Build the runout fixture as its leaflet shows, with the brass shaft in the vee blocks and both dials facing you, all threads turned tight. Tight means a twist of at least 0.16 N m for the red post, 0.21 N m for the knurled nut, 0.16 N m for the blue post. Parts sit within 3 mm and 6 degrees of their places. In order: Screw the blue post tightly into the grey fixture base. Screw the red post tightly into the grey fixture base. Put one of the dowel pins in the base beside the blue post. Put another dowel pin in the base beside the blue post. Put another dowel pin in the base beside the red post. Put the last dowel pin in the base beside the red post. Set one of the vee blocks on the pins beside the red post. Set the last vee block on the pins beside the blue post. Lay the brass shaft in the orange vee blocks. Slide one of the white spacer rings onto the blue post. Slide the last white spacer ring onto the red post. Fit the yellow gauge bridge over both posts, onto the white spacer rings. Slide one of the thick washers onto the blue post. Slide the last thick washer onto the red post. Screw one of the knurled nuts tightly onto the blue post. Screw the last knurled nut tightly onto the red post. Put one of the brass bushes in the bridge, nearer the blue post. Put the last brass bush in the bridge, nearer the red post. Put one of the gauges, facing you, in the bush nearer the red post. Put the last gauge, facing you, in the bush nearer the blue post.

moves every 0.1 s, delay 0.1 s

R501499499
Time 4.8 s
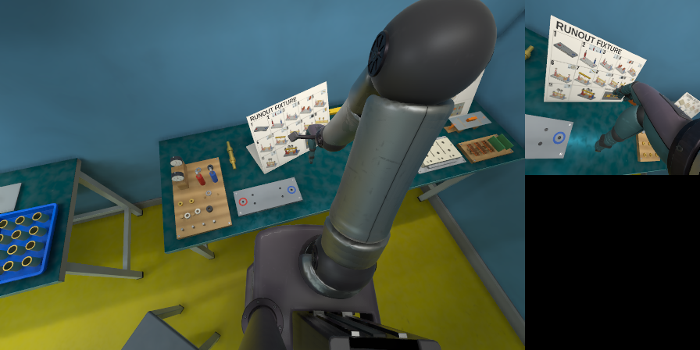C562 R549667368500600500503500600096t515488623i521606624m504606625r487607622l472604602e546536303

hold
Ri501500500r500489501l500498501
Ri502500500m501500500r500458494l502476507
Ri502500500m502500500r502437467l506446496
Rm502500500r503449447l507439468
Rr502477457l505461455
Rl501490465
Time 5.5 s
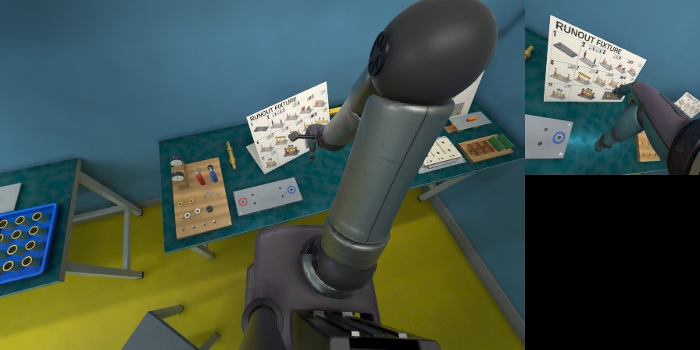C562 R549667368500600500503500600096t515488623i523606624m506606625r490540580l478541586e546536303

Rr500500496l500501484
Rt500501500i501499500m500499500r500501495
R493501498500498500500t500512501i500485501m500488500l501500497
R481504498500496500500i500485501
R464507497500492500500t500514501i500487500m500488500
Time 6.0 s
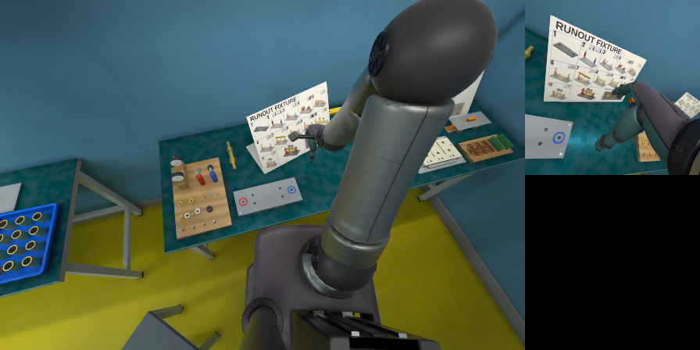C562 R548667368500600500502500600088t515495624i523596626m506599625r490540567l479539560e545536304

R450510497500488500500t500512500i500489500m500488500
R441511497500486500500t500513500i500488500m500488500
R437512497500485500500t500513500i500488500m500488500
R436512497501485500500t500512500i500494500m500488500
R436513497501485501500i500495500m500495500
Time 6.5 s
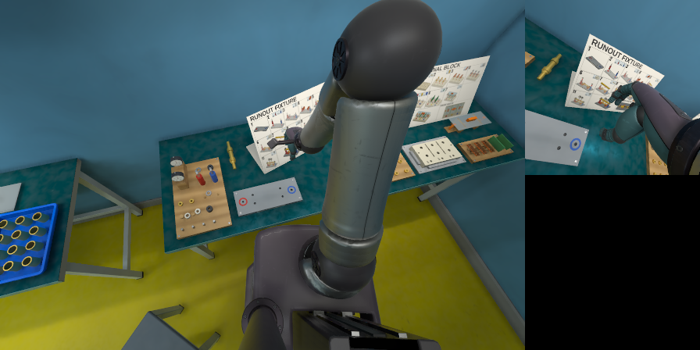C562 R526672367501600499484501599050t515514624i523577625m506581625r490540566l479539560e533539308

R436513497500485501500t500502500i500497500m500495500
R436513497500485501500t500498500i500499500m500499500
R436513496500485500500t500506499i500497500m500495499r500500499l500500499
R436512497500484500500t500501500i500499500m500499500r500500499
R436512497500485500500t500508499i500496499m500496499r500500499l500500499
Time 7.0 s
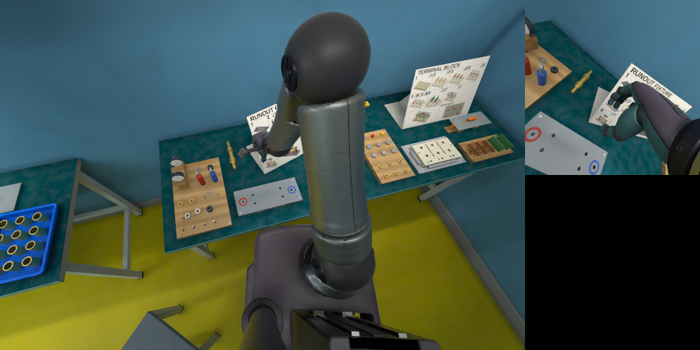C562 R497678366500600500462500593037t515521624i523573625m506573625r490540566l479539559e519545311

R437512497500485501500t500499500i500501500m500501500r500500501l500500501
R437513497501485501500i500501500r500500501l500500501
R437513497501485501500m500501501
R437514497501485500500
R437515497500485500500
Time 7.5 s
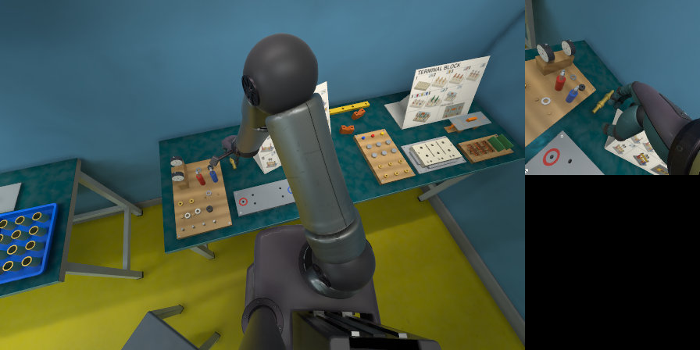C562 R470684365500600500442500582037t515521624i523573625m506573625r490540566l478539560e508553314

R445518497500487501500
R457521498500489501500
R473521498500493501500
R487518499
R496512499
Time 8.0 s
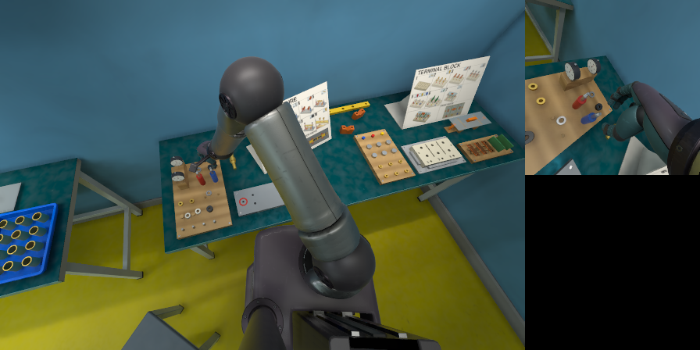C562 R450693365501600500429501571037t515521624i523573625m506573626r490540566l478539560e500563319

R500507499
R501503499
hold
hold
hold
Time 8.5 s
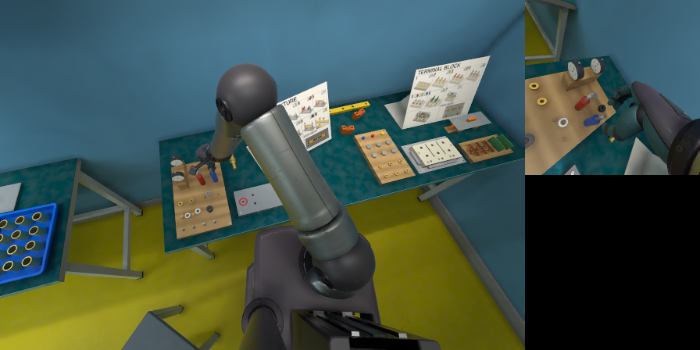C562 R449695365500600500429500571037t515521624i523573625m506573626r490540566l478539560e499565320

hold
hold
R502498498
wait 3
R501500499
R501507500
R501516501
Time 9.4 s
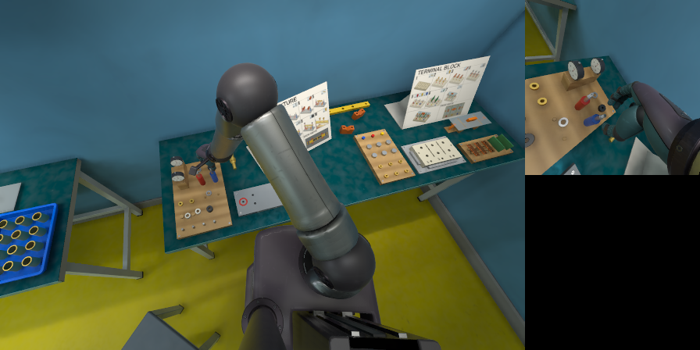C562 R449696364500600500429500571037t515521624i523573625m506573626r490540566l478539560e499565320

R501526501
R500531500
R501533499
R501533499501500500500
R501527499
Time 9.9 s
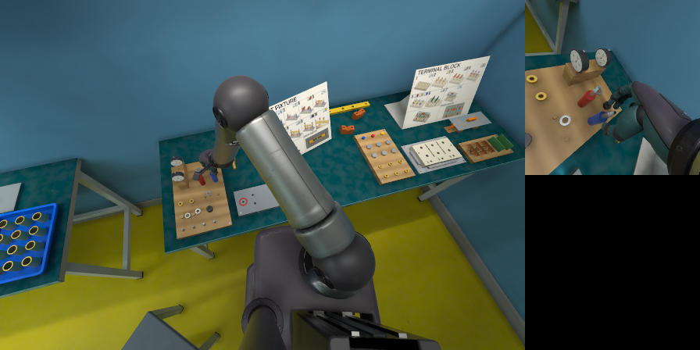C562 R450709365500600500429500571037t515521624i523573625m506573626r490540566l478539560e495575324

R501521499
R501512499
R501507499
hold
R501501499
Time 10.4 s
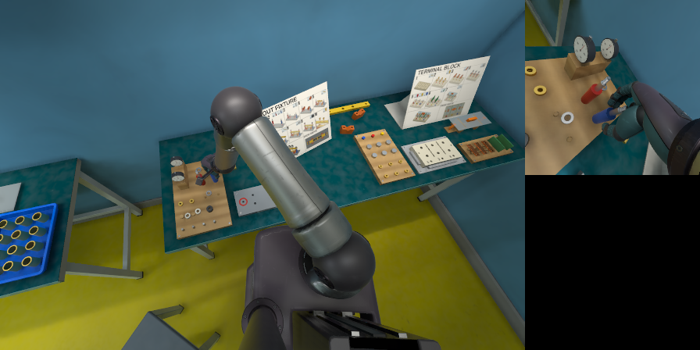C562 R449715365500600500429500571037t515521624i523573625m506573626r490540566l478539560e493580326

R501500499
hold
hold
Rt500504500i500496500m500494499
hold
Rt500504500i500496500m500495500
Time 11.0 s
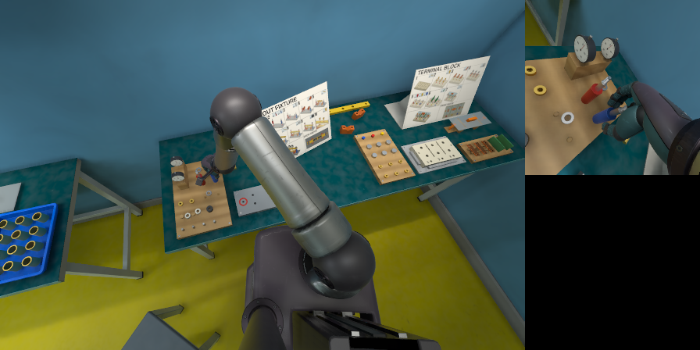C562 R449715365500600500429500571031t515524624i523570625m506569625r490540566l478539560e493581326

Rt500503500i500496500m500496500
Rt500503500i500496500m500496500
Rt500503500i500496500m500495500
Rt500503500i500496500m500496500
Rt500503500i500496500m501500500
Rt500499500i500495500m500501500
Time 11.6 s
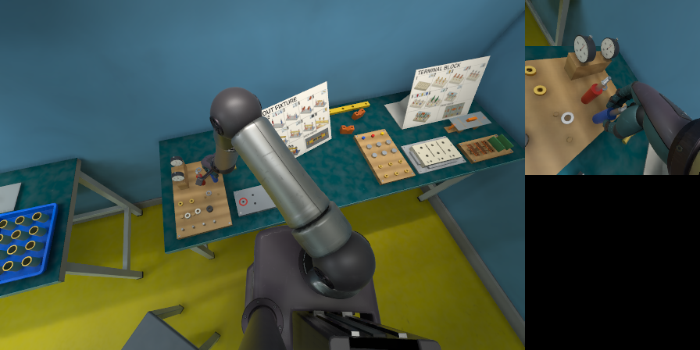C562 R449715365500600500429500571021t515527624i524564625m506563626r490540566l478539560e493581326

Rt500504499i500498499m500497499r500500499
Rt501512497i499495498m499492497r500500497l501500498
Rt501514496
R501497499500499500500t501515496i499494498r500500497l501500497
R502489499500494500500i499493498m500493497r500500497l501500497
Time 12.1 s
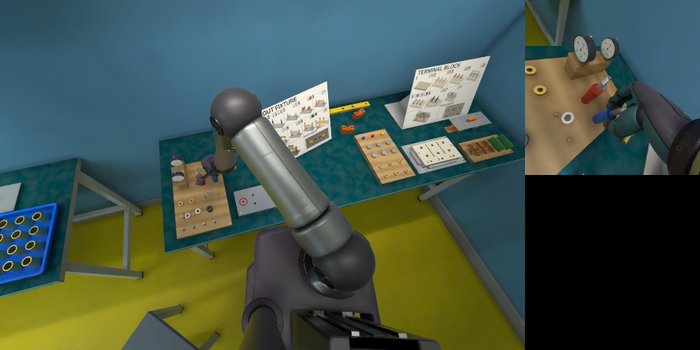C562 R449715365500600500429500571019t515529624i523563625m506562625r490540564l479539558e493581326

R505479499500487500500t501515496i499492498m500492497r500500497
R516474497500478500500t501517495i499491498m500491497r500500497l500500498
R530475495499471500500t502519494i498490497m500490496r500500497l500500498
R539480494499468501500t502521493i498489496m500489495l500500498e605502545
R540485494500469501500t502522493i498488496m500488495r500501497l500501498e617519542
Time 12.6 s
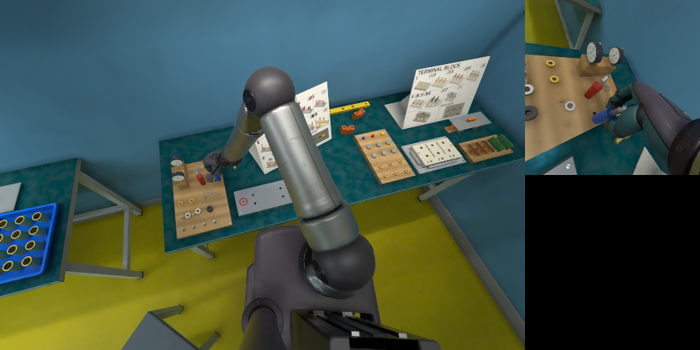C562 R457707363501600499411501545018t515530624i523563625m506562625r490540559l479539554e518576338

R538490495500471501500l500501498e626541534
R538493494500472501500m500489496e631565524
R543493496500469501500
R551493496500464501500r500501499l500501499
R559493495500458501500
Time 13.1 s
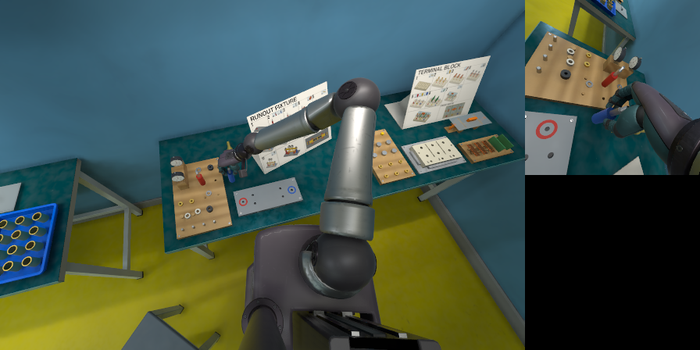C562 R474705361502600500400502501018t515530624i524563625m506562626r490541557l478541552e570600346

R564493492500453501500e568559475
R567494490499450501500r499502499
R569495489499448501500
R570496489498448500500
R571495489499448500500e511503493
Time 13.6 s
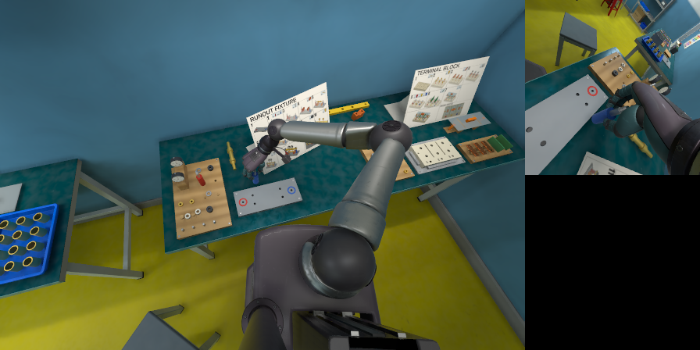C562 R503705358500600502424501435018t515530624i524563625m506562626r490543556l478541551e591618337

R570495489499448499500e508497495
R570497489499448499500
R567501489499450499500
R560507491499454499500
R546513492499463499500e501497500
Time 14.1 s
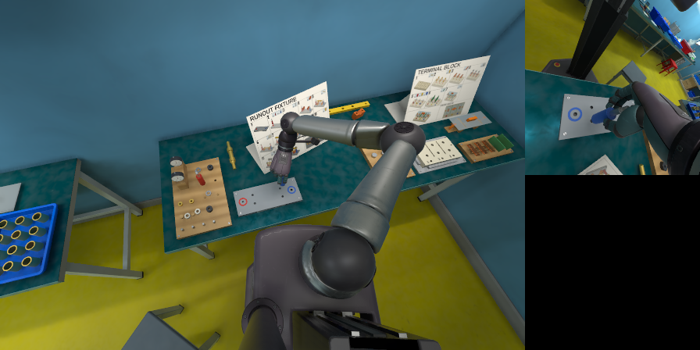C562 R532704354499600501488501401018t515530624i524563625m506562626r490543556l478541551e595614334

R527516495499475499500
R512515497499487499500
R503511498
R501506499
hold
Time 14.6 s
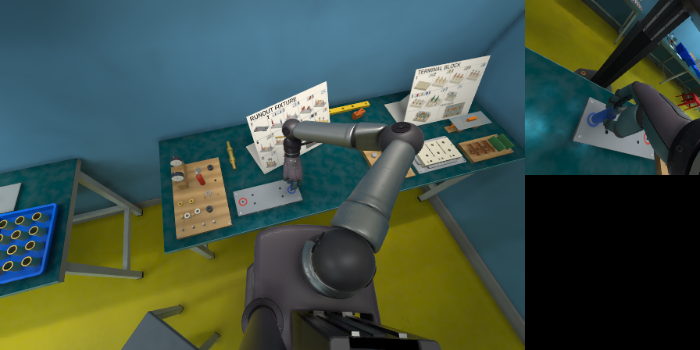C562 R539710353500600500511500401018t515530624i524563625m506562626r490543556l478541551e594616335

hold
R500499499
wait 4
R499499498
hold
hold
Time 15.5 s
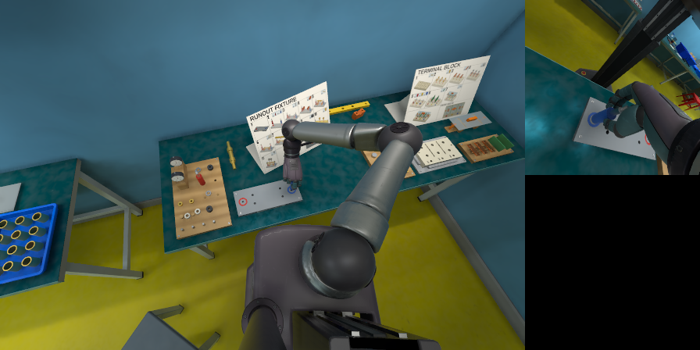C562 R538710353500600500511500401018t515530624i524563625m506562626r490543556l478541551e594616335

hold
hold
R501499499499500501500
R501500499499500502500
R501501499498500502500
R500503499
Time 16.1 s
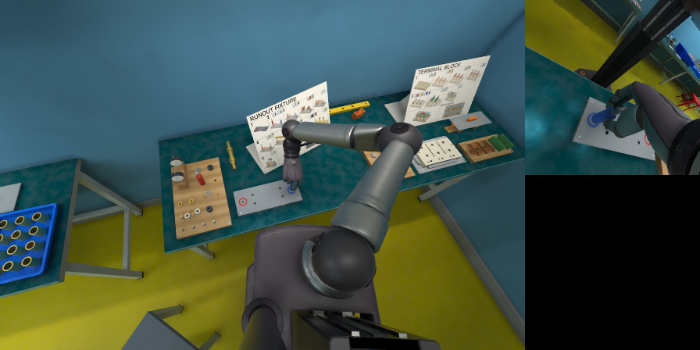C562 R538711352499600499511499401018t515530624i524563625m506562626r490543556l478541551e594617335

R500505499
R500505499
R500504499
hold
hold
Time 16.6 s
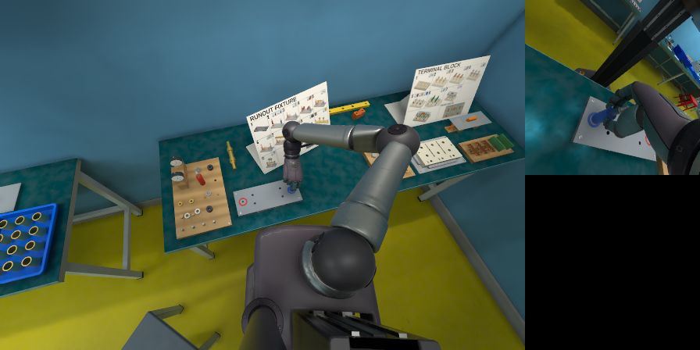C562 R538713352498600498511498401018t515530624i524563625m506562626r490543556l478541551e594618335

hold
R500498499501522500500t502524491i498487495m499487494e517506487
R500499499501545500500t502526490i498486495
R501499499501563500500i497486495
R501498499500568500500m500487494e545505457
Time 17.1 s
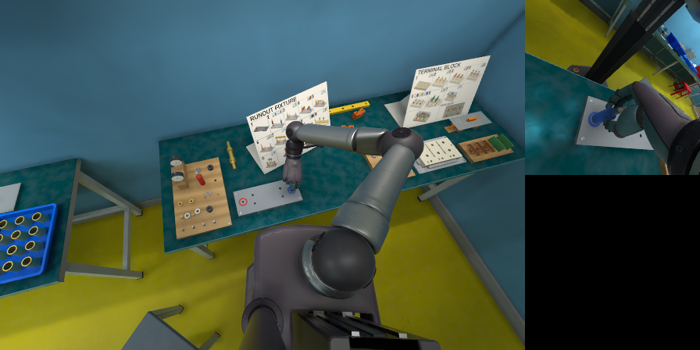C562 R538713352498600500480499402017t515530624i525562625m505561625r490543556l478541551e602620329

R501498499500569499500
R501498499500569499500e542500449
R501498499500569499500
R501499498500568500500
R501499498500565500500
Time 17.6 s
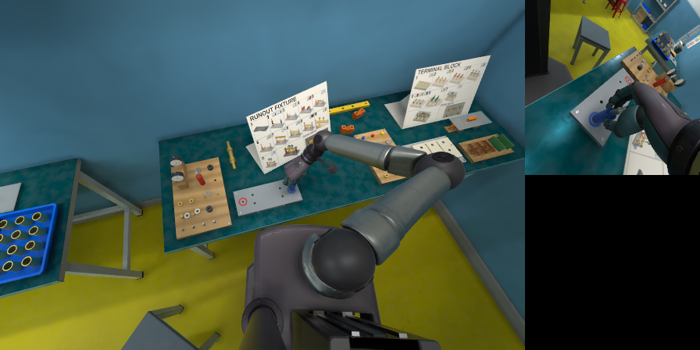C562 R538714353500600501406501466017t515530624i524562625m506561625r490543556l478541551e618618309

R500499498500561500500
R500499498500555500500
R498499497500548501500
R498499497500544501500e426418563
R498498498500544501500t505526491
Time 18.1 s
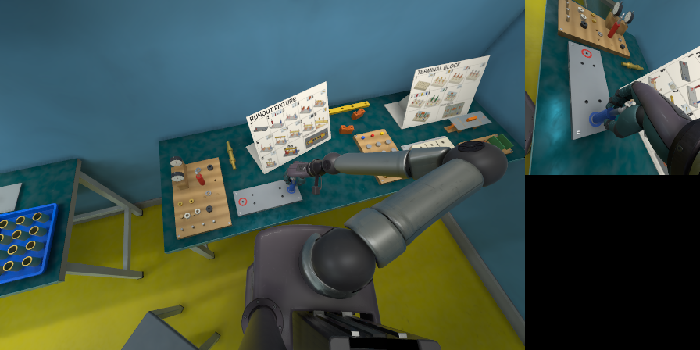C562 R538714353500600500412500548017t513529624i523562625m506561625r490543556l478541551e608590318

R499498499501551500500
R500498499501557499500t509527490i498489496
R500498499500563498500e428495541
R501499499500566498500
R500499499500568498500
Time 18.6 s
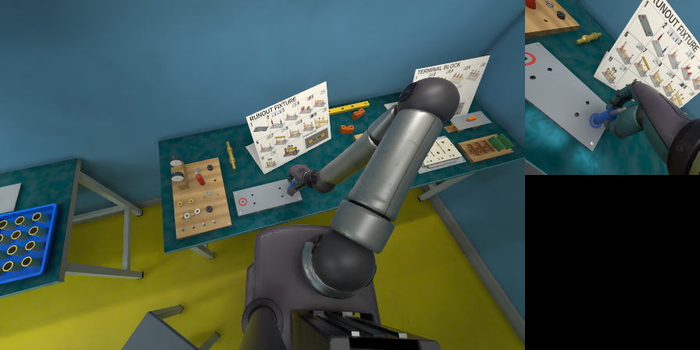C562 R538714353498600500474500597017t513528624i523561625m506561625r490543556l478541551e578581337

R500499498500568498500
R500498498499568498500e465516518
R499498499499568499500
R499498499499568499500e487520510
R499498499500568500500
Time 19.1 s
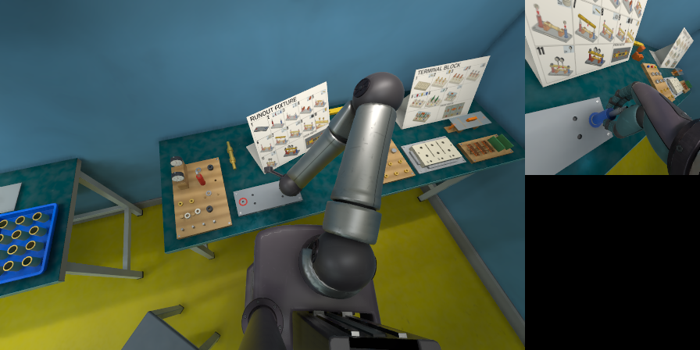C562 R539714353499600500569500573017t516529624i523562625m506560625r490543556l478541551e566588345

R499499499500569500500
R499499500500569500500
R499498500499569500500e515523501
R499498500499568501500
R500499500500568501500
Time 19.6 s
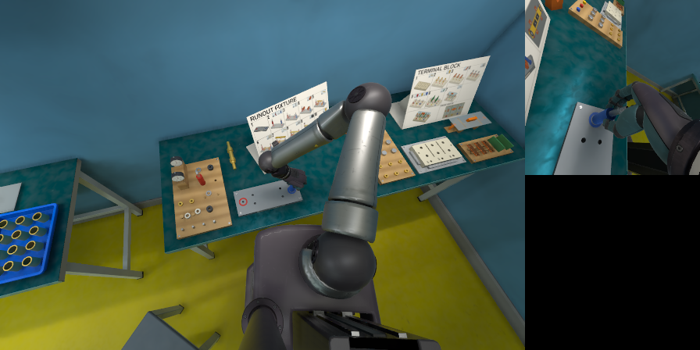C562 R539714352500600500598500479017t516529624i523562625m506561625r490543556l478541551e570598346

R500499500500568501500
R500499500500569500500
R500498500500569501500
R501499500500569501500e546519480
R501498500500563501500t502527490i498487495m500488494
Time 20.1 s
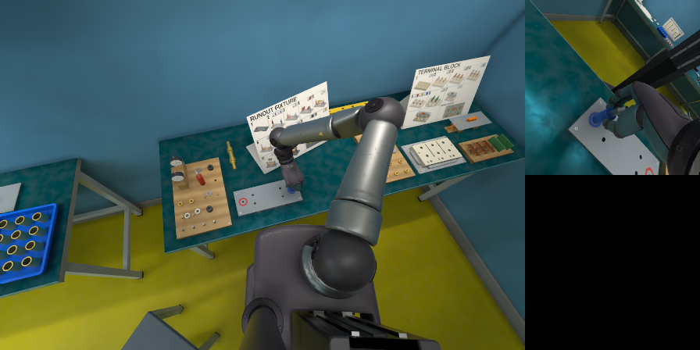C562 R539714352500600500534500406017t517529624i523562625m506560625r490543556l478541551e583605341

R501498500500544501500e535513481
hold
hold
hold
Rt503526491i498488496m499488495
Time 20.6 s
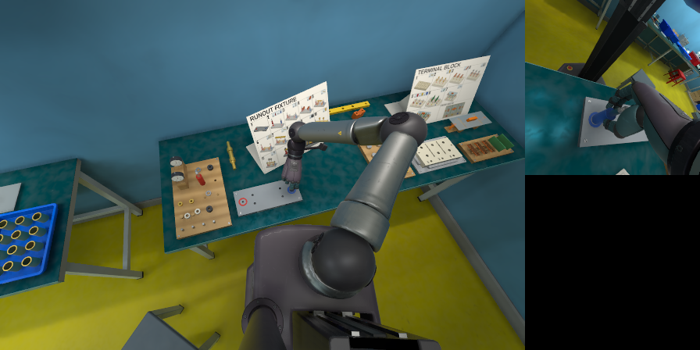C562 R538714352500600500486500401017t515529624i523562625m507561625r490543556l478541551e592608336

R501499500t501513497i499494499m499494498
R501499500500499500500t500499500i500501500m500501500
Rt500497500i500502500m501502500
R501500499500495499500t500496500i500504500m501504500
R501500499501476499500t500493500i500507500m500509500r500498502l500499502
R501500499501454500500t500496500m500509499r500499504l500499503
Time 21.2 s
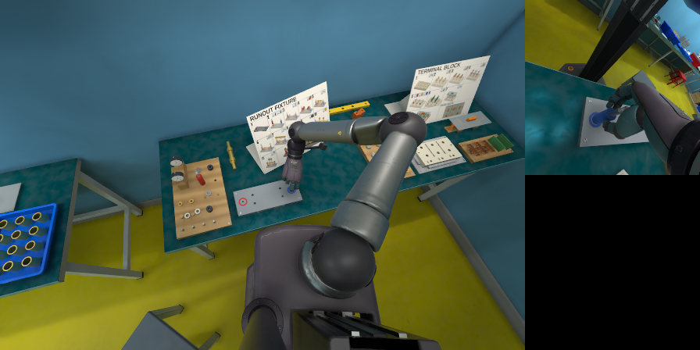C562 R539714352500600500494500400027t515524624i524567626m507566626r490542556l478541551e590608338

R499499499500438500500t500498500m500506499r501497505l501497504
R499499499500433500500m500501500r500499506l501499505
R499499499500432499500r500500504
R500499499500432499500t500501500r500500504l500501503e468484511
R500499499500432499500l500500502
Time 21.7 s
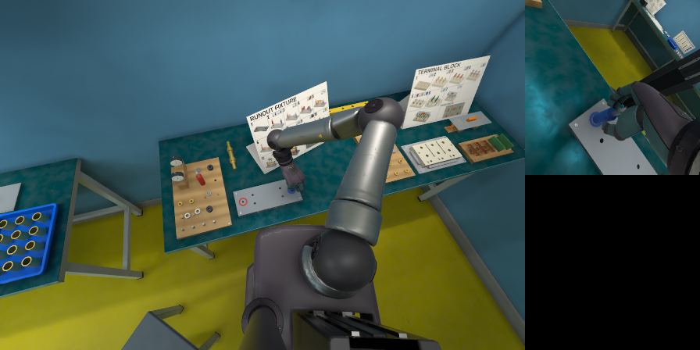C562 R539714352500600500578500438034t515522624i524571625m507571626r490541564l478539558e575602345

R500499499500431499500r500500502
R500499499500431499500
R500499499500432500500r500500501e486478499
R500499499500432500500
R500499498500432500500
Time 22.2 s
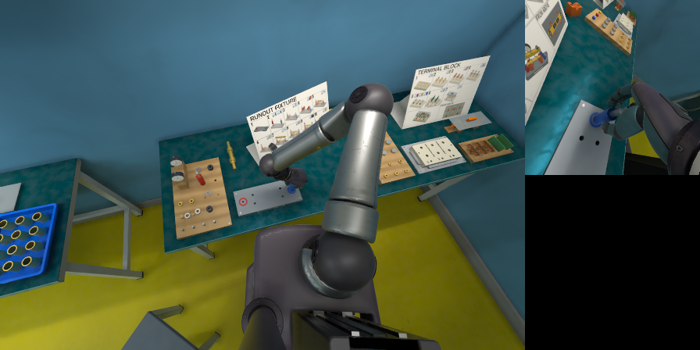C562 R539714353500600500594500534033t515523624i524571625m507571626r490540566l478539559e567593345

R500499498501432500500e503478493
R500499498500432500500
R500499498500432500500e521480487
R500499498500432500500
R500500498500432501500
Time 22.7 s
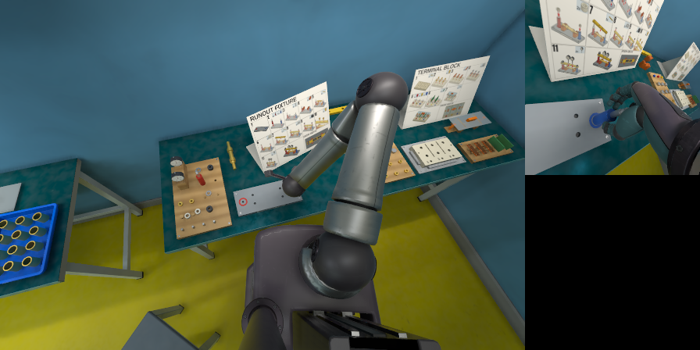C562 R538714353501600500520500598033t515523624i524571625m507571626r490540566l478539559e571584341

R501500498500432501500
R501500497500434501500e555492468
R502500497500436501500e574506457
R503500497500442501500
R504500498500448500500
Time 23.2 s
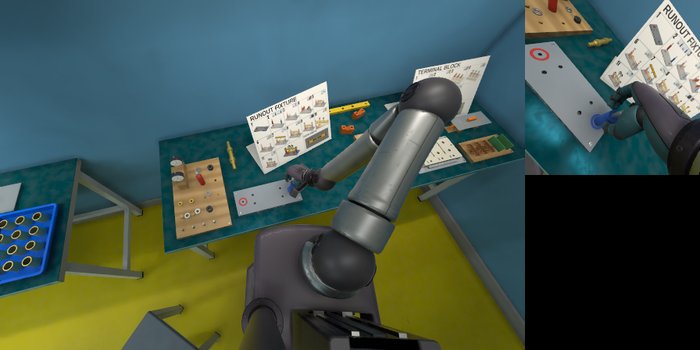C562 R537714352500600500430500571033t515523624i524571625m507571626r490540566l478539559e594582328

R506500500500453499500e590572430
R506499502501452499500e574588434
R505498503501449501500
R502497502500444502500
R500498501499439501500
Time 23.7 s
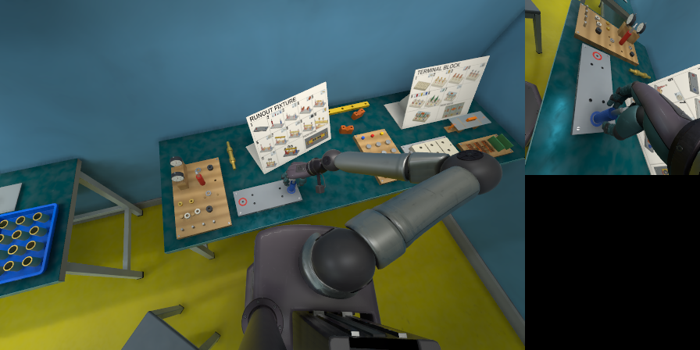C562 R538714352501600501401501512033t515523624i524571625m507571626r490540566l478539559e619607308

R499498501499435500500
R498499500499432500500e467518546
R498499500499432500500
R499499499499432500500
R499499499499432499500e451496549
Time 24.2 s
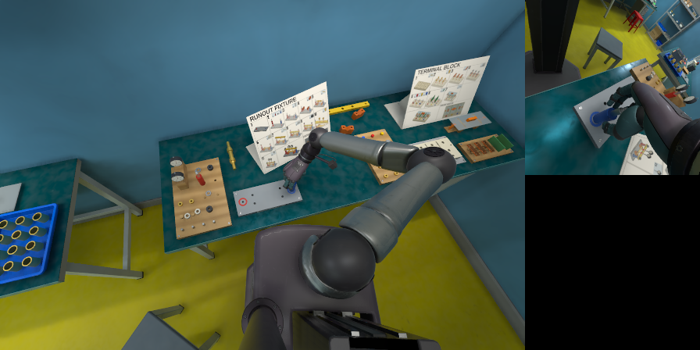C562 R539714352500600501443501418033t515523624i524571625m507571626r490540566l478539559e608620323

R499499499499432499500
R498499500499442499500e460494533
R499499500499463499500
hold
hold
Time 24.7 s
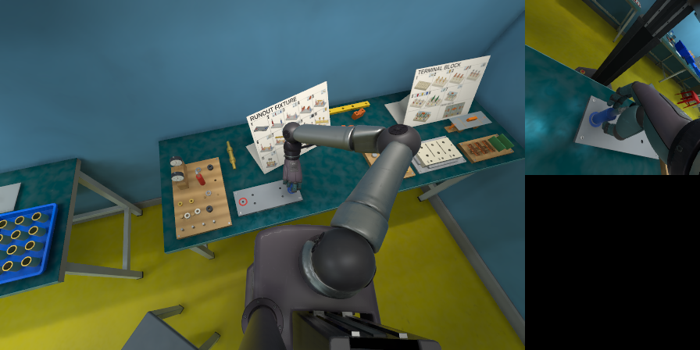C562 R539713352500600500512500401033t515523624i524571625m507571626r490540566l478539559e594617336

hold
hold
R500500499500501500500t500505500i500495500m500494500
hold
R500500499501502500500t500505500i500494500m500494500
R500499499501502500500t500504500i500494500m500494500
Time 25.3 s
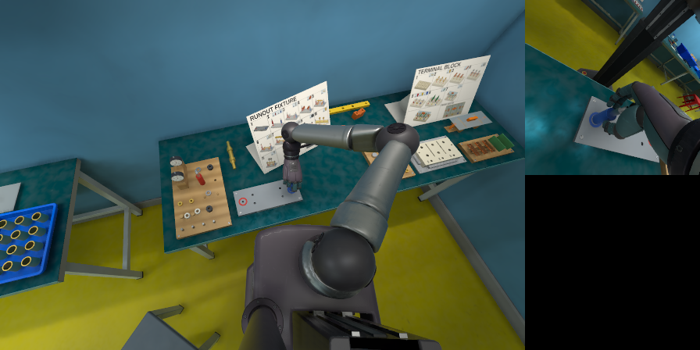C562 R539713352500600500511500401025t515527624i524567626m507566626r490540566l478539559e593617336

R500499499500502500500t500499500i500494500m500494500
R500499499500502500500i500496500m500499500
R500500499500502500500t501511497i499496498m499495497r500500499
R500500500500505500500t502522493i498492496m499491495r500500497l501500497
R500500500500524500500t502524493i498489496m499489495
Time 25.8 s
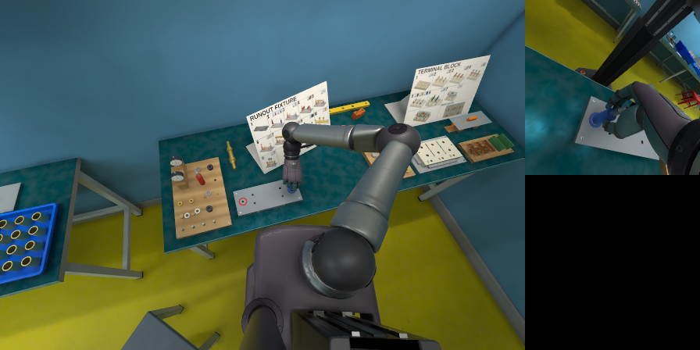C562 R539713352500600500508500400020t515528624i524562625m506563625r490540566l478539559e594617335

R500499499500545500500t501518495i498491497m500491496r500500497e530506476
R500499499501561500500r500500497l501501498
R500499499500566501500i498490497l501501498e546507456
R500499499500568501500t502519494r500500497l500501498
R500499499500568501500t502521493i498489497m499489496r500500497l500500498e543501448
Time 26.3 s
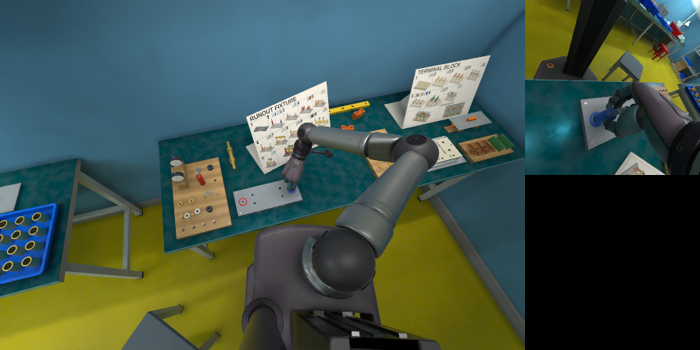C562 R538714352501600500441500420018t515529624i524562625m507562625r490540561l479540555e609620322

R500499499500568500500t502524492i498487496m499488495l500500498
R500499499501567500500t503525490i498487495r500501497l500501498
R500499499501563500500
R500500499501559501500t503525491l500501499
R499500499501553501500m500487494r499501499l500501499
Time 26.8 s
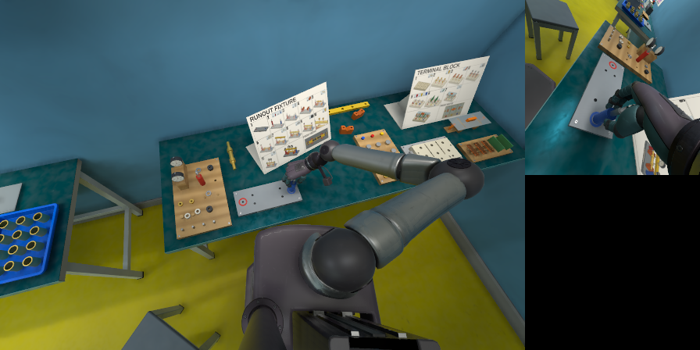C562 R538715353501600500400501506017t515530624i524562625m506562625r490541557l479541552e620611307

R498500498500548501500
R498499498500544501500e427420562
R499499499500545501500r500502499e419440560
R499499500501552499500
R500499500501559498500
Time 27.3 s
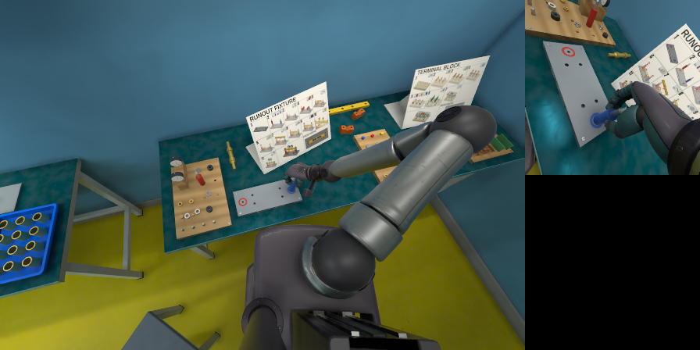C562 R538714352498600499429499570017t512529624i524561625m507562625r490543556l478542551e594582327

R501499500500565498500t507526491i498490497
R501499500500567498500
R501499499500567498500e454515527
R500499499500567498500
R500500498499567498500
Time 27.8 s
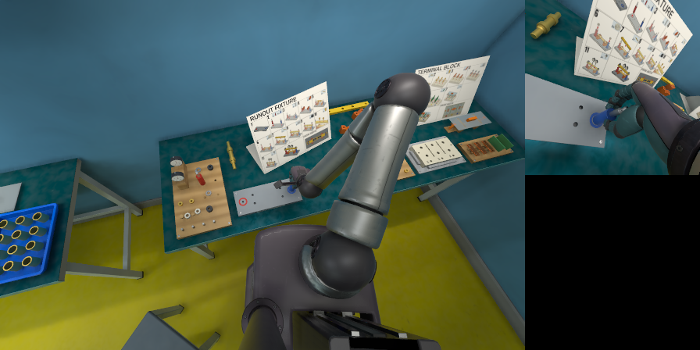C562 R539714353499600501518500598018t515529624i524561625m507562625r490543556l478542551e572585341

R500500498499568499500e478520514
R499499498499568499500t504527490i498489496m499489495
R499499499500568500500e498524507
R499499499499568500500
R499500499499568501500
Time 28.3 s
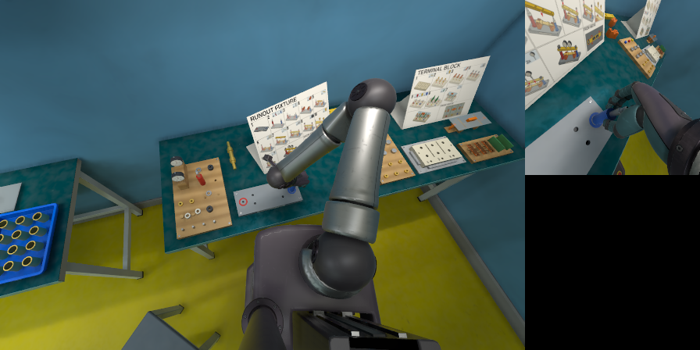C562 R539714353500600501593499537018t515529624i524561625m507562625r490543556l478542551e568594346

R499500499499568501500
R499500499500568501500e521525498
R499499499500568501500
R499500499500568501500
R500500499499568501500
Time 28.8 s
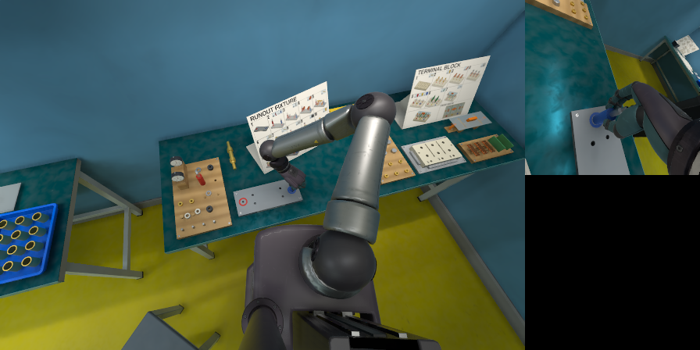C562 R539714352501600501581500441018t515529624i524561625m507562625r490543556l478542551e576604344

R500499500500568501500
R500499500500568501500
R500499500500562501500
R500499500500542502500
hold
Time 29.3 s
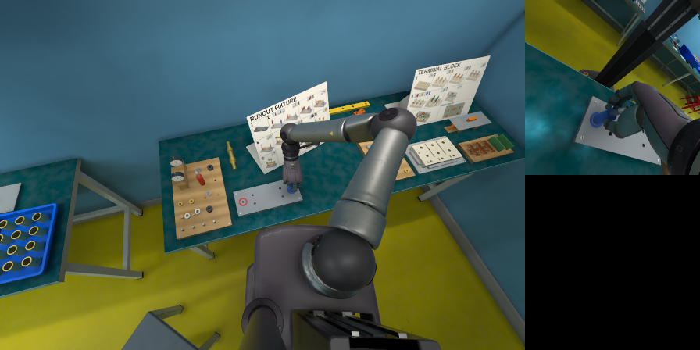C562 R539714352501600500497500400018t514529624i524561625m507562625r490543556l478542551e591608337

R500499500501506501500
hold
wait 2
R500499500501499501500t503518495i498493498m499492497
Rt501504499i500498499m500498499
R499499500501498501500t500498500i500502500m500502500
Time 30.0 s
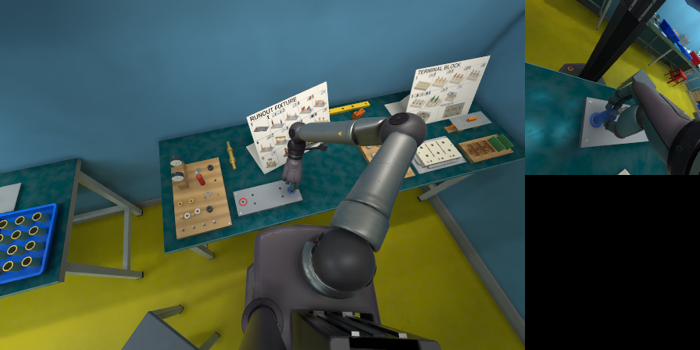C562 R539714352501600500487500401018t514529624i524561625m506562625r490543556l478542551e592608336

R499500500500494500500t500497500i500504500m501504500
R499500500500476500500t500495500i500508500m500507500r500499501l500500501
R499500500500455500500t501494500i500508500m500507500r500498504l501498503
R499500500501439500500t501497500i500505500l501497504
R499499500500433500500r500499506l500499504
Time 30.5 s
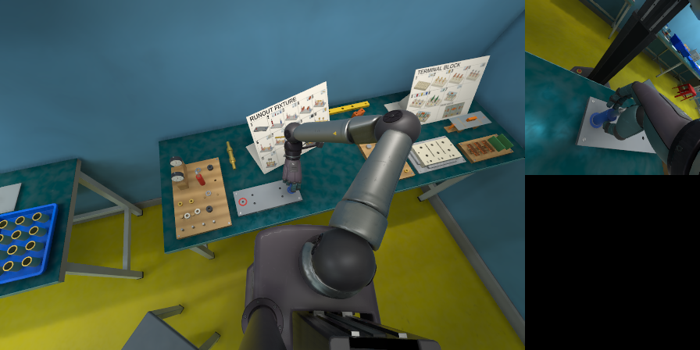C562 R539714352500600500519500402033t515522624i524570625m507570625r490542558l479541553e584607341

R499499499500431500500t500501500l500499502e466487514
R500499500500431500500r500500502l500500502
R500500499500431500500r500500502l500500502
R500500500500432500500r500500502
R499499499500432499500l500500502
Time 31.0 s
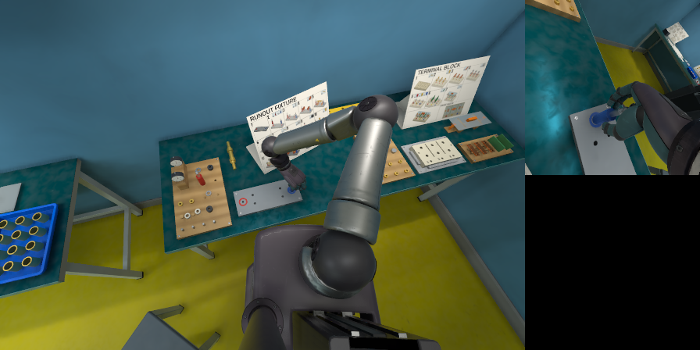C562 R539714352500600500594500465033t515522624i524570625m507571625r490541563l478540557e571600346

R499499499501432500500r500500502e484476500
R499499499501432500500
R500499498500432500500r500499501l501500501e498478495
R500499498500432500500
R500499498500432500500e513480489
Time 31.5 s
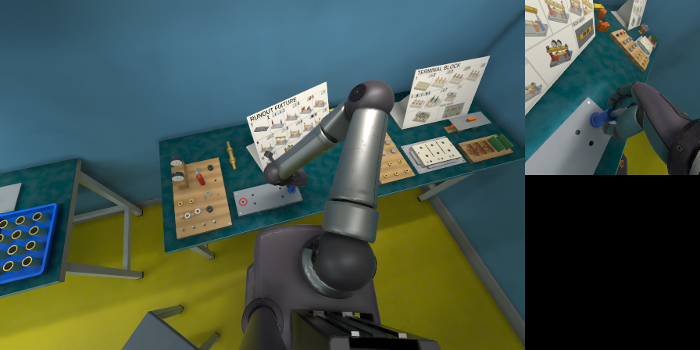C562 R539714353500600500579500561033t515522624i524570625m507571625r490540566l479539559e567590345

R500499498500432500500
R500500498500432501500
R500499498500432501500e537482478
R500500498500432501500
R501500498500434501500
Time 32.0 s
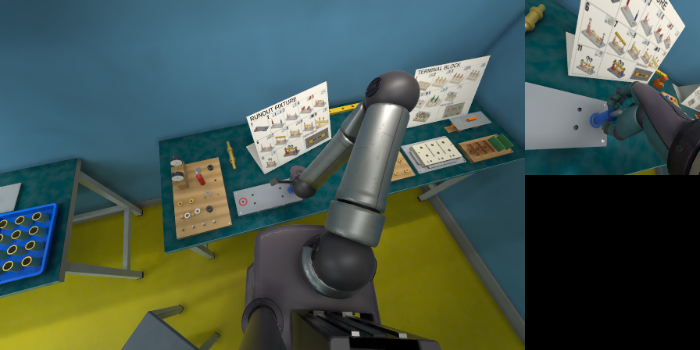C562 R538714353500600500489500599033t515522624i524570625m507571625r490540566l479540559e578581337

R502500498500436501500e570506459
R503500497500442501500e582522450
R504500498500449500500
R506500500501454499500e588571431
R506500503501454499500e574586434
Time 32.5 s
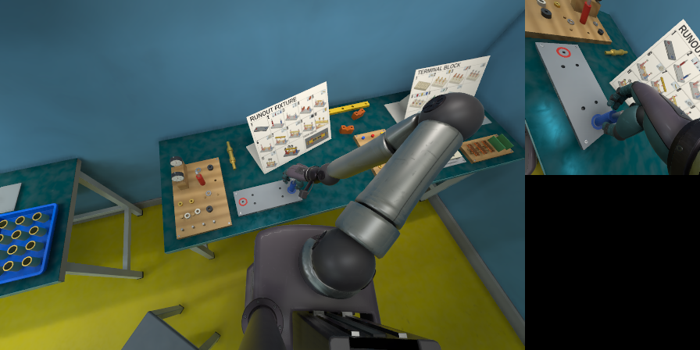C562 R537714351500600499416500554033t515522624i524570625m507571625r490540566l479540559e609591318

R505498503501450501500
R502497502500445501500
R500498501499439501500
R499499501499435500500
R498499500499433500500e468518545
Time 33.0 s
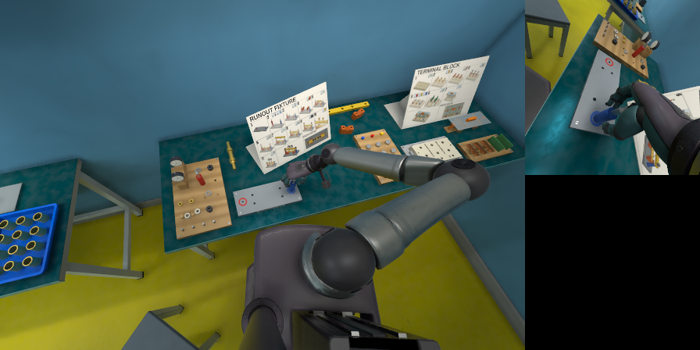C562 R539715353501600501403501477033t515522624i524570625m507571625r490540566l479540559e617618311

R498499499499432500500
R499499499499432500500
R499498500499432499500e454498547
R499499500499432499500
R499499500499441499500
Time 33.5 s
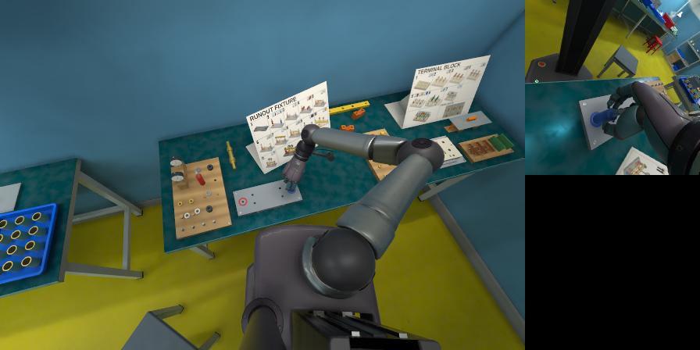C562 R539714352499600501468501405033t515522624i524570625m507571625r490540566l479540559e600619330

R499499500499461499500
hold
hold
hold
Rt500503500i500497500m500496500
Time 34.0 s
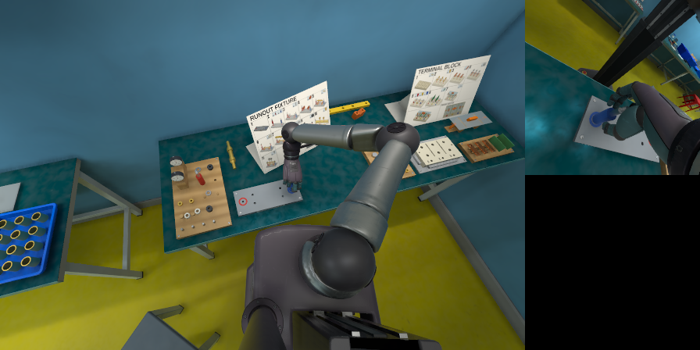C562 R539713352500600500512500401033t515522624i524570625m507571625r490540566l479540559e593617336

R500499499500501500500t500505500i500496500m500495500
R500499499500502500500i500496500m500495500
Rt500504500i500496500m500495500
R500500499501502500500t500504500i500496500m500495500
R500500499501502500500t500504500i500496500m500495500
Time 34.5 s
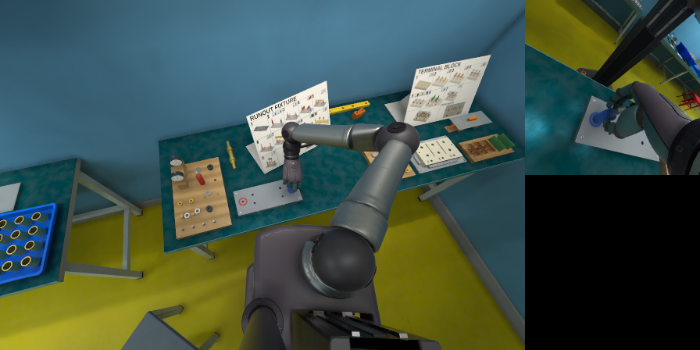C562 R539713352500600500510500401023t515527624i524565625m507565626r490540566l479540559e593617336

R500500499500502500500t500499500i500495500m499500500
R500500499500506500500t501506498i499498499m499497498
R500500499500524500500t502516495i499494498m499492496r500501498l500500498e517507487
R500500499500545500500t502521494i498493497m500490496r500500497
R501499499500561500500i498492498r500500497l501500497e542510464
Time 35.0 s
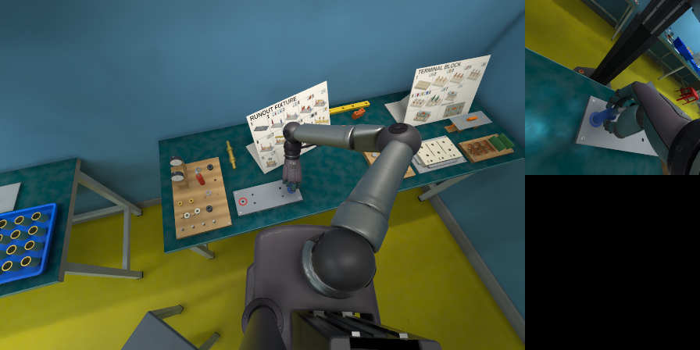C562 R539714352500600500494500400019t515529624i524563625m506562625r490540565l479540558e598618332

R501499499500566501500t502520494i498491497r500500497
R501499498500568501500t503522493i498490497m500490496r500500497l501501498
R500499498500568501500t503524491i498488496m499488495r500500497l500500498e543499448
R500500498500569500500t504525491r500500497l500500498
R500500499501568500500l500500498
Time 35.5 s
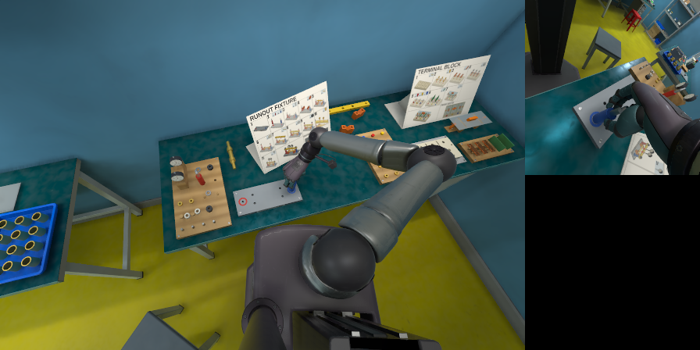C562 R539714353501600500419500441018t514530624i523563625m506563625r490540561l479540555e613619317

R500499499501564501500r500501497l500501498
R500500499501559501500
R499500498501554501500
R497500497500548501500t503525491i498487496r499501499l500501498
R498499498500545501500e427421562
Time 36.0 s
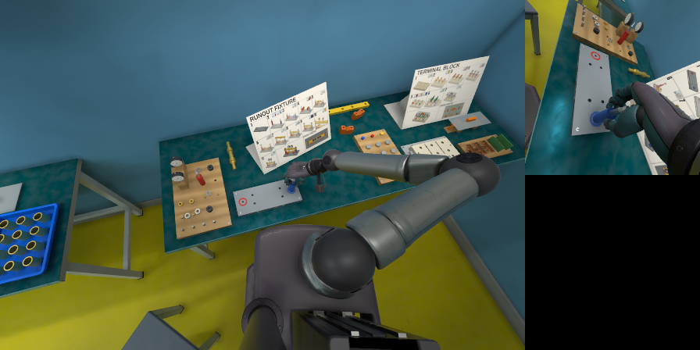C562 R538715353501600500407501536017t515530624i523563625m505562625r490541557l479541552e614597314

R498499499500545501500
R499499500501551500500i499489496r500502499
R500499500501558499500
R500499500501563498500
R500499500500566498500
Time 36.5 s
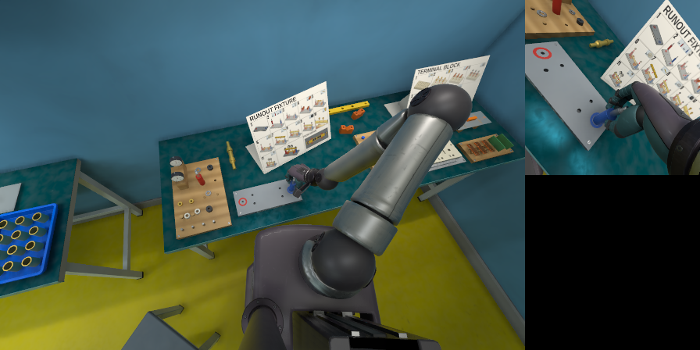C562 R538714353498600500457499590017t512529624i524561625m505562625r490543556l478542551e584582334

R500500499500567498500
R500500499500568498500t506527490
R500499499500568498500
R500499499499568499500e478519514
R500499499499568499500
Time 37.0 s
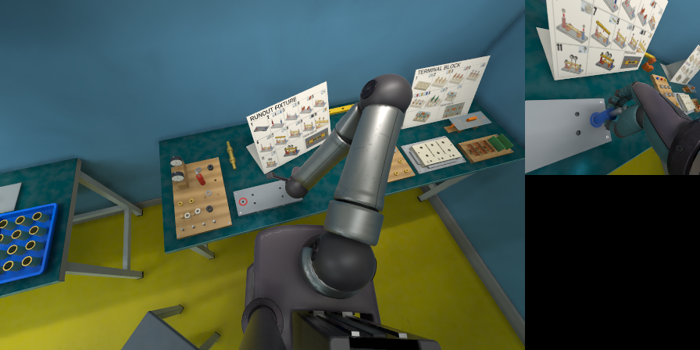C562 R539714353499600501553500585017t513529624i524561625m505562625r490543556l478542551e568588344

R500500499499568500500e498524507
R500499499500568499500
R500499499500568500500
R500499499500568500500e514525501
R500500499499568500500
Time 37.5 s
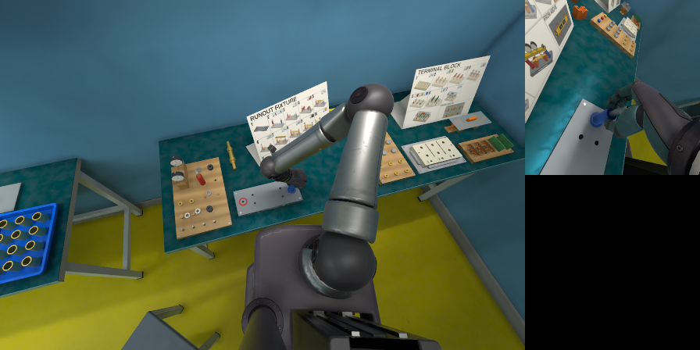C562 R539714353500600501600500500017t513530624i524562625m505562625r490543556l478542551e569598346

R500500499499569501500
R500500499499569501500t506526490
R500499499500569501500i497488495
R500499499500568501500
R501499499500568501500e542515480
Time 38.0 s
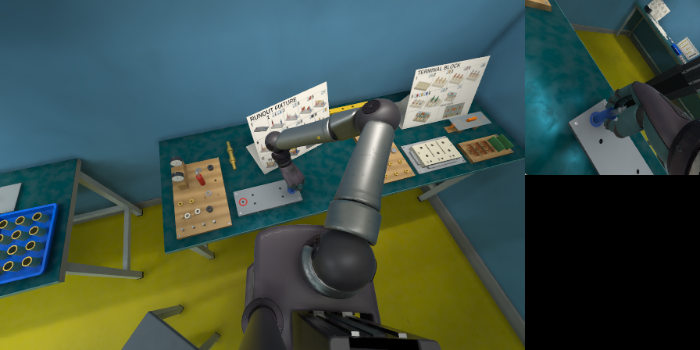C562 R539715352500600500561500421017t515530624i524562625m505562625r490543556l478542551e578605344

R501499499500563501500
R501499499500544500500
hold
hold
R500499499500501501500
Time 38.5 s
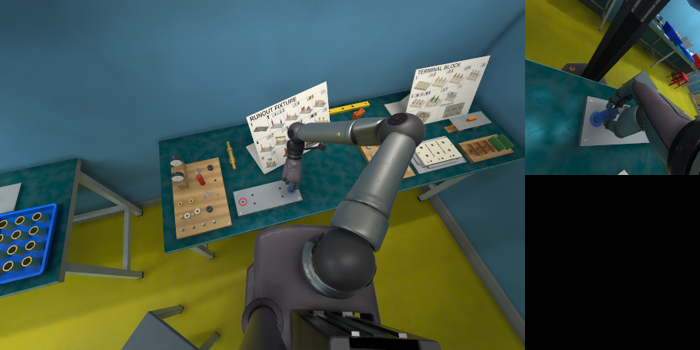C562 R539715352501600500487500401017t515530624i524563625m505562625r490543556l478542551e592609337

hold
hold
Rt502518494i498491497m501493497
R500499498500499500500t501505498i499497499m500498499
R500499498500498500500t500499500i500501500m500501500
R500499499500494500500t500497500i500503500m499503500
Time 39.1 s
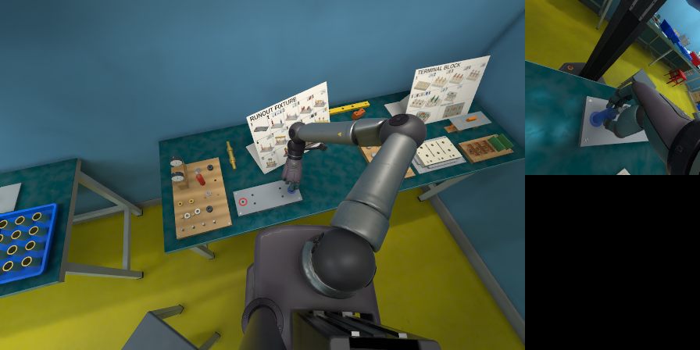C562 R539715352500600500487500401019t515529624i523563625m505562625r490543556l478542551e592609336

R501499499500476500500t500495500i500506500m500507500
R501500499500455500500t500494500i500508500m501509500r500500503l500499501
R500500499501439500500t500496500i500504500m501506500r500498506l500498505
R499499500501433499500t500499500r500498504l500498504
R499499500500432499500r500498506l501499506e464485515
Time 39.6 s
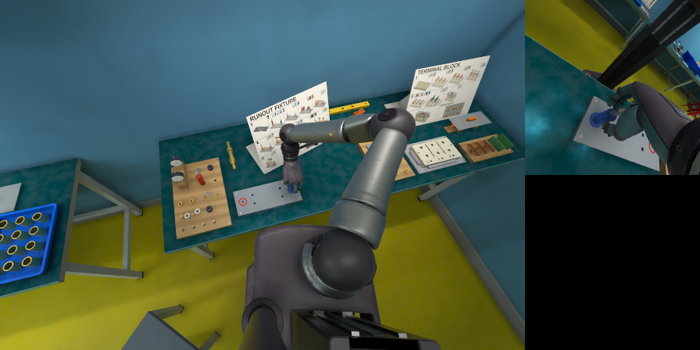C562 R539715352499600500539501408034t515522624i523571625m506571625r490542560l478540554e581606342

R500499499500432499500
R500499499500432499500r500499504l501500504
R500499499500431499500r500500502l500500502
R500499499500431499500e479478503
R500499499500432500500
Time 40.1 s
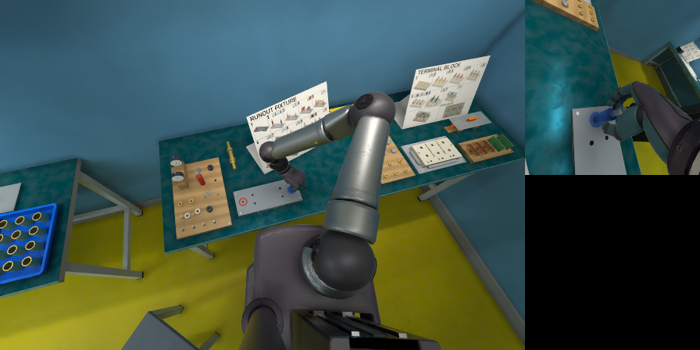C562 R539715352500600500599500485033t515523624i523570625m506571625r490540565l479539559e569598346

R500499499500432500500
R500499499501432500500e497477495
R500499499501432500500
R500499498500433500500e513480490
R500499498500433500500
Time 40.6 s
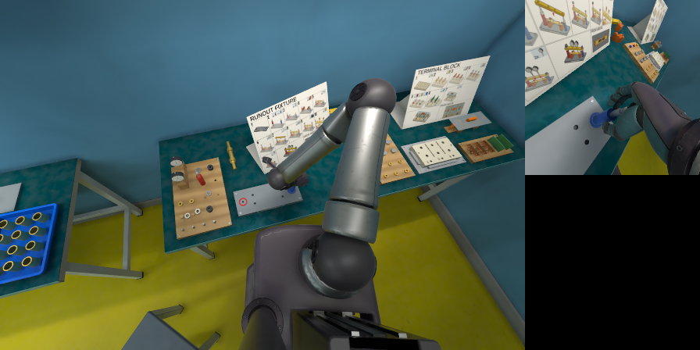C562 R539715353501600500565499576033t515523624i523570625m506571625r490540566l478539559e568588344

R500499498500432501500
R500499499500432501500e537482478
R501500498500432501500
R501500498500434501500
R502500497500437501500e569505459
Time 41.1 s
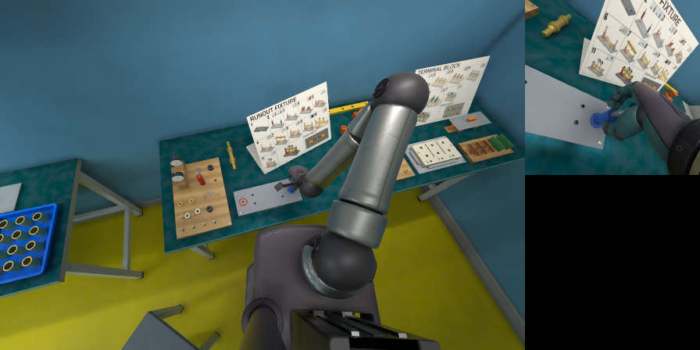C562 R538715353500600500469500595033t515523624i523570625m506571625r490540566l478539559e582581335

R503500498500442500500
R504500498500449500500
R506500501501454500500e589570430
R506499503501454500500
R505498504501450501500
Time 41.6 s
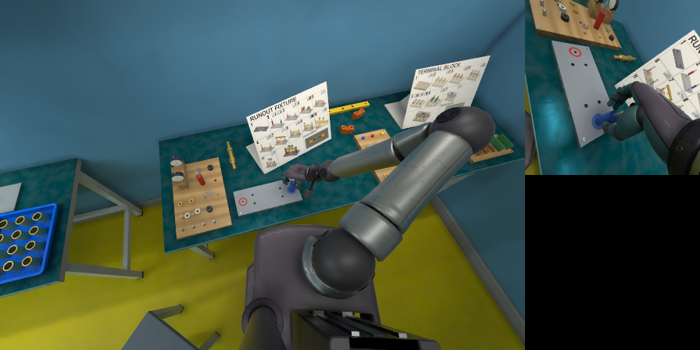C562 R538715352501600500409501543033t515523624i523570625m506571625r490540566l478539559e615599312

R502497502500445501500
R500498501499440501500
R499498500499435500500
R499499500499433500500e467517546
R498499500499432500500
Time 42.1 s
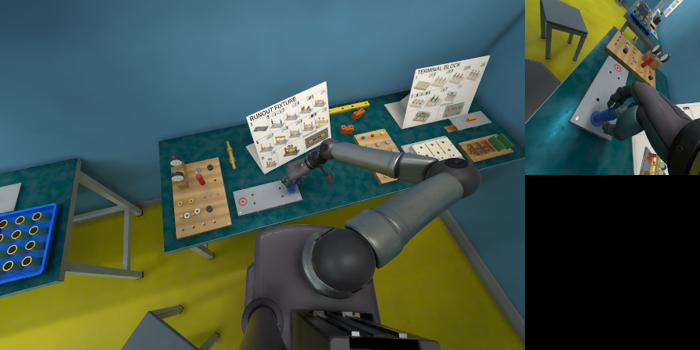C562 R539714352500600501409501458033t515523624i523570625m506571625r490540566l478539559e615619315

R498499500499432500500e456503550
R498499500499432499500
R499499500499432499500e451495544
R499499500499441499500
R499499499499461499500
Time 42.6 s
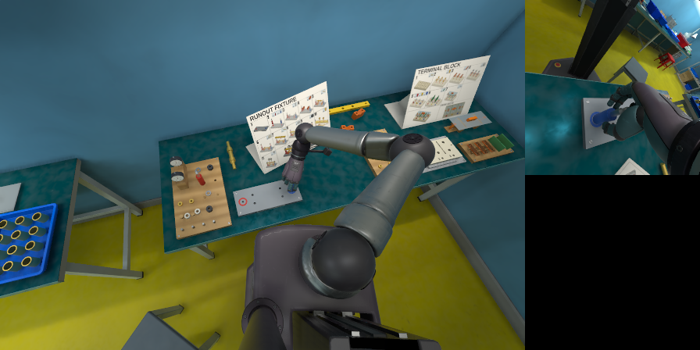C562 R539715352499600500488500401033t515523624i523570625m506571625r490540566l478539559e596619333

hold
R500499499
hold
hold
R500500499501501500500t500504500i500497500m501496500
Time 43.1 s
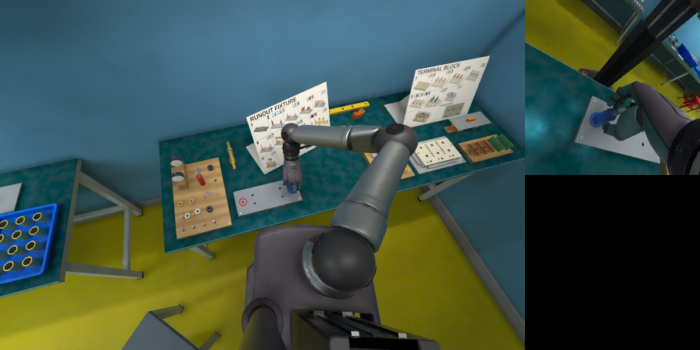C562 R539715352500600500512500401033t515523624i523570625m506571625r490540566l478539559e593618336

hold
R500500499500502500500t500504500m500496500
R500499499500502500500t500503500i500497500m500495500
R500499499500502500500t500503500
R500499499500502500500t500499500i500497500m500495500
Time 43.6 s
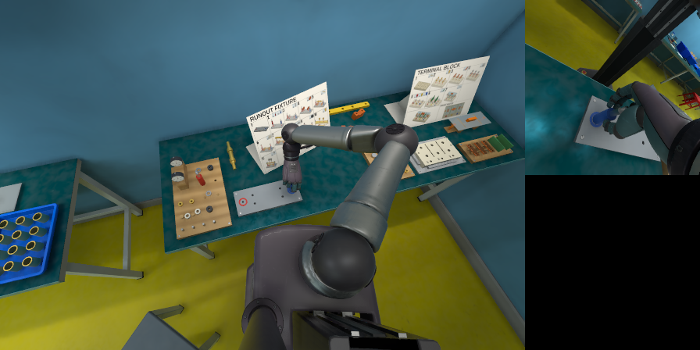C562 R539715352500600500510500400023t515527624i523566625m506564625r490540566l478539559e593618336

Ri500497500m500495500
R500500499500505500500i500497501m500501500
R500500499500524500500i500497500e516507488
R501500500501545500500t500501500i500501500m500498499
R501500499501561501500t501512497i499496498m499492497r500500499l500500499e543511463
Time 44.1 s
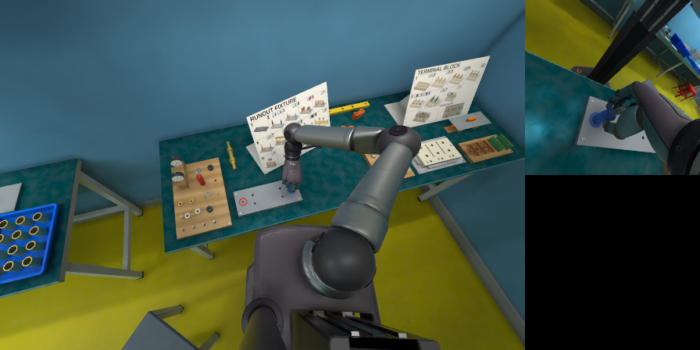C562 R539715352501600500494500400023t515526624i524563625m506564625r490540566l478539559e595618335

R501499499501566501500t502520494i499492497m499489496r500500497l501500497
R501499499500568501500t502521494i499490497m499488496
R500499499500568501500t503523493i499489497m500487495r500500497e542497450
R500499498500569501500t503526491i498488496m500485494r500500497l501500498e538493449
R500499498500568501500t503528489i498487495m500484492l500500498
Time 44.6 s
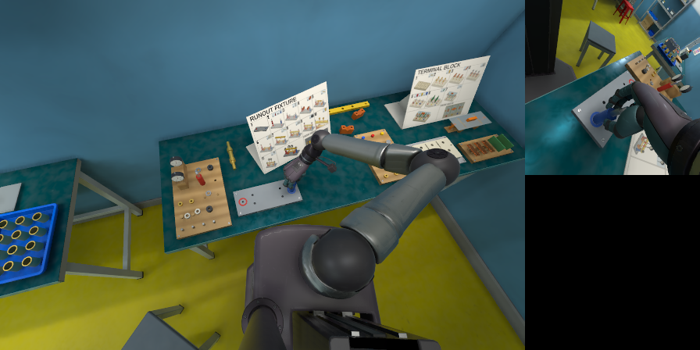C562 R538715352501600500409501458018t515529624i524562625m506562625r490540562l479539556e616619313

R500499498500564501500t504530488i497487495m499483492r500500497l500500498
R500499498501559500500l500500498
R499500498501553500500r500501497l500501498
R498500497500548500500
R498499497500544501500e425420564
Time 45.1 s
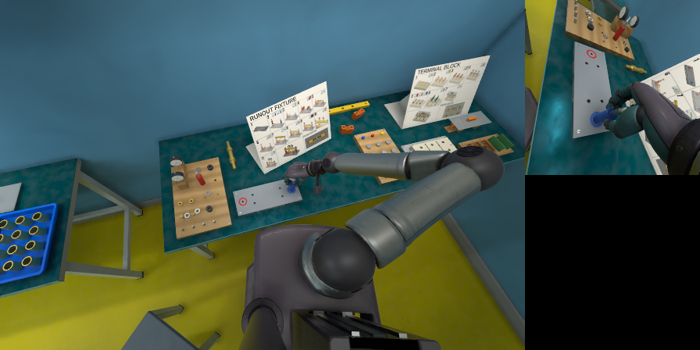C562 R538715353500600500409500542017t514529624i523561625m506562625r490541558l479540553e614597313

R498498498500544501500r500501498l500501498
R498498499501550500500
R499499500501556499500
R499499500500562498500t507531487r499502499l500501500
R500499500500565498500e448509532
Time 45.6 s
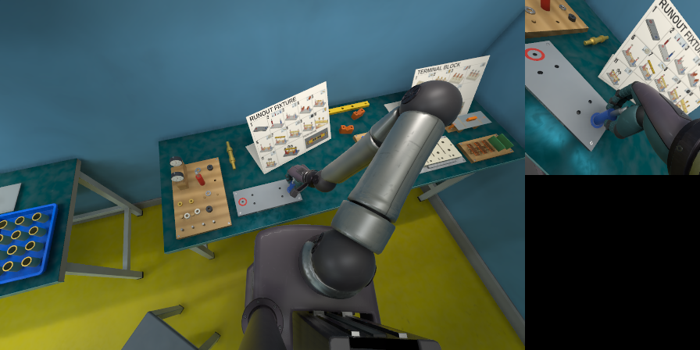C562 R538715353498600500464500593017t514529624i523561624m506562625r490542556l478541551e583582335

R500499500500567498500
R500499499500567498500
R500499499500568499500e469520518
R500499499500568499500
R500499499500568499500e490524510
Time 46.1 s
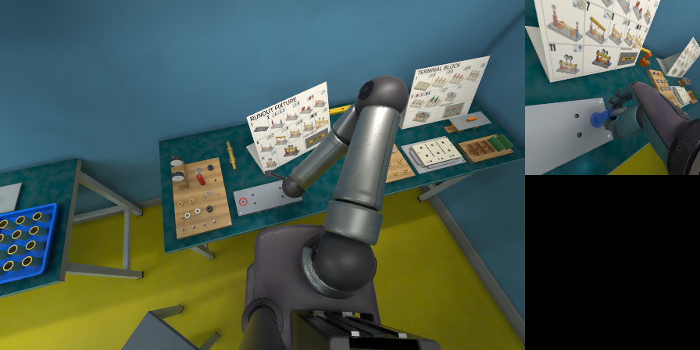C562 R539715353499600501560500580017t515529624i523561625m506562625r490543556l478542551e569589344

R500499500499568499500
R500499500499568500500
R500499500500568500500
R500499499500568500500e512525501
R500499499500568500500
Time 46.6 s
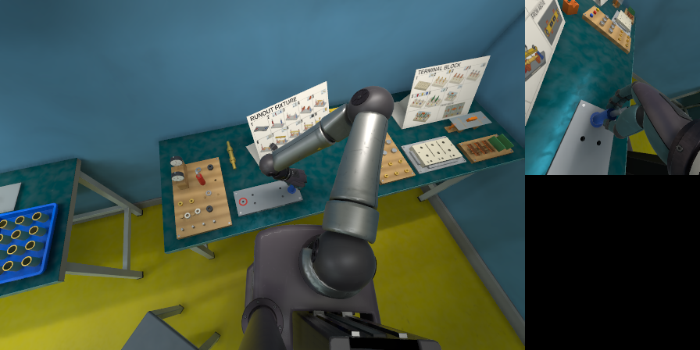C562 R539715353500600501600500492017t515529624i523562625m506562625r490543556l478542551e570599346

R501499499500568501500
R501499499500568501500
R501499499500568501500
R501499499500568501500t503530487m499483491e538518484
R501499499500568501500
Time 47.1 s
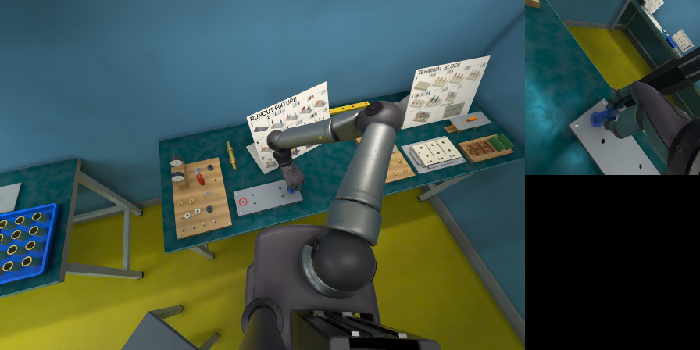C562 R539715352501600500546500411017t514529624i523561625m507562625r490543556l478542551e582607342

R501499499500565501500
R500499499500546501500t509530488i498489496m498481491
R499498499500524501500t513530488m498480490
hold
Rt517530488
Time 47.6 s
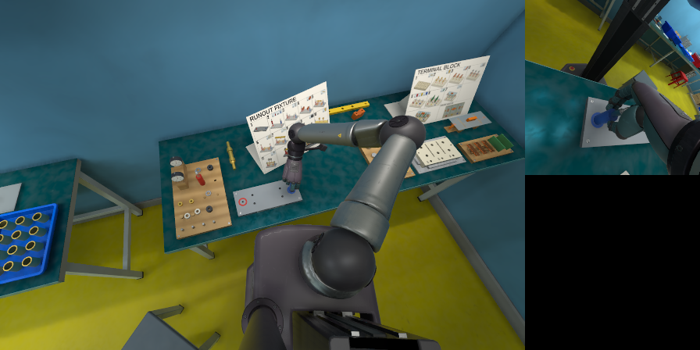C562 R539715352500600500487500401016t507530623i523559624m509563625r490543556l478542551e593611336

hold
R500499500500503500500t517531487
R500499500500513500500
R501499500500526500500t517531487i498488496m495480490
R502499499501535500500
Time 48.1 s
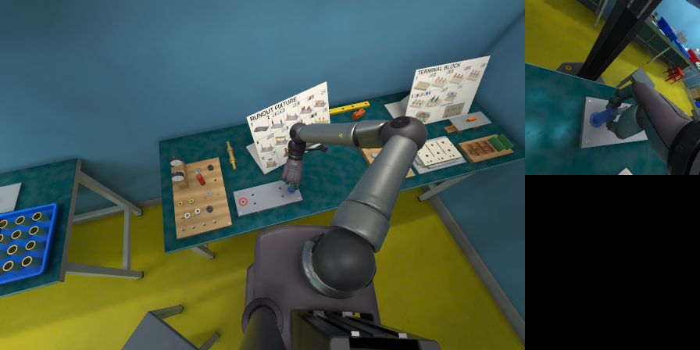C562 R539715352500600500476500403016t509530623i524561625m507561625r490543556l478542551e595611335

R503499499501536500500t517531487i498486495m498483491
R504499498500526500500i497483493m503494497
R505498497500514500500t517529487i496482493m503500501
Rm502498500
Ri496481492m501496498
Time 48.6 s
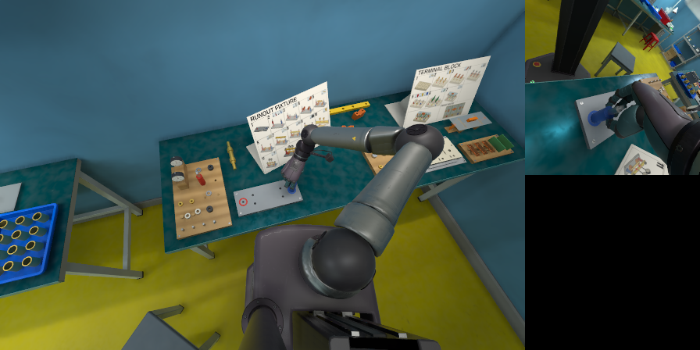C562 R538715353499600501445500416011t511532623i523564625m505553622r490543556l478542551e602611329

R506499495
Rt513521492i499485495m500496498
Rt505508498i500495499m500499500
Rt500499500i500501500m500501500
Rt500497500i499503500m500504500
Rt501496500i499505500m500506501
Rt503489500i500512499m501518502r500498504l501498503
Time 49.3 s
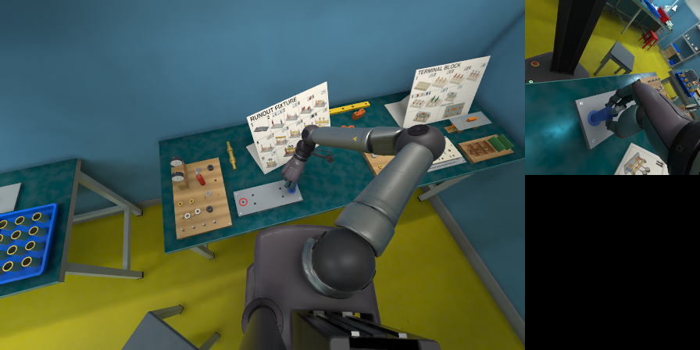C562 R538715353499600501444500417017t511529623i523566625m505556622r490543556l478542551e603611329

Rt504488501i501508500m501519502r500499503l500499503
Rt504492501i501503500m502518501r500498507l500499504
Rt502498501m501505501r500499504l500499502
Rt500502500m501498501r500500504l501498504
R500497499500499500500r500500502
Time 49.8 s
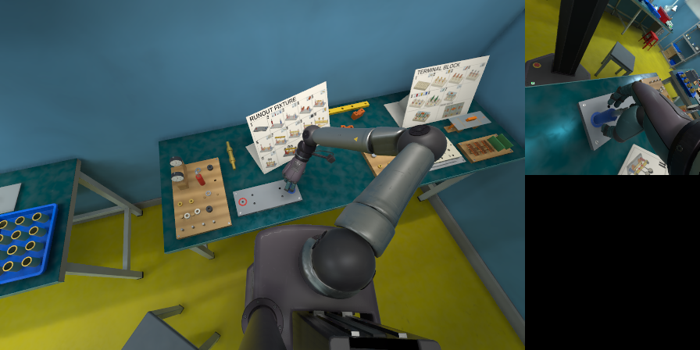C562 R539715352500600500445500417042t515518624i524574625m506577625r490541562l478540555e602611329

R500487499500491500500r500500502l501499503
R500475499500480500500r500500502
R499464499500468500500r500500502
R499458499500461499500r500499501l500500501
R495458500500458499500
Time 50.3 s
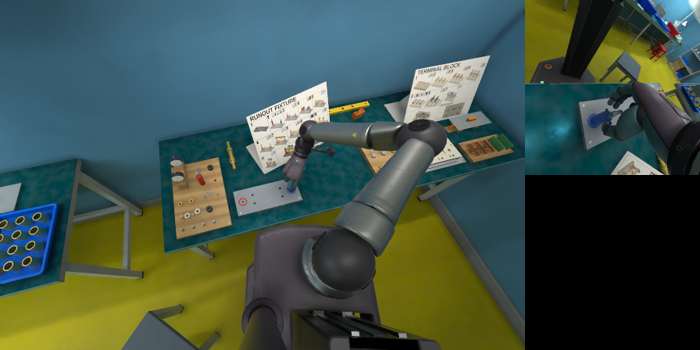C562 R539707352500600500467500406039t515520624i524573625m507574625r490541566l479539559e598604332

R489461500500457499500
R473469501500453500500e459484523
R458477502500447500500e443492530
R444486504500443499500e431498533
R439492504500440499500e424500530
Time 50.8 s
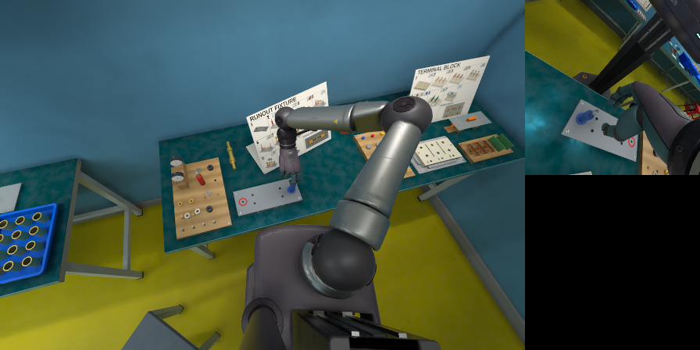C562 R529692353499600501537501407038t515520624i524573625m507574625r490540566l478539560e579596342

R437495504500440499500e423501524
R438497503500439499500
R439497504500440500500
R439497504500439500500
R439497504500440500500
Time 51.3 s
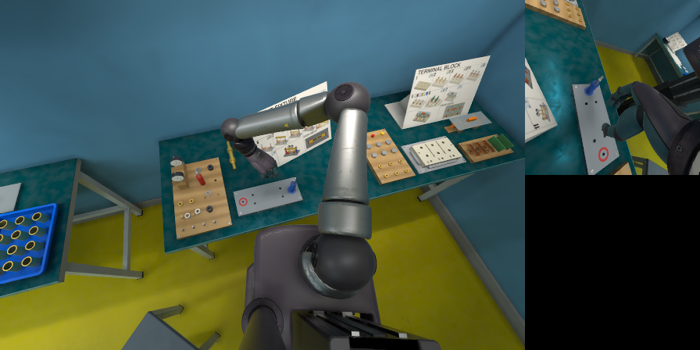C562 R503690355500600500596500472038t515520624i524573625m507574625r490540566l478539560e548596349

R439497503501439500500
R439497503501439500500e457494495
R439496504501439501500
R439497504500439501500
R439496504500440501500
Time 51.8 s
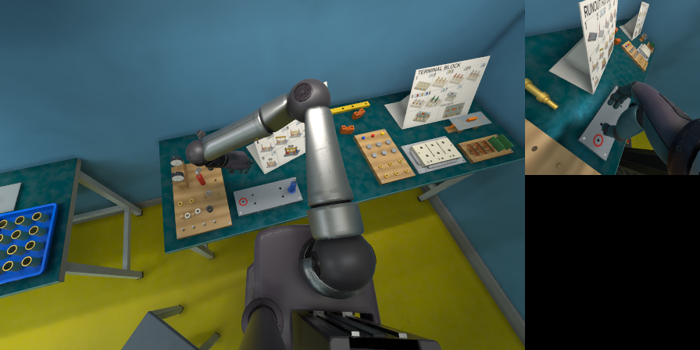C562 R476689357501600500581500559038t515520624i524573625m507574625r490540566l478539560e529592347

R439497504500439501500
R439497504501439501500
R439499504501439501500e496496498
R441501504500440501500e501502501
R448506504500446501500e503508503
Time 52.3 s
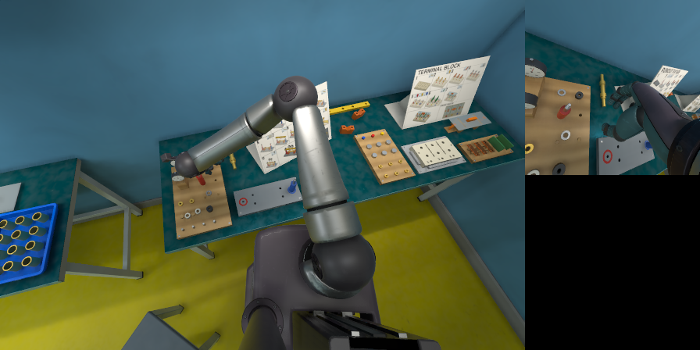C562 R449689359501600500503500600038t515520624i524573625m507574625r490540566l478539560e524590345

R458511504500453501500e503512504
R474514503500468502500
R488514501500481502500
R498511500
R502507499
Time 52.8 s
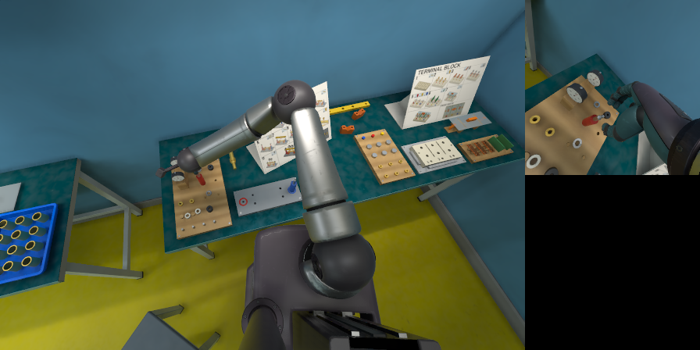C562 R434694360501600501451500587038t515520624i524573625m507574625r490540566l478539560e524594346

R502503500
hold
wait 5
R502499499
hold
hold
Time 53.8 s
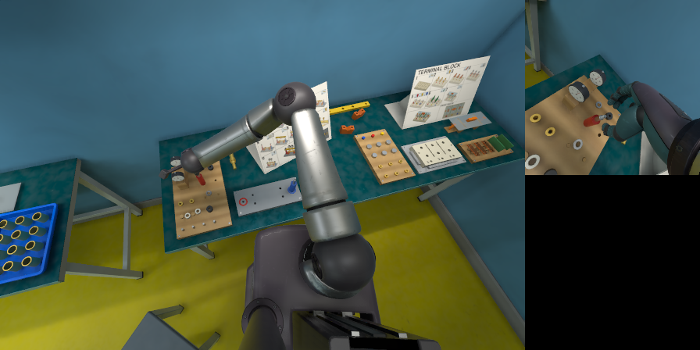C562 R435695361500600500450500587038t515520624i524573625m507574625r490540566l478539560e525595347

hold
R501511499
R501524499
R501537499
R501541499e492532503
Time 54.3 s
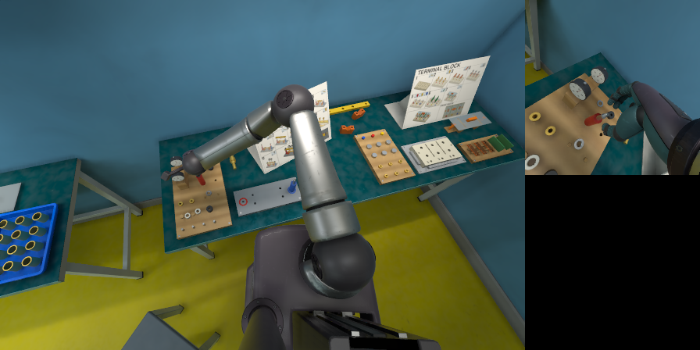C562 R435702361500600500450500587038t515520624i524573625m507574625r490540566l478539560e523599347

R501537499e492530502
R501530499e496527502
R501519499e495515500
R501512499e498509500
Re499506500
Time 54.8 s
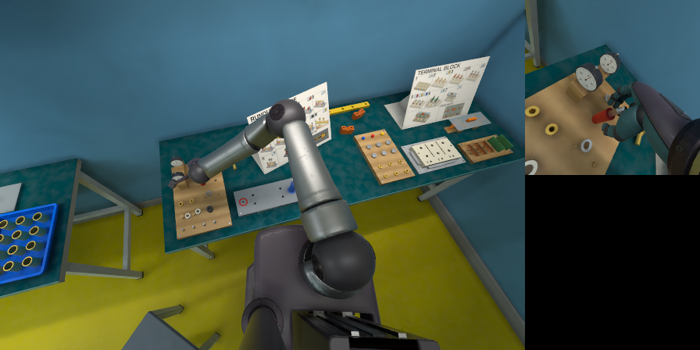C562 R435715361500600500450500587038t515520624i524573625m507574625r490540566l478539560e521609348

hold
hold
hold
Rt500504500i500495500m500495500
hold
Rt500504500i500495500m500495500
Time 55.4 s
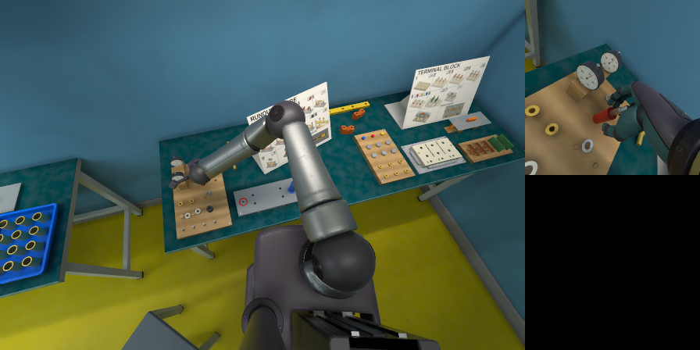C562 R435715361500600500450500587034t515522624i524571625m507571625r490540566l478539560e521609348

Rt500504500i500495500m500495500
Ri500495500m500495500
Rt500503500i500495500m500495500
Rt500504500i500495500m500494500
Ri500501500m500494500
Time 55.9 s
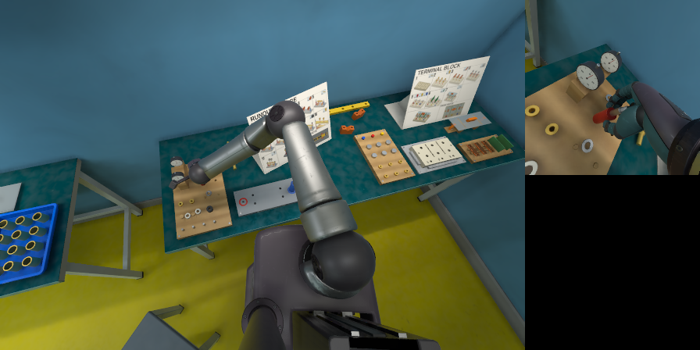C562 R435715361500600500450500587022t515527624i524564626m507564626r490540566l478539560e521609348

Ri500498499m499498499
Rt501512497i499494498m499495497r500500498l501501498
Rt502516496i499491498m499493496r500500497
Rr500500497l501501497
R501495499500494500500t501516495i498491497m500491496r500500497
R501487499500485500500i498491497r500500497l500500498
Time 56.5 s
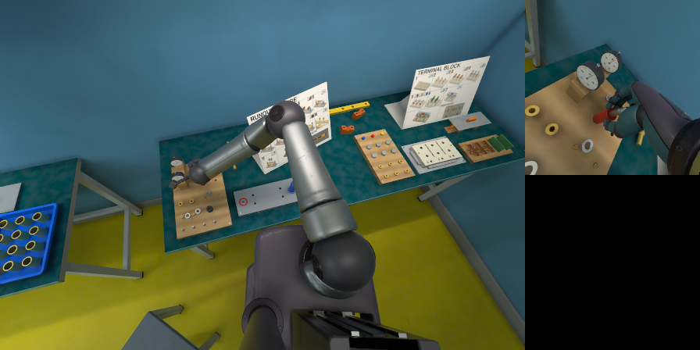C562 R435715361500600500450500587019t515529624i524562625m506562625r490540563l479540557e521609348

R505479498500471500500r500500497l500500498
R513474494500458500500t502519494i499490497m500490496r500500497l500500498
R521476490500449500500t502521494i498489497m499489496r500501497l500501498
R527482486500446500500t502522492i498488496m499488495l500501498
R528487486500447501500r500501498l500501498
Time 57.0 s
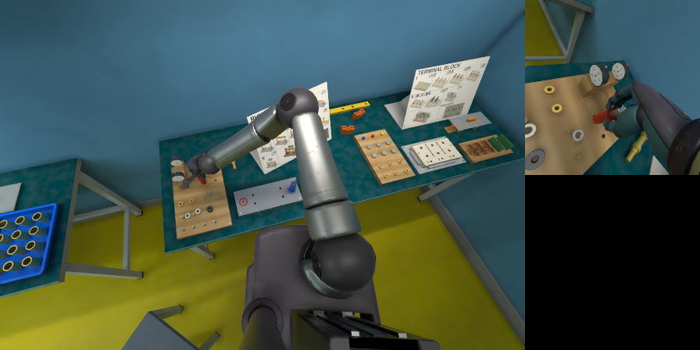C562 R439708358501600500413501550018t515529624i524562626m506562626r490541559l478540553e528593347

R529489485500445501500r500501498l500501498e457446469
R532490485499443501500t502522493
R534490484499440500500
R537493483499440499500r500501499
R538495482500439499500e483504495
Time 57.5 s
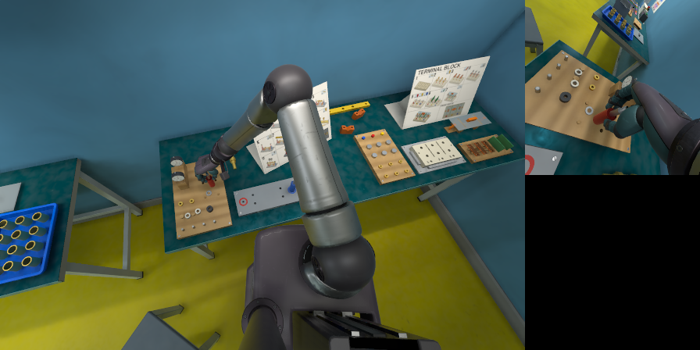C562 R452704352499600501405499469018t515529624i524561625m506562625r490542556l478542551e516578338

R537496482500439499500e483506496
R536496482500439499500e481508496
R535496483500439498500e481507495
R535497483500439498500e479506493
R535498483500439499500e478504491
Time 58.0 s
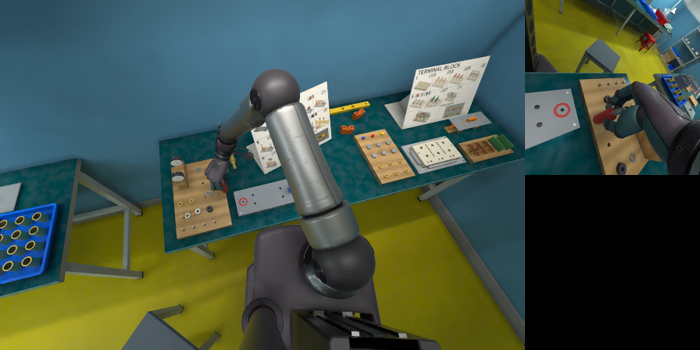C562 R467703345499600501466501406018t515529624i524561625m506562625r490542556l478542551e510580336

R535500482499439499500e478501489
R534503483499440499500e485502493
R530507485500445499500e496506501
R523511489500453499500e504511507
R514513493500468499500e504515509
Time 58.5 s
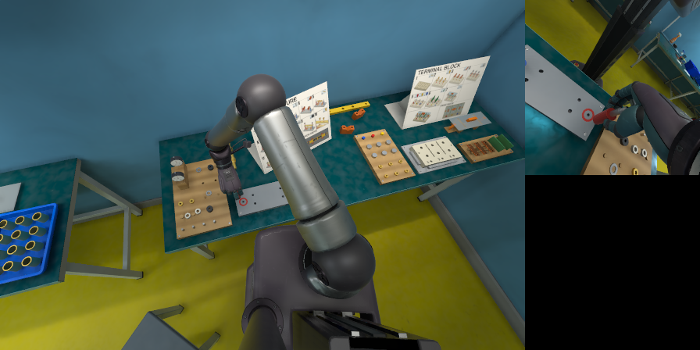C562 R481705338500600500550500413018t515529624i524561625m506562625r490542556l478542551e506581335

R506513496500481500500e502516508
R502510498e502513507
R501507499e504510506
R501503499501500500500e505508506
Re505506505
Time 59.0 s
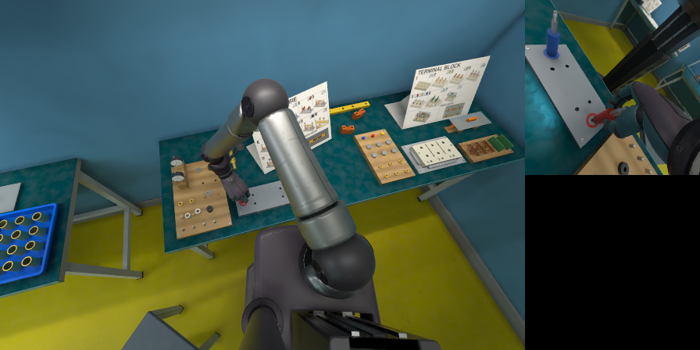C562 R483710337500600500568500427018t515529624i524561625m506562625r490542556l478542551e508586338

hold
hold
hold
R501499500
R502499500501500499500
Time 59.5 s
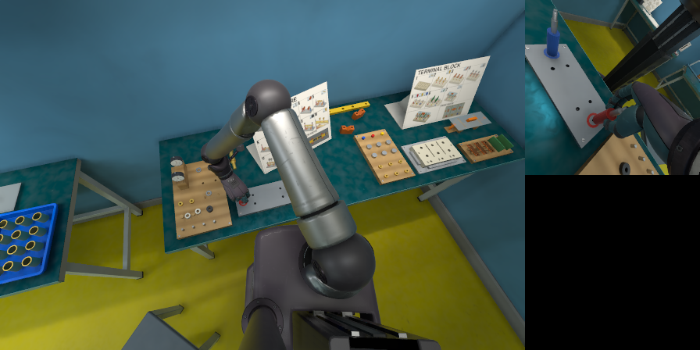C562 R483711337500600500568500427018t515529624i524561625m506562625r490542556l478542551e509587338

R502501500
R502502500
R501504499
R501505500
R501505499
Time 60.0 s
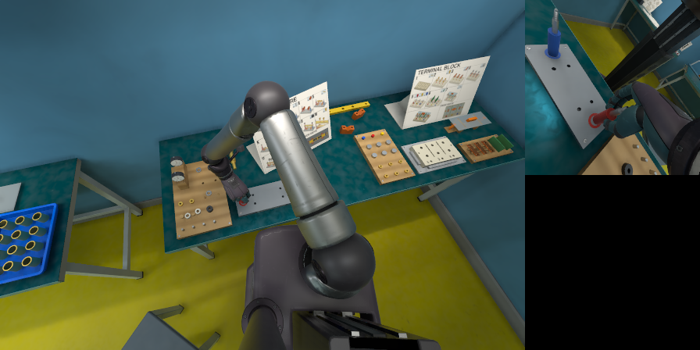C562 R484712337501600501568500427018t515529624i524561625m506562625r490542556l478542551e508588338

R501503499
R501501499
hold
hold
R501498499500523500500t502525491i497487496m500488495r499501500
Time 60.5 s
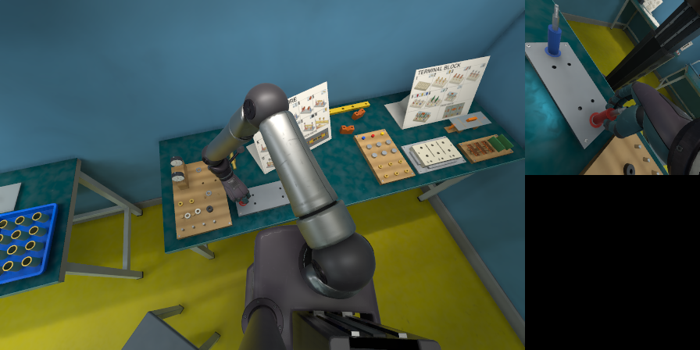C562 R484714337501600501568500427018t515529624i524561625m506562625r490542556l478542551e508589339

R501498499500545501500t502526490i497486495
R501498499500563501500
R501499499500567501500m500487494
R500498499500569501500
R500498499500569501500e554491509
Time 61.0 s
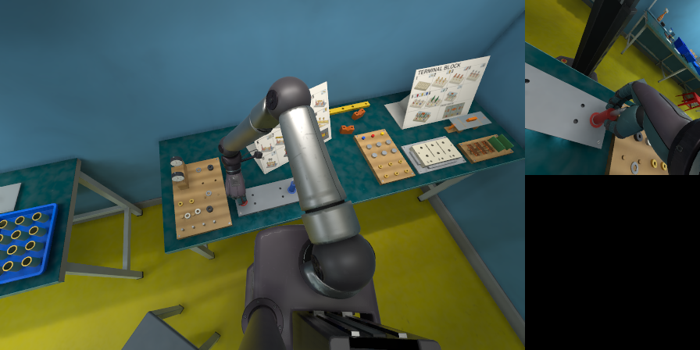C562 R483714337501600500494500400018t513529624i523561625m507562626r490543556l478542551e525588345

R501498500500569502500
R501498500500569502500
R501498500501569501500
R501498500501569501500
R501499500501569500500t505526491i498487495m498487494
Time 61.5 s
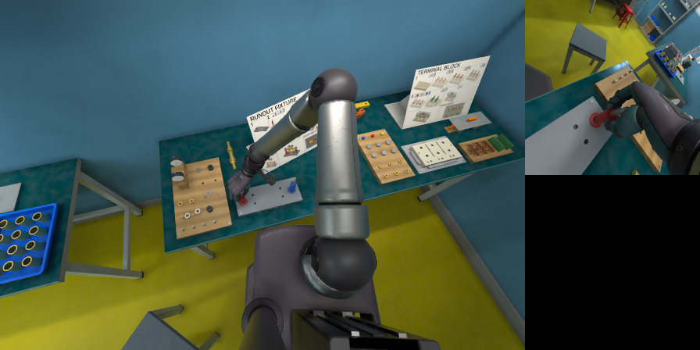C562 R483714337500600500411500454018t513529624i523561625m508562626r490543556l478542551e550586346

R502499499500568500500
R502499499500567500500e587575490
R502499499500566500500
R502498500501566500500
R502498500501567500500e519601484
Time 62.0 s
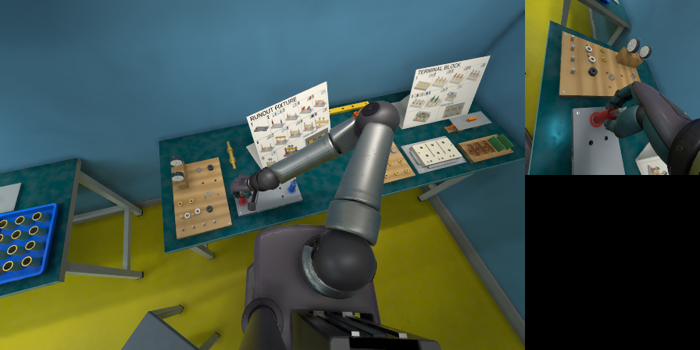C562 R483714337500600499413501550017t514530624i524562625m506562626r490543556l478542551e581615343

R501498500501568500500
R501498499501569500500e468588491
R501499499501569499500e447567499
R501499499501569499500e434543506
R501499499501568498500e426515514
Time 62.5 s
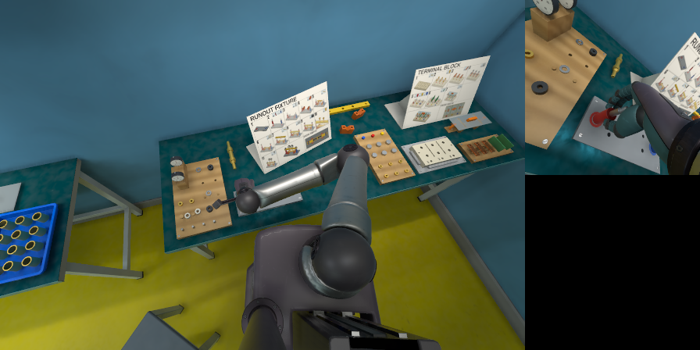C562 R483714338499600499498501600018t515529624i524562625m506562626r490543556l478542551e569649340

R501499498501568498500e428497516
R501499499501568498500e434488514
R501498499501568499500e446481512
R501498499500568499500e457477510
R502498499500568500500e467472509
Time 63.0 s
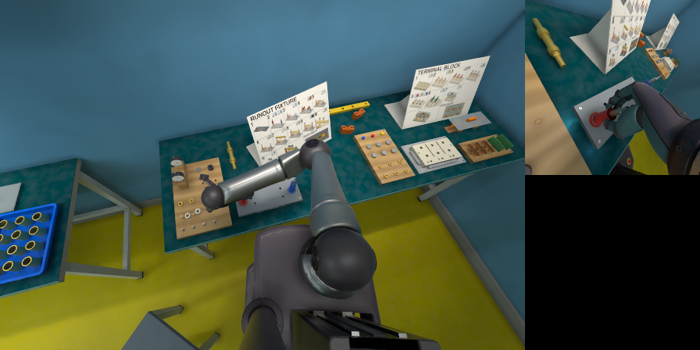C562 R483714338500600500584500555017t515529624i524562625m506562625r490543556l478542551e544644346

R501498499500568500500e475467509
R501498499500569500500e486460510
R501498499499569500500e492456510
R501498499499569501500e507469507
R501498499500569501500
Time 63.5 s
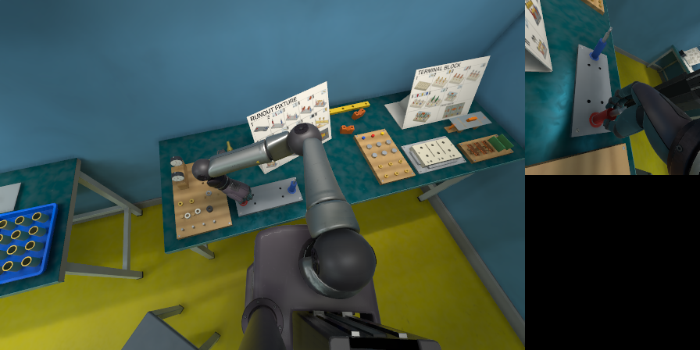C562 R484714337501600500590500457017t515529624i524562625m506562626r490543556l478542551e537629349

R501498499500566501500
R501498499500548501500
R501498500499526500500
hold
R501498499
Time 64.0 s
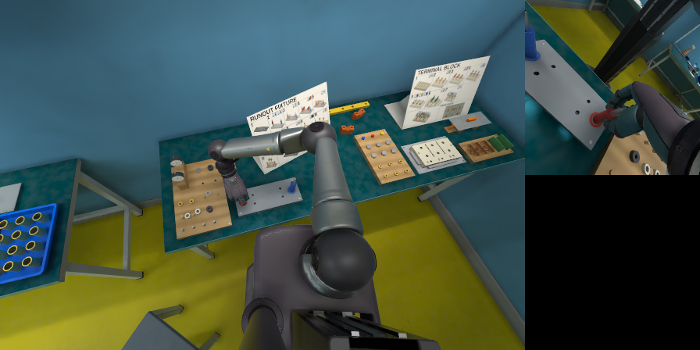C562 R483714337501600500548499412017t515529624i524562625m506562626r490543556l478542551e547631349

hold
R501499499t502521493i498488496m500489495
Rt501508498i499496499m500496499
R501499499501499501500t500499500i500501500m500501500
R501499499501498501500t500497500i500503500m500503500
R501499499500496500500t500496500i500505500m500505500
R501499499500478500500t500493500i500508500m500509500r500500503l500499503
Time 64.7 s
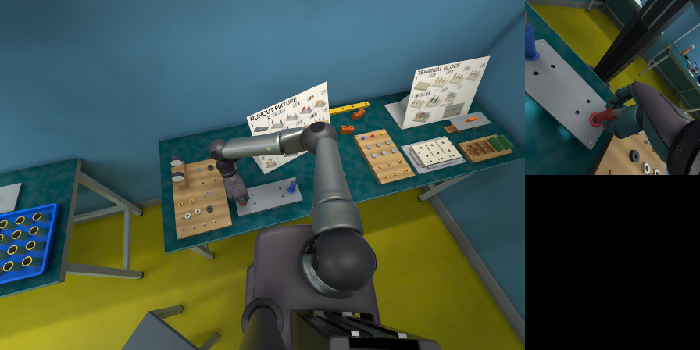C562 R483714337500600500549500413024t515526624i524565626m506565626r490543556l478542551e547631349

R501499499500457500500t500496500m500507499r500499504
R500499499500440500500i500503500m500503499r501496505l501498506
R500499499500434500500t500501500r500498505
R501499499501432499500r500500504l500500503e467481499
R502499499501432500500r500501503l500500502
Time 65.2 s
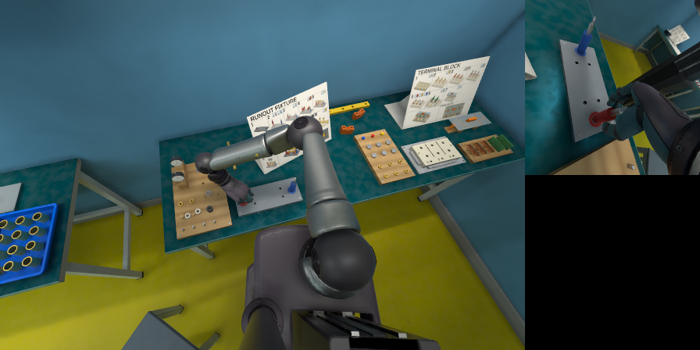C562 R483714337500600500597500474033t515523624i524571626m506571625r490540563l478539558e534624350

R501499499501432500500r500500502
R501499500500432500500r500500502
R500499499500432499500l501500501
R501499499501432499500r500500501e499469500
R501499498501432500500
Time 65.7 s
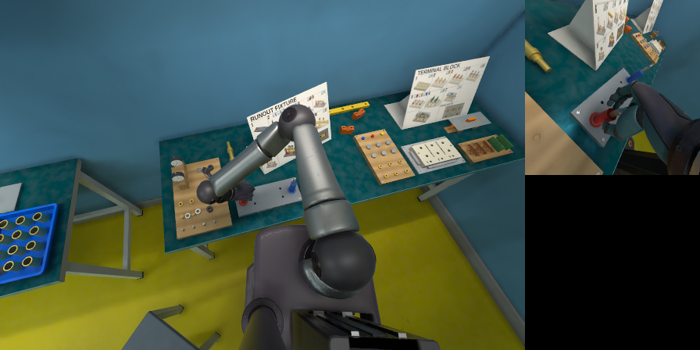C562 R483714338500600500572500569033t515523624i524571626m506571625r490541566l479539559e528612350

R501499498500432500500
R501499499500433500500e518464499
R501499499500433500500
R501499499500433501500
R501498499500432501500e536465495
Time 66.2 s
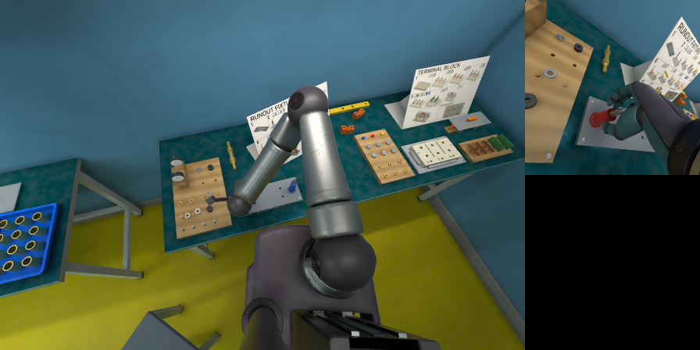C562 R483714338500600500479500598033t515523624i524571626m506571625r490541566l479539560e535596349

R501499499500432501500
R501499498500432501500
R502499499500432501500e548487494
R502499499500432500500
R503499501500433500500
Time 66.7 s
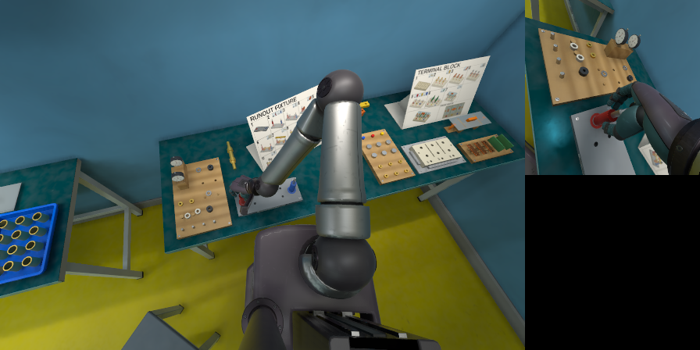C562 R482714337500600500406500533033t515523624i524571626m506571625r490541566l479539560e552587347

R503500502500433500500e560538499
R504500503500433500500
R502499503499433500500
R501498503499433500500
R500498502499433500500
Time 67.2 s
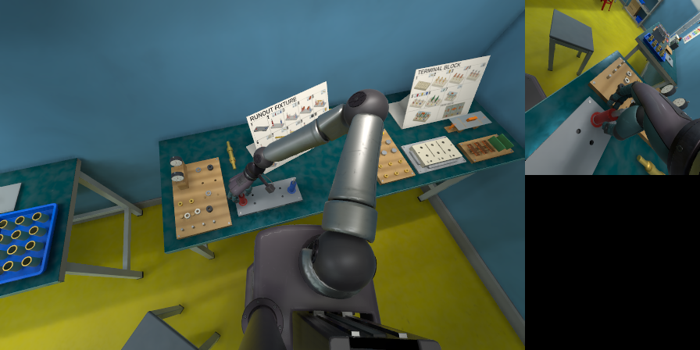C562 R483714337501600501422501437033t515523624i524571626m506571625r490541566l479539560e567603347

R499498501499433500500
R499499500499432500500
R498499500499432500500
R498499500499433499500
R498498500499433499500
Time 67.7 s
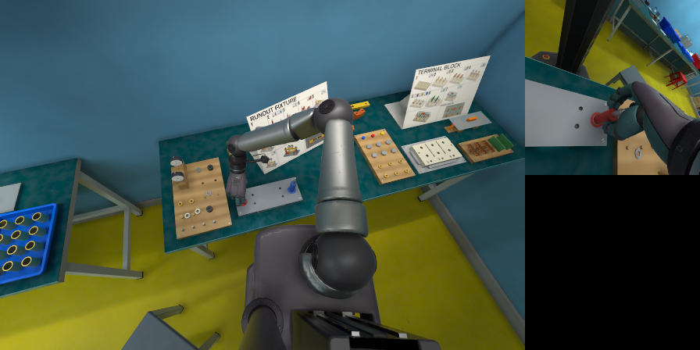C562 R484714337499600501513501401033t515523624i524571626m506571625r490541566l479539560e547610351

R499498499499435499500e443499497
R498498499500453499500
R499499499500475499500
hold
hold
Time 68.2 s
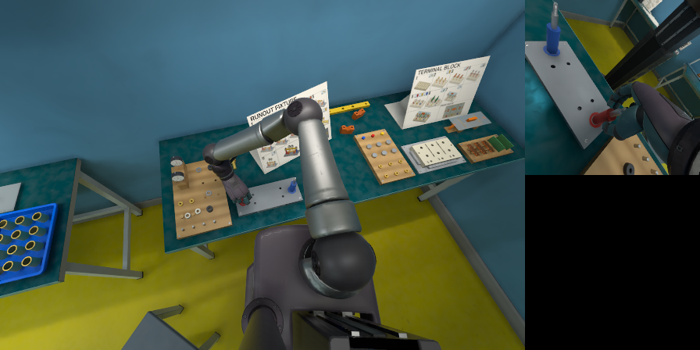C562 R484714338500600500568500427033t515523624i524571626m506571625r490541566l479539560e532609350

hold
hold
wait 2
R499500499
hold
hold
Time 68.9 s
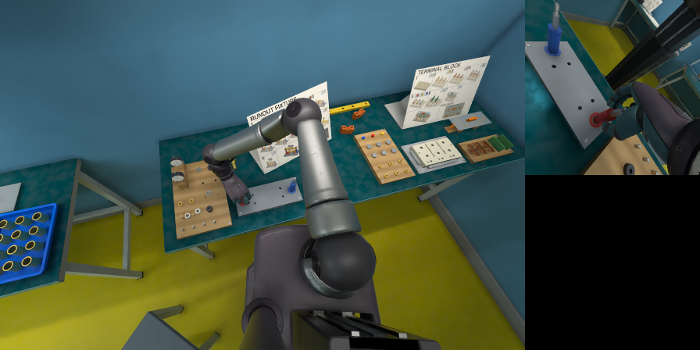C562 R483714338500600500568500427033t515523624i524571626m506571625r490541566l479539560e531610350

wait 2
Rt500505500i500494500m500496500
R501499499500501500500
Ri500494500m500496500
R501499499500502500500t500504500i500494500m500495500
R501499499500502501500t500504500i500494500
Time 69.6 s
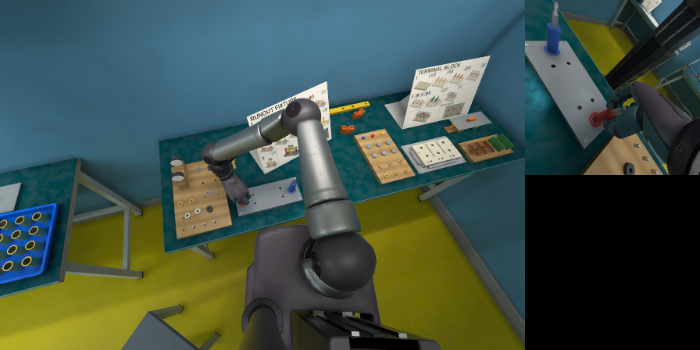C562 R483714337500600500567500426023t515527624i524565626m506567625r490541566l479539560e531610350

R501499499500502501500t500499500i499499499m500495500
R501499499500502500500m500495500
R501500499500505500500t501507498i499494498m500498499
R501500499500524500500t502517496i499488498m500494497r500500497l500500498
R501500499501545500500t502521494i498487497m500492496e537505503
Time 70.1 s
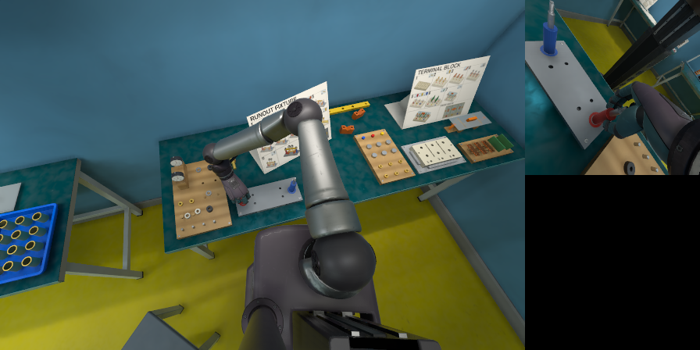C562 R483714337500600500563500423020t515528624i524563625m506563625r490541566l479539559e533610350

R501500500500561500500r500500497l501500497
R501500499500566500500t504522493i497487495m499492496r500500497
R501499500500568501500t505525492i497486495m499491496l501501498
R501499499500568501500t505527490i497484494m499490495r500500497l500500498e563492493
R501499499500569501500m500490496l500500498
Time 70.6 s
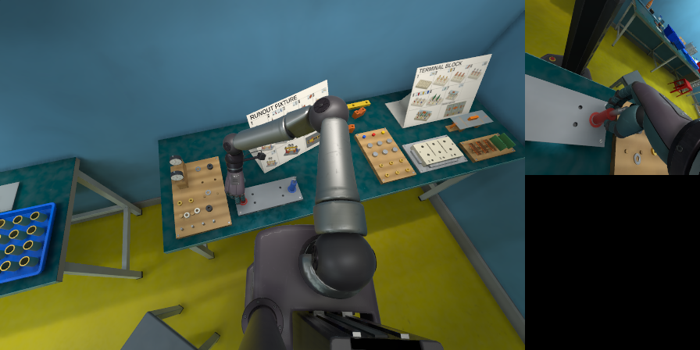C562 R483712337501600500480500402017t513529624i524561626m506561624r490541561l479540556e556607350

R501499499500569501500r500501497l500500498
R501500499500569501500t506527490l500501498
R501500498500568501500
R500500498500568501500r500501498l500501498
R500499498500568501500
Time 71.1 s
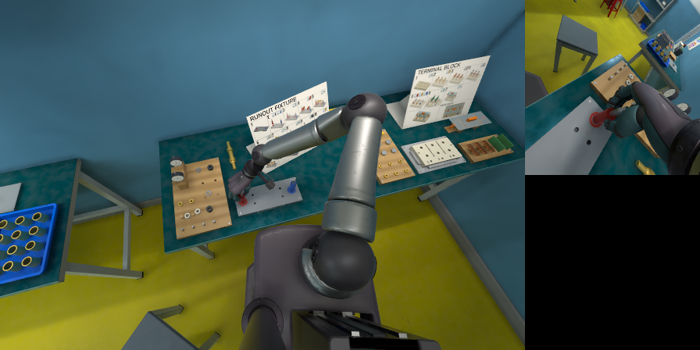C562 R482714337500600500406500466017t513529624i524561626m506561625r490541558l479541553e567597346

R500499498500568500500e437459500
R500499498501568500500t507528490m500491496r499501499l500501499
R500499499501568499500
R501499499501568499500e444508503
R501500499501568499500
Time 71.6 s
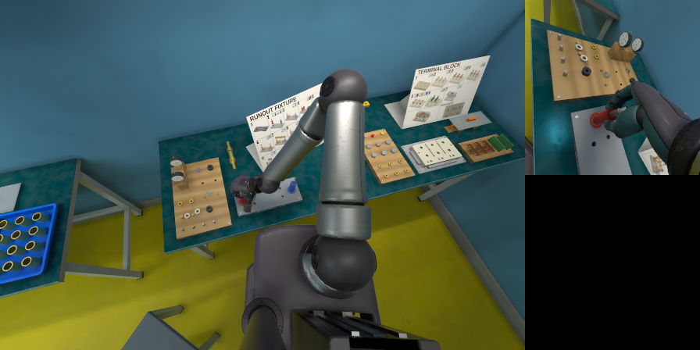C562 R482714338499600499422500562017t513528624i524560626m506561625r490543556l478542551e542587347

R501500498501568499500e458526505
R501500498501568498500
R500500498500568498500e469534503
R500500498500568499500
R500500498500568499500t508528489
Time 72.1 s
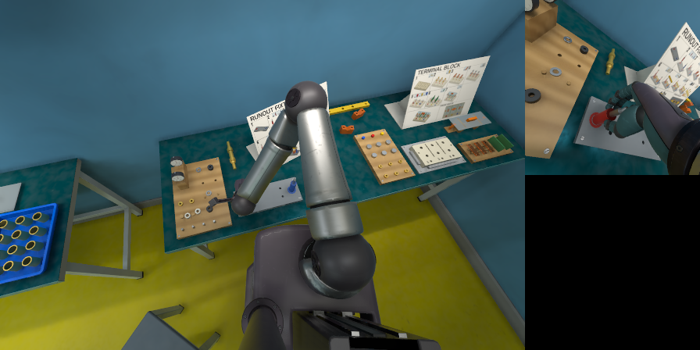C562 R483714338499600500511500599017t513528624i524560626m506561625r490543556l478542551e528600349

R500500497500568499500e488534502
R500500498500568499500
R500500498500568500500
R500499499500568500500e506530502
R500499499500568500500t507527490i497483493
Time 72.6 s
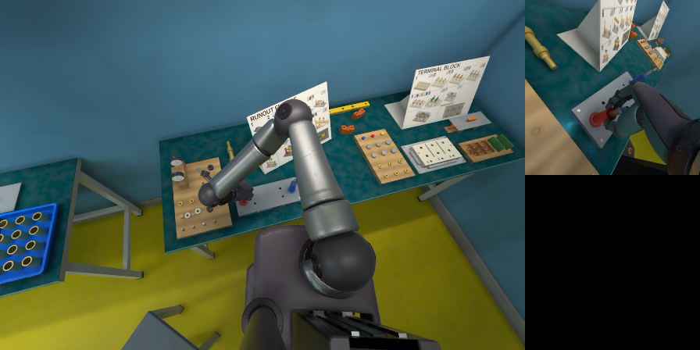C562 R484714338500600501590500543017t515529624i524561626m506561625r490543556l478542551e526613349

R500500499499568500500
R500500499500568501500e527524503
R500500500500569501500
R500499500500569501500
R500499500500565500500
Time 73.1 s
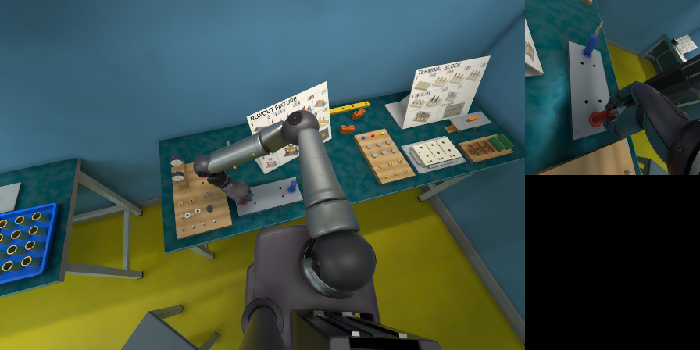C562 R483714337500600501584500446017t516529624i524562626m506561625r490543556l478542551e537623350

R501499500500546500500t505527490i497482493m499492497
hold
hold
hold
R501499499500500501500
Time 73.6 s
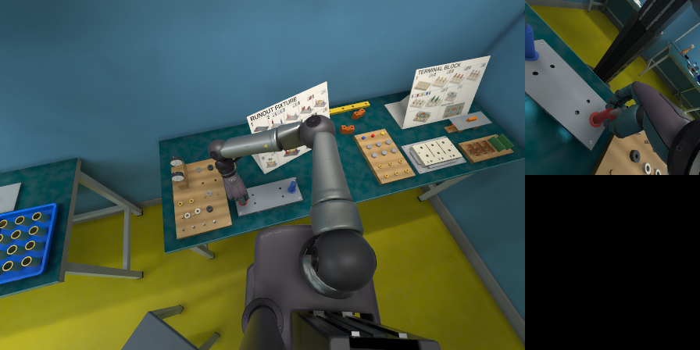C562 R483714337501600500548500412017t515529624i525561626m505561625r490543556l478542551e545625350

Rt505521493i497486495m500494497
Rt502507498i499495498m500498499
R501499499500499500500t500499500i500501500m500501500
R501499499500498500500t500497500i500503500m500503500
R501499500500494500500t500496500i500505500m500505500
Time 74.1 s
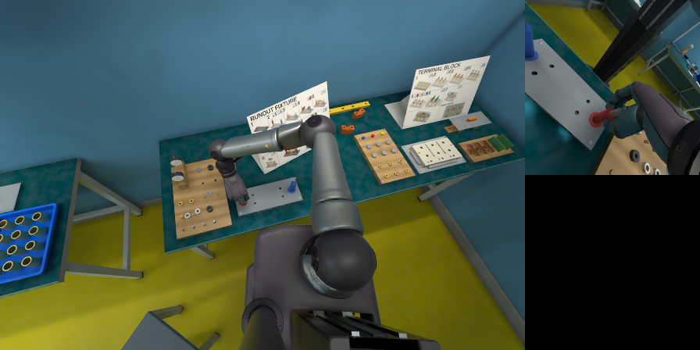C562 R483714337500600500548500412020t514527624i525563626m505562625r490543556l478542551e545625350

R501500500500476500500t501494500i500510500m500509500r500499502l501498502e482497500
R500500499500455500500t501496500i499507500m501507501r500498506l500499503
R499500498501439500500t500498500r500499505l501498506
R500499499501433500500i499500500l500499503
R501499499500432500500t500501500r500500502l501498503e468480497
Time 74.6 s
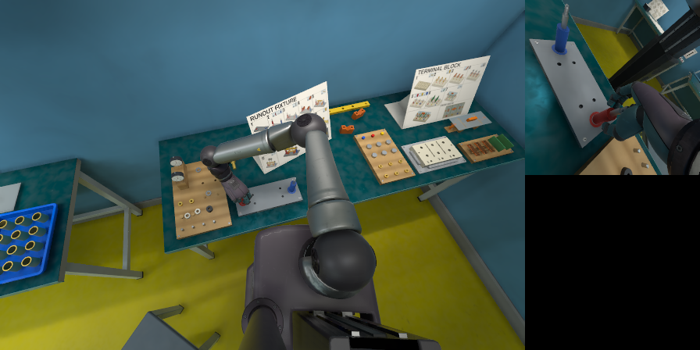C562 R483714337500600500586500448035t515522624i524571626m506571626r490541561l478540555e533621350

R501498500500432500500r500500502l501499503
R501499499500432500500e482479498
R501499499501432500500r500500502
R501499498501432500500r500500502l500500501
R501499499501432500500
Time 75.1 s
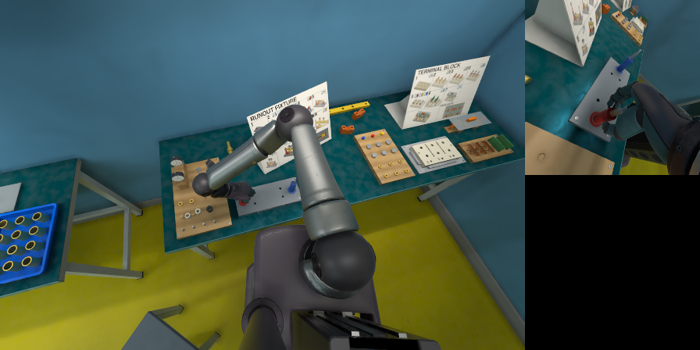C562 R483715338500600500589500546033t515523624i523571626m506571626r490541564l479539559e526611349

R500499499500432500500r500499501e504469498
R500499499500433500500r500499501
R501499498500433500500
R501499498501433500500e521467498
R501499498501432500500
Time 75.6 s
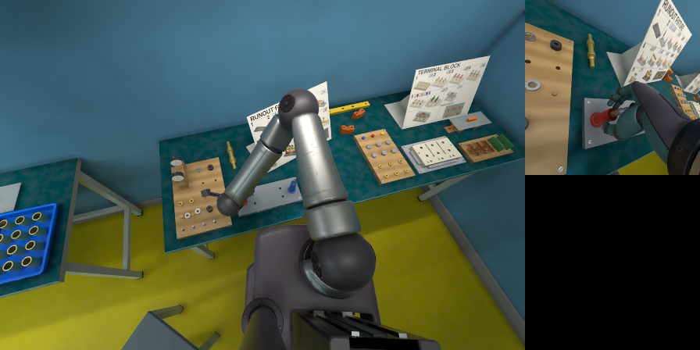C562 R483714338500600500508500600033t515523624i523571626m506571626r490540566l479539559e530596348

R501499499500432501500e537470497
R501499499500432501500
R502499499499433501500e549481496
R502499499500433501500
R503499499500432500500
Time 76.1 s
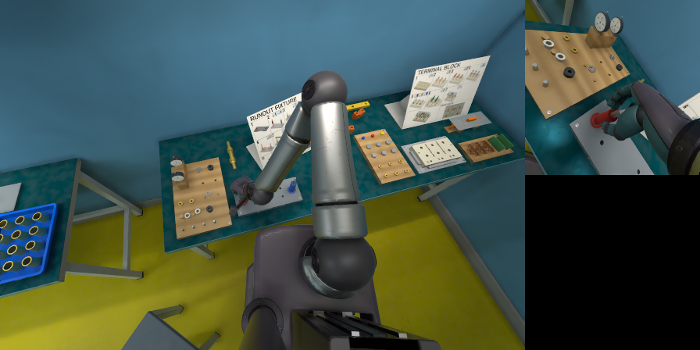C562 R482714337500600500419500559033t515523624i523571626m506571626r490540566l479539559e546586347

R503499500500432500500
R504500502500432500500e570547500
R504500504500433500500e559560500
R503499504499433501500e530560503
R501498503499433500500e501549506
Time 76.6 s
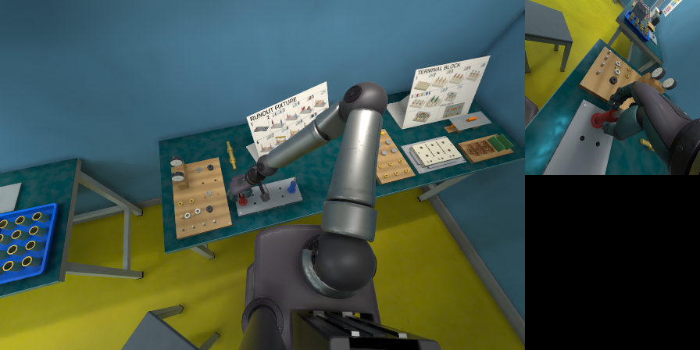C562 R483715336501600501408501461033t515523624i523571626m506571626r490540566l479539559e569602347

R500498502499433500500
R499499501499433500500
R499498501499433500500
R499498500499432499500
R498498500499432499500
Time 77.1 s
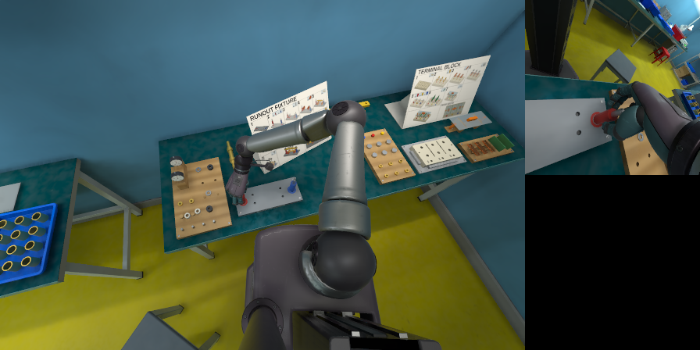C562 R483714337500600501474501403033t515523624i523571626m506571626r490540566l479539559e558612350

R498499499499432499500
R499499499499437499500e446500498
R499498499500456499500
R499498499500477499500
hold
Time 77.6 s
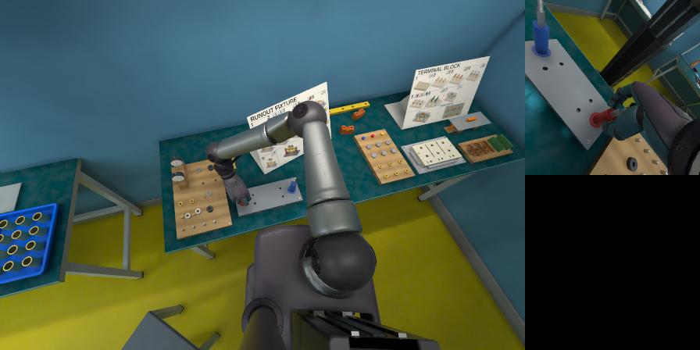C562 R484715337500600500566500425033t515523624i523571626m506571626r490540566l479539559e534613350

hold
hold
Rt500504500i500494500m500494500
R501499499500502500500
Rt500504500i500494499m500494499
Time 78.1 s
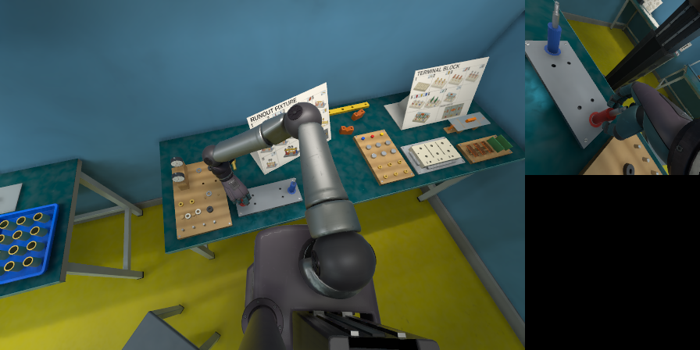C562 R483716337500600500568500427026t515526624i523567626m506567626r490540566l479539559e533613350

R501500500500502501500t500504500i500494499m500494499
R501500499500502501500t500504500i500495500m500495500
Rt500499500i500501500m500495500
R500499499500502500500t501509498i499497499m500497499r500500499
R500500499500506500500t502519494i499492497m499493496r500500497l501501498
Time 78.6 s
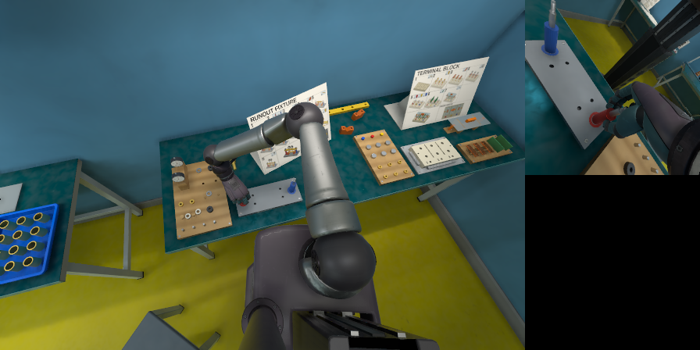C562 R483716337500600500566500425021t515527624i523564625m506562626r490540566l479539559e534613350

R500500499501524500500t502520494
R501500499501545500500t502517494m500492496r500500497l501500497
R502499499500561500500t502518494i498490497m500491496r500500497l501500497e551506502
R502499499500567500500t502520494i498489497
R502499499500568501500t503523493i498489497m500490496r500500497l500500498
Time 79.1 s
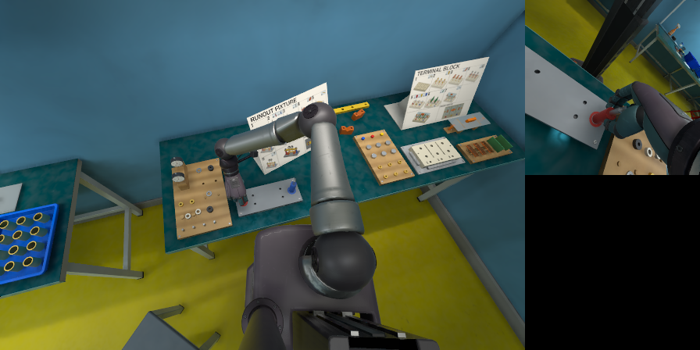C562 R483716337500600500520500402018t514529624i524563625m506562625r490540561l479539555e543614351

R501499499500568501500t504525491i498488496m500488495r500501497l500500498
R501499499500568501500t505526491l500500498e559490489
R501499499500568501500r500501498l500501498
R501499498500568501500r500501498
R501500498500568501500
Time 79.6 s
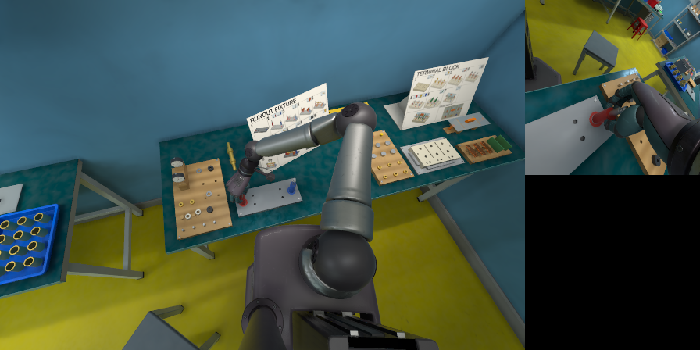C562 R482717338501600501421501439017t514530624i524562625m507562625r490541558l479540552e569609347

R501500497500567501500
R500499497500566501500r500501499l500501499e442439500
R500499497500567501500
R500499498500568501500t507526490l500501499
R500499499501568500500
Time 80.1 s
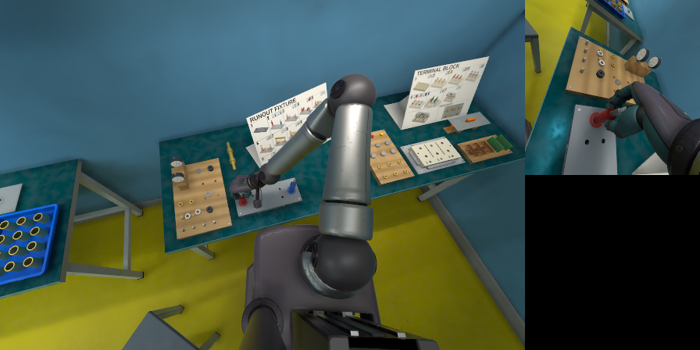C562 R482716337499600499406500534017t512529624i524561625m507561625r490542556l478541551e549587346

R500499499501568499500t509527490r499501499e439504500
R501499498501568498500
R501499498501568498500
R500499498501568499500e460525500
R500499498501568499500
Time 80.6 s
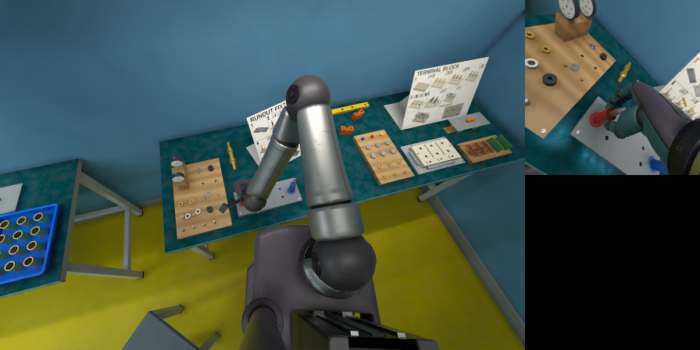C562 R483716338499600500479500598017t514529624i524561625m507561625r490543556l478542551e528592347

R500499498500568499500e479531502
R499499498500568499500
R499499498500568500500t508527490
R499499498500568500500e497532503
R499499499500568500500
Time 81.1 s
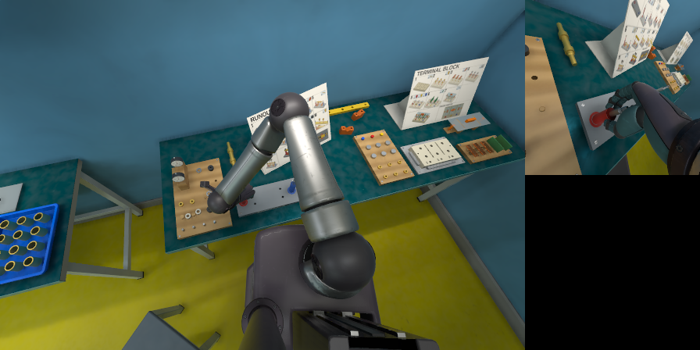C562 R483716338500600500572500569017t515529624i524562625m507561625r490543556l478542551e522605348

R499499499500568500500
R499499500500568500500
R500499500500568500500i497487495
R500499500500568501500e526524505
R500499500500568501500
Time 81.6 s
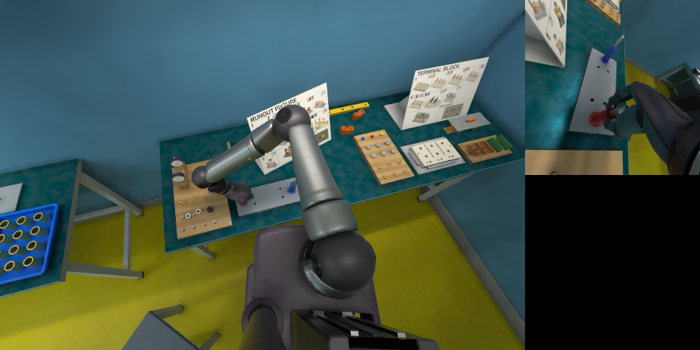C562 R483716337500600501597500476017t516529624i524563625m507561625r490543556l478542551e528616350

R501499500500569501500
R501499500499566500500
R501499501499548500500
R501499500500526500500
hold
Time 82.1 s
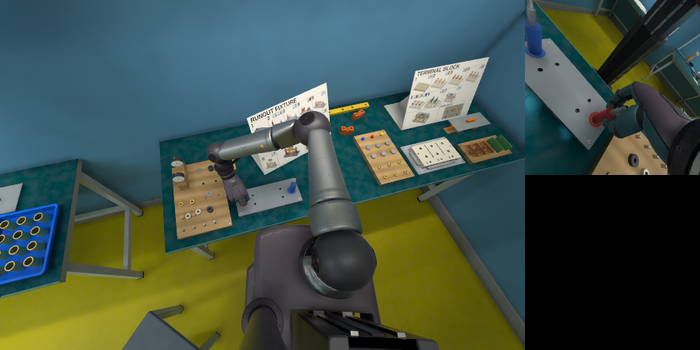C562 R483716337500600500549499413017t517529624i524563625m507561625r490543556l478542551e542622351

hold
R502499500
Rt503521493i498489497m499491496
Rt501508498i499496499m500496499
R502499500500499500500t500499500i500501500m500501500
R502499500500498500500t501497500i500503500m501503500
R501500500500495500500t501496500i500505500m500505500
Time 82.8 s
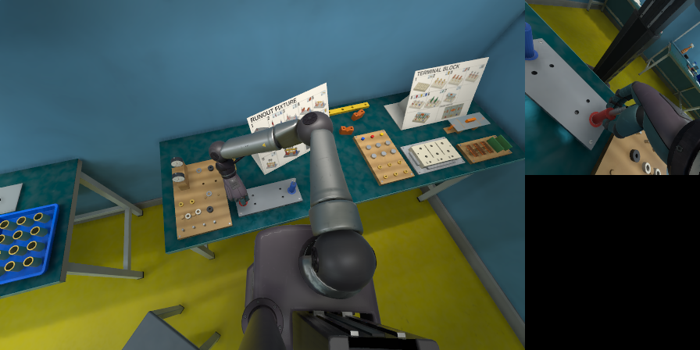C562 R483716337500600500548500412021t516527624i523564625m506562625r490543556l478542551e543622351

R501500499500478501500t500494500i500507500m500509500r500499502l500499501
R500500499500457501500t499496500i500505500m500508500r500498506l501498505
R500499498500440500500t498498500m500504500r500499505l500499504
R500499499501434500500r500499503l501499503e462486496
R501499499501432500500t499501500r501498504l501498503
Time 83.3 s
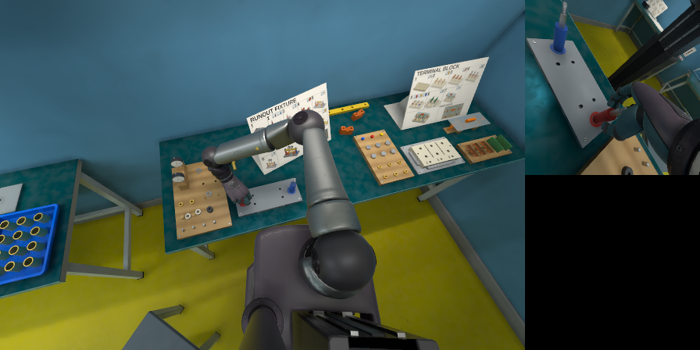C562 R483716337500600500584500446034t516522624i523571625m507572625r490541561l478540555e531618350

R501499499501432500500
R501499499501431499500r500499503l501499502
R500499499501432499500r500500502l500500501
R500499499500432499500l500501501e489473496
R501499499500432500500r500501501
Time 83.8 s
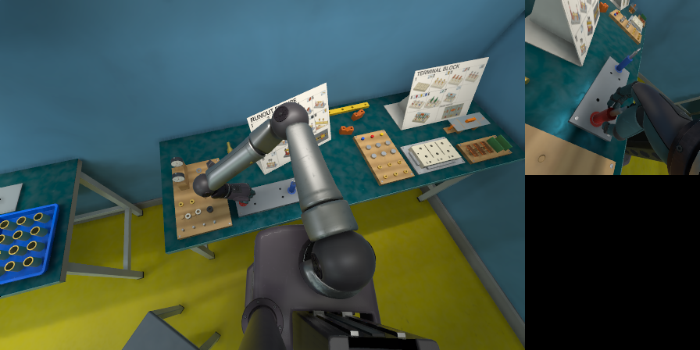C562 R483716338500600500590500544033t515523624i523571625m506571625r490539565l479538558e522608348

R501499499500432500500l500501501e504472498
R501499498500432500500
R501499498501433500500l500500501
R501499498500433500500e519470498
R501499498500433501500
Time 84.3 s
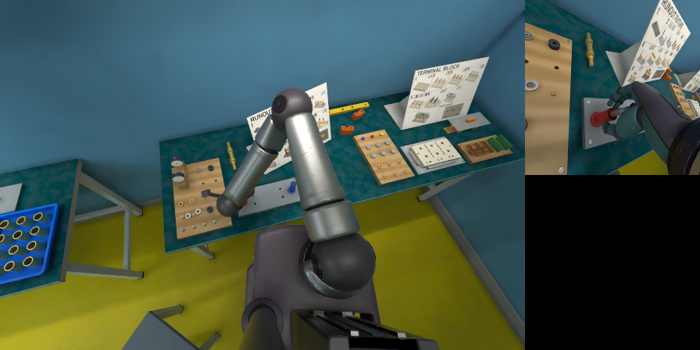C562 R483716338501600500509500600033t515523624i523571625m506571625r490540566l479539559e525595347

R501499499500432501500
R501498499500432501500e541477499
R501499499500432501500
R502499498500432501500
R503500499499432501500
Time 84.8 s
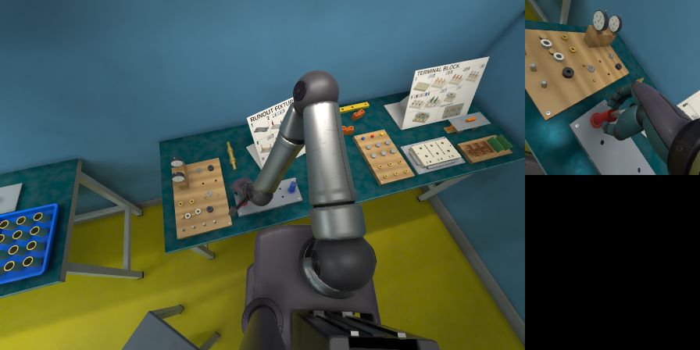C562 R482716337500600500420500560033t515523624i523571625m506571625r490540566l479539559e541586347

R503500499499433500500
R504500502500435499500e584552500
R505499505501435500500e571565498
R503498505500435501500e540563500
R501498503499433501500e506555504
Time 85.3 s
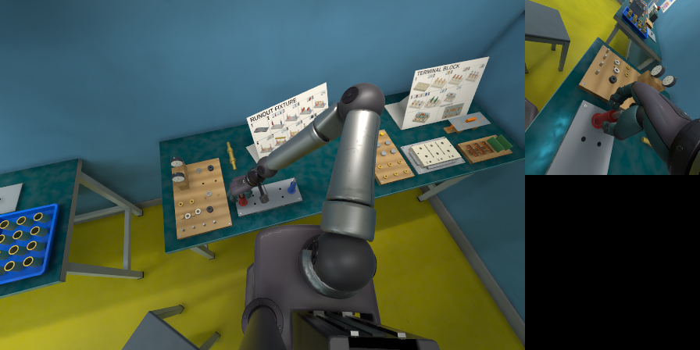C562 R483716337501600501406502465033t515523624i523571625m506571625r490540566l479539559e570604347

R499498501499433501500
R499499501498433500500
R499498501499433500500
R499498500499432499500
R499498499499432499500
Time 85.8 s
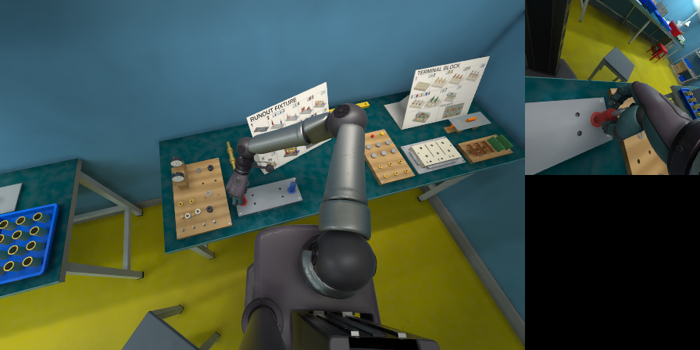C562 R483716337499600501480501402033t515523624i523571625m506571625r490540566l479539559e554614350

R499498499499432499500
R499499499499434499500
R499499500500451499500
R499499500500473499500
hold
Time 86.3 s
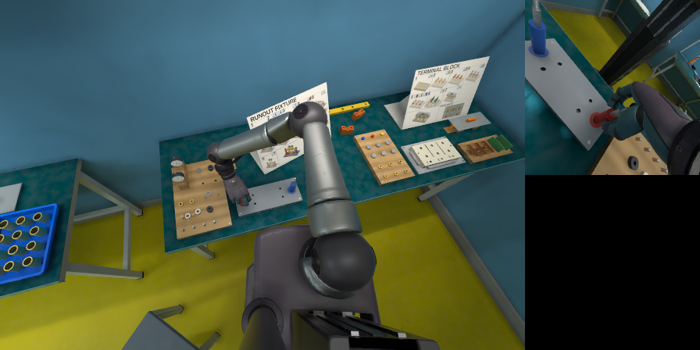C562 R484716337500600500565500424033t515523624i523571625m506571625r490540566l479539559e533612350

R500499499
hold
Rt500503500i500497500m500497500
Rt500505500i500495500m500495500
R501499499500501500500m500495500
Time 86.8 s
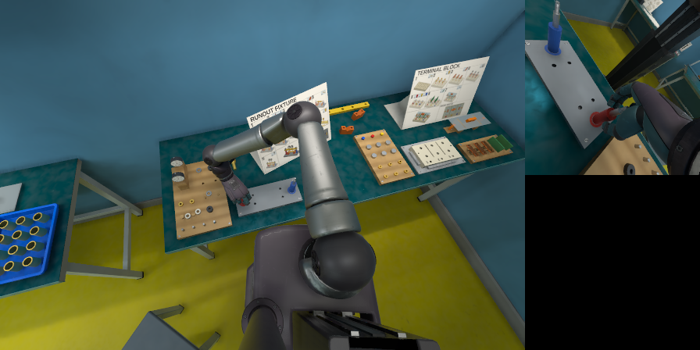C562 R483715337500600500568500427030t515524624i523569625m506570625r490540566l479539559e532612350

R501499499500502500500t500504500i500495500m500495500
Rt500504500i500495500m500495500
R501500499500502500500t500499500i500495500m500495500
R501500499500502501500t500503499i500498499m500499499
Rt501516496i499493498m499494497r500500499l500501499
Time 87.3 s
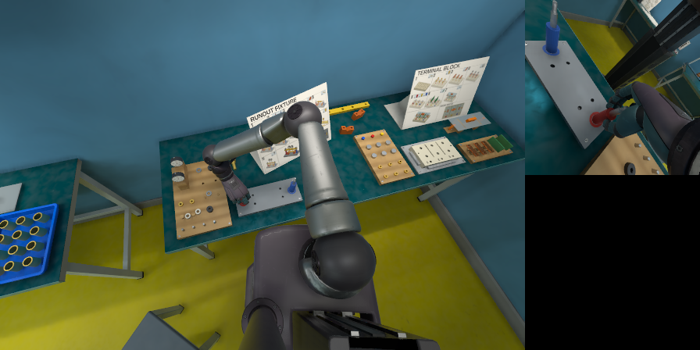C562 R483715337501600500567499425021t515527625i524563626m506563626r490540566l479539559e533613350

R500499499500503500500t503529490i498488496m499489495r500500497l501500497
R501499499500520500500t504533486i498484494m499485493l501501497
R501499499500541500500r500500497
R502499499500559500500t504532486i497483493m500485493r500500497l501500498e558519502
R502499498500566500500i496483494l500500498
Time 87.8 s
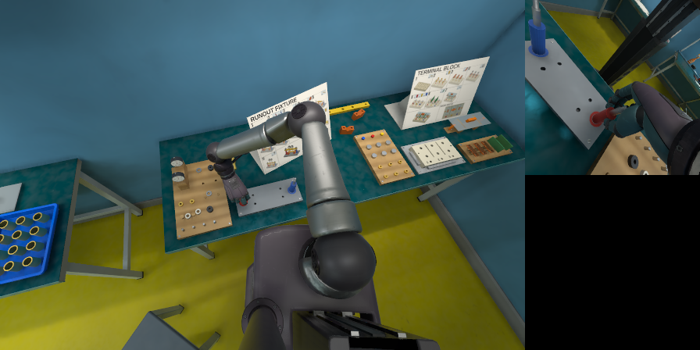C562 R483716337500600500542500409017t514530624i525562625m506562624r490540562l479540556e542614351

R502499498500568500500r500500497l500500498
R502499498500568500500t506532486r500500497l500500498
R502499498500568500500e562492488
R502499497500569501500r500501498l500501498
R502500497500568501500
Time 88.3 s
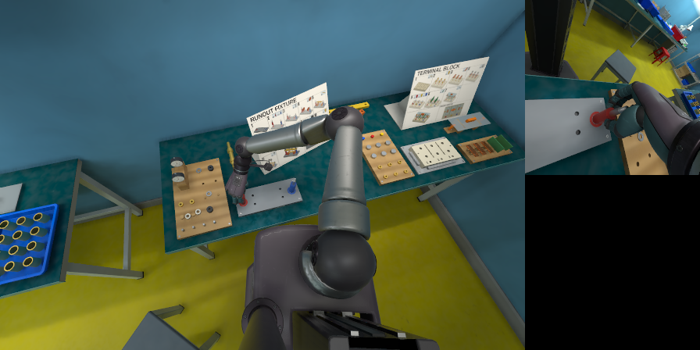C562 R483716337501600500446501416017t513530624i524562625m506562625r491540558l479540553e568615348

R501500497500567501500
R500500496500565500500t507533486r499501499l500501499
R499500495499563500500
R499499495499563501500e410434501
R498499496500565501500t508533486m499485494r500501499e406456497
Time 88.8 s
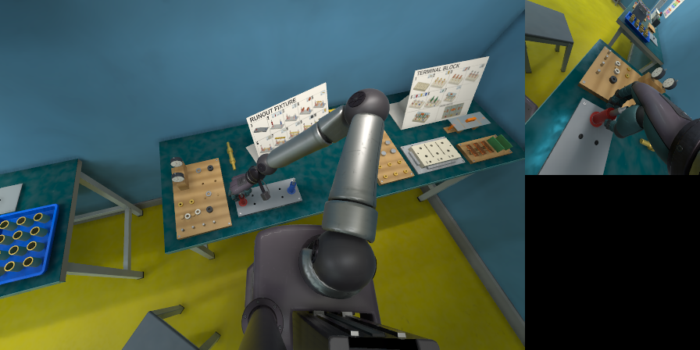C562 R482716337500600499400500497017t512530624i524561625m506562625r490541557l478541551e556590347

R499499498501567500500e414479495
R499499499501568499500t507534486i498486494m499485493r500502499
R500499499501568498500e437507495
R500499499501568498500
R500499499501568498500
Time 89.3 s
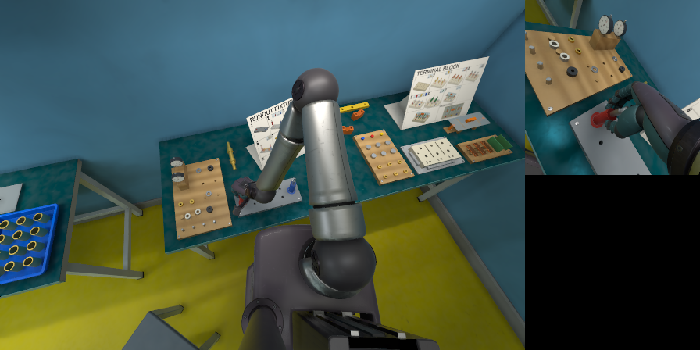C562 R482716338499600499436500577016t510529624i524560625m505561625r490543556l478542551e531586346

R500499499500568499500e467522498
R500499499500568499500
R500499499500568500500
R500499499500568499500e490528503
R500499499500568500500
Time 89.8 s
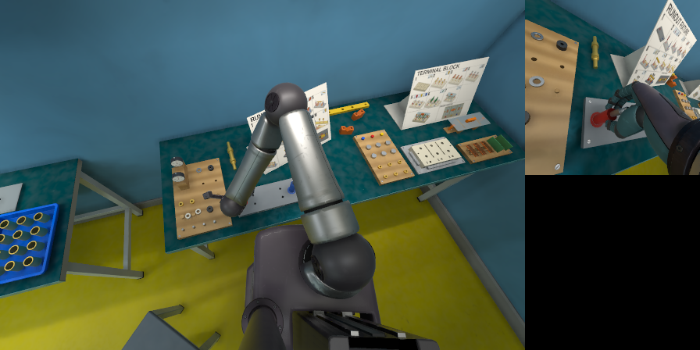C562 R483716338499600500540500592016t511530624i524560625m505562625r490543556l478542551e517597345

R500499499500569500500
R501499499500569500500
R501499499500568500500
R501499499500568500500
R501499499500568500500
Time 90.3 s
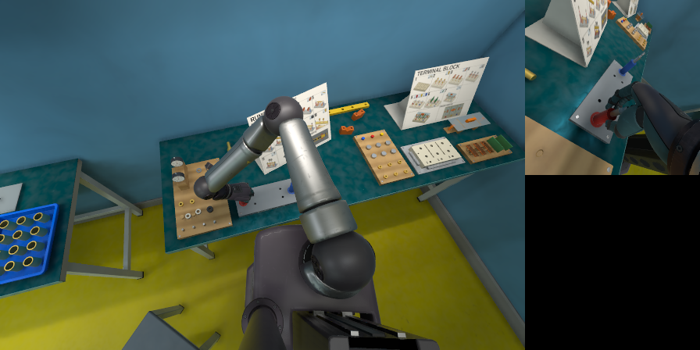C562 R483716338500600501599500514016t511530624i524561625m505562625r490543556l478542551e521608348

R501499499499569501500e533524509
R501499499499568501500t510532486i497485494m500484492
R501499498500568501500
R501499498500556500500t514531487m500483492
R500498499500535500500t517531488
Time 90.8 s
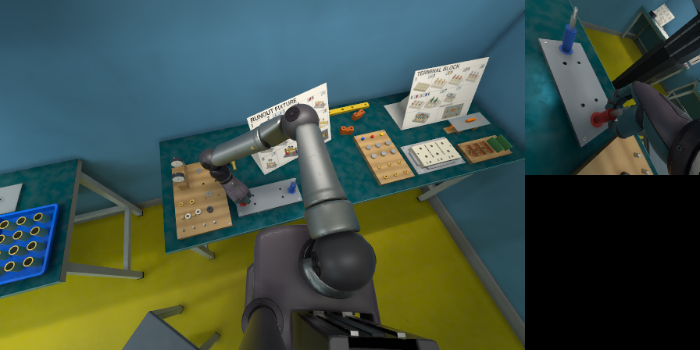C562 R484717337501600501565500424013t504532622i525558624m507563625r490543556l478542551e536616350

R500498499t520530488m498482491
hold
Rt522531487i495488495
hold
Rt512516496i497493498m499490496
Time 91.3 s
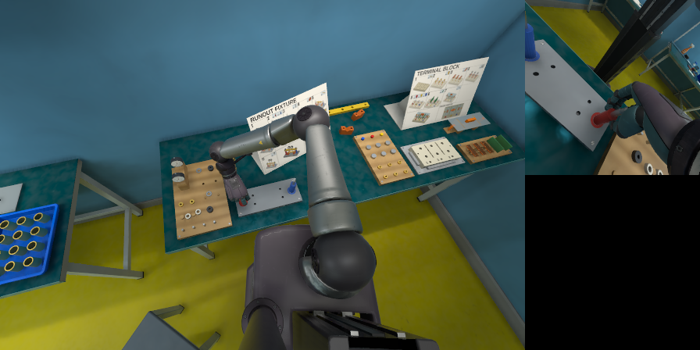C562 R484717337501600500548499412013t503532622i525558624m507563625r490543556l478542551e539616351

Rt500501500i501499500m501500500
Rt498498499i502499499m501504500
Rt498497499i501501499m500505500
R501499500500500501500t503490500i500509499m500511500r500499502l500499502
Rt508490501i500512500m499510500r500498505l500499504
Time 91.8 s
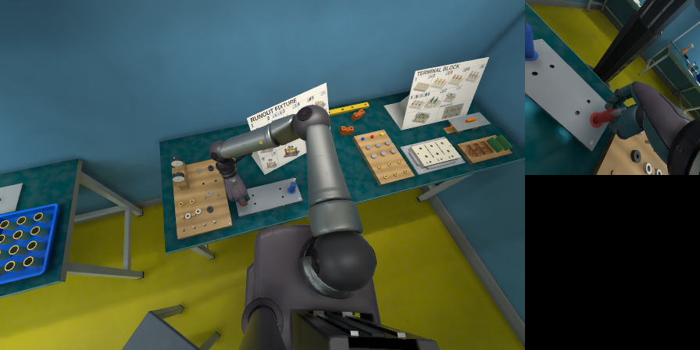C562 R483717338501600500547500412020t503529622i526562624m508566625r490543556l478542551e539616351

Rt509493502i498510501m499505501r500499504l500499503
Rt507498502i498504501r500498506l501499505
Rt504500501r500499505
Rt503501500l501499504
R501493499500496500500r500500502l500500502
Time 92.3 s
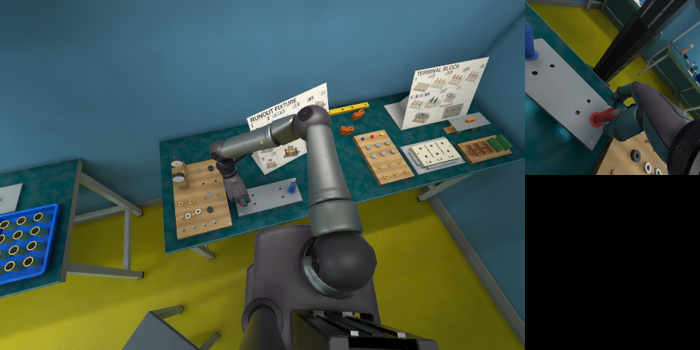C562 R483716337500600500547500412037t513521624i524573625m507573626r490540564l479540558e539616351

R501482499500490500500r500500502l500500501
R501470499500481500500
R501462499500475500500
R502459499501471500500
R505459500501470500500
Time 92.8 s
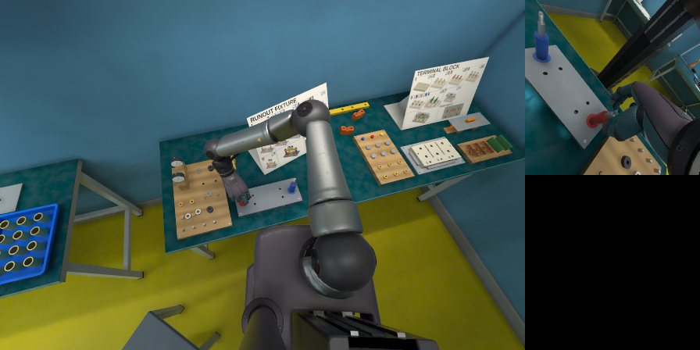C562 R483707337500600500566500425036t515521624i524572625m507573626r490541566l479539559e536608350

R515463503500468500500
R532469508500464499500
R548476512500459499500
R558482514500455499500e534466493
R563487515500453500500e543469491
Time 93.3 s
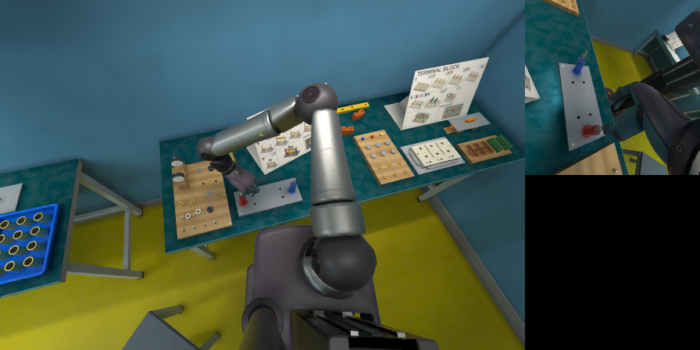C562 R495693341500600500595500469036t515521624i524572625m507573626r490541566l479539559e543593348

R564490516500452500500
R564491516500452500500
R564493516501452499500
R563499515501453499500
R561508515501453499500
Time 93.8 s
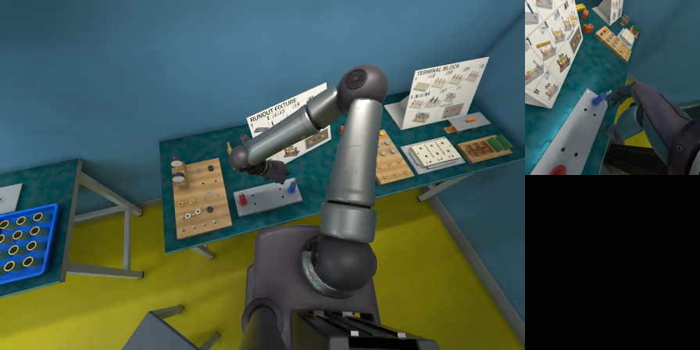C562 R521689348500600500592500539036t515521624i524572625m507573626r490541566l479539559e565577340

R551520511500455500500e548490477
R536533507500458500500e538508489
R519540503500463500500e526523500
R507543501501467500500
R502541499501470500500
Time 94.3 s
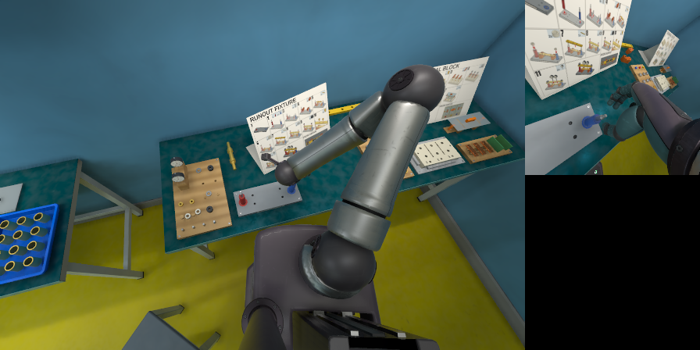C562 R538700353501600499551500586036t515521624i524572625m507573626r490541566l479539559e579580336

R500539499501473501500
R500533498500479501500
R500525499500488501500
R500516499
R500509499
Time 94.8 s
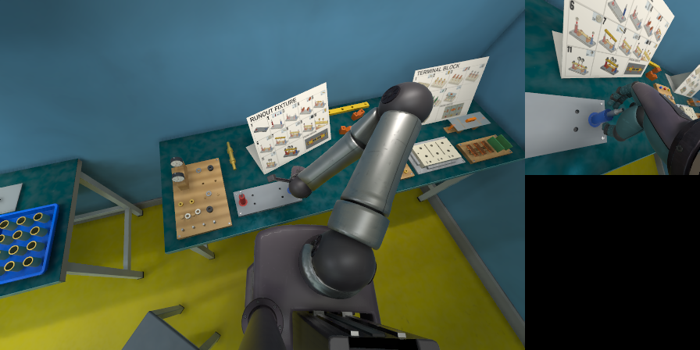C562 R538714352500600500521500598036t515521624i524572625m507573626r490541566l479539559e582590339

R500504500
Re502504500
hold
hold
hold
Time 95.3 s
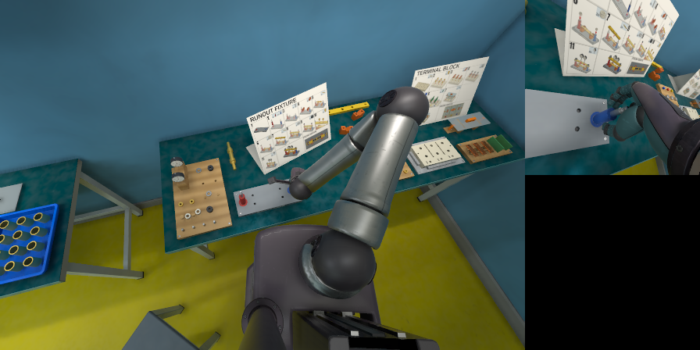C562 R538716353500600500521500598036t515521624i524572625m507573626r490541566l479539559e583592339

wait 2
Rt500504500i500495500m500494499
hold
Ri500495500m500494500
Rt500503500i500495500m500495500
Rt500503500i500495500m500495500
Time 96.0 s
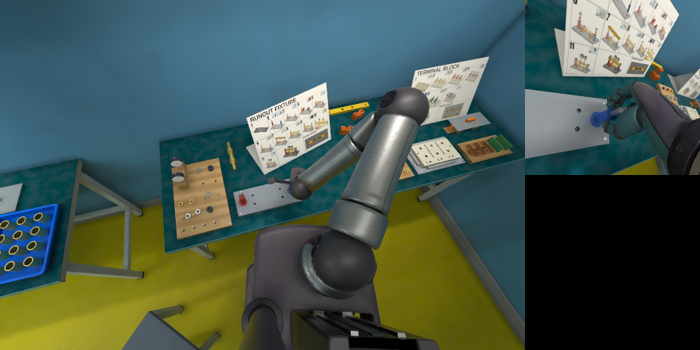C562 R538716353500600500521500598026t515525624i524566625m507566625r490541566l479539559e583592339

Rt500503500i500495500m500495500
Rt500503500i500495500m499500500
R500500499t500499500i500499500m500499499
Rt501512497i499495498m499493497r500500499l500500499
Rt502523493i498489496m499487495r500500497l500500497
Rt502523492l501500497
Ri498489496m500488495r500500497
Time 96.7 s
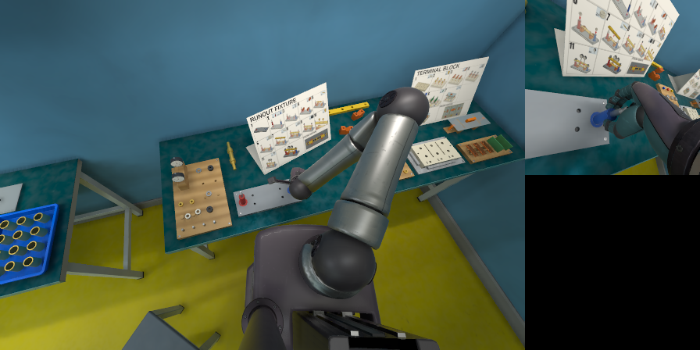C562 R538716353500600500521500598018t515529624i524561625m506563625r490540564l478539557e583592339

Ri498489496m500488495r500500497l501501498
Rt503522492i498488496m500487495l500500498
Rt503523492r500500497l500500498
Rt503524492r500500497l500500498
Rt503525491l500501498
Ri497487495m500486494r500501497l500501498
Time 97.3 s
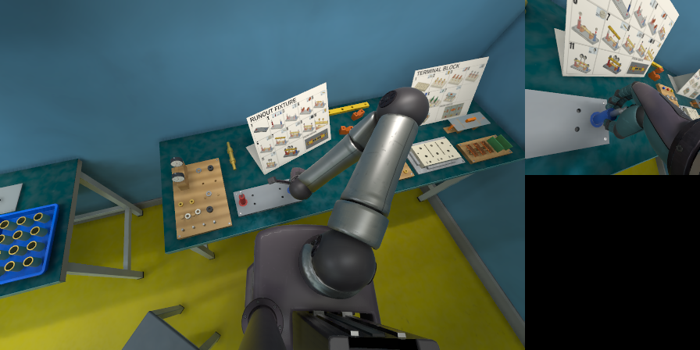C562 R538716353500600500521500598018t515529624i524561625m506563625r490540559l479540553e583592339

Rt503526490l500501498
hold
R500499499500501500500t503527490r499501499l500501499
hold
R500499499500507500500r500501499
R500499499500518500500r500502499
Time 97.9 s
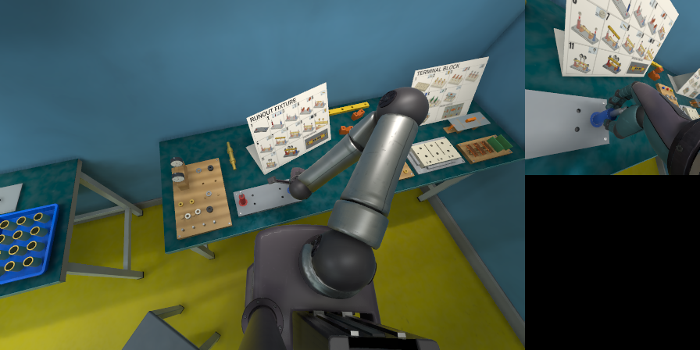C562 R538716353500600500522500598018t515529624i524561625m507563625r490542556l478542551e582592339

R500500499500529500500e492515508
R500500499500535500500t505530488i497485494m498484492
R501500499500538500500t507531487m498482492
R501499499500538499500e493520507
R502499499500532499500t512531487m499481491
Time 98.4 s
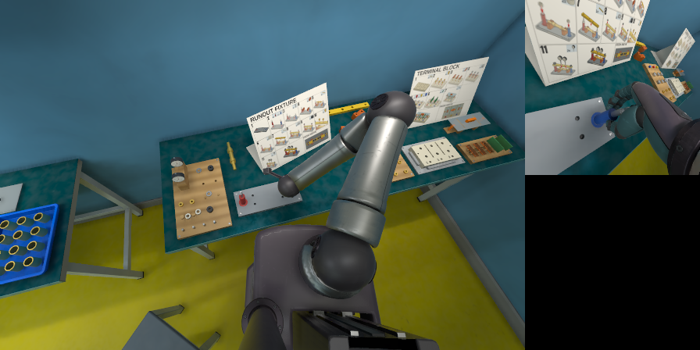C562 R538717353499600500561500579016t507530623i524558624m506564626r490543556l478542551e579599342

Rt515531488i498488496
R502499497499509500500
R502499497t517531488
Rt518531487i497489495
hold
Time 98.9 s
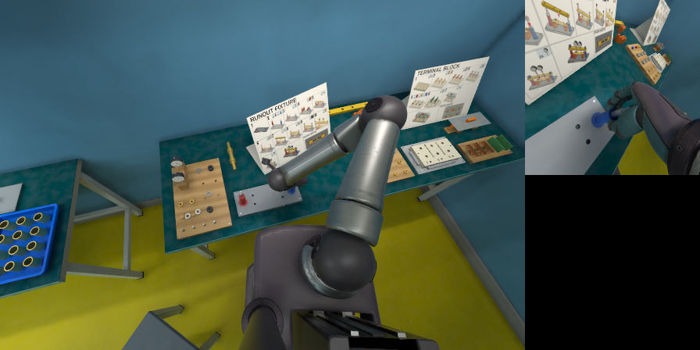C562 R538716353500600500577500563015t507531623i525557625m505564626r490543556l478542551e578601343

R502499498500500500500t509516496i498494498m500490496
Rt499500500i500499500m501500500
Rt499498500i500502500m500502500
Rt500496500i500504500m500504500
Rt502490500i499512500m500509499r500499502l500499501
Rt506491501i499513500m500507500r500496504l501497503
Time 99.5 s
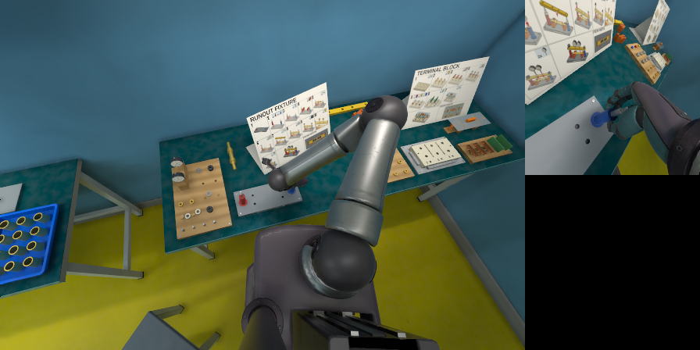C562 R538716353500600500577500563022t507528623i526562625m505567626r490543556l478542551e579601343

Rt506495501i498510500m501504500r500499505l500499504
Rt505499501i499503500m501500500r500499503l500499503
Rt503501500r500501504l500501504
R500499500t502501500l501499504
R500495500500494500500r500501503l501499504
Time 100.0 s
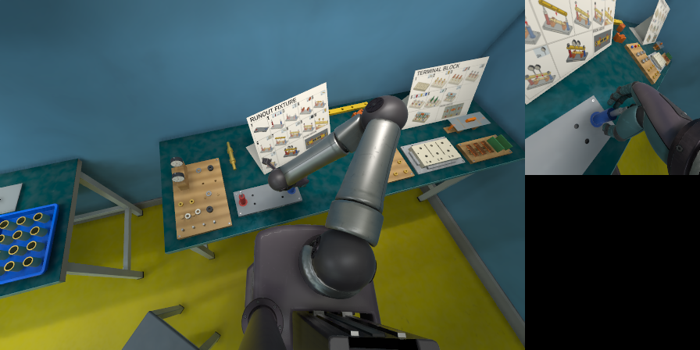C562 R539716353500600500577500563037t514521624i524573625m506573626r490541562l478540556e579601343

R500489500500482500500r500500502
R501481499500467500500
R501473499501452500500r500499501e515452480
R501467499501443500500r500499501e522442469
R500464499500438501500e527437458
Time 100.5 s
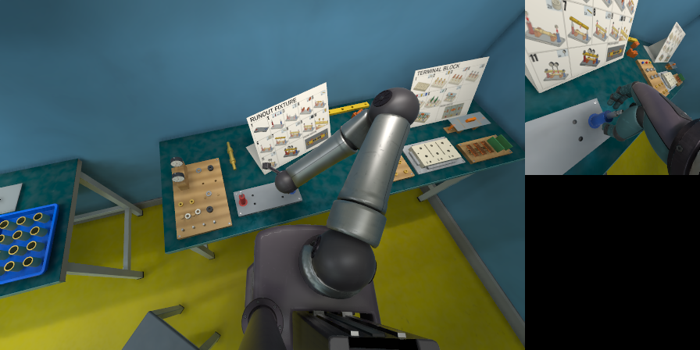C562 R539710353500600500546500589036t514521624i524572625m506573626r490541565l479539559e583587337

R501467498500443500500r500499501e525443455
R501473497500453500500e521456460
R501483497500468500500e515473471
Re510487484
R500497499
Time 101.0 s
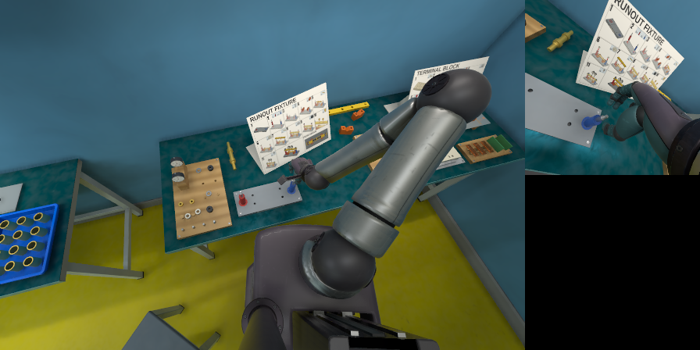C562 R538698353501600500476500597036t514521624i524572625m506573626r490540566l479539559e590569323

hold
hold
R500499499
Rt500499501i499502501m500499499
Rt500492501i498510502m499490495
Rt500480502i496521502m499478479
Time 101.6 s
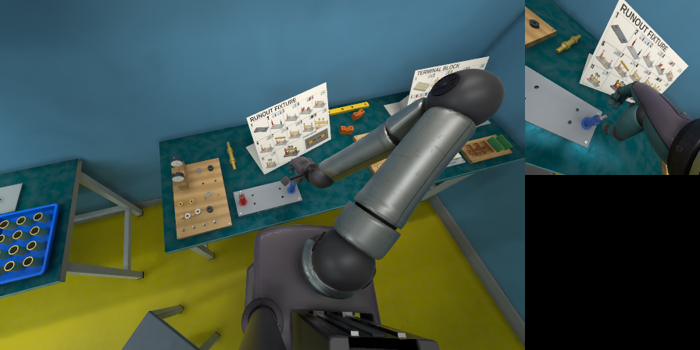C562 R538698353500600500474500597039t514519625i523576626m506570624r490540566l479539559e590569323

Rt501472499i494526499m500473459
Rt501475497i494522496m500482460
Ri495512497m501494473
hold
Rm500500495
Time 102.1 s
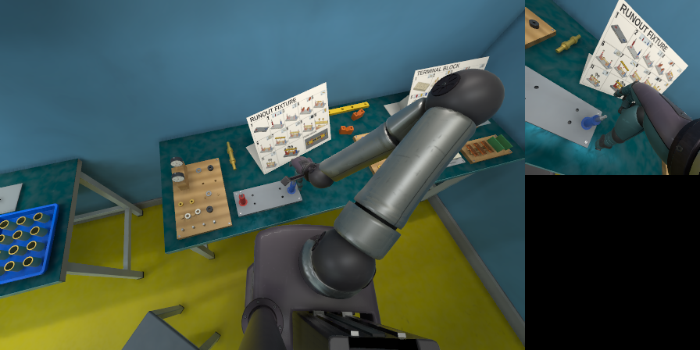C562 R538698353500600500475500597070t515489623i516604624m506543576r490540566l479539559e590569323

Rm500500498
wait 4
R494488497t500510502i500490502
R486478493500499499500t500517502i500482502
R468472485501499498500
R453477478501500497500t500511500i500488500
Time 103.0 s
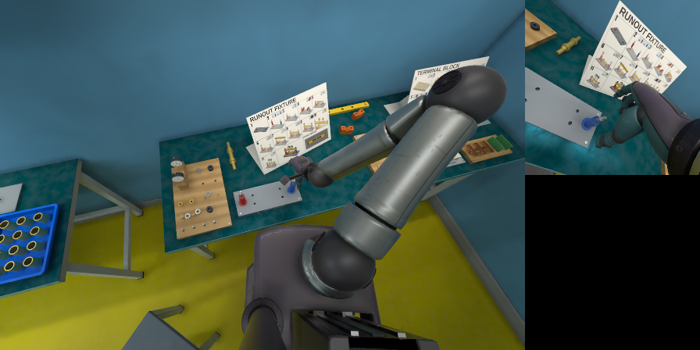C562 R535693352500600500474500597052t515500625i515592626m506543574r490540566l479539559e585563322

R441485472501500497500t500509500i500489500e442491524
R437491470501500496500t500511500i500489500e437501529
R436495469501500496500t500510500i500489500e434508530
R436496469501500496500t500509500i500488500e429511527
R436497469501500496500t500508500i500489500e428512522
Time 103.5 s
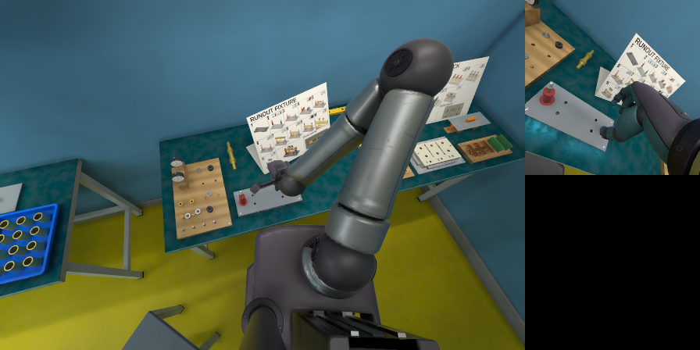C562 R511688341505600502474499597028t515516625i515575626m506543574r490540566l479539559e558562333

R436497469t500509500i500494500
R436498469501500496500t500502499i500496499
R436498469t501513497i502486496m500500498r500500498l500501499
R435497469501500496500t500504499i500496499m500500499r500501500l500501500e433516498
R436498469501500496500t501513497i501490497m500500498r500501498l500500499e437517495
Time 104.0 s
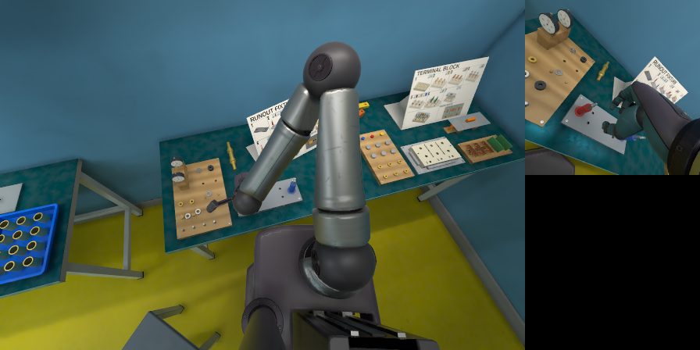C562 R483687328511599503474500597008t516528623i517559624m506543573r490540565l479539559e527568336

R437502469501500496500t499499501i498507502m500500501r500500501l500500501e438523493
R440511470500500497500t500502500i500499500r500499500l501500500
R448527475500500497500t499495502i499508502r500500501l500500501
R460543481
R477557489501499499500i499505501
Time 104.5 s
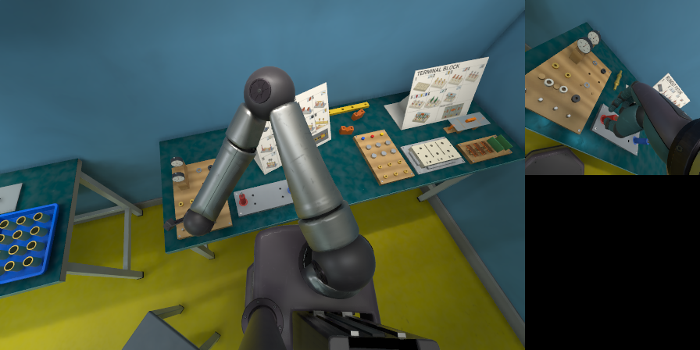C562 R458692316516599504475500597008t515530624i516562625m506543574r490540566l479539559e502582333

R490564494
R499561498e477551499
R501553499e484545500
R502538499
R501525499
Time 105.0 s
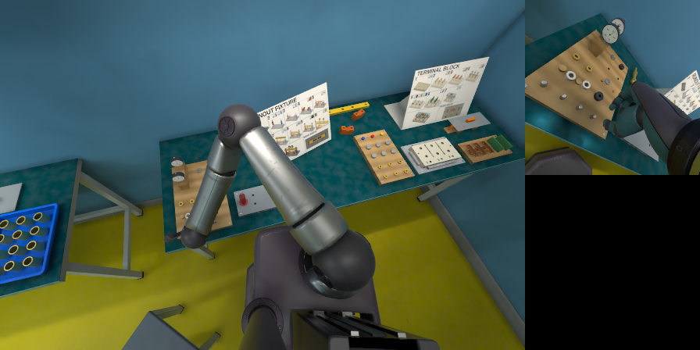C562 R454717314517598505474500596011t515528625i515565625m506543574r490541566l478539560e491602332

R501514499
R501507500
hold
R501500499
hold
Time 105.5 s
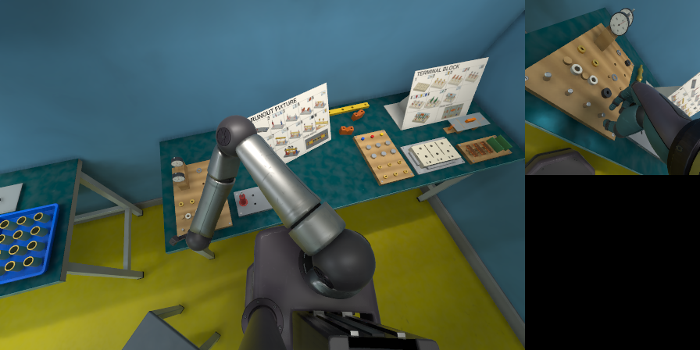C562 R454723314517598505474500596011t515528625i515565625m506543574r490541566l478539560e490605332

hold
R501506499
R501513499
R501517499
R500515499
R501510499
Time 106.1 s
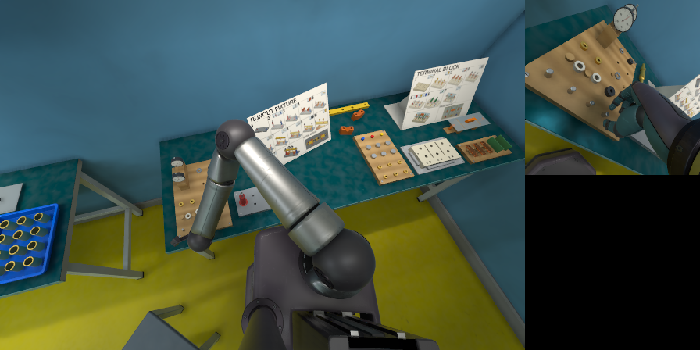C562 R454728314517598505474500596011t515528625i515565625m506543574r490541566l478539560e489609331

R501506500
hold
hold
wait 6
Rt500506500i500496500
hold
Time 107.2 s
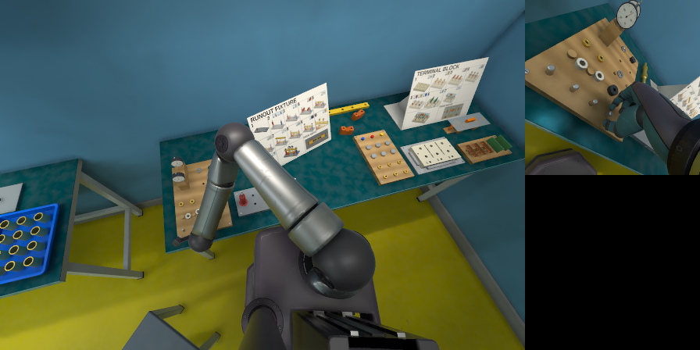C562 R454730314517598505474500596010t515529625i515564625m506543574r490541566l478539560e489611331

Rt500506500i500495500
Rt500505500i500495500
Rt500505500i501495500
Rt500505500i501495500
Rt500502499i500497499
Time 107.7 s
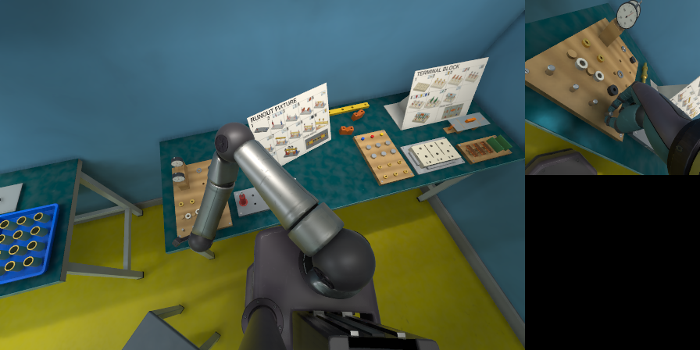C562 R454730314517598505474500596000t515536625i516558626m506543574r490541566l478539560e489611331

Rt501506497i501493497m500500498r500500498l501500498
R501495500t501507497i501493497m500500497r500500497
R501486500t501509498i501493498m500500497l501500497
R501475499m500500497r500500497
R501465499m500500497r500500497l500500498
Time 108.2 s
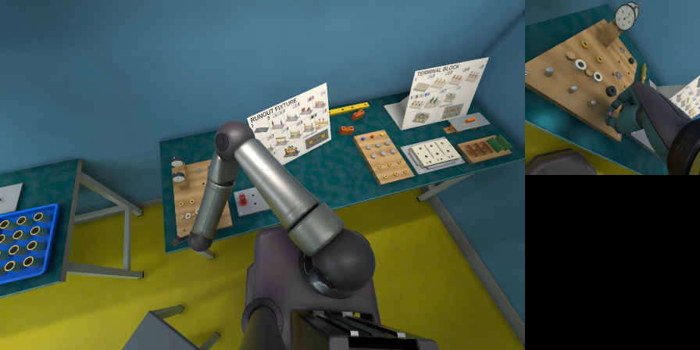C562 R454726314517598505474500596000t515537625i516558626m506544571r490540563l479539557e489607331

R501454499i501492498m500500497r500500497l500500498e513466504
R501443499
R504437501t500507497m500500497r500501497l500501498
R509434503
R520442510
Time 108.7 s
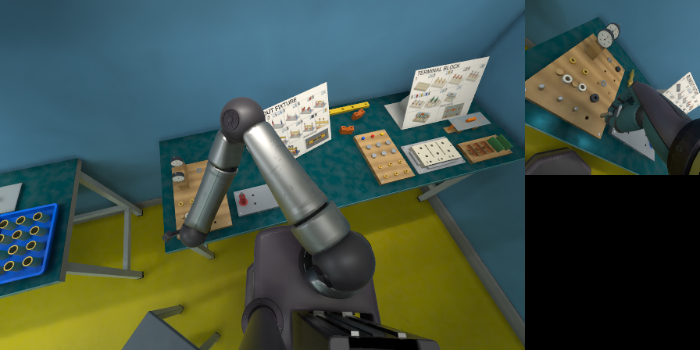C562 R455702315516599505474500596000t515537624i516557626m506544567r490541559l479540554e497588332

R535455518m500501498r499501499l500501498e545456508
R549471526e551465511
R557486530e554474512
R560495532e553479510
R560500532e553484508
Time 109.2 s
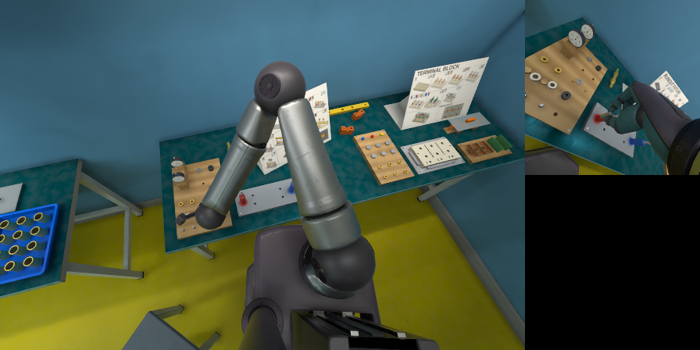C562 R474690325517599505474500596000t515537624i516557626m506545565r490542558l478541552e518572336

R560501532e553485505
R560502532e554486502
R561503532e555486498
R561502532e555486495
R561503531e555489493
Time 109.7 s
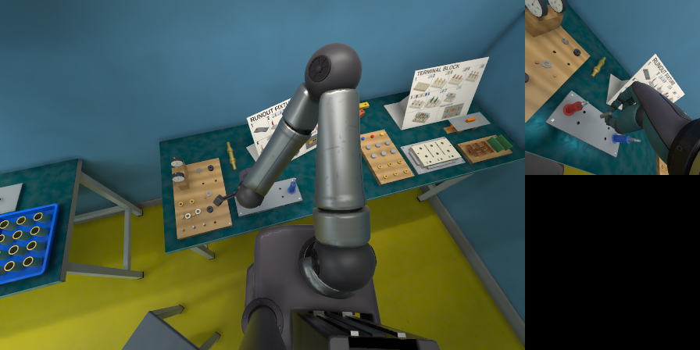C562 R499691340517598505474500596000t515537624i516557626m506545565r490542558l478541552e542566337

R560505531500501500500e554492492
R557514530e550503496
R553525528e545517503
R542540522e536536514
R527553514e525554524
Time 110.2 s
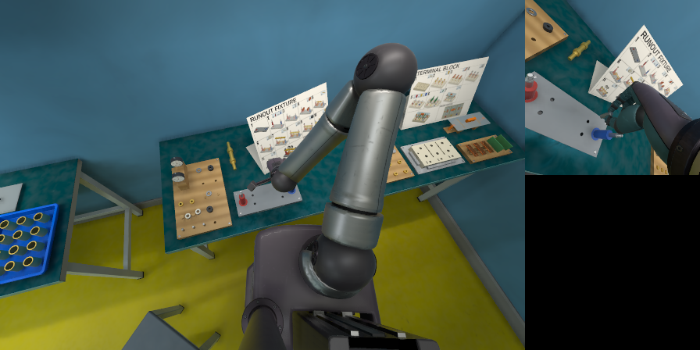C562 R522699353517599504474500597000t515537624i516557626m506545565r490542558l478541552e562569337

R513558506e513563527
R505556501e505563524
R502545499e502551517
R501532498
R500519499
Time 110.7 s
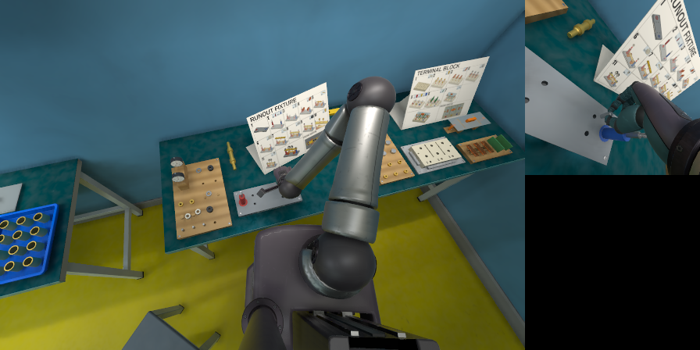C562 R526721354517599504474500597000t515537624i516557626m506545565r490542558l478541552e566593346

R500510499
R500505500
hold
R501501499
Rt501507498i501492497
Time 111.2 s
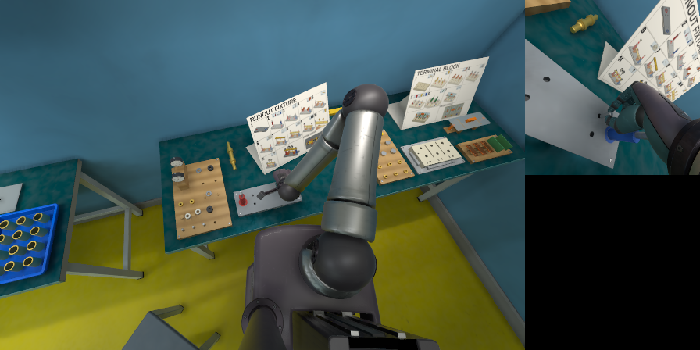C562 R526724355517598504474500597000t515537624i516557626m506545565r490542558l478541552e566596347

hold
hold
hold
hold
R500500499501500501500
R500500499502500502500
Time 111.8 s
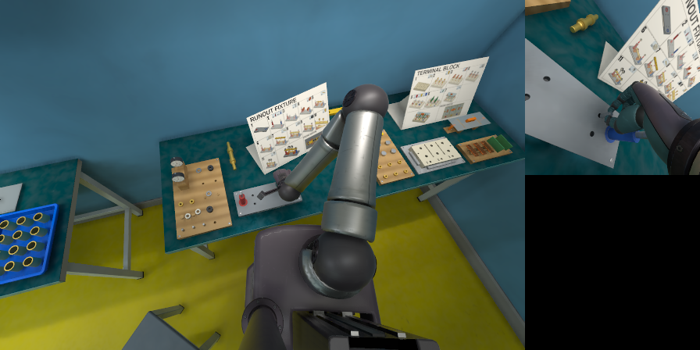C562 R526724354517599505474500597000t515537624i516557626m506545565r490542558l478541552e566596347

R500501499503500502500
R501503499
R501505499
R501505500
R500504499
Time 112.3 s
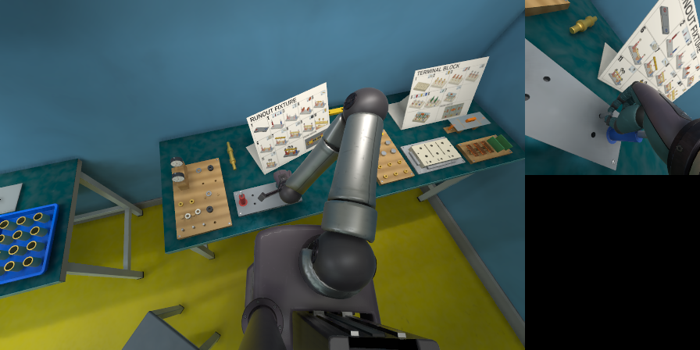C562 R526725354515599507474497597000t515537624i516557626m506545565r490542558l478541552e567599347

hold
hold
hold
R500503500
R500507500
R501507499
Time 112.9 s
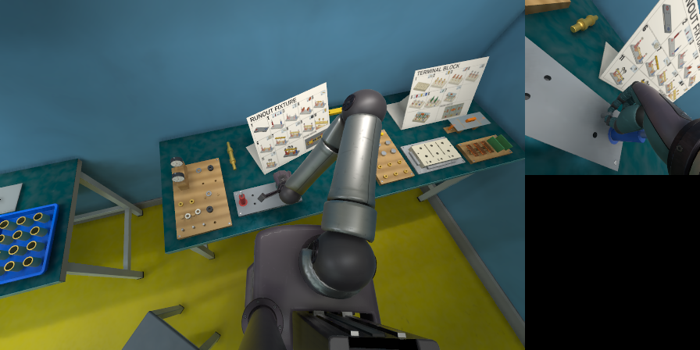C562 R525727355515599507474497597000t515537624i516557626m506545565r490542558l478541552e567601347

R501505499
hold
R500501499
hold
hold
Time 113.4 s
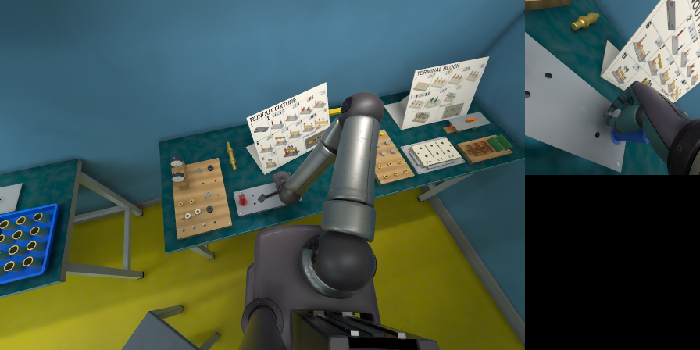C562 R525729355515599507474497597000t515537624i516557625m506545565r490542558l478541552e566602347

hold
Rt501505499i501494498
Rt500502500i500498500
Rt500499500i500501500
Rt500497500i500503500
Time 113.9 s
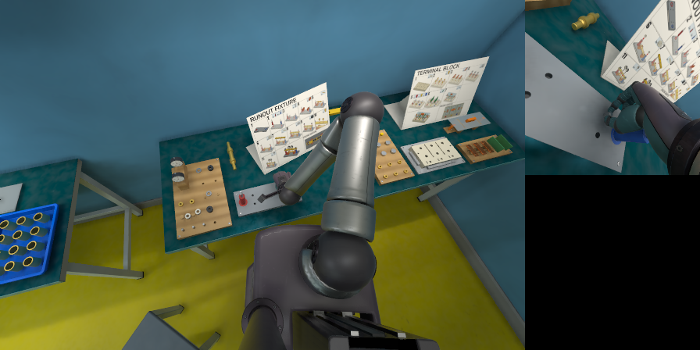C562 R525729355515599507474497597001t515536625i516558626m506545565r490542558l478541552e566602348

Rt500495499i499505499
Rt500492499i499508499m500500502r500498503l500500502
Rt500495500i499506500m500499506r501497504l500500503
Rm500500505r500499506l500499503
Rm500501504l501497504
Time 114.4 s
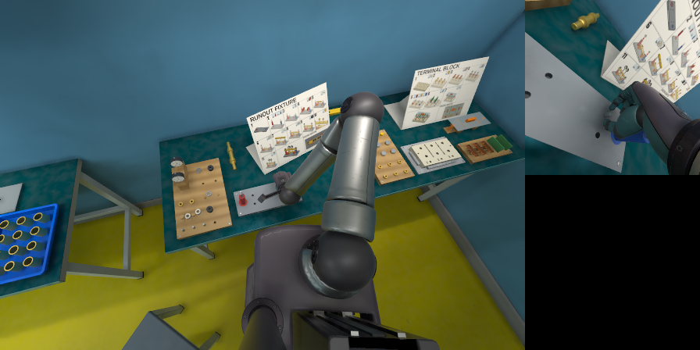C562 R525729355515599507474497597012t515528624i515566625m506544569r490539562l478541555e566602347

Rm500500502r500501503
R501497499m500500502r500500502l501499503
R501486499r500500502
R501473499m500500502
R500456499l500500501e504455489
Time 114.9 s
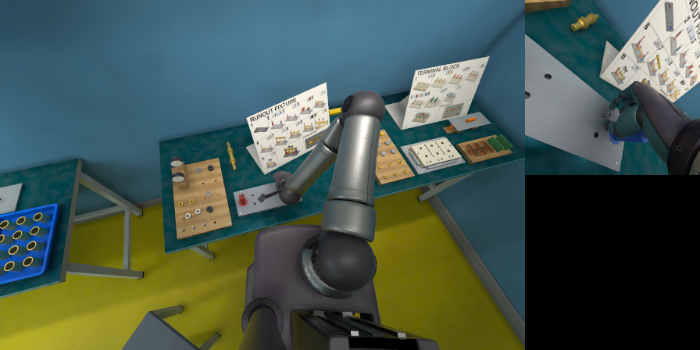C562 R526725354515599507474497597012t515528624i515566625m507544572r490540566l479539559e567598347

R500443499e504441482
R499435499500499500500m500499501
R496433496500498500500
R484439490500495500500
R470448483500492500500
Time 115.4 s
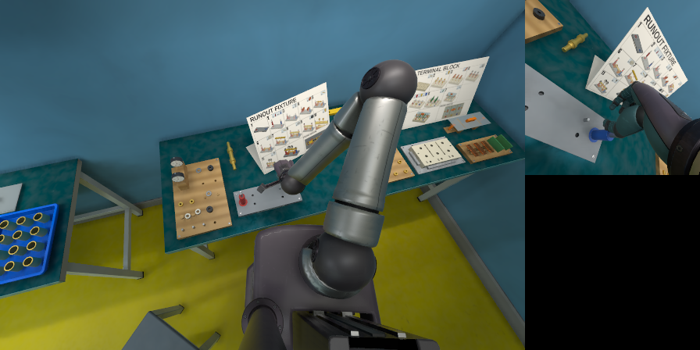C562 R524699354515599508472497596011t515528624i515566625m507543574r490540566l479539559e566570336

R455464476499488500500e469466485
R446479471499486500500e464484497
R441491468499484499500e460499506
R440497467500483499500
R440499467500483499500
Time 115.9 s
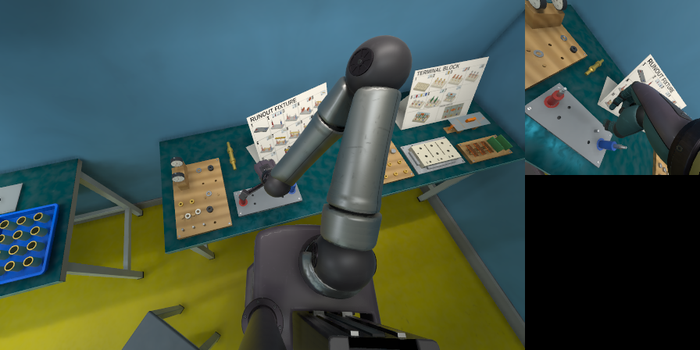C562 R504689344514599509456498590011t515528624i515566625m507543574r490540566l479539559e554562334

R440500467500483500500
R440500467499483500500
R440500467499484500500e454510501
R440499466499484500500e455510499
R440500467500484500500e456510497
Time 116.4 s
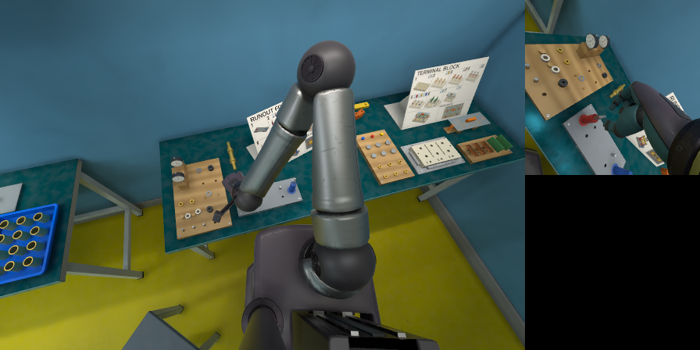C562 R475689328512599512433499574011t515528624i515566625m507543574r490540566l479539559e529566336

R440501467500483500500e455510494
R441503467500483499500e456512492
R443511468500484499500
R448522470500485500500
R460538478500489500500
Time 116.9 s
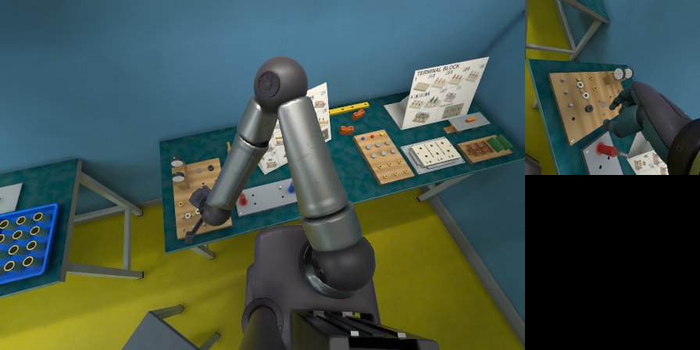C562 R450693315510598515417500556011t515528624i515566625m507543574r490540566l479539559e510573333

R474552485500493500500e465554507
R488562492e472563510
R496565496500498501500
R500560499
R502551499
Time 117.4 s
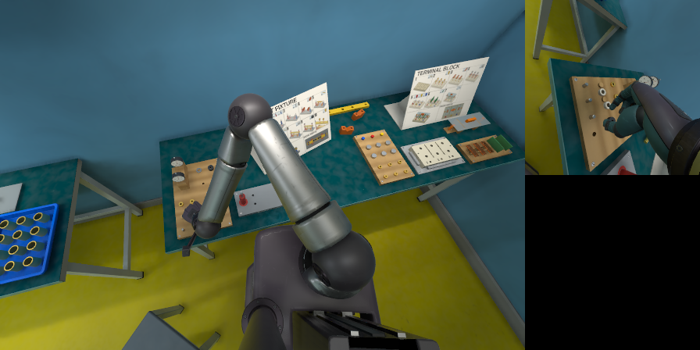C562 R443718311509598515413501550011t515528624i515566625m507543574r490540566l479539559e497597335

R502536499
R502523499
R501512499
R500506500
hold
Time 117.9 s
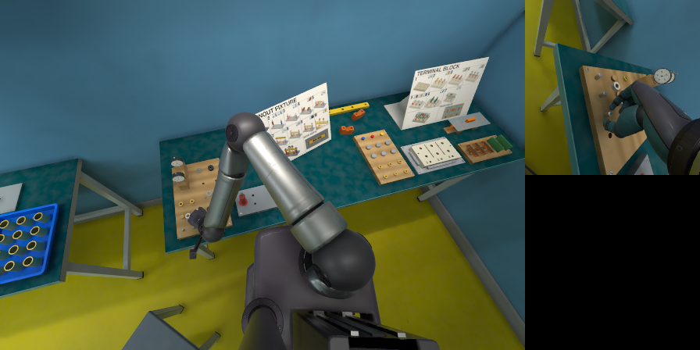C562 R443729311509598515413500550011t515528624i515566625m507543574r490540566l479539559e495607336

R501501500
hold
hold
R501499499
Rt500505500i501495500
hold
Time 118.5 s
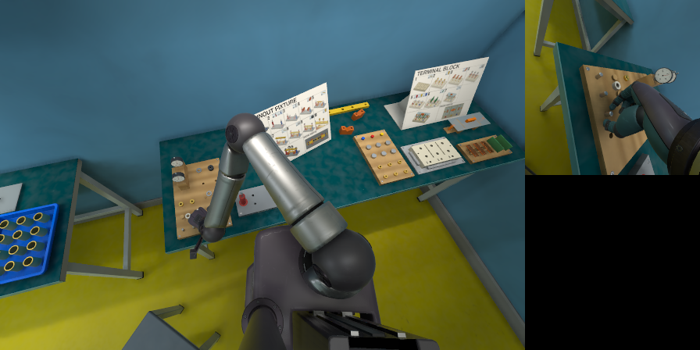C562 R443729311509598515413500550010t515529624i515565625m507543574r490540566l479539559e495608336

Rt500505500i501495500
Rt500505500i500495500
Rt500504500i500495500
Rt500505500i500495500
Rt500501500i500498500
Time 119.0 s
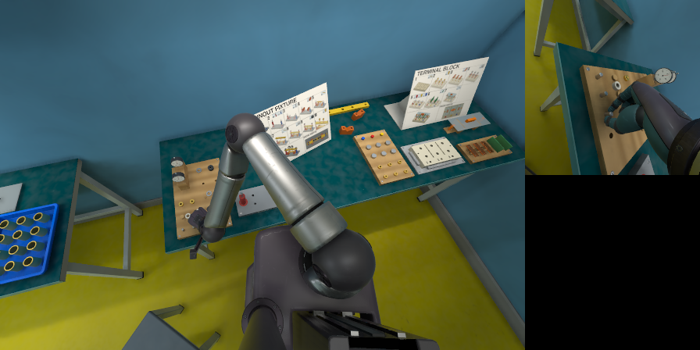C562 R443729311509598515413500550000t515536625i516558626m507543574r490540566l479539559e495608336

Rt500505498i501495498m500500499r500500499
R501498499t500507497i501492497m500500497r500500497l501500498
R501491499
R501480499t501509498i501492498m500500497r500500497l501500497e505484502
R501468499t501508498m500500497r500500497l501500497e507473501
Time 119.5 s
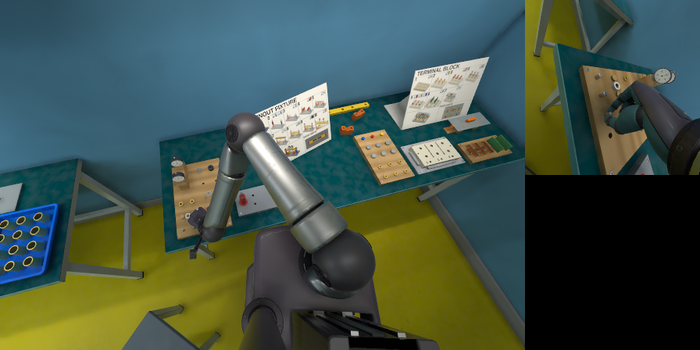C562 R443728311509598515413500550000t515536624i516557625m507543571r490540564l479539557e495607335

R501458499m500500497e510464500
R500447499m500500497r500500497l500500498e512452496
R500437499e516442493
R500431499m500500497r500501498l500501498e519436488
R501430499e523434484
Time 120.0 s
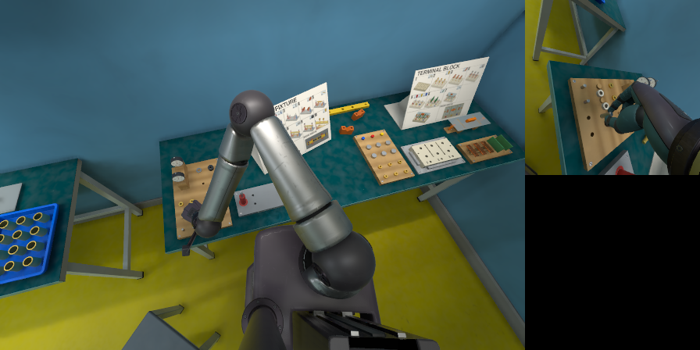C562 R443707311508598515413500550000t515537624i516557626m507544567r490540560l479539554e500590335

R503430499e527434480
R507432501m500501499r500501499l500501499e533435476
R521440506e542440477
R536452512e551448479
R551469519r499501499l500501500e556460486
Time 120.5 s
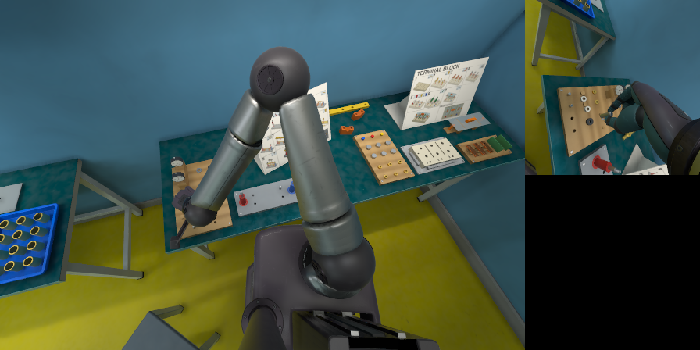C562 R448677313508598515413500550000t515537624i516557626m507545565r490541558l479541552e518558325

R560484522e556472492
R564496524e556484498
R566503524e557491500
R566505524e559496500
R566505524e562498497
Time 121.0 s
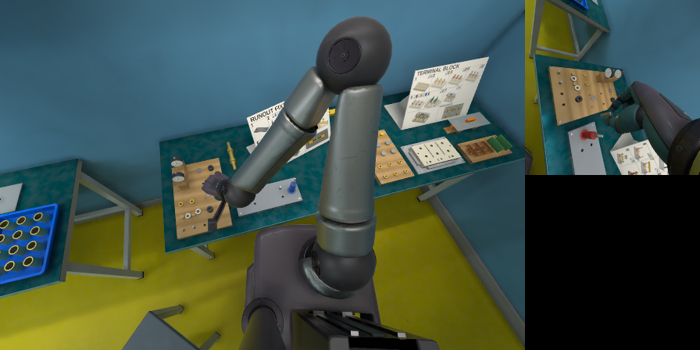C562 R475674324508598515413500550000t515537624i516557626m507545565r490542558l478541552e542550323

R566505524e565499493
R566505523e567502488
R566505523e569503482
R566505523e569505476
R566508524e568509473
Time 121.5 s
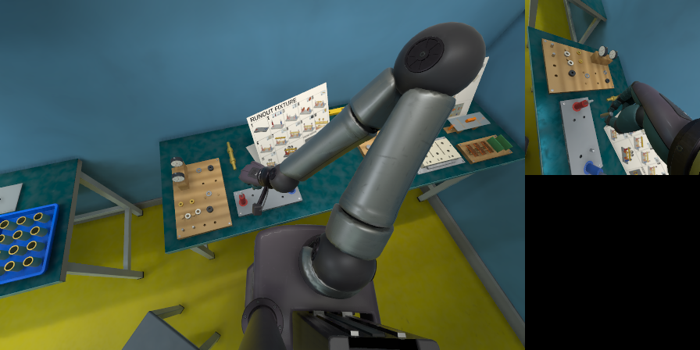C562 R502676335508598515413500550000t515537624i516557626m507545565r490542558l478541552e571551318

R565512523e565516474
R560523522e561528484
R552535519e555540496
R536550513e544556514
R520560507e532566527
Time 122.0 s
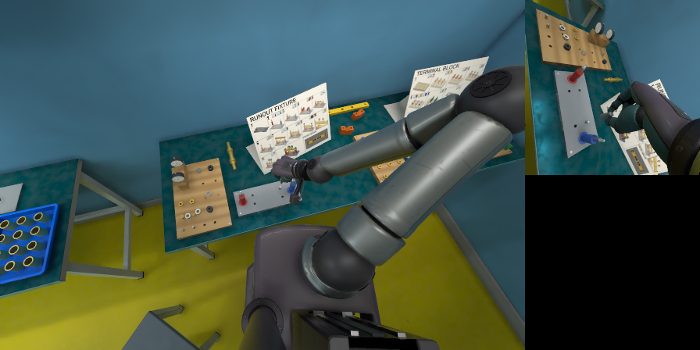C562 R526688344508598515413500550000t515537624i516557626m507545565r490542558l478541552e597564313

R508566502e522574533
R502568499e515575531
R500563498e511572523
R500556498
R499541498
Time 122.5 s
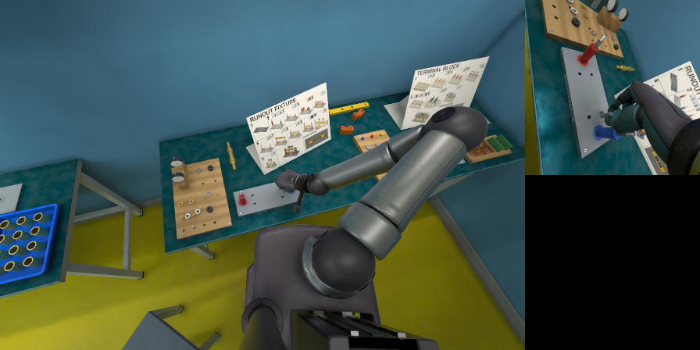C562 R528715344508599515413500550000t515537624i516557626m507545565r490542558l478541552e604595324

R500528498
R499515499
R500508500
R500504500
hold
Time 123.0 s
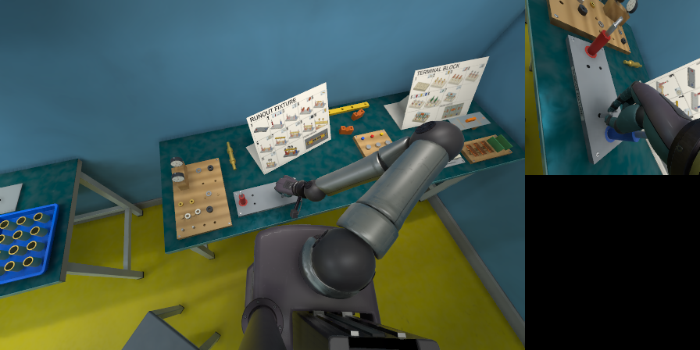C562 R528724344509598515413500550000t515537624i516557626m507545565r490542558l478541552e605604326

hold
hold
hold
hold
hold
R499500499
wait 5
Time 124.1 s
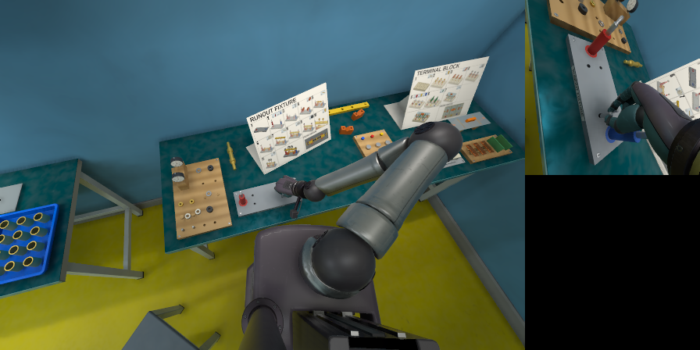C562 R528724344509598515413500550000t515537624i516557626m507545565r490542558l478541552e605604326

hold
R500500499
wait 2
R500501500
R499501500500500501500
R499503499
R499504499
R500504499
R500504500
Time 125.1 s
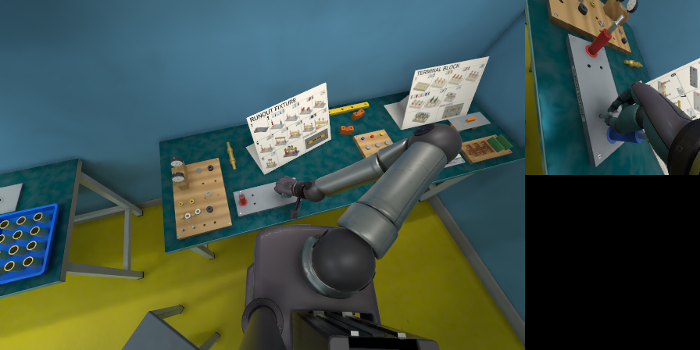C562 R528726344508599515413499550000t515537624i516557626m507545565r490542558l478541552e605606326

R500502499
hold
hold
R500503499
R500506499
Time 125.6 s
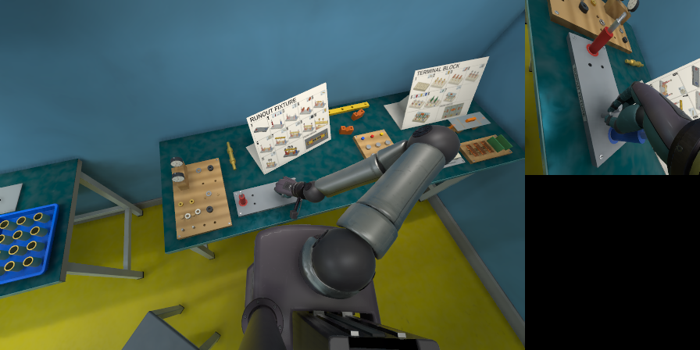C562 R528726344508599515413499550000t515537624i516557626m507545565r490542558l478541552e605607326

R500507499
R500505500
R500503500t502507498i501491497
hold
hold
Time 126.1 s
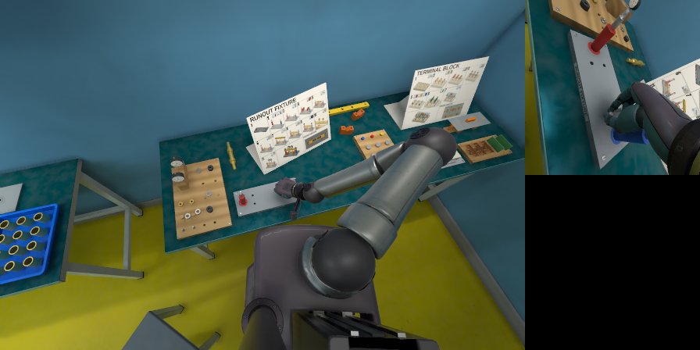C562 R528729344508599515413499550000t516536624i516557626m507545565r490542558l478541552e605610326

Rt501506499i501494498
R500500499t500502499i500498499
Rt500499500i500501500
Rt500497500i500504500
Rt500495500i499505500
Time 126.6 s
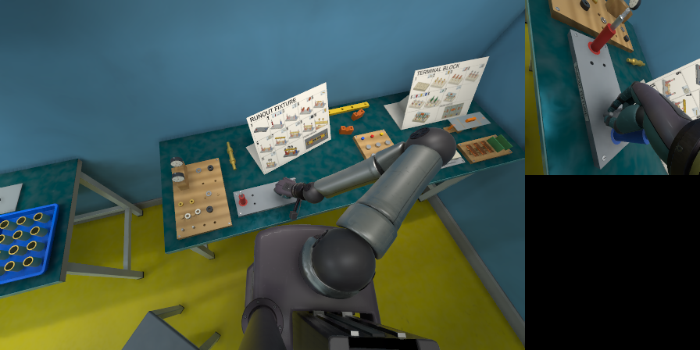C562 R528729344508599515413499550002t515535625i516558626m507545565r490542558l478541552e605610326

Rt500492500i499509500m500500502r500498503l500499502
Rt500495500i499506500m500497504r501497504l501497503
Rm500498505r500499506l501498504
Rm499500503r500500505l501498503
Rm499500503l500500502
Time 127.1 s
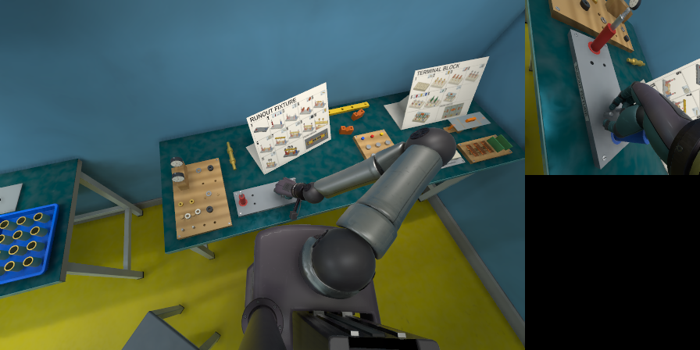C562 R528729344508599515413499550011t515528625i515566626m507542569r490540563l479539556e605610326

Ri500499500r500500502l500500502
Rm500499503
R500497499m500500502r500500501l500500502
R500487499
R500473499m500501501e498473498
R500456499m500501501e496455495
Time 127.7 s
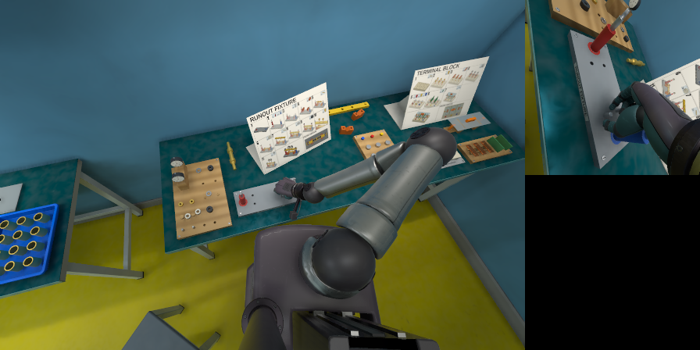C562 R528727344508599515413499550011t515528625i515566626m506542572r490540566l478539559e605606326

R500443499m500501501e494439490
R500435499m500501501e491430484
R499432499e487425478
R495432497e482426473
R488435495e475428473
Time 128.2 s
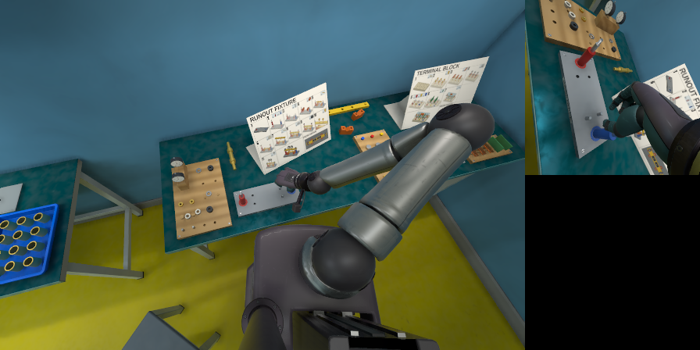C562 R528705344508599515413499550012t515528625i515565626m506543574r490540566l478539559e603583321

R474444489499500501500e465439482
R459455484498500501500e455450495
R447470480497500501500
R440481478497500501500
R437489476497500502500
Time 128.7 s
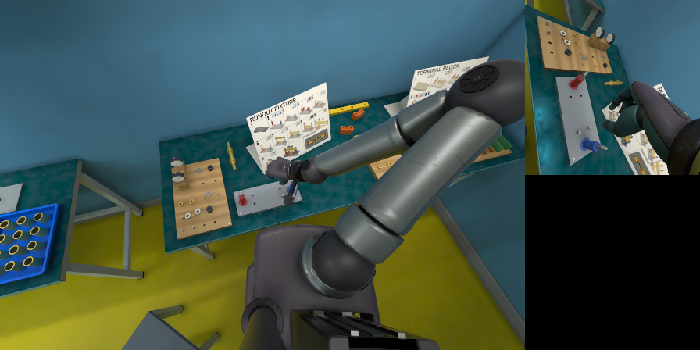C562 R513681339507599513413500550012t515528625i515565626m506543574r490540566l478539559e582556317

R437492476497500502500e440494526
R437493475497500502500e439496522
R437493475497500502500e438497517
R436493475e437498512
R437493475498500502500e439499508
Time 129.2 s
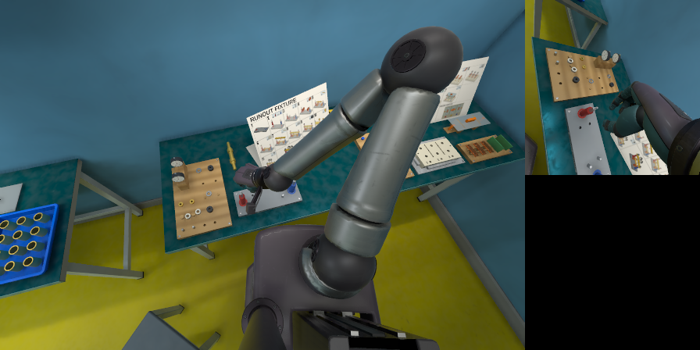C562 R486678329504600508413500550012t515528625i515565626m506543574r490540566l478539559e555554326

R437493475497500502500e441500503
R437492476497500502500e444501500
R437493476497500502500e446503497
R437493476497500502500e448505496
R438497475497500502500e449510497
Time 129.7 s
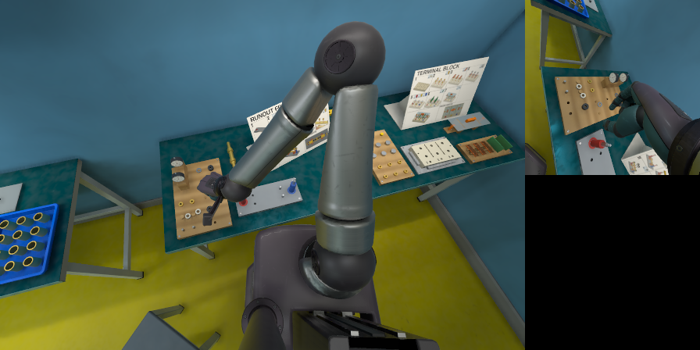C562 R458675319502600504413500550012t515528625i515565626m506543574r490540566l478539559e531554326

R439502476497500502500e450517500
R445517478e450531507
R455533482498500501500
R472550488499500501500
R486560494
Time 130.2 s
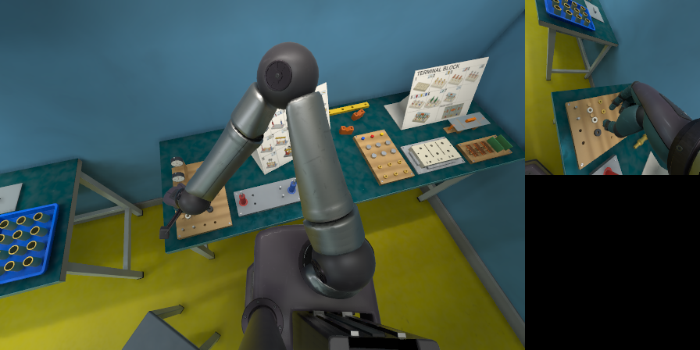C562 R434681310501600500413501550012t515528625i515565626m506543574r490540566l478539559e510567329

R497565498e475566524
R500567499e481568522
R502568499e485569518
R501567499
R501560498
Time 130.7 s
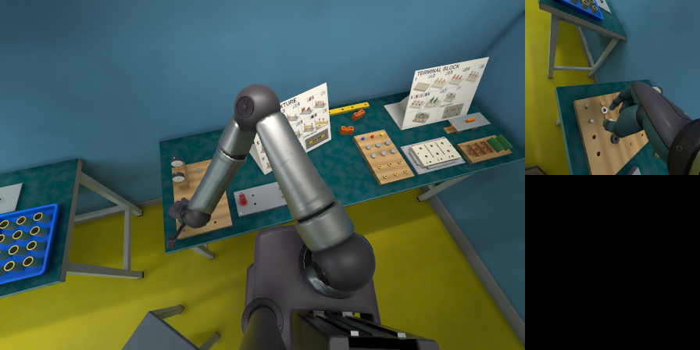C562 R432710309501600500413501550012t515528625i515565626m506543574r490540566l478539559e501595337

R501550499
R502536499
R502523500
R501512499
R500506499
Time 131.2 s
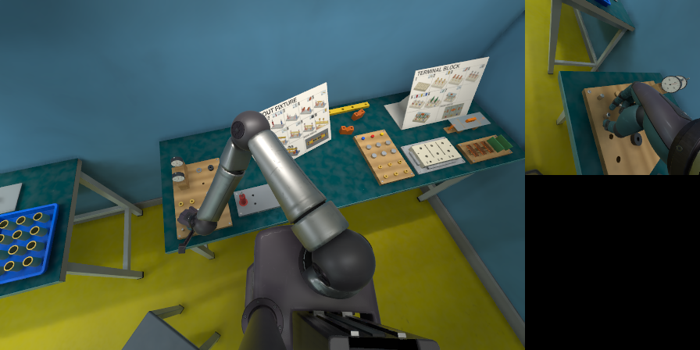C562 R432728309500600500413500550012t515528625i515565626m506543574r490540566l478539559e498609338

hold
hold
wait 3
R502499499
hold
hold
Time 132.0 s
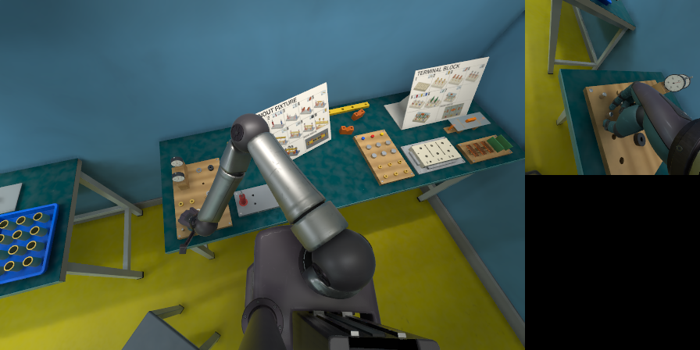C562 R432729308500600500413500550012t515528625i515565626m506543574r490540566l478539559e498610338

hold
Rt500506500i501494500
hold
Rt500506500i501493500
Rt499506500i500494500
Rt499506500i500494500
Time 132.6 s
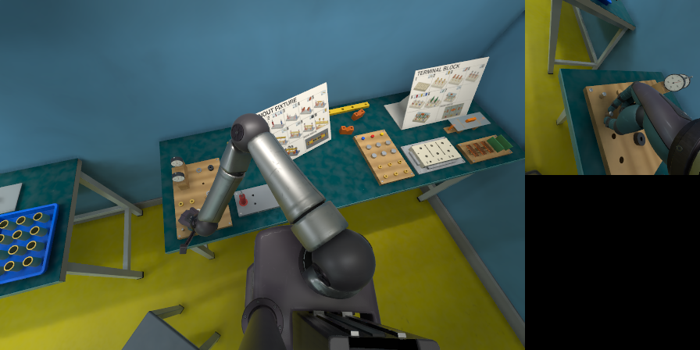C562 R432729308500600500413500550001t515535625i516558626m506544574r490540566l478539559e498610338

Rt500504500
Rt501505498i501494498
Rt502508497i502491496m500500497r500500497l501501498
R501498500t501508497l501501497
R501490500t501510497i502490497m500500497r500500497e504495502
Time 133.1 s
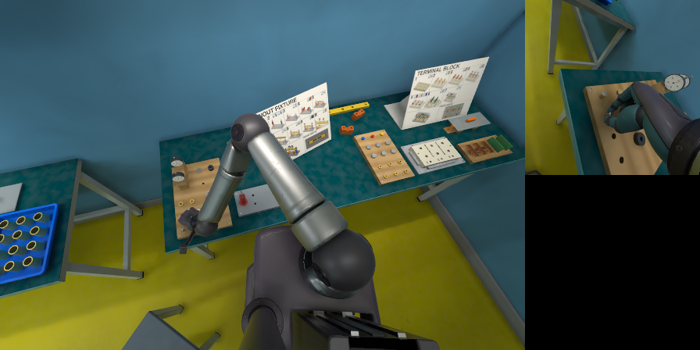C562 R432729308500600500413500550000t515536625i516556626m506544572r490540564l479539558e498610338

R502481500m500500497r500500497l501500498e506485503
R506471502m500500497r500500497l500500498
R513465506500501500500
R526463514500503500500i501490497m500500497r500500497l500501498
R538461521500505500500
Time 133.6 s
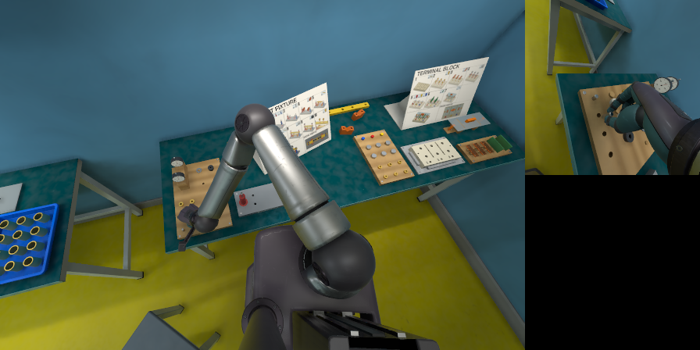C562 R436718311500600500414500551000t515536625i517556626m506544568r490540560l479540554e503600340

R547462527500506500500e547460512
R550464529500506500500m500501498r500501499l500501498e552460510
R551466530500506500500e554461506
R552467530500506500500e554459500
R552466530500506499500r500501499e555458494
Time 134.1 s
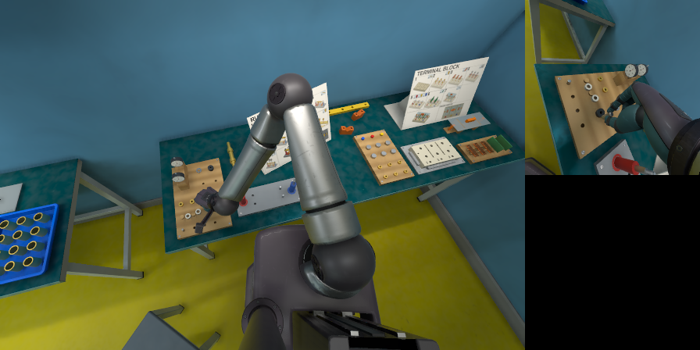C562 R456703323499600500419499559000t515536625i517556626m506545565r490541558l478541552e525583343

R552467529500506499500e556457489
R552467530500506500500e555457482
R553467530500506500500e554457476
R554469531500506500500e553460472
R553475530500507500500e550467473
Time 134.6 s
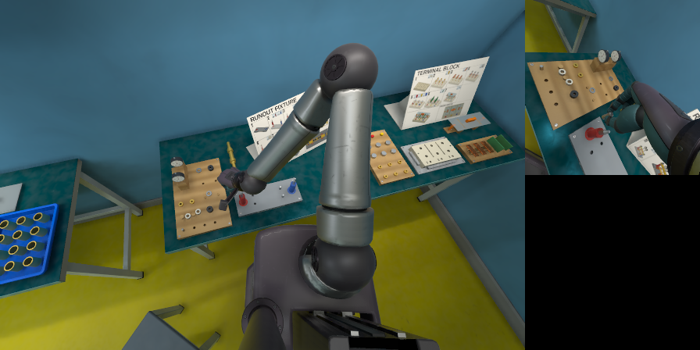C562 R478689337500600500425500566000t515536625i517556626m506545565r490542557l478541552e549564336

R548491527500506500500e544487484
R540510522500505500500e537509499
R526533515e527537519
R514551508e518558532
R506563502500501499500t503510498r500501500e510572536
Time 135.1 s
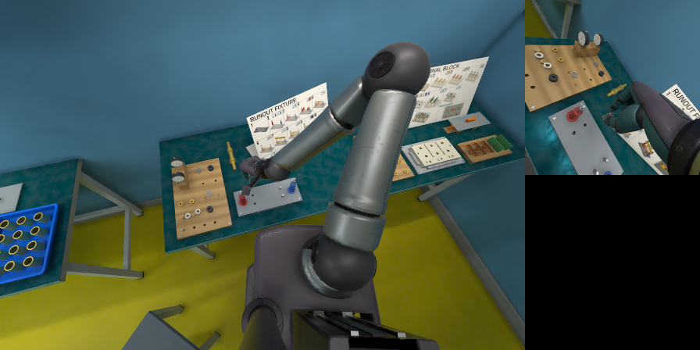C562 R493695346500600500429500570000t515536625i517556626m506545565r490542557l478541552e564570337

R502566500
R501561498
R500552498
R500538498
R501525499
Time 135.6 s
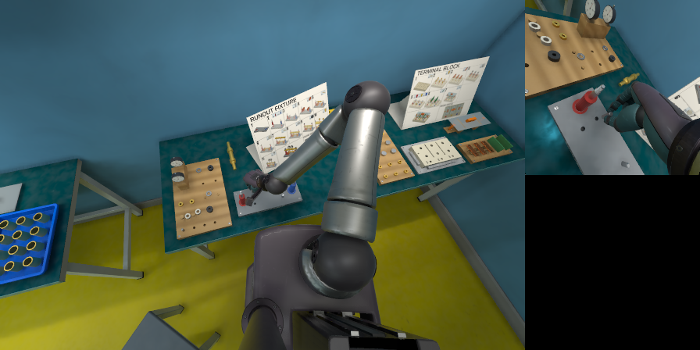C562 R494719346501600500429501571000t516536625i517556626m506545565r490542557l478541552e565597347

R501514499
R501508499
hold
R500501500
hold
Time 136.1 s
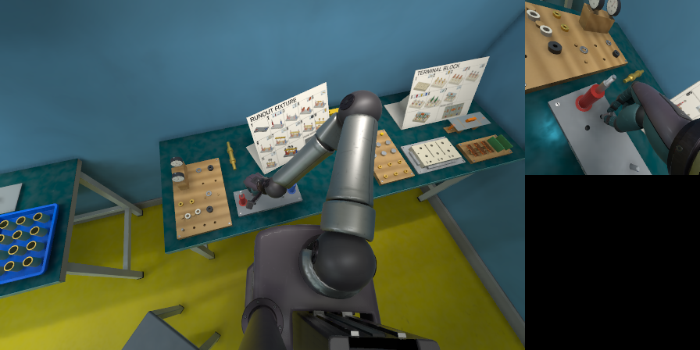C562 R494724346501600500429500571000t516536625i517556626m506545565r490542557l478541552e565602348

R501500499
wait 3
R499500499
R499501499
R499503499501500499500
R500505500
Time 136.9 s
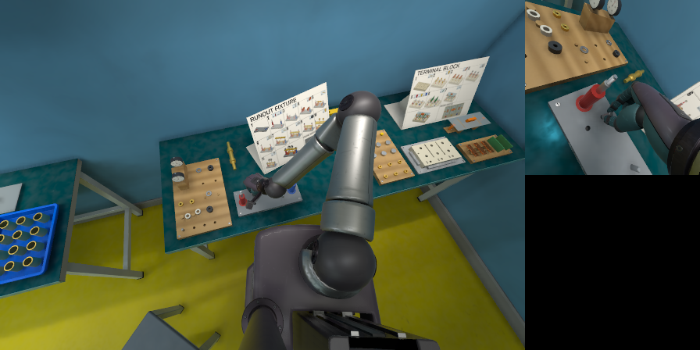C562 R494724346501600500429500571000t516536625i517556626m506545565r490542557l478541552e565602348

R500505499
R500504499t501510497
R501502499
hold
hold
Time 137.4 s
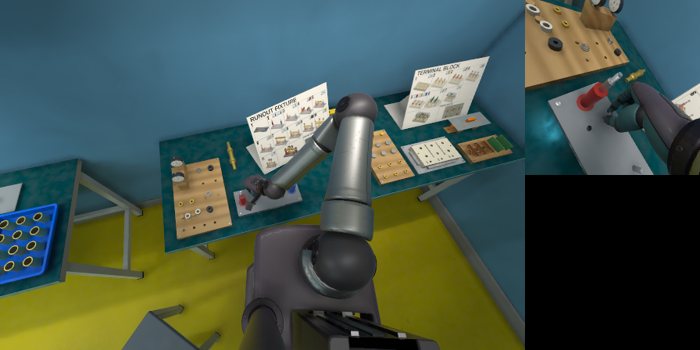C562 R494726346501600501429500571000t516536625i517556626m506545565r490542557l478541552e564604348

hold
R500503499
R500506499
R500507499e504511500
R501505499e504508500
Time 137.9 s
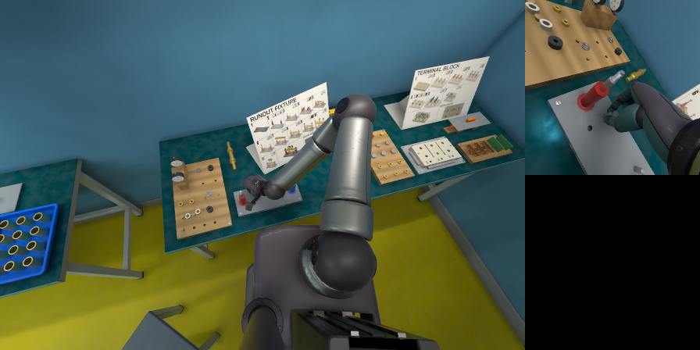C562 R493728346501600501429500571000t516536625i517556626m506545565r490542557l478541552e564606349

hold
hold
hold
hold
Rt500505498i500495498
Rt500499500i500499500
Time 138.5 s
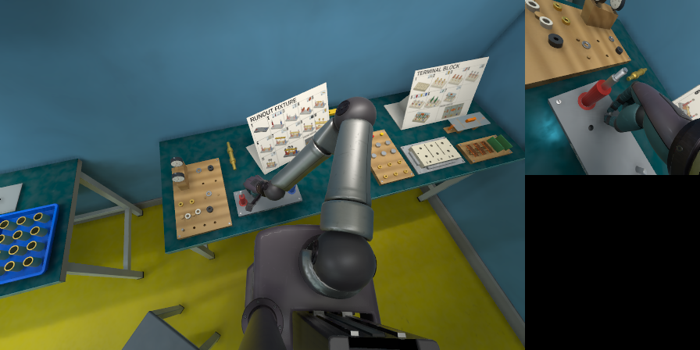C562 R494729346501600501429500571000t516536625i517556626m506545565r490542557l478541552e565607349

Rt500498500i500502500
Rt500496500i500504500
Rt500491500i499510499m500500502r500500502l500500502
Rt500492499m500498504r500500503l501498503
Rt500496499i499505499m500499503r499500504l501498505
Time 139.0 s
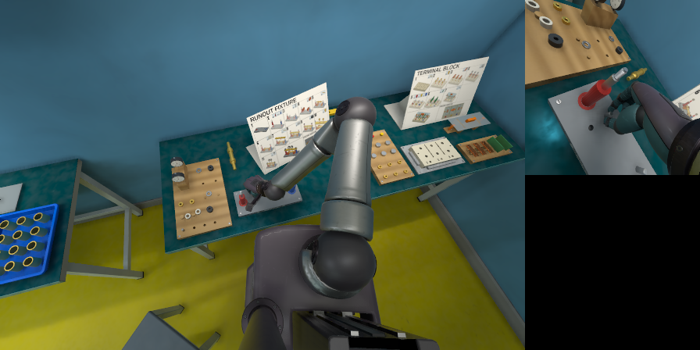C562 R494729346501600501429500571009t515529625i516563626m506545566r490542558l478541553e565607349

Rm500498505r500498505l500499504
Rt500501500l500500503
Rm500499504r500498503l500500502
Ri500499500r500500502l500500502
Rm500501502r500500502
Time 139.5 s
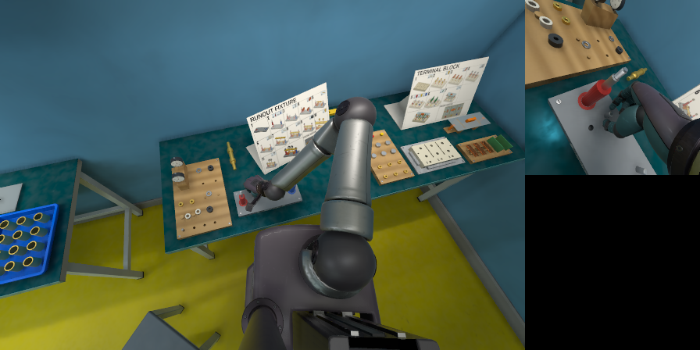C562 R494729346501600501429500571011t515528625i515566625m507542572r490540565l478539559e565607349

R500493499
R500482499
R500466499m500501501
R501451499
R501441499
R500436499e499430479
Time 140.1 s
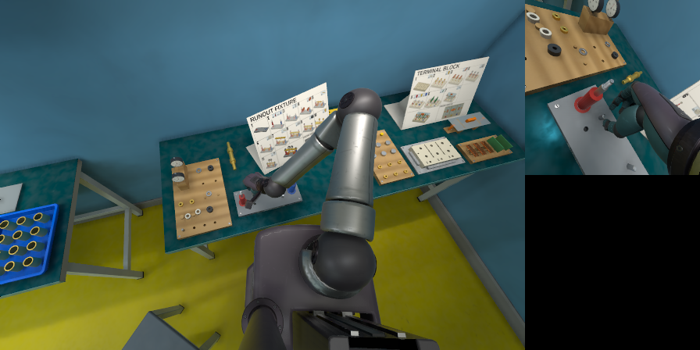C562 R493717346501600501429500571012t515528625i515565625m507543574r490540566l478539559e564591346

R493439495
R484448490
R470466482
R457485475
R449503470499500500500
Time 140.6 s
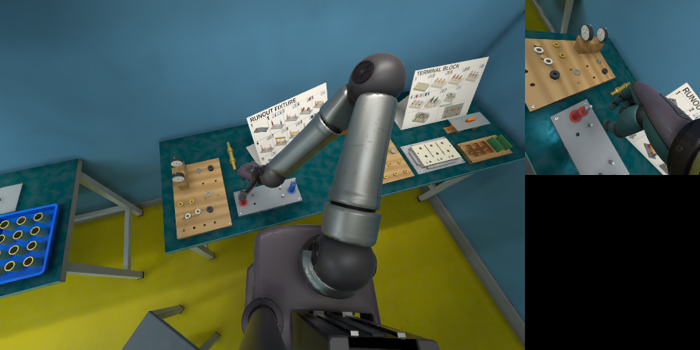C562 R487695343501600501429500571012t515528625i515565625m507543574r490540566l478539559e554571339

R446514469e444526515
R446519469
R447521469500500501500
R447521468
R447522468
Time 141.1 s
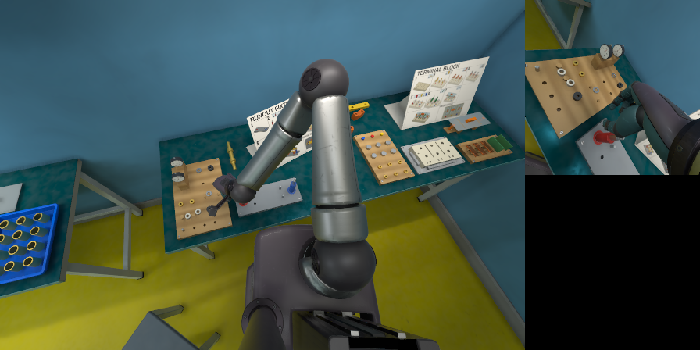C562 R464701330501600500429501571012t515528625i515565625m507543574r490540566l478539559e529583344

R447522468e443535496
R447522469e444535491
R447522469e448535488
R447522469
R448524469
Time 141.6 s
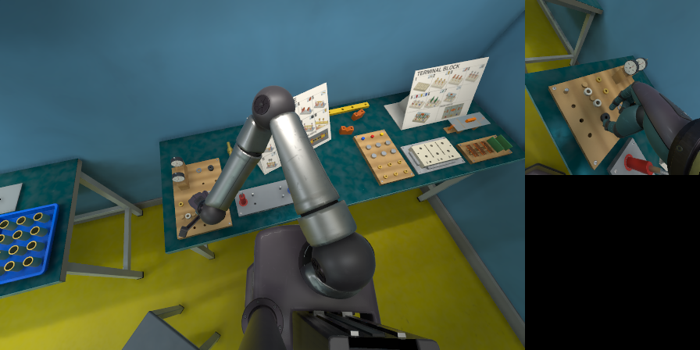C562 R441711317501600500429501571012t515528625i515565625m507543574r490540566l478539559e505598340

R450526470
R458529475500500501500
R471531482
R485529490e484531490
R495522496
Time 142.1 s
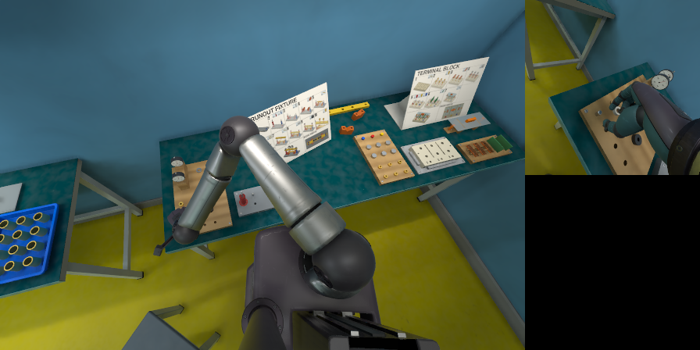C562 R423724306501600500429501571012t515528625i515565625m507543574r490540566l478539559e490611332

R499514499
R500508499
hold
hold
hold
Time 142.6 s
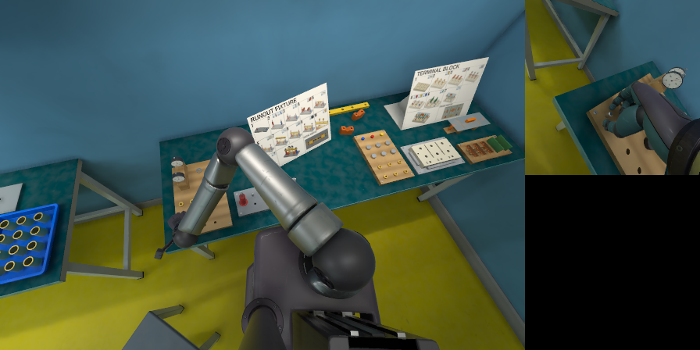C562 R421730306500600500429500571012t515528625i515565625m507543574r490540566l478539559e489616331

hold
Rt499505500i500495500
hold
Rt500505500i500495500
Rt500505500i500495500
Rt500505500i500495500
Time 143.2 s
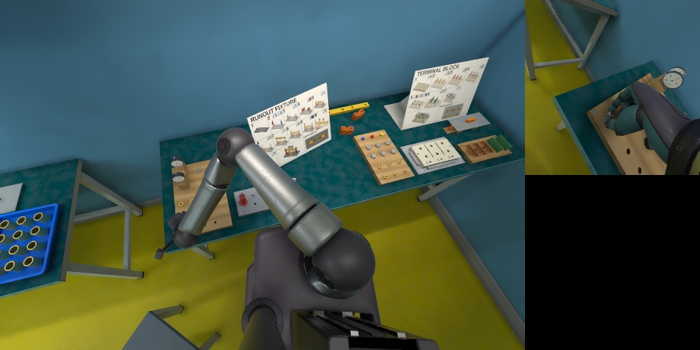C562 R421730306500600500429500571003t515534625i516560626m507544574r490540566l478539559e489616331

Rt500505500i501495500
Rt500501499i500498499
R501500499t501505498i501494498m500500499r500500499
Rt501508497i501492497m500500497r500500497l501500497
Ri501493498
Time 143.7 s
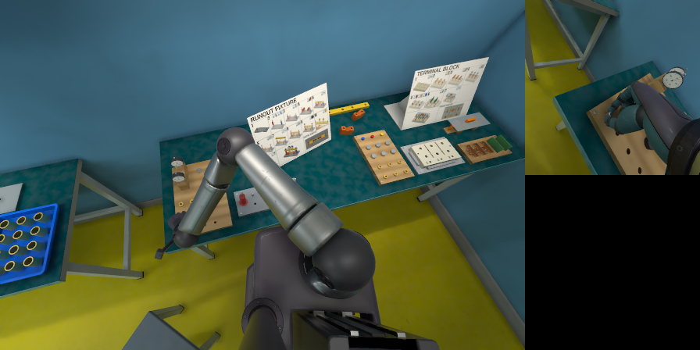C562 R421730306500600500429500571000t515536624i516557625m507544574r490540566l478539559e489616331

R501494499m500500497r500500497
R501486499m500500497r500500497l500500498
R501474499m500500497l500500498
R501465499m500500497r500500497l500501498
R501454499e509465504
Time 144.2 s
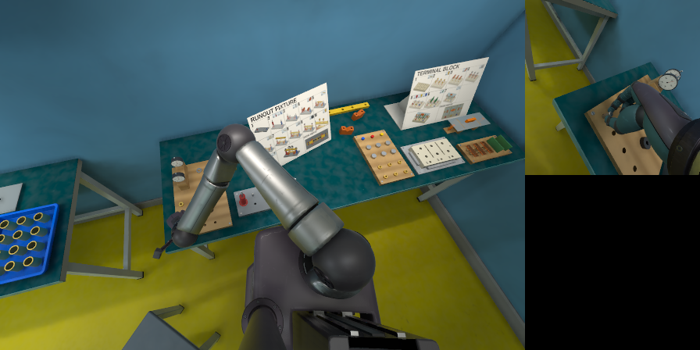C562 R422723305500600500429500571000t515536624i516557626m507544568r490540561l479540555e490610332

R502444500m500500497r500501498l500501498e513457504
R510439503e520453506
R521440508500502500500e528450508
R536450513500503500500m500501498r499501499e537454511
R549463518500505500500e542462512
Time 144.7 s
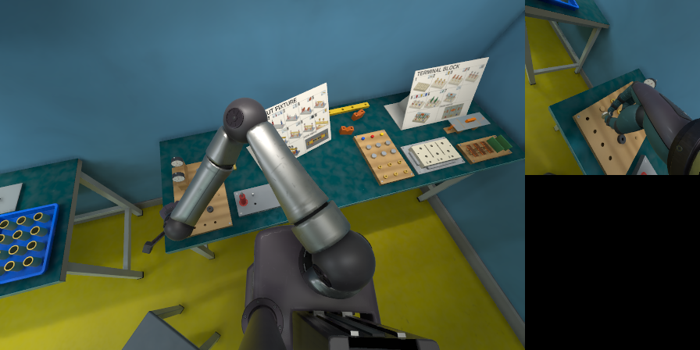C562 R427699308500600500431500572000t515536624i516557626m507544565r490541558l478541553e500590335

R558476521500506500500e547469514
R562485523500506499500e548476513
R563490524500506499500e550480512
R563492524500506499500e552481510
R563492524500506500500
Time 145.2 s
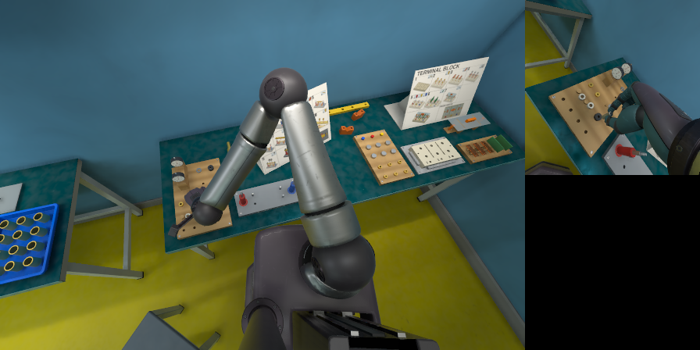C562 R452691318500600500437500578000t515536624i516557626m507545564r490542558l478541553e521579340

R564492524500506500500
R564492524500506500500
R564492524500507500500e560481495
R563497524500507500500e560486494
R562504524500506500500e559495494
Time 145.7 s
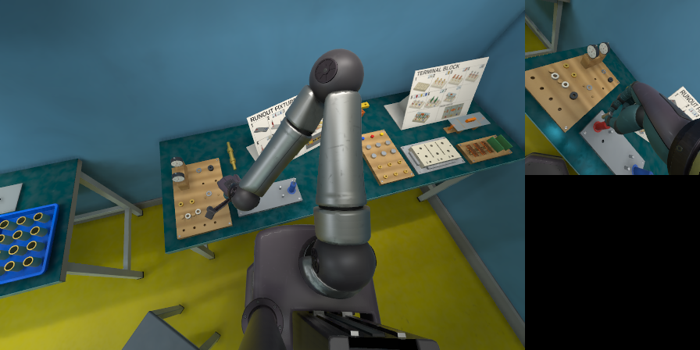C562 R479688329499600500445500584000t515536624i516557626m507545564r490542558l478541553e546571340

R555518521500505499500e550511501
R544535516500504499500
R529550509
R515560504500502500500
R505561500e501570522
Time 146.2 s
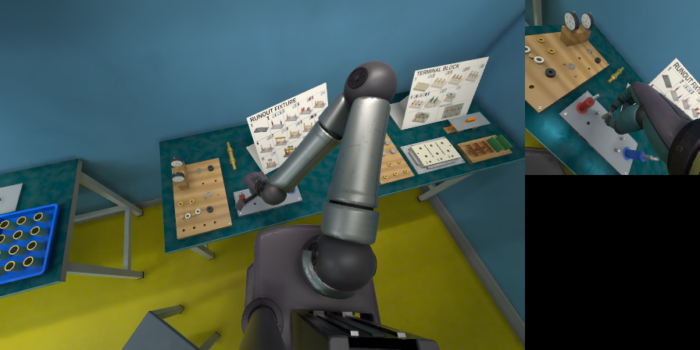C562 R496704336500600499450501586000t515536624i516557626m507545564r490542558l478541553e560585345

R501557499e498565517
R500545499501500500500
R501531499
R501519499
R501510499
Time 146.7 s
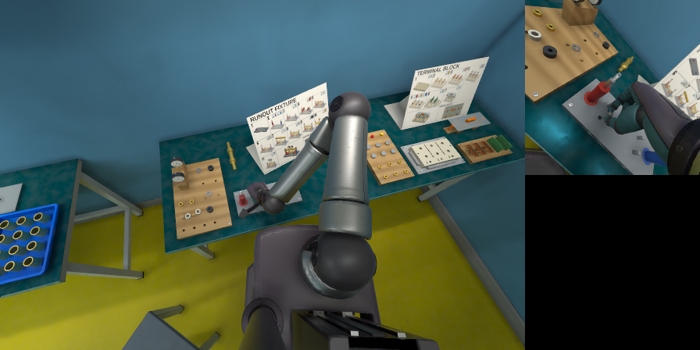C562 R497722336500600500450500587000t515536624i516557626m507545564r490542558l478541553e560604349

R501506499
hold
hold
R500500499
hold
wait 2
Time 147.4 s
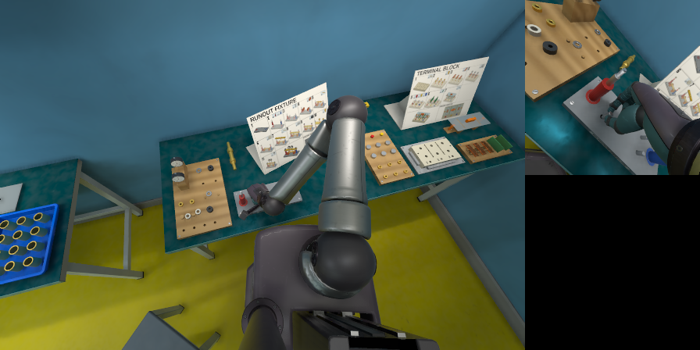C562 R497724336500600500450500587000t515536624i516557626m507545564r490542558l478541553e559607350

R500499499501500500500
R500500499
R500501499502500500500
R500502499
R500503499
R500504499t500506498i501492497r500501499
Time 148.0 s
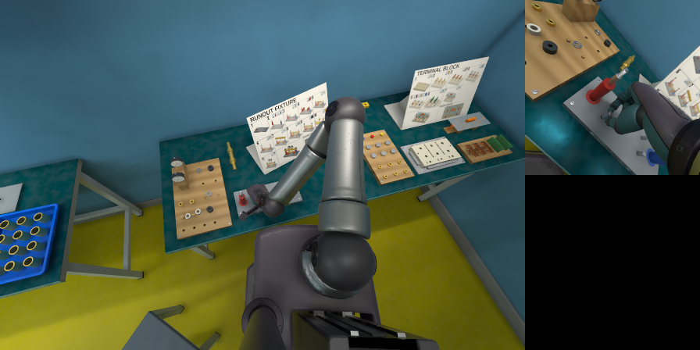C562 R496725336500600502450499587000t515536624i516557626m507545564r490542558l478541553e558609350

R501505499
hold
R501502499
hold
hold
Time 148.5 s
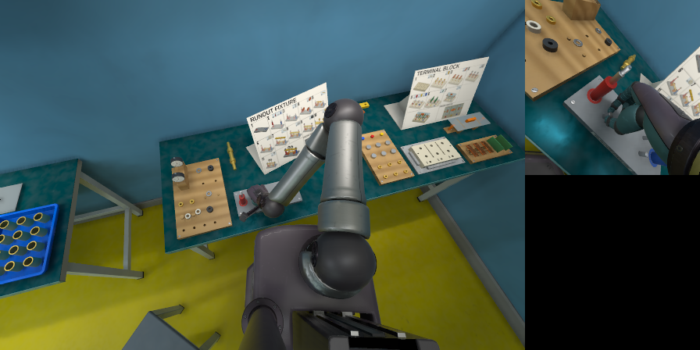C562 R496726336500600502450498587000t515536624i516556625m507545564r490542557l478541553e558610350

hold
R500503499
R500506499
R500507499
R501505499t502507498i501494498
hold
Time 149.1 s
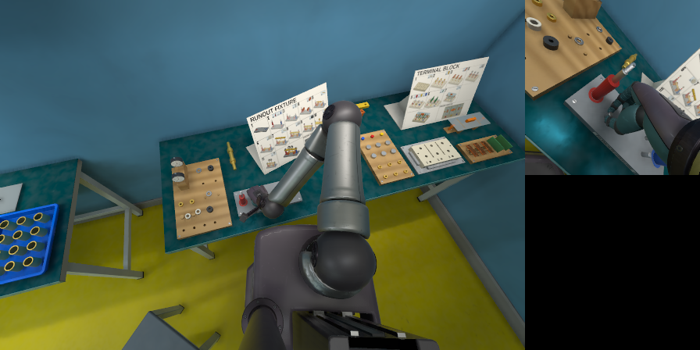C562 R496729336500600502450498587000t515536624i516556625m507545564r490542557l478541553e558612350

hold
hold
Rt500504499i500497499
Rt499500500i500499500
Rt500498500i500502500
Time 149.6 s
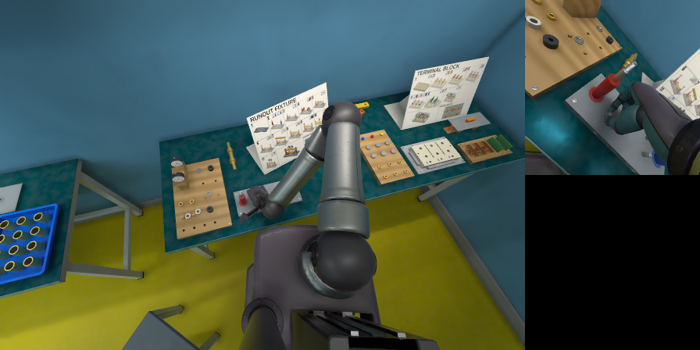C562 R496729336500600502450498587001t515535624i516557625m507545564r490542557l478541553e558612350

Rt500496500i499504500
Rt500494500i499507500m500500502r500500502l500500502
Rt500495500i499507500m500499505r500500503
Rm500500504r500500504l501498503
Ri500502500m499499506r500498505l501498503
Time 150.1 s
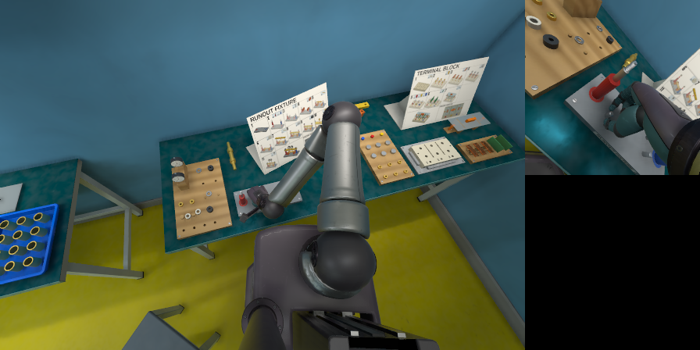C562 R496729336500600502450498587010t515529624i515565625m507544568r490542560l478540555e558612350

Rm499499505l501499504
Rr500498503l500500503
R501496500m500500502r500500502l500500502
R501491500m500500502r500500502
R501486499e504488499
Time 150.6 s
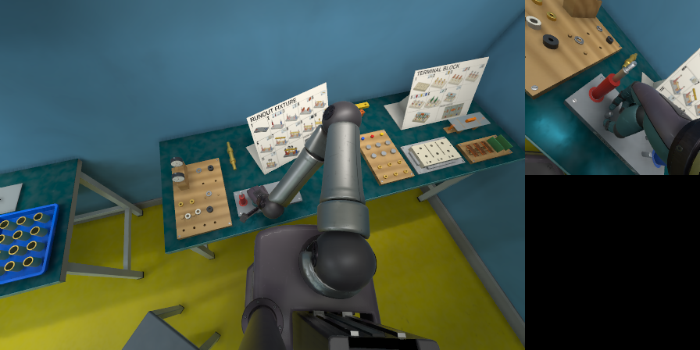C562 R496728336500600502450498587011t515529624i515565625m506543573r490540565l479539559e558611350

R500484499e504486499
R500486499e504488499
hold
hold
hold
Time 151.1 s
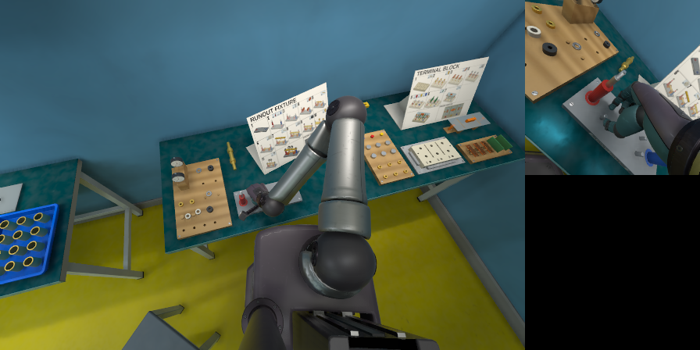C562 R496723336500600502450498587011t515529624i515565625m506543574r490540566l479539559e559607350

hold
Rt500496501i500506501m500500504
Rt500484502i500516502m499505522
Rt500470501i502529501m498529544
Rt500465498i504532498m498552544
Rt500474497i506523497m499552526
Ri507511497m502536507
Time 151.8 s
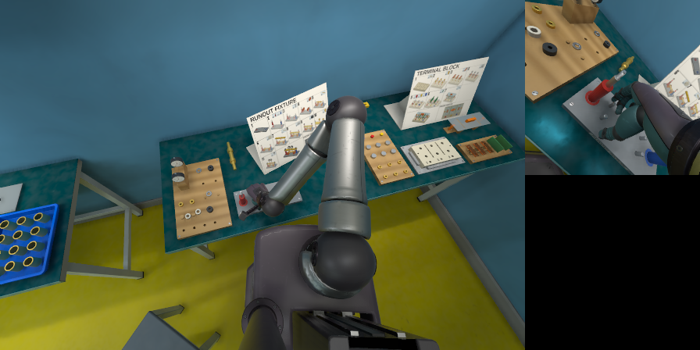C562 R496723336500600502450498587079t515496625i518599626m504580623r490540566l479539559e559607350

Rm502517500
R501499499
hold
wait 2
R500499499 B500499500
R499499499 B500498501
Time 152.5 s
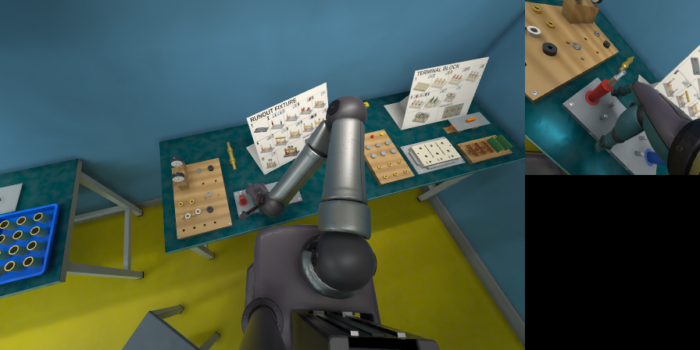C562 R496723336500600502450498587096t515488623i524601626m506606625r490540566l479539559e559607350

R498499499 B500497502
R498500499 B501497502
R497500499 B501496502
R497500500500501500500 B501495502
R496499500 B501494503
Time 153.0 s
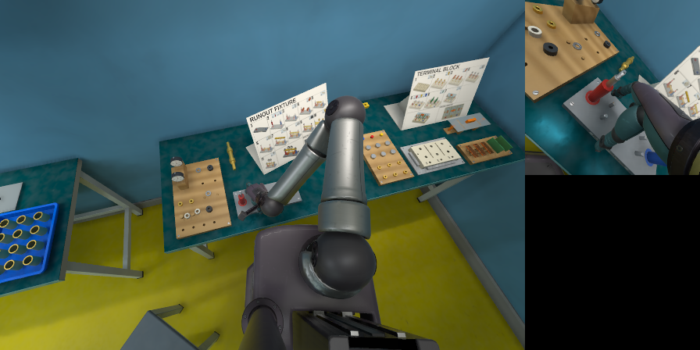C562 R495724336500600502450499587096t515488623i524601626m506606625r490540566l479539559e558608350

R496499500 B501493504
R494499500501501500500 B501492504
R494499500 B501492504
R493499500 B502491505
R493499500500501500500 B502490505
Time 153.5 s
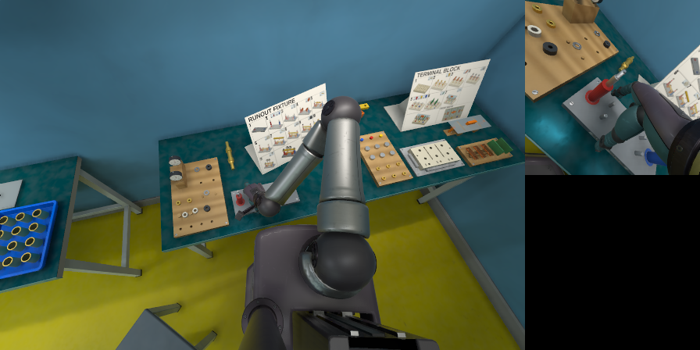C562 R493723336500600502451498587096t515488623i524601626m506606625r490540566l479539559e555608351

R492500500500502500500 B502489505
R493500500 B502489506
R491499499 B502489507
R491499500500501500500 B502488507
R490499500500502500500 B502487506
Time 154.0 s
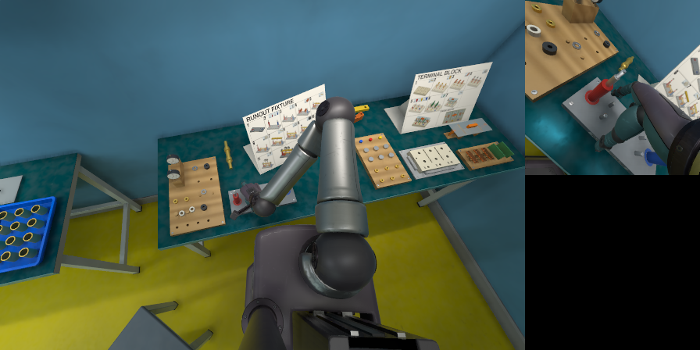C562 R489723336501600502453498588096t515488623i524601626m506606625r490540566l479539559e552609351

R490499501 B502486507
R490499501500502500500 B502485507
R488499500500502501500e494504501 B503485508
R488500500e494505501 B503485508
R488500501500502500500e492507500 B503485508
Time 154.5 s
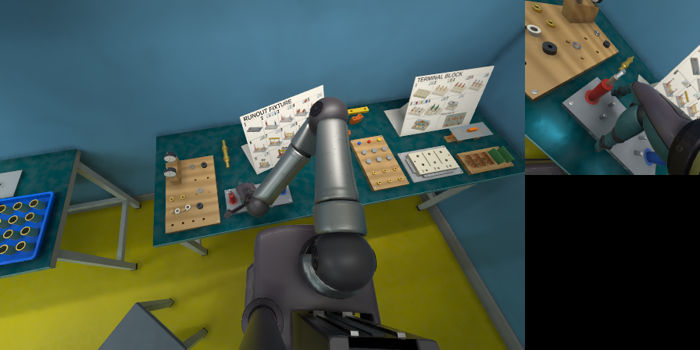C562 R484723337500600502456498590096t515488623i524601626m506606625r490540566l479539559e548610351

R488499501500502500500e490504500 B502484508
R487499501500502500500 B502483509
R488499501500502500500 B503483509
R487499502501502500500 B503483509
R486499502500502500500 B503482509
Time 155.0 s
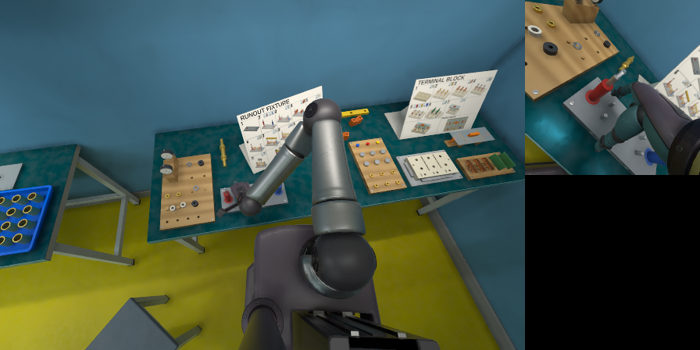C562 R478723338501600502458499591096t515488623i524601626m506606625r490540566l479539559e544611351

R486499502500502500500 B503482510
R487499501500502500500 B503482510
R486499502501502500500 B503482509
R486499502500503500500 B503482509
R486499502 B503482509
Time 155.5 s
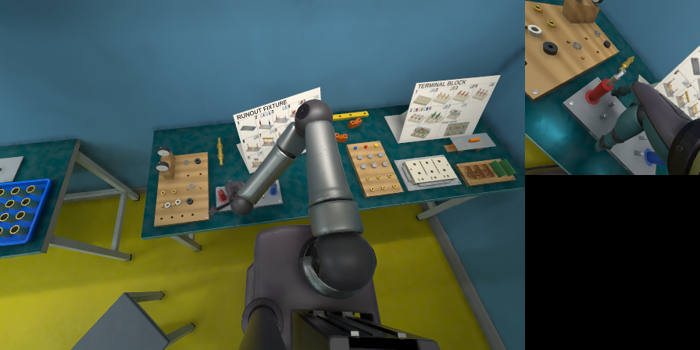C562 R472723339501600502461498592096t515488623i524601626m506606625r490540566l479539559e538612351

R487500502500503500500 B503482510
R486500502e491506500 B503481510
R486499502500502501500 B503481510
R487499503500502501500 B503482509
R487499503500502500500 B503482509
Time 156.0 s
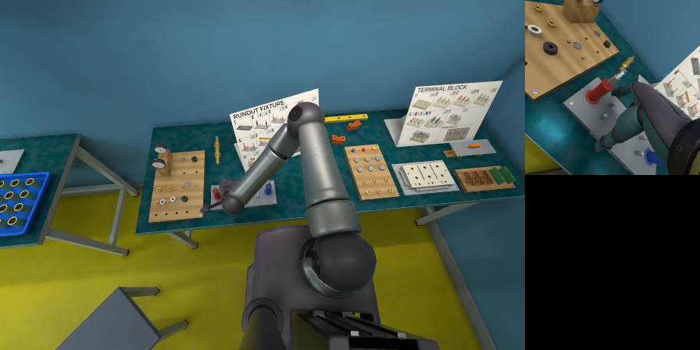C562 R466723340501600502465498593096t515488623i524601626m506606625r490540566l479539559e534614351

R486499502501502500500 B503482509
R486499503501502500500 B503482509
R487499502500503500500 B503483509
R487499503 B503483509
R487499502500502500500 B503483509
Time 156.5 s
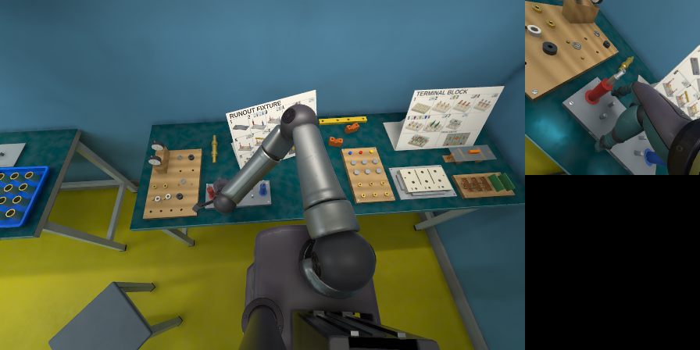C562 R460723342501600502468498595096t515488623i524601626m506606625r490540566l479539559e529615350

R488499503500502500500 B503484509
R489499502 B503484509
R489499503500502500500 B502484508
R489499502 B502485508
R489499503501502501500e493507498 B502486507
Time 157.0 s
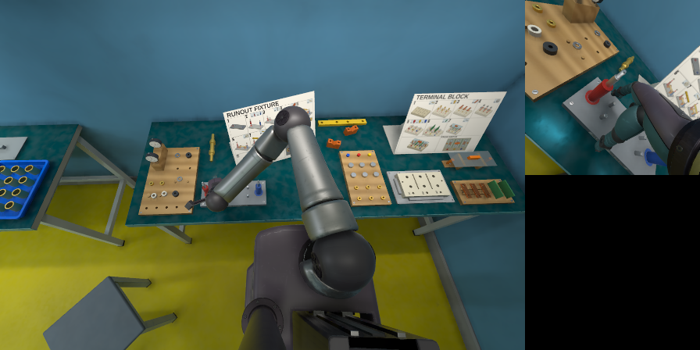C562 R454723343501600502470499596096t515488623i524601626m506606625r490540566l479539559e525616349

R489500503500502501500 B503486507
R490500503500502500500 B503486507
R491499503500502500500 B502487507
R491499502 B502488507
R491499502 B502488506
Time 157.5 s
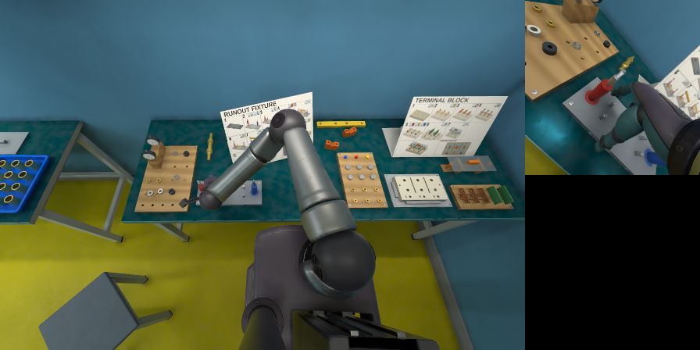C562 R450723345501600502473499596096t515488623i524601626m506606625r490540566l479539559e522618348

R492499502500501500500 B502489506
R493499502500502500500 B501489505
R493499501 B501490505
R494499501 B502491505
R495499502501501500500 B502492504
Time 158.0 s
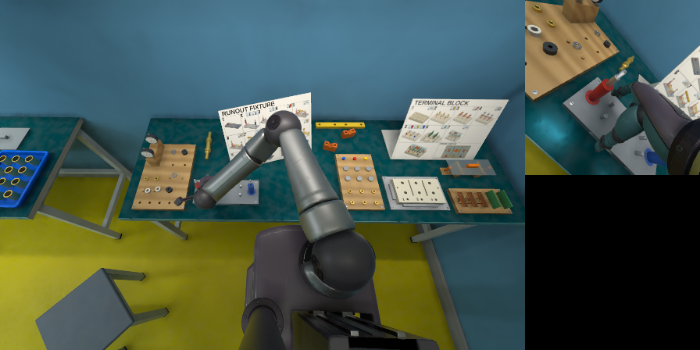C562 R446723346501600502475499597096t515488623i524601626m506606625r490540566l479539559e519618347

R495499502 B501493504
R496499500 B501494503
R496499500500501501500 B501495503
R497499501 B501495502
R498499501 B500496502
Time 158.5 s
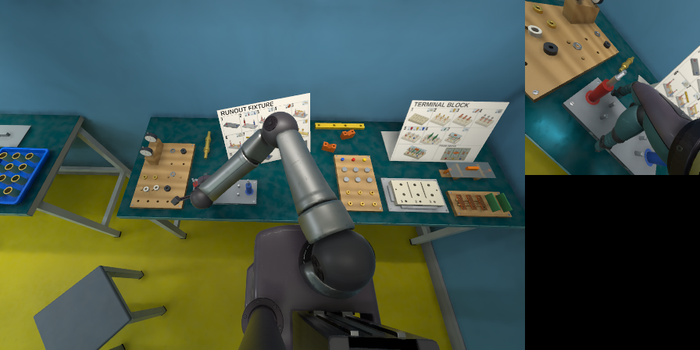C562 R444723347501600502476498597096t515488623i524601626m506606625r490540566l479539559e517618347

R499499500 B500497502
R499499499 B500498502
B501498501
hold
hold
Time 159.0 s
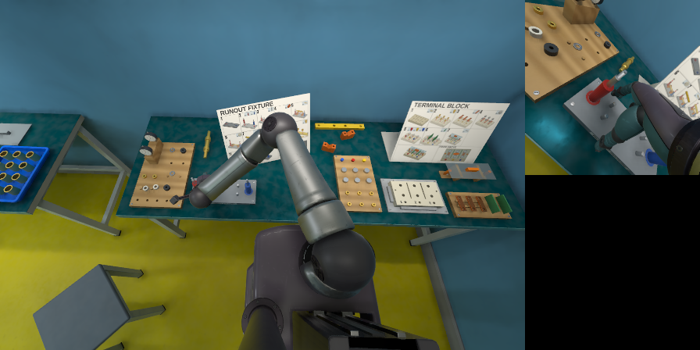C562 R443723347501600502477498597096t515488623i524601626m506606625r490540566l479539559e517619347

hold
R500499499
hold
hold
R501499499
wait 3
R501498499e502501501
Re502503501
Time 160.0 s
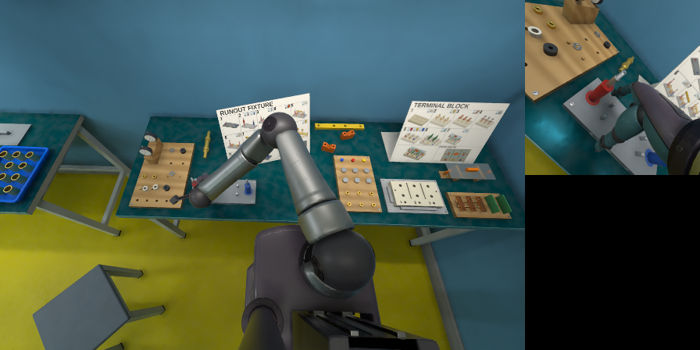C562 R443723347501600502477498597096t515488623i524601626m506606625r490540566l479539559e517619347

Re503504502
Re503505502
Re505507502
Re504506502
Re502503500
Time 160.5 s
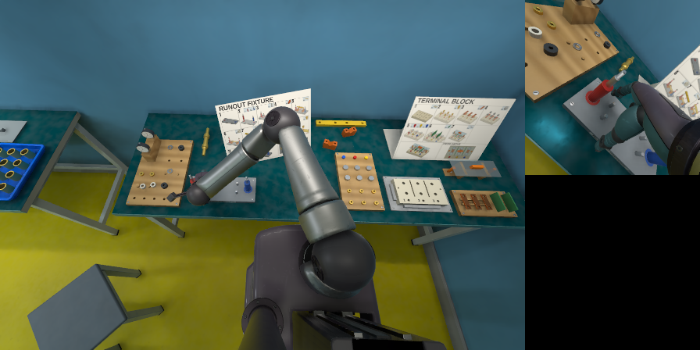C562 R443716347501600502477498597096t515488623i524601626m506606625r490540566l479539559e519614347

Re502504500
Re504508500
R501499499e507509501
Re505508500
R501499499
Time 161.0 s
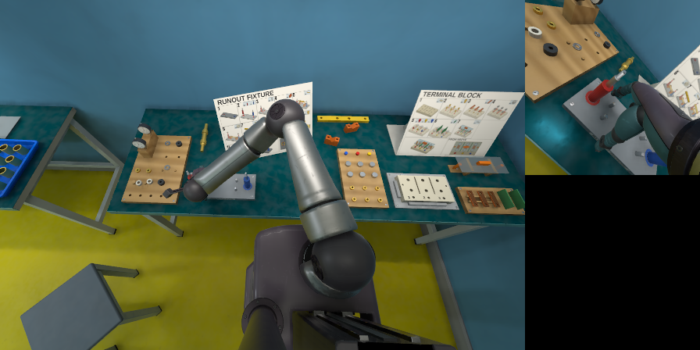C562 R443706347500600502477498597096t515488623i524601626m506606625r490540566l479539559e521606347

R501500499e502505500
hold
hold
hold
hold
hold
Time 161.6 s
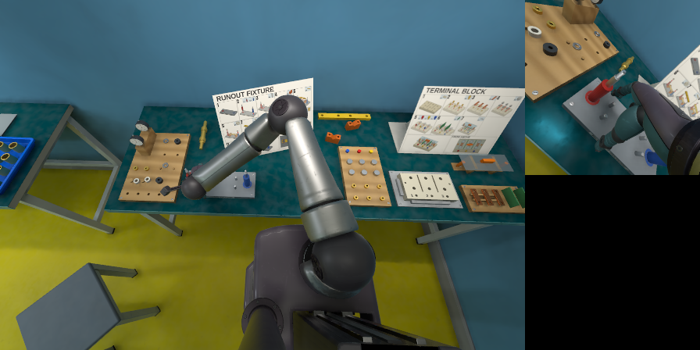C562 R443703347501600502477498597096t515488623i524601626m506606625r490540566l479539559e521605348

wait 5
R502487501t500506502i500500499m501496500
R506475504500502500500t500510502i500493500m501489500
R516471512500505501500t500508501m500489500
R527478520500508501500i500498499m500495500
R542488527500511502500t500503499i500500499m500498500e538490505
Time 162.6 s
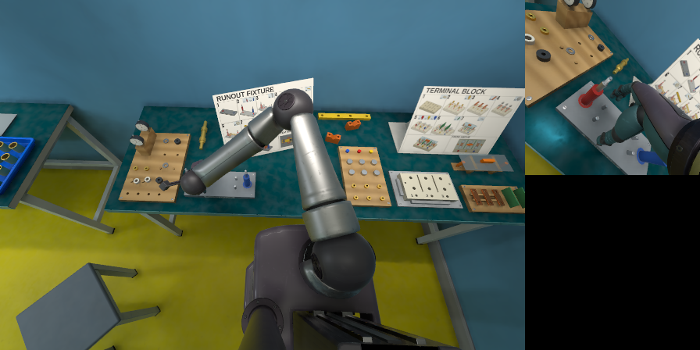C562 R447696351500600502481498598083t515497625i524594626m506595625r490540566l479539559e527599348

R552495531500514502500t500502501i500501500m500498500e545492505
R560498531499515502500t500507501i500497500m500495500r500500497l500501498e552495504
R563499531499516502500t500501500i500499500m500499500r501500500l500500501
R564499529500516502500m500501500r500500501
R564500529500516502500t500497499l501500501
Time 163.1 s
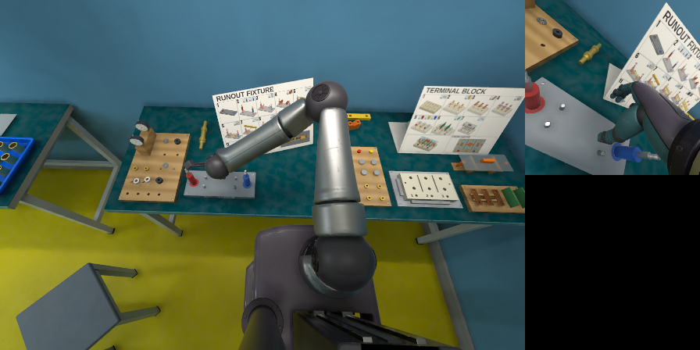C562 R471695364497600501503499600077t515501625i524593626m506593625r491540566l478539560e548595349

R564500528500516502500e549493493
R564499529500516502500e549496491
R564499528500516502500
R564499528501516502500
R564500527501516502500e542494485
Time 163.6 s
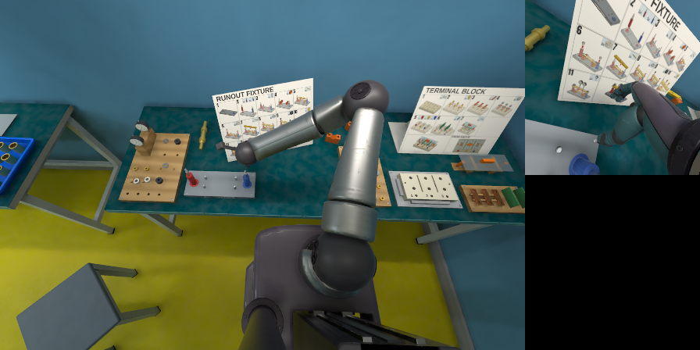C562 R498695377494600502527499596080t515499624i524594626m506594625r490540566l479539559e568592345

R564500528501516502500e540496484
R564499528501516502500e538497483
R564499528501516502500e536497482
R564499528501516502500e532497482
R564500528501516502500e529499483
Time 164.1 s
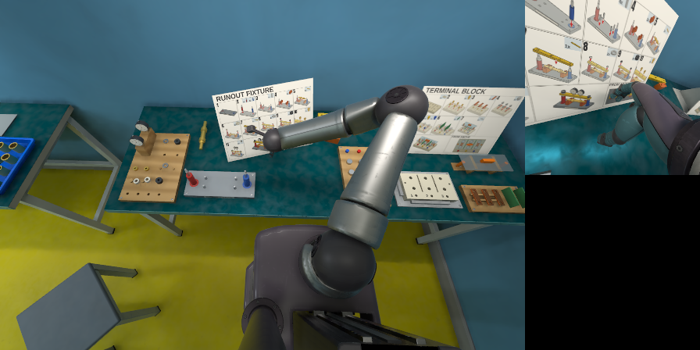C562 R525695389492600505549499587080t515499624i524594626m506594625r490540566l479539559e585590337

R563499528501516502500e526500484
R563499528501516502500e524501485
R563499528502516501500e520503487
R564499528502516501500e518504488
R563500527502516501500e517506489
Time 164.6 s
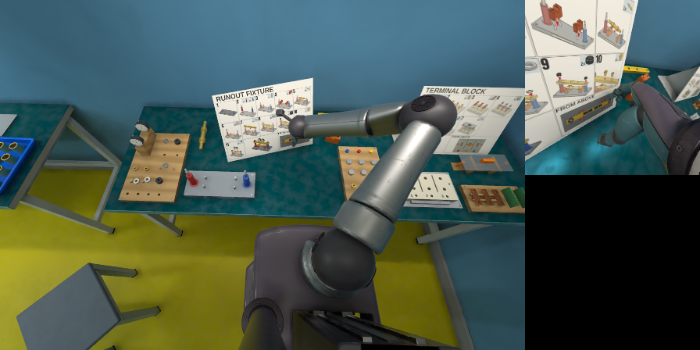C562 R552695402491599509568499573080t515499624i524594626m506594625r490540566l479539559e595591331

R563499527502516502500e515508491
R562499528502516502500e512509493
R563499528502516501500e510511495
R563499528502516501500e507513498
R563499527502516501500e506515499
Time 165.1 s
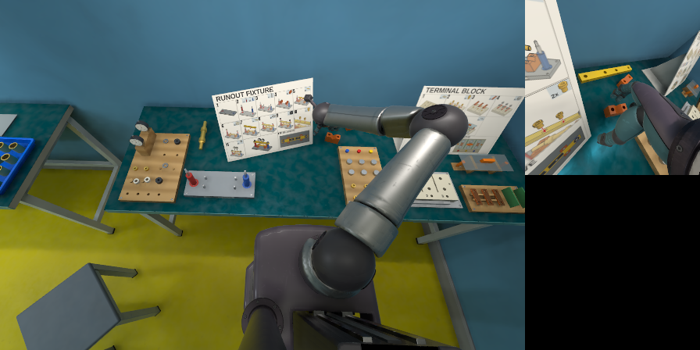C562 R577695414491599513582500557080t515499624i524594626m506594625r490540566l479539559e599593328

R563499528502516501500e503518502
R562499528502516501500e501521504
R562501528502516501500e498524506
R560503526503516500500e494527510
R553509523503514500500e491531512
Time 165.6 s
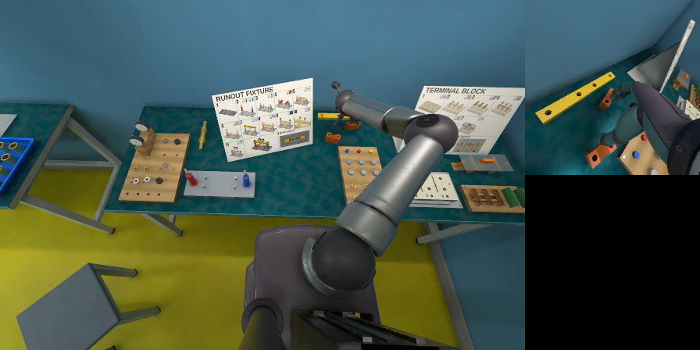C562 R607696427493598518594501533080t515499624i524594626m506594625r490540566l479539559e600604329

R542514518502511500500
R526516511501507500500
R512515505
R503510501
R500506500
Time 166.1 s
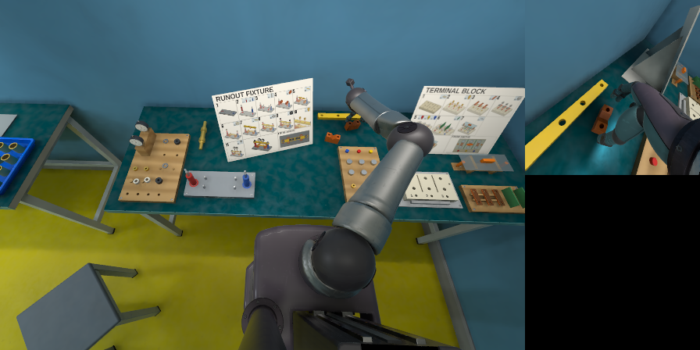C562 R618702433495598520597501523080t515499624i524594626m506594625r490540566l479539559e597614333

hold
hold
R499499499
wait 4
R499499499
hold
hold
R499508499
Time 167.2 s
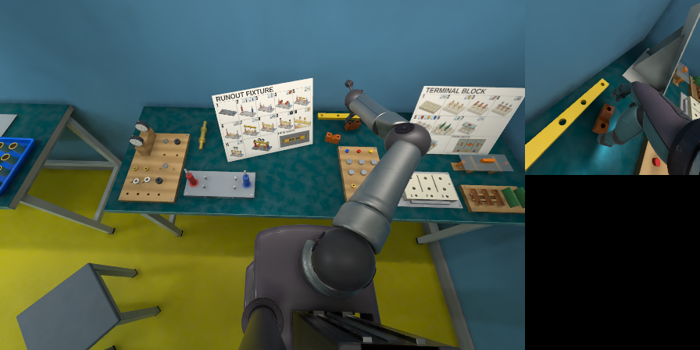C562 R618702433495598520597500523080t515499624i524594626m506594625r490540566l479539559e597614333

R499516500
R499521499500499500500
R499519499
R499513499
R499508499
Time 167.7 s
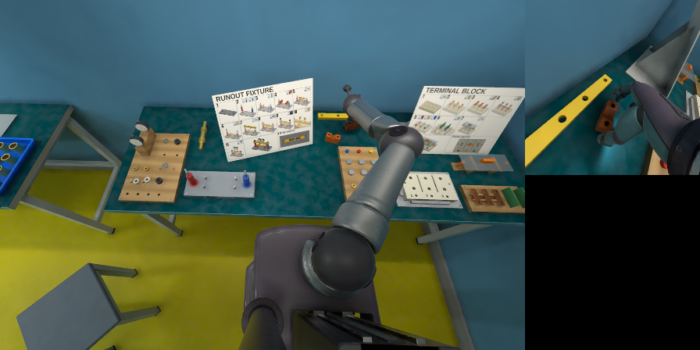C562 R618710433495598520597500524080t515499624i524594626m506594625r490540566l479539559e595619334

hold
hold
hold
Rt500506500i500496500m500495500
hold
Rm500495500
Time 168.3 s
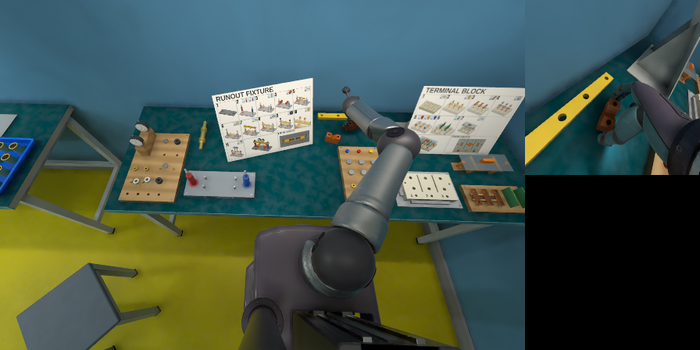C562 R618711433495598520597500524072t515503624i524591626m506590625r490540566l479539559e595620334

Rt500505500i500496500m500495500
Rt500505500m500495500
Rt500505500i500496500m500495500
Rt500505500i500496500m499500500
Rt499500500i500496500m500501500
Rt500503500i500499500m500498500
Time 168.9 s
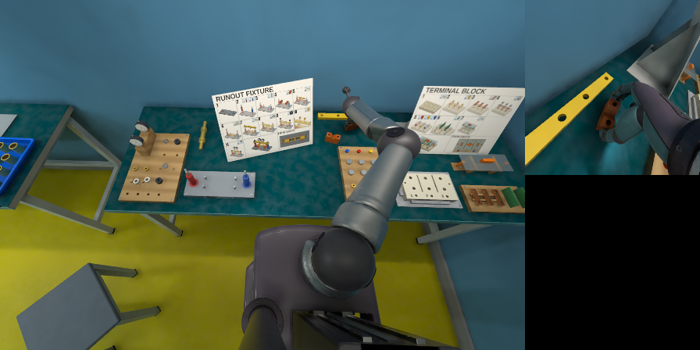C562 R618711433495598520597500524062t515509624i524586626m506586625r490540566l479539559e595620334

Rt501512499i500496500m500493499r500500498l500500498
Rt501520498i499492499m500489498r500500497
Rt501522497i499489499m500489498r500500497l500500497
R499497499t501523497i499488499m500487498r500500497
R499486499r500500497l501501498
R498473498r500500497l501501498
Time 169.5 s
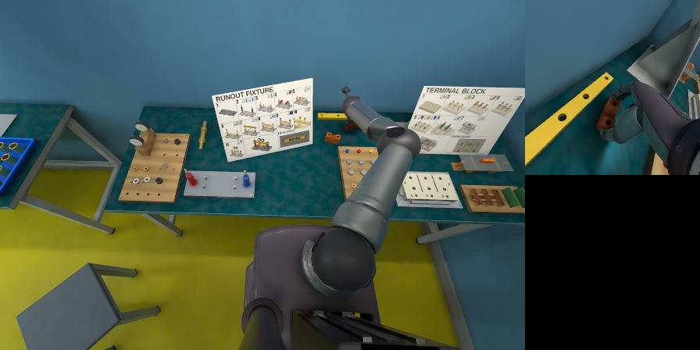C562 R618710433495598520597501524059t515511624i523585625m506585625r490540562l479540556e595619334

R490456495501498500500t502523497r500500497l501501498
R478447488501495500500
R462453481500492500500r500501497l500500498
R450466475500489500500e512460485
R441483472500488500500l500500498
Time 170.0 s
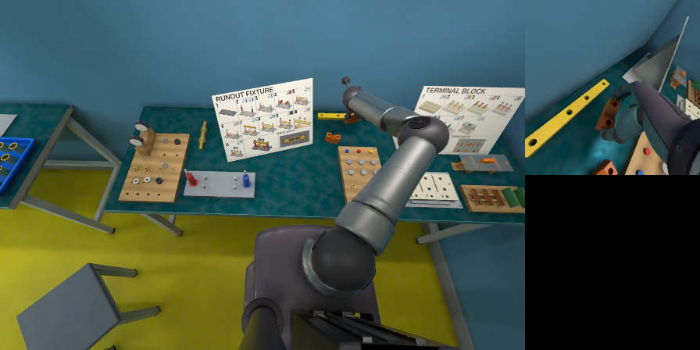C562 R607693428493598520595500532059t515511624i523585625m506585625r490541558l479541553e600602329

R437492471500487500500
R436496470500487500500r499501499l500501499
R436498470499486500500
R437498470499486500500e495487500
R437498470500486500500r500501499e494491502
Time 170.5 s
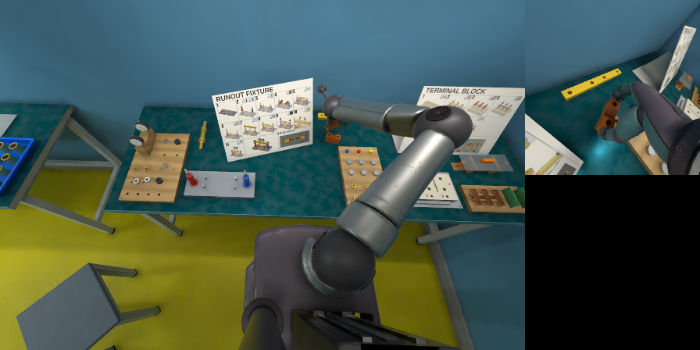C562 R580691415490598518587499550059t515511624i523585625m506585625r490542557l478541551e600592327

R437498471500486501500
R437498470500486501500
R437498470499487501500
R437498470500487500500e485497511
R436498471500487500500e483500513
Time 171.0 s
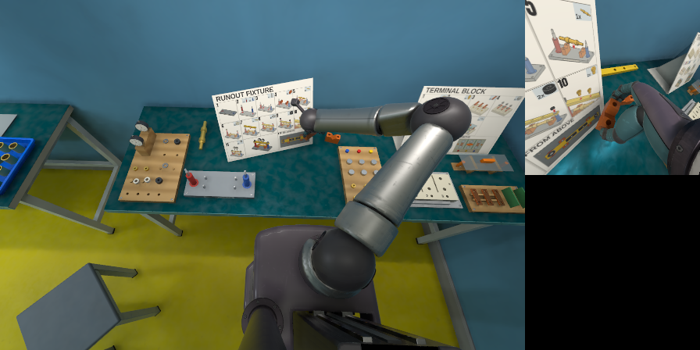C562 R553691403486598516575500566059t515511624i523585625m506585625r490542556l478542551e596588329

R437499470500486500500e481502514
R437498470500486500500e479501515
R438498470500486500500e476502516
R437498470500487500500e473504518
R437498471500487501500e471505518
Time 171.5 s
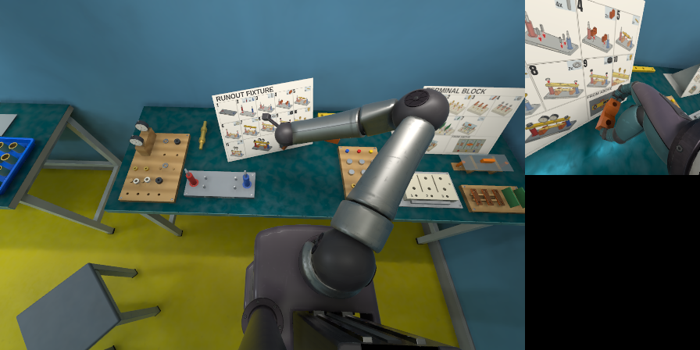C562 R526691390484598513560499580059t515511624i523585625m506585625r490542556l478542551e587589336

R437498471499487501500e468505518
R438498470499486500500e465507518
R438498470500486500500
R438498470500486500500
R438498470500487501500
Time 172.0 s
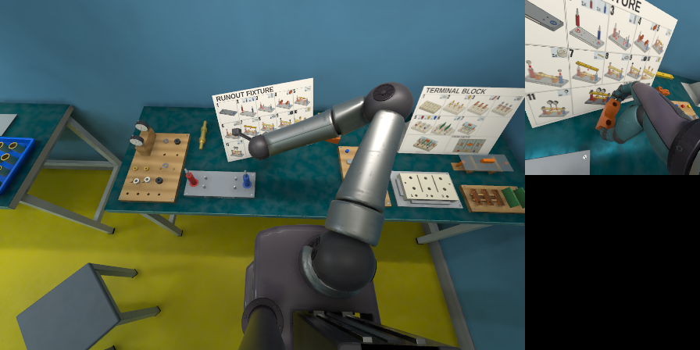C562 R498691378482598509543500590059t515511624i523585625m506585625r490542556l478542551e572592344

R438498471500487501500e457510514
R438497471500487500500e455511512
R438497471500486500500
R438497470500486500500
R438498470500486501500e451509505
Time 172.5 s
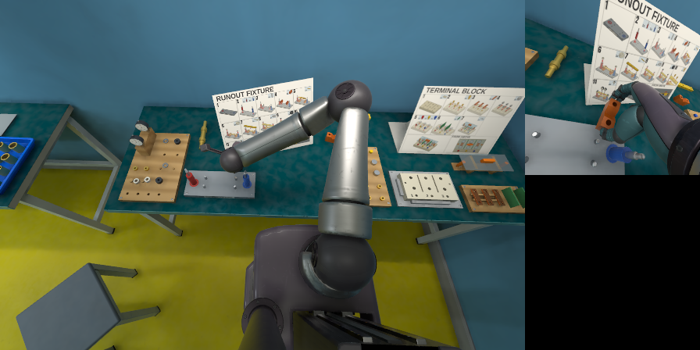C562 R471690365480598505524500597059t515511624i523585625m506585625r490542556l478542551e552595349

R438499470500487501500e450512503
R439502471500487501500e451514501
R446507474500488500500e454516499
R456513478500490500500
R473516486
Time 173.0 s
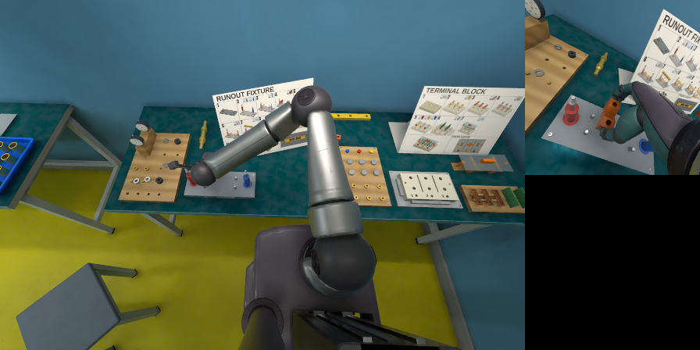C562 R446693354480598501506500600059t515511624i523585625m506585625r490542556l478542551e532601349

R487515493500497501500
R497511498
R501506499
R502503498
hold
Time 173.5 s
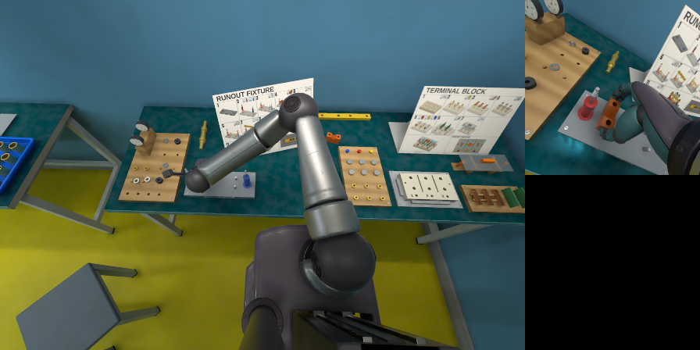C562 R443699352479598500503500600059t515511624i523585625m506585625r490542556l478542551e528605349

R501499499
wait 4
R502498499
hold
hold
hold
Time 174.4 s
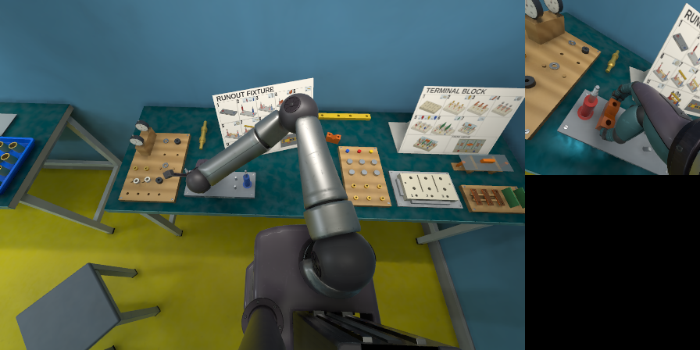C562 R443699352479598500503500600059t515511624i523585625m506585625r490542556l478542551e528605349

hold
R501498499
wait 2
R501499499500500499500
R502499499500499499500
R502501499
R502502499499499499500
R501505499
R500508499
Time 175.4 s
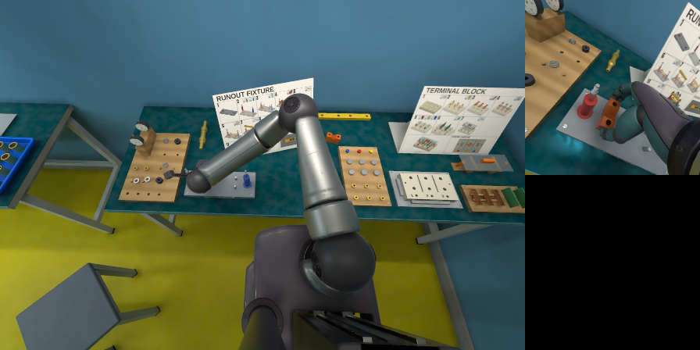C562 R444700352480598499502501600059t515511624i523585625m506585625r490542556l478542551e528605349

R501510499
R501510500
R502508500
R501505499
hold
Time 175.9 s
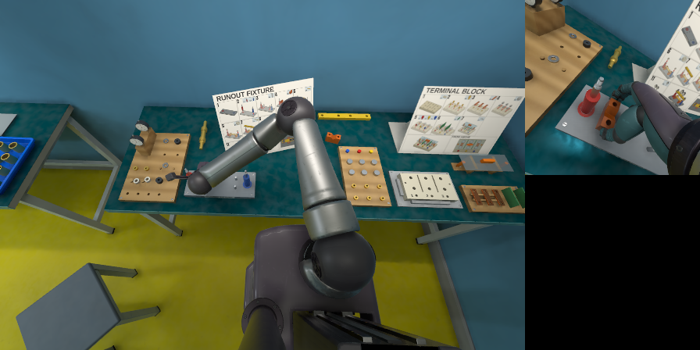C562 R444705352481598499502501600059t515511624i523585625m506585625r490542556l478542551e527608349

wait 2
R501500499t501512499i500494500m499494499
Rt501500500i500500501m500499500
R501499499t500498500i500502500m500502500
Rt500496500i500504500m500504500
Rt500489500i500510499m500510500r500499502l500499502
Rt500489500i500509500m500510500r500497503l500499504
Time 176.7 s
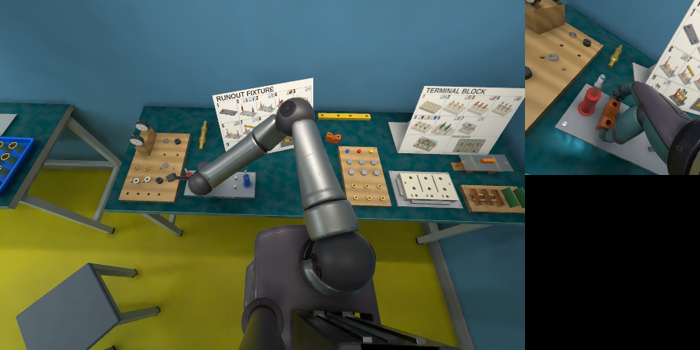C562 R443705352481598499502501600070t515505625i524590625m506590625r490542557l478541552e527608349

Rt500493500i500504500m500505500r500499506l500499503
Rt500499500r500499504l501498503
Rr500500503l501498503
Rm500499500r500500502l501499503
Rr500500502
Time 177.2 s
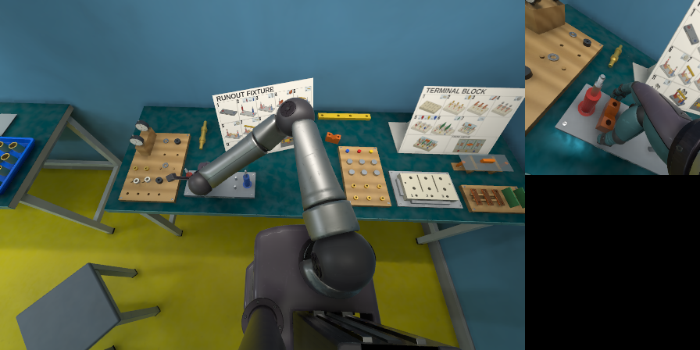C562 R443705352481598499502501600080t515499625i523594625m506595625r490540563l479539558e527608349

Rr500500502l500500502
R501492499r500500502
R501480499r500500502e504491500
R501464500e507480499
R502450500e513472499
R509443503501498500500
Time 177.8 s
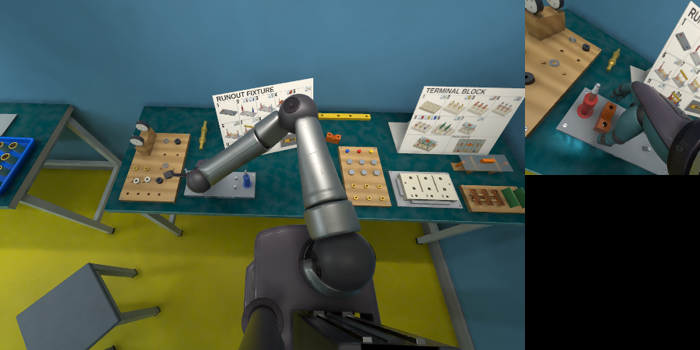C562 R443698352481598499502501600080t515499625i523594625m506594625r490540566l478539559e528605349

R521444507500495498500
R538456514500491497500
R551472520500487496500e561468493
R560488524501485495500e567477491
R564499525501484495500e568484488
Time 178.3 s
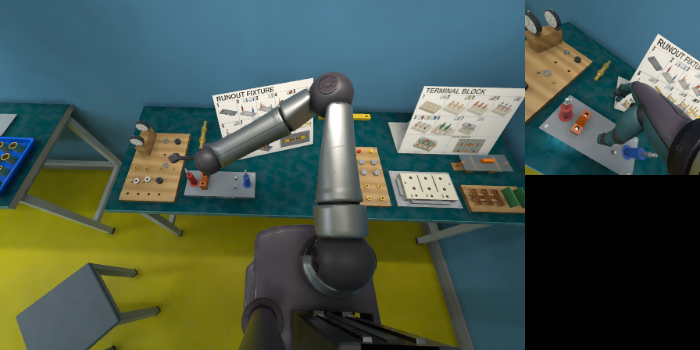C562 R459679359485599498488501599080t515499625i523594625m506594625r490540566l478539559e550587347

R564505526501484495500e565485484
R564507525501483495500e562488481
R564507525501483495500
R565507525502484495500
R565507525502484496500
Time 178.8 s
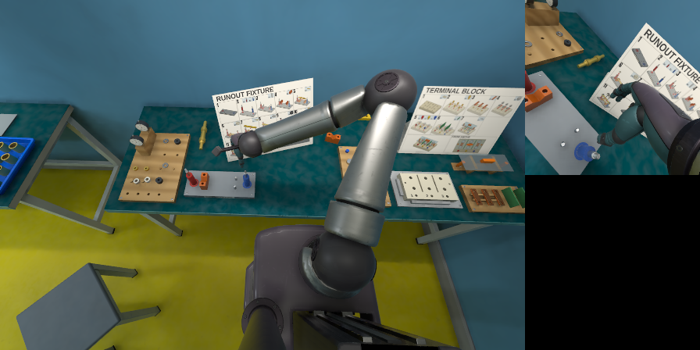C562 R486682370494600497464501593080t515499625i523594625m506594625r490540566l478539559e575581338

R565507525502484496500e538483472
R565507526503484496500
R564507526503484496500
R564507526503484496500
R564507525503484496500
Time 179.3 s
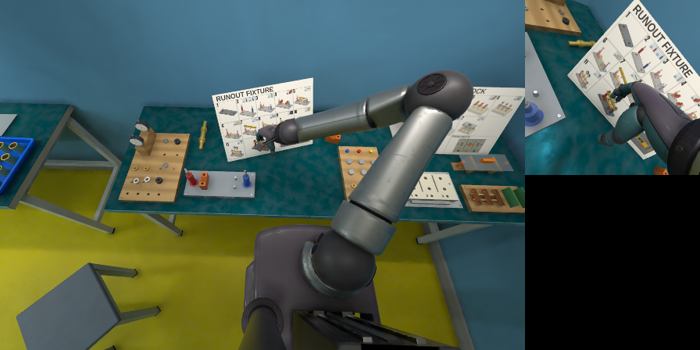C562 R514685382500600500443500582080t515499625i523594625m506594625r490540566l478539559e586572328

R564507525504484496500
R564506525504484496500
R564506525504484497500e477489505
R564506525504484497500e487500508
R564507524504483497500e499511509
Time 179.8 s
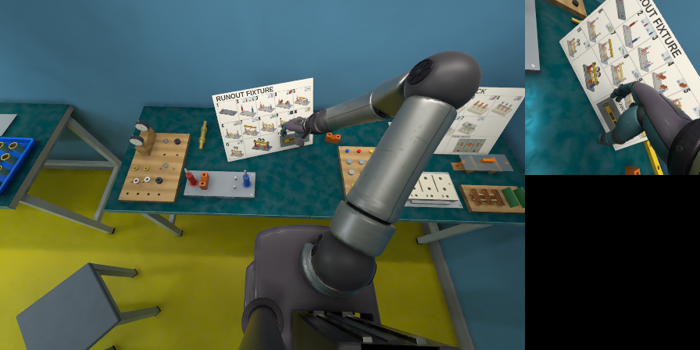C562 R542688393505600506425500566080t515499625i523594625m506594625r490540566l478539559e578564327

R564508524504483497500
R565508524504484497500
R565508524504484497500
R564508524504484497500
R565510524505484497500
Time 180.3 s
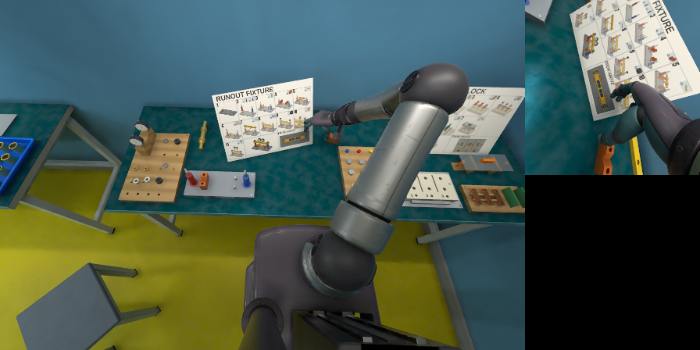C562 R570692404507599514411500545080t515499625i523594625m506594625r490540566l478539559e584574331

R559514522504486498500
R551519518504488499500
R535520513503491499500
R520519507
R507514502
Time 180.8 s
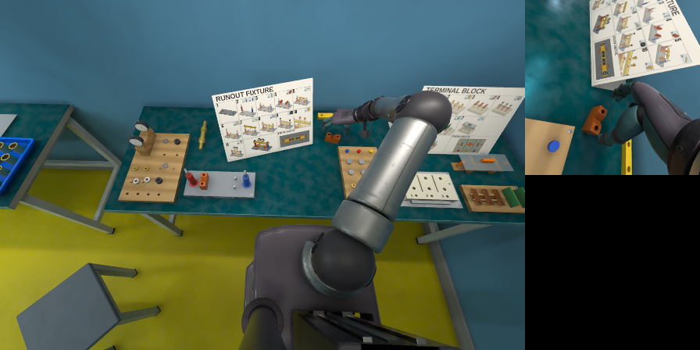C562 R589700412506598520404500529080t515499625i523594625m506594625r490540566l478539559e591592334

R501509500
hold
hold
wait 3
R499499499
R498499499
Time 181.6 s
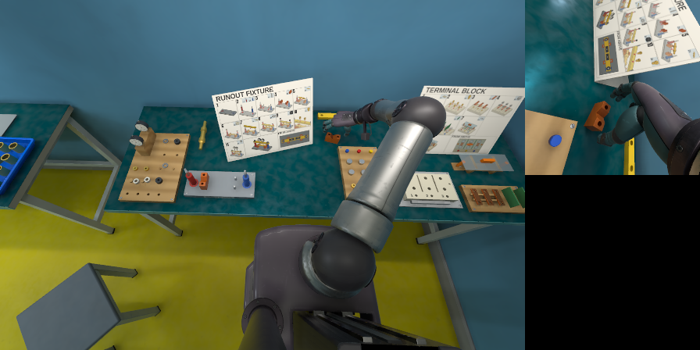C562 R590702413506598520404500529080t515499625i523594625m506594625r490540566l478539559e591594334

hold
hold
hold
hold
R500509499
R499518499e498516506
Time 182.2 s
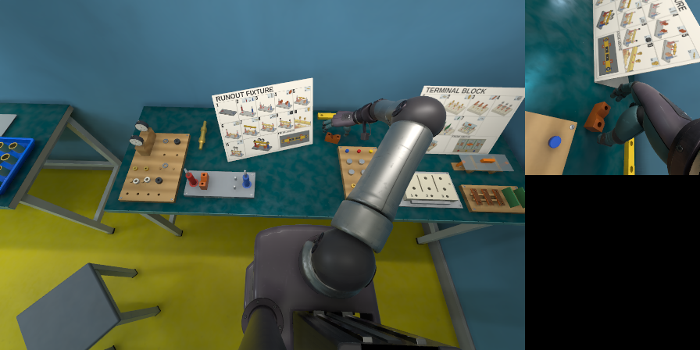C562 R590702413506598520404500529080t515499625i523594625m506594625r490540566l478539559e591594334

R499523499
R499519500
R500513499
R499508499
hold
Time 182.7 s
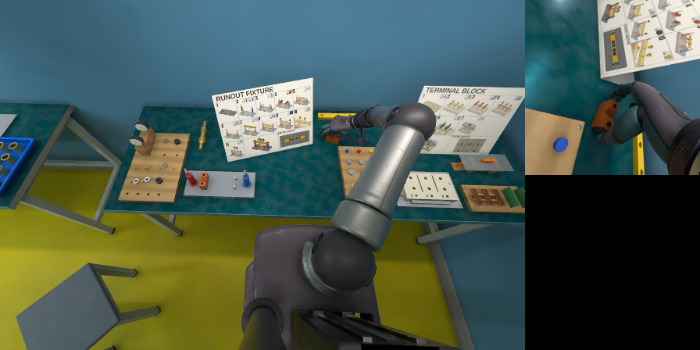C562 R589710413506598520404500529080t515499625i523594625m506594625r490540566l478539559e591600336

hold
hold
R500499499t500504500i500495500m500495500
hold
Rt500504500i500495500m500495500
Rt500504500i500495500m500495500
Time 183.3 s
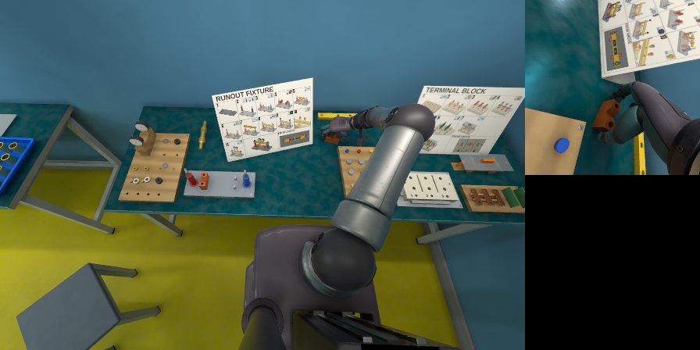C562 R589711413506598520404500529072t515503625i523589625m506590625r490540566l478539559e591601336

Rt500504500i500495500m500495500
Rt500504500i500495500m500495500
Rt500504500i500495500m500495500
Rt500504500i500495500m500495500
Rt500501500i500499500m500499500
Rt500509500i500497500m500496499r500500499
Rt501518499i500493500m500493499r500500497l501501498
Rt501523498i499489499m500490498
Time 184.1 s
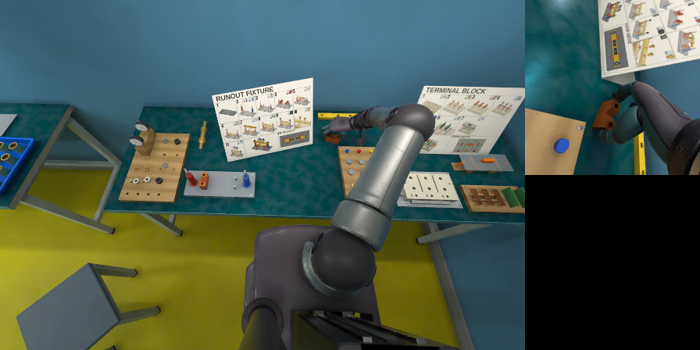C562 R589711413506598520404500529060t515508625i524584625m506583625r490540565l478539559e591601336

R499497499t501521498r500500497l501501497
R496488497500501500500t501522498i499487499m500488498r500500497
R490477494500503500500t501522497l500500498
R476467488500508500500i499488499r500500497l500500498
R461464479500512500500
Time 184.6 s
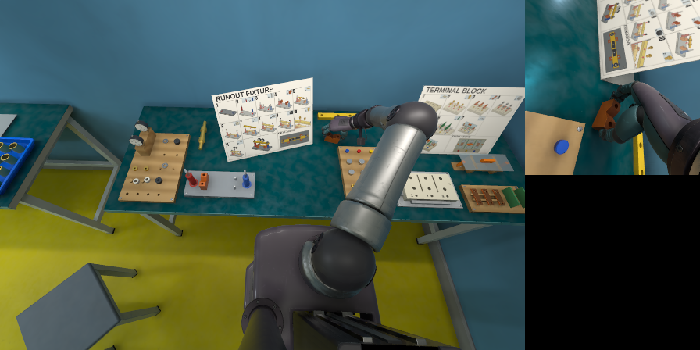C562 R588707411506598520405500531059t515509625i524582626m506583625r490540561l479540555e590593334

R449467472500516500500r500501497l500501498
R443471469500518500500
R442475468500519500500r500501498l500501498e492455480
R441477468500518500500e497464479
R441477468500518500500e507476478
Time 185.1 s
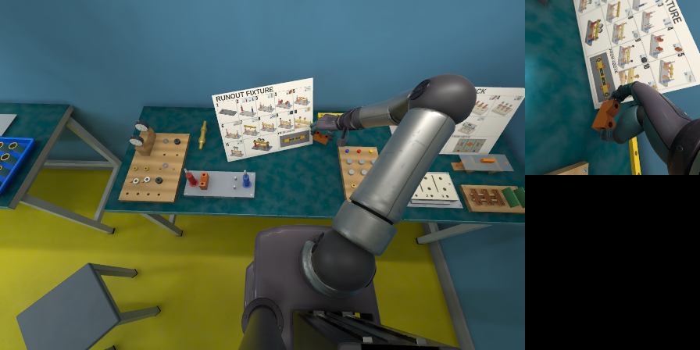C562 R566694400511598518416500554059t515509625i524582626m506583625r490541558l478541552e588571326

R442478467500518500500r500501499l500501499
R442478467499518500500
R443478467499518500500e543528480
R442476469500518500500r499501499e531532492
R442475469501519500500
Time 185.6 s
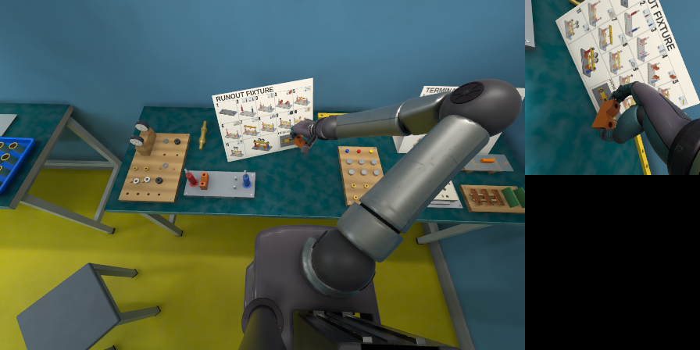C562 R544687388515598514431501573059t515509625i524582626m506583625r490542557l478542551e598572318

R442475470501519500500
R442476469501519500500e476505527
R442477469500518500500e464501532
R442477469500519500500e455499535
R442477469500519500500e445496536
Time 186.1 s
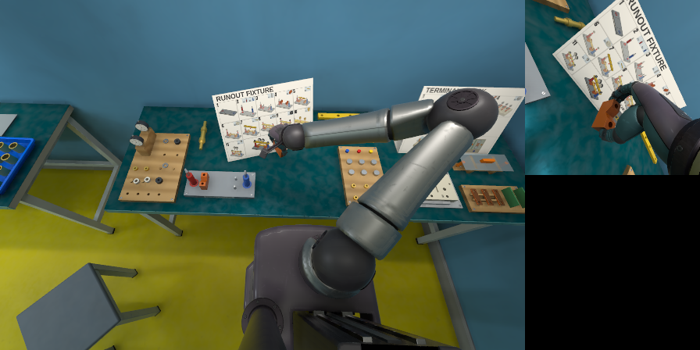C562 R516676373518598509457500590059t515509625i524582626m506583625r490542556l478542551e593579327

R442477468500519500500e438494534
R443477468500518500500e433494530
R443479469500518500500e428498527
R442484469500519500500e425504525
R444494470500518500500
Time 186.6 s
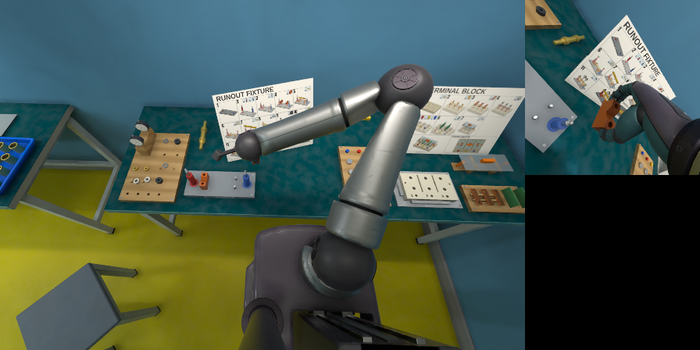C562 R492667360520598504484499599059t515509625i524582626m506583625r490542556l478542551e565577340

R454513474499515499500
R466532480499511499500
R482550489500507500500
R493559495e470540512
R500558498e481539510
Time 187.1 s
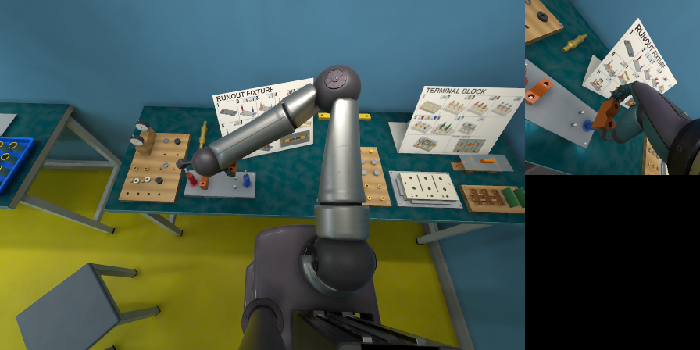C562 R476675351521598499502500600059t515509625i524582626m506583625r490542556l478542551e544585346

R501551498500500500500e485538508
R501537499
R500525499
R501513499
R501507499
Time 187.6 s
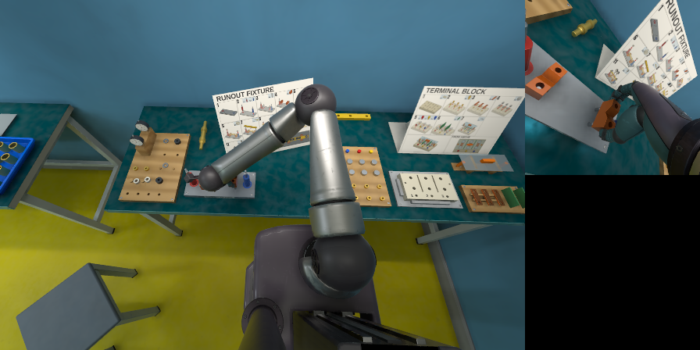C562 R475697351521598499503500600059t515509625i524582626m506583625r490542556l478542551e537600350

R501502499
hold
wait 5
R502498499
hold
hold
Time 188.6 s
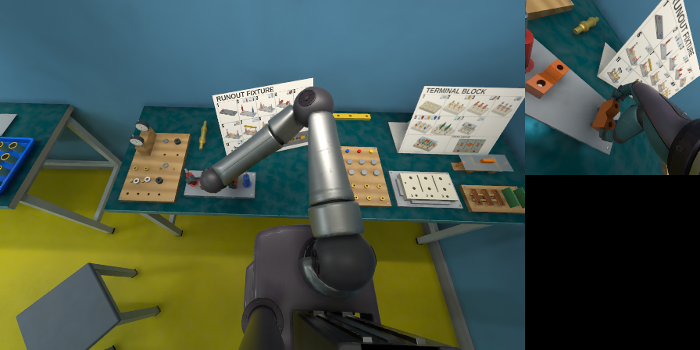C562 R476699351521598499503500600059t515509625i524582626m506583625r490542556l478542551e537600350

hold
R501499500500500499500
R500499500500500498500
R500501500
R500503500
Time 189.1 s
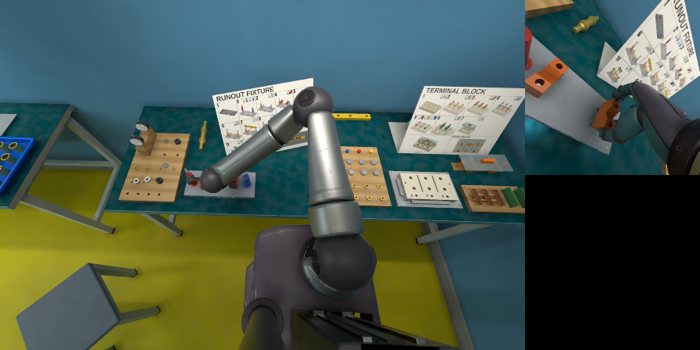C562 R476699351522597499503500600059t515509625i524582626m506583625r490542556l478542551e536601350

R501506500
R501509500
R501511499
R501512499
R501509499
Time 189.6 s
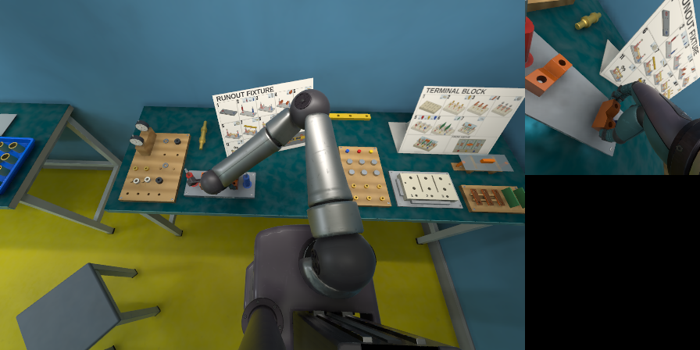C562 R476704351523597499503500600059t515509625i524582626m506583625r490542556l478542551e535603350

R500505499
hold
R501499499
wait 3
R501500499t501517498i500492499m499492498
Rt500506500i500497500m500497500
R501499499t500499500i500501500m500501500
Rt500497500i500503500m500503500
Rt500495500i500505500m500505500
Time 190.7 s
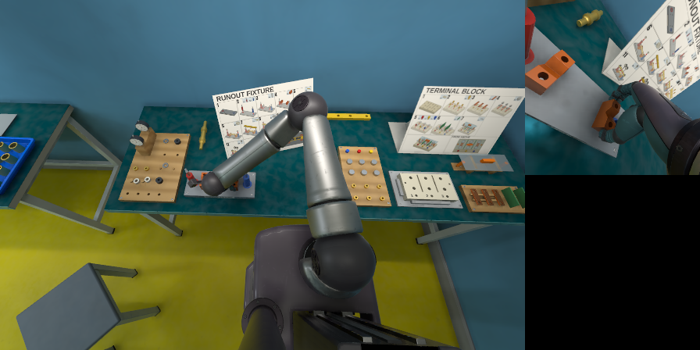C562 R476706352522597499503500600063t515507625i524584625m506584626r490542556l478542551e534604350

Rt500492500i500510500m500510500r500500503l501498503
Rt500495500i500507500m500508500r500499504l500499503
Rm500504500r500498507l501498505
Rr500500504l500499503
Rr500500504
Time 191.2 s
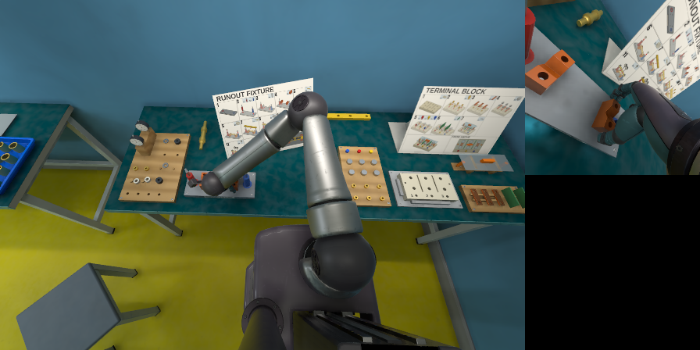C562 R476706352522597499503500600077t515500625i524593626m506593626r490541562l478540556e534604350

Rr500500502l500500502
Rr500500502
R501497499r500500502
R501488499l501500502
R501477499r500499501e507487499
R500463499e508478497
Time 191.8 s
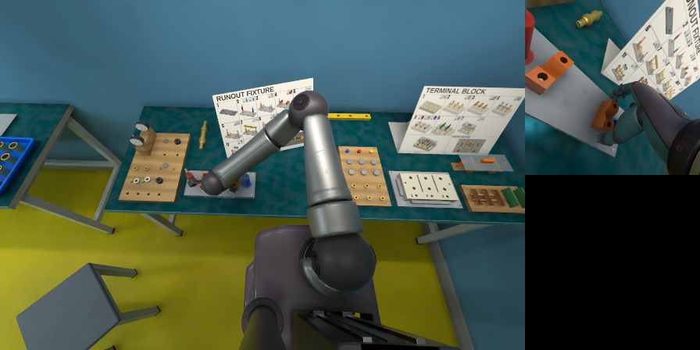C562 R476703351522597499503500600077t515500624i524593626m506593626r490541566l479539559e535602350

R500455499e511473496
R501457499e509473495
R501465499e508479496
R501479499
hold
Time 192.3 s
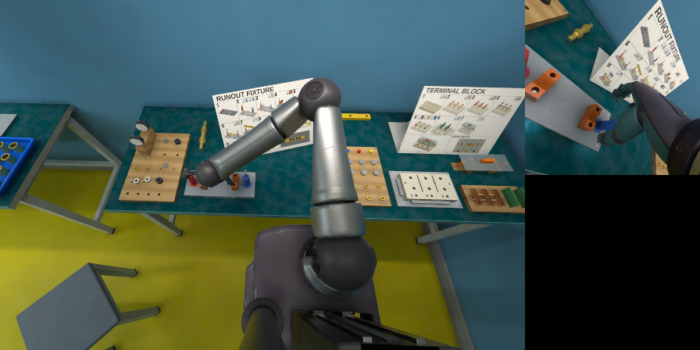C562 R476687352522597499503500600077t515500624i524593626m506593626r490540566l479539559e539592348

R501497499
hold
hold
B500502500
B500509500
B500520500
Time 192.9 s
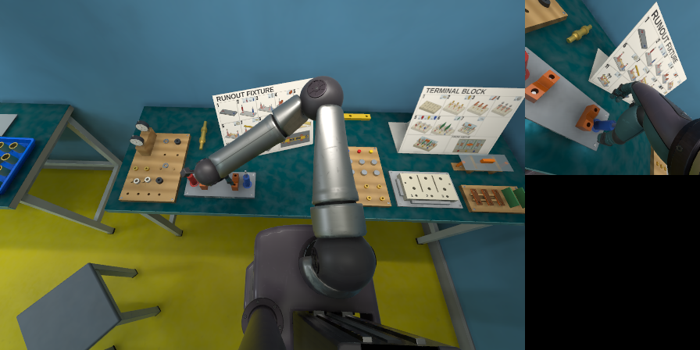C562 R475686351522597499503500600077t515500624i524593626m506593626r490540566l479539559e538592348

B500531500
B500541500
B500549500
B500556500
B500562500
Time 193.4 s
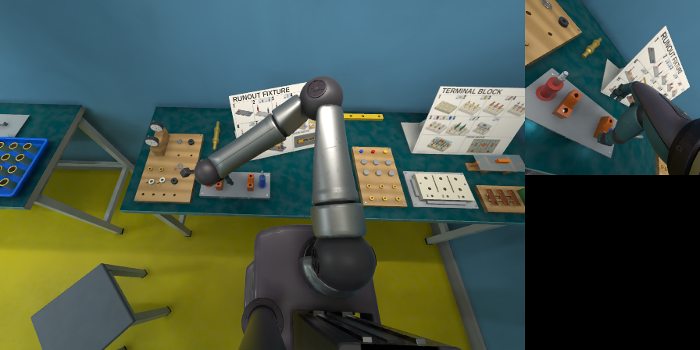C562 R475686351522597499503500600077t515500624i524593626m506593626r490540566l479539559e539592348

B500566499
B500569499
B500569500
B500568500
B500565500
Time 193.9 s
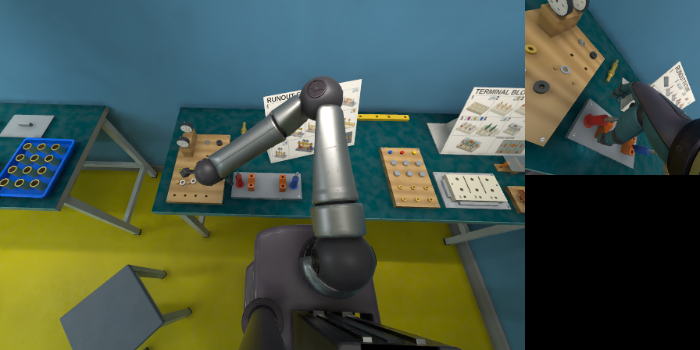C562 R476686351523597499503500600077t515500624i524593626m506593626r490540566l479539559e539592348

B500561500
B500554500
B500546499
B500537499
B500528500
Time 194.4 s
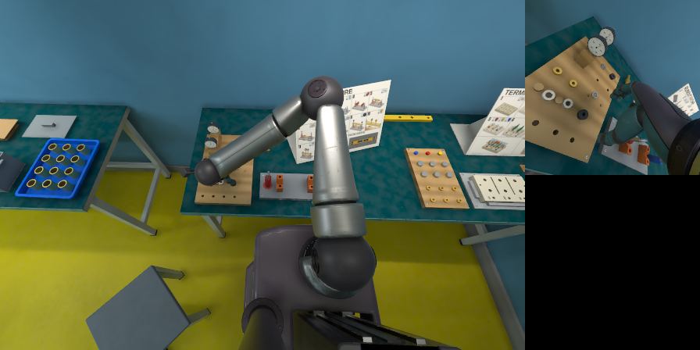C562 R476686351523597499503500600077t515500624i524593626m506593626r490540566l479539559e540592348

B500518500
hold
hold
hold
hold
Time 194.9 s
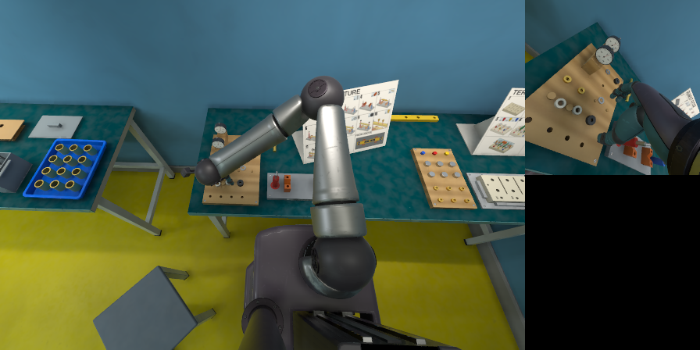C562 R476686351522597499503500600077t515500624i524593626m506593626r490540566l479539559e540592348

hold
hold
hold
R502499501500501500500t500501500i500499500m500499500
R508501509500507501500t500512500i500488500m500488500
R515503520500514502500
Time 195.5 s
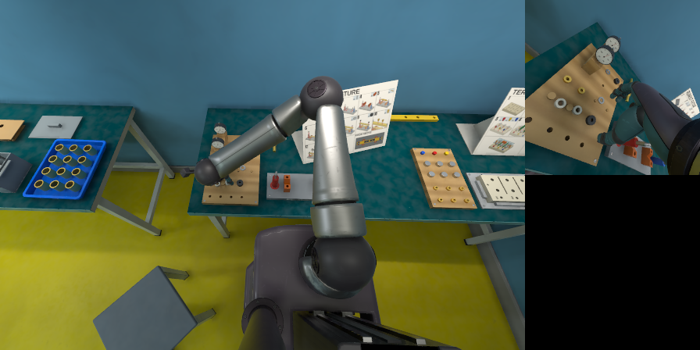C562 R476686352523597499504500600076t515501624i524592626m506592626r490540566l479539559e540592348

R525505534501524504500t500511500i500489500m500488500
R532507544501531505500t500510500e524512503
R537508551502535505500t500503500i500495500m500494500e524514503
R538509553502536505500t500502500i500495500e522517503
R538508553503537504500t500503500e518515502
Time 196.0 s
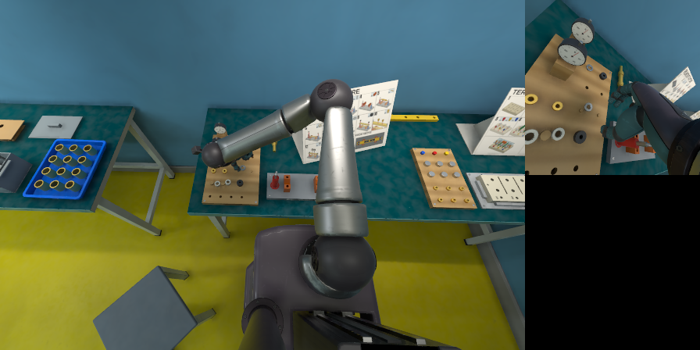C562 R487689368515599493542500591046t515516625i524577626m506576626r490540566l479539559e549597349

R538508552504537504500t500505499m500497499e514517502
R538508552504537504500t500503500m500499500e510518502
R538508552505537503500e506519502
R538509552505537503500e503522502
R538509552505536502500
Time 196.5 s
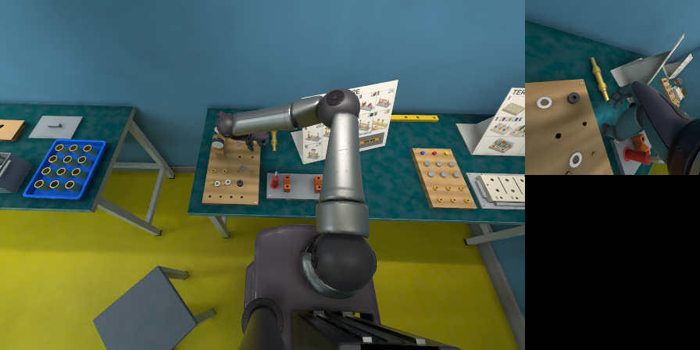C562 R502693391505600492584500555040t515519625i524574626m506574626r490540566l479539559e553605350

R537511551506536502500
R535513549506535501500
R529518540505529501500
R523520530504522500500
R514518516
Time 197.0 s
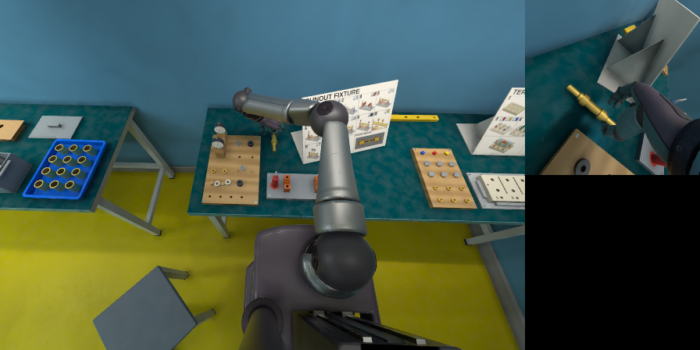C562 R516700412500600498600500508040t515519625i524574626m506574626r490540566l479539559e547616351

R507514507502506500500
R503509501
R501506500
hold
hold
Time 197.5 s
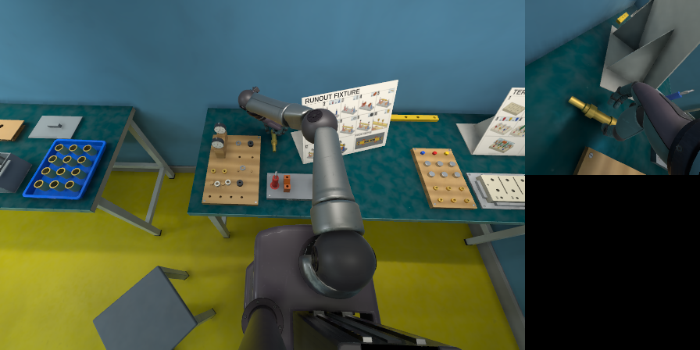C562 R519705415500600500600500499040t515519625i524574626m506574626r490540566l479539559e545620351

hold
R501509498
R501518498
R501524498
R501521499
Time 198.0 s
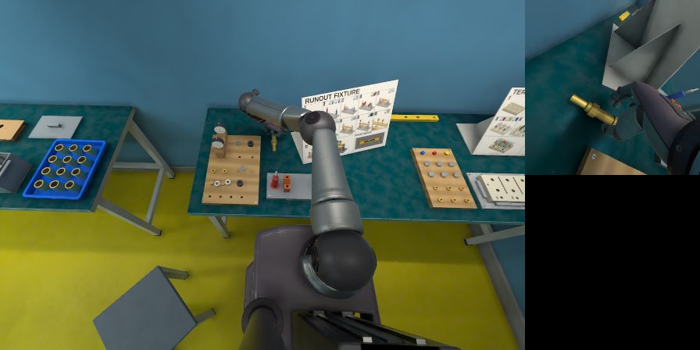C562 R519709415500600500600500500040t515519625i524574626m506574626r490540566l479539559e544622351

R501514500500500500500
R501508499
R501503499
hold
hold
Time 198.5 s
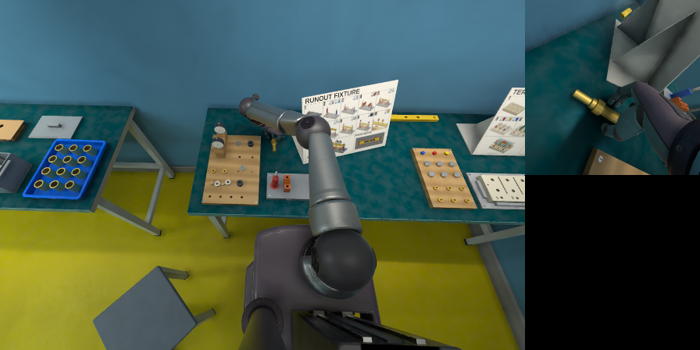C562 R519714415500600500600500500040t515519625i524574626m506574626r490540566l479539559e542626350

hold
Rt500505500i500494500m500494500
hold
Rt500505500i500494500m500494500
Rt499505500i500494500m500494500
Rt499505500i500494500m500494500
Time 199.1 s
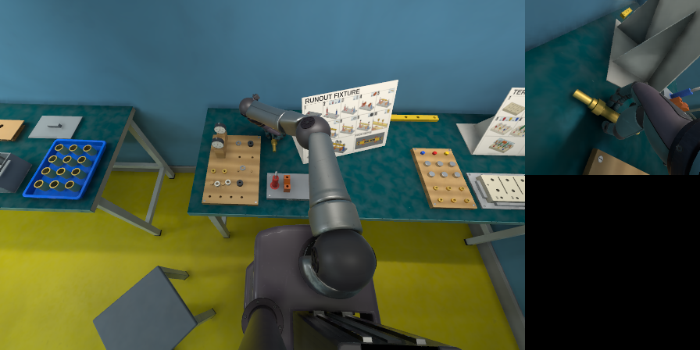C562 R519714415500600500600500500027t515525625i524567626m506567626r490540566l479539559e542626350

Rt500505500i500494500m500494500
Rt500505500i500494500m500494500
Rt500503500i500499500m500500499
Rt501509497i499495498m500496497r500500499l500500499
Rt502518494i498492497m500492496r500500497l500500497
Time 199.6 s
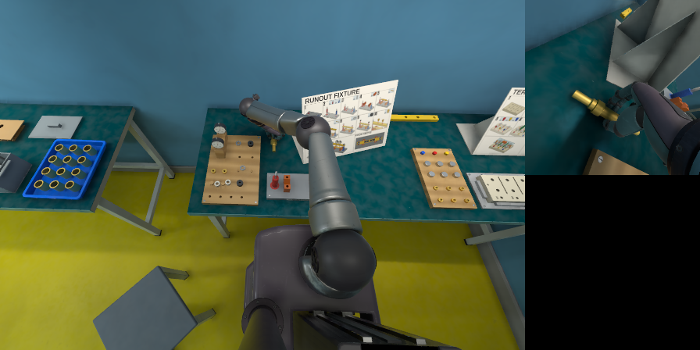C562 R519714415500600500600500500018t515529625i524562626m506563625r490540566l479539559e542626350

R501497499t502523491i498488495m499488495
R502488496500498500500t502522492i498488496r500500497
R504478491500495500500r500500497l501501498
R509472480500487500500l501501498
R515470469500480500500r500500497l501501498
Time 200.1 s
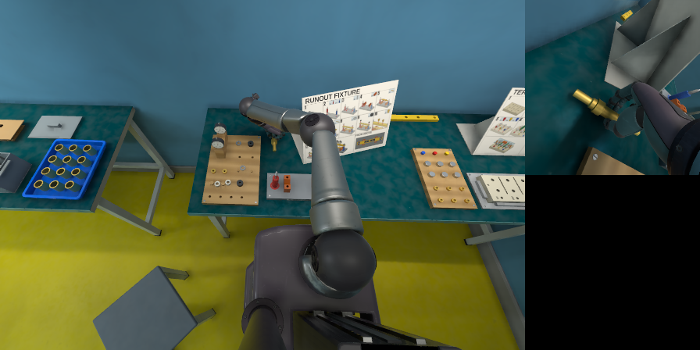C562 R520710413500600500600500505016t515531624i524562625m506562625r490540561l479540555e548620350

R520474458500472500500r500501497l500500498
R523477449500467500500e563458487
R524481443500463500500r500501497l500500498e565460480
R525483439499461500500e561461475
R525483439499460500500e557458470
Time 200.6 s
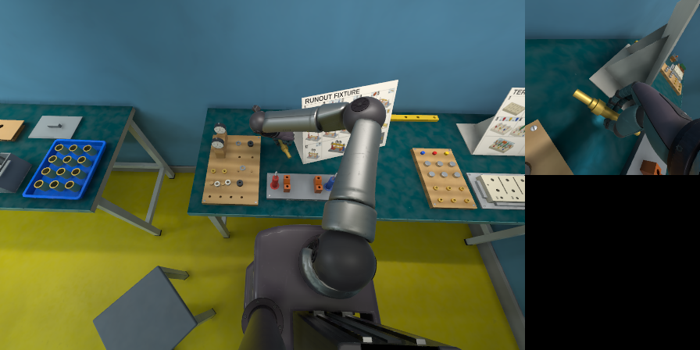C562 R529701392500600501586499552016t515531624i524562625m506562625r490541557l478541552e575602345

R525483439499460500500i498488496m500489496r500501499l500501499
R525483439499461500500
R525484439499461500500
R525485438499461500500e546464450
R525487439499461500500
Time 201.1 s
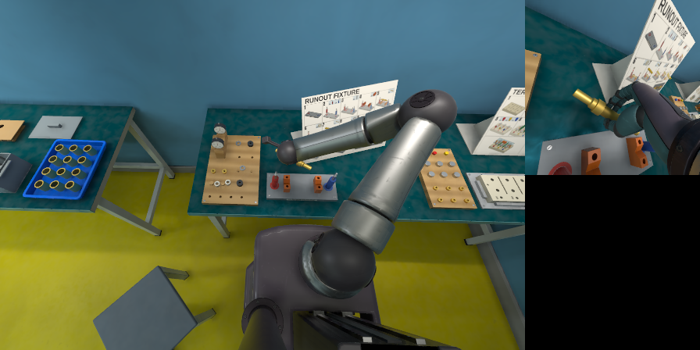C562 R540695367501600500542499591016t515531624i523562625m507562626r490542556l478542551e595584328

R523493444500464501500
R519502454500470501500
R512510468500480501500
R506513483499489500500
R502511494
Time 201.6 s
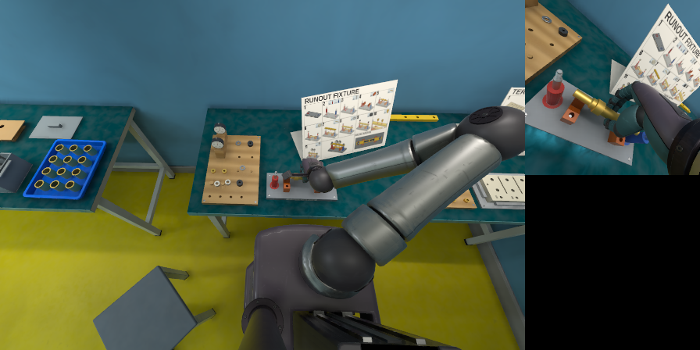C562 R547696349500600500503500600016t515530624i523561625m507561626r490542556l478542551e609580312

R500507498
R499503500
R500501499
hold
hold
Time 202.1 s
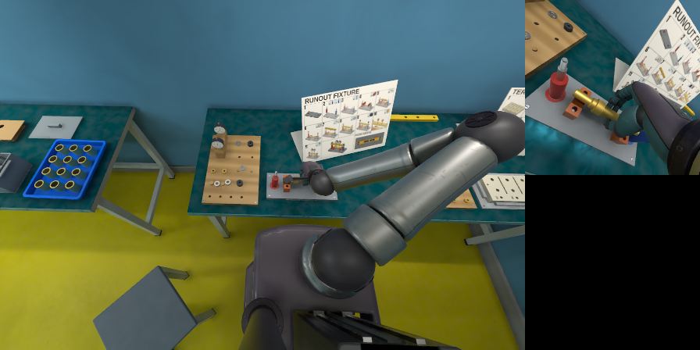C562 R547699349500600500502500600016t515530624i523561625m507561626r490542556l478542551e609583313

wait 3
Rt501522492r499501499
R499498500
Re502505500
hold
hold
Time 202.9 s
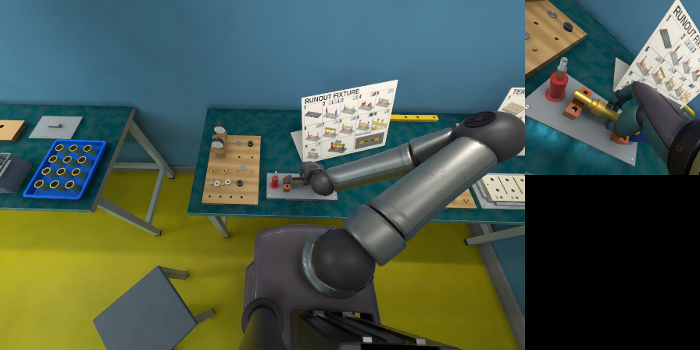C562 R547699349500600500502500600016t515531624i523561625m507562626r489543556l478542551e609583313

hold
R499499499
R498500500500501499500
R498501500
R499502500
R500504499
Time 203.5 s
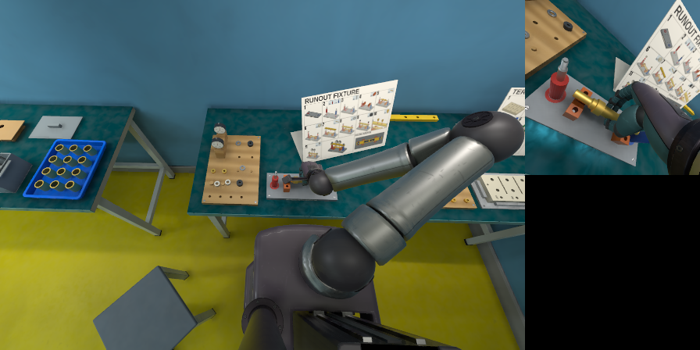C562 R547699349501600499503501600016t515531624i523561625m507562626r489543556l478542551e609584314

R500505499
R500507499
R499507499e503514502
R500506499e503513501
R500503499e502509500
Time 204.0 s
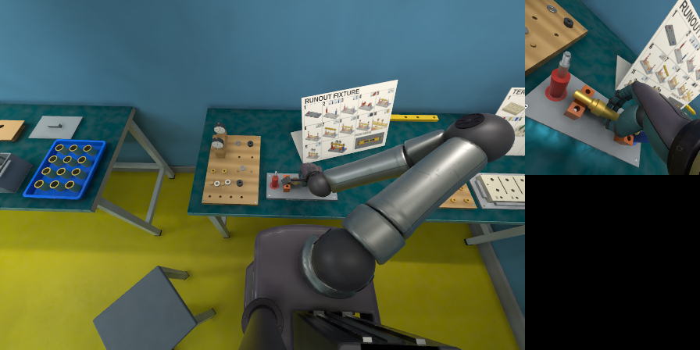C562 R546703349501600499503501600016t515531624i523561625m507562626r489543556l478542551e610589315

R500501499e500503500
Re499500500
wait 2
R500500499t501516495i499491497m499491496
Rt500506499i500497499m500497499
R500499499t500499500i500501500m500501500
Rt500497500i500503500m500503500
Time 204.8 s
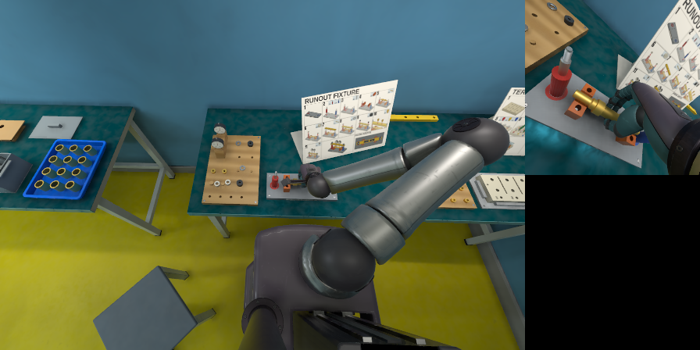C562 R546704349501600500503500600017t514529624i524562626m506562626r489543556l478542551e610590316

Rt500495500i499505500m500505500
Rt500491500i500511500m500511500r500498504l501498502
Rt500494500i500508500m500508500r500499504l500499503
Rr500498507l501498506
Rt501500500
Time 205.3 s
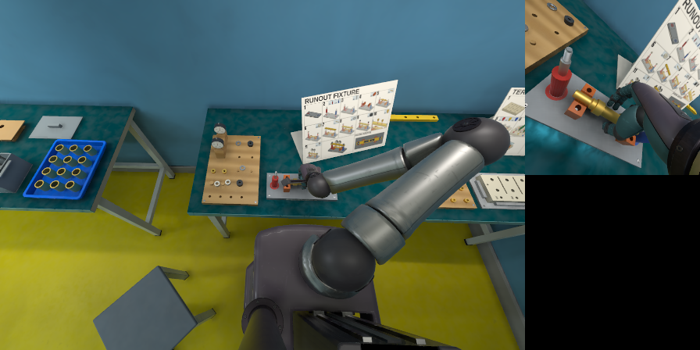C562 R546704349501600499503501600035t514521624i524572626m506572626r490541559l478540553e610590316

Rr500500504l500500503
Rr500500502l500500502
Rr500500502
R500497499
R500488499r500500501l501500501
R499476499
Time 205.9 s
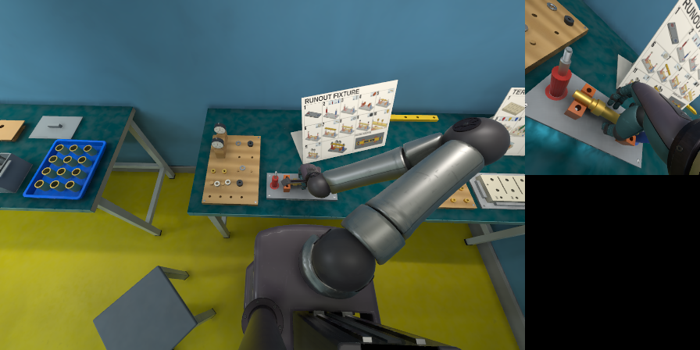C562 R546703349501600499503501600036t515521624i524572626m506573626r490540565l478539559e610588315

R498462499r500500501
R494452499e482446482
R481450500e474446489
R466455500e466455501
R450468501e459474521
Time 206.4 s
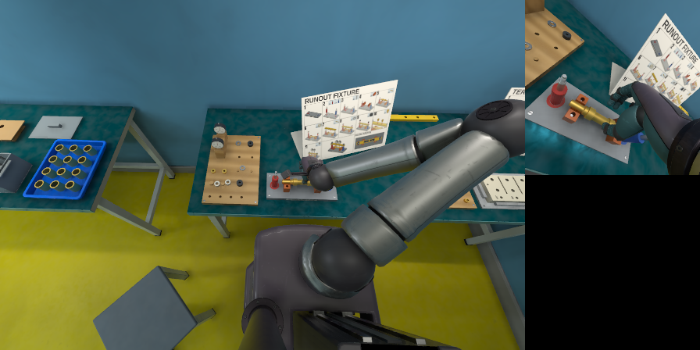C562 R543686350501600500503500600036t515521624i524572626m506573626r490540566l479539560e601568311

R441480502e457492536
R436491502
R435497502
R435500501e449518546
R434501501501500501500e447520542
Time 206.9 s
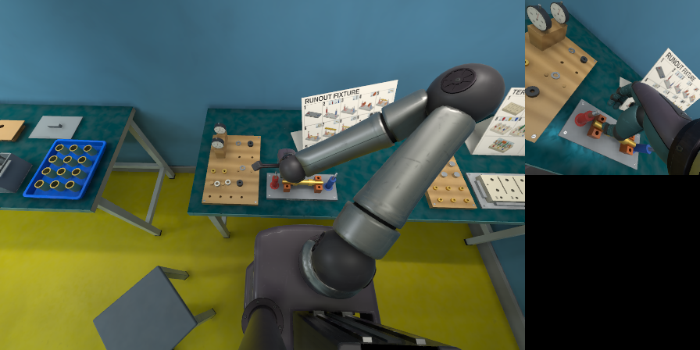C562 R518680351501600499503501600036t515521624i524572626m506573626r490540566l479539560e581568329

R435501501e446521536
R435501501e444519531
R435501501e444519526
R436503501e444520522
R438510501e443524519
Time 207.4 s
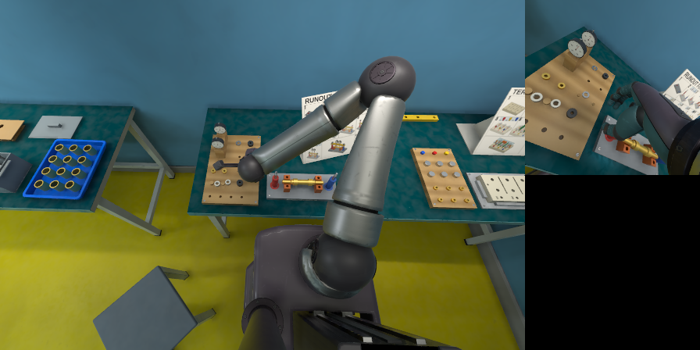C562 R489680352501600500503500600036t515521624i524572626m506573626r490540566l479539560e557577342

R442520501e446530518
R454535500
R468546500
R484549500
R494543500
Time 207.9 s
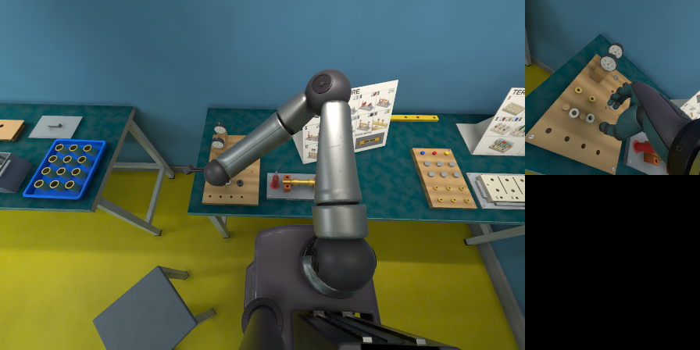C562 R469693352501600500503500600036t515521624i524572626m506573626r490540566l479539560e537592348

R500531499e492525505
R501520499
R501511499
R501505500
R501502499
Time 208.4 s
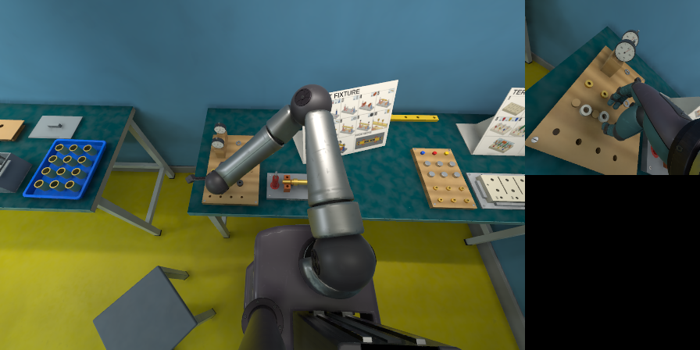C562 R468704352500600500503500600036t515521624i524572626m506573626r490540566l479539560e534599349

hold
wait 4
R502499499
hold
hold
R501499499
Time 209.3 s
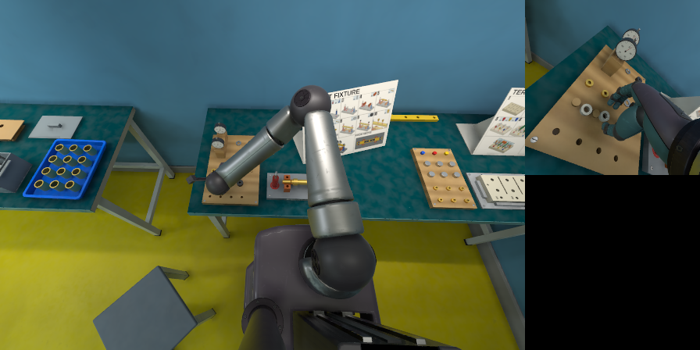C562 R468705352500600500503500600036t515521624i524572626m506573626r490540566l479539560e535599349

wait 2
R501505499
R501511499
R501514499
R501512499
R501508499
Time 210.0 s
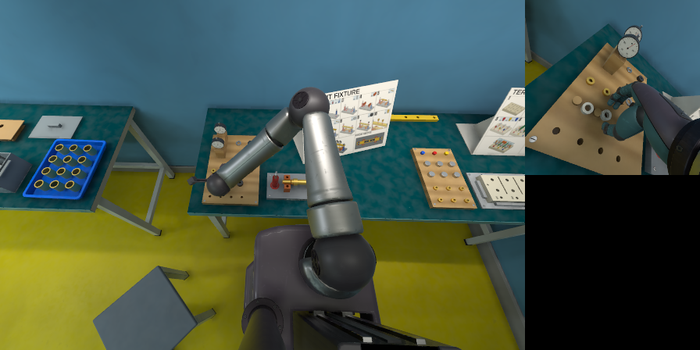C562 R468708352500600500503500600036t515521624i524572626m506573626r490540566l479539560e534602350

R501505499
R500502499
hold
hold
hold
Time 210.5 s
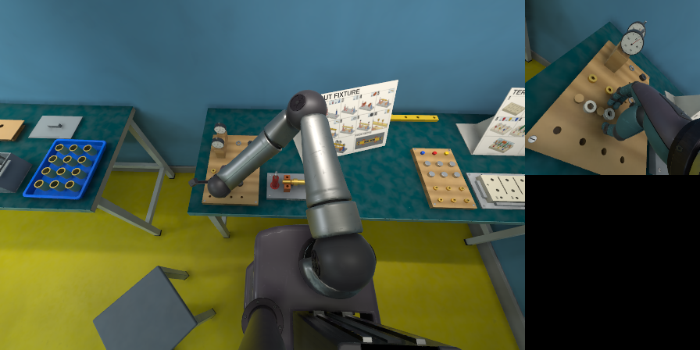C562 R468710352500600500503500600036t515521624i524572626m506573626r490540566l479539560e533603350

Rt500505500i500494500m500494500
hold
Rt500505500i500494500m500494500
Rt500504500i500494500m500494500
Rt500504500i500494500m500494500
Rt500504500i500494500m500494500
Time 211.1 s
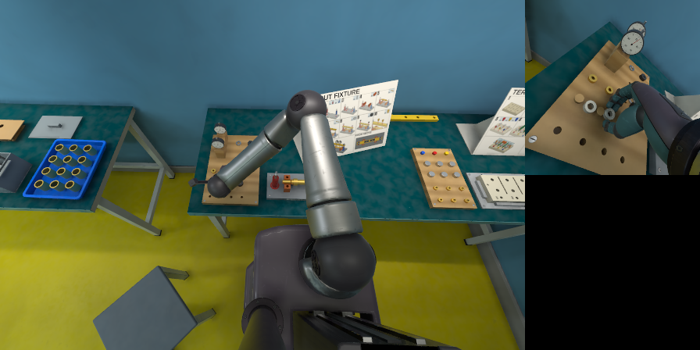C562 R468710352500600500503500600021t515528624i524564626m506564626r490540566l479539560e533603350

Rt500502500i500494500m500494500
Rt500503499i500498499m500498499
Rt500509497i499497498m500497497r500500498l500500498
R501500499t501515496i499496498m500496497r500500497
R501497499i499495498m500495497l501500497
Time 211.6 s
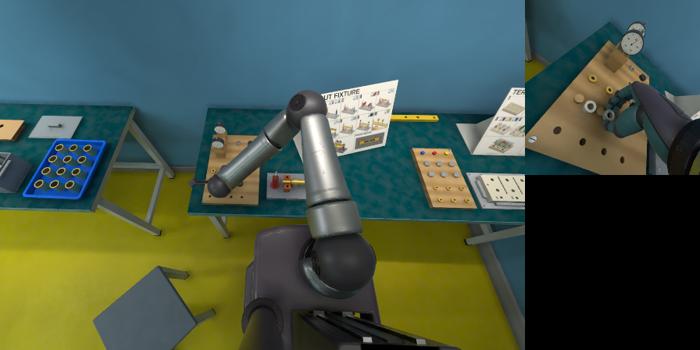C562 R468710352500600500503500600018t515528624i524561625m506561625r490540566l479539559e533603350

R501486499i499494498m499494498r500500497
R501472499t501512497i499493498r500500497l501501497e511482499
R501454500
R504443500r500500497l500500498
R513438499l500500498
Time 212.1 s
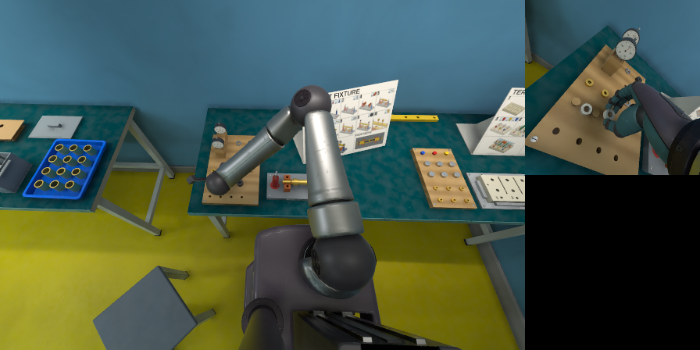C562 R468700352500600500503500600016t515530624i524561625m506561625r490540561l479540555e537594348

R526441498r500501497l500500498e539452487
R543453497e551458485
R556466497r500501498l500501498
R564480496
R568488497e562474474
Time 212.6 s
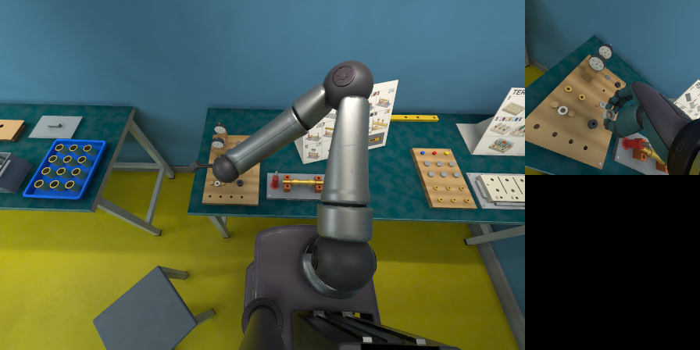C562 R483679352500600500503499600016t515530624i524561625m506561625r490541557l478541552e557576341

R569492497r500501499l500501499e564477470
R570493497e564479464
R569493496e561477457
R569494496e558477451
R570494496e554477443
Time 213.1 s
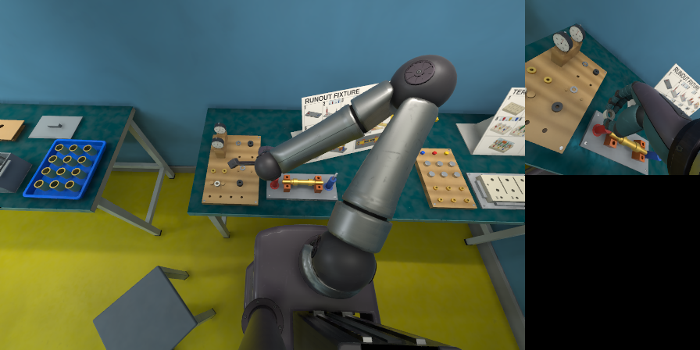C562 R512676351500600500503500600016t515530624i524561625m506561625r490542556l478542551e583566325

R570494496e549476437
R570494496e542476432
R569494496e533477430
R569494496e525479429
R569494497500500500500e517481431
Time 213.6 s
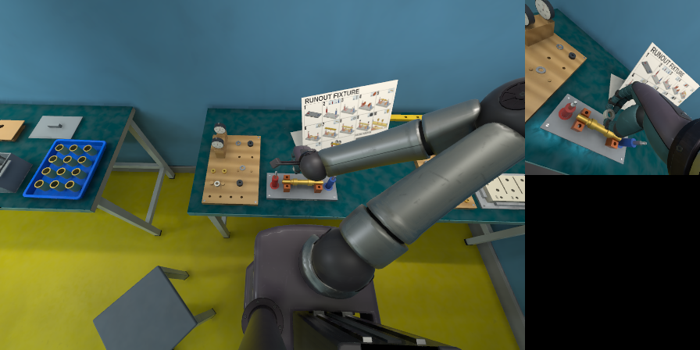C562 R542673350500600500503500600016t515530624i524561625m506561625r490542556l478542551e601556297

R569495497e511484437
R568497497e507488446
R560504496e510499460
R550511497e515509473
R531516498
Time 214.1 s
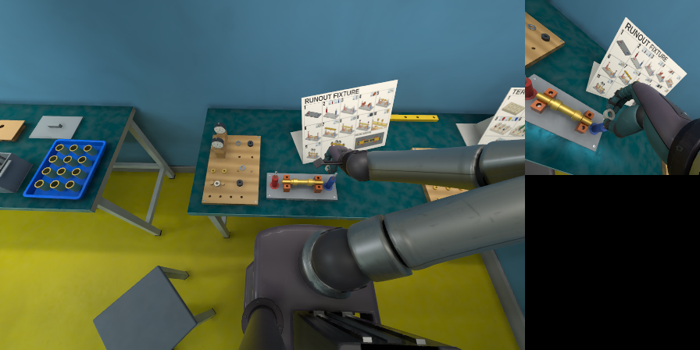C562 R568672349500600500503500600016t515530624i524561625m506561625r490542556l478542551e604552277

R515516499
R504512500
R500508500
R499504500
R500502499
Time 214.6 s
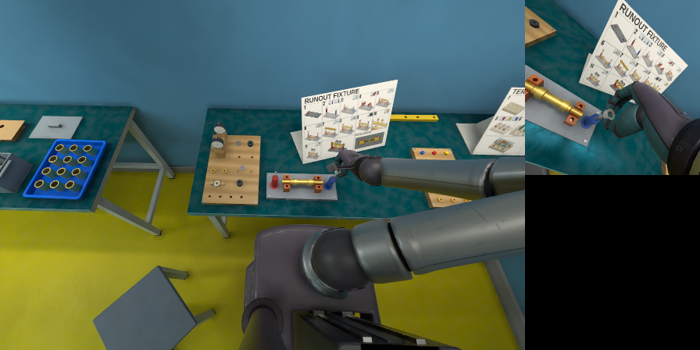C562 R576678349500600500503500600016t515530624i524561625m506561625r490542556l478542551e611559275

hold
R500500499
hold
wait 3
R498500500
hold
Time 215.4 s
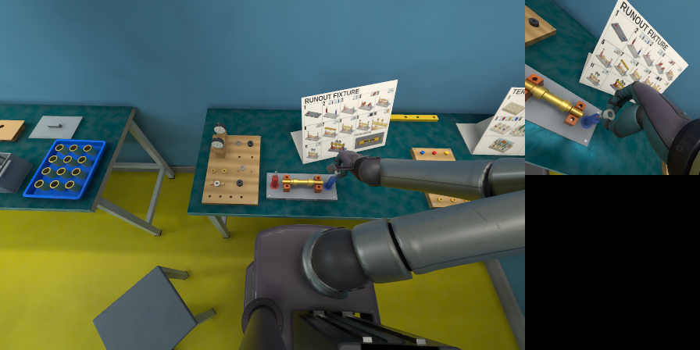C562 R576679349500600500503500600016t515530624i524561625m506561625r490542556l478542551e611559275

hold
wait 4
R500501499
hold
hold
hold
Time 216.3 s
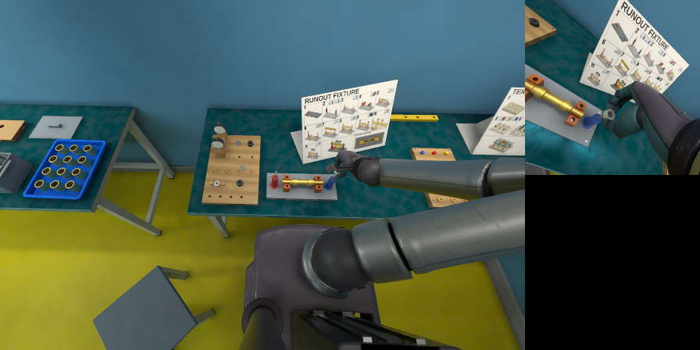C562 R576679349500600500503500600016t515530624i524561625m506561625r490542556l478542551e612560275

R499500500
R499501501
R499504501
R499506500
R499510499
R499514499i498492497m501495498r500501499
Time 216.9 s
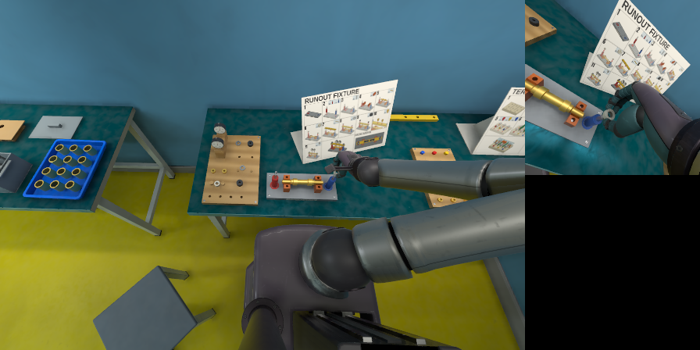C562 R576681349500600500503500600016t515530624i524561625m506561625r490542556l478542551e613562277

R500519499
R500522500e519530504
R500522500
R499520499
R499514499t502513496i499494498
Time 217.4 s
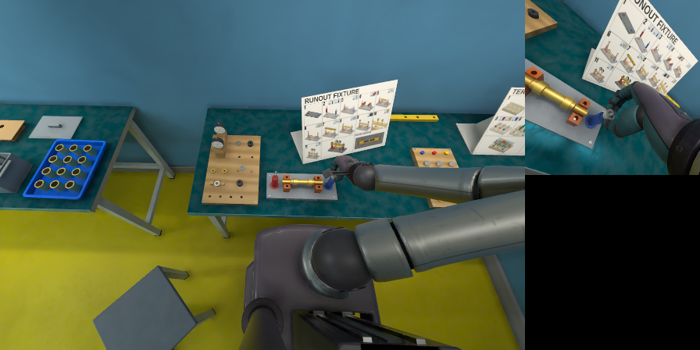C562 R576689349500600500503500600016t515529624i523560625m507561625r490543555l478542551e620574279

R499508499
hold
R500501499
hold
hold
hold
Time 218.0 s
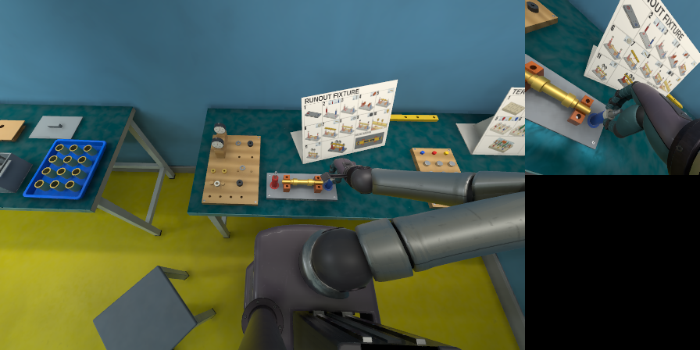C562 R576692349500600500503500600017t516530624i524561626m507561625r490543555l478542551e621577279

Rt501510498i499494499m499496499
Rt500503500i500498500m500499500
Rt500499500i500501500m500501500
Rt500497500i500503500m501503500
Rt500495500i500505500m500505500
Rt500491500i500511500m500512500r500498504l500498504
Rt500495500i500508500m499509500r500499504l500499503
Rm499505500r500498507l501498506
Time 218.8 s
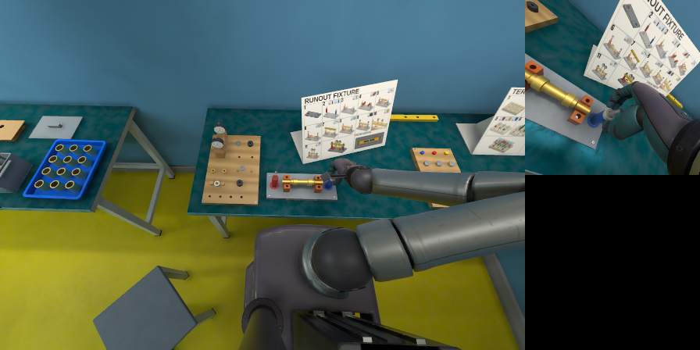C562 R576693349500600500503500600035t515521624i524571626m507572626r490541559l478540553e621577279

Rr500499504l501499503
Rl500500502
Rr500500502l500500502
Rl501499502
R499497499r500500502l501499503
R499487499r500500502
R499476499
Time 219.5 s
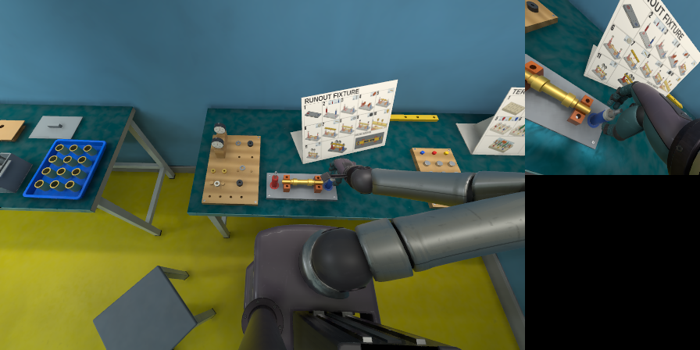C562 R576692349500600500503500600036t515521624i524572626m506573626r490540564l479539558e621577279

R500465500
R497461500e470453490
R487465500e471459496
R472473500e476472506
R455485500e485487523
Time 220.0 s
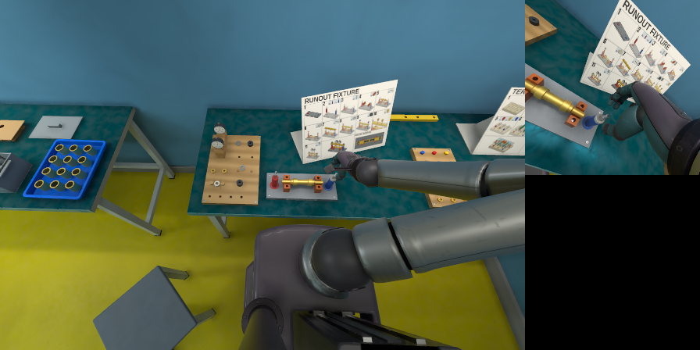C562 R574678349500600500503500600036t515521624i524572626m506573626r490540566l479539560e610558277

R442494501e491500539
R435501500e494513552
R432504501e491520563
R432505500e485523568
R432506500e477525572
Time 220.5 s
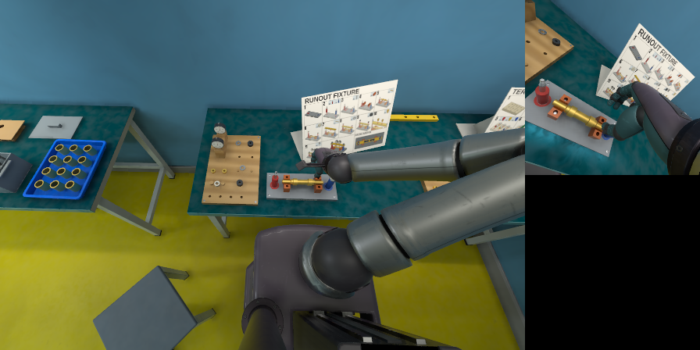C562 R548676349500600500503500600036t515521624i524572626m506573626r490540566l479539560e605562299

R432506500e469526572
R432506500e459526570
R432506500e451525566
R432506500e445525560
R433506500e441524552
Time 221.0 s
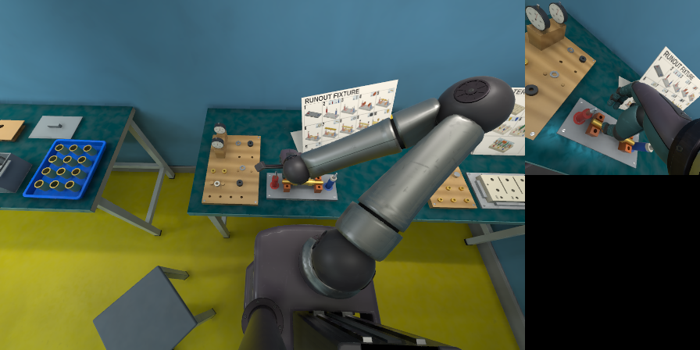C562 R519679350500600500503500600036t515521624i524572626m506573626r490540566l479539560e588574328

R433506500e438524545
R433506499e438522538
R433506500e436522531
R433506500e438521525
R433506500e437521519
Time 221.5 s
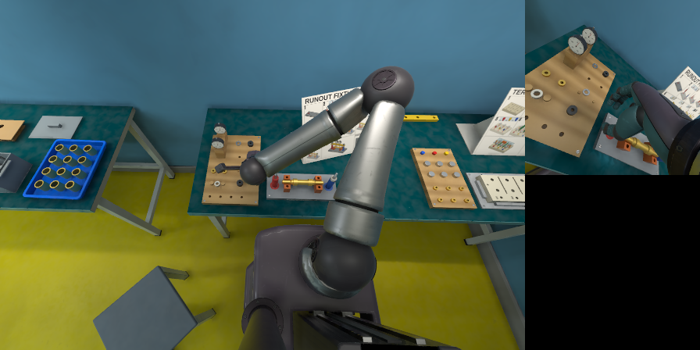C562 R490682350500600500503500600036t515521624i524572626m506573626r490540566l479539560e560583344

R434508499e438522514
R436513500e439525510
R442525500
R452536500
R468543499
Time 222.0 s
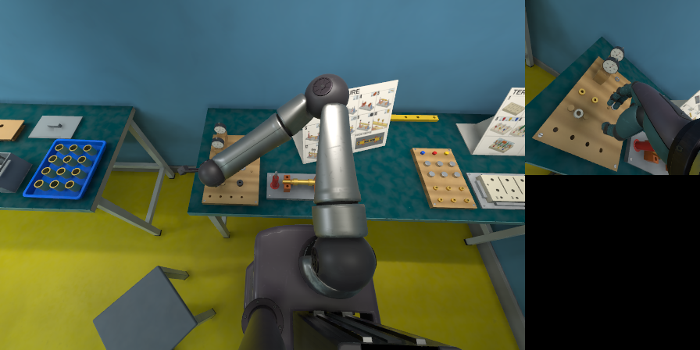C562 R463689350501600500503500600036t515521624i524572626m506573626r490540566l479539560e535595349

R483542499
R494533499e488526502
R499522499
R501512500
R501505500
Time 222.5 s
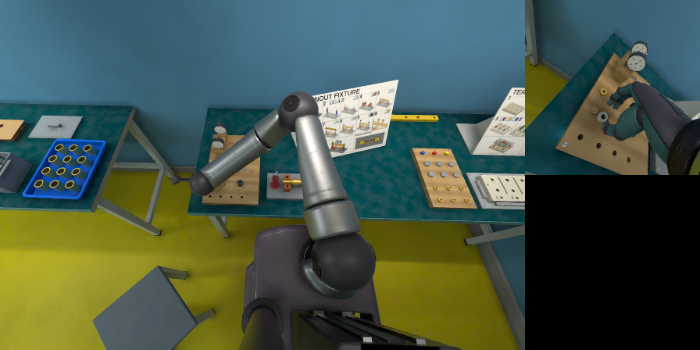C562 R456704350501600500503500600036t515521624i524572626m506573626r490540566l479539560e528605349

R501502500
R501500499
hold
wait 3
R502499499
hold
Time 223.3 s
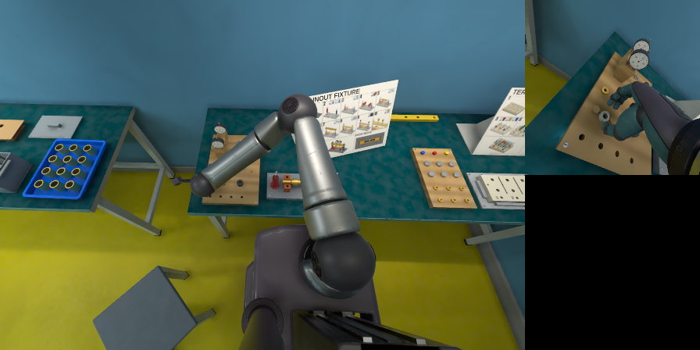C562 R456705350500600500503500600036t515521624i524572626m506573626r490540566l479539560e528605349

hold
hold
R501505499
R501511499
R501514499
R501512499
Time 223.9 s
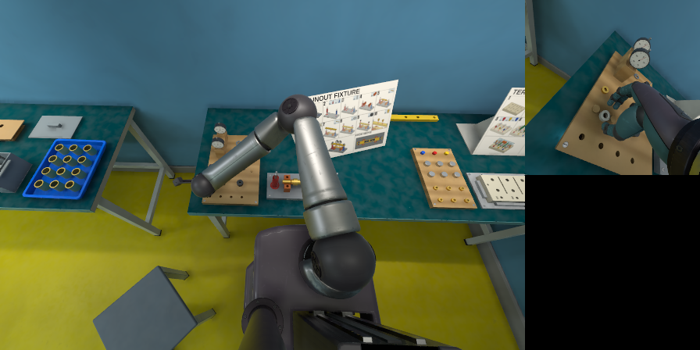C562 R457707350500600500503500600036t515521624i524572626m506573626r490540566l479539560e527607349

R501508499
R501505499
hold
hold
hold
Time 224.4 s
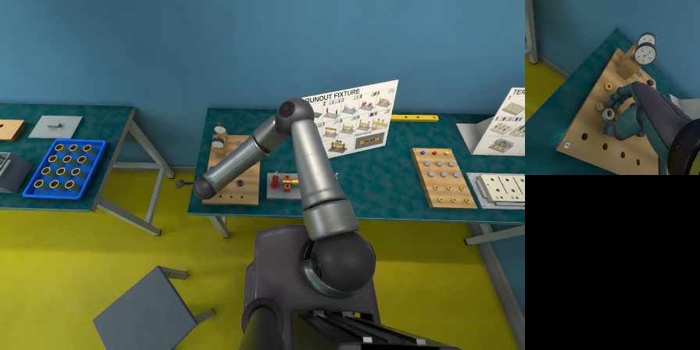C562 R457710350500600500503500600036t515521624i524572626m506573626r490540566l479539560e526609349

Rt500505500i500494500m500494500
hold
Rt500505500i500494500m500494500
Rt499504500i500494500m500494500
Rt499504500i500494500m500494500
Rt500504500i500494500m500494500
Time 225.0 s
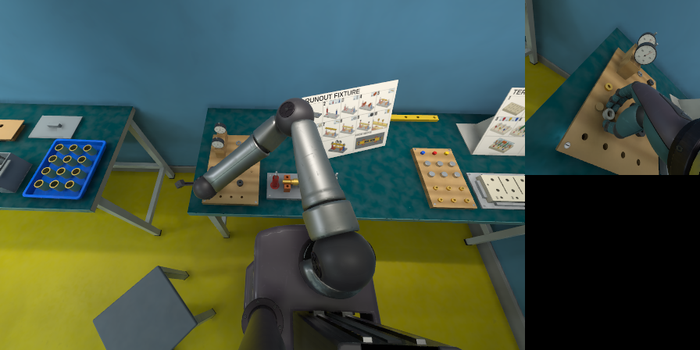C562 R457710350500600500503500600021t515528624i524564626m506564626r490540566l479539560e526609349

Rt500499500i500498500m500494500
Rt501504499i499497499m500498499
Rt501510498i499495498m500498498r500500499l500501499
Rt501512497m500498498r500500497l501500497
R501498499m500497498
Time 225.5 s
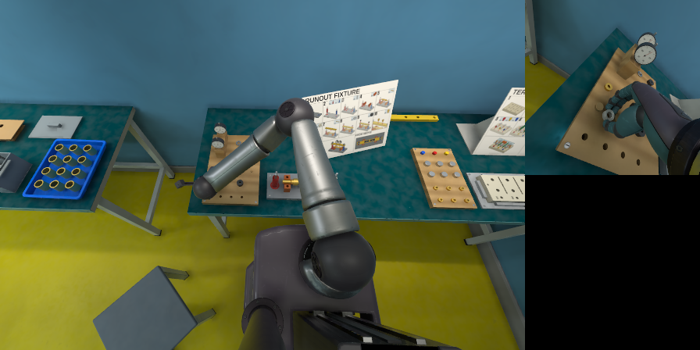C562 R457710350500600500503500600018t515528625i524561626m506561625r490540565l479539559e526609349

R502489499t501511497i499494498m500495498r500500497l501500497
R506477499i499493498r500500497l500500497
R517465499e524475502
R531459499r500500497l500500498
R544459499l500501498
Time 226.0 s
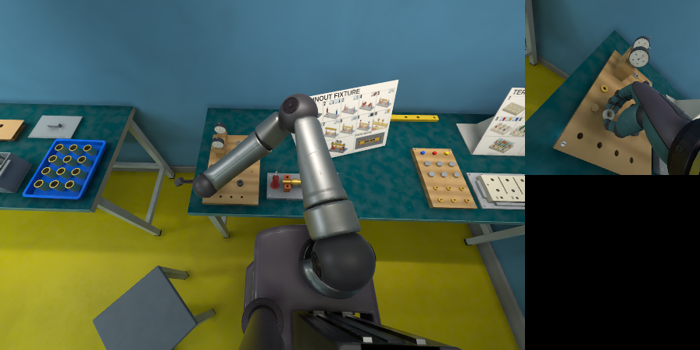C562 R460702350500600500503500600017t515529624i525561626m506561625r491540560l479539555e533601349

R552463499t501512497i498492498m500494498r499501497l500501498
R556468498t501514497l500501498e556466493
R558471498e560467489
R558471498t502514496r500501499l500501499e559466483
R559472499e560465477
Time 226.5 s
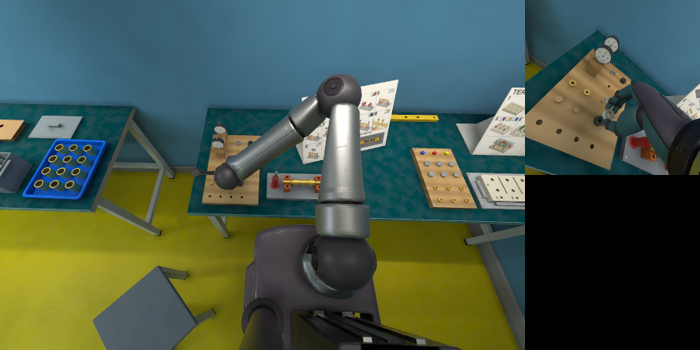C562 R479689350500600500503500600017t514529625i524561626m506561625r490541557l479540552e551589347

R559472499e561464470
R559473498r500501499l500501499e561465464
R559476498
R556480498
R547490499
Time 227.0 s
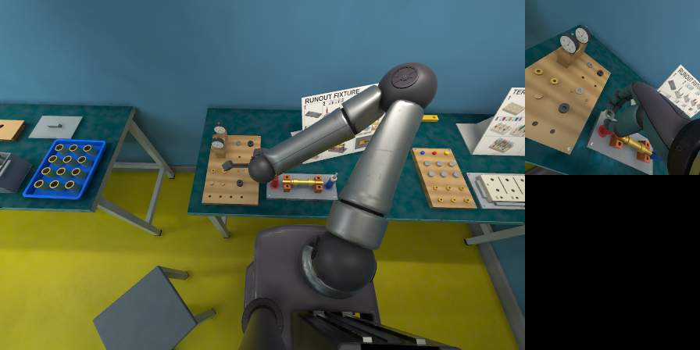C562 R507676350500600500503500600016t515530624i524561626m506561625r490542556l478542551e581571330

R535500499e531493475
R520508499
R509511499
R502510499
R500507499
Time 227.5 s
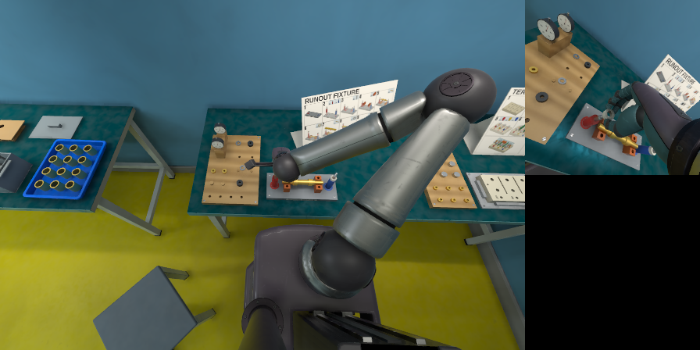C562 R518677350500600500503500600016t515530624i524561626m506561625r490542556l478542551e589571325

hold
R500501499
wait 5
R500500499
hold
hold
R500501500
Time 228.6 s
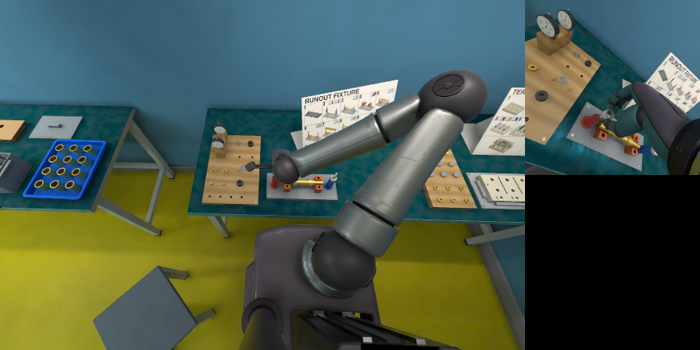C562 R518679350500600500503500600016t515530624i524561626m506561625r490542556l478542551e589572326

R500502500
R500504500
R500506499
R500510499
R500514499
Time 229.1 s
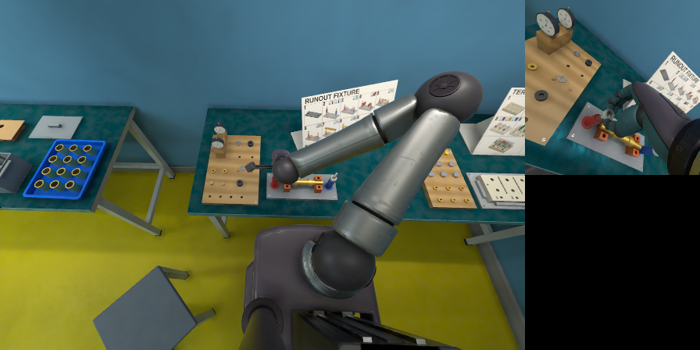C562 R518681350500600500503500600016t515530624i524561626m506561625r490542556l478542551e588574328

R501519499e501521512
R500522499e501525513
R501522499
R500520499
R500514499
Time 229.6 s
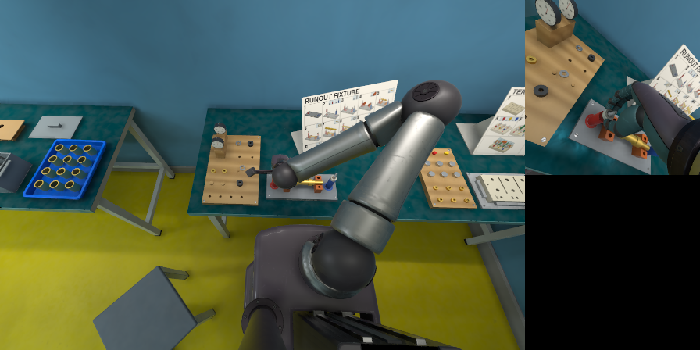C562 R518690350500600500503500600017t515530624i524561626m506561625r490542556l478542551e588583333

R500508499
R500503499
hold
hold
Rt502510498i499493498m500496499r500501500
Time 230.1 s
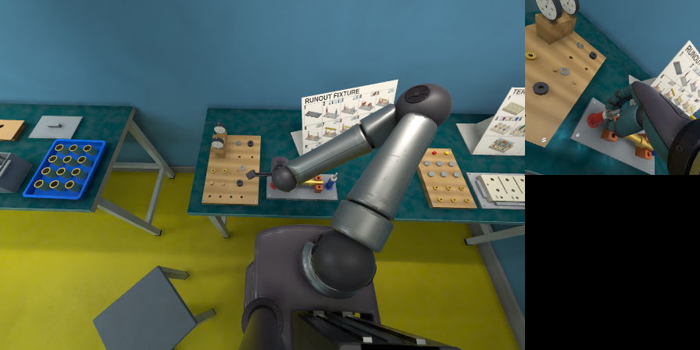C562 R518692350500600500503500600016t515530624i524561626m506561625r490542556l478542551e588585334

Rt501503499i500498499m500499499r500501500
Rt500499500i500501500m500501500r500499500
Rt500497500i500504500m500503500r500499500
Rt500495500i500505500m500505500
Rt500491500i499511500m500511500r500499504l500498504
Rt500495500i499508500m500508500l500499503
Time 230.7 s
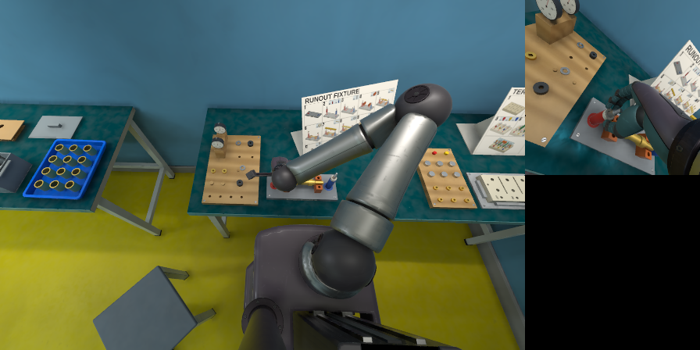C562 R518692350500600500503500600026t515525624i525566626m506565626r490542556l478542551e588585334

Rt500499500i499504500r500499507l501498506
Rl501499503
Rr500499504l500500502
Rm500499500r500500502l500500502
R501499499r500500502
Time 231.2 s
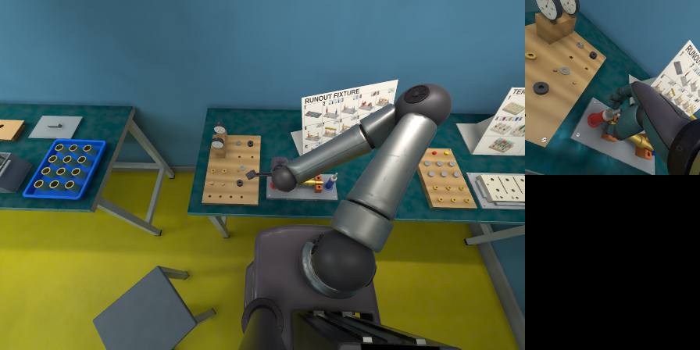C562 R518692350500600500503500600035t515522625i523572626m506572626r490540564l478540557e588585334

R501497499
R501489499l500500502
R500480499
R500470499e504471484
R500465499e505467480
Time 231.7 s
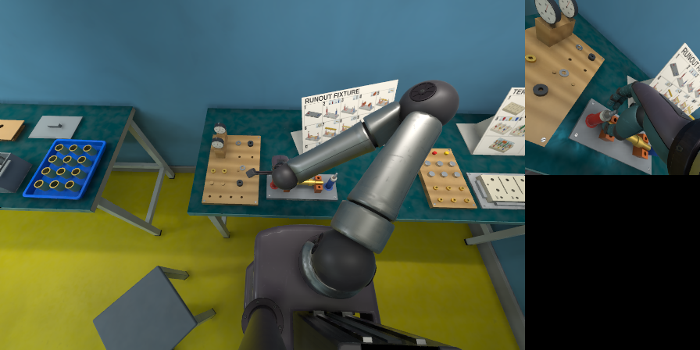C562 R518687350500600500503500600034t515522625i523572626m506571626r490540566l478539560e588579331

R500466499
R500472499
R500483499
hold
hold
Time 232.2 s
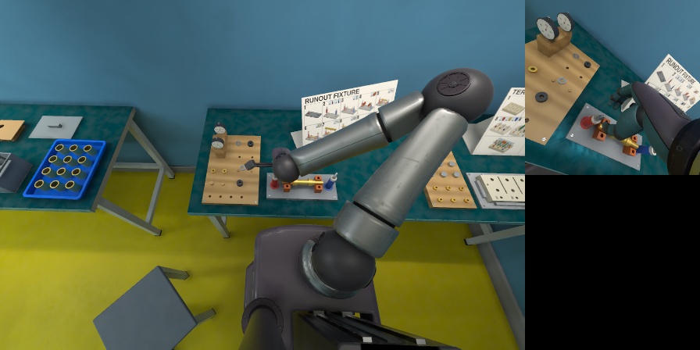C562 R518677350500600500503500600034t515522625i523572626m506571626r490540566l478539560e589570325

hold
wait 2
B500496500
B500489500
B500480500
B500472500
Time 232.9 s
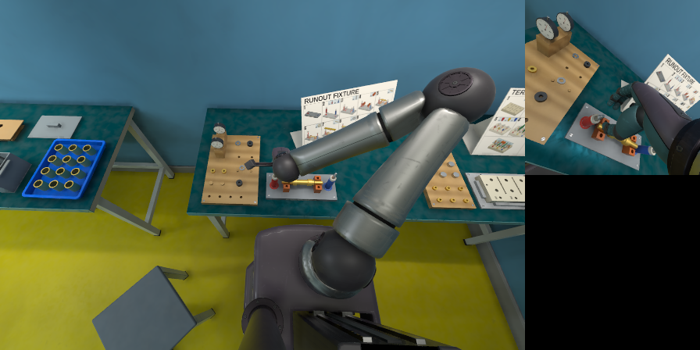C562 R519676350500600500503500600034t515522625i523572626m506571626r490540566l478539560e591569324

B500464500
B500457500
R501499499 B500450501
B500444501
B500438501
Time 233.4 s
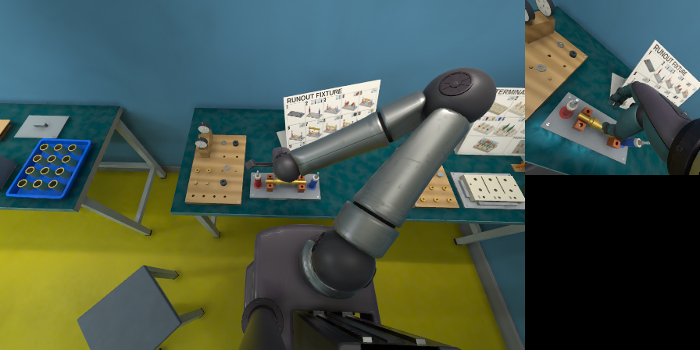C562 R519676350500600500503500600034t515522625i523572626m506571626r490540566l478539560e592569324

B500434500
B501430500
B501428500
B500426500
B500425500
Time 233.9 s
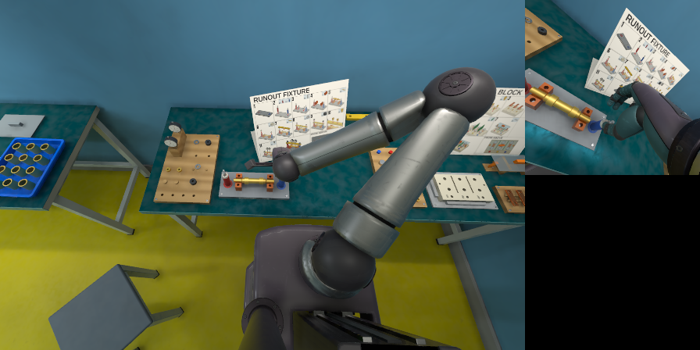C562 R518676350500600500503500600034t515522625i523572626m506571626r490540566l478539560e593569324

B500424501
B500425501
B500427500
B500430500
B500434500
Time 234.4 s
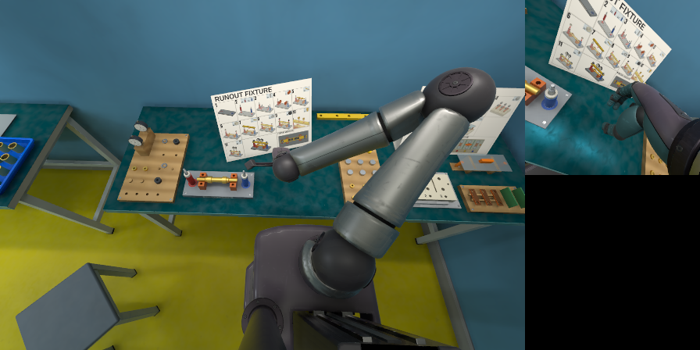C562 R518676350500600500503500600034t515522625i523572626m506571626r490540566l478539560e592569324

B500438501
B500444500
B500450500
B500456500
B500463501
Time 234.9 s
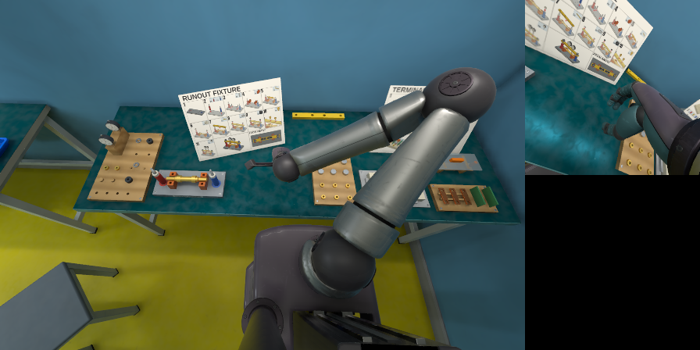C562 R518676350500600500503500600034t515522625i523572626m506571626r490540566l478539560e590569324

B500471501
B500479500
B501488500
hold
hold
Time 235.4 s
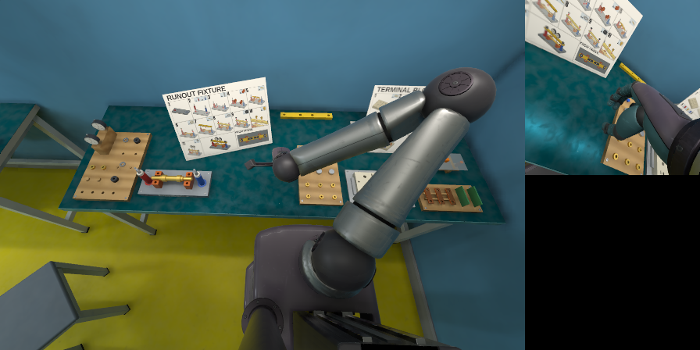C562 R518676350500600500503500600034t515522625i523572626m506571626r490540566l478539560e588570325

hold
hold
hold
R505502510t500499500i500501500m500502500
R510505522t500494500i500506500m500506500
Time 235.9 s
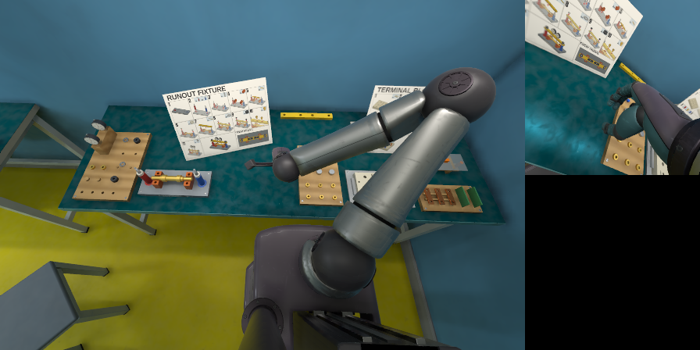C562 R518676350500600500503500600034t515522625i523572626m506571626r490540566l478539560e589569324

R518509538e513506495
R523512548e514509495
R526513555e513512497
R526514557e510512500
R526513558e506513504
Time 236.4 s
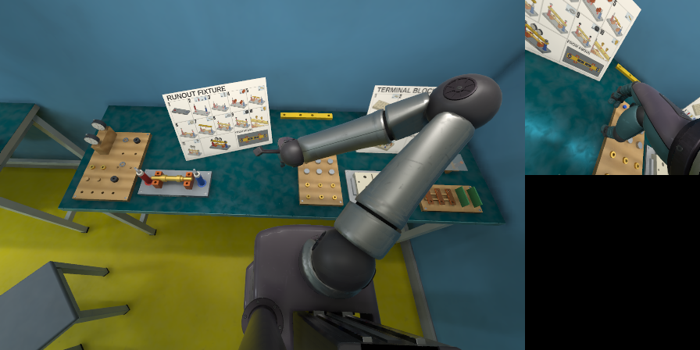C562 R526681368500600500503500600046t515517625i523578626m506577626r490540566l478539560e594573323

R526513558e503514507
R526513558e501514509
R526513558e498516511
R526513558e496517513
R527513558e493518515
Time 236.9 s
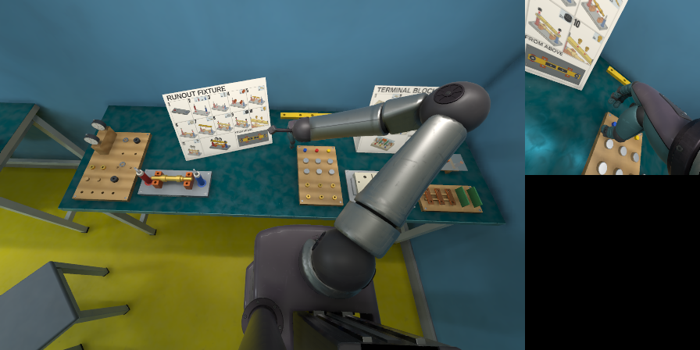C562 R537687394500600499503501600046t515516625i523578626m506577626r490540566l478539560e594579327

R526513558e490519517
R526514558e489522518
R526513558e489527519
R526513558
R525513558
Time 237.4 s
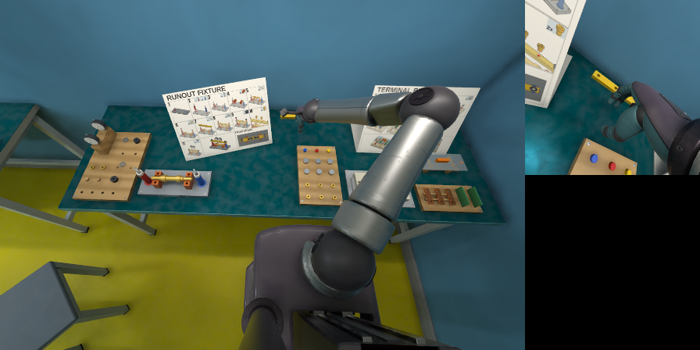C562 R548694419500600499503501600046t515516625i523578626m506577626r490540566l478539560e589589334

R526514558501499500500
R525516558
R524518555
R520522545
R516524533
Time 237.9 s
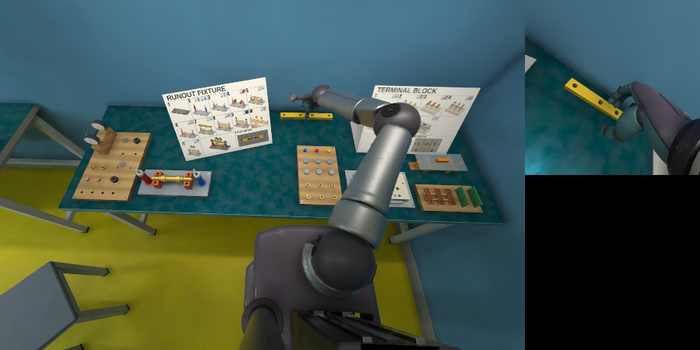C562 R559701445500600500502500600046t515516625i523578626m506577626r490540566l478539560e584612341

R509521518
R505516508
R502511504i500500499m500509500
R501509503m499512500
Rm499514501
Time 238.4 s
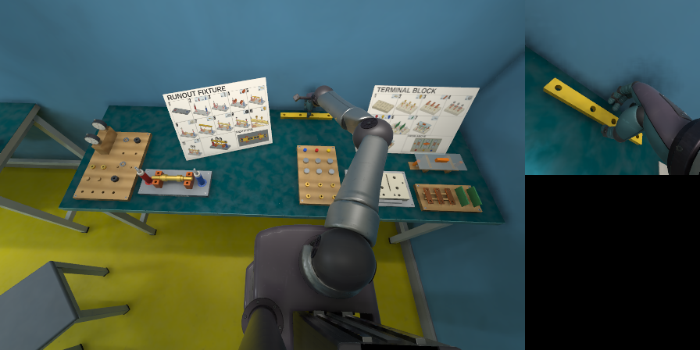C562 R562708452500600502502498600041t515516624i523577625m507568624r490540566l478539560e580621344

Rm499517501
Rm499519501
Rm499520500
Rm499521500
R501502504m499521499
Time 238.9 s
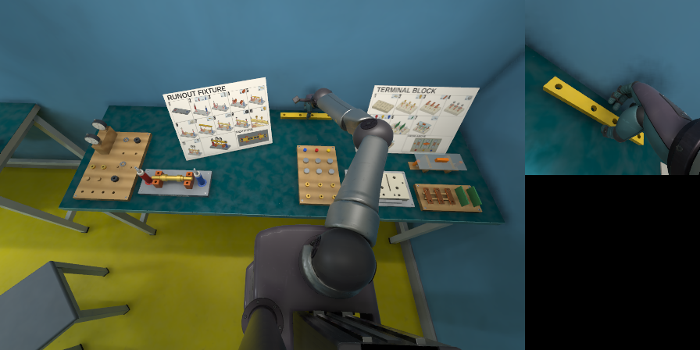C562 R562709452500600504501496600043t515516624i523578625m506570625r490540566l478539560e581621344

R500508505495501501500m499522499
R500515506494501501500m499522499
R500520506493501500500m499523499
R500520507m499524499
R500514507m500525499
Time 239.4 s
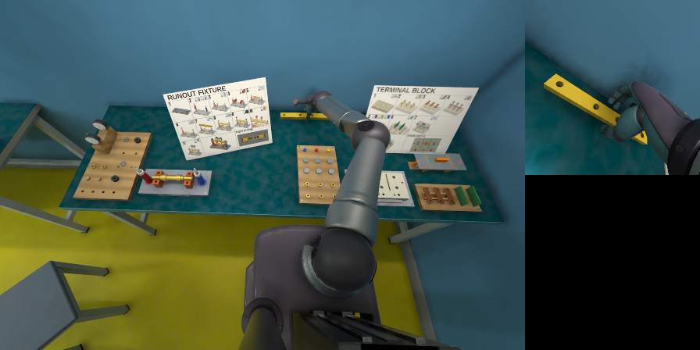C562 R562713452500600504502496600043t515516624i523578625m506572625r490540566l478539560e579625345

R500510507m500526499
Rm500526498
Rm500527497
hold
hold
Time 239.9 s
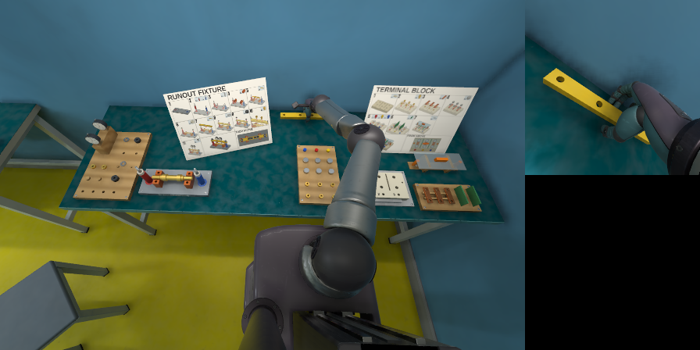C562 R563715453500600505502495600044t515517624i523578625m506573625r490540566l478539560e578627346

Rt500505500i500496500m500506500
Rm500502500
Ri500496500m500501500
Rt500505500i500496500
Ri500496500
Ri500496500
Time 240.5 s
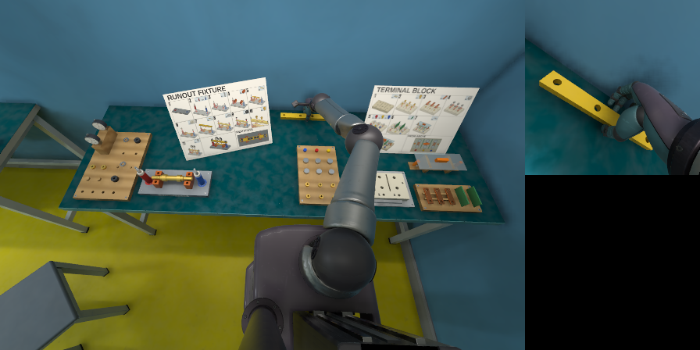C562 R563715453500600503503497600034t515518625i523572625m506562624r490540566l478539560e577627345

Rt500507499i500496500
Rt500508499i500496500
Rt500502499i500496500
Rt500502500i500496501
Ri500496501
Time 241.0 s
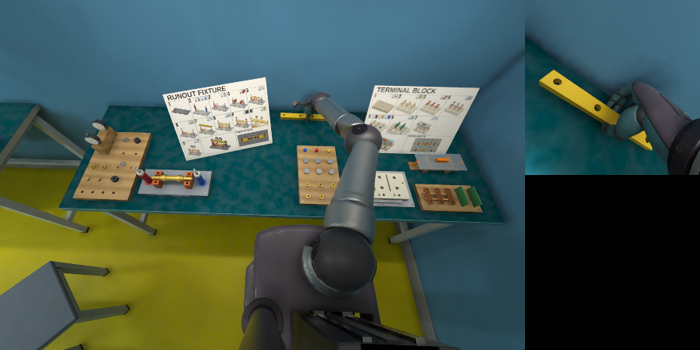C562 R563715453500600502503498600029t515520624i523566625m506562624r490540566l478539560e577628345

Ri500495500
Ri500493500
Rt501507499i500496499m500501501
Rt502518496i499491497m500496499r500500498l501500498
Rt503529492i498487495m500492497r500500497
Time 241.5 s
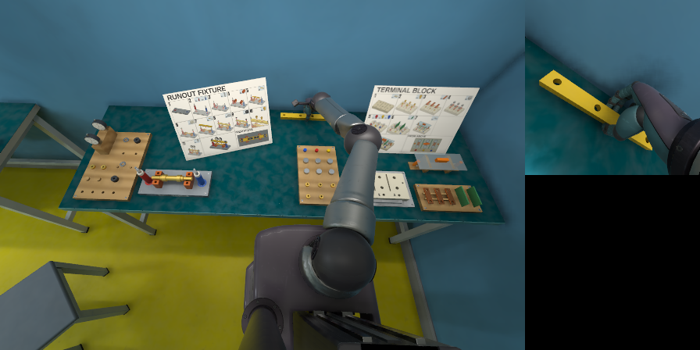C562 R563715453500600502503498600026t515520625i524561626m506561624r490540566l478539560e576628345

R498495500t503533490i498486495m500492496l501500497
R498483500t503534489i497485494m499491495r500500497
R497465498r500500497l501500498
R497444495t503533490m499490495l500500498
R494434485r500500497l500500498
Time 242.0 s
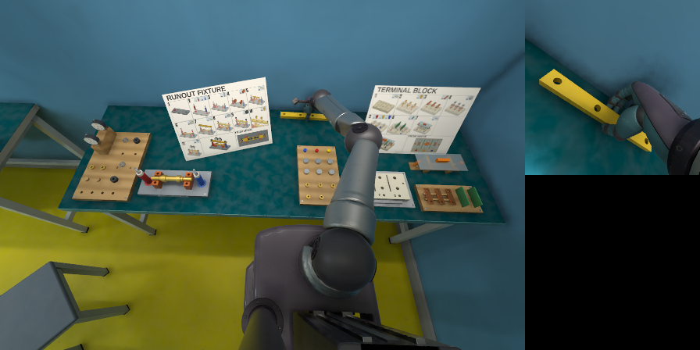C562 R562711451500600499503501600024t515521625i523560626m505560624r491540561l479540556e579621343

R489440470
R483455453r500501497l500501498
R480468442
R478479435
R478486433t502531490m500488495r499501499l500501498
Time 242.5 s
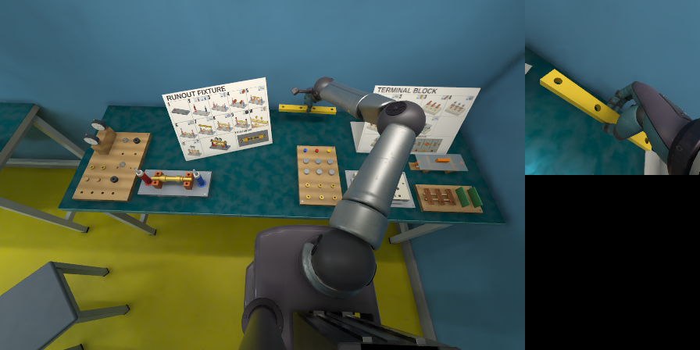C562 R557690436501600499502501600024t515522625i523561626m505561624r491541558l479541553e589593335

R476490432
R473491434
R469491436m500488494r500501499e501469483
R464490439e500477487
R458490443e498484492
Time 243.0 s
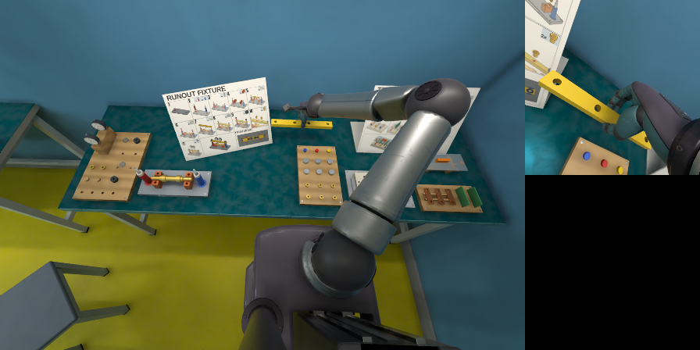C562 R547686412500600499502501600024t514522625i523561626m506561625r490542557l478541551e589578329

R452489448
R446490454
R442490461e477494511
R439491468e472498516
R437491473e467501519
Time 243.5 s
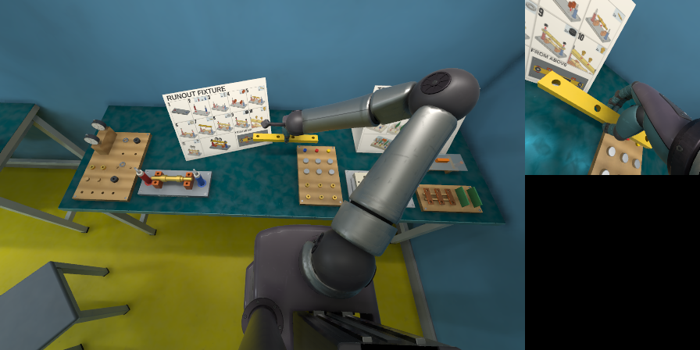C562 R524682389500600499503501600024t514522625i523561626m507561624r490542556l478541551e583572330

R436491476e462502520
R435491478
R435491479
R434491480t504531490r500501500e452505518
R434491480e451508517
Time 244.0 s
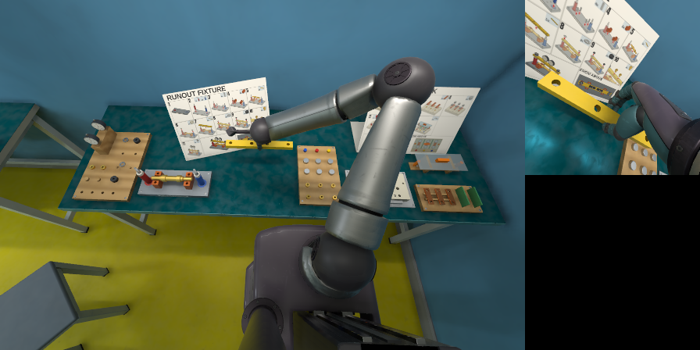C562 R496679380500600499502501600024t514522625i523561626m507561624r490542556l478541551e565573338

R435491480e451510515
R435491480
R436491480
R435491480
R435490480500501501500
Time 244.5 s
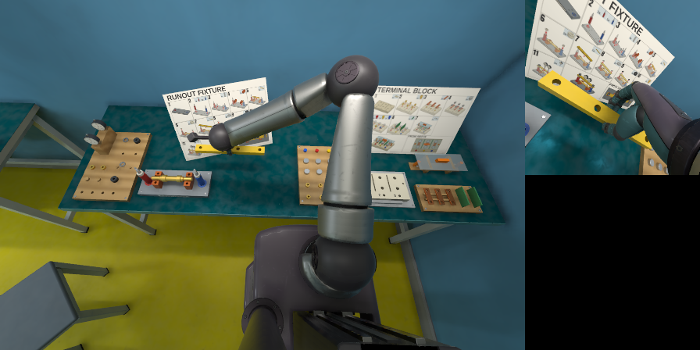C562 R468676371501600498502502600024t515522625i523561626m507561624r490543556l478541551e543577343

R435490480e446514500
R436491480e446516498
R436491480e446517495
R436490480
R435491480
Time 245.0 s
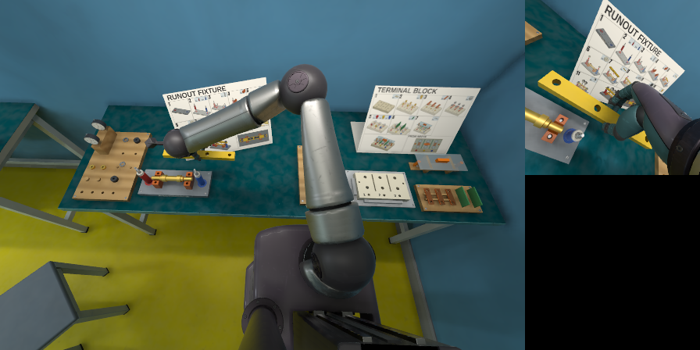C562 R440673363500600498503502600024t515522625i523561626m507561624r490543556l478541551e519583341

R435493480
R440498481
R448506483
R464512488
R480515492
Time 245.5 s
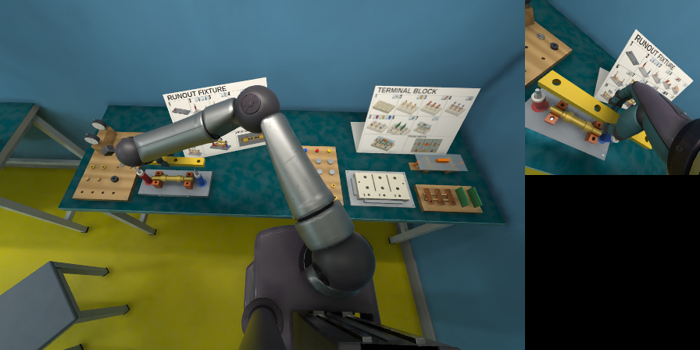C562 R414673356500600498503502600024t515522625i523561626m507561624r490543556l478541551e498591334

R493512497
R499508499
R501504500
hold
hold
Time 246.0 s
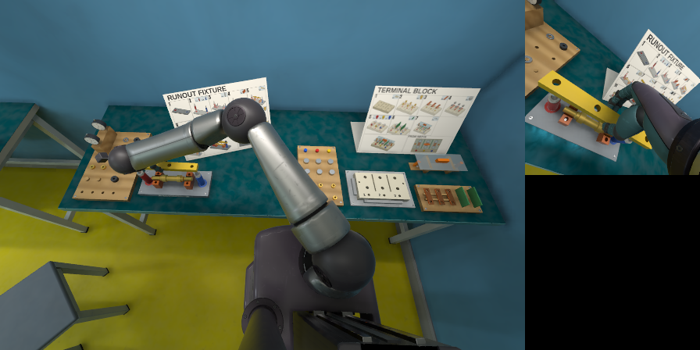C562 R410678355500600498503502600024t515522625i523561626m507561624r490543556l478541551e496594333

Rt505531490m499487494
hold
hold
hold
hold
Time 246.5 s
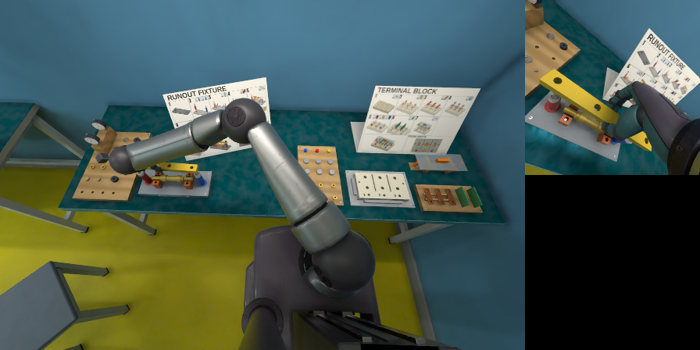C562 R410678355500600498503502600024t516522625i523561626m507561624r490543556l478541551e496594333

hold
hold
R502498499
hold
hold
R501498499
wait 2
R501499499
hold
R501499499t502531490
hold
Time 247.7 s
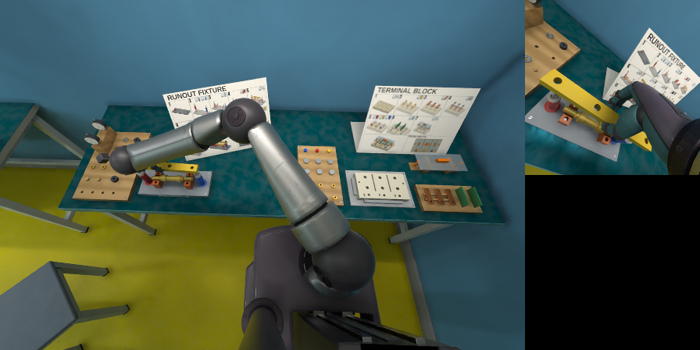C562 R411678355500600498503502600024t516522625i523561626m507561624r490543556l478541551e496594333

hold
R504497499501499498500
R507495499501498496500
R507495499501497495500
R505496500
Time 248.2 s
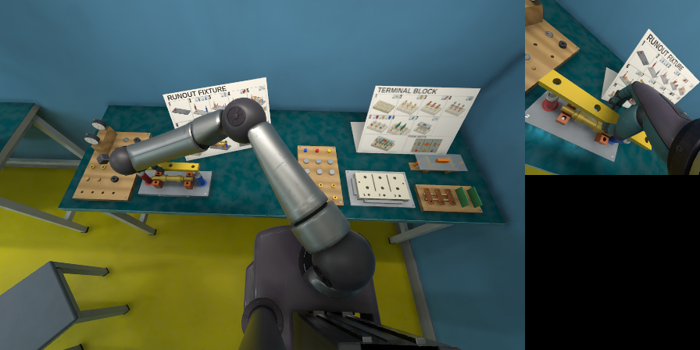C562 R412678355503600499502501600024t515522625i523561626m507561624r490543556l478541551e496594333

R503497500
hold
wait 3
R501499499
hold
Ri498485494m498487493
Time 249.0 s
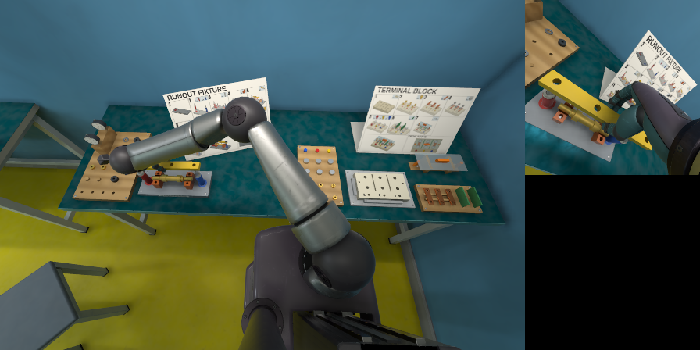C562 R413677355505600499501501600024t515522625i523561626m507561624r490543556l478541551e496593333

hold
hold
R501499499501501500500
R500499499
R500500498501502500500
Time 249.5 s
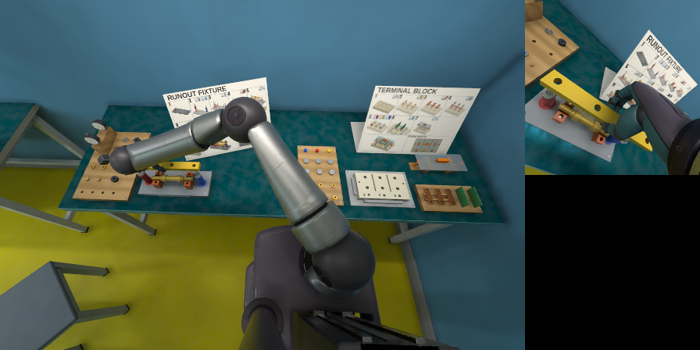C562 R413678355505600500501500600024t515522625i524561626m505560624r490543556l478541551e495593333

R500502498
R501505498
R501507499
R501508499
R501508499
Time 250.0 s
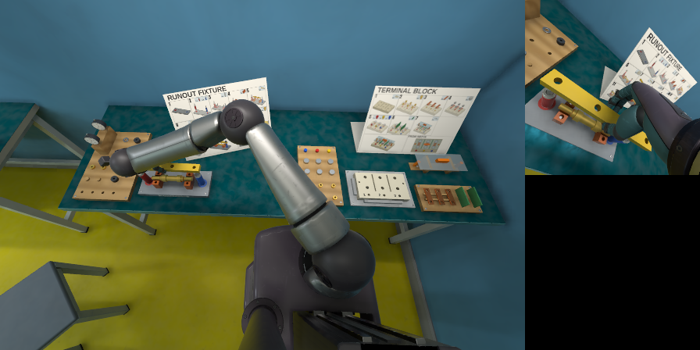C562 R412680355505600500503500600024t515522625i524561626m505560624r490543556l478541551e494595332

R501508499
R501509499m500488495
hold
hold
hold
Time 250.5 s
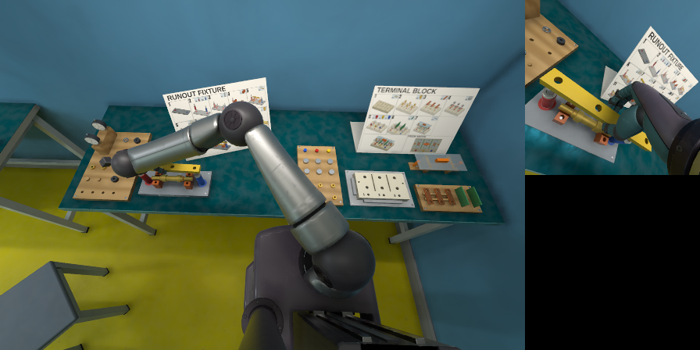C562 R412681356504600501503499600024t515521625i524560625m505560623r490543556l478541551e493596333

R502501498
R502494498
R502490499
R502488499
R502488499
hold
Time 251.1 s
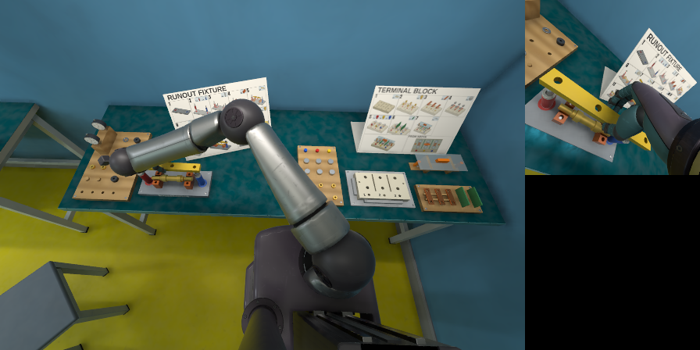C562 R413678355505600500503500600024t515521625i524561625m505560624r490543556l478541551e495593332

R501496499
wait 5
R501499499
hold
hold
hold
R499498499500499500500
R497499500
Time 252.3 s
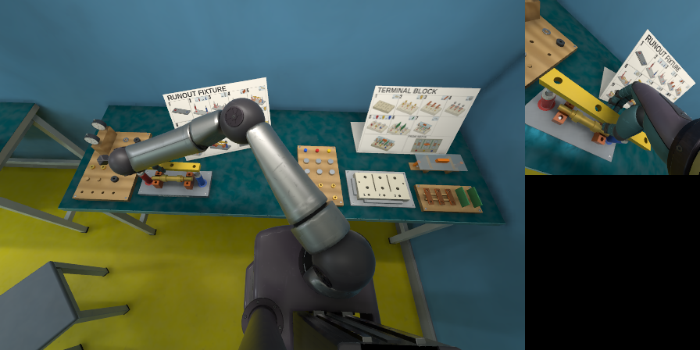C562 R413678355505600500503500600024t515521625i524561625m505560624r490543556l478541551e495593332

R496499500500498500500
R497499500
hold
hold
R501498499
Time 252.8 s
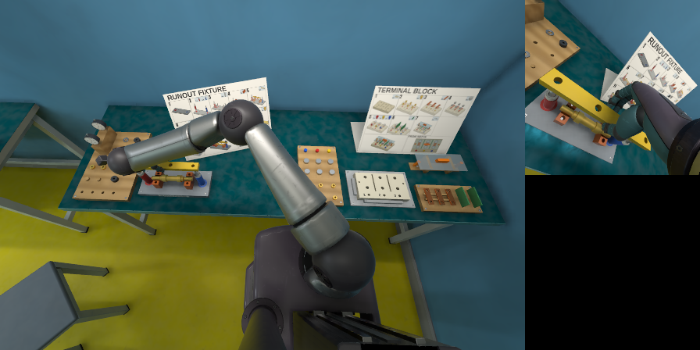C562 R411678355505600500501500600024t515521625i524561625m505560624r490543556l478541551e494594332

hold
hold
hold
R501499499
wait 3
R501499499
R501500499
R501501499
R501502499
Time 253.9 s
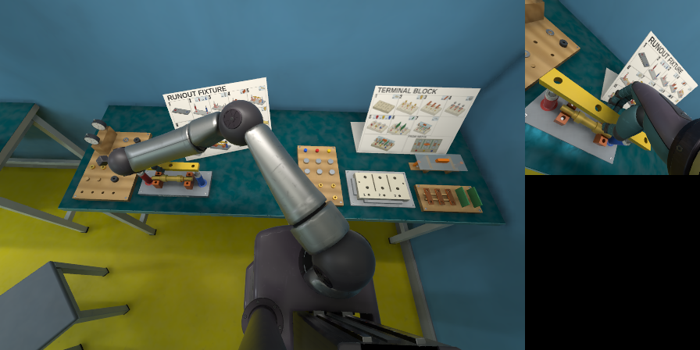C562 R411679355505600500501500600024t515521625i524561625m505560624r490543556l478541551e494594332

R501504499t502532490m501488494
R501506499
R501508499e498510501
R501508498
R501507498
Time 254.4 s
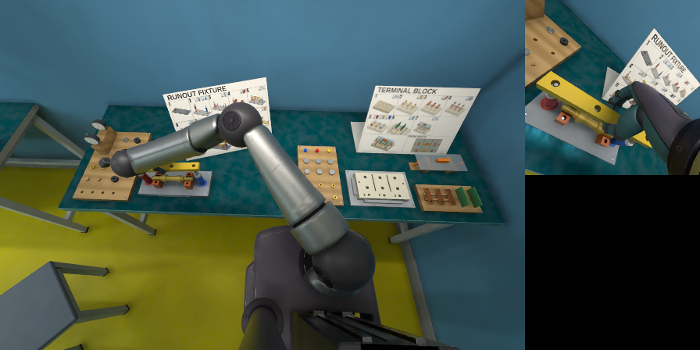C562 R411682355505600500501500600024t514522625i524560625m507561624r490543556l478541551e493597332

R501504499
hold
hold
R501496499
R502489499t504532490
R501486499
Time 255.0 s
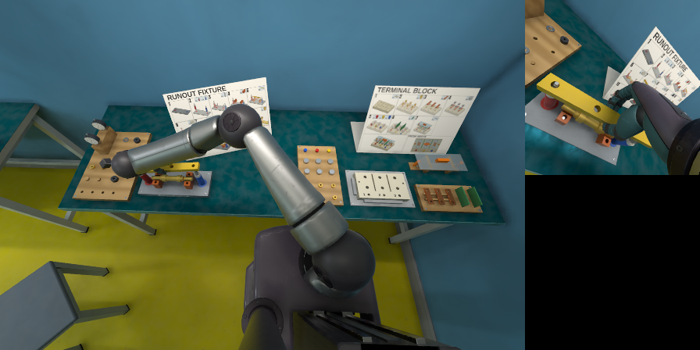C562 R411682355505600500501500600024t514522625i524560625m507561624r490543556l478541551e493597332

R501484499
R501489498
R501492499
hold
Rt505532490
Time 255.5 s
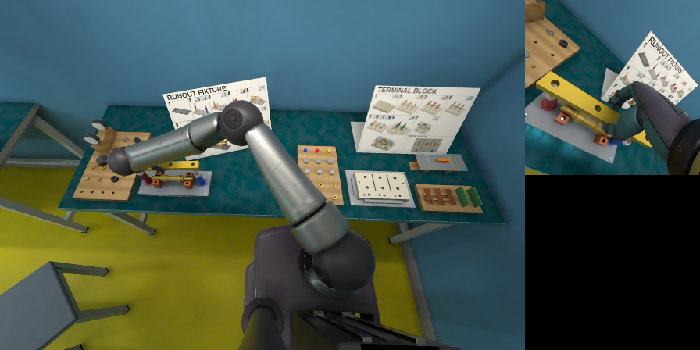C562 R411678355505600500501500600024t514522625i524560625m507561624r490543556l478541551e494595332

hold
hold
hold
R501499499
hold
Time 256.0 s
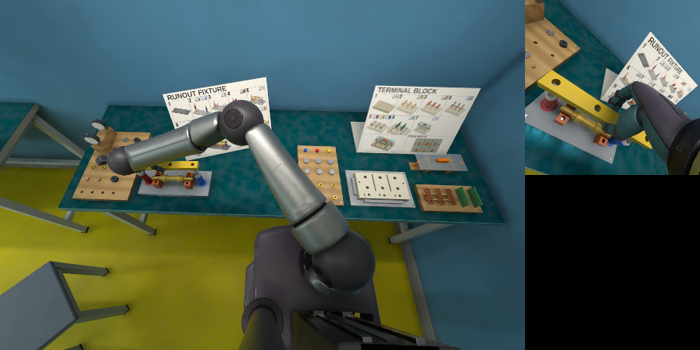C562 R411678355505600500501500600024t515522625i524561625m507561624r490543556l478541551e494595332

hold
hold
R502498499500501501500
R502498499499502501500
R502499499499502502500
R502500499500503502500
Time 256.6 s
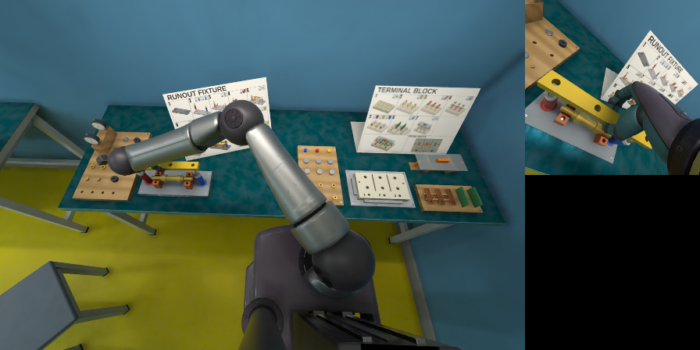C562 R411678355504600500502500600024t515522625i524561625m507561624r490543556l478541551e495595333

R502504498
R501507498
R501510498
R501510499t505532490m498487494
R501508499
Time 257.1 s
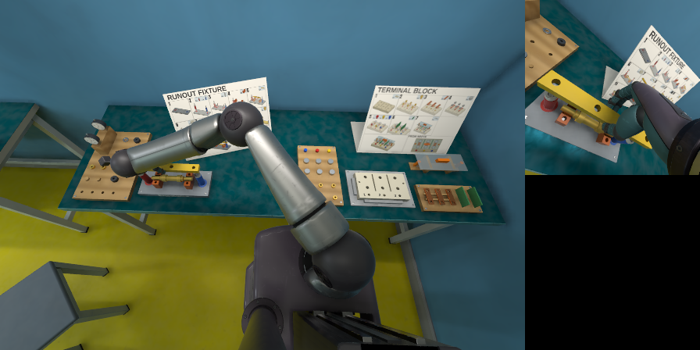C562 R411682355503600500504500600024t515522625i524561625m506561624r490543556l478541551e494597333

R501504499
hold
hold
hold
R501491500
R501485500
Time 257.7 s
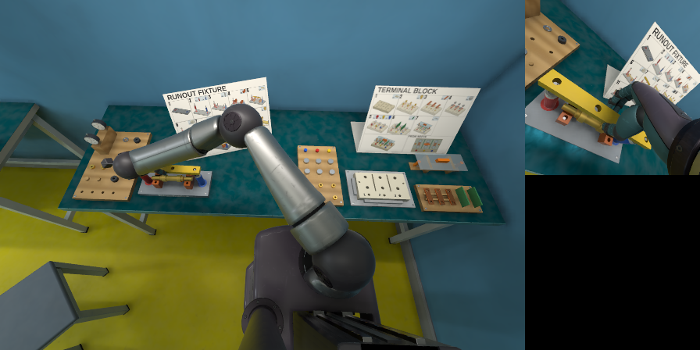C562 R411683355503600500504500600024t515522625i524561625m505561624r490543556l478541551e494597333

R501482500
R501485499
R501490499
hold
R501496499
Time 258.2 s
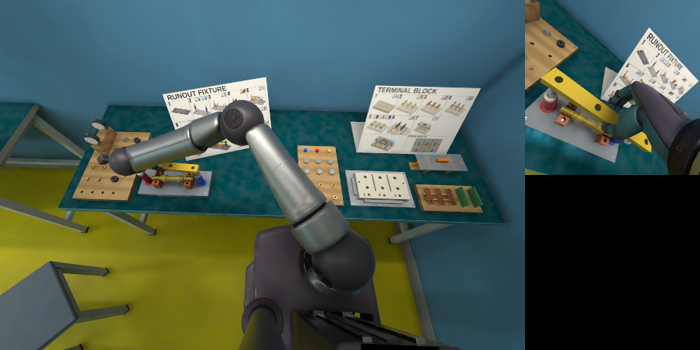C562 R411678355503600500504500600024t516521625i524561625m505560624r490543556l478541551e495595332

hold
hold
R501499498500497501500
R501500497499495501500
R501500497499494501500
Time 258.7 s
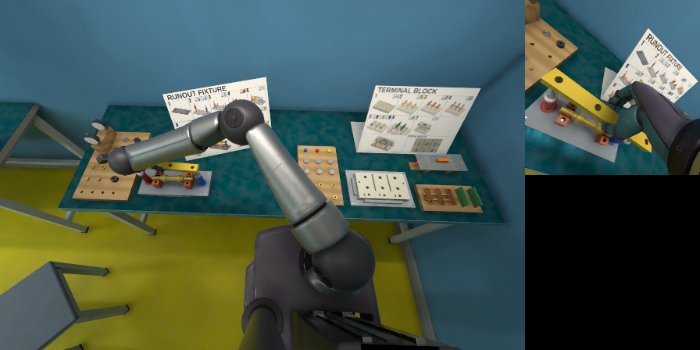C562 R411678355502600500503500600024t516521625i524561625m505560624r490543556l478541551e495594333

hold
R501499498500498501500
Rt502532490m501488495
hold
hold
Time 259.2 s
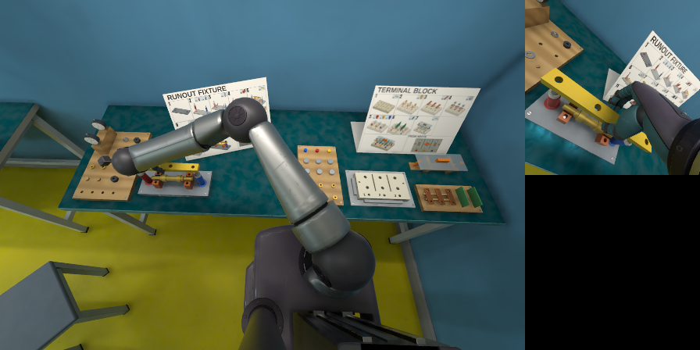C562 R411679355501600499498501600024t516522625i524561625m506560624r490543556l478541551e496594334

hold
R501499499501499500500
R501501499
R501503499
R501505499
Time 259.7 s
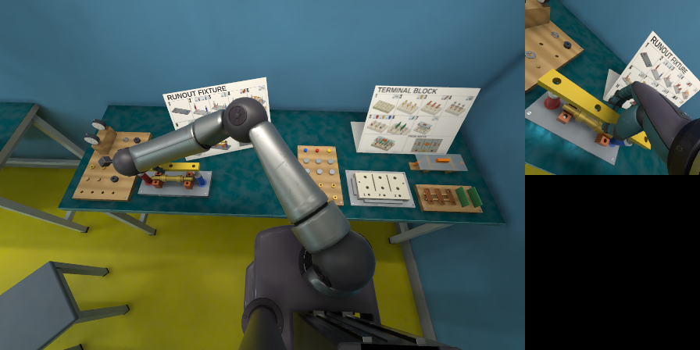C562 R411679355501600500497500600024t515522625i524561625m507561624r490543556l478541551e496594334

R501507500
R501509499
R501512499
R501513499
R501514499499500499500
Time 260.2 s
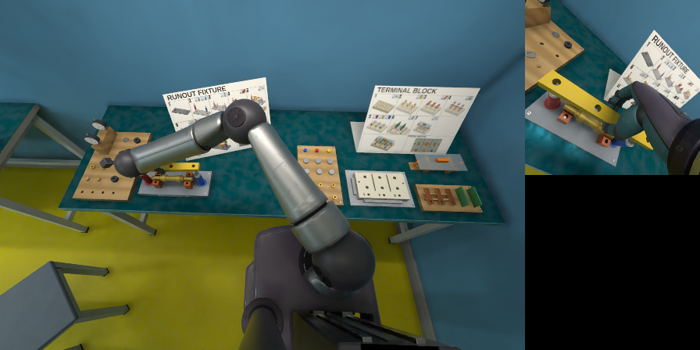C562 R410681355501600500497500600024t515521625i524560625m507560624r490543556l478541551e495596334

hold
hold
Rt505532490
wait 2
R502501499
R502495499
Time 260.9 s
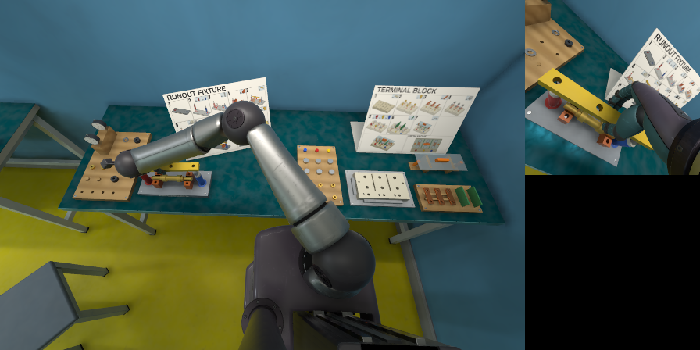C562 R410682355501600500497500600024t515521625i524560625m507560624r490543556l478541551e495596334

R502491499
R502489499
R502489499
R502492499
Rm498487493
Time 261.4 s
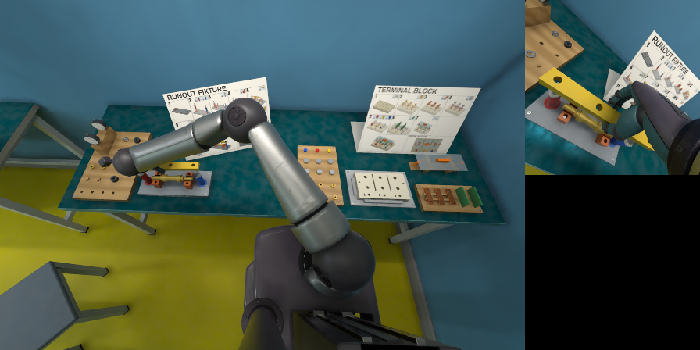C562 R411679355502600500497500600024t515522625i524561625m507561624r490543556l478541551e496594334

R501497499
hold
hold
R501498498500501500500
R501499498500502500500
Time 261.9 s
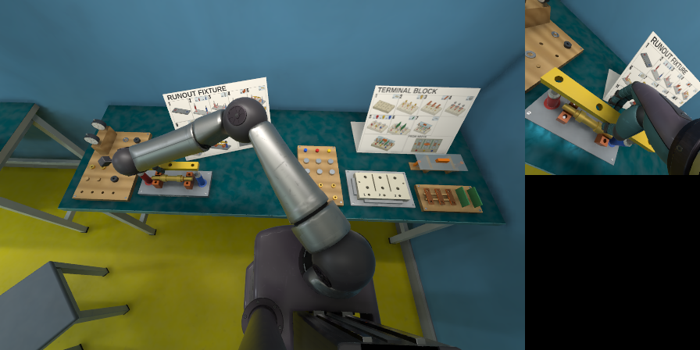C562 R411679355502600500497501600024t516521625i524561625m505560624r490543556l478541551e496594333

R500500498500503500500
R500502499500503500500
R500506499
R501510499
R501513499
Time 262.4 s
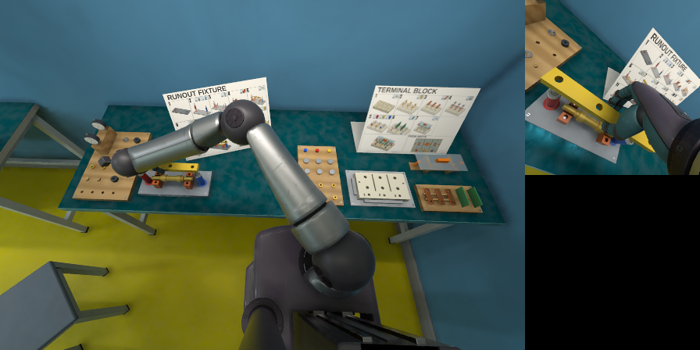C562 R411681355502600499501501600024t516521625i524561625m505560624r490543556l478541551e495595333

R501514499
R501511499
R501506499
hold
hold
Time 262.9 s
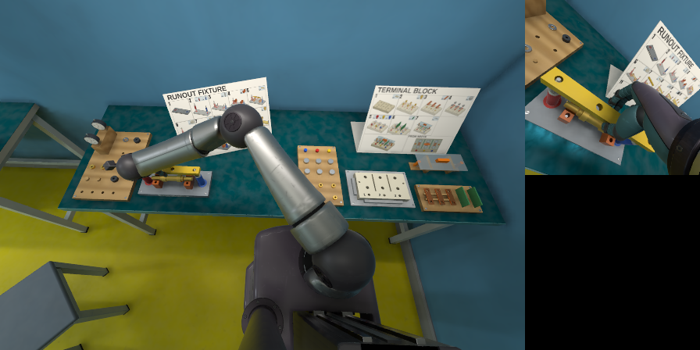C562 R411686355502600499501501600024t516521625i524561625m505560624r490543556l478541551e494598333

hold
R501499499500500501500
hold
R502500500500499502500
R502500500500499502500
R502503500
R501506499500499501500t502532490m500488495
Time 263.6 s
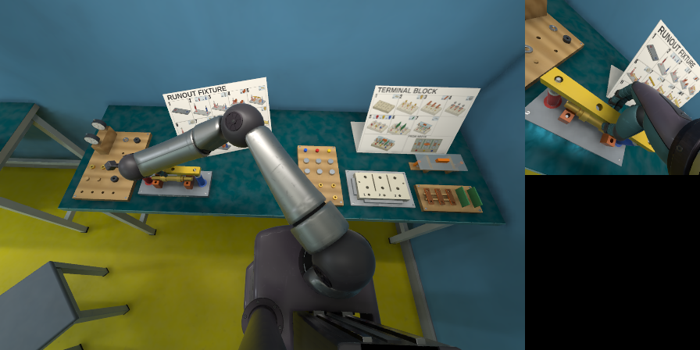C562 R411687355500600499500501600024t516521625i524561625m505560624r490543556l478541551e495598334

R501508499
R501509499
R501507499
R501504499
hold
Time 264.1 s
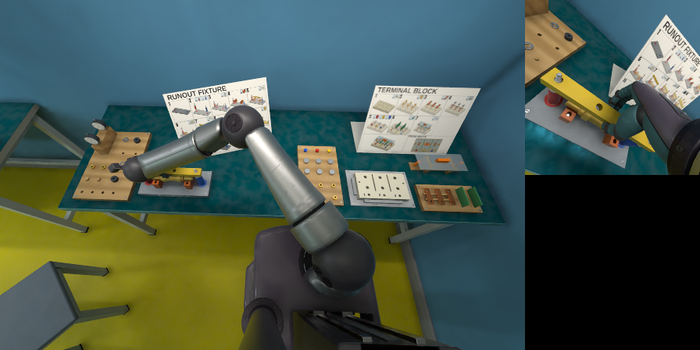C562 R411691355500600499499501600024t515522625i524561625m506560624r490543556l478541551e494600334

hold
R501500499t502524494i498488497m500491496
Rt500508499i499496499m500497499
Rt500499500i500501500m500501500
Rt500497499i500503499m500503500
Rt500496499i500505499m500505500
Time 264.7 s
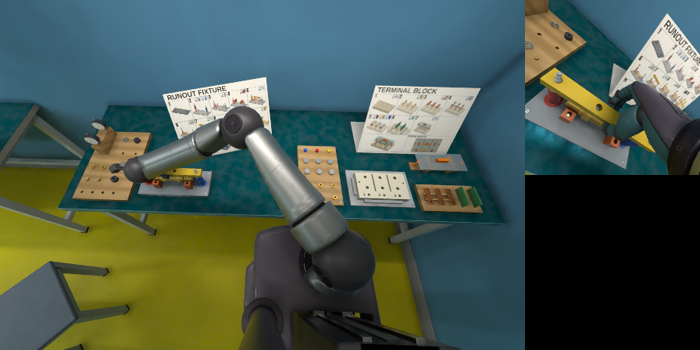C562 R411691355500600499499501600027t515519625i524562626m506561624r490543556l478541551e494600334

R501499499t500493499i500515499m500514500r500498503l500500503
Rt500497500i500512500m500512501r500499503l500499503
Rt500501500r500498507l501498506
Rt500504501r500500504
Rt500503500r500500504l500500503
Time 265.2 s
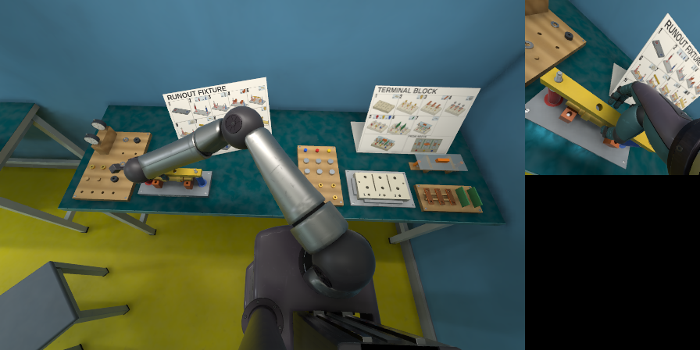C562 R411691355500600499499501600044t515516624i524576625m506575625r490541562l479539557e494600334

R501497499t500502500r500500502l500500502
R501490499l500500502
R501483499r500500502e502495501
R501478499r500499501
R501480499r500499501
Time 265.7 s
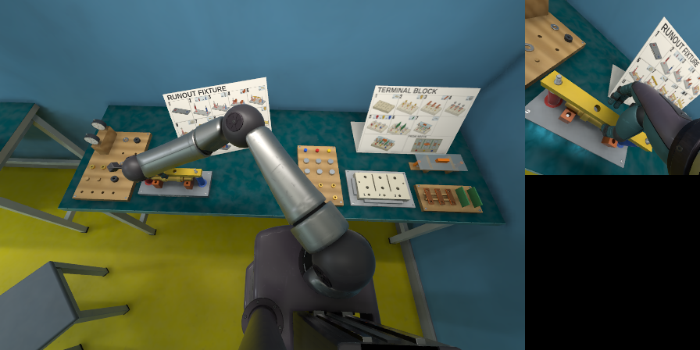C562 R411687355500600499499501600043t515518624i524576625m506575625r490541565l479539559e495599334

R501486499
hold
R501497499
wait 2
Rt500499500i500501501m500499500
Rt499493501i498509502m500491497
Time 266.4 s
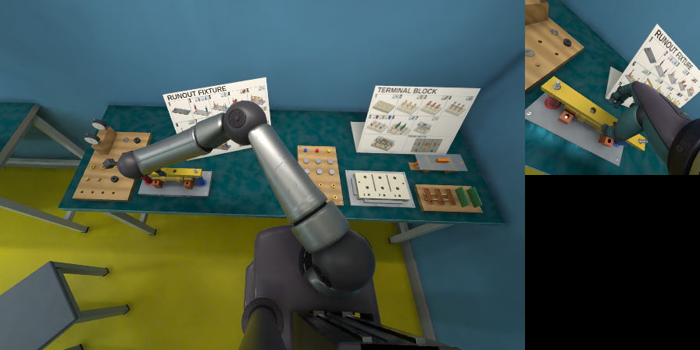C562 R411684355500600499499501600043t515518624i524576625m506575625r490540566l479539559e496597334

Rt499482501i495519501m499476479
Rt500475499i495522499m500470459
Rt501477498i494520497m501479459
Rm501493476
Rt500494499i497505498m501498491
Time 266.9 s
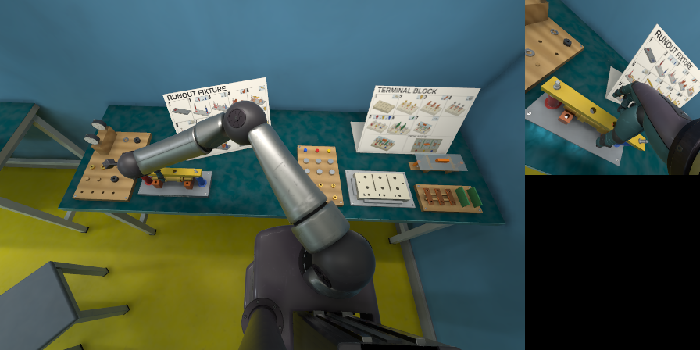C562 R411684355500600499499501600070t515489623i517605624m506543580r490540566l479539559e496597334

Rm500500495
Rm500501495
Rm500501497
B500502500
B500507500
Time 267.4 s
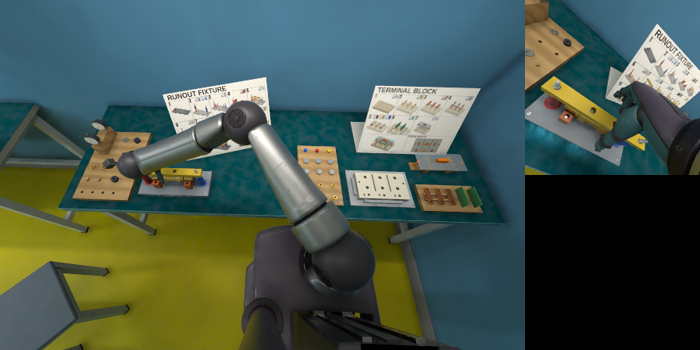C562 R411684355500600499499501600069t515488623i515601625m506544574r490540566l479539559e496597334

B499514500
B498522500
B497529500
B496536500
B495542500
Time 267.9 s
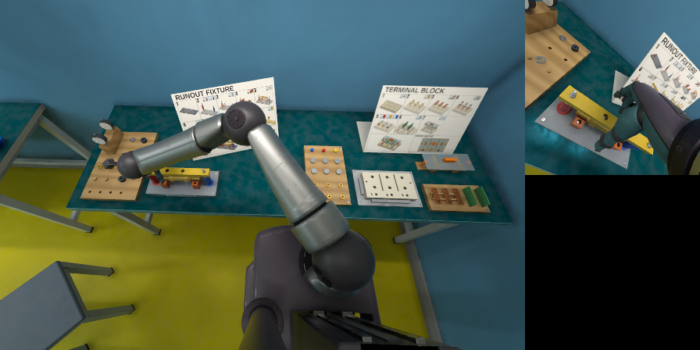C562 R410684355500600499499501600069t515488623i515601625m506544574r490540566l479539559e495597334

B495548500
B495553499
B495558499
B494562500
B494565500
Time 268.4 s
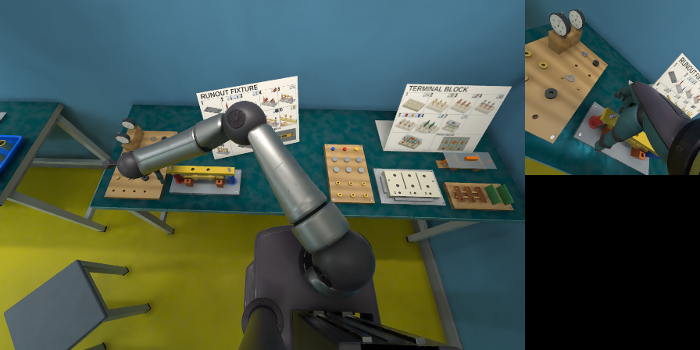C562 R411684355500600499499501600069t515488623i515601625m506544574r490540566l479539559e495597334

B494566500
B494568499
B493568500
B493568500
B493567500
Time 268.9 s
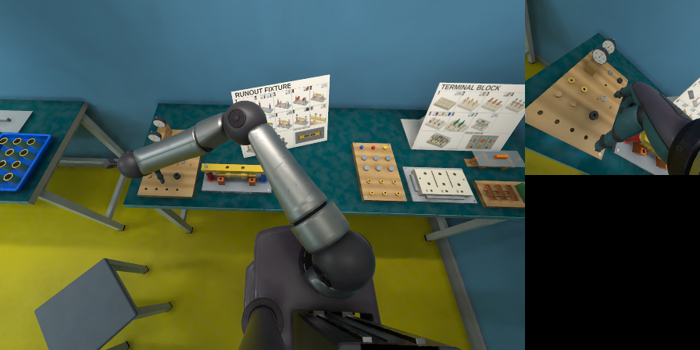C562 R411684355500600499499501600069t515488623i515601625m506544574r490540566l479539559e496597334

B494565499
B494562499
B495558500
B495553500
B495548500
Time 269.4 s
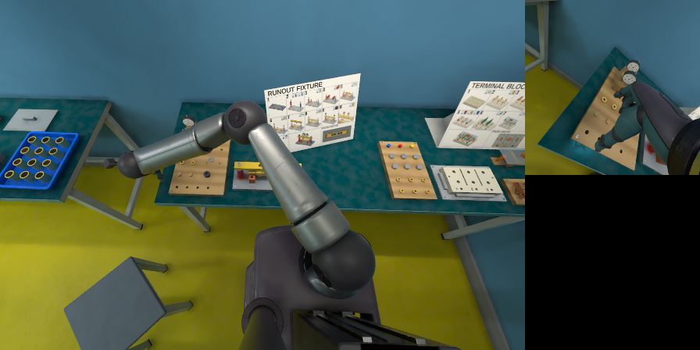C562 R411684355500600499499501600069t515488623i515601625m506544574r490540566l479539559e497597334

B495542500
B496536500
B498529500
B498522500
B499514500
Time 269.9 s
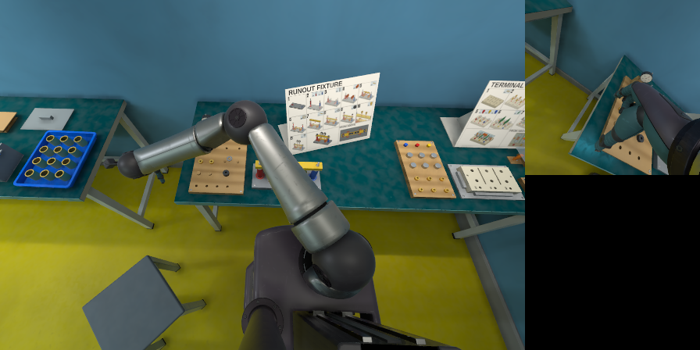C562 R412684355500600499499501600069t515488623i515601625m506544574r490540566l479539559e497597334

B499507500
hold
hold
hold
hold
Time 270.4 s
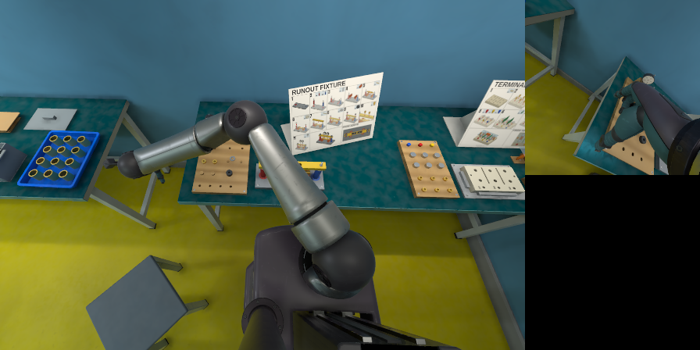C562 R411683355500600499499501600069t515488623i515601625m506544574r490540566l479539559e496597334

R511503504t500503501i500498500
R524507510t500511501i500489500
R541512519500501500500t500511501
R550515523t500511500
R556517526500501500500t500509496i500492488
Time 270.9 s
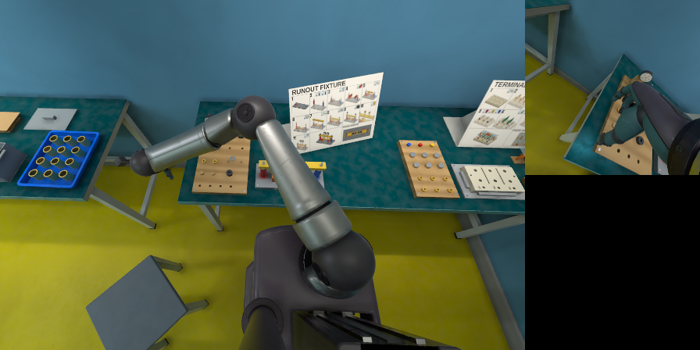C562 R422687360500600499500501600052t515500624i515590625m506544574r490540566l479539559e504595339

R558518526500501500500t500511489i501488482
R559518527t501512483i501490484
R559519527500501500500t501510486i501492492e543500515
R559519527t500509492i500497498e543501513
R559519526501502500500t500504497i500496500e542503511
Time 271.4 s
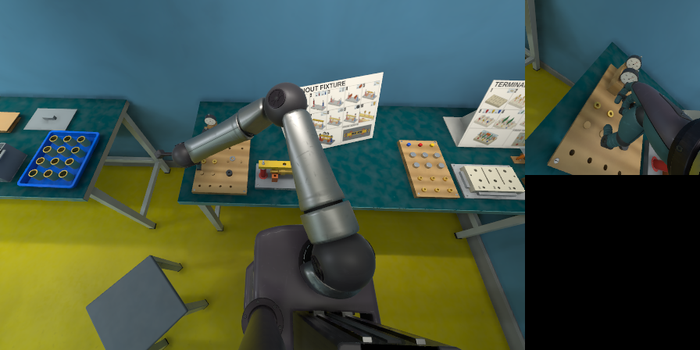C562 R446696372500600499501501600027t516517607i517574607m506544574r490540566l479539559e523594346

R558521526t500504499e540504509
R556523525i500497499m500500499e536505507
R547525522i500499500m500500499e530509506
R536525516t500502500i500497499e521513505
R521522509500501500500t500501500i500501500m500500501
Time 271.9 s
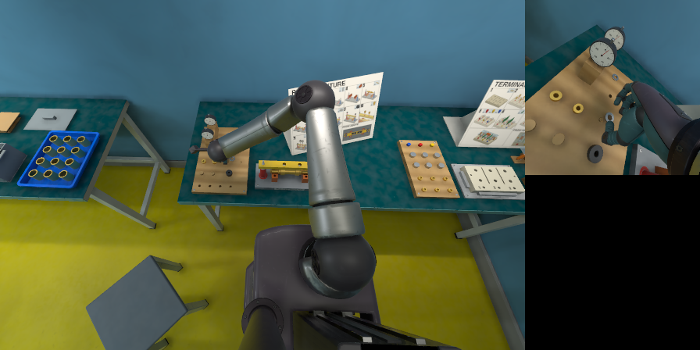C562 R467705382500600500502500600021t516521606i517572607m506544574r490540566l479539559e535595349

R511518504i500501500m500500501
R504511501t500499500
R501506499
hold
hold
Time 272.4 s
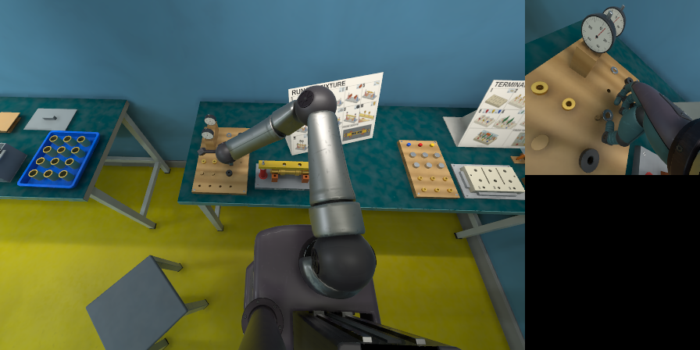C562 R471711384500600500503500600022t516521606i517572607m506544574r490540566l479539559e538600350

hold
R501506499
R502512499
R502513498
R501509499
hold
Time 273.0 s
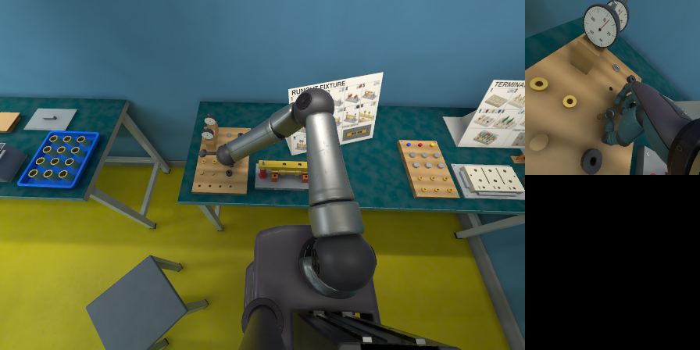C562 R471715384500600500503500600022t516521606i517572607m506544574r490540566l479539559e537603350

hold
Ri500501501
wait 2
Rt501505500i500496501
hold
Ri501496500
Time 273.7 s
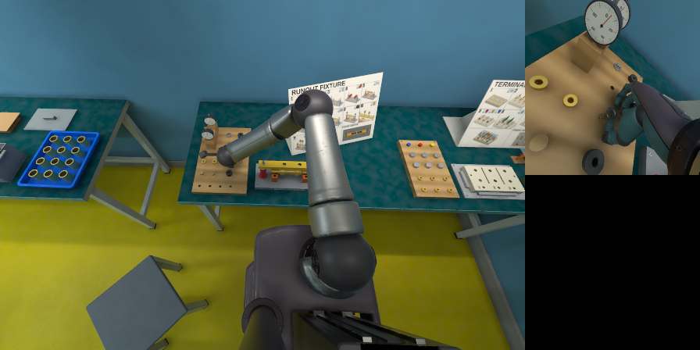C562 R471716384500600500503500600017t517525606i517569607m506544574r490540566l479539559e537603350

Rt500502500i500495500
Ri500495500
Rt499497500i500496501
R501500499t500496500i501496501
Ri501496500
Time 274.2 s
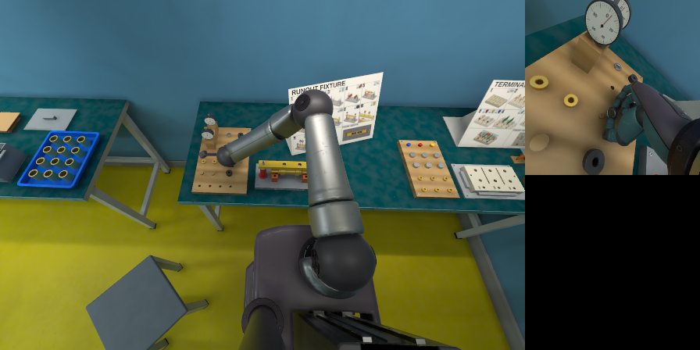C562 R471716384500600500503500600015t517524606i518564607m506544574r490540566l479539559e537603350

Ri500495500
Ri500495500
hold
Rt500502500i500499500
Rt500504499i500498499m500500497r500500498l500500498
Rt500504499r500500497
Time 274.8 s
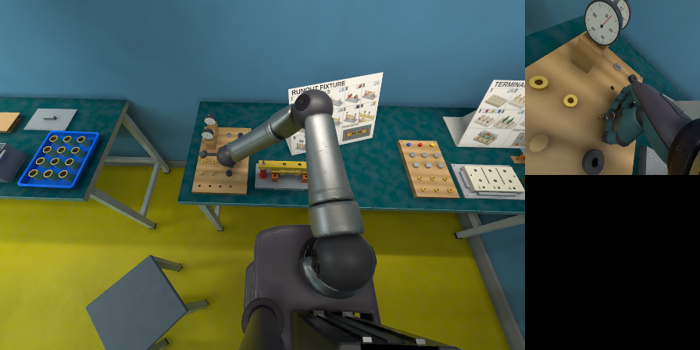C562 R471716384500600500503500600013t517523606i518560608m506544574r490540566l479539559e537603350

R501498499m500500497l501500497
R501495499m500500497r500500497
R501491500m500500497r500500497l501501498
R501488499i501496498m500500497l500500498
R501481499m500500497r500500497l500500498
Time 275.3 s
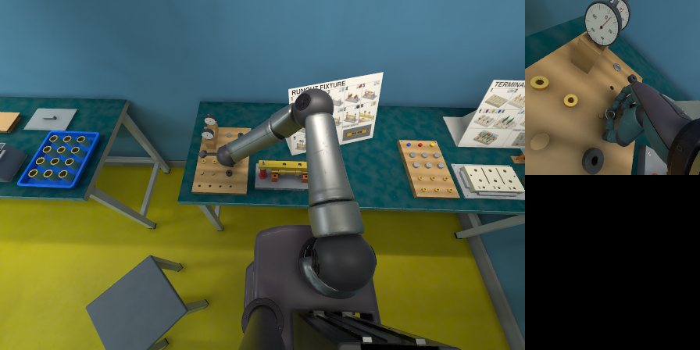C562 R471714383500600500503500600012t517525607i518561608m506544569r490540561l479540555e537601350

R501472499e506481497
R501458500m500500497r499501498l500501498e511472495
R503446499e515464492
R511440497e520456488
R525442493m500501499r500502499e530454485
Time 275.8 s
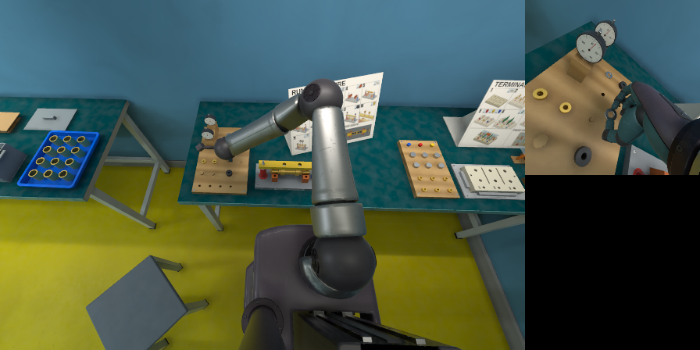C562 R471698383500600500503500600012t517525607i518561608m506544565r490541558l478541553e542588347

R540453489e539456482
R553466486e545462480
R560479485e547468478
R564487484e548473476
R566491483e548477474
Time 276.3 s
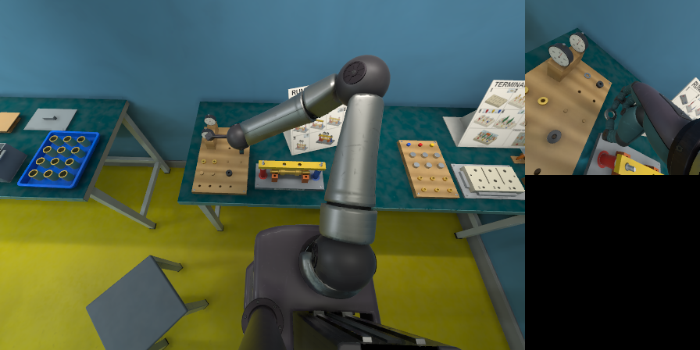C562 R490682379500600500503500600013t517525607i518561608m506545564r490542557l478541553e561572338

R566493483e547478471
R566493483e546479468
R566494483e544479464
R566493483e542480461
R566493483e539480457
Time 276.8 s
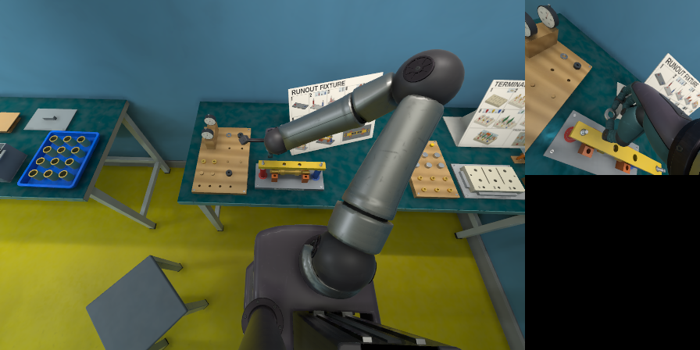C562 R518679372500600500503500600013t517525607i518561608m506545564r490542557l478541553e581562324

R566493483e536481454
R566494483e533482452
R566495483e530485451
R566496483e528488451
R561501484e527496457
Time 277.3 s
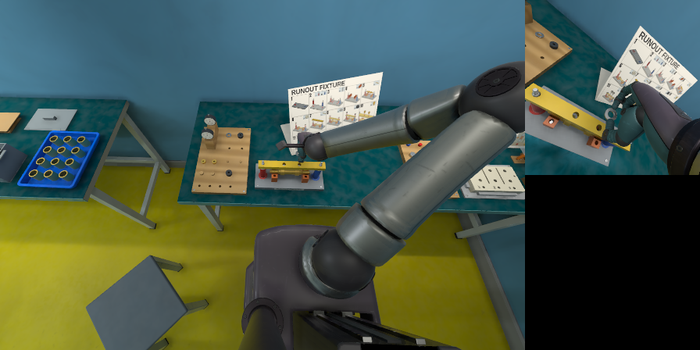C562 R546676366500600500503500600013t517525607i518561608m506545564r490542557l478541553e595555304

R552508487e527505467
R536514490e525514481
R520516495500500499500e520518494
R507514498e514516502
R501510499
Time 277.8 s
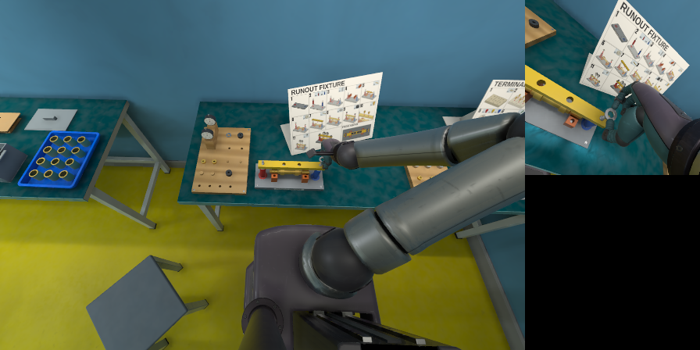C562 R564681361500600500503500600013t517525607i518561608m506545564r490542557l478541553e605560296

R499506499
hold
hold
R500500499
hold
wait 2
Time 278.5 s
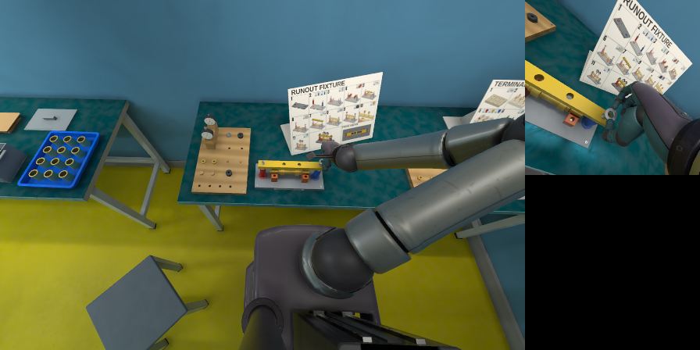C562 R564683361500600500503500600013t517525607i518561608m506545564r490542557l478541553e606562297

hold
R499500499
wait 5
R500500499
Ri501495497
hold
hold
R499500499
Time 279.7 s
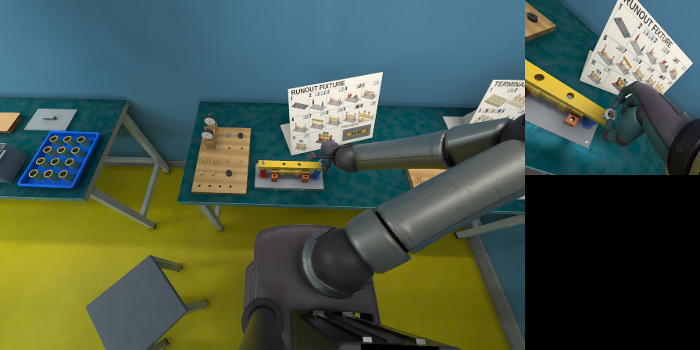C562 R564683361500600500503500600013t517525607i518561608m506545564r490542557l478541553e606562297

R498501499
R498503499
R499504499
R500507500
R500509500
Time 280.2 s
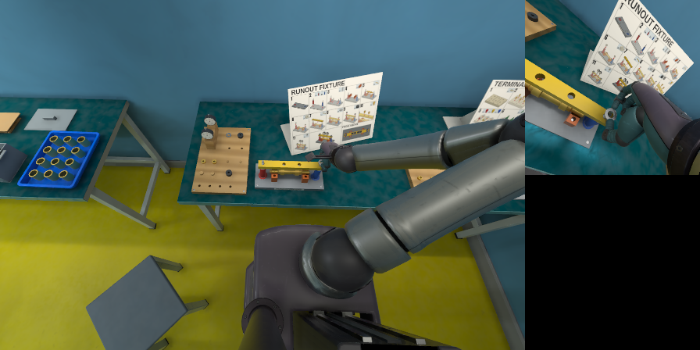C562 R564685361500600500503500600013t517525607i518561608m506545564r490542557l478541553e607564298

R499511499
R499511499
R500509499
R500506499
R500503499
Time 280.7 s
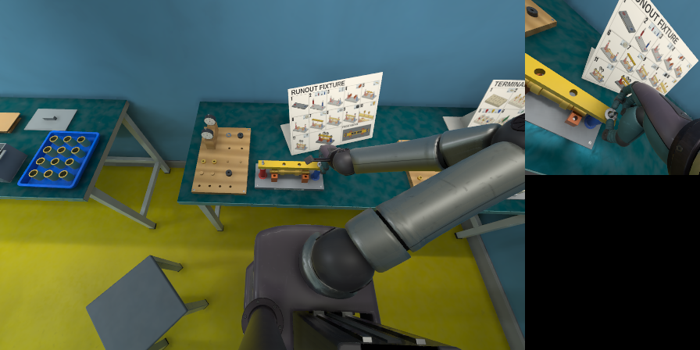C562 R563689361500600500503500600013t517525607i518561608m506545564r490542557l478541553e610569300

hold
hold
Rt499501499i500497498
Rt500501500i500499500
Rt500499500i500501500
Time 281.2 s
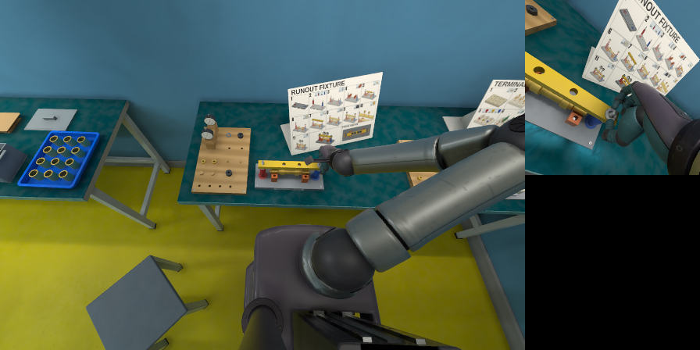C562 R563690361500600500503500600013t517525607i518561607m506545564r490542557l478541553e610569300

Rt500496500i500503500
Rt500494501i500505500
Rt500496500i499511500m500499504r500498503l500499502
Rt499500500m500500506r500497504
Ri499506500m500500506r500499507l500499505
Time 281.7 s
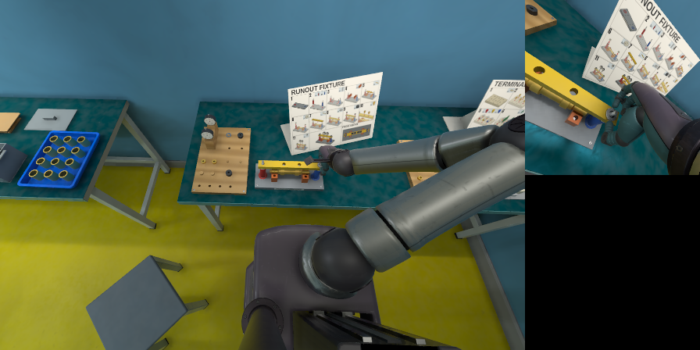C562 R563690361500600500503500600022t517520607i518569608m506544566r490541559l478540554e610569300

Rm500500506r500500505
Rl501499504
R500499499r500500502l501500502
hold
R500497499m500500501l500500501
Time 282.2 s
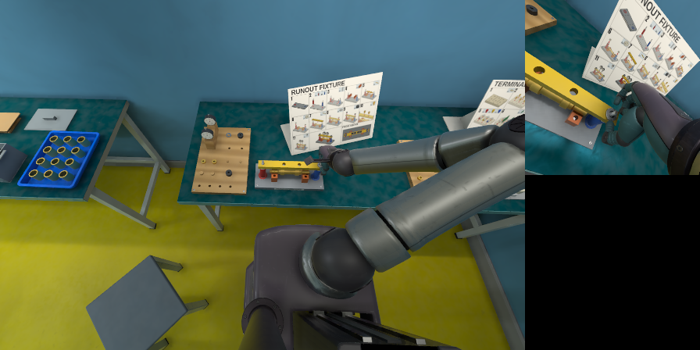C562 R564690361500600500503500600022t516521607i517573608m506544574r490540566l479539559e610569300

R499487499
R498477500
R489474505e480473498
R477479512
R461491520
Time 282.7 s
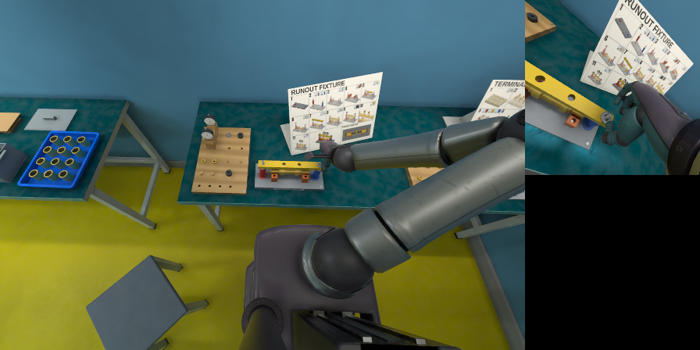C562 R561682363500600500503500600022t516521607i517573608m506544574r490540566l479539560e604561300

R451500527
R444508531e473517552
R442512532e472523553
R442514531e470526551
R442514531e465526549
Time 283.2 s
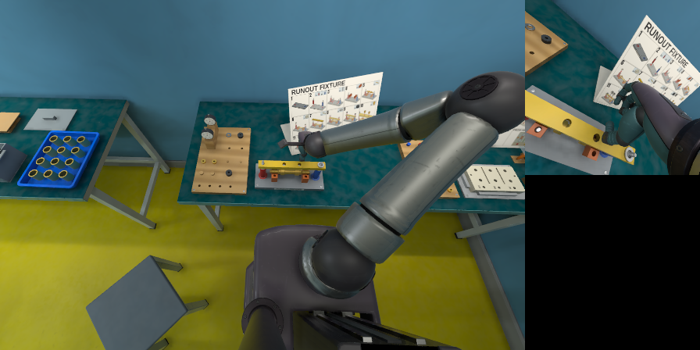C562 R538685376500600500503500600022t516521607i517573608m506544574r490540566l479539560e592567320

R442513531e462526545
R442514532e460526541
R442514532e459527537
R443514531
R443513531
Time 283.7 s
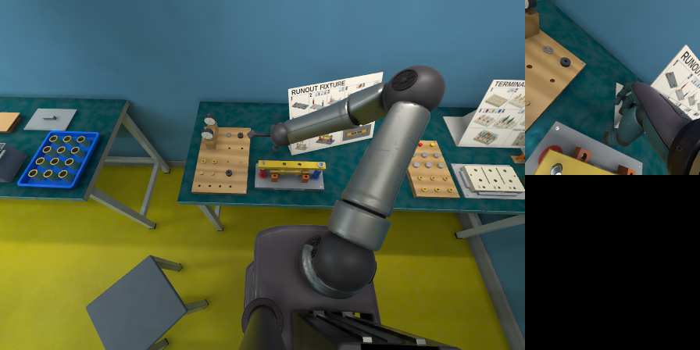C562 R513691390501600500503500600022t516521607i517573608m506544574r490540566l479539560e574578338

R443513531
R443513532e455530523
R443514532e455533520
R443514532
R443514531
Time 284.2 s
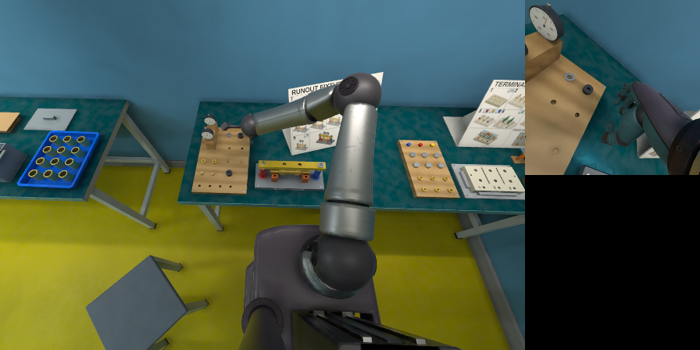C562 R488698404501600499503501600022t516521607i517573608m506544574r490540566l479539560e554591347

R443515531
R446517530
R454521526
R465523520
R480520512
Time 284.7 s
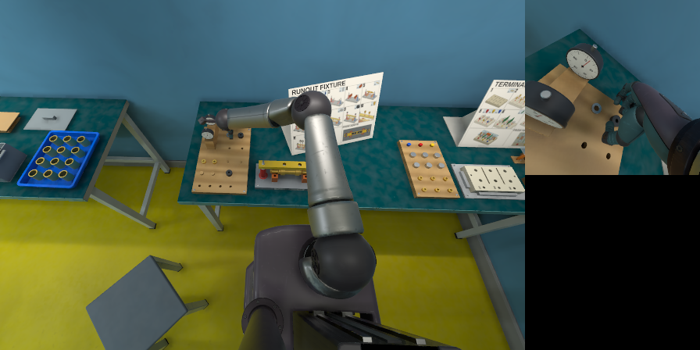C562 R466706416501600499503501600022t516521607i517573608m506544574r490540566l479539560e533607350

R491516505
R499509501
R501506499
hold
hold
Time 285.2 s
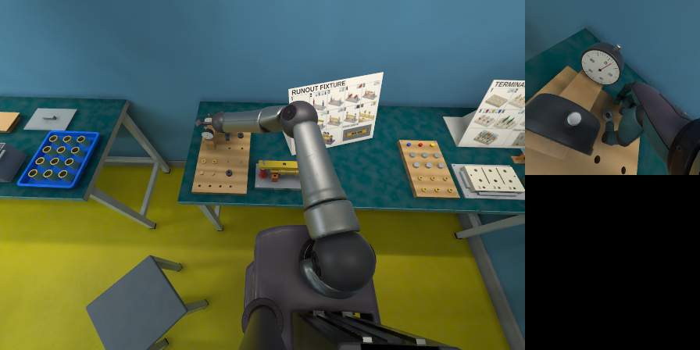C562 R464711417501600500503500600022t516521607i517573608m506544574r490540566l479539560e529612350

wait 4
R502498500
hold
hold
hold
R501506498
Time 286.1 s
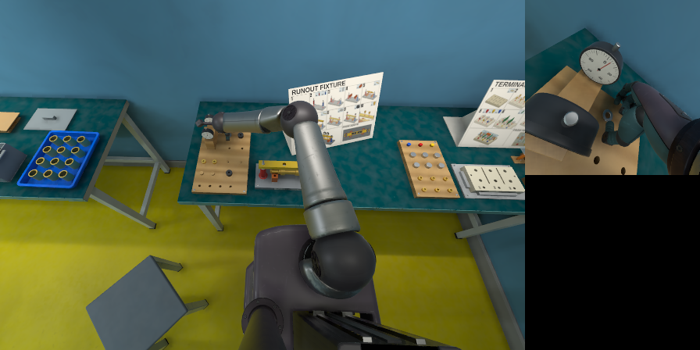C562 R464711418501600500503500600022t516521607i517573608m506544574r490540566l479539560e530612350

R501512498
R501514498
R501510499
hold
hold
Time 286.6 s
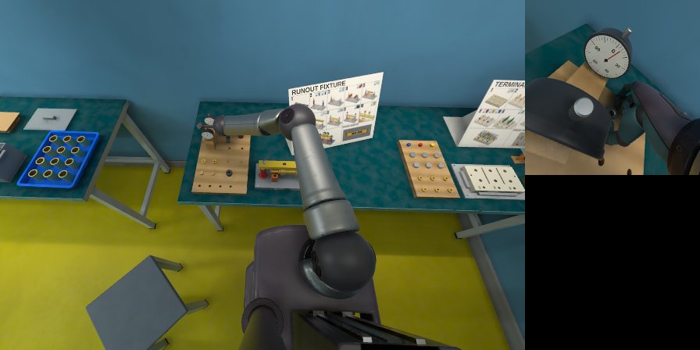C562 R464715418501600500503500600022t516521607i517572607m506544574r490540566l479539560e529615350

Ri499500500
hold
Rt501500500
Rt501505500i500496501
hold
Ri501495501
Rt500502500i500495500
Ri500495500
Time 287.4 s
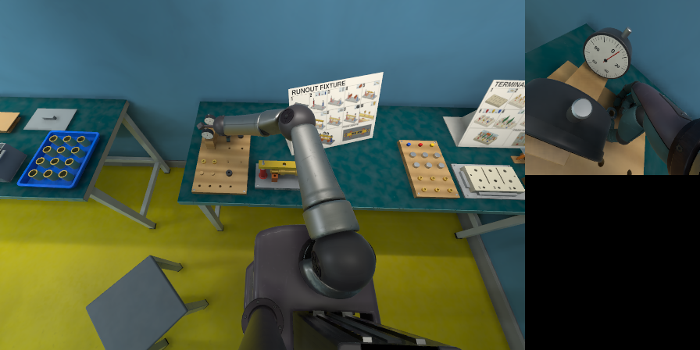C562 R464715418501600500503500600015t517526607i517568608m506544574r490540566l479539560e529615350

Rt500502500i500495500
Rt501503500i501495501
Rt500499500i500499500
Rt500502499i500498499m500500498r500500499l500500499
R500501498t500503498i500497498m500500497r500500497l501500497
R500500498t501505499i501496499m500500497
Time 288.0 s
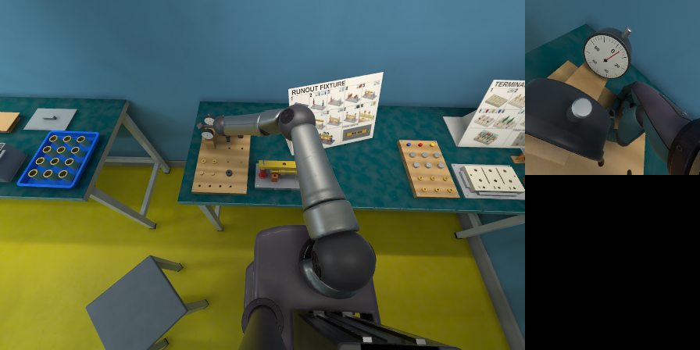C562 R464715418501600500503500600012t517527606i518563607m506544573r490540565l478539559e529615350

R500497498m500500497r500500497l501501497
R500493499t500503499m500500497r500500497l501500497
R501490499m500500497l500500498
R502486498m500500497r500500497l500500498
R506480493e511487502
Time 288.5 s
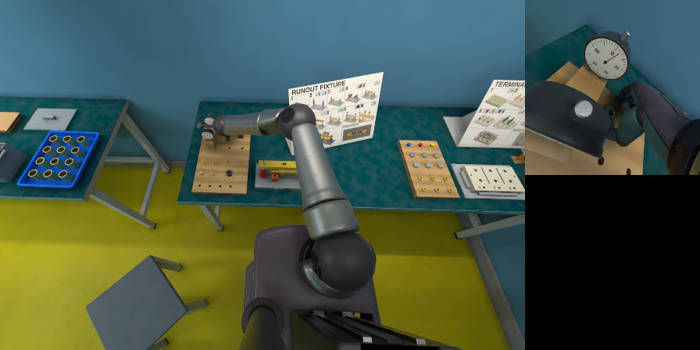C562 R464714417501600500503500600011t518528607i518564608m507544569r490540561l479539555e529614349

R510475486m500500497r500501498l500501498
R519469476
R527466465
R533467457r499501499l500501499
R536469453
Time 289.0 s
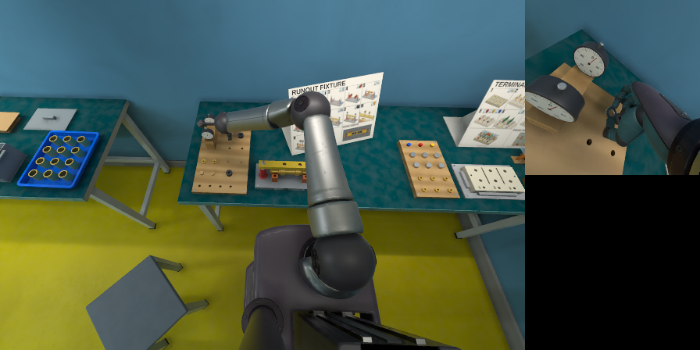C562 R471702409500600501503499600010t518529607i518564608m507544565r490541558l479540553e541598349

R537471452
R537471452e538461487
R537472451
R537472451
R537473451
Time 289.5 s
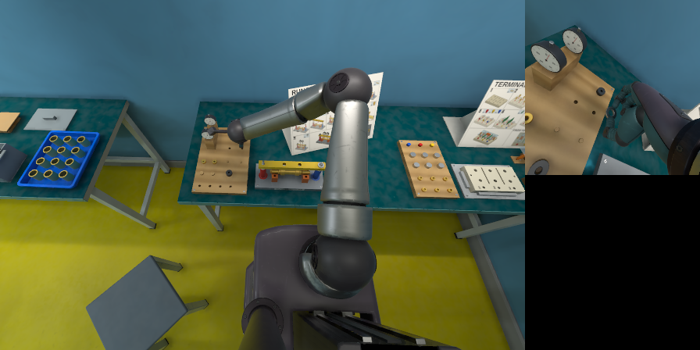C562 R486690389500600501503499600010t518529607i518564608m507544565r490542558l478541552e556581344

R537472451
R538475451e532466473
R537478453
R531489460
R523499469
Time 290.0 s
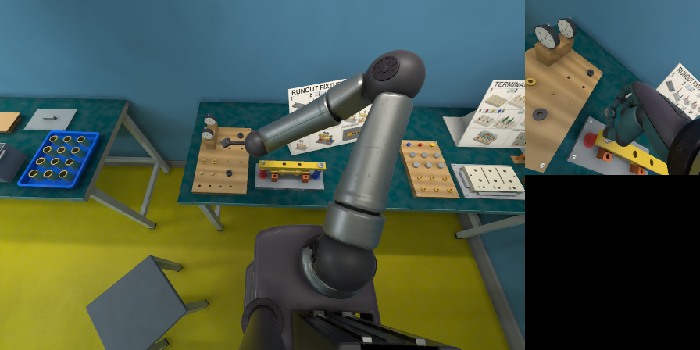C562 R502679369500600501503499600010t518529607i518564608m507544565r490542558l478541552e568566333

R513508482
R507511491i501495497m500501499r500501499
R502510497
R501507499
hold
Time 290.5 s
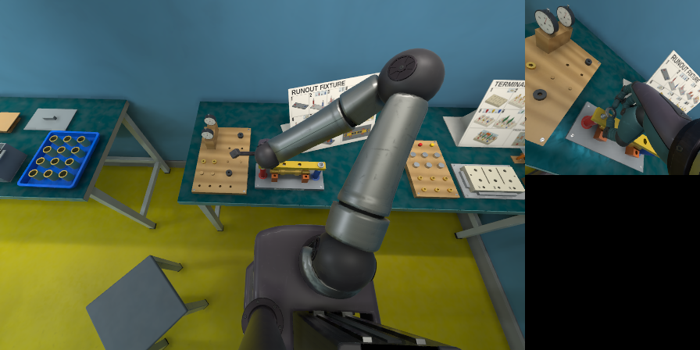C562 R506682362500600500503500600011t518529607i518564608m507545564r490542557l478541552e570568333

R501501499
hold
R500500499
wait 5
R501500498
R502501498
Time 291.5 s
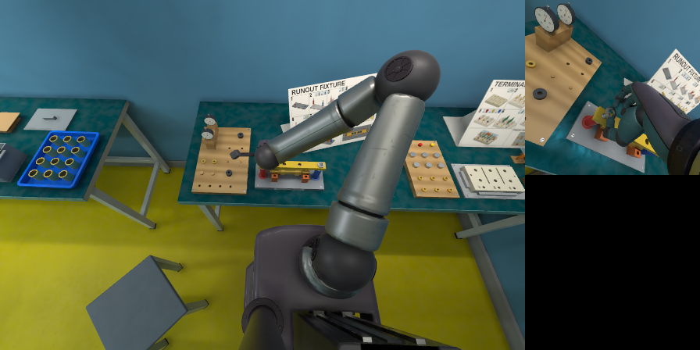C562 R506683363501600500503500600011t518529607i518564608m507545564r490542557l478541552e570568334

R502503498
R502504499
R501507499
R500510499
R500512499e502514508
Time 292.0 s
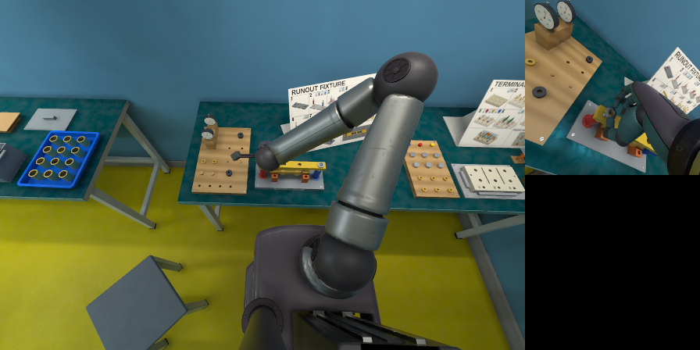C562 R506686362500600500503500600011t518529607i518564608m507545564r490542557l478541552e569570335

R501512499e502515508
R501510499e503513507
R501506499e501507504
Re500503502
hold
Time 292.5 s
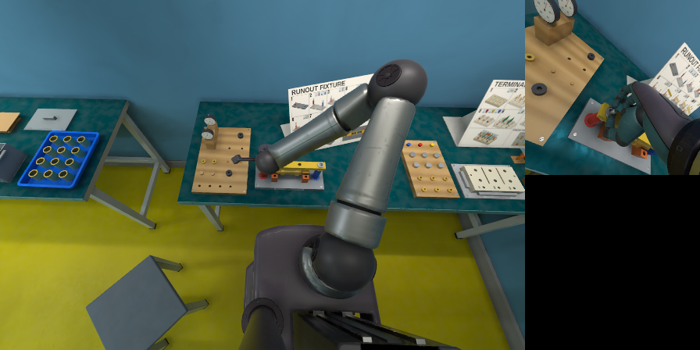C562 R506690362501600500503500600011t518529607i518564608m507545564r490542557l478541552e570575338

hold
R501500499t499502499i500496498
Rt500501500i500499500
Rt500499500i500501500
Rt500496501i500503500
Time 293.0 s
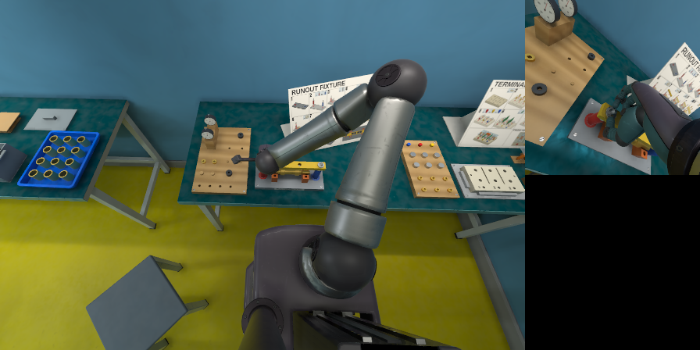C562 R506690362501600500503500600011t517528607i518564608m507545564r490542557l478541552e570575338

Rt500494501i500506500
Rt499493500i499508500m500499504r500500503l500500502
Rt499496499m500499507r500500504l500499503
Rm500499507r500499503
Rm500500505r500497504l501497504
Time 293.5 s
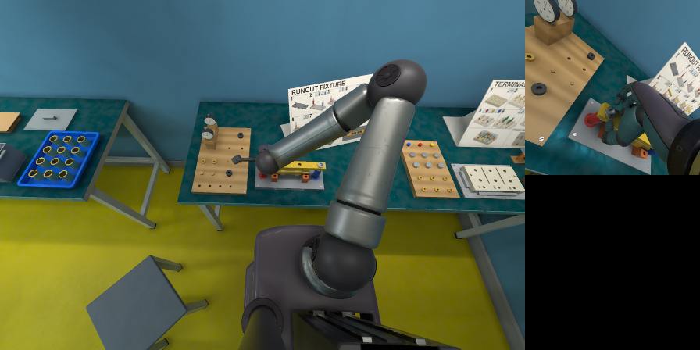C562 R507690362501600500503500600022t517521607i517573608m507544570r490542560l478540554e570575338

Rm500500503r500498505l501498503
Rm500500502l501499503
R500498499
R500497499r500500501l500500501
R500492499m500500501l500500501
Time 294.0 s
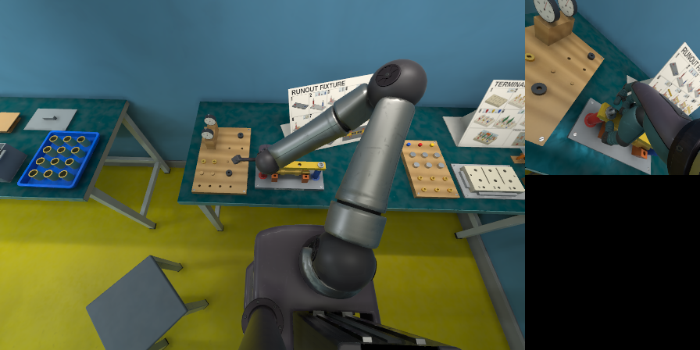C562 R506689362501600500503500600022t516521607i517573608m507544574r490540565l479538558e570575338

R501486499
R501481499l500501501
R501481499
hold
R500494499
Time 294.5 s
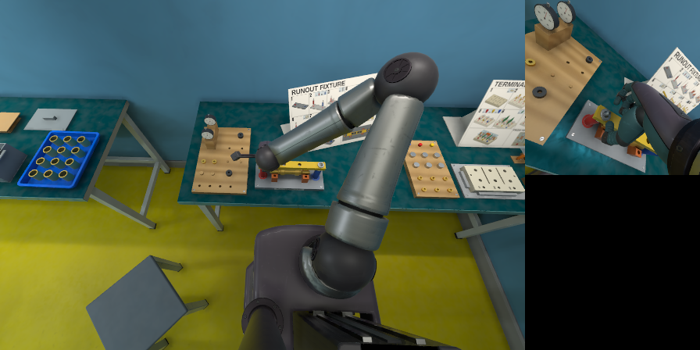C562 R507683362501600500503500600022t516521607i517573608m507544574r490540566l478539560e570569334

hold
R501499499
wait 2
Rt501498504i499503506m499500504
Rt501490513i500513515m499505523
Rt501479517i503525516m498528544
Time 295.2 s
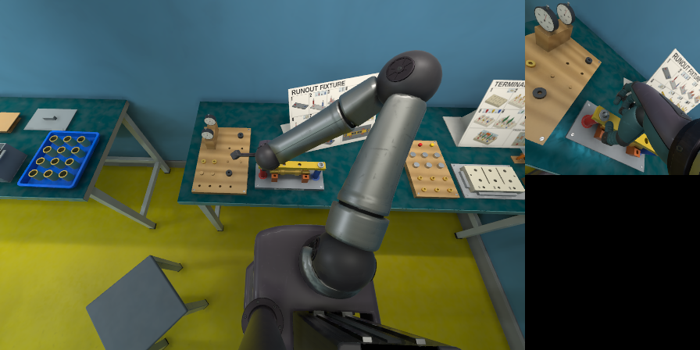C562 R507683362501600500503500600028t517518612i516578616m507543582r490540566l478539560e570568334

Rt500472511i506526509m498552543
Rt500477503i506517501m500550525
Rt498488500i504507499m503536507
Rt498495499m502517500
Ri501501500
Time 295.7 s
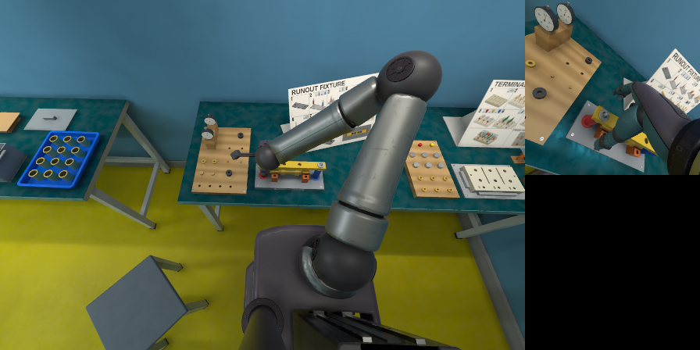C562 R507683362501600500503500600096t516488623i523606624m506603625r490540566l478539560e570568334

Rt499500500m501503500
R498500499500499501500t499509502i500495501m500493500
R490503500500493501500t500515501i500488501m500487500
R478507500500487500500t500513501i500487501m500488500
R464513501500478500500t500510500i500489500m500488500e486516514
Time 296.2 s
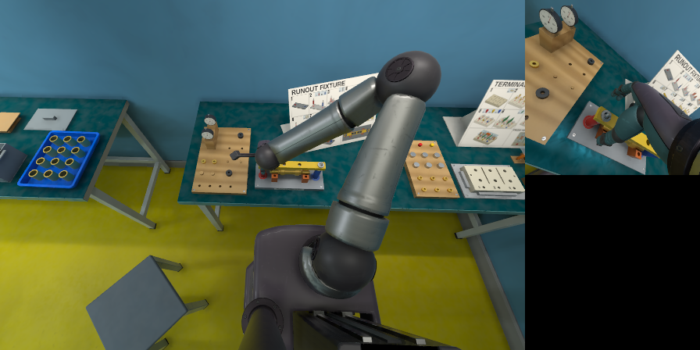C562 R504684363500600500497500600078t515501625i523594626m506594625r490540566l478539560e569569335

R452517501500472500500t500511500i500489500m500488500e481521518
R445520501500467500500t500511500i500489500m500488500e479524519
R443521501501466500500t500510500i500489500m500488500
R443523501501466501500t500508500i500496500m500495500
R447525501501468501500t500502500i500495500m500496500
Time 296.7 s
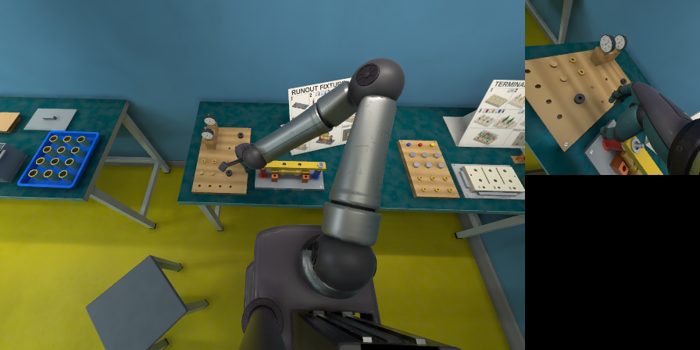C562 R481693363501600500453500588048t515515625i523579626m506577625r490540566l478539560e559578342

R458526501500474501500t500502500m500498500e475526514
R470525500500482501500i500498500e482526512
R484521500500490501500t500507499i500496499m500496499r500501498l501500498e491523509
R494515500t500502500i500498500m500499500r500501500l501500500e497518506
R499509500i501500500m500501500r500500501
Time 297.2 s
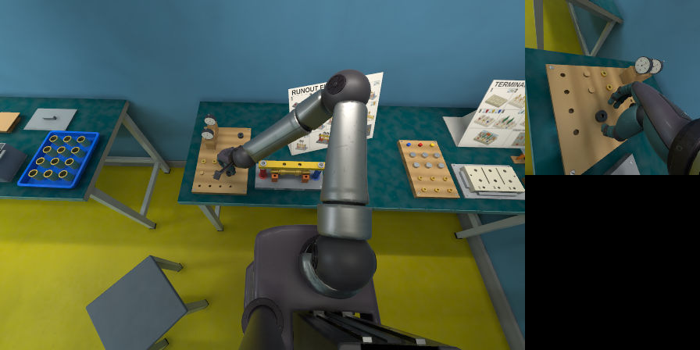C562 R468703364500600500431500573038t515521624i523574625m506574625r490540565l479539559e551588347

R501505499t500498500l500500501
Ri500501500m500501500
R501500499
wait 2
R501506499
R501512499
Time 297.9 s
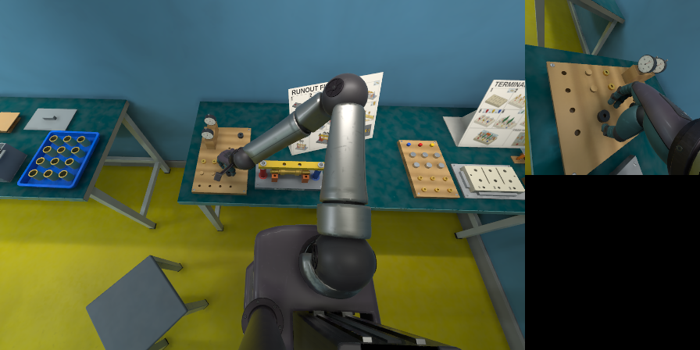C562 R468704364500600500431500573042t515519624i523576626m506576625r490540566l479539560e552590347

R501516499
R501513499
R501509499
R501505499
hold
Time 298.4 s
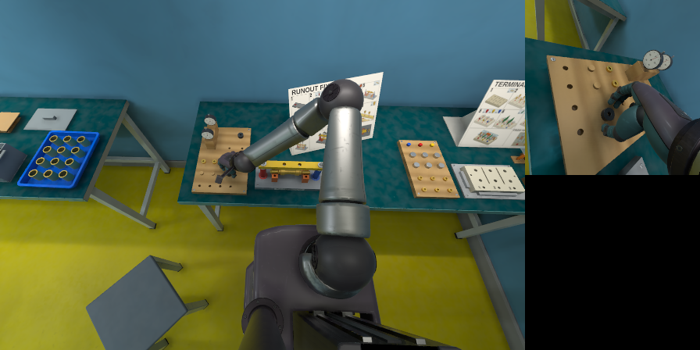C562 R468710364500600500431500573042t515519624i523576626m506576625r490540566l479539560e552595349

hold
hold
Rt500505500i500495500m500495500
hold
Rt500505500i500495500
Rt500504500i500495500m500495500
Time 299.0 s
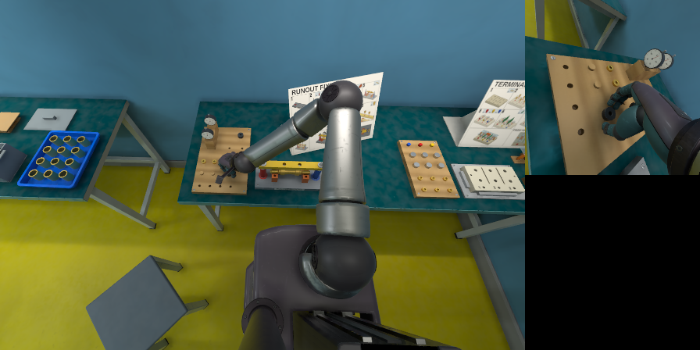C562 R468710364500600500431500573033t515523624i523571626m506571625r490540566l479539560e552596349

Rt500504500i500495500
Rt500504500i500494500m500495500
Rt500504500i500494500m500495500
Rt500504500i500499500
Rt500499500m500495500
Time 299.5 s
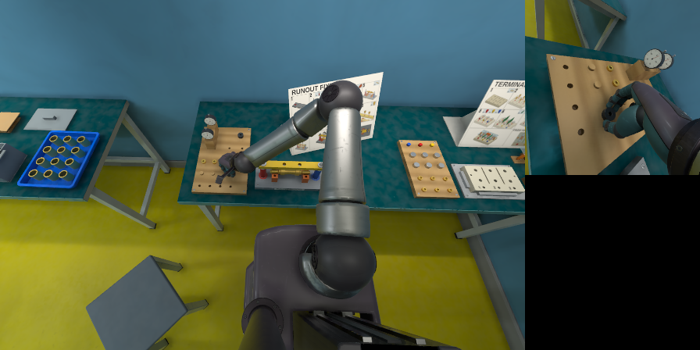C562 R468710364500600500431500573023t515527625i524565626m506564625r490540566l479539560e552595349

Rt500504499i500496499m500499499
Rt501511497i499492498m500496498r500501498l500500498
Rt501514496i499492498m500496498r500500497l501500497
R502493498500497500500r500500497
R506482495500492500500t502513497m500495498r500500497l501501497
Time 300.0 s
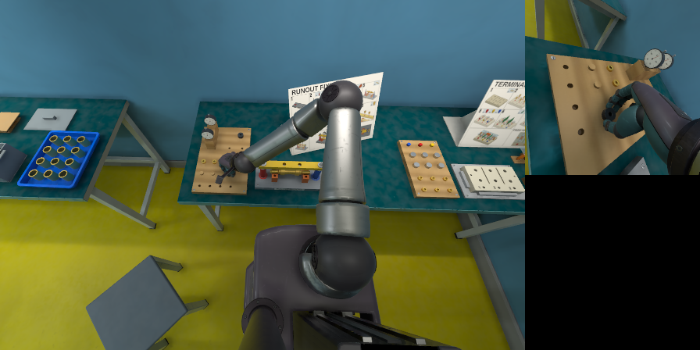C562 R468710364500600500431500572021t515528624i524564626m506564625r490540563l479539557e552595349

R516472488500483500500i499492498r500500497e518467489
R530468477500472500500t502513497r500500497l500500498
R544469467500463500500t502514497i499491498m500494498r500500497l500500498
R552473461500458500500t502516495i498491497l500500498
R557476463500457500500t502517495i498490497m500493497r500501497l500501498
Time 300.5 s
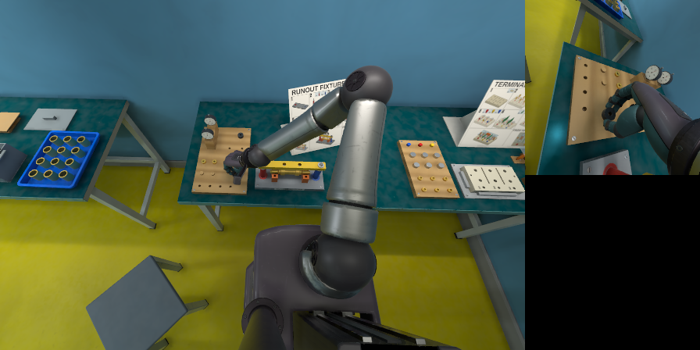C562 R481698354500600501408500539020t515528624i524564626m506563625r490540559l479540554e564579341

R560477469500457500500l500501498
R564477478499457500500
R566477487499456500500t503517495r500501499l500501499e524471471
R568477496499456499500
R568477504499457499500
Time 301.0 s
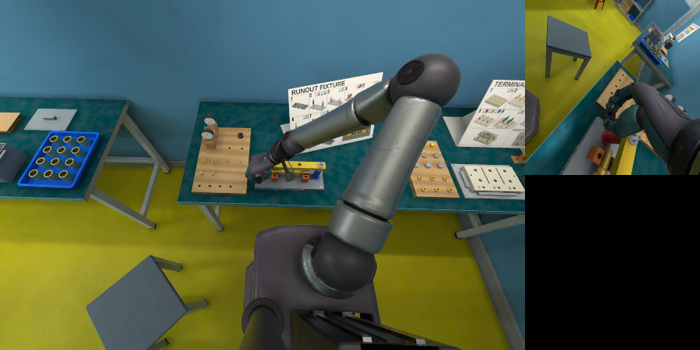C562 R507689346499600501403500476020t515529624i524564626m506563625r490542557l478542551e577566329

R568478511499457499500r499501499
R568478516499457499500
R567479519499456499500
R566479520500456499500
R566480520500457499500
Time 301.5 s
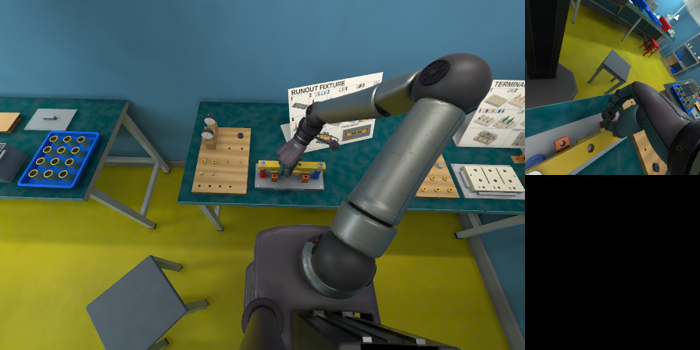C562 R536679352499600501437500422020t515529624i524564626m506563625r490542556l478542551e582564324

R566481520500457499500
R562486519499459499500
R555494517499463499500
R540503513500472499500
R523511508500482499500
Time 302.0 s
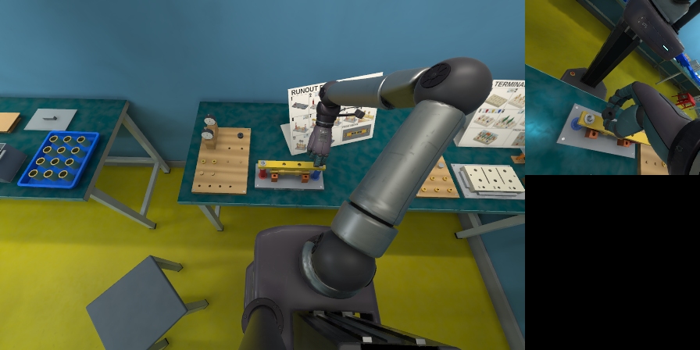C562 R561675360499600500489500401020t515529624i524564626m506563625r490542556l478542551e584566325

R509513503500491499500
R502511501500496499500
R500506500
R500503499
R500502499
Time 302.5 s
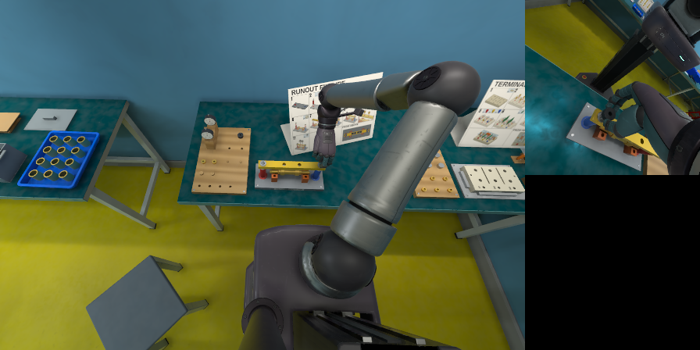C562 R563679361500600500497500400020t515529624i524564626m506563625r490542556l478542551e583569327

hold
hold
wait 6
R499500499
R499501499
R499503499
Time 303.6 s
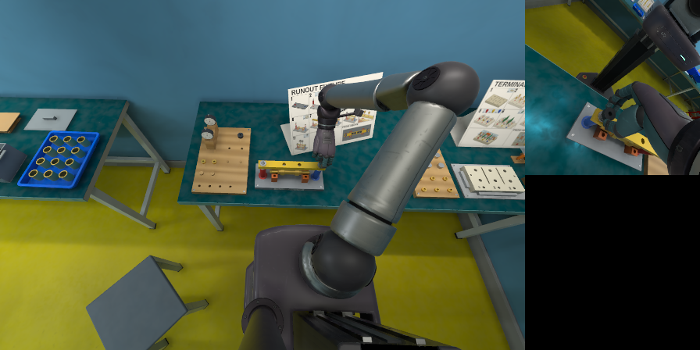C562 R563679361500600500497500400020t515529624i524564626m506563625r490542556l478542551e583569328

R500505499
R500507499
R500508499
R500507499
R500505499
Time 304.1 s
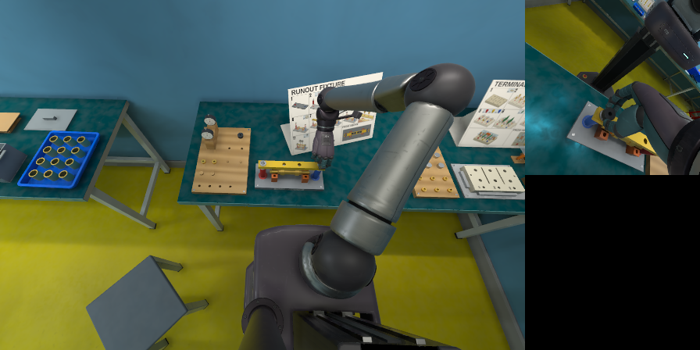C562 R563682361500600500497500400020t515529624i524564626m506563625r490542556l478542551e584571329

Rt503517495i498489496m499494498
hold
hold
R500500499500522500500t504524491i497485495m500490496r500501500
R500500499500544500500t504526491
R501500499500562500500i497484495m500490496
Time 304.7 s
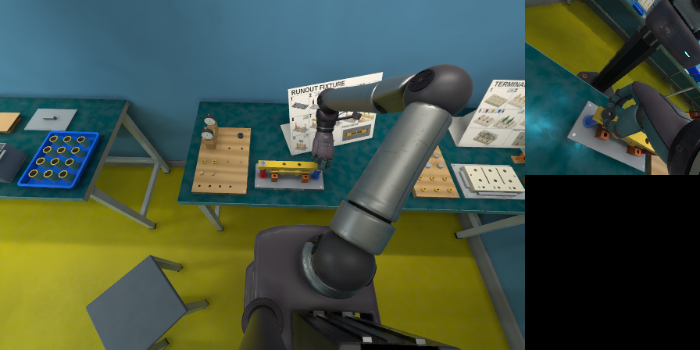C562 R563683361500600500485500401019t516529624i524564625m506562625r490543556l478542551e586572328

R501500499500566500500
R501500499500567500500t504526490
R501500499501567501500
R500500498501567501500
R500500498501567501500e516479462
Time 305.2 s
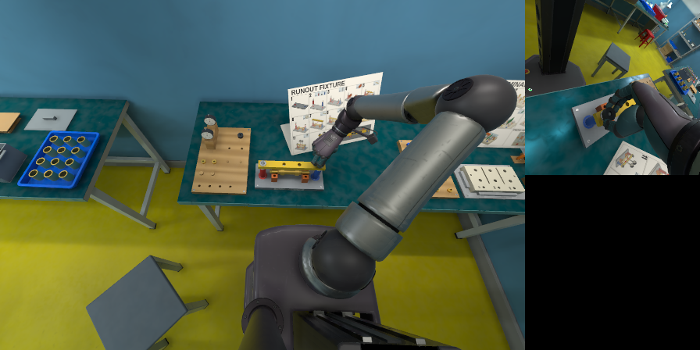C562 R563683361500600500410500456019t515529624i524563626m506563625r490543556l478542551e597567314

R500500498500567500500
R500500499500567500500
R499500499500567500500
R499500499501567500500
R499500499501566500500
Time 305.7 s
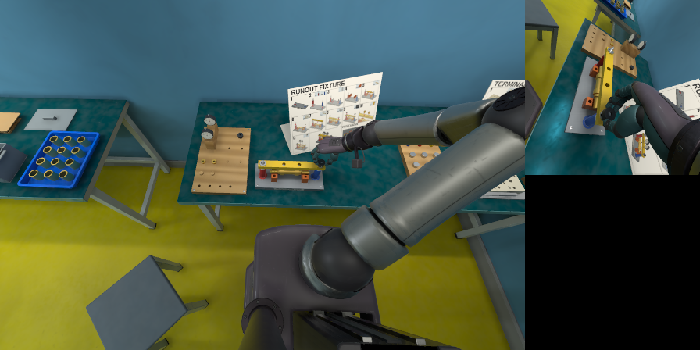C562 R563683361500600500415500552019t516528624i524563626m506562624r490543556l478542551e602559299

R499500498500565500500
R499500498500564500500
R499500498500563500500
R499500498500564500500e526550511
R499500499500566500500
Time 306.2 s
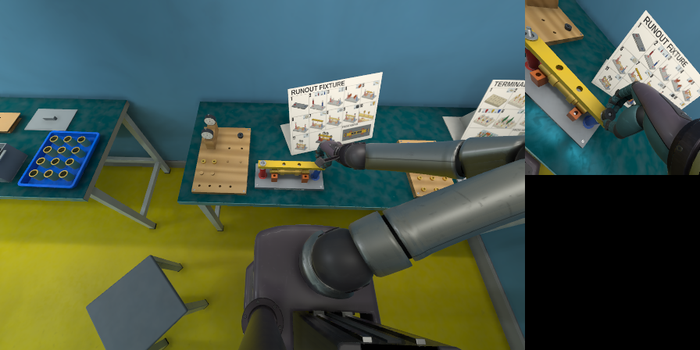C562 R563683361500600500494500600019t515528624i524563626m506562625r490543556l478542551e616573291

R499500499500567499500e494537553
R499500499500567499500
R499500500500566499500e476532561
R499500500500566499500
R499500500500567499500
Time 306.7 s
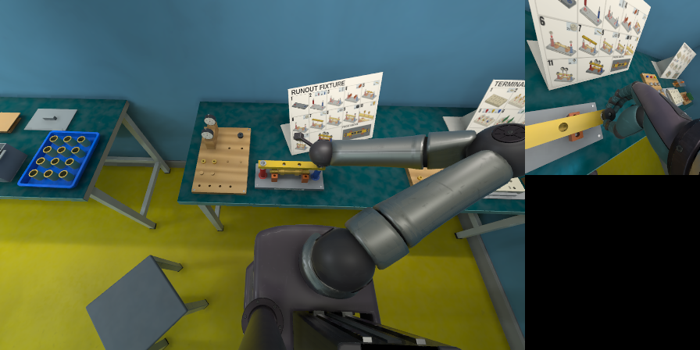C562 R563683361499600500580501560019t515528624i524562626m506562625r490543556l478542551e611587313

R499500500499567499500e473519541
R499501500499567500500e469503534
R499500500499567500500e473497526
R499500500500567500500e476492519
R500500500500567500500
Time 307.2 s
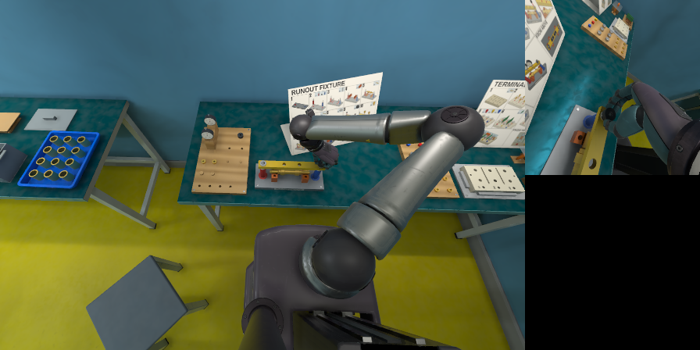C562 R563683360500600500594500466019t515528624i524562626m506562625r490543556l478542551e600589326

R500500500500567500500
R500500500500567500500
R500500500500567501500
R500500500500567501500
R501500500500567501500e527511476
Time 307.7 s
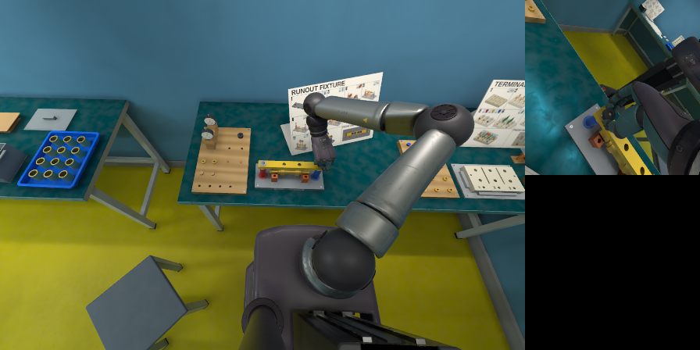C562 R563683360500600500523500403019t515528624i524563626m506562625r490543556l478542551e603593325

R501500500500566500500e531515471
R501500500500549500500
R501500500500528500500
hold
hold
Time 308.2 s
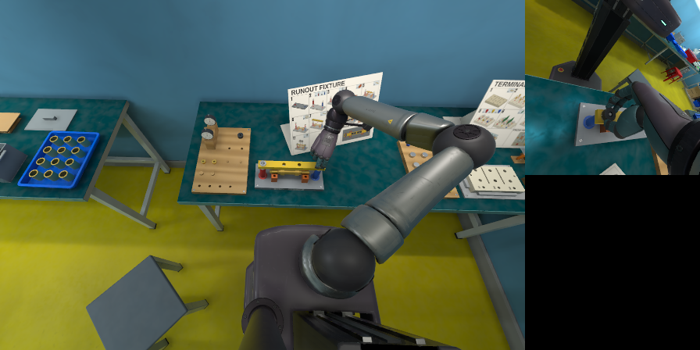C562 R563683360500600499452500412019t514529624i524562626m506562625r490543556l478542551e611597317

hold
R500500499501499500500t504517495i498491497m500494498
Rt501503500i500498500m500499500
R500500499501498500500t500498500i500502500m500502500
R500500499500495500500t500496500i500504500m500504500
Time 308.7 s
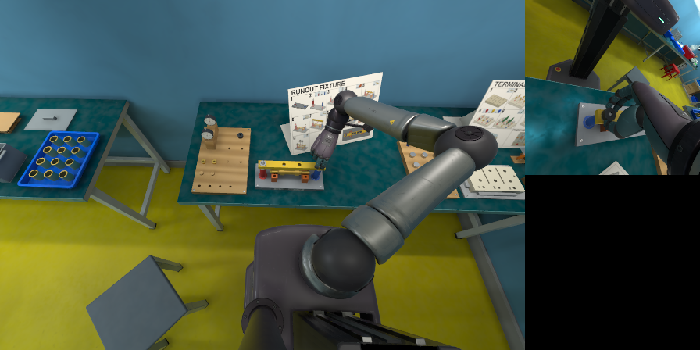C562 R563683360500600500452500412022t514527624i524564626m506564625r490543556l478542551e612597316

R500501499500477500500t500493500i500509500m500508500r500499501l500499501
R500500499500456500500t501493500i500508500m500508500r500500503l500500503
R499500500500440500500t501497500i500505500m500505500r500498505l501498505
R499499500500435500500t501500500r500499503l500499503e475493524
R499499499500434500500r500497504l501498504
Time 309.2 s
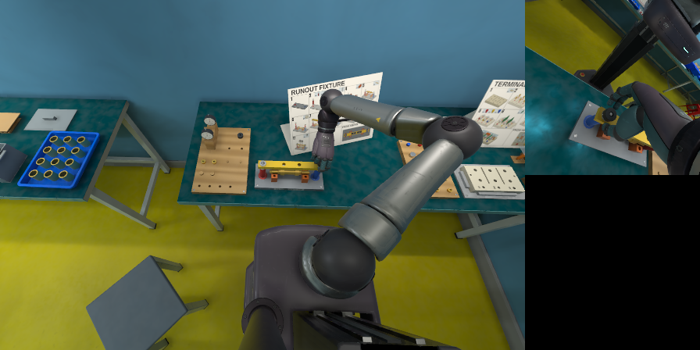C562 R563684360500600500511500401037t515521624i524573626m506572625r490541561l478540556e604595324

R500499499500433499500i500499499r500498504
R500499499500433499500l501499503e486484507
R499500499500433499500
R499499499500434500500r500501501l500500501
R500499499501434500500r500501501e501478489
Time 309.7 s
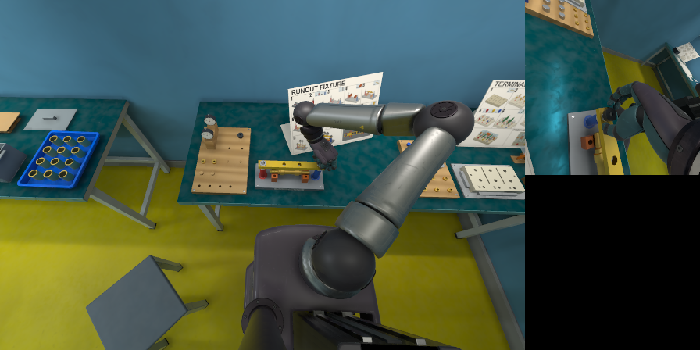C562 R563684360500600500589500455035t515521624i524571625m506572625r490539565l479539559e599588327

R500499499501434500500r500501501
R500500499501434499500e512477477
R500499499500434499500
R500500499500434500500e520477462
R500499498500434500500
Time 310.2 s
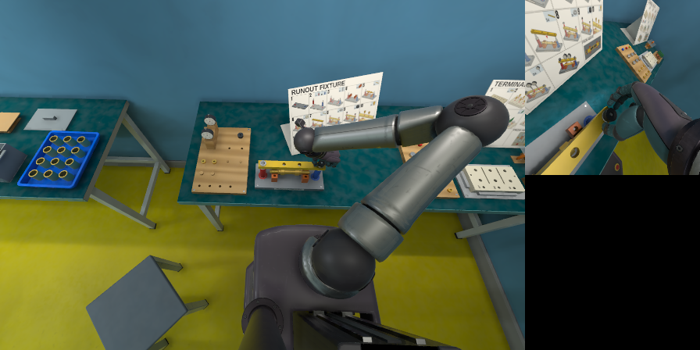C562 R563684361500600500586500550036t515521624i524571625m506572625r490540566l478539559e604577316

R500500498501434500500e526478447
R500499498501434500500
R500499498501434501500e518480445
R500499499500434501500
R501499499500434501500
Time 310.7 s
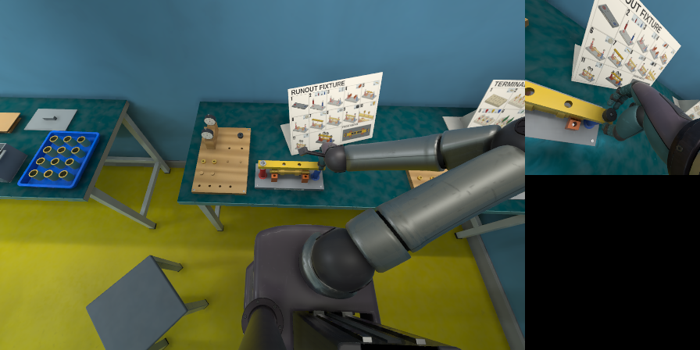C562 R562684361501600500505500600036t515521624i524571625m506572625r490540566l478539559e611568296

R501499499500434501500
R502499499501434501500
R502499499500434501500
R502499500500434501500e491504525
R501499500499434501500
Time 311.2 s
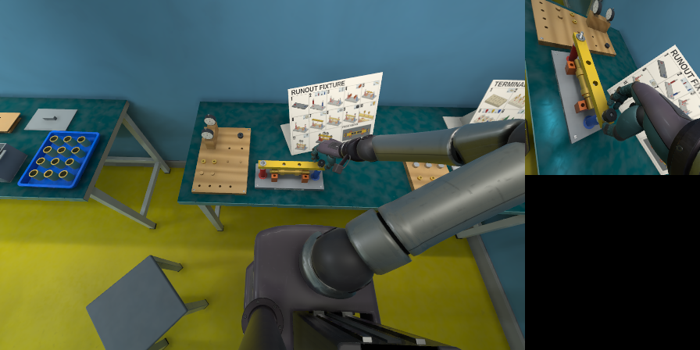C562 R563684361501600501419500559036t515521624i524571625m506572625r490540566l478539559e606562297

R501500500499434501500
R501500500499434500500
R501500500499434500500
R500499500499434500500
R500499501499434500500
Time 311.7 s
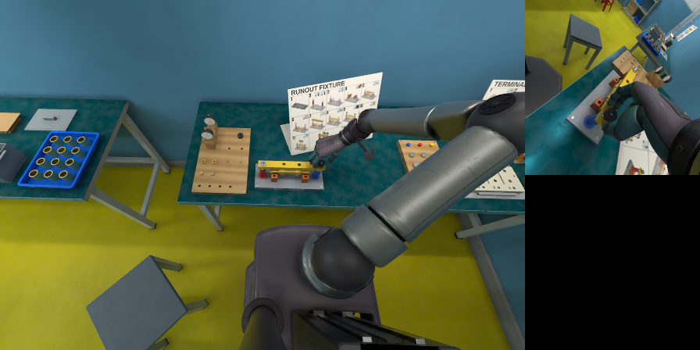C562 R563684360500600501407500464036t515521624i524571625m506572625r490540566l478539559e602571312

R500499501499434499500
R499499501500435499500
R499499501500435499500
R499499501500438500500
R499499501499456499500
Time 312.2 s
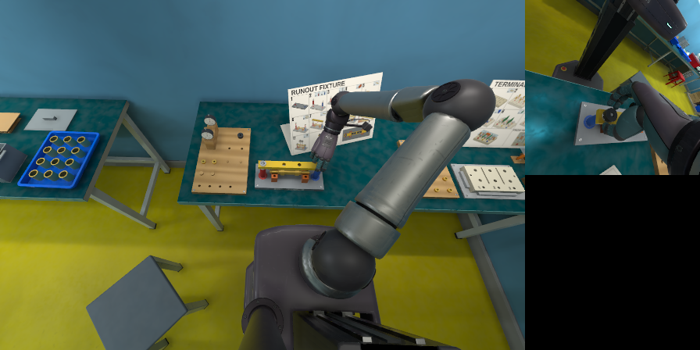C562 R563684360499600501477501403036t515521624i524571625m506572625r490540566l478539559e591575326

R498499500499477499500
R499499500
hold
R500500500
hold
hold
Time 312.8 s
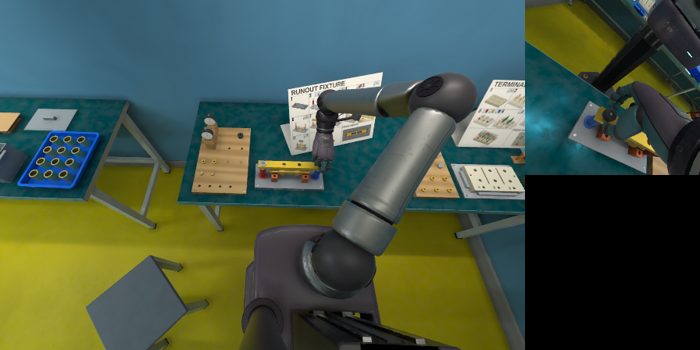C562 R563684360500600500497500400036t515521624i524571625m506572625r490540566l478539559e588575328

hold
R499500499
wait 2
Rt500505500i500497500m500495500
R500500499500501500500
Rt500505500i500496500
R500500499500502500500t500504500i500497500m501495500
R500499499500502500500t500504500i500497500
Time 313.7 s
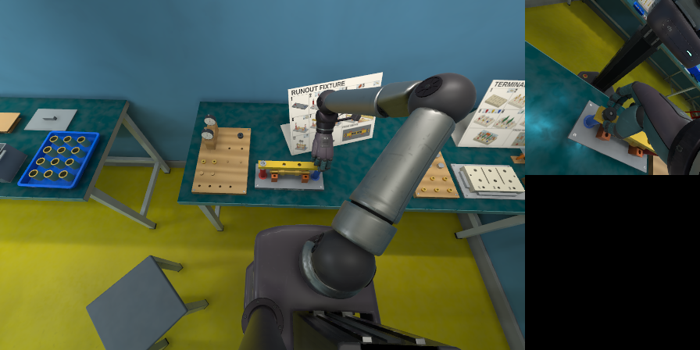C562 R563685360500600500497500400026t515526624i524568625m506567625r490540566l478539559e588575329

R500499499500502500500t500501500i500497500m500495500
R500499499500502500500t500499500i500497501m499500500
R500499499500505500500i500496501m500501500
R500500499500523500500t501506499i499499500m500497499
R500500499501544500500t501516496i498495498m500492497r500500498l500501498
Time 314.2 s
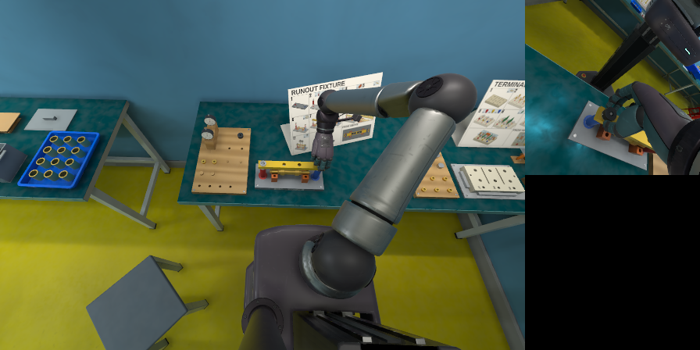C562 R563684360500600500491500400024t515526625i524565626m506565626r490540566l478539559e589575328

R501500499501560500500t502517496i498494497m500491497r500500497l501500497
R501499499501565501500t502518495i499492497l501501497
R501499499500566501500t503520494i499491497m499491496r500500497l501501498
R500499499500566501500t504523493i499490497m499489496r500500497l501501498
R500499499500567501500t505525491i498489496m499488495l500500498
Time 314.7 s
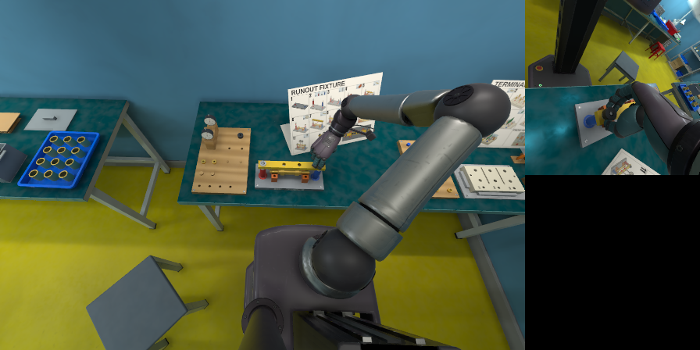C562 R563685361500600500419501442020t513529624i524564625m506563625r490540562l479540556e600572316

R500499498500567501500t505526490i498488496r500500497l500500498
R500499498500567501500l500500498
R499499498500567500500r500501497l500501498
R499499498500567500500
R498499498501567500500
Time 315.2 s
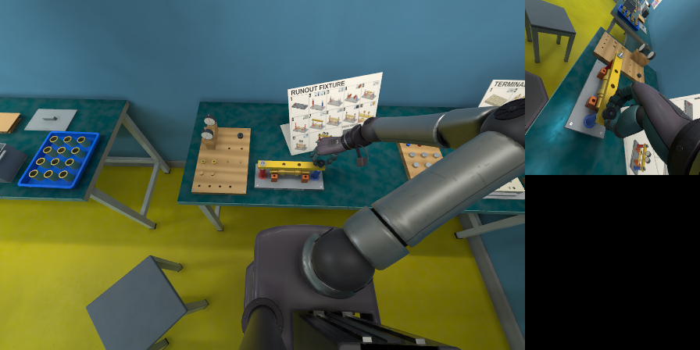C562 R563685361500600500407500537019t513529624i524564625m506562625r490541558l479541552e606564300

R498499498501566500500r500501499l500501499
R498499498501566500500e515508480
R498499499500566500500e518519491
R498499499500566500500r499501499l500500499
R498499499500566500500
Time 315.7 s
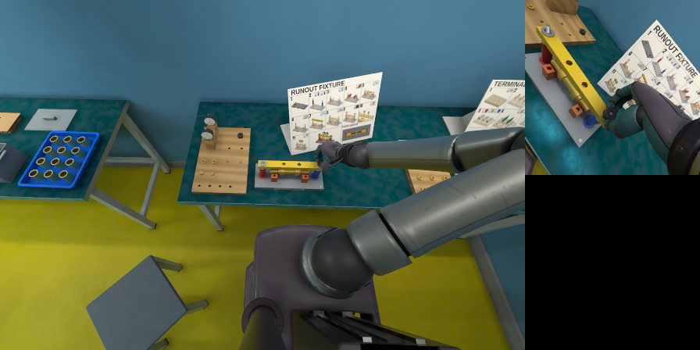C562 R563685361500600500480500598019t513529624i524564625m505561625r490542557l478542551e612567293

R498499499500566499500e496528542
R498499500500567499500
R498499500500567499500e480526557
R498499500500566499500t507526490r500501500
R498499500500566499500e477528549
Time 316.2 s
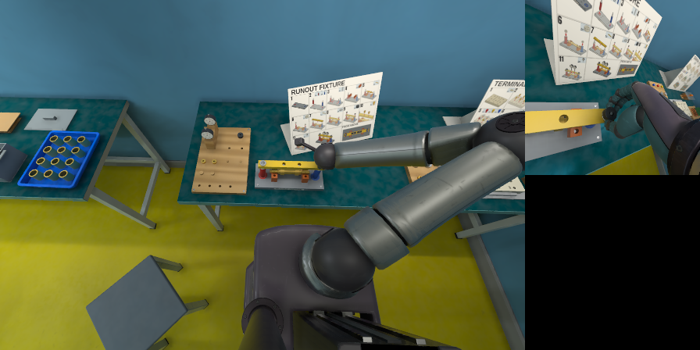C562 R563685361499600500571501571018t512529624i524564625m505562625r489542556l478542551e607578313

R498499501500566499500
R498499501500567499500e484529533
R499499501499566499500
R499499501499566500500e488518519
R500499501500566500500e488508514
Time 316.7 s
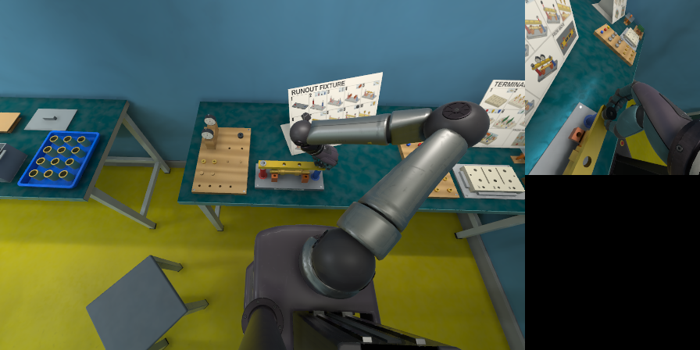C562 R563685360500600500598500480018t513529624i524564625m505562625r490543556l478542551e601589326

R500499501500567500500
R500499501500567500500
R501499501500567500500
R501499500500567500500e519517488
R501499500500567500500
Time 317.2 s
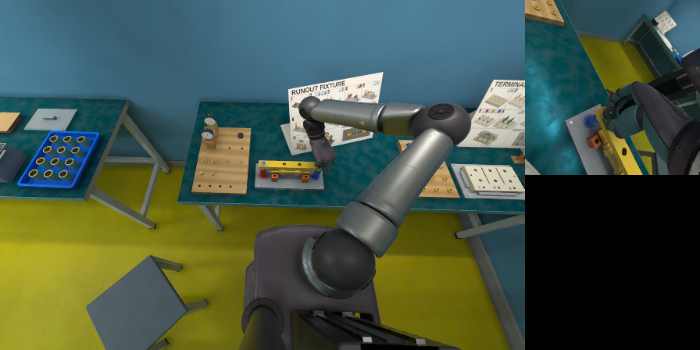C562 R563685360500600500538500407018t514530624i524565625m505562625r490543556l478542551e602594326

R502499500500567501500e529516475
R502499499500563501500e531513469
R502499499500545501500
hold
hold
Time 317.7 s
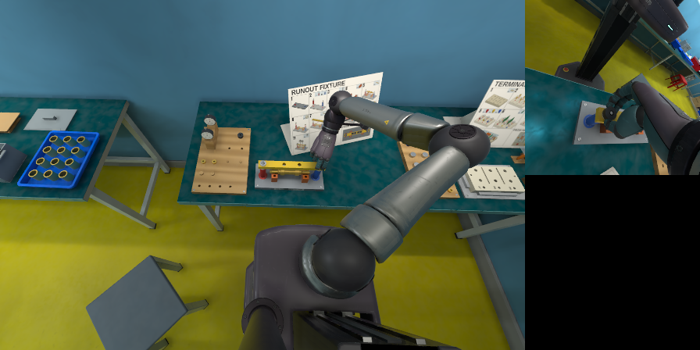C562 R563685361500600500454500411018t514530624i524564625m505562625r490543556l478542551e612598316

hold
hold
Rt503513497i499494499m500494498
R501499498500499499500t501500500i500499500m500499500
R501499498500498499500t500498500i500502500m500502500
R501499499500494499500t500497500i500504500m500504500
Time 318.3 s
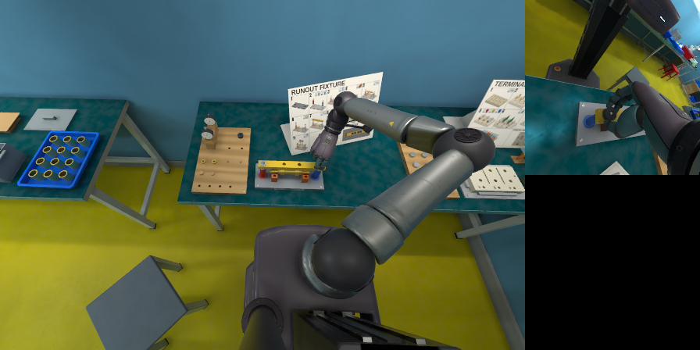C562 R563684360500600500452500412022t513527624i524565625m505563625r490543556l478542551e612598316

R501499499501476500500t501494500i500508500m500509500r500499502l500499501
R500499500501456500500t502494500i500505500m501509500r500500504l501497503
R499499500501441500500t501496500m501506500r500499504l500499504e476496526
R498499500500435499500t501499500m501501500l501499503
R499499499500434499500r500497504l501500506
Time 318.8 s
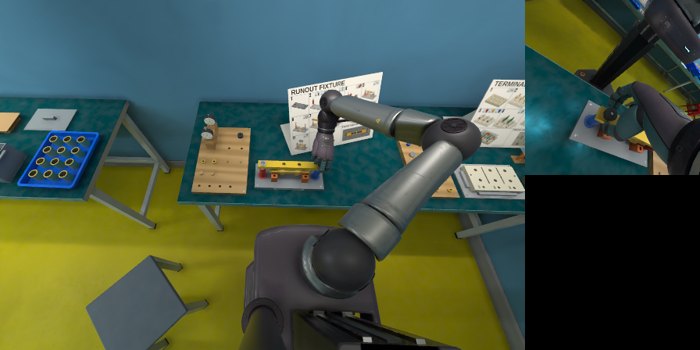C562 R563685360500600501511501401036t515521624i524572625m506573625r490542560l478540554e605597324

R499499499500433499500r500498504
R500499499500433499500r500499504e486485508
R500499499500433499500
R500500499500434499500r500500502
R499499499500434499500e502478490
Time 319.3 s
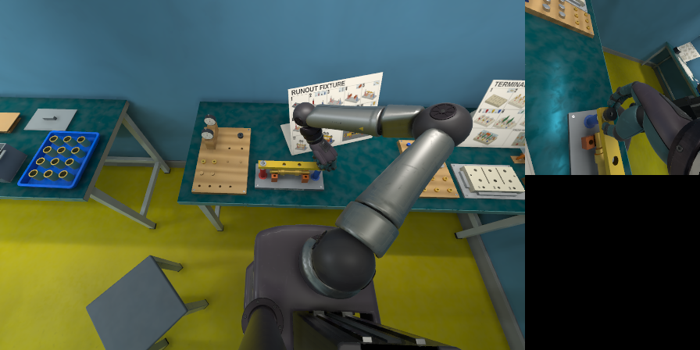C562 R563685361500600500589500455035t515521624i524572625m506572625r490540565l479539559e599590327

R499499499500434500500
R499499499500434500500
R500499499500434500500e516474469
R500499499501434500500
R500499499501434500500e524476454
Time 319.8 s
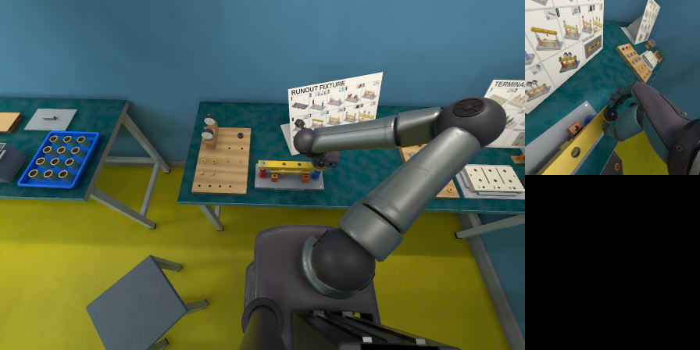C562 R563685361500600500586500550035t515521624i524572625m506572625r490540566l479540559e604579317

R500499498501434500500
R500499498500434500500e522478445
R500500498500434500500
R501499499501434501500
R501499499501434501500
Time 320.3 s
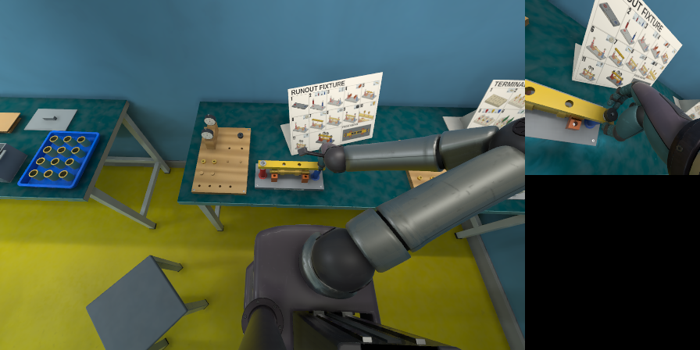C562 R562685361501600499515501599035t515521624i524572625m506572625r490540566l479540559e611571300

R501499499501434501500
R501499499500434501500
R502499499500434501500e487493516
R502499499499434501500
R502498500499434501500
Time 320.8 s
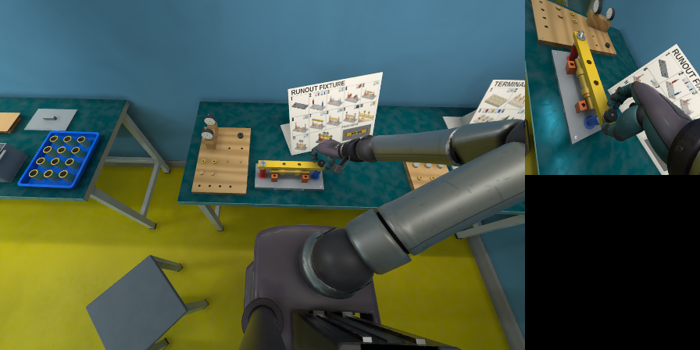C562 R562685361501600501419500559035t515521624i524572625m506572625r490540566l479540559e606563298

R501499500499434500500
R501499500499434500500
R501499500499434500500
R501499501499434500500
R500499501499434500500
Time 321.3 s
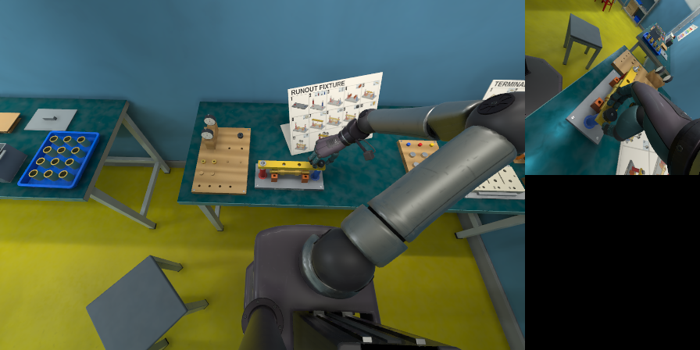C562 R563685360500600501407500464035t515521624i524572625m506572625r490540566l479540559e602571313

R499499501499434500500
R499499501499434499500
R499499501500434499500
R499499501500438499500
R499499500499456500500
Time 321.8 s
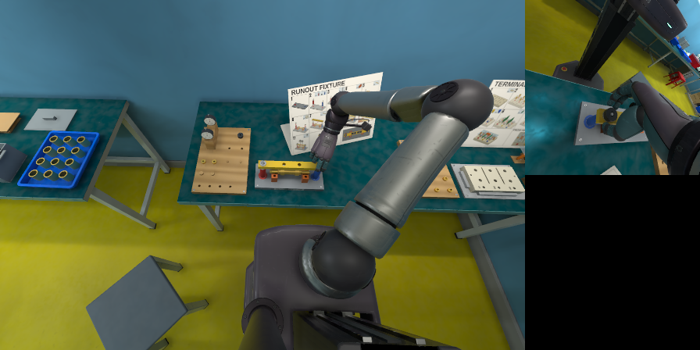C562 R563685360500600501478501402035t515521624i524572625m506572625r490540566l479540559e591575326

R499499500
hold
hold
hold
Rt500504500i500496500m500495500
R499500499501501500500
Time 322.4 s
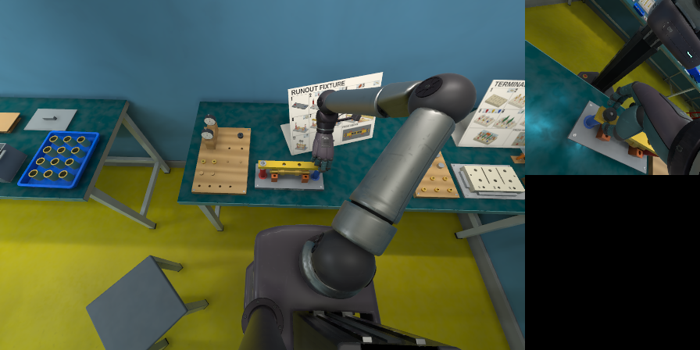C562 R563684360500600500497500400035t515521624i524571625m506572625r490540566l479540559e588575329

R499500499501502500500t500504500i500496500m500495500
Rt500503500i500496500m500495500
R500499499500502500500t500503500i500496500m500495500
Rt500503500i500496500m500495500
R500499500500502500500t500499500m500501500
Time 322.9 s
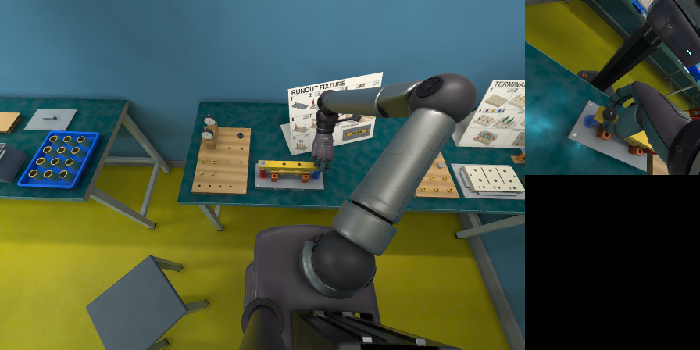C562 R563685360500600500495500400024t515526624i524565625m506564626r490540566l479540559e588575328

R500500500500505500500t501509498i499496499m500495498r500500499l500500499
R500500500500523500500t502519494i498492497m499490495r500500497l500500497
R501500499500544500500t502522493i498489496m499488495
R501499499500560500500t501516495i498491497m500492496r500500497
R500499499500565500500t501518495i498490497m500491497r500500497l501501498
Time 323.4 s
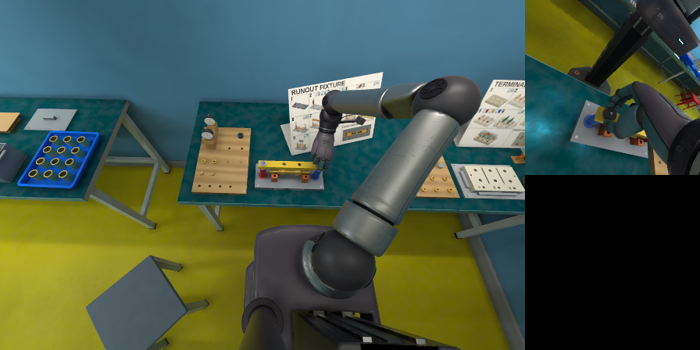C562 R563685360500600500464500407020t515529624i524564625m506563625r490540563l479540557e594575324

R500499499500566500500t503521494i498489497m500489496l501501498
R500499499500566501500t503523492i498488496m499488495r500500497l501501498
R500499499501566501500t504525491i498488496m499488495r500501497l500500498
R500499499501566501500l500500498
R499499499501566500500r500501497l500500498
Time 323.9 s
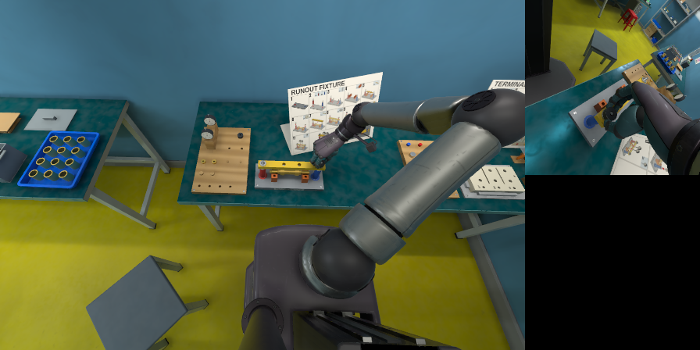C562 R563685361500600500402500478019t514529624i524563625m505562625r490540559l479541554e604569309

R499499499500566500500
R499499499500566500500
R499499499501566500500r500501499l500501499
R499499499501566500500
R499499499501566500500
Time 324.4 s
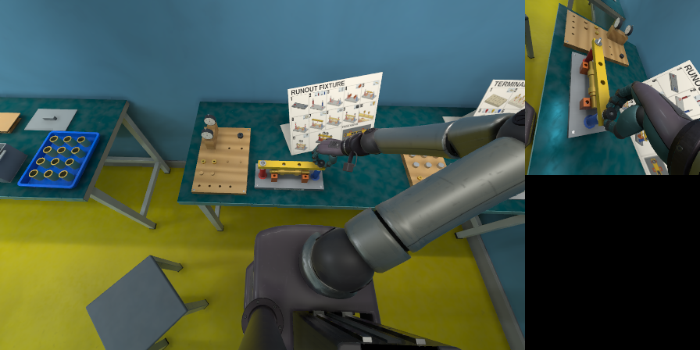C562 R563685361500600500429500570019t514528624i523563625m505562625r490542557l478541552e607563295

R499499499500566500500r500501499e518519492
R499499499500565500500
R499499500500565499500
R499499500500565499500e496528542
R498499500500566499500
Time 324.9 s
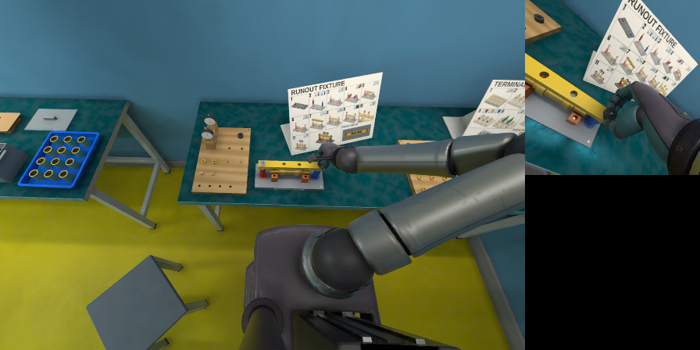C562 R563685361499600499519501598019t514529624i523563625m505562625r490542556l478542551e612572299

R499499500500566499500e481528555
R499499500500566499500
R499499500500566499500e477529548
R499499500500566499500
R499499500499566499500
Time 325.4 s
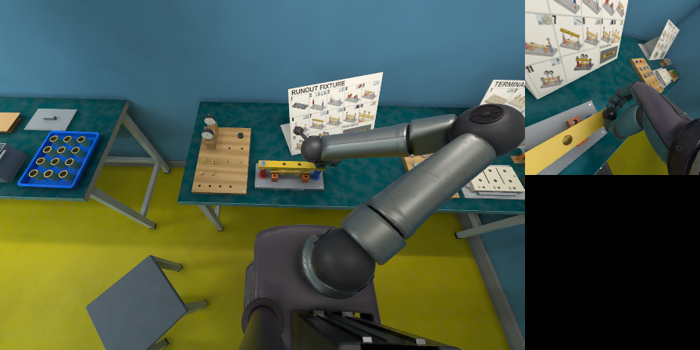C562 R563685360499600501593501538019t515528624i523563625m505562625r490542556l478542551e604583320

R499499500499566500500e486528526
R499500500499566500500e487519520
R499500500500566500500e490512514
R499499501500566500500
R499499501500566500500
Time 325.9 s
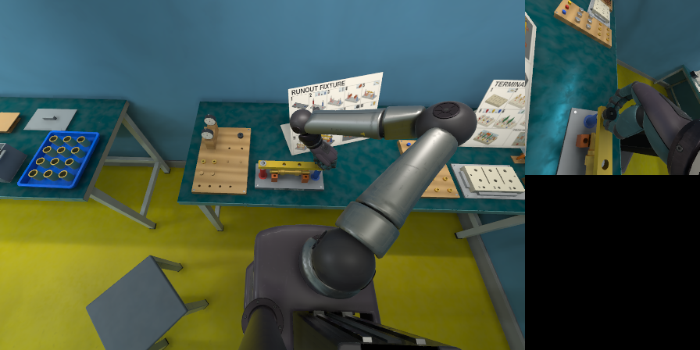C562 R563685360500600500583500444019t515528624i523563625m505562625r490542556l478542551e599591327

R500500500500566501500
R500499500500566501500
R500499500500566501500e523514482
R500499500500566500500e528515475
R500499500500562500500t502525491m500489496e531517470
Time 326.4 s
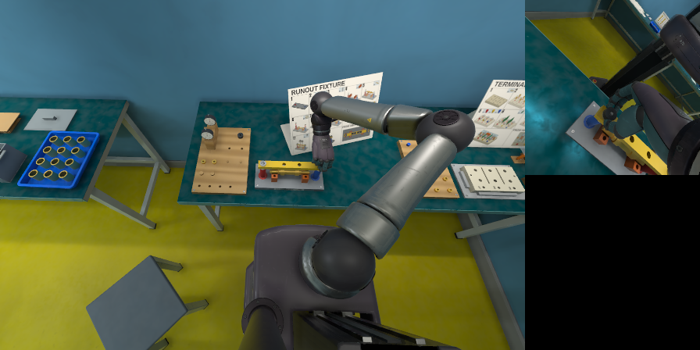C562 R563685360500600500498500400019t515528624i523563625m505562625r490542556l478542551e606596322

R500499500500544500500
hold
R499499500501507501500
hold
Rt504518495i499491498m501491497r499501500
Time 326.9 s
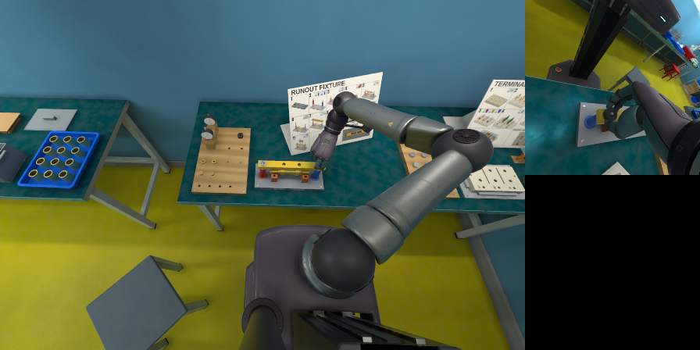C562 R563685360500600499451499413019t513529624i523563625m505563626r490542556l478542551e612599316

Rt504517495m501492496
Ri499491497
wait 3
Rt502513497i498494498m499494498
R500498499500499500500t501504499i499498499m500498499
R500498499500498500500t500499500i500501500m500501500
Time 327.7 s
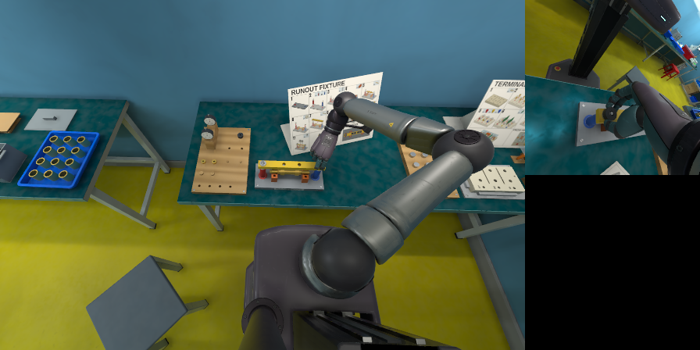C562 R563685361500600500452500412020t514528624i524564625m506563625r489543556l478542551e612599316

R499499499500494500500t500497500i500503500m501503500
R499499499500477499500t500495500i500505500m500505500
R500499499501456499500t501494500i500507500m500508500r500498503l501498502
R499499500501441500500t501496500i500505500m500506500r500499503l501497503
R499499499500435500500m500503500r500498506l500498505
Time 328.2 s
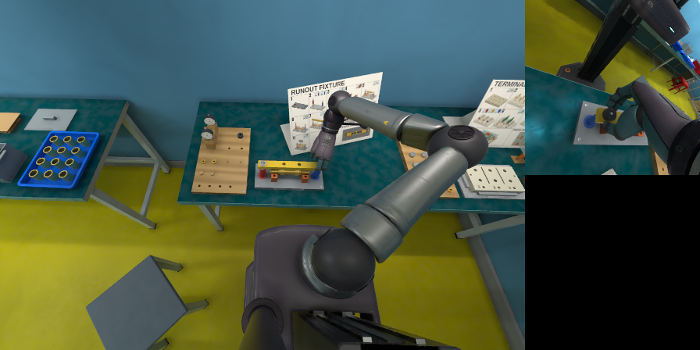C562 R563685361500600501482501402034t514522624i524571625m507571625r490542558l478540552e607598322

R499499499500434499500
R500499499500433499500r500500502l501500503e474475516
R500500499500433499500r500500502l501500502
R500499499500433499500t500501500r500500502
R500499499500434499500l500500502
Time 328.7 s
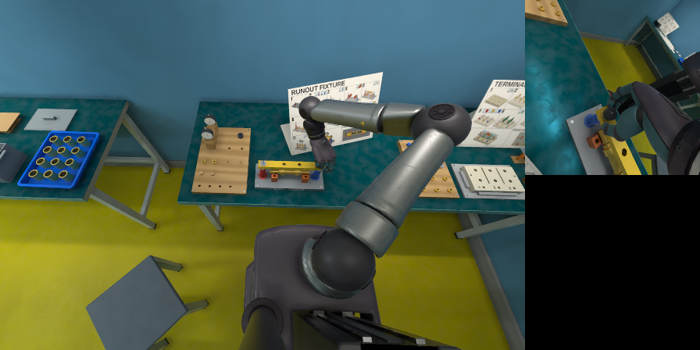C562 R563685361499600500572501431036t515521624i524572625m507572625r490541563l479539557e598589328

R500499499500434499500r500500502
R500499499500434499500e504476484
R500499499500434500500
R500499498500434500500r500499501
R500499498500434500500e520476463
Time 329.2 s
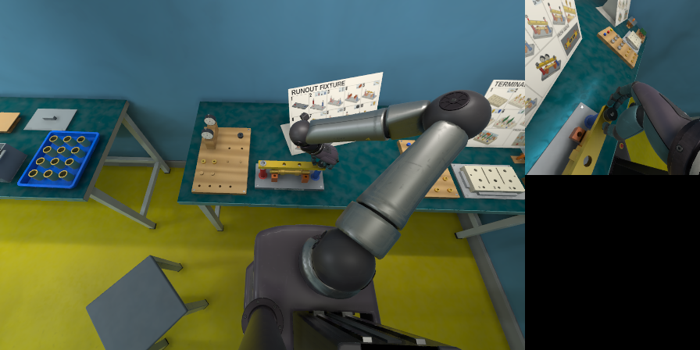C562 R563684361500600500597500523035t515522624i524572625m507572625r490541565l478539559e600577320

R499499498501434500500
R500499499501434500500e526479450
R500499499501434501500
R501499499500434501500e519481448
R501499498500434501500
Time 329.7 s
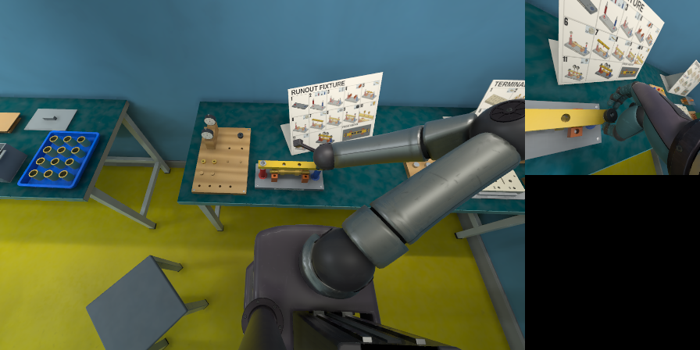C562 R562685361500600500534500594035t515522624i524572625m507572625r490540566l478539559e608568301

R501499499501434501500
R501499499501434501500
R502499499501434501500
R502499499500434501500
R502499499500434501500e496509520
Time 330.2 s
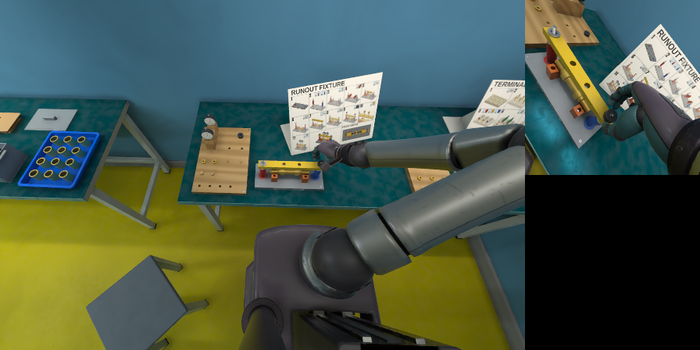C562 R562685361501600501440500580035t515522624i524572625m507572625r490540566l478539559e608564295

R501499500499435500500
R501499500499435500500
R501499501499435500500
R501500500499434500500
R500499501499434500500
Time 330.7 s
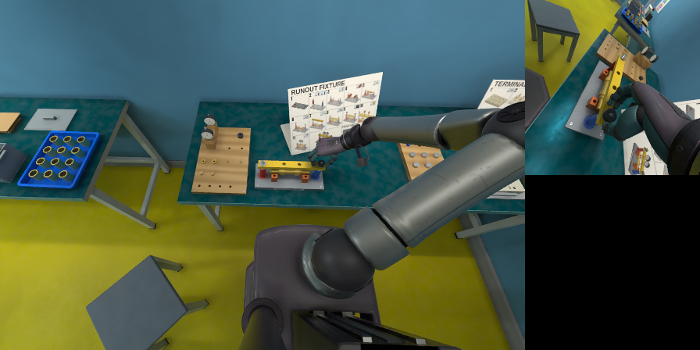C562 R563685360500600501400500494035t515522624i524572625m507572625r490540566l478539559e605570308

R500499501499434500500
R499499501499434500500
R499499501499434500500
R499499501500434499500
R499499501500438499500
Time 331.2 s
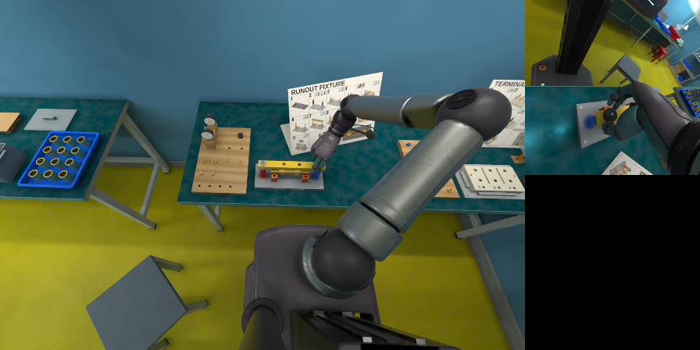C562 R563685360499600501451500413035t515522624i524572625m507572625r490540566l478539559e595577324

R499499501500457499500
R499499501499478500500
hold
hold
hold
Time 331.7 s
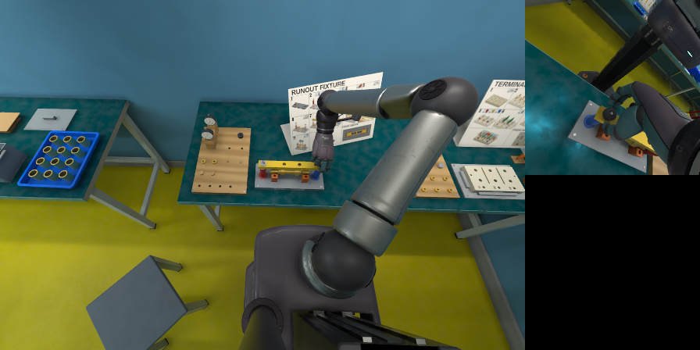C562 R563685361499600500498500400035t515522624i524572625m507572625r490540566l478539559e590577328

hold
hold
hold
R500500498
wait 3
Rt500504501i500496501m500495500
R500499499500501500500
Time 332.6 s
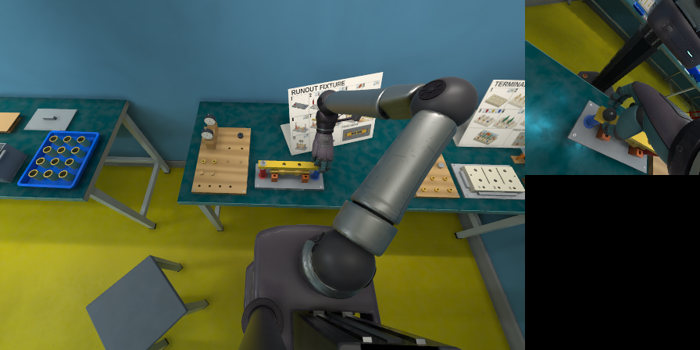C562 R563685360500600500497500400033t515523624i524571625m507571626r490540566l478539559e590577328

Rt500504500i499495500m500494500
R500499499500502500500t500506500i499493500m500494500
Rt500506500i500493500m500494500
R500500499500502500500t500500499i500494500m500494500
Rt501508497i500496498m499496498
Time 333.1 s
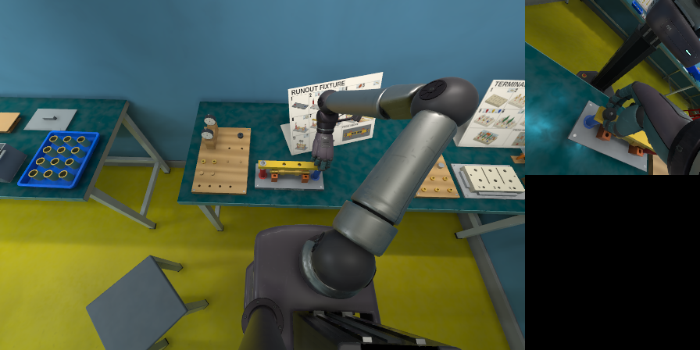C562 R563685360500600500495500400022t515527625i524564626m507564626r490540566l478539559e590577328

R500500500501505500500t502521493i498491496m499491495r500501498l501501498
R500500500501523500500t504533488i497486494m499487493r500500497
R500499499500544500500t504534487i497484494m499485493l501501497
R501499499500560500500i497483494r500500497
R500499498500565500500r500500497l500500498
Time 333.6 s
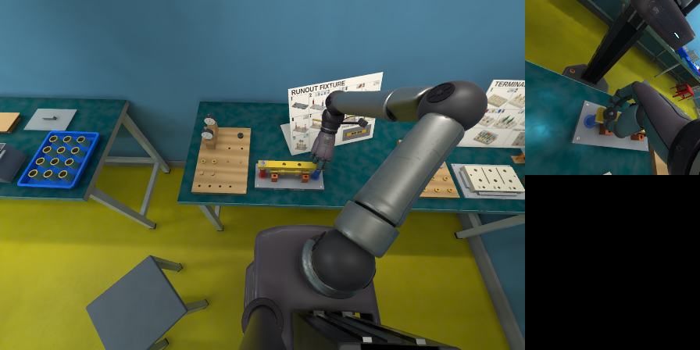C562 R563685360500600500455500411019t515529624i523563625m505563625r490540563l479540556e595577324

R500499498500566500500i498483494r500500497l500500498
R500499498500566501500t504532486r500500497l500500498
R499499498500567501500
R499499498501567501500r500501497l500501498
R499499498501567500500
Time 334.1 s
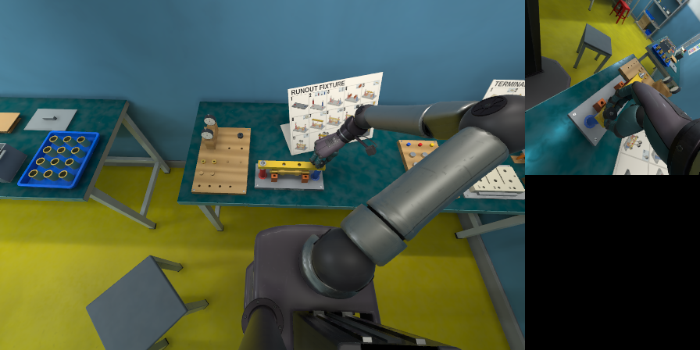C562 R563685360500600500401500488018t514530624i524563625m505563625r490540559l478540553e605570308

R498499498501566500500
R498499499500566500500r500501499l500501498
R498499499500566501500
R498499499501567501500
R498499499501567500500t505533486r500501499
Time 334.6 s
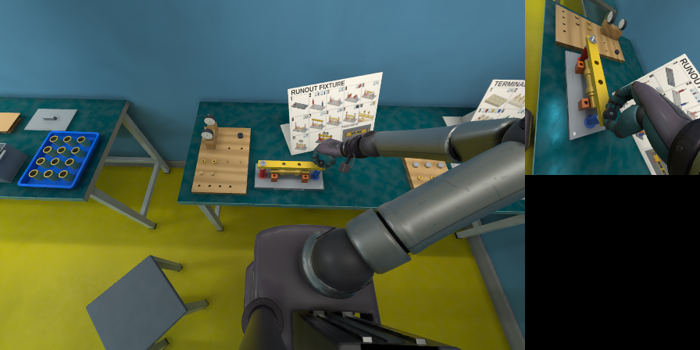C562 R563685361499600500436500576018t514529624i524562625m505562625r490542557l478542551e608563295

R498499499500566499500e507509499
R498499500500566500500
R498499500500566500500
R499499500500566499500
R499499500500566499500e482521553
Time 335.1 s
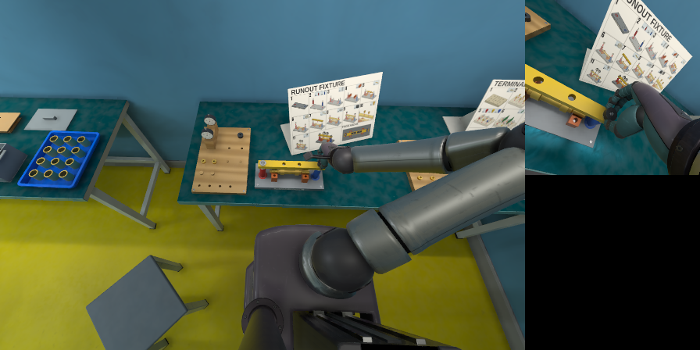C562 R563685361499600500529500596018t513529624i524562625m505562625r490542556l478542551e609569301

R499499501500566499500
R499499501500566499500e478525551
R499499501499566499500t507533486r499501500
R499499500499566499500e480528539
R500499500499566499500
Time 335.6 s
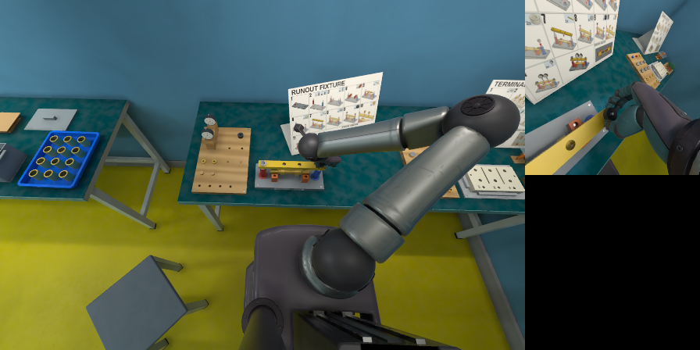C562 R563685361499600500596501529018t513529624i524562625m505562625r490543556l478542551e601579321

R500499500500566499500
R500499500500567499500e494526518
R500499500500567500500
R501499500499567500500
R501499500500566500500t507533486i496483493
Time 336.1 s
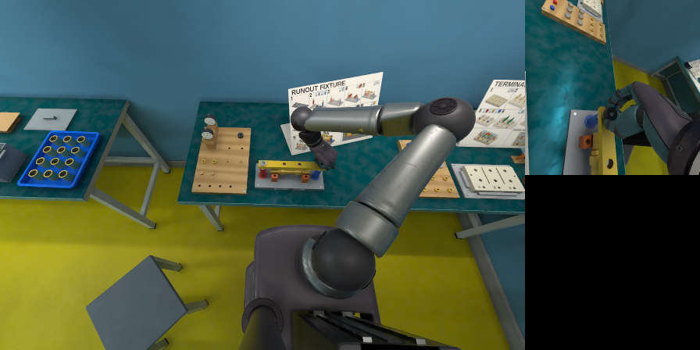C562 R563685361500600500577500436018t514529624i524562625m505562625r489543556l478542551e599590328

R501499500500566500500e514518494
R501499499500566501500
R500499499500567501500
R500499499500567501500
R500499499500563500500e528508471
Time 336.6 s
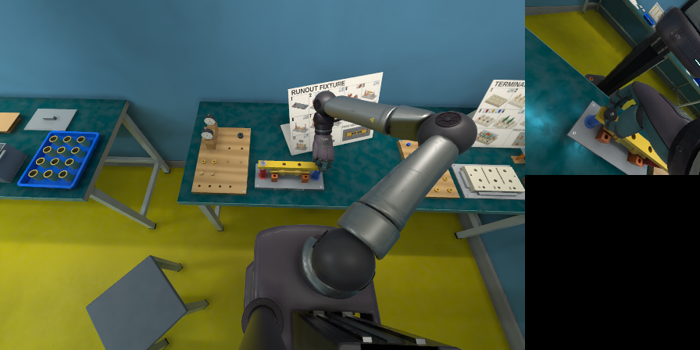C562 R563685360500600500489500401018t512529624i523562625m505563625r489543556l478542551e606596322

R500499499500545501500
R499499499500524501500
Rt514532486i498484494m500482492
R498499500
Rt517533486
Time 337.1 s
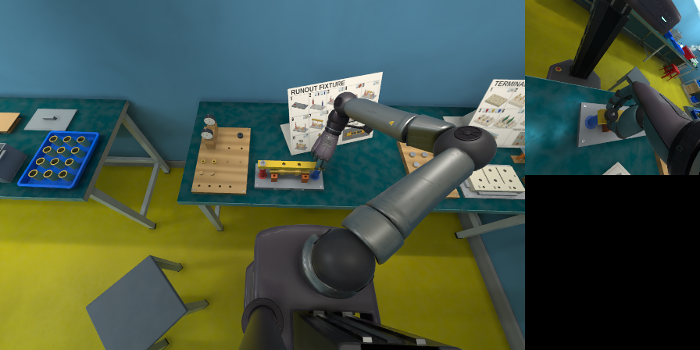C562 R563685360500600500452500412018t508530623i524561625m506564625r489543556l478542551e611597316

Rt513525491i498488496m500486494
Rt503509498i499496499m500495498
R499499499501499500500t498499500i500501500m500501500
Rt498497500i499503500m499503500
R499499500500495500500t499496500i499505500m499505500
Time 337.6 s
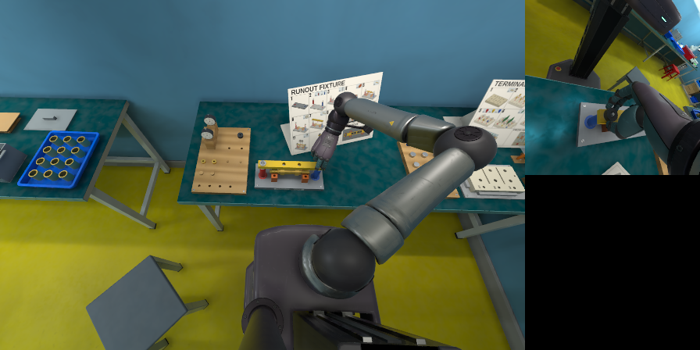C562 R563685360500600500452500412023t508527624i524564625m506566626r489543556l478542551e611597316

R499500500500477499500t504492500i500509500m500509500r500498503l501498504
R500500500500456499500t506494500i500509500m501505500r500499503l500499503
R500500500500440499500i500505500r501498506l501498506
R499499500500435500500t503500501i500501500r500500504l500499503
R499499499500433500500t502501501r500500504l500500502e477489519
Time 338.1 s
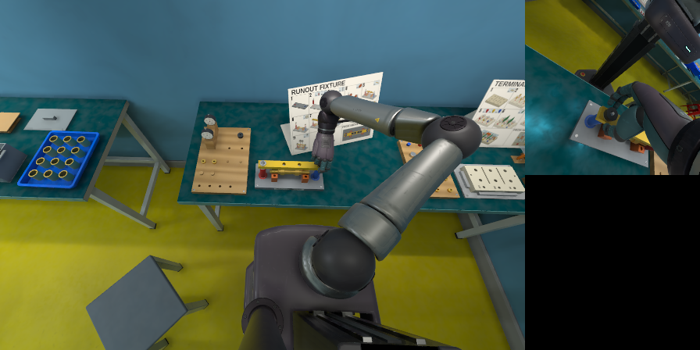C562 R563685361500600500511500401037t513521624i524573625m506573626r490541562l478539556e604595324

R499499499500433499500r500500502l500500502
R500499499500433499500r500500502
R500499499500433499500r500500502e490482502
R499499500500434499500l501500502
R499499499500434499500r500499501
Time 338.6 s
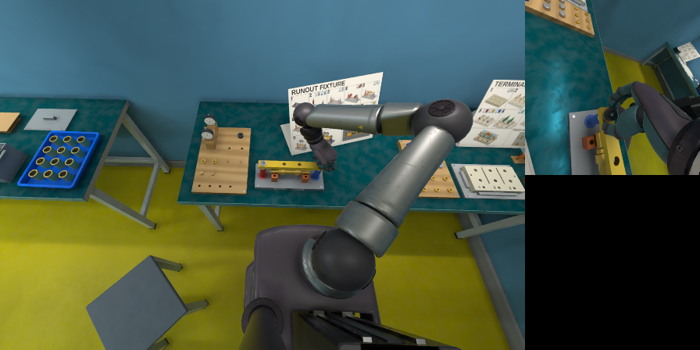C562 R563685361500600500589500455036t515522625i524572625m506573626r490541565l478539558e598588327

R499499499500434500500r500499501e506477484
R500499499500434500500
R500499499501434500500e517476470
R500499498501434500500
R499499498501434500500e524475455
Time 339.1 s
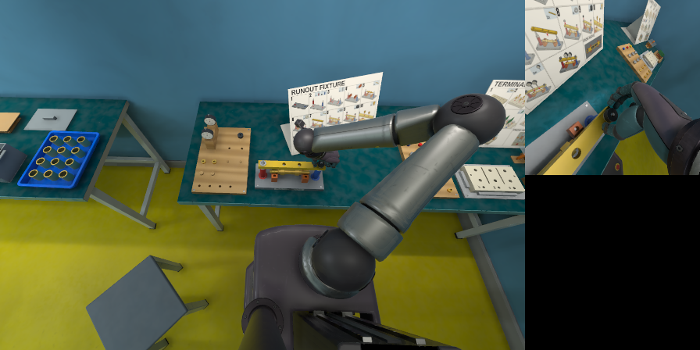C562 R563685361500600500587500550036t515522625i524572625m506573626r490540566l479539560e603578317

R499499498500437500500
R499499497501456500500
R500499498501477500500
hold
hold
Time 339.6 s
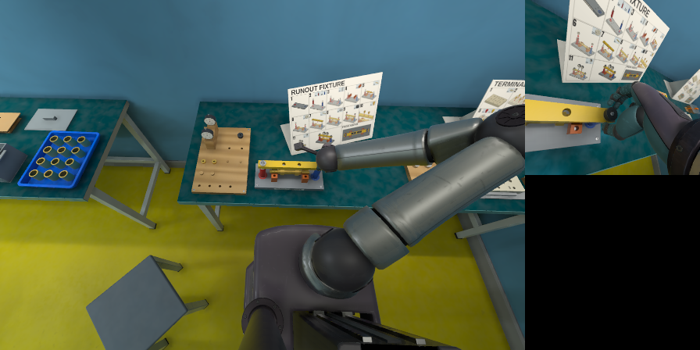C562 R562685361500600500544500590036t515522625i524572625m506573626r490540566l479539560e608571306

hold
hold
Rt500506500i500495500m500494500
R501499499
Rt500506500i500495500m500494500
Rt500506500i500495500m500494500
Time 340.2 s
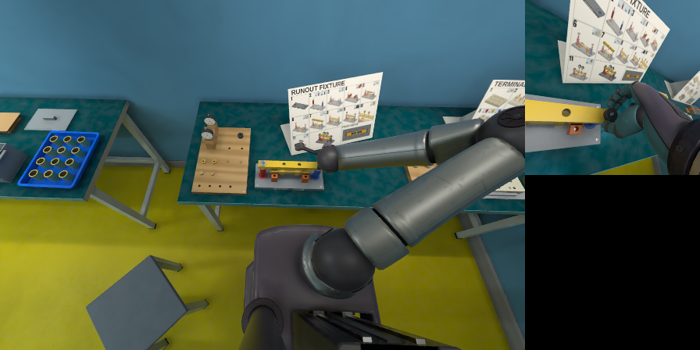C562 R563685361500600500544500590026t515526625i524568625m506567626r490540566l479539560e608571305

Rt500501500i500495500m500494500
Rt500500499i500495500m500499499
Rt500503499i500499500m500498499
Rt501518495i499495498m500493497r500500499l500500499
Rt502529491i498490496m499487495r500500497l500500497
Ri498489496
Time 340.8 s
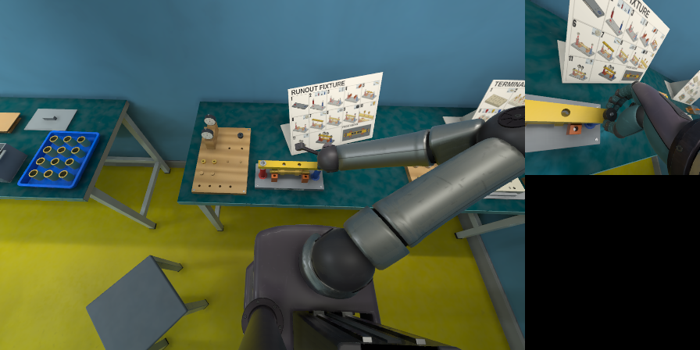C562 R563685361500600500544500590020t515528625i524563625m507564625r490540565l479539558e608571305

Rm499487495r500500497
Rt502529489i498488496m500485494r500500497l501501498
Rt503532487i498487495m500484493l501501498
Rt503535485i498485495m499482492r500500497l501501498
R500499499500501500500l500500498e502503499
Rr500501497l500500498
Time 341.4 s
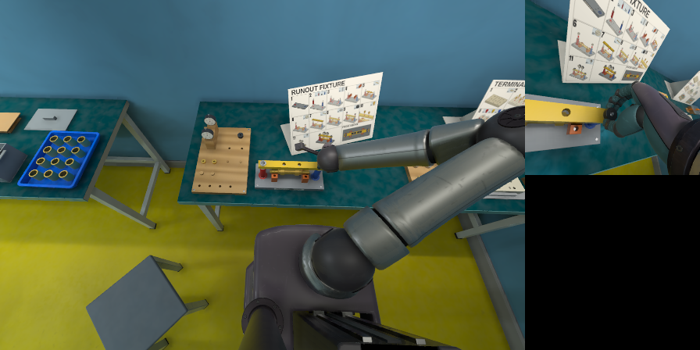C562 R563685361500600500544500590019t516529625i524562625m506564625r490540560l479541554e608571305

Rl500500498
hold
Rr500501498l500501498
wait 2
Rr499501499
R501499500500501500500
hold
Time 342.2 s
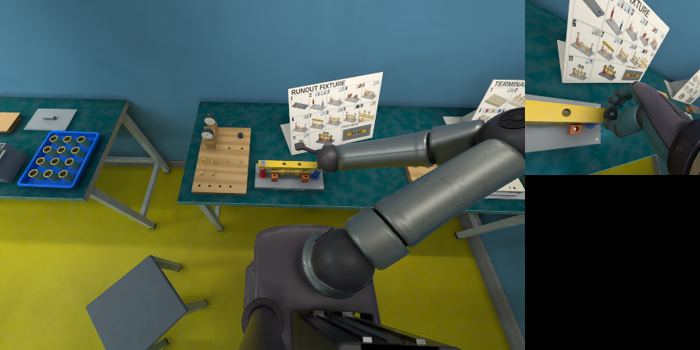C562 R563685361500600500545500590019t515529624i525562625m506564626r490542556l478541551e609572305

R501499500500507500500
R501499500500518500500
R501500500500529500500
R501500500500535500500e488513528
R501499500500538500500
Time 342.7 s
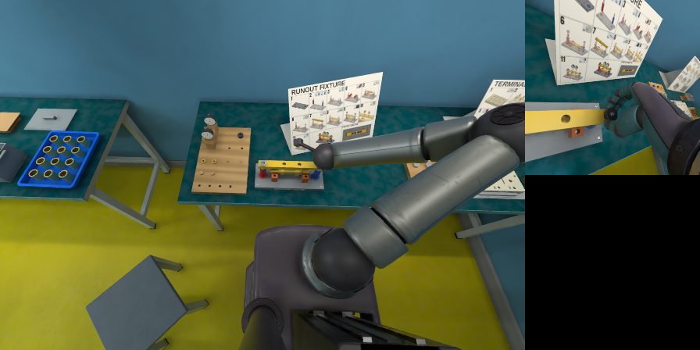C562 R563685361500600500563500578018t512529624i525561625m506564626r490542556l478542551e606574311

R501499500500539500500e488517527
R501499499500532499500t511534485r500501500
R501499499500520499500t514534486m499481491
R501499498t517534486
hold
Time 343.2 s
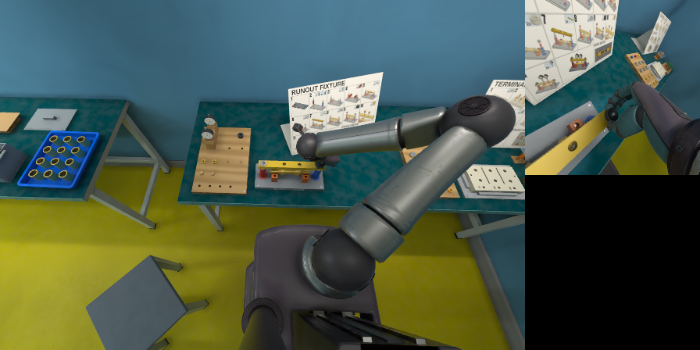C562 R563685361500600500590500544016t505531623i525559624m506565626r490543556l478542551e602579319

Rt519534485i496489495
hold
Rt509518495i498494498m500490496
Rt499500500i501499500m500499500
Rt499498500i501501500m500502500
Rt500496500i501503500m500504500
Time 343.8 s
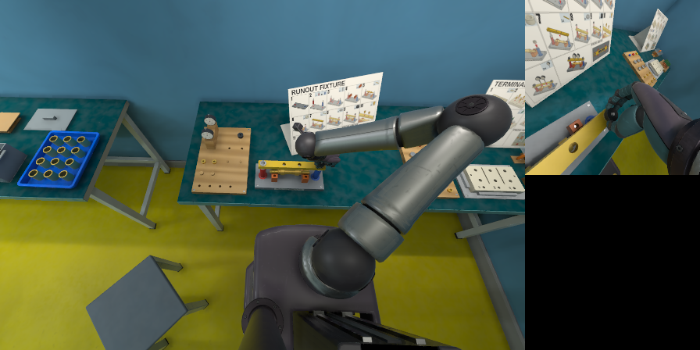C562 R563685361500600500590499543020t507528624i525561625m506565626r490543556l478542551e602579319

Rt503491499i500511500m500510499r500499502l500499501
R500499499t506487499i501516500m500510499r500500504l501497503
Rt506492500i499511500m500506499r500499505l501498505
Rt505498501i498504501r500499503
Rr500497504l500500502
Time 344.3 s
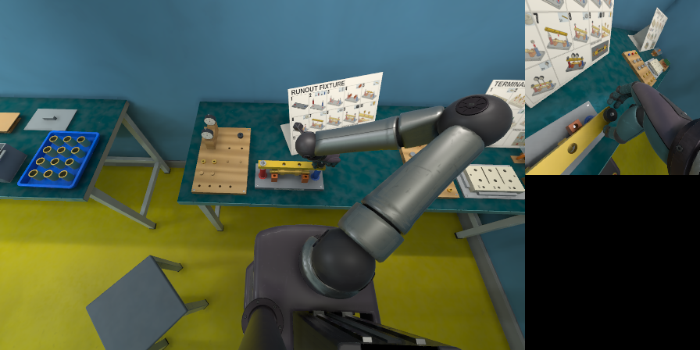C562 R563685361500600500591500542044t512516623i525576625m506576625r490542560l479539555e602579319

Rr500498503l500500502
Rr500499503
Rr500500502l501500502
R500493499500498500500t501500500r500500502
R500482499500494500500l500500502
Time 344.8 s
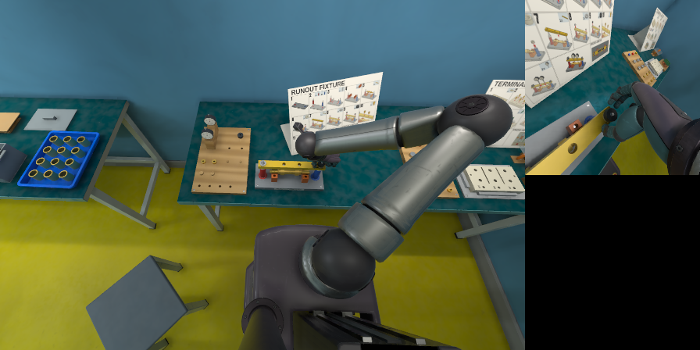C562 R563685361500600500590500543042t514518624i524575626m506576625r490540565l479539558e602578319

R494472503500489500500
R485470509500485500500l500500501e497479488
R471477517500480500500e492489500
R458490526500477500500e487501515
R450502532500474500500e481511527
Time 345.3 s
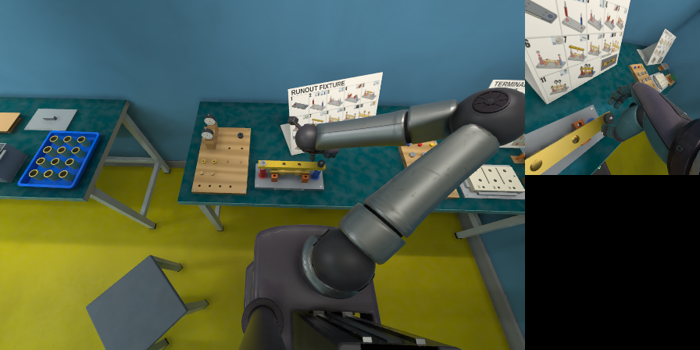C562 R555675366500600500578500562042t515518624i524575626m506576625r490540566l478539559e600572317

R445510534500473500500e480516532
R445514534500472500500e479519532
R445516534501472501500e477521531
R445517534501472501500e477522529
R446517534501473501500e476522527
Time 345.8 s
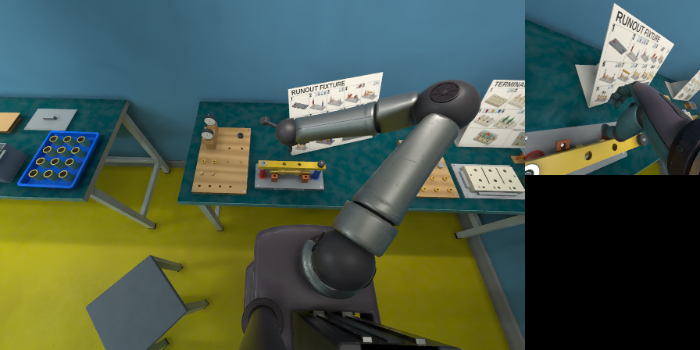C562 R531681381500600500547500588042t515518624i524575626m506576625r490540566l478539559e590580330

R446516534501473500500e476522525
R446516534500473500500e474523524
R446516534500472500500e473525523
R446516534501472501500
R446516534501472501500
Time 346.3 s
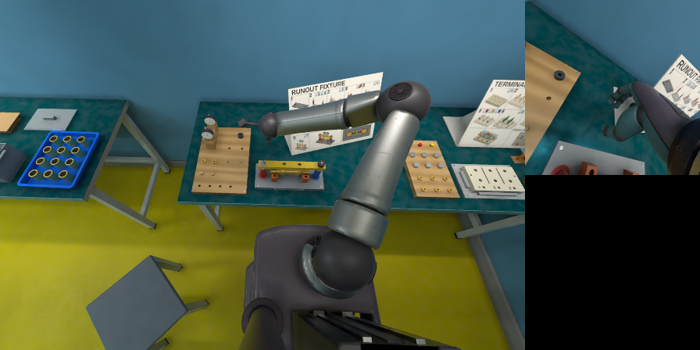C562 R508688396501600499507501600042t515518624i524575626m506576625r490540566l478539559e578589340

R446516534501472501500
R446517535501473501500e466527518
R447519534501473501500e465531517
R453522531501475501500e466533515
R462524525501478501500e472532511
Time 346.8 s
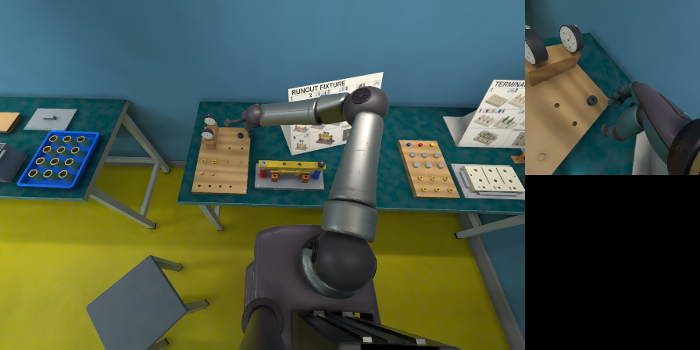C562 R485696411500600499467501594042t515518624i524575626m506576625r490540566l478539559e564600348

R475524517501483501500
R488520508501490501500
R497514503
R501508500500499500500
R501504499
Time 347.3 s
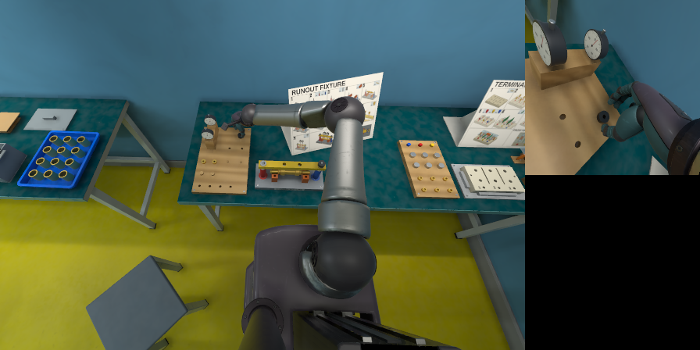C562 R478704415500600500453500588042t515518624i524575626m506576625r490540566l478539559e558609350

hold
hold
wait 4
R502498499
hold
hold
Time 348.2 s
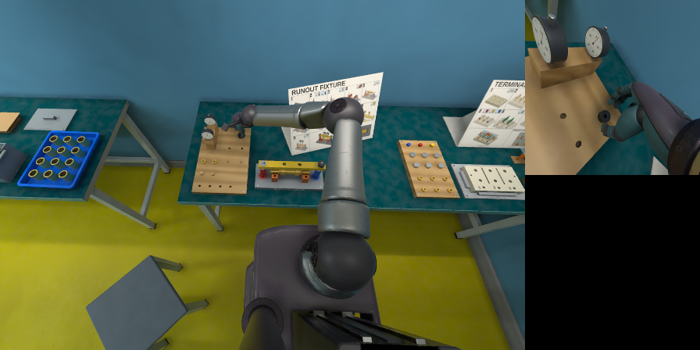C562 R478705415500600500453500588042t515518624i524575626m506576625r490540566l478539559e558609350

hold
R500506499
R500512499
R501515499
R501513499
R502509500
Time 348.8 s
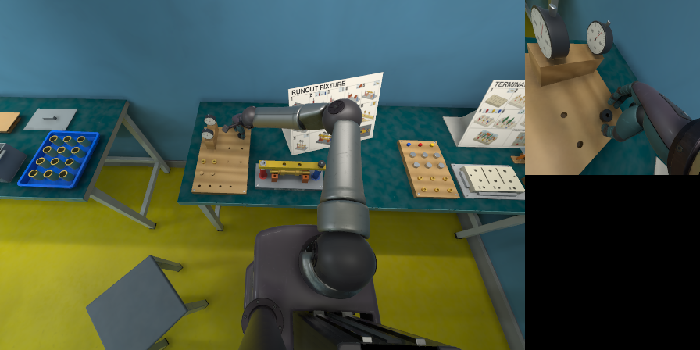C562 R478708415500600500453500588042t515518624i524575626m506576625r490540566l478539559e557611350

hold
R501502499
hold
hold
hold
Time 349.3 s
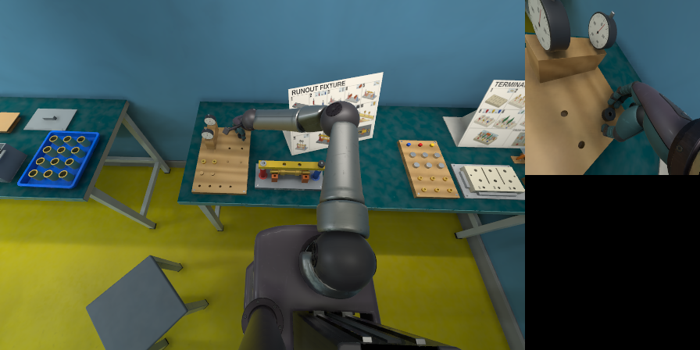C562 R478711415500600500453500588042t515518624i524575626m506576625r490540566l478539559e557612350

Rt500505500i500494500m501496501
hold
Rt500505500i500494500m500495500
Rt500504500i500494500m500494500
Rt500504500i500494500m500494500
Rt500504500i500493500m500495500
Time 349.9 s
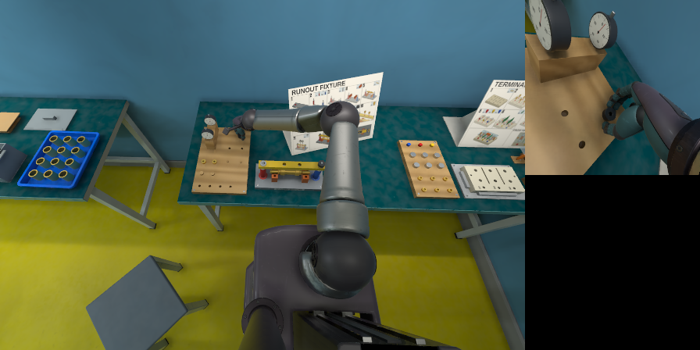C562 R478711415500600500453500588029t515524624i524567626m506569626r490540566l478539559e557612350

Rt500504500i500493500m500494500
Rt500502500i500498500m500494500
Rt500500499i500499499m500494500
Rt500506498i499494498m500498498
Rt501513497i499491498m500497498r500501498l501501498
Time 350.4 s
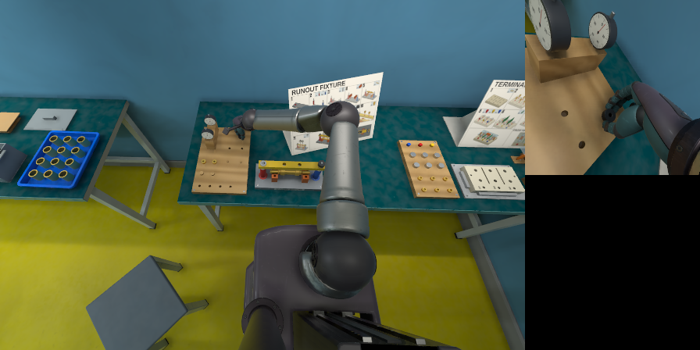C562 R478711415500600500453500588023t515525625i524562626m506562626r490540566l478539559e557612350

Rt501516496i499492498m500496497r500500497
Rt501515497r500500497l501500497
Rt502514497r500500497l501500498e494491500
Rt502514497i498492498m499495498r500500497l500500498e484481501
Rr500500497l500500498e474472501
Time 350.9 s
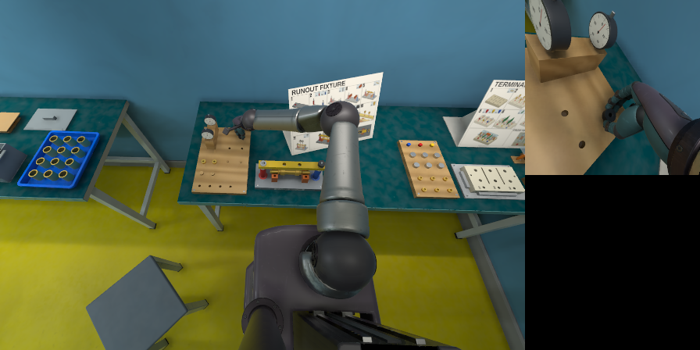C562 R478711415500600500453500588020t514527624i524561626m507563625r490540562l479540556e555610350

Rt502515496r500500497l500500498e470471500
Ri498491497m500494498l500501498e469474499
Rr500501497l500501498e469475497
Rt503516496l500501498e467478496
R502493498l500501498e474478495
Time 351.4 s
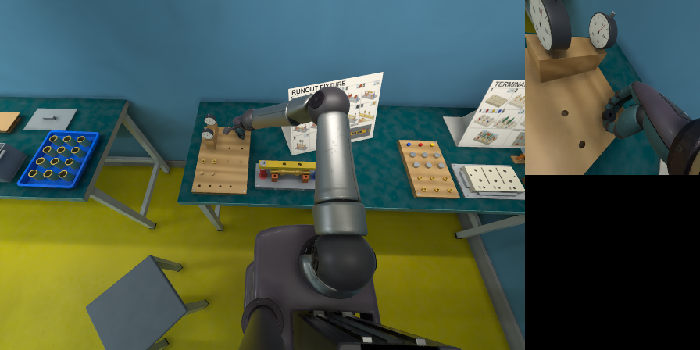C562 R478711415500600500453500588020t514527624i524561626m506562625r490541558l478541553e542598349

R503482494r500501499e487474493
R508470485t502517496i499490497l500501499e501464490
R515461471m500494497r500501499e514455487
R522460458t502517495m500493497r499501499e527452484
R525462450t502518495i497489496r499501499e536455481
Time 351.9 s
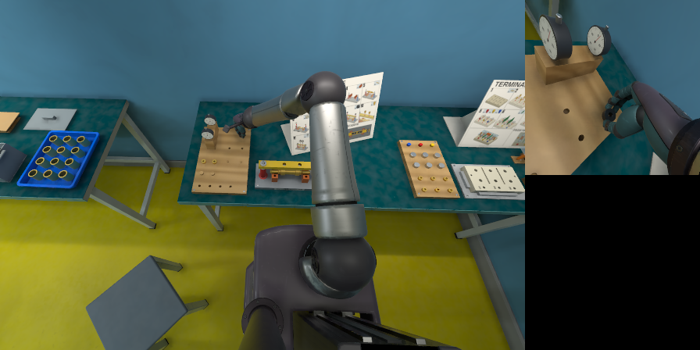C562 R481701410500600500453500588020t515527624i525561626m506562625r490542556l478542551e543582345

R526466448500496500500e539461480
R525470450500491500500r500501500e536465478
R521475457500478500500
R516481467499462500500
R512486475499449500500
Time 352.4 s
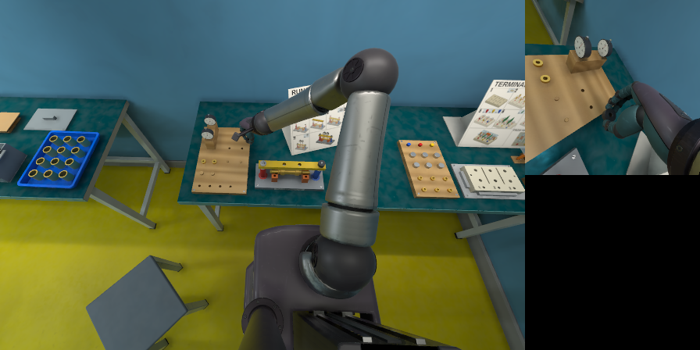C562 R491687390500600501440499580020t515527624i524561626m506562625r490543556l478542551e556566336

R510487480499443500500
R510488480500441500500
R511488480500440500500
R511489481499440500500
R511489481499440500500
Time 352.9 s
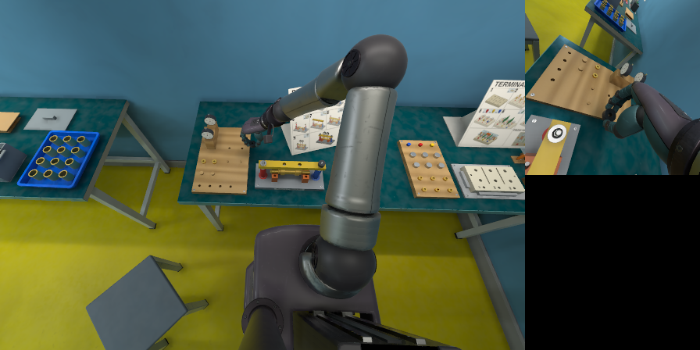C562 R495682381500600501400500509020t515527624i524561626m506562625r490543556l478542551e552563334

R510489482499440500500e487514511
R510489481500440500500
R510489481500440500500
R510489481500441500500
R510490481499441499500
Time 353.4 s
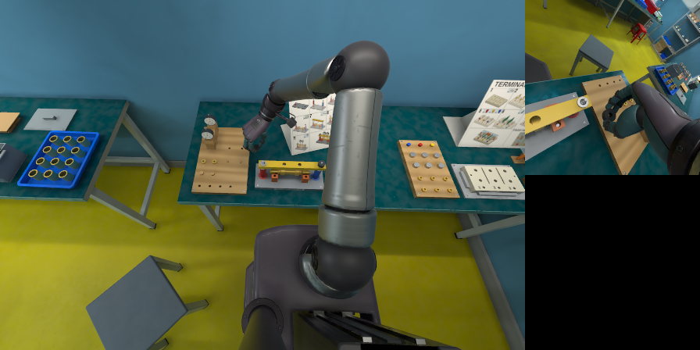C562 R500678373500600501430500429020t515527624i524561626m506562625r490543556l478542551e546567337

R509491481499440499500
R509492480499440500500
R509494480500440500500e474496496
R509497481500444500500e475494494
R507502484500449500500e482498497
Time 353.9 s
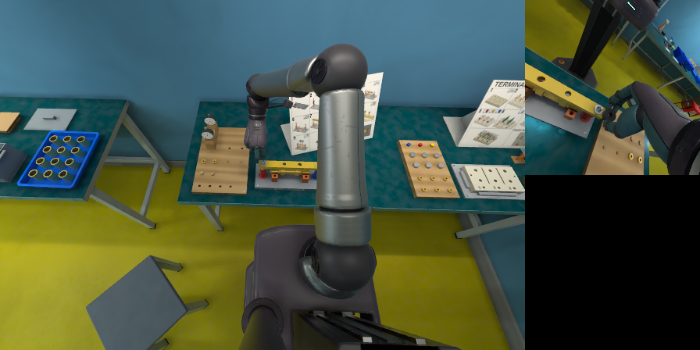C562 R504674365500600501510501400020t515527624i524561626m506562625r490543556l478542551e537567337

R505507489499461500500e495505503
R502511495499476500500e502511507
R501511498500489500500e504512508
R500508499500496500500e505511507
R500505499e505508505
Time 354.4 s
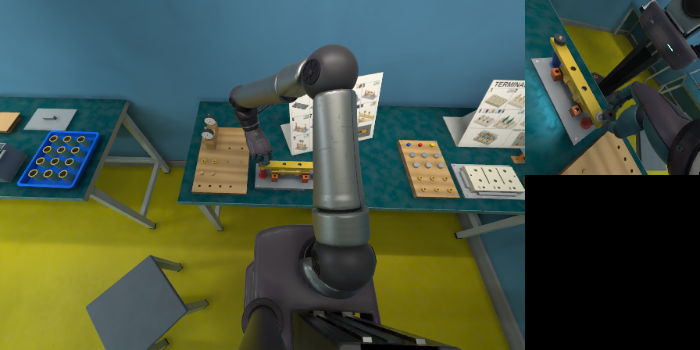C562 R505678362500600500551500414020t515527624i524561626m506562625r490543556l478542551e537569338

Re503505504
hold
hold
hold
hold
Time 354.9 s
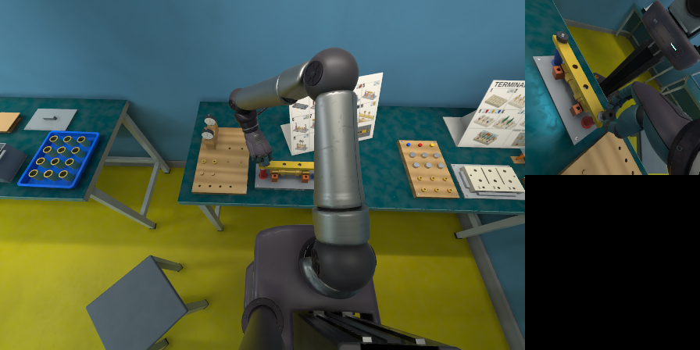C562 R505679362500600500552500415020t515527624i524561626m506562625r490543556l478542551e537571339

R502500498
R502501498
R503502498
R502504498
R502507498
R501509498
R501508499
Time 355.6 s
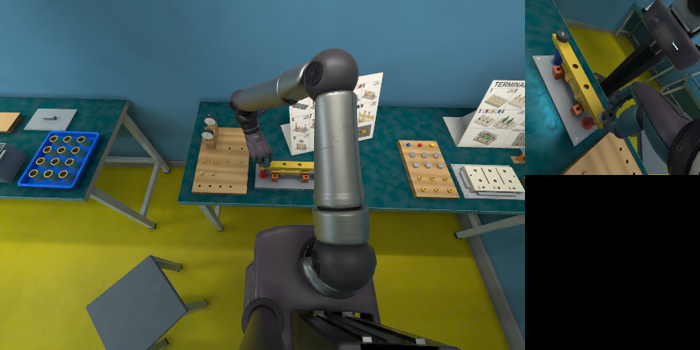C562 R506681362500600500552500414020t515527624i524561626m506562625r490543556l478542551e537572340

R500505499
hold
hold
R500500499500522500500t503521493i498488496m499492497
R500500499500544500500t503527490i498485494m499489495
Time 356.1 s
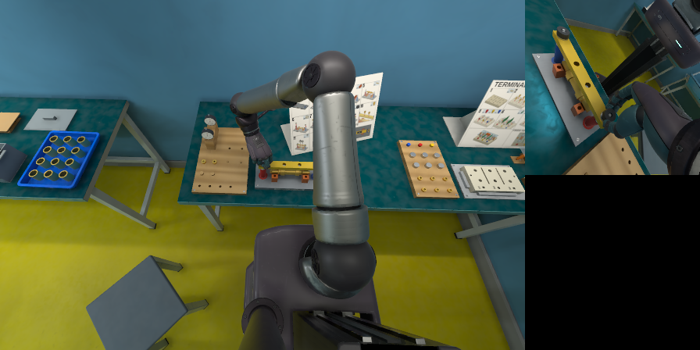C562 R506683362500600500551500414020t515527624i524561626m506562625r490543556l478542551e538573340

R500500499500562500500t503528490
R501500499500566501500i497484494
R501500499500567501500
R501500500500566501500
R501500500500566501500
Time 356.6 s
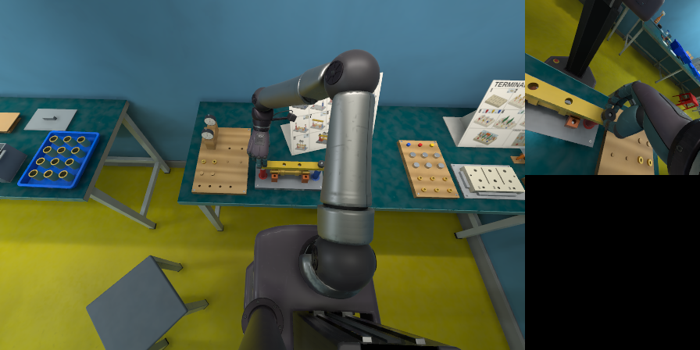C562 R505683362500600500465500406019t515528624i525561626m506562625r490543556l478542551e553570339

R501500500500566501500e533478479
R501500500501567501500
R501500500500567500500
R501500500500566500500
R501500500500566501500
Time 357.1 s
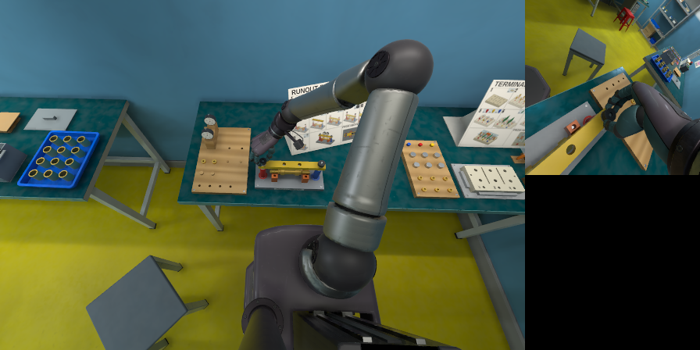C562 R505683362500600500402500479019t514528624i525561626m506562625r490543556l478542551e566560329

R501500500501565500500
R501500499501564499500
R502500499500564499500e549532499
R502500499501565500500
R501500499501566500500t506527490
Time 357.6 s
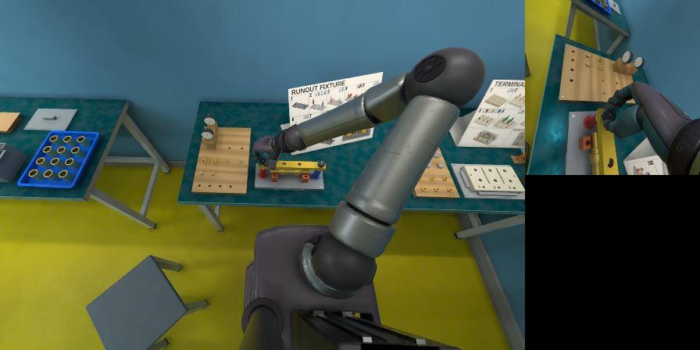C562 R505683362500600499427501568018t514528624i525561626m506563625r490543556l478542551e584567326

R501500499501566500500
R501500499501566499500
R500500499501566499500e453523535
R500500499501567499500
R500500499500567499500e451527529
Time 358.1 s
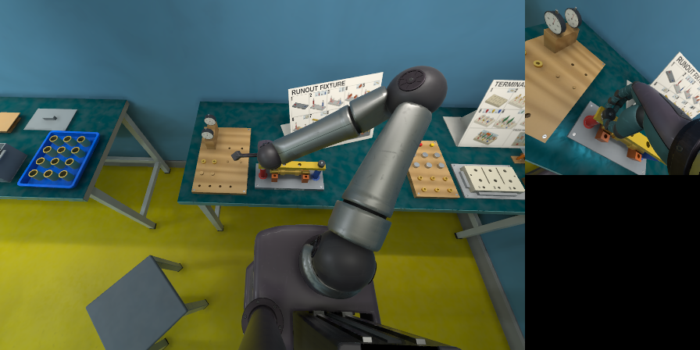C562 R506683362499600500517500598019t516529624i525562626m506563625r490543556l478542551e573579339

R500500499500567499500
R500500499499566499500
R500500499500566499500e470528516
R500500499499566499500e473517510
R500500499500566500500e476512507
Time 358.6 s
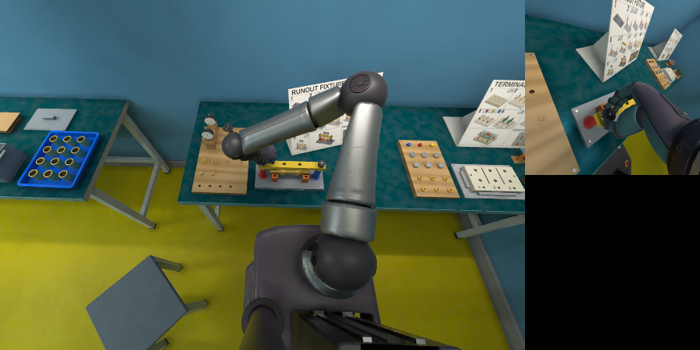C562 R506683362500600501592500539019t516529624i525562626m506562625r490543556l478542551e557590347

R501500499500566500500e480499502
R501500499500566500500
R501500499500567501500i496483494m500489496
R501500499500567501500
R501500499500566501500
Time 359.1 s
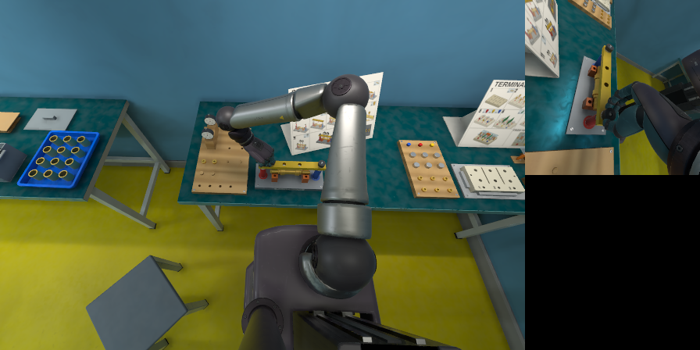C562 R506683362500600501583500444019t516528624i525562626m506562625r490543556l478542551e555592348

R501500500499566501500
R501500500500564501500e540514495
R501500500500547501500
R501500499500525501500
Rt503526490
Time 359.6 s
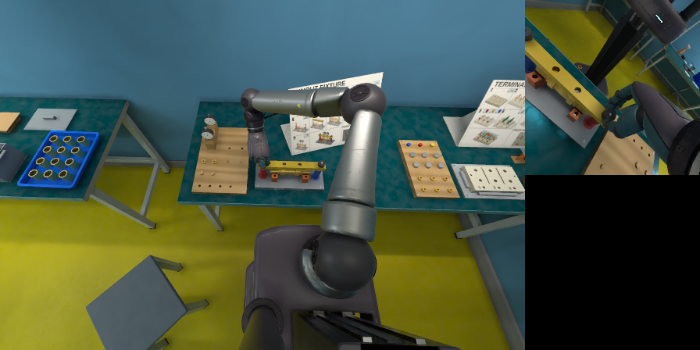C562 R505683362501600500513500401019t516529624i524562626m506563625r490543556l478542551e566596346

hold
hold
Rt502515496i498490497m500494498
R500500499501499500500t500501500i500499500m500499500
R500500500501498500500t500498500i500502500m500502500
R501500500500494500500t500497500i500504500m500504500
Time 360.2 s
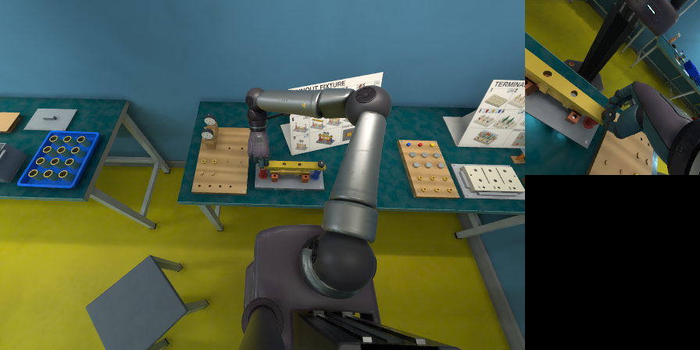C562 R505683362500600500507500400021t515527624i525562626m506563626r490543556l478542551e567597346

R501500500500477500500t500492499i500511499m500509499r500499502l500499501
R501500499500456500500t500493500i500511499m500509500r500497503l501498503
R500499498501441500500t500497500i499506499m500505500r500498506l501498506
R500499498500435500500t500501500r500500504l500500504
R501499499500433499500t500502500i499498500m500499500r500500503l500499502
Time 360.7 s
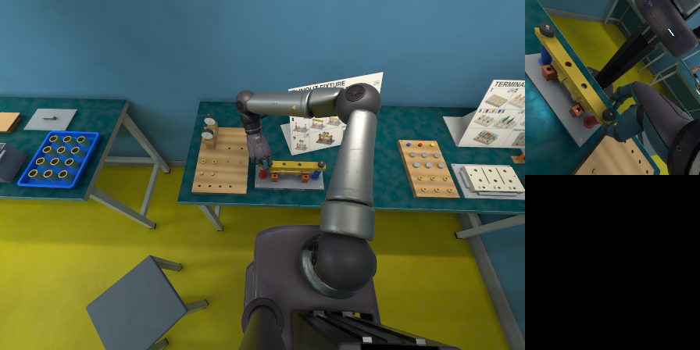C562 R506683362499600500555501416038t515520624i524574625m506573625r490540561l478540555e558595348

R501499499500433499500r500500502l500500502
R500499499501433499500i500499500r500500502e488483497
R500499499501434500500r500500502
R501499499501434500500r500500502l501500502
R501499499501434500500r500500502
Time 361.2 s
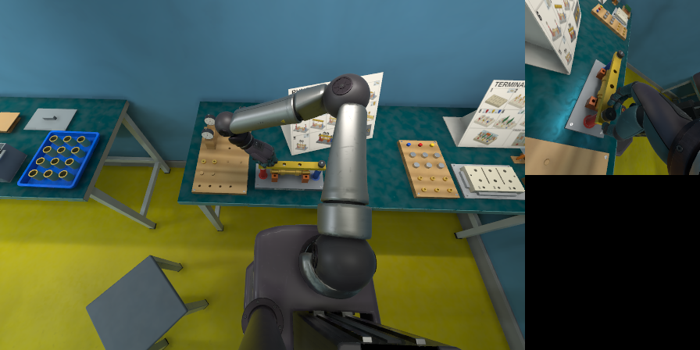C562 R506684362499600500600501500035t515522624i524572625m506572625r490541564l478540558e553587346

R501499499500434499500r500500502e517476489
R501499499500434499500l500499501
R501499499500434500500
R501499498501434500500e540477480
R501499498501434501500
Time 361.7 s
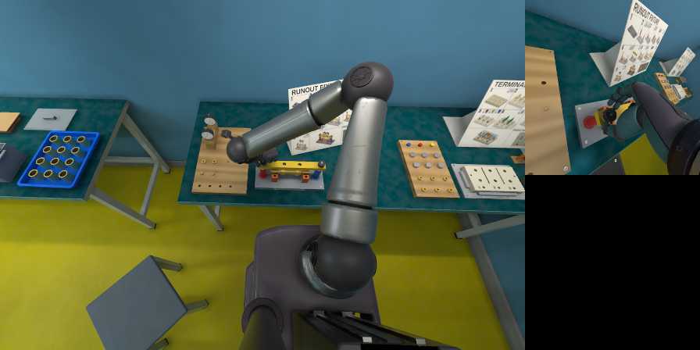C562 R506684363500600500554500584035t515521624i524572625m506572625r490541566l478539560e564576340

R501500498501434501500
R501500499500434501500e548481469
R501499498500434500500
R502499499500434500500
R502499499500434501500
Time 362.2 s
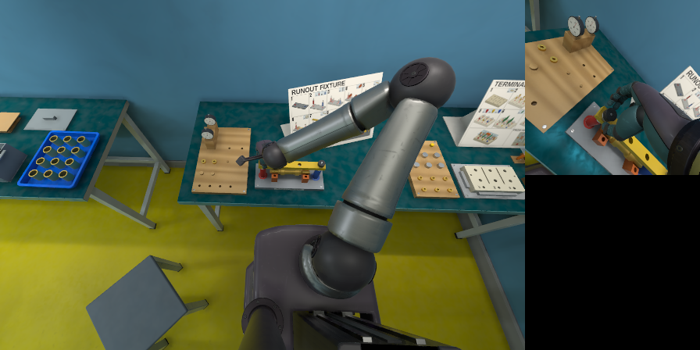C562 R505684362501600500460500591035t515521624i524572625m506572625r490541566l478539560e580567328

R501499500500434501500
R501499500500434501500
R501499501499434501500e474495509
R502499500499434501500
R502499500499434500500
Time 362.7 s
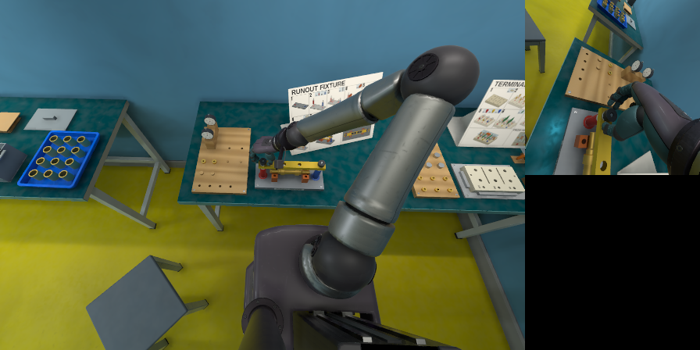C562 R505684362500600501401500516035t515521624i524572625m506572625r490541566l478539560e573562328

R502499500499434500500e473520525
R501499501499434499500
R501499501499434499500
R500499501499434499500
R500499501499434500500
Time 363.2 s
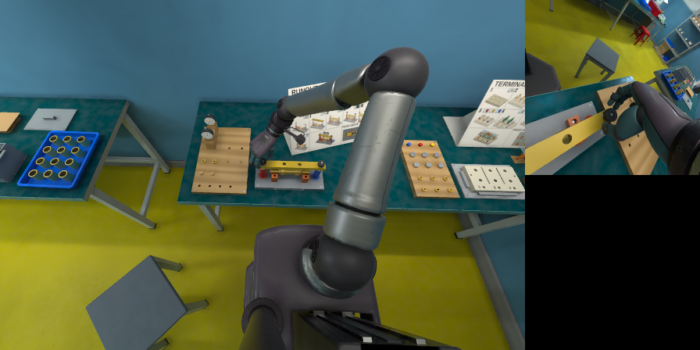C562 R506684362500600501433501426035t515521624i524572625m506572625r490541566l478539560e561571338

R499500500499434499500
R499500500500434499500
R499499500500434499500e456507507
R499499500500438499500
R499499500500456499500
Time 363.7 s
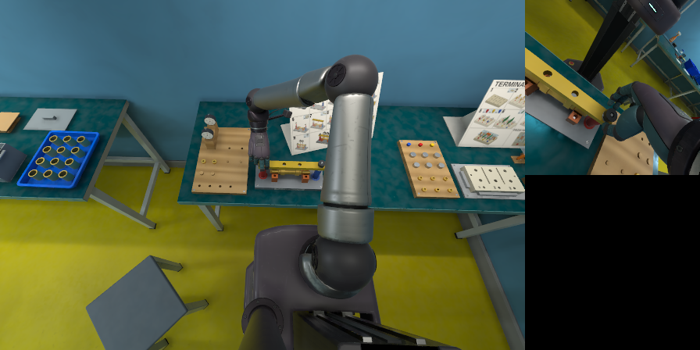C562 R506684362499600500525500403035t515521624i524572625m506572625r490541566l478539560e544576342

hold
hold
R500499500
hold
hold
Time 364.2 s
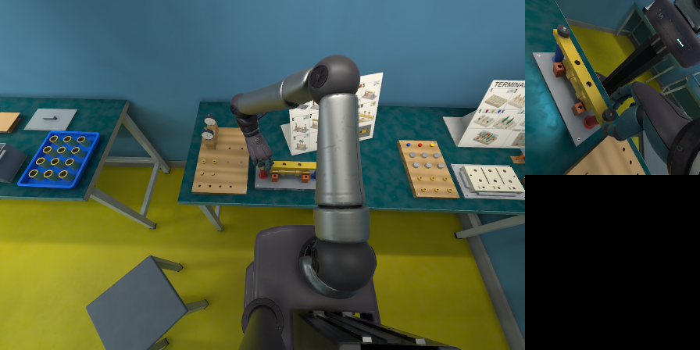C562 R506684362500600500552500414035t515521624i524572625m506572625r490541566l478539560e541576342

hold
Rt500504500i500495500m500495500
R501499499500501500500
Rt500504500m500495500
R501499499500502500500t500504500i500495500m500495500
R501500499500502501500m500495500
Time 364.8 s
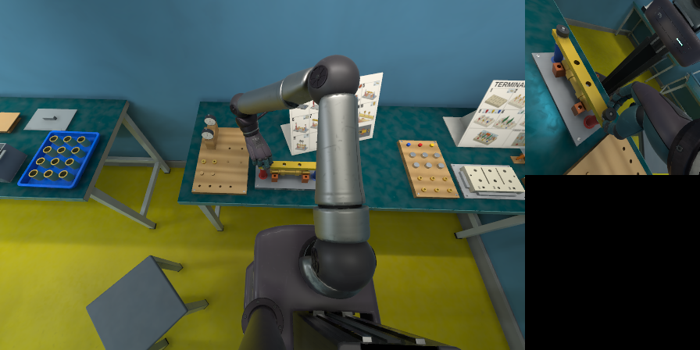C562 R506684362500600500551500414025t516526624i524566625m506566625r490541566l478539560e541576342

R501500499500502501500t499503500i500495500m500495500
R501500499500502500500t500504499i500498499m500498499
R500500499500505500500t501514496i499494498m500493497r500500498l501501498
R500500499500523500500t503524492i498490496m499489494r500500497
R501499499500544500500t503526491i498488496m499487494l501500497
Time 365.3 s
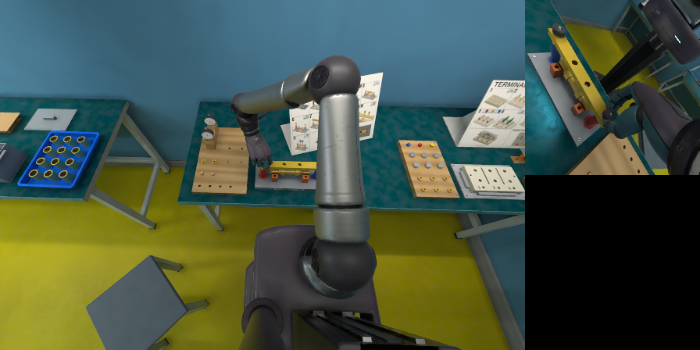C562 R506684362500600500543500410020t515529624i524564625m506563625r490541565l479540558e542576343

R501499499500559500500i498487496r500500497l501500497
R501499499500565501500r500500497
R501499499500566501500r500500497l500500498
R501499499500567501500r500500497l500500498
R501499499500566501500
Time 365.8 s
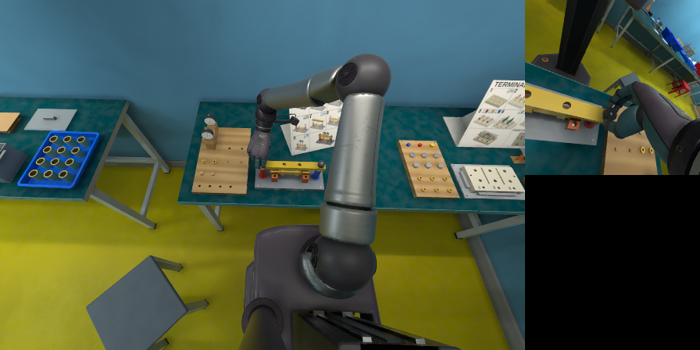C562 R505684362500600500453500412019t516529624i524563625m505563625r490540560l479539555e558573340

R501499499500566501500r500501497l500501498e534476477
R501499499500566501500
R500499499500567500500
R500499499501567500500r500501498l500501498
R500499499501566500500
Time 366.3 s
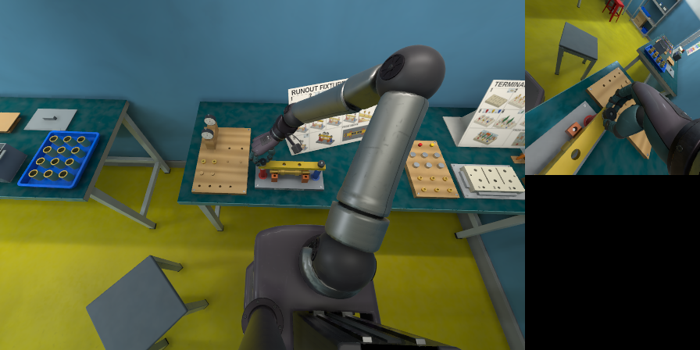C562 R505684362500600500400500491019t516528624i524563625m505562625r490541557l479541552e570563330

R501499499501566501500
R501499499501566501500t502526491m500489496r499501499
R501499499500566500500
R500499499500565500500e518529511
R500499499500565500500
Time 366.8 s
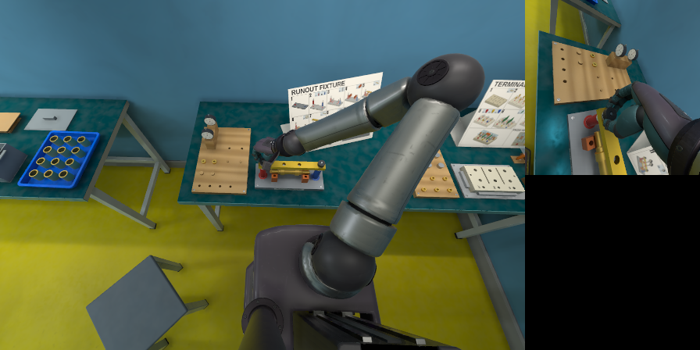C562 R505684362500600499438500578019t515529624i524563625m506563625r490543556l478541551e582567327

R500499499501566500500e481529529
R500499499501566499500
R500499499501566499500e454524533
R500499499500566499500
R500500499500566499500
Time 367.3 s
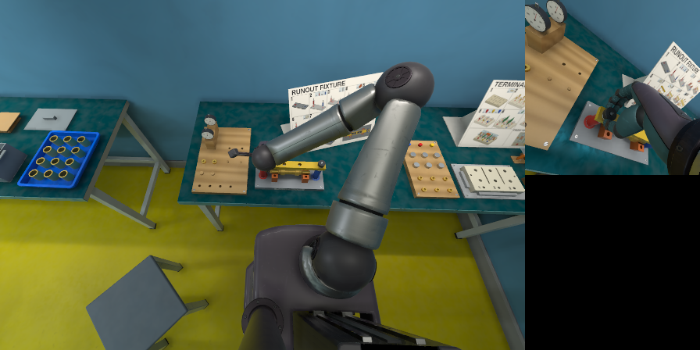C562 R506684362499600500522500598019t515529624i524563625m506563625r490543556l478541551e574576337

R500499499500566499500e458526522
R500499499500566499500
R500499499499566499500
R500500499499566499500
R501500499499565500500e484519508
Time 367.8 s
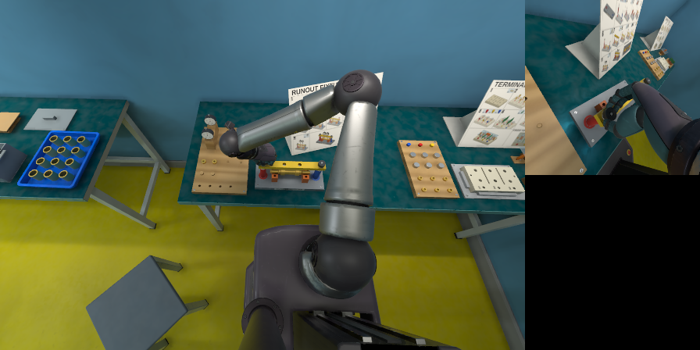C562 R506684362500600500597500526019t515529624i524563625m506563625r490543556l478541551e555588347

R501500499500565500500e489513505
R501499499500566500500
R501499499500566500500
R501500499500566501500
R501500499500566501500
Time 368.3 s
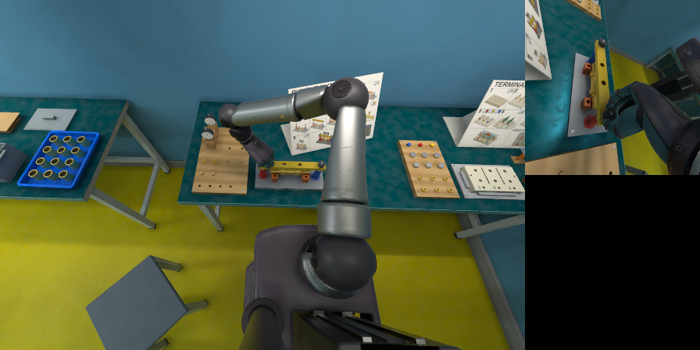C562 R506684362500600500575500434019t515529624i524563625m506563625r490543556l478541551e555594348

R501500499500566501500e534514497
R501499499500562501500e540513494
R501499499500544501500
R501499499500523501500
hold
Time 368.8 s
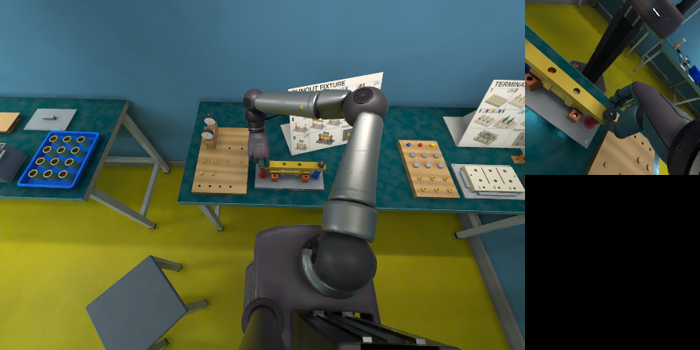C562 R505684362500600500508500400019t515529624i524563625m506563625r490543556l478541551e567598346

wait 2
Rt501513496i499494498m500494497
R501499499500499500500t499500500i500499500m500499500
Rt500498500i500502500m500502500
R501499499500495500500t500496500i500504500m500504500
R501500499501477500500t500494500i500508500m500509500r500499502l500499501
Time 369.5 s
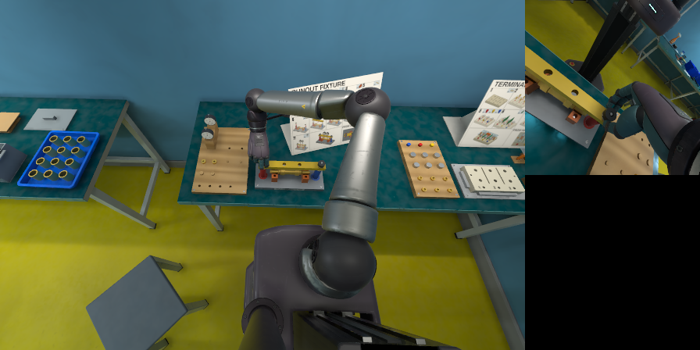C562 R506684362500600500508500400025t515526624i524565625m506565625r490543556l478541551e568598346

R500500499501456500500m500508500r501497503l501497503
R500500499501440500500t500497500m500505500r500498506l501498505
R500499499500435499500m501501500r500499504
R501499499500433499500t501501500r500500503l500500502e474490502
R501499499500433499500r500500502l500501503
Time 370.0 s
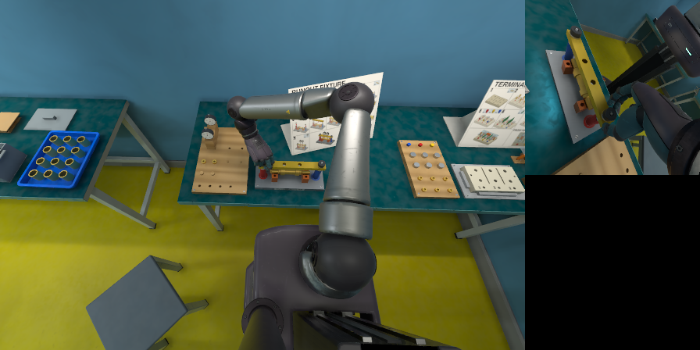C562 R506684362500600500577500436036t515521624i524572625m506572626r490540562l479539556e556595348

R501499500500433499500r500500502
R500498500501433499500r500500502l500500503
R500499499501434500500r500500502
R500499499500434500500r500500502e511476491
R502499499500434500500r500500502
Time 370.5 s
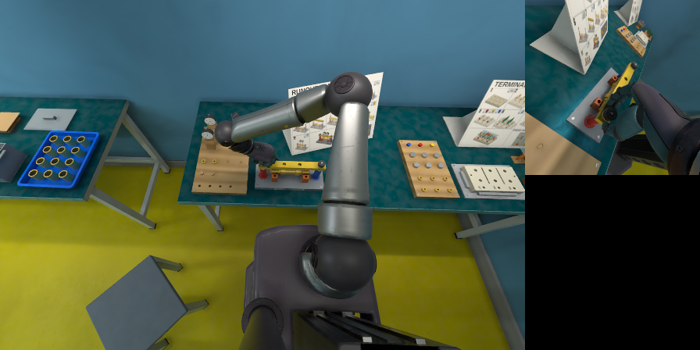C562 R506684362500600500595500530035t515522624i524572625m507572626r490540565l478539559e554586346

R501499499500434500500e526477487
R501499498501434500500
R500499498501434500500e539477481
R501499498501434500500
R501499499500434500500e550480472
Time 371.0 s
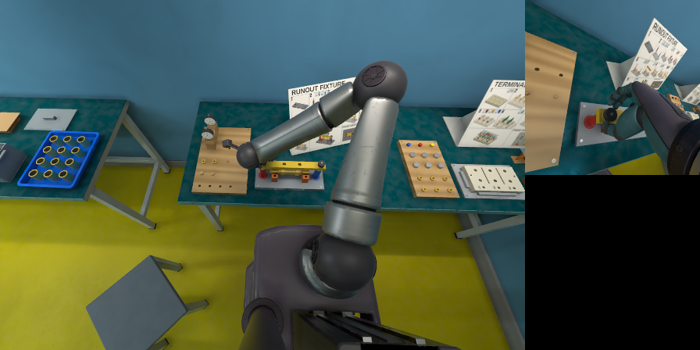C562 R505684362500600500527500596035t515522624i524572625m507572626r490540566l478539559e568576339

R502499499500434501500
R501499499500434501500
R502499499500434501500
R501499499500433501500
R501498500500434501500
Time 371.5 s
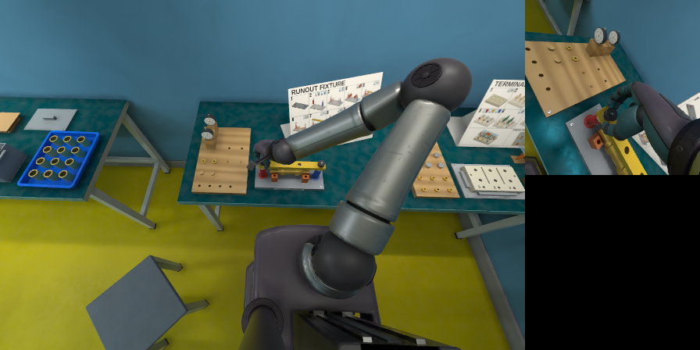C562 R505684362501600500434501575035t515522624i524572625m507572626r490540566l478539559e580566327

R501498500500434501500
R501498500500434501500
R502499500499434501500e473505517
R502499500499434500500
R502499501499434500500
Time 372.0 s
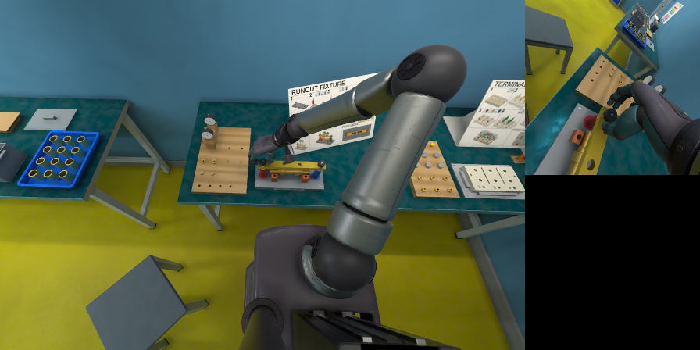C562 R505684362500600501401500486035t515522624i524572625m507572626r490540566l478539559e571563330

R501499501499434499500
R501499501499434499500
R500499501499434499500
R500499500499434499500
R499499500499434499500
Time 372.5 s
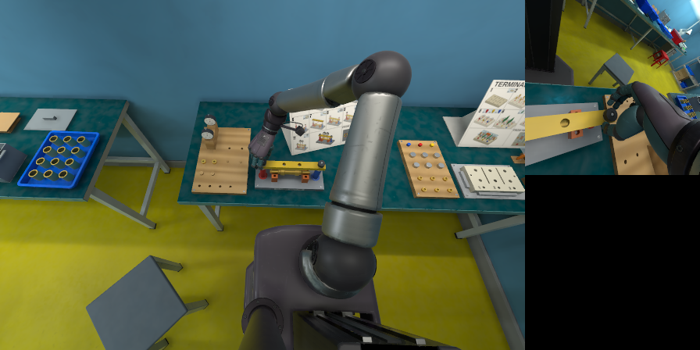C562 R506684362500600501458500409035t515522624i524572625m507572626r490540566l478539559e558573340

R499499500500434499500e455513511
R499499500500435499500
R499499500500438499500
R499499500500456499500
hold
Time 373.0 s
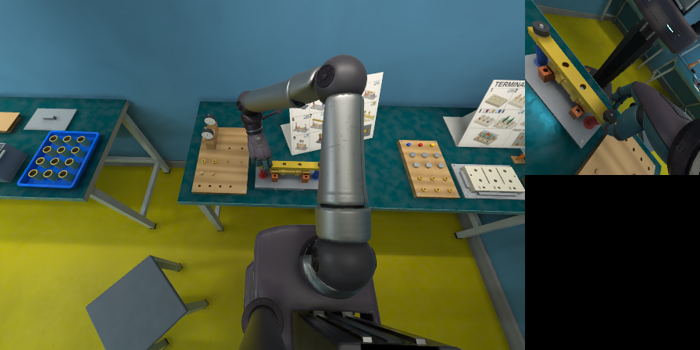C562 R506684362500600500547500412035t515522624i524572625m507572626r490540566l478539559e542576342

hold
R500499500500499500500
hold
hold
R500500499500501500500t500504500i500495500m500494500
R501500499
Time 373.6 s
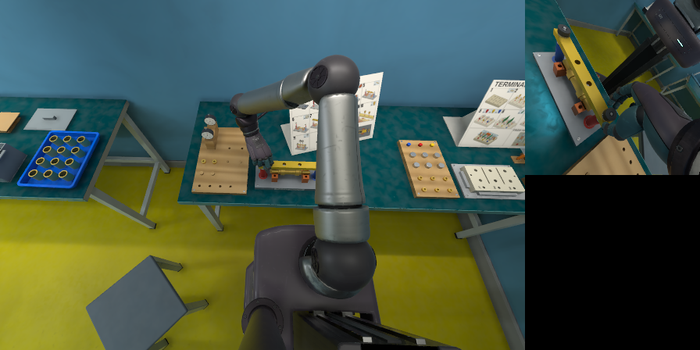C562 R506684362500600500552500415035t515522624i524572625m507572626r490540566l478539559e541576342

R501500499500502500500t500504500i500495500m500494500
Rt500504500i500495500m500494500
R501499499500502500500i500495500m500494500
R501499499500502500500t500499500i500495500m500499499
Rt500505499i499498499m499497498
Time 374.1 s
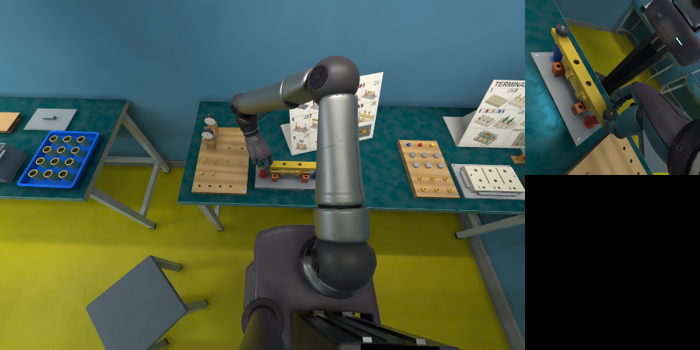C562 R506684362500600500550500413023t515526625i524564626m507564626r490540566l478539559e541576342

R501499499500505501500t501516496i498494498m499492497r500501498l501500498
R501499499501523501500t502520494i498492497m499490496r500500497
R501499499501544500500i499491497r500500497l501501497
R501499499500560500500t502519494i499490497m500490496r500500497
R501499499500565500500t502520494r500500497l501500498
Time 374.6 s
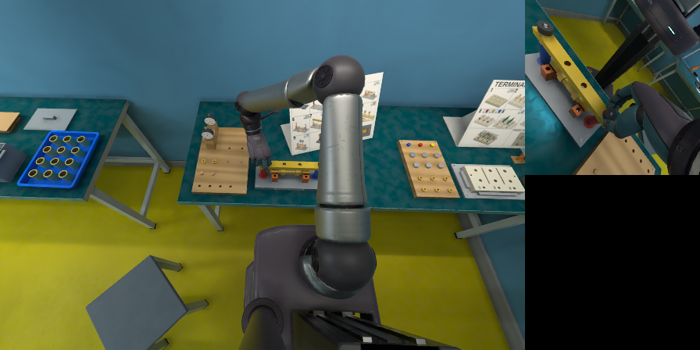C562 R506684362500600501520501402020t515528624i524563625m506563625r490540563l479540557e547576342

R501499499500566501500t502522493i498489497m500488496r500500497l500500498
R501499499500566501500t502525491i498488496m499487495r500500497l500500498
R501499499500567501500t502526491i498487496l500500498
R501499499500567501500r500501497l500501498e535477478
R501499499500567501500l500501498
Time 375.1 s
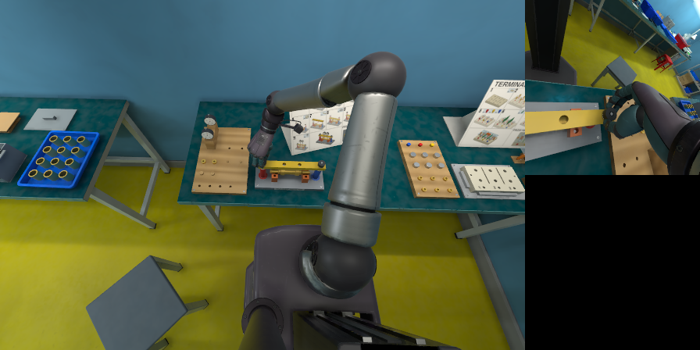C562 R505684362501600500430500429019t515528624i525563625m506563625r490540559l479540554e564569336

R501499499500566501500
R501499499501566501500t503527490r499501499l500501499
R501499499501566500500
R501499499501566500500
R501499499500566500500r500501499l500500499
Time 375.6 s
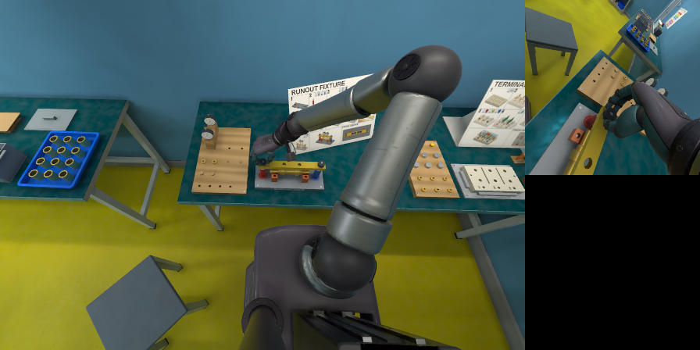C562 R505685362500600500402500520019t515528624i525562625m505562625r490542557l478542552e575562327

R501499499500566500500e530523501
R501499499500566500500
R501499499500566500500
R500499499501566500500e479528529
R500499499501566499500
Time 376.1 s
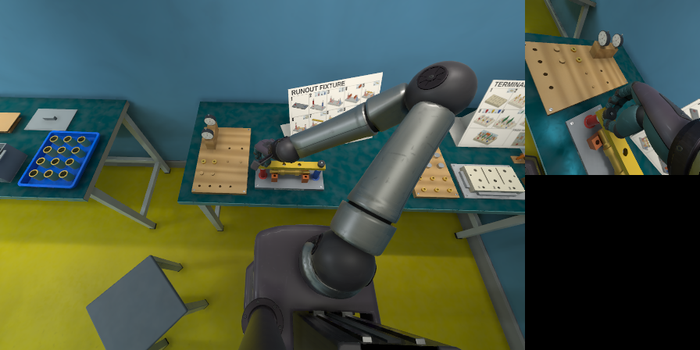C562 R505685362499600499463501593019t515529624i525563625m505563625r490542556l478541551e581573332

R500499499501566499500e453525533
R500499499500566499500
R500499499500566499500
R500499499500566499500e458526521
R500499499500566499500
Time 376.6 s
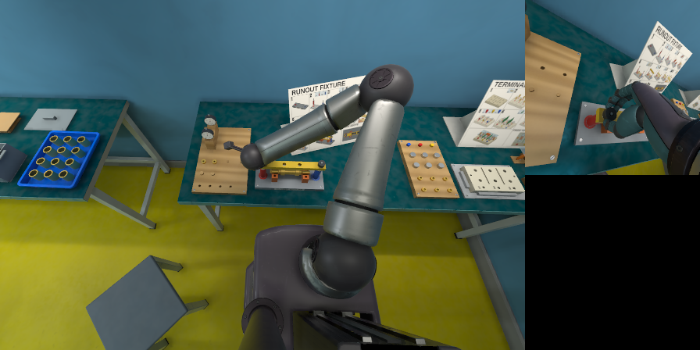C562 R506685362499600500557500582019t515529624i525562625m505563625r490542556l478541551e562583343

R500499499499566499500
R500499499499566500500
R501500499499566500500e482515507
R501500499500566500500
R501499499500566500500
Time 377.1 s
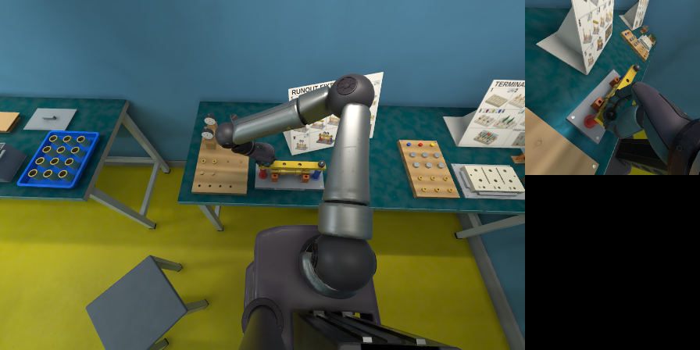C562 R506684362500600500600500497019t515529624i525562625m505563625r490542556l478541551e553591347

R501499499500566500500
R501499499500565501500
R501499499500565501500
R501499499500566501500
R501499499500563501500i497487495r500501500e539515495
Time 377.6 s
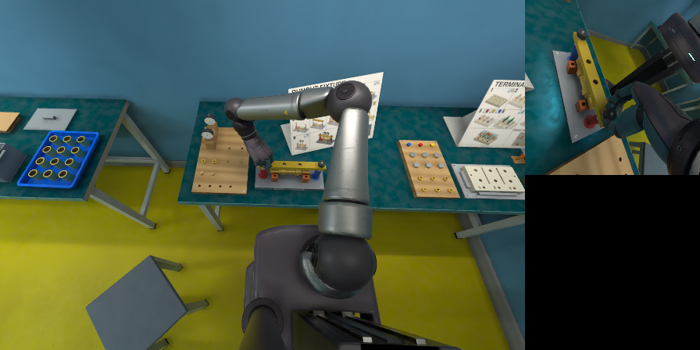C562 R506684362500600501553500415019t515529624i525562625m505563625r490542556l478541551e560596348

R501499499500544500500
R501499499500523501500
hold
hold
hold
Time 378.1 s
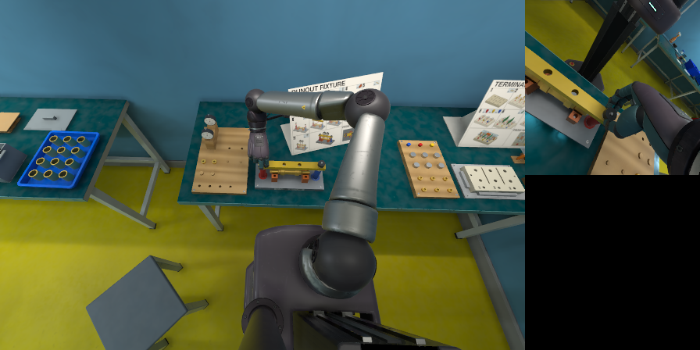C562 R505685362500600500506500400019t515529624i524562625m505563625r490543556l478541551e569599346

R501499499500499500500t501514496i498493498m500493497
Rt499500500i500499500m500499500
R500499499500498500500t500498500i500502500m500502500
R500499499500494500500t500496500i500504500m500504500
R501500499501476500500t500493500i500508500m500509500r500499502l500499501
R501500499501456500500t500494500i500508500r500500504l501498505
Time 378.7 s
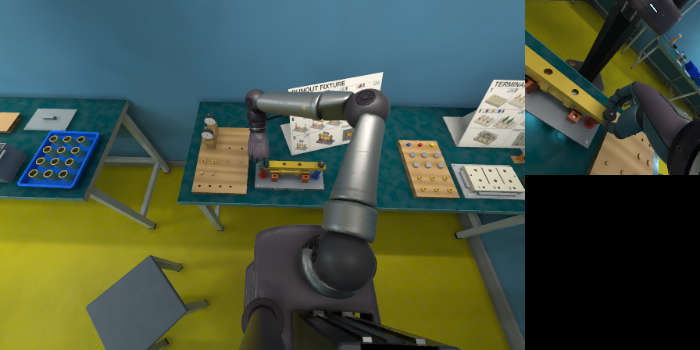C562 R505685362500600500511500401026t515525624i524566625m505566626r490543556l478541551e567599347

R500499499500441500500t500498500i500505500m501505500r500499504l500499504
R500499499500435499500l501498504
R500499499500434499500r500497504l501499504
R501499499501433499500r500498505l501500504e481484499
R501499499500433499500
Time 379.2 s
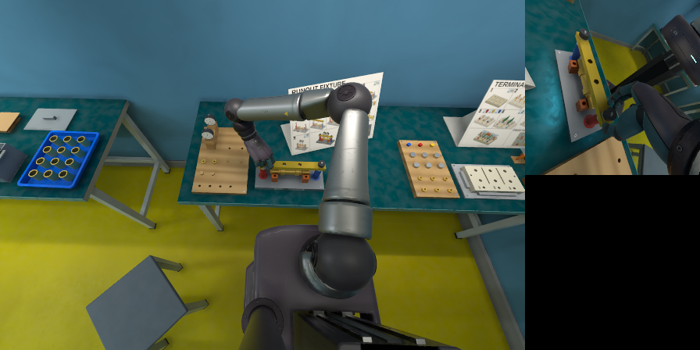C562 R506685362499600500583500444036t515521624i524572625m506572626r490540562l479539557e555594348

R501499500500433500500
R501499500500434500500r500500501l500500501
R501498499501434500500e511476491
R501498498501434500500
R501499498501434500500e526477487
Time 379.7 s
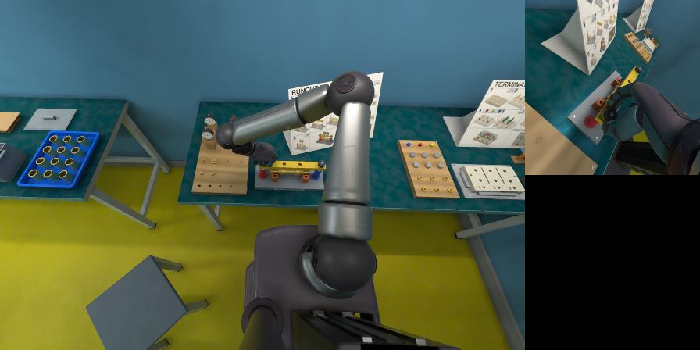C562 R506685362500600500592500539036t515522624i524572625m506572626r490540566l479539560e556585345

R501499499500434500500
R501499499500434500500
R501499499501434500500e545478476
R501499498501434500500
R501499498500434501500e548481469
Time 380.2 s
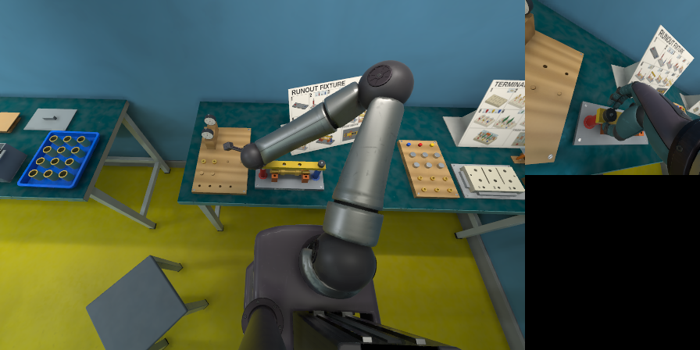C562 R505685363500600500517500598036t515522624i524572625m506572626r490540566l479539560e572575337

R501499498500434501500
R502499499500434501500
R502499500500434501500
R501499500500434501500
R501498500500434501500
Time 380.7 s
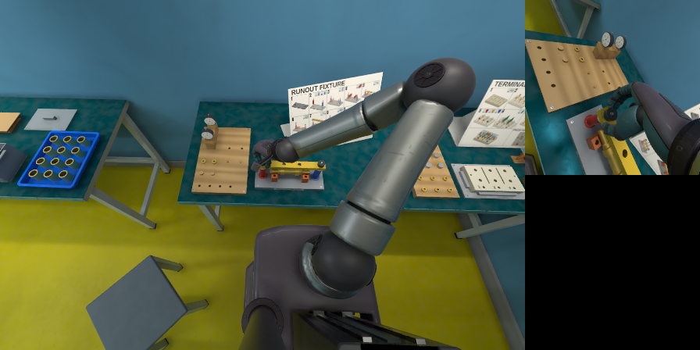C562 R505685362501600500427501568036t515522624i524572625m506572626r490540566l479539560e579564326

R501498500500434501500e473493508
R502498501499434501500
R502499501499434500500
R502499501499435500500
R501500500499435499500
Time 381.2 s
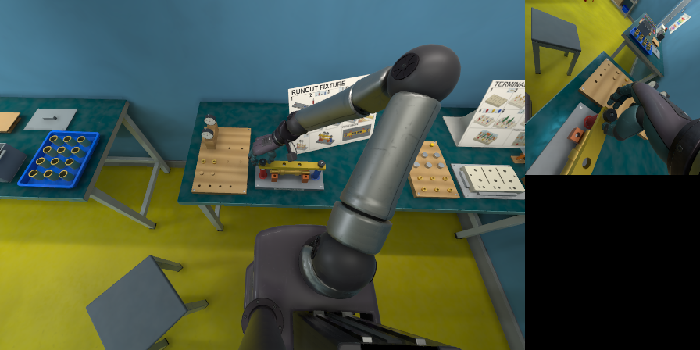C562 R505684362500600501401500486036t515522624i524572625m506572626r490540566l479539560e571564330

R500499501499434499500
R500499501499434499500e460524524
R499499501499434499500
R499499500500434499500
R499499500500434500500
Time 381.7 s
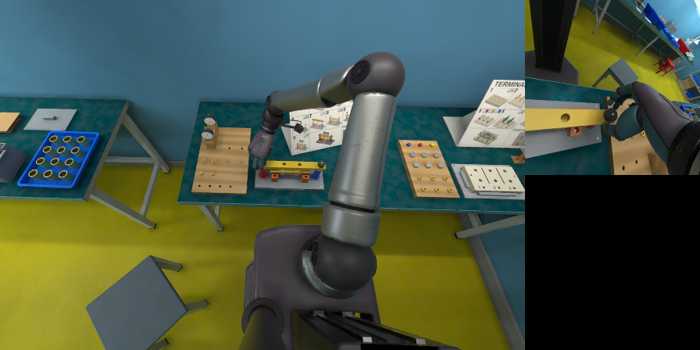C562 R506685362500600500467500406036t515522624i524572625m506572626r490540566l479539560e554574341

R499499500500434500500
R499499500500438499500
R499499500500456499500
R499499500
hold
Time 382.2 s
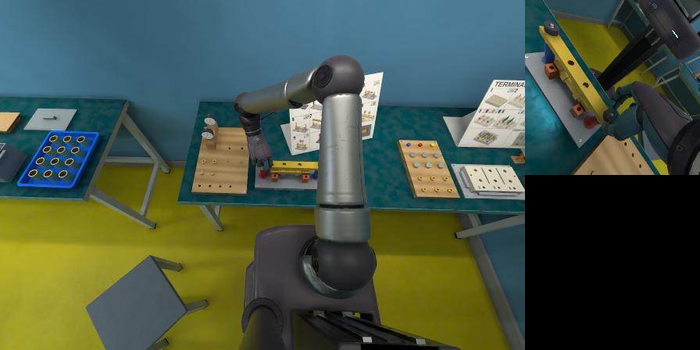C562 R506685362500600500550500413036t515522624i524572625m506572626r490540566l479539560e542576342

hold
hold
hold
R500499499500500500500
Rt500505500i499495500m500494500
R501499499500501500500
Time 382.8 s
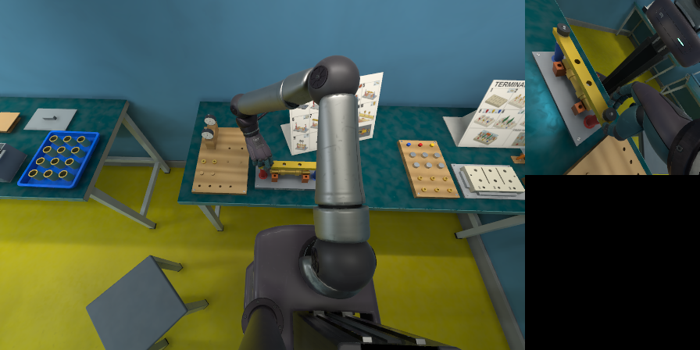C562 R506685362500600500552500414034t515523624i524571625m506571626r490540566l479539560e541576342

Rt500505500i500495500m500494500
R501499499500502500500t500504500i500495500m500494500
Rt500499500i500495500m500494500
R501499499500502500500i500495500m500497500
Rt501507498i500497499m500496498
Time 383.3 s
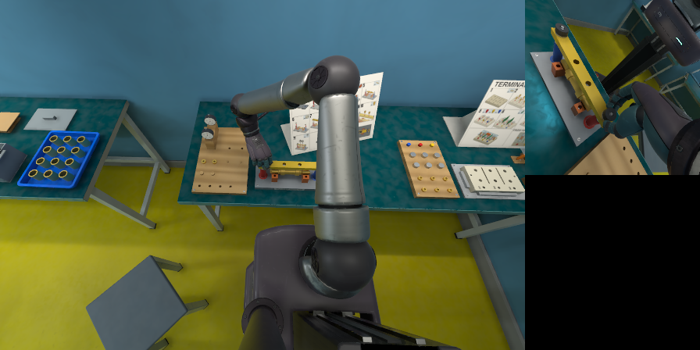C562 R506684362500600500550500413024t514525625i524564626m506564626r490540566l479539560e541576343

R501500500501502500500t502521494i499492497m499490495r500501498l500500498
R501500500501513500500t504532489i498486495m499485493r500500497l501500497
R501500499500534500500t504533487i497484494m499483492
R501499499500553501500i497483494r500500497l501501497
R502499499500563501500m500483492r500500497
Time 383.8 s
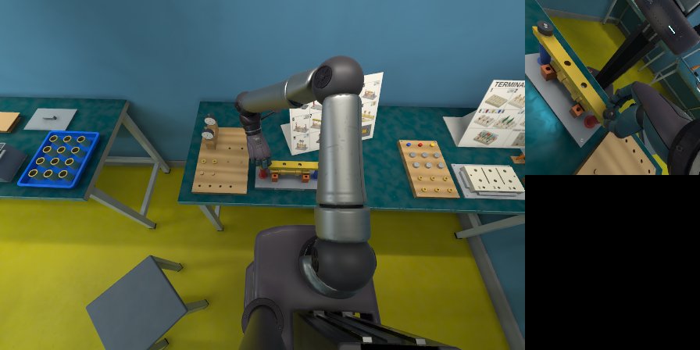C562 R506685362500600500520500402019t515529624i524563625m506563625r490540562l479540556e546577343

R502499498500566501500l500500498
R502499498500567500500r500500497l500500498
R502499498500567501500e539481483
R502499498500567501500t505532487m498483492r500501497l500501498
R501499498500567501500
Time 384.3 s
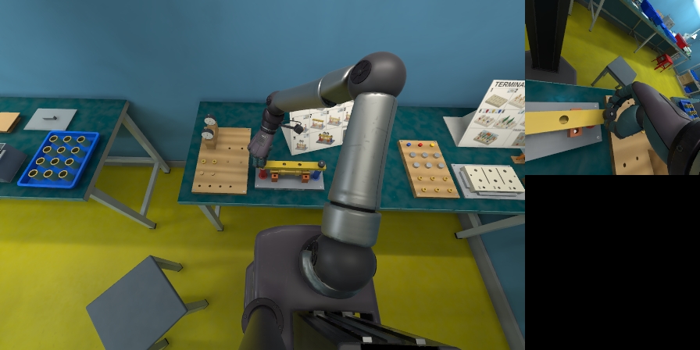C562 R505685362500600501430501429019t514529624i524562625m507563625r490540558l479540553e562570337

R501499498500567501500
R500499498500566501500i497485494r499501499l500501498
R500499498500566501500
R500499498500566501500
R500499498500567500500r500501499
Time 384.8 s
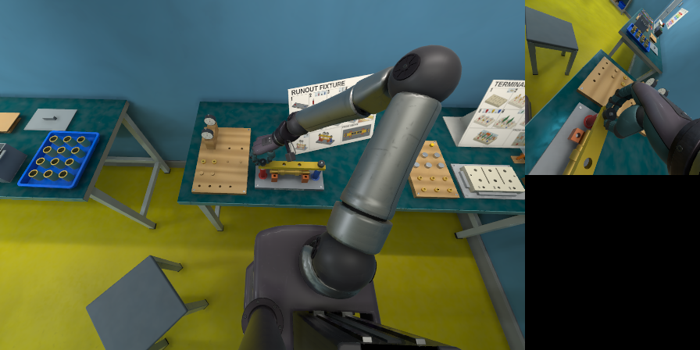C562 R505685362500600500402500520019t514529624i524562625m507563625r490542557l478542551e575563328

R500499498500567500500e531517496
R500500498500567500500
R500499498500566500500
R499499499500566500500e489531526
R499499499501566500500
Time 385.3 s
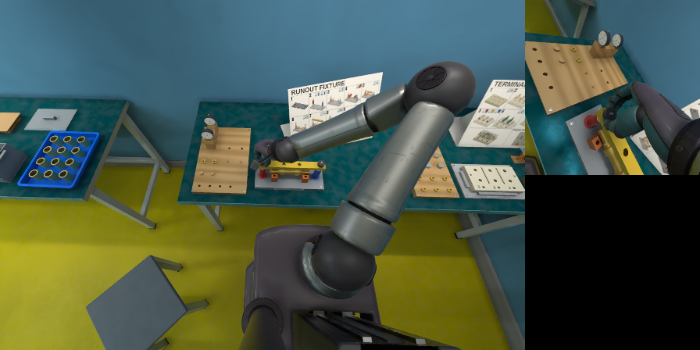C562 R505685362499600499463501593019t514529624i524562625m507562625r490542556l478542551e582572331

R499499499501566499500e458526534
R499499499501566499500
R499499499500567499500t505533486r500501500
R499499500500567499500e455525523
R499499500500567499500
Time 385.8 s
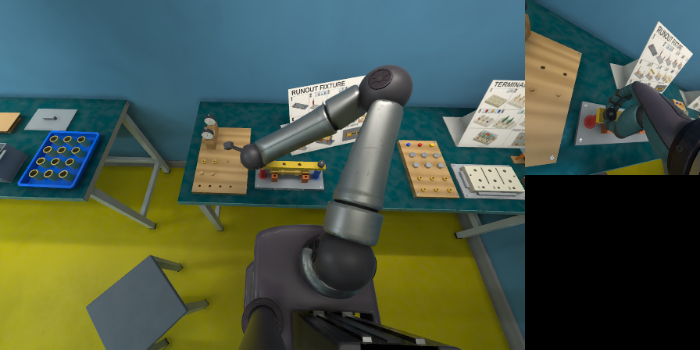C562 R506685362499600500557501582019t514529624i524562625m507562625r490543556l478542551e564582343

R500499500500566499500e470529516
R500499500500566499500
R501500500500566499500e479519509
R501500500500566500500e484511505
R501499500500567500500
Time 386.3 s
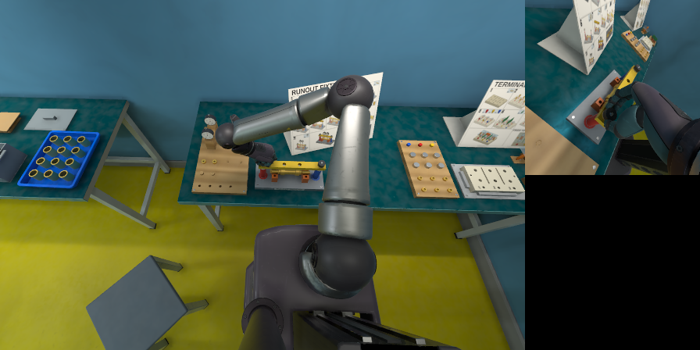C562 R506685362500600500600500498019t513529624i524562625m507563625r490543556l478542551e554591348

R501499500500567500500
R501499499500567500500t508533486
R501499499500567500500
R501499499500567501500t512533487m498481492
R502499499500567501500t514532487e540515495
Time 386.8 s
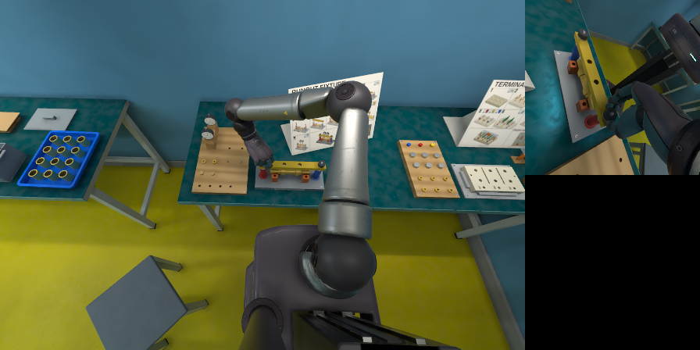C562 R506685362500600501553500415018t508530623i524561624m507564626r490543556l478542551e559596348

R501499498500555501500
R500499498499534501500t515532486i497487495m500481490e527511495
hold
Rt517533486m499480490
R500499499
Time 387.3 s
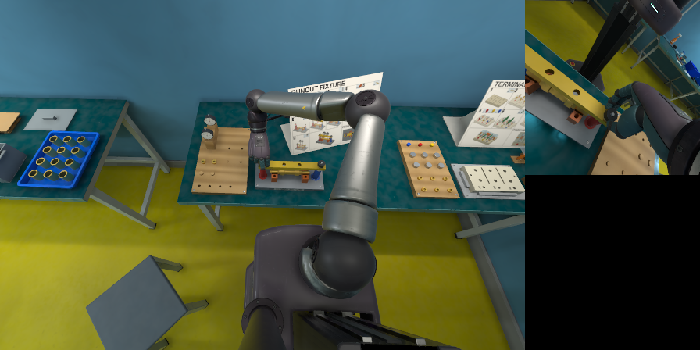C562 R506685362500600500507500400018t508530623i525560624m508564626r490543556l478542551e569600346

R500499499501501500500t519533485m497479490
hold
hold
hold
R500499499500500500500t510518495i498493498m499489496
Rt499500500i500499500m500499500
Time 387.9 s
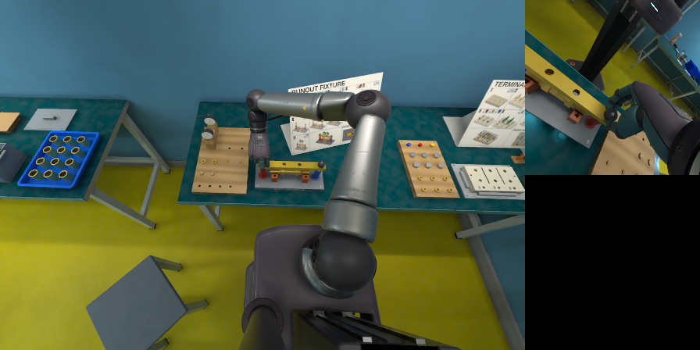C562 R506685362500600500507500400018t509529623i525560624m507564626r490543556l478542551e569600346

R500499499500499500500t500498500i500502500m500502500
R500500499500496500500t500496500i500504500m500504500
R500500499500477500500t503492500i500510500m500508499r500499502l500499501
R500500499500457500500t505492500i500511500r500500504l501498505
R500499500500441500500t505496501i499507501m500504500r500498506l500499504
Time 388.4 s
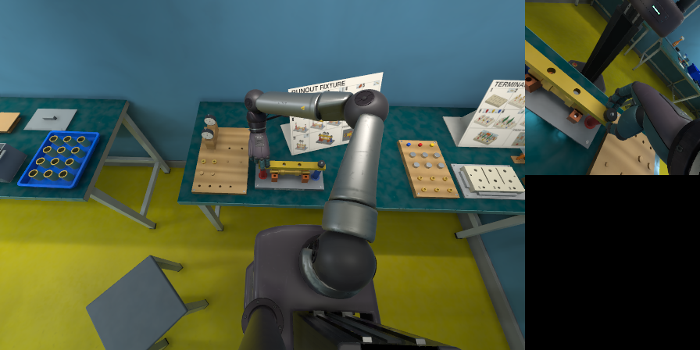C562 R506685362500600500522500402032t509523624i525568625m507571626r490542557l478541551e564600347

R500499500500435500500t504500501m499500500r500499503l501498504
R500499500501433500500r500497504l500499504e470481501
R500499499501433500500i499499500r500498503l501499504e474473497
R501498499501433499500r500499503
R501499499500434499500r500500502
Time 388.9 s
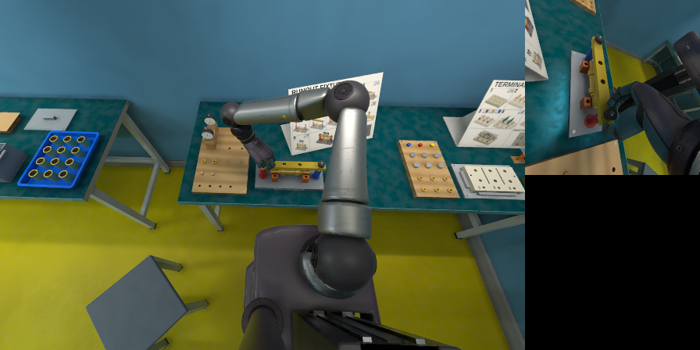C562 R505685362499600500592501462036t514521625i524572625m506573626r490539564l479539558e553591348

R501499499500434499500t501500500
R500499499500434499500r500501501
R500499499501434500500
R500499498501434500500e524476487
R501499498501434500500
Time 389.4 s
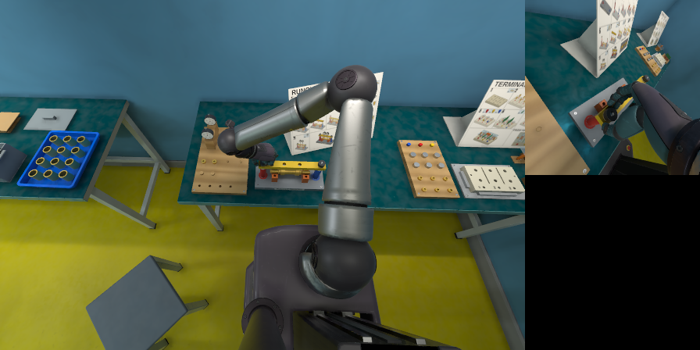C562 R505685363500600500582500557036t515521625i524572625m506572626r490540566l479539559e556580343

R501499498500434500500
R501499498500434500500e544479478
R501499498500438500500
R502499498500456501500
R502499498500477501500
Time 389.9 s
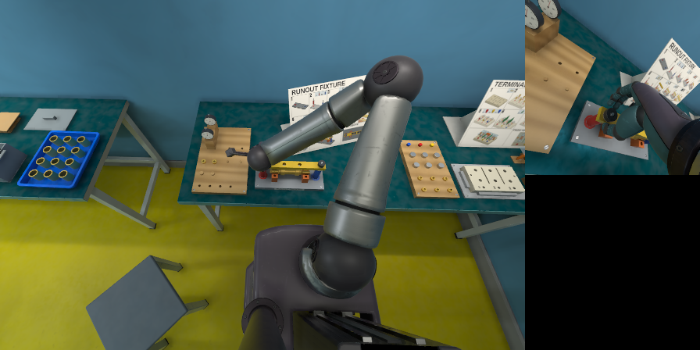C562 R505685362501600500500500600036t515521625i524572625m506572626r490540566l479539559e572571335

R501499499
hold
hold
hold
hold
hold
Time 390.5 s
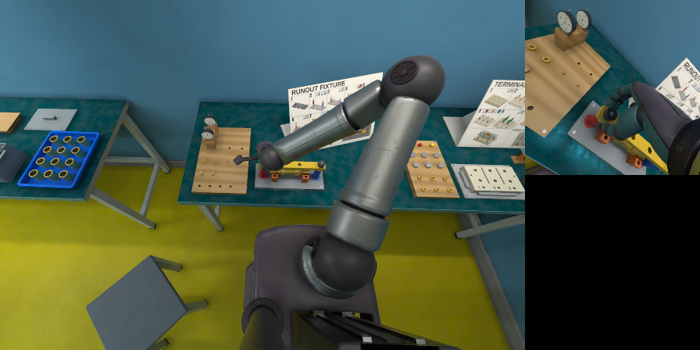C562 R505685362500600500488500599036t515521625i524572625m506572626r490540566l479539559e573571334

R500500500
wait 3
Rt500506500i500495500m500494500
hold
Rt500506500i500495500m500494500
Rt500505500i500495500m500494500
Rt500501500i500495500m500494500
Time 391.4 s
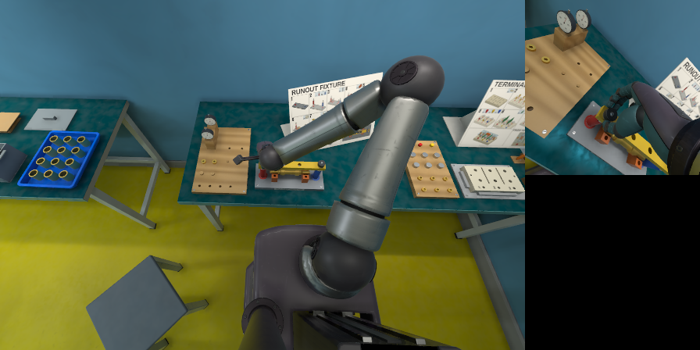C562 R505685362500600500488500599025t515526625i524567625m506566626r490540566l479539559e573571334

Ri500495500m500499500
Rt500503499i500499500m500498499
Rt501516496i499494498m500492497r500500499l500500499
Rt502527491i498489496m500486494r500500497l500500498
Rl501500497
Ri498489496r500500497
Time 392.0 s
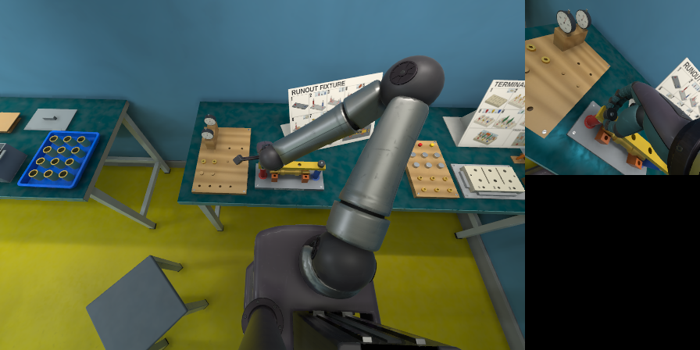C562 R505685362500600500489500599020t516529624i524563625m507564626r490540563l479539557e573571334

Rr500500497l501501497
Rr500500497
Rr500500497l500500498
Rr500500497l500500498
R501499500500501500500
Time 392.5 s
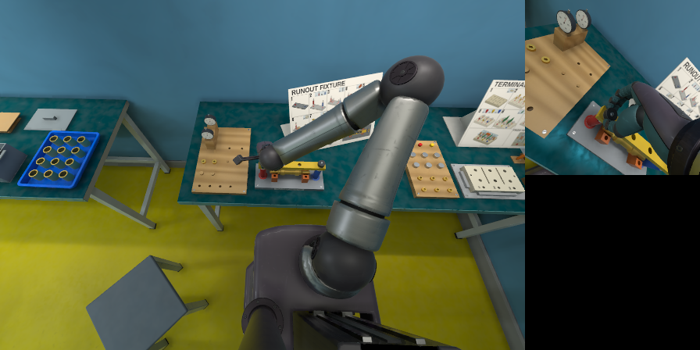C562 R505685362500600500489500599020t516529624i523563625m507564626r491540560l479539554e573571334

hold
Rr499501498l500501499
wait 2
Rr500501499l500501499
hold
Rt502527490i499488496m499486494r500502499l500501499
R500499499501501500500t502530488i498487495m499484493
R500499499501503500500t503533487i498485495m499483492
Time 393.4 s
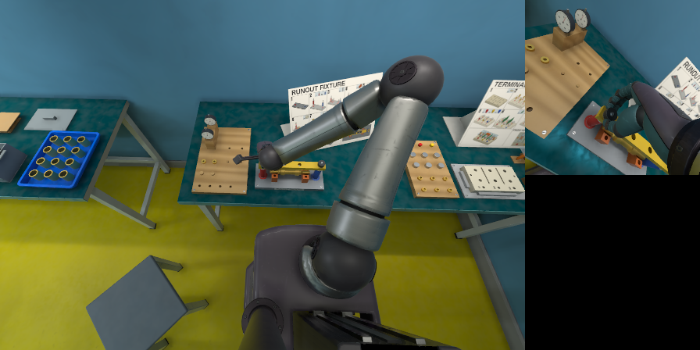C562 R505685362500600500490500599019t516529624i524562625m507564626r490543556l478542551e573571334

R500499499500512500500t503534486m499482492
R500499500500523501500t503531488i498487496m498484493e486508510
R500499500500532501500t502525491i498490496m498487494
R500499500500537500500t504527491m498486494
R501499500500538499500t507530489i497489496m500484493
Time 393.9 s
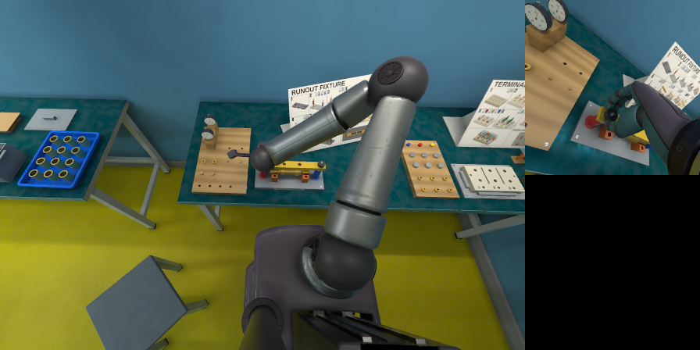C562 R505685362499600500522500598018t510529624i525561625m506564626r490543556l478542551e567574338

R501499500500536499500t510533487i497488496m500483492e476514513
R501499499500526500500t513534485m499481491
R502499499500514500500t516534486
Rt519534486
hold
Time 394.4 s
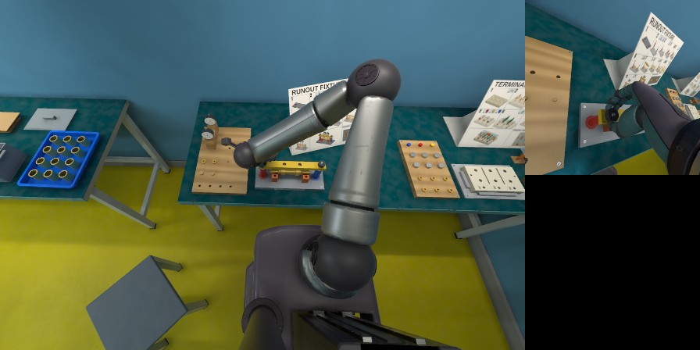C562 R505685363500600500553500585017t505530623i524559624m505565626r490543556l478542551e561577341

Rt521534485i497489495
Rt516526491i497491497m500485494
Rt505509498i499496499m500495498
R501498500t499499500i500501500m500501500
Rt499497500i500503500m500504500
Rt500495500i500505500m500505500
Rt506490500i500512500m501511499r500498504l500498504
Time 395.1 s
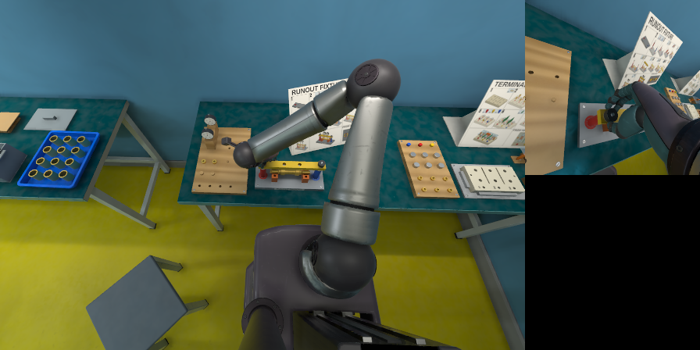C562 R505685363500600500553500585022t505527624i525563625m504567626r490543556l478542551e561577341

Rt508491500i499510500m501506499r500499504l500499503
Rt507496501m501503500r500498507l501498506
Rt504500500m501499500l501500503
Rr500500503l500500503
Rt502501500r500500502l500500502
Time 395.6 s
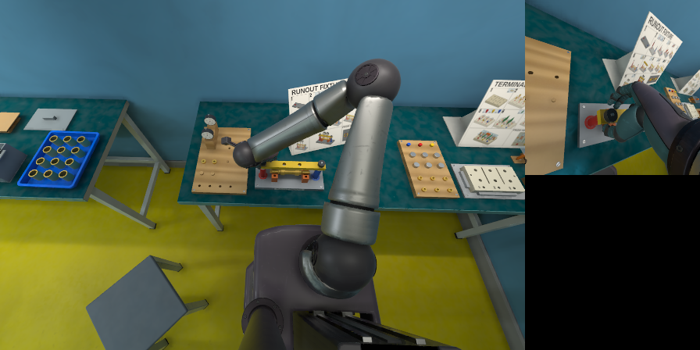C562 R505685363500600500554500584038t514520624i524573625m506573625r490541563l478540557e560577341

Rr500500502
R501499499500498500500
R501496499500488500500r500500502l500500501
R501492499500474500500r500500501
R501487499500457500500
R501485498500447500500l501499501e542473471
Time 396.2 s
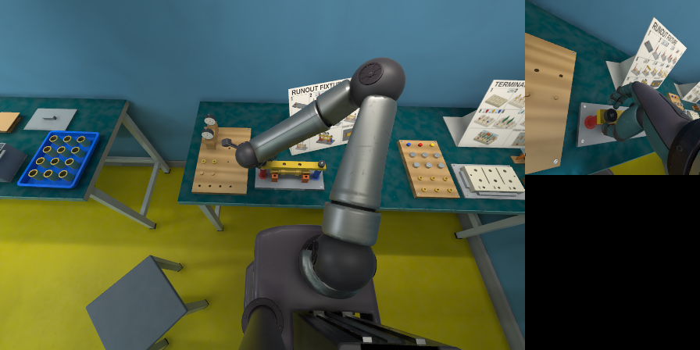C562 R505683363500600500537500593038t515520624i524573625m506573625r490540566l478540559e565573338

R501485498501449500500e542477470
R501488498501459501500
R501492499500475501500
hold
hold
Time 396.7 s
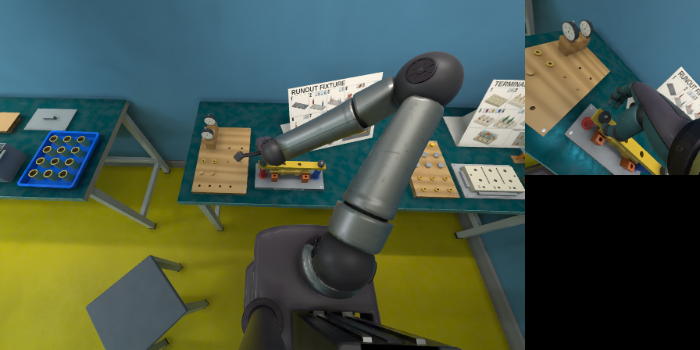C562 R505679363500600500478500598038t515520624i524573625m506573625r490540566l479539560e577565329

hold
hold
Rt500499501i499502501
Rt500492501i498510502m499492496
Rt500481502i496521502m499478480
Rt500473499i493525499m500472461
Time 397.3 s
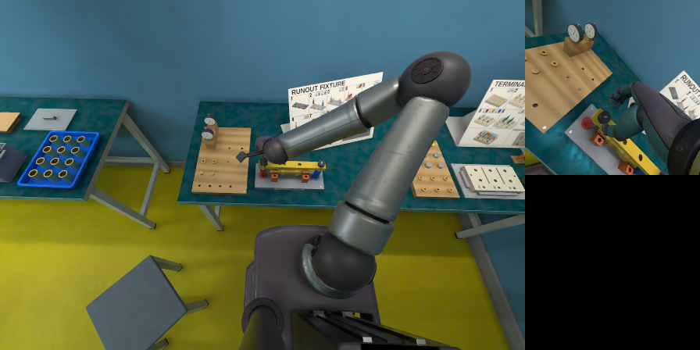C562 R505678363500600500477500597043t515516625i523580627m506568622r490540566l479539560e577565328

Rt500476497i494521496m501481456
Ri495512497m501493472
Rm501498491
Rm500500497
hold
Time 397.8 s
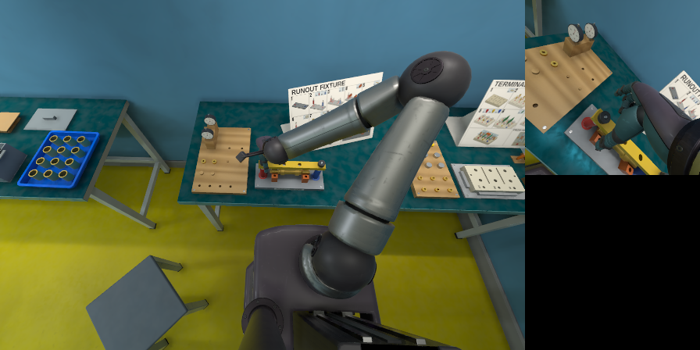C562 R505678363500600500477500597071t515488623i515606623m506543576r490540566l479539560e577565328

hold
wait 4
R491503491t500515502i500484501
R481506482t501517499i500482497
R468512470t500515497i500484495e475520525
R459515464t500510490i501486483e464526531
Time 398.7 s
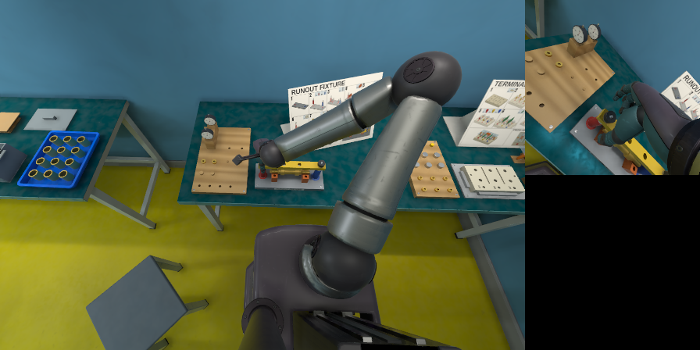C562 R500680358500600500477500597046t515504623i515587621m506544575r490540566l479539560e573568332

R452519464t501511484i501488486e452532534
R447521469t501511486i501490490e443535532
R444523483t501513492i501493498e440536527
R443524498t500505498i501497499m500500499r500500499l500500499e444535521
R447523517t500504499i500497500r500499500l500501500e453532515
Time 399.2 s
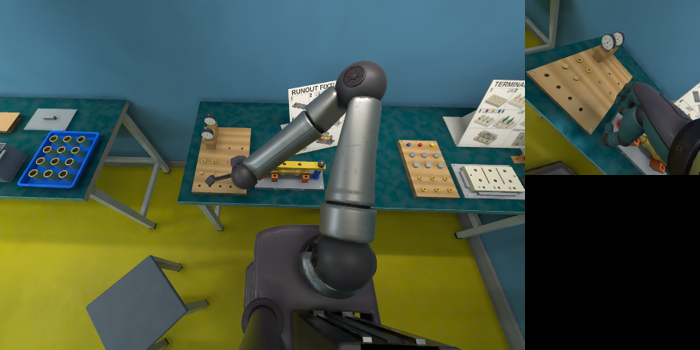C562 R477690348500600500477500597022t517521607i517571607m506544574r490540566l479539560e551582345

R452521532r500499500e465529511
R459519544t500502500r500500501
R464518551t500502500
R467519553t501504499i501495498m500500499r500501499l500500499
R470520552t501500500i500499500m500500501r500500499l500499500e478527504
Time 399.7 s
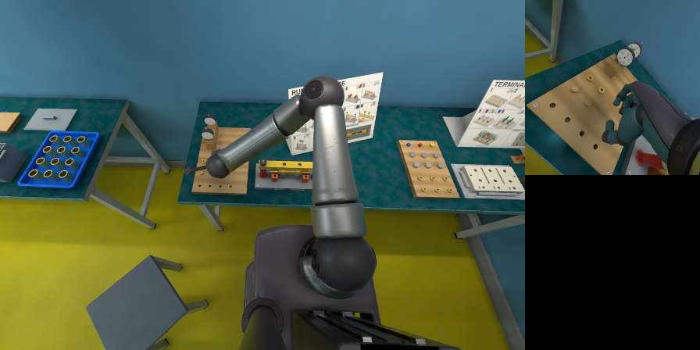C562 R459699366500600499477501597018t517524606i517569607m506544574r490540566l479540560e537594348

R475523544t501500500i500501500m500500501e479528503
R481523534e484529503
R490521519r500500501e489523502
R496516509
R500510502
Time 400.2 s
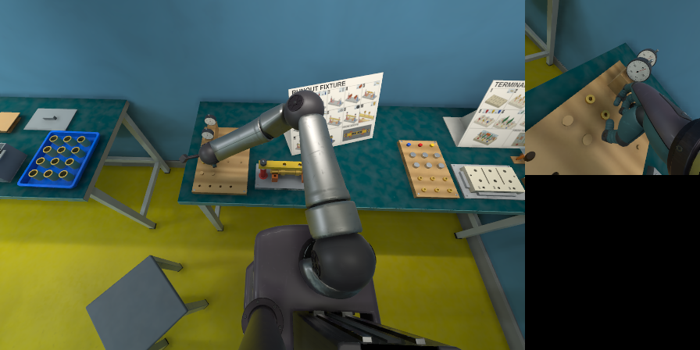C562 R451709379500600499477501597018t517524606i517570607m506544574r490540566l479539560e531604349

R501505500
R501502499
hold
hold
hold
R501504499
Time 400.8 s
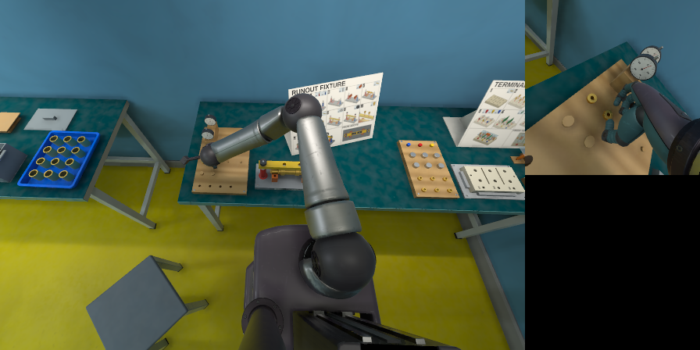C562 R451711379500600500477500597018t517524606i517570607m506544574r490540566l479539560e531605350

R501510499
R501513499
R501511500
R501507500
R501504499
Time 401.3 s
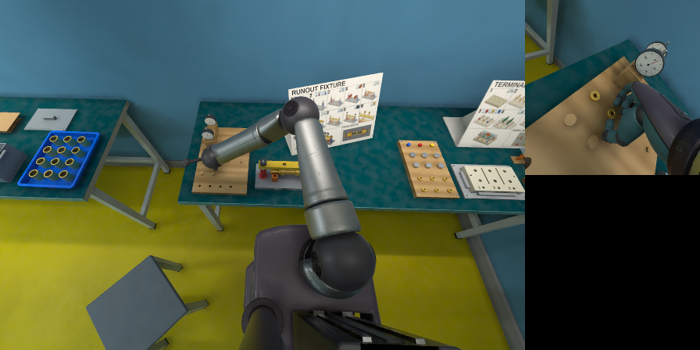C562 R451715379500600500477500597018t517524606i517570607m506544574r490540566l479539560e530608350

hold
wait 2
Rt500505500i500496501
hold
Ri500496500
Ri501495500
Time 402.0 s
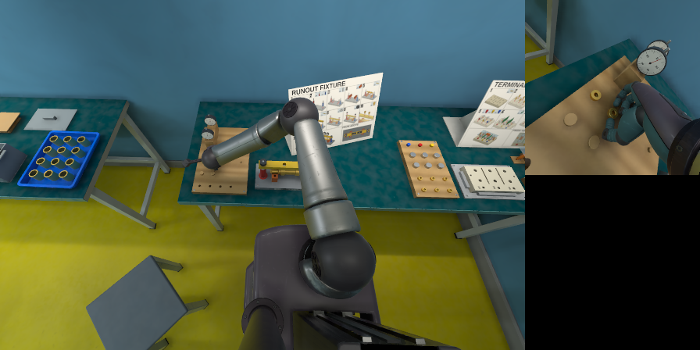C562 R451716379500600500477500597012t517528606i517567608m506544574r490540566l479539560e529609350

Rt500501500i501495500
Rt500497500i501495500
Ri500495500
Rt500501500i500499500m500500499r500500499
Rt500505499i500498499m500500497r500500497l501501498
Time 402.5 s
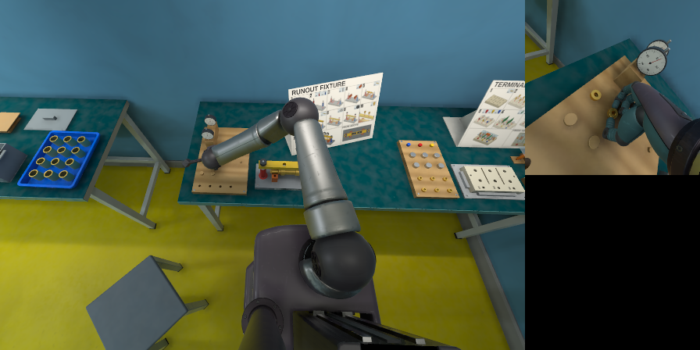C562 R451716379500600500477500597011t517527606i518561608m506544574r490540566l479539560e529609350

Ri500498498l501500497
Rt500505498i500496498m500500497r500500497l501500497
Rm500500497r500500497l501500497
R501497500m500500497r500500497
R501493500t500503499m500500497r500500497l500500498
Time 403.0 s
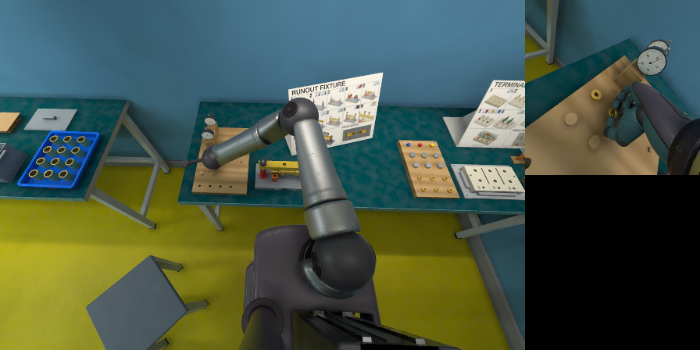C562 R451716379500600500477500597007t518530606i518562607m506544570r490540562l479539556e529609350

R501488499i501495498m500500497r500500497l500500498
R501485499
R501482499m500500497r500501498l500501498
R501477499
R505466497e512479499
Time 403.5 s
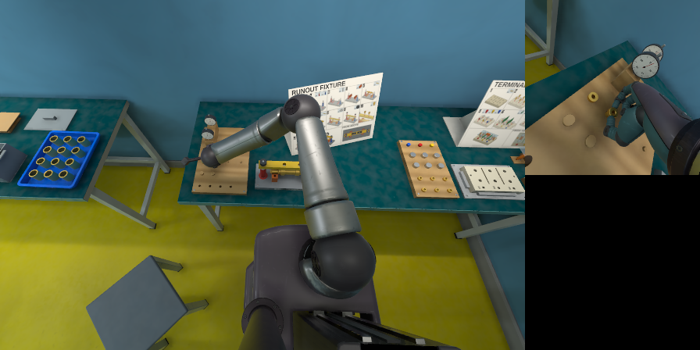C562 R451712379500600500477500597007t518531606i518562608m506544566r491540559l479539553e530606349

R513455492m500501499r499501499l500501499
R525452485
R538457478
R549468472r500502499
R555478469e545469490
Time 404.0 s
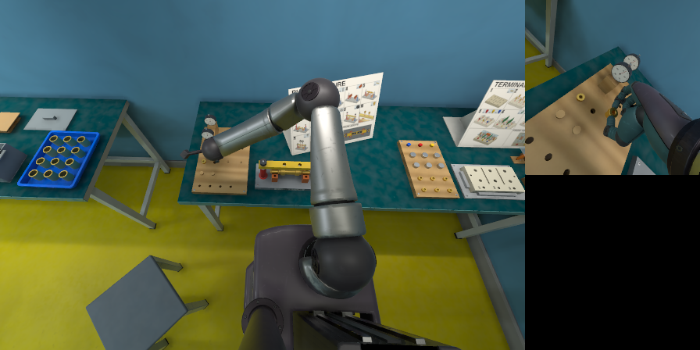C562 R460693374500600500477500597008t518531606i518562608m506545564r490541557l478541552e543588347

R558485467e546475488
R559489467e546477486
R559490467e546479484
R559489467e546477480
R560489469e547477476
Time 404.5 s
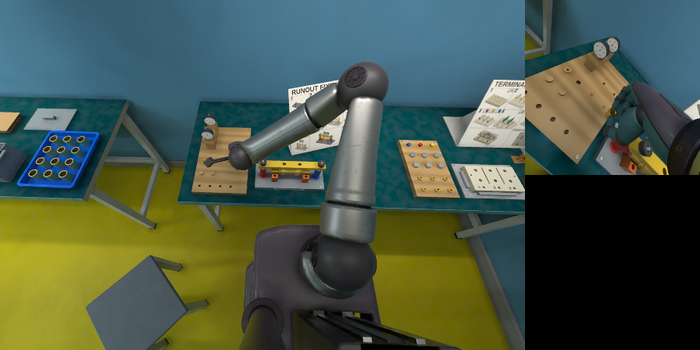C562 R484687361500600500477500597008t518531606i518562608m506545564r490543557l478541552e563578341

R561489472e549477471
R563489478e551476465
R565489484e552475458
R565488494e550473451
R565488503
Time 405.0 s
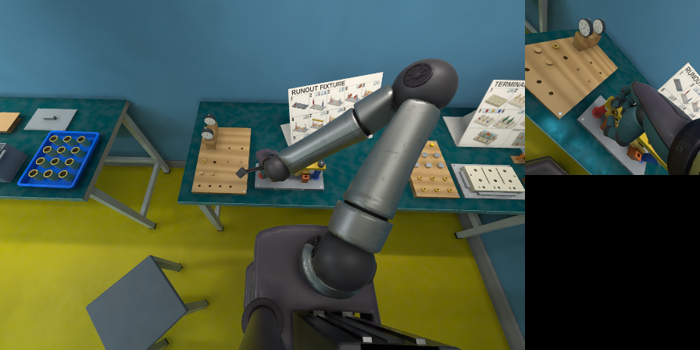C562 R511682351500600500477500597008t518531606i518562608m506545564r490543557l478541552e585567325

R563489514
R562492522
R555497525
R546505523e520502478
R532512516e520513492
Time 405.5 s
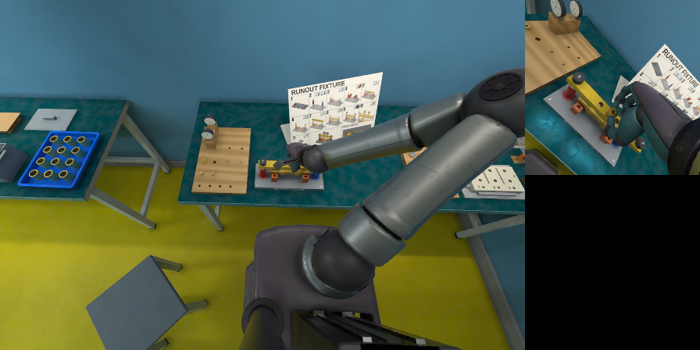C562 R536679359500600500477500597008t518531606i518562608m506545564r490543557l478541552e596559307

R517515508e517519501
R506513502e511517506
R500509500e507513506
R500505499e504508504
R500503499e501504502
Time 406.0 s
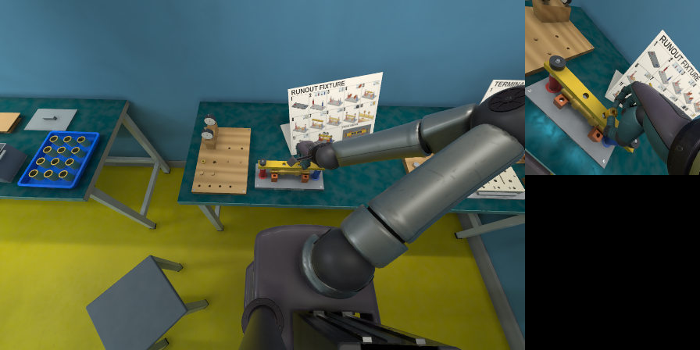C562 R543685362500600500477500597008t518531606i518562608m506545564r490543557l478541552e602565308

hold
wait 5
R499499499
hold
hold
R500500499
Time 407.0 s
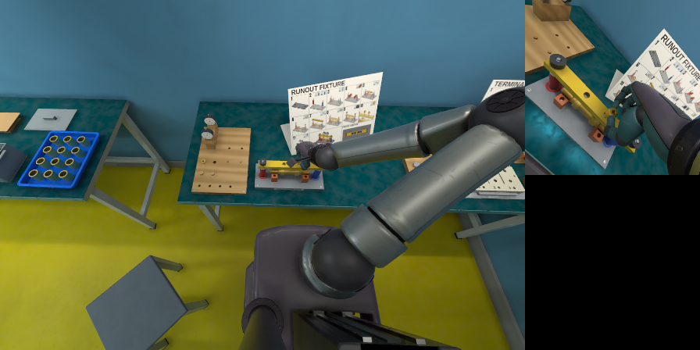C562 R542685362500600500477500597008t518531606i518562608m506545564r490543557l478541552e601565308

R500501499
R500502499
R500503499500500501500
R500504499
R500505499
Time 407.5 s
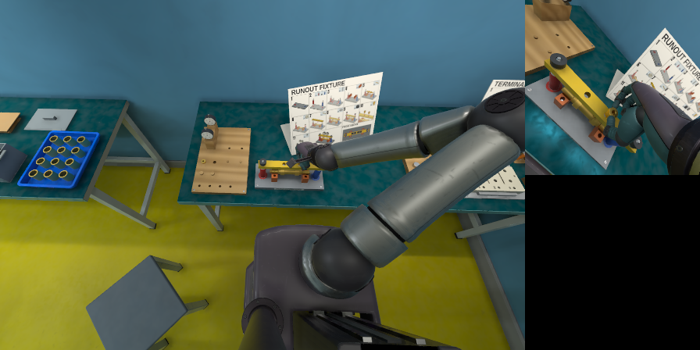C562 R542686362499600500477500597008t518531606i518562608m506545564r490543557l478541552e602567309

R500505499
hold
R500502499
hold
hold
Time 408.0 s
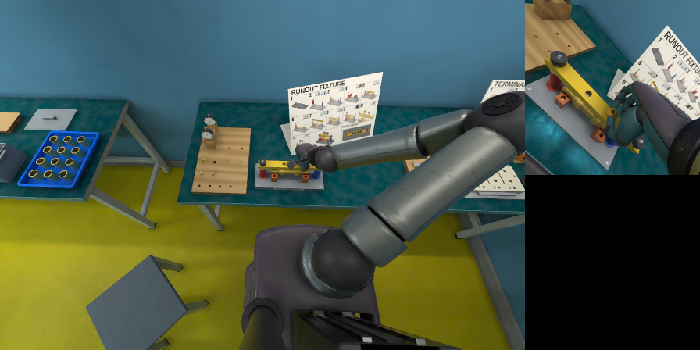C562 R542688362499600500477500597008t518531606i518562608m506545564r490543557l478541552e603569310

hold
R500503499
R500507499
R500508499
R500506499
hold
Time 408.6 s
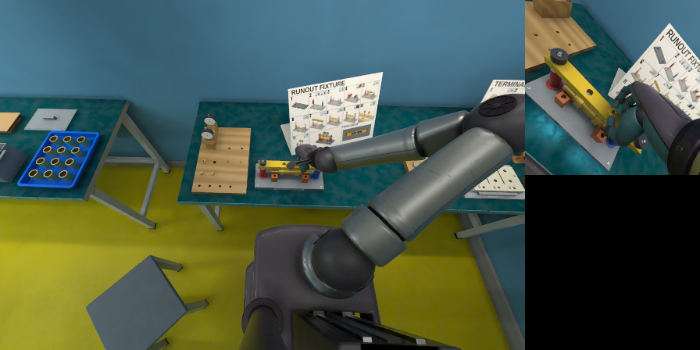C562 R542690362499600500477500597008t518531606i518562608m506545564r490543557l478541552e604572311

hold
hold
Rt500501499i501497499
Rt499500500i500499500
Rt500498500i500502500
Rt499495500i499504500
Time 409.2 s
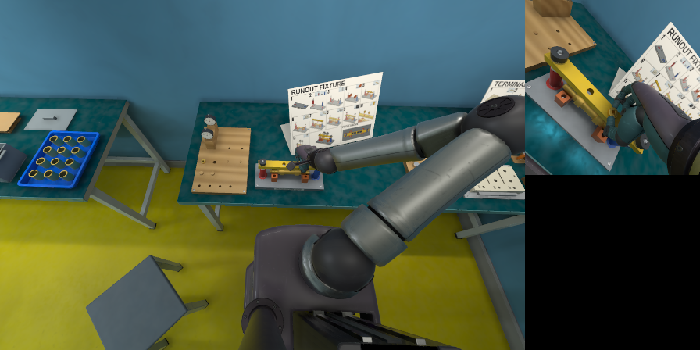C562 R542690362499600500477500597009t517530607i518562608m506545564r490543557l478541552e605572311

Rt500492500i499508500m500499503r500499502l500500502
Rt500494500i499509500m500499506r500498504l500499503
Rt500498500i499508500m500500506r500499503
Ri499503500m500500506r500497504l501498503
Ri500499500m500500504r500498504l501498503
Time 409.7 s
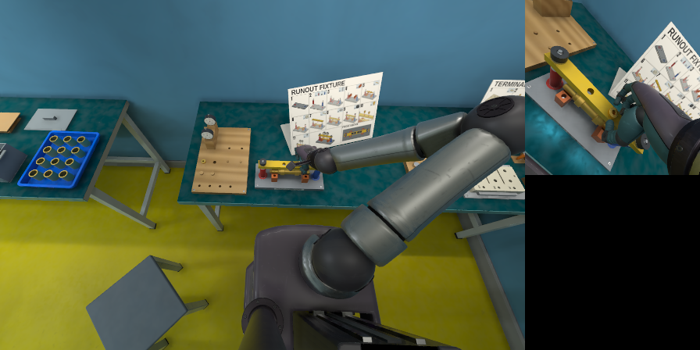C562 R542690362499600500477500597020t517523606i517573607m506544571r490541561l478540555e605572311

Rm500500503
Ri500498500m500500502r500500502l500500502
Rr500500502
R499494499l500500501
R497484497r500501501l500500501
R489479490500499500500r500501501
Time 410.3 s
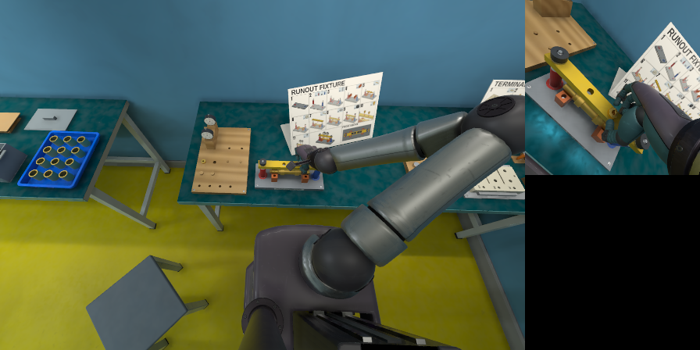C562 R542689361499600500477500597018t517524606i517570607m506544574r490539565l479538558e603570310

R475483479500498500500l500501501e487484501
R462492468500497500500e489500513
R452502461500496500500e490516528
R447508459500496499500e485529541
R443512461500496499500e476537552
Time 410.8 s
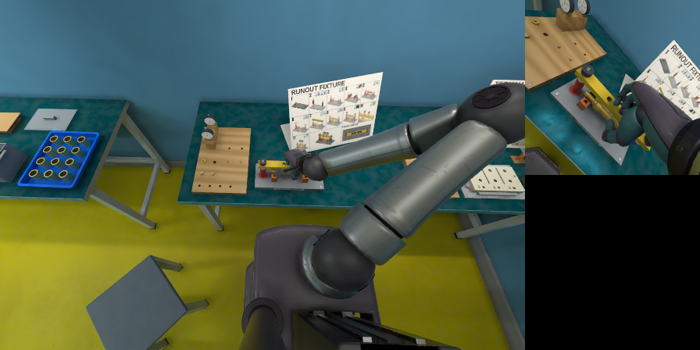C562 R527686349499600500473500596018t517524606i517570607m506544574r490540566l478539559e598570317

R440514469500496500500e463541557
R436515479500495500500e451541557
R435516492500495500500e443537552
R434516505500496500500e439532543
R436515516500496500500e441526533
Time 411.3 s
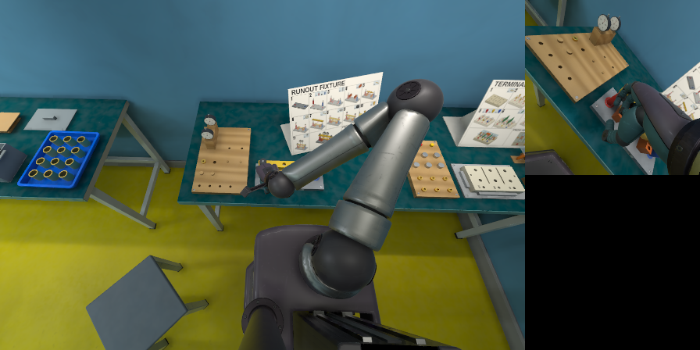C562 R503692341500600500467500594018t517524606i517570607m506544574r490540566l478539559e584584336

R438514525500496500500e447521525
R440513531500496500500e452518519
R442512535501496500500e455516515
R443512537501496500500e458516512
R444512538501495501500
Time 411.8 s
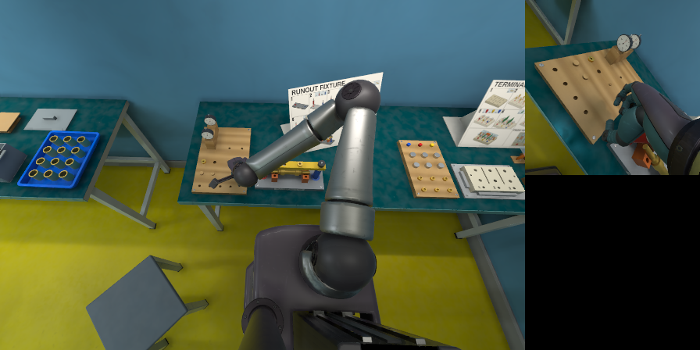C562 R474699355501600500461501592018t517524606i517570607m506544574r490540566l478539559e557595348

R444512538501495501500
R445512538501496501500e458519505
R445513538501496500500e456521503
R445515538500496500500e456525501
R451519534500496501500
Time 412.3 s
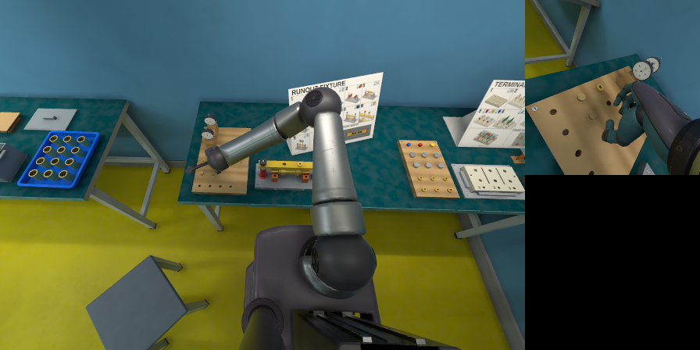C562 R449705371501600500455501589018t517524606i517570607m506544574r490540566l478539559e537603350

R460524528501497501500
R475525519
R488522510
R497515503
R501509500
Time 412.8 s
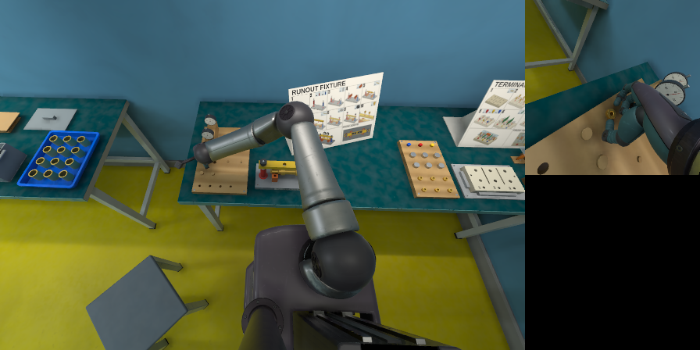C562 R438714379500600500453500588018t517524606i517570607m506544574r490540566l478539559e527613349

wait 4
Ri500500501
hold
R502500499
R502500499
hold
hold
Rt500505500i500495500
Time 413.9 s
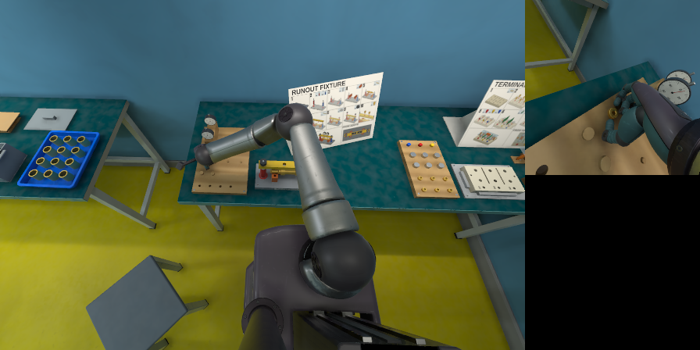C562 R438715379500600501453499588018t517524606i517570608m506544574r490540566l478539559e527613349

hold
hold
Ri501495500
hold
Rt500502500i500496500
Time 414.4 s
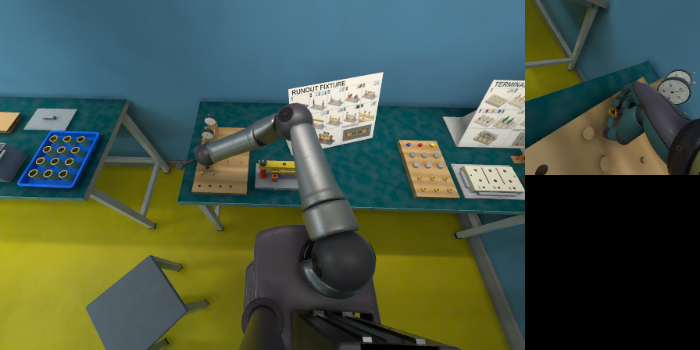C562 R438716379500600500453500588010t517529606i518563607m506544574r490540566l478539559e527613349

Rt500499500i499500500
Rt500501499i500498499m500500499r500500499l501500499
Rt501503498i501497498m500500497r500500497l501500497
hold
R501496499t501503499i501496499m500500497r500500497l501500497
R501492499m500500497r500500497l500500498
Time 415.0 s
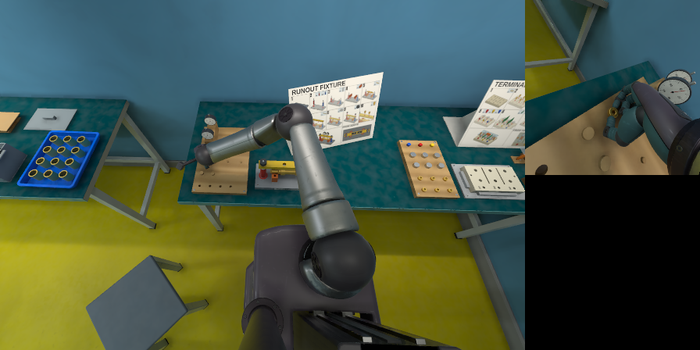C562 R438716379500600500453500588008t518530606i518562607m506544572r490540563l479539557e527613349

R500487499t499502499m500500497l500500498
R500485499i500496499m500500497r500500497l500500498
R504481499t499500500i500497499m500500497r500501498l500501498
R510476498l500501499e513483501
R522470495m500501500l500501500e524477502
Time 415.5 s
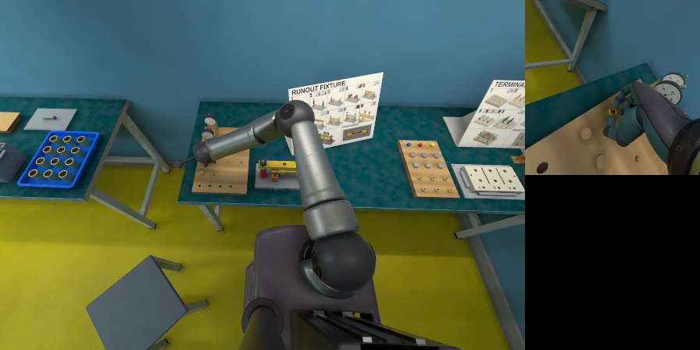C562 R439710379500600500453500588008t518530606i518562608m506544567r490540559l479540553e529608349

R537466492m500500501r499501501l500500501e539472502
R551465489
R560467488
R563469486e556463491
R563470486t500503499i501495499e557465487
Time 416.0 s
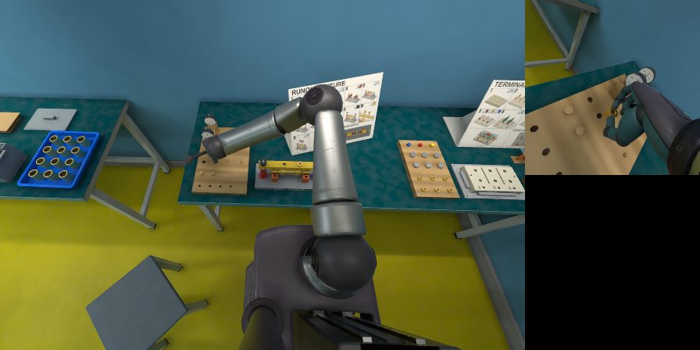C562 R457696376500600501453499588008t518530606i518562608m506544567r490541560l478540554e549594349

R563471486i501495498m500500499r500500499l501500499e557465482
R564471487t500504498i501495498m500500498r500501498l500501499e556463476
R564472487l500501498e555463471
R564471486m500501498r500501498e553462465
R564471486i501494497m500501498e550460459
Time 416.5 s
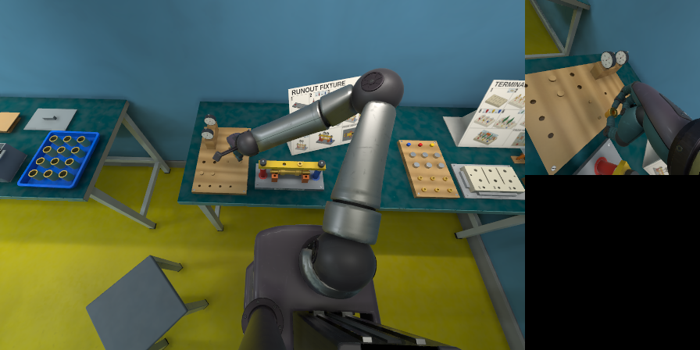C562 R484684371500600501453499588007t518531606i518562608m506544565r490542558l478541553e573579338

R564471486e546457452
R564472487e541458447
R564473486e535458442
R562481487e530466444
R559495487e529480453
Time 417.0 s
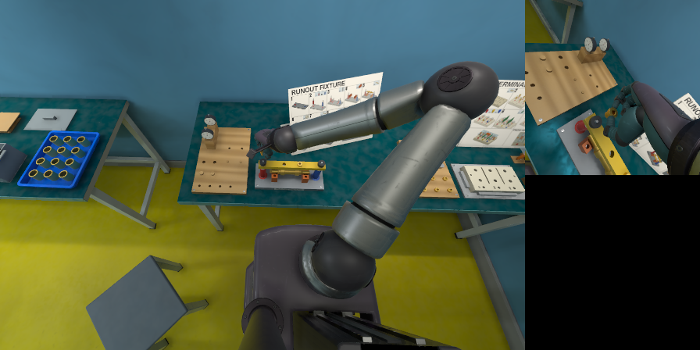C562 R511672365500600501453499588008t518531606i518562608m506545564r490542557l478541552e591561316

R547513490e531505473
R532530493e533531496
R517536496e530543510
R506531498e521540513
R502521499e512527510
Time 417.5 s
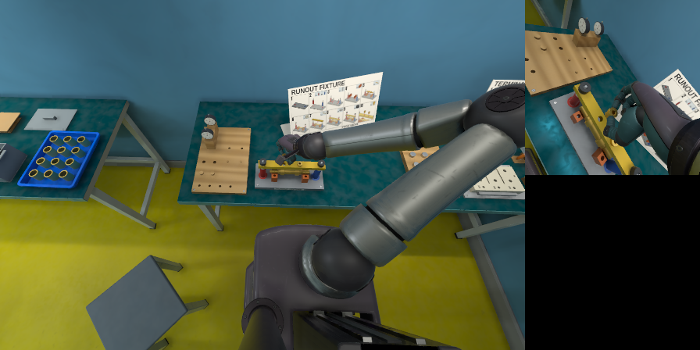C562 R527680362500600500453500588008t518531606i518562608m506545564r490542557l478541552e603571312

R500512499e506516506
R500506499e503508504
R500503499e501505502
Re500502501
hold
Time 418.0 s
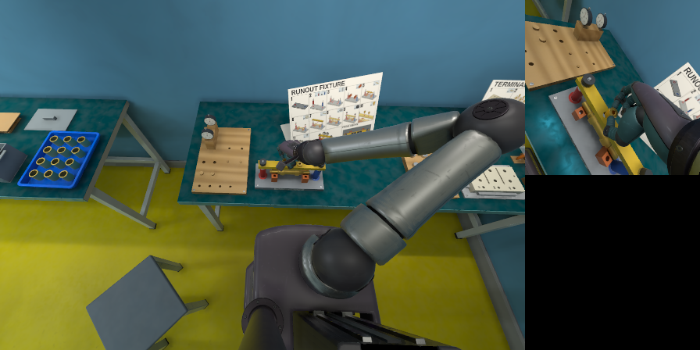C562 R527685362500600500453500588008t518531606i518562608m506545564r490542557l478541552e605576314

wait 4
R499499499
hold
hold
R499500499
hold
hold
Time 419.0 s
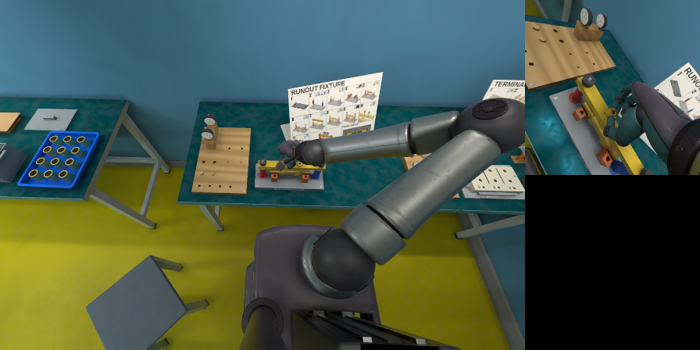C562 R527685362500600500453500588008t518531606i518562608m506545564r490542557l478541552e605576314

R500500499
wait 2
R501501500
R501502500
R501504500t499503499r500501499l500500499
R500504499
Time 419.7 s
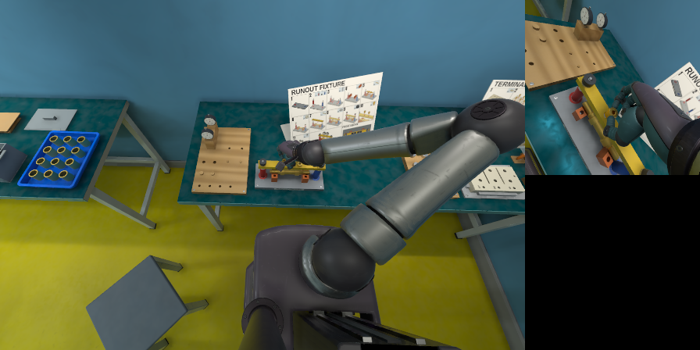C562 R527686362500600500453500588008t518531606i518562608m506545564r490542557l478541552e605577314

R500504499
R500504499
hold
hold
hold
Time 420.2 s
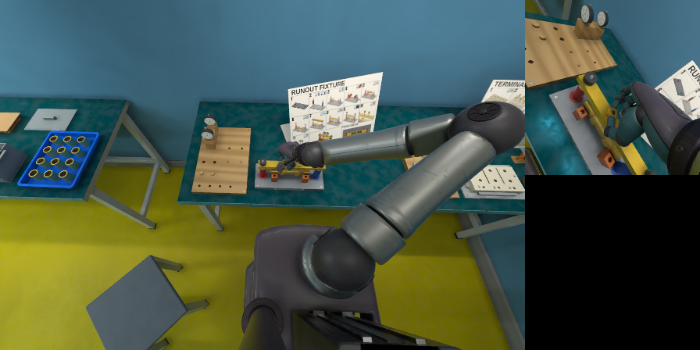C562 R527688362500600500453500588008t517531607i518562608m506545564r490543557l478541551e606579315

R500504499
R500507499e504511503
R500508499e504512503
R500506499e503509502
Re501504501
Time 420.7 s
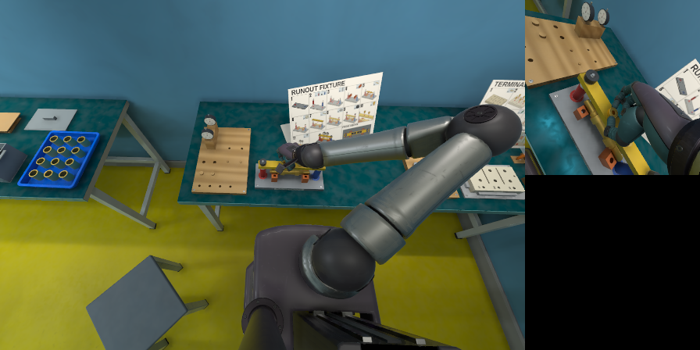C562 R527690362500600500453500588008t517531607i518562608m506545564r490543557l478541551e607582316

hold
hold
Rt500501499i500497498
Rt500499500i500499500
Rt500498500i500502500
Rt500496500i500504500
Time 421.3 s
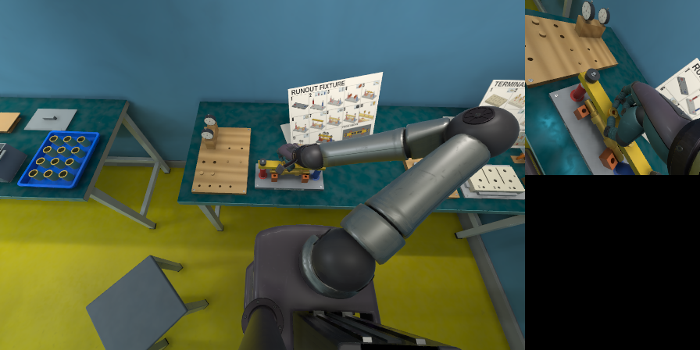C562 R527690362500600500453500588009t517530607i518562608m506545564r490543557l478541551e607582316

Rt499492501i499508500m500499503r500499502l500500501
Rt500492501i499508500m500499506l501499504
Rt500494500i499507500m500499507r500497504l500499503
Ri499505500m500500506r500497504l501499505
Ri499500500m500500504r500498504l501499504
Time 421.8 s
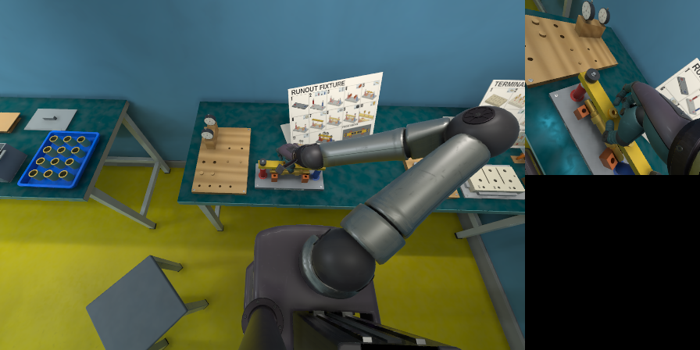C562 R527690362500600500453500588021t517521607i517572607m506544570r490541560l478540554e607582316

Rt500499500i500498500m500500503r500499503l501499504
R500499499r500500502
Rt500501500i500498500r500500502
R500497499t500502500l500500501
R500493499t500503500
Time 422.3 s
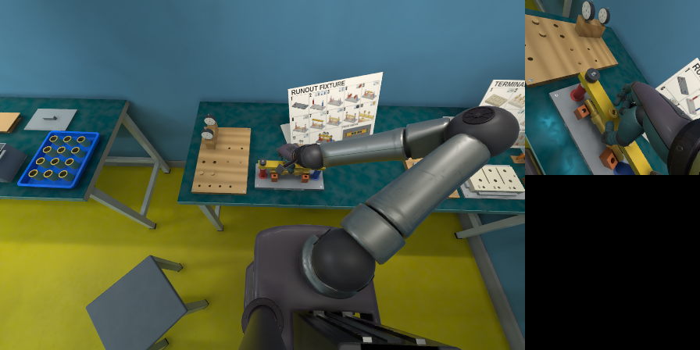C562 R527690362500600500453500588020t517522606i517570607m506544574r490539565l479539559e607582316

R500489499r500501501
R500488499
R500490499
R500494500
Re500498499
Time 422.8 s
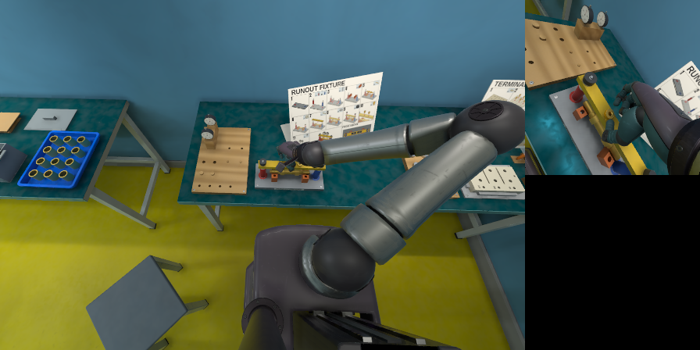C562 R527686362500600500453500588018t517524606i517570607m506544574r490540566l478539560e605577314

hold
hold
hold
Rt500499501i500501502m500500501
Rt501495508i500508511m499501512
Rt502482516i502522517m498514534
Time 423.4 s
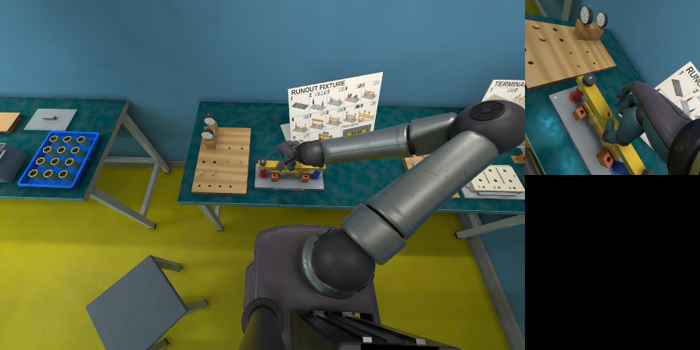C562 R527686362500600500453500588021t517522609i517572612m506543577r490540566l478539560e605577314

Rt499472516i502530513m499537546
Rt500471508i505525505m501557537
Rt498481501i506513500m502542518
Rt498492498m501526502
Rt498497499m500512499
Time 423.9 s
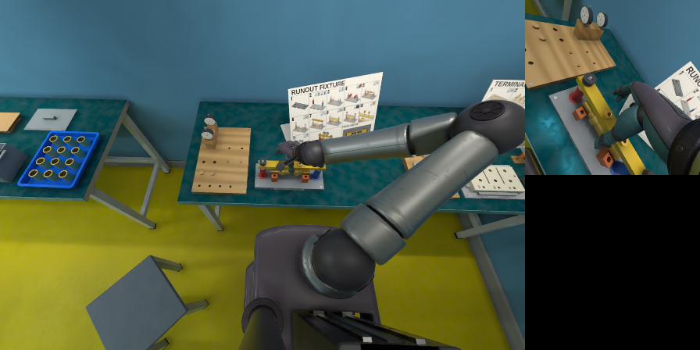C562 R527686362500600500453500588096t516489623i523605625m506599626r490540566l478539560e605577314

hold
hold
hold
R492490502500501500500t500507502i500497501m500496500
R483482507500503500500t500517502i500488501m500488500e483484508
R467478515500505500500i500489500e470484521
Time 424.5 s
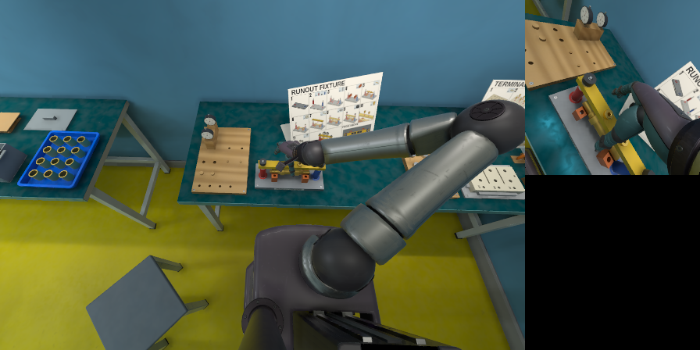C562 R526685363500600500453500588096t515491624i524602625m506604626r490540566l478539560e603575315

R454480521500508500500t500511500i500491499m500489500e463491531
R444484526500510500500t500508499i500492499m500489500e454499540
R440487527500511500500t500510500i500488500m500488500e450504541
R439489527500511500500t500512500i500488500m500488500e447506539
R439490527500511500500t500511500i500488500m500488500e446509536
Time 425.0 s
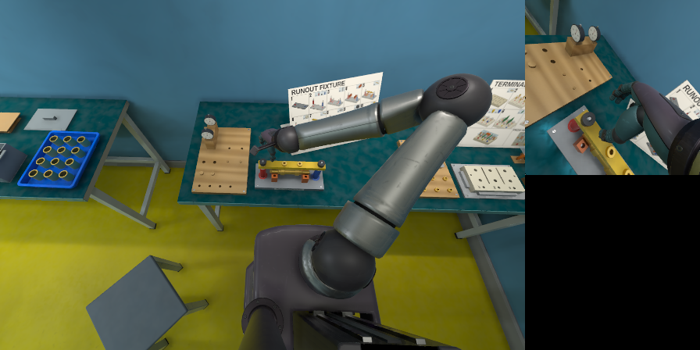C562 R505677373500600500465500594058t515511625i524583625m506584626r490540566l478539560e584574330

R439490527500511500500t500508500i500495500m500493500e445511532
R440490528501510500500t500502500i500495500m500494500e444512528
R440490528501510500500t500499500i500499500m500499500e443514525
R440490528501511500500t500503499i500497500m500497499r500500499l500500499e442515521
R440490527500511500500t500500499i501500500m500499500r500500501l501500500e441517518
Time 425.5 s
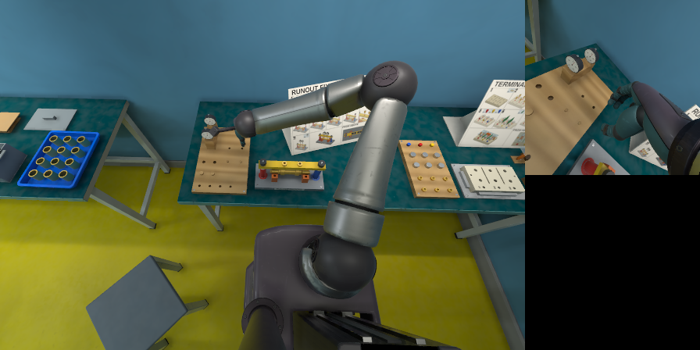C562 R479674385500600500480500598040t515519625i524574625m506574626r490540566l478539560e560579342

R440491527500511500500t500505499i500498499m500497499r500500499l501500499e440519514
R441492528501511500500t500499500i500499500m501500500r500500501l500500501e438521510
R442495527501510500500t500504500i499498500m500499500r500500499l500500499e437525507
R450502523501509500500t500506499i500497500m500497499r500500497l500500498
R460508518501507500500t500499500i500501500m500500501r500500501l501500500
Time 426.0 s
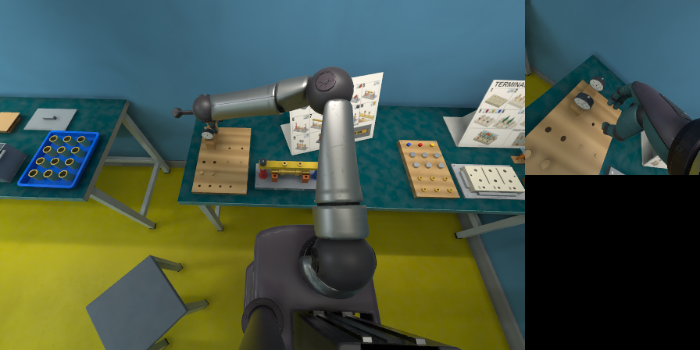C562 R453671397500600499496501600034t515523624i523571625m506572625r490540565l479539559e534588347

R476512511501505500500m500501500l500500501
R489512505r500500502
R498509501
R501505499
R501502499
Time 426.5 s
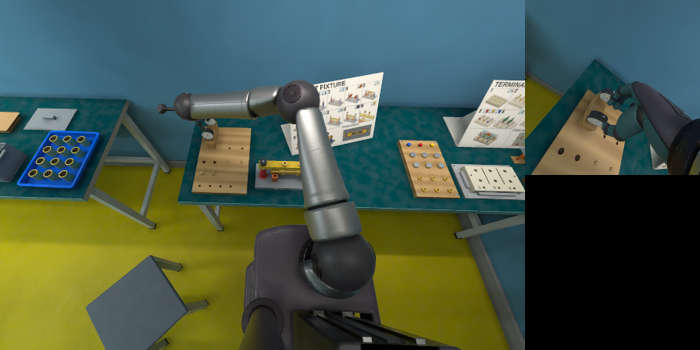C562 R445675401501600500502500600036t515521624i524573625m506572625r490540566l479539559e526594347

hold
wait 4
R502499499
hold
hold
hold
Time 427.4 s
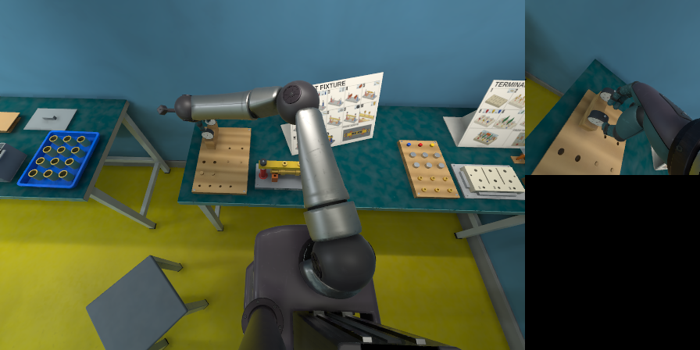C562 R445676401501600500502500600036t515521624i524573625m506572625r490540566l479539559e526594347

R501510499
R501521499500501501500
R501528499
R501524499
R501516499
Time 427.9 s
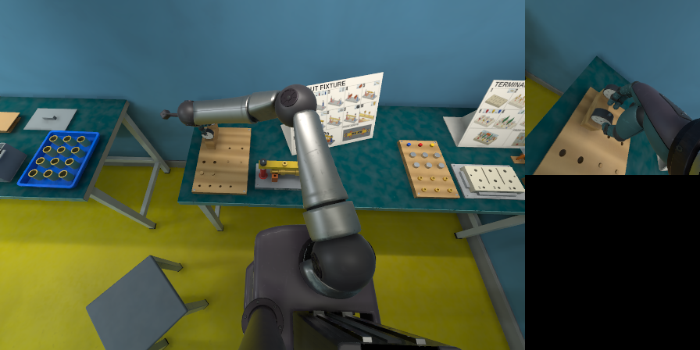C562 R445684401500600500503500600036t515521624i524573625m506572625r490540566l479539559e525598347

R502509499
hold
hold
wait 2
Rt500504500i500496500m500496500
hold
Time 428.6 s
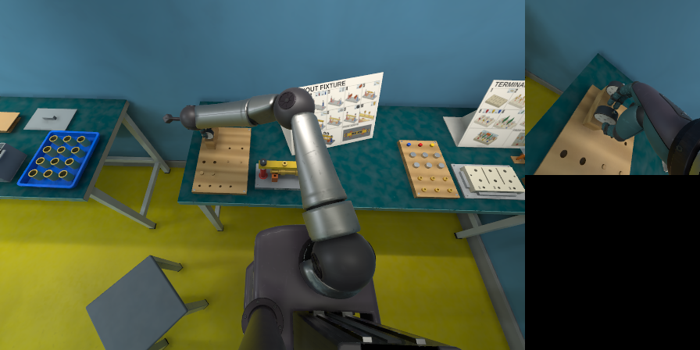C562 R445687401500600500503500600036t515521624i524573625m506572625r490540566l479539559e525599347

Rt500504500i500496500m500496500
Rt500503500i500496500m500496500
Rt500503500i500496500m500496500
Ri500496500m500496500
Rt500503500i500496500m500496500
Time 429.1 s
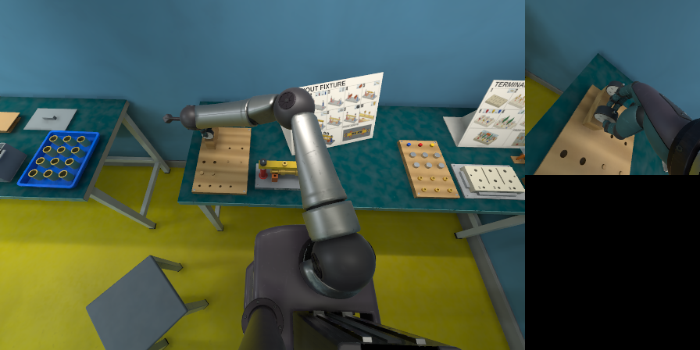C562 R445687401500600500503500600024t515527624i524566625m506565625r490540566l479539559e525599347

Rt500503500i500496500m500496500
Rt500503500i500496500m500496500
Rt499504500i500495500m500496500
Rt500503499i500499499m500499499
Rt501511497i499496498m500496498r500501498l500500498
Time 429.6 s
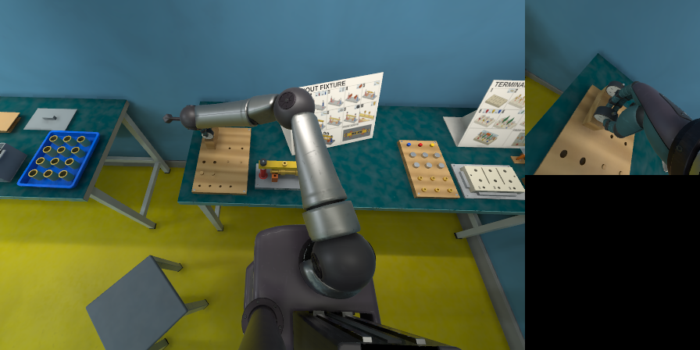C562 R445686401500600500503500600017t515529625i524561626m506561626r490540566l479539559e525599347

R501500499t502519494i498493497m500492496r500500497l501500497
Rt502520493i498491497m500491496r500500497
R501493499i499490497m499490496r500500497l501501497
R501482499i499489497r500500497
R501469499r500500497l500500498
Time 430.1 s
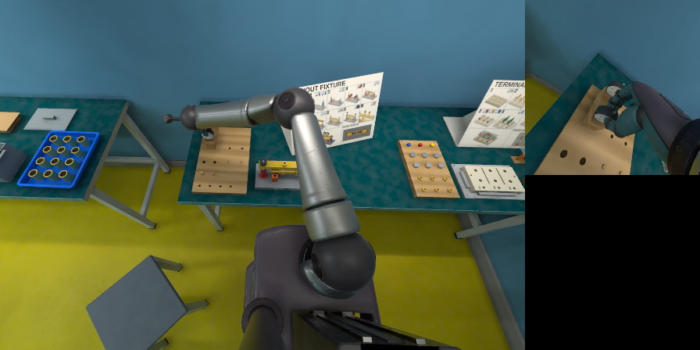C562 R445686401500600500503500600015t516531624i524561625m506561625r490540562l479540556e525598347

R501461499r500500497l500500498
R505459497
R513461493t502519494r500501497l500501498
R526465486
R542471479e542471496
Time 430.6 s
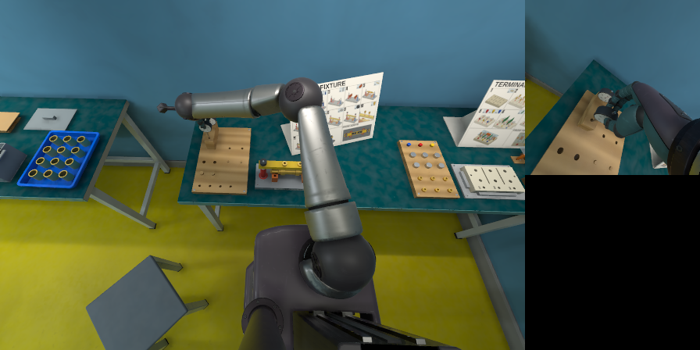C562 R447671400500600500503500600015t516531624i524561625m506561625r490541558l479540553e531588346

R553477474r499501499l500501499
R559482471
R560484470
R560486470r500501499
R561487470e553473478
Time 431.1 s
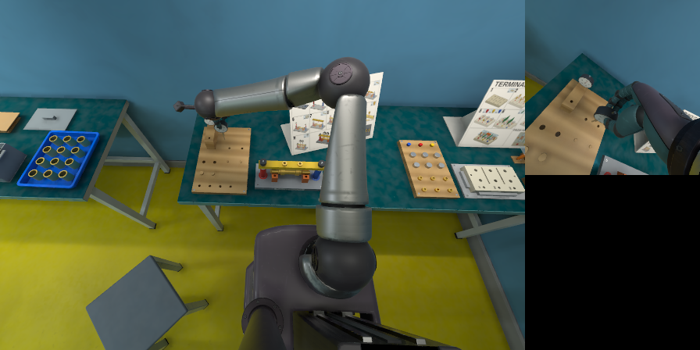C562 R469662389499600501503499600015t515531624i524561625m506561625r490542557l478541551e553573341

R561487470e552474474
R561487470e552475469
R561486470e549474464
R561487469e548475459
R561487470e547475454
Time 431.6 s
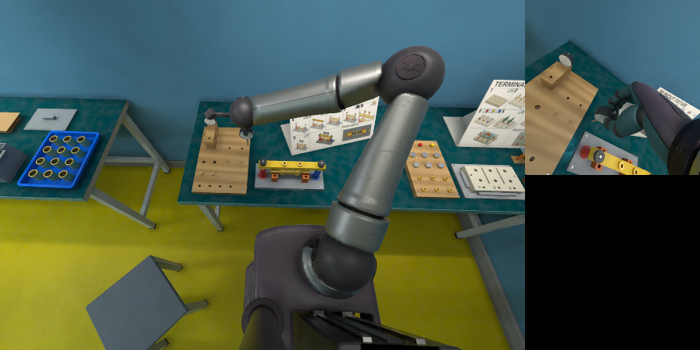C562 R495656377499600501503499600015t515531624i524561625m506561625r490542556l478541551e575562327

R561488470e545477449
R561489470e542479444
R556495472e537485447
R547503476e530493458
R533510483
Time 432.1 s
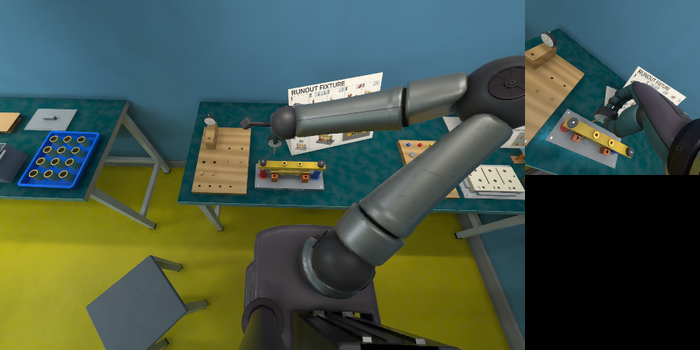C562 R520653365499600500503500600015t515531624i524561625m506561625r490542556l478541551e593554305

R518514490
R507513496
R501510498
R500505499
R500502499
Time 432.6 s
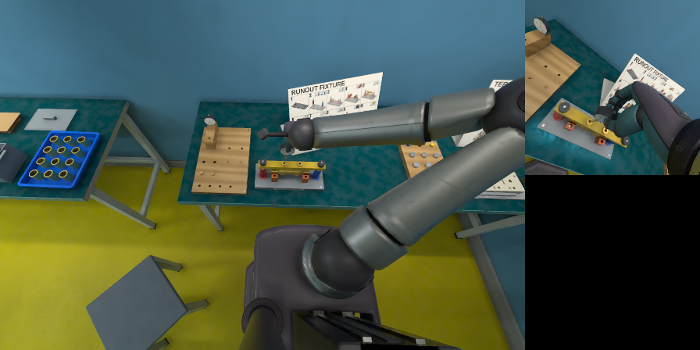C562 R527658362499600500503500600015t515531624i524561625m506561625r490542556l478541551e596556304

hold
R500500499
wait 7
R500500499
R500501499501499501500
R500503499
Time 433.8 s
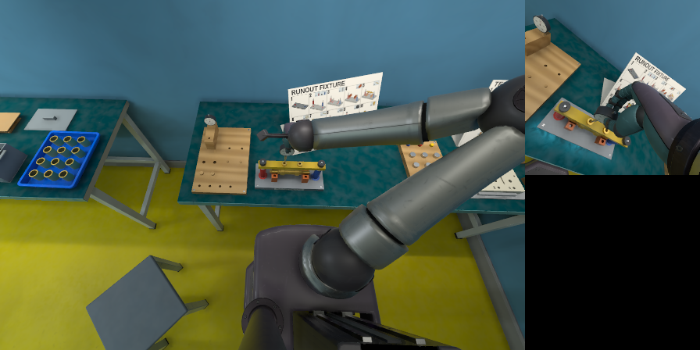C562 R527659362500600500503500600015t515531624i524561625m506561625r490542556l478541551e596557305

R500505499
R500509499
R499512499
R500517499
R500520499
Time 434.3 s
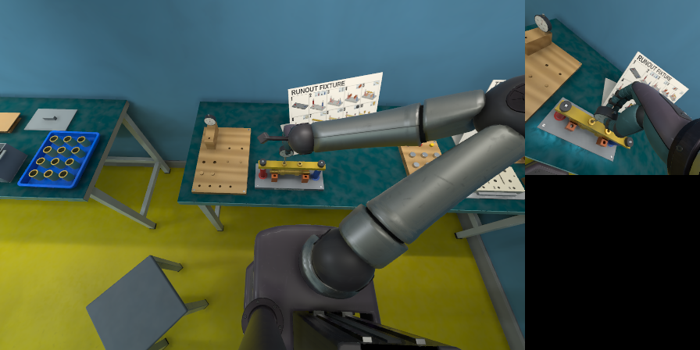C562 R527662362499600501502499600015t515531624i524561625m506561625r490542556l478541551e597559307

R500523499e505522518
R500523499
R500521499
R500517499
R500512499
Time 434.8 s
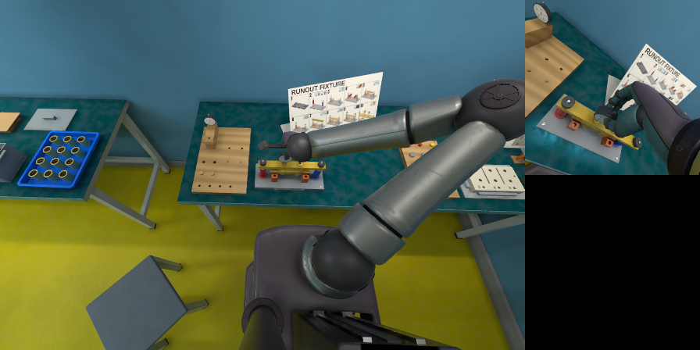C562 R527672362499600501502499600015t515531624i524561625m506561625r490542556l478541551e598568315

R500507499
hold
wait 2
Rt501515495i498492497m500493497
Rt500505499i499497499m500498499
Rt500499500i500501500m500501500
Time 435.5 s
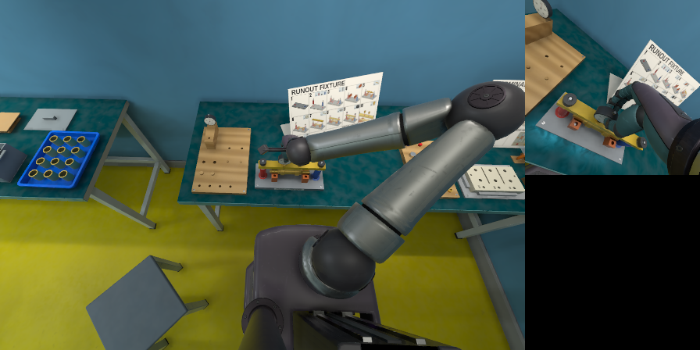C562 R527675362499600501502499600015t515530624i523561625m506561625r490542556l478541551e598570317

Rt500497500i501503500m500503500
Rt500495500i501505500m500505500
Rt500490500i500512500m500511500r500500503l500499502
Rt500494500i500509500m500509500r500499504l501498506
Rm500505500r500500505
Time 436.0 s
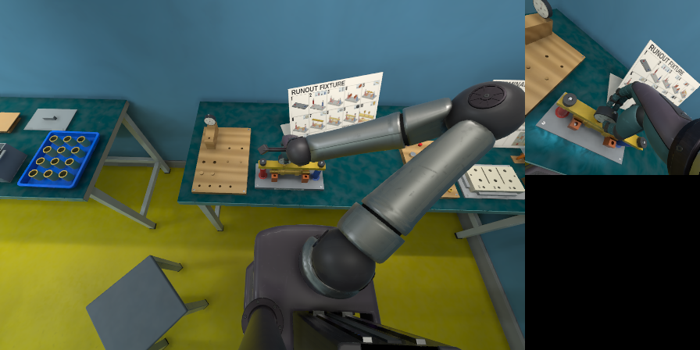C562 R527674362499600501502499600035t515521624i524572625m506571625r490542559l478540554e598570317

Rr500499504l500499502
Rr500500503l500500502
hold
Rr500500502
R500497499r500500502l500500502
R500488499
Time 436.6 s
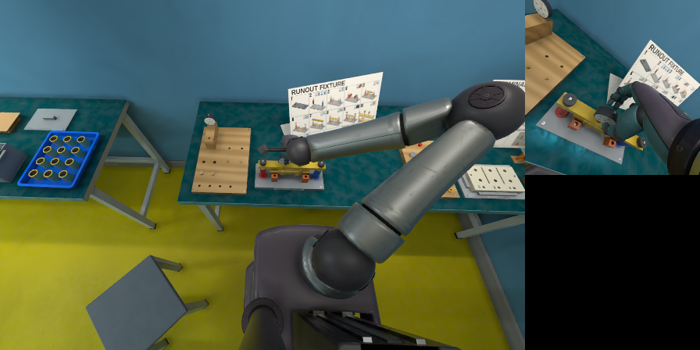C562 R527674362499600501502499600036t515521624i524573625m506572625r490541564l478539558e598570316

R500477499r500499501e498481485
R496469502r500499501e495476483
R490469507l501500500
R475477517
R462487527
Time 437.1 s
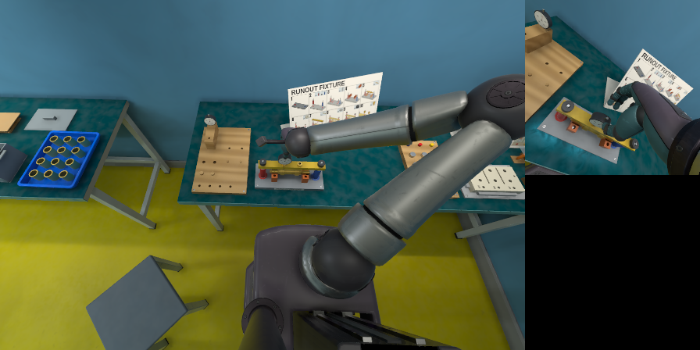C562 R523664365499600501502499600036t515521624i524573625m506572625r490541566l479539559e595562312

R451496535e464513543
R447503538e461520547
R446505538e458524546
R446507538500501500500e456524542
R446506538e454525538
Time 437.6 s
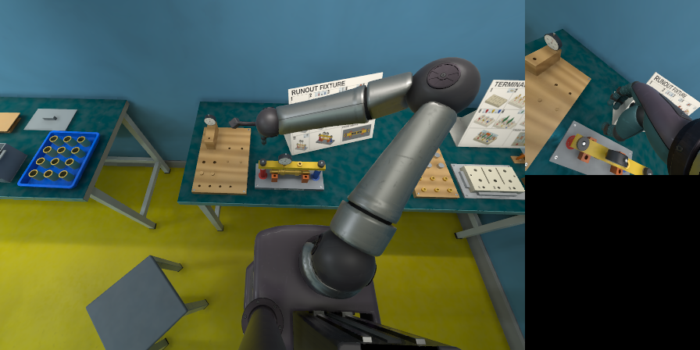C562 R501664380499600500502500600036t515521624i524573625m506572625r490541566l479539559e578569331

R446507538e453526534
R446507538e452527530
R447507538e451528526
R447507538501500500500e450528522
R447507538e448529519
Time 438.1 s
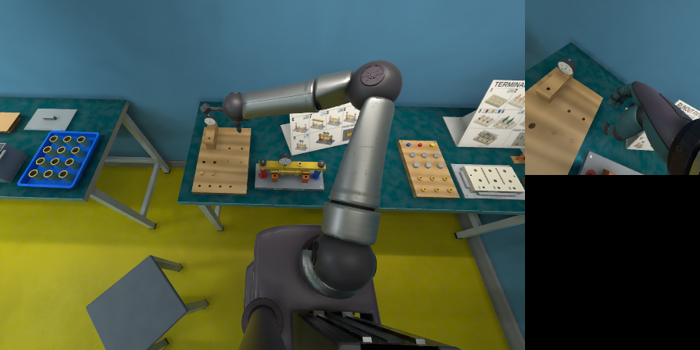C562 R478668397499600500503500600036t515521624i524573625m506572625r490541566l479539559e558580343

R447506539e446531516
R447507539501500500500
R448508539
R449511537501500500500
R456516532
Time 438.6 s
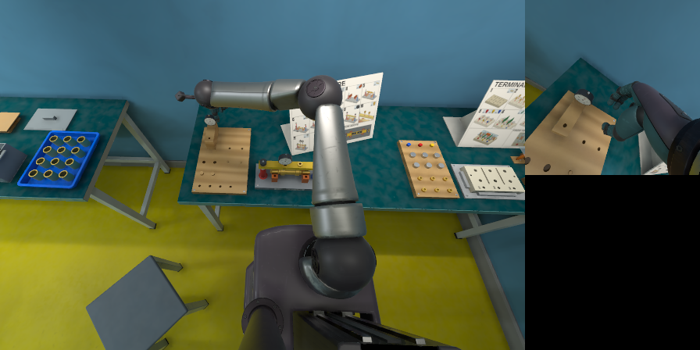C562 R455672414500600499503501600036t515521624i524573625m506572625r490541566l479539559e533594348

R465522526
R479528516
R491531508
R499527502
R502519500
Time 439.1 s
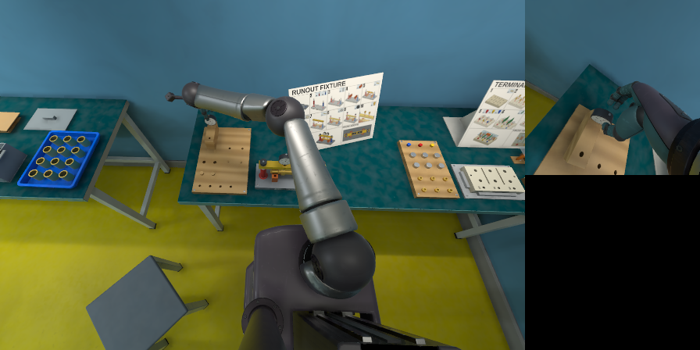C562 R445684421500600500503500600036t515521624i524573625m506572625r490541566l479539559e519607347

R502511499
hold
R501502499
hold
hold
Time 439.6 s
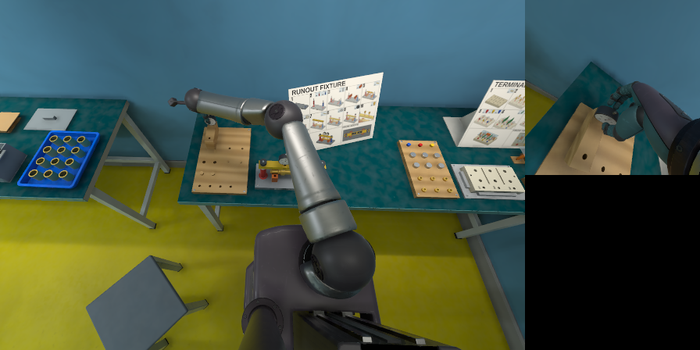C562 R445687421500600500503500600036t515521624i524573625m506572625r490541566l479539559e519609347

hold
hold
hold
R502498499
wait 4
Rt500504500i500495500m500495500
hold
Rt500504500i500495500m500495500
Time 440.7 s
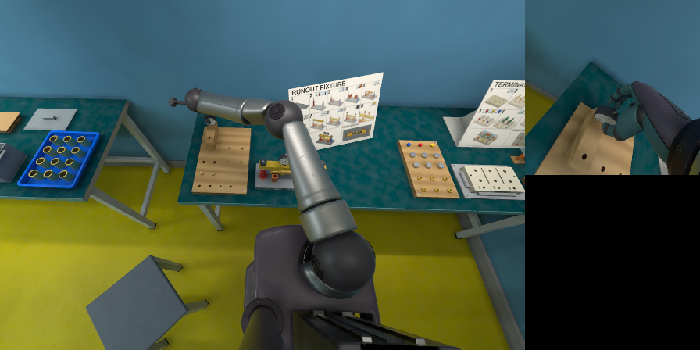C562 R446687421500600500503500600032t515523624i524570625m506570625r490541566l479539559e519609347

Rt500503500i500495500m500495500
Rt500503500i500495500m500495500
Rt500503500i500495500m500495500
Rt500503500i500495500m500495500
Rt500503500i500495500m500495500
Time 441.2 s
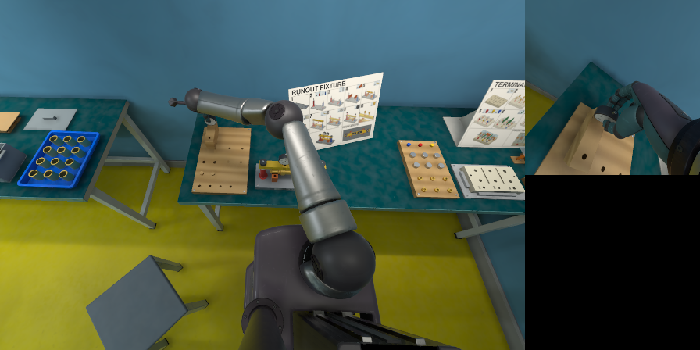C562 R446687421500600500503500600020t515528624i524563625m506562625r490541566l479539559e519609347

Rt500499500i500495500m501500500
Rt500504499i499498499m500498499
R501499499t501513497i499495498m500495498r500500498l500500498
Rt502521494i498492497m499491496r500500497
R501492499t502521493i498491496m499491495l501500497
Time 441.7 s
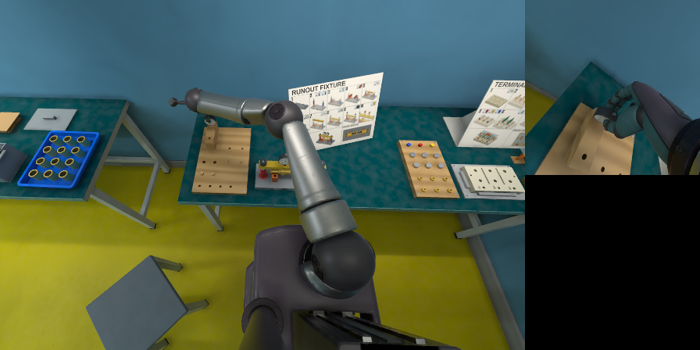C562 R446687421500600500503500600016t515529624i524560625m506560625r490541565l479539558e519609347

R501481499t502521493i498489496m499489495r500500497
R501468499r500500497l501501498
R501460499l500500498
R506458495r500500497l500500498
R514459490
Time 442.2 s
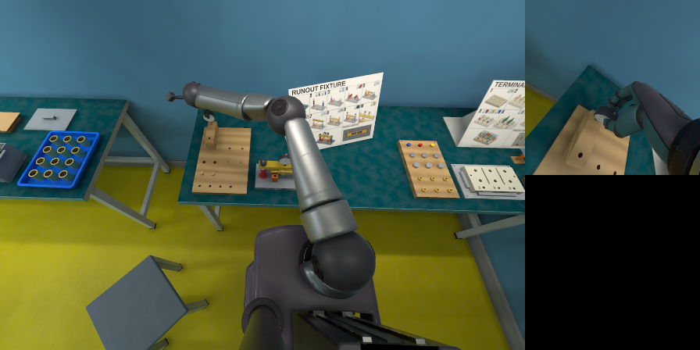C562 R446677421500600500503500600015t516530624i524560625m506560625r490540561l479540555e521602347

R528464482r500501497l500501498
R542470474e550465501
R552476468e559465498
R558481464t501521493m500490496r499501498l500501498e562465493
R559483463e560466488
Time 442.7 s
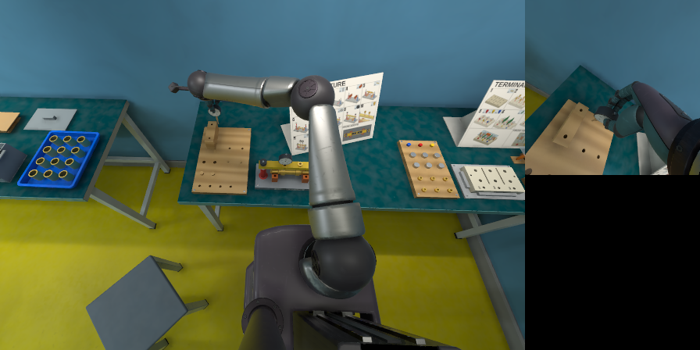C562 R460664412500600501503499600015t516530624i524560625m506560625r490541557l479541553e542586346

R559485462e558468484
R558484463e555470480
R559485463e554470475
R559485463e552471471
R559485463e551472466
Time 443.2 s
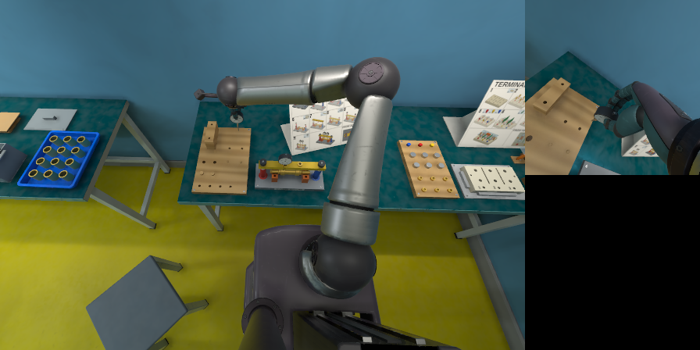C562 R485657397500600501503499600015t515530624i524560625m506560625r490542556l478541551e566572337

R559485463e549473462
R559485463e548474457
R558484463e546475452
R558485463e544477447
R558485463e542479441
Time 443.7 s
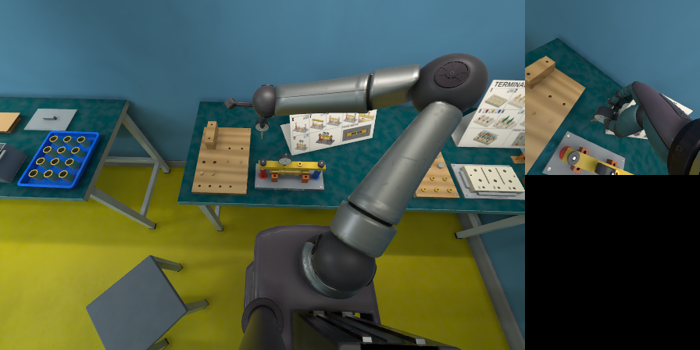C562 R510651382500600501503499600015t515530624i524560625m506560625r490542556l478541551e587561318

R559485463e539481436
R558489463e537485434
R558496463e534492435
R550509468e528500448
R538523476e522509470
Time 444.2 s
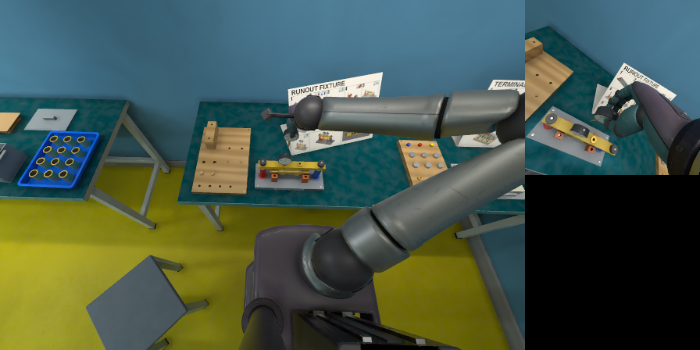C562 R535647366500600501503499600015t515530624i524560625m506560625r490542556l478541551e603555291

R522529485e515513492
R510527493e510514506
R503518497
R500511499
R500505499
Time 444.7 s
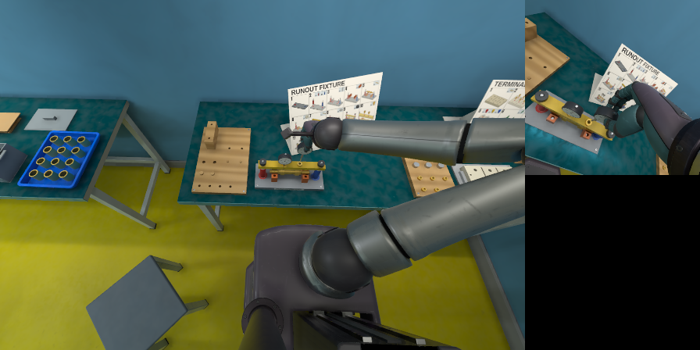C562 R542657362500600500503500600015t515530624i524560625m506560625r490542556l478541551e607560291

R500503499
hold
hold
hold
hold
hold
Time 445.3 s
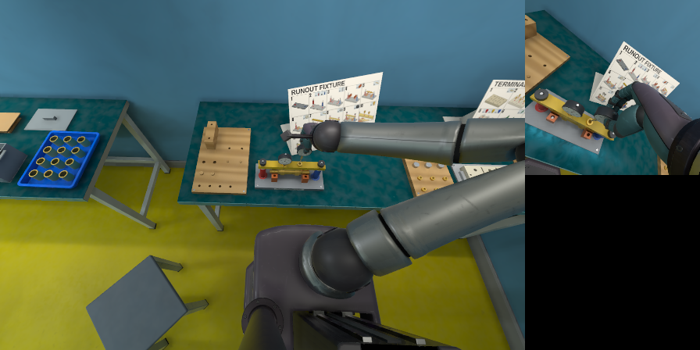C562 R542658362500600500503500600015t515530624i524560625m506560625r490542556l478541551e607561292

hold
R499499499t503521493m499489495r500501500
hold
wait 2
R499500499499500499500
R498500499498500499500
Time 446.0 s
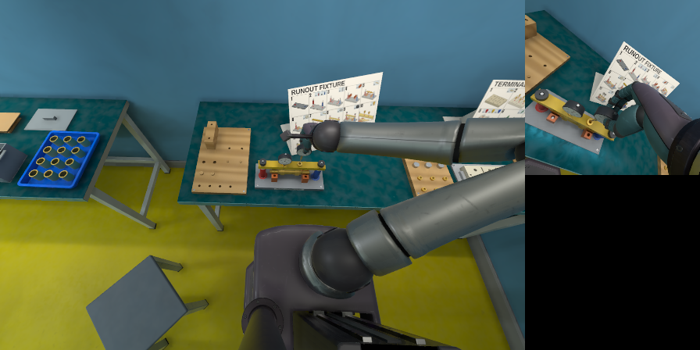C562 R542658362500600500503500600015t516530624i524560625m505560625r490543556l478541551e607561292

R498502500
R499504500498500499500
R499508500
R499512499
R499517499
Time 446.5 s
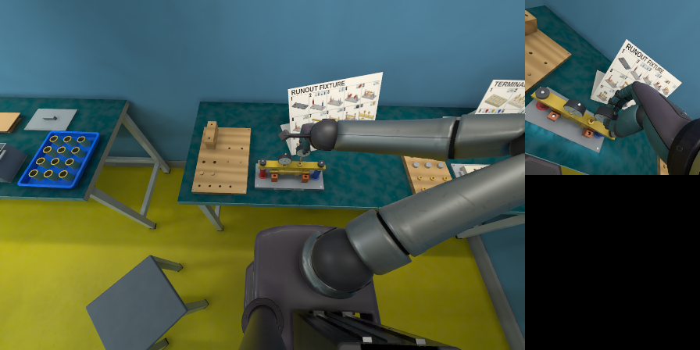C562 R542660362501600497503503600015t516530624i524560625m505560625r490543556l478541551e606561295

R500521499e507518515
R500523499e508522517
R500524499
R500522499
R500519499
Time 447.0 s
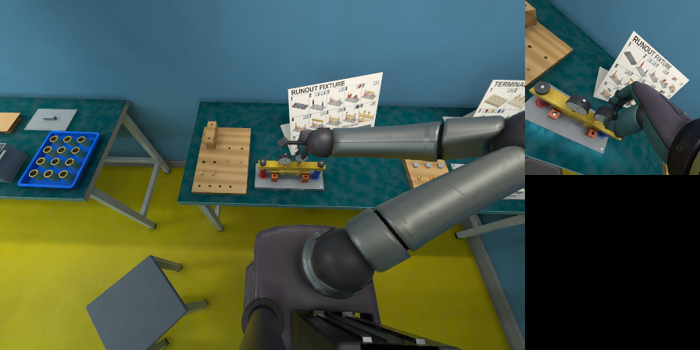C562 R542670362501600497503503600015t516530624i524560625m505559625r490543556l478541551e609570302

R500512499
R500507499
R500503499
hold
hold
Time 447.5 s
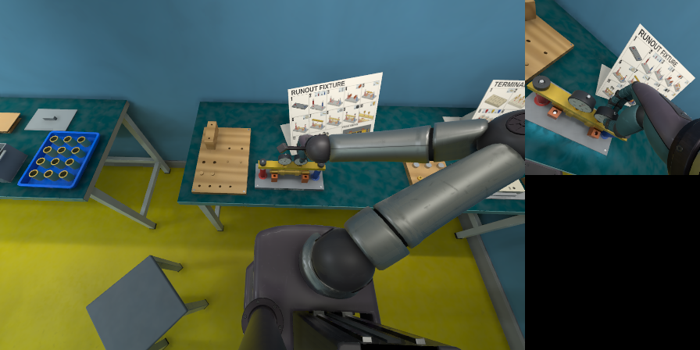C562 R542675362501600497503503600015t516530624i524560625m505559625r490543556l478541551e610573305

Rt501521493i498490497
hold
Rt501516495i499492497m500492496
Rt500505499i500497499m500497499
Rt500499500i500501500m500501500
Rt500497500i500503500m500503500
Rt500496500i500505500m500505500
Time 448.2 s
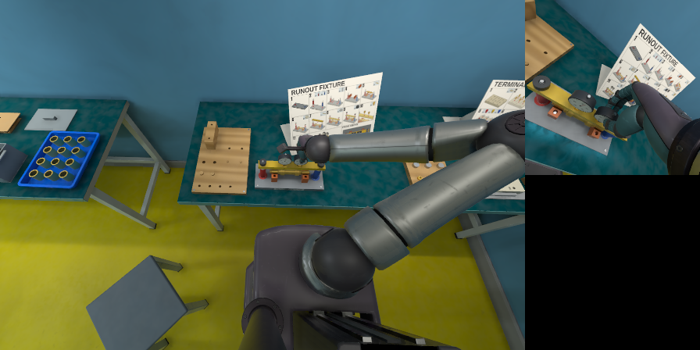C562 R542675362501600497503503600017t515528624i524560625m505560625r490543556l478541551e610573305

Rt500486500i500516500m500517500r500500503l500500503
Rt500490500i500514500m500514500r500499504l500499503
Ri500509500m501509500r500498507l501498506
Rt500499500r500499504l500499503
Rr500501503l500500503
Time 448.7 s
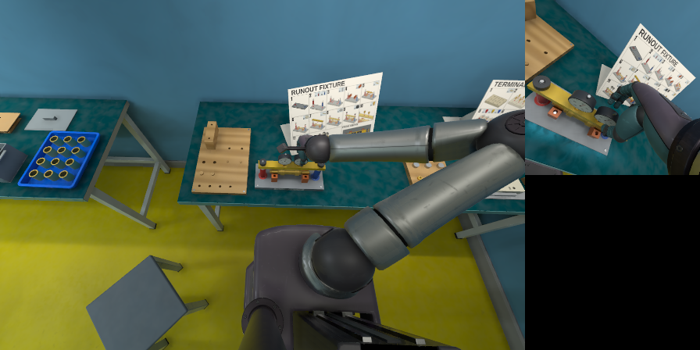C562 R542675362501600497503503600044t515517624i524576626m506576625r490541562l478540556e610573305

Rr500500502l500500502
Rr500500502
R500497499
R500489499r500500502l501500501
R500480498e496483487
R500470498r500499501e493475480
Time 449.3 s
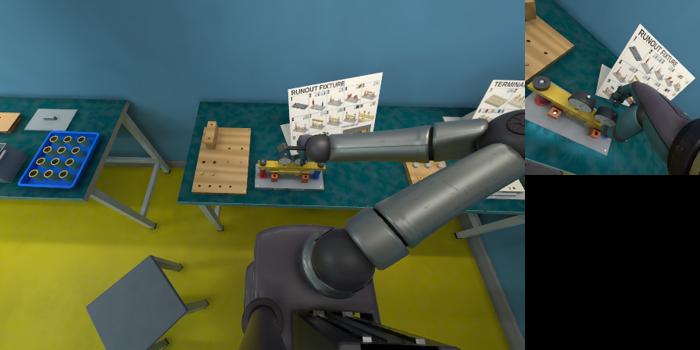C562 R542673362501600497503503600044t515517624i524576626m506576625r490541565l479540559e609570303

R500464497l500499501e492470475
R499458493e489465468
R499458487e489466462
R499464484e491472464
R499474485
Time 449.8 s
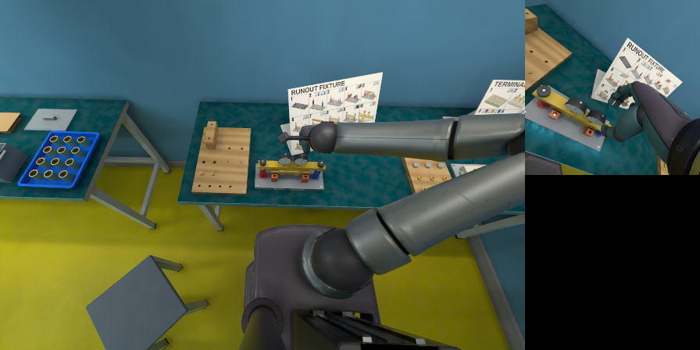C562 R542657359501600498503502600044t515517624i524576626m506576625r490540566l478539560e605557289

R500483489
R500490493
hold
R500498498
hold
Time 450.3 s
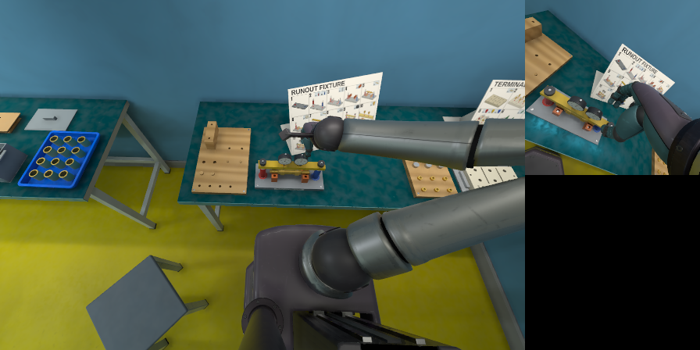C562 R541651356501600497503502600044t515517624i524576626m506576625r490540566l478539560e604553284

hold
hold
hold
hold
hold
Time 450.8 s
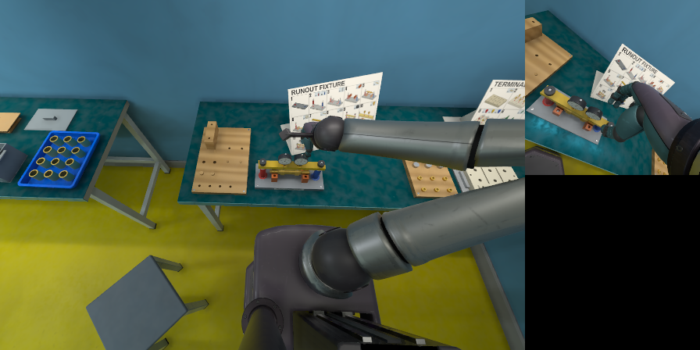C562 R541651356501600497503503600044t515517624i524576626m506576625r490540566l478539560e604553284

hold
hold
hold
hold
hold
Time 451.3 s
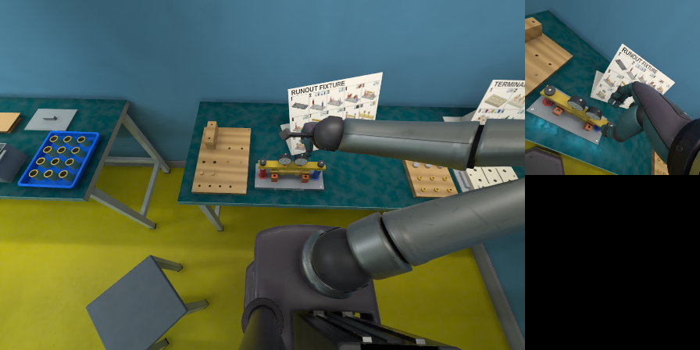C562 R541651356501600497503503600044t515517624i524576626m506576625r490540566l478539560e604553284

done
